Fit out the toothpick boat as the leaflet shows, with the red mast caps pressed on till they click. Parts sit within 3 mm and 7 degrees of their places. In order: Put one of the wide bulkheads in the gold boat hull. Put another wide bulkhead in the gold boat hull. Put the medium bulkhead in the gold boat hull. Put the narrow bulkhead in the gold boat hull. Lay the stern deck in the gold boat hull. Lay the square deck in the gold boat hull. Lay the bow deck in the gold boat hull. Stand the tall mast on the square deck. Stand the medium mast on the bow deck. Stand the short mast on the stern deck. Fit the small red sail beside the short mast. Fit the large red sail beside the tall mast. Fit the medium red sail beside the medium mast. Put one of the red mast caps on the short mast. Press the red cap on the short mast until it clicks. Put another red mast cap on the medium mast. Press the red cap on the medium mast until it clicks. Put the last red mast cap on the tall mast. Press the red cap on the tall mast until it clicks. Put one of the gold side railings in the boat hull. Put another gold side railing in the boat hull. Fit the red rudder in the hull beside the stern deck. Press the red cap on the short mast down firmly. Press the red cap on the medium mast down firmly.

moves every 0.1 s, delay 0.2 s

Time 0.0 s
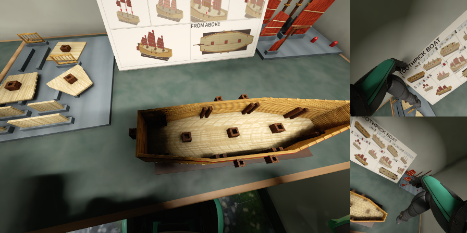C562 R564485288499600500495500600096t515488623i521606624m504606625r487607622l472604602e616485217 L472488337500600499506499400096t515512623i521394624m504394625r487393622l472396602e415483268 E498539

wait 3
R500501500e502498499 L500501500e498498499
Re503496498 Le497496498
Re503494498 L500500500e497494498
Re504494498 Le497494498
Re504493497 Le496492497
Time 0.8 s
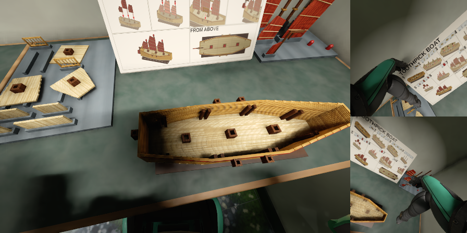C561 R564488290499600500494500600096t515488623i521606624m504606625r487607622l472604602e617487218 L472491338500600499506499400096t515512623i521394624m504394625r487393622l472396602e415485269 E498539

Re504492497 Le496491496
R500501500e505491497 L500501500e496490496
Re505490496 L500501500e496489496
Re506489496 Le495488495
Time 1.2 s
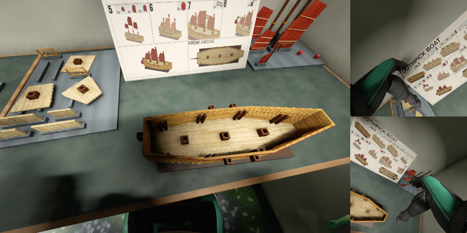C559 R564495293499600500495500600096t515488623i521606624m504606625r487607622l472604602e619491220 L472498342500600499506499400096t515512623i521394624m504394625r487393622l472396602e413488271 E498539

Re506489496 Le495487495
Re506487496 Le496485494
Re506487496 Le496485494
Re506487496 Le497484494
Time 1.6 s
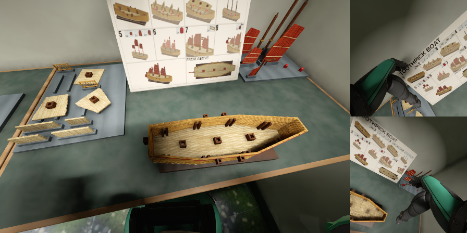C556 R563506298499600500495500600096t515488623i521606624m504606625r487607622l472604602e621496223 L471509347500600499506499400096t515512623i521394624m504394625r487393622l472396602e411493273 E498539

Re506487496 Le497485494
R500501499e506487496 Le497484494
Re506487496 L500500501e498483494
Re505487497 Le498483494
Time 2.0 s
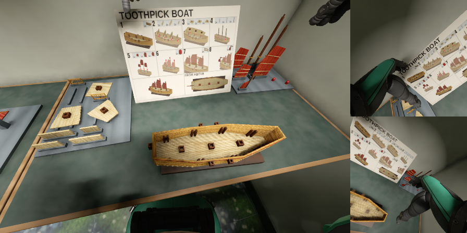C553 R563518304499600500495500600096t515488623i521606624m504606625r487607622l472604602e623503227 L471521352500600499506499400096t515512623i521394624m504394625r487393622l472396602e409498276 E498539

Re504487497 Le498485495
R499500500e504488497 Le498485495
R499499500e504489498 Le499486496
Re504489498 Le499486496
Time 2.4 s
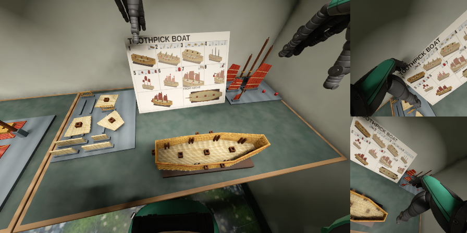C550 R563530309499600500495500600096t515488623i521606624m504606625r487607622l472604602e625508231 L471533358500600499506499400096t515512623i521394624m504394625r487393622l472396602e408502279 E498539

Re504489497 Le499485496
R500500499e503489497 Le500485496
Re503490498 Le500487496
Re503490498 Le500487497
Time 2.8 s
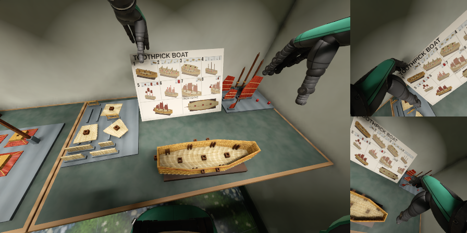C547 R562540314499600500495500600096t515488623i521606624m504606625r487607622l472604602e626514234 L470543362500600499506499400096t515512623i521394624m504394625r487393622l472396602e408506282 E498539

R500499500e503490498 L500499500e500486497
R500499499500499500500e503490498 Le501486497
Re502489498 Le501485497
Re502488498 Le501485497
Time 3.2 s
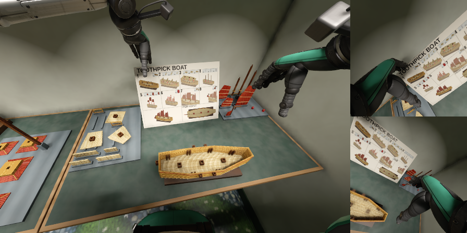C545 R562550318499600499494501600096t515488623i521606624m504606625r487607622l472604602e627519238 L470552366500600499506499400096t515512623i521394624m504394625r487393622l472396602e408510285 E498539

Re502487498 L499500500e501485497
R499499500e501483497 Le501484497
Re501483497 Le502486498
Re501485497 Le502487499
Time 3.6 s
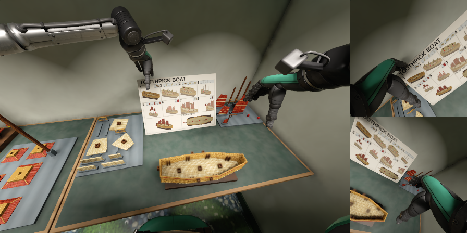C543 R562560322499600500494500600096t515488623i521606624m504606625r487607622l472604602e627524241 L470563370500600499506499400096t515512623i521394624m504394625r487393622l472396602e408514287 E498539

R500499500e501486498 Le502487499
R500499500e501487498 L500499500e502488499
R500498500e501488498 Le501489499
Re501492499 Le501493500
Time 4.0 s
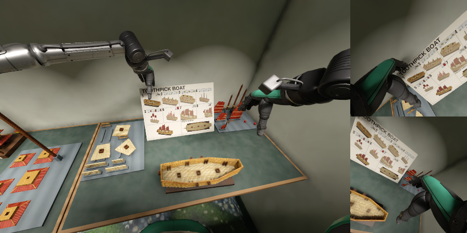C542 R562568324499600500494500600096t515488623i521606624m504606625r487607622l472604602e627526243 L470571373500600499506499400096t515512623i521394624m504394625r487393622l472396602e409517289 E498539

Re500492499 Le500492500
Re500494499 Le500494500
Re500495499 L500499500e500495500
R500498500e500496499 Le500495500
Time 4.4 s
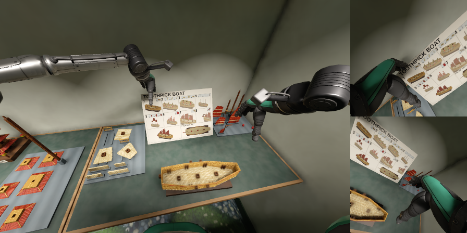C541 R562574326499600500494500600096t515488623i521606624m504606625r487607622l472604602e627529244 L470577374500600499506499400096t515512623i521394624m504394625r487393622l472396602e409520291 E498539

Re500498500 Le500496500
hold
hold
hold
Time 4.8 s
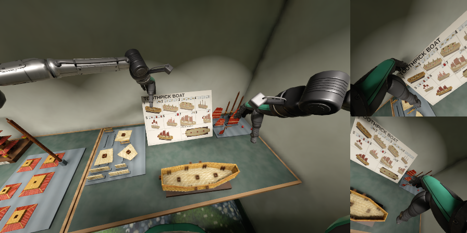C541 R562576326499600500494500600096t515488623i521606624m504606625r487607622l472604602e627530244 L470579375500600499506499400096t515512623i521394624m504394625r487393622l472396602e409520291 E498539

hold
R498498502500497500500
R494499504501493500500
R489505509501488500500e497545514
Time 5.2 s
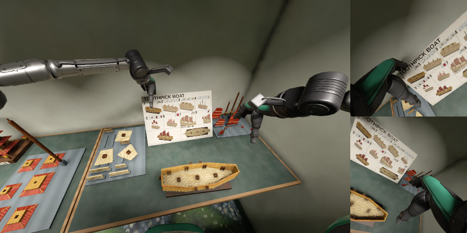C541 R561576327499600500491500600096t515488623i521606624m504606625r487607622l472604602e627531245 L470579374500600499506499400096t515512623i521394624m504394625r487393622l472396602e409521291 E498539

R484511514500485500500e491560523
R480515517500482500500e485557526
R478516519500481500500e483543525
R478515520500481500500
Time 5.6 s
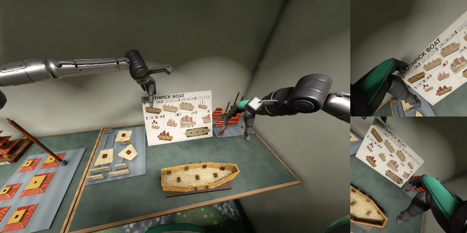C541 R555580332499600500472500596096t515488623i521606624m504606625r487607622l472604602e624552253 L470579374500600499506499400096t515512623i521394624m504394625r487393622l472396602e409520291 E498539

R479511521501481500500
R478511519501482500500
R476512516501482500500
R475515513501481500500
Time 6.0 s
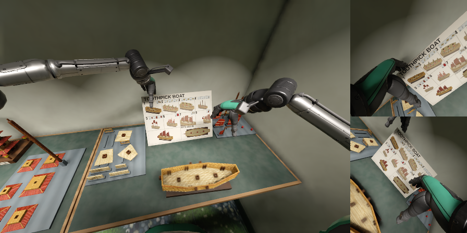C541 R546586340500600499446500584096t515488623i521606624m504606625r487607622l472604602e616564263 L470579374500600499506499400096t515512623i521394624m504394625r487393622l472396602e409520291 E498539

R476517511501482500500
R481517508501485500500
R487515505500488500500
R493512502500491500500
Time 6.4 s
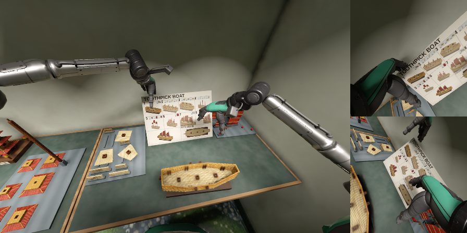C541 R536593345500600500426500568096t515488623i521606624m504606625r487607622l472604602e608570270 L470579374500600499506499400096t515512623i521394624m504394625r487393622l472396602e409520291 E498539

R498508500500495500500
R500503500501498501500
hold
R500499500500500500500
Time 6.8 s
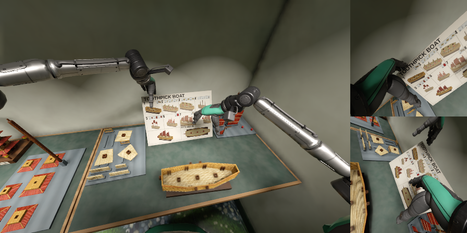C541 R534597346500600500420500561096t515488623i521606624m504606625r487607622l472604602e607572271 L470579374500600499506499400096t515512623i521394624m504394625r487393622l472396602e409520291 E498539

hold
hold
L500495493
L500490484501500500500
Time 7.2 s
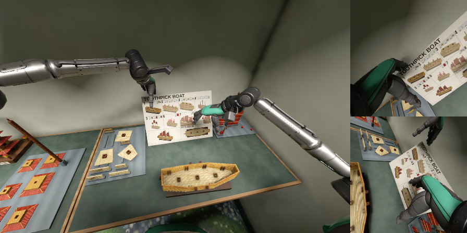C541 R534597346500600500420500560096t515488623i521606624m504606625r487607622l472604602e607572271 L470579374500600499506499400096t515512623i521394624m504394625r487393622l472396602e409520291 E498539

L500485474
L500483468
L501486468
L502492474499500500500
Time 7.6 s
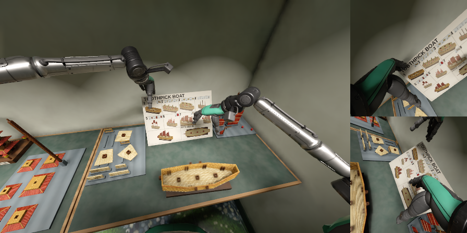C541 R534597346500600500420500560096t515488623i521606624m504606625r487607622l472604602e607572271 L470573365500600500506500400096t515512623i521394624m504394625r487393622l472396602e404518287 E498539

L501499484498500500500e494495494
L501503492
R500500500
L500501498
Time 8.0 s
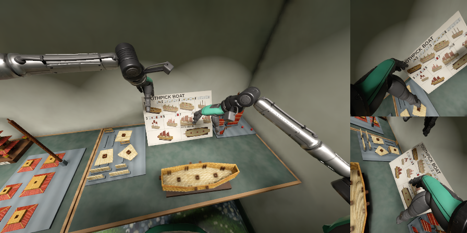C541 R534597346500600500420500561096t515488623i521606624m504606625r487607622l472604602e607572271 L471572357500600499506499400096t515512623i521394624m504394625r487393622l472396602e401516284 E498539

hold
hold
hold
B497502495
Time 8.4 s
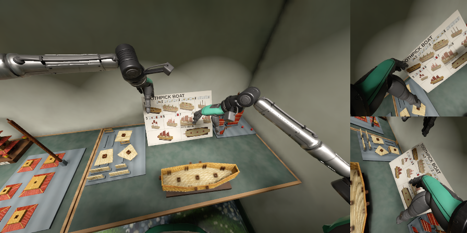C541 R534597346500600500420500561096t515488623i521606624m504606625r487607622l472604602e607572271 L471572357500600499506499400096t515512623i521394624m504394625r487393622l472396602e401516284 E498539

B493505485
B487508473
B482511463
B477515454
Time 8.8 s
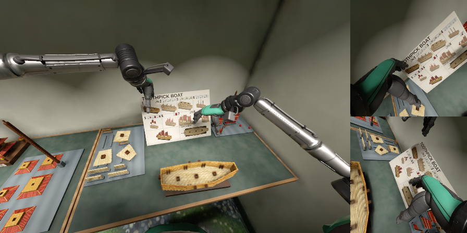C541 R534597345500600500420500561096t515488623i521606624m504606625r487607622l472604602e606572273 L471572356500600499506499400096t515512623i521394624m504394625r487393622l472396602e401516283 E498539

B473518445
B470520437
B467523431
B465525426
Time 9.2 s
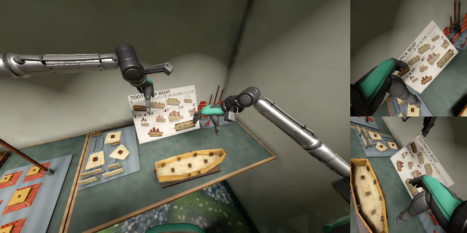C541 R534597346500600500420500561096t515488623i521606624m504606625r487607622l472604602e607572271 L471572357500600499506499400096t515512623i521394624m504394625r487393622l472396602e401516284 E498539

B463526421
B462527419
B462527419
L499500500 B463526420
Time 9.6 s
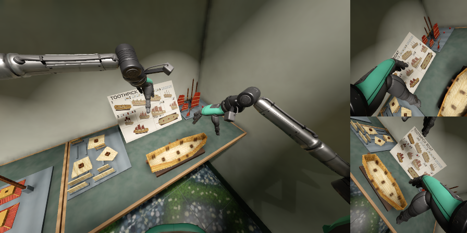C541 R534597346499600500420500561096t515488623i521606624m504606625r487607622l472604602e607572271 L471572357500600499506499400096t515512623i521394624m504394625r487393622l472396602e401516284 E498539

B464525423
B465524427
B467523432
B471520438
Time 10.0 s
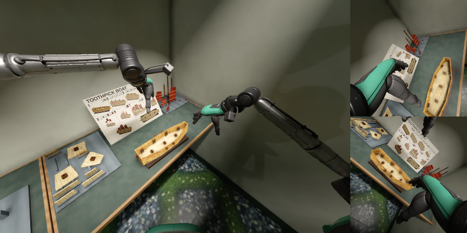C541 R534597346499600500420500561096t515488623i521606624m504606625r487607622l472604602e607572271 L471572357500600499506499400096t515512623i521394624m504394625r487393622l472396602e401516284 E498539

B475517447
B479514456
B483511466
B489507476
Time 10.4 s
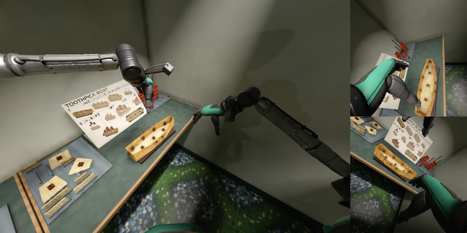C541 R534597346500600500420499561096t515488623i521606624m504606625r487607622l472604602e607572272 L471572357500600499506499400096t515512623i521394624m504394625r487393622l472396602e401516285 E498539

B494503487
hold
hold
hold
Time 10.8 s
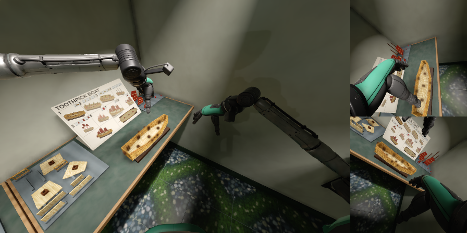C541 R534597346500600500420500561096t515488623i521606624m504606625r487607622l472604602e607572272 L471572357500600499506499400096t515512623i521394624m504394625r487393622l472396602e401516285 E498539

hold
hold
hold
hold
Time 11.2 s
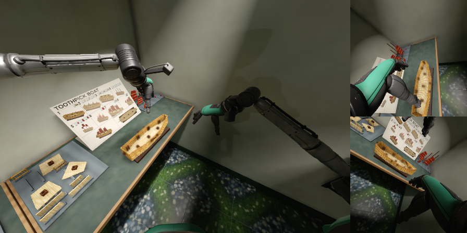C541 R534597346500600500420500561096t515488623i521606624m504606625r487607622l472604602e607572271 L471572357500600499506499400096t515512623i521394624m504394625r487393622l472396602e401516284 E498539

hold
E502501
E519505
E548513
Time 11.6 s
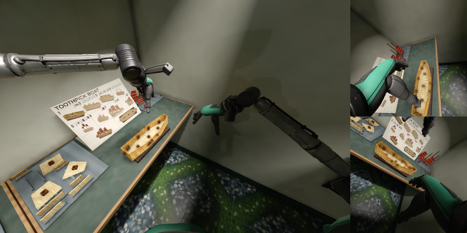C541 R534597346500600500420500561096t515488623i521606624m504606625r487607622l472604602e607572271 L471572357500600499506499400096t515512623i521394624m504394625r487393622l472396602e401516284 E498539

E580522
E601528
E603529
E584524
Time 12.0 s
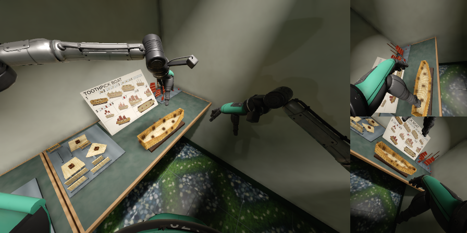C545 R563595333500600500439500580096t515488623i521606624m504606625r487607622l472604602e614571242 L505571361499600499479499402096t515512623i521394624m504394625r487393622l472396602e419515309 E513543

E552514
hold
hold
hold
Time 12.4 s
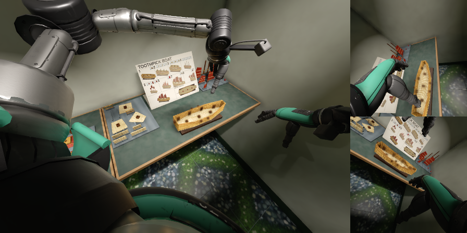C549 R590594312500600500464500593096t515488623i521606624m504606625r487607622l472604602e612569210 L542569355499600499452499412096t515512623i521394624m504394625r487393622l472396602e444513330 E530548

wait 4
Li499500500m500510500r500504501
Li497500500m500534493r500524499l501512505
Li495500500m501555471r501558481l504543504
Li495500500m502550457r502560455l507563481
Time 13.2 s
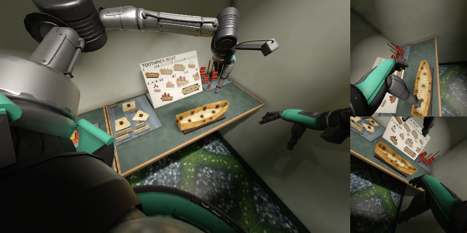C549 R590594311500600500465500594096t515488623i521606624m504606625r487607622l472604602e612569209 L543569354499600499451499413096t515512623i521394624m504399625r488395622l472396602e445513331 E530548

Lm502528461r503540449l506551455
Ll503523457
Lm500502492
Lm500501494l500500494
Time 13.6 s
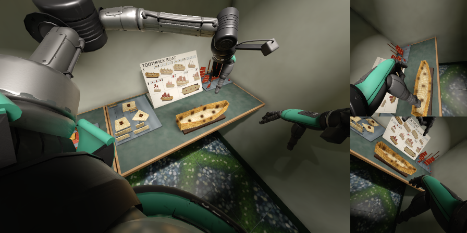C549 R590594311500600500465500594096t515488623i521606624m504606625r487607622l472604602e612569209 L543569354499600499451499413072t515512623i515395624m506455582r490460576l479462576e445513331 E530548

Lr500499496l500500496
hold
L497502500500499500500t500496501i500510502
L489506499500497500500t500490502i500516502
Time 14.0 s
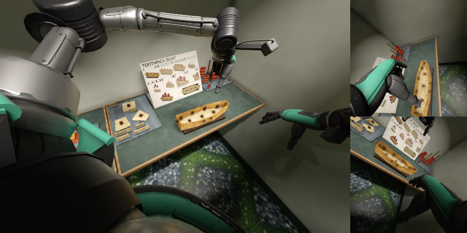C549 R590594311500600500465500594096t515488623i521606624m504606625r487607622l472604602e612569209 L543569354499600499451499413072t515512623i515395624m506457575r490460567l478461561e445513331 E530548

L479513498500493500500t500489501i500516501
L469521497500490501500t500487500i500512500
L461526498500488501500t500490500i500511500
L457529498500486501500t500489500i500512500
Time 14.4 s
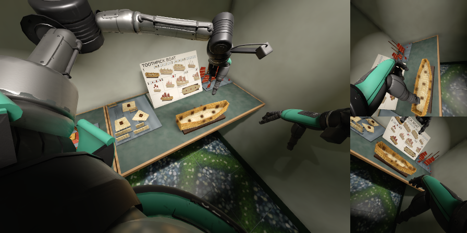C549 R590594311500600500465500594096t515488623i521606624m504606625r487607622l472604602e612569209 L537573354499600499458499409053t515502625i515411626m506457574r490460566l478461560e440516330 E530548

L456530498499486501500t500488500i500512500e472510495
L456531498499486501500t500489500i500512500e474511494
L456531499500486501500t500490500i500512500e475513493
L456532500500486502500t500491500i500512500e474513492
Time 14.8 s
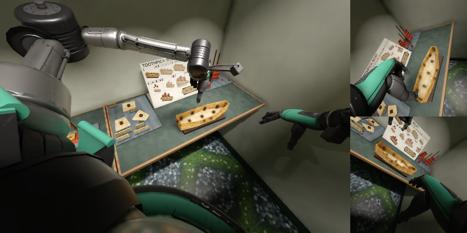C549 R590594311500600500465500594096t515488623i521606624m504606625r487607622l472604602e612569209 L519586353498600498476498403033t515488625i515425626m506457574r490460566l478461560e428521328 E530548

L457532501500486502500t500490500i500506500
L457531502500486502500t500490500i500505500
L456531501501487502500t500489500
L455531499501487503500t500494499i501509498l501500499
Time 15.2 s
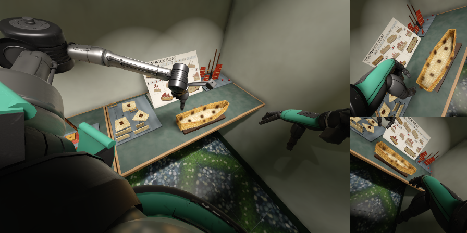C549 R590594311500600500465500594096t515488623i521606624m504606625r487607622l472604602e612569209 L498601352497600498500498400014t515475625i515437626m506457574r490460566l478461560e417527324 E530548

L455529497501487503500t500499500i500501500l501500500
L455528497501487503500t500498500i500499500
L455528496501486503500
L454528495501486503500
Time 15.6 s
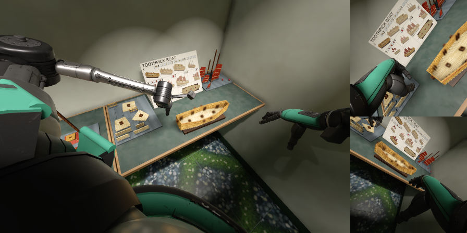C549 R590594311500600500465500594096t515488623i521606624m504606625r487607622l472604602e612569209 L481612352494600499516500401006t515470624i516441625m506457574r490460566l479461560e407533318 E530548

L455527494501487503500
L455527494501487503500
L458526494501487503500
L465524495501489502500
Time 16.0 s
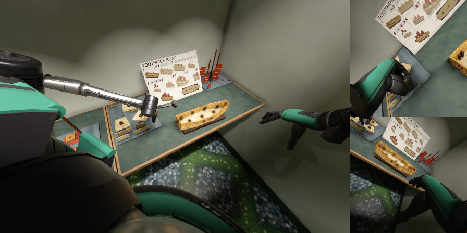C549 R590594311500600500465500594096t515488623i521606624m504606625r487607622l472604602e612569209 L461624349490599498536502407005t515468625i516439625m506457574r490460566l479461560e400537311 E530548

L475519497500492502500e496507494
L485514498500494502500e497506497
L492508499
L498503500
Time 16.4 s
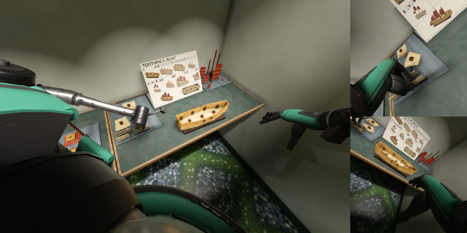C549 R590594311500600500465500594096t515488623i521606624m504606625r487607622l472604602e612569209 L447633347487599497549504413005t515468625i516439625m506457574r490460566l479461560e397539308 E530548

L500501500
hold
hold
hold
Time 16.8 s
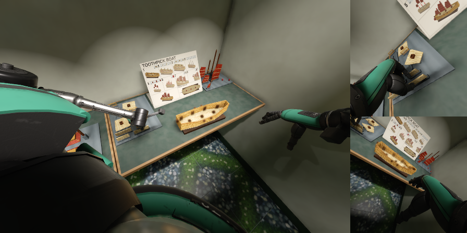C549 R590594311500600500465500594096t515488623i521606624m504606625r487607622l472604602e612569209 L446635347486599498550505414005t515468625i516439625m506457574r490460566l479461560e398540308 E530548

L499503500
L498506500
L498508500
L499508500
L500508500
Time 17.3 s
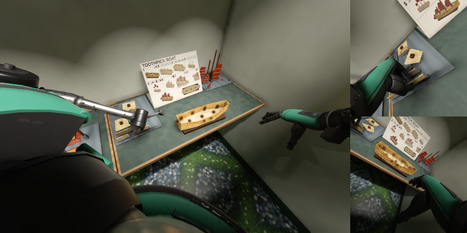C549 R590594311500600500465500594096t515488623i521606624m504606625r487607622l472604602e612569209 L446637347486599498550505414005t515468625i516439625m506457574r490460566l479461560e398540309 E530548

L500507500
L500504500
hold
hold
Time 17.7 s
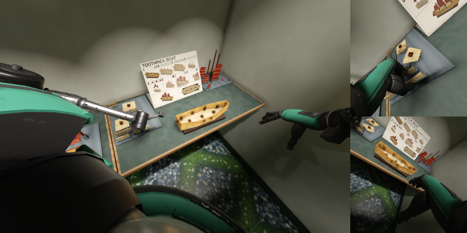C549 R590594311500600500465500594096t515488623i521606624m504606625r487607622l472604602e612569209 L445640347486599497550505414005t515468625i516439625m506457574r490460566l479461560e399541310 E530548

Lt499497500i500503500
Lt499495500i500505500
Lt500495500
Lt500495500i500505500
Lt500495500i500505500
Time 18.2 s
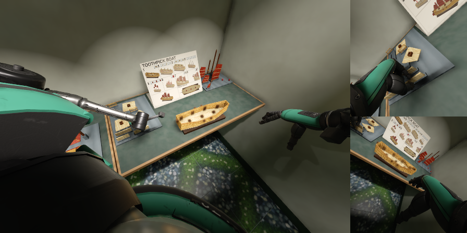C549 R590594311500600500465500594096t515488623i521606624m504606625r487607622l472604602e612569209 L445640347486599498550505414000t515465625i516442626m506457574r490460566l479461560e399541310 E530548

Lt500495500i501505500
Lt501497499i501504499
Lt501494497i501507497m500500497r500500498l500500498
Li501506497r500500497
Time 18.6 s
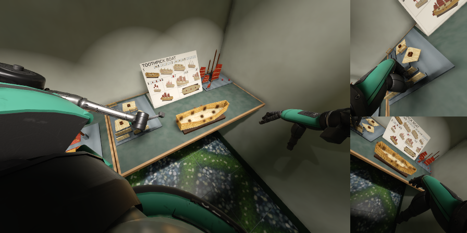C549 R590594311500600500465500594096t515488623i521606624m504606625r487607622l472604602e612569210 L445640347486599498550505414000t515461625i516445627m506457574r490460566l479461560e399541310 E530548

Li500503498m500500497l500500497
Lm500500497r500500497
Lm500500497r500500497l500500498
Lm500500497l500500498
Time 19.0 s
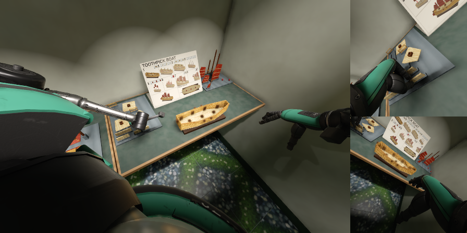C549 R590594311500600500465500594096t515488623i521606624m504606625r487607622l472604602e612569209 L445640347486599498550505414000t515463625i517448626m506457571r490460563l479461557e399541310 E530548

L500499499
L500494499m500499498r500499498l500499498
L501488500
L502484500500501500500
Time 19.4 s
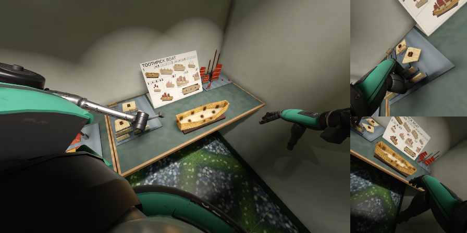C549 R590594311500600500465500594096t515488623i521606624m504606625r487607622l472604602e612569209 L445639347486599497550505414000t515463625i517448626m506456568r490460560l479461555e399541310 E530548

L503483500499503500500
L511480500498507501500
L522476500496511502500
L534473501494515503500
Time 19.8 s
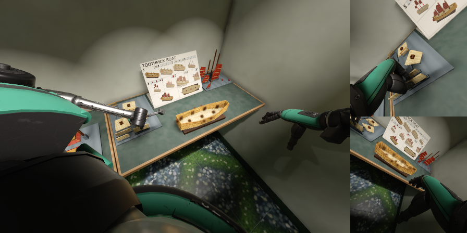C549 R590594311500600500465500594096t515488623i521606624m504606625r487607622l472604602e612569210 L448632347486599497546504411000t515463624i517448626m506456567r490459559l478460554e396539307 E530548

L542471502493517504500
L546471503493518504500
L548472503492518504500e526493524
L549474505493518503500e531490525
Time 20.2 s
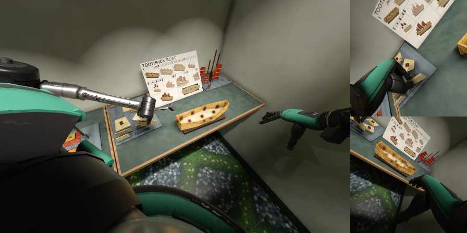C549 R590594311500600500465500594096t515488623i521606624m504606625r487607622l472604602e612569209 L464620348479598492523497403000t515463624i517448626m506456567r490459559l478460554e402538313 E530548

L550475508493518503500
L551478510493518502500
L551481512493518501500
L550484514494518500500
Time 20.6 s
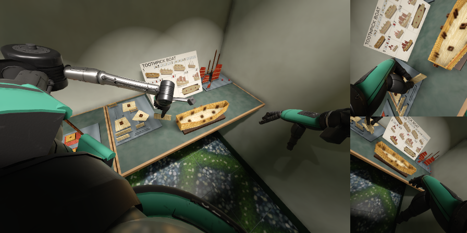C549 R590594311500600500465500594096t515488623i521606624m504606625r487607622l472604602e612569209 L488609352472595487494485401000t515463624i517448626m506456567r490459559l478460554e416535324 E530548

L549486516494519499500
L547489517494519498500e532493511
L544492517495518497500
L540495516495518497500
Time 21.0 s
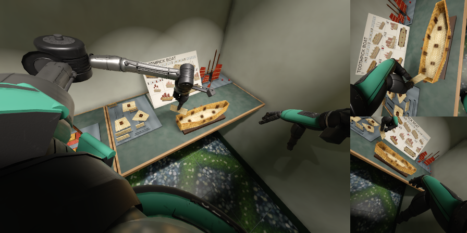C549 R590594311500600500465500594096t515488623i521606624m504606625r487607622l472604602e612569209 L506604358469594486470477407000t515463624i517448626m506456567r490459559l478460554e431532330 E530548

L536499514494518497500
L529505512494518497500
L524510510495519497500
L519516508495519497500
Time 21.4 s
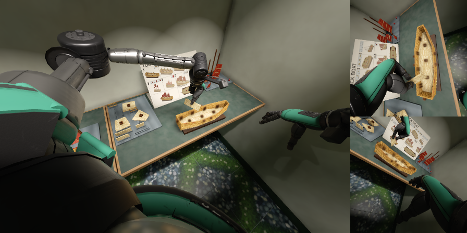C549 R590594311500600500465500594096t515488623i521606624m504606625r487607622l472604602e612569209 L522604364469594486446470421000t515463624i517448626m506456567r490459559l478460554e442532333 E530548

L514520507495518498500
L509525505494518499500
L507527503495518499500e512512500
L504526502496516499500t502492498r499499500
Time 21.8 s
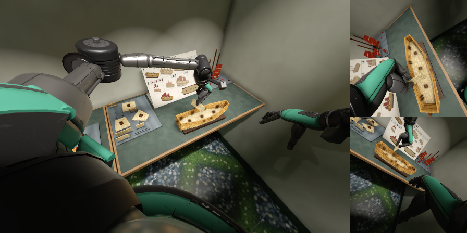C549 R590594311500600500465500594096t515488623i521606624m504606625r487607622l472604602e612569209 L528612367467594486426466442000t515463624i517448626m506456567r490459559l478460554e448538333 E530548

L502522501497513500500
L500516500497509500500
L500509499498505500500
L500504499
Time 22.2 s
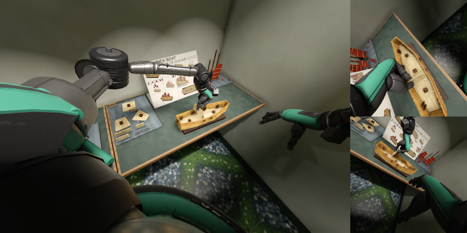C549 R590594311500600500465500594096t515488623i521606624m504606625r487607622l472604602e612569209 L530621367465593488416463459000t515463625i517448626m506456567r490458559l478460554e452542333 E530548

hold
hold
hold
hold
hold
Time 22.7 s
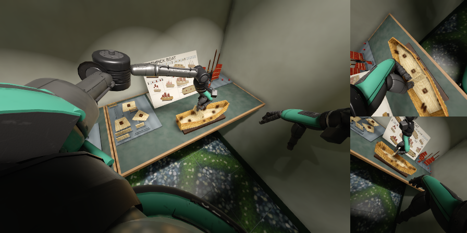C549 R590594311500600500465500594096t515488623i521606624m504606625r487607622l472604602e612569209 L530622367465593487416463461000t515463625i517448626m506456567r490458559l478460554e452543333 E530548

hold
L499500501
L499500502501499500500
L500502502501498501500
L500503501
L500505500
L500505500
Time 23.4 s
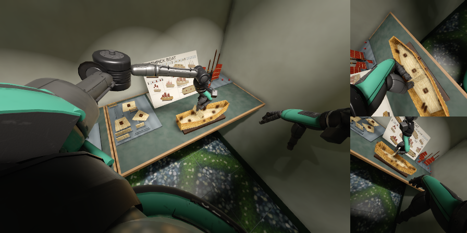C549 R590594311500600500465500594096t515488623i521606624m504606625r487607622l472604602e612569209 L530623368464593488417463459000t515463625i517448626m506456567r490458559l478460554e453543333 E530548

L500504500
hold
L499501500
L499500501
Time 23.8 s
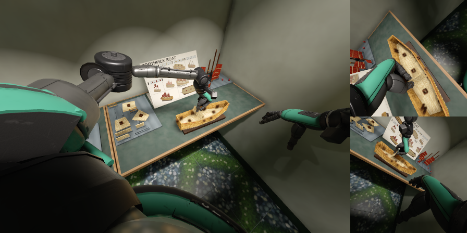C549 R590594311500600500465500594096t515488623i521606624m504606625r487607622l472604602e612569209 L530625368464593488417462459000t515463625i517448626m506456567r490458559l478460554e453544333 E530548

L499501501501500500500
L500501501502500500500
L500502499503501501500
L501502498504501502500
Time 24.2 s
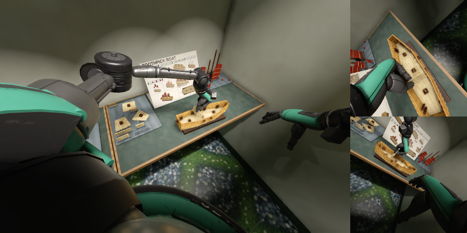C549 R590594311500600500465500594096t515488623i521606624m504606625r487607622l472604602e612569209 L529625369464593489417463458000t515463625i517448626m506456567r490458559l478460554e453544333 E530548

L501502497504501502500
L501502497504501502500
L501502499
L501503499
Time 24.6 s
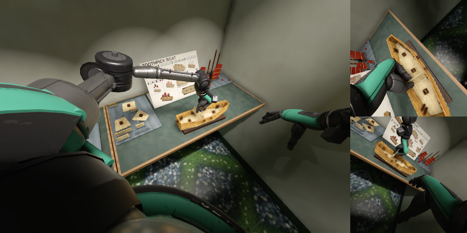C549 R590594311500600500465500594096t515488623i521606624m504606625r487607622l472604602e612569209 L530626368462592495417463458000t515463625i517448626m506456567r490458559l478460554e454544333 E530548

L500504500
L501502501
L500500500502500496500
L497498499505500489500
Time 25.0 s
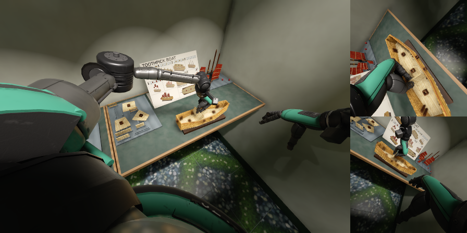C549 R590594311500600500465500594096t515488623i521606624m504606625r487607622l472604602e612569209 L530628368461592495417463458000t515463625i517448626m506456567r490458559l478460554e454544332 E530548

L494498497507500484500
L492498497508500483500e464499497
L492499497508500483500
L493500497507500482500
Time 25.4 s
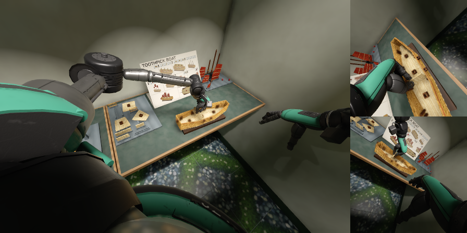C549 R590594311500600500465500594096t515488623i521606624m504606625r487607622l472604602e612569209 L529627367480598505412484455000t515463625i517448626m506456567r490458559l478460554e442544332 E530548

L494502496505500486500
L496503497503500492500
L498504499
L500502500500500499500
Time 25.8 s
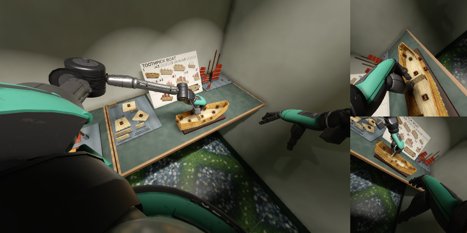C549 R590594311500600500465500594096t515488623i521606624m504606625r487607622l472604602e612569209 L527628366499599513411505454000t515463625i516448626m506456567r490458559l478460554e431547329 E530548

Lt502492498i500501499
hold
hold
L500503500
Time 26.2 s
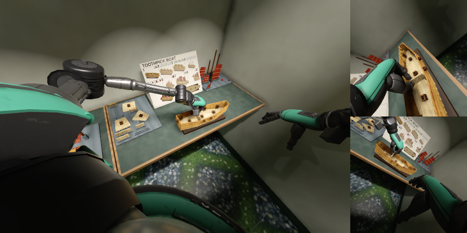C549 R590594311500600500465500594096t515488623i521606624m504606625r487607622l472604602e612569209 L527629366500599513411506454000t516463625i516448626m506456567r490458559l478460554e431548329 E530548

L501506500501500500500
L501509500
L500510500
L500510501
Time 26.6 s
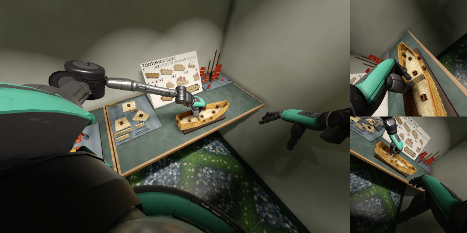C549 R590594311500600500465500594096t515488623i521606624m504606625r487607622l472604602e612569209 L527631366500599514411506454000t516463625i516448626m506456567r490458559l478460554e431549329 E530548

L501508501
L501507500
L501505500
L500503500
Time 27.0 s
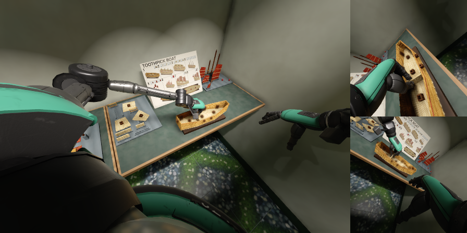C549 R590594311500600500465500594096t515488623i521606624m504606625r487607622l472604602e612569210 L527635367500599514411506454000t516464625i517448626m506456567r490458559l478460554e433551328 E530548

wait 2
Lt501494498
Lt500498499
Lt500501500i500499500
Lt500501500i500498501
L500500500t500501500i499497501
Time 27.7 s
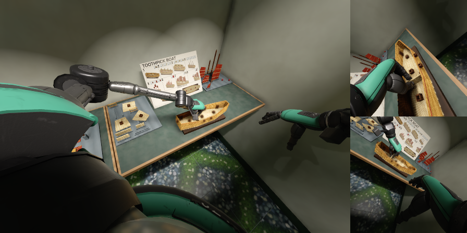C549 R590594311500600500465500594096t515488623i521606624m504606625r487607622l472604602e612569209 L527635367500599514411506454000t515465625i517449625m506456567r490458559l478460554e432551328 E530548

Lt500502500i499496501
Lt501505500i499492501m500500501r500500501l500500501
Lt500506500i499491500m500501504r500500502l501501502
Lt500502499i499493499m500501505r500499503l501501504
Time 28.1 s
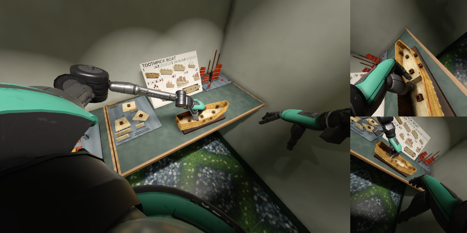C549 R590594311500600500465500594096t515488623i521606624m504606625r487607622l472604602e612569209 L527635367500599514411506454002t515468625i516446626m506456567r490458559l478460554e433551328 E530548

Lt499498499m500500505r500499503l501501504
Lt500496499m500500502r500500502l500500503
Li500499500m500500502r500500502l500500502
Lt500498500r500501501
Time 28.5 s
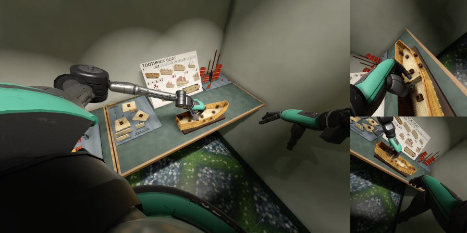C549 R590594311500600500465500594096t515488623i521606624m504606625r487607622l472604602e612569209 L527635367500599514411506454005t515468624i516440625m506456572r490458563l479461558e433551328 E530548

Lm500500502r500501501
Lm500500501r500501501
hold
Lr500501501
L500498500
L500489500r500501501
L499479500t500501500i500499500
L493473499500505500500e488481501
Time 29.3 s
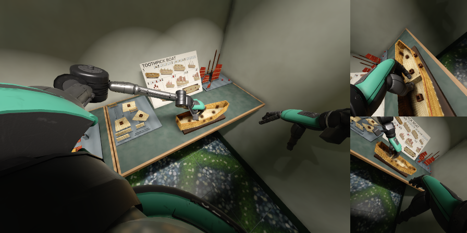C549 R590594311500600500465500594096t515488623i521606624m504606625r487607622l472604602e612569209 L527634366500599514411506454004t515467624i516439625m506456574r490460565l479461559e432550328 E530548

L485473497500510500500
L470476496500515500500
L457482494499519500500
L448488493500520500500
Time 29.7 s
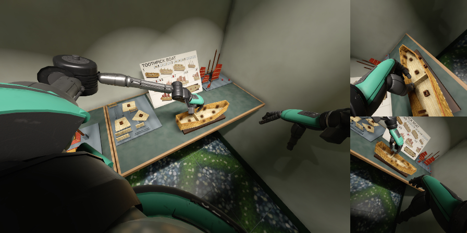C549 R590594311499600500465500594096t515488623i521606624m504606625r487607622l472604602e612569209 L518622365502599514405506470005t515468624i516439625m506456574r490460566l479461559e423542327 E530548

L444492491500519500500
L443495489500519501500
L443497488499519501500
L443498487499520500500
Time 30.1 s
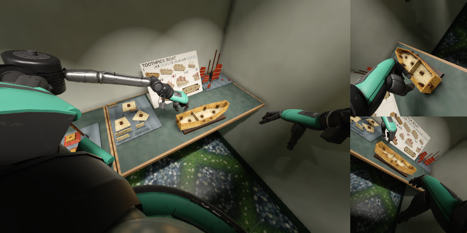C549 R590594311500600500465500594096t515488623i521606624m504606625r487607622l472604602e612569209 L498619361505599514400506494005t515468624i516439625m506456574r490460566l479461559e406538317 E530548

L443499485500520500500
L443500484500520500500
L444501484499520501500
L444502484499520501500
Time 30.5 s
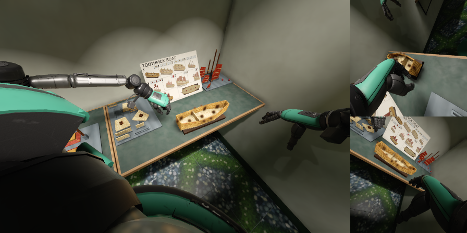C549 R590594311500600500465500594096t515488623i521606624m504606625r487607622l472604602e612569209 L475618355509599512403506522005t515468624i516439625m506456574r490460566l479461559e394536304 E530548

L443503485499520501500
L443505487499520501500
L443506488499520501500
L444508489499520501500
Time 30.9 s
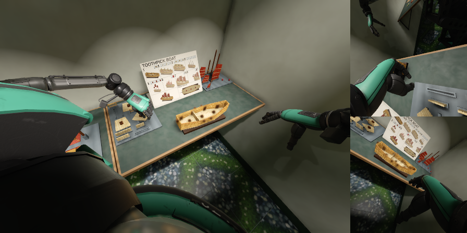C549 R590594311500600500465500594096t515488623i521606624m504606625r487607622l472604602e612569210 L451618348512599509413506549005t515468624i516439625m506456574r490460566l479461559e388534296 E530548

L447511491499520501500
L452517492500520501500
L459522494500520502500
L469525496499518502500
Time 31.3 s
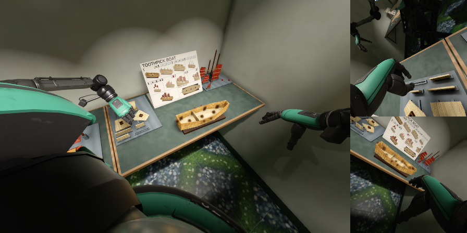C549 R590594311500600500465500594096t515488623i521606624m504606625r487607622l472604602e612569210 L430623344514599505431506572005t515468624i516439625m506456574r490460566l479461559e388534295 E530548

L481526498499515501500
L490522499500510501500
L496515499500506501500
hold
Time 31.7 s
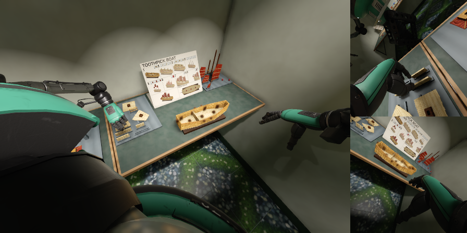C549 R590594311500600500465500594096t515488623i521606624m504606625r487607622l472604602e612569209 L421633342514599501448506585005t515468624i516439625m506456574r490460566l479461559e391537301 E530548

hold
L500500500
hold
hold
hold
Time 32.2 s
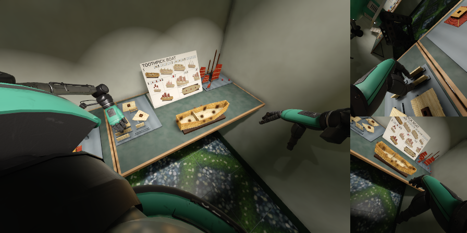C549 R590594311500600500465500594096t515488623i521606624m504606625r487607622l472604602e612569209 L420635342513599501450506586005t515468624i516439625m506456574r490460566l479461559e392538302 E530548

L500503501
L500507501501500500500
L500509501
L499509500
L499508500
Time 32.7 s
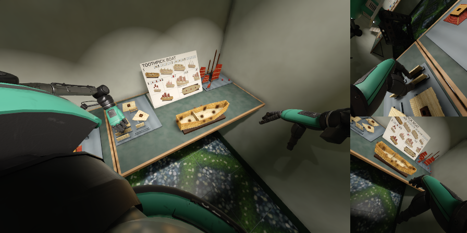C549 R590594311500600500465500594096t515488623i521606624m504606625r487607622l472604602e612569209 L420638342513599501450505586005t515468624i516439625m506456574r490460566l479461559e393538303 E530548

L500507500
hold
L500501500
L500500500
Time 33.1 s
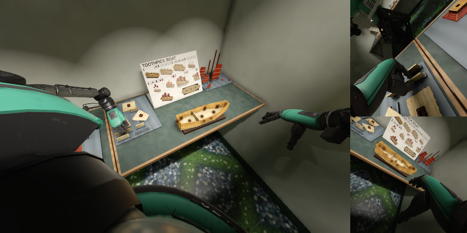C549 R590594311500600500465500594096t515488623i521606624m504606625r487607622l472604602e612569209 L420640342513599501450505586005t515468624i516439625m506456574r490460566l479461559e394540304 E530548

Lt500495500i500504500
hold
Li500505500
Lt500496500i501505500
Lt500496500i501505500
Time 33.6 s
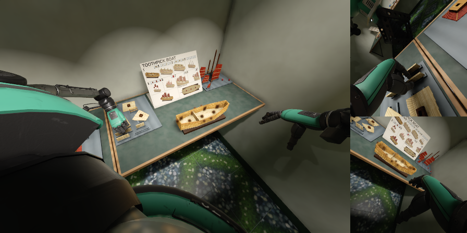C549 R590594311500600500465500594096t515488623i521606624m504606625r487607622l472604602e612569209 L420641342513599502450505586000t515463624i516443625m506456574r490460566l479461559e394540304 E530548

Lt500496500i501505500
Lt500498499i500503499
Lt500495498i500506498m500500497r500500498l500500498
Li501506497r500500497
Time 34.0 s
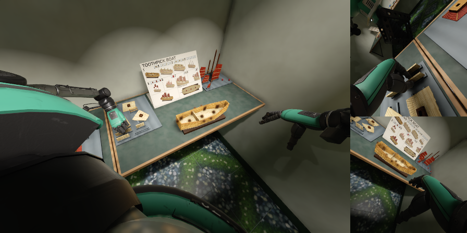C549 R590594311500600500465500594096t515488623i521606624m504606625r487607622l472604602e612569209 L420640342513599502450505586000t515462625i516445626m506456574r490460566l479461559e394540304 E530548

Lt500492498i501507498m500500497l501500497
Lm500500497r500500497
Lm500500497r500500497l501499498
hold
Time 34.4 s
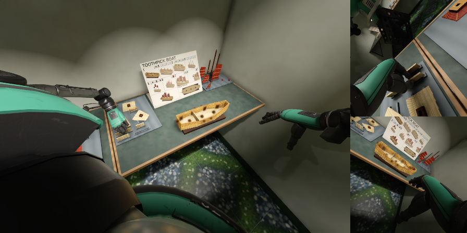C549 R590594311500600500465500594096t515488623i521606624m504606625r487607622l472604602e612569209 L420640342513599502450505586000t515461624i516445626m506456571r490460563l479461556e394540304 E530548

L500496500t501494498m500500497r500499498l500499498
L500491500
L500486500
L500484500500499500500
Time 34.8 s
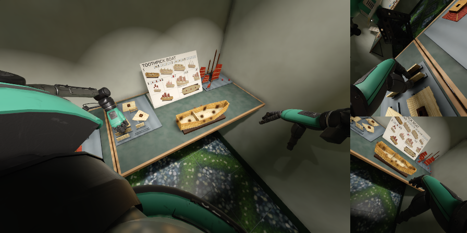C549 R590594311500600500465500594096t515488623i521606624m504606625r487607622l472604602e612569209 L420639342513599501450505586000t515461624i516446626m506456567r490459560l479460554e393539303 E530548

L503479499499496499500
L508474497499492498500
L516470494498488496500r500499499
L526469491498484495500
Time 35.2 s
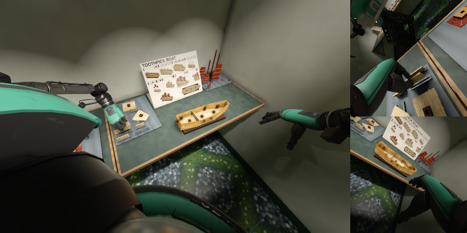C549 R590594311500600500465500594096t515488623i521606624m504606625r487607622l472604602e612569209 L422630342514599502445506583000t515461624i516446626m506456567r490459560l479460554e390536299 E530548

L535472488498482494500
L542477487498482494500
L547481487498483494500
L549483487498483494500
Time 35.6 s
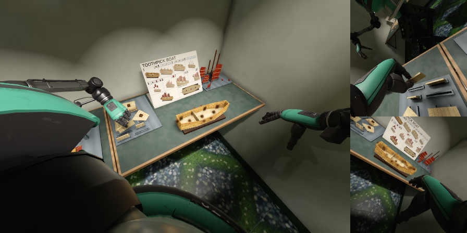C549 R590594311500600500465500594096t515488623i521606624m504606625r487607622l472604602e612569210 L436618338521598504427513567000t515461624i516446626m506456567r490458559l479460554e385531290 E530548

L550485489498483494500
L551486490498483494500
L552486493498484494500
L552486497498484494500
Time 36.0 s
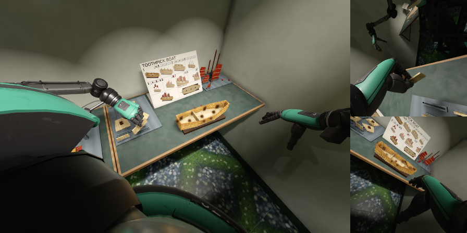C549 R590594311500600500465500594096t515488623i521606624m504606625r487607622l472604602e612569210 L458612334526596507414520546000t515461624i516446626m506456567r490458559l479460554e384529286 E530548

L552486501498484494500
L552486505498484495500
L552488511498485495500
L551490516498485495500
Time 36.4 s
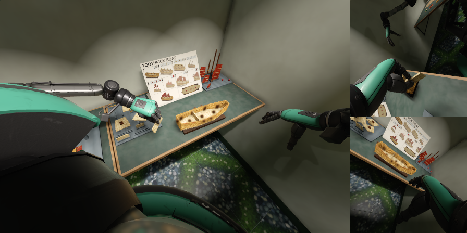C549 R590594311500600500465500594096t515488623i521606624m504606625r487607622l472604602e612569210 L480606334531594511407528524000t515461624i516446626m506456567r490458559l479460554e385531290 E530548

L550493521498486495500
L549496525498487495500
L548499527498487496500
L547502529498487496500e530512534
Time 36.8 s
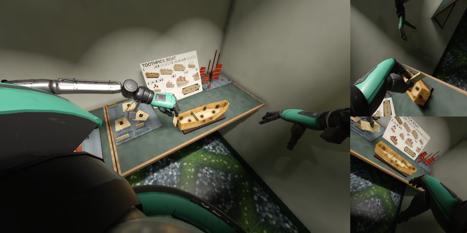C549 R590594311500600500465500594096t515488623i521606624m504606625r487607622l472604602e612569210 L501603343535593514406534504000t515461624i516446626m506456567r490458559l479460554e393536303 E530548

L546505530498488496500e536508535
L545507531499489496500e538509532
L544511531499489496500e538518526
L543514531498488496500
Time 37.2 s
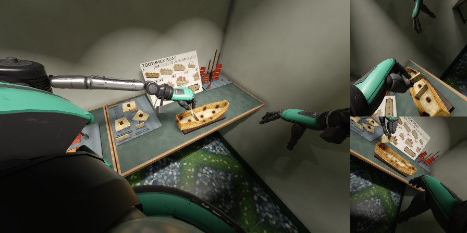C549 R590594311500600500465500594096t515488623i521606624m504606625r487607622l472604602e612569209 L522605357537591517410540485000t515461624i516446626m506456567r490458559l479460554e407541317 E530548

L541518531498487497500
L538523531498487497500
L532527527498488497500
L523528520499490497500
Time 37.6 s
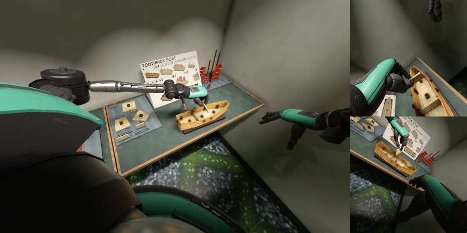C549 R590594311500600500465500594096t515488623i521606624m504606625r487607622l472604602e612569209 L539613370538590520416543467000t515461624i516446626m506456567r490458559l479460554e423555324 E530548

L513525512500493498500
L506519506500495499500
L502512502
L500506500
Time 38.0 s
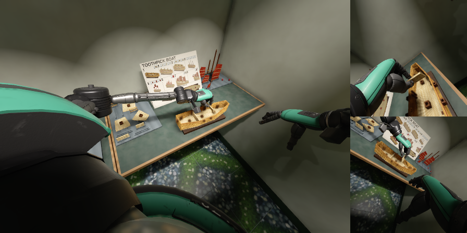C549 R590594311500600500465500594096t515488623i521606624m504606625r487607622l472604602e612569209 L544621374539590522420544460000t515461624i516446626m506456567r490458559l479460554e432566322 E530548

hold
hold
hold
L500500500
hold
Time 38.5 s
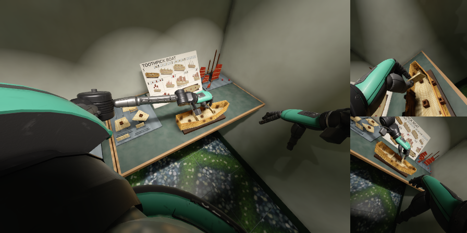C549 R590594311500600500465500594096t515488623i521606624m504606625r487607622l472604602e612569209 L544623374538590522420544459000t515461624i516446626m506456567r490458559l479460554e432568321 E530548

hold
L500500500500499499500
L500500500500498497500
L500502499
L500504499
L500505500501500499500
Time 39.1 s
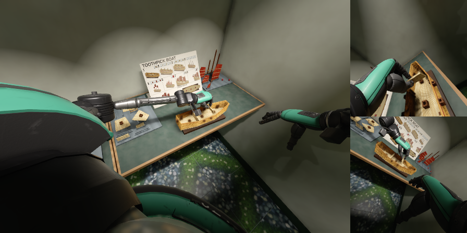C549 R590594311500600500465500594096t515488623i521606624m504606625r487607622l472604602e612569209 L544623374540589523422546458000t515461624i516446626m506456567r490458559l479460554e432570320 E530548

L500505500
L500504500
L500502501
L499501501
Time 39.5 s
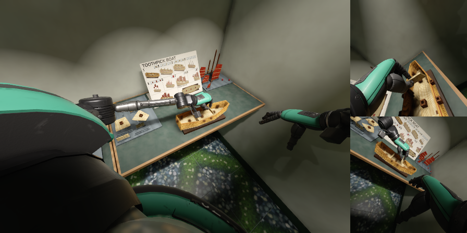C549 R590594311500600500465500594096t515488623i521606624m504606625r487607622l472604602e612569209 L544625374541588524423547458000t515461624i516446626m506456567r490458559l479460554e432572319 E530548

L499500502
hold
L500501500501499501500
L500502498503499502500
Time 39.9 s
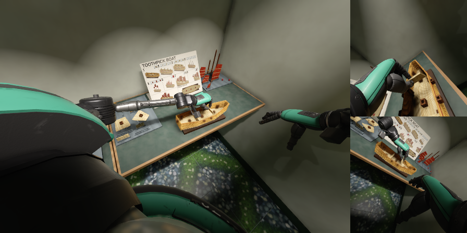C549 R590594311500600500465500594096t515488623i521606624m504606625r487607622l472604602e612569209 L544626375541588524423548458000t515461624i516446626m506456567r490458559l479460554e433572319 E530548

L501502497504499502500
L501502498504499502500
L501503498504499501500
L500503498503499501500
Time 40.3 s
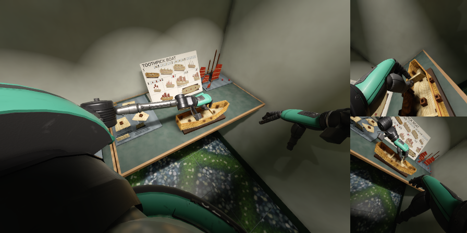C549 R590594311500600500465500594096t515488623i521606624m504606625r487607622l472604602e612569209 L544627374538588529422547459000t515461624i516446626m506456567r490458559l479460554e433575317 E530548

L500503499t502494498
L500502499
L499501499
L500500500498500504500
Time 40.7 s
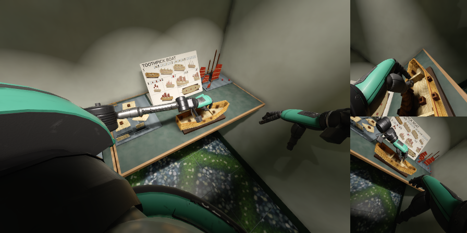C549 R590594311500600500465500594096t515488623i521606624m504606625r487607622l472604602e612569209 L544628374537587531422547460000t516461624i516446626m506456567r490458559l479460554e433578315 E530548

L503499501495500510500
L506498503493500515500
L506498503493500518500
L506499503492500518500
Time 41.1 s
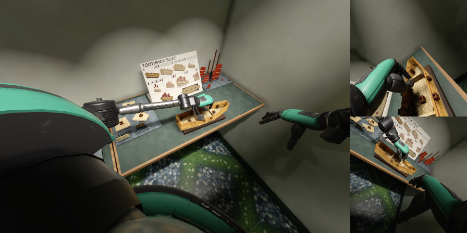C549 R590594311500600500465500594096t515488623i521606624m504606625r487607622l472604602e612569209 L545628374523594525416532457000t516461624i516446626m506456567r490458559l479460554e437572320 E530548

L507500503492500518500e529479515
L506500502494500514500
L504501501497500508500
L501503500498500503500
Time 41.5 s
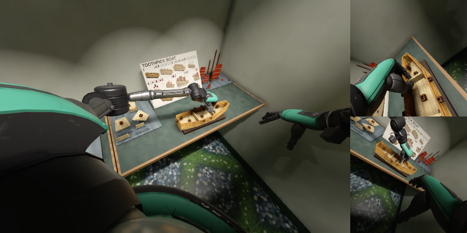C549 R590594311500600500465500594096t515488623i521606624m504606625r487607622l472604602e612569209 L547628375502599515411509455000t516461624i516446626m506456567r490458559l479460554e447564326 E530548

hold
L500500500
hold
hold
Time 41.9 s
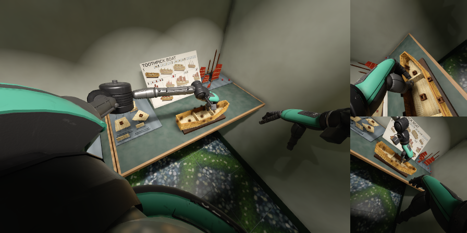C549 R590594311500600500465500594096t515488623i521606624m504606625r487607622l472604602e612569209 L547629375500599514411506455000t516461624i516446626m506456567r490458559l479460554e449563327 E530548

L500502500499501500500
L500505500498501500500
L499508500
L499509500
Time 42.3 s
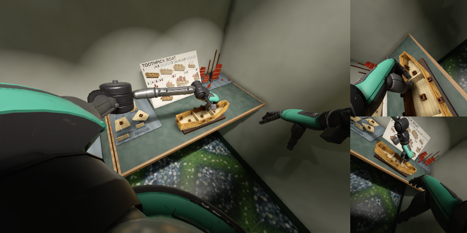C549 R590594311500600500465500594096t515488623i521606624m504606625r487607622l472604602e612569209 L547630375500599512411505456000t516461624i516446626m506456567r490458559l479460554e450564327 E530548

L500509500
L500509500
L500507500
L500505500
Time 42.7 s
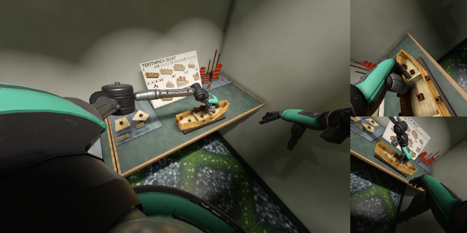C549 R590594311500600500465500594096t515488623i521606624m504606625r487607622l472604602e612569209 L547634375500599512411505456000t516461624i516446626m506456567r490458559l479460554e451565326 E530548

hold
hold
hold
Lt500497499i500504499
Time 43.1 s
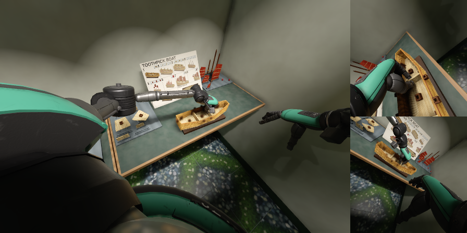C549 R590594311500600500465500594096t515488623i521606624m504606625r487607622l472604602e612569209 L547636375500599512411505456000t516462624i516446626m506456567r490458559l479460554e451566326 E530548

Lt500499500i500501500
Lt500501500i500499500
Lt500502500i500498500
Lt501502500i500498500
Lt500503500i499497500
Lt500504500i499495500m500500502r500500502l500500502
Lt499503500l500501504
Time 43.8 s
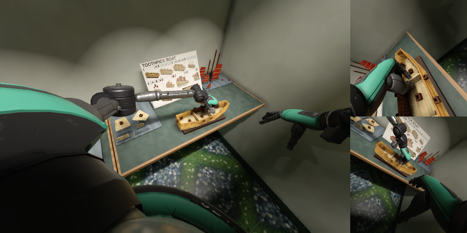C549 R590594311500600500465500594096t515488623i521606624m504606625r487607622l472604602e612569209 L547636375500599512411505456000t516464625i516444626m506456567r490458559l479460554e451566326 E530548

Lm500500502
Lm500500502r500500502l501501503
Lm500500502l500500502
Li500500499m500500502r500500502
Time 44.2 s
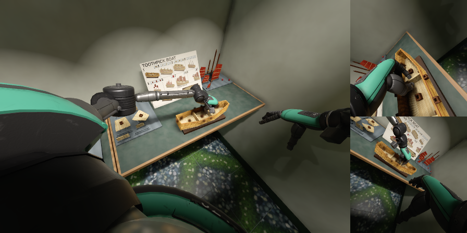C549 R590594311500600500465500594096t515488623i521606624m504606625r487607622l472604602e612569209 L547636375500599512411505456004t515467625i515439626m506456570r490459562l479461558e451566326 E530548

Lm500500502r500500502l500500501
Lm500500502
Lm500500502r500500502
Lm500500502r500501501
Lr500501501
L500495500r500501501
L500486500
L497478499500502500500t500501500i500499500
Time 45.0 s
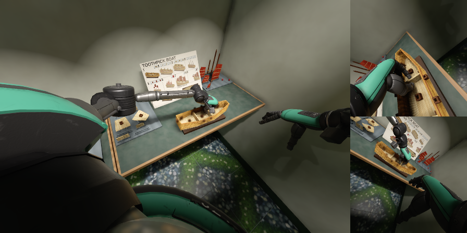C549 R590594311500600500465500594096t515488623i521606624m504606625r487607622l472604602e612569209 L547635375500599512411505456004t515467625i516440625m506456574r490460565l478461559e451565326 E530548

L492477498500505500500
L479479495500509500500
L464482491500513500500
L453485489500516500500
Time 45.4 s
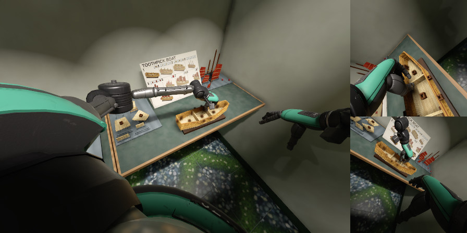C549 R590594311500600500465500594096t515488623i521606624m504606625r487607622l472604602e612569209 L543626374501599512408505462006t515468625i516439625m506456574r490460566l479461559e444562327 E530548

L448489487500517500500
L446491485500516501500
L446492483500516501500e454482486
L447493482500516501500
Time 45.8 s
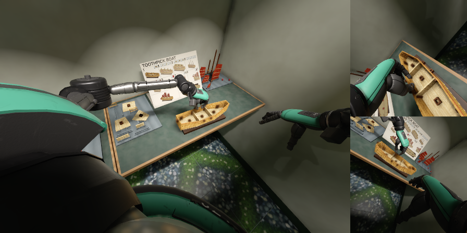C549 R590594311500600500465500594096t515488623i521606624m504606625r487607622l472604602e612569209 L525621369503599513402506482006t515468625i516439625m506456574r490460566l479461559e424556324 E530548

L447494481499516501500
L447494479499516501500
L447494478500516500500
L448494477500516500500
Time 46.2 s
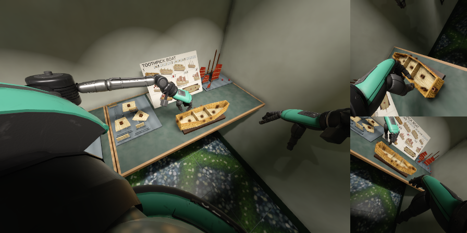C549 R590594311500600500465500594096t515488623i521606624m504606625r487607622l472604602e612569209 L503618361505599512400505505006t515468625i516439625m506456574r490460566l479461559e406548315 E530548

L449494476499516501500
L449496476499516501500
L448497477499515501500
L447499478499516501500
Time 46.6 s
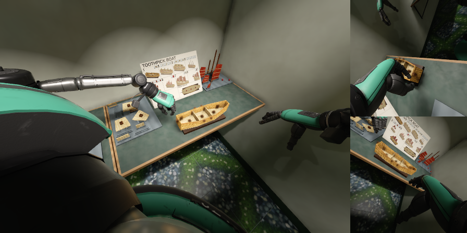C549 R590594311500600500465500594096t515488623i521606624m504606625r487607622l472604602e612569209 L482615351508599511404504527006t515468625i516439625m506456574r490460566l479461559e394538304 E530548

L446501479499516500500
L446503482499516500500
L445506485499516500500
L445509487499517501500
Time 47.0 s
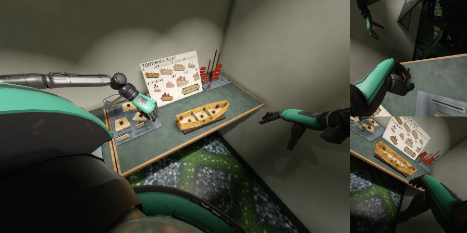C549 R590594311500600500465500594096t515488623i521606624m504606625r487607622l472604602e612569210 L457615341510599509414504551006t515468625i516439625m506456574r490460566l479461559e388528295 E530548

L445514489499517501500e496498492
L448520491499518501500
L452525494499519501500
L461530495499518501500
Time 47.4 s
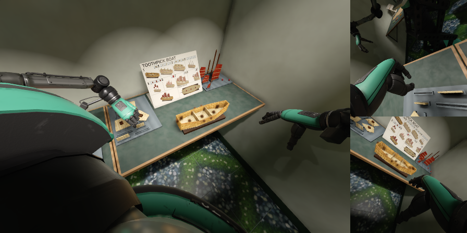C549 R590594311500600500465500594096t515488623i521606624m504606625r487607622l472604602e612569210 L437619336512599506427505568006t515468625i516439625m506456574r490460566l479461559e386526291 E530548

L474531497500515501500
L485527498500512501500
L493519499500508501500
L498511500
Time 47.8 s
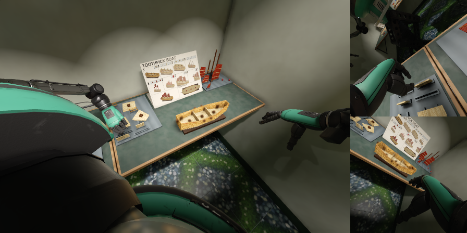C549 R590594311500600500465500594096t515488623i521606624m504606625r487607622l472604602e612569209 L423631333513599502445505584006t515468625i516439625m506456574r490460566l479461559e388532296 E530548

hold
hold
L500499500500500500500
hold
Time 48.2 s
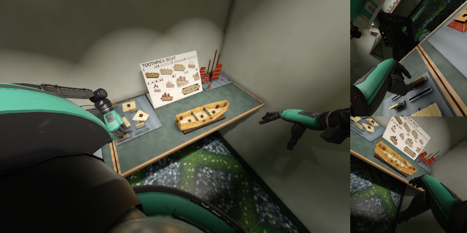C549 R590594311500600500465500594096t515488623i521606624m504606625r487607622l472604602e612569209 L422635333512599501450505586006t515468625i516439625m506456574r490460566l479461559e389533297 E530548

L500500500
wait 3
L500503500
L500507500
L500510500
L500510499
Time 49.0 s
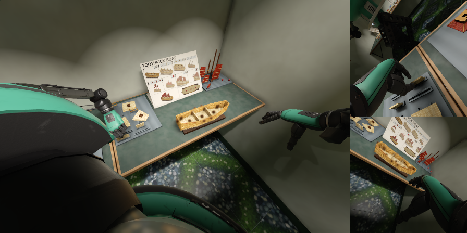C549 R590594311500600500465500594096t515488623i521606624m504606625r487607622l472604602e612569210 L422636333513599501450505586006t515468625i516439625m506456574r490460566l479461559e389534298 E530548

L500508499
L500507499
L500504500501501500500
hold
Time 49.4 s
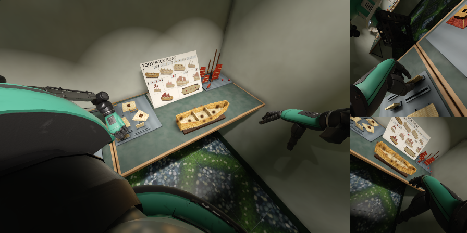C549 R590594311500600500465500594096t515488623i521606624m504606625r487607622l472604602e612569209 L422640333513599501450505586006t515468625i516439625m506456574r490460566l479461559e390536299 E530548

L500500500500500500500
Lt500496500i500502501
Lt500494500i500504501
Lt500494500i500505500
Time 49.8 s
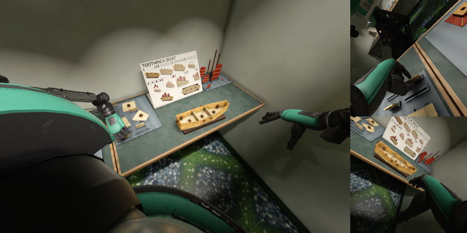C549 R590594311500600500465500594096t515488623i521606624m504606625r487607622l472604602e612569209 L422641333513599502450505587006t515468625i516439625m506456574r490460566l479461559e390536299 E530548

Lt500494500i501507500
Lt500495499i501507499
hold
Lt501495498i501506498r500500499l500500499
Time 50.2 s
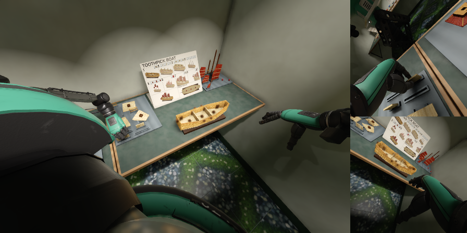C549 R590594311500600500465500594096t515488623i521606624m504606625r487607622l472604602e612569209 L422641333513599501450505586000t515462625i516444627m506456574r490460566l479461559e390536299 E530548

Lt501493498i501506498m500500497r500500497l501500497
Lt501492498i501507498
Lm500500497r500500497
Lm500500497r500500497l500500498
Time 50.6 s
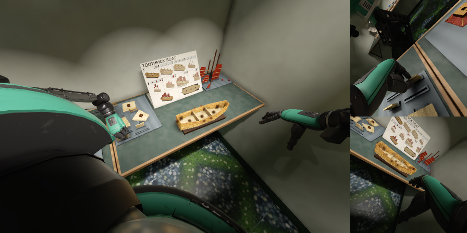C549 R590594311500600500465500594096t515488623i521606624m504606625r487607622l472604602e612569209 L422641333513599501450505586000t515461625i516446626m506456572r490460564l479461558e390536299 E530548

hold
Li501508497m500500497r500499498l500499498
L500498500
L500493500
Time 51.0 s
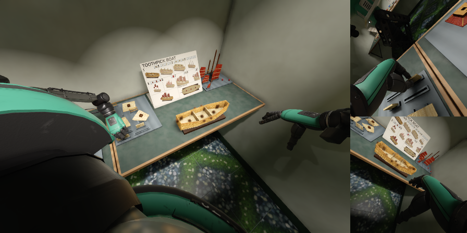C549 R590594311500600500465500594096t515488623i521606624m504606625r487607622l472604602e612569209 L422641333513599502450505586000t515461625i516446626m506456569r491460561l479461555e390536299 E530548

L500487500m500500499r499499499l500499499
L501484499500499500500
L501480499500497500500
L505471496501493501500
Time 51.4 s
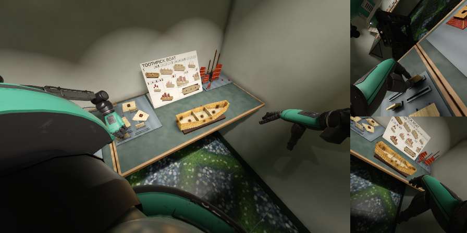C549 R590594311500600500465500594096t515488623i521606624m504606625r487607622l472604602e612569209 L422635333512599502449505586000t515461625i516446626m507456567r490459559l478459554e389534298 E530548

L509462493501488501500
L517457490501484501500
L524456488501482501500
L531460488502480501500
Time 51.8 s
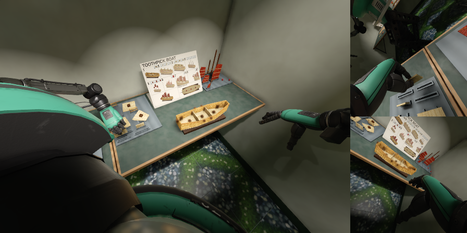C549 R590594311500600500465500594096t515488623i521606624m504606625r487607622l472604602e612569209 L426621331510599505436502577000t515461625i516446626m507456567r490458559l478459554e386523289 E530548

L536466491502480501500
L542475495501481501500
L547483498501481502500
L551490503501480503500
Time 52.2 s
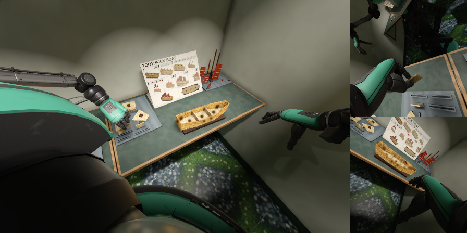C549 R590594311500600500465500594096t515488623i521606624m504606625r487607622l472604602e612569210 L441607328505599511417498556000t515461625i516446626m507456567r490458559l478459554e384514280 E530548

L554496507501480503500
L556501511501481504500
L557504514501482505500
L556506518501483505500
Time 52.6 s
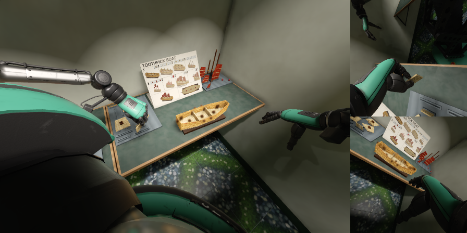C549 R590594311500600500465500594096t515488623i521606624m504606625r487607622l472604602e612569210 L463605331495599512405492530000t515461625i516446626m507456567r490458559l478459554e386517288 E530548

L555507522501482505500
L553508526501482506500
L552508529501482507500e543564539
L550509531500481508500
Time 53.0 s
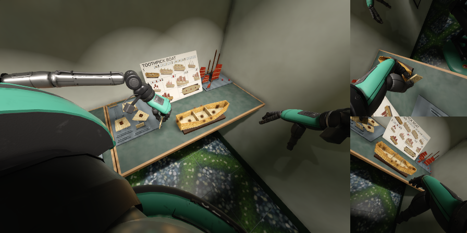C549 R590594311500600500465500594096t515488623i521606624m504606625r487607622l472604602e612569209 L486608339484598510402483506000t515461625i516446626m507456567r490458559l478459554e395540305 E530548

L547511532500481509500
L541515530500482509500
L535517527500483509500
L525520520501484507500
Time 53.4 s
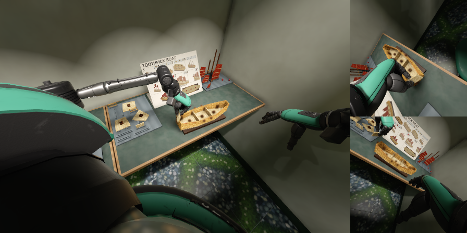C549 R590594311500600500465500594096t515488623i521606624m504606625r487607622l472604602e612569209 L504612352471596502406472480000t515461625i516446626m507456567r490458559l478459554e417560319 E530548

L515521513501487506500
L507518507501491504500
L502512503501495502500
L500507501501498501500
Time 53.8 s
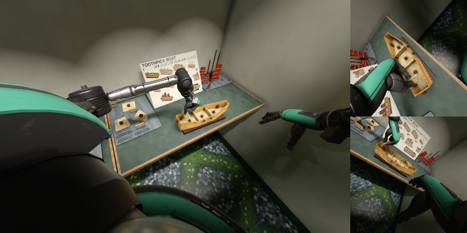C549 R590594311500600500465500594096t515488623i521606624m504606625r487607622l472604602e612569209 L512620358463593496415464462000t515461625i516446626m507456567r490458559l478459554e430565322 E530548

hold
hold
hold
hold
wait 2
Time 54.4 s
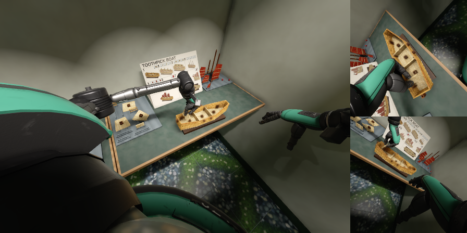C549 R590594311500600500465500594096t515488623i521606624m504606625r487607622l472604602e612569209 L512622359462592496416464460000t515461625i516446626m507456567r490458559l478459554e431566322 E530548

L499500500501499500500
L499501500502498499500
L499502499502498498500
L499503499
L499505500501500500500
L500506500
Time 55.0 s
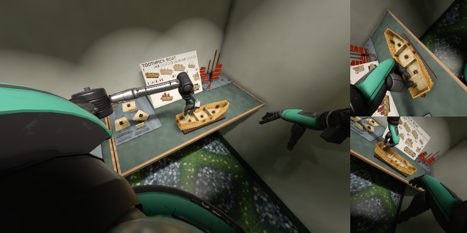C549 R590594311500600500465500594096t515488623i521606624m504606625r487607622l472604602e612569209 L511622359464593497416466458000t515461625i516446626m507456567r490458559l478459554e430566321 E530548

L500506499
L499505499
L497505499
L496504499
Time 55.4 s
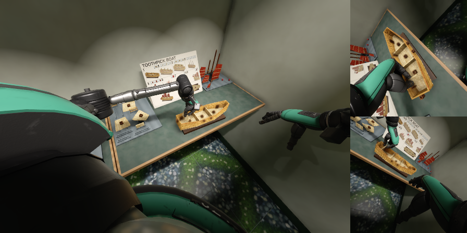C549 R590594311500600500465500594096t515488623i521606624m504606625r487607622l472604602e612569209 L511625358463593498416466458000t515461625i516446626m507456567r490458559l478459554e430567321 E530548

L496503498
hold
L499502500i501507498
L500503500
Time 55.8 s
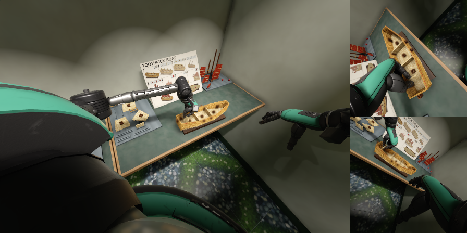C549 R590594311500600500465500594096t515488623i521606624m504606625r487607622l472604602e612569209 L510627358463593498416466458000t515461625i516446626m507456567r490458559l478459554e428567320 E530548

L500503500
L501502500
L500501500501500497500
L498499499504500490500
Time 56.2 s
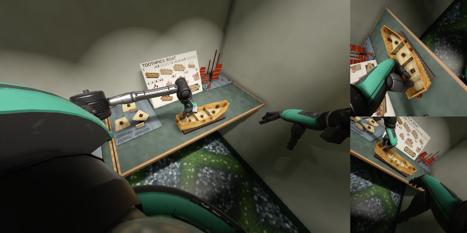C549 R590594311500600500465500594096t515488623i521606624m504606625r487607622l472604602e612569209 L510628358463593498416466458000t515461625i516445626m507456567r490458559l478459554e429568320 E530548

L495498498507500484500
L493499497508500482500
L492500497508500482500
L492501497507500483500
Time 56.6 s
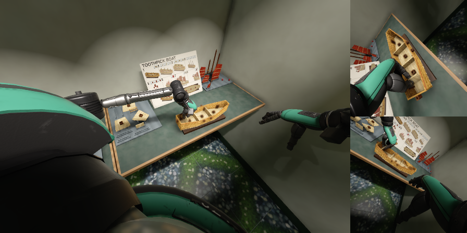C549 R590594311500600500465500594096t515488623i521606624m504606625r487607622l472604602e612569209 L509628358479598505412483456000t515461625i516445626m507456567r490458559l478459554e418566315 E530548

L494501497506500486500
L496503498503500491500
L498504499501500496500
hold
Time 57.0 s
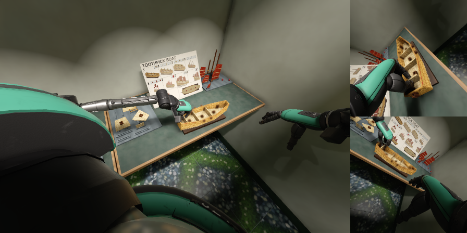C549 R590594311500600500465500594096t515488623i521606624m504606625r487607622l472604602e612569209 L507628357500599515411507455000t515460625i516445626m507456567r490458559l478459554e408563310 E530548

hold
hold
L500503500
L500507500
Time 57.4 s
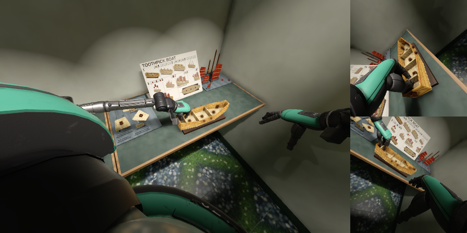C549 R590594311500600500465500594096t515488623i521606624m504606625r487607622l472604602e612569209 L507629357502599515411509455000t515460625i516445626m507456567r490458559l478459554e408564310 E530548

L501509500497500505500
L502510501495500511500e516504510
L503509501494501513500
L502508500495500511500
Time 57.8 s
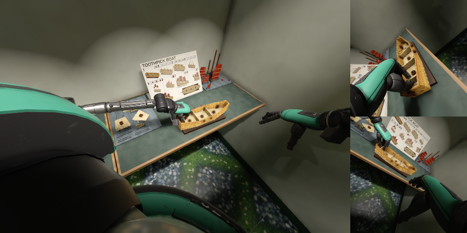C549 R590594311500600500465500594096t515488623i521606624m504606625r487607622l472604602e612569210 L507632357498599512411503455000t515460625i516445626m507456567r490458559l478459554e411565312 E530548

L501507500497500507500
L500505500
hold
hold
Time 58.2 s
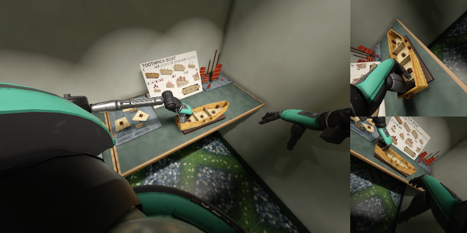C549 R590594311500600500465500594096t515488623i521606624m504606625r487607622l472604602e612569209 L507636357484599506411489456000t515461625i516445626m507456567r490458559l478459554e416567314 E530548

hold
Lt501494498i501505498
Lt500498499i500502499
Lt500501500i500499500
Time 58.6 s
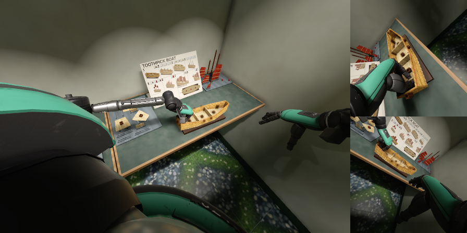C549 R590594311500600500465500594096t515488623i521606624m504606625r487607622l472604602e612569209 L507636357484599506411489456000t515461625i516445626m507456567r490458559l478459554e416567314 E530548

Lt500501500i500499500
Lt500502500i500498500
Lt500503500i499498500
L500500500t500505500i499494500m500500501r500500501l500500501
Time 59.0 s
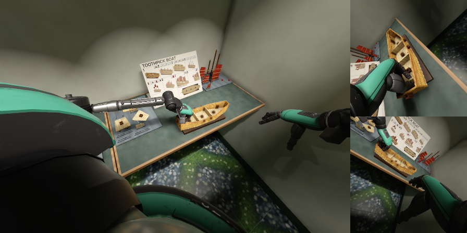C549 R590594311500600500465500594096t515488623i521606624m504606625r487607622l472604602e612569209 L507636357484599506411489456000t515462625i516444626m507456567r490458559l478459554e416567314 E530548

Li499495500m500501503r500501503l500502503
Li500497500m500501505r500502503l500501504
Lt500504500m500500505r500502503
Lm500501503r500500502l501501503
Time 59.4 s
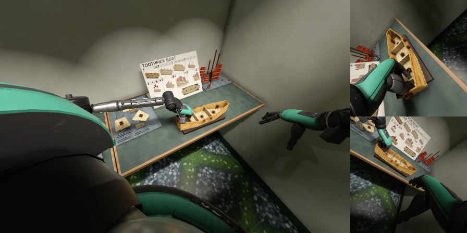C549 R590594311500600500465500594096t515488623i521606624m504606625r487607622l472604602e612569209 L507636357484599506411489456002t515465624i515439626m507456569r490459561l478460555e416567314 E530548

Lm500500502r500499503l501501502
Li500501499m500500502r500500502l501500501
L500500500r500500502l500500501
L501500500t501502500
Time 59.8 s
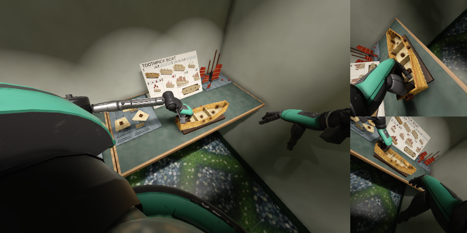C549 R590594311500600500465500594096t515488623i521606624m504606625r487607622l472604602e612569209 L507636357484599506411488456004t515467624i516439626m507457573r490460565l479461559e416567314 E530548

L502499501
hold
Lt500499500
hold
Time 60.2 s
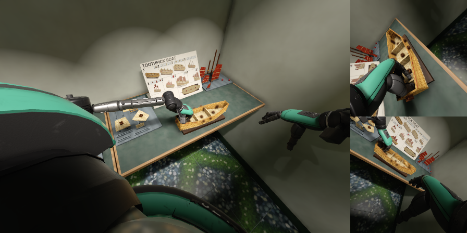C549 R590594311500600500465500594096t515488623i521606624m504606625r487607622l472604602e612569209 L508636357484599506411489456005t515469624i516440625m507457574r490460566l478461560e417568314 E530548

hold
hold
L500490500t500499500
L500479500500501500500
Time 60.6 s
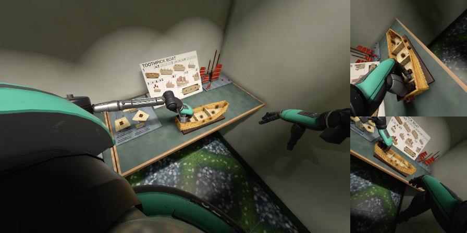C549 R590594311500600500465500594096t515488623i521606624m504606625r487607622l472604602e612569209 L508636357484599506411489456005t515468624i516440625m507457574r490460566l478461560e417568314 E530548

L499470500500506499500
L496466500500511499500t499500500i500499500
L491463501499516498500
L486464502499519498500
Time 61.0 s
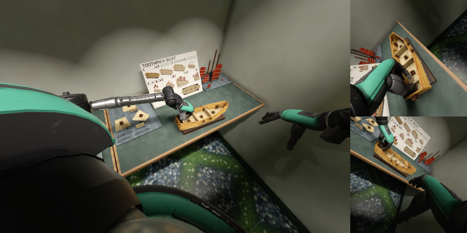C549 R590594311500600500465500594096t515488623i521606624m504606625r487607622l472604602e612569209 L508627357486599507409489461004t516467624i516440625m507457574r490460566l478461560e414563315 E530548

L480466503499519499500t500501500
L475470503498519499500
L469474503498520499500
L465478504498520499500
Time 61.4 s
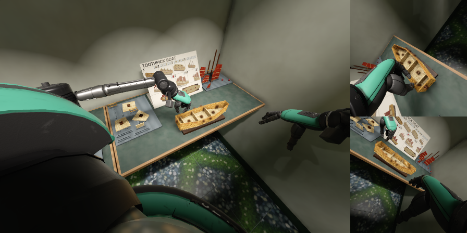C549 R590594311500600500465500594096t515488623i521606624m504606625r487607622l472604602e612569209 L501612358490599510401491486005t515468624i516439625m507457574r490460566l478461560e407554314 E530548

L461482505499519499500
L459486505499519499500
L459491504498519500500
L462496503498520500500
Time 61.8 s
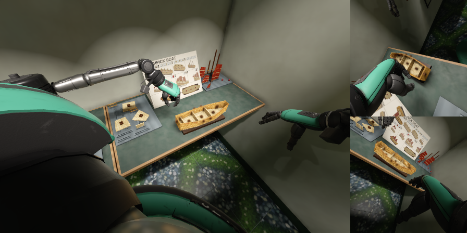C549 R590594311500600500465500594096t515488623i521606624m504606625r487607622l472604602e612569209 L486603360495599510401493515005t515468624i516439625m507457574r490460566l478461560e400545310 E530548

L467504501499520499500
L472513499499519499500
L470523496498519498500
L466530493498519498500
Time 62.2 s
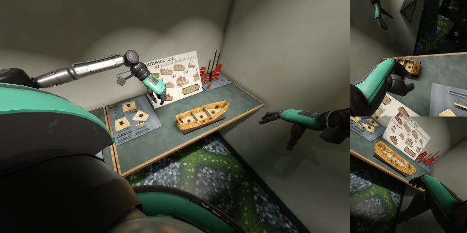C549 R590594311500600500465500594096t515488623i521606624m504606625r487607622l472604602e612569209 L470603360500600510411496546005t515468624i516439625m507457574r490460566l478461560e397543308 E530548

L459533492499519497500
L456533493499518497500
L458535494499518497500
L463537495498519497500
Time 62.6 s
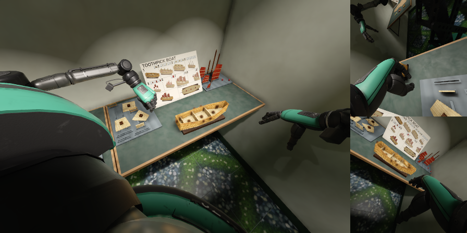C549 R590594311500600500465500594096t515488623i521606624m504606625r487607622l472604602e612569209 L456615357506600507425500566005t515468624i516439625m507457574r490460566l478461560e396543306 E530548

L474536497499517498500
L485531499500513499500
L493523499500509500500
L497514499500506500500
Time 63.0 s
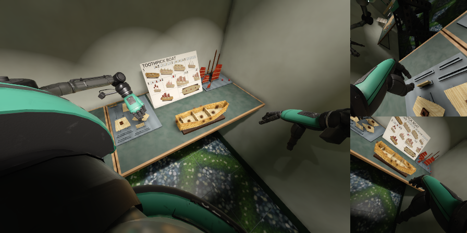C549 R590594311500600500465500594096t515488623i521606624m504606625r487607622l472604602e612569209 L443630355512599502444505582005t515468624i516439625m507457574r490460566l478461560e399551307 E530548

L500506500500503500500
hold
L500500500
hold
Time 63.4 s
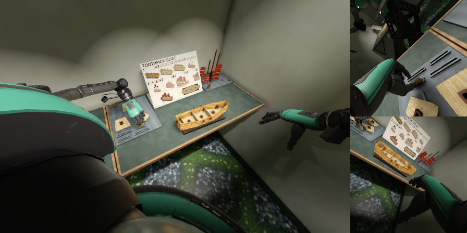C549 R590594311500600500465500594096t515488623i521606624m504606625r487607622l472604602e612569209 L442635354513599501450506586005t515468624i516439625m507457574r490460566l478461560e401554308 E530548

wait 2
L500503500
L500507500
L500509500
L500509500
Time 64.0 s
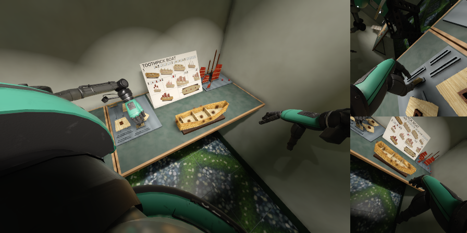C549 R590594311500600500465500594096t515488623i521606624m504606625r487607622l472604602e612569209 L442637354513599501450506586005t515468624i516439625m507457574r490460566l478461560e401554308 E530548

L500508500e503501503
L500507500
hold
hold
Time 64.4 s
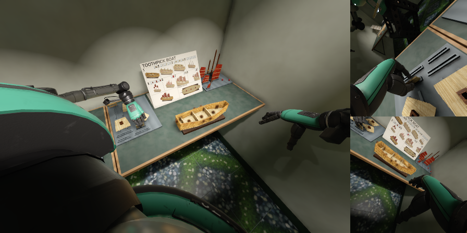C549 R590594311500600500465500594096t515488623i521606624m504606625r487607622l472604602e612569209 L442640354513599501450506586005t515468624i516439625m507457574r490460566l478461560e402555309 E530548

L499500500t500497500i500501500
Lt500495500i500504500
Lt500495500
Lt500495500i500504500
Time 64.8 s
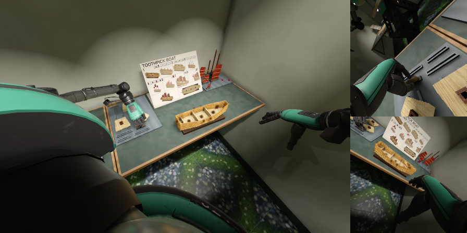C549 R590594311500600500465500594096t515488623i521606624m504606625r487607622l472604602e612569209 L441641354513599501450505586003t515466624i516440625m507457574r490460566l478461560e403556309 E530548

Lt500496500i500504500
Lt500496500i500504500
Lt500495500i501505500
Lt500496499i500503499m500500499l501500499
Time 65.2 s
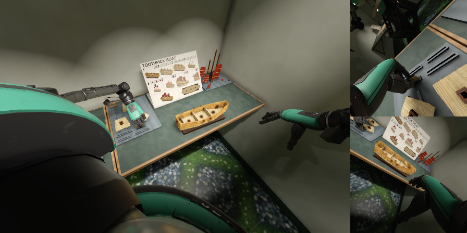C549 R590594311500600500465500594096t515488623i521606624m504606625r487607622l472604602e612569209 L441641354513599501450505586000t515461625i516444626m507457574r490460566l478461560e403556309 E530548

Lt501494498i501505498m500500497r500500497l501500497
hold
Lt501492498i502508498m500500497r500500497
Li501508498m500500497r500500497l500500498
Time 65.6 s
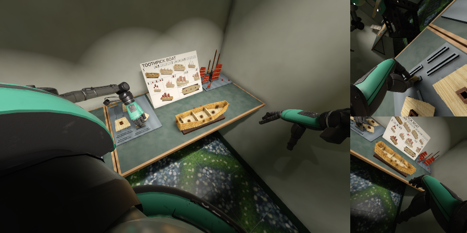C549 R590594311500600500465500594096t515488623i521606624m504606625r487607622l472604602e612569209 L441641354513599501450505586000t515460625i516445626m507456572r490460564l479461557e403556309 E530548

hold
L500499500m500500497r500499498l500499498
L500494500
L501487500
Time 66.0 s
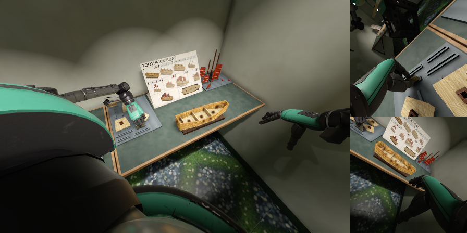C549 R590594311500600500465500594096t515488623i521606624m504606625r487607622l472604602e612569209 L441640354513599501450505586000t515460625i516445626m507456568r490460561l479460555e403556309 E530548

L502483500500499500500m500499498r500499498l500499499
L504482501500497499500
L514480503499493498500
L527477506498489497500
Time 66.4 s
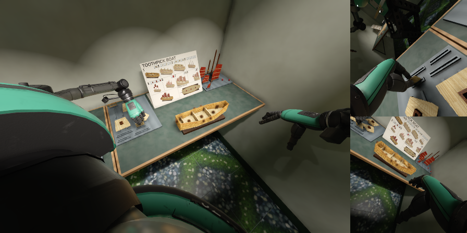C549 R590594311500600500465500594096t515488623i521606624m504606625r487607622l472604602e612569209 L443633355513599502447506585000t515460625i516445626m507455566r490459559l478459554e400552308 E530548

L539475509498485495500
L547476511498482495500
L550478511498482495500
L551480511499482495500
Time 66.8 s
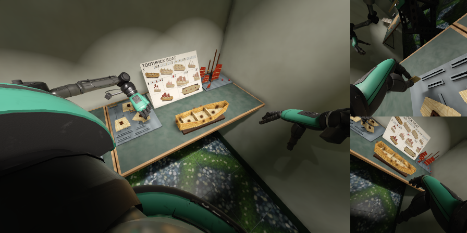C549 R590594311500600500465500594096t515488623i521606624m504606625r487607622l472604602e612569209 L460623359518598503430511570000t515460625i516445626m507455566r490459559l478459554e401551309 E530548

L553483511499482494500
L554485511498481494500
L554488510498481494500
L555491510499481494500e513508508
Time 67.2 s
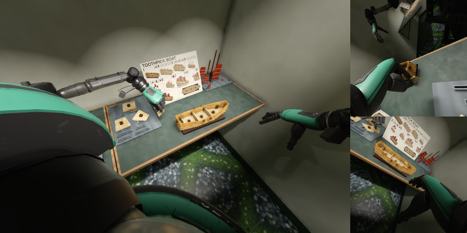C549 R590594311500600500465500594096t515488623i521606624m504606625r487607622l472604602e612569209 L483616365525597506415519549000t515460625i516445626m507455566r490459559l478459554e405555311 E530548

L556496509499481494500
L555500509499481494500
L555503509499481494500
L556504510499481494500
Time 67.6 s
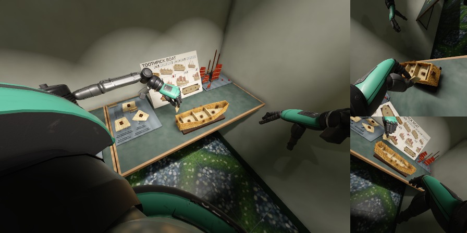C549 R590594311500600500465500594096t515488623i521606624m504606625r487607622l472604602e612569209 L504615368529595510407526526000t515460625i516445626m507455566r490459559l478459554e411559315 E530548

L556505510499481494500
L556506510499481494500
L556506511500482494500e533508511
L555505511500482494500
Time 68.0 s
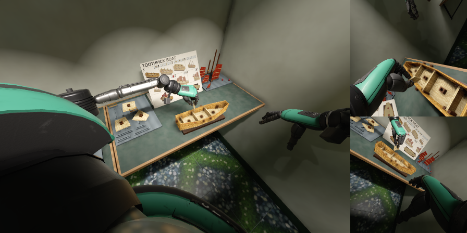C549 R590594311500600500465500594096t515488623i521606624m504606625r487607622l472604602e612569209 L527617373533593516406533499000t515460625i516445626m507455566r490459559l478459554e423566319 E530548

L555505512500481494500
L554505511500482494500
L547506509500484495500
L537507508500486496500
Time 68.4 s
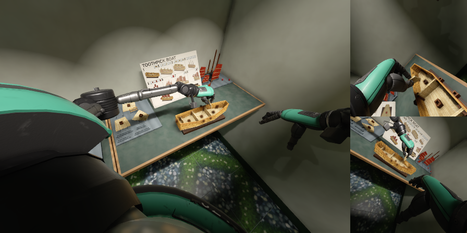C549 R590594311500600500465500594096t515488623i521606624m504606625r487607622l472604602e612569209 L551619379535590524412541475000t515460625i516445626m507455566r490459559l478459554e440569323 E530548

L523508506501490497500
L511507503501494499500
L503505501
L500502501500499500500
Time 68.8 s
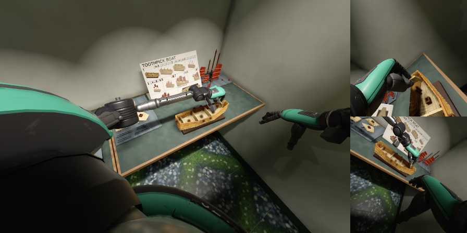C549 R590594311500600500465500594096t515488623i521606624m504606625r487607622l472604602e612569209 L562621382535589529419545462000t515460625i516445626m507455566r490459559l478459554e452576319 E530548

hold
L500500500
hold
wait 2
L499500499
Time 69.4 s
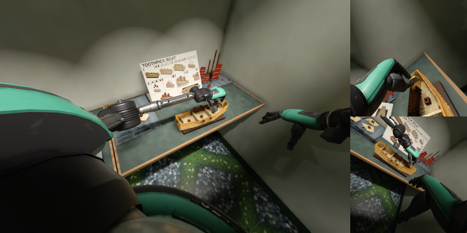C549 R590594311500600500465500594096t515488623i521606624m504606625r487607622l472604602e612569209 L562622382535589529419545461000t515460625i516445626m507455566r490459559l478459554e453577319 E530548

L499500498501500499500
L498500498
L498501498500499499500
L498502499
L499504500500500499500
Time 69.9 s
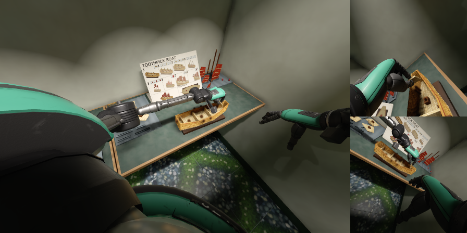C549 R590594311500600500465500594096t515488623i521606624m504606625r487607622l472604602e612569209 L561622381536588530420546461000t515460625i516445626m507455566r490459559l478459554e452578318 E530548

L500505500
L500506500
L501506500
L502505500
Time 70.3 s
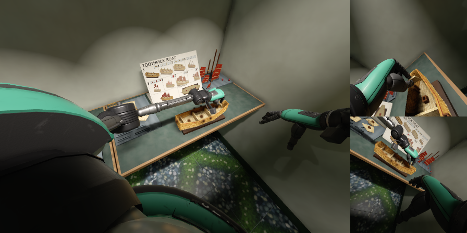C549 R590594311500600500465500594096t515488623i521606624m504606625r487607622l472604602e612569209 L561625381537588530420547461000t515460625i516445626m507455566r490459559l478459554e452579317 E530548

L503504501
L503504501
L503502501
L502502501
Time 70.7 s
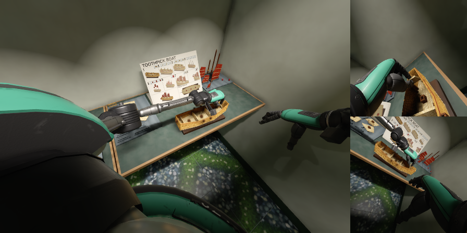C549 R590594311500600500465500594096t515488623i521606624m504606625r487607622l472604602e612569209 L562626381537588530420547461000t515460625i516445626m507455566r490459559l478459554e454579317 E530548

L501502501
L501503500
L500502500
L498501499
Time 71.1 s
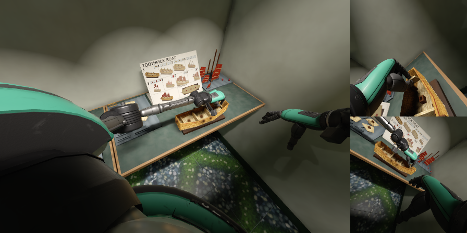C549 R590594311500600500465500594096t515488623i521606624m504606625r487607622l472604602e612569209 L563628382537588530420547461000t515460625i516445626m507455566r490459559l478459554e455579317 E530548

L499500500498500503500
L503499501496500510500
L506498503494500515500
L507498503492499517500
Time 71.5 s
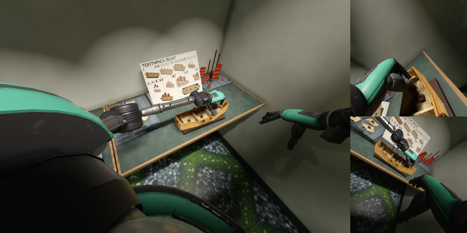C549 R590594311500600500465500594096t515488623i521606624m504606625r487607622l472604602e612569209 L563628382531591528418540460000t515460625i516445626m507455566r490459559l478459554e457577318 E530548

L507499503492499518500
L508499503493500518500
L507499503494500515500
L504501501496500509500
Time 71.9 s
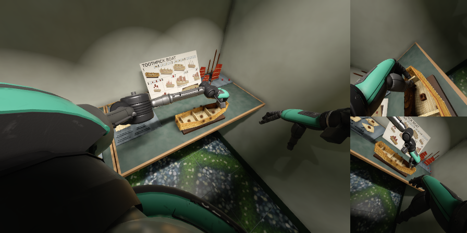C549 R590594311500600500465500594096t515488623i521606624m504606625r487607622l472604602e612569209 L565628383507598517411514457000t515460625i516445626m507455566r490459559l478459554e470569322 E530548

L502503501
hold
L500500500500500500500
hold
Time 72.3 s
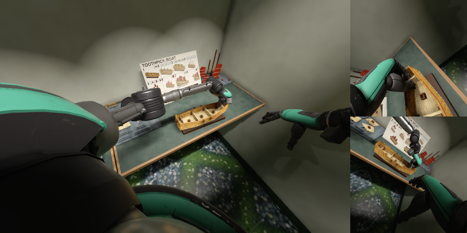C549 R590594311500600500465500594096t515488623i521606624m504606625r487607622l472604602e612569209 L566629383499599513410505456000t515460625i516445626m507455566r490459559l478459554e476566321 E530548

hold
L499502500503500496500
L497506499505500492500
L496510498506500488500
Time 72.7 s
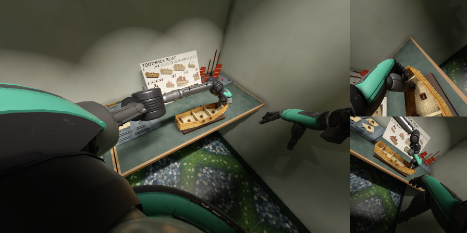C549 R590594311500600500465500594096t515488623i521606624m504606625r487607622l472604602e612569209 L566629383501599515410507456000t515460625i516445626m507455566r490459559l478459554e475566321 E530548

L497510499506500486500
L498510499505500487500
L498509499504500489500
L500508499503500493500
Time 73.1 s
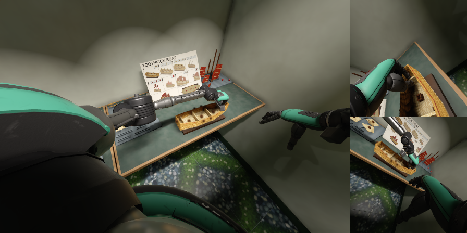C549 R590594311500600500465500594096t515488623i521606624m504606625r487607622l472604602e612569209 L565633383518596523413526458000t515460625i516445626m507455566r490459559l478459554e466573319 E530548

L500506500
hold
hold
hold
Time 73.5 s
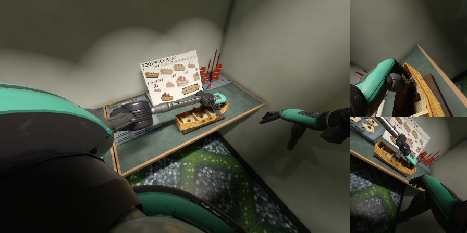C549 R590594311500600500465500594096t515488623i521606624m504606625r487607622l472604602e612569210 L565636383524594525415533458000t515460625i516445626m507455566r490459559l478459554e465576318 E530548

Lt501496499i501504499
Lt500499500i500501500
Lt500501500i500499500
Lt500502500i500498500
Lt500502500
Lt500503500i499497500
Lt500506499i499496499m500500502r500500502l500500502
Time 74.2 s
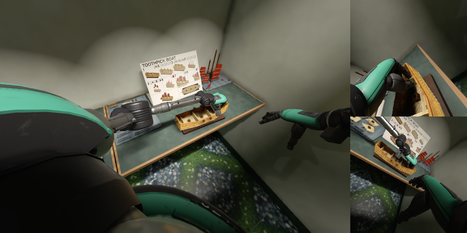C549 R590594311500600500465500594096t515488623i521606624m504606625r487607622l472604602e612569209 L565636383524594525415533458000t514463625i516443626m507455566r490459559l478459554e465576318 E530548

L500500500t501505499l500501504
Lt501502499m500502505
L500500500i500499500m500502504r500500502l501501503
Lm500501505l501501502
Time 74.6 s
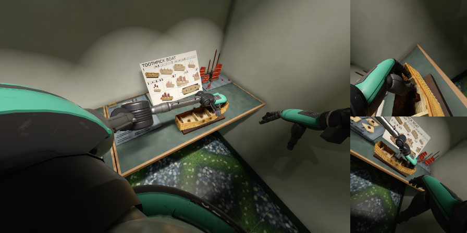C549 R590594311500600500465500594096t515488623i521606624m504606625r487607622l472604602e612569209 L565636383524594525415533458005t515468624i516440625m507456569r490459561l478460557e465576318 E530548

Lm500500502r500500502
Lm499500502r500500502
Lm499499501l500500501
Lr500500502
L500495500
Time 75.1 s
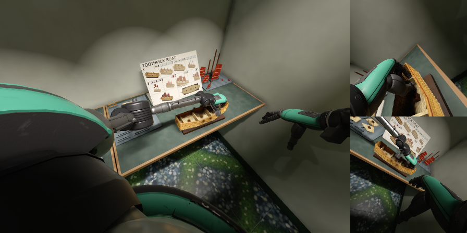C549 R590594311500600500465500594096t515488623i521606624m504606625r487607622l472604602e612569209 L565636383524594525415533458004t515467624i516439625m506457574r490459564l479461559e465576318 E530548

L500487500m500500501
L498482500500501500500r500501501
L494484499500503501500
L485487497500506502500t500506500i499494500
L472489495500510503500t500509500i499491500
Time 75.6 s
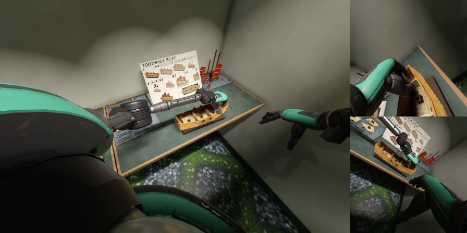C549 R590594311500600500465500594096t515488623i521606624m504606625r487607622l472604602e612569209 L565631383524594525415533459004t515467624i516439625m506456574r490459565l479461560e462574320 E530548

L460491493500514504500
L452492491500516505500
L449493490499517505500
L447493491499517505500
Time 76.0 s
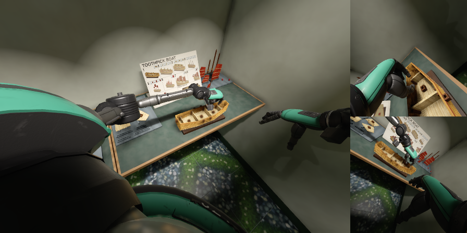C549 R590594311500600500465500594096t515488623i521606624m504606625r487607622l472604602e612569209 L549626380523595521407528476017t515475624i515431625m506456575r490460566l479461560e445570323 E530548

L446494492499517505500
L446496492499517505500
L446497493499517505500
L445497495499516505500e471488494
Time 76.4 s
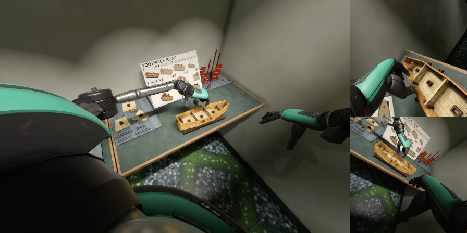C549 R590594311500600500465500594096t515488623i521606624m504606625r487607622l472604602e612569209 L530623376521597516402521497017t515476624i515431625m506456575r490460566l479461560e429566321 E530548

L445499497499516505500e475487494
L445500499499516505500
L445502500499516505500
L445504502499516505500
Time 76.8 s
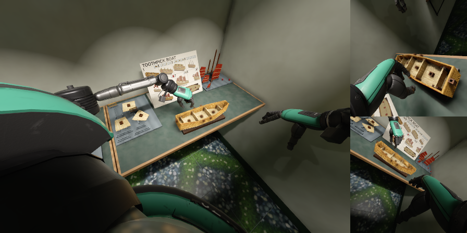C549 R590594311500600500465500594096t515488623i521606624m504606625r487607622l472604602e612569209 L507623374517598511403515519017t515476624i515431625m506456575r490460566l479461560e418561318 E530548

L445506503499516505500
L445507503499515504500
L446508502499514504500
L446508500499514504500
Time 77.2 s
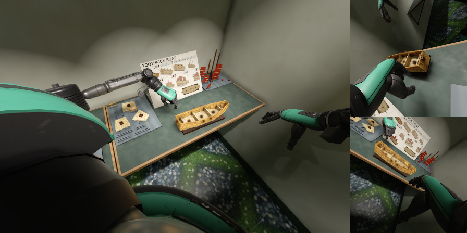C549 R590594311500600500465500594096t515488623i521606624m504606625r487607622l472604602e612569209 L481625374513599506410509544017t515476624i515431625m506456575r490460566l479461560e413559316 E530548

L445508498499513504500
L445508495499513504500e493492498
L446509493499513504500
L447508491499513503500
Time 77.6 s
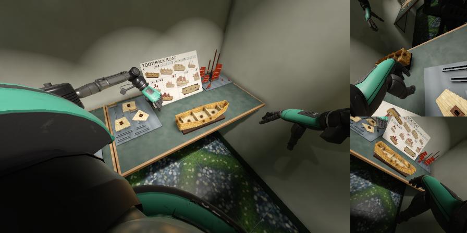C549 R590594311500600500465500594096t515488623i521606624m504606625r487607622l472604602e612569209 L458628372509600503420505560017t515476624i515431625m506456575r490460566l479461560e410557315 E530548

L447508488499512503500
L448507487499512504500
L449508486499512504500
L450509485499512503500
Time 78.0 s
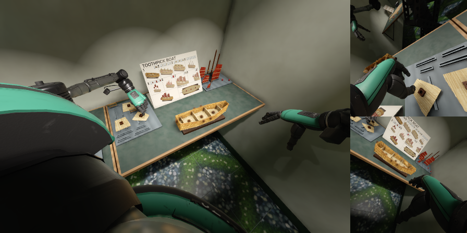C549 R590594311500600500465500594096t515488623i521606624m504606625r487607622l472604602e612569209 L435631367505600501433503574017t515476624i515431625m506456575r490460566l479461560e406554313 E530548

L454509485499511503500
L462509487499509503500
L473508491499507502500
L484507495500505501500
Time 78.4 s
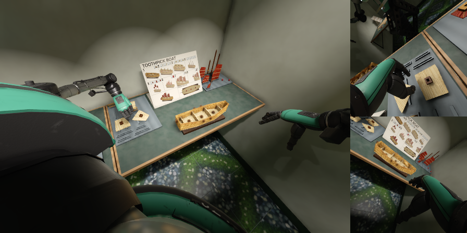C549 R590594311500600500465500594096t515488623i521606624m504606625r487607622l472604602e612569209 L417635362502600499444502583017t515476624i515431625m506456575r490460566l479461560e403553310 E530548

L493505497500502501500
hold
hold
L500500500
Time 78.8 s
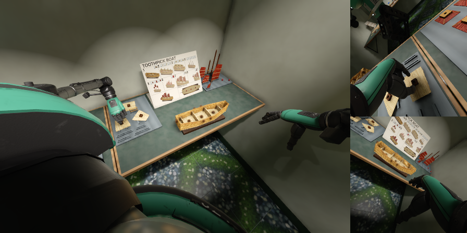C549 R590594311500600500465500594096t515488623i521606624m504606625r487607622l472604602e612569209 L411637359500600498449502586017t515476624i515431625m506456575r490460566l479461560e403554310 E530548

hold
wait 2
L500505500
L500510500
L500512500
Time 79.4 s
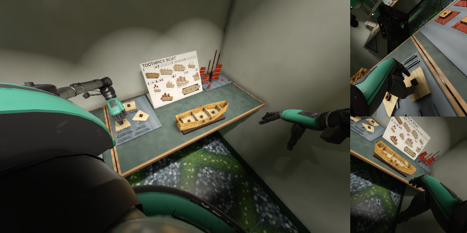C549 R590594311500600500465500594096t515488623i521606624m504606625r487607622l472604602e612569210 L411639359500600498448502586017t515476624i515431625m506456575r490460566l479461560e403554310 E530548

L500511500
L500506500
hold
Lt500498500i500503500
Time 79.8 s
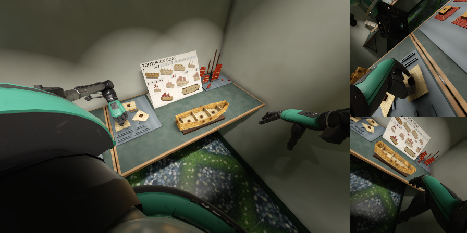C549 R590594311500600500465500594096t515488623i521606624m504606625r487607622l472604602e612569209 L411642359500600498448502586017t515476624i515430625m506456575r490460566l479461560e405557311 E530548

L500501500499501500500t500496500i500505500
hold
L500501500500500500500t500496500i500506500
Lt500496500i501506500
Lt500496500i501506500
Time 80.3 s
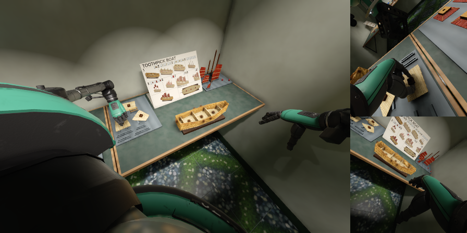C549 R590594311500600500465500594096t515488623i521606624m504606625r487607622l472604602e612569209 L411642360500600498449502586013t515473624i515435626m506457574r490460566l479461560e406557312 E530548

Lt500496500i501507499
Lt500501500i501507499
Lt500497499i500505498m500500499
Lt500492498i501509497m500500497r500500498l500500498
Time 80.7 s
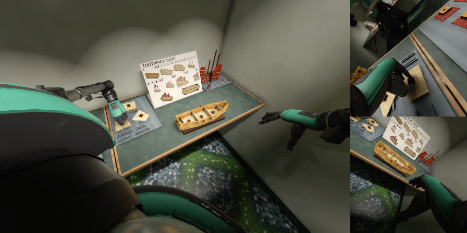C549 R590594311500600500465500594096t515488623i521606624m504606625r487607622l472604602e612569210 L411642360500600498449502586008t515471625i516439626m506457574r490460566l479461560e406557312 E530548

Lt501490497r500500497l501500497
Lt501491498m500500497
Lm500500497r500500497l501499497
Lm500500497r500500497
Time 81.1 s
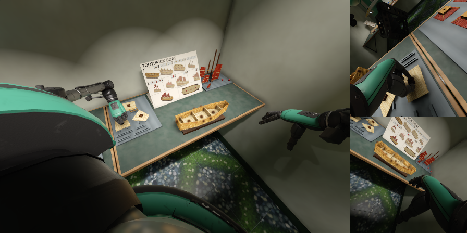C549 R590594311500600500465500594096t515488623i521606624m504606625r487607622l472604602e612569210 L411642360500600498449502586008t515471624i516440625m506456571r490460563l479461557e406557311 E530548

hold
L500500500i501508498m500500497r500500497l500500498
L500493500
L502485501500498500500
L510478505500493500500m500500497r499499498l500499498
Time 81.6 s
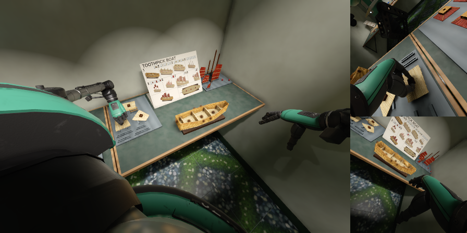C549 R590594311500600500465500594096t515488623i521606624m504606625r487607622l472604602e612569209 L411642359500600498449502586008t515470624i516440626m506456568r491460560l479460554e405557311 E530548

L521475510500489500500
L534475514500485500500
L543477517500483500500m500499497r500499499l500499498e502494505
L548480518500482500500e504496506
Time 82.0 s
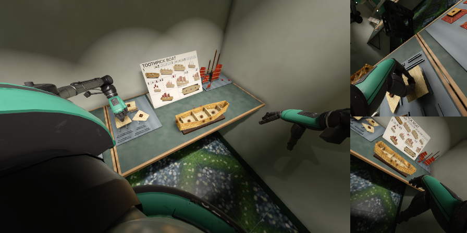C549 R590594311500600500465500594096t515488623i521606624m504606625r487607622l472604602e612569210 L420632364500600498437501577008t515470624i515440626m506456565r490459557l478459552e403553311 E530548

L550482516500482500500e505499506
L551485512500482500500r500499499e504500504
L552486508500481500500
L553489502500481500500
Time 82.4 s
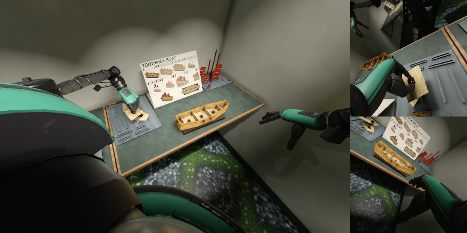C549 R590594311500600500465500594096t515488623i521606624m504606625r487607622l472604602e612569209 L438625370499600498421501561008t515470624i515440626m506455563r490458557l478458551e405552313 E530548

L554491497500481500500
L554493491500481499500
L553495487500481499500
L552495486500482499500
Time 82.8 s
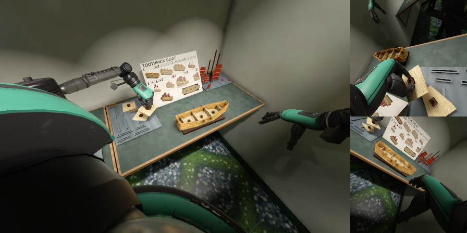C549 R590594311500600500465500594096t515488623i521606624m504606625r487607622l472604602e612569209 L461620371499600498407500537008t515470624i515440626m506455563r490458556l478458551e405552313 E530548

L553494487499482499500
L553494489499482499500e507502506
L554494490499482499500
L554494492500482499500
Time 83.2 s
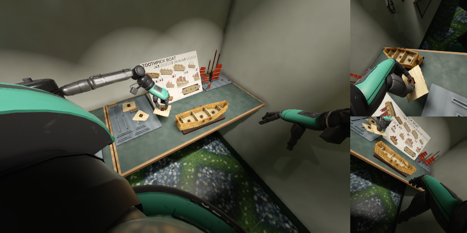C549 R590594311500600500465500594096t515488623i521606624m504606625r487607622l472604602e612569210 L483618366500600497401500511008t515470624i515440626m506455563r490458556l478458551e406553314 E530548

L553495494500481500500
L550501496499481500500
L545506497499481499500
L533512498500484499500
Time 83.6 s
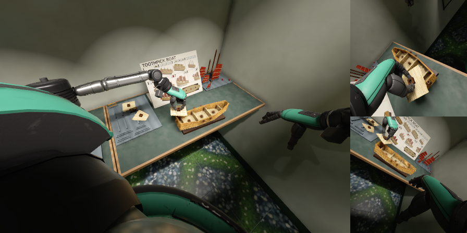C549 R590594311500600500465500594096t515488623i521606624m504606625r487607622l472604602e612569209 L506616363501600496401500484008t515470624i515440626m506455563r490458556l478458551e414556318 E530548

L521517499500487499500
L510517500500490500500
L504513500500494500500
hold
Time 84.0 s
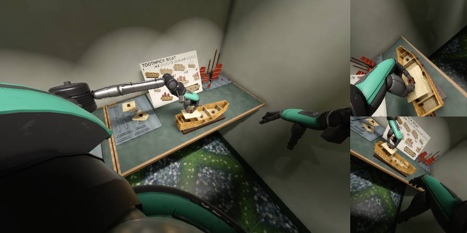C549 R590594311500600500465500594096t515488623i521606624m504606625r487607622l472604602e612569209 L519622363503600496408501461008t515470624i515440626m506455563r490458556l478458551e421561320 E530548

L500502500
hold
hold
hold
hold
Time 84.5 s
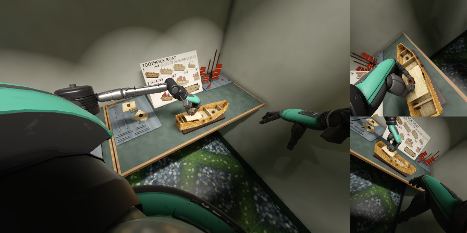C549 R590594311500600500465500594096t515488623i521606624m504606625r487607622l472604602e612569209 L520624363503600496409501460008t515470624i515440626m506455563r490458556l478458551e421562320 E530548

hold
L499500500
hold
L498500499500500499500
hold
L499501499
L500503499
L500505499
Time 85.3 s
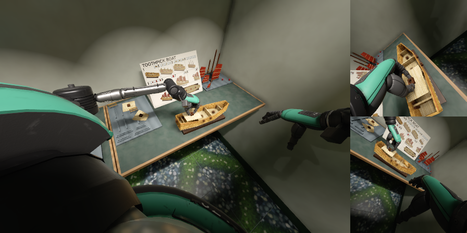C549 R590594311500600500465500594096t515488623i521606624m504606625r487607622l472604602e612569209 L519625363504600496409502460008t515470624i515440626m506455563r490458556l478458551e421562319 E530548

L500505500
L500505500
L500504500
L499503501
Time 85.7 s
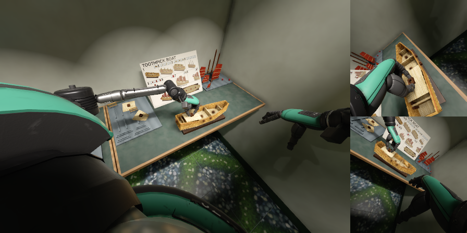C549 R590594311500600500465500594096t515488623i521606624m504606625r487607622l472604602e612569209 L519627362504600496409502460008t515470624i515440626m506455563r490458556l478458551e421563319 E530548

L499501502
L498501502
L498502500502500500500
L497502498503500501500
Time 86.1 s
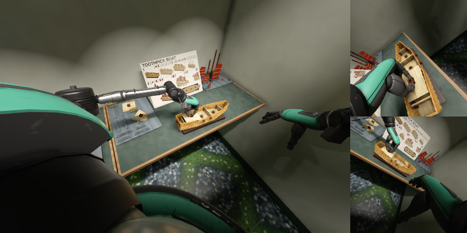C549 R590594311500600500465500594096t515488623i521606624m504606625r487607622l472604602e612569209 L519628363504600496409502460008t515470624i515440626m506455563r490458556l478458551e421563319 E530548

L496502497503500502500
L496501496
L496501496501500501500
L497501497501500500500
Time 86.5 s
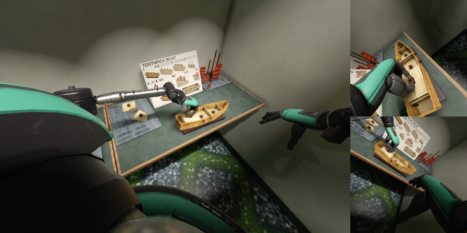C549 R590594311500600500465500594096t515488623i521606624m504606625r487607622l472604602e612569209 L517629362502600500408502460008t515470624i515440626m506455563r490458556l478458551e419563318 E530548

L498502499
L500502500
hold
L501501500
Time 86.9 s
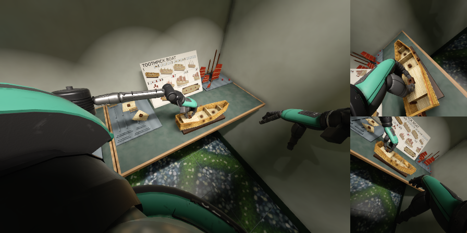C549 R590594311500600500465500594096t515488623i521606624m504606625r487607622l472604602e612569209 L516629361502600500408502460008t515470624i515440626m506455563r490458556l478458551e419563318 E530548

hold
L500501500
hold
hold
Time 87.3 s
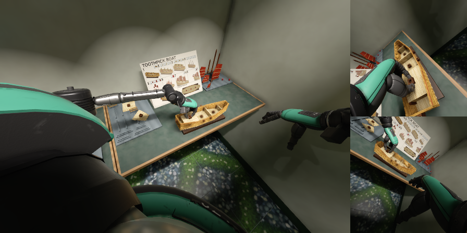C549 R590594311500600500465500594096t515488623i521606624m504606625r487607622l472604602e612569209 L517630361502600500408502460008t515470624i515440626m506455563r490458556l478458551e419563318 E530548

hold
Lt500496499i501504499
Lt500499500i500501500
Lt500501500i500499500
Lt500502500i499498500
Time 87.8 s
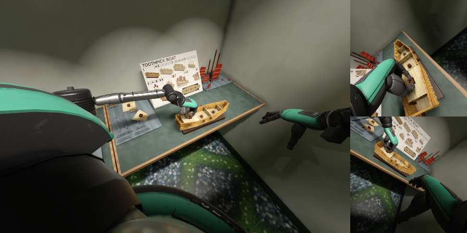C549 R590594311500600500465500594096t515488623i521606624m504606625r487607622l472604602e612569209 L517630361502600500408502460009t515471624i516439626m506455563r490458556l478458551e419563318 E530548

Lt500502500i499498500
Lt500503500i499497500
Lt500506500i500494499m500501504r500500503l500501503
Lt500506500r500501504
L500500500t500505500m500501508r500502508l501502506
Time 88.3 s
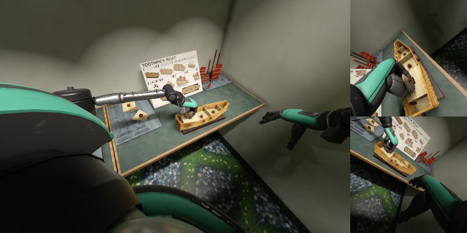C549 R590594311500600500465500594096t515488623i521606624m504606625r487607622l472604602e612569209 L517630361502600500408502460014t515474624i515435626m506455563r490458556l478458551e419563318 E530548

Lt500504500m500500505l500501503
Lm500500504
Lt500502500m500500502r500500502l500500502
Lm500500502r500500502
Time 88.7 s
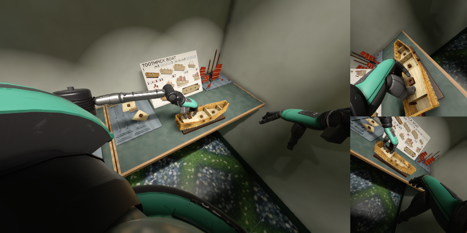C549 R590594311500600500465500594096t515488623i521606624m504606625r487607622l472604602e612569209 L517630361502600500408502460021t515479624i515431625m506456570r490460564l478460556e419563318 E530548

Lt500500501m500500502
Lt500499500m500500502l500500502
Lm500500502
Lt501498500m500500502
L500495500l501501501
L500487500i500499500
L496483501t500498500i500501500
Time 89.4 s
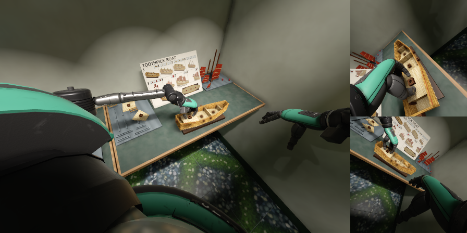C549 R590594311500600500465500594096t515488623i521606624m504606625r487607622l472604602e612569209 L517630361502600500408502460020t515478624i515431625m506457574r490460566l478460559e419563318 E530548

L491484501501501501500t500494499i501506499m500500499r500500499l500500499
L479486503501502501500t500497500i500502500m499500500r499500500l500499500
L464487506501503501500t499500500i499498500r499500500
L453489510502504501500i499496501m500500501r500500501l500500501
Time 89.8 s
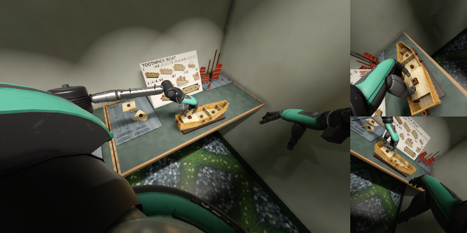C549 R590594311500600500465500594096t515488623i521606624m504606625r487607622l472604602e612569209 L514623362501600501408502461015t516475624i516434625m506457574r490460566l479461559e415559317 E530548

L449491513502504501500
L448494516502503501500
L448496519502503502500
L448499521502503502500
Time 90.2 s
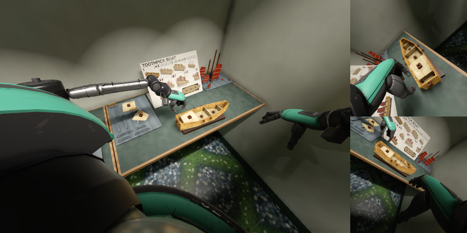C549 R590594311500600500465500594096t515488623i521606624m504606625r487607622l472604602e612569209 L494619366500600504406501465017t515476624i515431626m506457574r490460567l478461560e403550311 E530548

L449501523
L449502525502502501500
L450503526502502501500
L451505527502501502500
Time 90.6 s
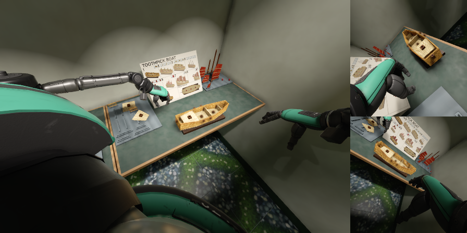C549 R590594311500600500465500594096t515488623i521606624m504606625r487607622l472604602e612569209 L472619375498600507405501469018t515476624i515430626m506457574r490460567l478461560e397543307 E530548

L451507527503501502500
L451508527503501501500
L451509527503500501500e505504504
L452511525503500502500
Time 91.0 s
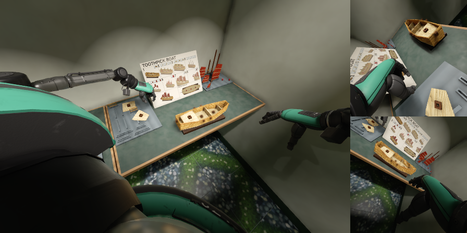C549 R590594311500600500465500594096t515488623i521606624m504606625r487607622l472604602e612569209 L450621387497599510404500471018t515476624i515430626m506457574r490460567l478461560e396544306 E530548

L452512524504500502500
L451517520505499502500
L450520517505498502500
L456523510505497502500
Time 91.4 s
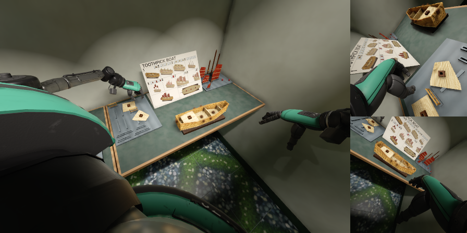C549 R590594311500600500465500594096t515488623i521606624m504606625r487607622l472604602e612569209 L429626397495599515404500470018t515476624i515430626m506457574r490460567l478461560e400549309 E530548

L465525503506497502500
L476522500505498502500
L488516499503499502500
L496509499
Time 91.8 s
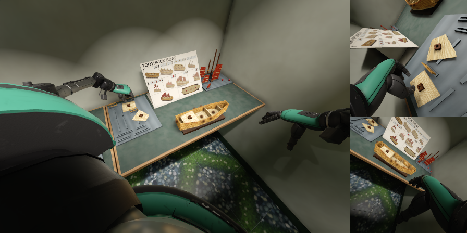C549 R590594311500600500465500594096t515488623i521606624m504606625r487607622l472604602e612569209 L412636400493597522406500467018t515476624i515430626m506457574r490460567l478461560e404556310 E530548

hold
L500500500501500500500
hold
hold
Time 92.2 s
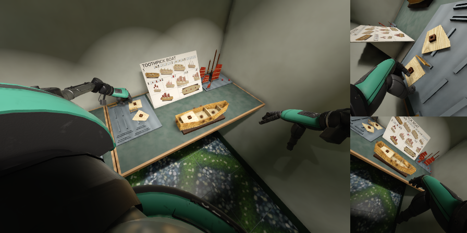C549 R590594311500600500465500594096t515488623i521606624m504606625r487607622l472604602e612569209 L410639400491597524406500467018t515476624i515430626m506457574r490460567l478461560e404557310 E530548

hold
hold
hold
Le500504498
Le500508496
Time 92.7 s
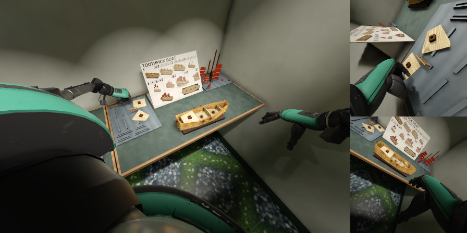C549 R590594311500600500465500594096t515488623i521606624m504606625r487607622l472604602e612569209 L410639400491597524406500467018t515476624i515430626m506457574r490460567l478461560e404557310 E530548

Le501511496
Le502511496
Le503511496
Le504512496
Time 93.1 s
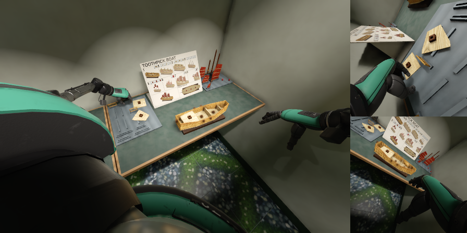C549 R590594311500600500465500594096t515488623i521606624m504606625r487607622l472604602e612569209 L410639400491597524406500467018t515476624i515430626m506457574r490460567l478461560e405561308 E530548

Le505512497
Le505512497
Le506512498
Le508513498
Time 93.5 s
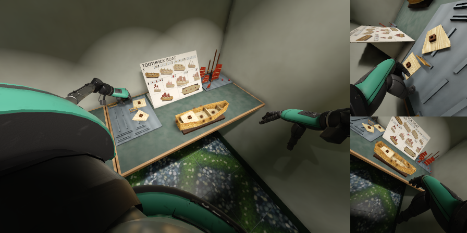C549 R590594311500600500465500594096t515488623i521606624m504606625r487607622l472604602e612569209 L410639400492597524406500467018t515476624i515430626m506457574r490460567l478461560e407566307 E530548

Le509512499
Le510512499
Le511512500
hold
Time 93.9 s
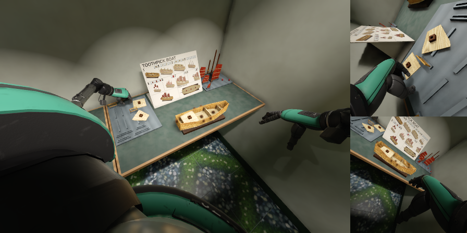C549 R590594311500600500465500594096t515488623i521606624m504606625r487607622l472604602e612569209 L410639400492597524406500467018t515476624i515430626m506457574r490460567l478461560e410571306 E530548

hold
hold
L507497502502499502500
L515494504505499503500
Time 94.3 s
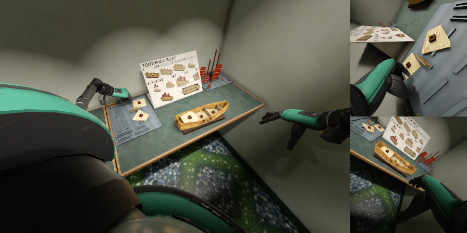C549 R590594311500600500465500594096t515488623i521606624m504606625r487607622l472604602e612569209 L410639400491597524406500467018t515476624i515430626m506457574r490460567l478461560e412573306 E530548

L524494507509500504500e498515484
L528496509512500504500
L523501507512500503500
L514505503510501502500
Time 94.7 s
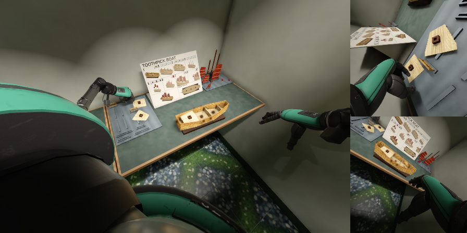C549 R590594311500600500465500594096t515488623i521606624m504606625r487607622l472604602e612569210 L418637403487593533406498466018t515476624i515430626m506457574r490460567l478461560e411578300 E530548

L506507501507501501500
L502506500505501500500
L501503500
hold
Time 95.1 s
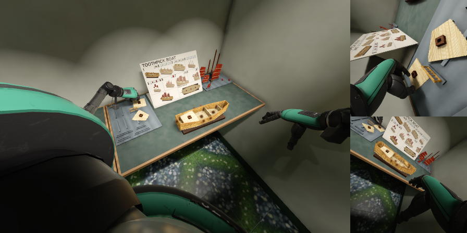C549 R590594311500600500465500594096t515488623i521606624m504606625r487607622l472604602e612569209 L423639405484588545406500467018t515476624i515430626m506457574r490460567l478461560e412582297 E530548

hold
hold
hold
L506497502500499501500
L511495504500499502500
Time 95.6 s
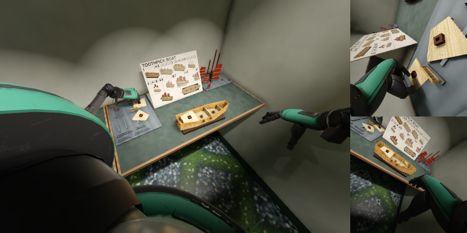C549 R590594311500600500465500594096t515488623i521606624m504606625r487607622l472604602e612569209 L423640405485587546406501467018t515476624i515430626m506457574r490460567l478461560e412582296 E530548

L513495504
L511497504
L507501503
L502505501
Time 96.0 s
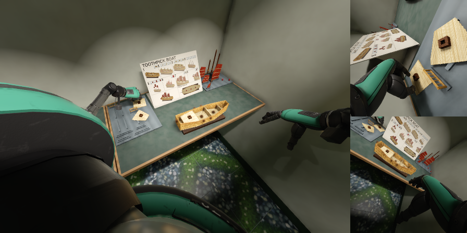C549 R590594311500600500465500594096t515488623i521606624m504606625r487607622l472604602e612569209 L427638406483587546406499466018t515476624i515430626m506457574r490460567l478461560e413582297 E530548

hold
hold
hold
hold
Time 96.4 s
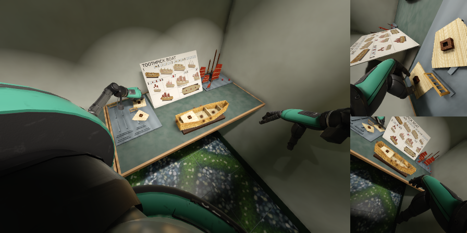C549 R590594311500600500465500594096t515488623i521606624m504606625r487607622l472604602e612569209 L428639407483587546406499466018t515476624i515430626m506457574r490460567l478461560e414582298 E530548

hold
L501505500
L501510501
L501512501
L501511500
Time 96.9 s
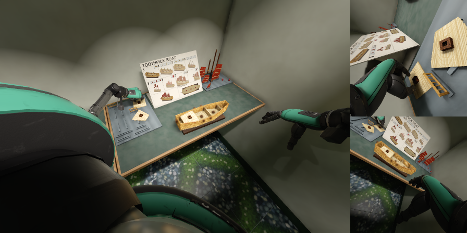C549 R590594311500600500465500594096t515488623i521606624m504606625r487607622l472604602e612569210 L428642407483587546406499466018t515476624i515430626m506457574r490460567l478461560e415583298 E530548

L501507499
hold
Lt501500500
Lt501497500i500504500
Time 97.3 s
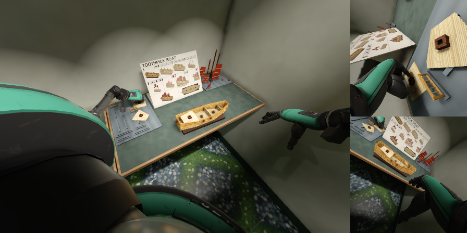C549 R590594311500600500465500594096t515488623i521606624m504606625r487607622l472604602e612569210 L429644407483587546406499466018t514476624i515431626m506457574r490460567l478461560e416583299 E530548

Lt500495500i500506500
hold
Lt501495500i501507500
Lt501496500i501507499
Lt500496500i501508499
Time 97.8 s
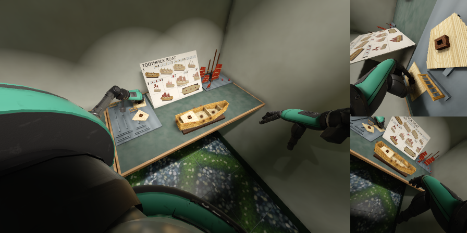C549 R590594311500600500465500594096t515488623i521606624m504606625r487607622l472604602e612569210 L429644407483587546406499466010t515471624i515436626m506457574r490460567l478461560e416583299 E530548

Lt500501500i501507500
Lt501497499i501504499r500500499l500500499
Lt501492498i501508497m500500497r500500497l500500498
Lt501489497i501508496l501500497
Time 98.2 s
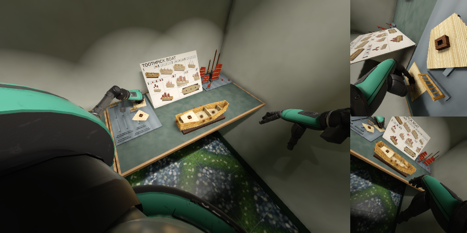C549 R590594311500600500465500594096t515488623i521606624m504606625r487607622l472604602e612569210 L429644407483587546406499466008t515471625i515439626m506457574r490460566l478461560e416583299 E530548

Li502509497m500500497r500500497
Lm500500497r500500497l501499497
Lt501491498m500500497r500500497
Lm500500497r500500497l501500498
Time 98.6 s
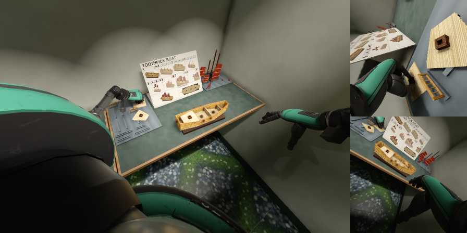C549 R590594311500600500465500594096t515488623i521606624m504606625r487607622l472604602e612569210 L429644407483587546406499466007t515470624i516439625m506456571r490460562l479460556e416583299 E530548

Li501510497m500500497r500500497l500500498
L500500500
L500493500m500500497r500499497l500500498
L500484500
L500472496t501494499i501507499m500500497l500499498
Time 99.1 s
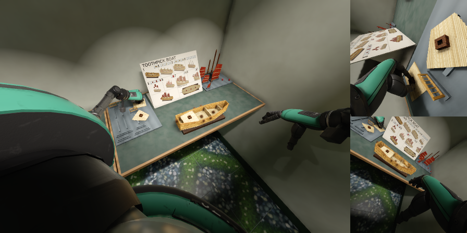C549 R590594311500600500465500594096t515488623i521606624m504606625r487607622l472604602e612569209 L429643407483587546406499466007t515470624i515440625m507456567r490460559l479460554e416583299 E530548

L503465490t501495499i501505499m500500499r499498500l500499500
L508462480500499500500m500500501r499499501l500499501
L514466469499499499500m500500502r500499502
L520474461t501493498i501506498
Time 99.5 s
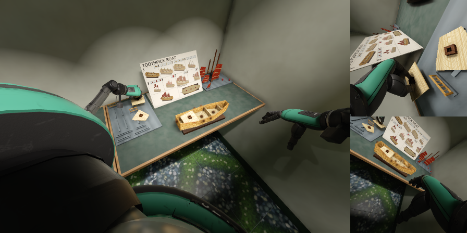C549 R590594311500600500465500594096t515488623i521606624m504606625r487607622l472604602e612569209 L430630403482587546406499466008t515470625i516439626m507456565r490458558l478459553e408581293 E530548

L526481457498499500500t501492498i501507498
L534486460498499500500i501508498m500500499r500500499
L541488467498499499500t501491498i501509497m500499498l500500499e501508483
L547490477i501510497r499499498l500499498e508509496
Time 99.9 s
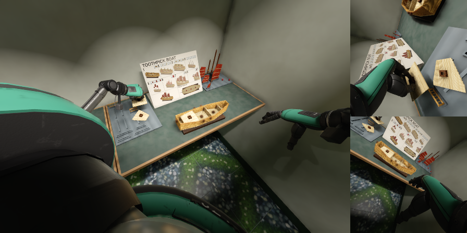C549 R590594311500600500465500594096t515488623i521606624m504606625r487607622l472604602e612569210 L441621386482588544406499465007t515470624i516439626m507456566r490458559l478459553e402582280 E530548

L551490486t501492498i501508497m500499498e513508508
L554491493499499500500t500495499i500505499m499500500e517508516
L555492497m500501502r500501501l501501501e522509521
L555494499r500501502l501501502e527511521
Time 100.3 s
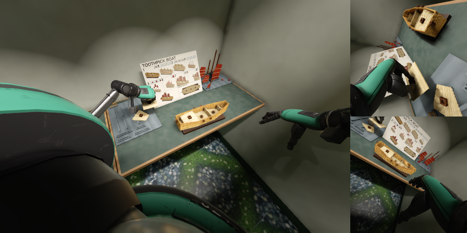C549 R590594311500600500465500594096t515488623i521606624m504606625r487607622l472604602e612569210 L466617379481589543407498463008t515470624i515439626m506455564r490457557l478458552e407586282 E530548

L555496498500500499500i501506498m500501502
L555498496500499499500
L555500494
L555502492
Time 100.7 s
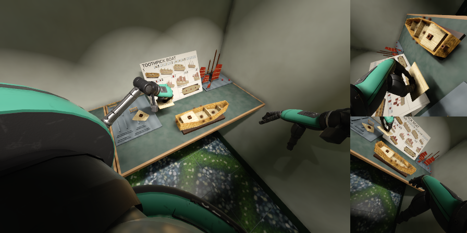C549 R590594311500600500465500594096t515488623i521606624m504606625r487607622l472604602e612569209 L486616379481589542407499462008t515471625i515439626m506456567r490458559l479459554e419591290 E530548

L554503491500500499500
L553505490
L553506489500500499500t501493498m500500501
L553508488500499499500t501492498i501507498m500499500
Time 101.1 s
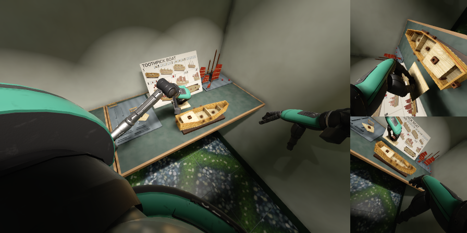C549 R590594311500600500465500594096t515488623i521606624m504606625r487607622l472604602e612569209 L509617376482589542408499461008t515471625i516440626m506456567r490458559l479459554e435595295 E530548

L552509489t501491498i501508498m500499499r500500499
L545510490t501491498i501509498m500499498r500499498l500500499
L535510491m500500497l500499498
L522510493i502510497r500499498
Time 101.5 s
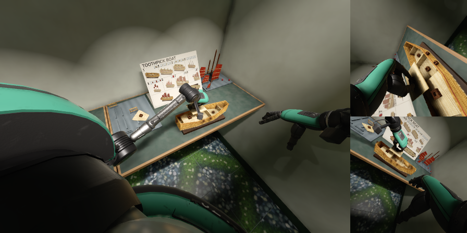C549 R590594311500600500465500594096t515488623i521606624m504606625r487607622l472604602e612569209 L531621371481589541408499460007t515470624i515439626m506455566r490458559l478459553e451596297 E530548

L511508496t500492498i501509497m500500498
Lt500495499i501506498m500500501
L500501500t500495499i500505499m500500502r500501501l501501501
Lm500500503r500501502l501501502
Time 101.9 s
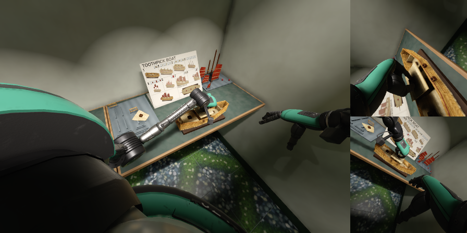C549 R590594311500600500465500594096t515488623i521606624m504606625r487607622l472604602e612569209 L537624370482589542408500461008t515470625i515439626m507456564r490457557l478458552e456597296 E530548

Lr500501503
hold
hold
Lm500501501l500501501
hold
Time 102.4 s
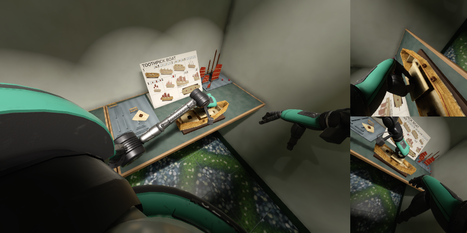C549 R590594311500600500465500594096t515488623i521606624m504606625r487607622l472604602e612569209 L537625370482589542408500461008t515470625i515439626m507457567r490459560l478460555e456597296 E530548

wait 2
L498499499500500499500
L498500499
L499503499
L500505500
L500505500
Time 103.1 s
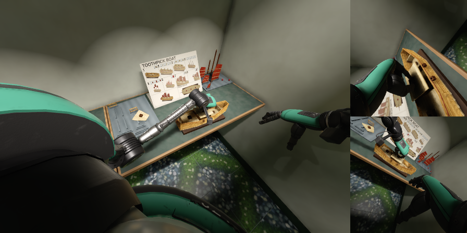C549 R590594311500600500465500594096t515488623i521606624m504606625r487607622l472604602e612569209 L537625369483589542408501461008t515470625i515439626m507457567r490459560l478460555e455597295 E530548

L500504500
L500504500
L499503500
L499502502
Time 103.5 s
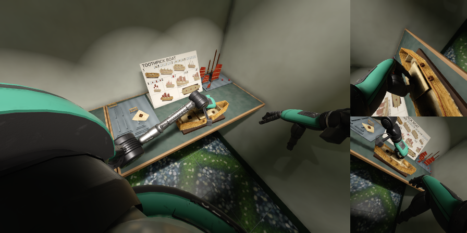C549 R590594311500600500465500594096t515488623i521606624m504606625r487607622l472604602e612569209 L537627370483589542408501461008t515470625i515439626m507457567r490459560l478460555e455597295 E530548

L499502503501500500500
L500502501502500500500
L500502499503500501500
L501502499503500501500
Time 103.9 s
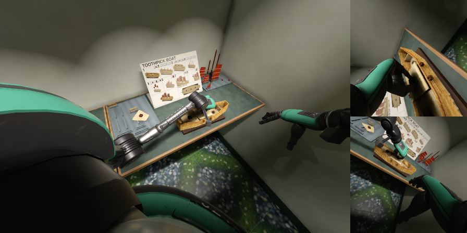C549 R590594311500600500465500594096t515488623i521606624m504606625r487607622l472604602e612569209 L537628370483589543408501461008t515470625i515439626m507457567r490459560l478460555e454597295 E530548

L501502499503500501500
L501502499
L501501499
L501502499
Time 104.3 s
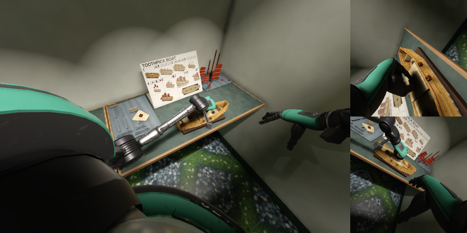C549 R590594311500600500465500594096t515488623i521606624m504606625r487607622l472604602e612569209 L537629370481587546408501461008t515470625i515439626m507457567r490459560l478460555e454598294 E530548

L500502500
L499501500
L499501500
L499501499
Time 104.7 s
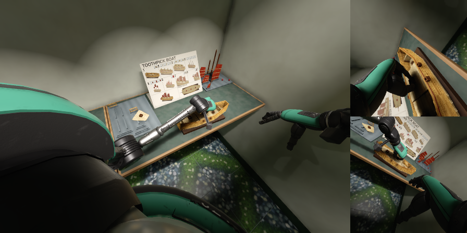C549 R590594311500600500465500594096t515488623i521606624m504606625r487607622l472604602e612569209 L537630370481587546408501461008t515470625i515439626m507457567r490459560l478460555e454598294 E530548

L500501499
hold
hold
hold
L500500500t500497499i500503499
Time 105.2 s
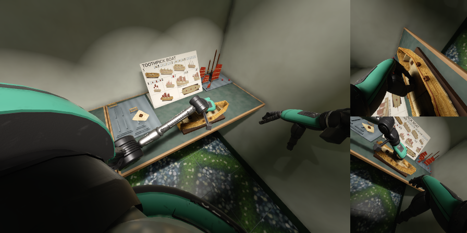C549 R590594311500600500465500594096t515488623i521606624m504606625r487607622l472604602e612569209 L537630370481587546408501461008t515471625i515439626m507457567r490459560l478460555e454598294 E530548

Lt500499500i500501500
Lt500501500i500499500
Lt500502500i500498500
Lt500503500i500498500
Lt500503500i499497500
Lt500505500i499493500m500500502r500500502l500500502
Lt500502500i499494499m500501503
Lt501500500i500496499m500501504
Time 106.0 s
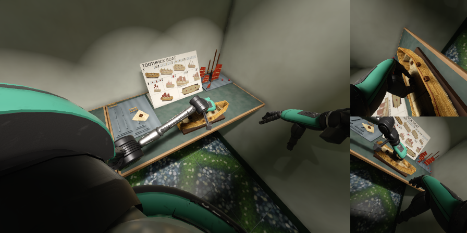C549 R590594311500600500465500594096t515488623i521606624m504606625r487607622l472604602e612569209 L537630370481587546408501461014t515475625i515435626m507457568r490459560l478460555e454598294 E530548

Li500499499m500501503r500500502l500500502
Lt500499500m500500502r500500502
Li500501500m500500502r500500502
Lr500500502l501500501
Lm499499502l501500501
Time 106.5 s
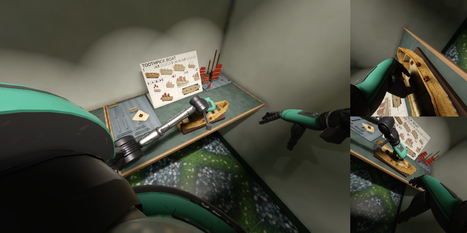C549 R590594311500600500465500594096t515488623i521606624m504606625r487607622l472604602e612569209 L537630370481587546408501461015t515475625i515432625m507458573r490459565l478460558e454598294 E530548

Lr500501501
Lr500501501l500500501
Ll500501501
L500495500
L500488500
L497484501t500501500i500499500
L493486501499502501500
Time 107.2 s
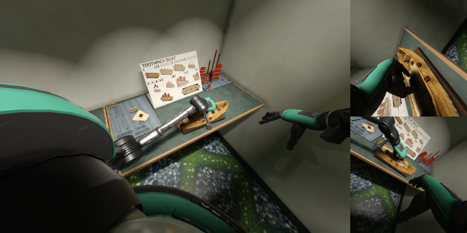C549 R590594311500600500465500594096t515488623i521606624m504606625r487607622l472604602e612569209 L537627370482587546408501461016t515475625i515432625m506457574r490460566l478461560e454598294 E530548

L483489503497504501500
L469491506495506501500e477498505
L457493508494507501500
L450494508493508501500
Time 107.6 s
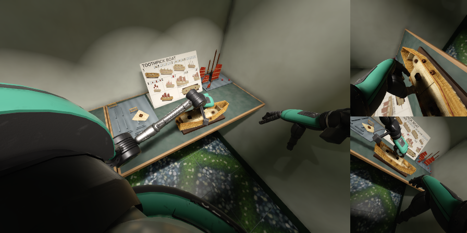C549 R590594311500600500465500594096t515488623i521606624m504606625r487607622l472604602e612569209 L530623371483588544406499466017t515476625i515431625m506457574r490460566l478461560e449596296 E530548

L447496508493508501500
L446498507493508501500
L446500506493509501500
L445502504493509501500
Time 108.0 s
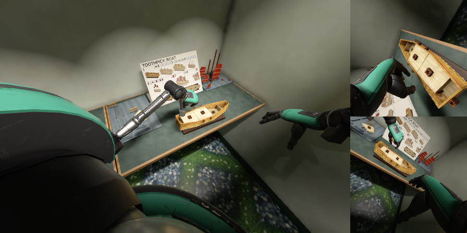C549 R590594311500600500465500594096t515488623i521606624m504606625r487607622l472604602e612569209 L508621373487592537403495477017t515476625i515430625m506457574r490460566l478461560e432592297 E530548

L445506502492509501500e467486494
L446509501492509500500e472488493
L447510501491510500500e476488495
L446512501491510500500
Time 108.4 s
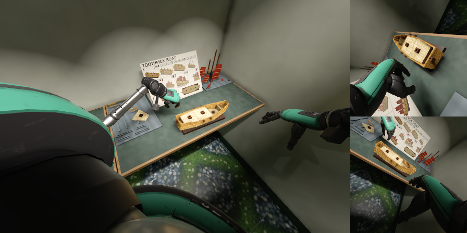C549 R590594311500600500465500594096t515488623i521606624m504606625r487607622l472604602e612569209 L482624374492596527400493493017t515476625i515430625m506457574r490460566l478461560e417587295 E530548

L447512502491511499500
L447513503490511499500
L447513504490512499500
L448513505490512499500
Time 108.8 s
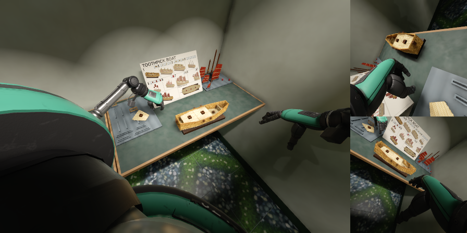C549 R590594311500600500465500594096t515488623i521606624m504606625r487607622l472604602e612569209 L462629374496599517400495508017t515476625i515430625m506457574r490460566l478461560e410581295 E530548

L453513505491511499500
L461514505492510499500
L473512503493508500500
L485509501495505501500
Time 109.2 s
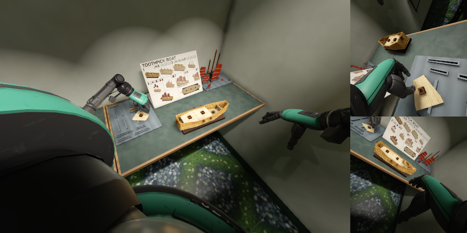C549 R590594311500600500465500594096t515488623i521606624m504606625r487607622l472604602e612569209 L441635375501600502404501526017t515476625i515431625m506457574r490460566l478461560e411576302 E530548

L494506500498503501500
L498503500
hold
hold
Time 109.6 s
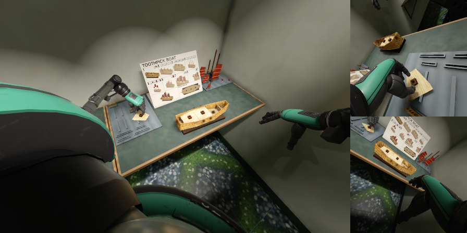C549 R590594311500600500465500594096t515488623i521606624m504606625r487607622l472604602e612569209 L438637375501600499405501530017t515476625i515430625m506457574r490460566l478461560e414575306 E530548

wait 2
L501505500
L501510500
L501512500
L500510500
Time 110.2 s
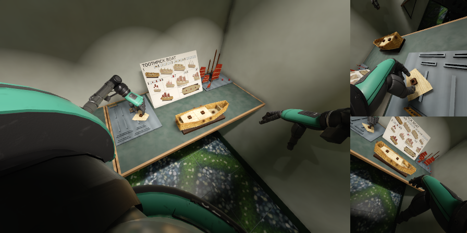C549 R590594311500600500465500594096t515488623i521606624m504606625r487607622l472604602e612569210 L439639375501600499405501530017t515476625i515430625m506457574r490460566l478461560e415576306 E530548

L500506499
L500502500500500501500
hold
Lt501496500i500503500
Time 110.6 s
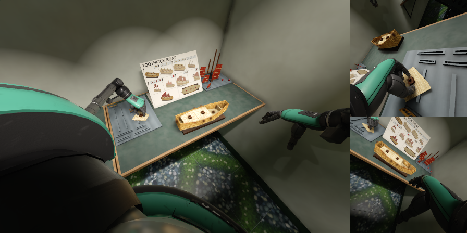C549 R590594311500600500465500594096t515488623i521606624m504606625r487607622l472604602e612569209 L439642375501600499405501530017t515476625i515430625m506457574r490460566l478461560e416576307 E530548

Lt500494500i500505500
Li500505500
Lt500494500i500506500
L501501499t500494500i500506500
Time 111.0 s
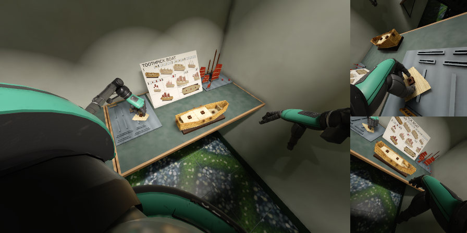C549 R590594311500600500465500594096t515488623i521606624m504606625r487607622l472604602e612569210 L438642375500600499405500530013t515473625i515433626m506457574r490460566l478461560e416576307 E530548

Lt500494500i500506500
Lt500496499i500502499
Lt501494498i501505498
Lt501490497i501509497m500500497r500500497l501499498
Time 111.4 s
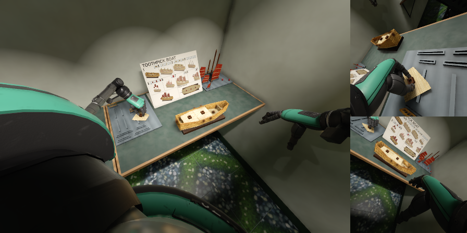C549 R590594311500600500465500594096t515488623i521606624m504606625r487607622l472604602e612569210 L439642375500600499405500530008t515470625i515438626m506457574r490460566l478461560e416576307 E530548

Lt501490497i501510497
Lr500500497l501499497
Lm500500497r500500497l501500497
Lm500500497r500500497
Lm500500497r500500497l500500498
Lm500500497r500500497l500500498
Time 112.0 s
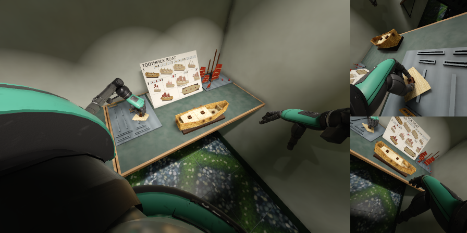C549 R590594311500600500465500594096t515488623i521606624m504606625r487607622l472604602e612569210 L439642375500600499405500530007t515469625i515438625m506456570r490460561l479460556e416576307 E530548

L500500500
L500494500m500500497r500499497l500499498
L502488500500499499500
L510485502500497499500m500500497l500499498
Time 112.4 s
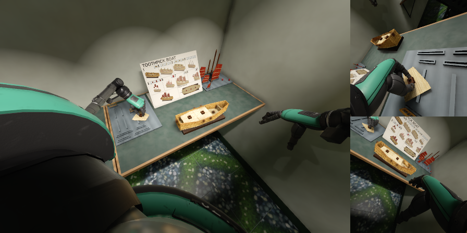C549 R590594311500600500465500594096t515488623i521606624m504606625r487607622l472604602e612569209 L439641375500600499405500530007t515469624i515438625m506456567r490460558l479460553e415576306 E530548

L521485504499495499500
L534485506499493499500m500499498r499499499l500499499
L545485508499491499500
L550485508499490499500
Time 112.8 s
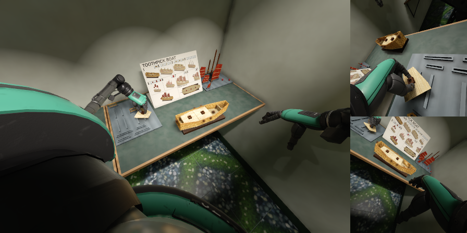C549 R590594311500600500465500594096t515488623i521606624m504606625r487607622l472604602e612569210 L447635377501600498403502523007t515469624i515438625m506456564r490459557l478459552e416577306 E530548

L552485508500489498500m500500499r500498499
L552486506500489498500
L552486506499490499500
L553486505499490499500
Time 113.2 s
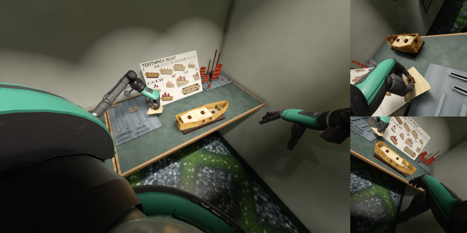C549 R590594311500600500465500594096t515488623i521606624m504606625r487607622l472604602e612569209 L469629380503600498400503508007t515469624i515438625m506455563r490457556l478458551e422580308 E530548

L553486504500490499500
L553486501500490499500
L553486499500490499500
L553487498499490499500
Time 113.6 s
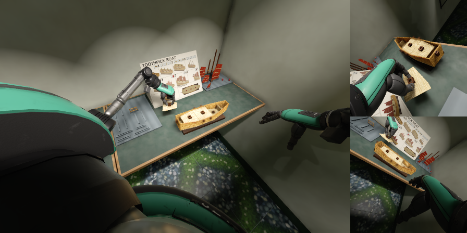C549 R590594311500600500465500594096t515488623i521606624m504606625r487607622l472604602e612569209 L492624382504600497400504493007t515469624i515438625m506455563r490457556l478458551e432582310 E530548

L553489497499491500500
L553491496500492500500
L554493495500492500500
L554496494499492501500
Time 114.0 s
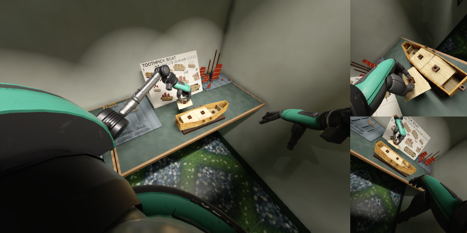C549 R590594311500600500465500594096t515488623i521606624m504606625r487607622l472604602e612569209 L517619381504600496402504478007t515469624i515438625m506455563r490457556l478458551e443583313 E530548

L555499494499492501500
L555503495500492501500
L554506496500492501500
L546509496500493501500
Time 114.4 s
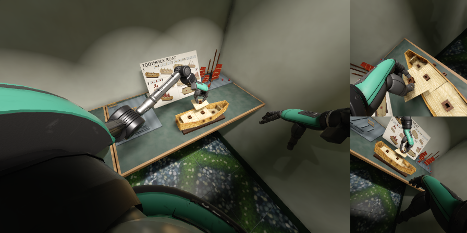C549 R590594311500600500465500594096t515488623i521606624m504606625r487607622l472604602e612569209 L538619380503600495405501468007t515469624i515438625m506455563r490457556l478458551e459581315 E530548

L535511497500494501500
L519511498500496500500
L507510498500498500500
L502506499
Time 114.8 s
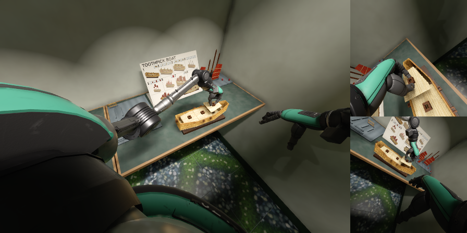C549 R590594311500600500465500594096t515488623i521606624m504606625r487607622l472604602e612569209 L553624379502600495408500460007t515469624i515438625m506455563r490457556l478458551e471578314 E530548

L501502500
hold
L499500500
hold
L500500501
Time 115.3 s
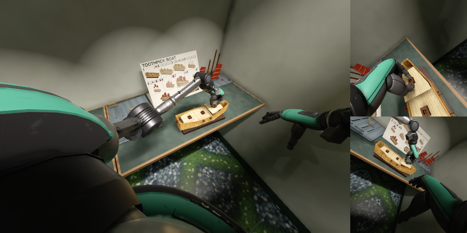C549 R590594311500600500465500594096t515488623i521606624m504606625r487607622l472604602e612569209 L554625378502600495408500460007t515469624i515438625m506455563r490457556l478458551e472578314 E530548

hold
L501499500
hold
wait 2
L499499499
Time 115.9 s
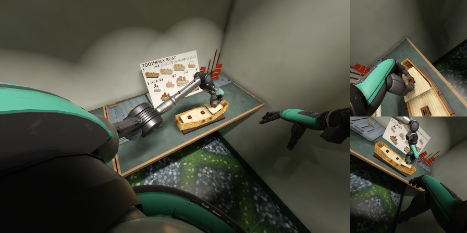C549 R590594311500600500465500594096t515488623i521606624m504606625r487607622l472604602e612569209 L554625379502600495408500460007t515469624i515438625m506455563r490457556l478458551e472578314 E530548

L498499499499499500500
L498501499
L499504499
L500505500
L500505500
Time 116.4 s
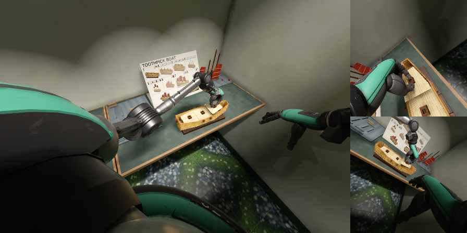C549 R590594311500600500465500594096t515488623i521606624m504606625r487607622l472604602e612569209 L554625378502600494409499459007t515469624i515438625m506455563r490457556l478458551e472579314 E530548

L500505500
L500505500
L500503501
L499501502
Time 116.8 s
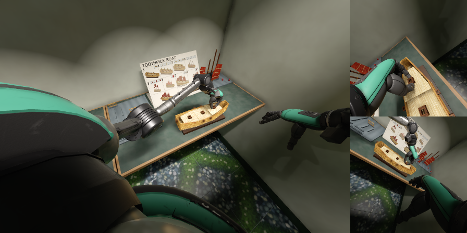C549 R590594311500600500465500594096t515488623i521606624m504606625r487607622l472604602e612569209 L554628378502600494409499459007t515469624i515438625m506455563r490457556l478458551e472579314 E530548

L501500502502500501500
L503501502503500501500
L505501501503500501500
L505500500503500501500
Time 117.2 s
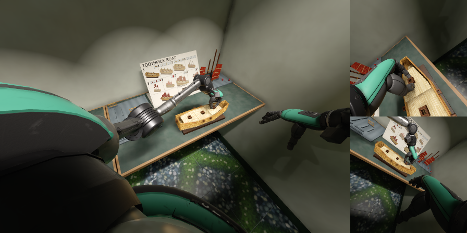C549 R590594311500600500465500594096t515488623i521606624m504606625r487607622l472604602e612569209 L554628379501600496409499459007t515469625i515438625m506455563r490457556l478458551e473578314 E530548

L506500500
L505501500
L503501501
hold
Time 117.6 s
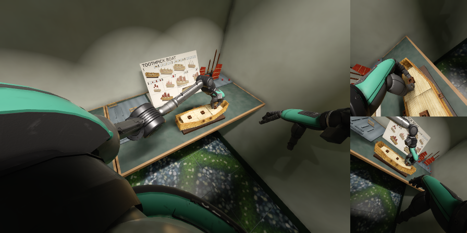C549 R590594311500600500465500594096t515488623i521606624m504606625r487607622l472604602e612569209 L557629380500600499409499459007t515469624i515438625m506455563r490457556l478458551e474578314 E530548

L500501500
L500502499
L499502499
L499502499
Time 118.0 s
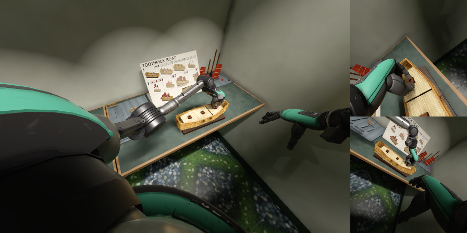C549 R590594311500600500465500594096t515488623i521606624m504606625r487607622l472604602e612569209 L557629380500600499409500459007t515469624i515438625m506455563r490457556l478458551e475577314 E530548

L499502500
hold
L500500500
hold
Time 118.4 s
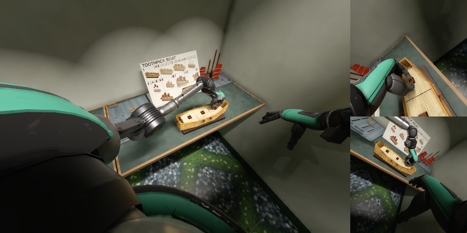C549 R590594311500600500465500594096t515488623i521606624m504606625r487607622l472604602e612569209 L557630380500600499409500459007t515469624i515438625m506455563r490457556l478458551e475578313 E530548

hold
Lt501495499i501505499
Lt500499500i500501500
Lt500501500i500499500
Lt500502500i500498500
Lt500502500i500498500
Lt500503500i500497500
Lt500504500i499496500m500501504r500502504l501502502
Ll501502503
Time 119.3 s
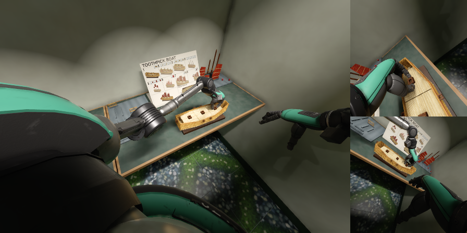C549 R590594311500600500465500594096t515488623i521606624m504606625r487607622l472604602e612569209 L557630379500600499409500459011t515472625i515435626m506455563r490457556l478458551e475578313 E530548

Li500498500m500501508r500502507l501502506
Lr500500504
Lr500500504
Lm500499503l500500502
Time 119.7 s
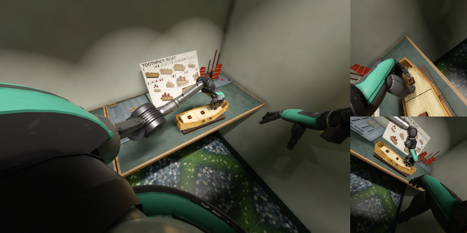C549 R590594311500600500465500594096t515488623i521606624m504606625r487607622l472604602e612569209 L557630380500600499409500459016t515475625i515432626m506457570r490459562l479461557e475578313 E530548

Lm500500502r500500502l500500502
Lm500500502r500500502
Lm500500502
Lr500501501
Lr500501501
L500495500
L500486500
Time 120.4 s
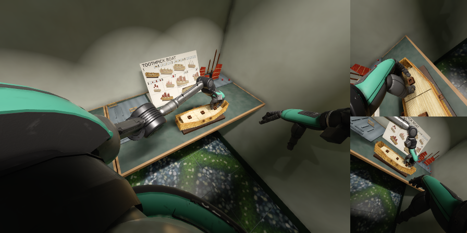C549 R590594311500600500465500594096t515488623i521606624m504606625r487607622l472604602e612569209 L557630380500600499409500459016t515475625i515432626m506457574r490459566l479461559e475578313 E530548

L499479500500505500500
L497479499501511500500
L494482497501516501500
L490484494500518501500
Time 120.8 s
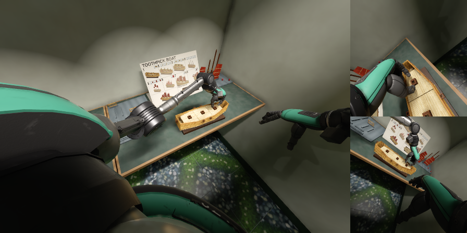C549 R590594311500600500465500594096t515488623i521606624m504606625r487607622l472604602e612569210 L556623379500600500405500469016t515475625i515432626m506457574r490460566l479461559e474576315 E530548

L485487492500519500500
L481490491500520500500
L479491490499520500500
L477492490499519500500
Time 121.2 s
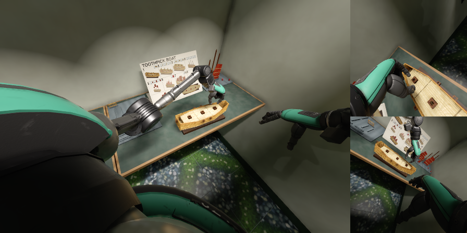C549 R590594311500600500465500594096t515488623i521606624m504606625r487607622l472604602e612569209 L550618376499600500400499493016t515475625i515432626m506457574r490460566l479461559e470575317 E530548

L476493490499519500500
L475494490499519501500
L476493491500519500500
L477492491500520500500
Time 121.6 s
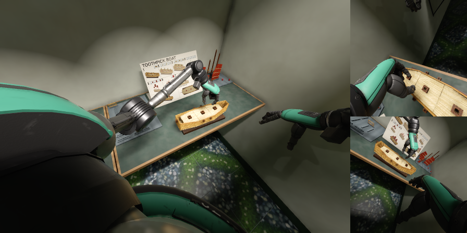C549 R590594311500600500465500594096t515488623i521606624m504606625r487607622l472604602e612569209 L540614372499600500402500521016t515475625i515432626m506457574r490460566l479461559e464575319 E530548

L479492491499520501500
L482494491499519501500
L486498493499517500500
L491503495499515500500
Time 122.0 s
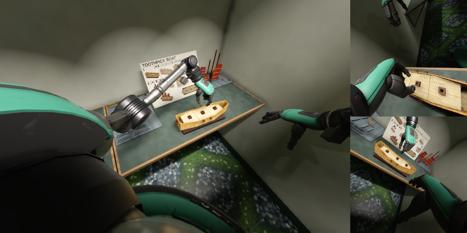C549 R590594311500600500465500594096t515488623i521606624m504606625r487607622l472604602e612569209 L532611368500600500413500548016t515475625i515432626m506457574r490460566l479461559e461574320 E530548

L495505497499512501500
L498505499500508501500
L500503500500504500500
hold
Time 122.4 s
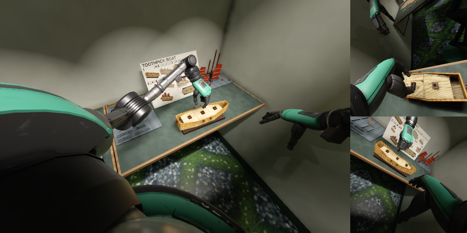C549 R590594311500600500465500594096t515488623i521606624m504606625r487607622l472604602e612569209 L529613367499600499423500563016t515475625i515432626m506457574r490460566l479461559e462572321 E530548

hold
hold
R500490500
R500478499
R500463498
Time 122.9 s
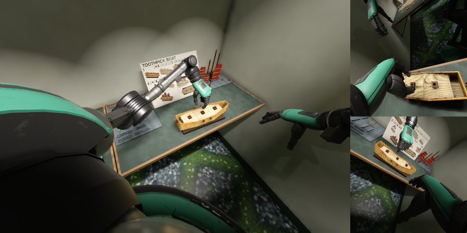C549 R590594311500600500465500594096t515488623i521606624m504606625r487607622l472604602e612569210 L529613367500600499423500564016t515475625i515432626m506457574r490460566l479461559e463572321 E530548

R500454497501499500500
R499450498501498499500
R499453499
R500465502
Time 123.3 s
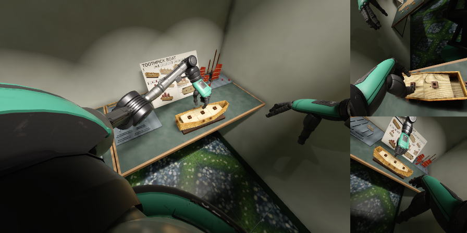C549 R590577310500600501464499593096t515488623i521606624m504606625r487607622l472604602e615564214 L529613367499600499423500564016t515475625i515432626m506457574r490460566l479461559e463572321 E530548

R501479504499501501500
R500494503499502501500
R500505501
hold
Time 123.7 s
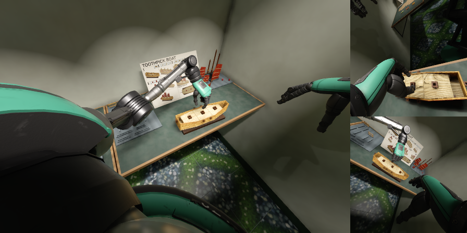C549 R590564311500600501464499593096t515488623i521606624m504606625r487607622l472604602e615560219 L529613367499600499423500564016t515475625i515432626m506457574r490460566l479461559e463572321 E530548

hold
R500500499
hold
hold
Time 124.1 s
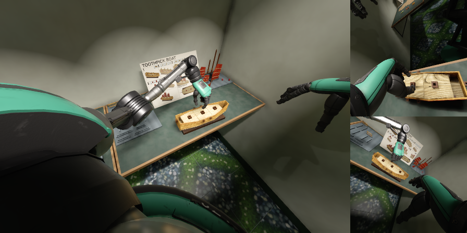C549 R590566311500600500465500594096t515488623i521606624m504606625r487607622l472604602e615561219 L529613367499600499423500564016t515475625i515432626m506457574r490460566l479461559e463572321 E530548

Re493511507
Re485523515
R500500501e480528519
Re478528521
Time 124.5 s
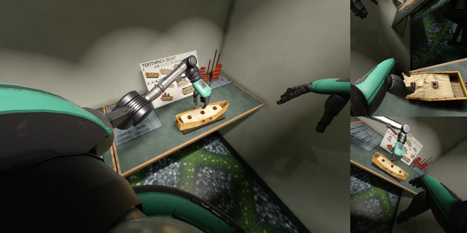C549 R590567311499600501465499594096t515488623i521606624m504606625r487607622l472604602e612566221 L529614367500600499423500564016t515475625i515432626m506457574r490460566l479461559e463572321 E530548

Re476526523
Re474524523
R500499500e472520524
Re473516522
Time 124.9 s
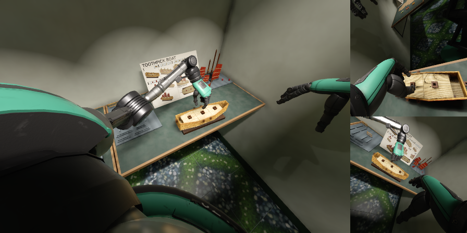C549 R590567311499600500465499594096t515488623i521606624m504606625r487607622l472604602e602577230 L529613367499600499423500564016t515475625i515432626m506457574r490460566l479461559e463572321 E530548

hold
hold
R500499499
hold
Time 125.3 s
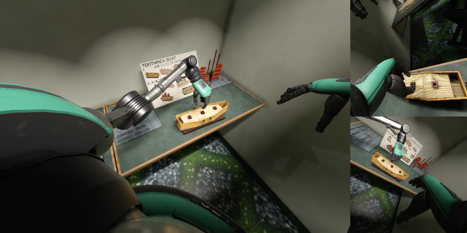C549 R590567311499600500465500594096t515488623i521606624m504606625r487607622l472604602e595581236 L529613367500600499423500564016t515475625i515432626m506457574r490460566l479461559e463572321 E530548

hold
B500499501
B501497505
B502493512
B503489519
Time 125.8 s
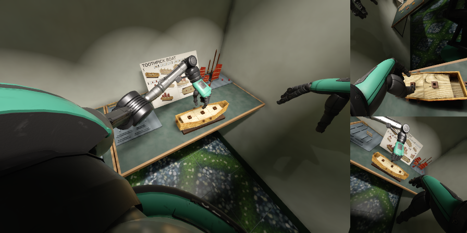C549 R590567311500600500465500594096t515488623i521606624m504606625r487607622l472604602e596581236 L529614367500600499423500564016t515475625i515432626m506457574r490460566l479461559e463572321 E530548

B504484526
B506480533
B507476540
B508473546
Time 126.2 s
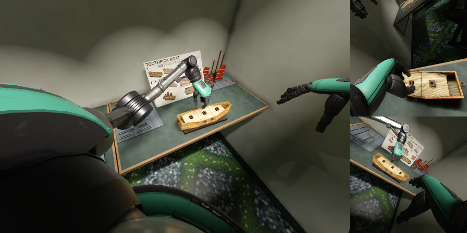C549 R590566311500600500465500594096t515488623i521606624m504606625r487607622l472604602e597581237 L529613367500600499423500564016t515475625i515432626m506457574r490460566l479461559e463572320 E530548

L500500500 B509469552
B511466557
B512463562
B513460567
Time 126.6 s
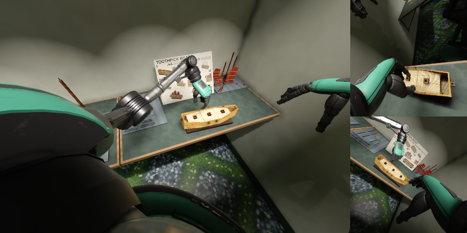C549 R590566311500600500465500594096t515488623i521606624m504606625r487607622l472604602e597581237 L529613367500600499423500564016t515475625i515432626m506457574r490460566l479461559e463572320 E530548

B514457572
B515455575
B515454578
B516453581
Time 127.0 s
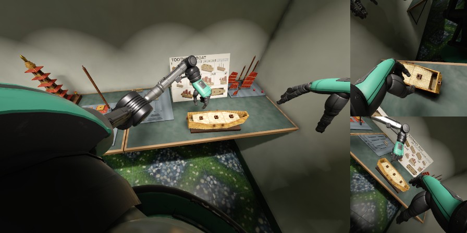C549 R590566311500600500465500594096t515488623i521606624m504606625r487607622l472604602e598581238 L529613367500600499423500564016t515475625i515432626m506457574r490460566l479461559e463572320 E530548

B517451584
B517450585
B517450586
B517449586
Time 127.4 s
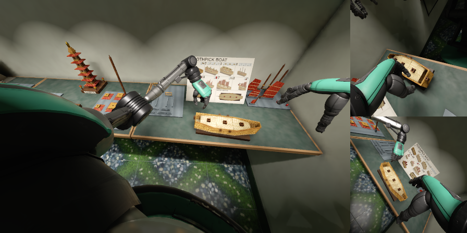C549 R590566311500600500465500594096t515488623i521606624m504606625r487607622l472604602e595581236 L529613367500600499423500564016t515475625i515432626m506457574r490460566l479461559e463572321 E530548

B518449586
R500500501 B517450585
B517451583
B516452581
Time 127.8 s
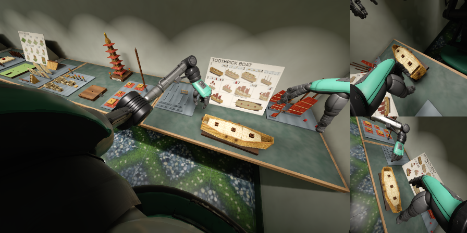C549 R590566311500600500465500594096t515488623i521606624m504606625r487607622l472604602e598581239 L529613367500600499423500564016t515475625i515432626m506457574r490460566l479461559e463572320 E530548

B516454578
B514456575
B514458571
B513460567
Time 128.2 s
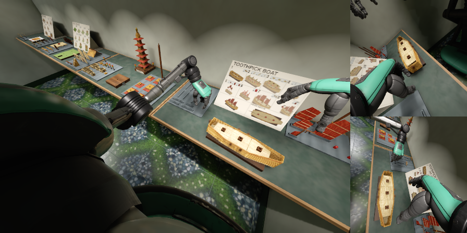C549 R590567311500600500465500594096t515488623i521606624m504606625r487607622l472604602e595581236 L529613367500600499423500564016t515475625i515432626m506457574r490460566l479461559e463572321 E530548

B512463562
B510466557
B509470552
B508473546
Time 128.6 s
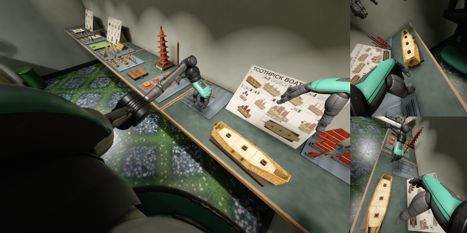C549 R590567311499600500465500594096t515488623i521606624m504606625r487607622l472604602e596581237 L529613367499600499423500564016t515475625i515432626m506457574r490460566l479461559e462572320 E530548

B507477539
B506480532
B505485526
B503489519
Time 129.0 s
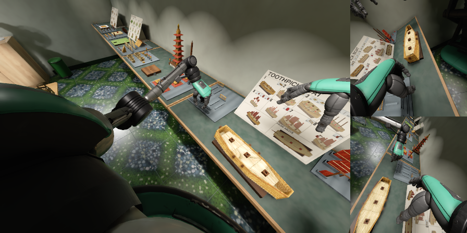C549 R590567311500600500465500594096t515488623i521606624m504606625r487607622l472604602e596581237 L529613367499600499423500564016t515475625i515432626m506457574r490460566l479461559e463572321 E530548

B502493512
hold
hold
hold
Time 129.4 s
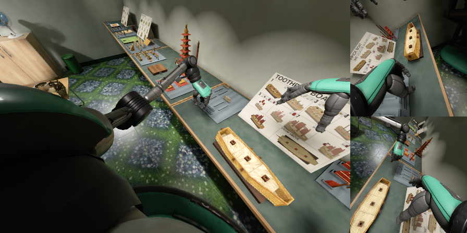C549 R590567311500600500465500594096t515488623i521606624m504606625r487607622l472604602e595581236 L529613367499600499423500564016t515475625i515432626m506457574r490460566l479461559e463572321 E530548

E492500
E471500
E440500
E406500
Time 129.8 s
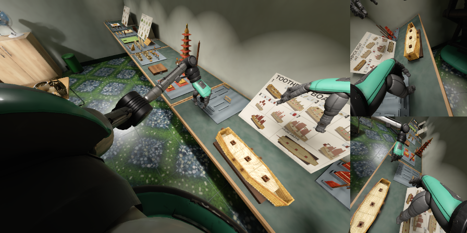C549 R589567313500600500463500593096t515488623i521606624m504606625r487607622l472604602e595581237 L527613367500600499422500563016t515475625i515432626m506457574r490460566l479461559e462572321 E529548

E378500
E359501
E354501
E362500
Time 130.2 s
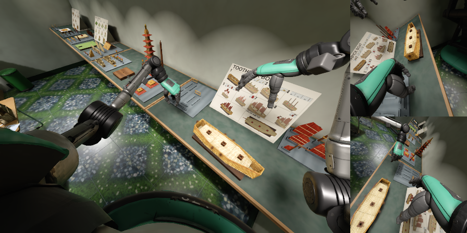C550 R551566341500600500430500572096t515488623i521606624m504606625r487607622l472604602e586581273 L473613367500600499404500528016t515475625i515432626m506457574r490460566l479461559e430572299 E507548

E383500
E415500
hold
hold
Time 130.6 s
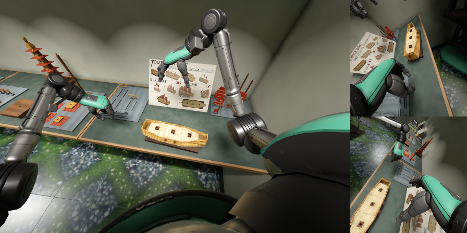C549 R484567351500600500403500523096t515488623i521606624m504606625r487607622l472604602e550581313 L404613331501600499404500472016t515475625i515432626m506457574r490460566l479461559e405572251 E474548

hold
hold
hold
hold
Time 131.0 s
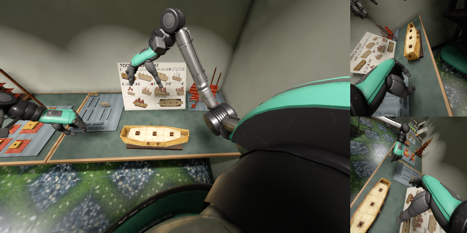C549 R470567349500600500401500511096t515488623i521606624m504606625r487607622l472604602e540581319 L393613319501600499408500461016t515475625i515432626m506457574r490460566l479461559e403572240 E467548

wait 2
Ri499500500m500490500r500497501
Ri497500500m500466493r500476499l501488505
Ri495500500m501445471r501442481l505457504
Ri495500500m502450457r502439455l507437481
Rm502471461r502460450l506449455
Rm501491479l502477457
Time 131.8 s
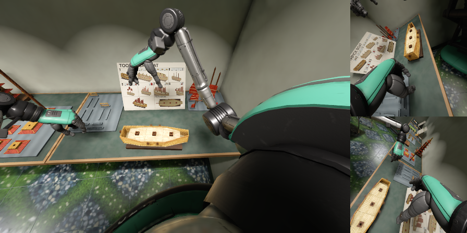C549 R470567349500600500401500511080t515488623i517605624m505561609r487564614l475577609e540581319 L393613319501600499408500461016t515475625i515432626m506457574r490460566l479461559e403572240 E467548

Rm501498492r501499488l500497475
Rm500500494l500500494
Rr501501495l501500496
hold
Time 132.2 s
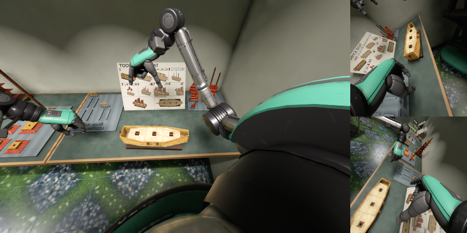C549 R470567349500600500401500511072t515488623i515605624m506544578r490540571l478539563e540581319 L393613319501600499408500461016t515475625i515432626m506457574r490460566l479461559e403572240 E467548

R501500501t500503501i500492502
R506502507500503500500t500508502i500486502e511498502
R513504515500507500500t500511501i500484501e524495505
R522507526501511501500t500512501i500488500e537493505
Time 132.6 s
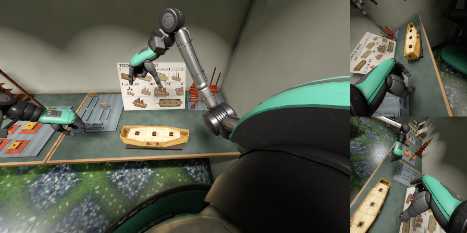C549 R471567349500600500401500512069t515489623i515601625m506544574r490540566l479539560e542581319 L393613319501600499408500461016t515475625i515432626m506457574r490460566l479461559e404572240 E467548

R529510534501515502500t500510500i500490500e536495501
R534511538501517501500t500510500i500488500
R535510539501518501500t500510500i500488500
R536509539502518501500t500510500i500489500
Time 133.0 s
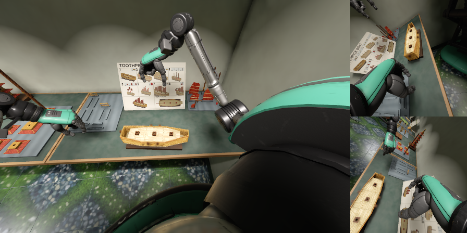C549 R480570361498600501404498530047t515503625i515585626m506544574r491540566l479539560e555579320 L393613319501600499408500461016t515475625i515432626m506457574r490460566l479461559e403572240 E467548

R538510538502518501500t500509500i500488500
R539509537501518501500t500509500i500489500
R541508536501518501500t500509500i500494500
R542507534502517500500t500510500i500496500
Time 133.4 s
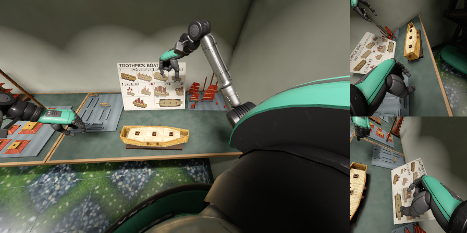C549 R496575378497600503416496554028t515514625i515570626m506544574r491540566l479539560e564579317 L393614319501600499408500461016t515475625i515432626m506457574r490460566l479461559e404572240 E467548

R543506532502517500500
R544505531501518500500t500508498i501490497m500500499r500500499l500500499
R545504530501518501500t500502500i499500500m500499500r499500500l500501500
R545504530501517500500t500504499i500498499m500499500
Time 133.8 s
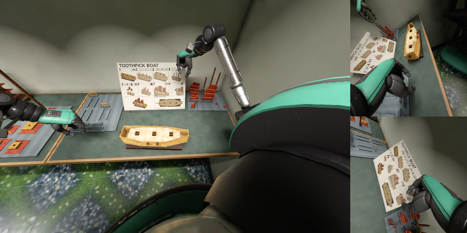C549 R516578395497600505435494576013t515526625i516563625m506544574r491540566l479539560e570578316 L393613319501600499408500461016t515475625i515432626m506457574r490460566l479461559e403572240 E467548

R545504531501517500500t501511498i501492498m500500498r500500498l500500499e504495502
R543503532501517500500t499500500i500502500m500501500r500499500l500499500
R542504533500517500500t499499501i499505501r500500501
R541505535500517500500r500500501l500500501
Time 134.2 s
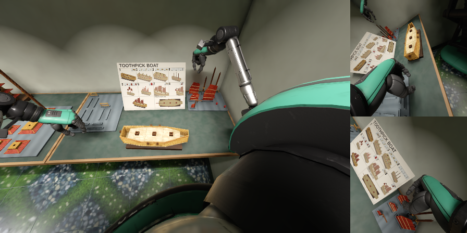C549 R533580407497600506453493588003t516533623i516557624m506543573r490540565l479539559e573576316 L393613319501600499408500461016t515475625i515432626m506457574r490460566l479461559e403572240 E467548

R540505536501517500500
R539507536501517500500
R537507535501517500500m500499500
R531508531501515499500
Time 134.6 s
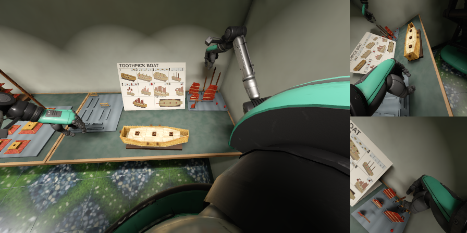C549 R550582422498600506477494597011t515529625i515564625m506544574r490540566l478539560e572569321 L393614319501600499408500461016t515475625i515432626m506457574r490460566l479461559e403572240 E467548

R524508525501512499500
R514508516501509500500
R506506508501506500500
R502503503
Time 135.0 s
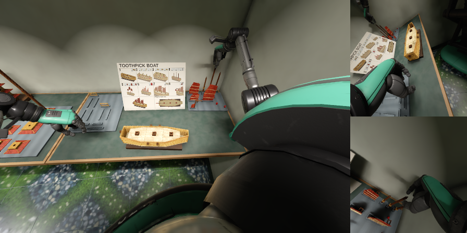C549 R563586434499600506497494600010t515529625i515564625m506543574r490540566l478539560e568563326 L393614319501600499408500461016t515475625i515432626m506457574r490460566l479461559e403572240 E467548

hold
hold
hold
hold
hold
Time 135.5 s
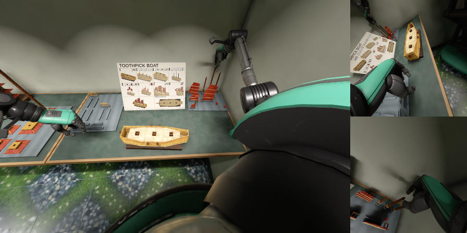C549 R564587435500600507500493600010t515529625i515564625m506543574r490540566l478539560e568563326 L393614319501600499408500461016t515475625i515432626m506457574r490460566l479461559e403572240 E467548

hold
R499499500
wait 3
R501504501500499500500
R502509502
R501512502500499501500
R501512501
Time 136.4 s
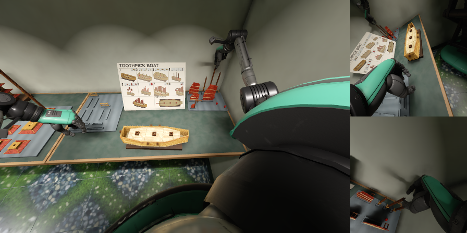C549 R564588436500600507499493600010t515529625i515564625m506543574r490540566l478539560e568563327 L393614319501600499408500461016t515475625i515432626m506457574r490460566l479461559e403572240 E467548

R501511500
R501509499
R500506499
hold
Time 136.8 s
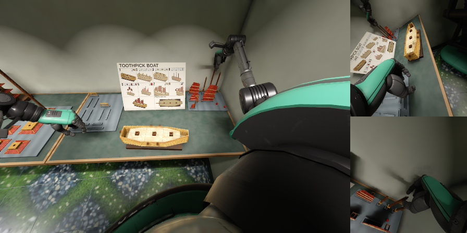C549 R564593436499600507499493600010t515529625i515564625m506543574r490540566l478539560e568564326 L393614319501600499408500461016t515475625i515432626m506457574r490460566l479461559e403572240 E467548

hold
Rt500504499i500498500
Rt500506499i500496500
Rt500506500
Ri500496500
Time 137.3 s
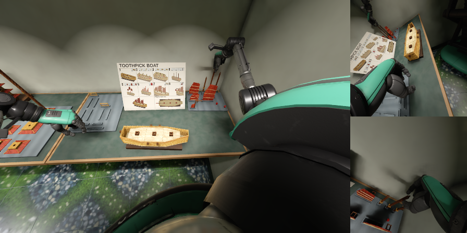C549 R564595436499600507499493600008t515530624i515563625m506543574r490540566l478539560e568565326 L393614319501600499408500461016t515475625i515432626m506457574r490460566l479461559e403572240 E467548

Rt500503500i500496500
Rt500504500i500496500
Rt500505500i500495500
Ri500495500
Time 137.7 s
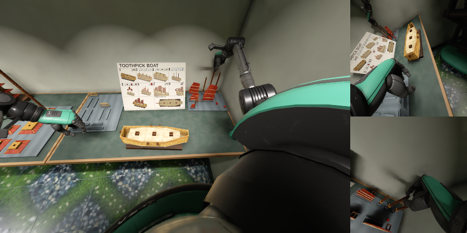C549 R564594436499600507499493600000t515536624i516558625m506543574r490540566l478539560e568565326 L393614319501600499408500461016t515475625i515432626m506457574r490460566l479461559e403572240 E467548

Rt501502499i501497499
Rt501503498i501496498m500500498r500500498l501500498
Rm500500497r500500497
Ri500497499m500500497l501500497
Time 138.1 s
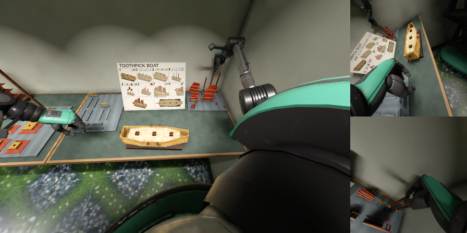C549 R564594436499600507499493600000t515537625i516556626m506543574r490540566l478539559e568565326 L393614319501600499408500461016t515475625i515432626m506457574r490460566l479461559e403572240 E467548

Rm500500497r500500497
hold
hold
R500492500m500500499r500501499l500501499
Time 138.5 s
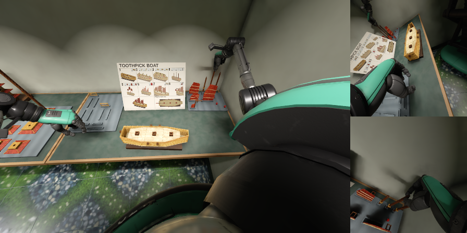C549 R564594436499600507499493600000t515537624i516556626m506543570r490540562l479539556e568565326 L393614319501600499408500461016t515475625i515432626m506457574r490460566l479461559e403572240 E467548

R500484500
R500479500
R500479500
R500477500500499500500
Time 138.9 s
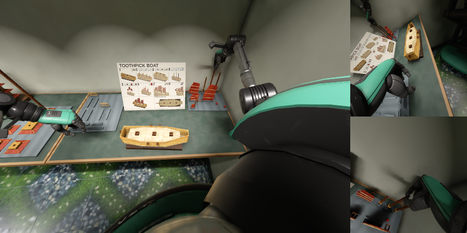C549 R564590436499600507499493600000t515537624i516556626m506544569r490541561l479540556e568563327 L393614319501600499408500461016t515475625i515432626m506457574r490460566l479461559e403572240 E467548

R500474499500497500500
R498464497500494500500
R497454494500492499500
R494449488500489499500
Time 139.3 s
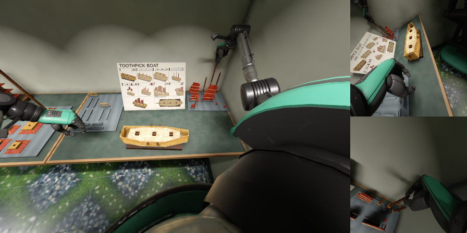C549 R564578436498600507494493600000t515537624i516556626m506544569r490541561l479540555e568558329 L393614319501600499408500461016t515475625i515432626m506457574r490460566l479461559e403572240 E467548

R489449482500487500500
R483454474501486500500
R478462467501486500500
R471474461500485499500
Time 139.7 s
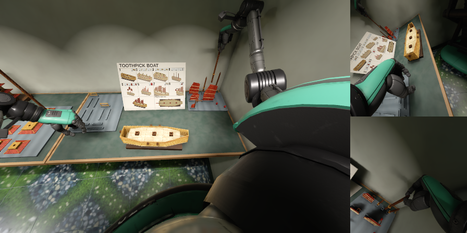C549 R560559430498600508479492598000t515537624i516556626m506544569r490541561l479540555e569553330 L393614319501600499408500461016t515475625i515432626m506457574r490460566l479461559e403572240 E467548

R466483458500485500500
R461492459500485500500
R459497461500485500500
R456502463500486500500
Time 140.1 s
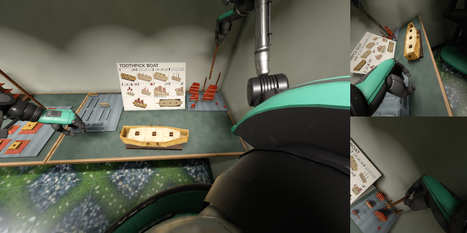C549 R548548414498600510459490591000t515537624i516556626m506544569r490541561l479540555e571559327 L393614319501600499408500461016t515475625i515432626m506457574r490460566l479461559e403572240 E467548

R454505465499486500500
R452507468499486500500
R451508470499486500500
R451509470499486500500
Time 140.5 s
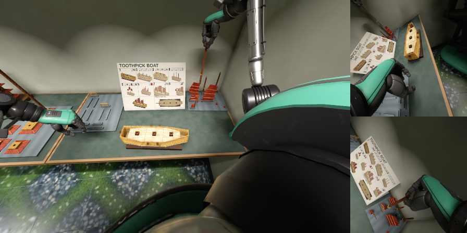C549 R530549398497599510441490580000t515537624i516556626m506544569r490541561l479540555e568566325 L393614319501600499408500461016t515475625i515432626m506457574r490460566l479461559e403572240 E467548

R452510470499485501500e494508497
R453512470499485501500e496507497
R455513469499485500500
R456514466499485500500
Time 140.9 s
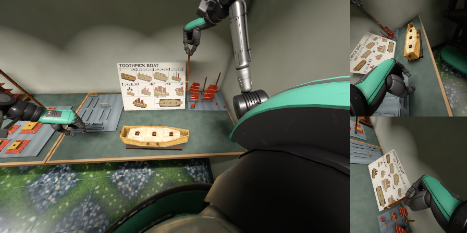C549 R510553385495600509426491566000t515537624i516556626m506544569r490541561l479540555e564570324 L393614319501600499408500461016t515475625i515432626m506457574r490460566l479461559e404572240 E467548

R458514464499485501500
R461514461498485501500
R465515458498484500500
R470515456499484500500e497510493
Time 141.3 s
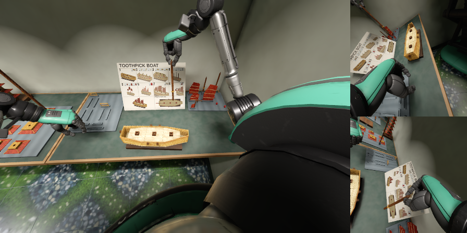C549 R491559370494600506413491548000t515537624i516556626m506544569r490541561l479540555e558575322 L393614319501600499408500461016t515475625i515432626m506457574r490460566l479461559e404572240 E467548

R474516453498483500500e504508493
R479517451498483500500e503510492
R482517452498484501500
R486516457498486501500
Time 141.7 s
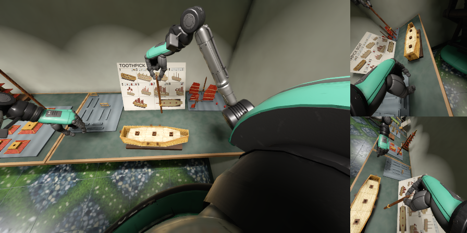C549 R479565351493600503404493526000t515537624i516556626m506544569r490541561l479540555e558579319 L393614319501600499408500461016t515475625i515432626m506457574r490460566l479461559e404572240 E467548

R490514465498488500500
R495512477498491500500
R498509489499494500500
R500505496
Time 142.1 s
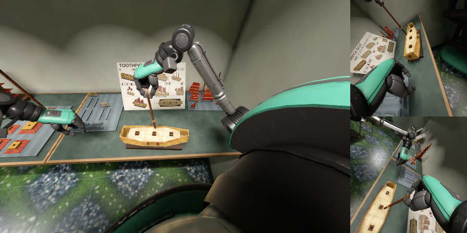C549 R474572333493600500401493507000t515537624i516556626m506544569r490541561l479540555e558584315 L393613319501600499408500461016t515475625i515432626m506457574r490460566l479461559e404572240 E467548

hold
Rt500503500
hold
hold
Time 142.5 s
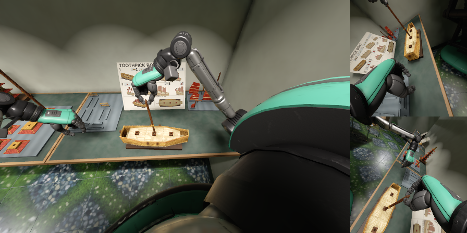C549 R473574332493600499400493503000t515537624i516556626m506544569r490541561l479540555e558584314 L393613319501600499408500461016t515475625i515432626m506457574r490460566l479461559e403572240 E467548

hold
hold
hold
hold
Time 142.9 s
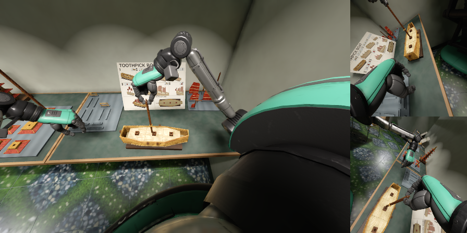C549 R474573332493600499400493504000t515537625i516556626m506544569r490541561l479540555e558584314 L393613319501600499408500461016t515475625i515432626m506457574r490460566l479461559e403572240 E467548

hold
hold
R503500502
R506500503
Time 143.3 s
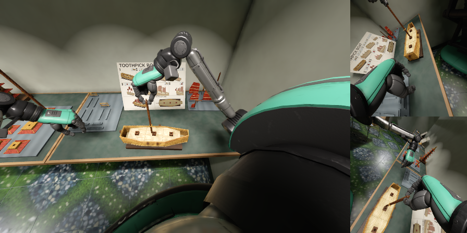C549 R474573332493600499400493504000t515537625i516556626m506544569r490541561l479540555e558584314 L393613319501600499408500461016t515475625i515432626m506457574r490460566l479461559e403572240 E467548

R507499504
R506499503
hold
hold
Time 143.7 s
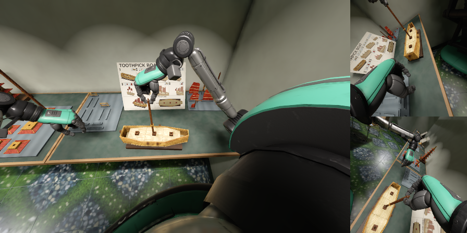C549 R476573333492600499400493504000t515537625i516556626m506544569r490541561l479540555e560584314 L393613319501600499408500461016t515475625i515432626m506457574r490460566l479461559e403572240 E467548

R500500500
hold
hold
hold
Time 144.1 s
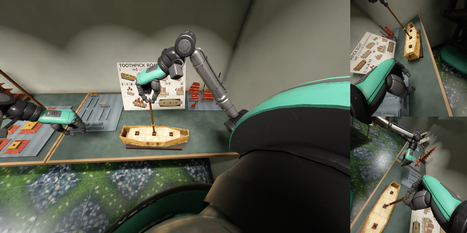C549 R476573333493600499400493504000t515537625i516556626m506544569r490541561l479540555e561584313 L393613319501600499408500461016t515475625i515432626m506457574r490460566l479461559e403572240 E467548

hold
hold
R499499499
R499500499500501500500
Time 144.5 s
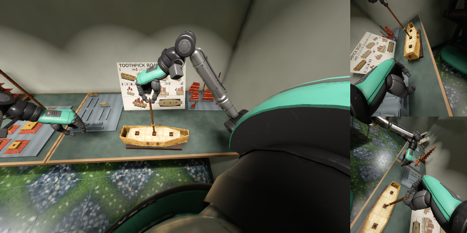C549 R476574333493600499400493504000t515537625i516556626m506544569r490541561l479540555e560584313 L393613319501600499408500461016t515475625i515432626m506457574r490460566l479461559e403572240 E467548

R499502499
R500504500
R500504500
R501504500
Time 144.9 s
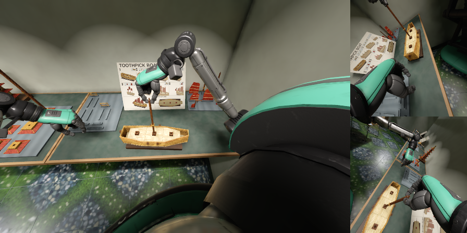C549 R476574333493600499400493504000t515537625i516556626m506544569r490541561l479540555e561585313 L393613319501600499408500461016t515475625i515432626m506457574r490460566l479461559e403572240 E467548

R500504500
R500503500
R500503500
R500503500
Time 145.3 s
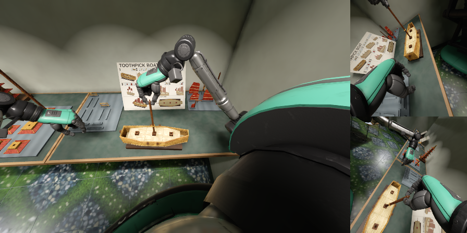C549 R476576333493600499400493505000t515537625i516556626m506544569r490541561l479540555e561585312 L393613319501600499408500461016t515475625i515432626m506457574r490460566l479461559e403572240 E467548

hold
hold
hold
R499499499
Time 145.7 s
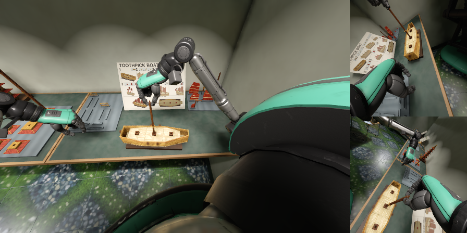C549 R476577333493600499400493504000t515537625i516556626m506544569r490541561l479540555e562586312 L393613319501600499408500461016t515475625i515432626m506457574r490460566l479461559e403572240 E467548

R497499498501500498500
R495499497501500497500
R494500498501500497500
R496502499
R498504499
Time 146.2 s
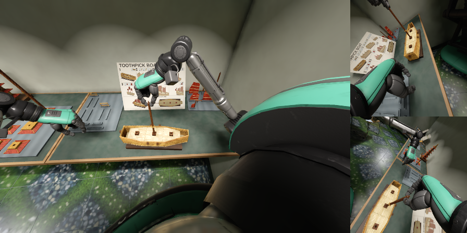C549 R474577333496600500400496504000t515537625i516556626m506544569r490541561l479540555e560585313 L393613319501600499408500461016t515475625i515432626m506457574r490460566l479461559e403572240 E467548

R500505499
R500505500
R500505500
R500506500
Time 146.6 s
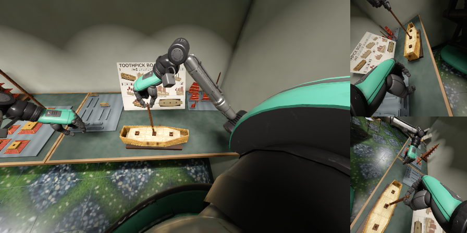C549 R474579332496600500400496504000t515537625i516556626m506544569r490541561l479540555e560585313 L393613319501600499408500461016t515475625i515432626m506457574r490460566l479461559e403572240 E467548

R500506500
R500505500
R500505500
R500505500
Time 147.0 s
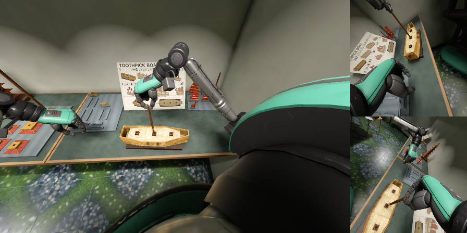C549 R474581332496600500400496504000t515537625i516556626m506544569r490541561l479540555e561586311 L393613319501600499408500461016t515475625i515432626m506457574r490460566l479461559e403572240 E467548

R500505500
R500504500
R500504500
R500504499
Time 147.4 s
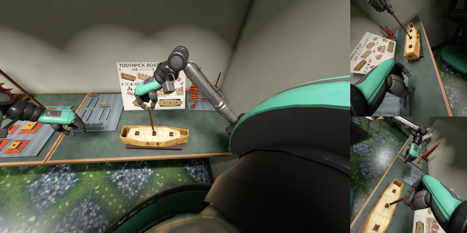C549 R474584332496600500400496504000t515537625i516556626m506544569r490541561l479540555e562586311 L393613319501600499408500461016t515475625i515432626m506457574r490460566l479461559e403572240 E467548

R500504499
R500504500
R500505500
R500505500
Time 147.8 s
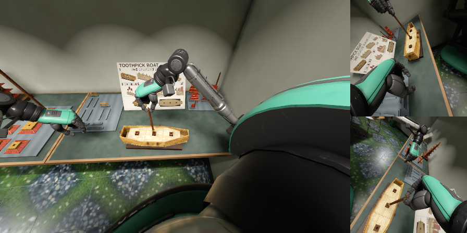C549 R474586332496600500400496504000t515537625i516556626m506544569r490541561l479540555e563587310 L393613319501600499408500461016t515475625i515432626m506457574r490460566l479461559e403572240 E467548

R501504500
R501504500
hold
R500501499
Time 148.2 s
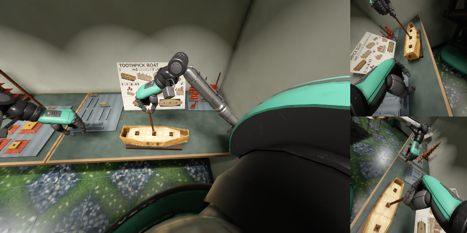C549 R474588332496600500400496504000t515537625i516556626m506544569r490541561l479540555e564588309 L393613319501600499408500461016t515475625i515432626m506457574r490460566l479461559e403572240 E467548

hold
R500500500
Rt500503499i500498499
Rt500501500i500499500
Rt500499500i500501500
Rt500498500i500501500
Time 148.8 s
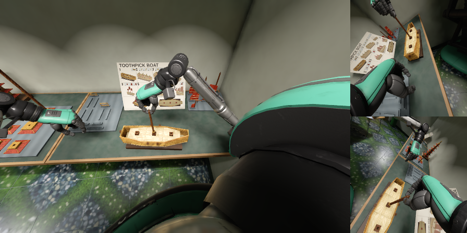C549 R474588332496600500400496504000t515536625i516557626m506544569r490541561l479540555e564588308 L393613319501600499408500461016t515475625i515432626m506457574r490460566l479461559e403572240 E467548

Rt500498500i500502500
Rt500497500i499503500
Rt500495500i499505500m500500501
Rt500495500i499505500m500500502r500500502l500500502
Rr500499503l500499502
Rm500500502l500499503
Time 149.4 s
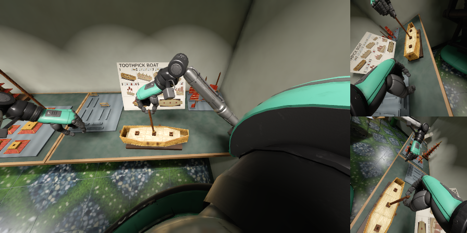C549 R474588332496600500400496504005t515532625i515560625m506544570r490541561l479540556e564588308 L393613319501600499408500461016t515475625i515432626m506457574r490460566l479461559e403572240 E467548

Rm500500502r500500502
Rm500500502r500500502l500500502
Rm500500502
hold
hold
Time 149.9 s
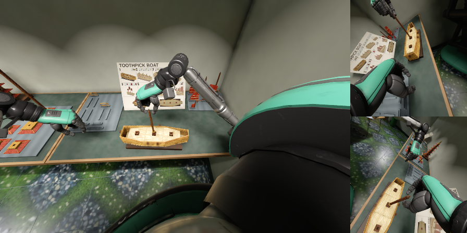C549 R474588332496600500400496504009t515530625i515563626m507544574r490540566l478539559e564588308 L393613319501600499408500461016t515475625i515432626m506457574r490460566l479461559e403572240 E467548

R500489500
R500479500e490496508
R501475501500502501500
R503477504500505501500i500501500
R508483510500511503500
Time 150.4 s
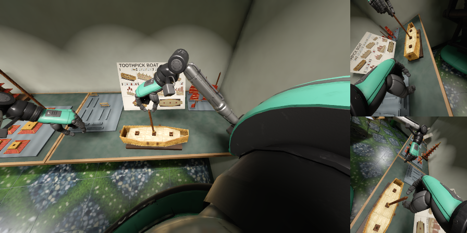C549 R474583333496600500400496505009t515530625i515563626m507544574r490540566l478539560e561586311 L393613319501600499408500461016t515475625i515432626m506457574r490460566l479461559e403572240 E467548

R513491517501516504500
R517497522501518505500
R519500525501518506500
R520502526500519506500
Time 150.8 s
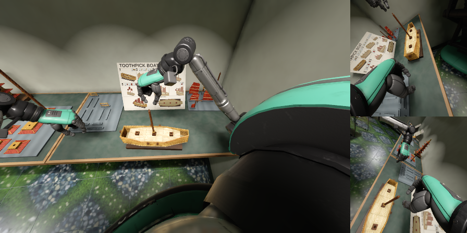C549 R477577338492600502403491522010t515530625i515564626m507544574r490540566l478539560e565586310 L393614319501600499408500461016t515475625i515432626m506457574r490460566l479461559e404572240 E467548

R520502527500519505500
R521503528501519505500
R521504528501519505500e507508484
R521504528501519505500
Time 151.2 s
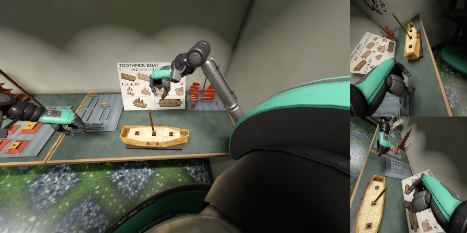C549 R485577350484599505414484548010t515530625i515564626m507544574r490540566l478539560e571588304 L393613319501600499408500461016t515475625i515432626m506457574r490460566l479461559e403572240 E467548

R521504528501519505500
R522504528501519505500
R522504528501519505500
R522504528501519505500
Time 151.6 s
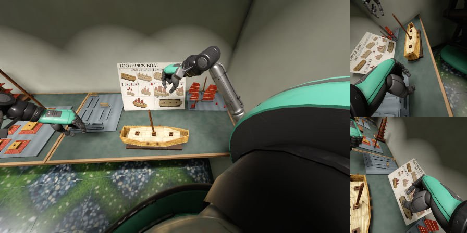C549 R494579362479597511432477570010t515530625i515564626m507544574r490540566l478539560e572591298 L393614319501600499408500461016t515475625i515432626m506457574r490460566l479461559e403572240 E467548

R522504528501519505500
R523504528501520505500
R523504528501519505500
R523504528501519505500
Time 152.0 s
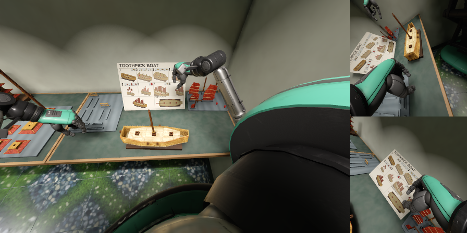C549 R504581375475595518457472586010t515530625i515564626m507544574r490540566l478539560e571594295 L393614319501600499408500461016t515475625i515432626m506457574r490460566l479461559e403572240 E467548

R523504528501519505500
R524504528501520505500
R524503527501519506500
R524503526501519505500
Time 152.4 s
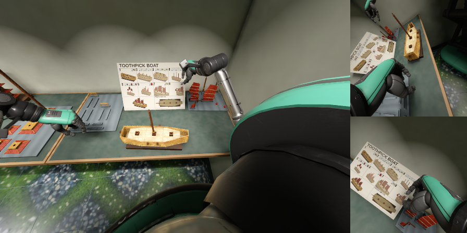C549 R513583387474593526485469594010t515530625i515564626m507544574r490540566l478539560e568595294 L393614319501600499408500461016t515475625i515432626m506457574r490460566l479461559e403572240 E467548

R525503526500519505500
R525503527501519505500
R526503526501520505500
R526503525501520505500
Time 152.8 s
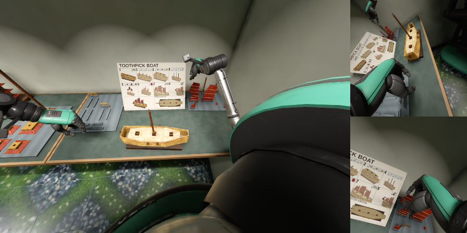C549 R524585399475591533514469594010t515530625i515564626m507544574r490540566l478539560e563596296 L393614319501600499408500461016t515475625i515432626m506457574r490460566l479461559e403572240 E467548

R526502524501519505500
R526502523500519505500
R527502523500519505500
R527502522501520504500
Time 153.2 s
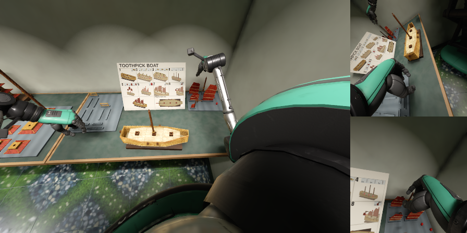C549 R535586410479589540542471586010t515530625i515564626m507544574r490540566l478539560e557595301 L393614319501600499408500461016t515475625i515432626m506457574r490460566l479461559e403572240 E467548

R527502520501520504500
R528501519500519505500e493490516
R528501518500519505500
R529502517501520505500
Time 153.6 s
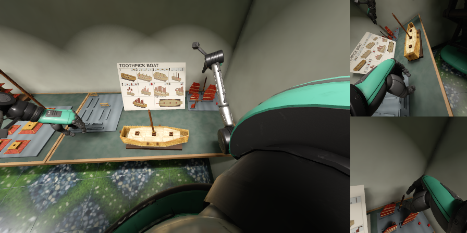C549 R547587420485588546567475570010t515530625i515564626m507544574r490540566l478539560e552591307 L393614319501600499408500461016t515475625i515432626m506457574r490460566l479461559e403572240 E467548

R528502516501520505500
R527502515500519504500
R526502513500519504500
R525504512501519505500
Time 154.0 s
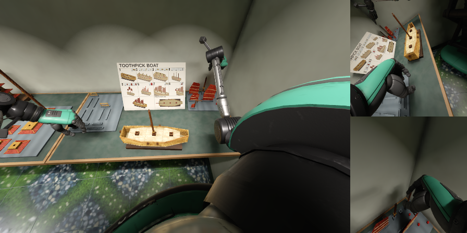C549 R559588427492587549586481548010t515530625i515564626m507544574r490540566l478539560e549585314 L393613319501600499408500461016t515475625i515432626m506457574r490460566l479461559e403572240 E467548

R524506511501519505500
R522507509500519505500
R519509507500519505500
R513510505500517504500
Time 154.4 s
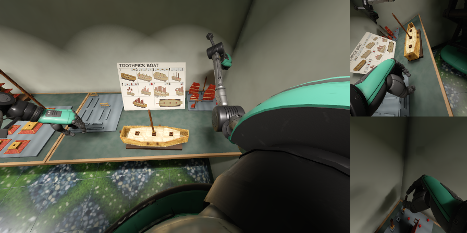C549 R571591433500586550598488519010t515530625i515564626m507544574r490540566l478539560e546578322 L393613319501600499408500461016t515475625i515432626m506457574r490460566l479461559e403572240 E467548

R508510503500513503500
R504508502500509502500
R502506501500506501500
hold
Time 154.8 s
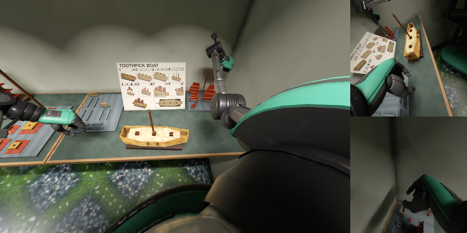C549 R575595435506587550600493500010t515530625i515564626m507544574r490540566l478539560e545570326 L393614319501600499408500461016t515475625i515432626m506457574r490460566l479461559e403572240 E467548

hold
hold
R500500499
hold
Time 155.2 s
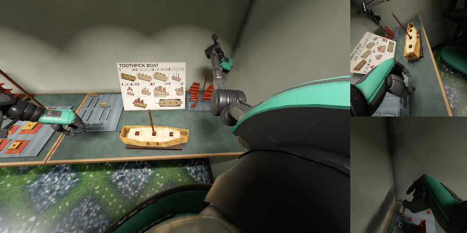C549 R575596435507587549600494496010t515530625i515564626m507544574r490540566l478539560e545569327 L393614319501600499408500461016t515475625i515432626m506457574r490460566l479461559e403572240 E467548

hold
hold
R500504500
R500508501
R500510501500499500500
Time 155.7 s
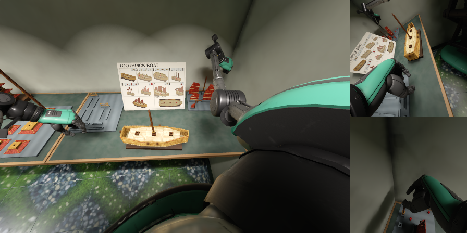C549 R575597435507587549600494497010t515530625i515564626m507544574r490540566l478539560e545570327 L393613319501600499408500461016t515475625i515432626m506457574r490460566l479461559e403572240 E467548

R501510501
R501510500499499501500
R500509500
R500508500500500500500
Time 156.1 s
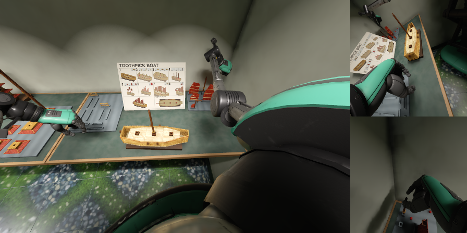C549 R575601435506587549600494498010t515530625i515564626m507544574r490540566l478539560e545570327 L393614319501600499408500461016t515475625i515432626m506457574r490460566l479461559e403572240 E467548

R500508500
R500505499
hold
hold
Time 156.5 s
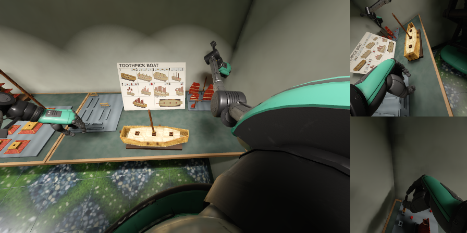C549 R575604435506587549600494498010t515530625i515564626m507544574r490540566l478539560e545571326 L393614319501600499408500461016t515475625i515432626m506457574r490460566l479461559e403572240 E467548

Rt500505500i500496500
Rt500507500i500494500
Ri501494500
Rt501506500i501494500
Rt501506500i501494500
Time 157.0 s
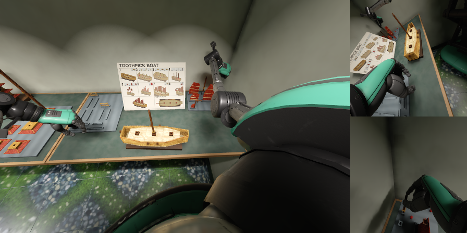C549 R575604435506587549600494498003t515534625i515560626m507544574r490540566l478539560e545571326 L393614319501600499408500461016t515475625i515432626m506457574r490460566l479461559e403572240 E467548

Rt500506500i500494500
Rt500504498i500495498
Rt500504498m500500498r500500498l501500498
Rm500500497r500500497
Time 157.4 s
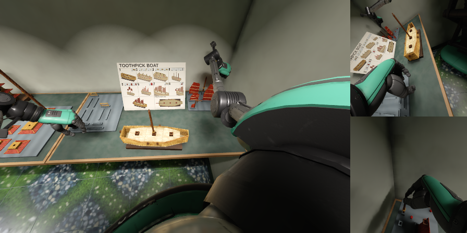C549 R575604435506587549600494498000t515538626i516557627m507544574r490540566l478539560e545571326 L393613319501600499408500461016t515475625i515432626m506457574r490460566l479461559e403572240 E467548

Ri501496498m500500497l501500497
Rm500500497r500501498
hold
hold
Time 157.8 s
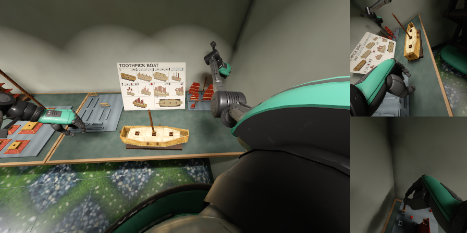C549 R575604435506587549600494498000t515538625i516557625m507544571r490540563l479539557e545571326 L393614319501600499408500461016t515475625i515432626m506457574r490460566l479461559e403572240 E467548

R500492500
R500484500
R500480500
R500479500
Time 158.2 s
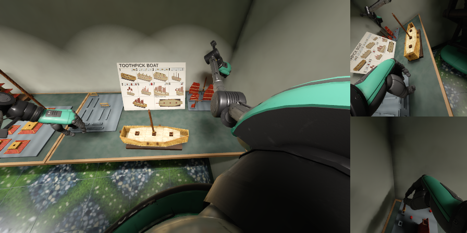C549 R575601435506587549600494498000t515538625i516557625m507544570r490541562l479539556e545570327 L393614319501600499408500461016t515475625i515432626m506457574r490460566l479461559e403572240 E467548

R500477500500498500500
R500475499500495500500
R497470495501490499500
R494465491503486498500
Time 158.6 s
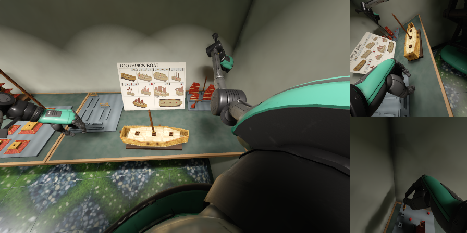C549 R575592435504587549600494501000t515537625i516556625m507544570r490541562l479539556e545570327 L393614319501600499408500461016t515475625i515432626m506457574r490460566l479461559e403572240 E467548

R491465487504483497500
R488467485505482497500e509522484
R485472483506481497500e510522482
R484476481506482496500
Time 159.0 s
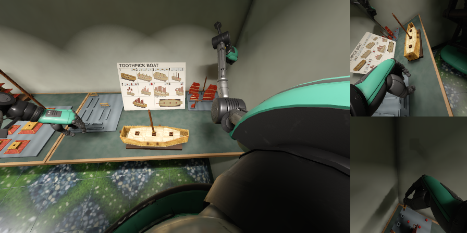C549 R571577431495584554597490524000t515537625i516556625m507544570r490541562l479539556e547578322 L393613319501600499408500461016t515475625i515432626m506457574r490460566l479461559e403572240 E467548

R484479480506482496500
R483481480506482496500
R482483480507482496500
R481486479507482496500
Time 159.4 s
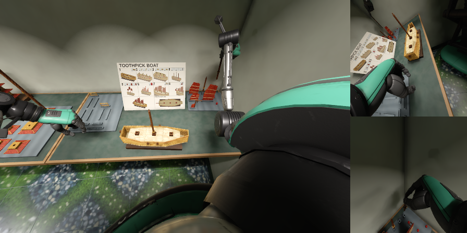C549 R564567422485579559586481547000t515537625i516556625m507544570r490541562l479539556e551586314 L393613319501600499408500461016t515475625i515432626m506457574r490460566l479461559e403572240 E467548

R481489478506482497500
R481491478505482497500
R481494479505481497500
R481497479505481496500
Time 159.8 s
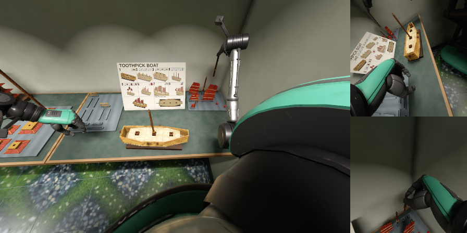C549 R555562413473575561570472566000t515537625i516556625m507544570r490541562l479539556e554592305 L393613319501600499408500461016t515475625i515432626m506457574r490460566l479461559e403572240 E467548

R481500479504481497500
R481502479503481497500
R481504479502481497500
R481507478501481497500
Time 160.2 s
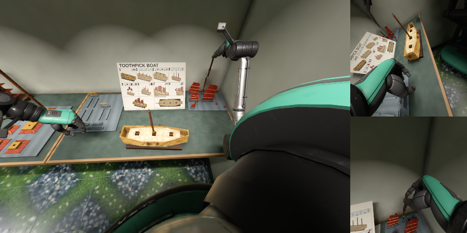C549 R546562403459573555544463582000t515537625i516556625m507544570r490541562l479539556e559596297 L393613319501600499408500461016t515475625i515432626m506457574r490460566l479461559e403572240 E467548

R481509478500481497500
R481510478499481497500
R482510478498481497500
R482510478497480496500
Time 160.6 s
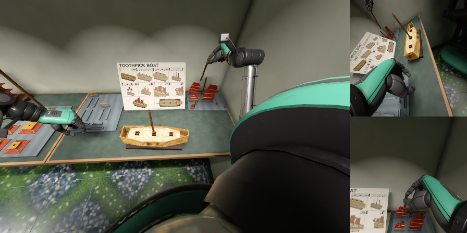C549 R538565394450574544522461590000t515537625i516556625m507544570r490541562l479539556e564598290 L393613319501600499408500461016t515475625i515432626m506457574r490460566l479461559e403572240 E467548

R482509478497480496500
R482509478496481497500
R482509478496481497500
R482507477496481497500
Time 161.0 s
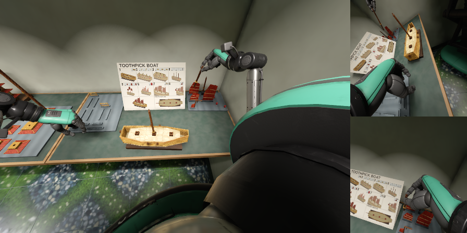C549 R530569384444579526494465593000t515537625i516556625m507544570r490541562l479539556e569598287 L393613319501600499408500461016t515475625i515432626m506457574r490460566l479461559e403572240 E467548

R482507477496481496500t501505498i500497499m500500499r499500499l500501499
R481506477496481496500
R481505477496481497500
R482505477496481497500
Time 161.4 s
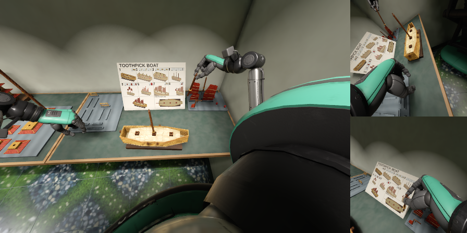C549 R523573373444583506466470589000t515538624i516557625m507544569r490541562l479540556e573596288 L393613319501600499408500461016t515475625i515432626m506457574r490460566l479461559e403572240 E467548

R482505477496481496500
R482504477496481496500
R482504477496481497500
R482504477497481497500
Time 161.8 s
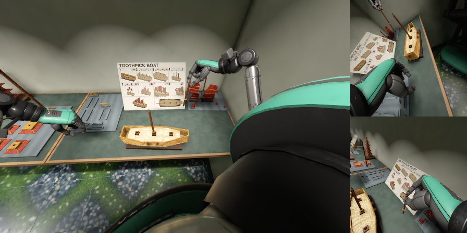C549 R515575362450585486441477577000t515538624i516557625m507544569r490541561l479540555e575594290 L393613319501600499408500461016t515475625i515432626m506457574r490460566l479461559e403572240 E467548

R482504477497482497500
R482504477497482497500
R482504477497481497500
R482504477497481497500
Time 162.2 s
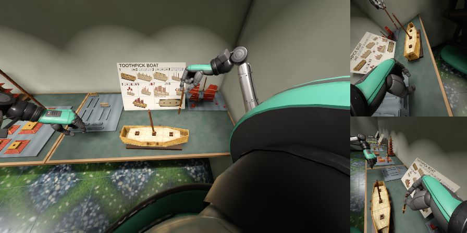C549 R508577351460586470421484559000t515538624i516557625m507544569r490541561l479540555e575592294 L393613319501600499408500461016t515475625i515432626m506457574r490460566l479461559e403572240 E467548

R482505478497481497500
R483505479497481497500e500492514
R484506479498481497500e504488514
R485507481498482498500e500491513
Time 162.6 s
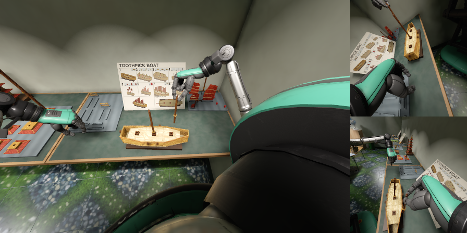C549 R501579341474587457407490535000t515538624i516557625m507544569r490541561l479540555e574590300 L393613319501600499408500461016t515475625i515432626m506457574r490460566l479461559e403572240 E467548

R488507485498484499500e496495511
R491507489499487499500e499494510
R495505494500491499500e503492507
R498504497500495500500e505493505
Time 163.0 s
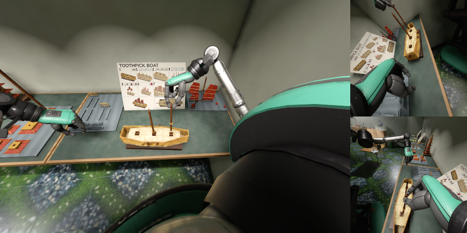C549 R496582334489586451401493510000t515538624i516557625m507544569r490541561l479540555e574586305 L393613319501600499408500461016t515475625i515432626m506457574r490460566l479461559e404572240 E467548

Re503497502
hold
hold
hold
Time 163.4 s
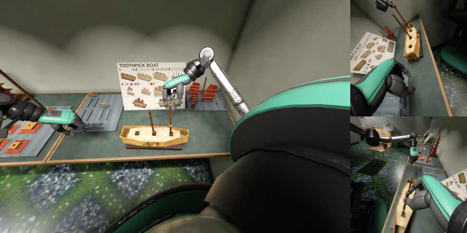C549 R496583333490586450401493507000t515538624i516557625m507544569r490541561l479540555e575584306 L393613319501600499408500461016t515475625i515432626m506457574r490460566l479461559e403572240 E467548

hold
R500500500500499500500
hold
hold
hold
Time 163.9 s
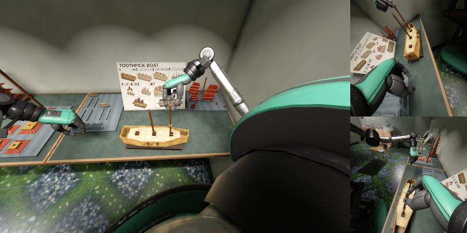C549 R496583334491586450400493506000t515538624i516557625m507544569r490541561l479540555e575584306 L393613319501600499408500461016t515475625i515432626m506457574r490460566l479461559e403572240 E467548

R501500500
R502500500500501500500
R503500500t500503499i501495499
R503500500
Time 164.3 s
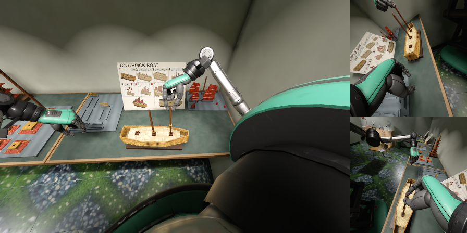C549 R496583334490586450400493507000t515538624i516557625m507544569r490541561l479540555e575584306 L393613319501600499408500461016t515475625i515432626m506457574r490460566l479461559e403572240 E467548

R502502500
R501503500
R500504500
R500504499
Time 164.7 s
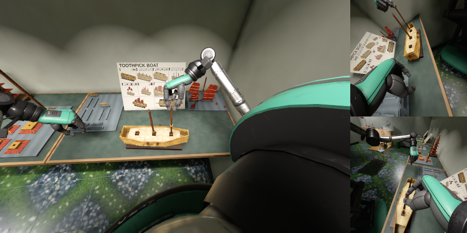C549 R497584334490586450401493507000t515537624i516556626m507544569r490541561l479540555e576585305 L393613319501600499408500461016t515475625i515432626m506457574r490460566l479461559e403572240 E467548

R500504499
R500503500
R500503500
R500503500
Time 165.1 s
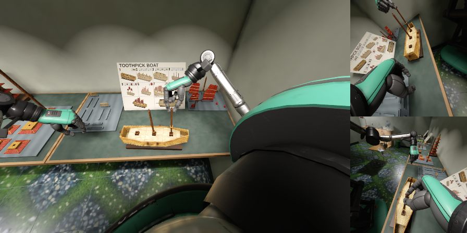C549 R497586334490586450401493507000t515537624i516556626m507544569r490541561l479540555e576585304 L393613319501600499408500461016t515475625i515432626m506457574r490460566l479461559e403572240 E467548

R500502500
hold
hold
hold
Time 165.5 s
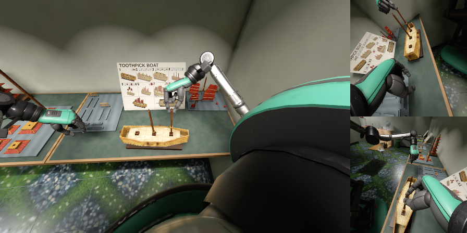C549 R497587334490586450401493507000t515537624i516556626m507544569r490541561l479540555e576585304 L393613319501600499408500461016t515475625i515432626m506457574r490460566l479461559e403572240 E467548

R499500500500500499500
R498500500500501498500
R498502500
R499504499
R500506499
R500506500
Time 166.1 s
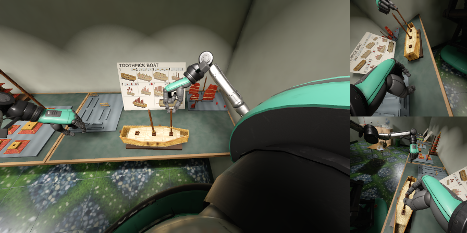C549 R496587334491586450400495508000t515537624i516556626m507544569r490541561l479540555e576585304 L393613319501600499408500461016t515475625i515432626m506457574r490460566l479461559e403572240 E467548

R499506500
R499505500
R499505500
R500506500
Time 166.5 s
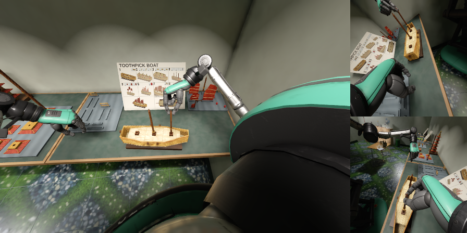C549 R496590333491586450400495508000t515537624i516556626m507544569r490541561l479540555e576586303 L393613319501600499408500461016t515475625i515432626m506457574r490460566l479461559e403572240 E467548

R500506500
R500505500
R500504500
R500504499
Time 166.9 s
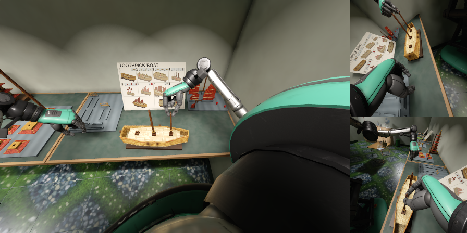C549 R496593334491586450400495508000t515537624i516556626m507544569r490541561l479540555e577586302 L393613319501600499408500461016t515475625i515432626m506457574r490460566l479461559e403572240 E467548

R500504499
R500504500
R500504500
R500499500
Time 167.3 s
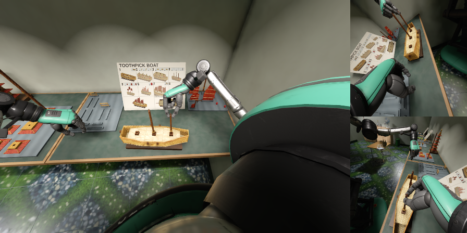C549 R496594333491586450400495508000t515537624i516556626m507544569r490541561l479540555e577587302 L393613319501600499408500461016t515475625i515432626m506457574r490460566l479461559e403572240 E467548

hold
hold
hold
hold
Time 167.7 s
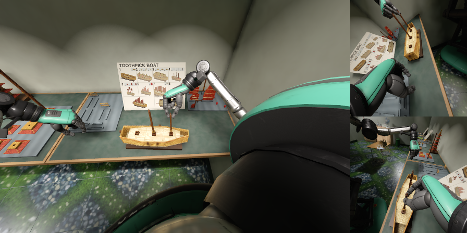C549 R496594334491586450400495508000t515537624i516556626m507544569r490541561l479540555e577587302 L393613319501600499408500461016t515475625i515432626m506457574r490460566l479461559e403572240 E467548

hold
R500497500
R500495500
hold
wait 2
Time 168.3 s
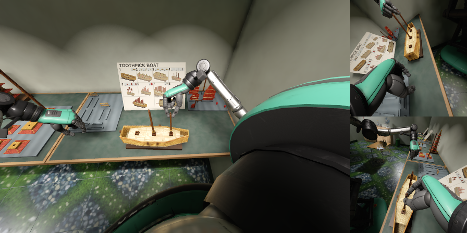C549 R496593334491586450400495508000t515537624i516556626m507544569r490541561l479540555e577586302 L393613319501600499408500461016t515475625i515432626m506457574r490460566l479461559e403572240 E467548

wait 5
R500499499501501501500
R500500499
R500502499
R500503500
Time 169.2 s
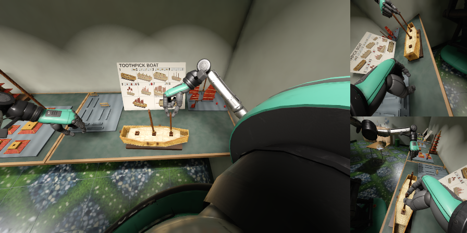C549 R496593333490587451401494509000t515537624i516556626m507544569r490541561l479540555e577587302 L393613319501600499408500461016t515475625i515432626m506457574r490460566l479461559e403572240 E467548

R500504500
R500505500
R500505500
R500505500
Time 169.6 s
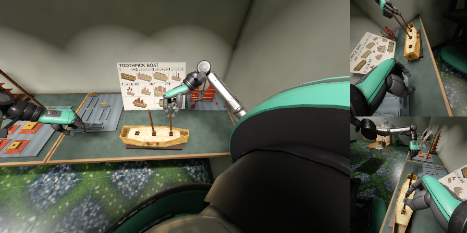C549 R496595333490587451401494509000t515537624i516556626m507544569r490541561l479540555e577587301 L393613319501600499408500461016t515475625i515432626m506457574r490460566l479461559e403572240 E467548

R500499500
hold
hold
hold
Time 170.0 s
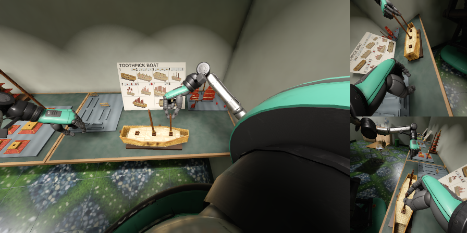C549 R496595334490587451401494509000t515537624i516556626m507544569r490541561l479540555e577587301 L393613319501600499408500461016t515475625i515432626m506457574r490460566l479461559e403572240 E467548

hold
hold
R500497499t501504499
R500495499
R500496500
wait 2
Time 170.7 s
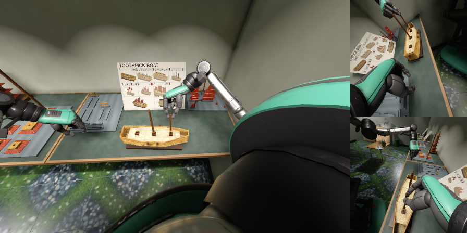C549 R496594333490587451401494509000t515537624i516556626m507544569r490541561l479540555e577587301 L393613319501600499408500461016t515475625i515432626m506457574r490460566l479461559e403572240 E467548

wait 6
R499500500
R499501500
R500503500
R500505499
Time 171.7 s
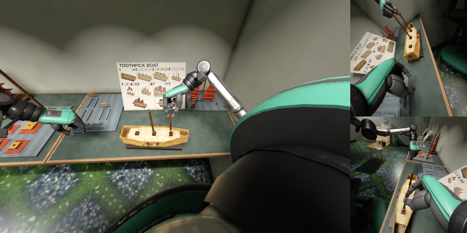C549 R495594333490587451401494509000t515537624i516556626m507544569r490541561l479540555e577587301 L393613319501600499408500461016t515475625i515432626m506457574r490460566l479461559e403572240 E467548

R500505499
R500505500
R500505500
R500505500
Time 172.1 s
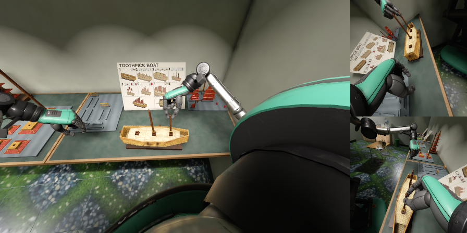C549 R495596333490587451401494509000t515537624i516556626m507544569r490541561l479540555e577587301 L393613319501600499408500461016t515475625i515432626m506457574r490460566l479461559e403572240 E467548

R501505500
R501504500
R500503500
hold
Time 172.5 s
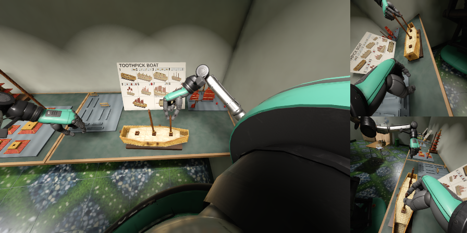C549 R496598333490587451401494509000t515537624i516556626m507544569r490541561l479540555e577588300 L393613319501600499408500461016t515475625i515432626m506457574r490460566l479461559e403572240 E467548

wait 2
Rt500502499i500498499
Rt500501500i500499500
Rt500499500i500501500
Rt500498500i500502500
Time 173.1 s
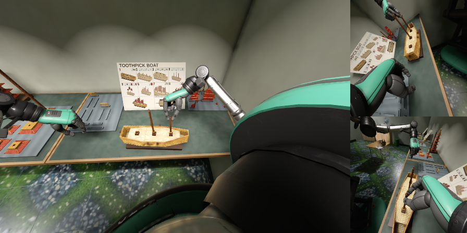C549 R495599333490587451401494509000t515537624i516556626m507544569r490541561l479540555e577588300 L393613319501600499408500461016t515475625i515432626m506457574r490460566l479461559e403572240 E467548

Rt500497500i500502500
Rt500497500i499503500
Rt500495500i499506500m500500502r500500502l500500501
Rl500499502
Rm500500502r500499503l500499503
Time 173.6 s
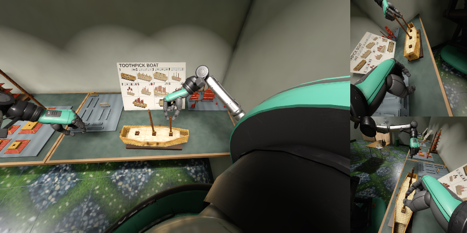C549 R496599333490587451401494509004t515533624i516560626m507544569r490541562l479540556e577588300 L393613319501600499408500461016t515475625i515432626m506457574r490460566l479461559e403572240 E467548

Ri500501500m500500502r500500502
Rm500500502r500500502
Rm500500502l501500501
Rm499500502r500500501
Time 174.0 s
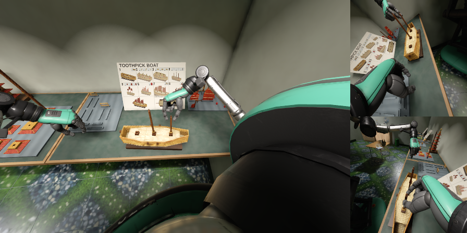C549 R496599333490587451401494509009t515530624i515564626m507544572r490540565l478539558e577588300 L393613319501600499408500461016t515475625i515432626m506457574r490460566l479461559e403572240 E467548

hold
hold
R500490499
R500480500
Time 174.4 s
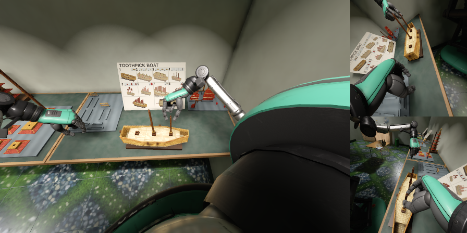C549 R495599333490587451401494509009t515530624i516564626m506544574r490540566l479539559e577588300 L393613319501600499408500461016t515475625i515432626m506457574r490460566l479461559e403572240 E467548

R500477500
R500479502500501499500t500499500i499501500
R499485510500504499500
R497491521501506498500
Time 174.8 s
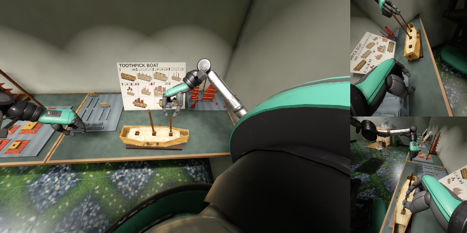C549 R495590334490587451401494510009t515530624i515564626m506544574r490540566l479539559e577586303 L393613319501600499408500461016t515475625i515432626m506457574r490460566l479461559e403572240 E467548

R497496535502510496500
R498498547502513495500
R502500553503515495500
R505501555503517494500
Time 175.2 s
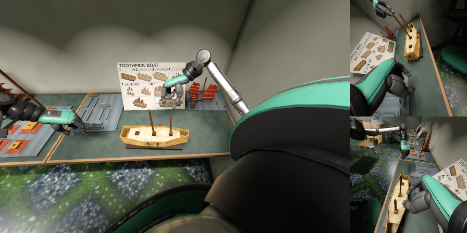C549 R494588348488588454403499523010t515529624i515564626m506544574r490540566l479539559e574582310 L393613319501600499408500461016t515475625i515432626m506457574r490460566l479461559e403572240 E467548

R510503555504518494500
R514504554504518494500
R519504552505518494500
R523504551505518494500
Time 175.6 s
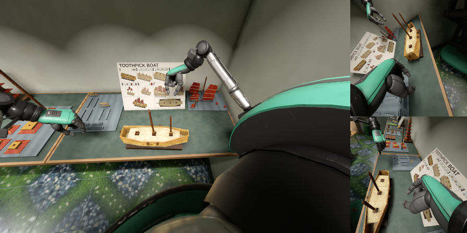C549 R497589371485591461411506546010t515529624i515564626m506544574r490540566l479539559e571576317 L393613319501600499408500461016t515475625i515432626m506457574r490460566l479461559e403572240 E467548

R527505548505518494500
R530506546505519494500
R533506544506519494500
R535505542506518494500
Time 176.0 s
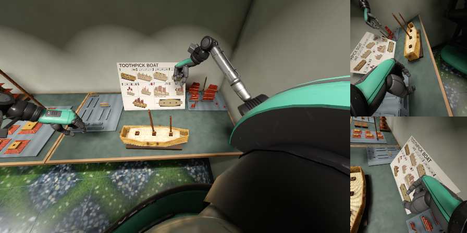C549 R508591392484594471427509568010t515529624i515564626m506544574r490540566l479539559e570571321 L393613319501600499408500461016t515475625i515432626m506457574r490460566l479461559e403572240 E467548

R537505541506518494500
R539506540506518493500
R540506539506518494500
R541505538507519494500
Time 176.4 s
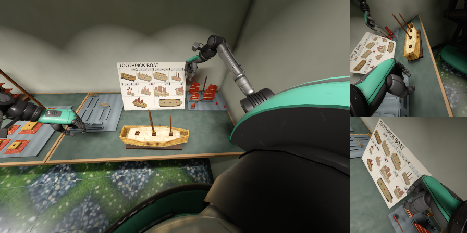C549 R523594410486597482449509585010t515529624i515564626m506544574r490540566l479539559e571567323 L393613319501600499408500461016t515475625i515432626m506457574r490460566l479461559e403572240 E467548

R542505536507519494500
R543505534507518494500
R541505531508517494500
R537507526508517494500
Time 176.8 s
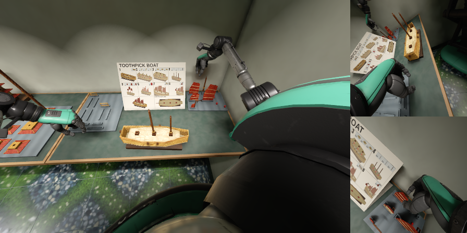C549 R540596426491599493474504596010t515529624i515564626m506544574r490540566l479539559e570563326 L393613319501600499408500461016t515475625i515432626m506457574r490460566l479461559e403572240 E467548

R528511517508515495500
R517515510506512496500
R508515504504509497500
R502512501502506498500
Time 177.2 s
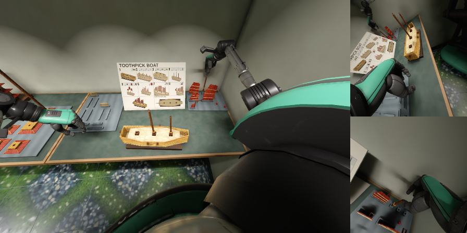C549 R552601435497600504495496600010t515529624i515564626m506544574r490540566l479539559e570563326 L393613319501600499408500461016t515475625i515432626m506457574r490460566l479461559e403572240 E467548

hold
Ri501500500
R500500499
hold
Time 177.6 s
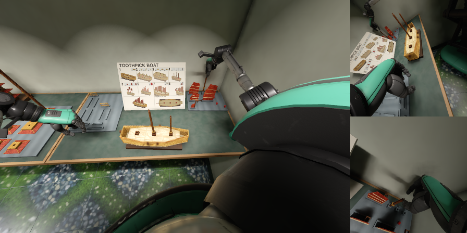C549 R553604436499600506500494600010t515529624i516564626m506544574r490540566l479539559e570564325 L393613319501600499408500461016t515475625i515432626m506457574r490460566l479461559e403572240 E467548

Ri499500500
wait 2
R501504500
R502508500501500500500
R502510499
R501510500
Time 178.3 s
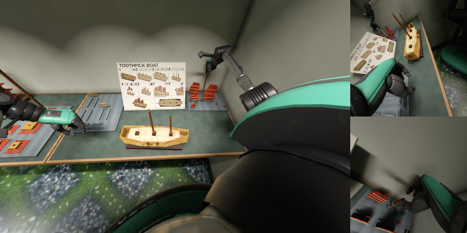C549 R553605436499600506500494600010t515529624i515564626m506544574r490540566l479539559e570565325 L393613319501600499408500461016t515475625i515432626m506457574r490460566l479461559e403572240 E467548

R500510500
R500509500
R500509500
R500508499
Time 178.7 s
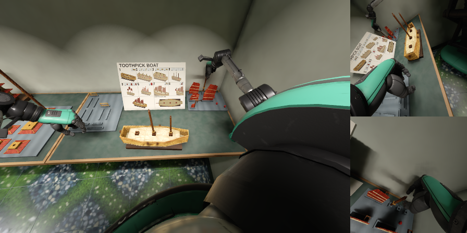C549 R554609435499600507500493600010t515529624i515564626m506544574r490540566l479539559e569566324 L393613319501600499408500461016t515475625i515432626m506457574r490460566l479461559e403572240 E467548

R500505499
hold
hold
Rt500502500i500496500
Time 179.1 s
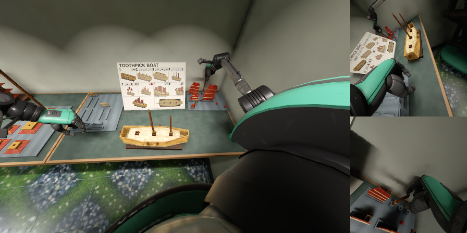C549 R554612435499600507500493600010t515529624i515564626m506544574r490540566l479539559e569567324 L393613319501600499408500461016t515475625i515432626m506457574r490460566l479461559e403572240 E467548

Rt500505500i500494500
Ri501493500
Rt500504500i501493499
Rt500504500i501493500
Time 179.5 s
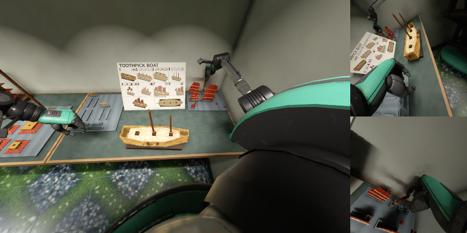C549 R554612435499600507500493600004t515533624i516559626m506544574r490540566l479539559e569567324 L393613319501600499408500461016t515475625i515432626m506457574r490460566l479461559e403572240 E467548

Rt500504500i501494500
Rt500501500i500498500
Rt501503499i501495498m501500499r500500499l500500499
Ri501496498m501500497r500500498l500500498
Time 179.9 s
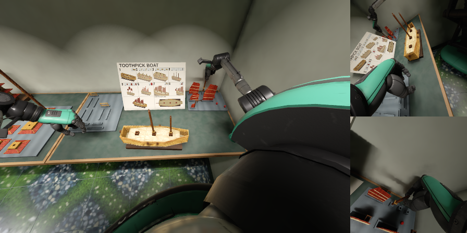C549 R554612435499600507500493600000t515534625i516554626m506544574r490540566l479539559e569567324 L393613319501600499408500461016t515475625i515432626m506457574r490460566l479461559e403572240 E467548

R500500500i500499499r500500497
Ri500499499m500500497l500501498
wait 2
Rm500500499r500501499l501500499
R500499500
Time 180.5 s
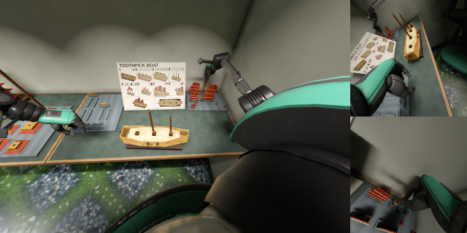C549 R554612435499600507500493600000t515534625i517552626m506544570r490541562l478540556e569566324 L393613319501600499408500461016t515475625i515432626m506457574r490460566l479461559e403572240 E467548

R500492500
R500485499
R500479499
R500479499500499500500
R500477500
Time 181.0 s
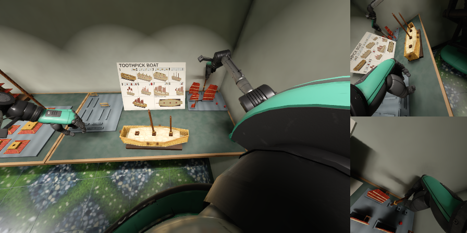C549 R554607435499600507500493600000t515533625i517552626m506544569r490541562l479540556e570565324 L393613319501600499408500461016t515475625i515432626m506457574r490460566l479461559e403572240 E467548

R500474500500498500500
R497465499499495500500
R493456496499493500500
R485452491499491500500
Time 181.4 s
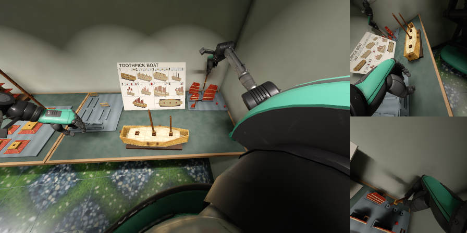C549 R553596435499600507496493600000t515533625i517552626m506544569r490541562l479540556e571562326 L393613319501600499408500461016t515475625i515432626m506457574r490460566l479461559e403572240 E467548

R477456486498489499500
R467466480498487499500
R460478475497487499500
R456491471497487499500
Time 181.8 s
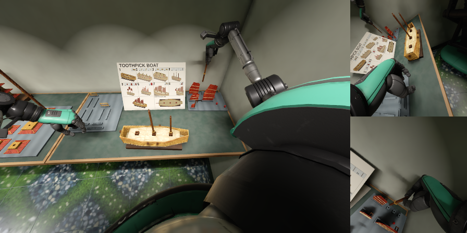C549 R544577430499600505481495598000t515533625i517552626m506544569r490541562l479540556e572558327 L393613319501600499408500461016t515475625i515432626m506457574r490460566l479461559e403572240 E467548

R454498469497488499500e500507497
R454503466497488499500
R456504464497488499500
R459504461497487499500
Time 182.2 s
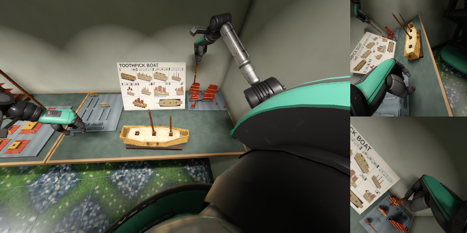C549 R525575416501600502463499593000t515533625i517552626m506544569r490541562l479540556e572561326 L393613319501600499408500461016t515475625i515432626m506457574r490460566l479461559e403572240 E467548

R461502459497487500500
R463501457498486501500
R464501456499485501500
R465502455499485501500
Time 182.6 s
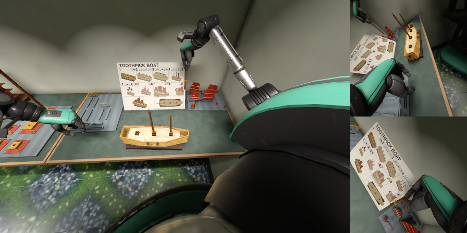C549 R509576399502600499446502584000t515533625i517552626m506544569r490541562l479540556e572566323 L393613319501600499408500461016t515475625i515432626m506457574r490460566l479461559e404572240 E467548

R464503455499484502500
R464505456500483502500
R464506457500483502500
R463507458500483502500
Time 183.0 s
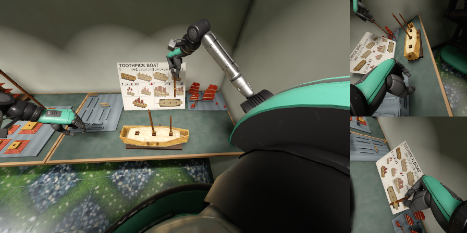C549 R494577380501600500428500569000t515533625i517552626m506544569r490541562l479540556e572570321 L393613319501600499408500461016t515475625i515432626m506457574r490460566l479461559e403572240 E467548

R463508458500483502500
R463510458500483503500
R463510459500483503500
R463511460500483502500
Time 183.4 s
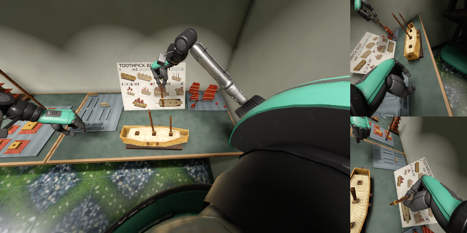C549 R477581360497600501411497546000t515533625i517552626m506544569r490541562l479540556e567575320 L393613319501600499408500461016t515475625i515432626m506457574r490460566l479461559e403572240 E467548

R462511460500482502500
R463513461500482502500
R464514462501483502500
R469513467501485502500
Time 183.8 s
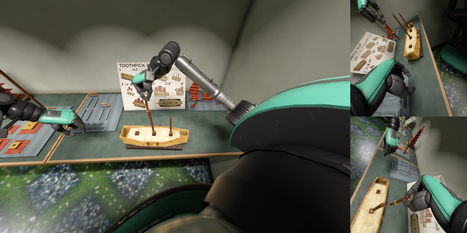C549 R463585345495600500403495525000t515533625i517552626m506544569r490541562l479540556e559579319 L393613319501600499408500461016t515475625i515432626m506457574r490460566l479461559e403572240 E467548

R476512474500487502500
R485510484500491502500
R492507492500495501500
hold
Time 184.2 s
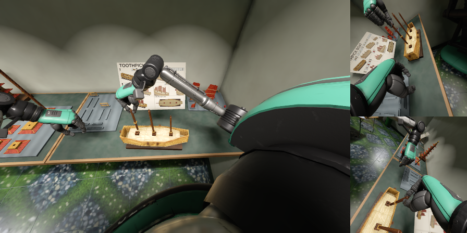C549 R452590333493600500400493506000t515533625i517552626m506544569r490541562l479540556e553582317 L393613319501600499408500461016t515475625i515432626m506457574r490460566l479461559e404572240 E467548

hold
hold
R500500500500499500500
hold
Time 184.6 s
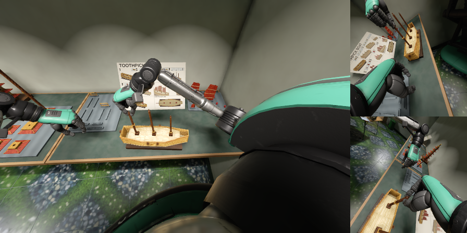C549 R452591332492600500400492504000t515533625i517552626m506544569r490541562l479540556e552583317 L393613319501600499408500461016t515475625i515432626m506457574r490460566l479461559e403572240 E467548

hold
hold
R501500500
R503500500
R503501500
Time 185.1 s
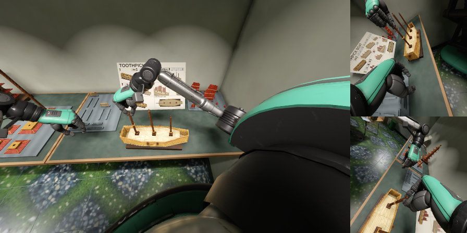C549 R452591332493600500400493503000t515533625i517552626m506544569r490541562l479540556e552582317 L393613319501600499408500461016t515475625i515432626m506457574r490460566l479461559e403572240 E467548

R501503500
R500504500
R500504500
R501504500
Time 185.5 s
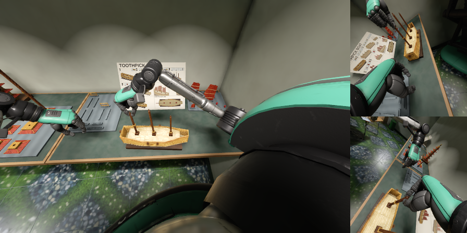C549 R452593333492600500400492503000t515533625i517552626m506544569r490541562l479540556e553583317 L393613319501600499408500461016t515475625i515432626m506457574r490460566l479461559e403572240 E467548

R501504500
R500503500
R500503500
R500503500
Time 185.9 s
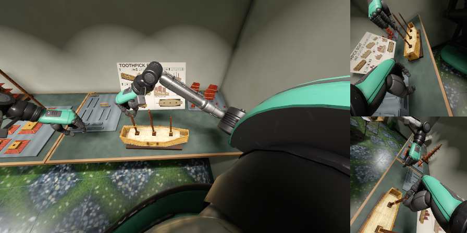C549 R452594333493600500400493503000t515533625i517552626m506544569r490541562l479540556e554583316 L393613319501600499408500461016t515475625i515432626m506457574r490460566l479461559e403572240 E467548

hold
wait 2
R499500500
R497501500500501498500
R495503500499501496500
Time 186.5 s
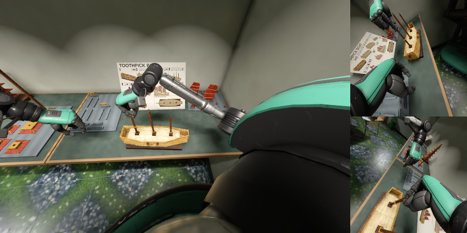C549 R452595333493600500400493503000t515533625i517552626m506544569r490541562l479540556e554583316 L393613319501600499408500461016t515475625i515432626m506457574r490460566l479461559e403572240 E467548

R496504501
R498505500
R500505500
R501505500
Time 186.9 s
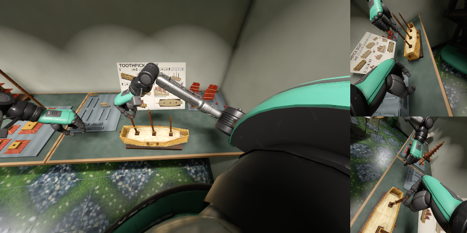C549 R451597333496600499400496504000t515533625i517552626m506544569r490541562l479540556e552583316 L393613319501600499408500461016t515475625i515432626m506457574r490460566l479461559e404572240 E467548

R501506500
R500506500
R499506500
R500505500
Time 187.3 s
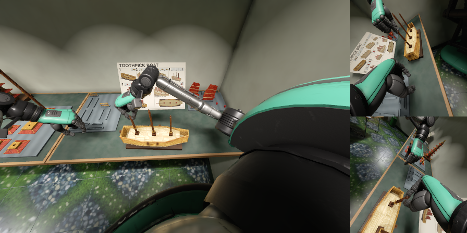C549 R451599333496600499400496504000t515533625i517552626m506544569r490541562l479540556e552584316 L393613319501600499408500461016t515475625i515432626m506457574r490460566l479461559e403572240 E467548

R500504499
R500504500
R500504500
R500504500
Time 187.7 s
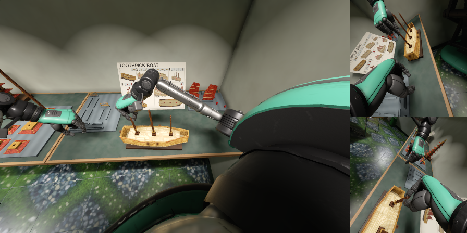C549 R451602333496600499400496504000t515533625i517552626m506544569r490541562l479540556e553585315 L393613319501600499408500461016t515475625i515432626m506457574r490460566l479461559e403572240 E467548

R500504500
R500505500
R500505499
R501505499
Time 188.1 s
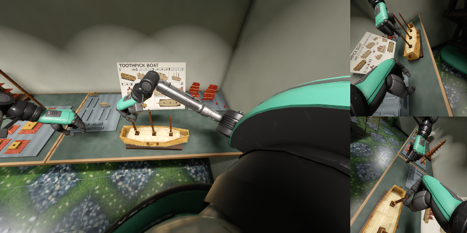C549 R451603333496600499400496504000t515533625i517552626m506544569r490541562l479540556e553585314 L393613319501600499408500461016t515475625i515432626m506457574r490460566l479461559e403572240 E467548

R501504500
R500504500
R500503500
hold
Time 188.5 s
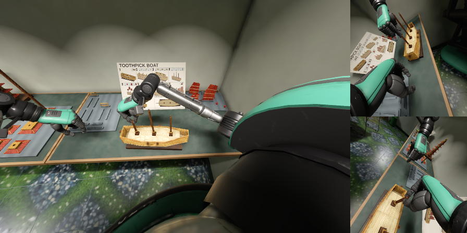C549 R451606333496600499400496504000t515533625i517552626m506544569r490541562l479540556e554585314 L393613319501600499408500461016t515475625i515432626m506457574r490460566l479461559e403572240 E467548

hold
Ri500502500r500500499
Rt500503499i500501500
Rt500499500r500500501
Rr500500501
Rt500498500i499502501
Rt500498500i499504501
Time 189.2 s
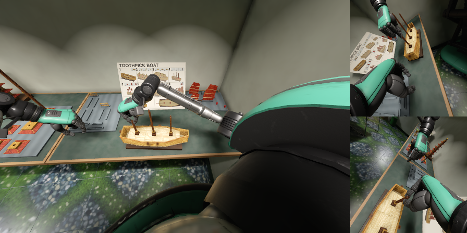C549 R451606333496600499400496504001t515532625i517551626m506544569r490541562l479540556e554586314 L393613319501600499408500461016t515475625i515432626m506457574r490460566l479461559e403572240 E467548

Rt500497500i499506501
Rt500494499i498513500m500500502r500500501l500500502
Rt500497499i499510499m500500503r500500502
Rt500500499i499507499m500499503l500499502
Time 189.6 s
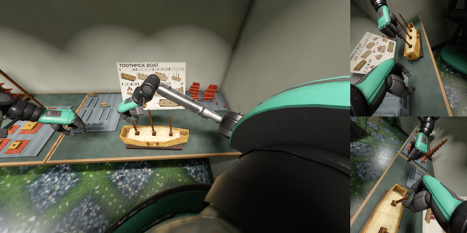C549 R451606333496600499400496504006t515529625i516555626m506544569r490541562l479540556e554586314 L393613319501600499408500461016t515475625i515432626m506457574r490460566l479461559e403572240 E467548

Rt500503500m500500502r500500502l500500502
Rt500504500m500500502
Rr500500502l500500501
Rr500499501
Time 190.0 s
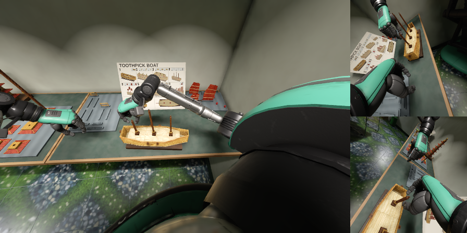C549 R451606333496600499400496504011t515528624i515564625m507544573r490541565l479539558e554586314 L393613319501600499408500461016t515475625i515432626m506457574r490460566l479461559e403572240 E467548

hold
hold
R500494500
R500484500
R500475500
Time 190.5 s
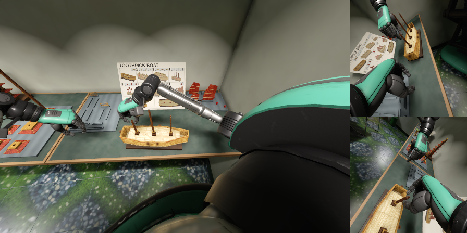C549 R451606333496600499400496504009t515530624i515564625m507544574r490540566l478539559e554585314 L393613319501600499408500461016t515475625i515432626m506457574r490460566l479461559e403572240 E467548

R501473501501502499500t500498500i500501500
R506474509501506499500t500495500i500504500
R514478519502511500500
R523482530503515501500
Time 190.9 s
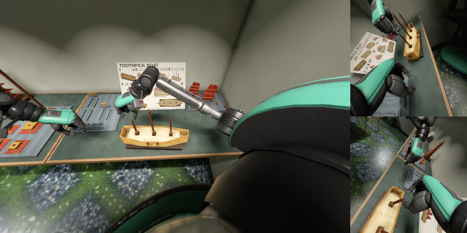C549 R451596333497600500400497506010t515530624i515564625m507544574r490540566l478539559e552582317 L393613319501600499408500461016t515475625i515432626m506457574r490460566l479461559e403572240 E467548

R529486538504518501500
R532490543504519501500
R533493544504520501500
R534496545503520501500
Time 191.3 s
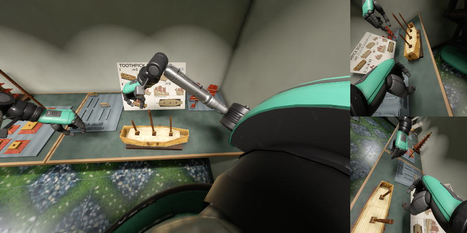C549 R463588350496600506406494532016t515526624i515568625m507544574r490540566l478539559e560579318 L393613319501600499408500461016t515475625i515432626m506457574r490460566l479461559e403572240 E467548

R535497545503519501500
R535499544503519500500
R535501543504520499500
R535503542504520499500
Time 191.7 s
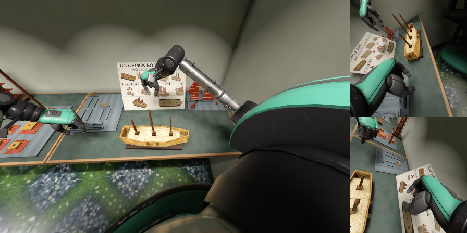C549 R476587367497599511417491555016t515525624i515568625m507544574r490540566l478539559e568577318 L393613319501600499408500461016t515475625i515432626m506457574r490460566l479461559e403572240 E467548

R535504542503520499500
R536506541502520498500
R537508539502519498500
R538510538502519497500
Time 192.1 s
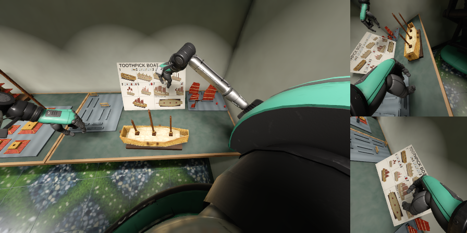C549 R491589386502599515437490577016t515525624i515568625m507544574r490540566l478539559e572575317 L393613319501600499408500461016t515475625i515432626m506457574r490460566l479461559e403572240 E467548

R540513537501520497500
R541516534501519496500
R543518531500518496500
R544521527499518495500
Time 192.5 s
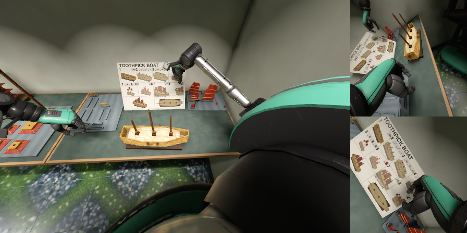C549 R507594402510599514461490591016t515525624i515568625m507544574r490540566l478539559e572574318 L393613319501600499408500461016t515475625i515432626m506457574r490460566l479461559e403572240 E467548

R545525523499517495500
R543531518498514495500
R540536513498512495500
R531538509498509496500
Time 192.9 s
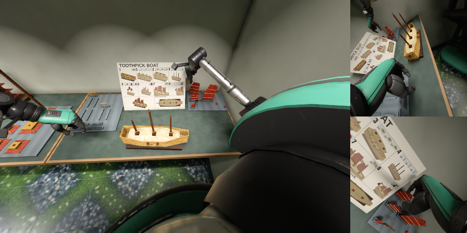C549 R529606414520598508486495599016t515525624i515568625m507544574r490540566l478539559e572574318 L393613319501600499408500461016t515475625i515432626m506457574r490460566l479461559e403572240 E467548

R521538505499506497500
R511530502499503498500
R504520500
R501510499
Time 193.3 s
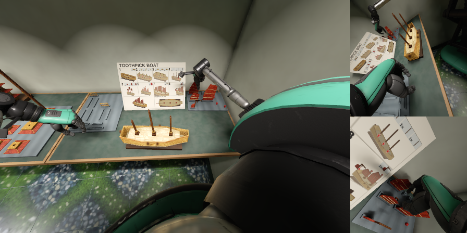C549 R539620417525597503496498600016t515525624i515568625m507544574r490540566l478539559e571576317 L393613319501600499408500461016t515475625i515432626m506457574r490460566l479461559e403572240 E467548

R500504499
hold
hold
hold
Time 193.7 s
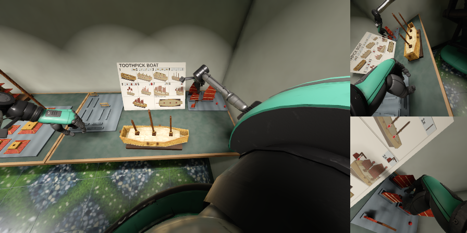C549 R539624417525597503496498600016t515525624i515568625m507544574r490540566l478539559e571577316 L393613319501600499408500461016t515475625i515432626m506457574r490460566l479461559e403572240 E467548

R500504500
R500510500
R500513499
R500512499
R500511500
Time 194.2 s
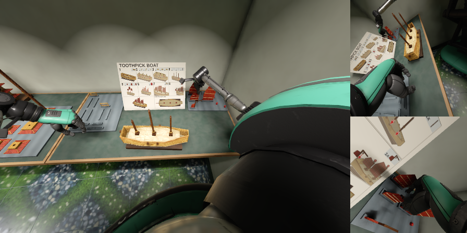C549 R539627416525597503496498600016t515525624i515568625m507544574r490540566l478539559e570577316 L393613319501600499408500461016t515475625i515432626m506457574r490460566l479461559e403572240 E467548

R500510500
R500506500
hold
hold
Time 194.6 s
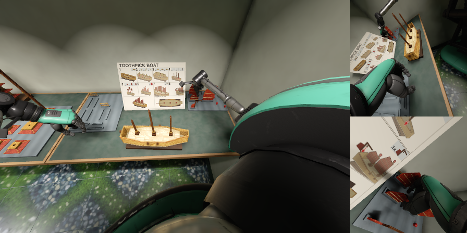C549 R539631416525597503496498600016t515525624i515568625m507544574r490540566l478539559e569578316 L393613319501600499408500461016t515475625i515432626m506457574r490460566l479461559e403572240 E467548

Rt500502500i500497500
Rt500504500i500495500
Ri500495500
Rt500504500i500495500
Rt500503500i500495500
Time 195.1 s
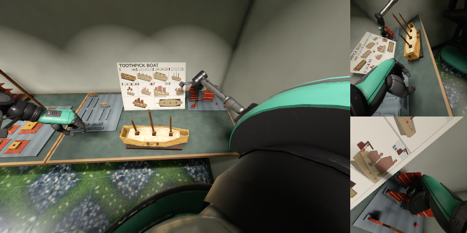C549 R539631416525597503496498600010t515529624i515563625m507544574r490540566l478539559e569578316 L393613319501600499408500461016t515475625i515432626m506457574r490460566l479461559e403572240 E467548

Rt500503500i501495500
Rt500503500i501494500
Rt500501500i500497499
Rt501505499i501494498m500500498r500501498l501500499
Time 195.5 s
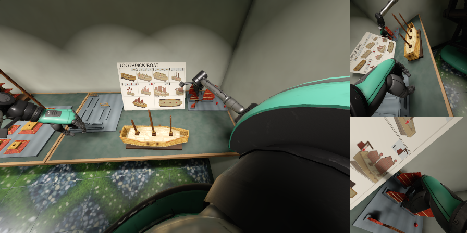C549 R539631417525597503496498600006t515531624i516560626m507544574r490540566l478539559e569578316 L393613319501600499408500461016t515475625i515432626m506457574r490460566l479461559e403572240 E467548

Rt501506498m500500497r500500497l501500497
Rt501508498i501493498
Rm500500497r500500497
Rm500500497r500500497l500500498
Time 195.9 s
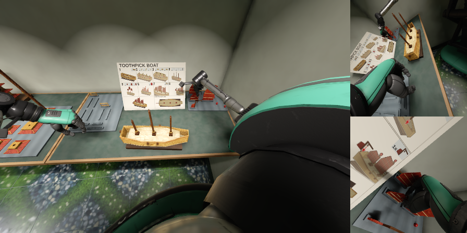C549 R539631416525597503496498600005t515531624i516559626m507544572r490540563l479539557e569578316 L393613319501600499408500461016t515475625i515432626m506457574r490460566l479461559e403572240 E467548

Rm500500497l500500498
Rm500500497r500500497l500501498
R501499500
R501493500m500500497r500501498l500501499
R500486500
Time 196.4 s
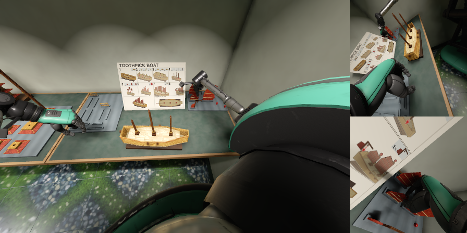C549 R539631417525597503496498600005t515531624i516558626m507544568r490540559l479540554e569578316 L393613319501600499408500461016t515475625i515432626m506457574r490460566l479461559e403572240 E467548

R500483500
R500485499r499501499l500500499
R500491500
R500497500
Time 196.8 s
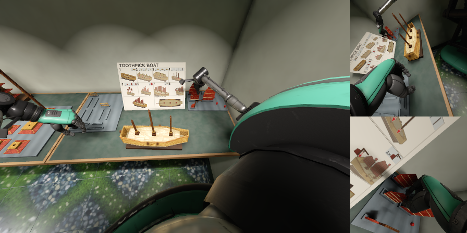C549 R539625417525597503496498600005t515531624i516558626m507544566r490541558l478541553e571577316 L393613319501600499408500461016t515475625i515432626m506457574r490460566l479461559e403572240 E467548

hold
hold
Re497504498
R500499500e489512495
Re482518492
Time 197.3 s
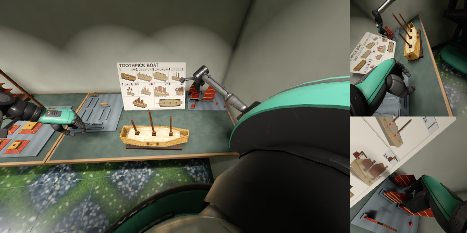C549 R539624417525597503496498600005t515531624i516558626m507544566r490542558l478541553e570578316 L393613319501600499408500461016t515475625i515432626m506457574r490460566l479461559e403572240 E467548

R500499500e478519491
Re475518491
R501499500501500499500e473516491
Re471513492
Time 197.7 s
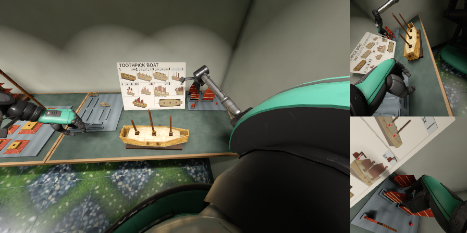C549 R539624417525597503496498600005t515531624i516558626m507544566r490542558l478541553e561585313 L393613319501600499408500461016t515475625i515432626m506457574r490460566l479461559e403572240 E467548

Re475510494
hold
hold
hold
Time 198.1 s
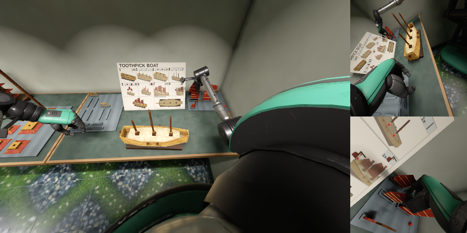C549 R539624417525597504496497600005t515531624i516558626m507544566r490542558l478541553e552589310 L393613319501600499408500461016t515475625i515432626m506457574r490460566l479461559e403572240 E467548

hold
R502492495499500500500
R504482490
R508470486498500500500
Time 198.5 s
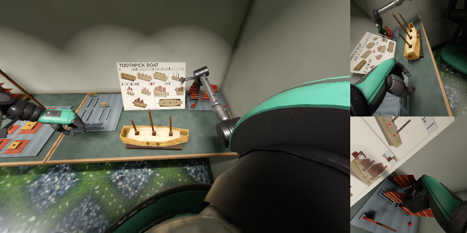C549 R540623416525597503496498600005t515531624i516558626m507544566r490542558l478541553e553589310 L393613319501600499408500461016t515475625i515432626m506457574r490460566l479461559e403572240 E467548

R511462483
R514458480
R514458479500500500500
R512465481501500500500
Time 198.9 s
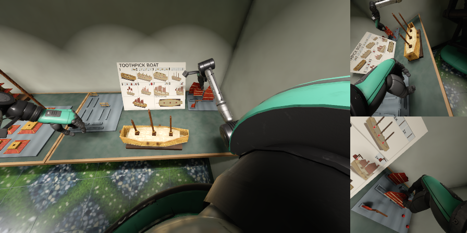C549 R544608409525597502495499600005t515531624i516558626m507544566r490542558l478541553e557590308 L393613319501600499408500461016t515475625i515432626m506457574r490460566l479461559e403572240 E467548

R509474485
R506486489
R504495494500501500500
hold
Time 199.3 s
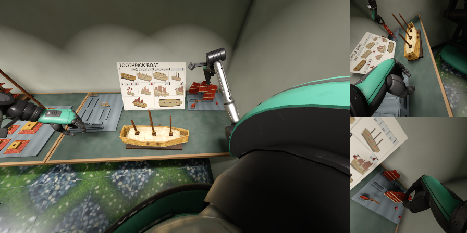C549 R548597403525597503495498600005t515531624i516558626m507544566r490542558l478541553e561590306 L393613319501600499408500461016t515475625i515432626m506457574r490460566l479461559e403572240 E467548

R500500499
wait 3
B500504496
B499512489
B498521481
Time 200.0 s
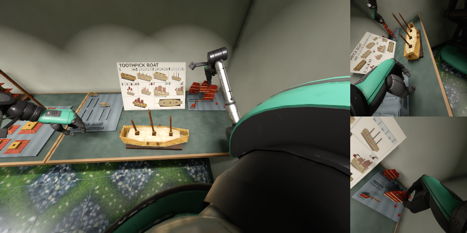C549 R549597402525597503496498600005t515531624i516558626m507544566r490542558l478541553e561591305 L393613319501600499408500461016t515475625i515432626m506457574r490460566l479461559e403572240 E467548

B497530474
B497537467
B497544460
B497549455
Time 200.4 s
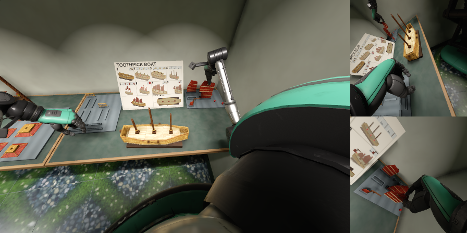C549 R548597402525597503496498600005t515531624i516558626m507544566r490542558l478541553e559591303 L393613319500600499408500461016t515475625i515432626m506457574r490460566l479461559e401572239 E467548

B496553452
B496555449
B497557448
B497558447
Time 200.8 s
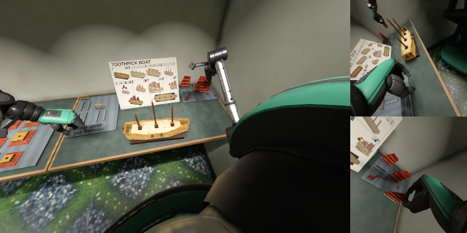C549 R549597402525597503496498600005t515531624i516558626m507544566r490542558l478541553e560591302 L393613319501600499408500461016t515475625i515432626m506457574r490460566l479461559e401572239 E467548

B497557448
B496554450
B497550455
B497545459
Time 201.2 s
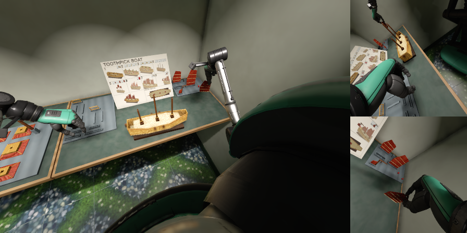C549 R549597402525597503496498600005t515531624i516558626m507544566r490542558l478541553e560591303 L393613319501600499408500461016t515475625i515432626m506457574r490460566l479461559e402572240 E467548

B497539464
B497532471
B498524479
B499515486
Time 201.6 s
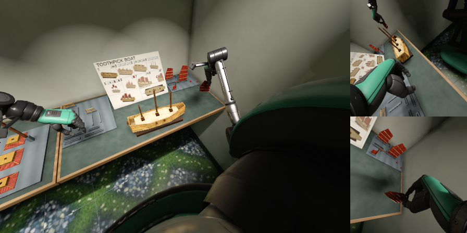C549 R549597402525597503496497600005t515531624i516558626m507544566r490542558l478541553e561591306 L393613319501600499408500461016t515475625i515432626m506457574r490460566l479461559e404572240 E467548

B499507493
hold
hold
hold
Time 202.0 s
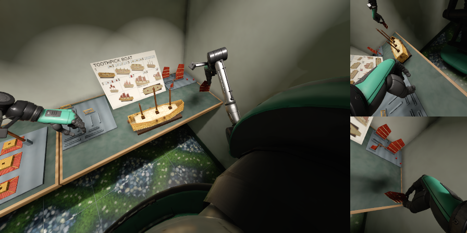C549 R549597402526597503496498600005t515531624i516558626m507544566r490542558l478541553e561591306 L393613319501600499408500461016t515475625i515432626m506457574r490460566l479461559e404572240 E467548

hold
hold
R490499498500499500500
R480498496500497501500
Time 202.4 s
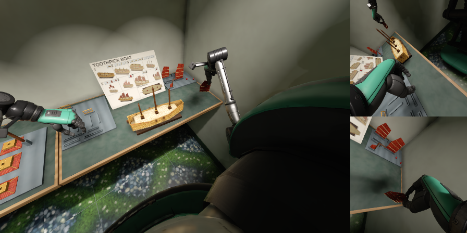C549 R549597402525597503496498600005t515531624i516558626m507544566r490542558l478541553e561591306 L393613319501600499408500461016t515475625i515432626m506457574r490460566l479461559e403572240 E467548

R468497494500496502500
R458496492500495502500
R451495491500494502500
R448494490500493502500
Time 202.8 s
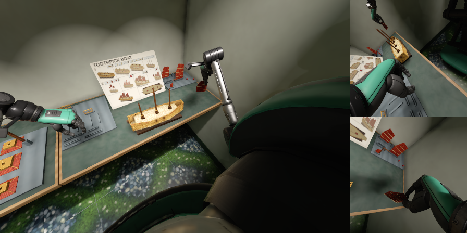C549 R538596400524597504492498600005t515531624i516558626m507544566r490542558l478541553e556592306 L393613319501600499408500461016t515475625i515432626m506457574r490460566l479461559e403572240 E467548

R448493490500493502500
R448492490500493503500
R449491491499494503500
R449490492499494502500
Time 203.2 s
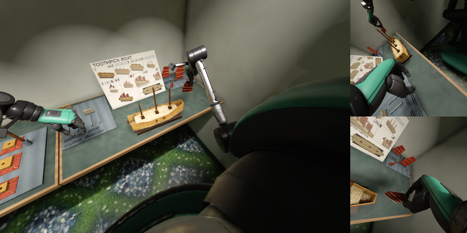C549 R516594396521598507482497598005t515531624i516558626m507544566r490542558l478541553e547591307 L393613319501600499408500461016t515475625i515432626m506457574r490460566l479461559e403572240 E467548

R449488491500493502500
R449486491500493502500
R450485490500494501500
R451484489500494501500e479487510
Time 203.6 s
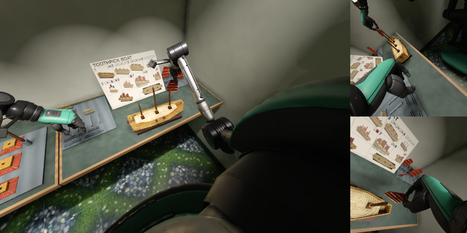C549 R494589392517598508473497596005t515531624i516558626m507544566r490542558l478541553e536589310 L393613319501600499408500461016t515475625i515432626m506457574r490460566l479461559e403572240 E467548

R452483485501493500500e486485512
R454483481501493500500e490483514
R457486474500493499500e488487509
R461490467500494498500e490490506
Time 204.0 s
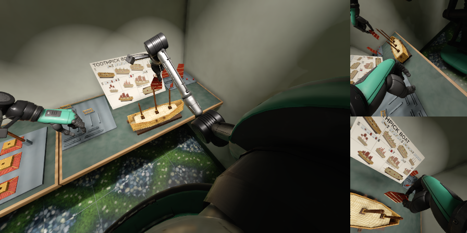C549 R473582386517598510464496593005t515531624i516558626m507544566r490542558l478541553e528582315 L393613319501600499408500461016t515475625i515432626m506457574r490460566l479461559e404572240 E467548

R466496460500494498500e492496501
R473501457501494497500e498498501
R481507461500495497500e500502498
R489509469500496498500
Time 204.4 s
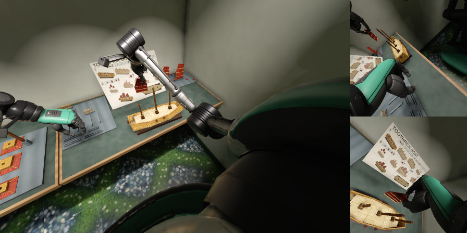C549 R458579371519597512455497589005t515531624i516558626m507544566r490542558l478541553e525580316 L393613319501600499408500461016t515475625i515432626m506457574r490460566l479461559e404572240 E467548

R494510480
R497509490500499499500
R499505496
hold
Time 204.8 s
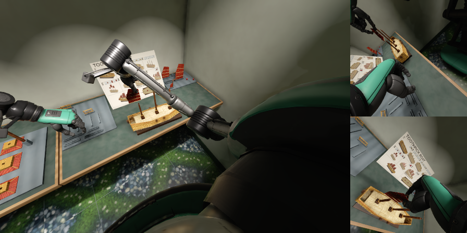C549 R454583360521597514451498587005t515531624i516558626m507544566r490542558l478541553e525582314 L393613319501600499408500461016t515475625i515432626m506457574r490460566l479461559e403572240 E467548

hold
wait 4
R500500500
R499502500
R499504499
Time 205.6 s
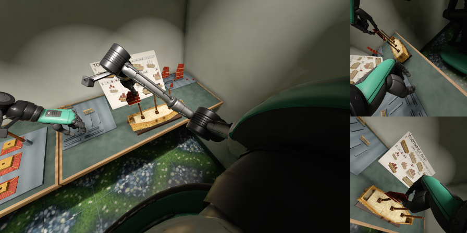C549 R453584359522597515451498587005t515531624i516558626m507544566r490542558l478541553e525582314 L393613319501600499408500461016t515475625i515432626m506457574r490460566l479461559e403572240 E467548

R500505499
R500504500
R500504500
R500504500
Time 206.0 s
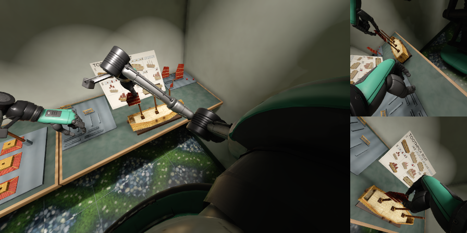C549 R453586359522597515451498587005t515531624i516558626m507544566r490542558l478541553e526583313 L393613319501600499408500461016t515475625i515432626m506457574r490460566l479461559e403572240 E467548

R500505500
R500505500
R501505500
R501505500
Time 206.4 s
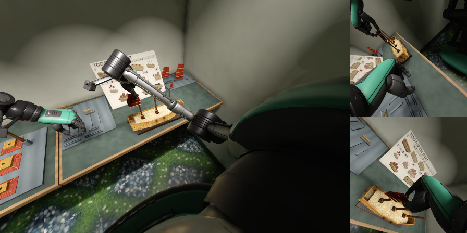C549 R453588359522597515451498587005t515531624i516558626m507544566r490542558l478541553e526584313 L393613319501600499408500461016t515475625i515432626m506457574r490460566l479461559e403572240 E467548

R500505500
R500504499
R500502499
hold
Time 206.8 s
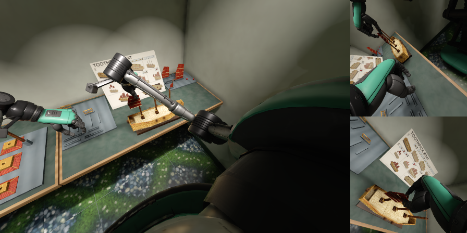C549 R453590359522597514451498587005t515531624i516558626m507544566r490542558l478541553e527585312 L393613319501600499408500461016t515475625i515432626m506457574r490460566l479461559e403572240 E467548

hold
R500504500
R500510501499500500500t499507498
R501515501
R501517501499500501500
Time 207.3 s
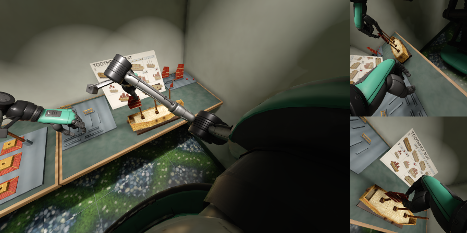C549 R453591359522597514451498587005t515531624i516558626m507544566r490542558l478541553e528585312 L393613319501600499408500461016t515475625i515432626m506457574r490460566l479461559e403572240 E467548

R501515500499499501500
R501509500
R500504500
Rt502507498
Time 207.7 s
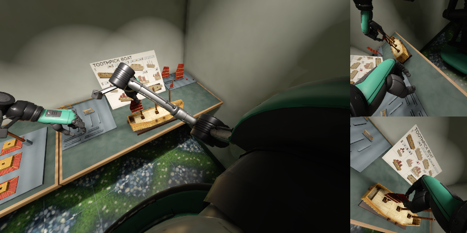C549 R453598359521597513450499587005t514532624i516559626m507544566r490542558l478541553e530587310 L393613319501600499408500461016t515475625i515432626m506457574r490460566l479461559e403572240 E467548

hold
hold
hold
R501500500500503501500
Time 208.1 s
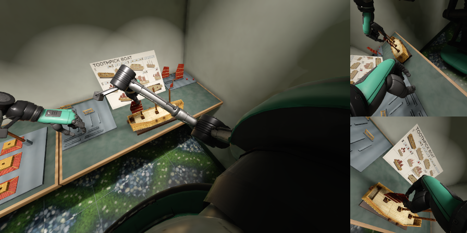C549 R453599359521597513450499587005t515532624i516559626m507544566r490542558l478541553e530587310 L393613319501600499408500461016t515475625i515432626m506457574r490460566l479461559e404572240 E467548

R501500500501506503500
R501501500502506503500
R501503499
R500505499
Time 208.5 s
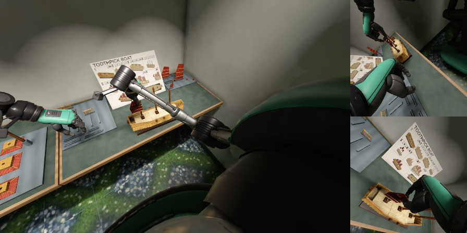C549 R454599359519597513455497589005t515532624i516559626m507544566r490542558l478541553e530588309 L393613319501600499408500461016t515475625i515432626m506457574r490460566l479461559e403572240 E467548

R500505500500501500500
R500505500
R500505500
R500505500
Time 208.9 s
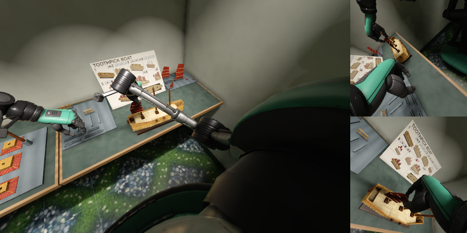C549 R454601359519597513457496590005t515532624i516559626m507544566r490542558l478541553e530589308 L393613319501600499408500461016t515475625i515432626m506457574r490460566l479461559e403572240 E467548

R500505500
R500506500
R500506500
R500505500
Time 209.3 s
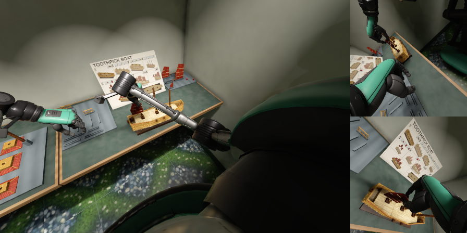C549 R454603359519597513457496590005t515532624i516559626m507544566r490542558l478541553e531590308 L393613319501600499408500461016t515475625i515432626m506457574r490460566l479461559e403572240 E467548

R500505500
R500506500
R500506500
R500505500
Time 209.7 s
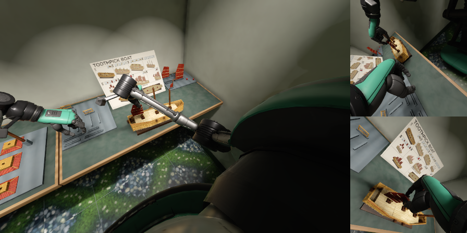C549 R453606359519597513457496590005t515532624i516559626m507544566r490542558l478541553e531590307 L393613319501600499408500461016t515475625i515432626m506457574r490460566l479461559e403572240 E467548

R500505500
R500504500
R500503500
R500502500
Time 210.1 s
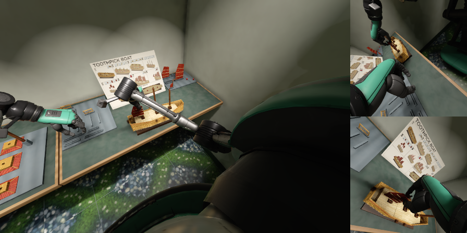C549 R453608359519597513457496590005t515532624i516559626m507544566r490542558l478541553e532591306 L393613319501600499408500461016t515475625i515432626m506457574r490460566l479461559e403572240 E467548

hold
hold
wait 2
R500499500500498500500
R500499500499496500500
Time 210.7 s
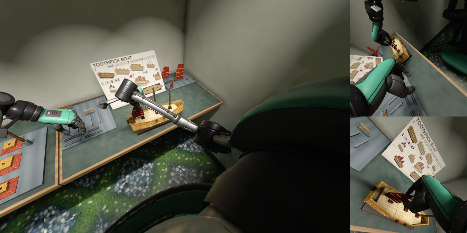C549 R453609359519597513457496590005t515532624i516559626m507544566r490542558l478541553e532591306 L393613319501600499408500461016t515475625i515432626m506457574r490460566l479461559e403572240 E467548

R500499500499496500500
R500499500
hold
R500500500
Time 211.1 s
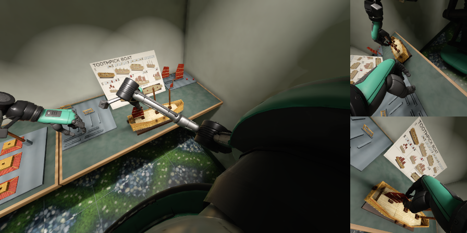C549 R453609360518598513453497588005t515532624i516559626m507544566r490542558l478541553e533591307 L393613319501600499408500461016t515475625i515432626m506457574r490460566l479461559e403572240 E467548

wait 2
Rt502507498i501494498
Rt502505499i501495499
Rt500502500i500498500
Rt499499500i500501500
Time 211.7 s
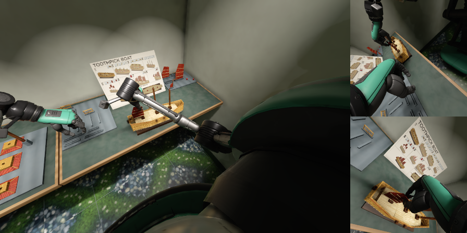C549 R453609360518598513453497588005t515532624i516559626m507544566r490542558l478541553e533591307 L393613319501600499408500461016t515475625i515432626m506457574r490460566l479461559e403572240 E467548

Rt499499500
Rt500498500i500502500
Rt500498500i500502500
Rt500494500i499507500m500500501r500500501l500500501
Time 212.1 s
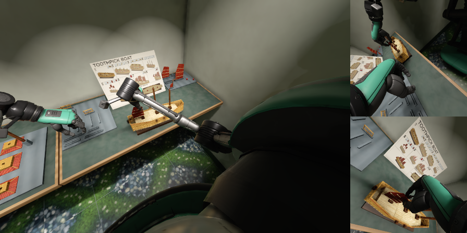C549 R453609360518598513453497588008t515530624i516560626m507544565r490542558l478541553e533591307 L393613319501600499408500461016t515475625i515432626m506457574r490460566l479461559e403572240 E467548

Rt500496500m500498503r500499504l500499504
Rt500498500m500498504
Rm500498504r500500504l500500503
Rm500500502r500501503l501500502
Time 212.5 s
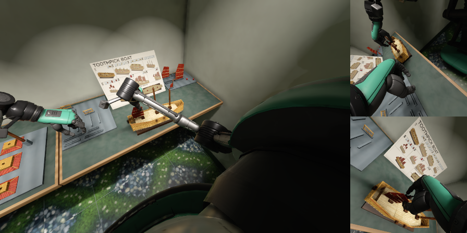C549 R453609360518598513453497588015t515525624i515566626m507543567r490541560l478540555e533591307 L393613319501600499408500461016t515475625i515432626m506457574r490460566l479461559e403572240 E467548

Rm500500502r500500502
Rm500500502r500500502l501500502
hold
Rm499500502r500500502l500500501
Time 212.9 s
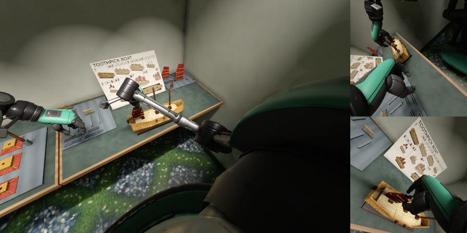C549 R453609360518598513453497588014t515526624i515568626m507542572r490541565l479540559e533591307 L393613319501600499408500461016t515475625i515432626m506457574r490460566l479461559e403572240 E467548

R500499500m499501502l500499501
R501491500r500499501
R501481500m500501501
R500473499m500501501
R500469499501500501500m500501501
R500465499502499503500e497491510
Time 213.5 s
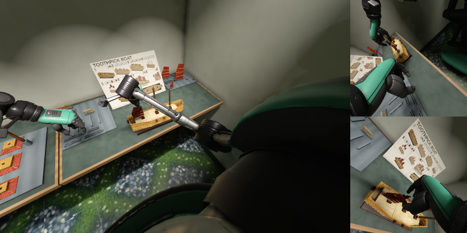C549 R453604360518598513453497588015t515526624i515568626m506542573r490540566l478539560e531589308 L393613319501600499408500461016t515475625i515432626m506457574r490460566l479461559e403572240 E467548

R500462499502499504500
R501463500
R501468501499500498500
R500480501498501497500
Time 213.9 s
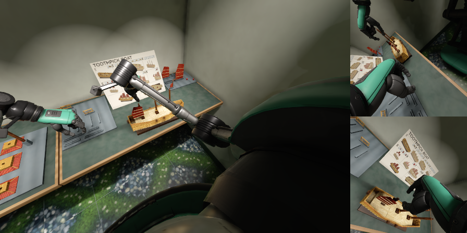C549 R453589359514598516453493588015t515526624i515568626m506543574r490540566l478539560e529585312 L393613319501600499408500461016t515475625i515432626m506457574r490460566l479461559e403572240 E467548

R500491500498501497500
R500498500
hold
hold
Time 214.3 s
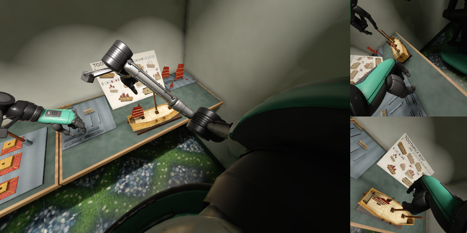C549 R454581359517598513453496588015t515526624i515568626m506543574r490540566l478539560e525582314 L393613319501600499408500461016t515475625i515432626m506457574r490460566l479461559e404572240 E467548

hold
B502497500
B506491500
B512481500
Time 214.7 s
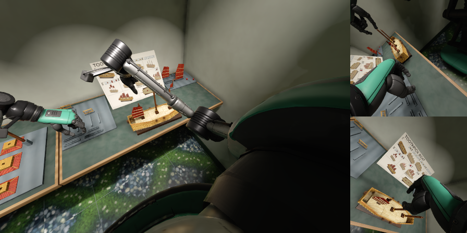C549 R454581360518598513453496588015t515526624i515568626m506543574r490540566l478539560e525582315 L393613319501600499408500461016t515475625i515432626m506457574r490460566l479461559e404572240 E467548

B519471500
B525462501
B530455501
B534449501
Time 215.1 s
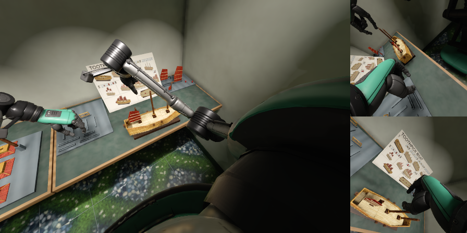C549 R454581360518597514453496588015t515526624i515568626m506543574r490540566l478539560e525582315 L393613320501600500408501461016t515475625i515432626m506457574r490460566l479461559e404572241 E467548

B536446501
B536445501
B536445500
R500499499 B535447500
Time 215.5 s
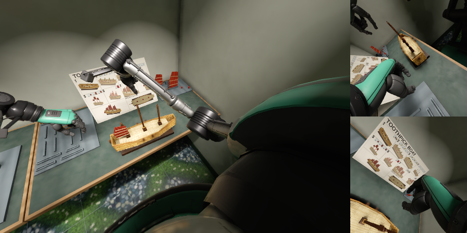C549 R454581360518598513453497588015t515526624i515568626m506543574r490540566l478539560e525582314 L393613319501600499408500461016t515475625i515432626m506457574r490460566l479461559e404572239 E467548

B532452501
B528458501
B523466500
B517474500
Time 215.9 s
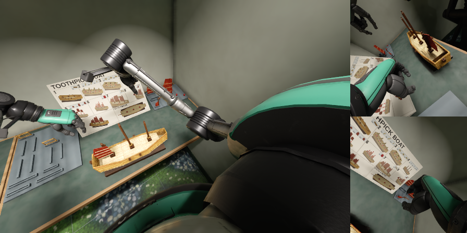C550 R453582359517598513453497588015t515526624i515568626m506543574r490540566l478539560e525582313 L393613319500600499408500461016t515475625i515432626m506457574r490460566l479461559e403572239 E467548

B510484500
hold
hold
hold
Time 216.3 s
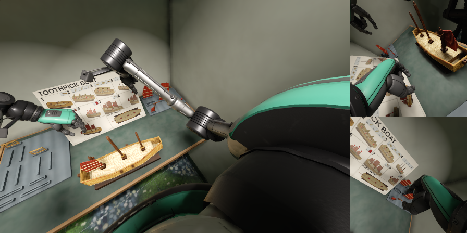C550 R453582359517598513453497588015t515526624i515568626m506543574r490540566l478539560e525582313 L393613319500600499408500461016t515475625i515432626m506457574r490460566l479461559e403572239 E467548

hold
hold
hold
hold
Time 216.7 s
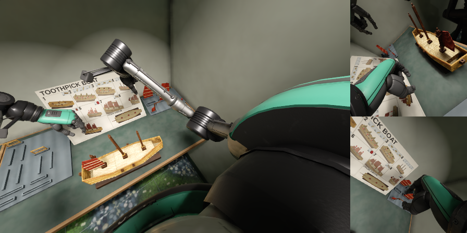C549 R453581360518598513453496588015t515526624i515568626m506543574r490540566l478539560e525582314 L393613319501600499408500461016t515475625i515432626m506457574r490460566l479461559e404572240 E467548

hold
hold
hold
R501500502
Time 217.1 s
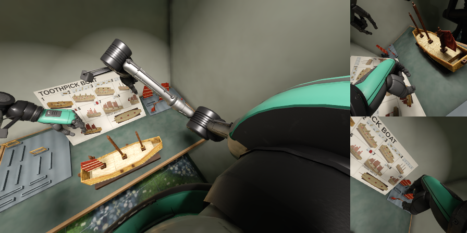C549 R453581360518598513453497588015t515526624i515568626m506543574r490540566l478539560e525582314 L393613319501600499408500461016t515475625i515432626m506457574r490460566l479461559e404572240 E467548

R505503509i500500499
R509507518499500501500
R515511530498500502500
R520514540498500503500
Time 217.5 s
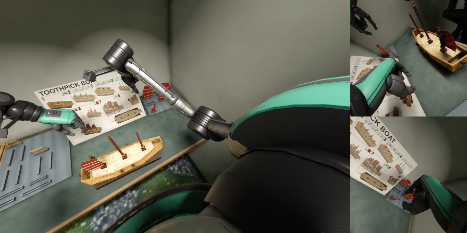C549 R456583365517598512453497588015t515526624i515567625m506543574r490540566l478539560e527582315 L393613319501600499408500461016t515475625i515432626m506457574r490460566l479461559e404572240 E467548

R525515545498499504500
R528515547498499504500
R530513547498499504500
R530513546498499504500
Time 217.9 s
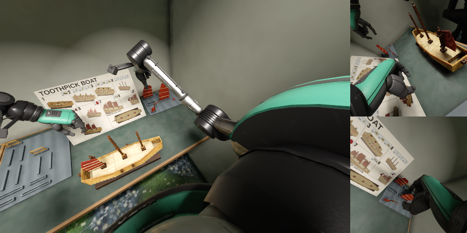C549 R465589382512599509452498588015t515526624i515567625m506543574r490540566l478539560e534582317 L393613319501600499408500461016t515475625i515432626m506457574r490460566l479461559e403572240 E467548

R529513546498499505500
R528514546498499505500
R526516547498498505500
R524519546498498505500
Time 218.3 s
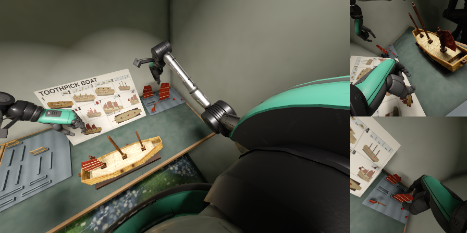C549 R476595401506600505451498587015t515526624i515567625m506543574r490540566l478539560e540579321 L393613319501600499408500461016t515475625i515432626m506457574r490460566l479461559e403572240 E467548

R519519539499499504500
R514517531500499504500
R509514519500499503500
R505510510
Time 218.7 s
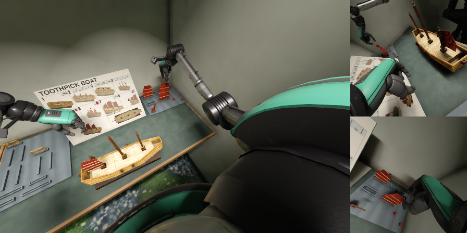C549 R484603418499600502449498586015t515526624i515567625m506543574r490540566l478539560e539572325 L393613319501600499408500461016t515475625i515432626m506457574r490460566l479461559e403572239 E467548

R501505503
hold
hold
hold
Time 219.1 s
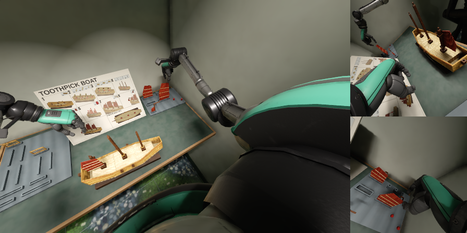C549 R485606421498600502449497586015t515526624i515567625m506543574r490540566l478539560e538571326 L393613319501600499408500461016t515475625i515432626m506457574r490460566l479461559e403572240 E467548

R500500500
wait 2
R500499500
R500500500
R500505500
R501510501
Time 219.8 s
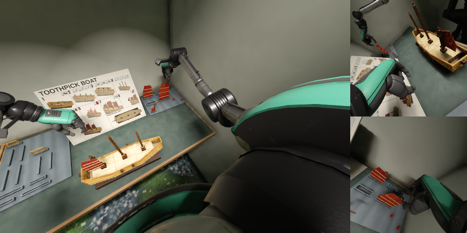C549 R485606421498600502449497586015t515526624i515567625m506543574r490540566l478539560e538571326 L393613319501600499408500461016t515475625i515432626m506457574r490460566l479461559e403572240 E467548

R501513501499500500500
R500513500
R500511500
R500511499
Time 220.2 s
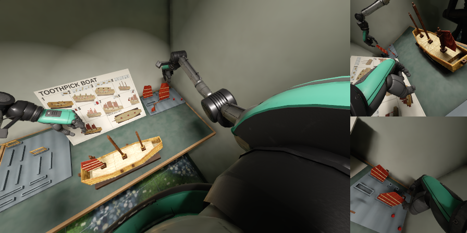C549 R485611421498600501449498586015t515526624i515567625m506543574r490540566l478539560e537571325 L393613319501600499408500461016t515475625i515432626m506457574r490460566l479461559e403572240 E467548

hold
R500502500
hold
Rt500505500i500496500
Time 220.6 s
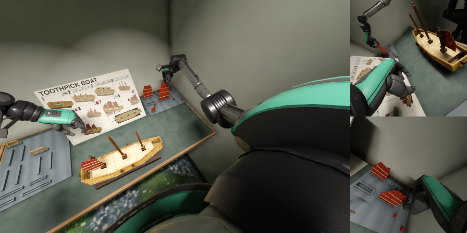C549 R485614421498600501449498586015t515526624i515567625m506543574r490540566l478539560e537572325 L393613319501600499408500461016t515475625i515432626m506457574r490460566l479461559e403572240 E467548

hold
hold
Rt500504500i500496500
Rt500504500i500496500
Rt500504500
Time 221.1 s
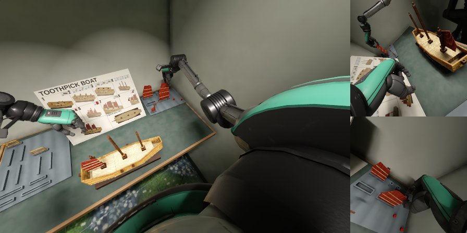C549 R485614421498600501449498586008t515531624i515564625m506543574r490540566l478539560e537572325 L393613319501600499408500461016t515475625i515432626m506457574r490460566l479461559e403572240 E467548

Rt500502500
Rt501503499i501496499m500500499
Rt501505498i501494498m500500497r500500497l501500497
hold
Rt500507498i500494498m500500497r500500497
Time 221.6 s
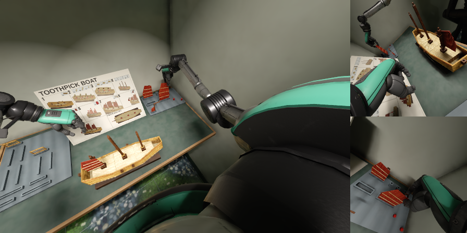C549 R485614421498600501449498586005t515533624i516561625m506543573r490540565l478539559e537572325 L393613319501600499408500461016t515475625i515432626m506457574r490460566l479461559e403572240 E467548

Rm500500497r500500497l501501497
Ri501495499m500500497
Rm500500497r500500497
Ri501494499m500500497r500501498l500501498
R500495499
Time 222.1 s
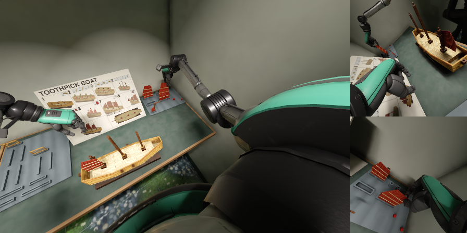C549 R485614421498600501449498586004t515534624i516561625m506544568r490540560l479540555e537572325 L393613319501600499408500461016t515475625i515432626m506457574r490460566l479461559e403572240 E467548

R500486500
R501476500t501506499m500501498r500501499
R500467500
R500460500500499501500
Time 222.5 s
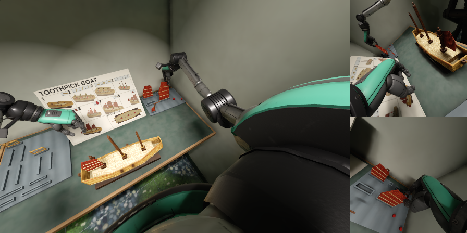C549 R485609421498600501449498586004t515534624i516561626m506544566r490541559l479541553e538571326 L393613319501600499408500461016t515475625i515432626m506457574r490460566l479461559e403572240 E467548

R500452500
R501449499501498500500
R500450499501497500500
R500460499500499500500
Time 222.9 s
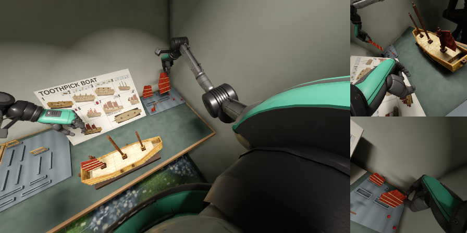C549 R485590421497600502448497585005t515533624i516561626m506545565r490541559l479541553e538566329 L393613319501600499408500461016t515475625i515432626m506457574r490460566l479461559e403572240 E467548

R500474500499502500500
R500490500499503500500
R499502500
R500506500
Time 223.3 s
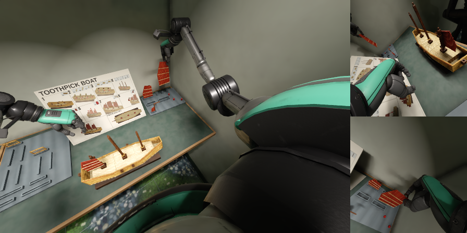C549 R485578421497600502449497586005t515533624i516561626m506545565r490541559l479541553e537561331 L393613319501600499408500461016t515475625i515432626m506457574r490460566l479461559e404572240 E467548

hold
R500501500
R500500500
hold
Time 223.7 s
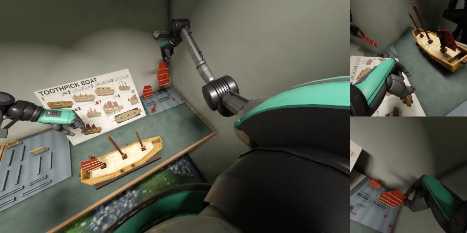C549 R485580421497600502449497586005t515533624i516561626m506545565r490541559l479541553e537562330 L393613319501600499408500461016t515475625i515432626m506457574r490460566l479461559e403572240 E467548

B499501500
B496506500
B492512500
B488519499
B483525499
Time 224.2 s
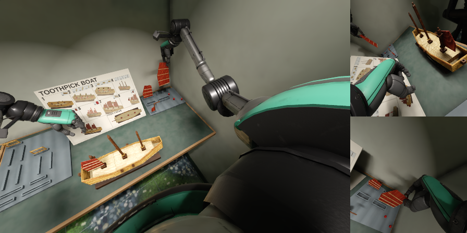C550 R485580421497600501449497586005t515533624i516561626m506545565r490541559l479541553e536562328 L393613319500600499408500461016t515475625i515432626m506457574r490460566l479461559e403572238 E467548

B480531499
B477535499
B475539499
B472542499
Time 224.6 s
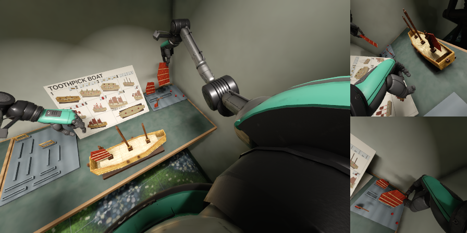C549 R485580421497600502449497586005t515533624i516561626m506545565r490541559l479541553e536562328 L393613319501600499408500461016t515475625i515432626m506457574r490460566l479461559e402572237 E467548

B471544499
B470545499
B471545499
B471543499
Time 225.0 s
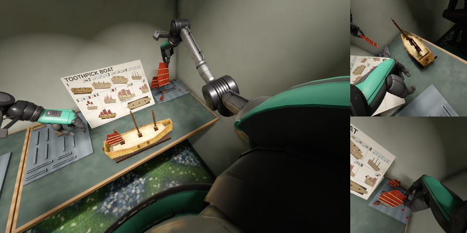C549 R485580421497600502449497586005t515533624i516561626m506545565r490541559l479541553e536562328 L393613319501600499408500461016t515475625i515432626m506457574r490460566l479461559e402572237 E467548

B473541499
B475538499
B477535499
B480530499
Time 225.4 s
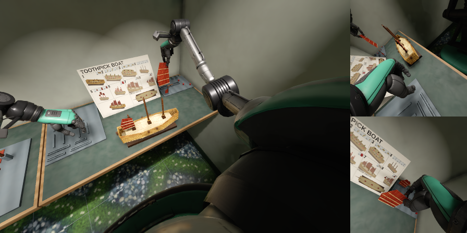C549 R485579421497600502449497586005t515533624i516561626m506545565r490541559l479541553e537562331 L393613319501600499408500461016t515475625i515432626m506457574r490460566l479461559e404572240 E467548

B484525499
B488519500
B492512500
B496505500
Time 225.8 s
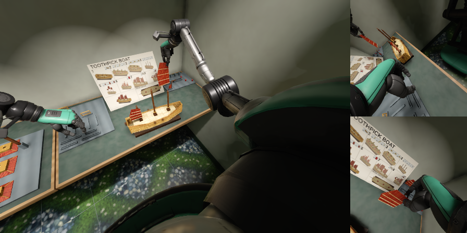C549 R485579421497600502449497586005t515533624i516561626m506545565r490541559l479541553e537562331 L393613320501600499408500461016t515475625i515432626m506457574r490460566l479461559e404572240 E467548

hold
hold
hold
hold
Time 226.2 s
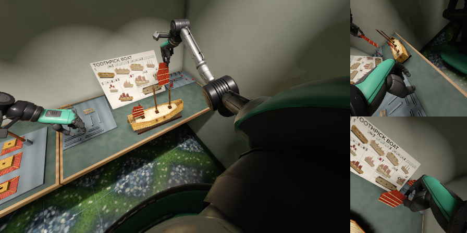C549 R485580421497600502449497586005t515533624i516561626m506545565r490541559l479541553e537562331 L393613319501600499408500461016t515475625i515432626m506457574r490460566l479461559e403572240 E467548

hold
R507497493503499502500
R517496487506498504500
R529494478509496506500
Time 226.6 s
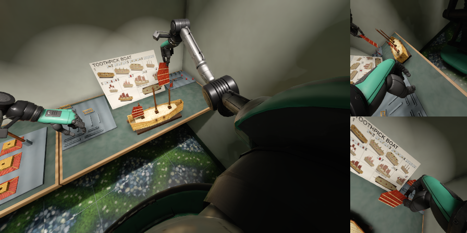C549 R486579421497600502448497586005t515533624i516561626m506545565r490541559l479541553e539564330 L393613319501600499408500461016t515475625i515432626m506457574r490460566l479461559e404572240 E467548

R536490471512495508500
R539487465513494509500
R539484462514494509500
R538481461514494509500
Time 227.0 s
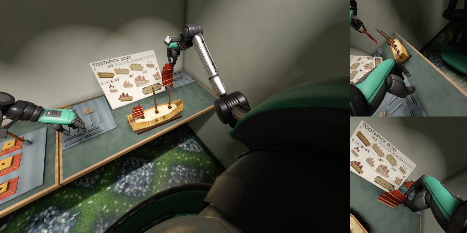C549 R498576411486598517445478581005t515533624i516561626m506545565r490541559l479541553e557579319 L393613319501600499408500461016t515475625i515432626m506457574r490460566l479461559e403572239 E467548

R535479460513494509500e529524461
R531475460512494508500e519520464
R525472460510495507500
R517466461508496505500
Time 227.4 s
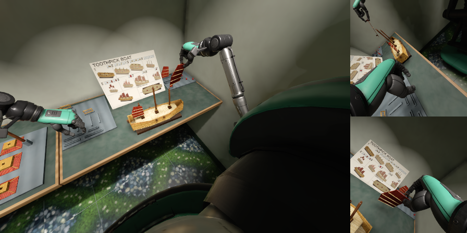C549 R513568396472589535444455569005t515533624i516561626m506545565r490541559l479541553e570589303 L393613319501600499408500461016t515475625i515432626m506457574r490460566l479461559e403572240 E467548

R508463462506498504500
R497461465
R487460468499500500500
R474463473495501497500
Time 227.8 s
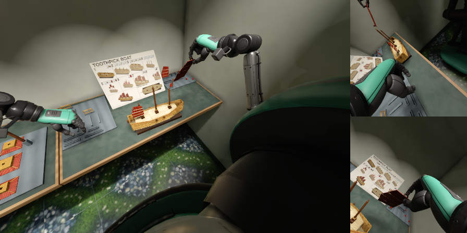C549 R519553380464582543445443561005t515533624i516561626m506545565r490541559l479541553e573591298 L393613319501600499408500461016t515475625i515432626m506457574r490460566l479461559e403572240 E467548

R464469479491503495500
R457479488488505493500
R454489495486506492500e484454547
R454498501485507491500e469462541
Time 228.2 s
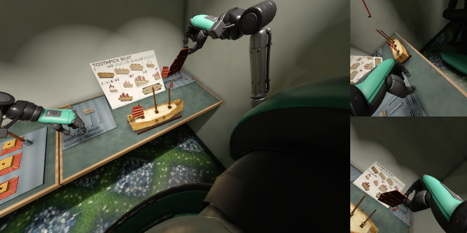C549 R507539369470588537444452567005t515533624i516561626m506545565r490541559l479541553e574576315 L393613319501600499408500461016t515475625i515432626m506457574r490460566l479461559e403572240 E467548

R454503504485507491500
R454509506486506491500
R456514507486505491500
R463517507488505493500
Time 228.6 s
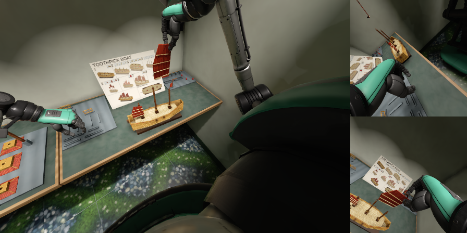C549 R488539369486597519446477581005t515533624i516561626m506545565r490542559l479541553e558562330 L393613319501600499408500461016t515475625i515432626m506457574r490460566l479461559e403572240 E467548

R471517506491504495500
R483515504495502497500
R492510502498501498500
R498506500
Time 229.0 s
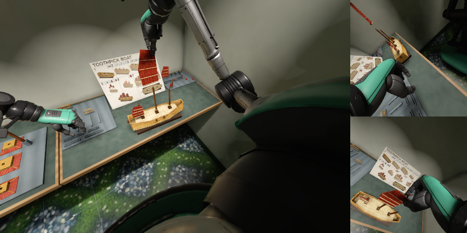C549 R474546371498600503450496587005t515533624i516561626m506545565r490542559l479541553e545559332 L393613319501600499408500461016t515475625i515432626m506457574r490460566l479461559e404572240 E467548

hold
R500500500500500501500
hold
hold
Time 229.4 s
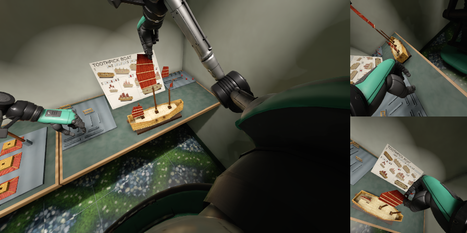C549 R473548371499600502451497587005t515533624i516561626m506545565r490542559l479541553e545559332 L393613319501600499408500461016t515475625i515432626m506457574r490460566l479461559e403572240 E467548

hold
hold
hold
hold
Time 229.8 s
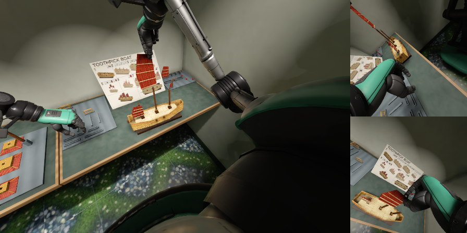C549 R473548371498600502451497587005t515533624i516561626m506545565r490542559l479541553e545559332 L393613319501600499408500461016t515475625i515432626m506457574r490460566l479461559e403572240 E467548

R501499499
hold
hold
hold
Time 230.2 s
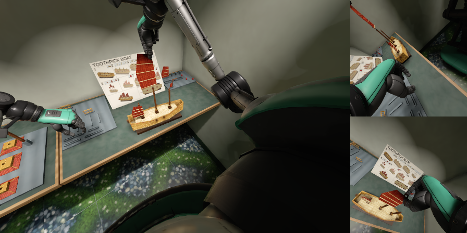C549 R473548371498600502451497587005t515533624i516561626m506545565r490542559l479541553e545559332 L393613319501600499408500461016t515475625i515432626m506457574r490460566l479461559e403572240 E467548

hold
R498500499
R497500498500501500500
R497500498
R498501499500501500500
R499502499
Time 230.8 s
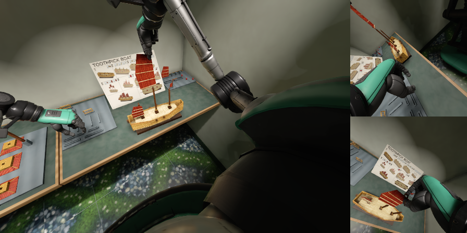C549 R472548370498600502452497587005t515533624i516561626m506545565r490542559l479541553e544559332 L393613319501600499408500461016t515475625i515432626m506457574r490460566l479461559e403572240 E467548

R500504499
R500504500
R500504500
R500505500
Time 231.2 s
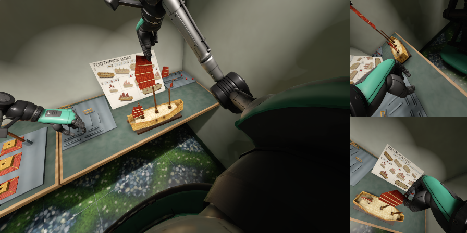C549 R472550370498600502452497588005t515533624i516561626m506545565r490541559l479541553e544560332 L393613319501600499408500461016t515475625i515432626m506457574r490460566l479461559e403572240 E467548

R500505500
R501504500
R501504499
R500505499
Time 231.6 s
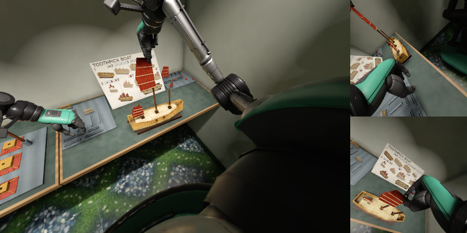C549 R472552370498600502452497588005t515533624i516561626m506545565r490542559l479541553e545561331 L393613319501600499408500461016t515475625i515432626m506457574r490460566l479461559e403572240 E467548

R500505500
R500506500
R500505500
hold
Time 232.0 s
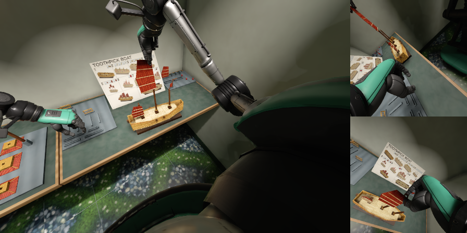C549 R472554370498600502452497588005t515533624i516561626m506545565r490542559l479541553e546563331 L393613319501600499408500461016t515475625i515432626m506457574r490460566l479461559e403572240 E467548

hold
hold
hold
R501506500
R501514500
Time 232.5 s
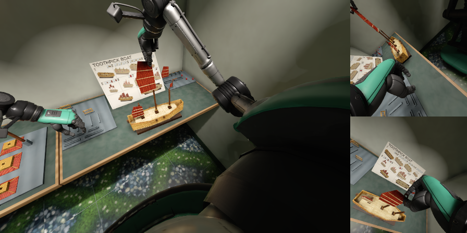C549 R472555370498600502452497588005t515533624i516561626m506545565r490541559l479541553e546563330 L393613319501600499408500461016t515475625i515432626m506457574r490460566l479461559e403572240 E467548

R502523501499500501500
R502528501499500502500
R503531501499500502500
R503531501499500502500
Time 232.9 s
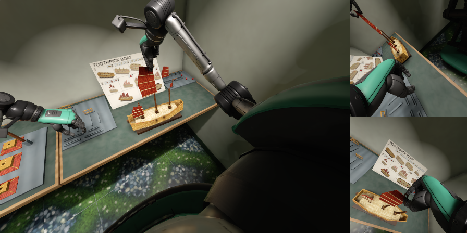C549 R472564371497600501452498588005t515533624i516561626m506545565r490542559l479541553e550568328 L393613319501600499408500461016t515475625i515432626m506457574r490460566l479461559e403572240 E467548

R503531501499500502500
R503529500499500502500
R502522500t502506498
R501514500500500501500
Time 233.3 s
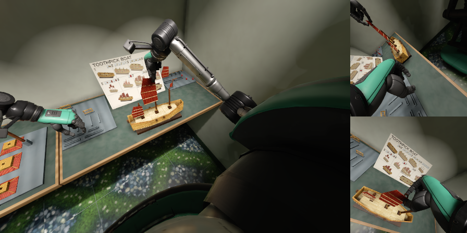C549 R474577371494600500452498588005t515533624i516561626m506545565r490542559l479541553e556574323 L393613319501600499408500461016t515475625i515432626m506457574r490460566l479461559e403572240 E467548

R501507500
hold
hold
hold
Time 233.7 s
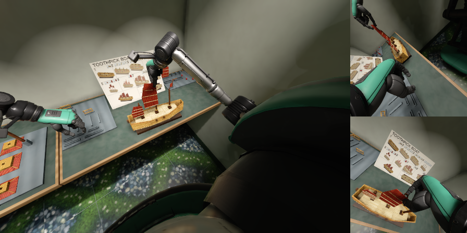C549 R474581371493600500452497588005t516533624i516561626m506545565r490542559l479541553e558576322 L393613319501600499408500461016t515475625i515432626m506457574r490460566l479461559e403572240 E467548

R500499500500499500500
R500499500500497501500
R500501500500497501500
R501503500500498501500
R501505500
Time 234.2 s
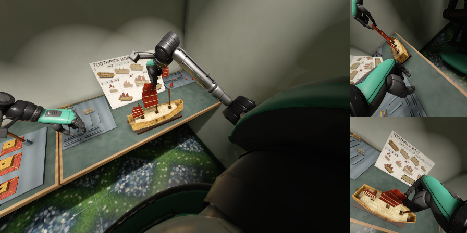C549 R474581371493600499450497587005t516533624i516561626m506545565r490542559l479541553e558576321 L393613319501600499408500461016t515475625i515432626m506457574r490460566l479461559e403572240 E467548

R500505500
R500505500
R500505500t500506499
R500506500
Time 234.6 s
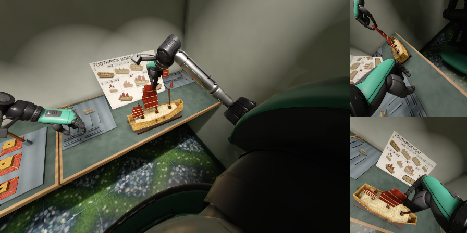C549 R474583371492600499449497586005t516533624i516561626m506545565r490542559l479541553e559577321 L393613319501600499408500461016t515475625i515432626m506457574r490460566l479461559e403572240 E467548

R500499500
hold
hold
hold
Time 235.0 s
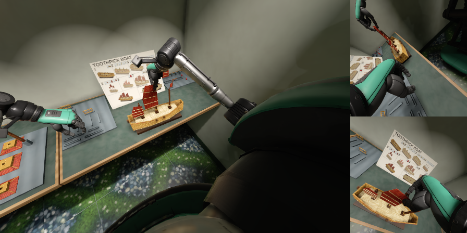C549 R474583371492600499449497586004t516534625i516561626m506545565r490542559l479541553e559577321 L393613319501600499408500461016t515475625i515432626m506457574r490460566l479461559e403572240 E467548

hold
hold
R500497500
R500495500
Rt499505498
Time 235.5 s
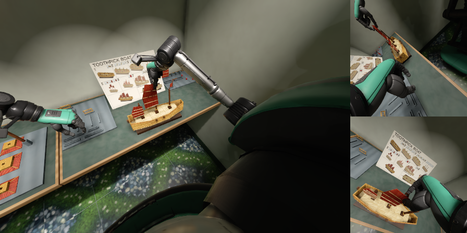C549 R474583371492600499449497586004t516534625i516561626m506545565r490542559l479541553e559576321 L393613319501600499408500461016t515475625i515432626m506457574r490460566l479461559e403572240 E467548

hold
hold
R501499500
hold
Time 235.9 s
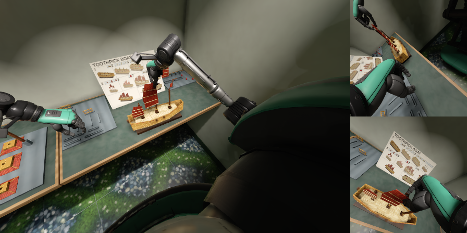C549 R474582371492600499449496586004t515534624i516560625m506545565r490542559l479541553e559576321 L393613319501600499408500461016t515475625i515432626m506457574r490460566l479461559e403572240 E467548

hold
hold
R500500501499501500500
R501500503497502501500
R502500505496503501500
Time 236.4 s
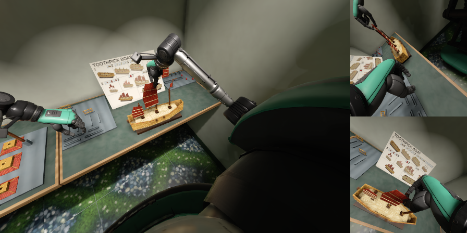C549 R474582372492600499450497586004t515534624i516560625m506545565r490542559l479541553e559576321 L393613319501600499408500461016t515475625i515432626m506457574r490460566l479461559e403572240 E467548

R502499507495503501500
R502499507495503502500
R501500505496502502500
R501502502
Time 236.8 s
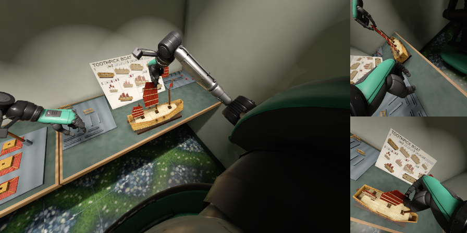C549 R475582374490599492453502588004t515534624i516560625m506545565r490542559l479541553e557576322 L393613319501600499408500461016t515475625i515432626m506457574r490460566l479461559e403572240 E467548

R500503500500501500500
R500504499
R500505499
R500505500
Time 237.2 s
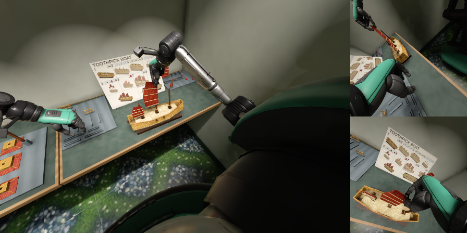C549 R475583374489599491455503589004t515534624i516560625m506545565r490542559l479541553e557576322 L393613319501600499408500461016t515475625i515432626m506457574r490460566l479461559e403572240 E467548

R500505500
R501505500
R501505500
R500505499
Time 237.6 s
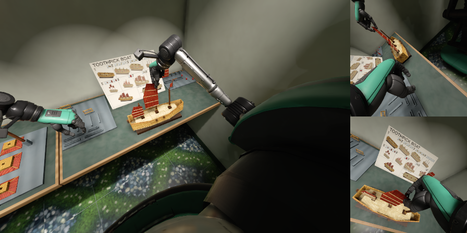C549 R475585374489599491455503589004t515534624i516560625m506545565r490542559l479541553e558577321 L393613319501600499408500461016t515475625i515432626m506457574r490460566l479461559e403572240 E467548

R499505498
R499505498501500500500
R499504497501500499500
R499504496502500499500
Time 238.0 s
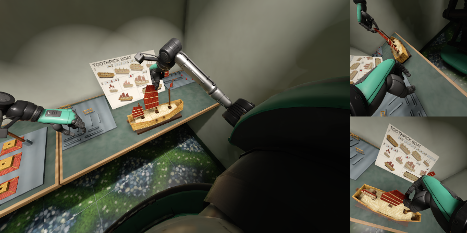C549 R475588374489599491455503589004t515534624i516560625m506545565r490542559l479541553e558578320 L393613319501600499408500461016t515475625i515432626m506457574r490460566l479461559e403572240 E467548

R499505496
R499505497502500499500
R499505497
R499504497501500500500
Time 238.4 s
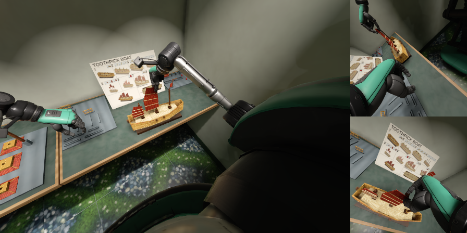C549 R474590373491599494455501589004t515534624i516560625m506545565r490542559l479541553e559579319 L393613319501600499408500461016t515475625i515432626m506457574r490460566l479461559e403572240 E467548

R499504497501500500500
R499504498
R500504499
R500502500
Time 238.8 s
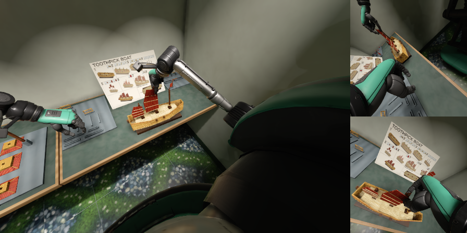C549 R474592371491599495455500589004t515534624i516560625m506545565r490542559l479541553e560579318 L393613319501600499408500461016t515475625i515432626m506457574r490460566l479461559e403572240 E467548

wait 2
R500500500
hold
R500501500
hold
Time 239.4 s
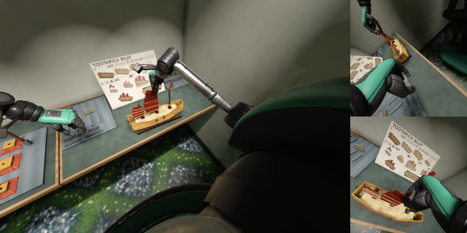C549 R474593372491599495455500589004t515534624i516560625m506545565r490542559l479541553e560580318 L393613319501600499408500461016t515475625i515432626m506457574r490460566l479461559e403572240 E467548

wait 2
Rt500502500i500497499
Rt500499500i500499500
Ri500501500
Rt500499500i500502500
Rt500498500i500503500
Rt500497500i499503500
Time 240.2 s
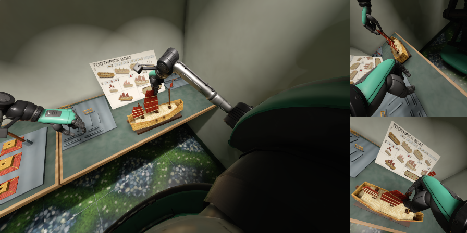C549 R474593372491599495455500589006t515532624i516561626m506545565r490542559l479541553e560580318 L393613319501600499408500461016t515475625i515432626m506457574r490460566l479461559e403572240 E467548

Rt500495500i499506500m500499503r500500502l500500502
Rm500499505l500498503
Rt500497500i500503500m500501504l501498503
Rm500501504r500500502l501498503
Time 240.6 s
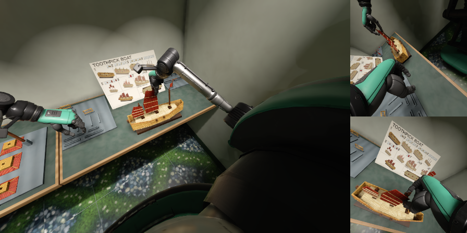C549 R474593372491599495455500589013t515528624i515567626m506544568r490541560l478540555e560580318 L393613319501600499408500461016t515475625i515432626m506457574r490460566l479461559e403572240 E467548

Rm500500502l500500502
Rm500500502r500500502l500500502
Rm500500502r500500502
Rl500500502
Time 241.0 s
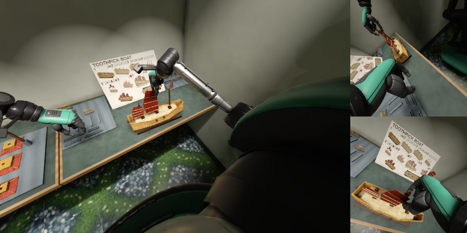C549 R474593372491599495455500589015t515527624i515568626m507544571r490541563l479539558e560580318 L393613319501600499408500461016t515475625i515432626m506457574r490460566l479461559e403572240 E467548

Rm500500502r500500502
R500496499
R500488499m500499501
R500480500m500499501r500499501
R500474500
R500470499
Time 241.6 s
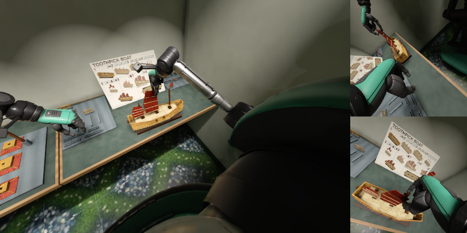C549 R474590371491599495455500589014t515527624i515568626m507544573r490541565l478539560e559579319 L393613319501600499408500461016t515475625i515432626m506457574r490460566l479461559e403572240 E467548

R500469499
R501473499
R501478500
R500487500501500500500
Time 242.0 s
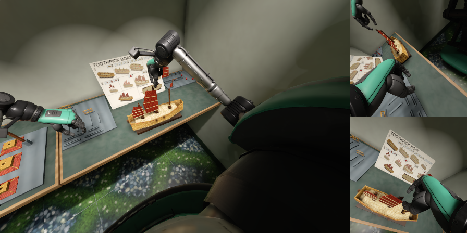C549 R474577371491599495455500589014t515527624i515568626m507543574r490540566l478539560e555574323 L393613319501600499408500461016t515475625i515432626m506457574r490460566l479461559e403572240 E467548

R500498500
R500504500
hold
hold
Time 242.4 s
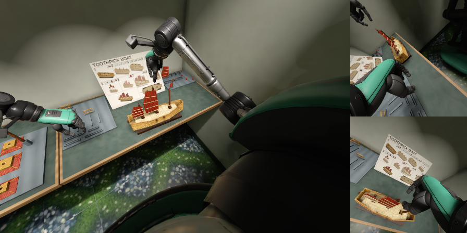C549 R474574371491600496455499589014t515527624i515568626m507543574r490540566l478539560e555574324 L393613319501600499408500461016t515475625i515432626m506457574r490460566l479461559e403572240 E467548

hold
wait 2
B500496506
B501490516
B501482528
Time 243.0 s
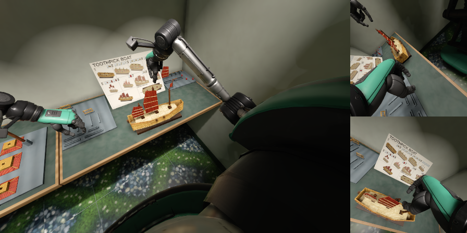C549 R474574371491600496455499589014t515527624i515568626m507543574r490540566l478539560e555574324 L393613319501600499408500461016t515475625i515432626m506457574r490460566l479461559e404572240 E467548

B502474539
B503467549
B504462558
B504458566
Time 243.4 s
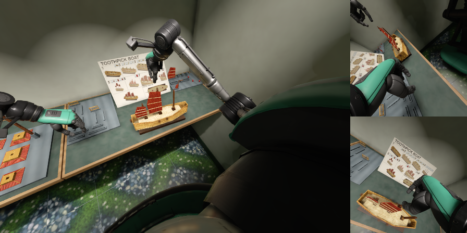C549 R474574371491600496455499589014t515527624i515568626m507543574r490540566l478539560e555574324 L393613319501600499408500461016t515475625i515432626m506457574r490460566l479461559e404572240 E467548

B505454572
R500500500 B506451576
B506449579
B506448580
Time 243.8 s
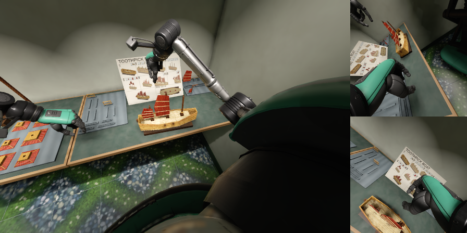C549 R474574371491600496455499589014t515527624i515568626m507543574r490540566l478539560e555574324 L393613319501600499408500461016t515475625i515432626m506457574r490460566l479461559e404572240 E467548

B506449579
B506451576
B505454572
B504458566
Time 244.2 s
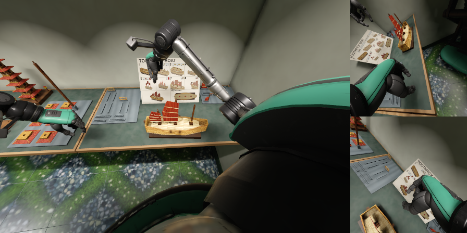C549 R474574371491600496455499589014t515527624i515568626m507543574r490540566l478539560e554574324 L393613319501600499408500461016t515475625i515432626m506457574r490460566l479461559e403572240 E467548

B504463558
B503469549
B502475539
B501482527
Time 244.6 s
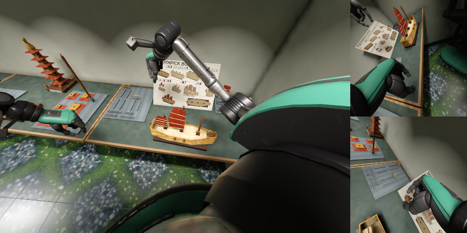C549 R474574371491599496455499589014t515527624i515568626m507543574r490540566l478539560e554574323 L393613319501600499408500461016t515475625i515432626m506457574r490460566l479461559e403572239 E467548

B501490516
hold
hold
hold
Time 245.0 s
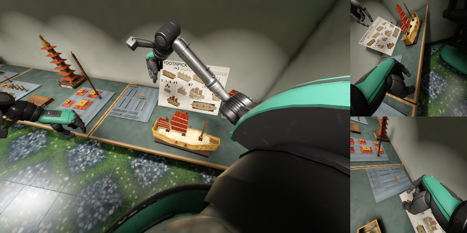C549 R474574371491599496455499589014t515527624i515568626m507543574r490540566l478539560e554574323 L393613319501600499408500461016t515475625i515432626m506457574r490460566l479461559e403572239 E467548

hold
hold
R511504503500502501500t501499500
R521508505500504501500
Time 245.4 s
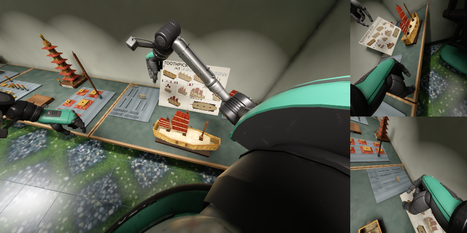C549 R474574371491600496455499589014t515527624i515568626m507543574r490540566l478539560e555574324 L393613319501600499408500461016t515475625i515432626m506457574r490460566l479461559e403572240 E467548

R534512508500507501500t500499500
R544515509500508502500
R551517510500508502500
R554516510500509502500
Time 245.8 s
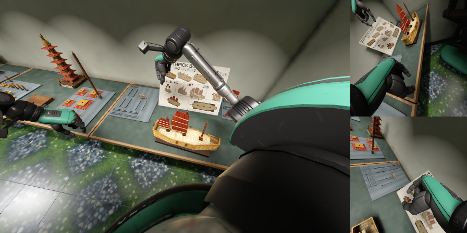C549 R487579375488599497463498593015t515526624i515568626m507543574r490540566l478539560e567576319 L393613319501600499408500461016t515475625i515432626m506457574r490460566l479461559e404572240 E467548

R555514509500509502500
R555512507500508502500
R555510506500507501500
R556508505500507501500
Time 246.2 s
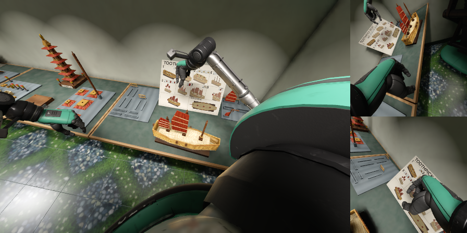C549 R510585379484599499475497597015t515526624i515568626m507543574r490540566l478539560e584576308 L393613319501600499408500461016t515475625i515432626m506457574r490460566l479461559e403572240 E467548

R556507506500506501500
R556507507500506501500
R556508508500507501500
R556508509500507501500
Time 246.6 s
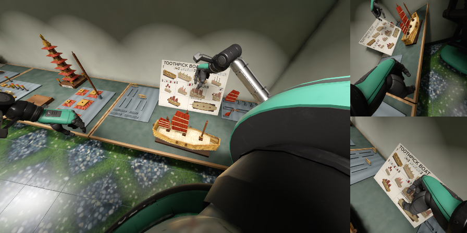C549 R534588382482598501484496599015t515526624i515568626m507543574r490540566l478539560e593578296 L393613319501600499408500461016t515475625i515432626m506457574r490460566l479461559e403572240 E467548

R555509511500507501500
R555511513500507501500
R553512516500507501500
R552514519500507501500
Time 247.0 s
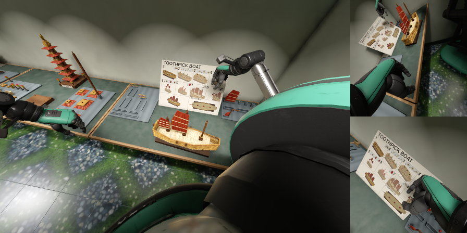C549 R558592387479598503494496600015t515526624i515568626m507543574r490540566l478539560e595581288 L393613319501600499408500461016t515475625i515432626m506457574r490460566l479461559e403572240 E467548

R550515521500508501500
R549517523500508501500
R548518525500508501500
R546519526500508501500
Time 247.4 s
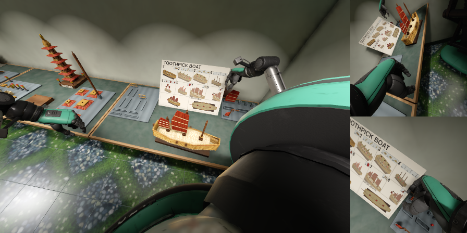C549 R579599396477597504505497600015t515526624i515568626m507543574r490540566l478539560e595580290 L393613319501600499408500461016t515475625i515432626m506457574r490460566l479461559e403572240 E467548

R545521527501508501500
R543522527501509501500
R537520524500508501500
R529518520500507501500
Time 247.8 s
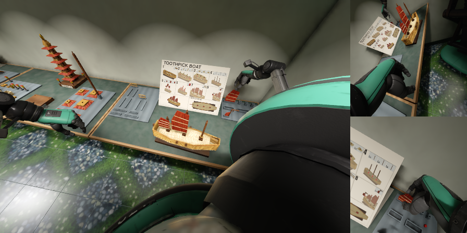C549 R598608407475597507517497599015t515526624i515568626m507543574r490540566l478539560e594576298 L393613319501600499408500461016t515475625i515432626m506457574r490460566l479461559e403572240 E467548

R519514513501505500500
R510510507501504499500
R503504503
hold
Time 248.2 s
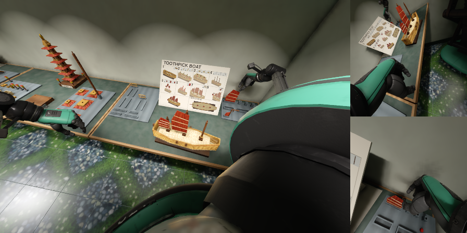C549 R607615413474596509524498597015t515526624i515568626m507543574r490540566l478539560e592572304 L393613319501600499408500461016t515475625i515432626m506457574r490460566l479461559e403572239 E467548

hold
hold
R500500500
hold
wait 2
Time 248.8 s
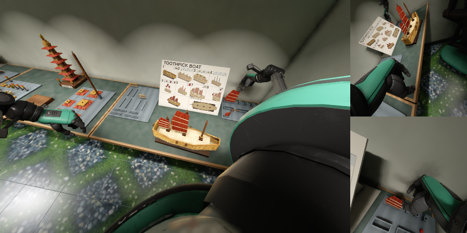C549 R607615414475596509525497597015t515526624i515568626m507543574r490540566l478539560e592572304 L393613319501600499408500461016t515475625i515432626m506457574r490460566l479461559e403572240 E467548

hold
hold
R499500500
hold
R499500500
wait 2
R500503500
R500507500
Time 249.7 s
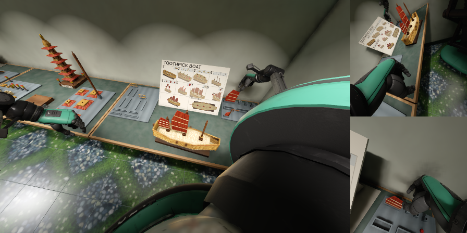C549 R607615414475596509525497597015t515526624i515568626m507543574r490540566l478539560e592572304 L393613319501600499408500461016t515475625i515432626m506457574r490460566l479461559e403572240 E467548

R500510500
R500510500500500501500
R500510500
R500509500
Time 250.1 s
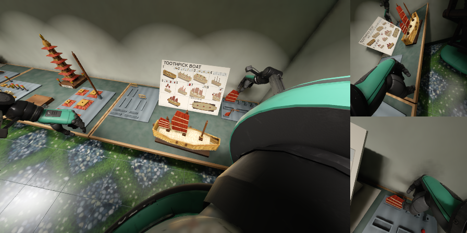C549 R607619414474596509525498597015t515526624i515568626m507543574r490540566l478539560e591573305 L393613319501600499408500461016t515475625i515432626m506457574r490460566l479461559e403572240 E467548

R500509500
R500508499
hold
hold
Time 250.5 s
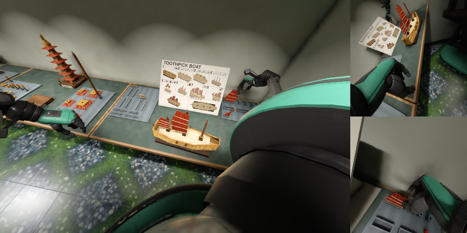C549 R607623414474596509525498597015t515526624i515568626m507543574r490540566l478539560e589573305 L393613319501600499408500461016t515475625i515432626m506457574r490460566l479461559e403572240 E467548

R500500500
Rt500505500i500494500
hold
Ri500494500
Rt500504500i501494500
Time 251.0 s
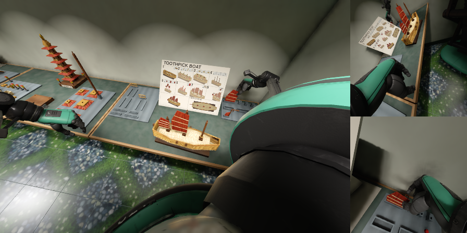C549 R607623414474596509525498597010t515529624i515564626m507543574r490540566l478539560e589574305 L393613319501600499408500461016t515475625i515432626m506457574r490460566l479461559e403572240 E467548

Rt500503500i501494500
Rt500504500i501494500
Rt500503499i500496498
Rt501506498i501493497m500500497r500500497l501501498
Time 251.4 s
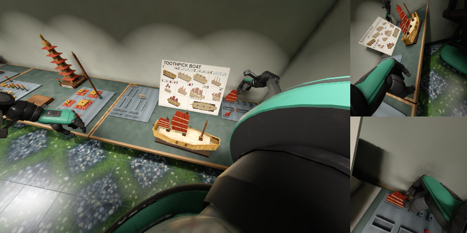C549 R607623414474596509525497597006t515531625i516559626m507543574r490540566l478539560e589574305 L393613319501600499408500461016t515475625i515432626m506457574r490460566l479461559e403572240 E467548

Ri501494497
Rt501509498i501492498m500500497l501500497
Rm500500497r500500497l500500497
R500499500m500500497
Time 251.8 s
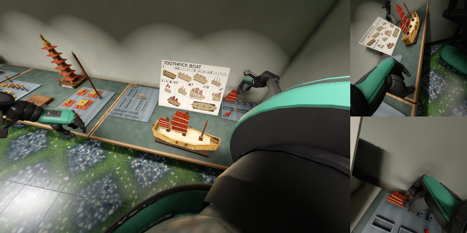C549 R607623414474596509525498597005t515531624i516558625m507543571r490540563l479539557e589574305 L393613319501600499408500461016t515475625i515432626m506457574r490460566l479461559e403572240 E467548

hold
R500495500t500507498m500500497r499501498l500501498
R500486500
R500481499
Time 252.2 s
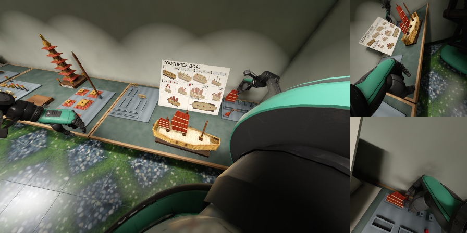C549 R607622414474596509525498597005t515532624i516558626m507544568r490541560l479540554e590574305 L393613319501600499408500461016t515475625i515432626m506457574r490460566l479461559e403572240 E467548

R499481497500498500500m500501498r500501498l500501499
R495482491499495500500
R490481481499491499500
R483480471499488499500
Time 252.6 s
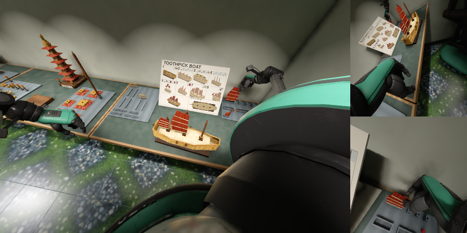C549 R606615412474596508522498597006t515531624i516558626m507545566r490542558l478541553e592573303 L393613319501600499408500461016t515475625i515432626m506457574r490460566l479461559e403572240 E467548

R476480463498485499500
R471480460498483500500
R466481462498482500500
R461483468498482500500e505505481
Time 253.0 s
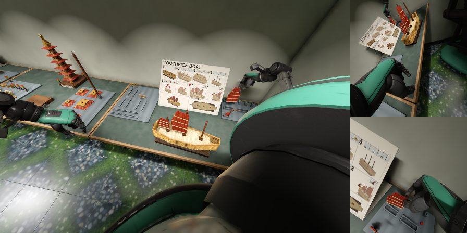C549 R597606398475597502502499600006t515531624i516558626m507545565r490542558l478541553e596577292 L393613319501600499408500461016t515475625i515432626m506457574r490460566l479461559e403572240 E467548

R455485475498482500500
R450488484498482500500
R447491493499483501500
R445493500499486501500
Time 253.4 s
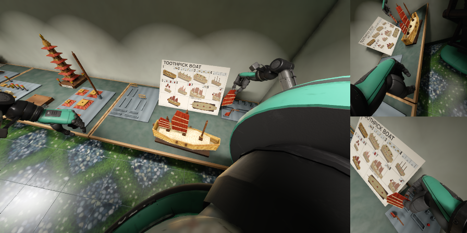C549 R579600386477597494476501597006t515531624i516558626m507545565r490542558l478541553e597579287 L393613319501600499408500461016t515475625i515432626m506457574r490460566l479461559e403572240 E467548

R444494504500488501500
R445494505500489502500
R446493504501490502500
R446492502501491502500
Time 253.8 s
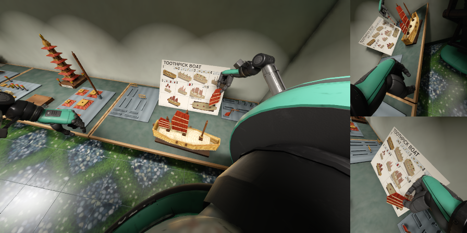C549 R556597386478597489458501591006t515531624i516558626m507545565r490542558l478541553e595578293 L393613319501600499408500461016t515475625i515432626m506457574r490460566l479461559e403572240 E467548

R446492500501492502500
R450493498501493502500
R458496498501495502500
R470499498501497502500
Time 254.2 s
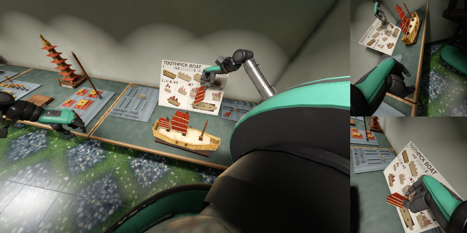C549 R534594386478597487448499585006t515531624i516558626m507545565r490542558l478541553e591576301 L393613319501600499408500461016t515475625i515432626m506457574r490460566l479461559e403572240 E467548

R482502498501498502500t502508498
R491503499
R497502500
hold
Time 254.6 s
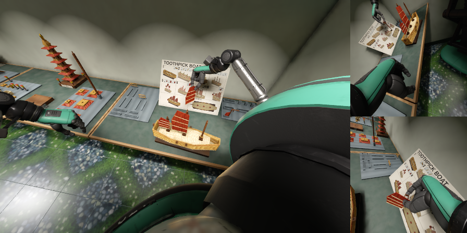C549 R524595386477596487445497583006t516531624i516558626m507545565r490542558l478541553e589577303 L393613319501600499408500461016t515475625i515432626m506457574r490460566l479461559e403572240 E467548

hold
hold
Re494505500
Re481517499
R500499500e470524499
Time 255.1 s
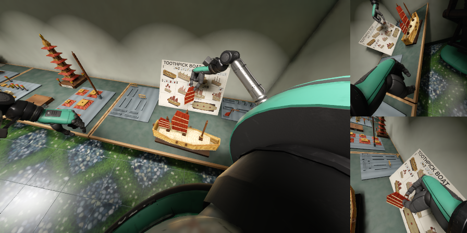C549 R525595386476596487445497583006t516531624i516558626m507545565r490542558l478541553e588578303 L393613319501600499408500461016t515475625i515432626m506457574r490460566l479461559e403572240 E467548

R500499500e465525500
Re463522501
Re462519501
R501499501e461515502
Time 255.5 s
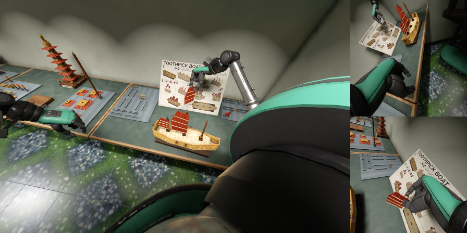C549 R524595386476596487445497583006t516531624i516558626m507545565r490542558l478541553e574588302 L393613319501600499408500461016t515475625i515432626m506457574r490460566l479461559e403572240 E467548

Re460512503
Re468508502
hold
hold
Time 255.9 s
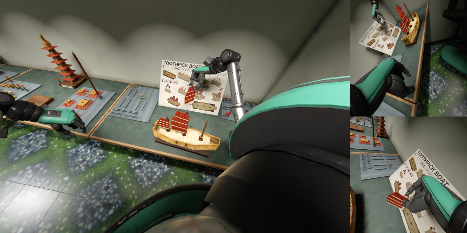C549 R524595386476596487444497583006t516531624i516558626m507545565r490542558l478541553e558593303 L393613319501600499408500461016t515475625i515432626m506457574r490460566l479461559e403572240 E467548

hold
B500501499
B498503492
B495508478
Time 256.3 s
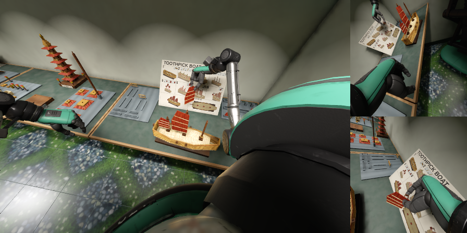C549 R524595386476596487444497583006t516531624i516558626m507545565r490542558l478541553e557594303 L393613319501600499408500461016t515475625i515432626m506457574r490460566l479461559e403572240 E467548

R500499498 B491514463
R500498497 B488519450
Rt500508498 B486523440
B484526432
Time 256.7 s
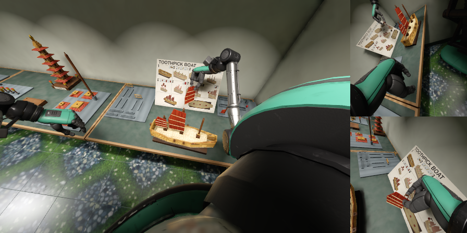C550 R525595385476596487444498583006t516531624i516558626m507545565r490542558l478541553e557594302 L393613319501600499408500461016t515475625i515432626m506457574r490460566l479461559e403572239 E467548

B483527427
B484528426
B485527428
B485525434
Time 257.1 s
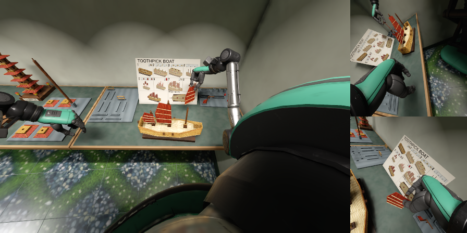C549 R524595386476596487444497583006t515531624i516558626m507545565r490542558l478541553e559594300 L393613319501600499408500461016t515475625i515432626m506457574r490460566l479461559e403572241 E467548

B487521442
B489517453
B492512466
B495507481
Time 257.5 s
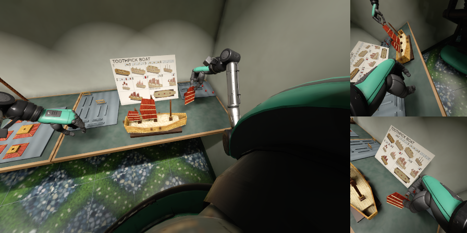C549 R524595386476596487444497583006t515531624i516558626m507545565r490542558l478541553e557594303 L393613319501600499408500461016t515475625i515432626m506457574r490460566l479461559e404572240 E467548

hold
hold
hold
hold
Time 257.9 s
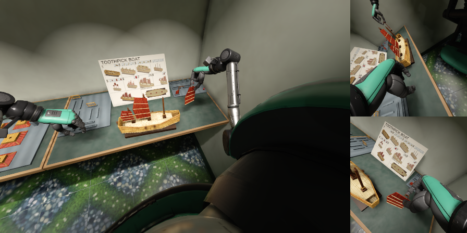C549 R524595386476596487444497583006t515531624i516558626m507545565r490542558l478541553e557594303 L393613319501600499408500461016t515475625i515432626m506457574r490460566l479461559e404572240 E467548

hold
hold
hold
hold
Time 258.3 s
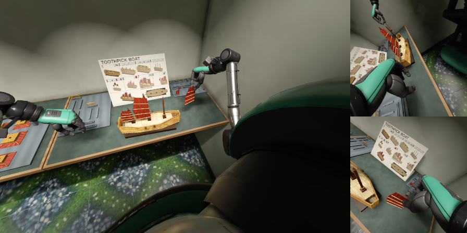C549 R524595386476596487444497583006t515531624i516558626m507545565r490542558l478541553e557594303 L393613319501600499408500461016t515475625i515432626m506457574r490460566l479461559e403572240 E467548

R499491499500500502500
R496481497501499505500
R491472495502497509500
R485467494503496512500
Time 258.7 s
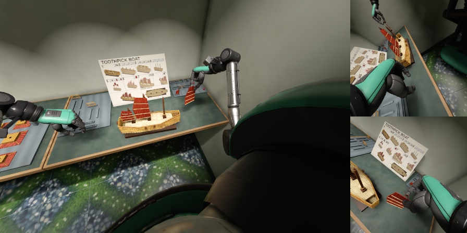C549 R524592385474596487444496583006t515531624i516558626m507545565r490542558l478541553e557593303 L393613319501600499408500461016t515475625i515432626m506457574r490460566l479461559e403572239 E467548

R479460497503498512500
R474457500501501509500
R470457499500505505500
R467461494499508501500
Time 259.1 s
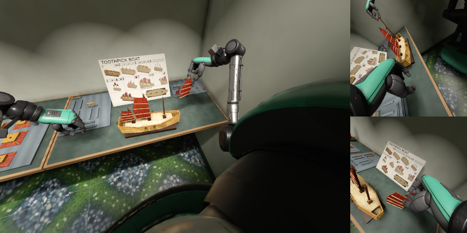C549 R516577384460591490443484581006t515531624i516558626m507545565r490542558l478541553e552591308 L393613319501600499408500461016t515475625i515432626m506457574r490460566l479461559e403572240 E467548

R465470485498511496500e482494508
R463481476497514494500
R462492468497515492500
R464501464496514491500
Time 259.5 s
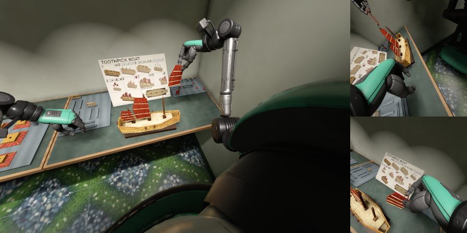C549 R502563380460592493454487588006t515531624i516558626m507545565r490542558l478541553e544588312 L393613319501600499408500461016t515475625i515432626m506457574r490460566l479461559e403572240 E467548

R470507467496512492500
R477510474497510494500
R486510484498506496500
R493508492499503498500
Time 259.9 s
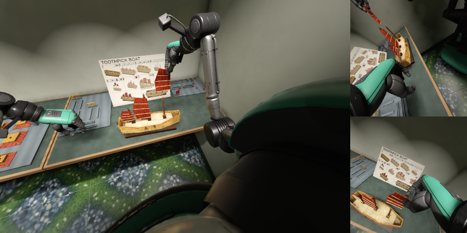C549 R489564366471596496472496596006t515531624i516558626m507545565r490542558l478541553e540590309 L393614319501600499408500461016t515475625i515432626m506457574r490460566l479461559e404572240 E467548

R498505497
hold
hold
hold
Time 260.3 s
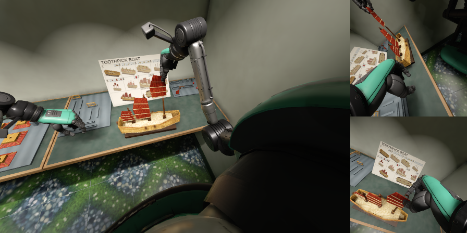C549 R486567363473596496476497597006t515531624i516558626m507545565r490542558l478541553e540591308 L393613319501600499408500461016t515475625i515432626m506457574r490460566l479461559e403572240 E467548

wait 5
R501500499
hold
hold
hold
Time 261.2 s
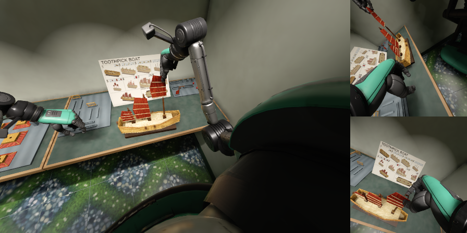C549 R486567362473596496476497597006t515531624i516558626m507545565r490542558l478541553e540591308 L393613319501600499408500461016t515475625i515432626m506457574r490460566l479461559e404572240 E467548

R500500500500501500500
R499500499
R498500498500502500500
R498500498
R498502499500501500500
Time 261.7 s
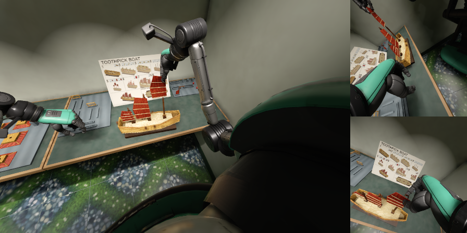C549 R486567362473596496477497597006t515531624i516558626m507545565r490542558l478541553e539591307 L393613319501600499408500461016t515475625i515432626m506457574r490460566l479461559e403572240 E467548

R499503499
R500504499
R500504500
R500505500
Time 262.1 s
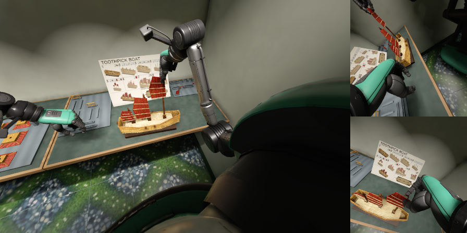C549 R485568362473596497478497598006t515531624i516558626m507545565r490542558l478541553e540592307 L393613319501600499408500461016t515475625i515432626m506457574r490460566l479461559e404572240 E467548

R500505500
R500504500
R500504500
R501505499
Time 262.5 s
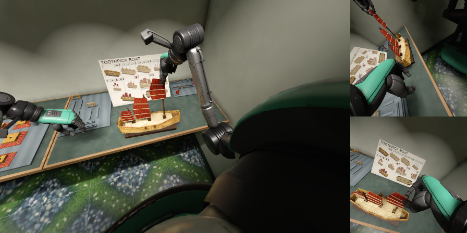C549 R485570362473596497478497598006t515531624i516558626m507545565r490542558l478541553e540593305 L393613319501600499408500461016t515475625i515432626m506457574r490460566l479461559e403572240 E467548

R501505499
R500505500
R500505500
R500504500
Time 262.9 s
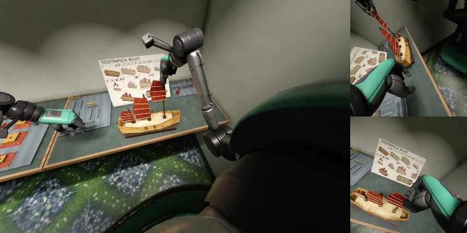C549 R485572362473596497478497598006t515531624i516558626m507545565r490542558l478541553e541594304 L393613319501600499408500461016t515475625i515432626m506457574r490460566l479461559e403572240 E467548

hold
hold
hold
R500506500
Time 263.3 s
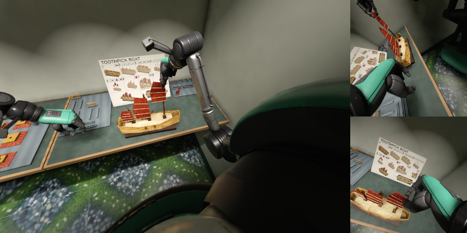C549 R485574362473596497478497598006t515531624i516558626m507545565r490542558l478541553e542594303 L393613319501600499408500461016t515475625i515432626m506457574r490460566l479461559e403572240 E467548

R501513500
R501520500500500501500
R501525501499500502500
R502527501
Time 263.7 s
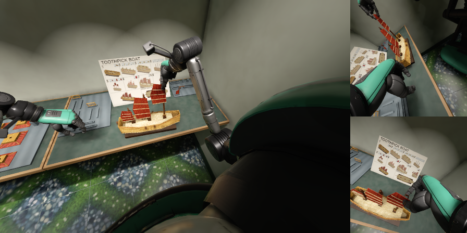C549 R485579362473596497478497598006t515531624i516558626m507545565r490542558l478541553e544597299 L393613319501600499408500461016t515475625i515432626m506457574r490460566l479461559e404572240 E467548

R502526500500500501500
R501520500500500501500
R500512500
R500506500
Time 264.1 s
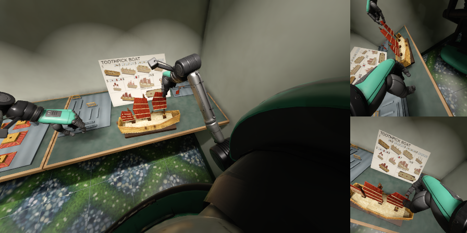C549 R486590362471596496478498598006t515531624i516558626m507545565r490542558l478541553e548600292 L393613319501600499408500461016t515475625i515432626m506457574r490460566l479461559e403572240 E467548

Rt502509498i501493498
hold
hold
hold
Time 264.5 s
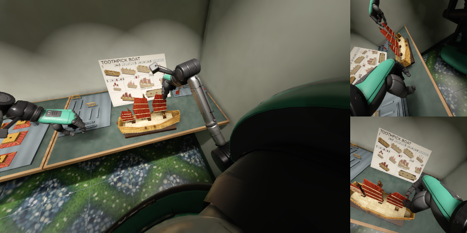C549 R486591362471596496478498598005t516532624i516559626m507545565r490542558l478541553e548601291 L393613319501600499408500461016t515475625i515432626m506457574r490460566l479461559e403572240 E467548

hold
R500501500
R500503500500500501500
R500505500
R500505500
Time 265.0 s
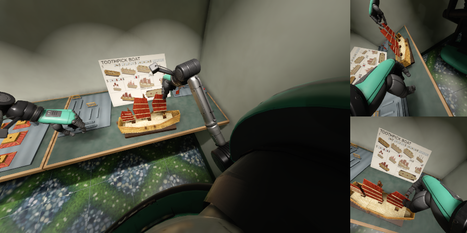C549 R486592362470595496478498598005t516532624i516559626m507545565r490542558l478541553e548601291 L393613319501600499408500461016t515475625i515432626m506457574r490460566l479461559e404572240 E467548

R500505500
R500505500
R500505500
R500505500
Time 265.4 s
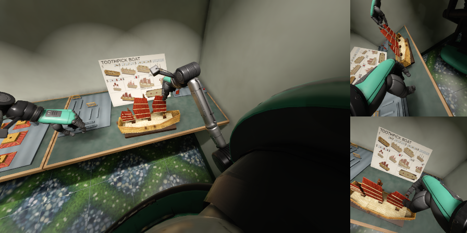C549 R486594362470595496479498598005t516532624i516559626m507545565r490542558l478541553e549601289 L393613319501600499408500461016t515475625i515432626m506457574r490460566l479461559e403572240 E467548

R500506500
R500499500t499508498
R500496500
hold
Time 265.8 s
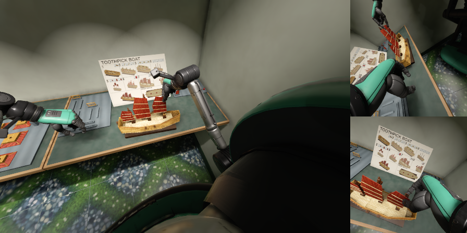C549 R486595363470595496479498598005t516532624i516559626m507545565r490542558l478541553e549601289 L393613319501600499408500461016t515475625i515432626m506457574r490460566l479461559e403572240 E467548

hold
hold
hold
R502500501498501501500
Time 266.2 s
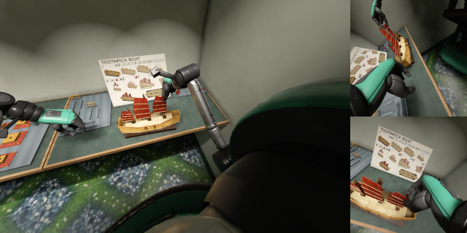C549 R486595362470595496479498598005t515532624i516559626m507545565r490542558l478541553e549601289 L393613319501600499408500461016t515475625i515432626m506457574r490460566l479461559e403572240 E467548

R502500503496502502500
hold
R501500501
hold
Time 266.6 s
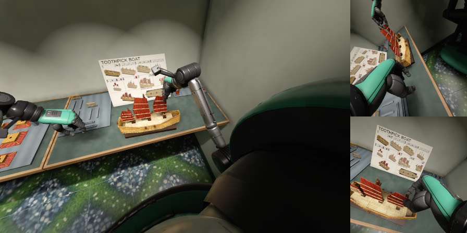C549 R486595363468595493480501598005t515532624i516559626m507545565r490542558l478541553e548601290 L393613319501600499408500461016t515475625i515432626m506457574r490460566l479461559e403572240 E467548

R500500500
hold
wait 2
R500500500498501500500
R499500500496502500500
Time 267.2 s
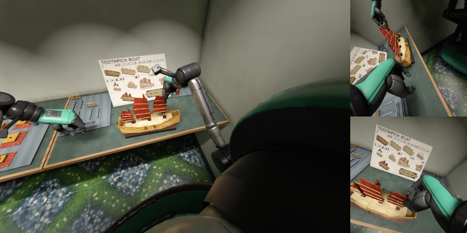C549 R486595363468595493480501598005t515532624i516559626m507545565r490542558l478541553e548601290 L393613319501600499408500461016t515475625i515432626m506457574r490460566l479461559e403572240 E467548

hold
hold
hold
hold
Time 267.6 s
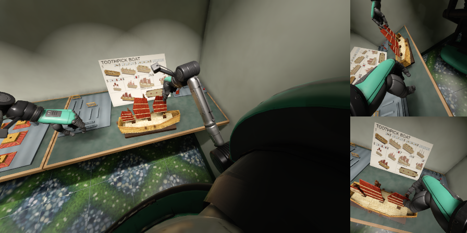C549 R486595363468594490482504598005t515532624i516559626m507545565r490542558l478541553e547601291 L393613319501600499408500461016t515475625i515432626m506457574r490460566l479461559e403572240 E467548

hold
R501499501
R502500502
R502500502
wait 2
R500501500
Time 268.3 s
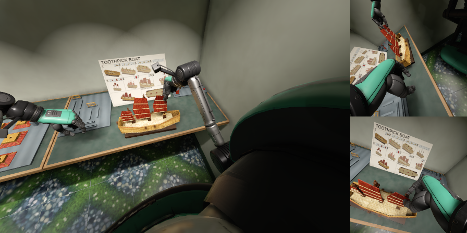C549 R487595364468594490482504598005t515532624i516559626m507545565r490542558l478541553e547601291 L393613319501600499408500461016t515475625i515432626m506457574r490460566l479461559e403572240 E467548

R500502500
R500503500
R500503499
R500504499
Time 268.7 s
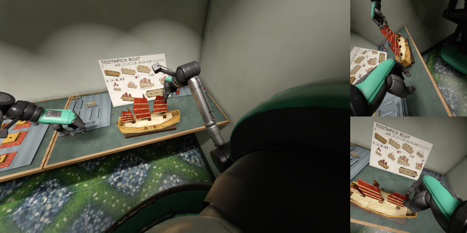C549 R487596364468594490482504598005t515532624i516559626m507545565r490542558l478541553e547601291 L393613319501600499408500461016t515475625i515432626m506457574r490460566l479461559e403572240 E467548

R500504499
R499505499
R499505499
R499505498
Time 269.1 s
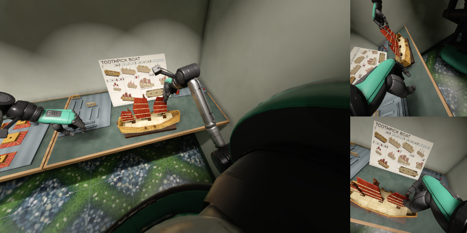C549 R486598363468594490482504598005t515532624i516559626m507545565r490542558l478541553e548601289 L393613319501600499408500461016t515475625i515432626m506457574r490460566l479461559e403572240 E467548

R499504498
R499504499
R500505500
R500505499t502507498
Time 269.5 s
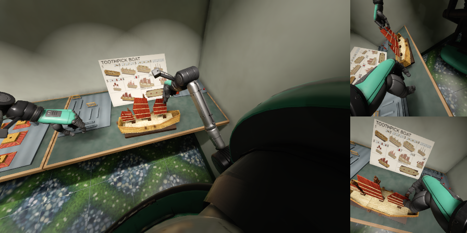C549 R486600363468594490482504598005t515532624i516559626m507545565r490542558l478541553e548602288 L393613319501600499408500461016t515475625i515432626m506457574r490460566l479461559e403572240 E467548

R500503499
R500502500
hold
R500501500
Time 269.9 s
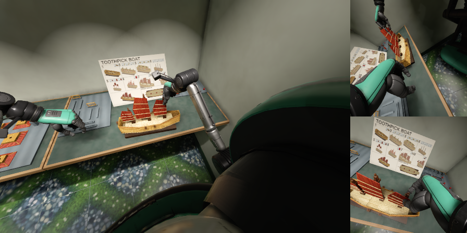C549 R486602363468594490482504598005t516532624i516559626m507545565r490542558l478541553e549602287 L393613319501600499408500461016t515475625i515432626m506457574r490460566l479461559e403572240 E467548

hold
hold
hold
R500500500500498500500
R500501500500496500500
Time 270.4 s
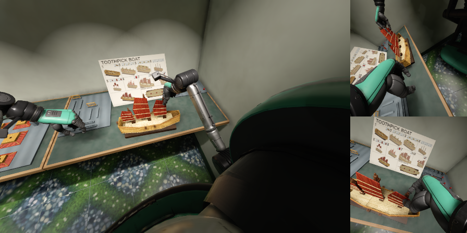C549 R486602363468594490482504598005t516533624i516559626m507545565r490542558l478541553e549602287 L393613319501600499408500461016t515475625i515432626m506457574r490460566l479461559e403572240 E467548

hold
R500500499t499507498
hold
hold
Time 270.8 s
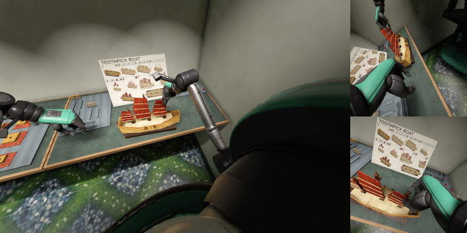C549 R486602363468594489479504598004t516533624i516559626m507545565r490542558l478541553e549602287 L393613319501600499408500461016t515475625i515432626m506457574r490460566l479461559e403572240 E467548

hold
Rt500505499i501494498
Rt500502500i500498500
Rt500499500i500501500
Rt500499500i500502500
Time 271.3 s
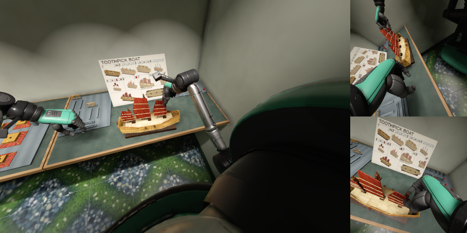C549 R486602363469594489479505598004t516533624i516559626m507545565r490542558l478541553e549602287 L393613319501600499408500461016t515475625i515432626m506457574r490460566l479461559e403572240 E467548

Rt500498500
Rt500498500i499503500
Rt500494500i499507500m500500501r500500501l500500501
Ri499508500m500501503r500499504
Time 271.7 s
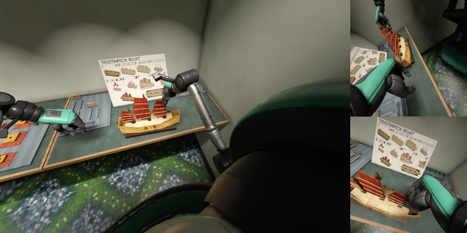C549 R486602363469594489479504598007t516531624i516560626m507545565r490542558l478541553e549602287 L393613319501600499408500461016t515475625i515432626m506457574r490460566l479461559e403572240 E467548

Rt500497500i500505499m500499507l501497503
Rr500500504l501498503
Rr500501503l501499503
Rm499500502r500500502l500500502
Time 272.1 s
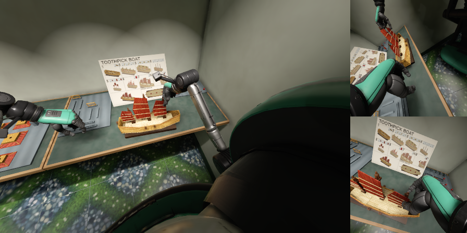C549 R486602363469594489479504598015t515526624i515567625m507544571r490541562l479539556e549602287 L393613319501600499408500461016t515475625i515432626m506457574r490460566l479461559e403572240 E467548

Rm499500502r500500502l500500502
Rl500500502
Rr500500502
Rr500499501
Rr500499501
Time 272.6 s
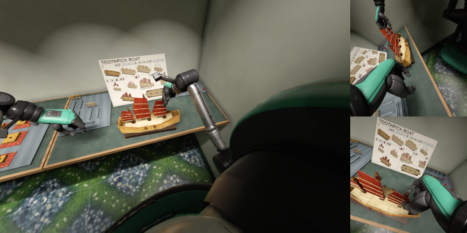C549 R486602363469594489479504598015t515526624i515568625m506544574r490541566l479539559e549602287 L393613319501600499408500461016t515475625i515432626m506457574r490460566l479461559e403572240 E467548

R500498500
R500490500
R500480500
R500471500
R501470500500499500500
R506480502501496497500
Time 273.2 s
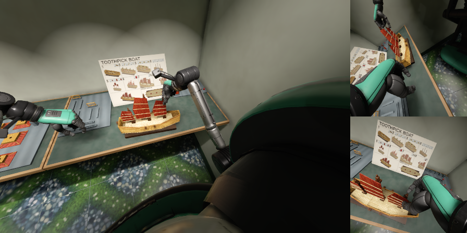C549 R486595363468594489479504598015t515526624i515568625m506544574r490540566l479539559e547601291 L393613319501600499408500461016t515475625i515432626m506457574r490460566l479461559e403572240 E467548

R512495505503492494500
R522511510505489492500
R531523514506487490500
R534530517506486489500
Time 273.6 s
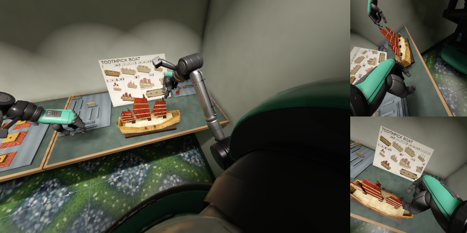C549 R490590364475596490471503596015t516526624i515568625m506544574r490540566l479539559e551599295 L393614319501600499408500461016t515475625i515432626m506457574r490460566l479461559e404572240 E467548

R531533517506486489500
R523534512506487490500
R514531506505490491500
R506523501503493494500
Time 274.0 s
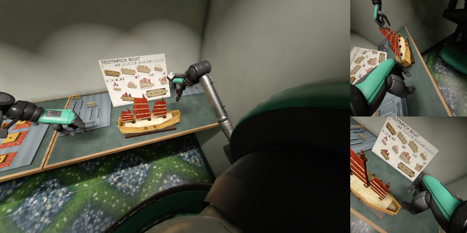C549 R503604371491600495452500588015t515526624i515568625m506544574r490540566l479539559e563598293 L393613319501600499408500461016t515475625i515432626m506457574r490460566l479461559e403572240 E467548

R501514500502496496500
R500507500
hold
hold
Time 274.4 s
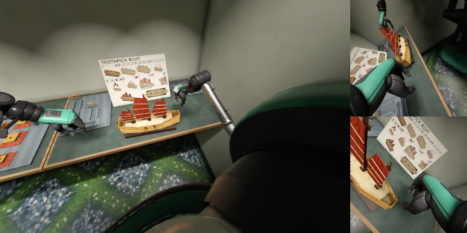C549 R506613373500600499444501583015t516526624i515568625m506544574r490540566l479539559e566597291 L393613319501600499408500461016t515475625i515432626m506457574r490460566l479461559e403572240 E467548

hold
R500497500 L500497500
R500491500e503490501 L500491500e502492501
R500482500e506479502 L500482500e504483501
R500475499e507473502 L500475500e505476502
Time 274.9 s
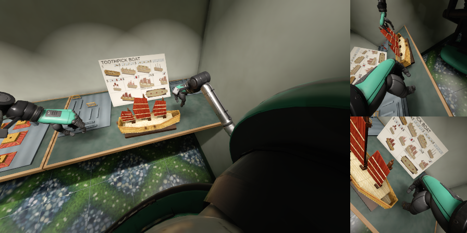C549 R506612373500600499444501583015t516526624i515568625m506544574r490540566l479539559e566596291 L393613319501600499408500461016t515475625i515432626m506457574r490460566l479461559e404571240 E467548

R500475499e506473503 L501474499e504476502
R500477499e505475502 L501477499e504477501
R500479500e504476501 L500480500e504477501
R500481500e504476500 L500482500e504478501
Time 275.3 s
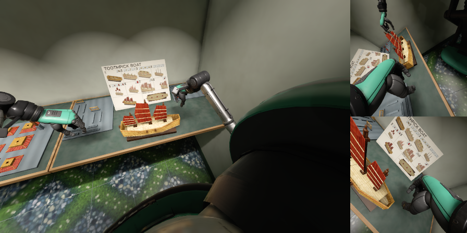C548 R505611374500600499445501583015t516526624i515568625m506544574r490540566l479539559e568594295 L392611321501600499408500461016t515475625i515432626m506457574r490460566l479461559e404570242 E467548

R500481500e504476500 L500481500e503478501
R500483500e505476500 L500482500e503479501
R500488500e505478499 L500487500e504481502
Re504487499
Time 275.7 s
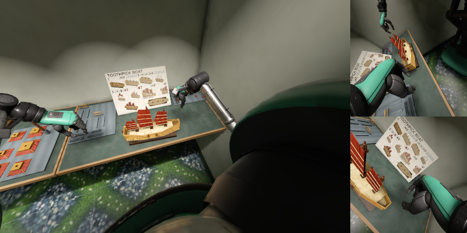C548 R504612375500600499445501583015t516526624i515568625m506544574r490540566l479539559e569595296 L391613322501600499408500461016t515475625i515432626m506457574r490460566l479461559e405571244 E467548

hold
hold
R500498500
hold
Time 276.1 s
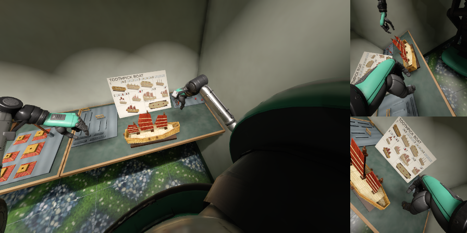C548 R504615375500600499445501583015t516526624i515568625m506544574r490540566l479539559e570595296 L391615322501600499408500461016t515475625i515432626m506457574r490460566l479461559e406571245 E467548

B500500501
B500497507
B500492517
B500487529
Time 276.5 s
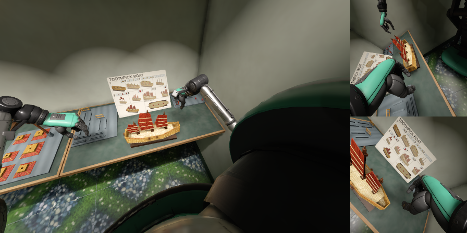C548 R504614375500600499445501583015t516526624i515568625m506544574r490540566l479539559e570594296 L391615322501600499408500461016t515475625i515432626m506457574r490460566l479461559e406571244 E467548

B501482540
B501478550
B501474559
B501471566
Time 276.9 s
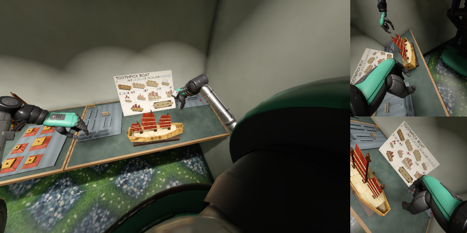C548 R504614376500600499445501583015t516526624i515568625m506544574r490540566l479539559e570594298 L391615322501600499408500461016t515475625i515432626m506457574r490460566l479461559e407571244 E467548

B502468572
B502466577
B503465580
B503465580
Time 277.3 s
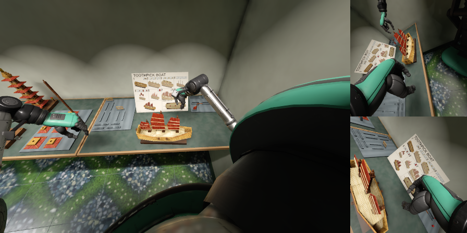C548 R504614376500600499445501583015t516526624i515568625m506544574r490540566l479539559e569594299 L391614322501600499408500461016t515475625i515432626m506457574r490460566l479461559e407571243 E467548

B502466578
B502467575
B502469570
B502472564
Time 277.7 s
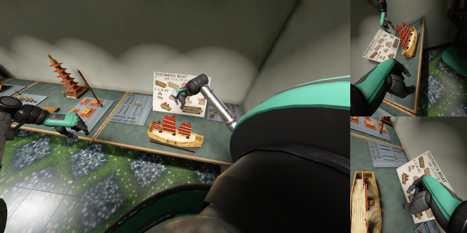C548 R504614375500600499445501583015t516526624i515568625m506544574r490540566l479539559e569594299 L391614322501600499408500461016t515475625i515432626m506457574r490460566l479461559e406571243 E467548

B501475556
B501479547
B500484537
L499500499 B500489526
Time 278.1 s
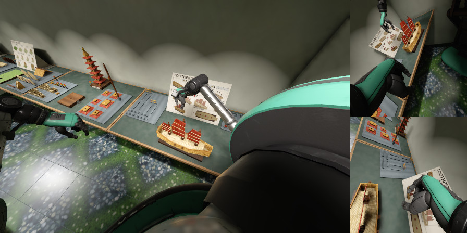C548 R504614375500600499445501583015t516526624i515568625m506544574r490540566l479539559e569594297 L391614322501600499408500461016t515475625i515432626m506457574r490460566l479461559e406571243 E467548

B500494514
hold
hold
hold
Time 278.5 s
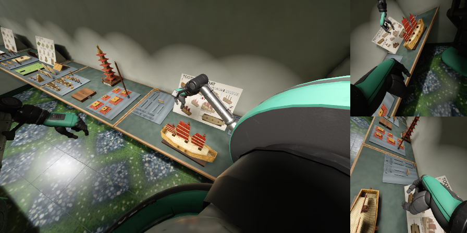C548 R504614375500600499445501583015t516526624i515568625m506544574r490540566l479539559e569594296 L391614322501600499408500461016t515475625i515432626m506457574r490460566l479461559e405571244 E467548

hold
hold
R510502499500502499500i500501500
R520505496500504498500t500505499i500496499r500500499
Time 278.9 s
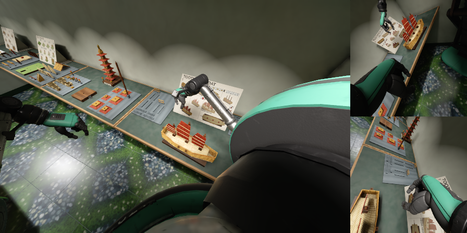C548 R504614375500600499445501583015t516526624i515568625m506544574r490540566l479539559e570594296 L391615322501600499408500461016t515475625i515432626m506457574r490460566l479461559e405571245 E467548

R533508494500507497500t499500500i500499500r500500501
R543510493500510497500t500503499i500497499r499500500
R549512492500511496500t500498501i500501501r500500501
R551512492500511496500t500499500
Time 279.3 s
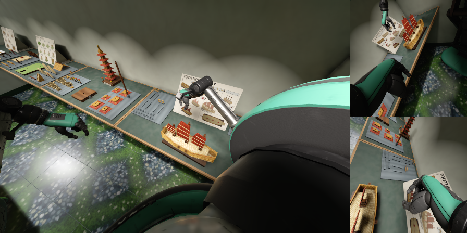C548 R515616374503600499451502587012t515528624i515567625m506544574r490540566l479539559e576594289 L391615322501600499408500461016t515475625i515432626m506457574r490460566l479461559e406571244 E467548

R552512493500512496500
R552512494499512495500
R552512494499512495500
R551512495500512495500
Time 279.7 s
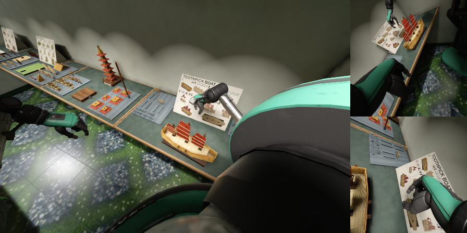C548 R537622371508600498467504594014t515527624i516568626m506544574r490540566l479539559e584593278 L391614322501600499408500461016t515475625i515432626m506457574r490460566l479461559e405571245 E467548

R552512496500512495500
R552512496500512495500
R552512497500513496500
R553511499500513496500
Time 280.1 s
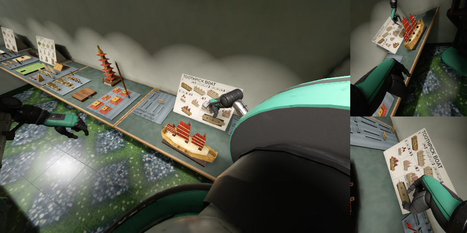C548 R560627369514599496485506599014t515527624i516568626m506544574r490540566l479539559e588592269 L391615322501600499408500461016t515475625i515432626m506457574r490460566l479461559e405571245 E467548

R553511500500513495500
R552511500500514495500
R552512500500514496500
R552512500500514497500
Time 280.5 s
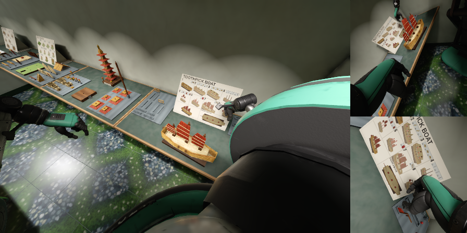C548 R582632369519598492505507600014t515527624i516568626m506544574r490540566l479539559e589591265 L391615322501600499408500461016t515475625i515432626m506457574r490460566l479461559e405571245 E467548

R552514499501514497500
R551516497501514497500
R550519492501513497500
R548521488501512497500
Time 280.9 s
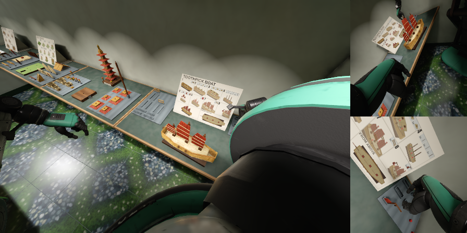C548 R605638368521597489526506597014t515527624i516568626m506544574r490540566l479539559e589591266 L391615322501600499408500461016t515475625i515432626m506457574r490460566l479461559e405571244 E467548

R546524484501512498500
R544525482501512498500
R541527480502511499500
R538528479502510499500
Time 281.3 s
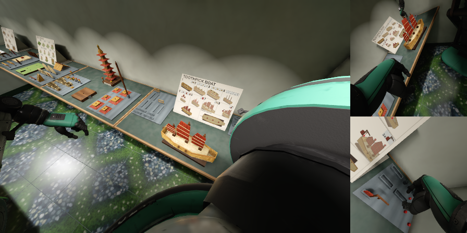C548 R625648363521597486543504590014t515527624i516568626m506544574r490540566l479539559e588592265 L391615322501600499408500461016t515475625i515432626m506457574r490460566l479461559e405571244 E467548

R531526480501509499500
R523522484501507499500
R514516490501504499500
R507511495500502499500
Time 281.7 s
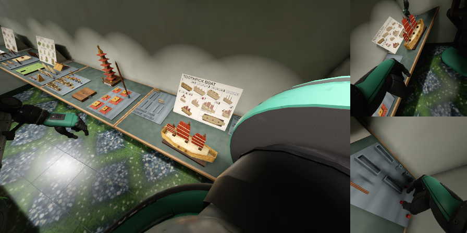C548 R640659355519597484555502583014t515527624i516568626m506544574r490540566l479539559e587593265 L391614322501600499408500461016t515475625i515432626m506457574r490460566l479461559e405571245 E467548

R503505498
hold
hold
hold
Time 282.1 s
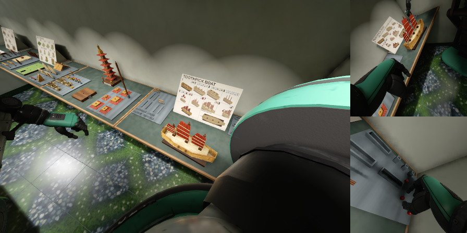C548 R643663352520597484558502581014t515527624i516568626m506544574r490540566l479539559e587593265 L391615322501600499408500461016t515475625i515432626m506457574r490460566l479461559e405571244 E467548

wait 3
R500505500
R500509499
R500511499
R500510500
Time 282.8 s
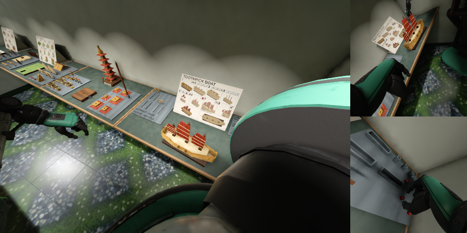C548 R643665352520597484558502582014t515527624i516568626m506544574r490540566l479539559e587593266 L391614322501600499408500461016t515475625i515432626m506457574r490460566l479461559e405571245 E467548

R500506500
hold
hold
Rt500502500i500496499
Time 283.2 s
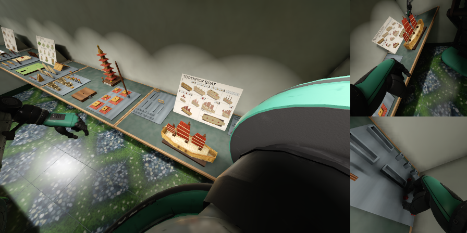C548 R643668352520597484558501582014t515527624i516568626m506544574r490540566l479539559e586593267 L391615322501600499408500461016t515475625i515432626m506457574r490460566l479461559e405571245 E467548

Rt500504500i500494499
Ri500494500
Rt500504500
Rt500503500i500496500
Rt500503501i501494500
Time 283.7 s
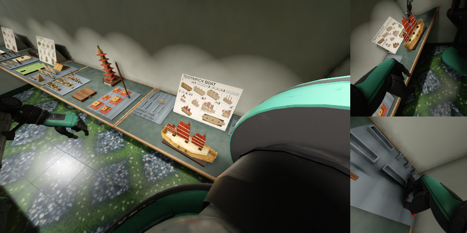C548 R643668352520597484558501582008t515530624i515563626m506544574r490540566l479539559e586593267 L391615322501600499408500461016t515475625i515432626m506457574r490460566l479461559e405571244 E467548

Rt500503500i501494499
Rt500504500i501494500
Rt500506500i501493500
Rt500503499i500496499r500500499
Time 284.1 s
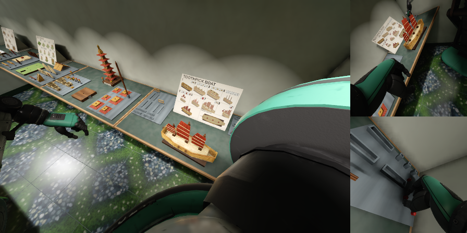C548 R643668352520597484558501582003t515533625i516559626m506544574r490540566l479539559e586593267 L391615322501600499408500461016t515475625i515432626m506457574r490460566l479461559e405571245 E467548

Ri500497498m500500498r500500498l500500499
Rm500500497r500500497l500500498
hold
hold
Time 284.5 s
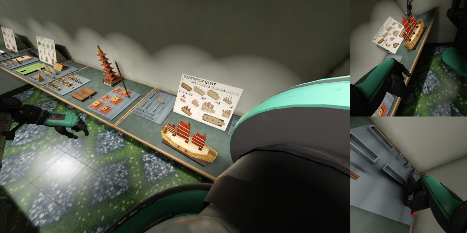C548 R643667352520597484558501582003t515533625i516557627m506544573r490540565l478539559e586593267 L391615322501600499408500461016t515475625i515432626m506457574r490460566l479461559e406571245 E467548

hold
R499492500e505496496
R497483501500499500500e506496492
R487473503500497500500
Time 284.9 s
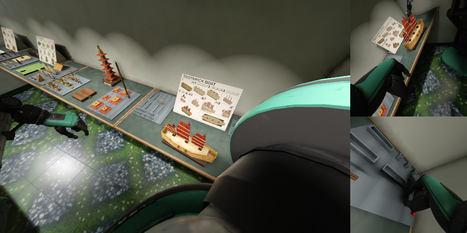C548 R643667352520597484558502581002t515534624i516558626m506544571r490540564l478539557e587593266 L391615322501600499408500461016t515475625i515432626m506457574r490460566l479461559e405571244 E467548

R475469504501497499500
R463467507502496498500
R455469508501495498500
R451472509501495498500
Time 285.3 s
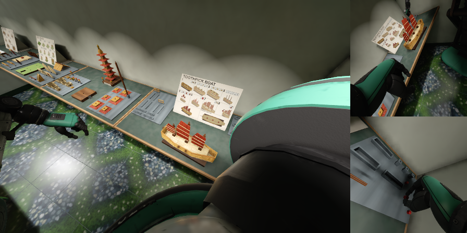C548 R636656353522597486555500584003t515534624i516558626m506544571r490540564l478539557e586593259 L391614322501600499408500461016t515475625i515432626m506457574r490460566l479461559e405571245 E467548

R450474510501496498500
R449475510501496498500
R449476511501495498500
R449477512501495498500e493505506
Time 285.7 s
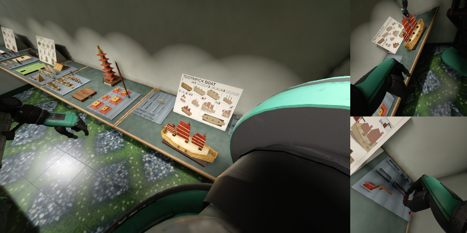C548 R615644357526596489549496587003t515534624i516558626m506544571r490540564l478539557e581596256 L391614322501600499408500461016t515475625i515432626m506457574r490460566l479461559e405571245 E467548

R450478513501495499500e494504510
R450479514501495499500
R450480514501495499500
R449481514500495500500
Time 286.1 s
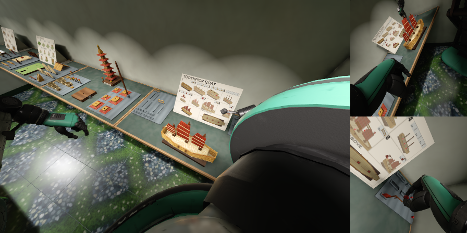C548 R594634362529595493542493590003t515534624i516558626m506544571r490540564l478539557e578598260 L391614322501600499408500461016t515475625i515432626m506457574r490460566l479461559e405571245 E467548

R448481513500494500500
R447483511500494500500
R447484508499494500500
R447485503499494501500e487504520
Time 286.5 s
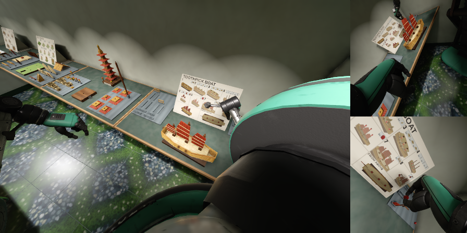C548 R572626368531595496534492594003t515534624i516558626m506544571r490540564l478539557e572601268 L391615322501600499408500461016t515475625i515432626m506457574r490460566l479461559e405571244 E467548

R446486499499494501500e486503517
R446488495498493501500
R446489492498493502500
R446491488498493502500
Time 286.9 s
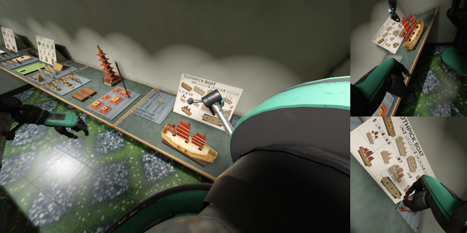C548 R549620369531595498526494596003t515534624i516558626m506544571r490540564l478539557e565603276 L391614322501600499408500461016t515475625i515432626m506457574r490460566l479461559e405571244 E467548

R446491486498494502500
R447492484498494502500
R448494483498493502500
R448497482498493502500e485500511
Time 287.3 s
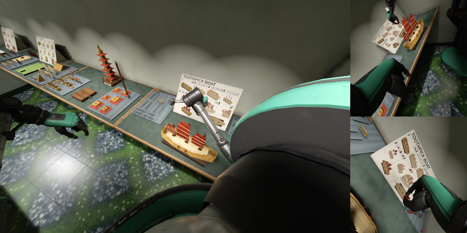C548 R525616363529596498517497599003t515534624i516558626m506544571r490540564l478539557e555604279 L391615322501600499408500461016t515475625i515432626m506457574r490460566l479461559e405571245 E467548

R449501482498493502500e490498514
R457507484498494501500e489499507
R467511487498495502500e489501499
R480512492499496502500e497501498
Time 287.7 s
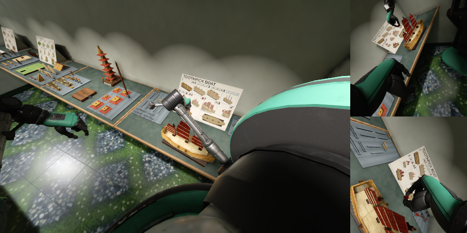C548 R504615355528596499506499600003t515534624i516558626m506544571r490540564l478539557e549604283 L391615322501600499408500461016t515475625i515432626m506457574r490460566l479461559e405571245 E467548

R492511496e504500501
hold
R500502500
hold
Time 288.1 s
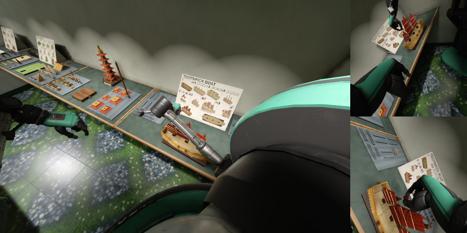C548 R496620352526596499502501600003t515534624i516558626m506544571r490540564l478539557e549604283 L391615322501600499408500461016t515475625i515432626m506457574r490460566l479461559e406571245 E467548

hold
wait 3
R500500500500500499500
R499500499499500497500
R499500498498500495500
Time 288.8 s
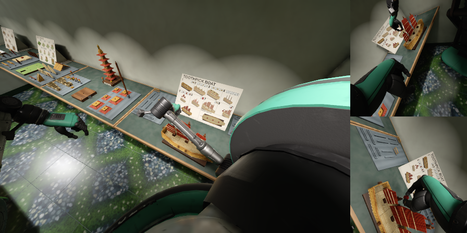C548 R496620352527596499502501600003t515534624i516558626m506544571r490540564l478539557e548604283 L391614322501600499408500461016t515475625i515432626m506457574r490460566l479461559e405571244 E467548

R499500498498500495500
R499501499498500496500
R499502499
R500503500
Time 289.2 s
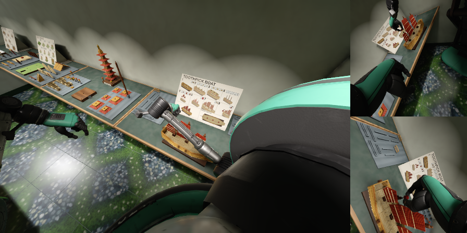C548 R496620352532595497502503600003t515534624i516558626m506544571r490540564l478539557e546604285 L391614322501600499408500461016t515475625i515432626m506457574r490460566l479461559e405571244 E467548

R501503500
R501503500
R500503500
R500502500
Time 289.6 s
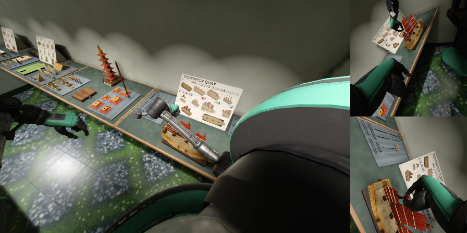C548 R496622352533594496502504600003t515534624i516558626m506544571r490540564l478539557e546604284 L391614322501600499408500461016t515475625i515432626m506457574r490460566l479461559e405571244 E467548

R500502500
R500502500
R500502500
R500502500
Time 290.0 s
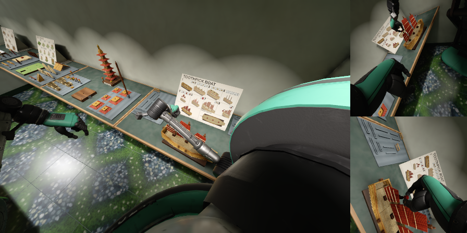C548 R496623352533594496502504600003t515534624i516558626m506544571r490540564l478539557e547604284 L391614322501600499408500461016t515475625i515432626m506457574r490460566l479461559e405571244 E467548

hold
R500501500
R500501500
hold
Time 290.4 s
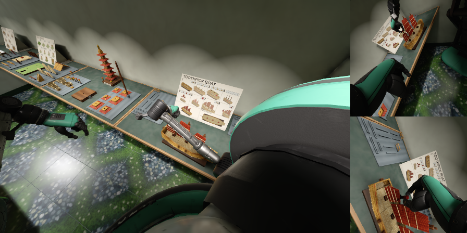C548 R496624352533594496502504600003t515534624i516558626m506544571r490540564l478539557e547604284 L391614322501600499408500461016t515475625i515432626m506457574r490460566l479461559e405571244 E467548

hold
Rm500500499r500501499
Rt500501500i500499500r500500499
Rt500499500i500501500m500500501r500499500
Rt500498500i500502500m500500501r500499501
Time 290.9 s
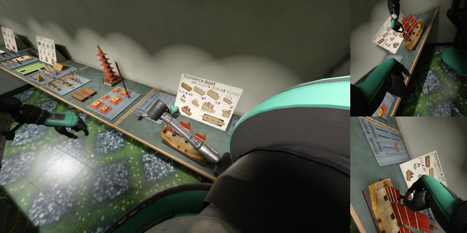C548 R496624352533594496502504600003t515534624i516558626m506544571r490541563l478539557e547604284 L391614322501600499408500461016t515475625i515432626m506457574r490460566l479461559e405571244 E467548

Rt500498500i500502500
Rt500497500i499503500
Rt500495500i499507500
Rt500495500i499508500m500500501r500500501l500500501
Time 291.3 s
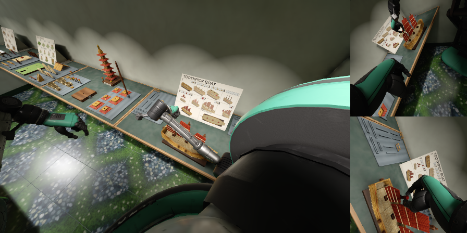C548 R496624352533594496502504600006t515531624i516560626m506544572r490540564l478539557e547604284 L391614322501600499408500461016t515475625i515432626m506457574r490460566l479461559e405571244 E467548

Rr500500502l500500502
Ri500503500m500500502
hold
Rm500499501l501500501
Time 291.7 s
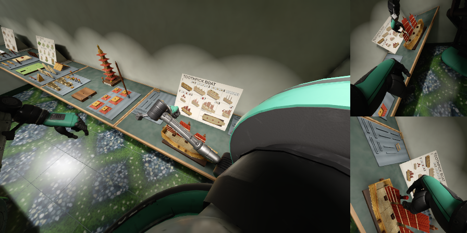C548 R496624352533594496502504600014t515527624i515567626m506544573r490540565l478539559e547604284 L391614322501600499408500461016t515475625i515432626m506457574r490460566l479461559e405571244 E467548

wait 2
R497500500501503502500t501496500i500503500
R493499500502506504500
R491499499502509505500t500497500
R491500499502511507500
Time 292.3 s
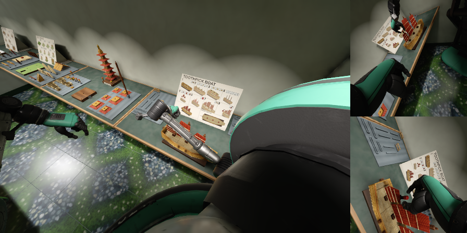C548 R495624352531595496505503600016t515525624i515569626m506543574r490540566l479539560e545604283 L391614322501600499408500461016t515475625i515432626m506457574r490460566l479461559e405571244 E467548

R493501499503514509500
R496502499504516509500
R499503498504516510500
R500503498504516510500
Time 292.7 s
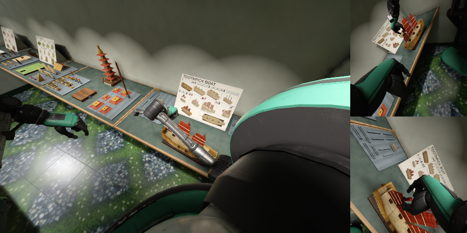C548 R491624351520598495523501597019t515523624i515570626m506543574r490540566l479539560e540605280 L391614322501600499408500461016t515475625i515432626m506457574r490460566l479461559e405571244 E467548

R500503498504515509500
R499503498503514508500
R499503498502510506500
R499504498502507504500
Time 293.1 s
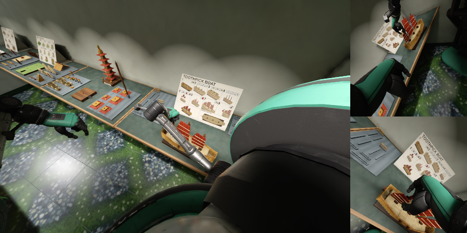C548 R490626351505600497544500590019t515523624i515570626m506543574r490540566l479539560e537605275 L391614322501600499408500461016t515475625i515432626m506457574r490460566l479461559e405571245 E467548

R500508499
R500510500
R500508500
R500505500
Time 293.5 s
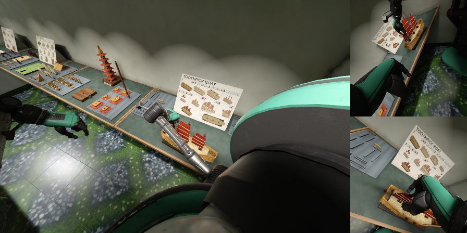C548 R490629350500600499552501585019t515523624i515570626m506543574r490540566l479539560e537606273 L391614322501600499408500461016t515475625i515432626m506457574r490460566l479461559e405571245 E467548

R500504500
R500503500
R501504500r500501501
R502504500
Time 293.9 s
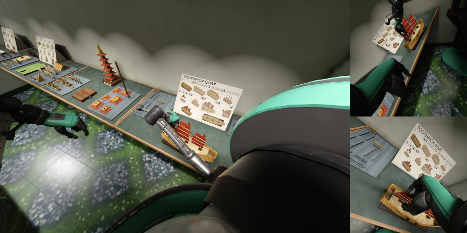C548 R490630350500600500552500585019t515523624i515570626m506543574r490540566l479539560e537606273 L391614322501600499408500461016t515475625i515432626m506457574r490460566l479461559e405571245 E467548

R503504501e505500501
Rm500501501
R502504500499500501500r499500501
hold
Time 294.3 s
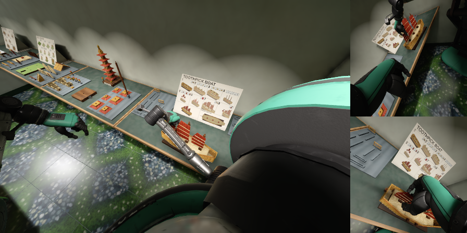C548 R490631351501600500552500585019t515523624i515570626m506543574r490540566l479539560e538606273 L391614322501600499408500461016t515475625i515432626m506457574r490460566l479461559e405571245 E467548

hold
hold
R500506500e504500502
R500508500m500500501e507500504
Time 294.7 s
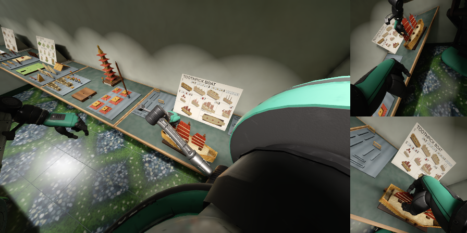C548 R491631351500600500552500585020t515523624i515570626m506544574r490540566l479539560e538606273 L391615322501600499408500461016t515475625i515432626m506457574r490460566l479461559e405571245 E467548

R500510500e509500504
R500511500e508500503
R500511499e506501501
hold
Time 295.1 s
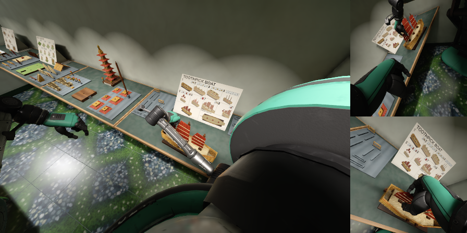C548 R490631351500600501552499585020t515523624i515570626m506544574r490540566l479539560e541605276 L391614322501600499408500461016t515475625i515432626m506457574r490460566l479461559e405571245 E467548

hold
hold
R502509500
R503507501r500500502
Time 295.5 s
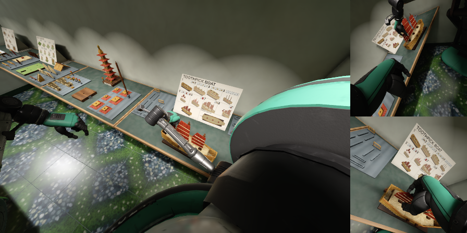C548 R490631351501600501552499585020t515523624i515570626m506543574r490540566l479539560e541605277 L391614322501600499408500461016t515475625i515432626m506457574r490460566l479461559e405571245 E467548

R502504501
R501502500
R502502499
R503502499
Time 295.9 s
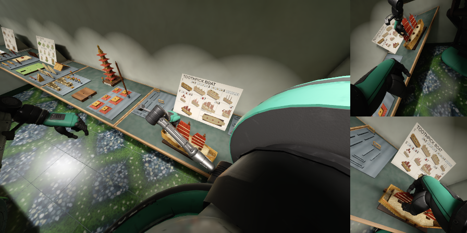C548 R491631351500600500552500585020t515523624i515570626m506544575r490540567l479539560e541605277 L391614322501600499408500461016t515475625i515432626m506457574r490460566l479461559e405571245 E467548

R504502500
R504502500
hold
Rr500500499
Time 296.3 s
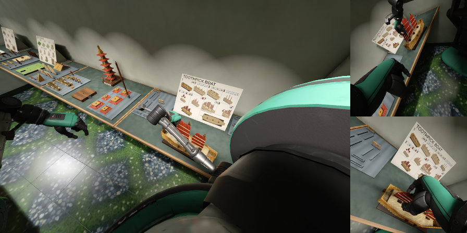C548 R492631351500600499552500585020t515523624i515571626m506544575r490540567l479539560e542605276 L391614322501600499408500461016t515475625i515432626m506457574r490460566l479461559e405571245 E467548

R499502500
R497502500
R496502499
R497502499
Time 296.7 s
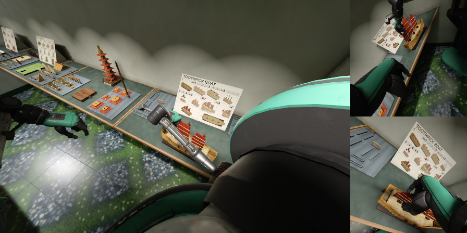C548 R492631351500600499552501585020t515523624i515571626m506544575r490540566l479539560e542605276 L391614322501600499408500461016t515475625i515432626m506457574r490460566l479461559e405571245 E467548

Rm501500500
hold
R500500500
R500498500
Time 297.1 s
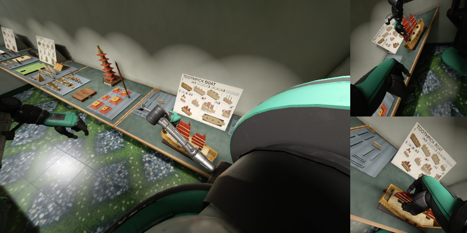C548 R491631351500600499552500585020t515523624i515571626m507544575r490540566l479539560e541605276 L391614322501600499408500461016t515475625i515432626m506457574r490460566l479461559e405571245 E467548

R500495500
R500492499m499500500
R500490499
R500490500
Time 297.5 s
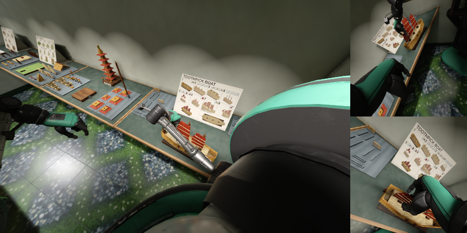C548 R491629351500600499552501585020t515523624i515571626m507544575r490540566l479539560e541605276 L391614322501600499408500461016t515475625i515432626m506457574r490460566l479461559e405571244 E467548

R500494500
hold
hold
hold
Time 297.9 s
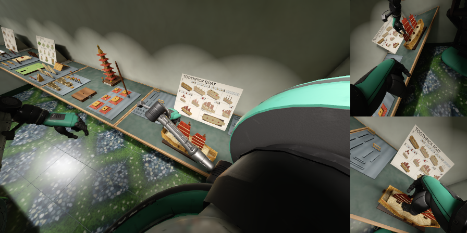C548 R491626351500600499552501585020t515523624i515570626m506543574r490540566l479539560e540605277 L391614322501600499408500461016t515475625i515432626m506457574r490460566l479461559e405571244 E467548

hold
R500490500
R500481500500499500500
R500478500500496500500
R499481500500493500500
R496487501500488500500
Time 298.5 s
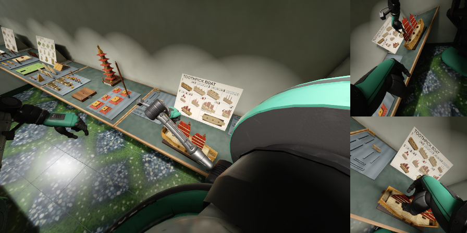C548 R491620351499600499550501587020t515523624i515570626m506543574r490540566l479539560e539605279 L391614322501600499408500461016t515475625i515432626m506457574r490460566l479461559e405571244 E467548

R492492502500484500500
R488497501499482500500e511498508
R486500502500481500500e515497512
R485503503500481500500e517496515
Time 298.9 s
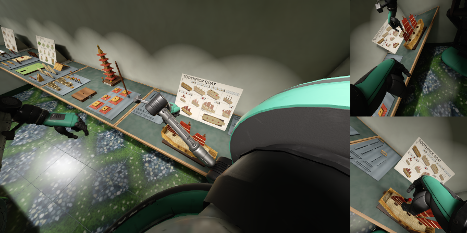C548 R487616351500600499530501595020t515523624i515570626m506543574r490540566l479539560e542604281 L391614322501600499408500461016t515475625i515432626m506457574r490460566l479461559e405571245 E467548

R485505503499482501500e513497512
R486504504499482501500
R486501503500482501500
R485498502501481500500
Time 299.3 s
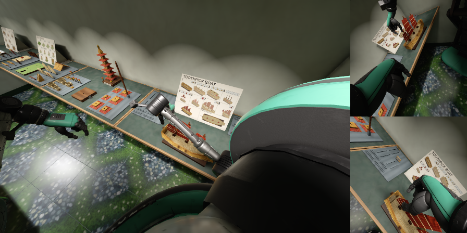C548 R482618352500600498507502600020t515523624i515570626m506543574r490540566l479539560e547603287 L391615322501600499408500461016t515475625i515432626m506457574r490460566l479461559e405571244 E467548

R484495502501481500500
R484495501500482501500
R485496501500482501500
R487497501500482500500
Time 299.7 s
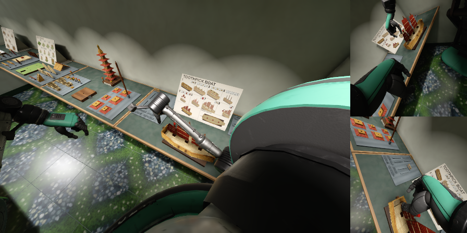C548 R475617353500600499479501598020t515523624i515570626m506543574r490540566l479539560e548602290 L391614322501600499408500461016t515475625i515432626m506457574r490460566l479461559e405571245 E467548

R489499500501483500500
R492502500500485501500
R495504500500488501500
R498504500500492500500
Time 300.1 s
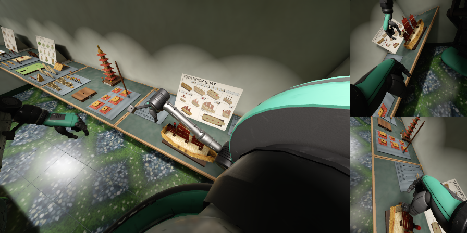C548 R470616353500600499455501589020t515523624i515570626m506543574r490540566l479539560e550600293 L391614322501600499408500461016t515475625i515432626m506457574r490460566l479461559e405571244 E467548

R499503500500495500500
hold
R500500500
hold
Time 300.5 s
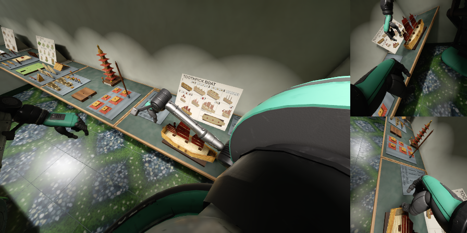C548 R469618354500600499445501584020t515523624i515570626m506543574r490540566l479539560e551600294 L391614322501600499408500461016t515475625i515432626m506457574r490460566l479461559e405571244 E467548

hold
R500500500 L500500500
R500504500e501504500 L500505500e501505500
R500512500e499513499 L500512500e501514501
R500521499e498522498 L500521500e501523501
R500526500e498526497 L500526500e501527501
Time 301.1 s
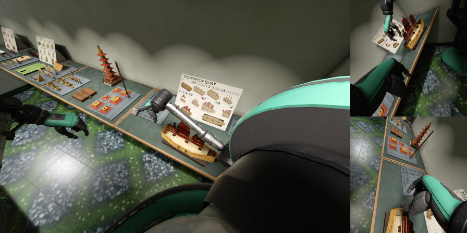C548 R469618354500600499445501584020t515523624i515570626m506543574r490540566l479539560e552600294 L391615322501600499408500461016t515475625i515432626m506457574r490460566l479461559e406572245 E467548

R500527500e499525497 L500527500e501526500
R500522500e498523498 L500522500e500524500
R501519500e498522499 L500518500e499523500
R501518500e498522500 L501518500e499523500
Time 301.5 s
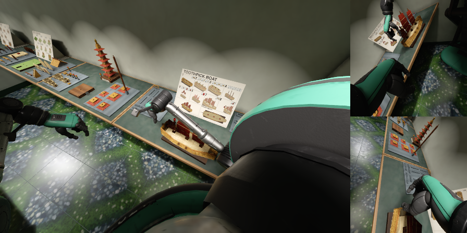C548 R470620352500600499445501584020t515523624i515570626m506543574r490540566l479539560e552602291 L392617321501600499408500461016t515475625i515432626m506457574r490460566l479461559e407574244 E467548

R500518500e497522499 L500518500e499524500
R500514500e496522500 L500515500e498524500
R500507500e496517501 L500507500e498518500
hold
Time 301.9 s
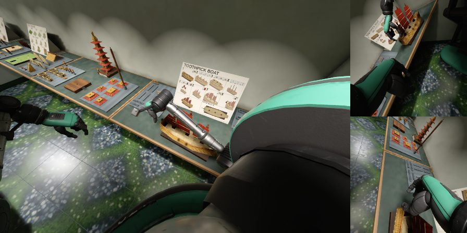C549 R471619351500600499445501584020t515523624i515570626m506543574r490540566l479539560e551602290 L393616320501600499408500461016t515475625i515432626m506457574r490460566l479461559e407575242 E467548

R500498500
hold
hold
R502492500500502500500t500501500i500498500
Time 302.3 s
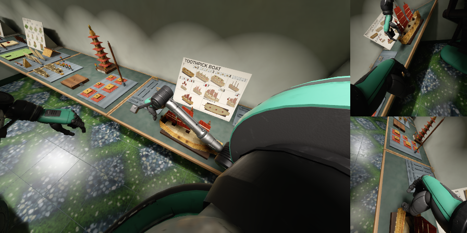C549 R471616351500600499445501584020t515523624i515570626m506543574r490540566l479539560e551601290 L393613319501600499408500461016t515475625i515432626m506457574r490460566l479461559e407574242 E467548

R505481502500504500500t500503499i500496499
R514471506500509500500t501512497i501488497m500500498r500500498l500500498
R525467511500513500500t500502500i500498500m500500499r500501500l500500499
R536470515500515500500t501509498i501492498m500500498r500500499l500500499
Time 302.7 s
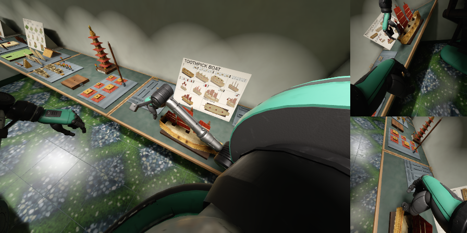C549 R473611351500600499449501586016t515525624i516568625m506543574r490540566l479539560e550600291 L393613319501600499408500461016t515475625i515432626m506457574r490460566l479461559e407574242 E467548

R544477518500517500500t499496502i499505502m500500501r500500501l500500501
R549485519500517500500i499503501
R551491519500517500500
R552496518500517500500t500498500
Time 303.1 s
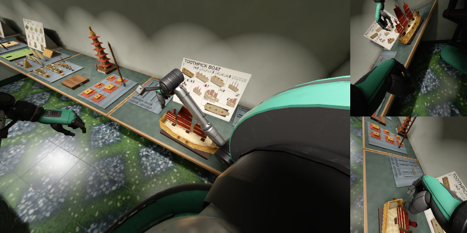C549 R488600358499600499470500595009t515530624i516564625m506543573r490540565l479539559e553599293 L393613319501600499408500461016t515475625i515432626m506457574r490460566l479461559e407574242 E467548

R552498518501517500500
R553501517501517500500
R554503515500517500500
R554505514500517500500
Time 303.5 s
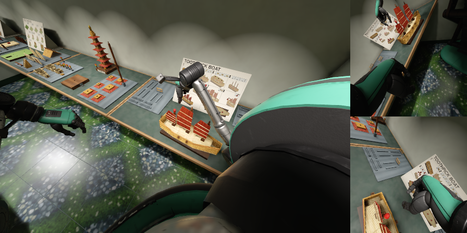C549 R510598366498600500495500600014t515527624i515567626m506543574r490540566l479539559e561599290 L393614319501600499408500461016t515475625i515432626m506457574r490460566l479461559e407574242 E467548

R553505513500517500500
R553507510500517500500
R554509508500517499500
R554510505500518499500
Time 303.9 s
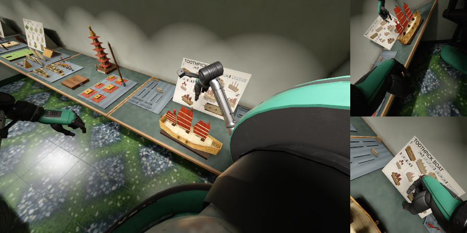C549 R533600373497600500520500598014t515526624i515567626m506543574r490540566l479539559e566599286 L393614319501600499408500461016t515475625i515432626m506457574r490460566l479461559e407574242 E467548

R554511503500518500500
R553513500500518500500e510500487
R553514499500518499500
R553515497500519499500
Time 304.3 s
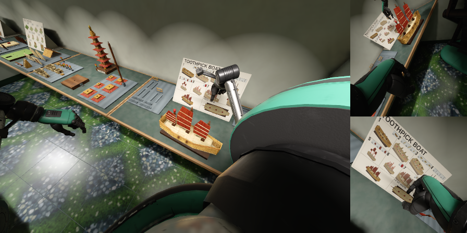C549 R559605375496600501547501588014t515526624i515567626m506543574r490540566l479539559e569599281 L393614319501600499408500461016t515475625i515432626m506457574r490460566l479461559e407574242 E467548

R552516495500519500500
R552517494500519500500
R552517493500518499500
R551518492500518499500
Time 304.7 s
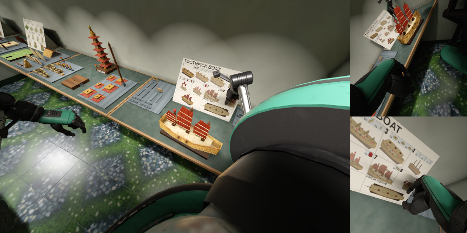C549 R579611374497600501567501574014t515526624i515567626m506543574r490540566l479539559e571600277 L393614319501600499408500461016t515475625i515432626m506457574r490460566l479461559e407574242 E467548

R551518492499518499500
R551518493499518499500e507497502
R551517493500518499500e508496504
R551517493500518499500e507495507
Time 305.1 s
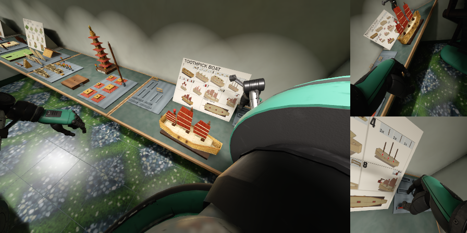C549 R601619371498600501585502553014t515526624i515567626m506543574r490540566l479539559e573599277 L393614319501600499408500461016t515475625i515432626m506457574r490460566l479461559e407574242 E467548

R551517493500518500500e507494511
R551518494499518500500e509493514
R551519494499518499500e510491516
R551519494499518499500e511489518
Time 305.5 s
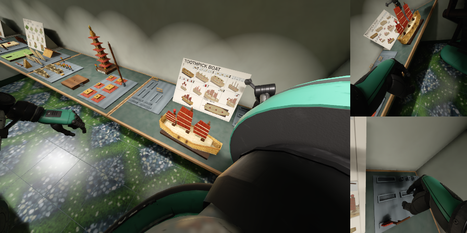C549 R623627368497600501596502529014t515526624i515567626m506543574r490540566l479539559e576597281 L393614319501600499408500461016t515475625i515432626m506457574r490460566l479461559e407574242 E467548

R549519495500518499500e512486520 L500499500
R541518496500516499500
R532516497500513499500
R520512498500509499500
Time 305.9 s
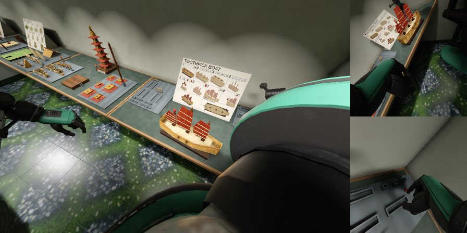C549 R646636365498600500600502501014t515526624i515567626m506543574r490540566l479539559e581591289 L393613319501600499408500461016t515475625i515432626m506457574r490460566l479461559e407574242 E467548

R510508499500505499500
R503504500
R501501500
hold
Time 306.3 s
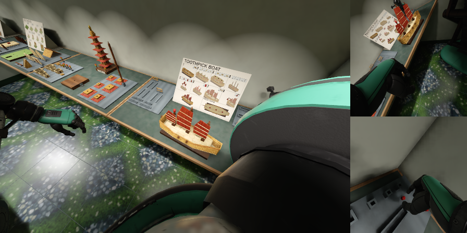C549 R652641364498600500600502492014t515526624i515567626m506543574r490540566l479539559e583588293 L393613319501600499408500461016t515475625i515432626m506457574r490460566l479461559e407574242 E467548

hold
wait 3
R500503500499501500500
R501507500
R501508500
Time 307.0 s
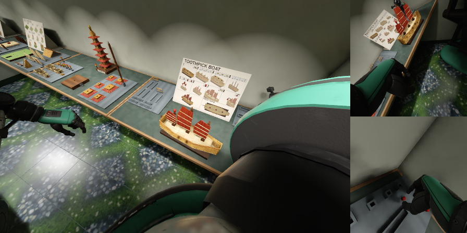C549 R652641365499600499600501491014t515526624i515567626m506543574r490540566l479539559e583588294 L393613319501600499408500461016t515475625i515432626m506457574r490460566l479461559e407574242 E467548

R500508500
R500508500
R500507500
hold
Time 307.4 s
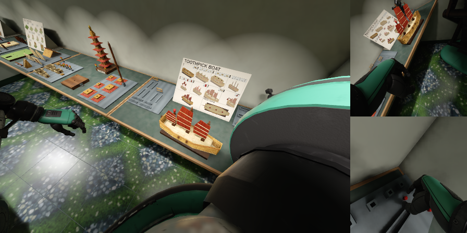C549 R652645365499600499600501491014t515526624i515567626m506543574r490540566l479539559e582588294 L393613319501600499408500461016t515475625i515432626m506457574r490460566l479461559e407574242 E467548

R499502500
Rt500503500i500497500
Rt500505500i500495500
Ri500494500
Rt500504500i501493499
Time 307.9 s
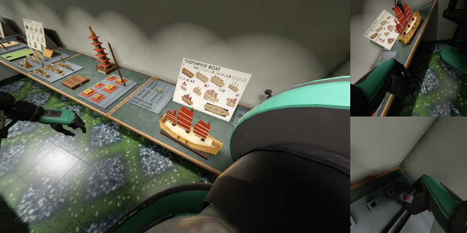C549 R652645365499600499600501491013t515528624i515566626m506543574r490540566l479539559e583588295 L393613319501600499408500461016t515475625i515432626m506457574r490460566l479461559e407574242 E467548

Rt500504500i501492499
Ri501492499
Rt500504500
Rt500504500i501493499
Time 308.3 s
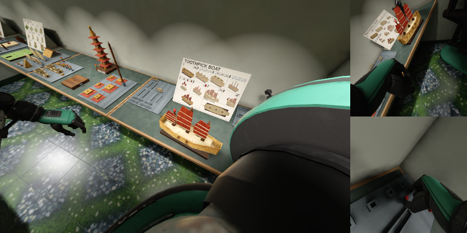C549 R652645365499600499600500491005t515533624i515562626m506543574r490540566l479539559e583588295 L393613319501600499408500461016t515475625i515432626m506457574r490460566l479461559e407574242 E467548

Rt500504500i501493499
Rt500502499i501495498
Rt500501499i501495498m500500498r500500498l500500498
Rm500500497
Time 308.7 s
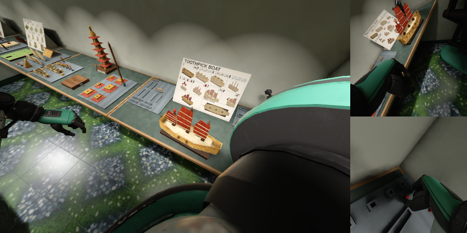C549 R652645365499600499600500491002t515535625i515560626m506543574r490540566l479539559e583588295 L393613319501600499408500461016t515475625i515432626m506457574r490460566l479461559e407574242 E467548

Rr500500497
Rm500500498l501500499
hold
R499501499
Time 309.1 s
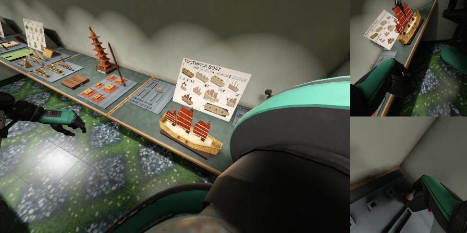C549 R652645365499600499600501491002t515534624i516559626m506544571r490540563l478539557e583588295 L393613319501600499408500461016t515475625i515432626m506457574r490460566l479461559e407574242 E467548

R499494500500499501500
R498484501500497500500
R493474503501492498500
R486468505503487496500
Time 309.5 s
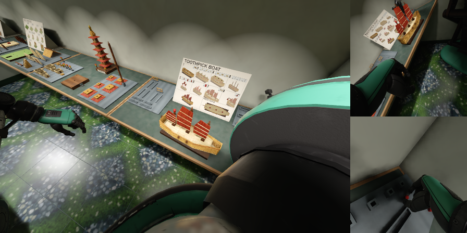C549 R652642365499600499600501493002t515534624i516558625m506544571r490540563l479539557e582588293 L393613319501600499408500461016t515475625i515432626m506457574r490460566l479461559e407574242 E467548

R479466508504484495500
R475468510505483494500
R472470511506482494500t501503499i500498499r500501499l500500499
R470471512506482494500
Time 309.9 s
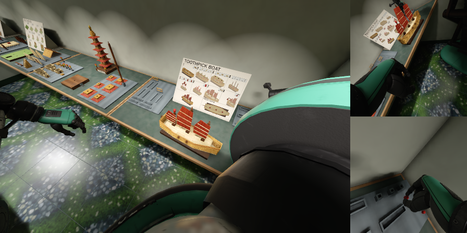C549 R644629368506600505599493514002t515534624i516558625m506544571r490540563l479539557e580593285 L393613319501600499408500461016t515475625i515432626m506457574r490460566l479461559e407574242 E467548

R469472513506482493500e499505481
R469473513505482493500
R469474513505482494500
R468474513505482494500
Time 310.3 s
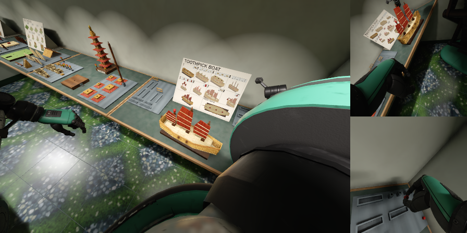C549 R631617374513598517590481539002t515534624i516558625m506544571r490541562l479539556e580596277 L393614319501600499408500461016t515475625i515432626m506457574r490460566l479461559e407574242 E467548

R468474513505482494500
R468474512505482494500
R468474512505482495500
R467473512505482495500e509496494
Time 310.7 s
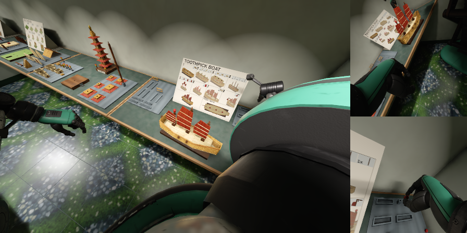C549 R618605380516595528575470559002t515534624i516558625m506544571r490541562l479539556e580596272 L393614319501600499408500461016t515475625i515432626m506457574r490460566l479461559e407574242 E467548

R467473512504482495500
R468473512503482495500
R469472512503481495500
R468472511502481495500
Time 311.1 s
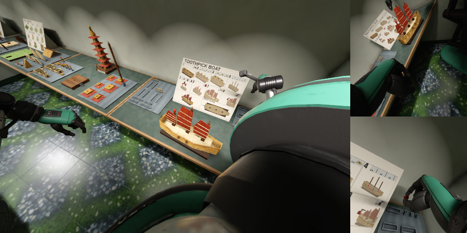C549 R602592386515591538551460576002t515534624i516558625m506544571r490541562l479539556e584594271 L393613319501600499408500461016t515475625i515432626m506457574r490460566l479461559e407574242 E467548

R468472509502481495500
R469473508501481495500
R471474507501481496500
R472475506500481496500
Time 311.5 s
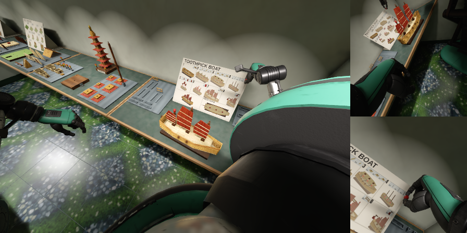C549 R590582389511589543528455585002t515534624i516558625m506544571r490541562l479539556e590590274 L393613319501600499408500461016t515475625i515432626m506457574r490460566l479461559e407574242 E467548

R473476505500481496500e517482510
R474477503499481496500e516482511
R475479501498481496500e513483511
R476481500498481496500
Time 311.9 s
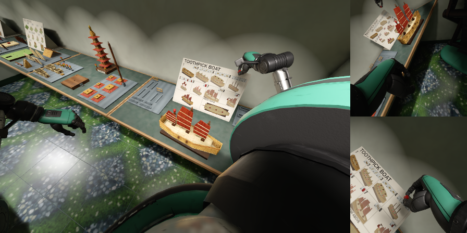C549 R578571392504589545501455589002t516534624i516558625m506544571r490541562l479539556e596583278 L393613319501600499408500461016t515475625i515432626m506457574r490460566l479461559e407574242 E467548

R477483498498481496500
R478485496498481496500
R480486495497481496500
R481488494497481496500
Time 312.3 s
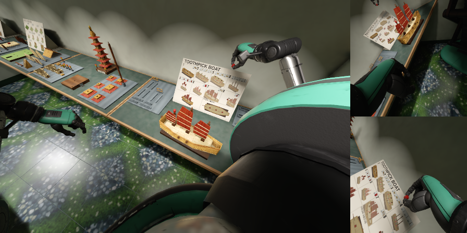C549 R568564391497590543473458587002t516534624i516558625m506544571r490541562l479539556e600577283 L393614319501600499408500461016t515475625i515432626m506457574r490460566l479461559e407574242 E467548

R482491492497481496500
R483493490497481496500
R484494489496481496500
R485496488496481496500
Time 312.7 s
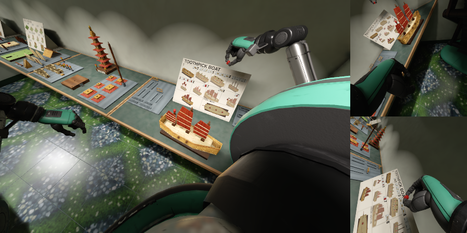C549 R560560387492592537447464577002t516534624i516558625m506544571r490541562l479539556e603572287 L393614319501600499408500461016t515475625i515432626m506457574r490460566l479461559e407574242 E467548

R486498487496481496500
R487500485497481496500
R488501484497482496500
R489503483496482495500
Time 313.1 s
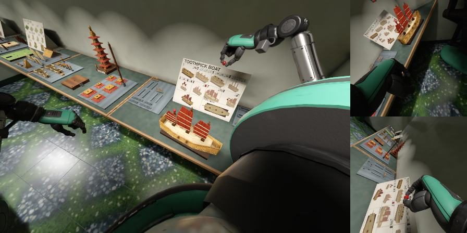C549 R554559381488595530425472560002t516534624i516558625m506544571r490541562l479539556e603568291 L393614319501600499408500461016t515475625i515432626m506457574r490460566l479461559e407574242 E467548

R489504482496481495500
R490505482496481496500
R490506481496481496500
R491507480497481496500
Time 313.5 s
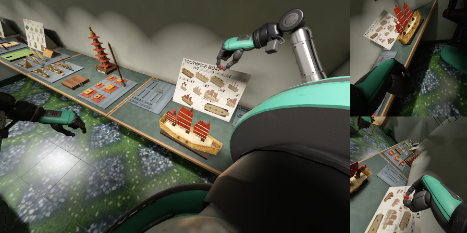C549 R548561372487597521409481535002t516534624i516558625m506544571r490541562l479539556e604566293 L393614319501600499408500461016t515475625i515432626m506457574r490460566l479461559e407574242 E467548

R491508480497481496500
R491508479497481496500
R492509478497481496500e503494502
R492510478497481496500
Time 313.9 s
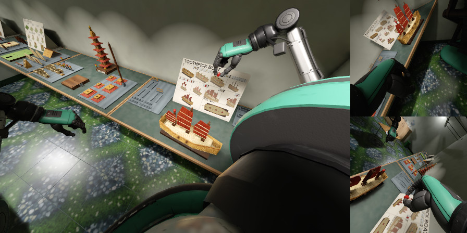C549 R545564364488598515402486512002t516534624i516558625m506544571r490541562l479539556e604564294 L393614319501600499408500461016t515475625i515432626m506457574r490460566l479461559e407574242 E467548

R493511478497481496500
R493511478497481496500
R493512477497481497500
R493512477498481497500
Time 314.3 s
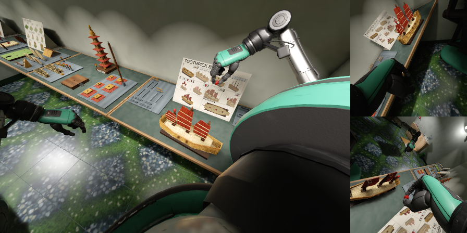C549 R542568354491599508402493484002t516534624i516558625m506544571r490541562l479539556e605562295 L393613319501600499408500461016t515475625i515432626m506457574r490460566l479461559e407574242 E467548

R494513477498481497500
R494514477498481497500
R494514477498481497500
R495514477498481497500
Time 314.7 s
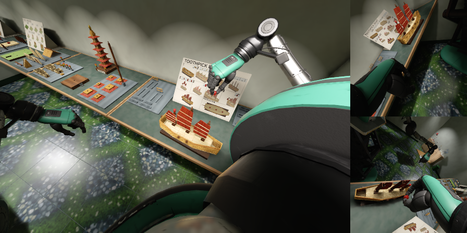C549 R540574344494600504410496457002t516534624i516558625m506544571r490541562l479539556e605562295 L393613319501600499408500461016t515475625i515432626m506457574r490460566l479461559e407574242 E467548

R495515477498481497500e502495500
R495516477499481497500e503493500
R496516478499481498500e506486500
R496517479499481498500e505486502
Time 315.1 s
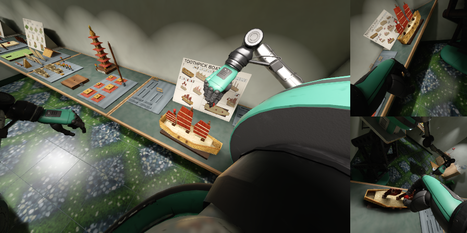C549 R538581334498600501425499434002t516534624i516558625m506544571r490541562l479539556e605561295 L393613319501600499408500461016t515475625i515432626m506457574r490460566l479461559e407574242 E467548

R497514483499483499500e503489503
R498512488499487499500e501495503
R499509493499491499500
R499506496500494500500
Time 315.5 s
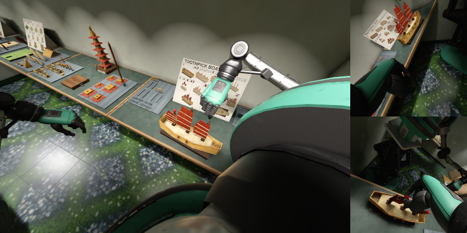C549 R536588327500600499445500417002t516534624i516558625m506544571r490541562l479539556e607556296 L393613319501600499408500461016t515475625i515432626m506457574r490460566l479461559e407574242 E467548

hold
hold
hold
hold
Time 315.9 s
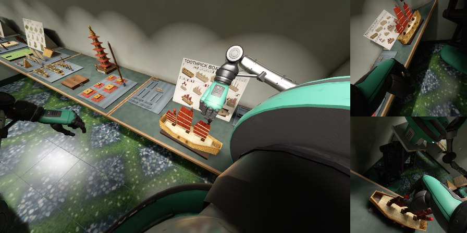C549 R536589326500600500448500415002t516534624i516558625m506544571r490541562l479539556e606556296 L393613319501600499408500461016t515475625i515432626m506457574r490460566l479461559e407574242 E467548

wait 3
R500500500501500501500
R500501501502500503500
R500501501503500503500
R500502500502500502500
R500503499
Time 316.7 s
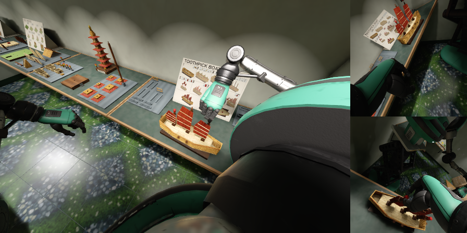C549 R536589326497600501448500415002t516534624i516558625m506544571r490541562l479539556e607558295 L393613319501600499408500461016t515475625i515432626m506457574r490460566l479461559e407574242 E467548

R500503500
R500503500
R500503500
hold
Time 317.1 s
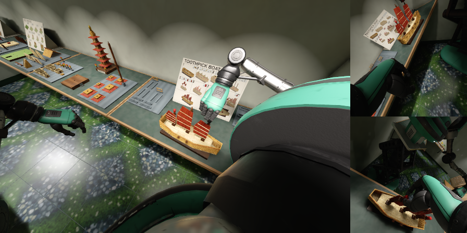C549 R536590327496600503448500415002t516534624i516558625m506544571r490541562l479539556e607559294 L393613319501600499408500461016t515475625i515432626m506457574r490460566l479461559e407574242 E467548

R500502500
R500502500
R500502500
R500502500
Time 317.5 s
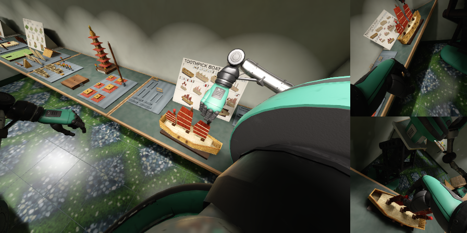C549 R536591327496600503448500415002t516534624i516558625m506544571r490541562l479539556e607559294 L393613319501600499408500461016t515475625i515432626m506457574r490460566l479461559e407574242 E467548

R500502500
hold
R500501499
R500501499
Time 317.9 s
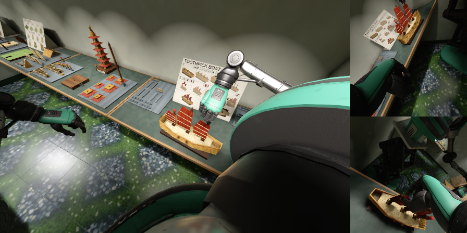C549 R536592327496600503448500415002t516534624i516558625m506544571r490541562l479539556e607559294 L393613319501600499408500461016t515475625i515432626m506457574r490460566l479461559e407574242 E467548

hold
hold
hold
hold
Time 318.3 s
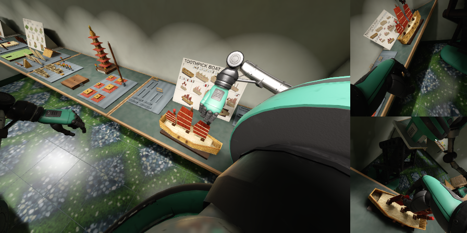C549 R536592326496600503448500415002t516534624i516558625m506544571r490541562l479539556e607559293 L393613319501600499408500461016t515475625i515432626m506457574r490460566l479461559e407574242 E467548

hold
hold
hold
Rt500502500i500499500
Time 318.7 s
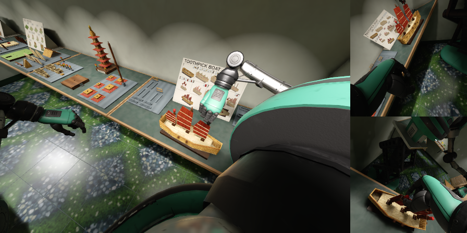C549 R536592326496600503448500415002t516534624i516558625m506544571r490541562l479539556e607559293 L393613319501600499408500461016t515475625i515432626m506457574r490460566l479461559e407574242 E467548

Rt500501500i500499500
Rt500499500i500501500
Rt500498500i500502500
Rt500497500i500503500
Rt500497500i499503500
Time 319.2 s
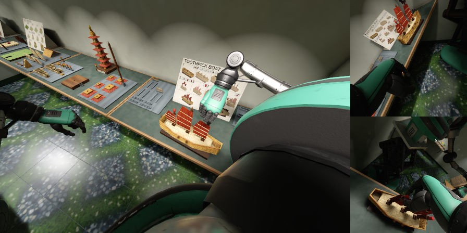C549 R536592326496600503448500415004t515533624i516560625m506544571r490541562l479539556e607559294 L393613319501600499408500461016t515475625i515432626m506457574r490460566l479461559e407574242 E467548

Rt500495500i499506500m500500501r500500501l500500501
Rt500495500i499506500m500500502r500500502l500500502
hold
Ri500503500m500500502r500500502l500500502
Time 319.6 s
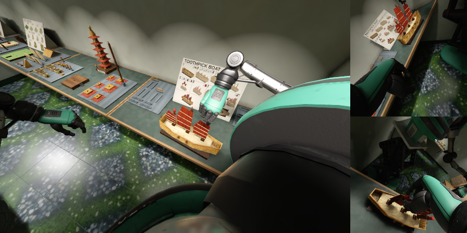C549 R536592326496600503448500415011t515528624i515564625m506544572r490541563l479539557e607559293 L393613319501600499408500461016t515475625i515432626m506457574r490460566l479461559e407574242 E467548

Rr500500502
Rm500500501
Rr500499501
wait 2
R501493501t500497500i500503500
R501488502
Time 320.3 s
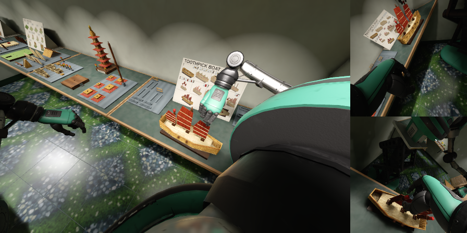C549 R536592326496600503448500415015t515526624i515567625m507544574r490540566l478539559e607559293 L393613319501600499408500461016t515475625i515432626m506457574r490460566l479461559e407574242 E467548

R501490502500496500500t500497500
R501495502500491500500
R502498502500487499500
R502499503500484499500
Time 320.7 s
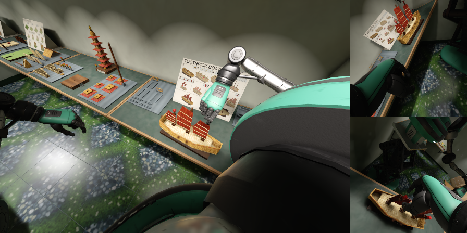C549 R536589327496600502451500413019t515523624i515570625m507544574r490540566l478539559e606557296 L393613319501600499408500461016t515475625i515432626m506457574r490460566l479461559e407574242 E467548

R502499504499482499500
R503500505499481499500
R503500505500482498500
R503499504500482499500
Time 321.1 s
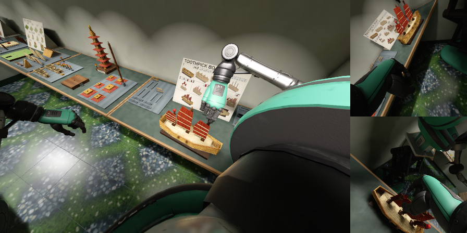C549 R537588329497600501474500404019t515523624i515570625m507544574r490540566l478539559e605548303 L393613319501600499408500461016t515475625i515432626m506457574r490460566l479461559e407574242 E467548

R502499504500482499500
R502500504500482499500
R502501504500483499500
R502501503500484499500
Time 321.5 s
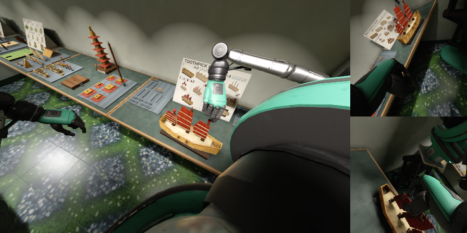C549 R538588331498600500500500400019t515523624i515570625m507544574r490540566l478539559e602534310 L393613319501600499408500461016t515475625i515432626m506457574r490460566l479461559e407574242 E467548

R502502502500488499500
R501504502500492500500
R501507502500496500500
R501510501
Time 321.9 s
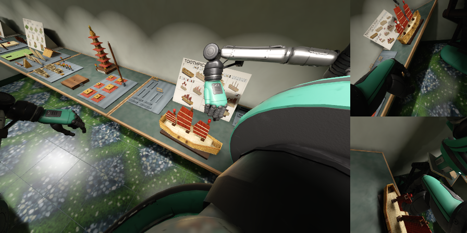C549 R539590332499600500522500402019t515523624i515570625m507544574r490540566l478539559e598524314 L393613319501600499408500461016t515475625i515432626m506457574r490460566l479461559e407574242 E467548

R501513500
R500513500
R500512500
R500511500
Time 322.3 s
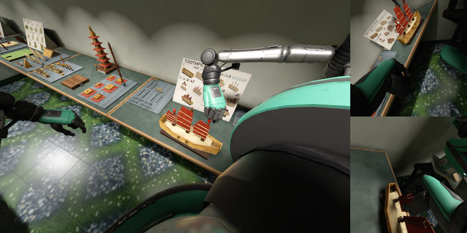C549 R539594332500600500523500403019t515523624i515570625m506544574r490540566l478539559e597523315 L393613319501600499408500461016t515475625i515432626m506457574r490460566l479461559e407574242 E467548

R500508500
R500505500
R500503500
R501504499m500500501
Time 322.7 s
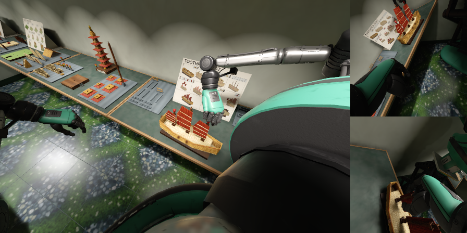C549 R539598332500600500523500403019t515523624i515570625m507544574r490540565l478539559e596522316 L393613319501600499408500461016t515475625i515432626m506457574r490460566l479461559e407574242 E467548

R502505499r499501501
R503505500m499500501
R504505500
R504505499r500500502
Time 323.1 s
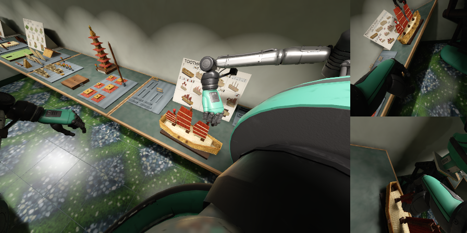C549 R540598332499600500523500403019t515523624i515570625m507544574r490540565l478539559e596523316 L393613319501600499408500461016t515475625i515432626m506457574r490460566l479461559e407574242 E467548

Rm500500501
hold
Rm500500501
hold
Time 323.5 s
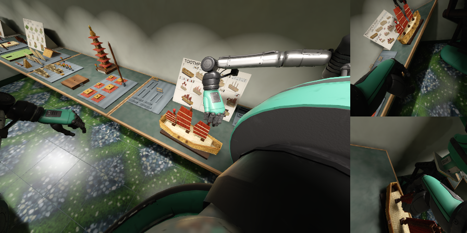C549 R540598332499600500523500403019t515523624i515570625m506543574r490540566l478539559e597524315 L393613319501600499408500461016t515475625i515432626m506457574r490460566l479461559e407574242 E467548

Rm500500501
R502507501
R502509501
R502511500r500500502
R502513500
R502513501
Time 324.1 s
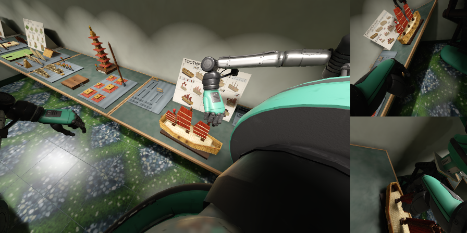C549 R540599332498600499523500403019t515523624i515570625m506543574r490540565l478539559e597524315 L393613320501600499408500461016t515475625i515432626m506457574r490460566l479461559e407574243 E467548

Rm501501501
hold
hold
R504510501
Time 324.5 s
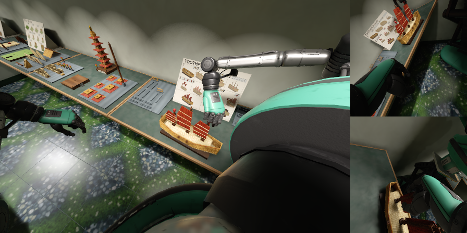C549 R540599332498600499523499403019t515523624i515570625m506544574r490540565l478539559e597524316 L393613320501600499408500461016t515475625i515432626m506457574r490460566l479461559e407574243 E467548

R504508501m500500501
R503506501r499500503
R503503501
R504502501
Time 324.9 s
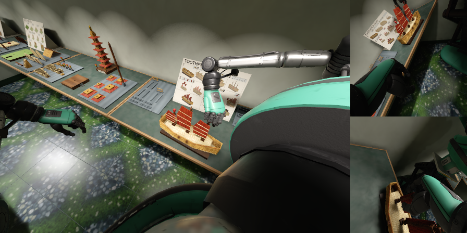C549 R541599332498600499523499403019t515523624i515570625m507544574r490540566l478539559e598525315 L393613319501600499408500461016t515475625i515432626m506457574r490460566l479461559e407574242 E467548

R504503500
R504503500
R504503500m499500500
hold
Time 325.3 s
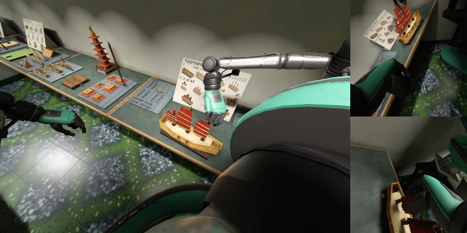C549 R542599332499600500523500403019t515523624i515570625m507544575r490540566l478539559e599527314 L393613319501600499408500461016t515475625i515432626m506457574r490460566l479461559e407574242 E467548

hold
R500503500r500501501
R498503500
R497503500r501501501
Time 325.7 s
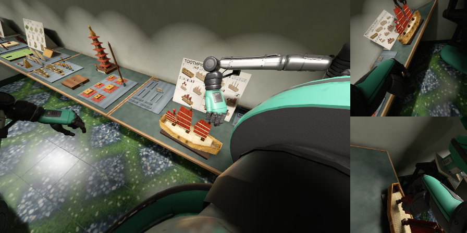C549 R542598332499600500523500403019t515523624i515570625m506543575r490540566l478539559e599527313 L393613319501600499408500461016t515475625i515432626m506457574r490460566l479461559e407574242 E467548

R497503500
Rm501500500
Rr500500502
R501501500
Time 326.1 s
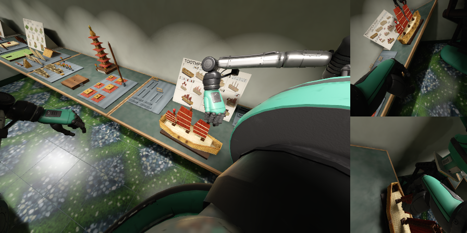C549 R541599332499600500523500403019t515523624i515570625m506544575r491541566l478539559e598525315 L393613319501600499408500461016t515475625i515432626m506457574r490460566l479461559e407574242 E467548

R501499500
R501496500
R500493499r499499500
R500490499
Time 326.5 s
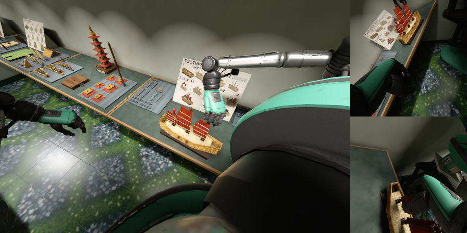C549 R541598332499600500523500403019t515523624i515570625m507544575r490541568l478539559e598525314 L393613319501600499408500461016t515475625i515432626m506457574r490460566l479461559e407574242 E467548

R500490500r500500499
R500494500
hold
hold
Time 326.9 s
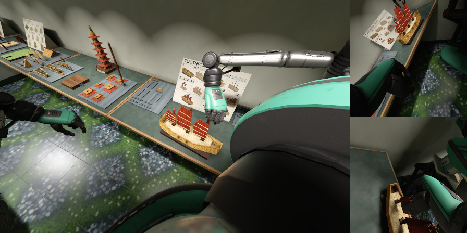C549 R541594332500600500523500403019t515523624i515570625m507544575r490540567l478539559e599526313 L393613319501600499408500461016t515475625i515432626m506457574r490460566l479461559e407574242 E467548

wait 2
R497504504e495493505
R495509507e490486509
R496510506
R498507502
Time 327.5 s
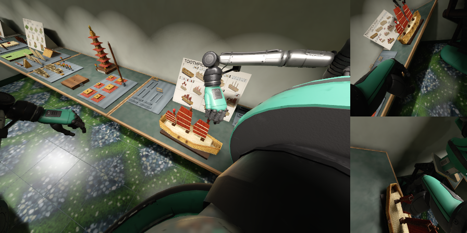C549 R540596333500600500523500403019t515523624i515570625m507544575r490540567l478539559e596523315 L393613319501600499408500461016t515475625i515432626m506457574r490460566l479461559e407574242 E467548

R500505500
R500505499
R500505500m499500500
R501506500
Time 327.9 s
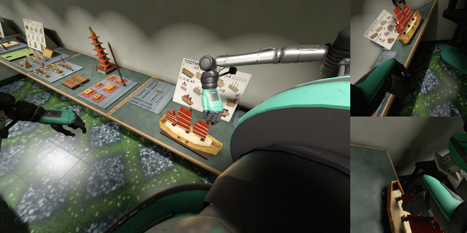C549 R539599334499600500523500403019t515523624i515570625m507543574r490540566l478539559e595522317 L393614319501600499408500461016t515475625i515432626m506457574r490460566l479461559e407574242 E467548

R503506499
R505506497r499500500
R506506497
R505506497
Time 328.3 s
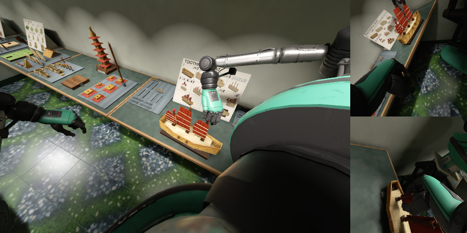C549 R540599334499600499523500403019t515523624i515570625m506543574r490540565l478539559e596523316 L393614319501600499408500461016t515475625i515432626m506457574r490460566l479461559e408574242 E467548

Rr500500501
R502506499
R504506500
R505506501r500500502
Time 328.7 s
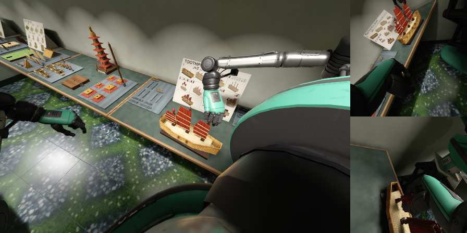C549 R541599333498600499523500403019t515523624i515570625m506543574r490540565l478539559e597525315 L393614319501600499408500461016t515475625i515432626m506457574r490460566l479461559e407574242 E467548

R506506501
R506506501m501501500
Rr500500502
hold
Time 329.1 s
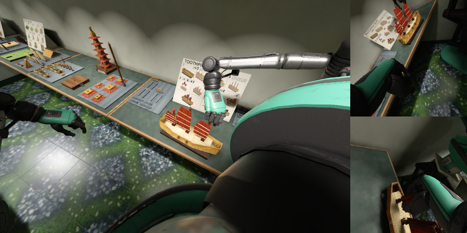C549 R542599333498600499523500403019t515523624i515570625m506543574r490540565l478539559e599528314 L393614319501600499408500461016t515475625i515432626m506457574r490460566l479461559e407574242 E467548

R500506500
R498506500m500500501
R497506500r500500502
R498506500
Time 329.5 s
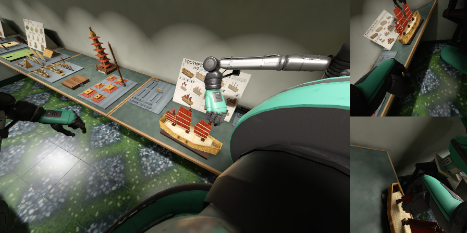C549 R542599333498600499523500403020t515523624i515570625m507544574r490540566l478539559e599527314 L393614319501600499408500461016t515475625i515432626m506457574r490460566l479461559e407574242 E467548

Rm499500501
hold
R501505500r499501502
R501503500
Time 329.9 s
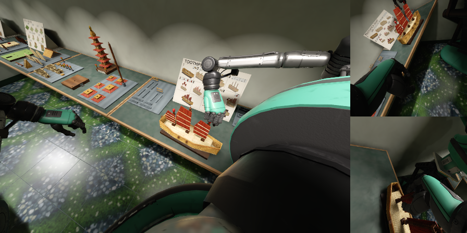C549 R541599333499600499523500403019t515523624i515570625m506544575r490540566l478539559e598525315 L393614319501600499408500461016t515475625i515432626m506457574r490460566l479461559e407574242 E467548

R501499501
R501496501
R500492500m500499500
R500490499r500500499
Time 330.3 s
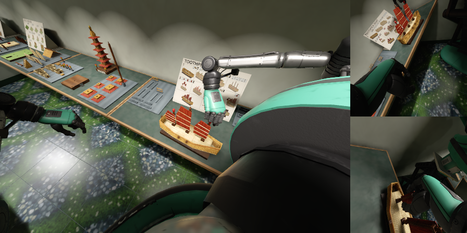C549 R541598333499600500523500403020t515523624i515570625m506544575r489540568l478539559e598526314 L393614319501600499408500461016t515475625i515432626m506457574r490460566l479461559e407574242 E467548

R500493499m500500499
hold
hold
hold
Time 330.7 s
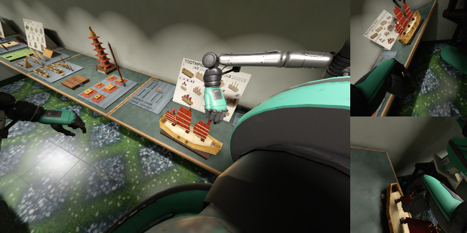C549 R541595333500600500523500403019t515523624i515570625m506544574r490540567l478539559e599526314 L393614319501600499408500461016t515475625i515432626m506457574r490460566l479461559e407574242 E467548

hold
R500490500
R500480500500501500500
R500480502502505501500
R500485505504508501500t500502500i500498500
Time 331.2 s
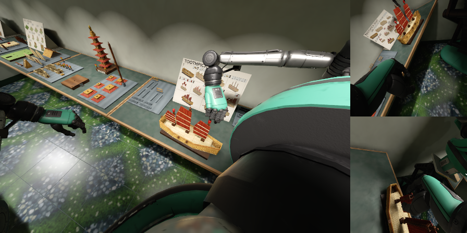C549 R541591333500600500523500403019t515523624i515570625m506544574r490540567l478539559e599527313 L393614319501600499408500461016t515475625i515432626m506457574r490460566l479461559e407574242 E467548

R499493510505512502500t500504500i500497500r501500499
R498499514506516503500t501514497i501487497m500500498r501500497l501500499
R498502517508518503500t500501500i500499500m501500500r500500499l501500501
R499503518508517503500t501511497i501489497m500500499r500500498l501500499
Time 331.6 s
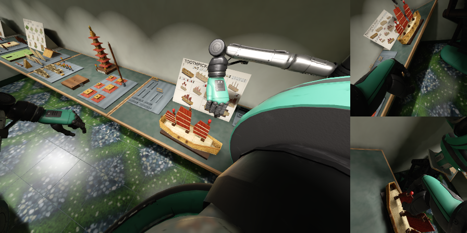C549 R541588337497600507505507400013t515528624i516566625m506544574r490540566l478539559e602536309 L393614319501600499408500461016t515475625i515432626m506457574r490460566l479461559e407574242 E467548

R499504519508517503500t499495501i499505501m500500501r500500501l500500501
R499504519508517504500t500505499i500495499m500500499r500500499l500500499
R499504519508517504500t499493502i499506502m500500501r500500501l500500501
R500505519509517504500i499504501
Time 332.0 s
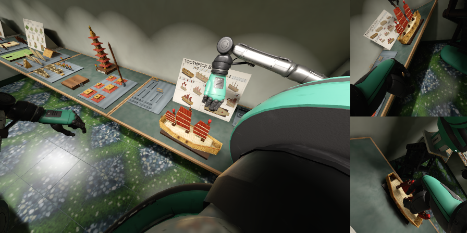C549 R540589346495598521476519405006t515532623i516562624m506544573r490540565l479539559e604545306 L393614319501600499408500461016t515475625i515432626m506457574r490460566l479461559e407574242 E467548

R501505519509517504500
R501505519508517504500
R501506519508517504500
R501507518509517504500
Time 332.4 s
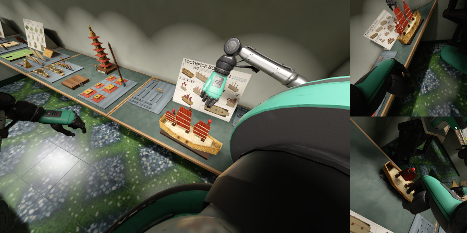C549 R540591354497595532454527415014t515527624i515566625m506544574r490540566l479539560e604553302 L393614319501600499408500461016t515475625i515432626m506457574r490460566l479461559e407574242 E467548

R502506518509517504500
R503506518508517504500
R503506518508517504500e501510490
R503506518509517503500
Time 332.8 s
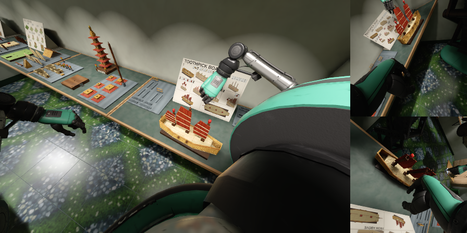C549 R541594362501590543433533433014t515527624i515567625m506544574r490540566l479539560e604560298 L393614319501600499408500461016t515475625i515432626m506457574r490460566l479461559e407574242 E467548

R504506517509517503500
R504506516508517504500
R505507516508517504500
R506507516508517504500
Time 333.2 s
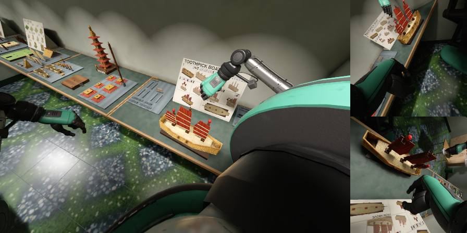C549 R543597370509585552417535457014t515526624i515567625m506544574r490540566l479539560e604564293 L393614319501600499408500461016t515475625i515432626m506457574r490460566l479461559e407574242 E467548

R507507515509517504500
R508506514509517504500
R509506514508517503500
R511507513508517503500
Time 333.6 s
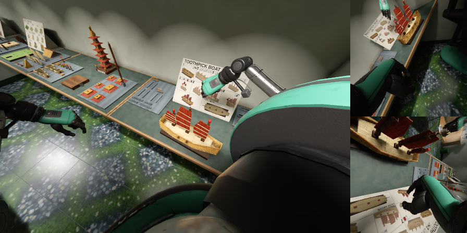C549 R546600377518579559407534484014t515526624i515567625m506544574r490540566l479539560e603570288 L393614319501600499408500461016t515475625i515432626m506457574r490460566l479461559e407574242 E467548

R512507512508517504500
R513507510508517504500
R516507509508517504500
R518507507508517503500
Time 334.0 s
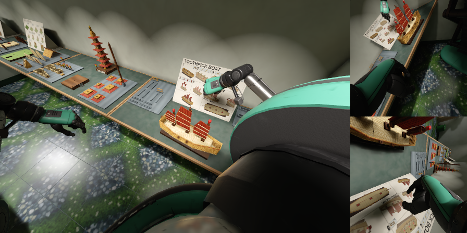C549 R552603383530574561405529512014t515526624i515567625m506544574r490540566l479539560e602575283 L393614319501600499408500461016t515475625i515432626m506457574r490460566l479461559e407574242 E467548

R520506505508517503500
R522506503508517503500
R526506501507518503500
R530507499507518503500
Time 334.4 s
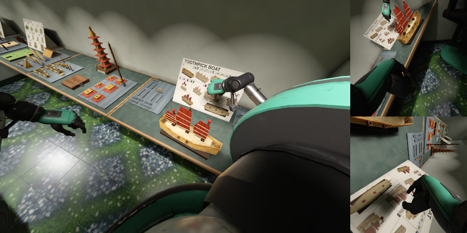C549 R561606385541569559410521538014t515526624i515567625m506544574r490540566l479539560e598581276 L393614319501600499408500461016t515475625i515432626m506457574r490460566l479461559e407574242 E467548

R533507496506518504500
R537507493506518504500
R540507489506518503500
R544507486505518503500
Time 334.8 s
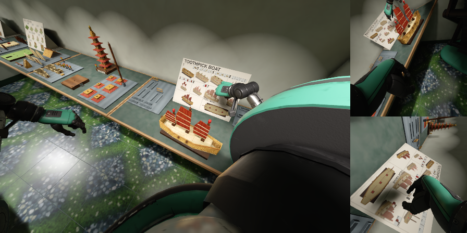C549 R575609384552567553423511562014t515526624i515567625m506544574r490540566l479539560e594588267 L393614319501600499408500461016t515475625i515432626m506457574r490460566l479461559e407574242 E467548

R547507483504518503500
R549508480504518503500
R549508477503517503500
R549508476502516503500
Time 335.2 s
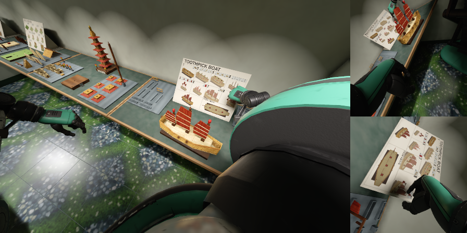C549 R598613375563567540444502583014t515526624i515567625m506544574r490540566l479539560e588591256 L393614319501600499408500461016t515475625i515432626m506457574r490460566l479461559e407574242 E467548

R548508475501516503500
R547509474501517503500
R546510473500517504500
R545512472499517504500
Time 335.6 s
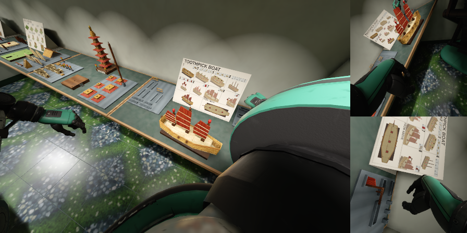C549 R617616365567569528463499593014t515526624i515567625m506544574r490540566l479539560e585592248 L393614319501600499408500461016t515475625i515432626m506457574r490460566l479461559e407574242 E467548

R542513473499518504500
R539514474498519505500
R534515476498519505500
R531516477498519505500
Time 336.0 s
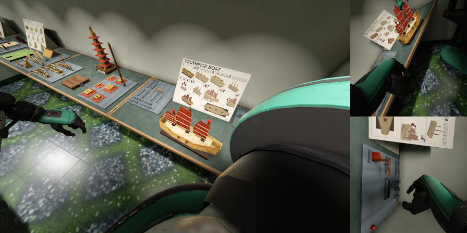C549 R635622353566574509488499599014t515526624i515567625m506544574r490540566l479539560e582594246 L393614319501600499408500461016t515475625i515432626m506457574r490460566l479461559e407574242 E467548

R527517478499519504500
R524518480499518504500
R520520482499518504500
R517520485500518504500
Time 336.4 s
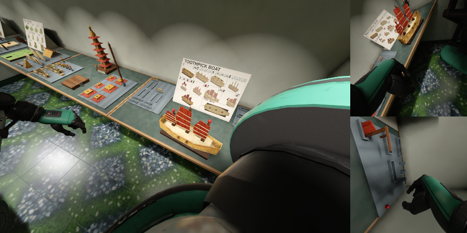C549 R647630343560579490516501599014t515526624i515567625m506544574r490540566l479539560e578597250 L393614319501600499408500461016t515475625i515432626m506457574r490460566l479461559e407574242 E467548

R512519489500516503500
R508517492501514502500
R504513496501509501500
R501508498501505500500
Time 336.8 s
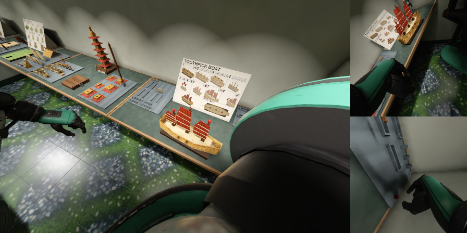C549 R652638337552582476539502592014t515526624i515567625m506544574r490540566l479539560e574600255 L393614319501600499408500461016t515475625i515432626m506457574r490460566l479461559e407574242 E467548

R500504499
R500501500500501500500
hold
hold
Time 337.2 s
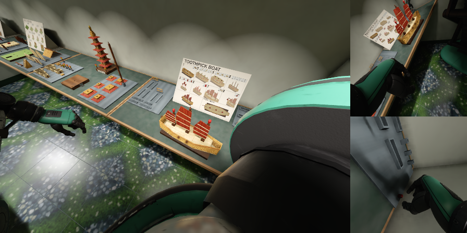C549 R652641337551582474543502590014t515526624i515567625m506544574r490540566l479539560e572600257 L393614319501600499408500461016t515475625i515432626m506457574r490460566l479461559e407574242 E467548

hold
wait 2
R500503500
R499507500
R499509500
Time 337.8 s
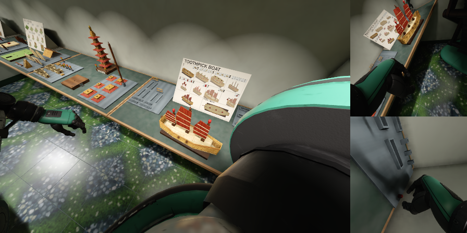C549 R652641337551582474543502590014t515526624i515567625m506544574r490540566l479539560e572600257 L393614319501600499408500461016t515475625i515432626m506457574r490460566l479461559e407574242 E467548

R500509500501500500500
R500508500
R499507499
R499504500
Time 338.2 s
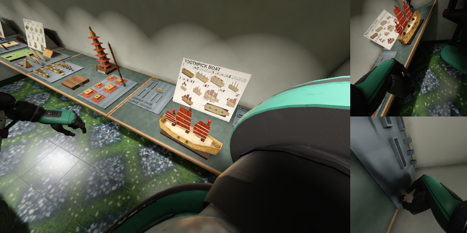C549 R652645337550583475543501590014t515526624i515567625m506544574r490540566l479539560e571601257 L393614319501600499408500461016t515475625i515432626m506457574r490460566l479461559e407574242 E467548

R500502500
Rt501500500
Rt501504500i500499500
Rt501506500i500496500
hold
Rt501506500i500496500
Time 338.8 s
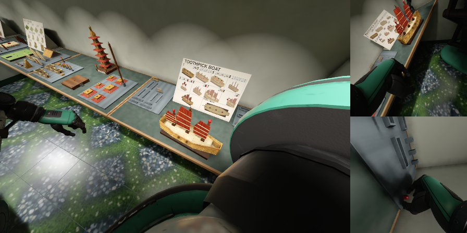C549 R652646337551583475543501590014t514527625i515566625m506544574r490540566l479539560e571601258 L393614319501600499408500461016t515475625i515432626m506457574r490460566l479461559e407574242 E467548

Rt501505500i501495500
Rt501505500i501495500
Rt501506500i501494500
Rt501506500i501493500
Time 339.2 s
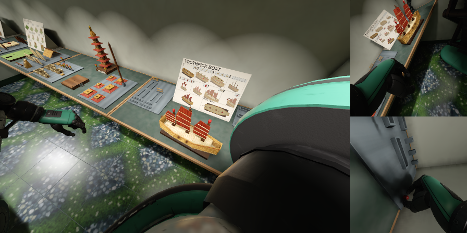C549 R652646337551582475543501590007t514533625i515564626m506544574r490540566l479539560e571601257 L393614319501600499408500461016t515475625i515432626m506457574r490460566l479461559e407574242 E467548

Rt500505499i501492499
Rt500506500i501490499
Rt500504499i501492498
Rm500500498r500500498l500500498
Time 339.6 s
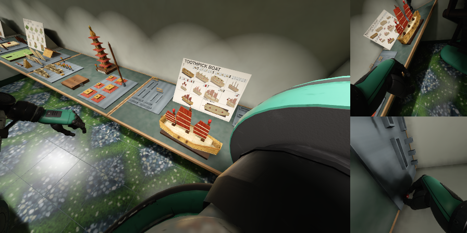C549 R652646337551582475543500590000t515538625i515562627m506544574r490540566l479539560e571601257 L393614319501600499408500461016t515475625i515432626m506457574r490460566l479461559e407574242 E467548

hold
Rm500500497r500500497l500500498
hold
hold
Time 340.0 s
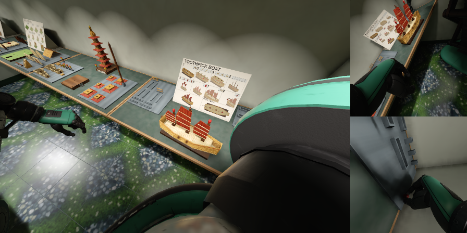C549 R652646337551582475543500590000t515538625i515561627m506544572r490540564l479539558e571601257 L393614319501600499408500461016t515475625i515432626m506457574r490460566l479461559e407574242 E467548

L500498500500497500500
L500496500500493500500
L501495500500488500500
L501495501500485500500
L502499502500483500500
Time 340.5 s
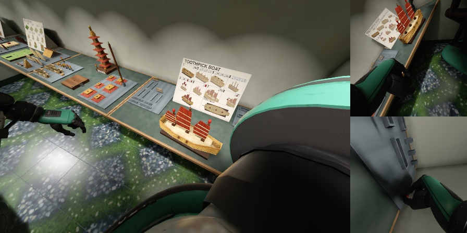C549 R652646337551582475543500590000t515538625i515561627m506544571r490540563l478539557e571601257 L393612319501600499412500452016t515475625i515432626m506457574r490460566l479461559e408576240 E467548

L503502503500482500500
L502504503500484500500
L501504501500488500500
L501503500500492500500
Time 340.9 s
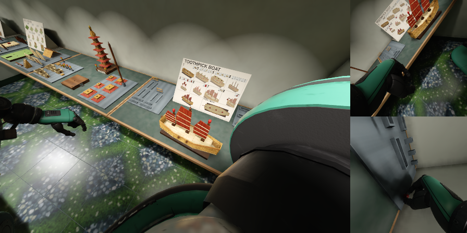C549 R652646337551582475543500590000t515538625i515561627m506544571r490540563l478539557e571601257 L394613321501600499427500432016t515475625i515432626m506457574r490460566l479461559e409581235 E467548

L500502500500495500500
hold
L500500500500499500500
hold
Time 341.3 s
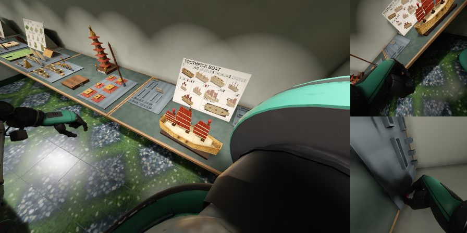C549 R652646337551582475543500590000t515538625i515561627m506544571r490540563l478539557e571601257 L394614321501600499433500426016t515475625i515432626m506457574r490460566l479461559e410583234 E467548

hold
R499495499499499501500
R497489500499498501500
R488482504500494500500
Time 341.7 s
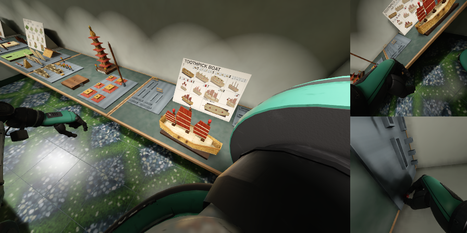C549 R652645337551583475543501590000t515537625i515560627m506544571r490540563l478539557e571601257 L394614321501600499433500426016t515475625i515432626m506457574r490460566l479461559e410583233 E467548

R476479509500490500500
R464476513499486500500
R457474516499483501500
R453474518500482501500
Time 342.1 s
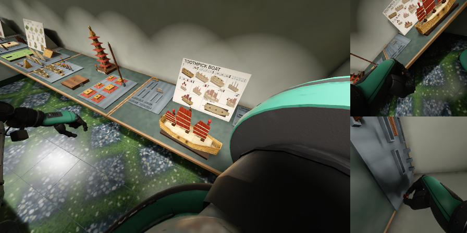C549 R640635342554582484527502596000t515537625i515560626m506544571r490540563l478539557e571600252 L394614321501600499433500426016t515475625i515432626m506457574r490460566l479461559e410583234 E467548

R453474519500482501500
R453475519500482501500t502505498i501495498m500500499l500501499
R452475520500482501500e520490492
R452476520500481501500e535482492
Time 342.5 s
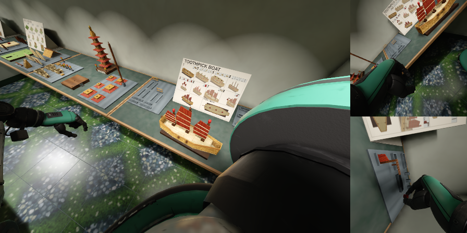C549 R623625349556583497504502600000t515537625i515560626m506544571r490540563l478539557e572599248 L394614321501600499433500426016t515475625i515432626m506457574r490460566l479461559e410583234 E467548

R452477519499481501500e531484499
R452477519500482501500e519491508
R452476520500483501500
R452477520500483501500
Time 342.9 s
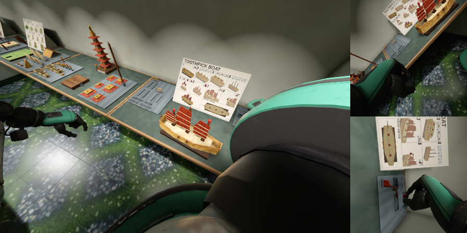C549 R602615357555583511477502597000t516537625i516560626m506544570r490540563l478540556e583593248 L394614321501600499433500426016t515475625i515432626m506457574r490460566l479461559e410583234 E467548

R452476520500483501500
R453476519500483501500
R453475519500484501500
R454475518500485501500
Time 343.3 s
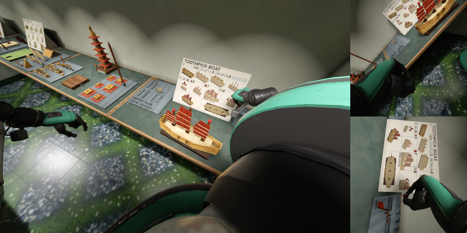C549 R581605366549583524453502588000t516537625i516560626m506544570r490540563l478540556e587592258 L394614321501600499433500426016t515475625i515432626m506457574r490460566l479461559e410583233 E467548

R454474518501486500500
R454472517501486500500
R454471517500487500500
R455471516500488500500t499505499
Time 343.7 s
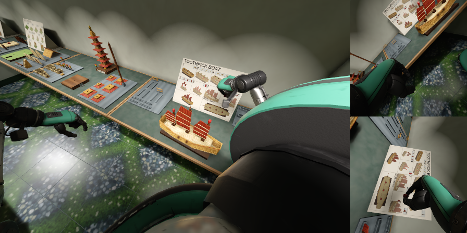C549 R561594374543583535435501576000t516537625i516560626m506544570r490540563l478540556e590590273 L394614321501600499433500426016t515475625i515432626m506457574r490460566l479461559e410583233 E467548

R455471516501488501500
R454471515501488501500
R455472515501489500500
R461475513501490500500
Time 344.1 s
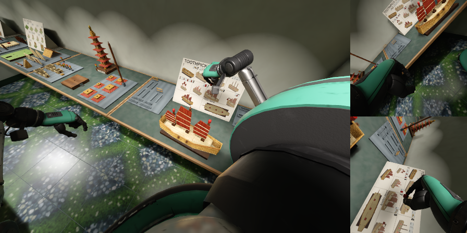C549 R541581381537583542423501564000t515537625i516560626m506544570r490540563l478540556e589584293 L394614320501600499433500426016t515475625i515432626m506457574r490460566l479461559e410583233 E467548

R468481511500492501500
R477489507500494501500
R486496504501496501500
R494499502
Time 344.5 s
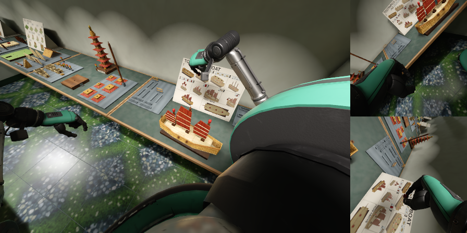C549 R527573385532583547416502554000t515537625i516560626m506544570r490540563l478540556e586577306 L394614320501600499433500426016t515475625i515432626m506457574r490460566l479461559e410583233 E467548

hold
hold
R500500500
B500502497
B501505492
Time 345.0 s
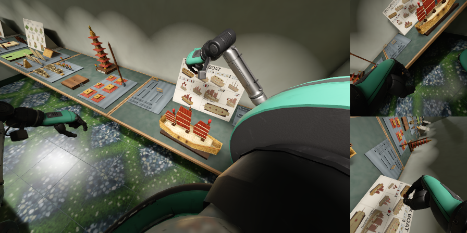C549 R525573386530582548415500553000t515537625i516560626m506544570r490540563l478540556e585577306 L394614321501600499433500426016t515475625i515432626m506457574r490460566l479461559e410583233 E467548

B501508485
B502511479
B502515473
B503518468
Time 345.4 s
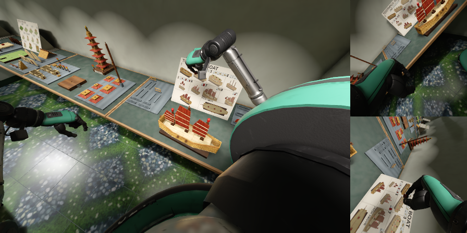C549 R525573386530582548415500553000t515537625i516560626m506544570r490540563l478540556e585577306 L394614320501600499433500426016t515475625i515432626m506457574r490460566l479461559e410583233 E467548

B503521462
B504524456
B504527450
B505530446
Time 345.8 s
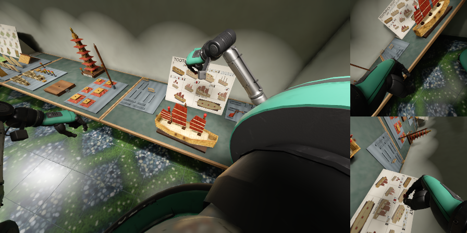C549 R525573386530582548415500553000t515537625i516560626m506544570r490540563l478540556e585577306 L394614320501600499433500426016t515475625i515432626m506457574r490460566l479461559e410583233 E467548

B505532441
B506534437
B507536433
B508539429
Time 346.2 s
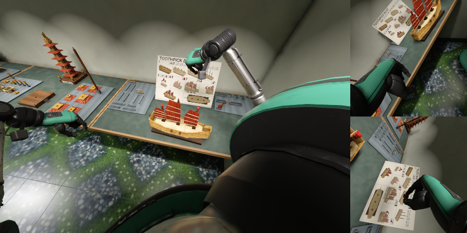C549 R525573386530582548415500553000t515537625i516560626m506544570r490540563l478540556e585577306 L394614321501600499433500426016t515475625i515432626m506457574r490460566l479461559e410583234 E467548

B508541425
B508542422
B508543420
B509545417
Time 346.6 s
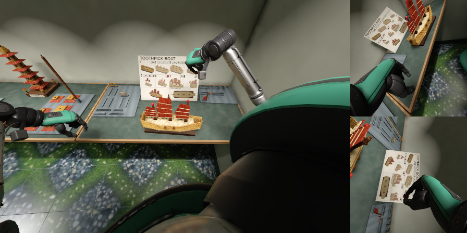C549 R525573386530582548415500553000t515537625i516560626m506544570r490540563l478540556e585577306 L394614321501600499433500426016t515475625i515432626m506457574r490460566l479461559e410583234 E467548

B509546415
B509546414
B509547414
B510547413
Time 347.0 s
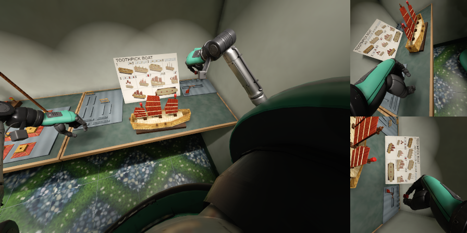C549 R525573386530582548415500553000t515537625i516560626m506544570r490540563l478540556e585577310 L394614321501600499433500426016t515475625i515432626m506457574r490460566l479461559e412583232 E467548

B510547413
B509547413
B509547414
B509546416
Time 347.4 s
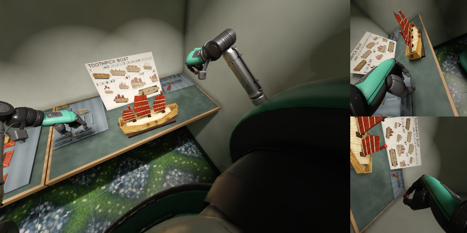C549 R525573386530582548415500553000t515537625i516560626m506544570r490540563l478540556e585577306 L394614321501600499433500426016t515475625i515432626m506457574r490460566l479461559e410583234 E467548

B509545418
B508543419
B508542421
B508541425
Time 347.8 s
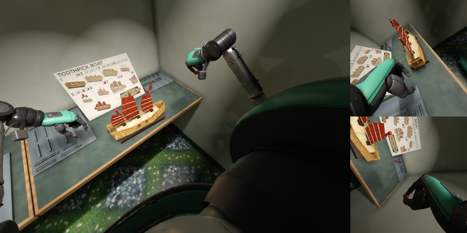C549 R525573386530582548415500553000t515537625i516560626m506544570r490540563l478540556e585577307 L394614321501600499433500426016t515475625i515432626m506457574r490460566l479461559e410583234 E467548

B508539429
B507537432
B506535436
B505533440
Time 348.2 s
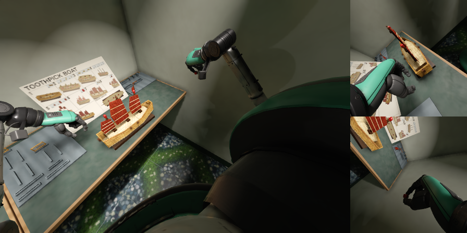C549 R525573386530582548415500553000t515537625i516560626m506544570r490540563l478540556e585577307 L394614321501600499433500426016t515475625i515432626m506457574r490460566l479461559e411583234 E467548

B505530445
B505527450
B504524456
B503521461
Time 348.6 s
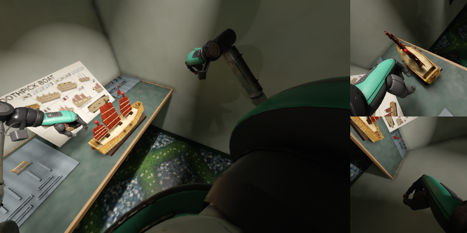C549 R525573386530582548415500553000t515537625i516560626m506544570r490540563l478540556e585577307 L394614321501600499433500426016t515475625i515432626m506457574r490460566l479461559e410583234 E467548

B503518466
B502515472
B502512478
B501509484
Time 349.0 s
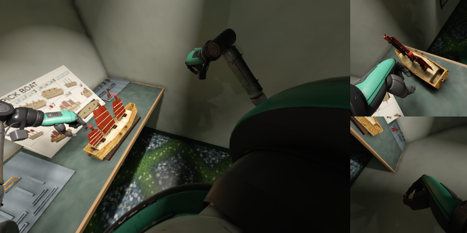C549 R525573386530582548415500553000t515537625i516560626m506544570r490540563l478540556e585577306 L394614321501600499433500426016t515475625i515432626m506457574r490460566l479461559e411583234 E467548

B501505491
hold
hold
hold
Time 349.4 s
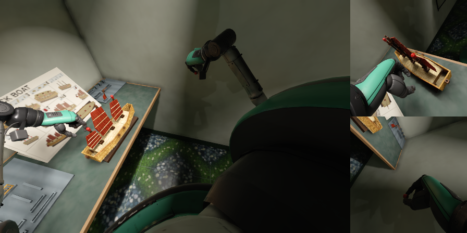C549 R525573386530582548415500553000t515537625i516560626m506544570r490540563l478540556e585577306 L394614321501600499433500426016t515475625i515432626m506457574r490460566l479461559e411583234 E467548

E509500
E532500
E565500
E599500
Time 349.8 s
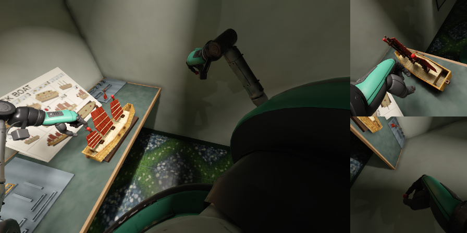C549 R531573385532582547417500556000t515537625i516560626m506544570r490540563l478540556e588577303 L398614324501600499430500428016t515475625i515432626m506457574r490460566l479461559e410583237 E469548

E625500
E639500
E638500
E622500
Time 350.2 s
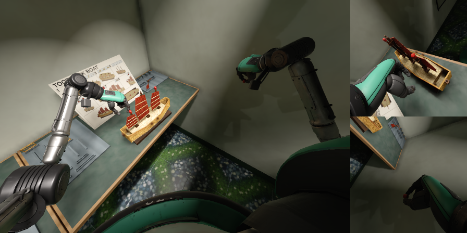C550 R597573354550582527452500588000t515537625i516560626m506544570r490540563l478540556e610577255 L450614361500600499405500468016t515475625i515432626m506457574r490460566l479461559e422583277 E496548

E593500
E557500
hold
hold
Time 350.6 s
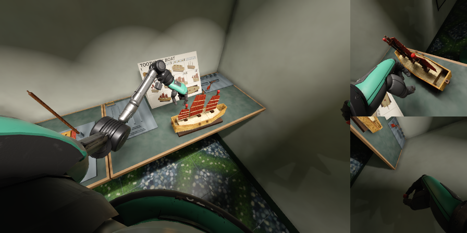C550 R640573300557582503494500600000t515537625i516560626m506544570r490540563l478540556e610577205 L511614369500600499401500512016t515475625i515432626m506457574r490460566l479461559e449583306 E522548

hold
hold
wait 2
R492500505500499500500
R482500511500498500500
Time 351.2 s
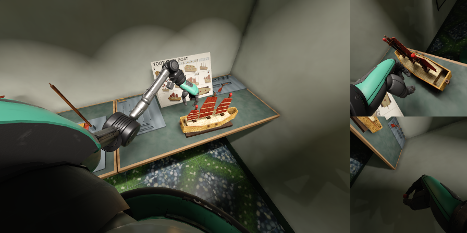C549 R643573295557582501498500600000t515537625i516560626m506544570r490540563l478540556e609577201 L516614369500600499401500516016t515475625i515432626m506457574r490460566l479461559e452583308 E524548

R470500517500496500500
R461501522500494500500
R455502526500494500500
R454502528500494500500
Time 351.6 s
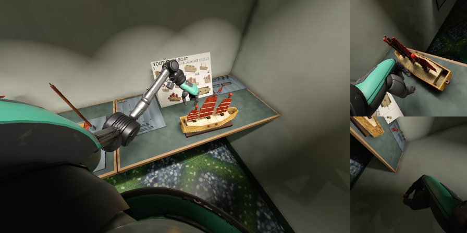C549 R633573300557582503494501600000t515537625i516560626m506544570r490540563l478540556e609577206 L516614369499600499401500516016t515475625i515432626m506457574r490460566l479461559e452583308 E524548

R454502528500493500500
R454502528500493501500
R453502528501494501500
R454502528501494500500
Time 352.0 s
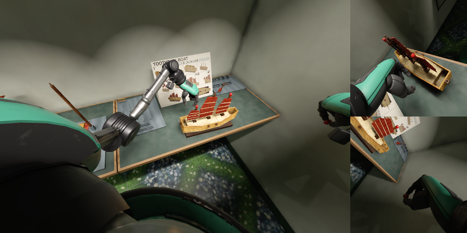C549 R614574312557582508484501599000t515537625i516560626m506544570r490540563l478540556e607579219 L516614369499600499401500516016t515475625i515432626m506457574r490460566l479461559e452583308 E524548

R454502528500493500500
R454503529500493500500
R455504530501493500500
R456504531501493501500
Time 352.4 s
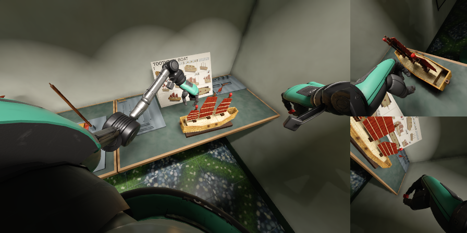C549 R594575324556582513475501597000t515537625i516560626m506544570r490540563l478540556e601581234 L516614369499600499401500516016t515475625i515432626m506457574r490460566l479461559e452583308 E524548

R457503532500494501500
R457502532500494500500
R457501532501494500500
R457500532501495500500
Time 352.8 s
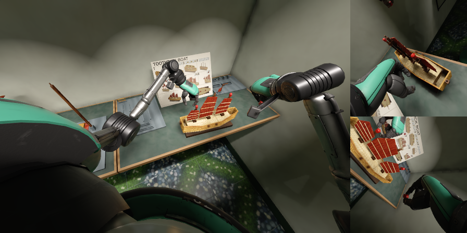C549 R575577338554582518467501594000t515537625i516560626m506544570r490540563l478540556e592581248 L516614369499600499401500516016t515475625i515432626m506457574r490460566l479461559e452583308 E524548

R457500532501495500500
R458501530501495500500e483486527
R463503526501495501500e494480522
R472505520501496501500e496483516
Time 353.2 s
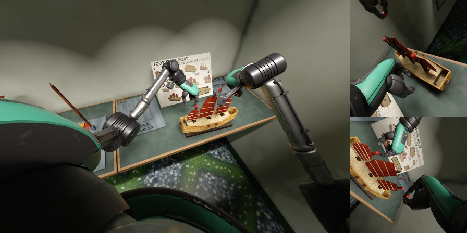C550 R554577353553582523459501591000t515537625i516560626m506544570r490540563l478540556e582577261 L516614369499600499401500516016t515475625i515432626m506457574r490460566l479461559e452583308 E524548

R483506513e494493509
R491507506e495500503
R496504502
hold
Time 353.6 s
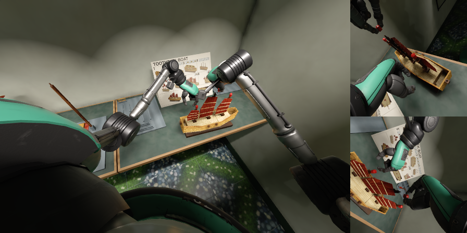C550 R545579359552582525456500590000t515537625i516560626m506544570r490540563l478540556e580573266 L516614369499600499401500516016t515475625i515432626m506457574r490460566l479461559e452583308 E524548

hold
hold
hold
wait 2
R499500500500500499500
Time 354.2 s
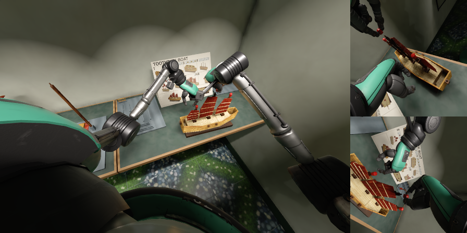C549 R545580360551582526456500590000t515537625i516560626m506544570r490540563l478540556e580573266 L516614369500600499401500516016t515475625i515432626m506457574r490460566l479461559e452583308 E524548

R498499499500500498500
R497499499500500498500
R496499499499500498500
R497501499499500498500
R499502499
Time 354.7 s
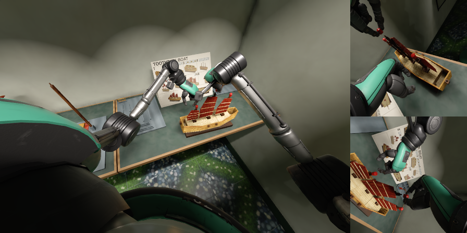C549 R544580359553581525456501590000t515537625i516560626m506544570r490540563l478540556e579572267 L516614369500600499401500516016t515475625i515432626m506457574r490460566l479461559e452583308 E524548

R500503499
R500503500
R500503500
R500503500
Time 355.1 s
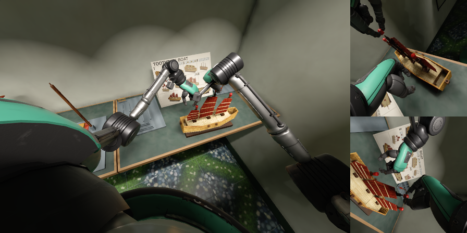C549 R543581359554580525456502590000t515537625i516560626m506544570r490540563l478540556e579573266 L516614369500600499401500516016t515475625i515432626m506457574r490460566l479461559e452583308 E524548

R500502500
R500502500
hold
R500502500
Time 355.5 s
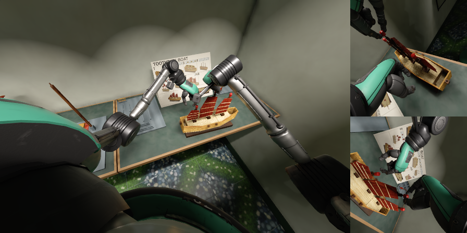C549 R543582359554580525456502590000t515537625i516560626m506544570r490540563l478540556e579573266 L516614369500600499401500516016t515475625i515432626m506457574r490460566l479461559e452583308 E524548

hold
R500502500
hold
R500501499
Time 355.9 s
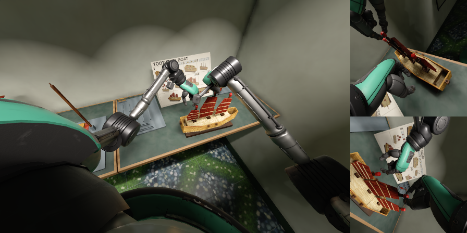C549 R543583359554580525456502590000t515537625i516560626m506544570r490540563l478540556e579573266 L516614369500600499401500516016t515475625i515432626m506457574r490460566l479461559e452583308 E524548

hold
R500500500
hold
hold
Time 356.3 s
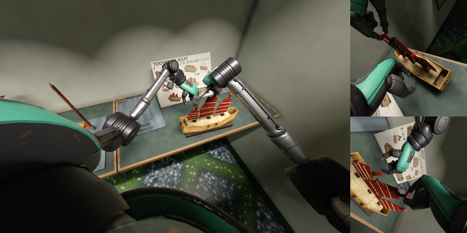C549 R543583359554580525456502590000t515537625i516560626m506544570r490540563l478540556e579573266 L516614369500600499401500516016t515475625i515432626m506457574r490460566l479461559e452583308 E524548

hold
Rt500503499i500498499
Rt500501500i500499500
Rt500499500i500501500
Rt500498500i500502500
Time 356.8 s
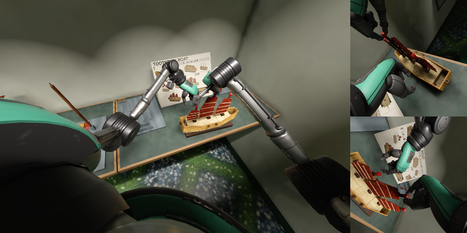C549 R543583359554580525456502590001t515537625i516560626m506544570r490540563l478540556e579573266 L516614369500600499401500516016t515475625i515432626m506457574r490460566l479461559e452583308 E524548

Rt500497500i500502500
Rt500497500i499503500
Rt500491500i499508500m500500502r500500501l500500501
Ri499506500r500500502
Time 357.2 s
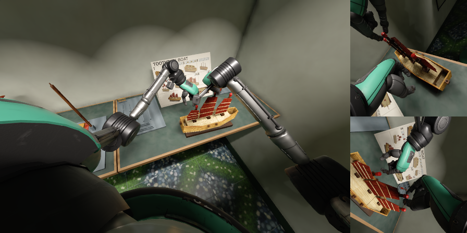C549 R543583359554580525456502590005t515534625i516562626m506544570r490540563l478540556e579573266 L516614369500600499401500516016t515475625i515432626m506457574r490460566l479461559e452583308 E524548

Rt500494499m500500502l501499503
Rm500500502r500500502
Rl500500501
Ri500500499m500500502r500500501l500500501
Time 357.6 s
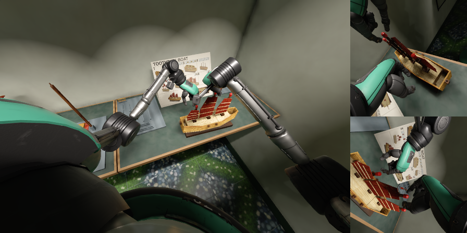C549 R543583359554580525456502590015t515526624i515568626m506544573r490540565l479539559e579573266 L516614369500600499401500516016t515475625i515432626m506457574r490460566l479461559e452583308 E524548

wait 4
R498499499499501502500t500497500i500503500
R496499497498502505500
R493499496497504509500
R492499495497505512500
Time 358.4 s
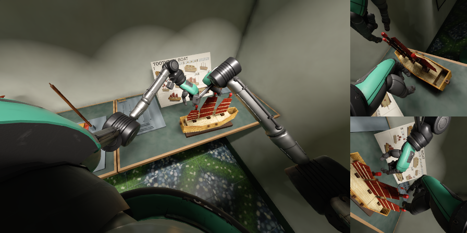C549 R542583359552582523457502590018t515524624i515570625m506544574r490540566l479539560e578574266 L516614369500600499401500516016t515475625i515432626m506457574r490460566l479461559e452583308 E524548

R495500495496506515500
R499501496495506516500e502500499
R501501497495506516500e508495500
R502501497495507516500e511494499
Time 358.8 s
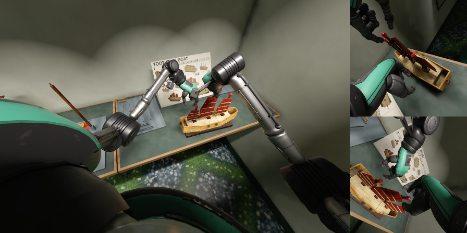C549 R540584357538591515463500593019t515523624i515571625m506544574r490540566l479539560e577575266 L516614369500600499401500516016t515475625i515432626m506457574r490460566l479461559e452583308 E524548

R502502497495507516500e511495498
R502502497495506515500e511496497
R502502497496506514500e512496496
R501502498496505513500e511495496
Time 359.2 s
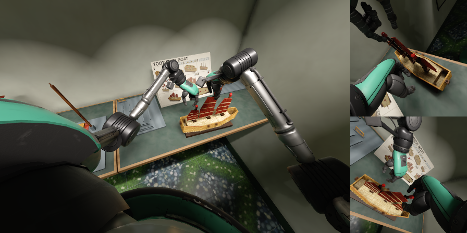C550 R539585355517598505473500596019t515523624i515571625m506544574r490540566l479539560e581573265 L516614369500600499401500516016t515475625i515432626m506457574r490460566l479461559e452583308 E524548

R501503498497504510500e509496497
R500505498498502506500
R500508498
R500509499e503502497
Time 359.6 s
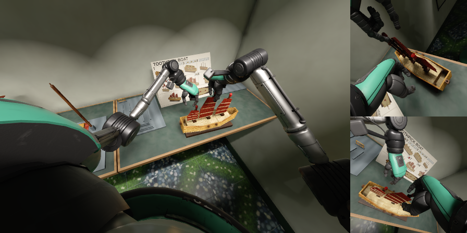C549 R539586354501600499480501598019t515523624i515571625m506544574r490540566l479539560e585572264 L516614369500600499401500516016t515475625i515432626m506457574r490460566l479461559e452583308 E524548

R500508500
R500505500
R500503500
R501504500
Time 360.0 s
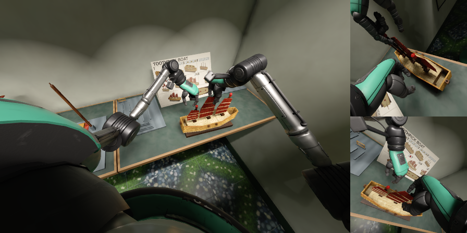C550 R539589354499600499479501598019t515523624i515571625m506544574r490540566l479539560e586572263 L516614369500600499401500516016t515475625i515432626m506457574r490460566l479461559e452583308 E524548

R502504501500501500500
R502504502
R503504502r499500501
R503504502
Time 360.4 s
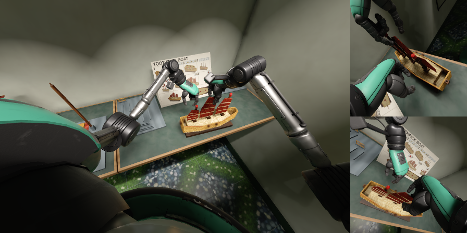C549 R540590354500600500480500598019t515523624i515571625m506544574r490540566l479539560e586572263 L516614369500600499401500516016t515475625i515432626m506457574r490460566l479461559e452583308 E524548

R503504502m499499500
R503504502r500500501
hold
Rm500500501
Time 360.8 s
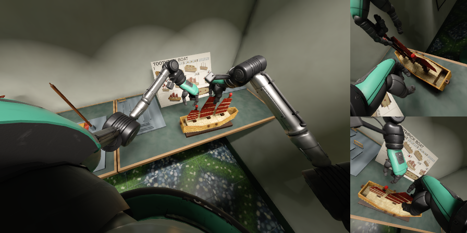C549 R541590355500600500480500598019t515523624i515571625m506543574r490540566l479539560e586572263 L516614369500600499401500516016t515475625i515432626m506457574r490460566l479461559e452583308 E524548

hold
hold
R500506502r500500501
R500508503m500501501
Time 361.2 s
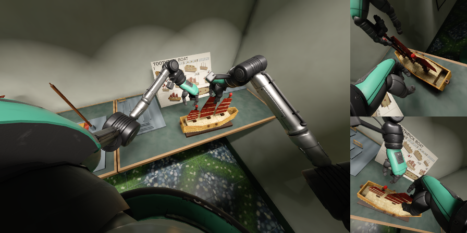C549 R541590355500600500480500598019t515523624i515571625m506543574r490540566l479539560e586572263 L516614369500600499401500516016t515475625i515432626m506457574r490460566l479461559e452583308 E524548

R500510502
R500511500
R501511500
Rr500500502
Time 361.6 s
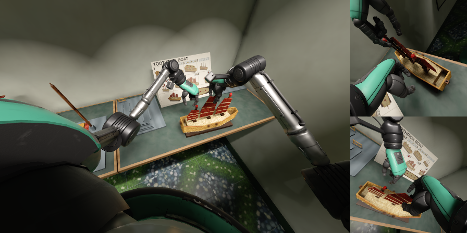C549 R541590357500600501480499598019t515523624i515571625m506543574r490540566l479539560e585572264 L516614369500600499401500516016t515475625i515432626m506457574r490460566l479461559e452583308 E524548

hold
Rm500501502
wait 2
R501509500
R501506500
R501504500m501501502
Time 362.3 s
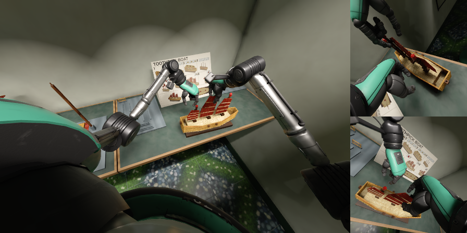C549 R541590357500600501480499598020t515523624i515571625m506544574r490540566l479539560e585572264 L516614369500600499401500516016t515475625i515432626m506457574r490460566l479461559e452583308 E524548

R501502501
R502501502
R502502503m500500501
R503502503
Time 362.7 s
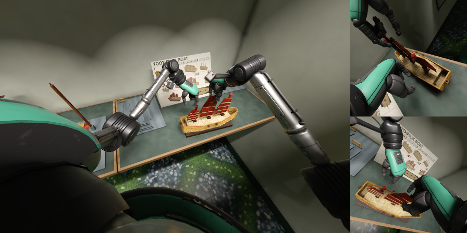C549 R541590357500600500480500598020t515523624i515571625m507544575r490540567l479539560e585571264 L516614369500600499401500516016t515475625i515432626m506457574r490460566l479461559e452583308 E524548

R502502503
Rm500499500
Rr500500499
R499502498m499499500
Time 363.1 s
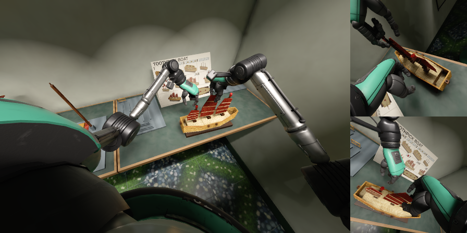C549 R542590358500600500480500598020t515523624i515571625m507544575r490540567l479539560e585571264 L516614369500600499401500516016t515475625i515432626m506457574r490460566l479461559e452583308 E524548

R498502496
R498502496m499500500
R498502496
Rm500500499
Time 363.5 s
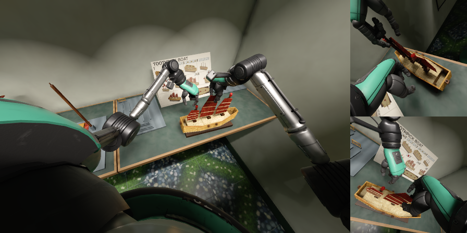C549 R541590357500600500480500598019t515523624i515571625m506543575r490540566l479539560e585571264 L516614369500600499401500516016t515475625i515432626m506457574r490460566l479461559e452583308 E524548

R499501499
R499500500
R499498500
R500495500
R500492500
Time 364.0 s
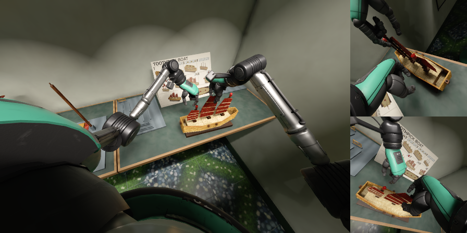C549 R541590356500600499480501598019t515523624i515571625m506543574r490540566l479539560e585571264 L516614369500600499401500516016t515475625i515432626m506457574r490460566l479461559e452583308 E524548

R500490499
R500490499
R500493500
hold
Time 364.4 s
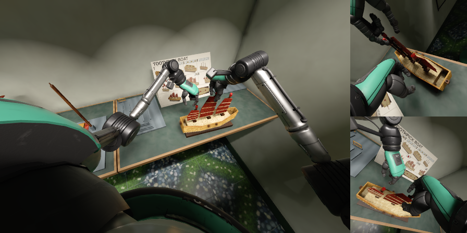C550 R541587356499600499480501598019t515523624i515571625m506543574r490540566l479539560e585570265 L516614369500600499401500516016t515475625i515432626m506457574r490460566l479461559e452583308 E524548

hold
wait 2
R499503496
R499506494
R500508495
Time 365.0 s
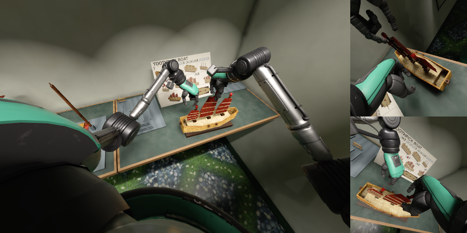C550 R541586356499600499480501598019t515523624i515571625m506543574r490540566l479539560e585570264 L516614369500600499401500516016t515475625i515432626m506457574r490460566l479461559e452583308 E524548

R501507498
R500506500
R500505500
R500504500
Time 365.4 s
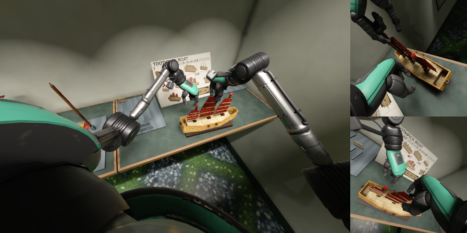C549 R541589355499600499480501598019t515523624i515571625m506543574r490540566l479539560e586572263 L516614369500600499401500516016t515475625i515432626m506457574r490460566l479461559e452583308 E524548

R500503500
R500503501
R500502502m500501500
R500502504
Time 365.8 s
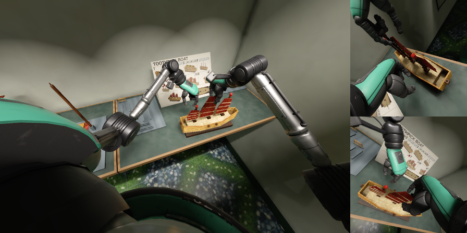C549 R541590355500600500480500598019t515523624i515571625m506543574r490540566l479539560e586572263 L516614369500600499401500516016t515475625i515432626m506457574r490460566l479461559e452583308 E524548

R500502504
Rm500500501
R500502501
R501502502
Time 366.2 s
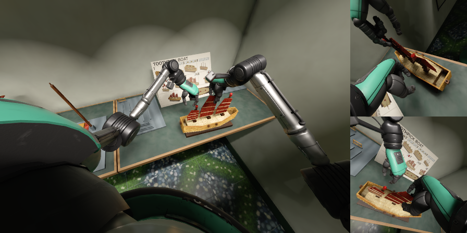C549 R541590356500600500480500598020t515523624i515571625m506544574r490540566l479539560e585572264 L516614369500600499401500516016t515475625i515432626m506457574r490460566l479461559e452583308 E524548

R503502503
R503502504
R502502504
R501502502
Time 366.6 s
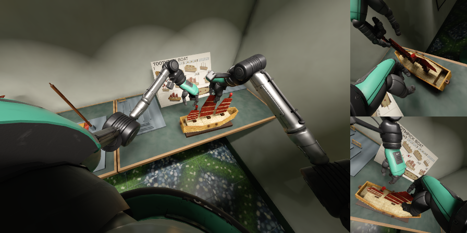C549 R542590357500600500480500598019t515523624i515571625m506543574r490540566l479539560e585571264 L516614369500600499401500516016t515475625i515432626m506457574r490460566l479461559e452583308 E524548

hold
R499502498m500501501
R498502496
R497502495
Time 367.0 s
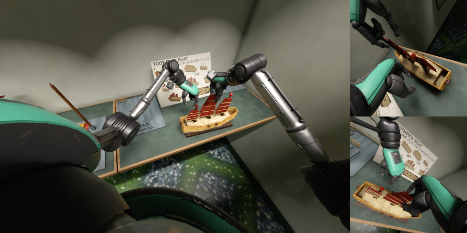C549 R542590358500600500480500598019t515523624i515571625m506543574r490540566l479539560e585571264 L516614369500600499401500516016t515475625i515432626m506457574r490460566l479461559e452583308 E524548

R497502496r499500500
Rm500500501
hold
R500501500
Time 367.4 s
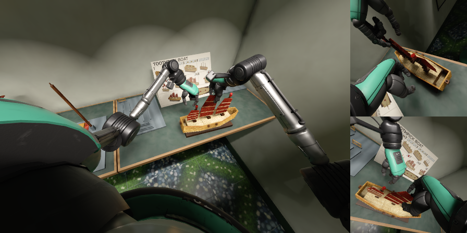C549 R541590357500600500480500598020t515523624i515571625m506544574r490540566l479539560e585572264 L516614369500600499401500516016t515475625i515432626m506457574r490460566l479461559e452583308 E524548

R500499500
R500496499
R500492499r501500500
R500489500
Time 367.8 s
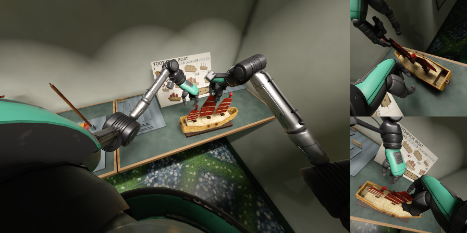C550 R541590356500600499480501598020t515523624i515571625m506544575r489540566l478539560e585571264 L516614369500600499401500516016t515475625i515432626m506457574r490460566l479461559e452583308 E524548

R499489500m500500499
hold
hold
hold
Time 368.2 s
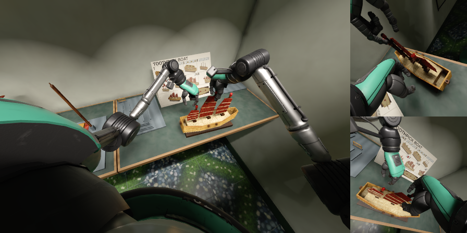C549 R541586356499600499480501598019t515523624i515571625m506544574r490540566l479539560e585570265 L516614369500600499401500516016t515475625i515432626m506457574r490460566l479461559e452583308 E524548

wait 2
R500503498
R499507496
R499509497
R500507499
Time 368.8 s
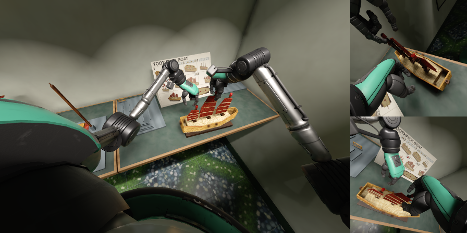C550 R541587356499600499480501598019t515523624i515571625m506544574r490540566l479539560e585571264 L516614369500600499401500516016t515475625i515432626m506457574r490460566l479461559e452583308 E524548

R500506500
R500505500
R500504500500499500500
R500504499
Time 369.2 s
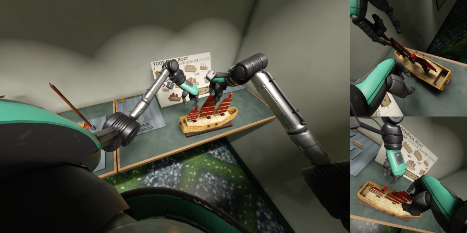C550 R541590355499600499480501598019t515523624i515571625m506544574r490540566l479539560e585572263 L516614369500600499401500516016t515475625i515432626m506457574r490460566l479461559e452583308 E524548

R501504500
R501504502m500500501
R502504503r499500500
hold
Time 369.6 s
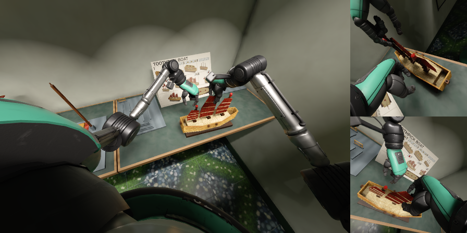C549 R541590356500600500479500598019t515523624i515571625m506544574r490540566l479539560e585572263 L516614369500600499401500516016t515475625i515432626m506457574r490460566l479461559e452583308 E524548

R501503501
Rr500500501
R501503502
R502503503
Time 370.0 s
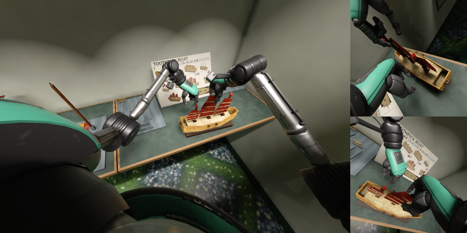C549 R541590357500600500479500598019t515523624i515571625m506543574r490540566l479539560e585572263 L516614369500600499401500516016t515475625i515432626m506457574r490460566l479461559e452583308 E524548

R503503504
R503503503
R502503502
Rm499500501
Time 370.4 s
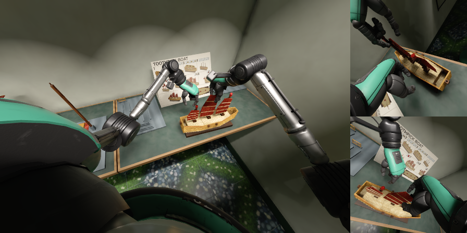C549 R542590358500600500479500598019t515523624i515571625m506543574r490540566l479539560e585571264 L516614369500600499401500516016t515475625i515432626m506457574r490460566l479461559e452583308 E524548

R499503498
R497503496
R497503495
R498503496
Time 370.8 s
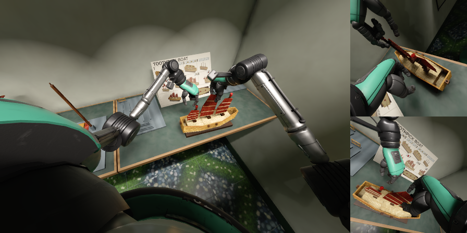C549 R542590358500600500479500598019t515523624i515571625m506543575r490540566l479539560e585572264 L516614369500600499401500516016t515475625i515432626m506457574r490460566l479461559e452583308 E524548

R499503498
R499503499m501500500
R499502499
R500500499m501500499
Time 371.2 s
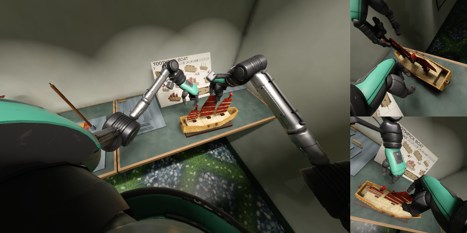C549 R541590357500600500479500598019t515523624i515571625m506543575r490540566l479539560e585572264 L516614369500600499401500516016t515475625i515432626m506457574r490460566l479461559e452583308 E524548

R500497500
R500493500
R500490500
R500489500
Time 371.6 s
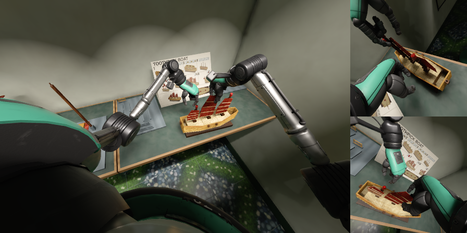C550 R541589356500600499479501598019t515523624i515571625m507543574r490540566l479539560e585571264 L516614369500600499401500516016t515475625i515432626m506457574r490460566l479461559e452583308 E524548

hold
R500497500
hold
hold
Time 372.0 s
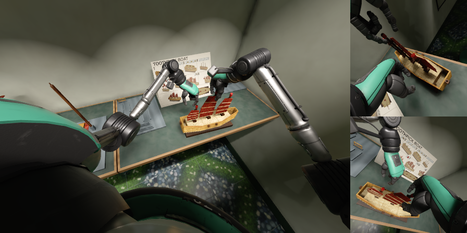C550 R541586356499600499479501598019t515523624i515571625m507543574r490540567l479539560e585570265 L516614369500600499401500516016t515475625i515432626m506457574r490460566l479461559e452583308 E524548

hold
R500490500 L490502503500498500500t501504500i500496500
R500481499 L479505507500497500500t501510500i500490500
R500478499500501500500 L466509512500495500500t500515500i499485500
R503482497 L456511516500493500500t500514500i500486500
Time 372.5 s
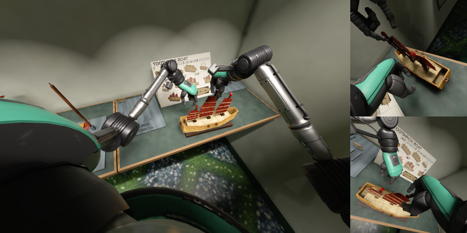C549 R541582356499600499479501598019t515523624i515571625m507543574r490540567l479539560e585569266 L512615370499600499401500513021t515478625i515428626m506456574r490460566l479461559e449584307 E524548

R514489492500502499500 L450512518500492500500
R526497485500503498500e519500486 L448511518500491500500
R537505478500503498500 L447510517500491501500
R544512474500503498500 L447509516500492501500
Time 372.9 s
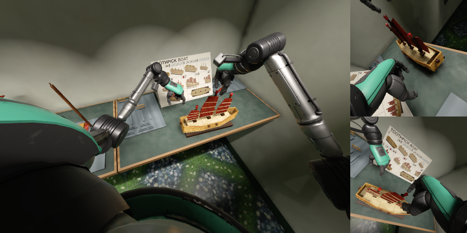C550 R547577353501600499482501598019t515523624i515571625m507543574r490540567l479539560e589567264 L492620377500600498400500502041t515492625i515414626m506456574r490460566l479461559e440584306 E524548

R546520474499504499500 L447509516500492500500
R544526477499504499500 L446509516501491500500
R541532481500504499500 L446510516501490501500
R539535484500503500500 L446512516500490501500
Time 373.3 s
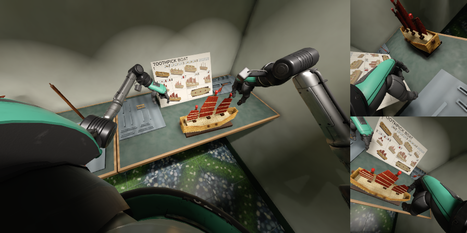C549 R568587342503600499489501599019t515523624i515571625m507543574r490540567l479539560e600572249 L466625385500600499401500487042t515492625i515414626m506456574r490460566l479461559e430583305 E524548

R540537487500503502500 L447514516500490500500
R539538490500504503500 L449515516501490500500
R530537494500504502500 L456515514501490501500
R517533497500504501500 L465514511500492501500
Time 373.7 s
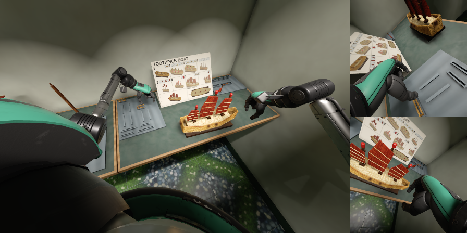C549 R583601338500600500493500600019t515523624i515571625m507543574r490540567l479539560e605576235 L446630390500600499403500474042t515492625i515414626m506456574r490460566l479461559e424579306 E524548

R507525499 L477512507500494501500
R503516500 L488510504500496501500
R501507500500501500500 L496505501
L499501500
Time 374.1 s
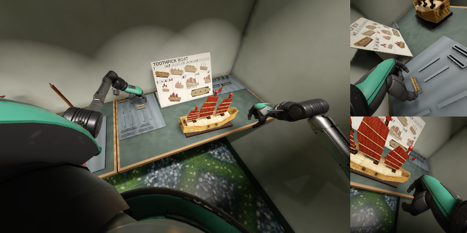C549 R588612337499600500497500600019t515523624i515571625m507543574r490540567l479539560e605579231 L435635393499600499406499465042t515492625i515414626m506456574r490460566l479461559e423575308 E524548

L500500500501500500500
hold
hold
hold
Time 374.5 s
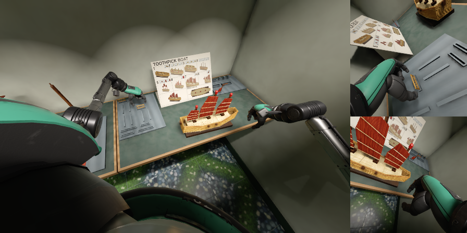C549 R588612337499600499498500600019t515523624i515571625m507543574r490540567l479539560e605579231 L435636394499600499406499465042t515492625i515414626m506456574r490460566l479461559e423576308 E524548

L501503499
L502507500
L501509500
L500508500
L500508500501500500500
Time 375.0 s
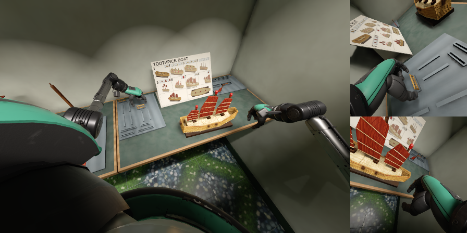C549 R588612337499600499498500600019t515523624i515571625m507543574r490540567l479539560e605579231 L435638394499600499406499465042t515492625i515414626m506456574r490460566l479461559e424576309 E524548

L500507500
L500504500
hold
hold
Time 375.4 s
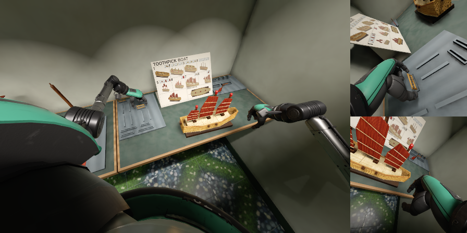C549 R588612337499600499498500600019t515523624i515571625m507543574r490540567l479539560e605579231 L435641393499600500406499465042t515492625i515414626m506456574r490460566l479461559e424576309 E524548

Lt500498500i500501500
Lt500496500i500503500
hold
Lt500497500i500503500
Lt500497500i500504500
Li500504500
Lt500497500i500504500
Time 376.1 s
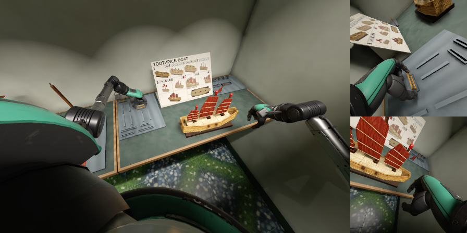C549 R588612337499600499498500600019t515523624i515571625m507543574r490540567l479539560e605579231 L435641394499600500406499465036t515488625i515418626m506456574r490460566l479461559e424576309 E524548

Lt500497500i500505500
Lt500496500i500505500
Lt500499499i500502499
Lt500495499i500505499m500500498r500500498l500500499
Lm500500497r500500497l501500497
Lt500494500i500506500m500500497
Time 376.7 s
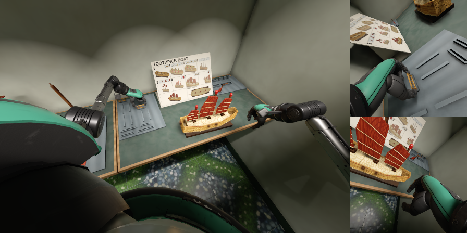C549 R588612337499600499498500600019t515523624i515571625m507543574r490540567l479539560e605579231 L435641394499600500406499465032t515486624i515422626m506456574r490460566l479461559e424576309 E524548

Lt501494500m500500497r500500497
Lm500500497r500500497l500500498
Li501506499m500500497
hold
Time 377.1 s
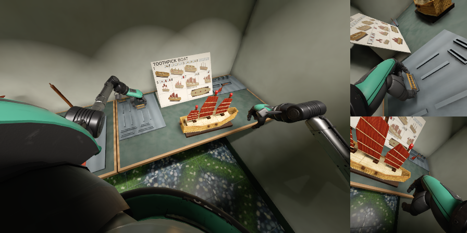C549 R588612337499600499498500600019t515523624i515571625m507543574r490540567l479539560e605579231 L435641394499600500406499465031t515485624i515422626m506456570r490460562l479461556e424576309 E524548

L500499500t500494499m500500498r500499498l500499499
L500494500
L500488500
L501485499
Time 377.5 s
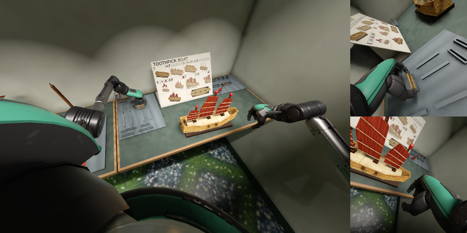C549 R588612337499600499498501600019t515523624i515571625m507543574r490540567l479539560e605579231 L435641394499600500406499465031t515486624i515423625m506456567r490459560l479460555e424576309 E524548

L503486499
L512488498
L524490497499501499500
L538491495
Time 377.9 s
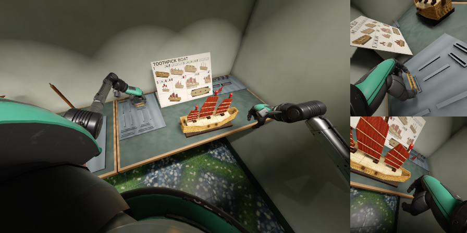C549 R588612337499600499498500600019t515523624i515571625m507543574r490540567l479539560e605579231 L436635394499600500406499465031t515485624i515423625m506456567r490459559l479460554e423577307 E524548

L548490494499501500500
L553491492499501500500
L553492492499501499500
L553492493499501499500
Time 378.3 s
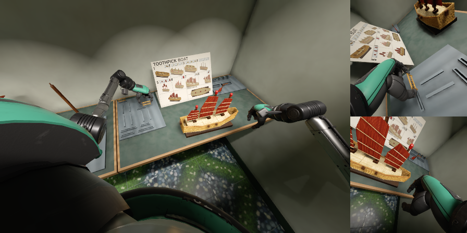C549 R588612337499600499498501600019t515523624i515571625m507543574r490540567l479539560e605579231 L453631392499600499406499466031t515485624i515423625m506456567r490459559l479460554e428582305 E524548

L553491493499501499500
L554491491499501499500
L553490490500502499500
L552489488
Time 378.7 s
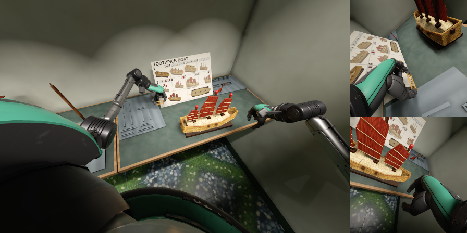C549 R588612337499600499498501600019t515523624i515571625m507543574r490540567l479539560e605579231 L476628389500600498405499467031t515485624i515423625m506456567r490459559l479460554e436585305 E524548

L552488487500501500500
L552490485500501500500
L552492484
L552494485501501500500
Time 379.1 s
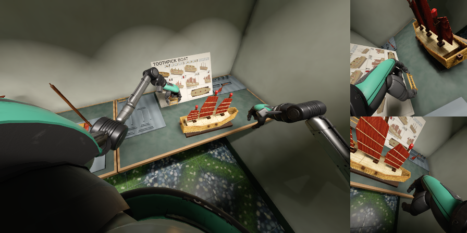C549 R588612337499600499498501600019t515523624i515571625m507543574r490540567l479539560e605579231 L499623384500600497405499469031t515485624i515423625m506456567r490459559l479460554e445586305 E524548

L552494485e529500499
L552496485501501500500e526497501
L552497486501501500500e518491507
L544500488501501501500e511488511
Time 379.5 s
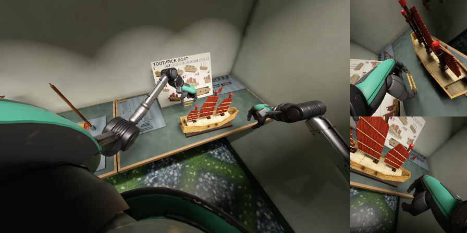C549 R588612337499600499498501600019t515523624i515571625m507543574r490540567l479539560e605579231 L521621378500600498404499471031t515485624i515423625m506456567r490459559l479460554e456586305 E524548

L535502491e507488511
L522504494500501500500e504492507
L512505496e502496504
Le500499501
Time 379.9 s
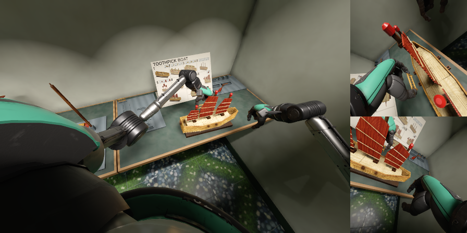C550 R588612337499600499498501600019t515523624i515571625m507543574r490540567l479539560e604579231 L539621373498600499404498472031t515485624i515423625m506456567r490459559l479460554e460581309 E524548

hold
hold
L500500500
hold
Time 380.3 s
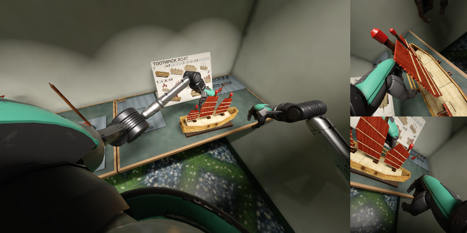C550 R588612337499600500498500600019t515523624i515571625m507543574r490540567l479539560e605579231 L541622373499600499404498473031t515485624i515423625m506456567r490459559l479460554e460580310 E524548

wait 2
L500500500
L500501500
L500502501
L500503500
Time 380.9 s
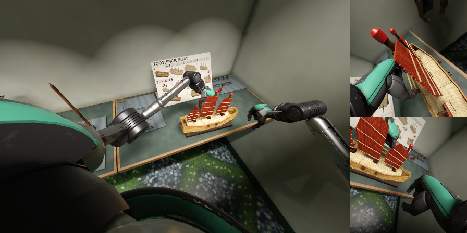C550 R588612337499600499498500600019t515523624i515571625m507543574r490540567l479539560e605579231 L541622373499600499404499473031t515485624i515423625m506456567r490459559l479460554e460580310 E524548

L500503500
L499503500
L499503500
L500503500
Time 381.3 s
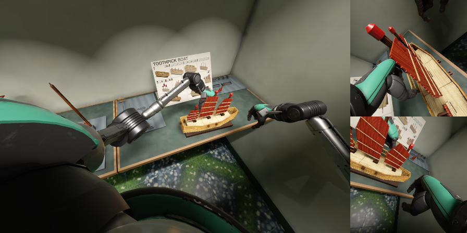C550 R588612337499600499498501600019t515523624i515571625m507543574r490540567l479539560e605579231 L541624373499600499404499473031t515485624i515423625m506456567r490459559l479460554e460581309 E524548

L500503500
L500502500
L500503499t499494500r499499499l500500499
L500503499
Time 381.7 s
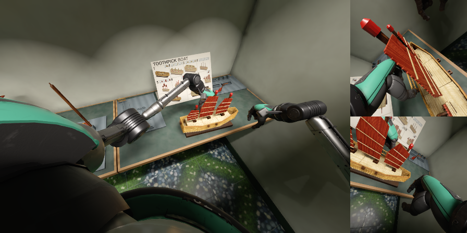C550 R588612337499600499498500600019t515523624i515571625m507543574r490540567l479539560e605579231 L541625373499600499404499473031t515486624i515423625m506456567r490459559l479460554e461581309 E524548

L500503500
L500502500
L500501500
hold
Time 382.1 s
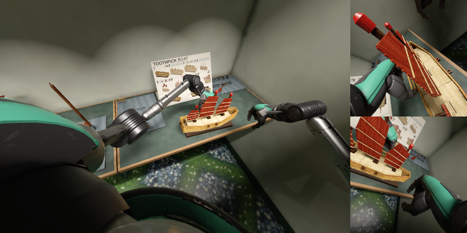C550 R588612337499600499498500600019t515523624i515571625m507543574r490540567l479539560e605579231 L541626373499600499404499473031t514486624i515423625m506456567r490458559l478460553e461581309 E524548

L500500500
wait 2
Lt500497500i500503500
Lt500499500i500500501
Lt500501500i500499500
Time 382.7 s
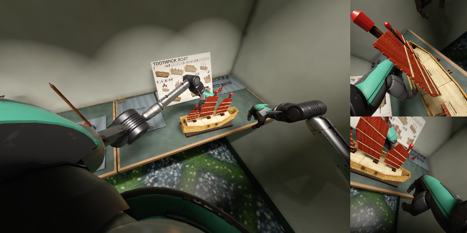C550 R588612337499600499498500600019t515523624i515571625m507543574r490540567l479539560e605579231 L541627373499600499404499473031t514486625i515423625m506456567r490458559l478460553e461581309 E524548

Lt500502500i500498500
Lt500503500i500498499
Lt500503500i500497500
Lt500504500i500495500m500500503r500500502l500500502
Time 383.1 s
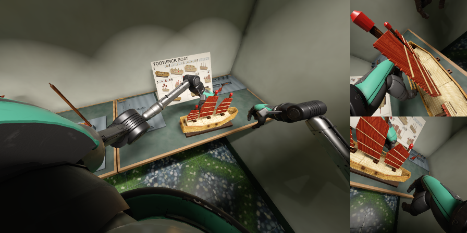C550 R588612337499600499498500600019t515523624i515571625m507543574r490540567l479539560e605579231 L541627373499600499404499473035t514488625i515421625m506456567r490458559l478460553e461581309 E524548

Lt501503500m500500505r500501505l501502503
Li500497500m500500506l501502503
Lt501500500r500501505l501501503
Lm500500503r500500502
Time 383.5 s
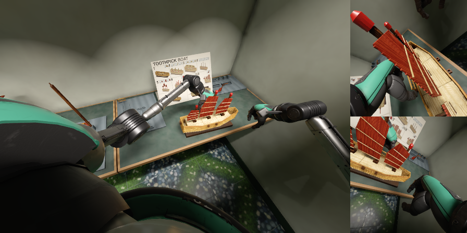C550 R588612337499600499498500600019t515523624i515571625m507543574r490540567l479539560e605579231 L541627373499600499404499473040t514492625i515416625m506457571r490459563l479461556e461581309 E524548

Lr500500502l500500502
hold
Ll500500501
hold
L500495500
L500486500
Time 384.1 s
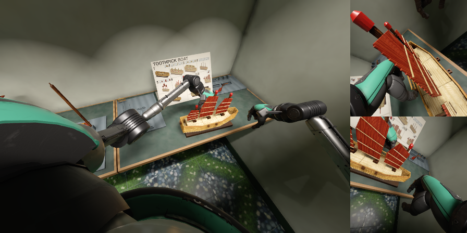C550 R588612337499600499498500600019t515523624i515571625m507543574r490540567l479539560e605579231 L541626373499600499404499473040t515491625i515416625m506457574r490459565l478461559e461581309 E524548

L499481501501500500500
L496483501l501500501
L487488502502500501500t500501500i500498500
L474491505503499501500
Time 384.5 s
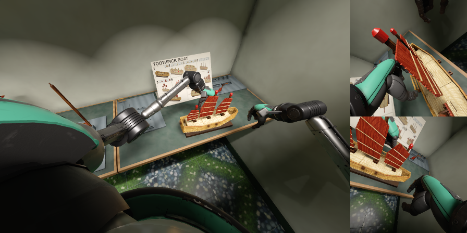C549 R588612337499600499498500600019t515523624i515571625m507543574r490540567l479539560e605579231 L539620374499600501404499473040t515491625i515416625m506457574r490459566l479461559e459580310 E524548

L460495509504499502500i500499500
L451498511505500502500
L447501512506500502500
L447502512506499502500
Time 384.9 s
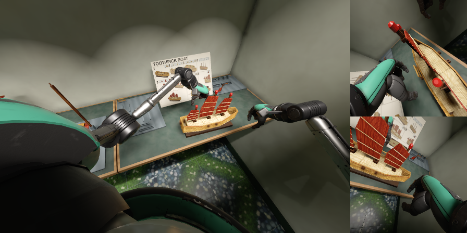C550 R588612337499600499498500600019t515523624i515571625m507543574r490540567l479539560e605579231 L525618377496600507404498472042t515492625i515414625m506457574r490459566l479461560e448582309 E524548

L447503512505499502500
L447504513505500502500
L447506513506500503500
L447507513506499503500
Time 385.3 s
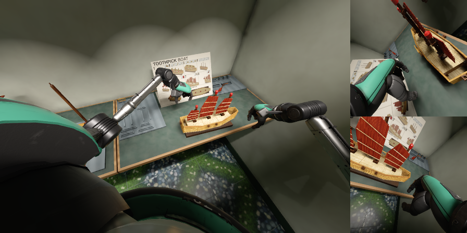C549 R588612337499600500498500600019t515523624i515571625m507543574r490540567l479539560e605579231 L502619382493599515404498471042t515492625i515414625m506457574r490459566l479461560e432583305 E524548

L447508513506499502500
L447508513506500502500
L447509513506500503500
L448510514507499503500
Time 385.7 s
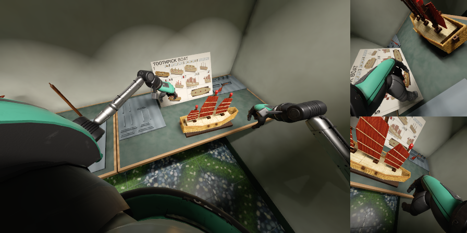C550 R588612337499600500498500600019t515523624i515571625m507543574r490540567l479539560e605579231 L476622388490596525405497470042t515492625i515414625m506457574r490459566l479461560e419582300 E524548

L449511514507499502500
L448510514508499502500
L448509514508499503500
L448509514509499503500
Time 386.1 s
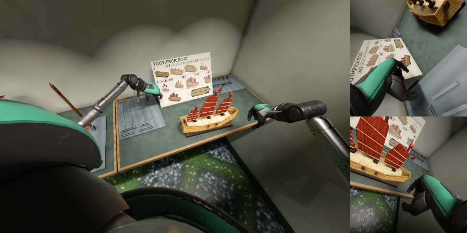C550 R588612337499600500498500600019t515523624i515571625m507543574r490540567l479539560e605579231 L456626394487593534405498469042t515492625i515414625m506457574r490459566l479461560e410579295 E524548

L448508514509499503500
L447507514509499503500
L447506514509499503500
L447507514510499503500
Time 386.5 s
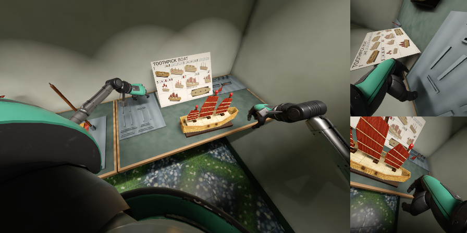C550 R588612337499600500498500600019t515523624i515571625m507543574r490540567l479539560e605579231 L431630401482587547405498467042t515492625i515414625m506457574r490459566l479461560e405578292 E524548

L448506514510499503500
L448507513510499504500
L452507512510499504500
L460508511509499503500
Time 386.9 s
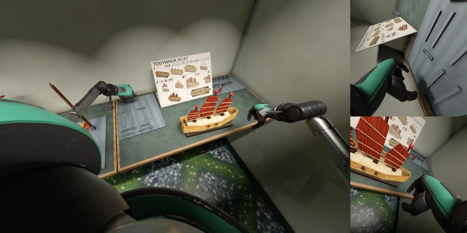C549 R588612337499600500498500600019t515523624i515571625m507543574r490540567l479539560e605579231 L411632406478579557406498466042t515492625i515414625m506457574r490459566l479461560e404577292 E524548

L471507508507499502500
L483507504505499502500
L492505502503500502500
L497502501
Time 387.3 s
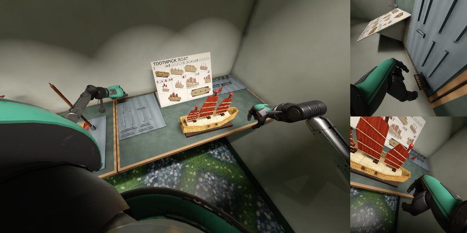C550 R588612337499600499498501600019t515523624i515571625m507543574r490540567l479539560e605579231 L397635409475572565406499465042t515492625i515414625m506457574r490459566l479461560e408578295 E524548

hold
hold
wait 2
L501504499
L501507499
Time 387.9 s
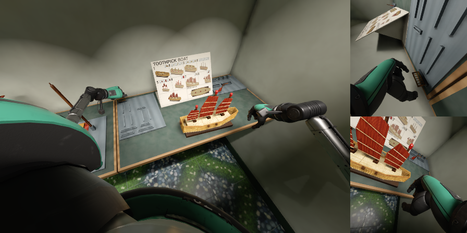C550 R588612337499600499498500600019t515523624i515571625m507543574r490540567l479539560e605579231 L397636410475571565406499465042t515492625i515414625m506457574r490459566l479461560e408578295 E524548

L501509499
L501508500
L501508500
L501507500
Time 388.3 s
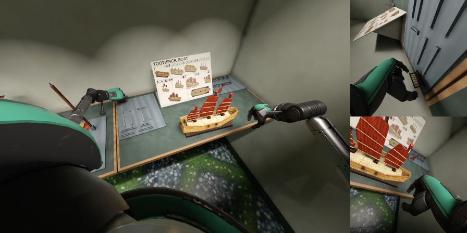C550 R588612337499600499498500600019t515523624i515571625m507543574r490540567l479539560e605579231 L397639409475571565406499465042t515492625i515414625m506457574r490459566l479461560e410578296 E524548

L500505500
L500501500
hold
Lt500498500i500503500
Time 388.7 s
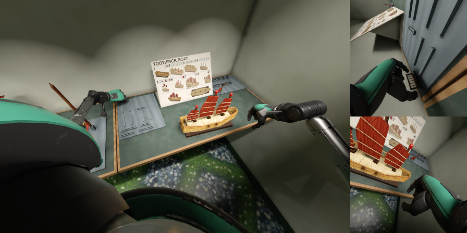C550 R588612337499600499498500600019t515523624i515571625m507543574r490540567l479539560e605579231 L397641409475571565406499465042t515492625i515414625m506457574r490459566l479461560e411578297 E524548

Lt500496500i500505500
hold
Lt500496500i500505500
Lt500497500i500505500
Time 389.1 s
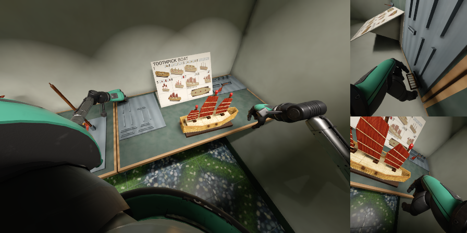C550 R588612337499600499498500600019t515523624i515571625m507543574r490540567l479539560e605579231 L397641409475571565406499465037t515489625i515418625m506457574r490459566l479461560e411578297 E524548

Lt500497500i500505500
Lt500497500i500505500
Lt500499500i500502500
Lt501495499i501506499m500500498r500500499l500499498
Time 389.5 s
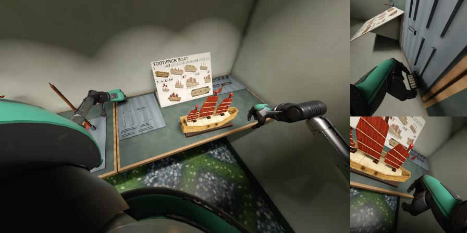C550 R588612337499600499498500600019t515523624i515571625m507543574r490540567l479539560e605579231 L397641409475571565406499465032t515487625i515422626m506457574r490459566l479461560e411578297 E524548

Lm500500497r500500497l500500497
Lt500493499i500507499m500500497
Lm500500497r500500497l501500497
Lm500500497r500500497
Lt500494500i501506500m500500497l501499498
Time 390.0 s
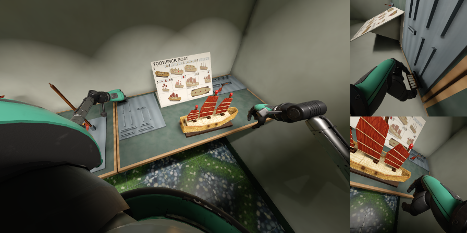C550 R588612337499600499498501600019t515523624i515571625m507543574r490540567l479539560e605579231 L397641409475571565406499465031t515486624i515423625m506456571r490459563l479461557e411578297 E524548

hold
L500499500m500500497r500499498l500499499
L499493500
L499487500
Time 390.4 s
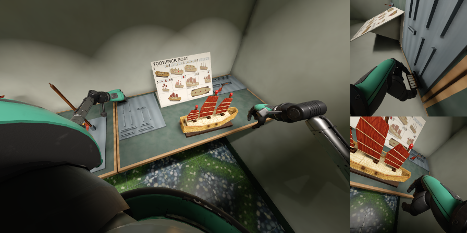C550 R588612337499600499498500600019t515523624i515571625m507543574r490540567l479539560e605579231 L397641409475571565406499465031t515486624i515423626m506456568r490459561l479460555e411578297 E524548

L501485499
L504485497
L513484493499500501500
L524484487498500501500
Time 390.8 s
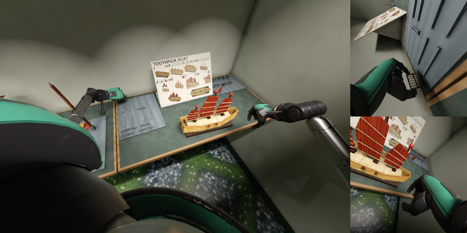C550 R588612337499600499498501600019t515523624i515571625m507543574r490540567l479539560e605579231 L398636409475571565406499465031t515486624i515423626m506456566r490459559l479460554e408578294 E524548

L537484481497501502500
L544483477497501502500
L549483474496502501500
L549483474496502501500
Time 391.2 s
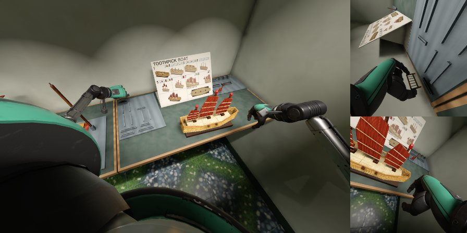C550 R588612337499600499498501600019t515523624i515571625m507543574r490540567l479539560e605579231 L410629403473573563406495466031t515486624i515423626m506456566r490459559l479460554e400578284 E524548

L549484474495501501500
L548484474495501501500
L548485473496501501500
L548485472496501502500
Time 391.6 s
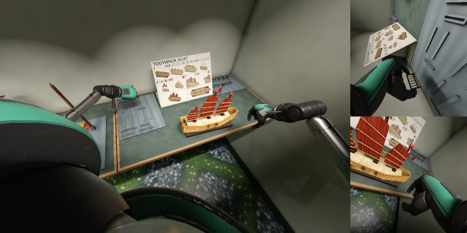C549 R588612337499600499498501600019t515523624i515571625m507543574r490540567l479539560e605579231 L430623392472576559406490468031t515486624i515423626m506456566r490459559l479460554e396576279 E524548

L548485471496501502500
L547485471496501501500
L547485471497501501500
L546484470497501501500e514511506
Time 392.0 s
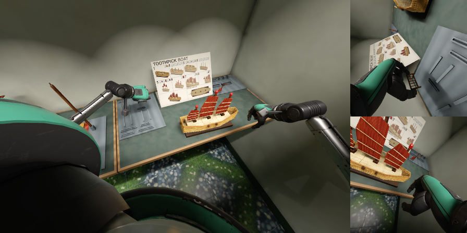C549 R588612337499600499498501600019t515523624i515571625m507543574r490540567l479539560e605579231 L451616380471578555406486470031t515486624i515423626m506456566r490459559l479460554e398579279 E524548

L545484469497501501500e516512507
L545485468497501501500e518512509
L545485467e520512510
L545485467498501500500e524513510
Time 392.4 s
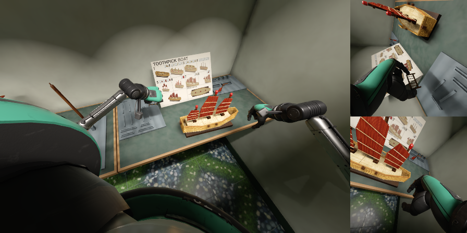C549 R588612337499600499498501600019t515523624i515571625m507543574r490540567l479539560e605579231 L471610368470580553406483472031t515486624i515423626m506456566r490459559l479460554e404584282 E524548

L545485468e528514511
L546486469500501499500e532514512
L548487472501501499500e536515511
L550487475502501498500
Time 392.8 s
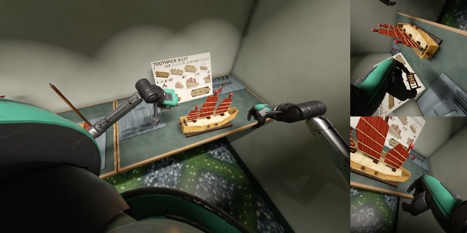C549 R588612337499600499498501600019t515523624i515571625m507543574r490540567l479539560e605579231 L493603352471580552405483473031t515486624i515423626m506456566r490459559l479460554e416589287 E524548

L552488480504501497500
L553491485505501497500
L555494491505501497500
L556499497506500496500
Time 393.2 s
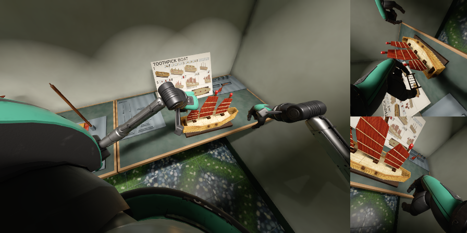C549 R588612337499600499498501600019t515523624i515571625m507543574r490540567l479539560e605579231 L512599345473579555405487473031t515486624i515423626m506456566r490459559l479460554e434594292 E524548

L555508501507500496500
L552518503507500496500
L543531505506501496500
L533541505505501496500e510502497
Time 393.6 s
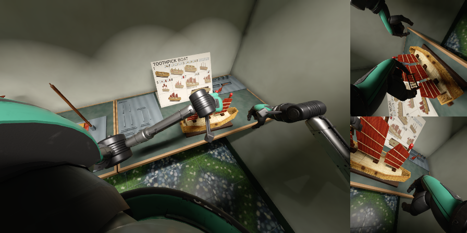C549 R588612337499600499498501600019t515523624i515571625m507543574r490540567l479539560e604579231 L536600344476575562404493472031t515486624i515423626m506456566r490459559l479460554e451595293 E524548

L520544504e500499502
L509539503502501498500e497500500
L502529502
L500519500
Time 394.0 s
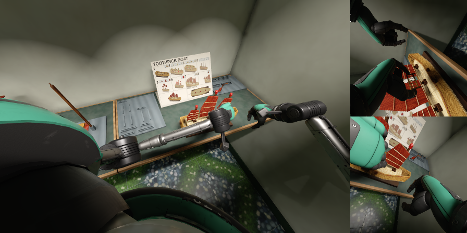C549 R588612337499600499498501600019t515523624i515571625m507543574r490540567l479539560e604579231 L548616346479571567404498472031t515486624i515423626m506456566r490459559l479460554e454595293 E524548

L499509500
L499503500
hold
hold
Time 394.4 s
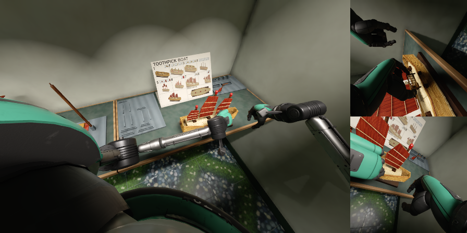C549 R588612337499600500498500600019t515523624i515571625m507543574r490540567l479539560e605579231 L549623346480571567404499473031t515486624i515423626m506456566r490459559l479460554e453596291 E524548

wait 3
L500500500499500501500
L499500500496499501500
L499501500496499500500
L500502500
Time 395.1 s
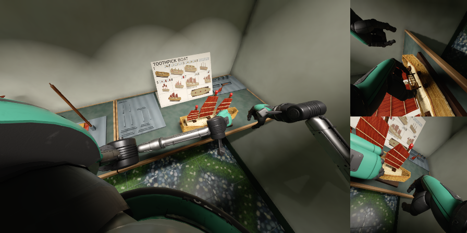C549 R588612337499600499498500600019t515523624i515571625m507543574r490540567l479539560e605579231 L548623346479573566404498472031t515486624i515423626m506456566r490459559l479460554e454596292 E524548

L500503500
L500503499
L500503499
L500503500
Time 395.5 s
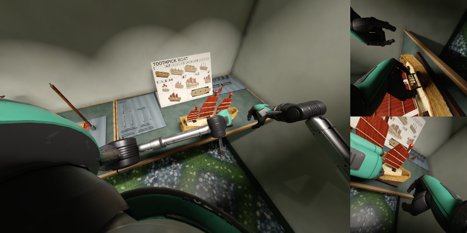C549 R588612337499600499498500600019t515523624i515571625m507543574r490540567l479539560e605579231 L548624346479574564404498472031t515486624i515423626m506456566r490459559l479460554e454596291 E524548

L500502500
L500502500
L500503500
L500503500
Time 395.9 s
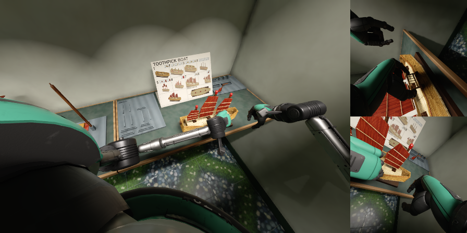C549 R588612337499600499498500600019t515523624i515571625m507543574r490540567l479539560e605579231 L548625346479574564404498472031t515486624i515423626m506456566r490459559l479460554e454596291 E524548

L500503500
L500502500
L500502500
hold
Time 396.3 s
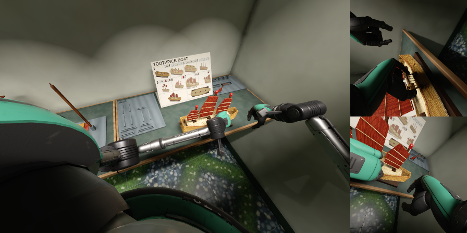C549 R588612337499600499498500600019t515523624i515571625m507543574r490540567l479539560e605579231 L548627346479574564404498472031t515486624i515423626m506456566r490459559l479460554e454596291 E524548

hold
hold
Lt500497500i501503500
Lt499500500i500501500
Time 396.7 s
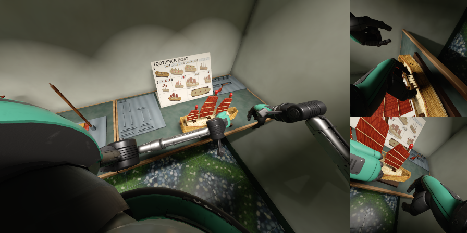C549 R588612337499600499498500600019t515523624i515571625m507543574r490540567l479539560e605579231 L549627346479574564404498472031t515486624i515423626m506456566r490459559l479460554e454596291 E524548

Lt500501500i500499500
Lt500502500i500498500
Lt500502500i500497500
Lt500503500i500497500
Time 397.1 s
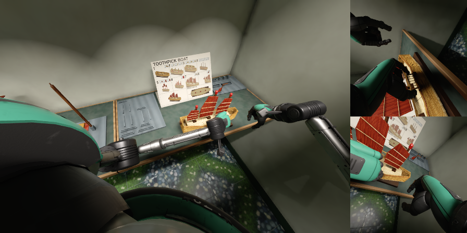C549 R588612337499600499498500600019t515523624i515571625m507543574r490540567l479539560e605579231 L549627346479574564404498472034t515488624i515422626m506456566r490459559l479460554e454596291 E524548

Lt500504500i500494500m500500503r500500502l500500502
Lm500500505r500501504l500500503
Lt501501500m500500506r500501505
Lm500500505r500501504
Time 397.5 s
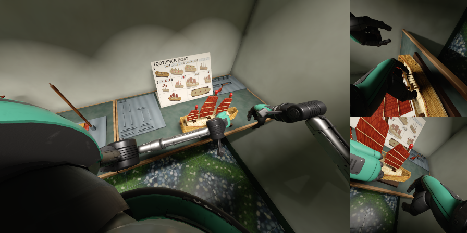C549 R588612337499600499498500600019t515523624i515571625m507543574r490540567l479539560e605579231 L549627346479574564404498472040t514491625i515416626m506457569r490459561l478460556e454596291 E524548

Lr500500502l500500502
Lm500500502r500500502
hold
hold
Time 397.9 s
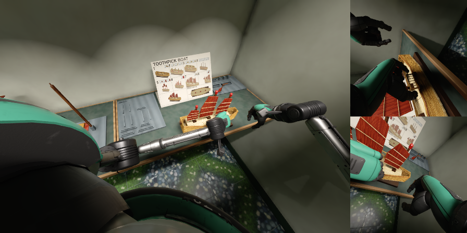C549 R588612337499600499498500600019t515523624i515571625m507543574r490540567l479539560e605579231 L549627346479574564404498472040t515491624i515415626m506457573r490460565l478460558e454596291 E524548

L500498499l501501501
L500490499
L499482500499500500500
L496480500497501500500
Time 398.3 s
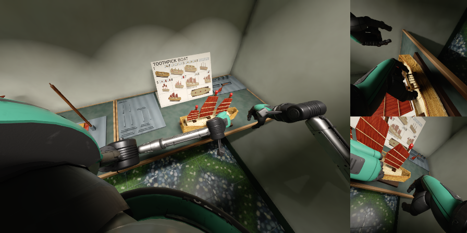C549 R588612337499600499498500600019t515523624i515571625m507543574r490540567l479539560e605579231 L549625346479574564404498472040t515491624i515415626m506457574r490460566l479461559e454596291 E524548

L490482499495502500500
L478483497491505499500
L465483495486507499500
L456484492484508499500
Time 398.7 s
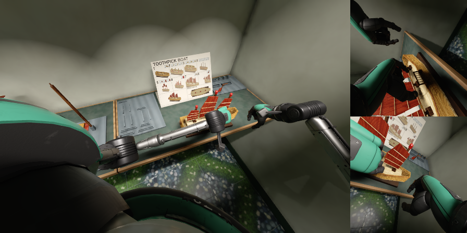C549 R588612337499600500498500600019t515523624i515571625m507543574r490540567l479539560e604579231 L544618345482579559403496476040t515491624i515415626m506457574r490460566l479461559e449595293 E524548

L451486491483509498500
L449487490483509498500
L449488490483509499500
L451489493483510500500
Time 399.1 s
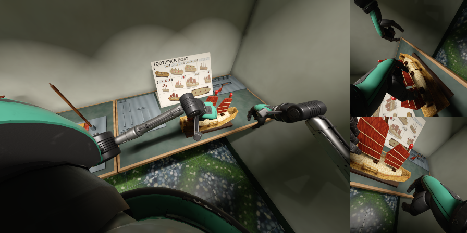C549 R588612337499600500498500600019t515523624i515571625m507543574r490540567l479539560e605579231 L525612341492591541401495489040t515491624i515415626m506457574r490460566l479461559e430591294 E524548

L454490496483510500500
L461495498483509500500
L468502500483509499500
L478508501485508499500
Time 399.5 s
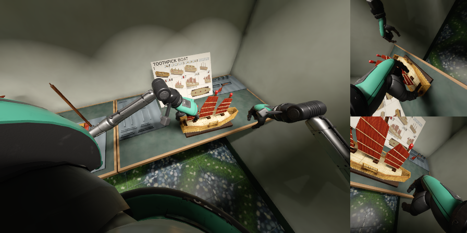C549 R588612337499600500498500600019t515523624i515571625m507543574r490540567l479539560e605579231 L506608337497598519400496505040t515491624i515415626m506457574r490460566l479461559e415584294 E524548

L487511502488506500500
L495510501492504500500
L498507500495503500500
L500504500
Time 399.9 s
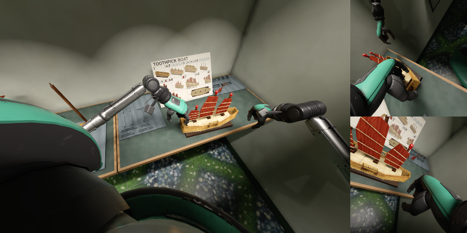C549 R588612337499600499498501600019t515523624i515571625m507543574r490540567l479539560e605579231 L500612337500600502401499515040t515491624i515415626m506457574r490460566l479461559e413582294 E524548

hold
hold
hold
R500490500
R500479500
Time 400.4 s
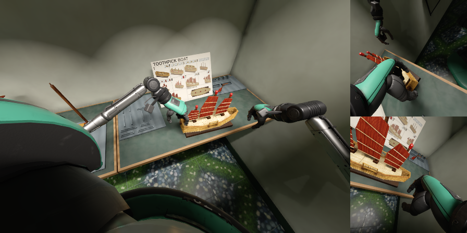C549 R588612337499600499498500600019t515523624i515571625m507543574r490540567l479539560e605579231 L500613337500600500401500516040t515491624i515415626m506457574r490460566l479461559e413583294 E524548

R500465500
R500456500
R500449500
R500447500
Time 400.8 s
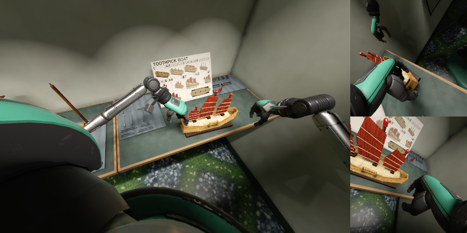C549 R588602337499600500498500600019t515523624i515571625m507543574r490540567l479539560e606575234 L500613337499600500401500516040t515491624i515415626m506457574r490460566l479461559e413583294 E524548

R500446500
R500448500
R500456500
R500466500
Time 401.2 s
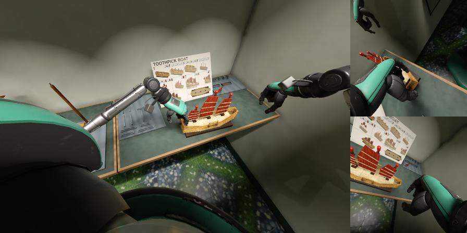C549 R588579337499600500497500600019t515523624i515571625m507543574r490540567l479539560e608568241 L500613337499600500401500516040t515491624i515415626m506457574r490460566l479461559e413583294 E524548

R500481500
R500494500
R500504500
R500508500
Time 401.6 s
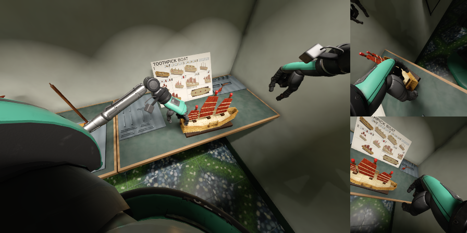C549 R588567337499600499497501600019t515523624i515571625m507543574r490540567l479539560e609564244 L500613337499600500401500516040t515491624i515415626m506457574r490460566l479461559e413583294 E524548

R500506500
hold
hold
hold
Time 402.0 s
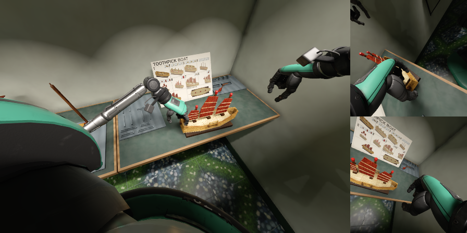C549 R588570337499600500497500600019t515523624i515571625m507543574r490540567l479539560e609565243 L500613337499600500401500516040t515491624i515415626m506457574r490460566l479461559e413583294 E524548

B501499506
B504497516
B506495528
R501501501 B509494539
B511492549
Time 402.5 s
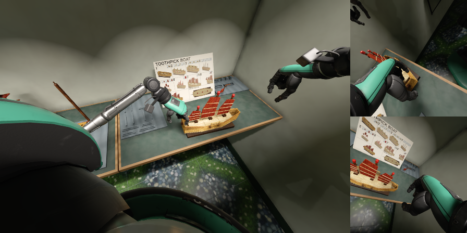C549 R588569337499600500497500600019t515523624i515571625m507543574r490540567l479539560e608565242 L500613337500600500401500516040t515491624i515415626m506457574r490460566l479461559e414583295 E524548

B513490559
B515489566
B516488572
B517488576
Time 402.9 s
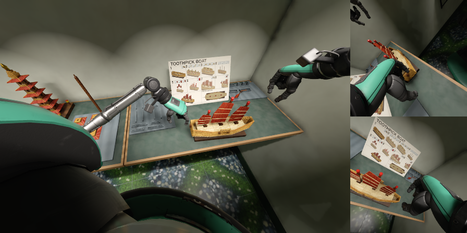C549 R588570337499600500497500600019t515523624i515571625m507543574r490540567l479539560e609565244 L500613337500600500401500516040t515491624i515415626m506457574r490460566l479461559e413583294 E524548

B518487579
B518487580
B518488578
B517488575
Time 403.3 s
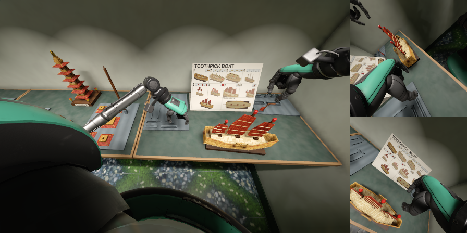C549 R588570337499600499497501600019t515523624i515571625m507543574r490540567l479539560e608565243 L500613337500600500401500516040t515491624i515415626m506457574r490460566l479461559e413583294 E524548

B516489570
B514490564
B512491556
B510492546
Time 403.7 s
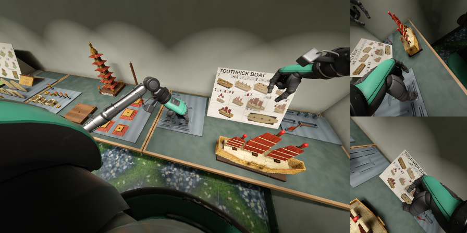C550 R588570337499600499497501600019t515523624i515571625m507543574r490540567l479539560e608565241 L500613337500600500401500516040t515491624i515415626m506457574r490460566l479461559e414583295 E524548

B508494535
B505496524
B503497513
hold
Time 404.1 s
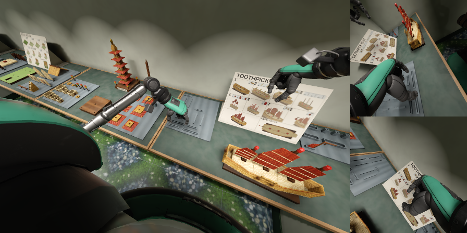C550 R588570337499600499497501600019t515523624i515571625m507543574r490540567l479539560e608565243 L500613337499600500401500516040t515491624i515415626m506457574r490460566l479461559e413583294 E524548

L499499499
hold
hold
hold
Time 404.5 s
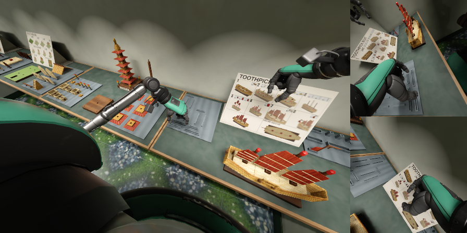C549 R588570337499600500497500600019t515523624i515571625m507543574r490540567l479539560e609565243 L500613337500600500401500516040t515491624i515415626m506457574r490460566l479461559e413583294 E524548

E497500
E482500
E454500
E419500
E388500
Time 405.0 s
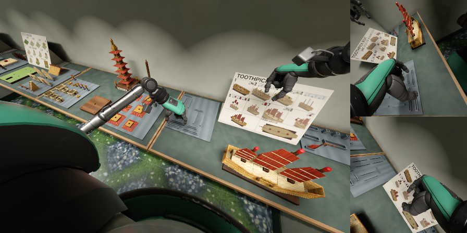C550 R576570346499600499487500599019t515523624i515571625m507543574r490540567l479539560e607565255 L489613336499600500400500506040t515491624i515415626m506457574r490460566l479461559e407583285 E518548

E365500
E355500
E357500
E373500
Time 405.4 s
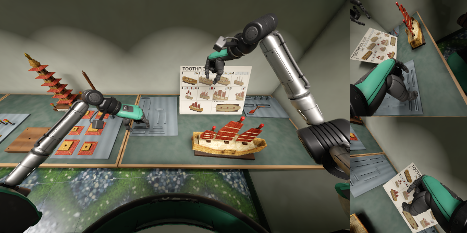C550 R515570368500600499443500582019t515523624i515571625m507543574r490540567l479539560e584565302 L442613319500600499409500459040t515491624i515415626m506457574r490460566l479461559e393583236 E490548

E401500
E437500
hold
hold
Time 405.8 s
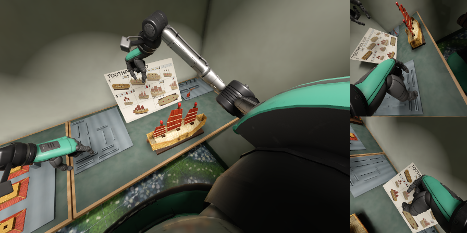C549 R452570360500600499412500547019t515523624i515571625m507543574r490540567l479539560e543565332 L409613283500600499438500422040t515491624i515415626m506457574r490460566l479461559e403583187 E463548

hold
hold
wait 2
R506505506501501500500t500501500
R513512513502503499500t500504500i500496500
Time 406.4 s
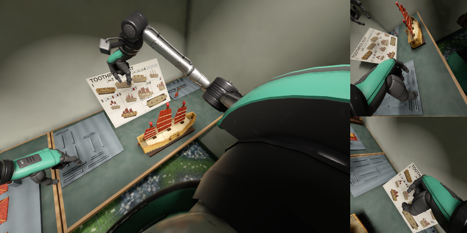C549 R446570358500600499410500543019t515523624i515571625m507543574r490540567l479539560e539565334 L406613279500600499441500419040t515491624i515415626m506457574r490460566l479461559e405583183 E461548

R521519521502505499500
R526525527503506499500t500504500
R530529532504506498500t500503500i500496500
R531529534504506498500t500503500
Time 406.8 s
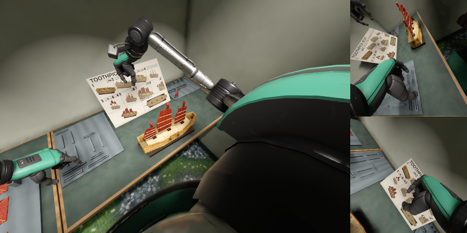C549 R453576365501600501412500548014t515526624i515568625m507543574r490540567l479539560e547567333 L406613279500600499441500419040t515491624i515415626m506457574r490460566l479461559e405583183 E461548

R531528535503507498500t500503500i500496500
R531527535504507498500t500502500i500498500r500500499
R531525537504507498500t501512497i502488497m499500498r500500498l500500498
R532524538504508498500t500501500i500499500m499500500r500500499l501500500
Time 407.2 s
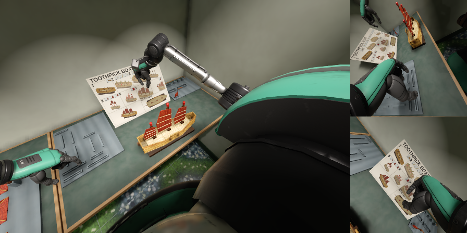C549 R466588380504600506417500556009t515530624i515564625m507543574r490540567l479539560e557568330 L406613279500600499441500419040t515491624i515415626m506457574r490460566l479461559e405583183 E461548

R532522539504508498500t501510497i501490497m500500499r500500498l500500499
R531521539504507498500t500495502i499505502m500500501r500500501l500500501
R531521539504507498500t500503499i500497499m500501500r500501500l500500499
R531522539504508498500t499494502i499506502m500500501r500500501l500500501
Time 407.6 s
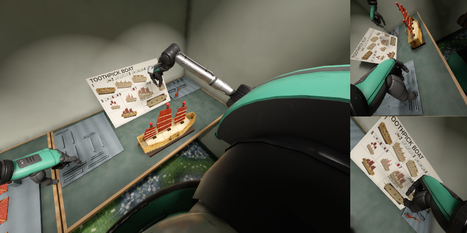C549 R480600399508599511424499566000t516537622i516556623m506543573r490540565l478539559e562568329 L406613279500600499441500419040t515491624i515415626m506457574r490460566l479461559e405583183 E461548

R531524537504508498500
R530527536504508498500
R530528535504508498500
R528528533504507498500
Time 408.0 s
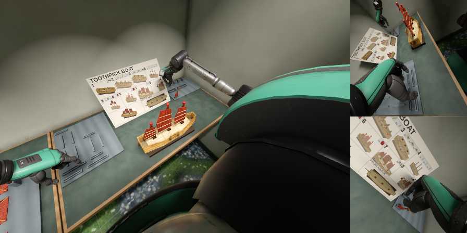C549 R492609413512598515431498573005t515533624i515561625m506543574r490540566l478539560e562569329 L406613279500600499441500419040t515491624i515415626m506457574r490460566l479461559e405583183 E461548

R524526528503506498500
R518523522503506499500
R510517513503504499500
R505511506
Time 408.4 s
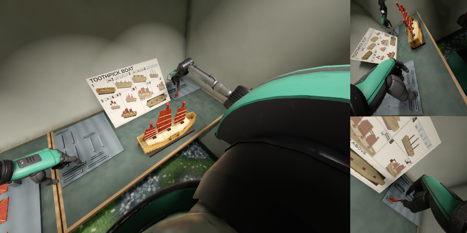C549 R504620426516597517439496579006t515532624i515562625m506543574r490540566l478539560e557570330 L406613279500600499441500419040t515491624i515415626m506457574r490460566l479461559e405583183 E461548

R502506502501501500500
hold
hold
hold
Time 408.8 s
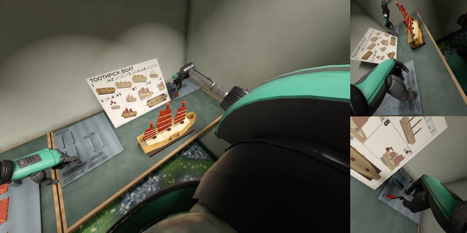C549 R506625429517597519442495581006t515532624i515562625m506543574r490540566l478539560e556571330 L406613279500600499441500419040t515491624i515415626m506457574r490460566l479461559e405583183 E461548

hold
R500503500501500500500
R500507500
R501510500
R501509500
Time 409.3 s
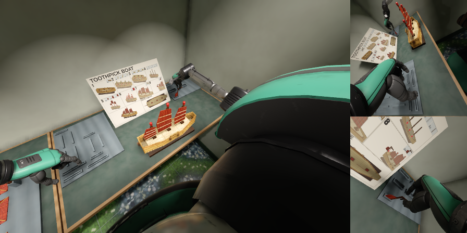C549 R506627429517597519442494581006t515532624i515562625m506543574r490540566l478539560e556571329 L406613279500600499441500419040t515491624i515415626m506457574r490460566l479461559e405583183 E461548

hold
hold
hold
R500500500t500506500i500495500
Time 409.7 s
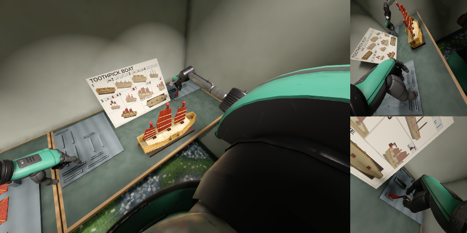C549 R506629429517597520442494581006t515532624i515562625m506543574r490540566l478539560e555572329 L406613279500600499441500419040t515491624i515415626m506457574r490460566l479461559e405583183 E461548

hold
hold
Rt500505500i500495500
Rt500505500i500495500
Rt500505500i501495500
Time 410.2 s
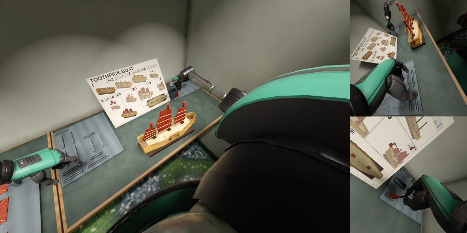C549 R506629429517597520442494581000t515538624i516557626m506543574r490540566l478539560e555572329 L406613279500600499441500419040t515491624i515415626m506457574r490460566l479461559e405583183 E461548

Rt501502499i501497499
Rt501506497i501493497m500500498r500500498l501500498
Ri501493497m500500497r500500497
Rt501508498i501492498m500500497l501500497
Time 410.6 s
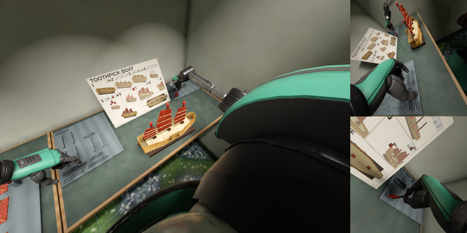C549 R506629429517597520442494581000t515539624i516554626m506543573r490540565l479539559e555572329 L406613279500600499441500419040t515491624i515415626m506457574r490460566l479461559e405583183 E461548

Rm500500497r500500497
R500496500m500500497r500500497l500500498
R500490500m500500497l500500498
R500485499
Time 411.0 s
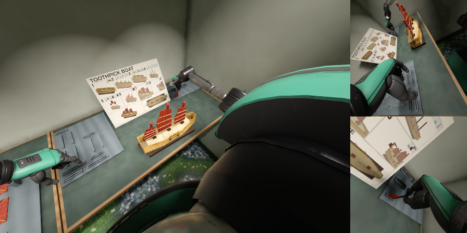C549 R506628429517597519442494581000t515540625i516554626m506543570r490540562l479539556e555572329 L406613279500600499441500419040t515491624i515415626m506457574r490460566l479461559e405583183 E461548

R499483498501500500500m500500497r500501498l500501498
R495481492
R489478482501498501500
R482476471502495502500e524497494
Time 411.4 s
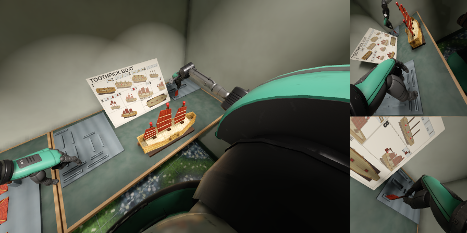C549 R505621428517596521442493581000t515540625i516554626m506544566r490540559l478540554e558571329 L406613279500600499441500419040t515491624i515415626m506457574r490460566l479461559e405583183 E461548

R476475463503494503500m500501499r500501499l500501499e525496493
R472477457502494503500
R470479455502494503500
R469483454502494502500
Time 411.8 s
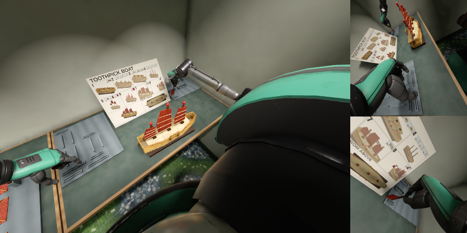C549 R496611414512596526436488576000t515540625i516554626m506544565r490541559l478541553e568570326 L406613279500600499441500419040t515491624i515415626m506457574r490460566l479461559e405583183 E461548

R469486454502494502500
R468490454502495503500
R467494454502495503500
R467499454502496502500
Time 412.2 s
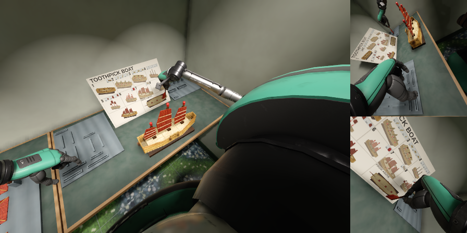C549 R483605394507595530431483570000t515540625i516554626m506544565r490542558l478541553e571571323 L406613279500600499441500419040t515491624i515415626m506457574r490460566l479461559e405583183 E461548

R466503455501496502500
R466508456501497502500
R466512456501498501500
R467515456e478520491
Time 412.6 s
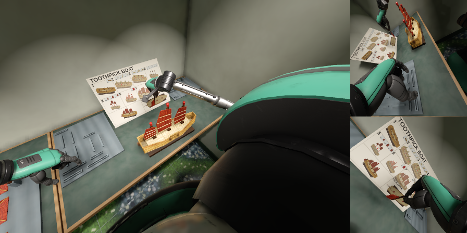C549 R469606375502594533428479566000t515540625i516554626m506544565r490542558l478541553e567578320 L406613279500600499441499419040t515491624i515415626m506457574r490460566l479461559e405583183 E461548

R468518457500499501500e476519490
R469520458e475520487
R470522457499500500500e473521485
R472521456499502499500e471520483
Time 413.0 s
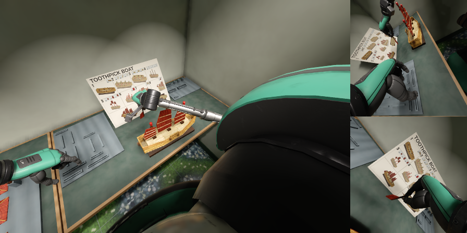C549 R453615354501594533427478565000t515540625i516554626m506544565r490542558l478541553e557587315 L406613279500600499441499419040t515491624i515415626m506457574r490460566l479461559e405583183 E461548

R475519454498504498500e470518481
R482513452497506498500
R490505451496507497500
R502495453495509496500
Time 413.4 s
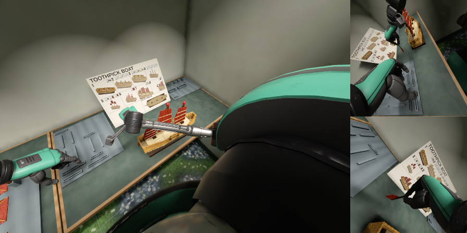C549 R445621337505595531430481569000t515540625i516554626m506544565r490542558l478541553e545595307 L406613279500600499441499419040t515491624i515415626m506457574r490460566l479461559e405583183 E461548

R513486457494511495500
R521486467494510495500
R525493480494508495500
R522501492496506496500e509501498
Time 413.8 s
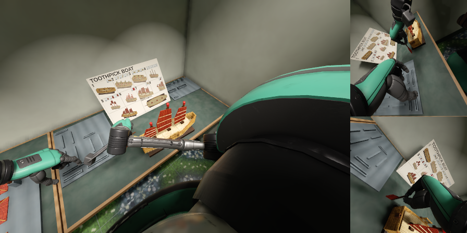C549 R450618318514596522440491579000t515540625i516554626m506544565r490542558l478541553e539599299 L406613279500600499441500419040t515491624i515415626m506457574r490460566l479461559e405583183 E461548

R515506499
R508506503
R503503502
hold
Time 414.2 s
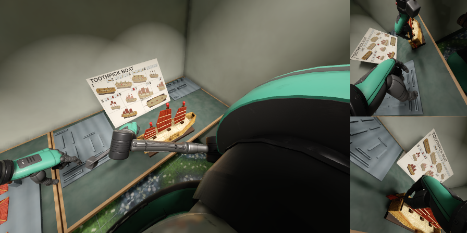C549 R456619316519597518444495583000t515540625i516554626m506544565r490542558l478541553e542600298 L406613279500600499441500419040t515491624i515415626m506457574r490460566l479461559e405583183 E461548

hold
hold
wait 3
R501500500501501501500
R501500499503502503500
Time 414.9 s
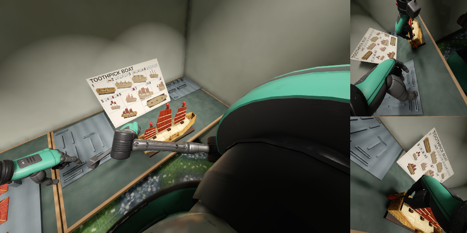C549 R457619317519597518444496583000t515540625i516554626m506544565r490542558l478541553e542600298 L406613279500600499441500419040t515491624i515415626m506457574r490460566l479461559e405583183 E461548

R501501498504502504500
R501503499
R502503500
R501503501
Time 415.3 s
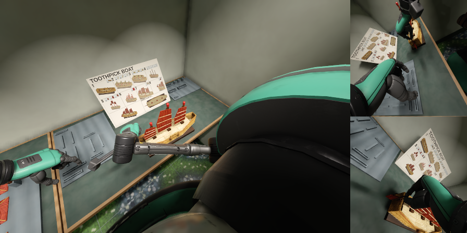C549 R457620316515596522446490584000t515540625i516554626m506544565r490542558l478541553e544600298 L406613279500600499441500419040t515491624i515415626m506457574r490460566l479461559e405583183 E461548

R500502500
hold
hold
hold
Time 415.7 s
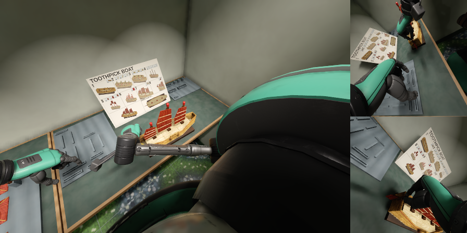C549 R457621316515596521446490584000t515540625i516554626m506544565r490542558l478541553e545600297 L406613279500600499441500419040t515491624i515415626m506457574r490460566l479461559e405583183 E461548

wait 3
R500500500501501500500
R500500499
R500501499
R500502500
R500502500
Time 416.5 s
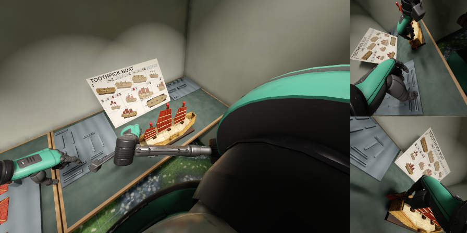C549 R457621316516596522447489584000t515540625i516554626m506544565r490542558l478541553e545600297 L406613279500600499441500419040t515491624i515415626m506457574r490460566l479461559e405583183 E461548

hold
R500501500
R500502500
R500502500
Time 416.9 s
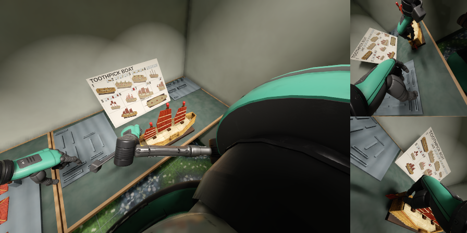C549 R457622316516596522447489584000t515540625i516554626m506544565r490542558l478541553e545600297 L406613279500600499441500419040t515491624i515415626m506457574r490460566l479461559e405583183 E461548

R500503500
R501504500
R501504500
R500504500
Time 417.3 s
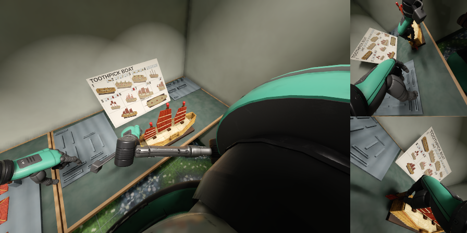C549 R457623316516596522447489584000t515540625i516554626m506544565r490542558l478541553e545600297 L406613279500600499441500419040t515491624i515415626m506457574r490460566l479461559e405583183 E461548

R500505500
R500505500
hold
R500499500
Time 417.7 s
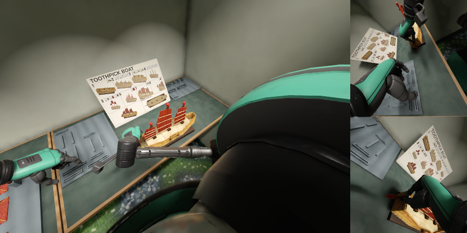C549 R457625316516596522447489584000t515540625i516554626m506544565r490542558l478541553e546600297 L406613279500600499441500419040t515491624i515415626m506457574r490460566l479461559e405583183 E461548

hold
hold
hold
hold
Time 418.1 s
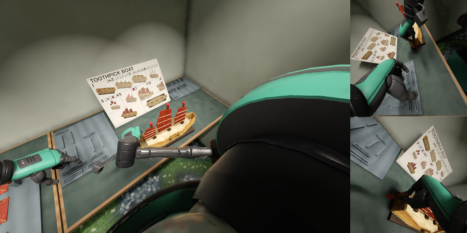C549 R457625316516596522447489584000t515540625i516554626m506544565r490542558l478541553e545600296 L406613279500600499441500419040t515491624i515415626m506457574r490460566l479461559e405583183 E461548

hold
Rt501504499i501495499
Rt500501500i500499500
Rt500499500i500501500
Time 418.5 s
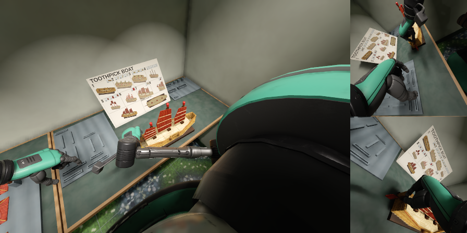C549 R457625316516596522447489584000t515540625i516554626m506544565r490542558l478541553e545600296 L406613279500600499441500419040t515491624i515415626m506457574r490460566l479461559e405583183 E461548

Rt500499500i500501500
Rt500498500i500502500
Rt500498500i499506501
Rt500493499i498513500m500499503r500500502l500500502
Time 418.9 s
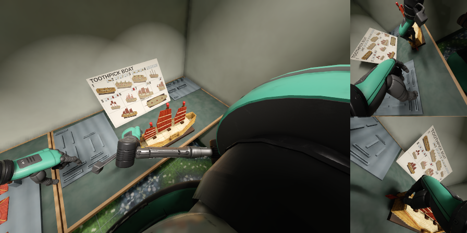C549 R457625316516596522447489584000t515537625i517554626m506544565r490542558l478541553e545600296 L406613279500600499441500419040t515491624i515415626m506457574r490460566l479461559e405583183 E461548

Rt501493499i498516500m500499505r500499504l501498503
Rt501496499i499509498m500500506r500499504l500499502
Ri500500499m500500502r500499505l500500502
R500500500t500501500i501495499m500500502l500500502
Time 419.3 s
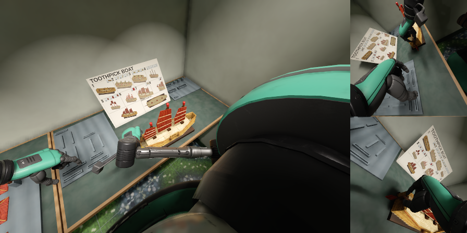C549 R457625316516596522447489584010t515531624i515567626m506544570r490541562l479540556e545600296 L406613279500600499441500419040t515491624i515415626m506457574r490460566l479461559e405583183 E461548

Ri500496500m500500502
Rr500500502l500500502
Ri500499500m500500502l500500501
Rm500500502l500500501
R500497500l501499502
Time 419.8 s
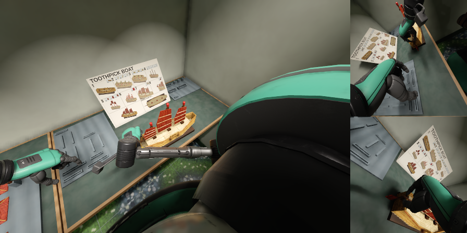C549 R457625316516596522447489584007t515532624i515562625m507544573r490540566l478540558e545600296 L406613279500600499441500419040t515491624i515415626m506457574r490460566l479461559e405583183 E461548

R500490500
R500483502500499500500l500499501
R500481506
R498480513499498502500
R495476523498495504500
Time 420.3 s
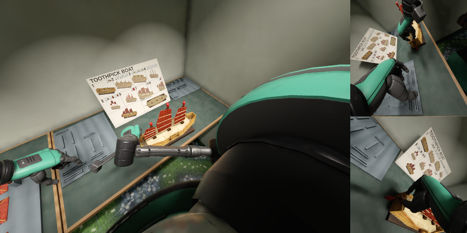C549 R457620317515596522446489583006t515532624i516562625m507544574r490540566l479539560e544600298 L406613279500600499441500419040t515491624i515415626m506457574r490460566l479461559e405583183 E461548

R494472533497494505500l501500500
R493469539497493505500
R492468542497493505500t500495500i500505500
R491467542497493505500t500490500i500510500
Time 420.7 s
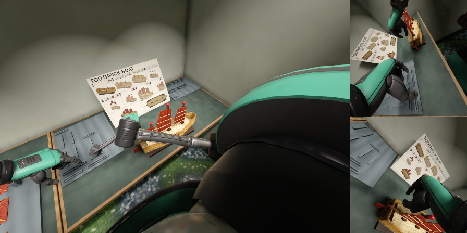C549 R454609328509598520441489580006t515532624i516562625m507544574r490540566l479539560e544597304 L406613279500600499441500419040t515491624i515415626m506457574r490460566l479461559e405583183 E461548

R491467542497494506500t500485500i500515500e493485523
R491466541497495505500t500482500i499518500
R490463538496496504500t500486500i499514500
R490459532494499502500t500491500
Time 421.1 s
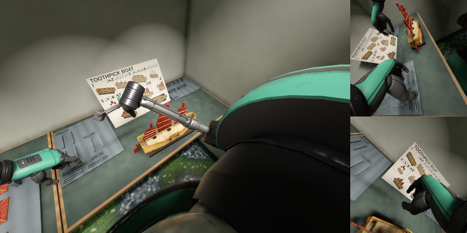C549 R450595345500599515434488575023t515520624i516573625m507544574r490540566l479539560e540591313 L406613279500600499441500419040t515491624i515415626m506457574r490460566l479461559e405583183 E461548

R492458525493501499500
R494462517493503498500
R497471511493503498500
R499485506495502499500
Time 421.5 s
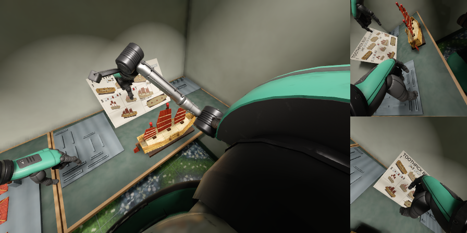C549 R446578357498600506433495574040t515509624i515584625m507544574r490540566l479539560e528581322 L406613279500600499441499419040t515491624i515415626m506457574r490460566l479461559e405583183 E461548

R500495503497502499500
hold
hold
hold
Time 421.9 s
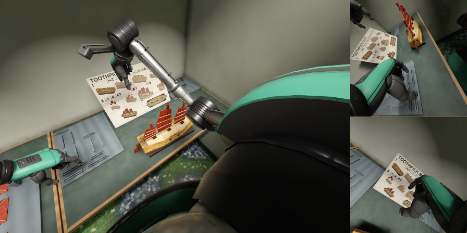C549 R445573360501600499436501577041t515509624i515584625m507544574r490540566l479539560e524578323 L406613279500600499441499419040t515491624i515415626m506457574r490460566l479461559e405583183 E461548

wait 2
R500498500 L500498500
R500492500e500494498 L500492500e498490499
R500484500e500485496 L500484500e497479497
R501476499e499478495 L500477500e497471497
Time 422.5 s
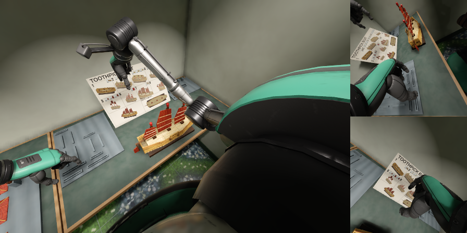C549 R445572360500600499436501577041t515509624i515584625m507544574r490540566l479539560e523579323 L406613280500600499441499419040t515491624i515415626m506457574r490460566l479461559e405583183 E461548

R501474499e498476496 L501474499e497470498
R501474500e498477497 L501474499e497472499
R500478501e499478497 L500477500e498475499
R499480500e500480497 L500480501e499476499
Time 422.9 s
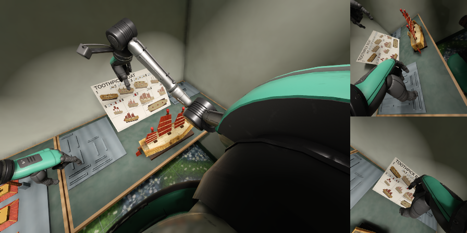C548 R444571361500600499436501577041t515509624i515584625m507544574r490540566l479539560e521578324 L405612281500600500441500419040t515491624i515415626m506457574r490460566l479461559e402580184 E461548

R500481500e500481496 L500481501e499476499
R500483500e500482495 L500483500e500477498
R500489500e502486494 L500489499e501480498
Re501494496 Le500489498
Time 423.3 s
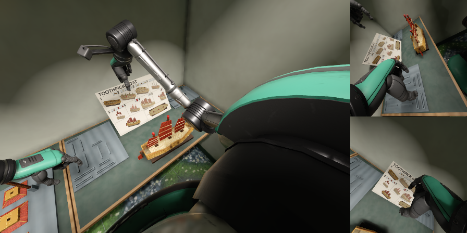C548 R443572362500600499436501577041t515509624i515584625m507544574r490540566l479539560e520578323 L404613282500600499441500419040t515491624i515415626m506457574r490460566l479461559e401579184 E461548

R500501500
hold
hold
hold
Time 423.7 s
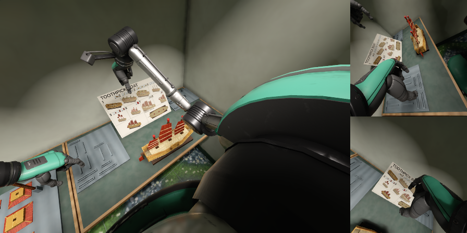C548 R443574362501600499436501577041t515509624i515584625m507544574r490540566l479539560e520580322 L404615282500600499441500419040t515491624i515415626m506457574r490460566l479461559e401579184 E461548

B499501500
B497505500
B494511500
B490518500
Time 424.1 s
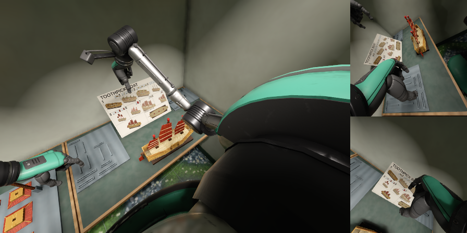C548 R443574362500600499436501577041t515509624i515584625m507544574r490540566l479539560e520579321 L404614282500600499441499419040t515491624i515415626m506457574r490460566l479461559e400579183 E461548

B486524500
B482529500
B480534500
B478537500
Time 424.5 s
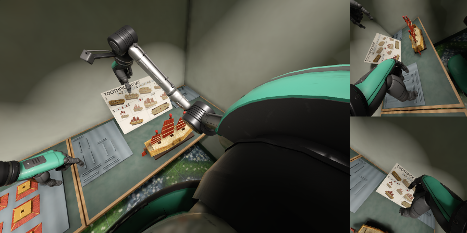C548 R443574362501600499436501577041t515509624i515584625m507544574r490540566l479539560e520579322 L404614282500600499441499419040t515491624i515415626m506457574r490460566l479461559e401579183 E461548

B477539500
B477540500
B477540500
B477539500
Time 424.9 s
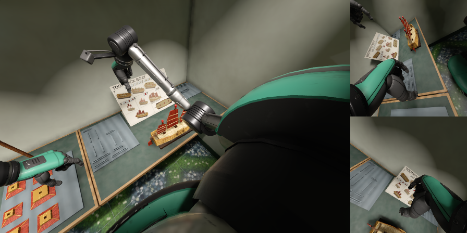C548 R443574362500600499436501577041t515509624i515584625m507544574r490540566l479539560e520579322 L404614282500600499441499419040t515491624i515415626m506457574r490460566l479461559e400579184 E461548

B478536500
B481533500
B483529500
B486524500
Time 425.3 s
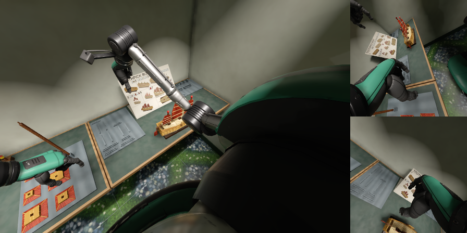C548 R443574362501600499436501577041t515509624i515584625m507544574r490540566l479539560e520580323 L404614282500600500441500419040t515491624i515415626m506457574r490460566l479461559e401579185 E461548

B490517500
B494511500
hold
hold
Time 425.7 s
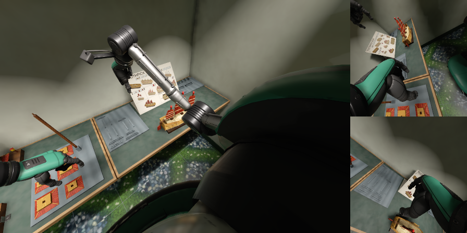C548 R443574362501600499436501577041t515509624i515584625m507544574r490540566l479539560e520580323 L404614282500600500441500419040t515491624i515415626m506457574r490460566l479461559e401579185 E461548

hold
R506507504500503500500t500506500i500495500
R510513506500508500500t500512500i500489500
R517522510500513500500t500512500i500488500
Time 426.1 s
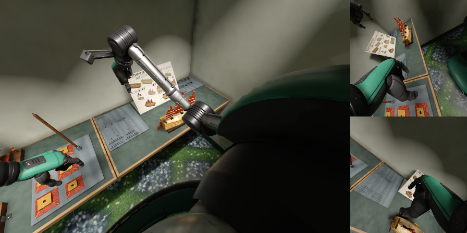C548 R444575362500600499437501578040t515509624i515584625m507544574r490540566l479539560e520580321 L404614282500600499441499419040t515491624i515415626m506457574r490460566l479461559e400579183 E461548

R523530515500516500500t500501500i500499500
R526535519500518500500t500509499i501491499m500500499r500500499l500500499
R526535522500519500500t500499500i500497500m499500500r499500500l499500500
R524534523500519500500t500503500i500496500l499500500
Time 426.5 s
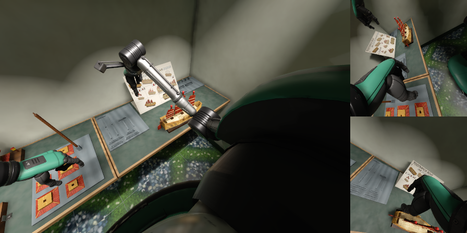C548 R452587369500600499456501590026t515518624i515575625m507544574r490540566l479539560e528586319 L404614282500600500441500419040t515491624i515415626m506457574r490460566l479461559e401579184 E461548

R522531522500519500500t500506499i500494499l501500500
R521528521500519500500t501518496i502482495m500500497r500500497l501501498
R520525521500519500500t500502500i500497500m501500500r501500500l501500500
R519522519500520500500t500496501i499506501m500500501
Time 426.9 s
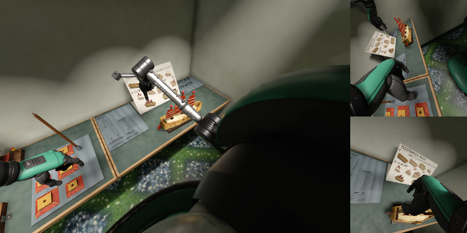C548 R462601379500600498483502598012t515527623i516565624m506544573r490540566l479539559e533589316 L404614282500600499441500419040t515491624i515415626m506457574r490460566l479461559e400579184 E461548

R519520515501520500500m500500502
R520518511501519499500
R520517507500519499500
R520516505500519500500t500499500
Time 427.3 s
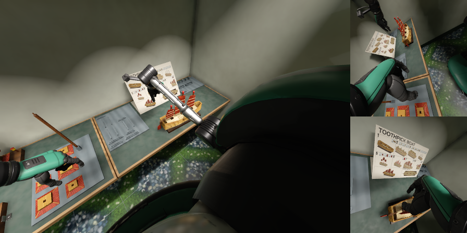C548 R470610385499600498512502599018t515524624i515570625m506544574r491540566l479539559e533591314 L404614282500600499441500419040t515491624i515415626m506457574r490460566l479461559e400579184 E461548

R521516503500519500500
R520515501500519500500
R519516500500519499500
R516516500500519499500
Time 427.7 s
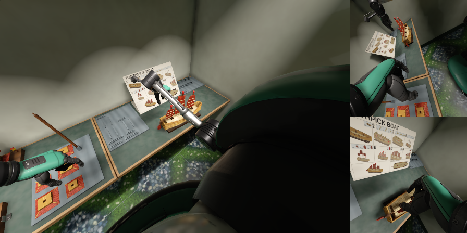C548 R479617387499600498539502592019t515523624i515570625m506544574r491540566l479539560e533593311 L404614282500600499441500419040t515491624i515415626m506457574r490460566l479461559e400579184 E461548

R514516499500519499500e496501498
R510514499500516500500e496500499
R506512499500513500500
R503508500500509500500
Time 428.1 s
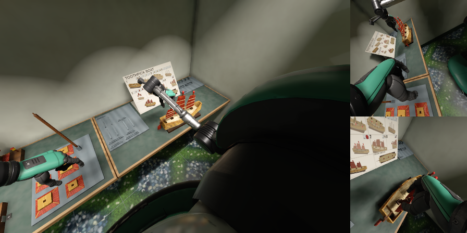C548 R485624387499600499562501578019t515523624i515570625m506544574r491540566l479539560e531593310 L404614282500600499441500419040t515491624i515415626m506457574r490460566l479461559e401579184 E461548

R501505500500506500500
R500502500
hold
hold
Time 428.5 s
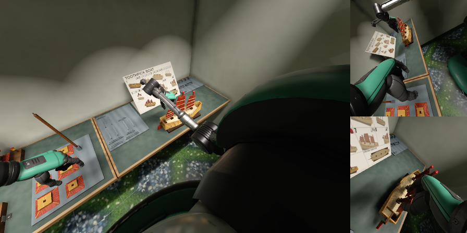C548 R486626387499600499570502572019t515523624i515570625m506544574r491540566l479539560e529593310 L404614282500600499441500419040t515491624i515415626m506457574r490460566l479461559e401579184 E461548

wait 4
R500500499
hold
hold
hold
R499504498
R498507497
R499508498
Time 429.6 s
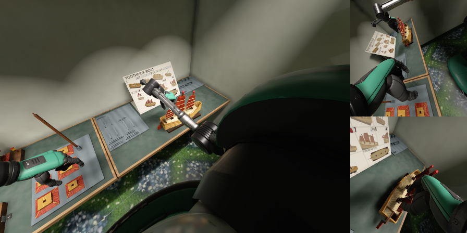C548 R486627386499600499569502572019t515523624i515570625m506544574r491540566l479539560e529593309 L404614282500600499441500419040t515491624i515415626m506457574r490460566l479461559e400579184 E461548

R500507500
R500506500
R500505500
R500504500
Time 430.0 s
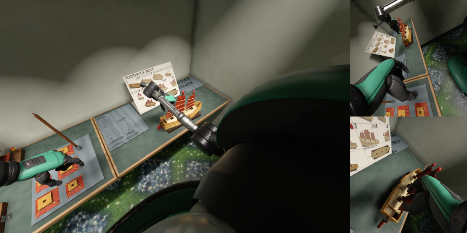C548 R485630386499600499569502572019t515523624i515570625m506544574r491540566l479539560e529594309 L404614282500600499441500419040t515491624i515415626m506457574r490460566l479461559e400579184 E461548

R500503500r499500500
R500503501
R501503502m500500501
R501503502
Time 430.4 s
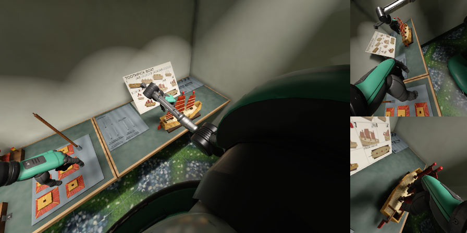C548 R485631386499600499570501572019t515523624i515570625m506543574r490540566l479539560e529594309 L404614282500600500441500419040t515491624i515415626m506457574r490460566l479461559e400579184 E461548

R501503502
hold
hold
R501503502
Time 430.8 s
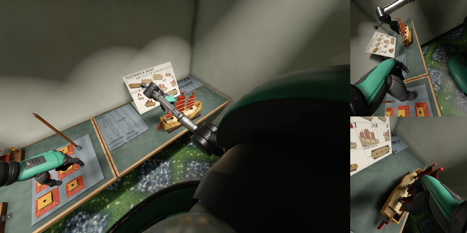C548 R485631387500600499570501572019t515523624i515571625m506543574r490540566l479539560e529594309 L404614282500600499441500419040t515491624i515415626m506457574r490460566l479461559e400579184 E461548

R501503503
R501503504r500501501
R501503503
hold
R501503500
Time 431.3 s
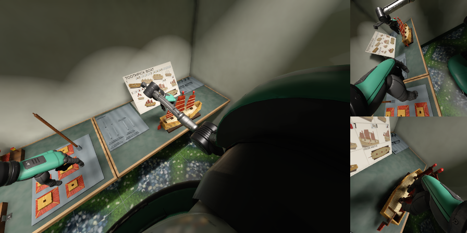C548 R486631388500600499570501572019t515523624i515571625m506543574r490540566l479539560e528593310 L404614282500600499441500419040t515491624i515415626m506457574r490460566l479461559e400579184 E461548

R501503499
R500503497
R499503496
R499503497
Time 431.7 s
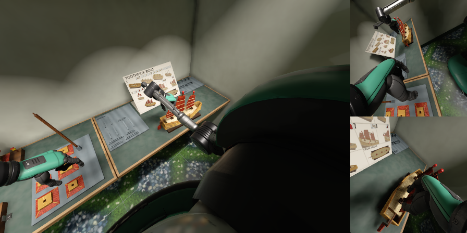C548 R486631388500600499570501572019t515523624i515571625m506544575r490541566l479539560e528593310 L404614282500600499441500419040t515491624i515415626m506457574r490460566l479461559e400579184 E461548

hold
R500503499r500499500
R500502499
R500499500
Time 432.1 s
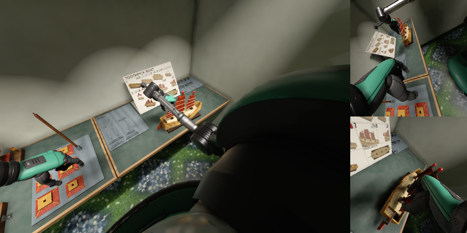C548 R485631387500600499570501572019t515523624i515571625m506543575r490540566l479539560e528594309 L404614282500600500441500419040t515491624i515415626m506457574r490460566l479461559e400579184 E461548

R500496500m500501500
R500493500
R501490500
R501490500m500499500
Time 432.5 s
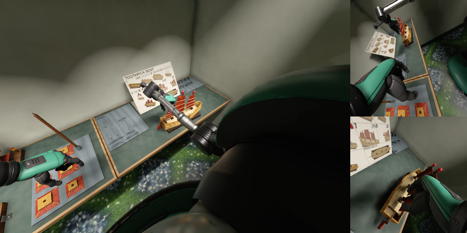C548 R485629386499600498569502572020t515523624i515571625m506544574r490540566l479539560e529593309 L404614282500600499441500419040t515491624i515415626m506457574r490460566l479461559e400579184 E461548

R500493500
hold
hold
hold
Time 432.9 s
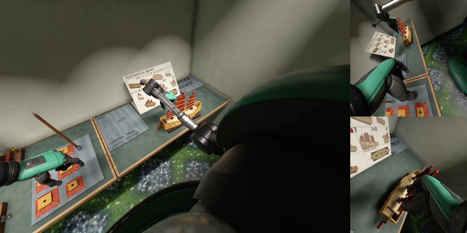C548 R485627387499600499570502572019t515523624i515571625m506543574r490540566l479539560e528593310 L404614282500600499441500419040t515491624i515415626m506457574r490460566l479461559e400579184 E461548

hold
R500491500
R500481500
R501477502
R503479504501500500500
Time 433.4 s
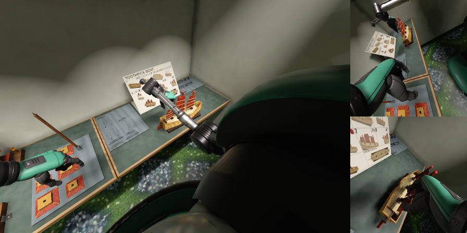C548 R485623387499600499569502572019t515523624i515571625m506543574r490540566l479539560e528593310 L404614282500600499441500419040t515491624i515415626m506457574r490460566l479461559e400579184 E461548

R509478514
R516477524
R523477533500499502500
R528478537501499502500e512484520
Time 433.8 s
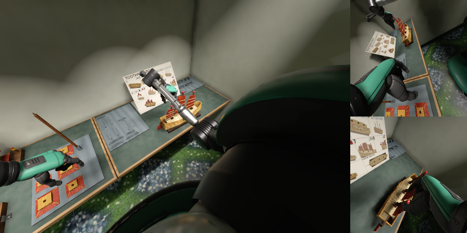C548 R489613393499600500569501572019t515523624i515571625m506543574r490540566l479539560e529589315 L404614282500600499441500419040t515491624i515415626m506457574r490460566l479461559e401579184 E461548

R533479538502499502500
R536482534
R539490524501499501500
R540496513501500501500
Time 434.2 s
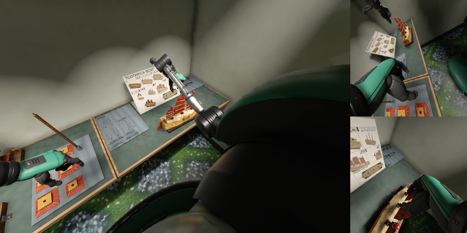C548 R502605408496600500568502573019t515523624i515571625m506543574r490540566l479539560e534583322 L404614282500600499441500419040t515491624i515415626m506457574r490460566l479461559e400579184 E461548

R538500504500501500500
R533502498499501498500
R523508497499501497500
R514515499499501497500
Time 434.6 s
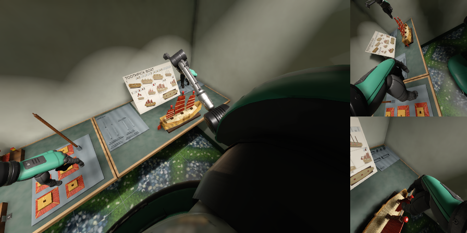C548 R517605411496600500569503573019t515523624i515571625m506543574r490540566l479539560e542584322 L404614282500600499441500419040t515491624i515415626m506457574r490460566l479461559e400579184 E461548

R507523501
R503527501
R501523500500500499500
R500514500
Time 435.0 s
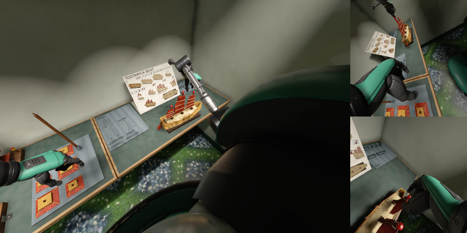C548 R522613411499600499569501572019t515523624i515571625m506543574r490540566l479539560e545586320 L404614282500600499441500419040t515491624i515415626m506457574r490460566l479461559e401579184 E461548

R500507500
hold
hold
hold
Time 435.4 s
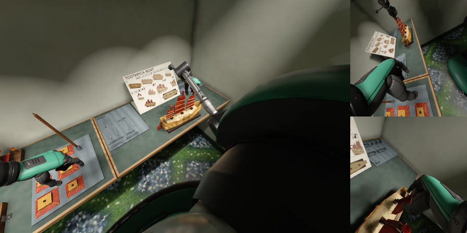C548 R522618411499600499569501572019t515523624i515571625m506543574r490540566l479539560e545587319 L404614282500600499441500419040t515491624i515415626m506457574r490460566l479461559e401579184 E461548

hold
R499504499
R499508499
R499510500
R500508500
R500506500
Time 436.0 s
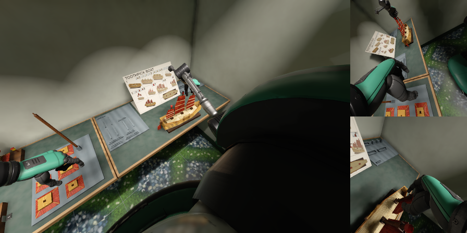C548 R521620411499600499569501572019t515523624i515571625m506543574r490540566l479539560e544587319 L404614282500600499441500419040t515491624i515415626m506457574r490460566l479461559e400579184 E461548

R500504500
R500503500
R500503500r500501500
Rm500501500
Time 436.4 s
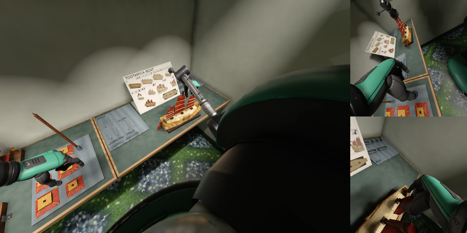C548 R522622411500600500569501572019t515523624i515571625m506543574r490540566l479539560e544588318 L404614282500600499441500419040t515491624i515415626m506457574r490460566l479461559e400579184 E461548

R499503501
R499503502
hold
hold
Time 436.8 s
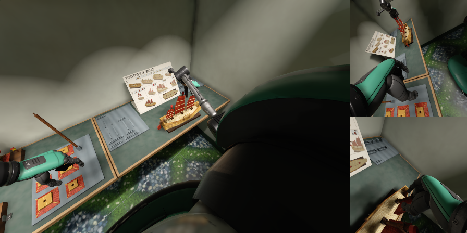C548 R521622412500600500569500572020t515523624i515571625m506544574r490540566l479539560e544587319 L404614282500600500441500419040t515491624i515415626m506457574r490460566l479461559e401579184 E461548

hold
R500501500
R500499500
R500496500
R500493500
R500490500
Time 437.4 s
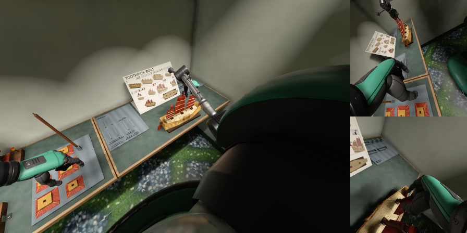C548 R521621412500600499569501572020t515523624i515571625m506544574r490541566l479539560e544587319 L404614282500600499441499419040t515491624i515415626m506457574r490460566l479461559e401579184 E461548

R500490500
R500493500
R500497500
hold
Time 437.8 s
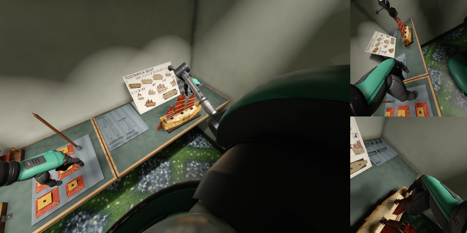C548 R521618412499600499569501572020t515523624i515571625m506544574r490541566l479539560e544587319 L404614282500600499441500419040t515491624i515415626m506457574r490460566l479461559e401579184 E461548

hold
hold
R500491500e503497504
R500482500
R501479500
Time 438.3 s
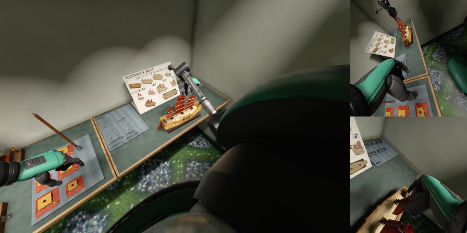C548 R521615412500600500569500572020t515523624i515571625m506544574r490541566l479539560e544586320 L404614282500600499441500419040t515491624i515415626m506457574r490460566l479461559e401579184 E461548

R503481501
R513484505
R524486510499500500500
R536488516
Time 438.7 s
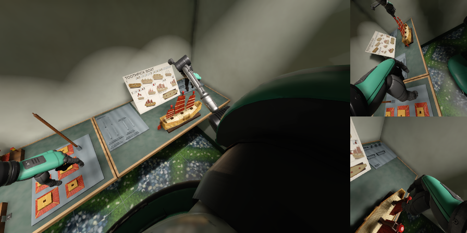C548 R524609413499600500569501572020t515523624i515571625m506544574r490541566l479539560e546584322 L404614282500600499441500419040t515491624i515415626m506457574r490460566l479461559e401579184 E461548

R544489519t500497500i500503500
R548489520t500491500i500509500
R548488519t500486500i500514500
R548485517i500511500
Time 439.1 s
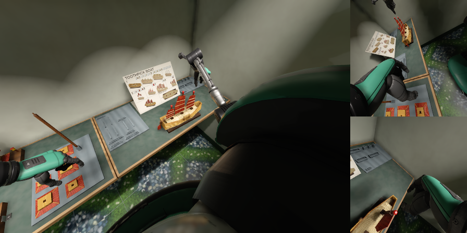C548 R541604421499600498569502572024t515520624i515574625m506544574r490541566l479539560e551579325 L404614282500600499441500419040t515491624i515415626m506457574r490460566l479461559e400579184 E461548

R546484515
R540486512
R531491510
R521497506
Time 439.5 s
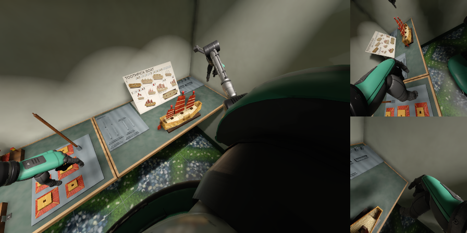C548 R561598428499600498569502572041t515509624i515585625m506544574r490541566l479539560e558572329 L404614282500600499441500419040t515491624i515415626m506457574r490460566l479461559e400579184 E461548

R511502503
R504503501
hold
hold
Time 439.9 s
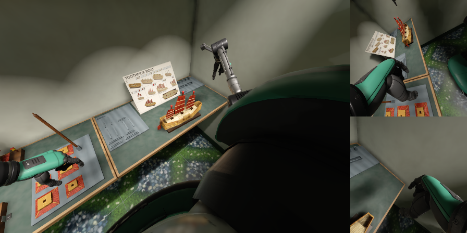C548 R566598429499600499569502572041t515509624i515585625m506544574r490541566l479539560e559570330 L404614282500600499441500419040t515491624i515415626m506457574r490460566l479461559e400579184 E461548

hold
hold
R492502498500502500500t500506500i500494500
R483505495501503501500t500512500i500488500
R471506493501505501500t500512500i500488500
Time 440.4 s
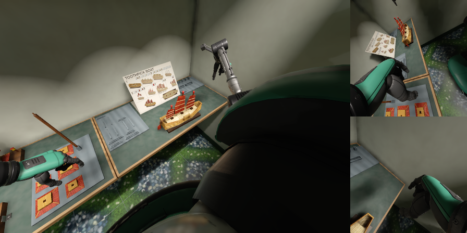C548 R565598429499600499570502571040t515509624i515584625m506544574r490541566l479539560e559571329 L404614282500600499441499419040t515491624i515415626m506457574r490460566l479461559e400579184 E461548

R463506491501506501500t500502500i500499500
R456505490501507500500t501507499i501492499m500500499r500500499l500500499e482507499
R454506488500507500500t500499500i500498500m500499500r500499500l499500500
R455511485499507500500t500503500i500496500l500500501
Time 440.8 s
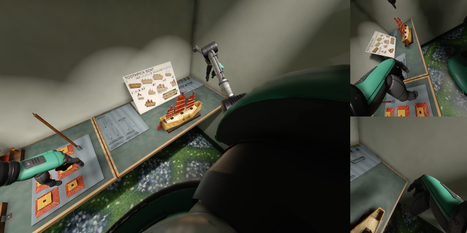C548 R550601425498600501576501565026t515519624i515575625m506544574r490541566l479539560e553575328 L404614282500600499441499419040t515491624i515415626m506457574r490460566l479461559e400579184 E461548

R457516483499507500500t500503500i500497500l501500500
R460520482499507500500t501517497i502484496m500500498r500501498l501500498
R464523482499506500500t499500500i500499500m500501500r500501500l500500499
R471523484499505499500t499498501i499504501
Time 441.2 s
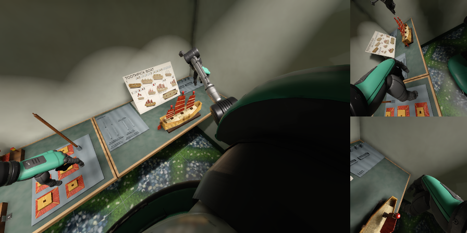C548 R530609417499600500583501556009t516529623i516563624m506543573r490540565l479539559e543579326 L404614282500600499441499419040t515491624i515415626m506457574r490460566l479461559e401579184 E461548

R479520488500504499500r500500501l500500501
R488515493500503500500t500497501
R495510497
R499505499
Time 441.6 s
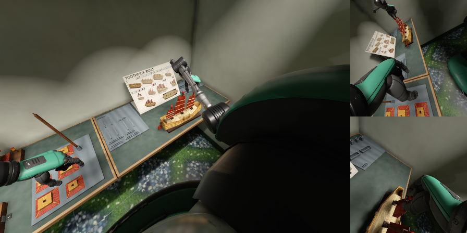C548 R522616413500600500586500552019t514523625i515570626m506544574r490540566l479539559e538582323 L404614282500600499441500419040t515491624i515415626m506457574r490460566l479461559e401579184 E461548

hold
hold
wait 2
R500504500
R500509501
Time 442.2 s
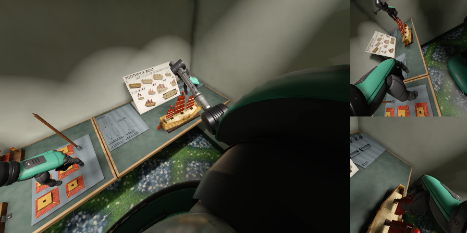C548 R522617412499600499586501551020t515522625i515570626m506544574r490540566l479539559e537583323 L404614282500600499441500419040t515491624i515415626m506457574r490460566l479461559e401579184 E461548

R499510501
R499507500
R500506499
R500505500
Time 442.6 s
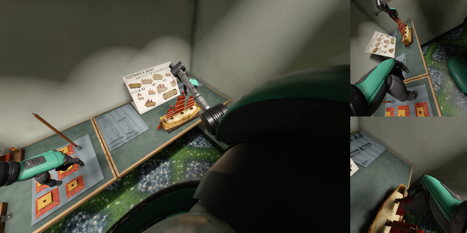C548 R521621413499600500586501551020t515522625i515570626m506544574r490540566l479539559e537583323 L404614282500600499441500419040t515491624i515415626m506457574r490460566l479461559e400579184 E461548

R500504500
R500503500
R500503501
R499503502m500499500
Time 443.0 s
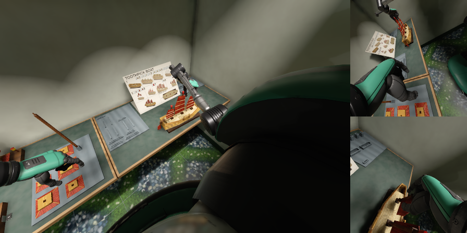C548 R522622413500600500586500551020t515522625i515570626m506544574r490540566l479539559e537583323 L404614282500600499441500419040t515491624i515415626m506457574r490460566l479461559e401579184 E461548

R499503503
R499503503m499499501
Rr499500501
hold
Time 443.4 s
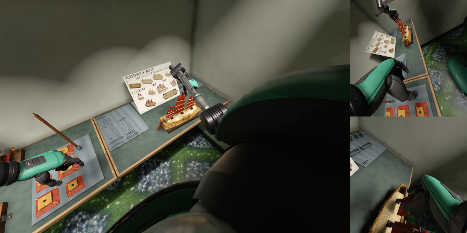C548 R521622414500600500586500551020t515522625i515571626m506543574r490540565l479539559e536582324 L404614282500600499441500419040t515491624i515415626m506457574r490460566l479461559e401579184 E461548

R499503501
R499503502m500501500
R499503502r500500501
R499503502
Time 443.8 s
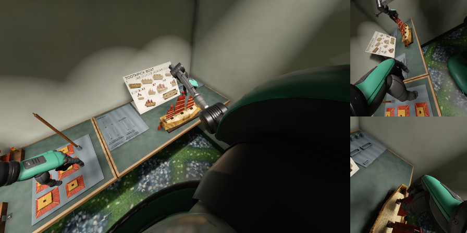C548 R521622415500600500586500551020t515522625i515571626m506543575r490540566l479539559e536582324 L404614282500600500441500419040t515491624i515415626m506457574r490460566l479461559e400579184 E461548

hold
R499503500m501500500
R500503499
R501503498r501500501
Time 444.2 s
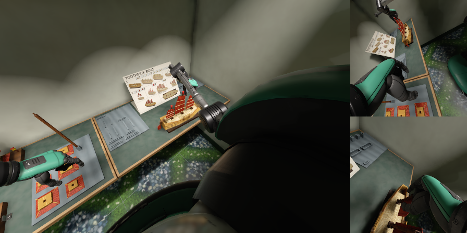C548 R521622415500600500586500551020t515522625i515571626m506544574r490540566l479539559e535581324 L404614282500600500441500419040t515491624i515415626m506457574r490460566l479461559e401579184 E461548

R502503498
R501503498
R501503499
Rm499500500
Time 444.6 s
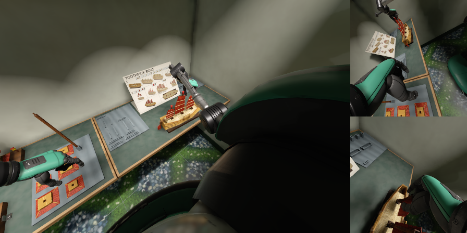C548 R521622414500600500586500551020t515522625i515571626m507544574r491540566l479539559e536582324 L404614282500600499441500419040t515491624i515415626m506457574r490460566l479461559e401579184 E461548

R500501500r499500501
R500499500
R500496500r499500500
R500493500
R500490499r500500499
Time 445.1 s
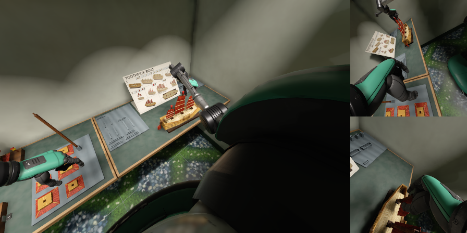C548 R521622414500600499586501551020t515522625i515571626m506544574r490540567l479539559e536582324 L404614282500600499441500419040t515491624i515415626m506457574r490460566l479461559e401579184 E461548

R500489499
hold
hold
hold
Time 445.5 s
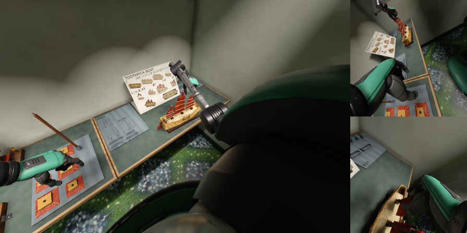C548 R521618414499600500586501551020t515522625i515571626m506544574r490540566l479539559e536582324 L404614282500600499441500419040t515491624i515415626m506457574r490460566l479461559e400579184 E461548

hold
R500499500
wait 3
R500490500
R501481500
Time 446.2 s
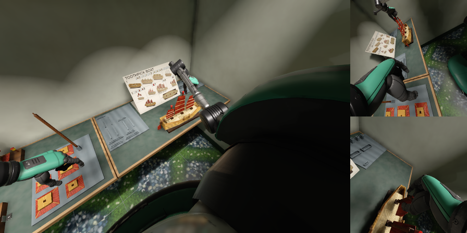C548 R521618414499600499586501551020t515522625i515571626m506544574r490540566l479539559e536582324 L404614282500600499441500419040t515491624i515415626m506457574r490460566l479461559e400579184 E461548

R503476501
R506476503
R516474509
R528474514
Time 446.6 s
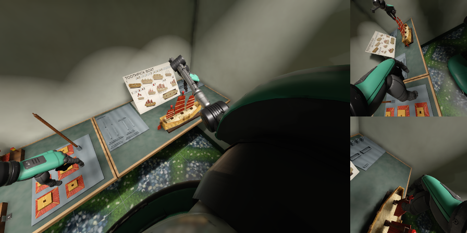C548 R522610414499600500586501552020t515522625i515571626m506544574r490540566l479539559e537580326 L404614282500600499441500419040t515491624i515415626m506457574r490460566l479461559e401579184 E461548

R538474518e518483513
R543474518t500499500i500502500
R547473515t500493500i500507500
R547473511t500487500i500513500
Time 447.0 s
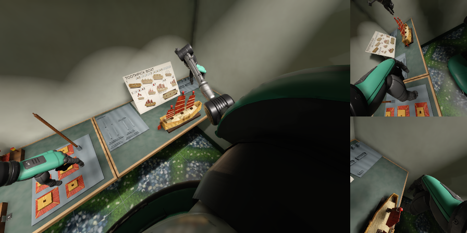C548 R537598422499600499586501552020t515522625i515571626m506544574r490540566l479539559e543573331 L404614282500600499441500419040t515491624i515415626m506457574r490460566l479461559e401579184 E461548

R546473512i500512500
R543474513t501492500
R536479513
R529485511
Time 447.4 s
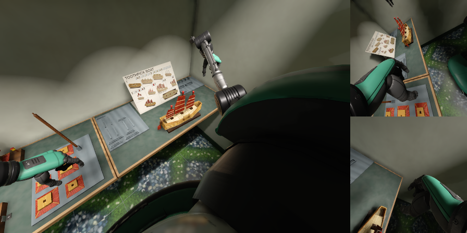C548 R556587427499600499586501552039t515510625i515584626m506544574r490540566l479539559e550565335 L404614282500600499441500419040t515491624i515415626m506457574r490460566l479461559e400579184 E461548

R520493508
R511499505
R504501502
hold
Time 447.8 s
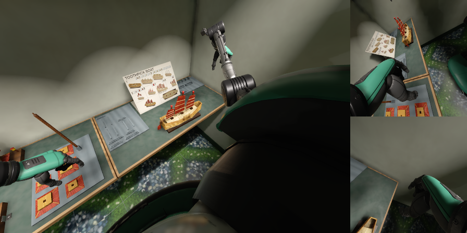C548 R565583431499600499586502552041t515509625i515585626m506544574r490540566l479539559e552560337 L404614282500600499441500419040t515491624i515415626m506457574r490460566l479461559e400579184 E461548

hold
hold
hold
hold
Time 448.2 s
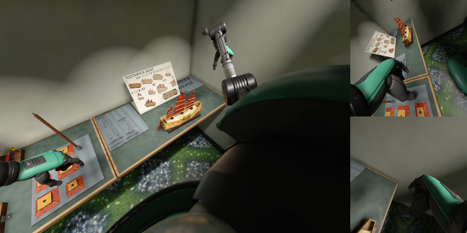C548 R565583431499600500586501552041t515509625i515585626m506544574r490540566l479539559e553560337 L404614282500600499441500419040t515491624i515415626m506457574r490460566l479461559e400579184 E461548

hold
hold
hold
hold
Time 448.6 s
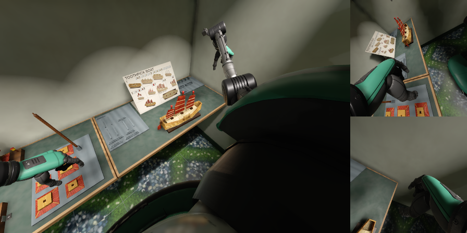C548 R565583431499600500586501552041t515509625i515585626m506544574r490540566l479539559e552560337 L404614282500600499441500419040t515491624i515415626m506457574r490460566l479461559e400579184 E461548

hold
hold
hold
hold
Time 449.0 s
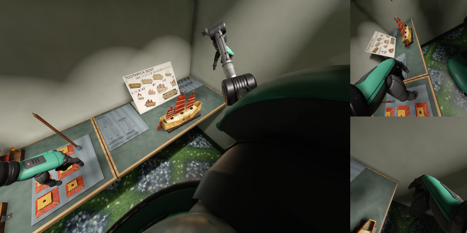C548 R565583431499600500586501552041t515509625i515585626m506544574r490540566l479539559e552560337 L404614282500600499441500419040t515491624i515415626m506457574r490460566l479461559e400579184 E461548

done
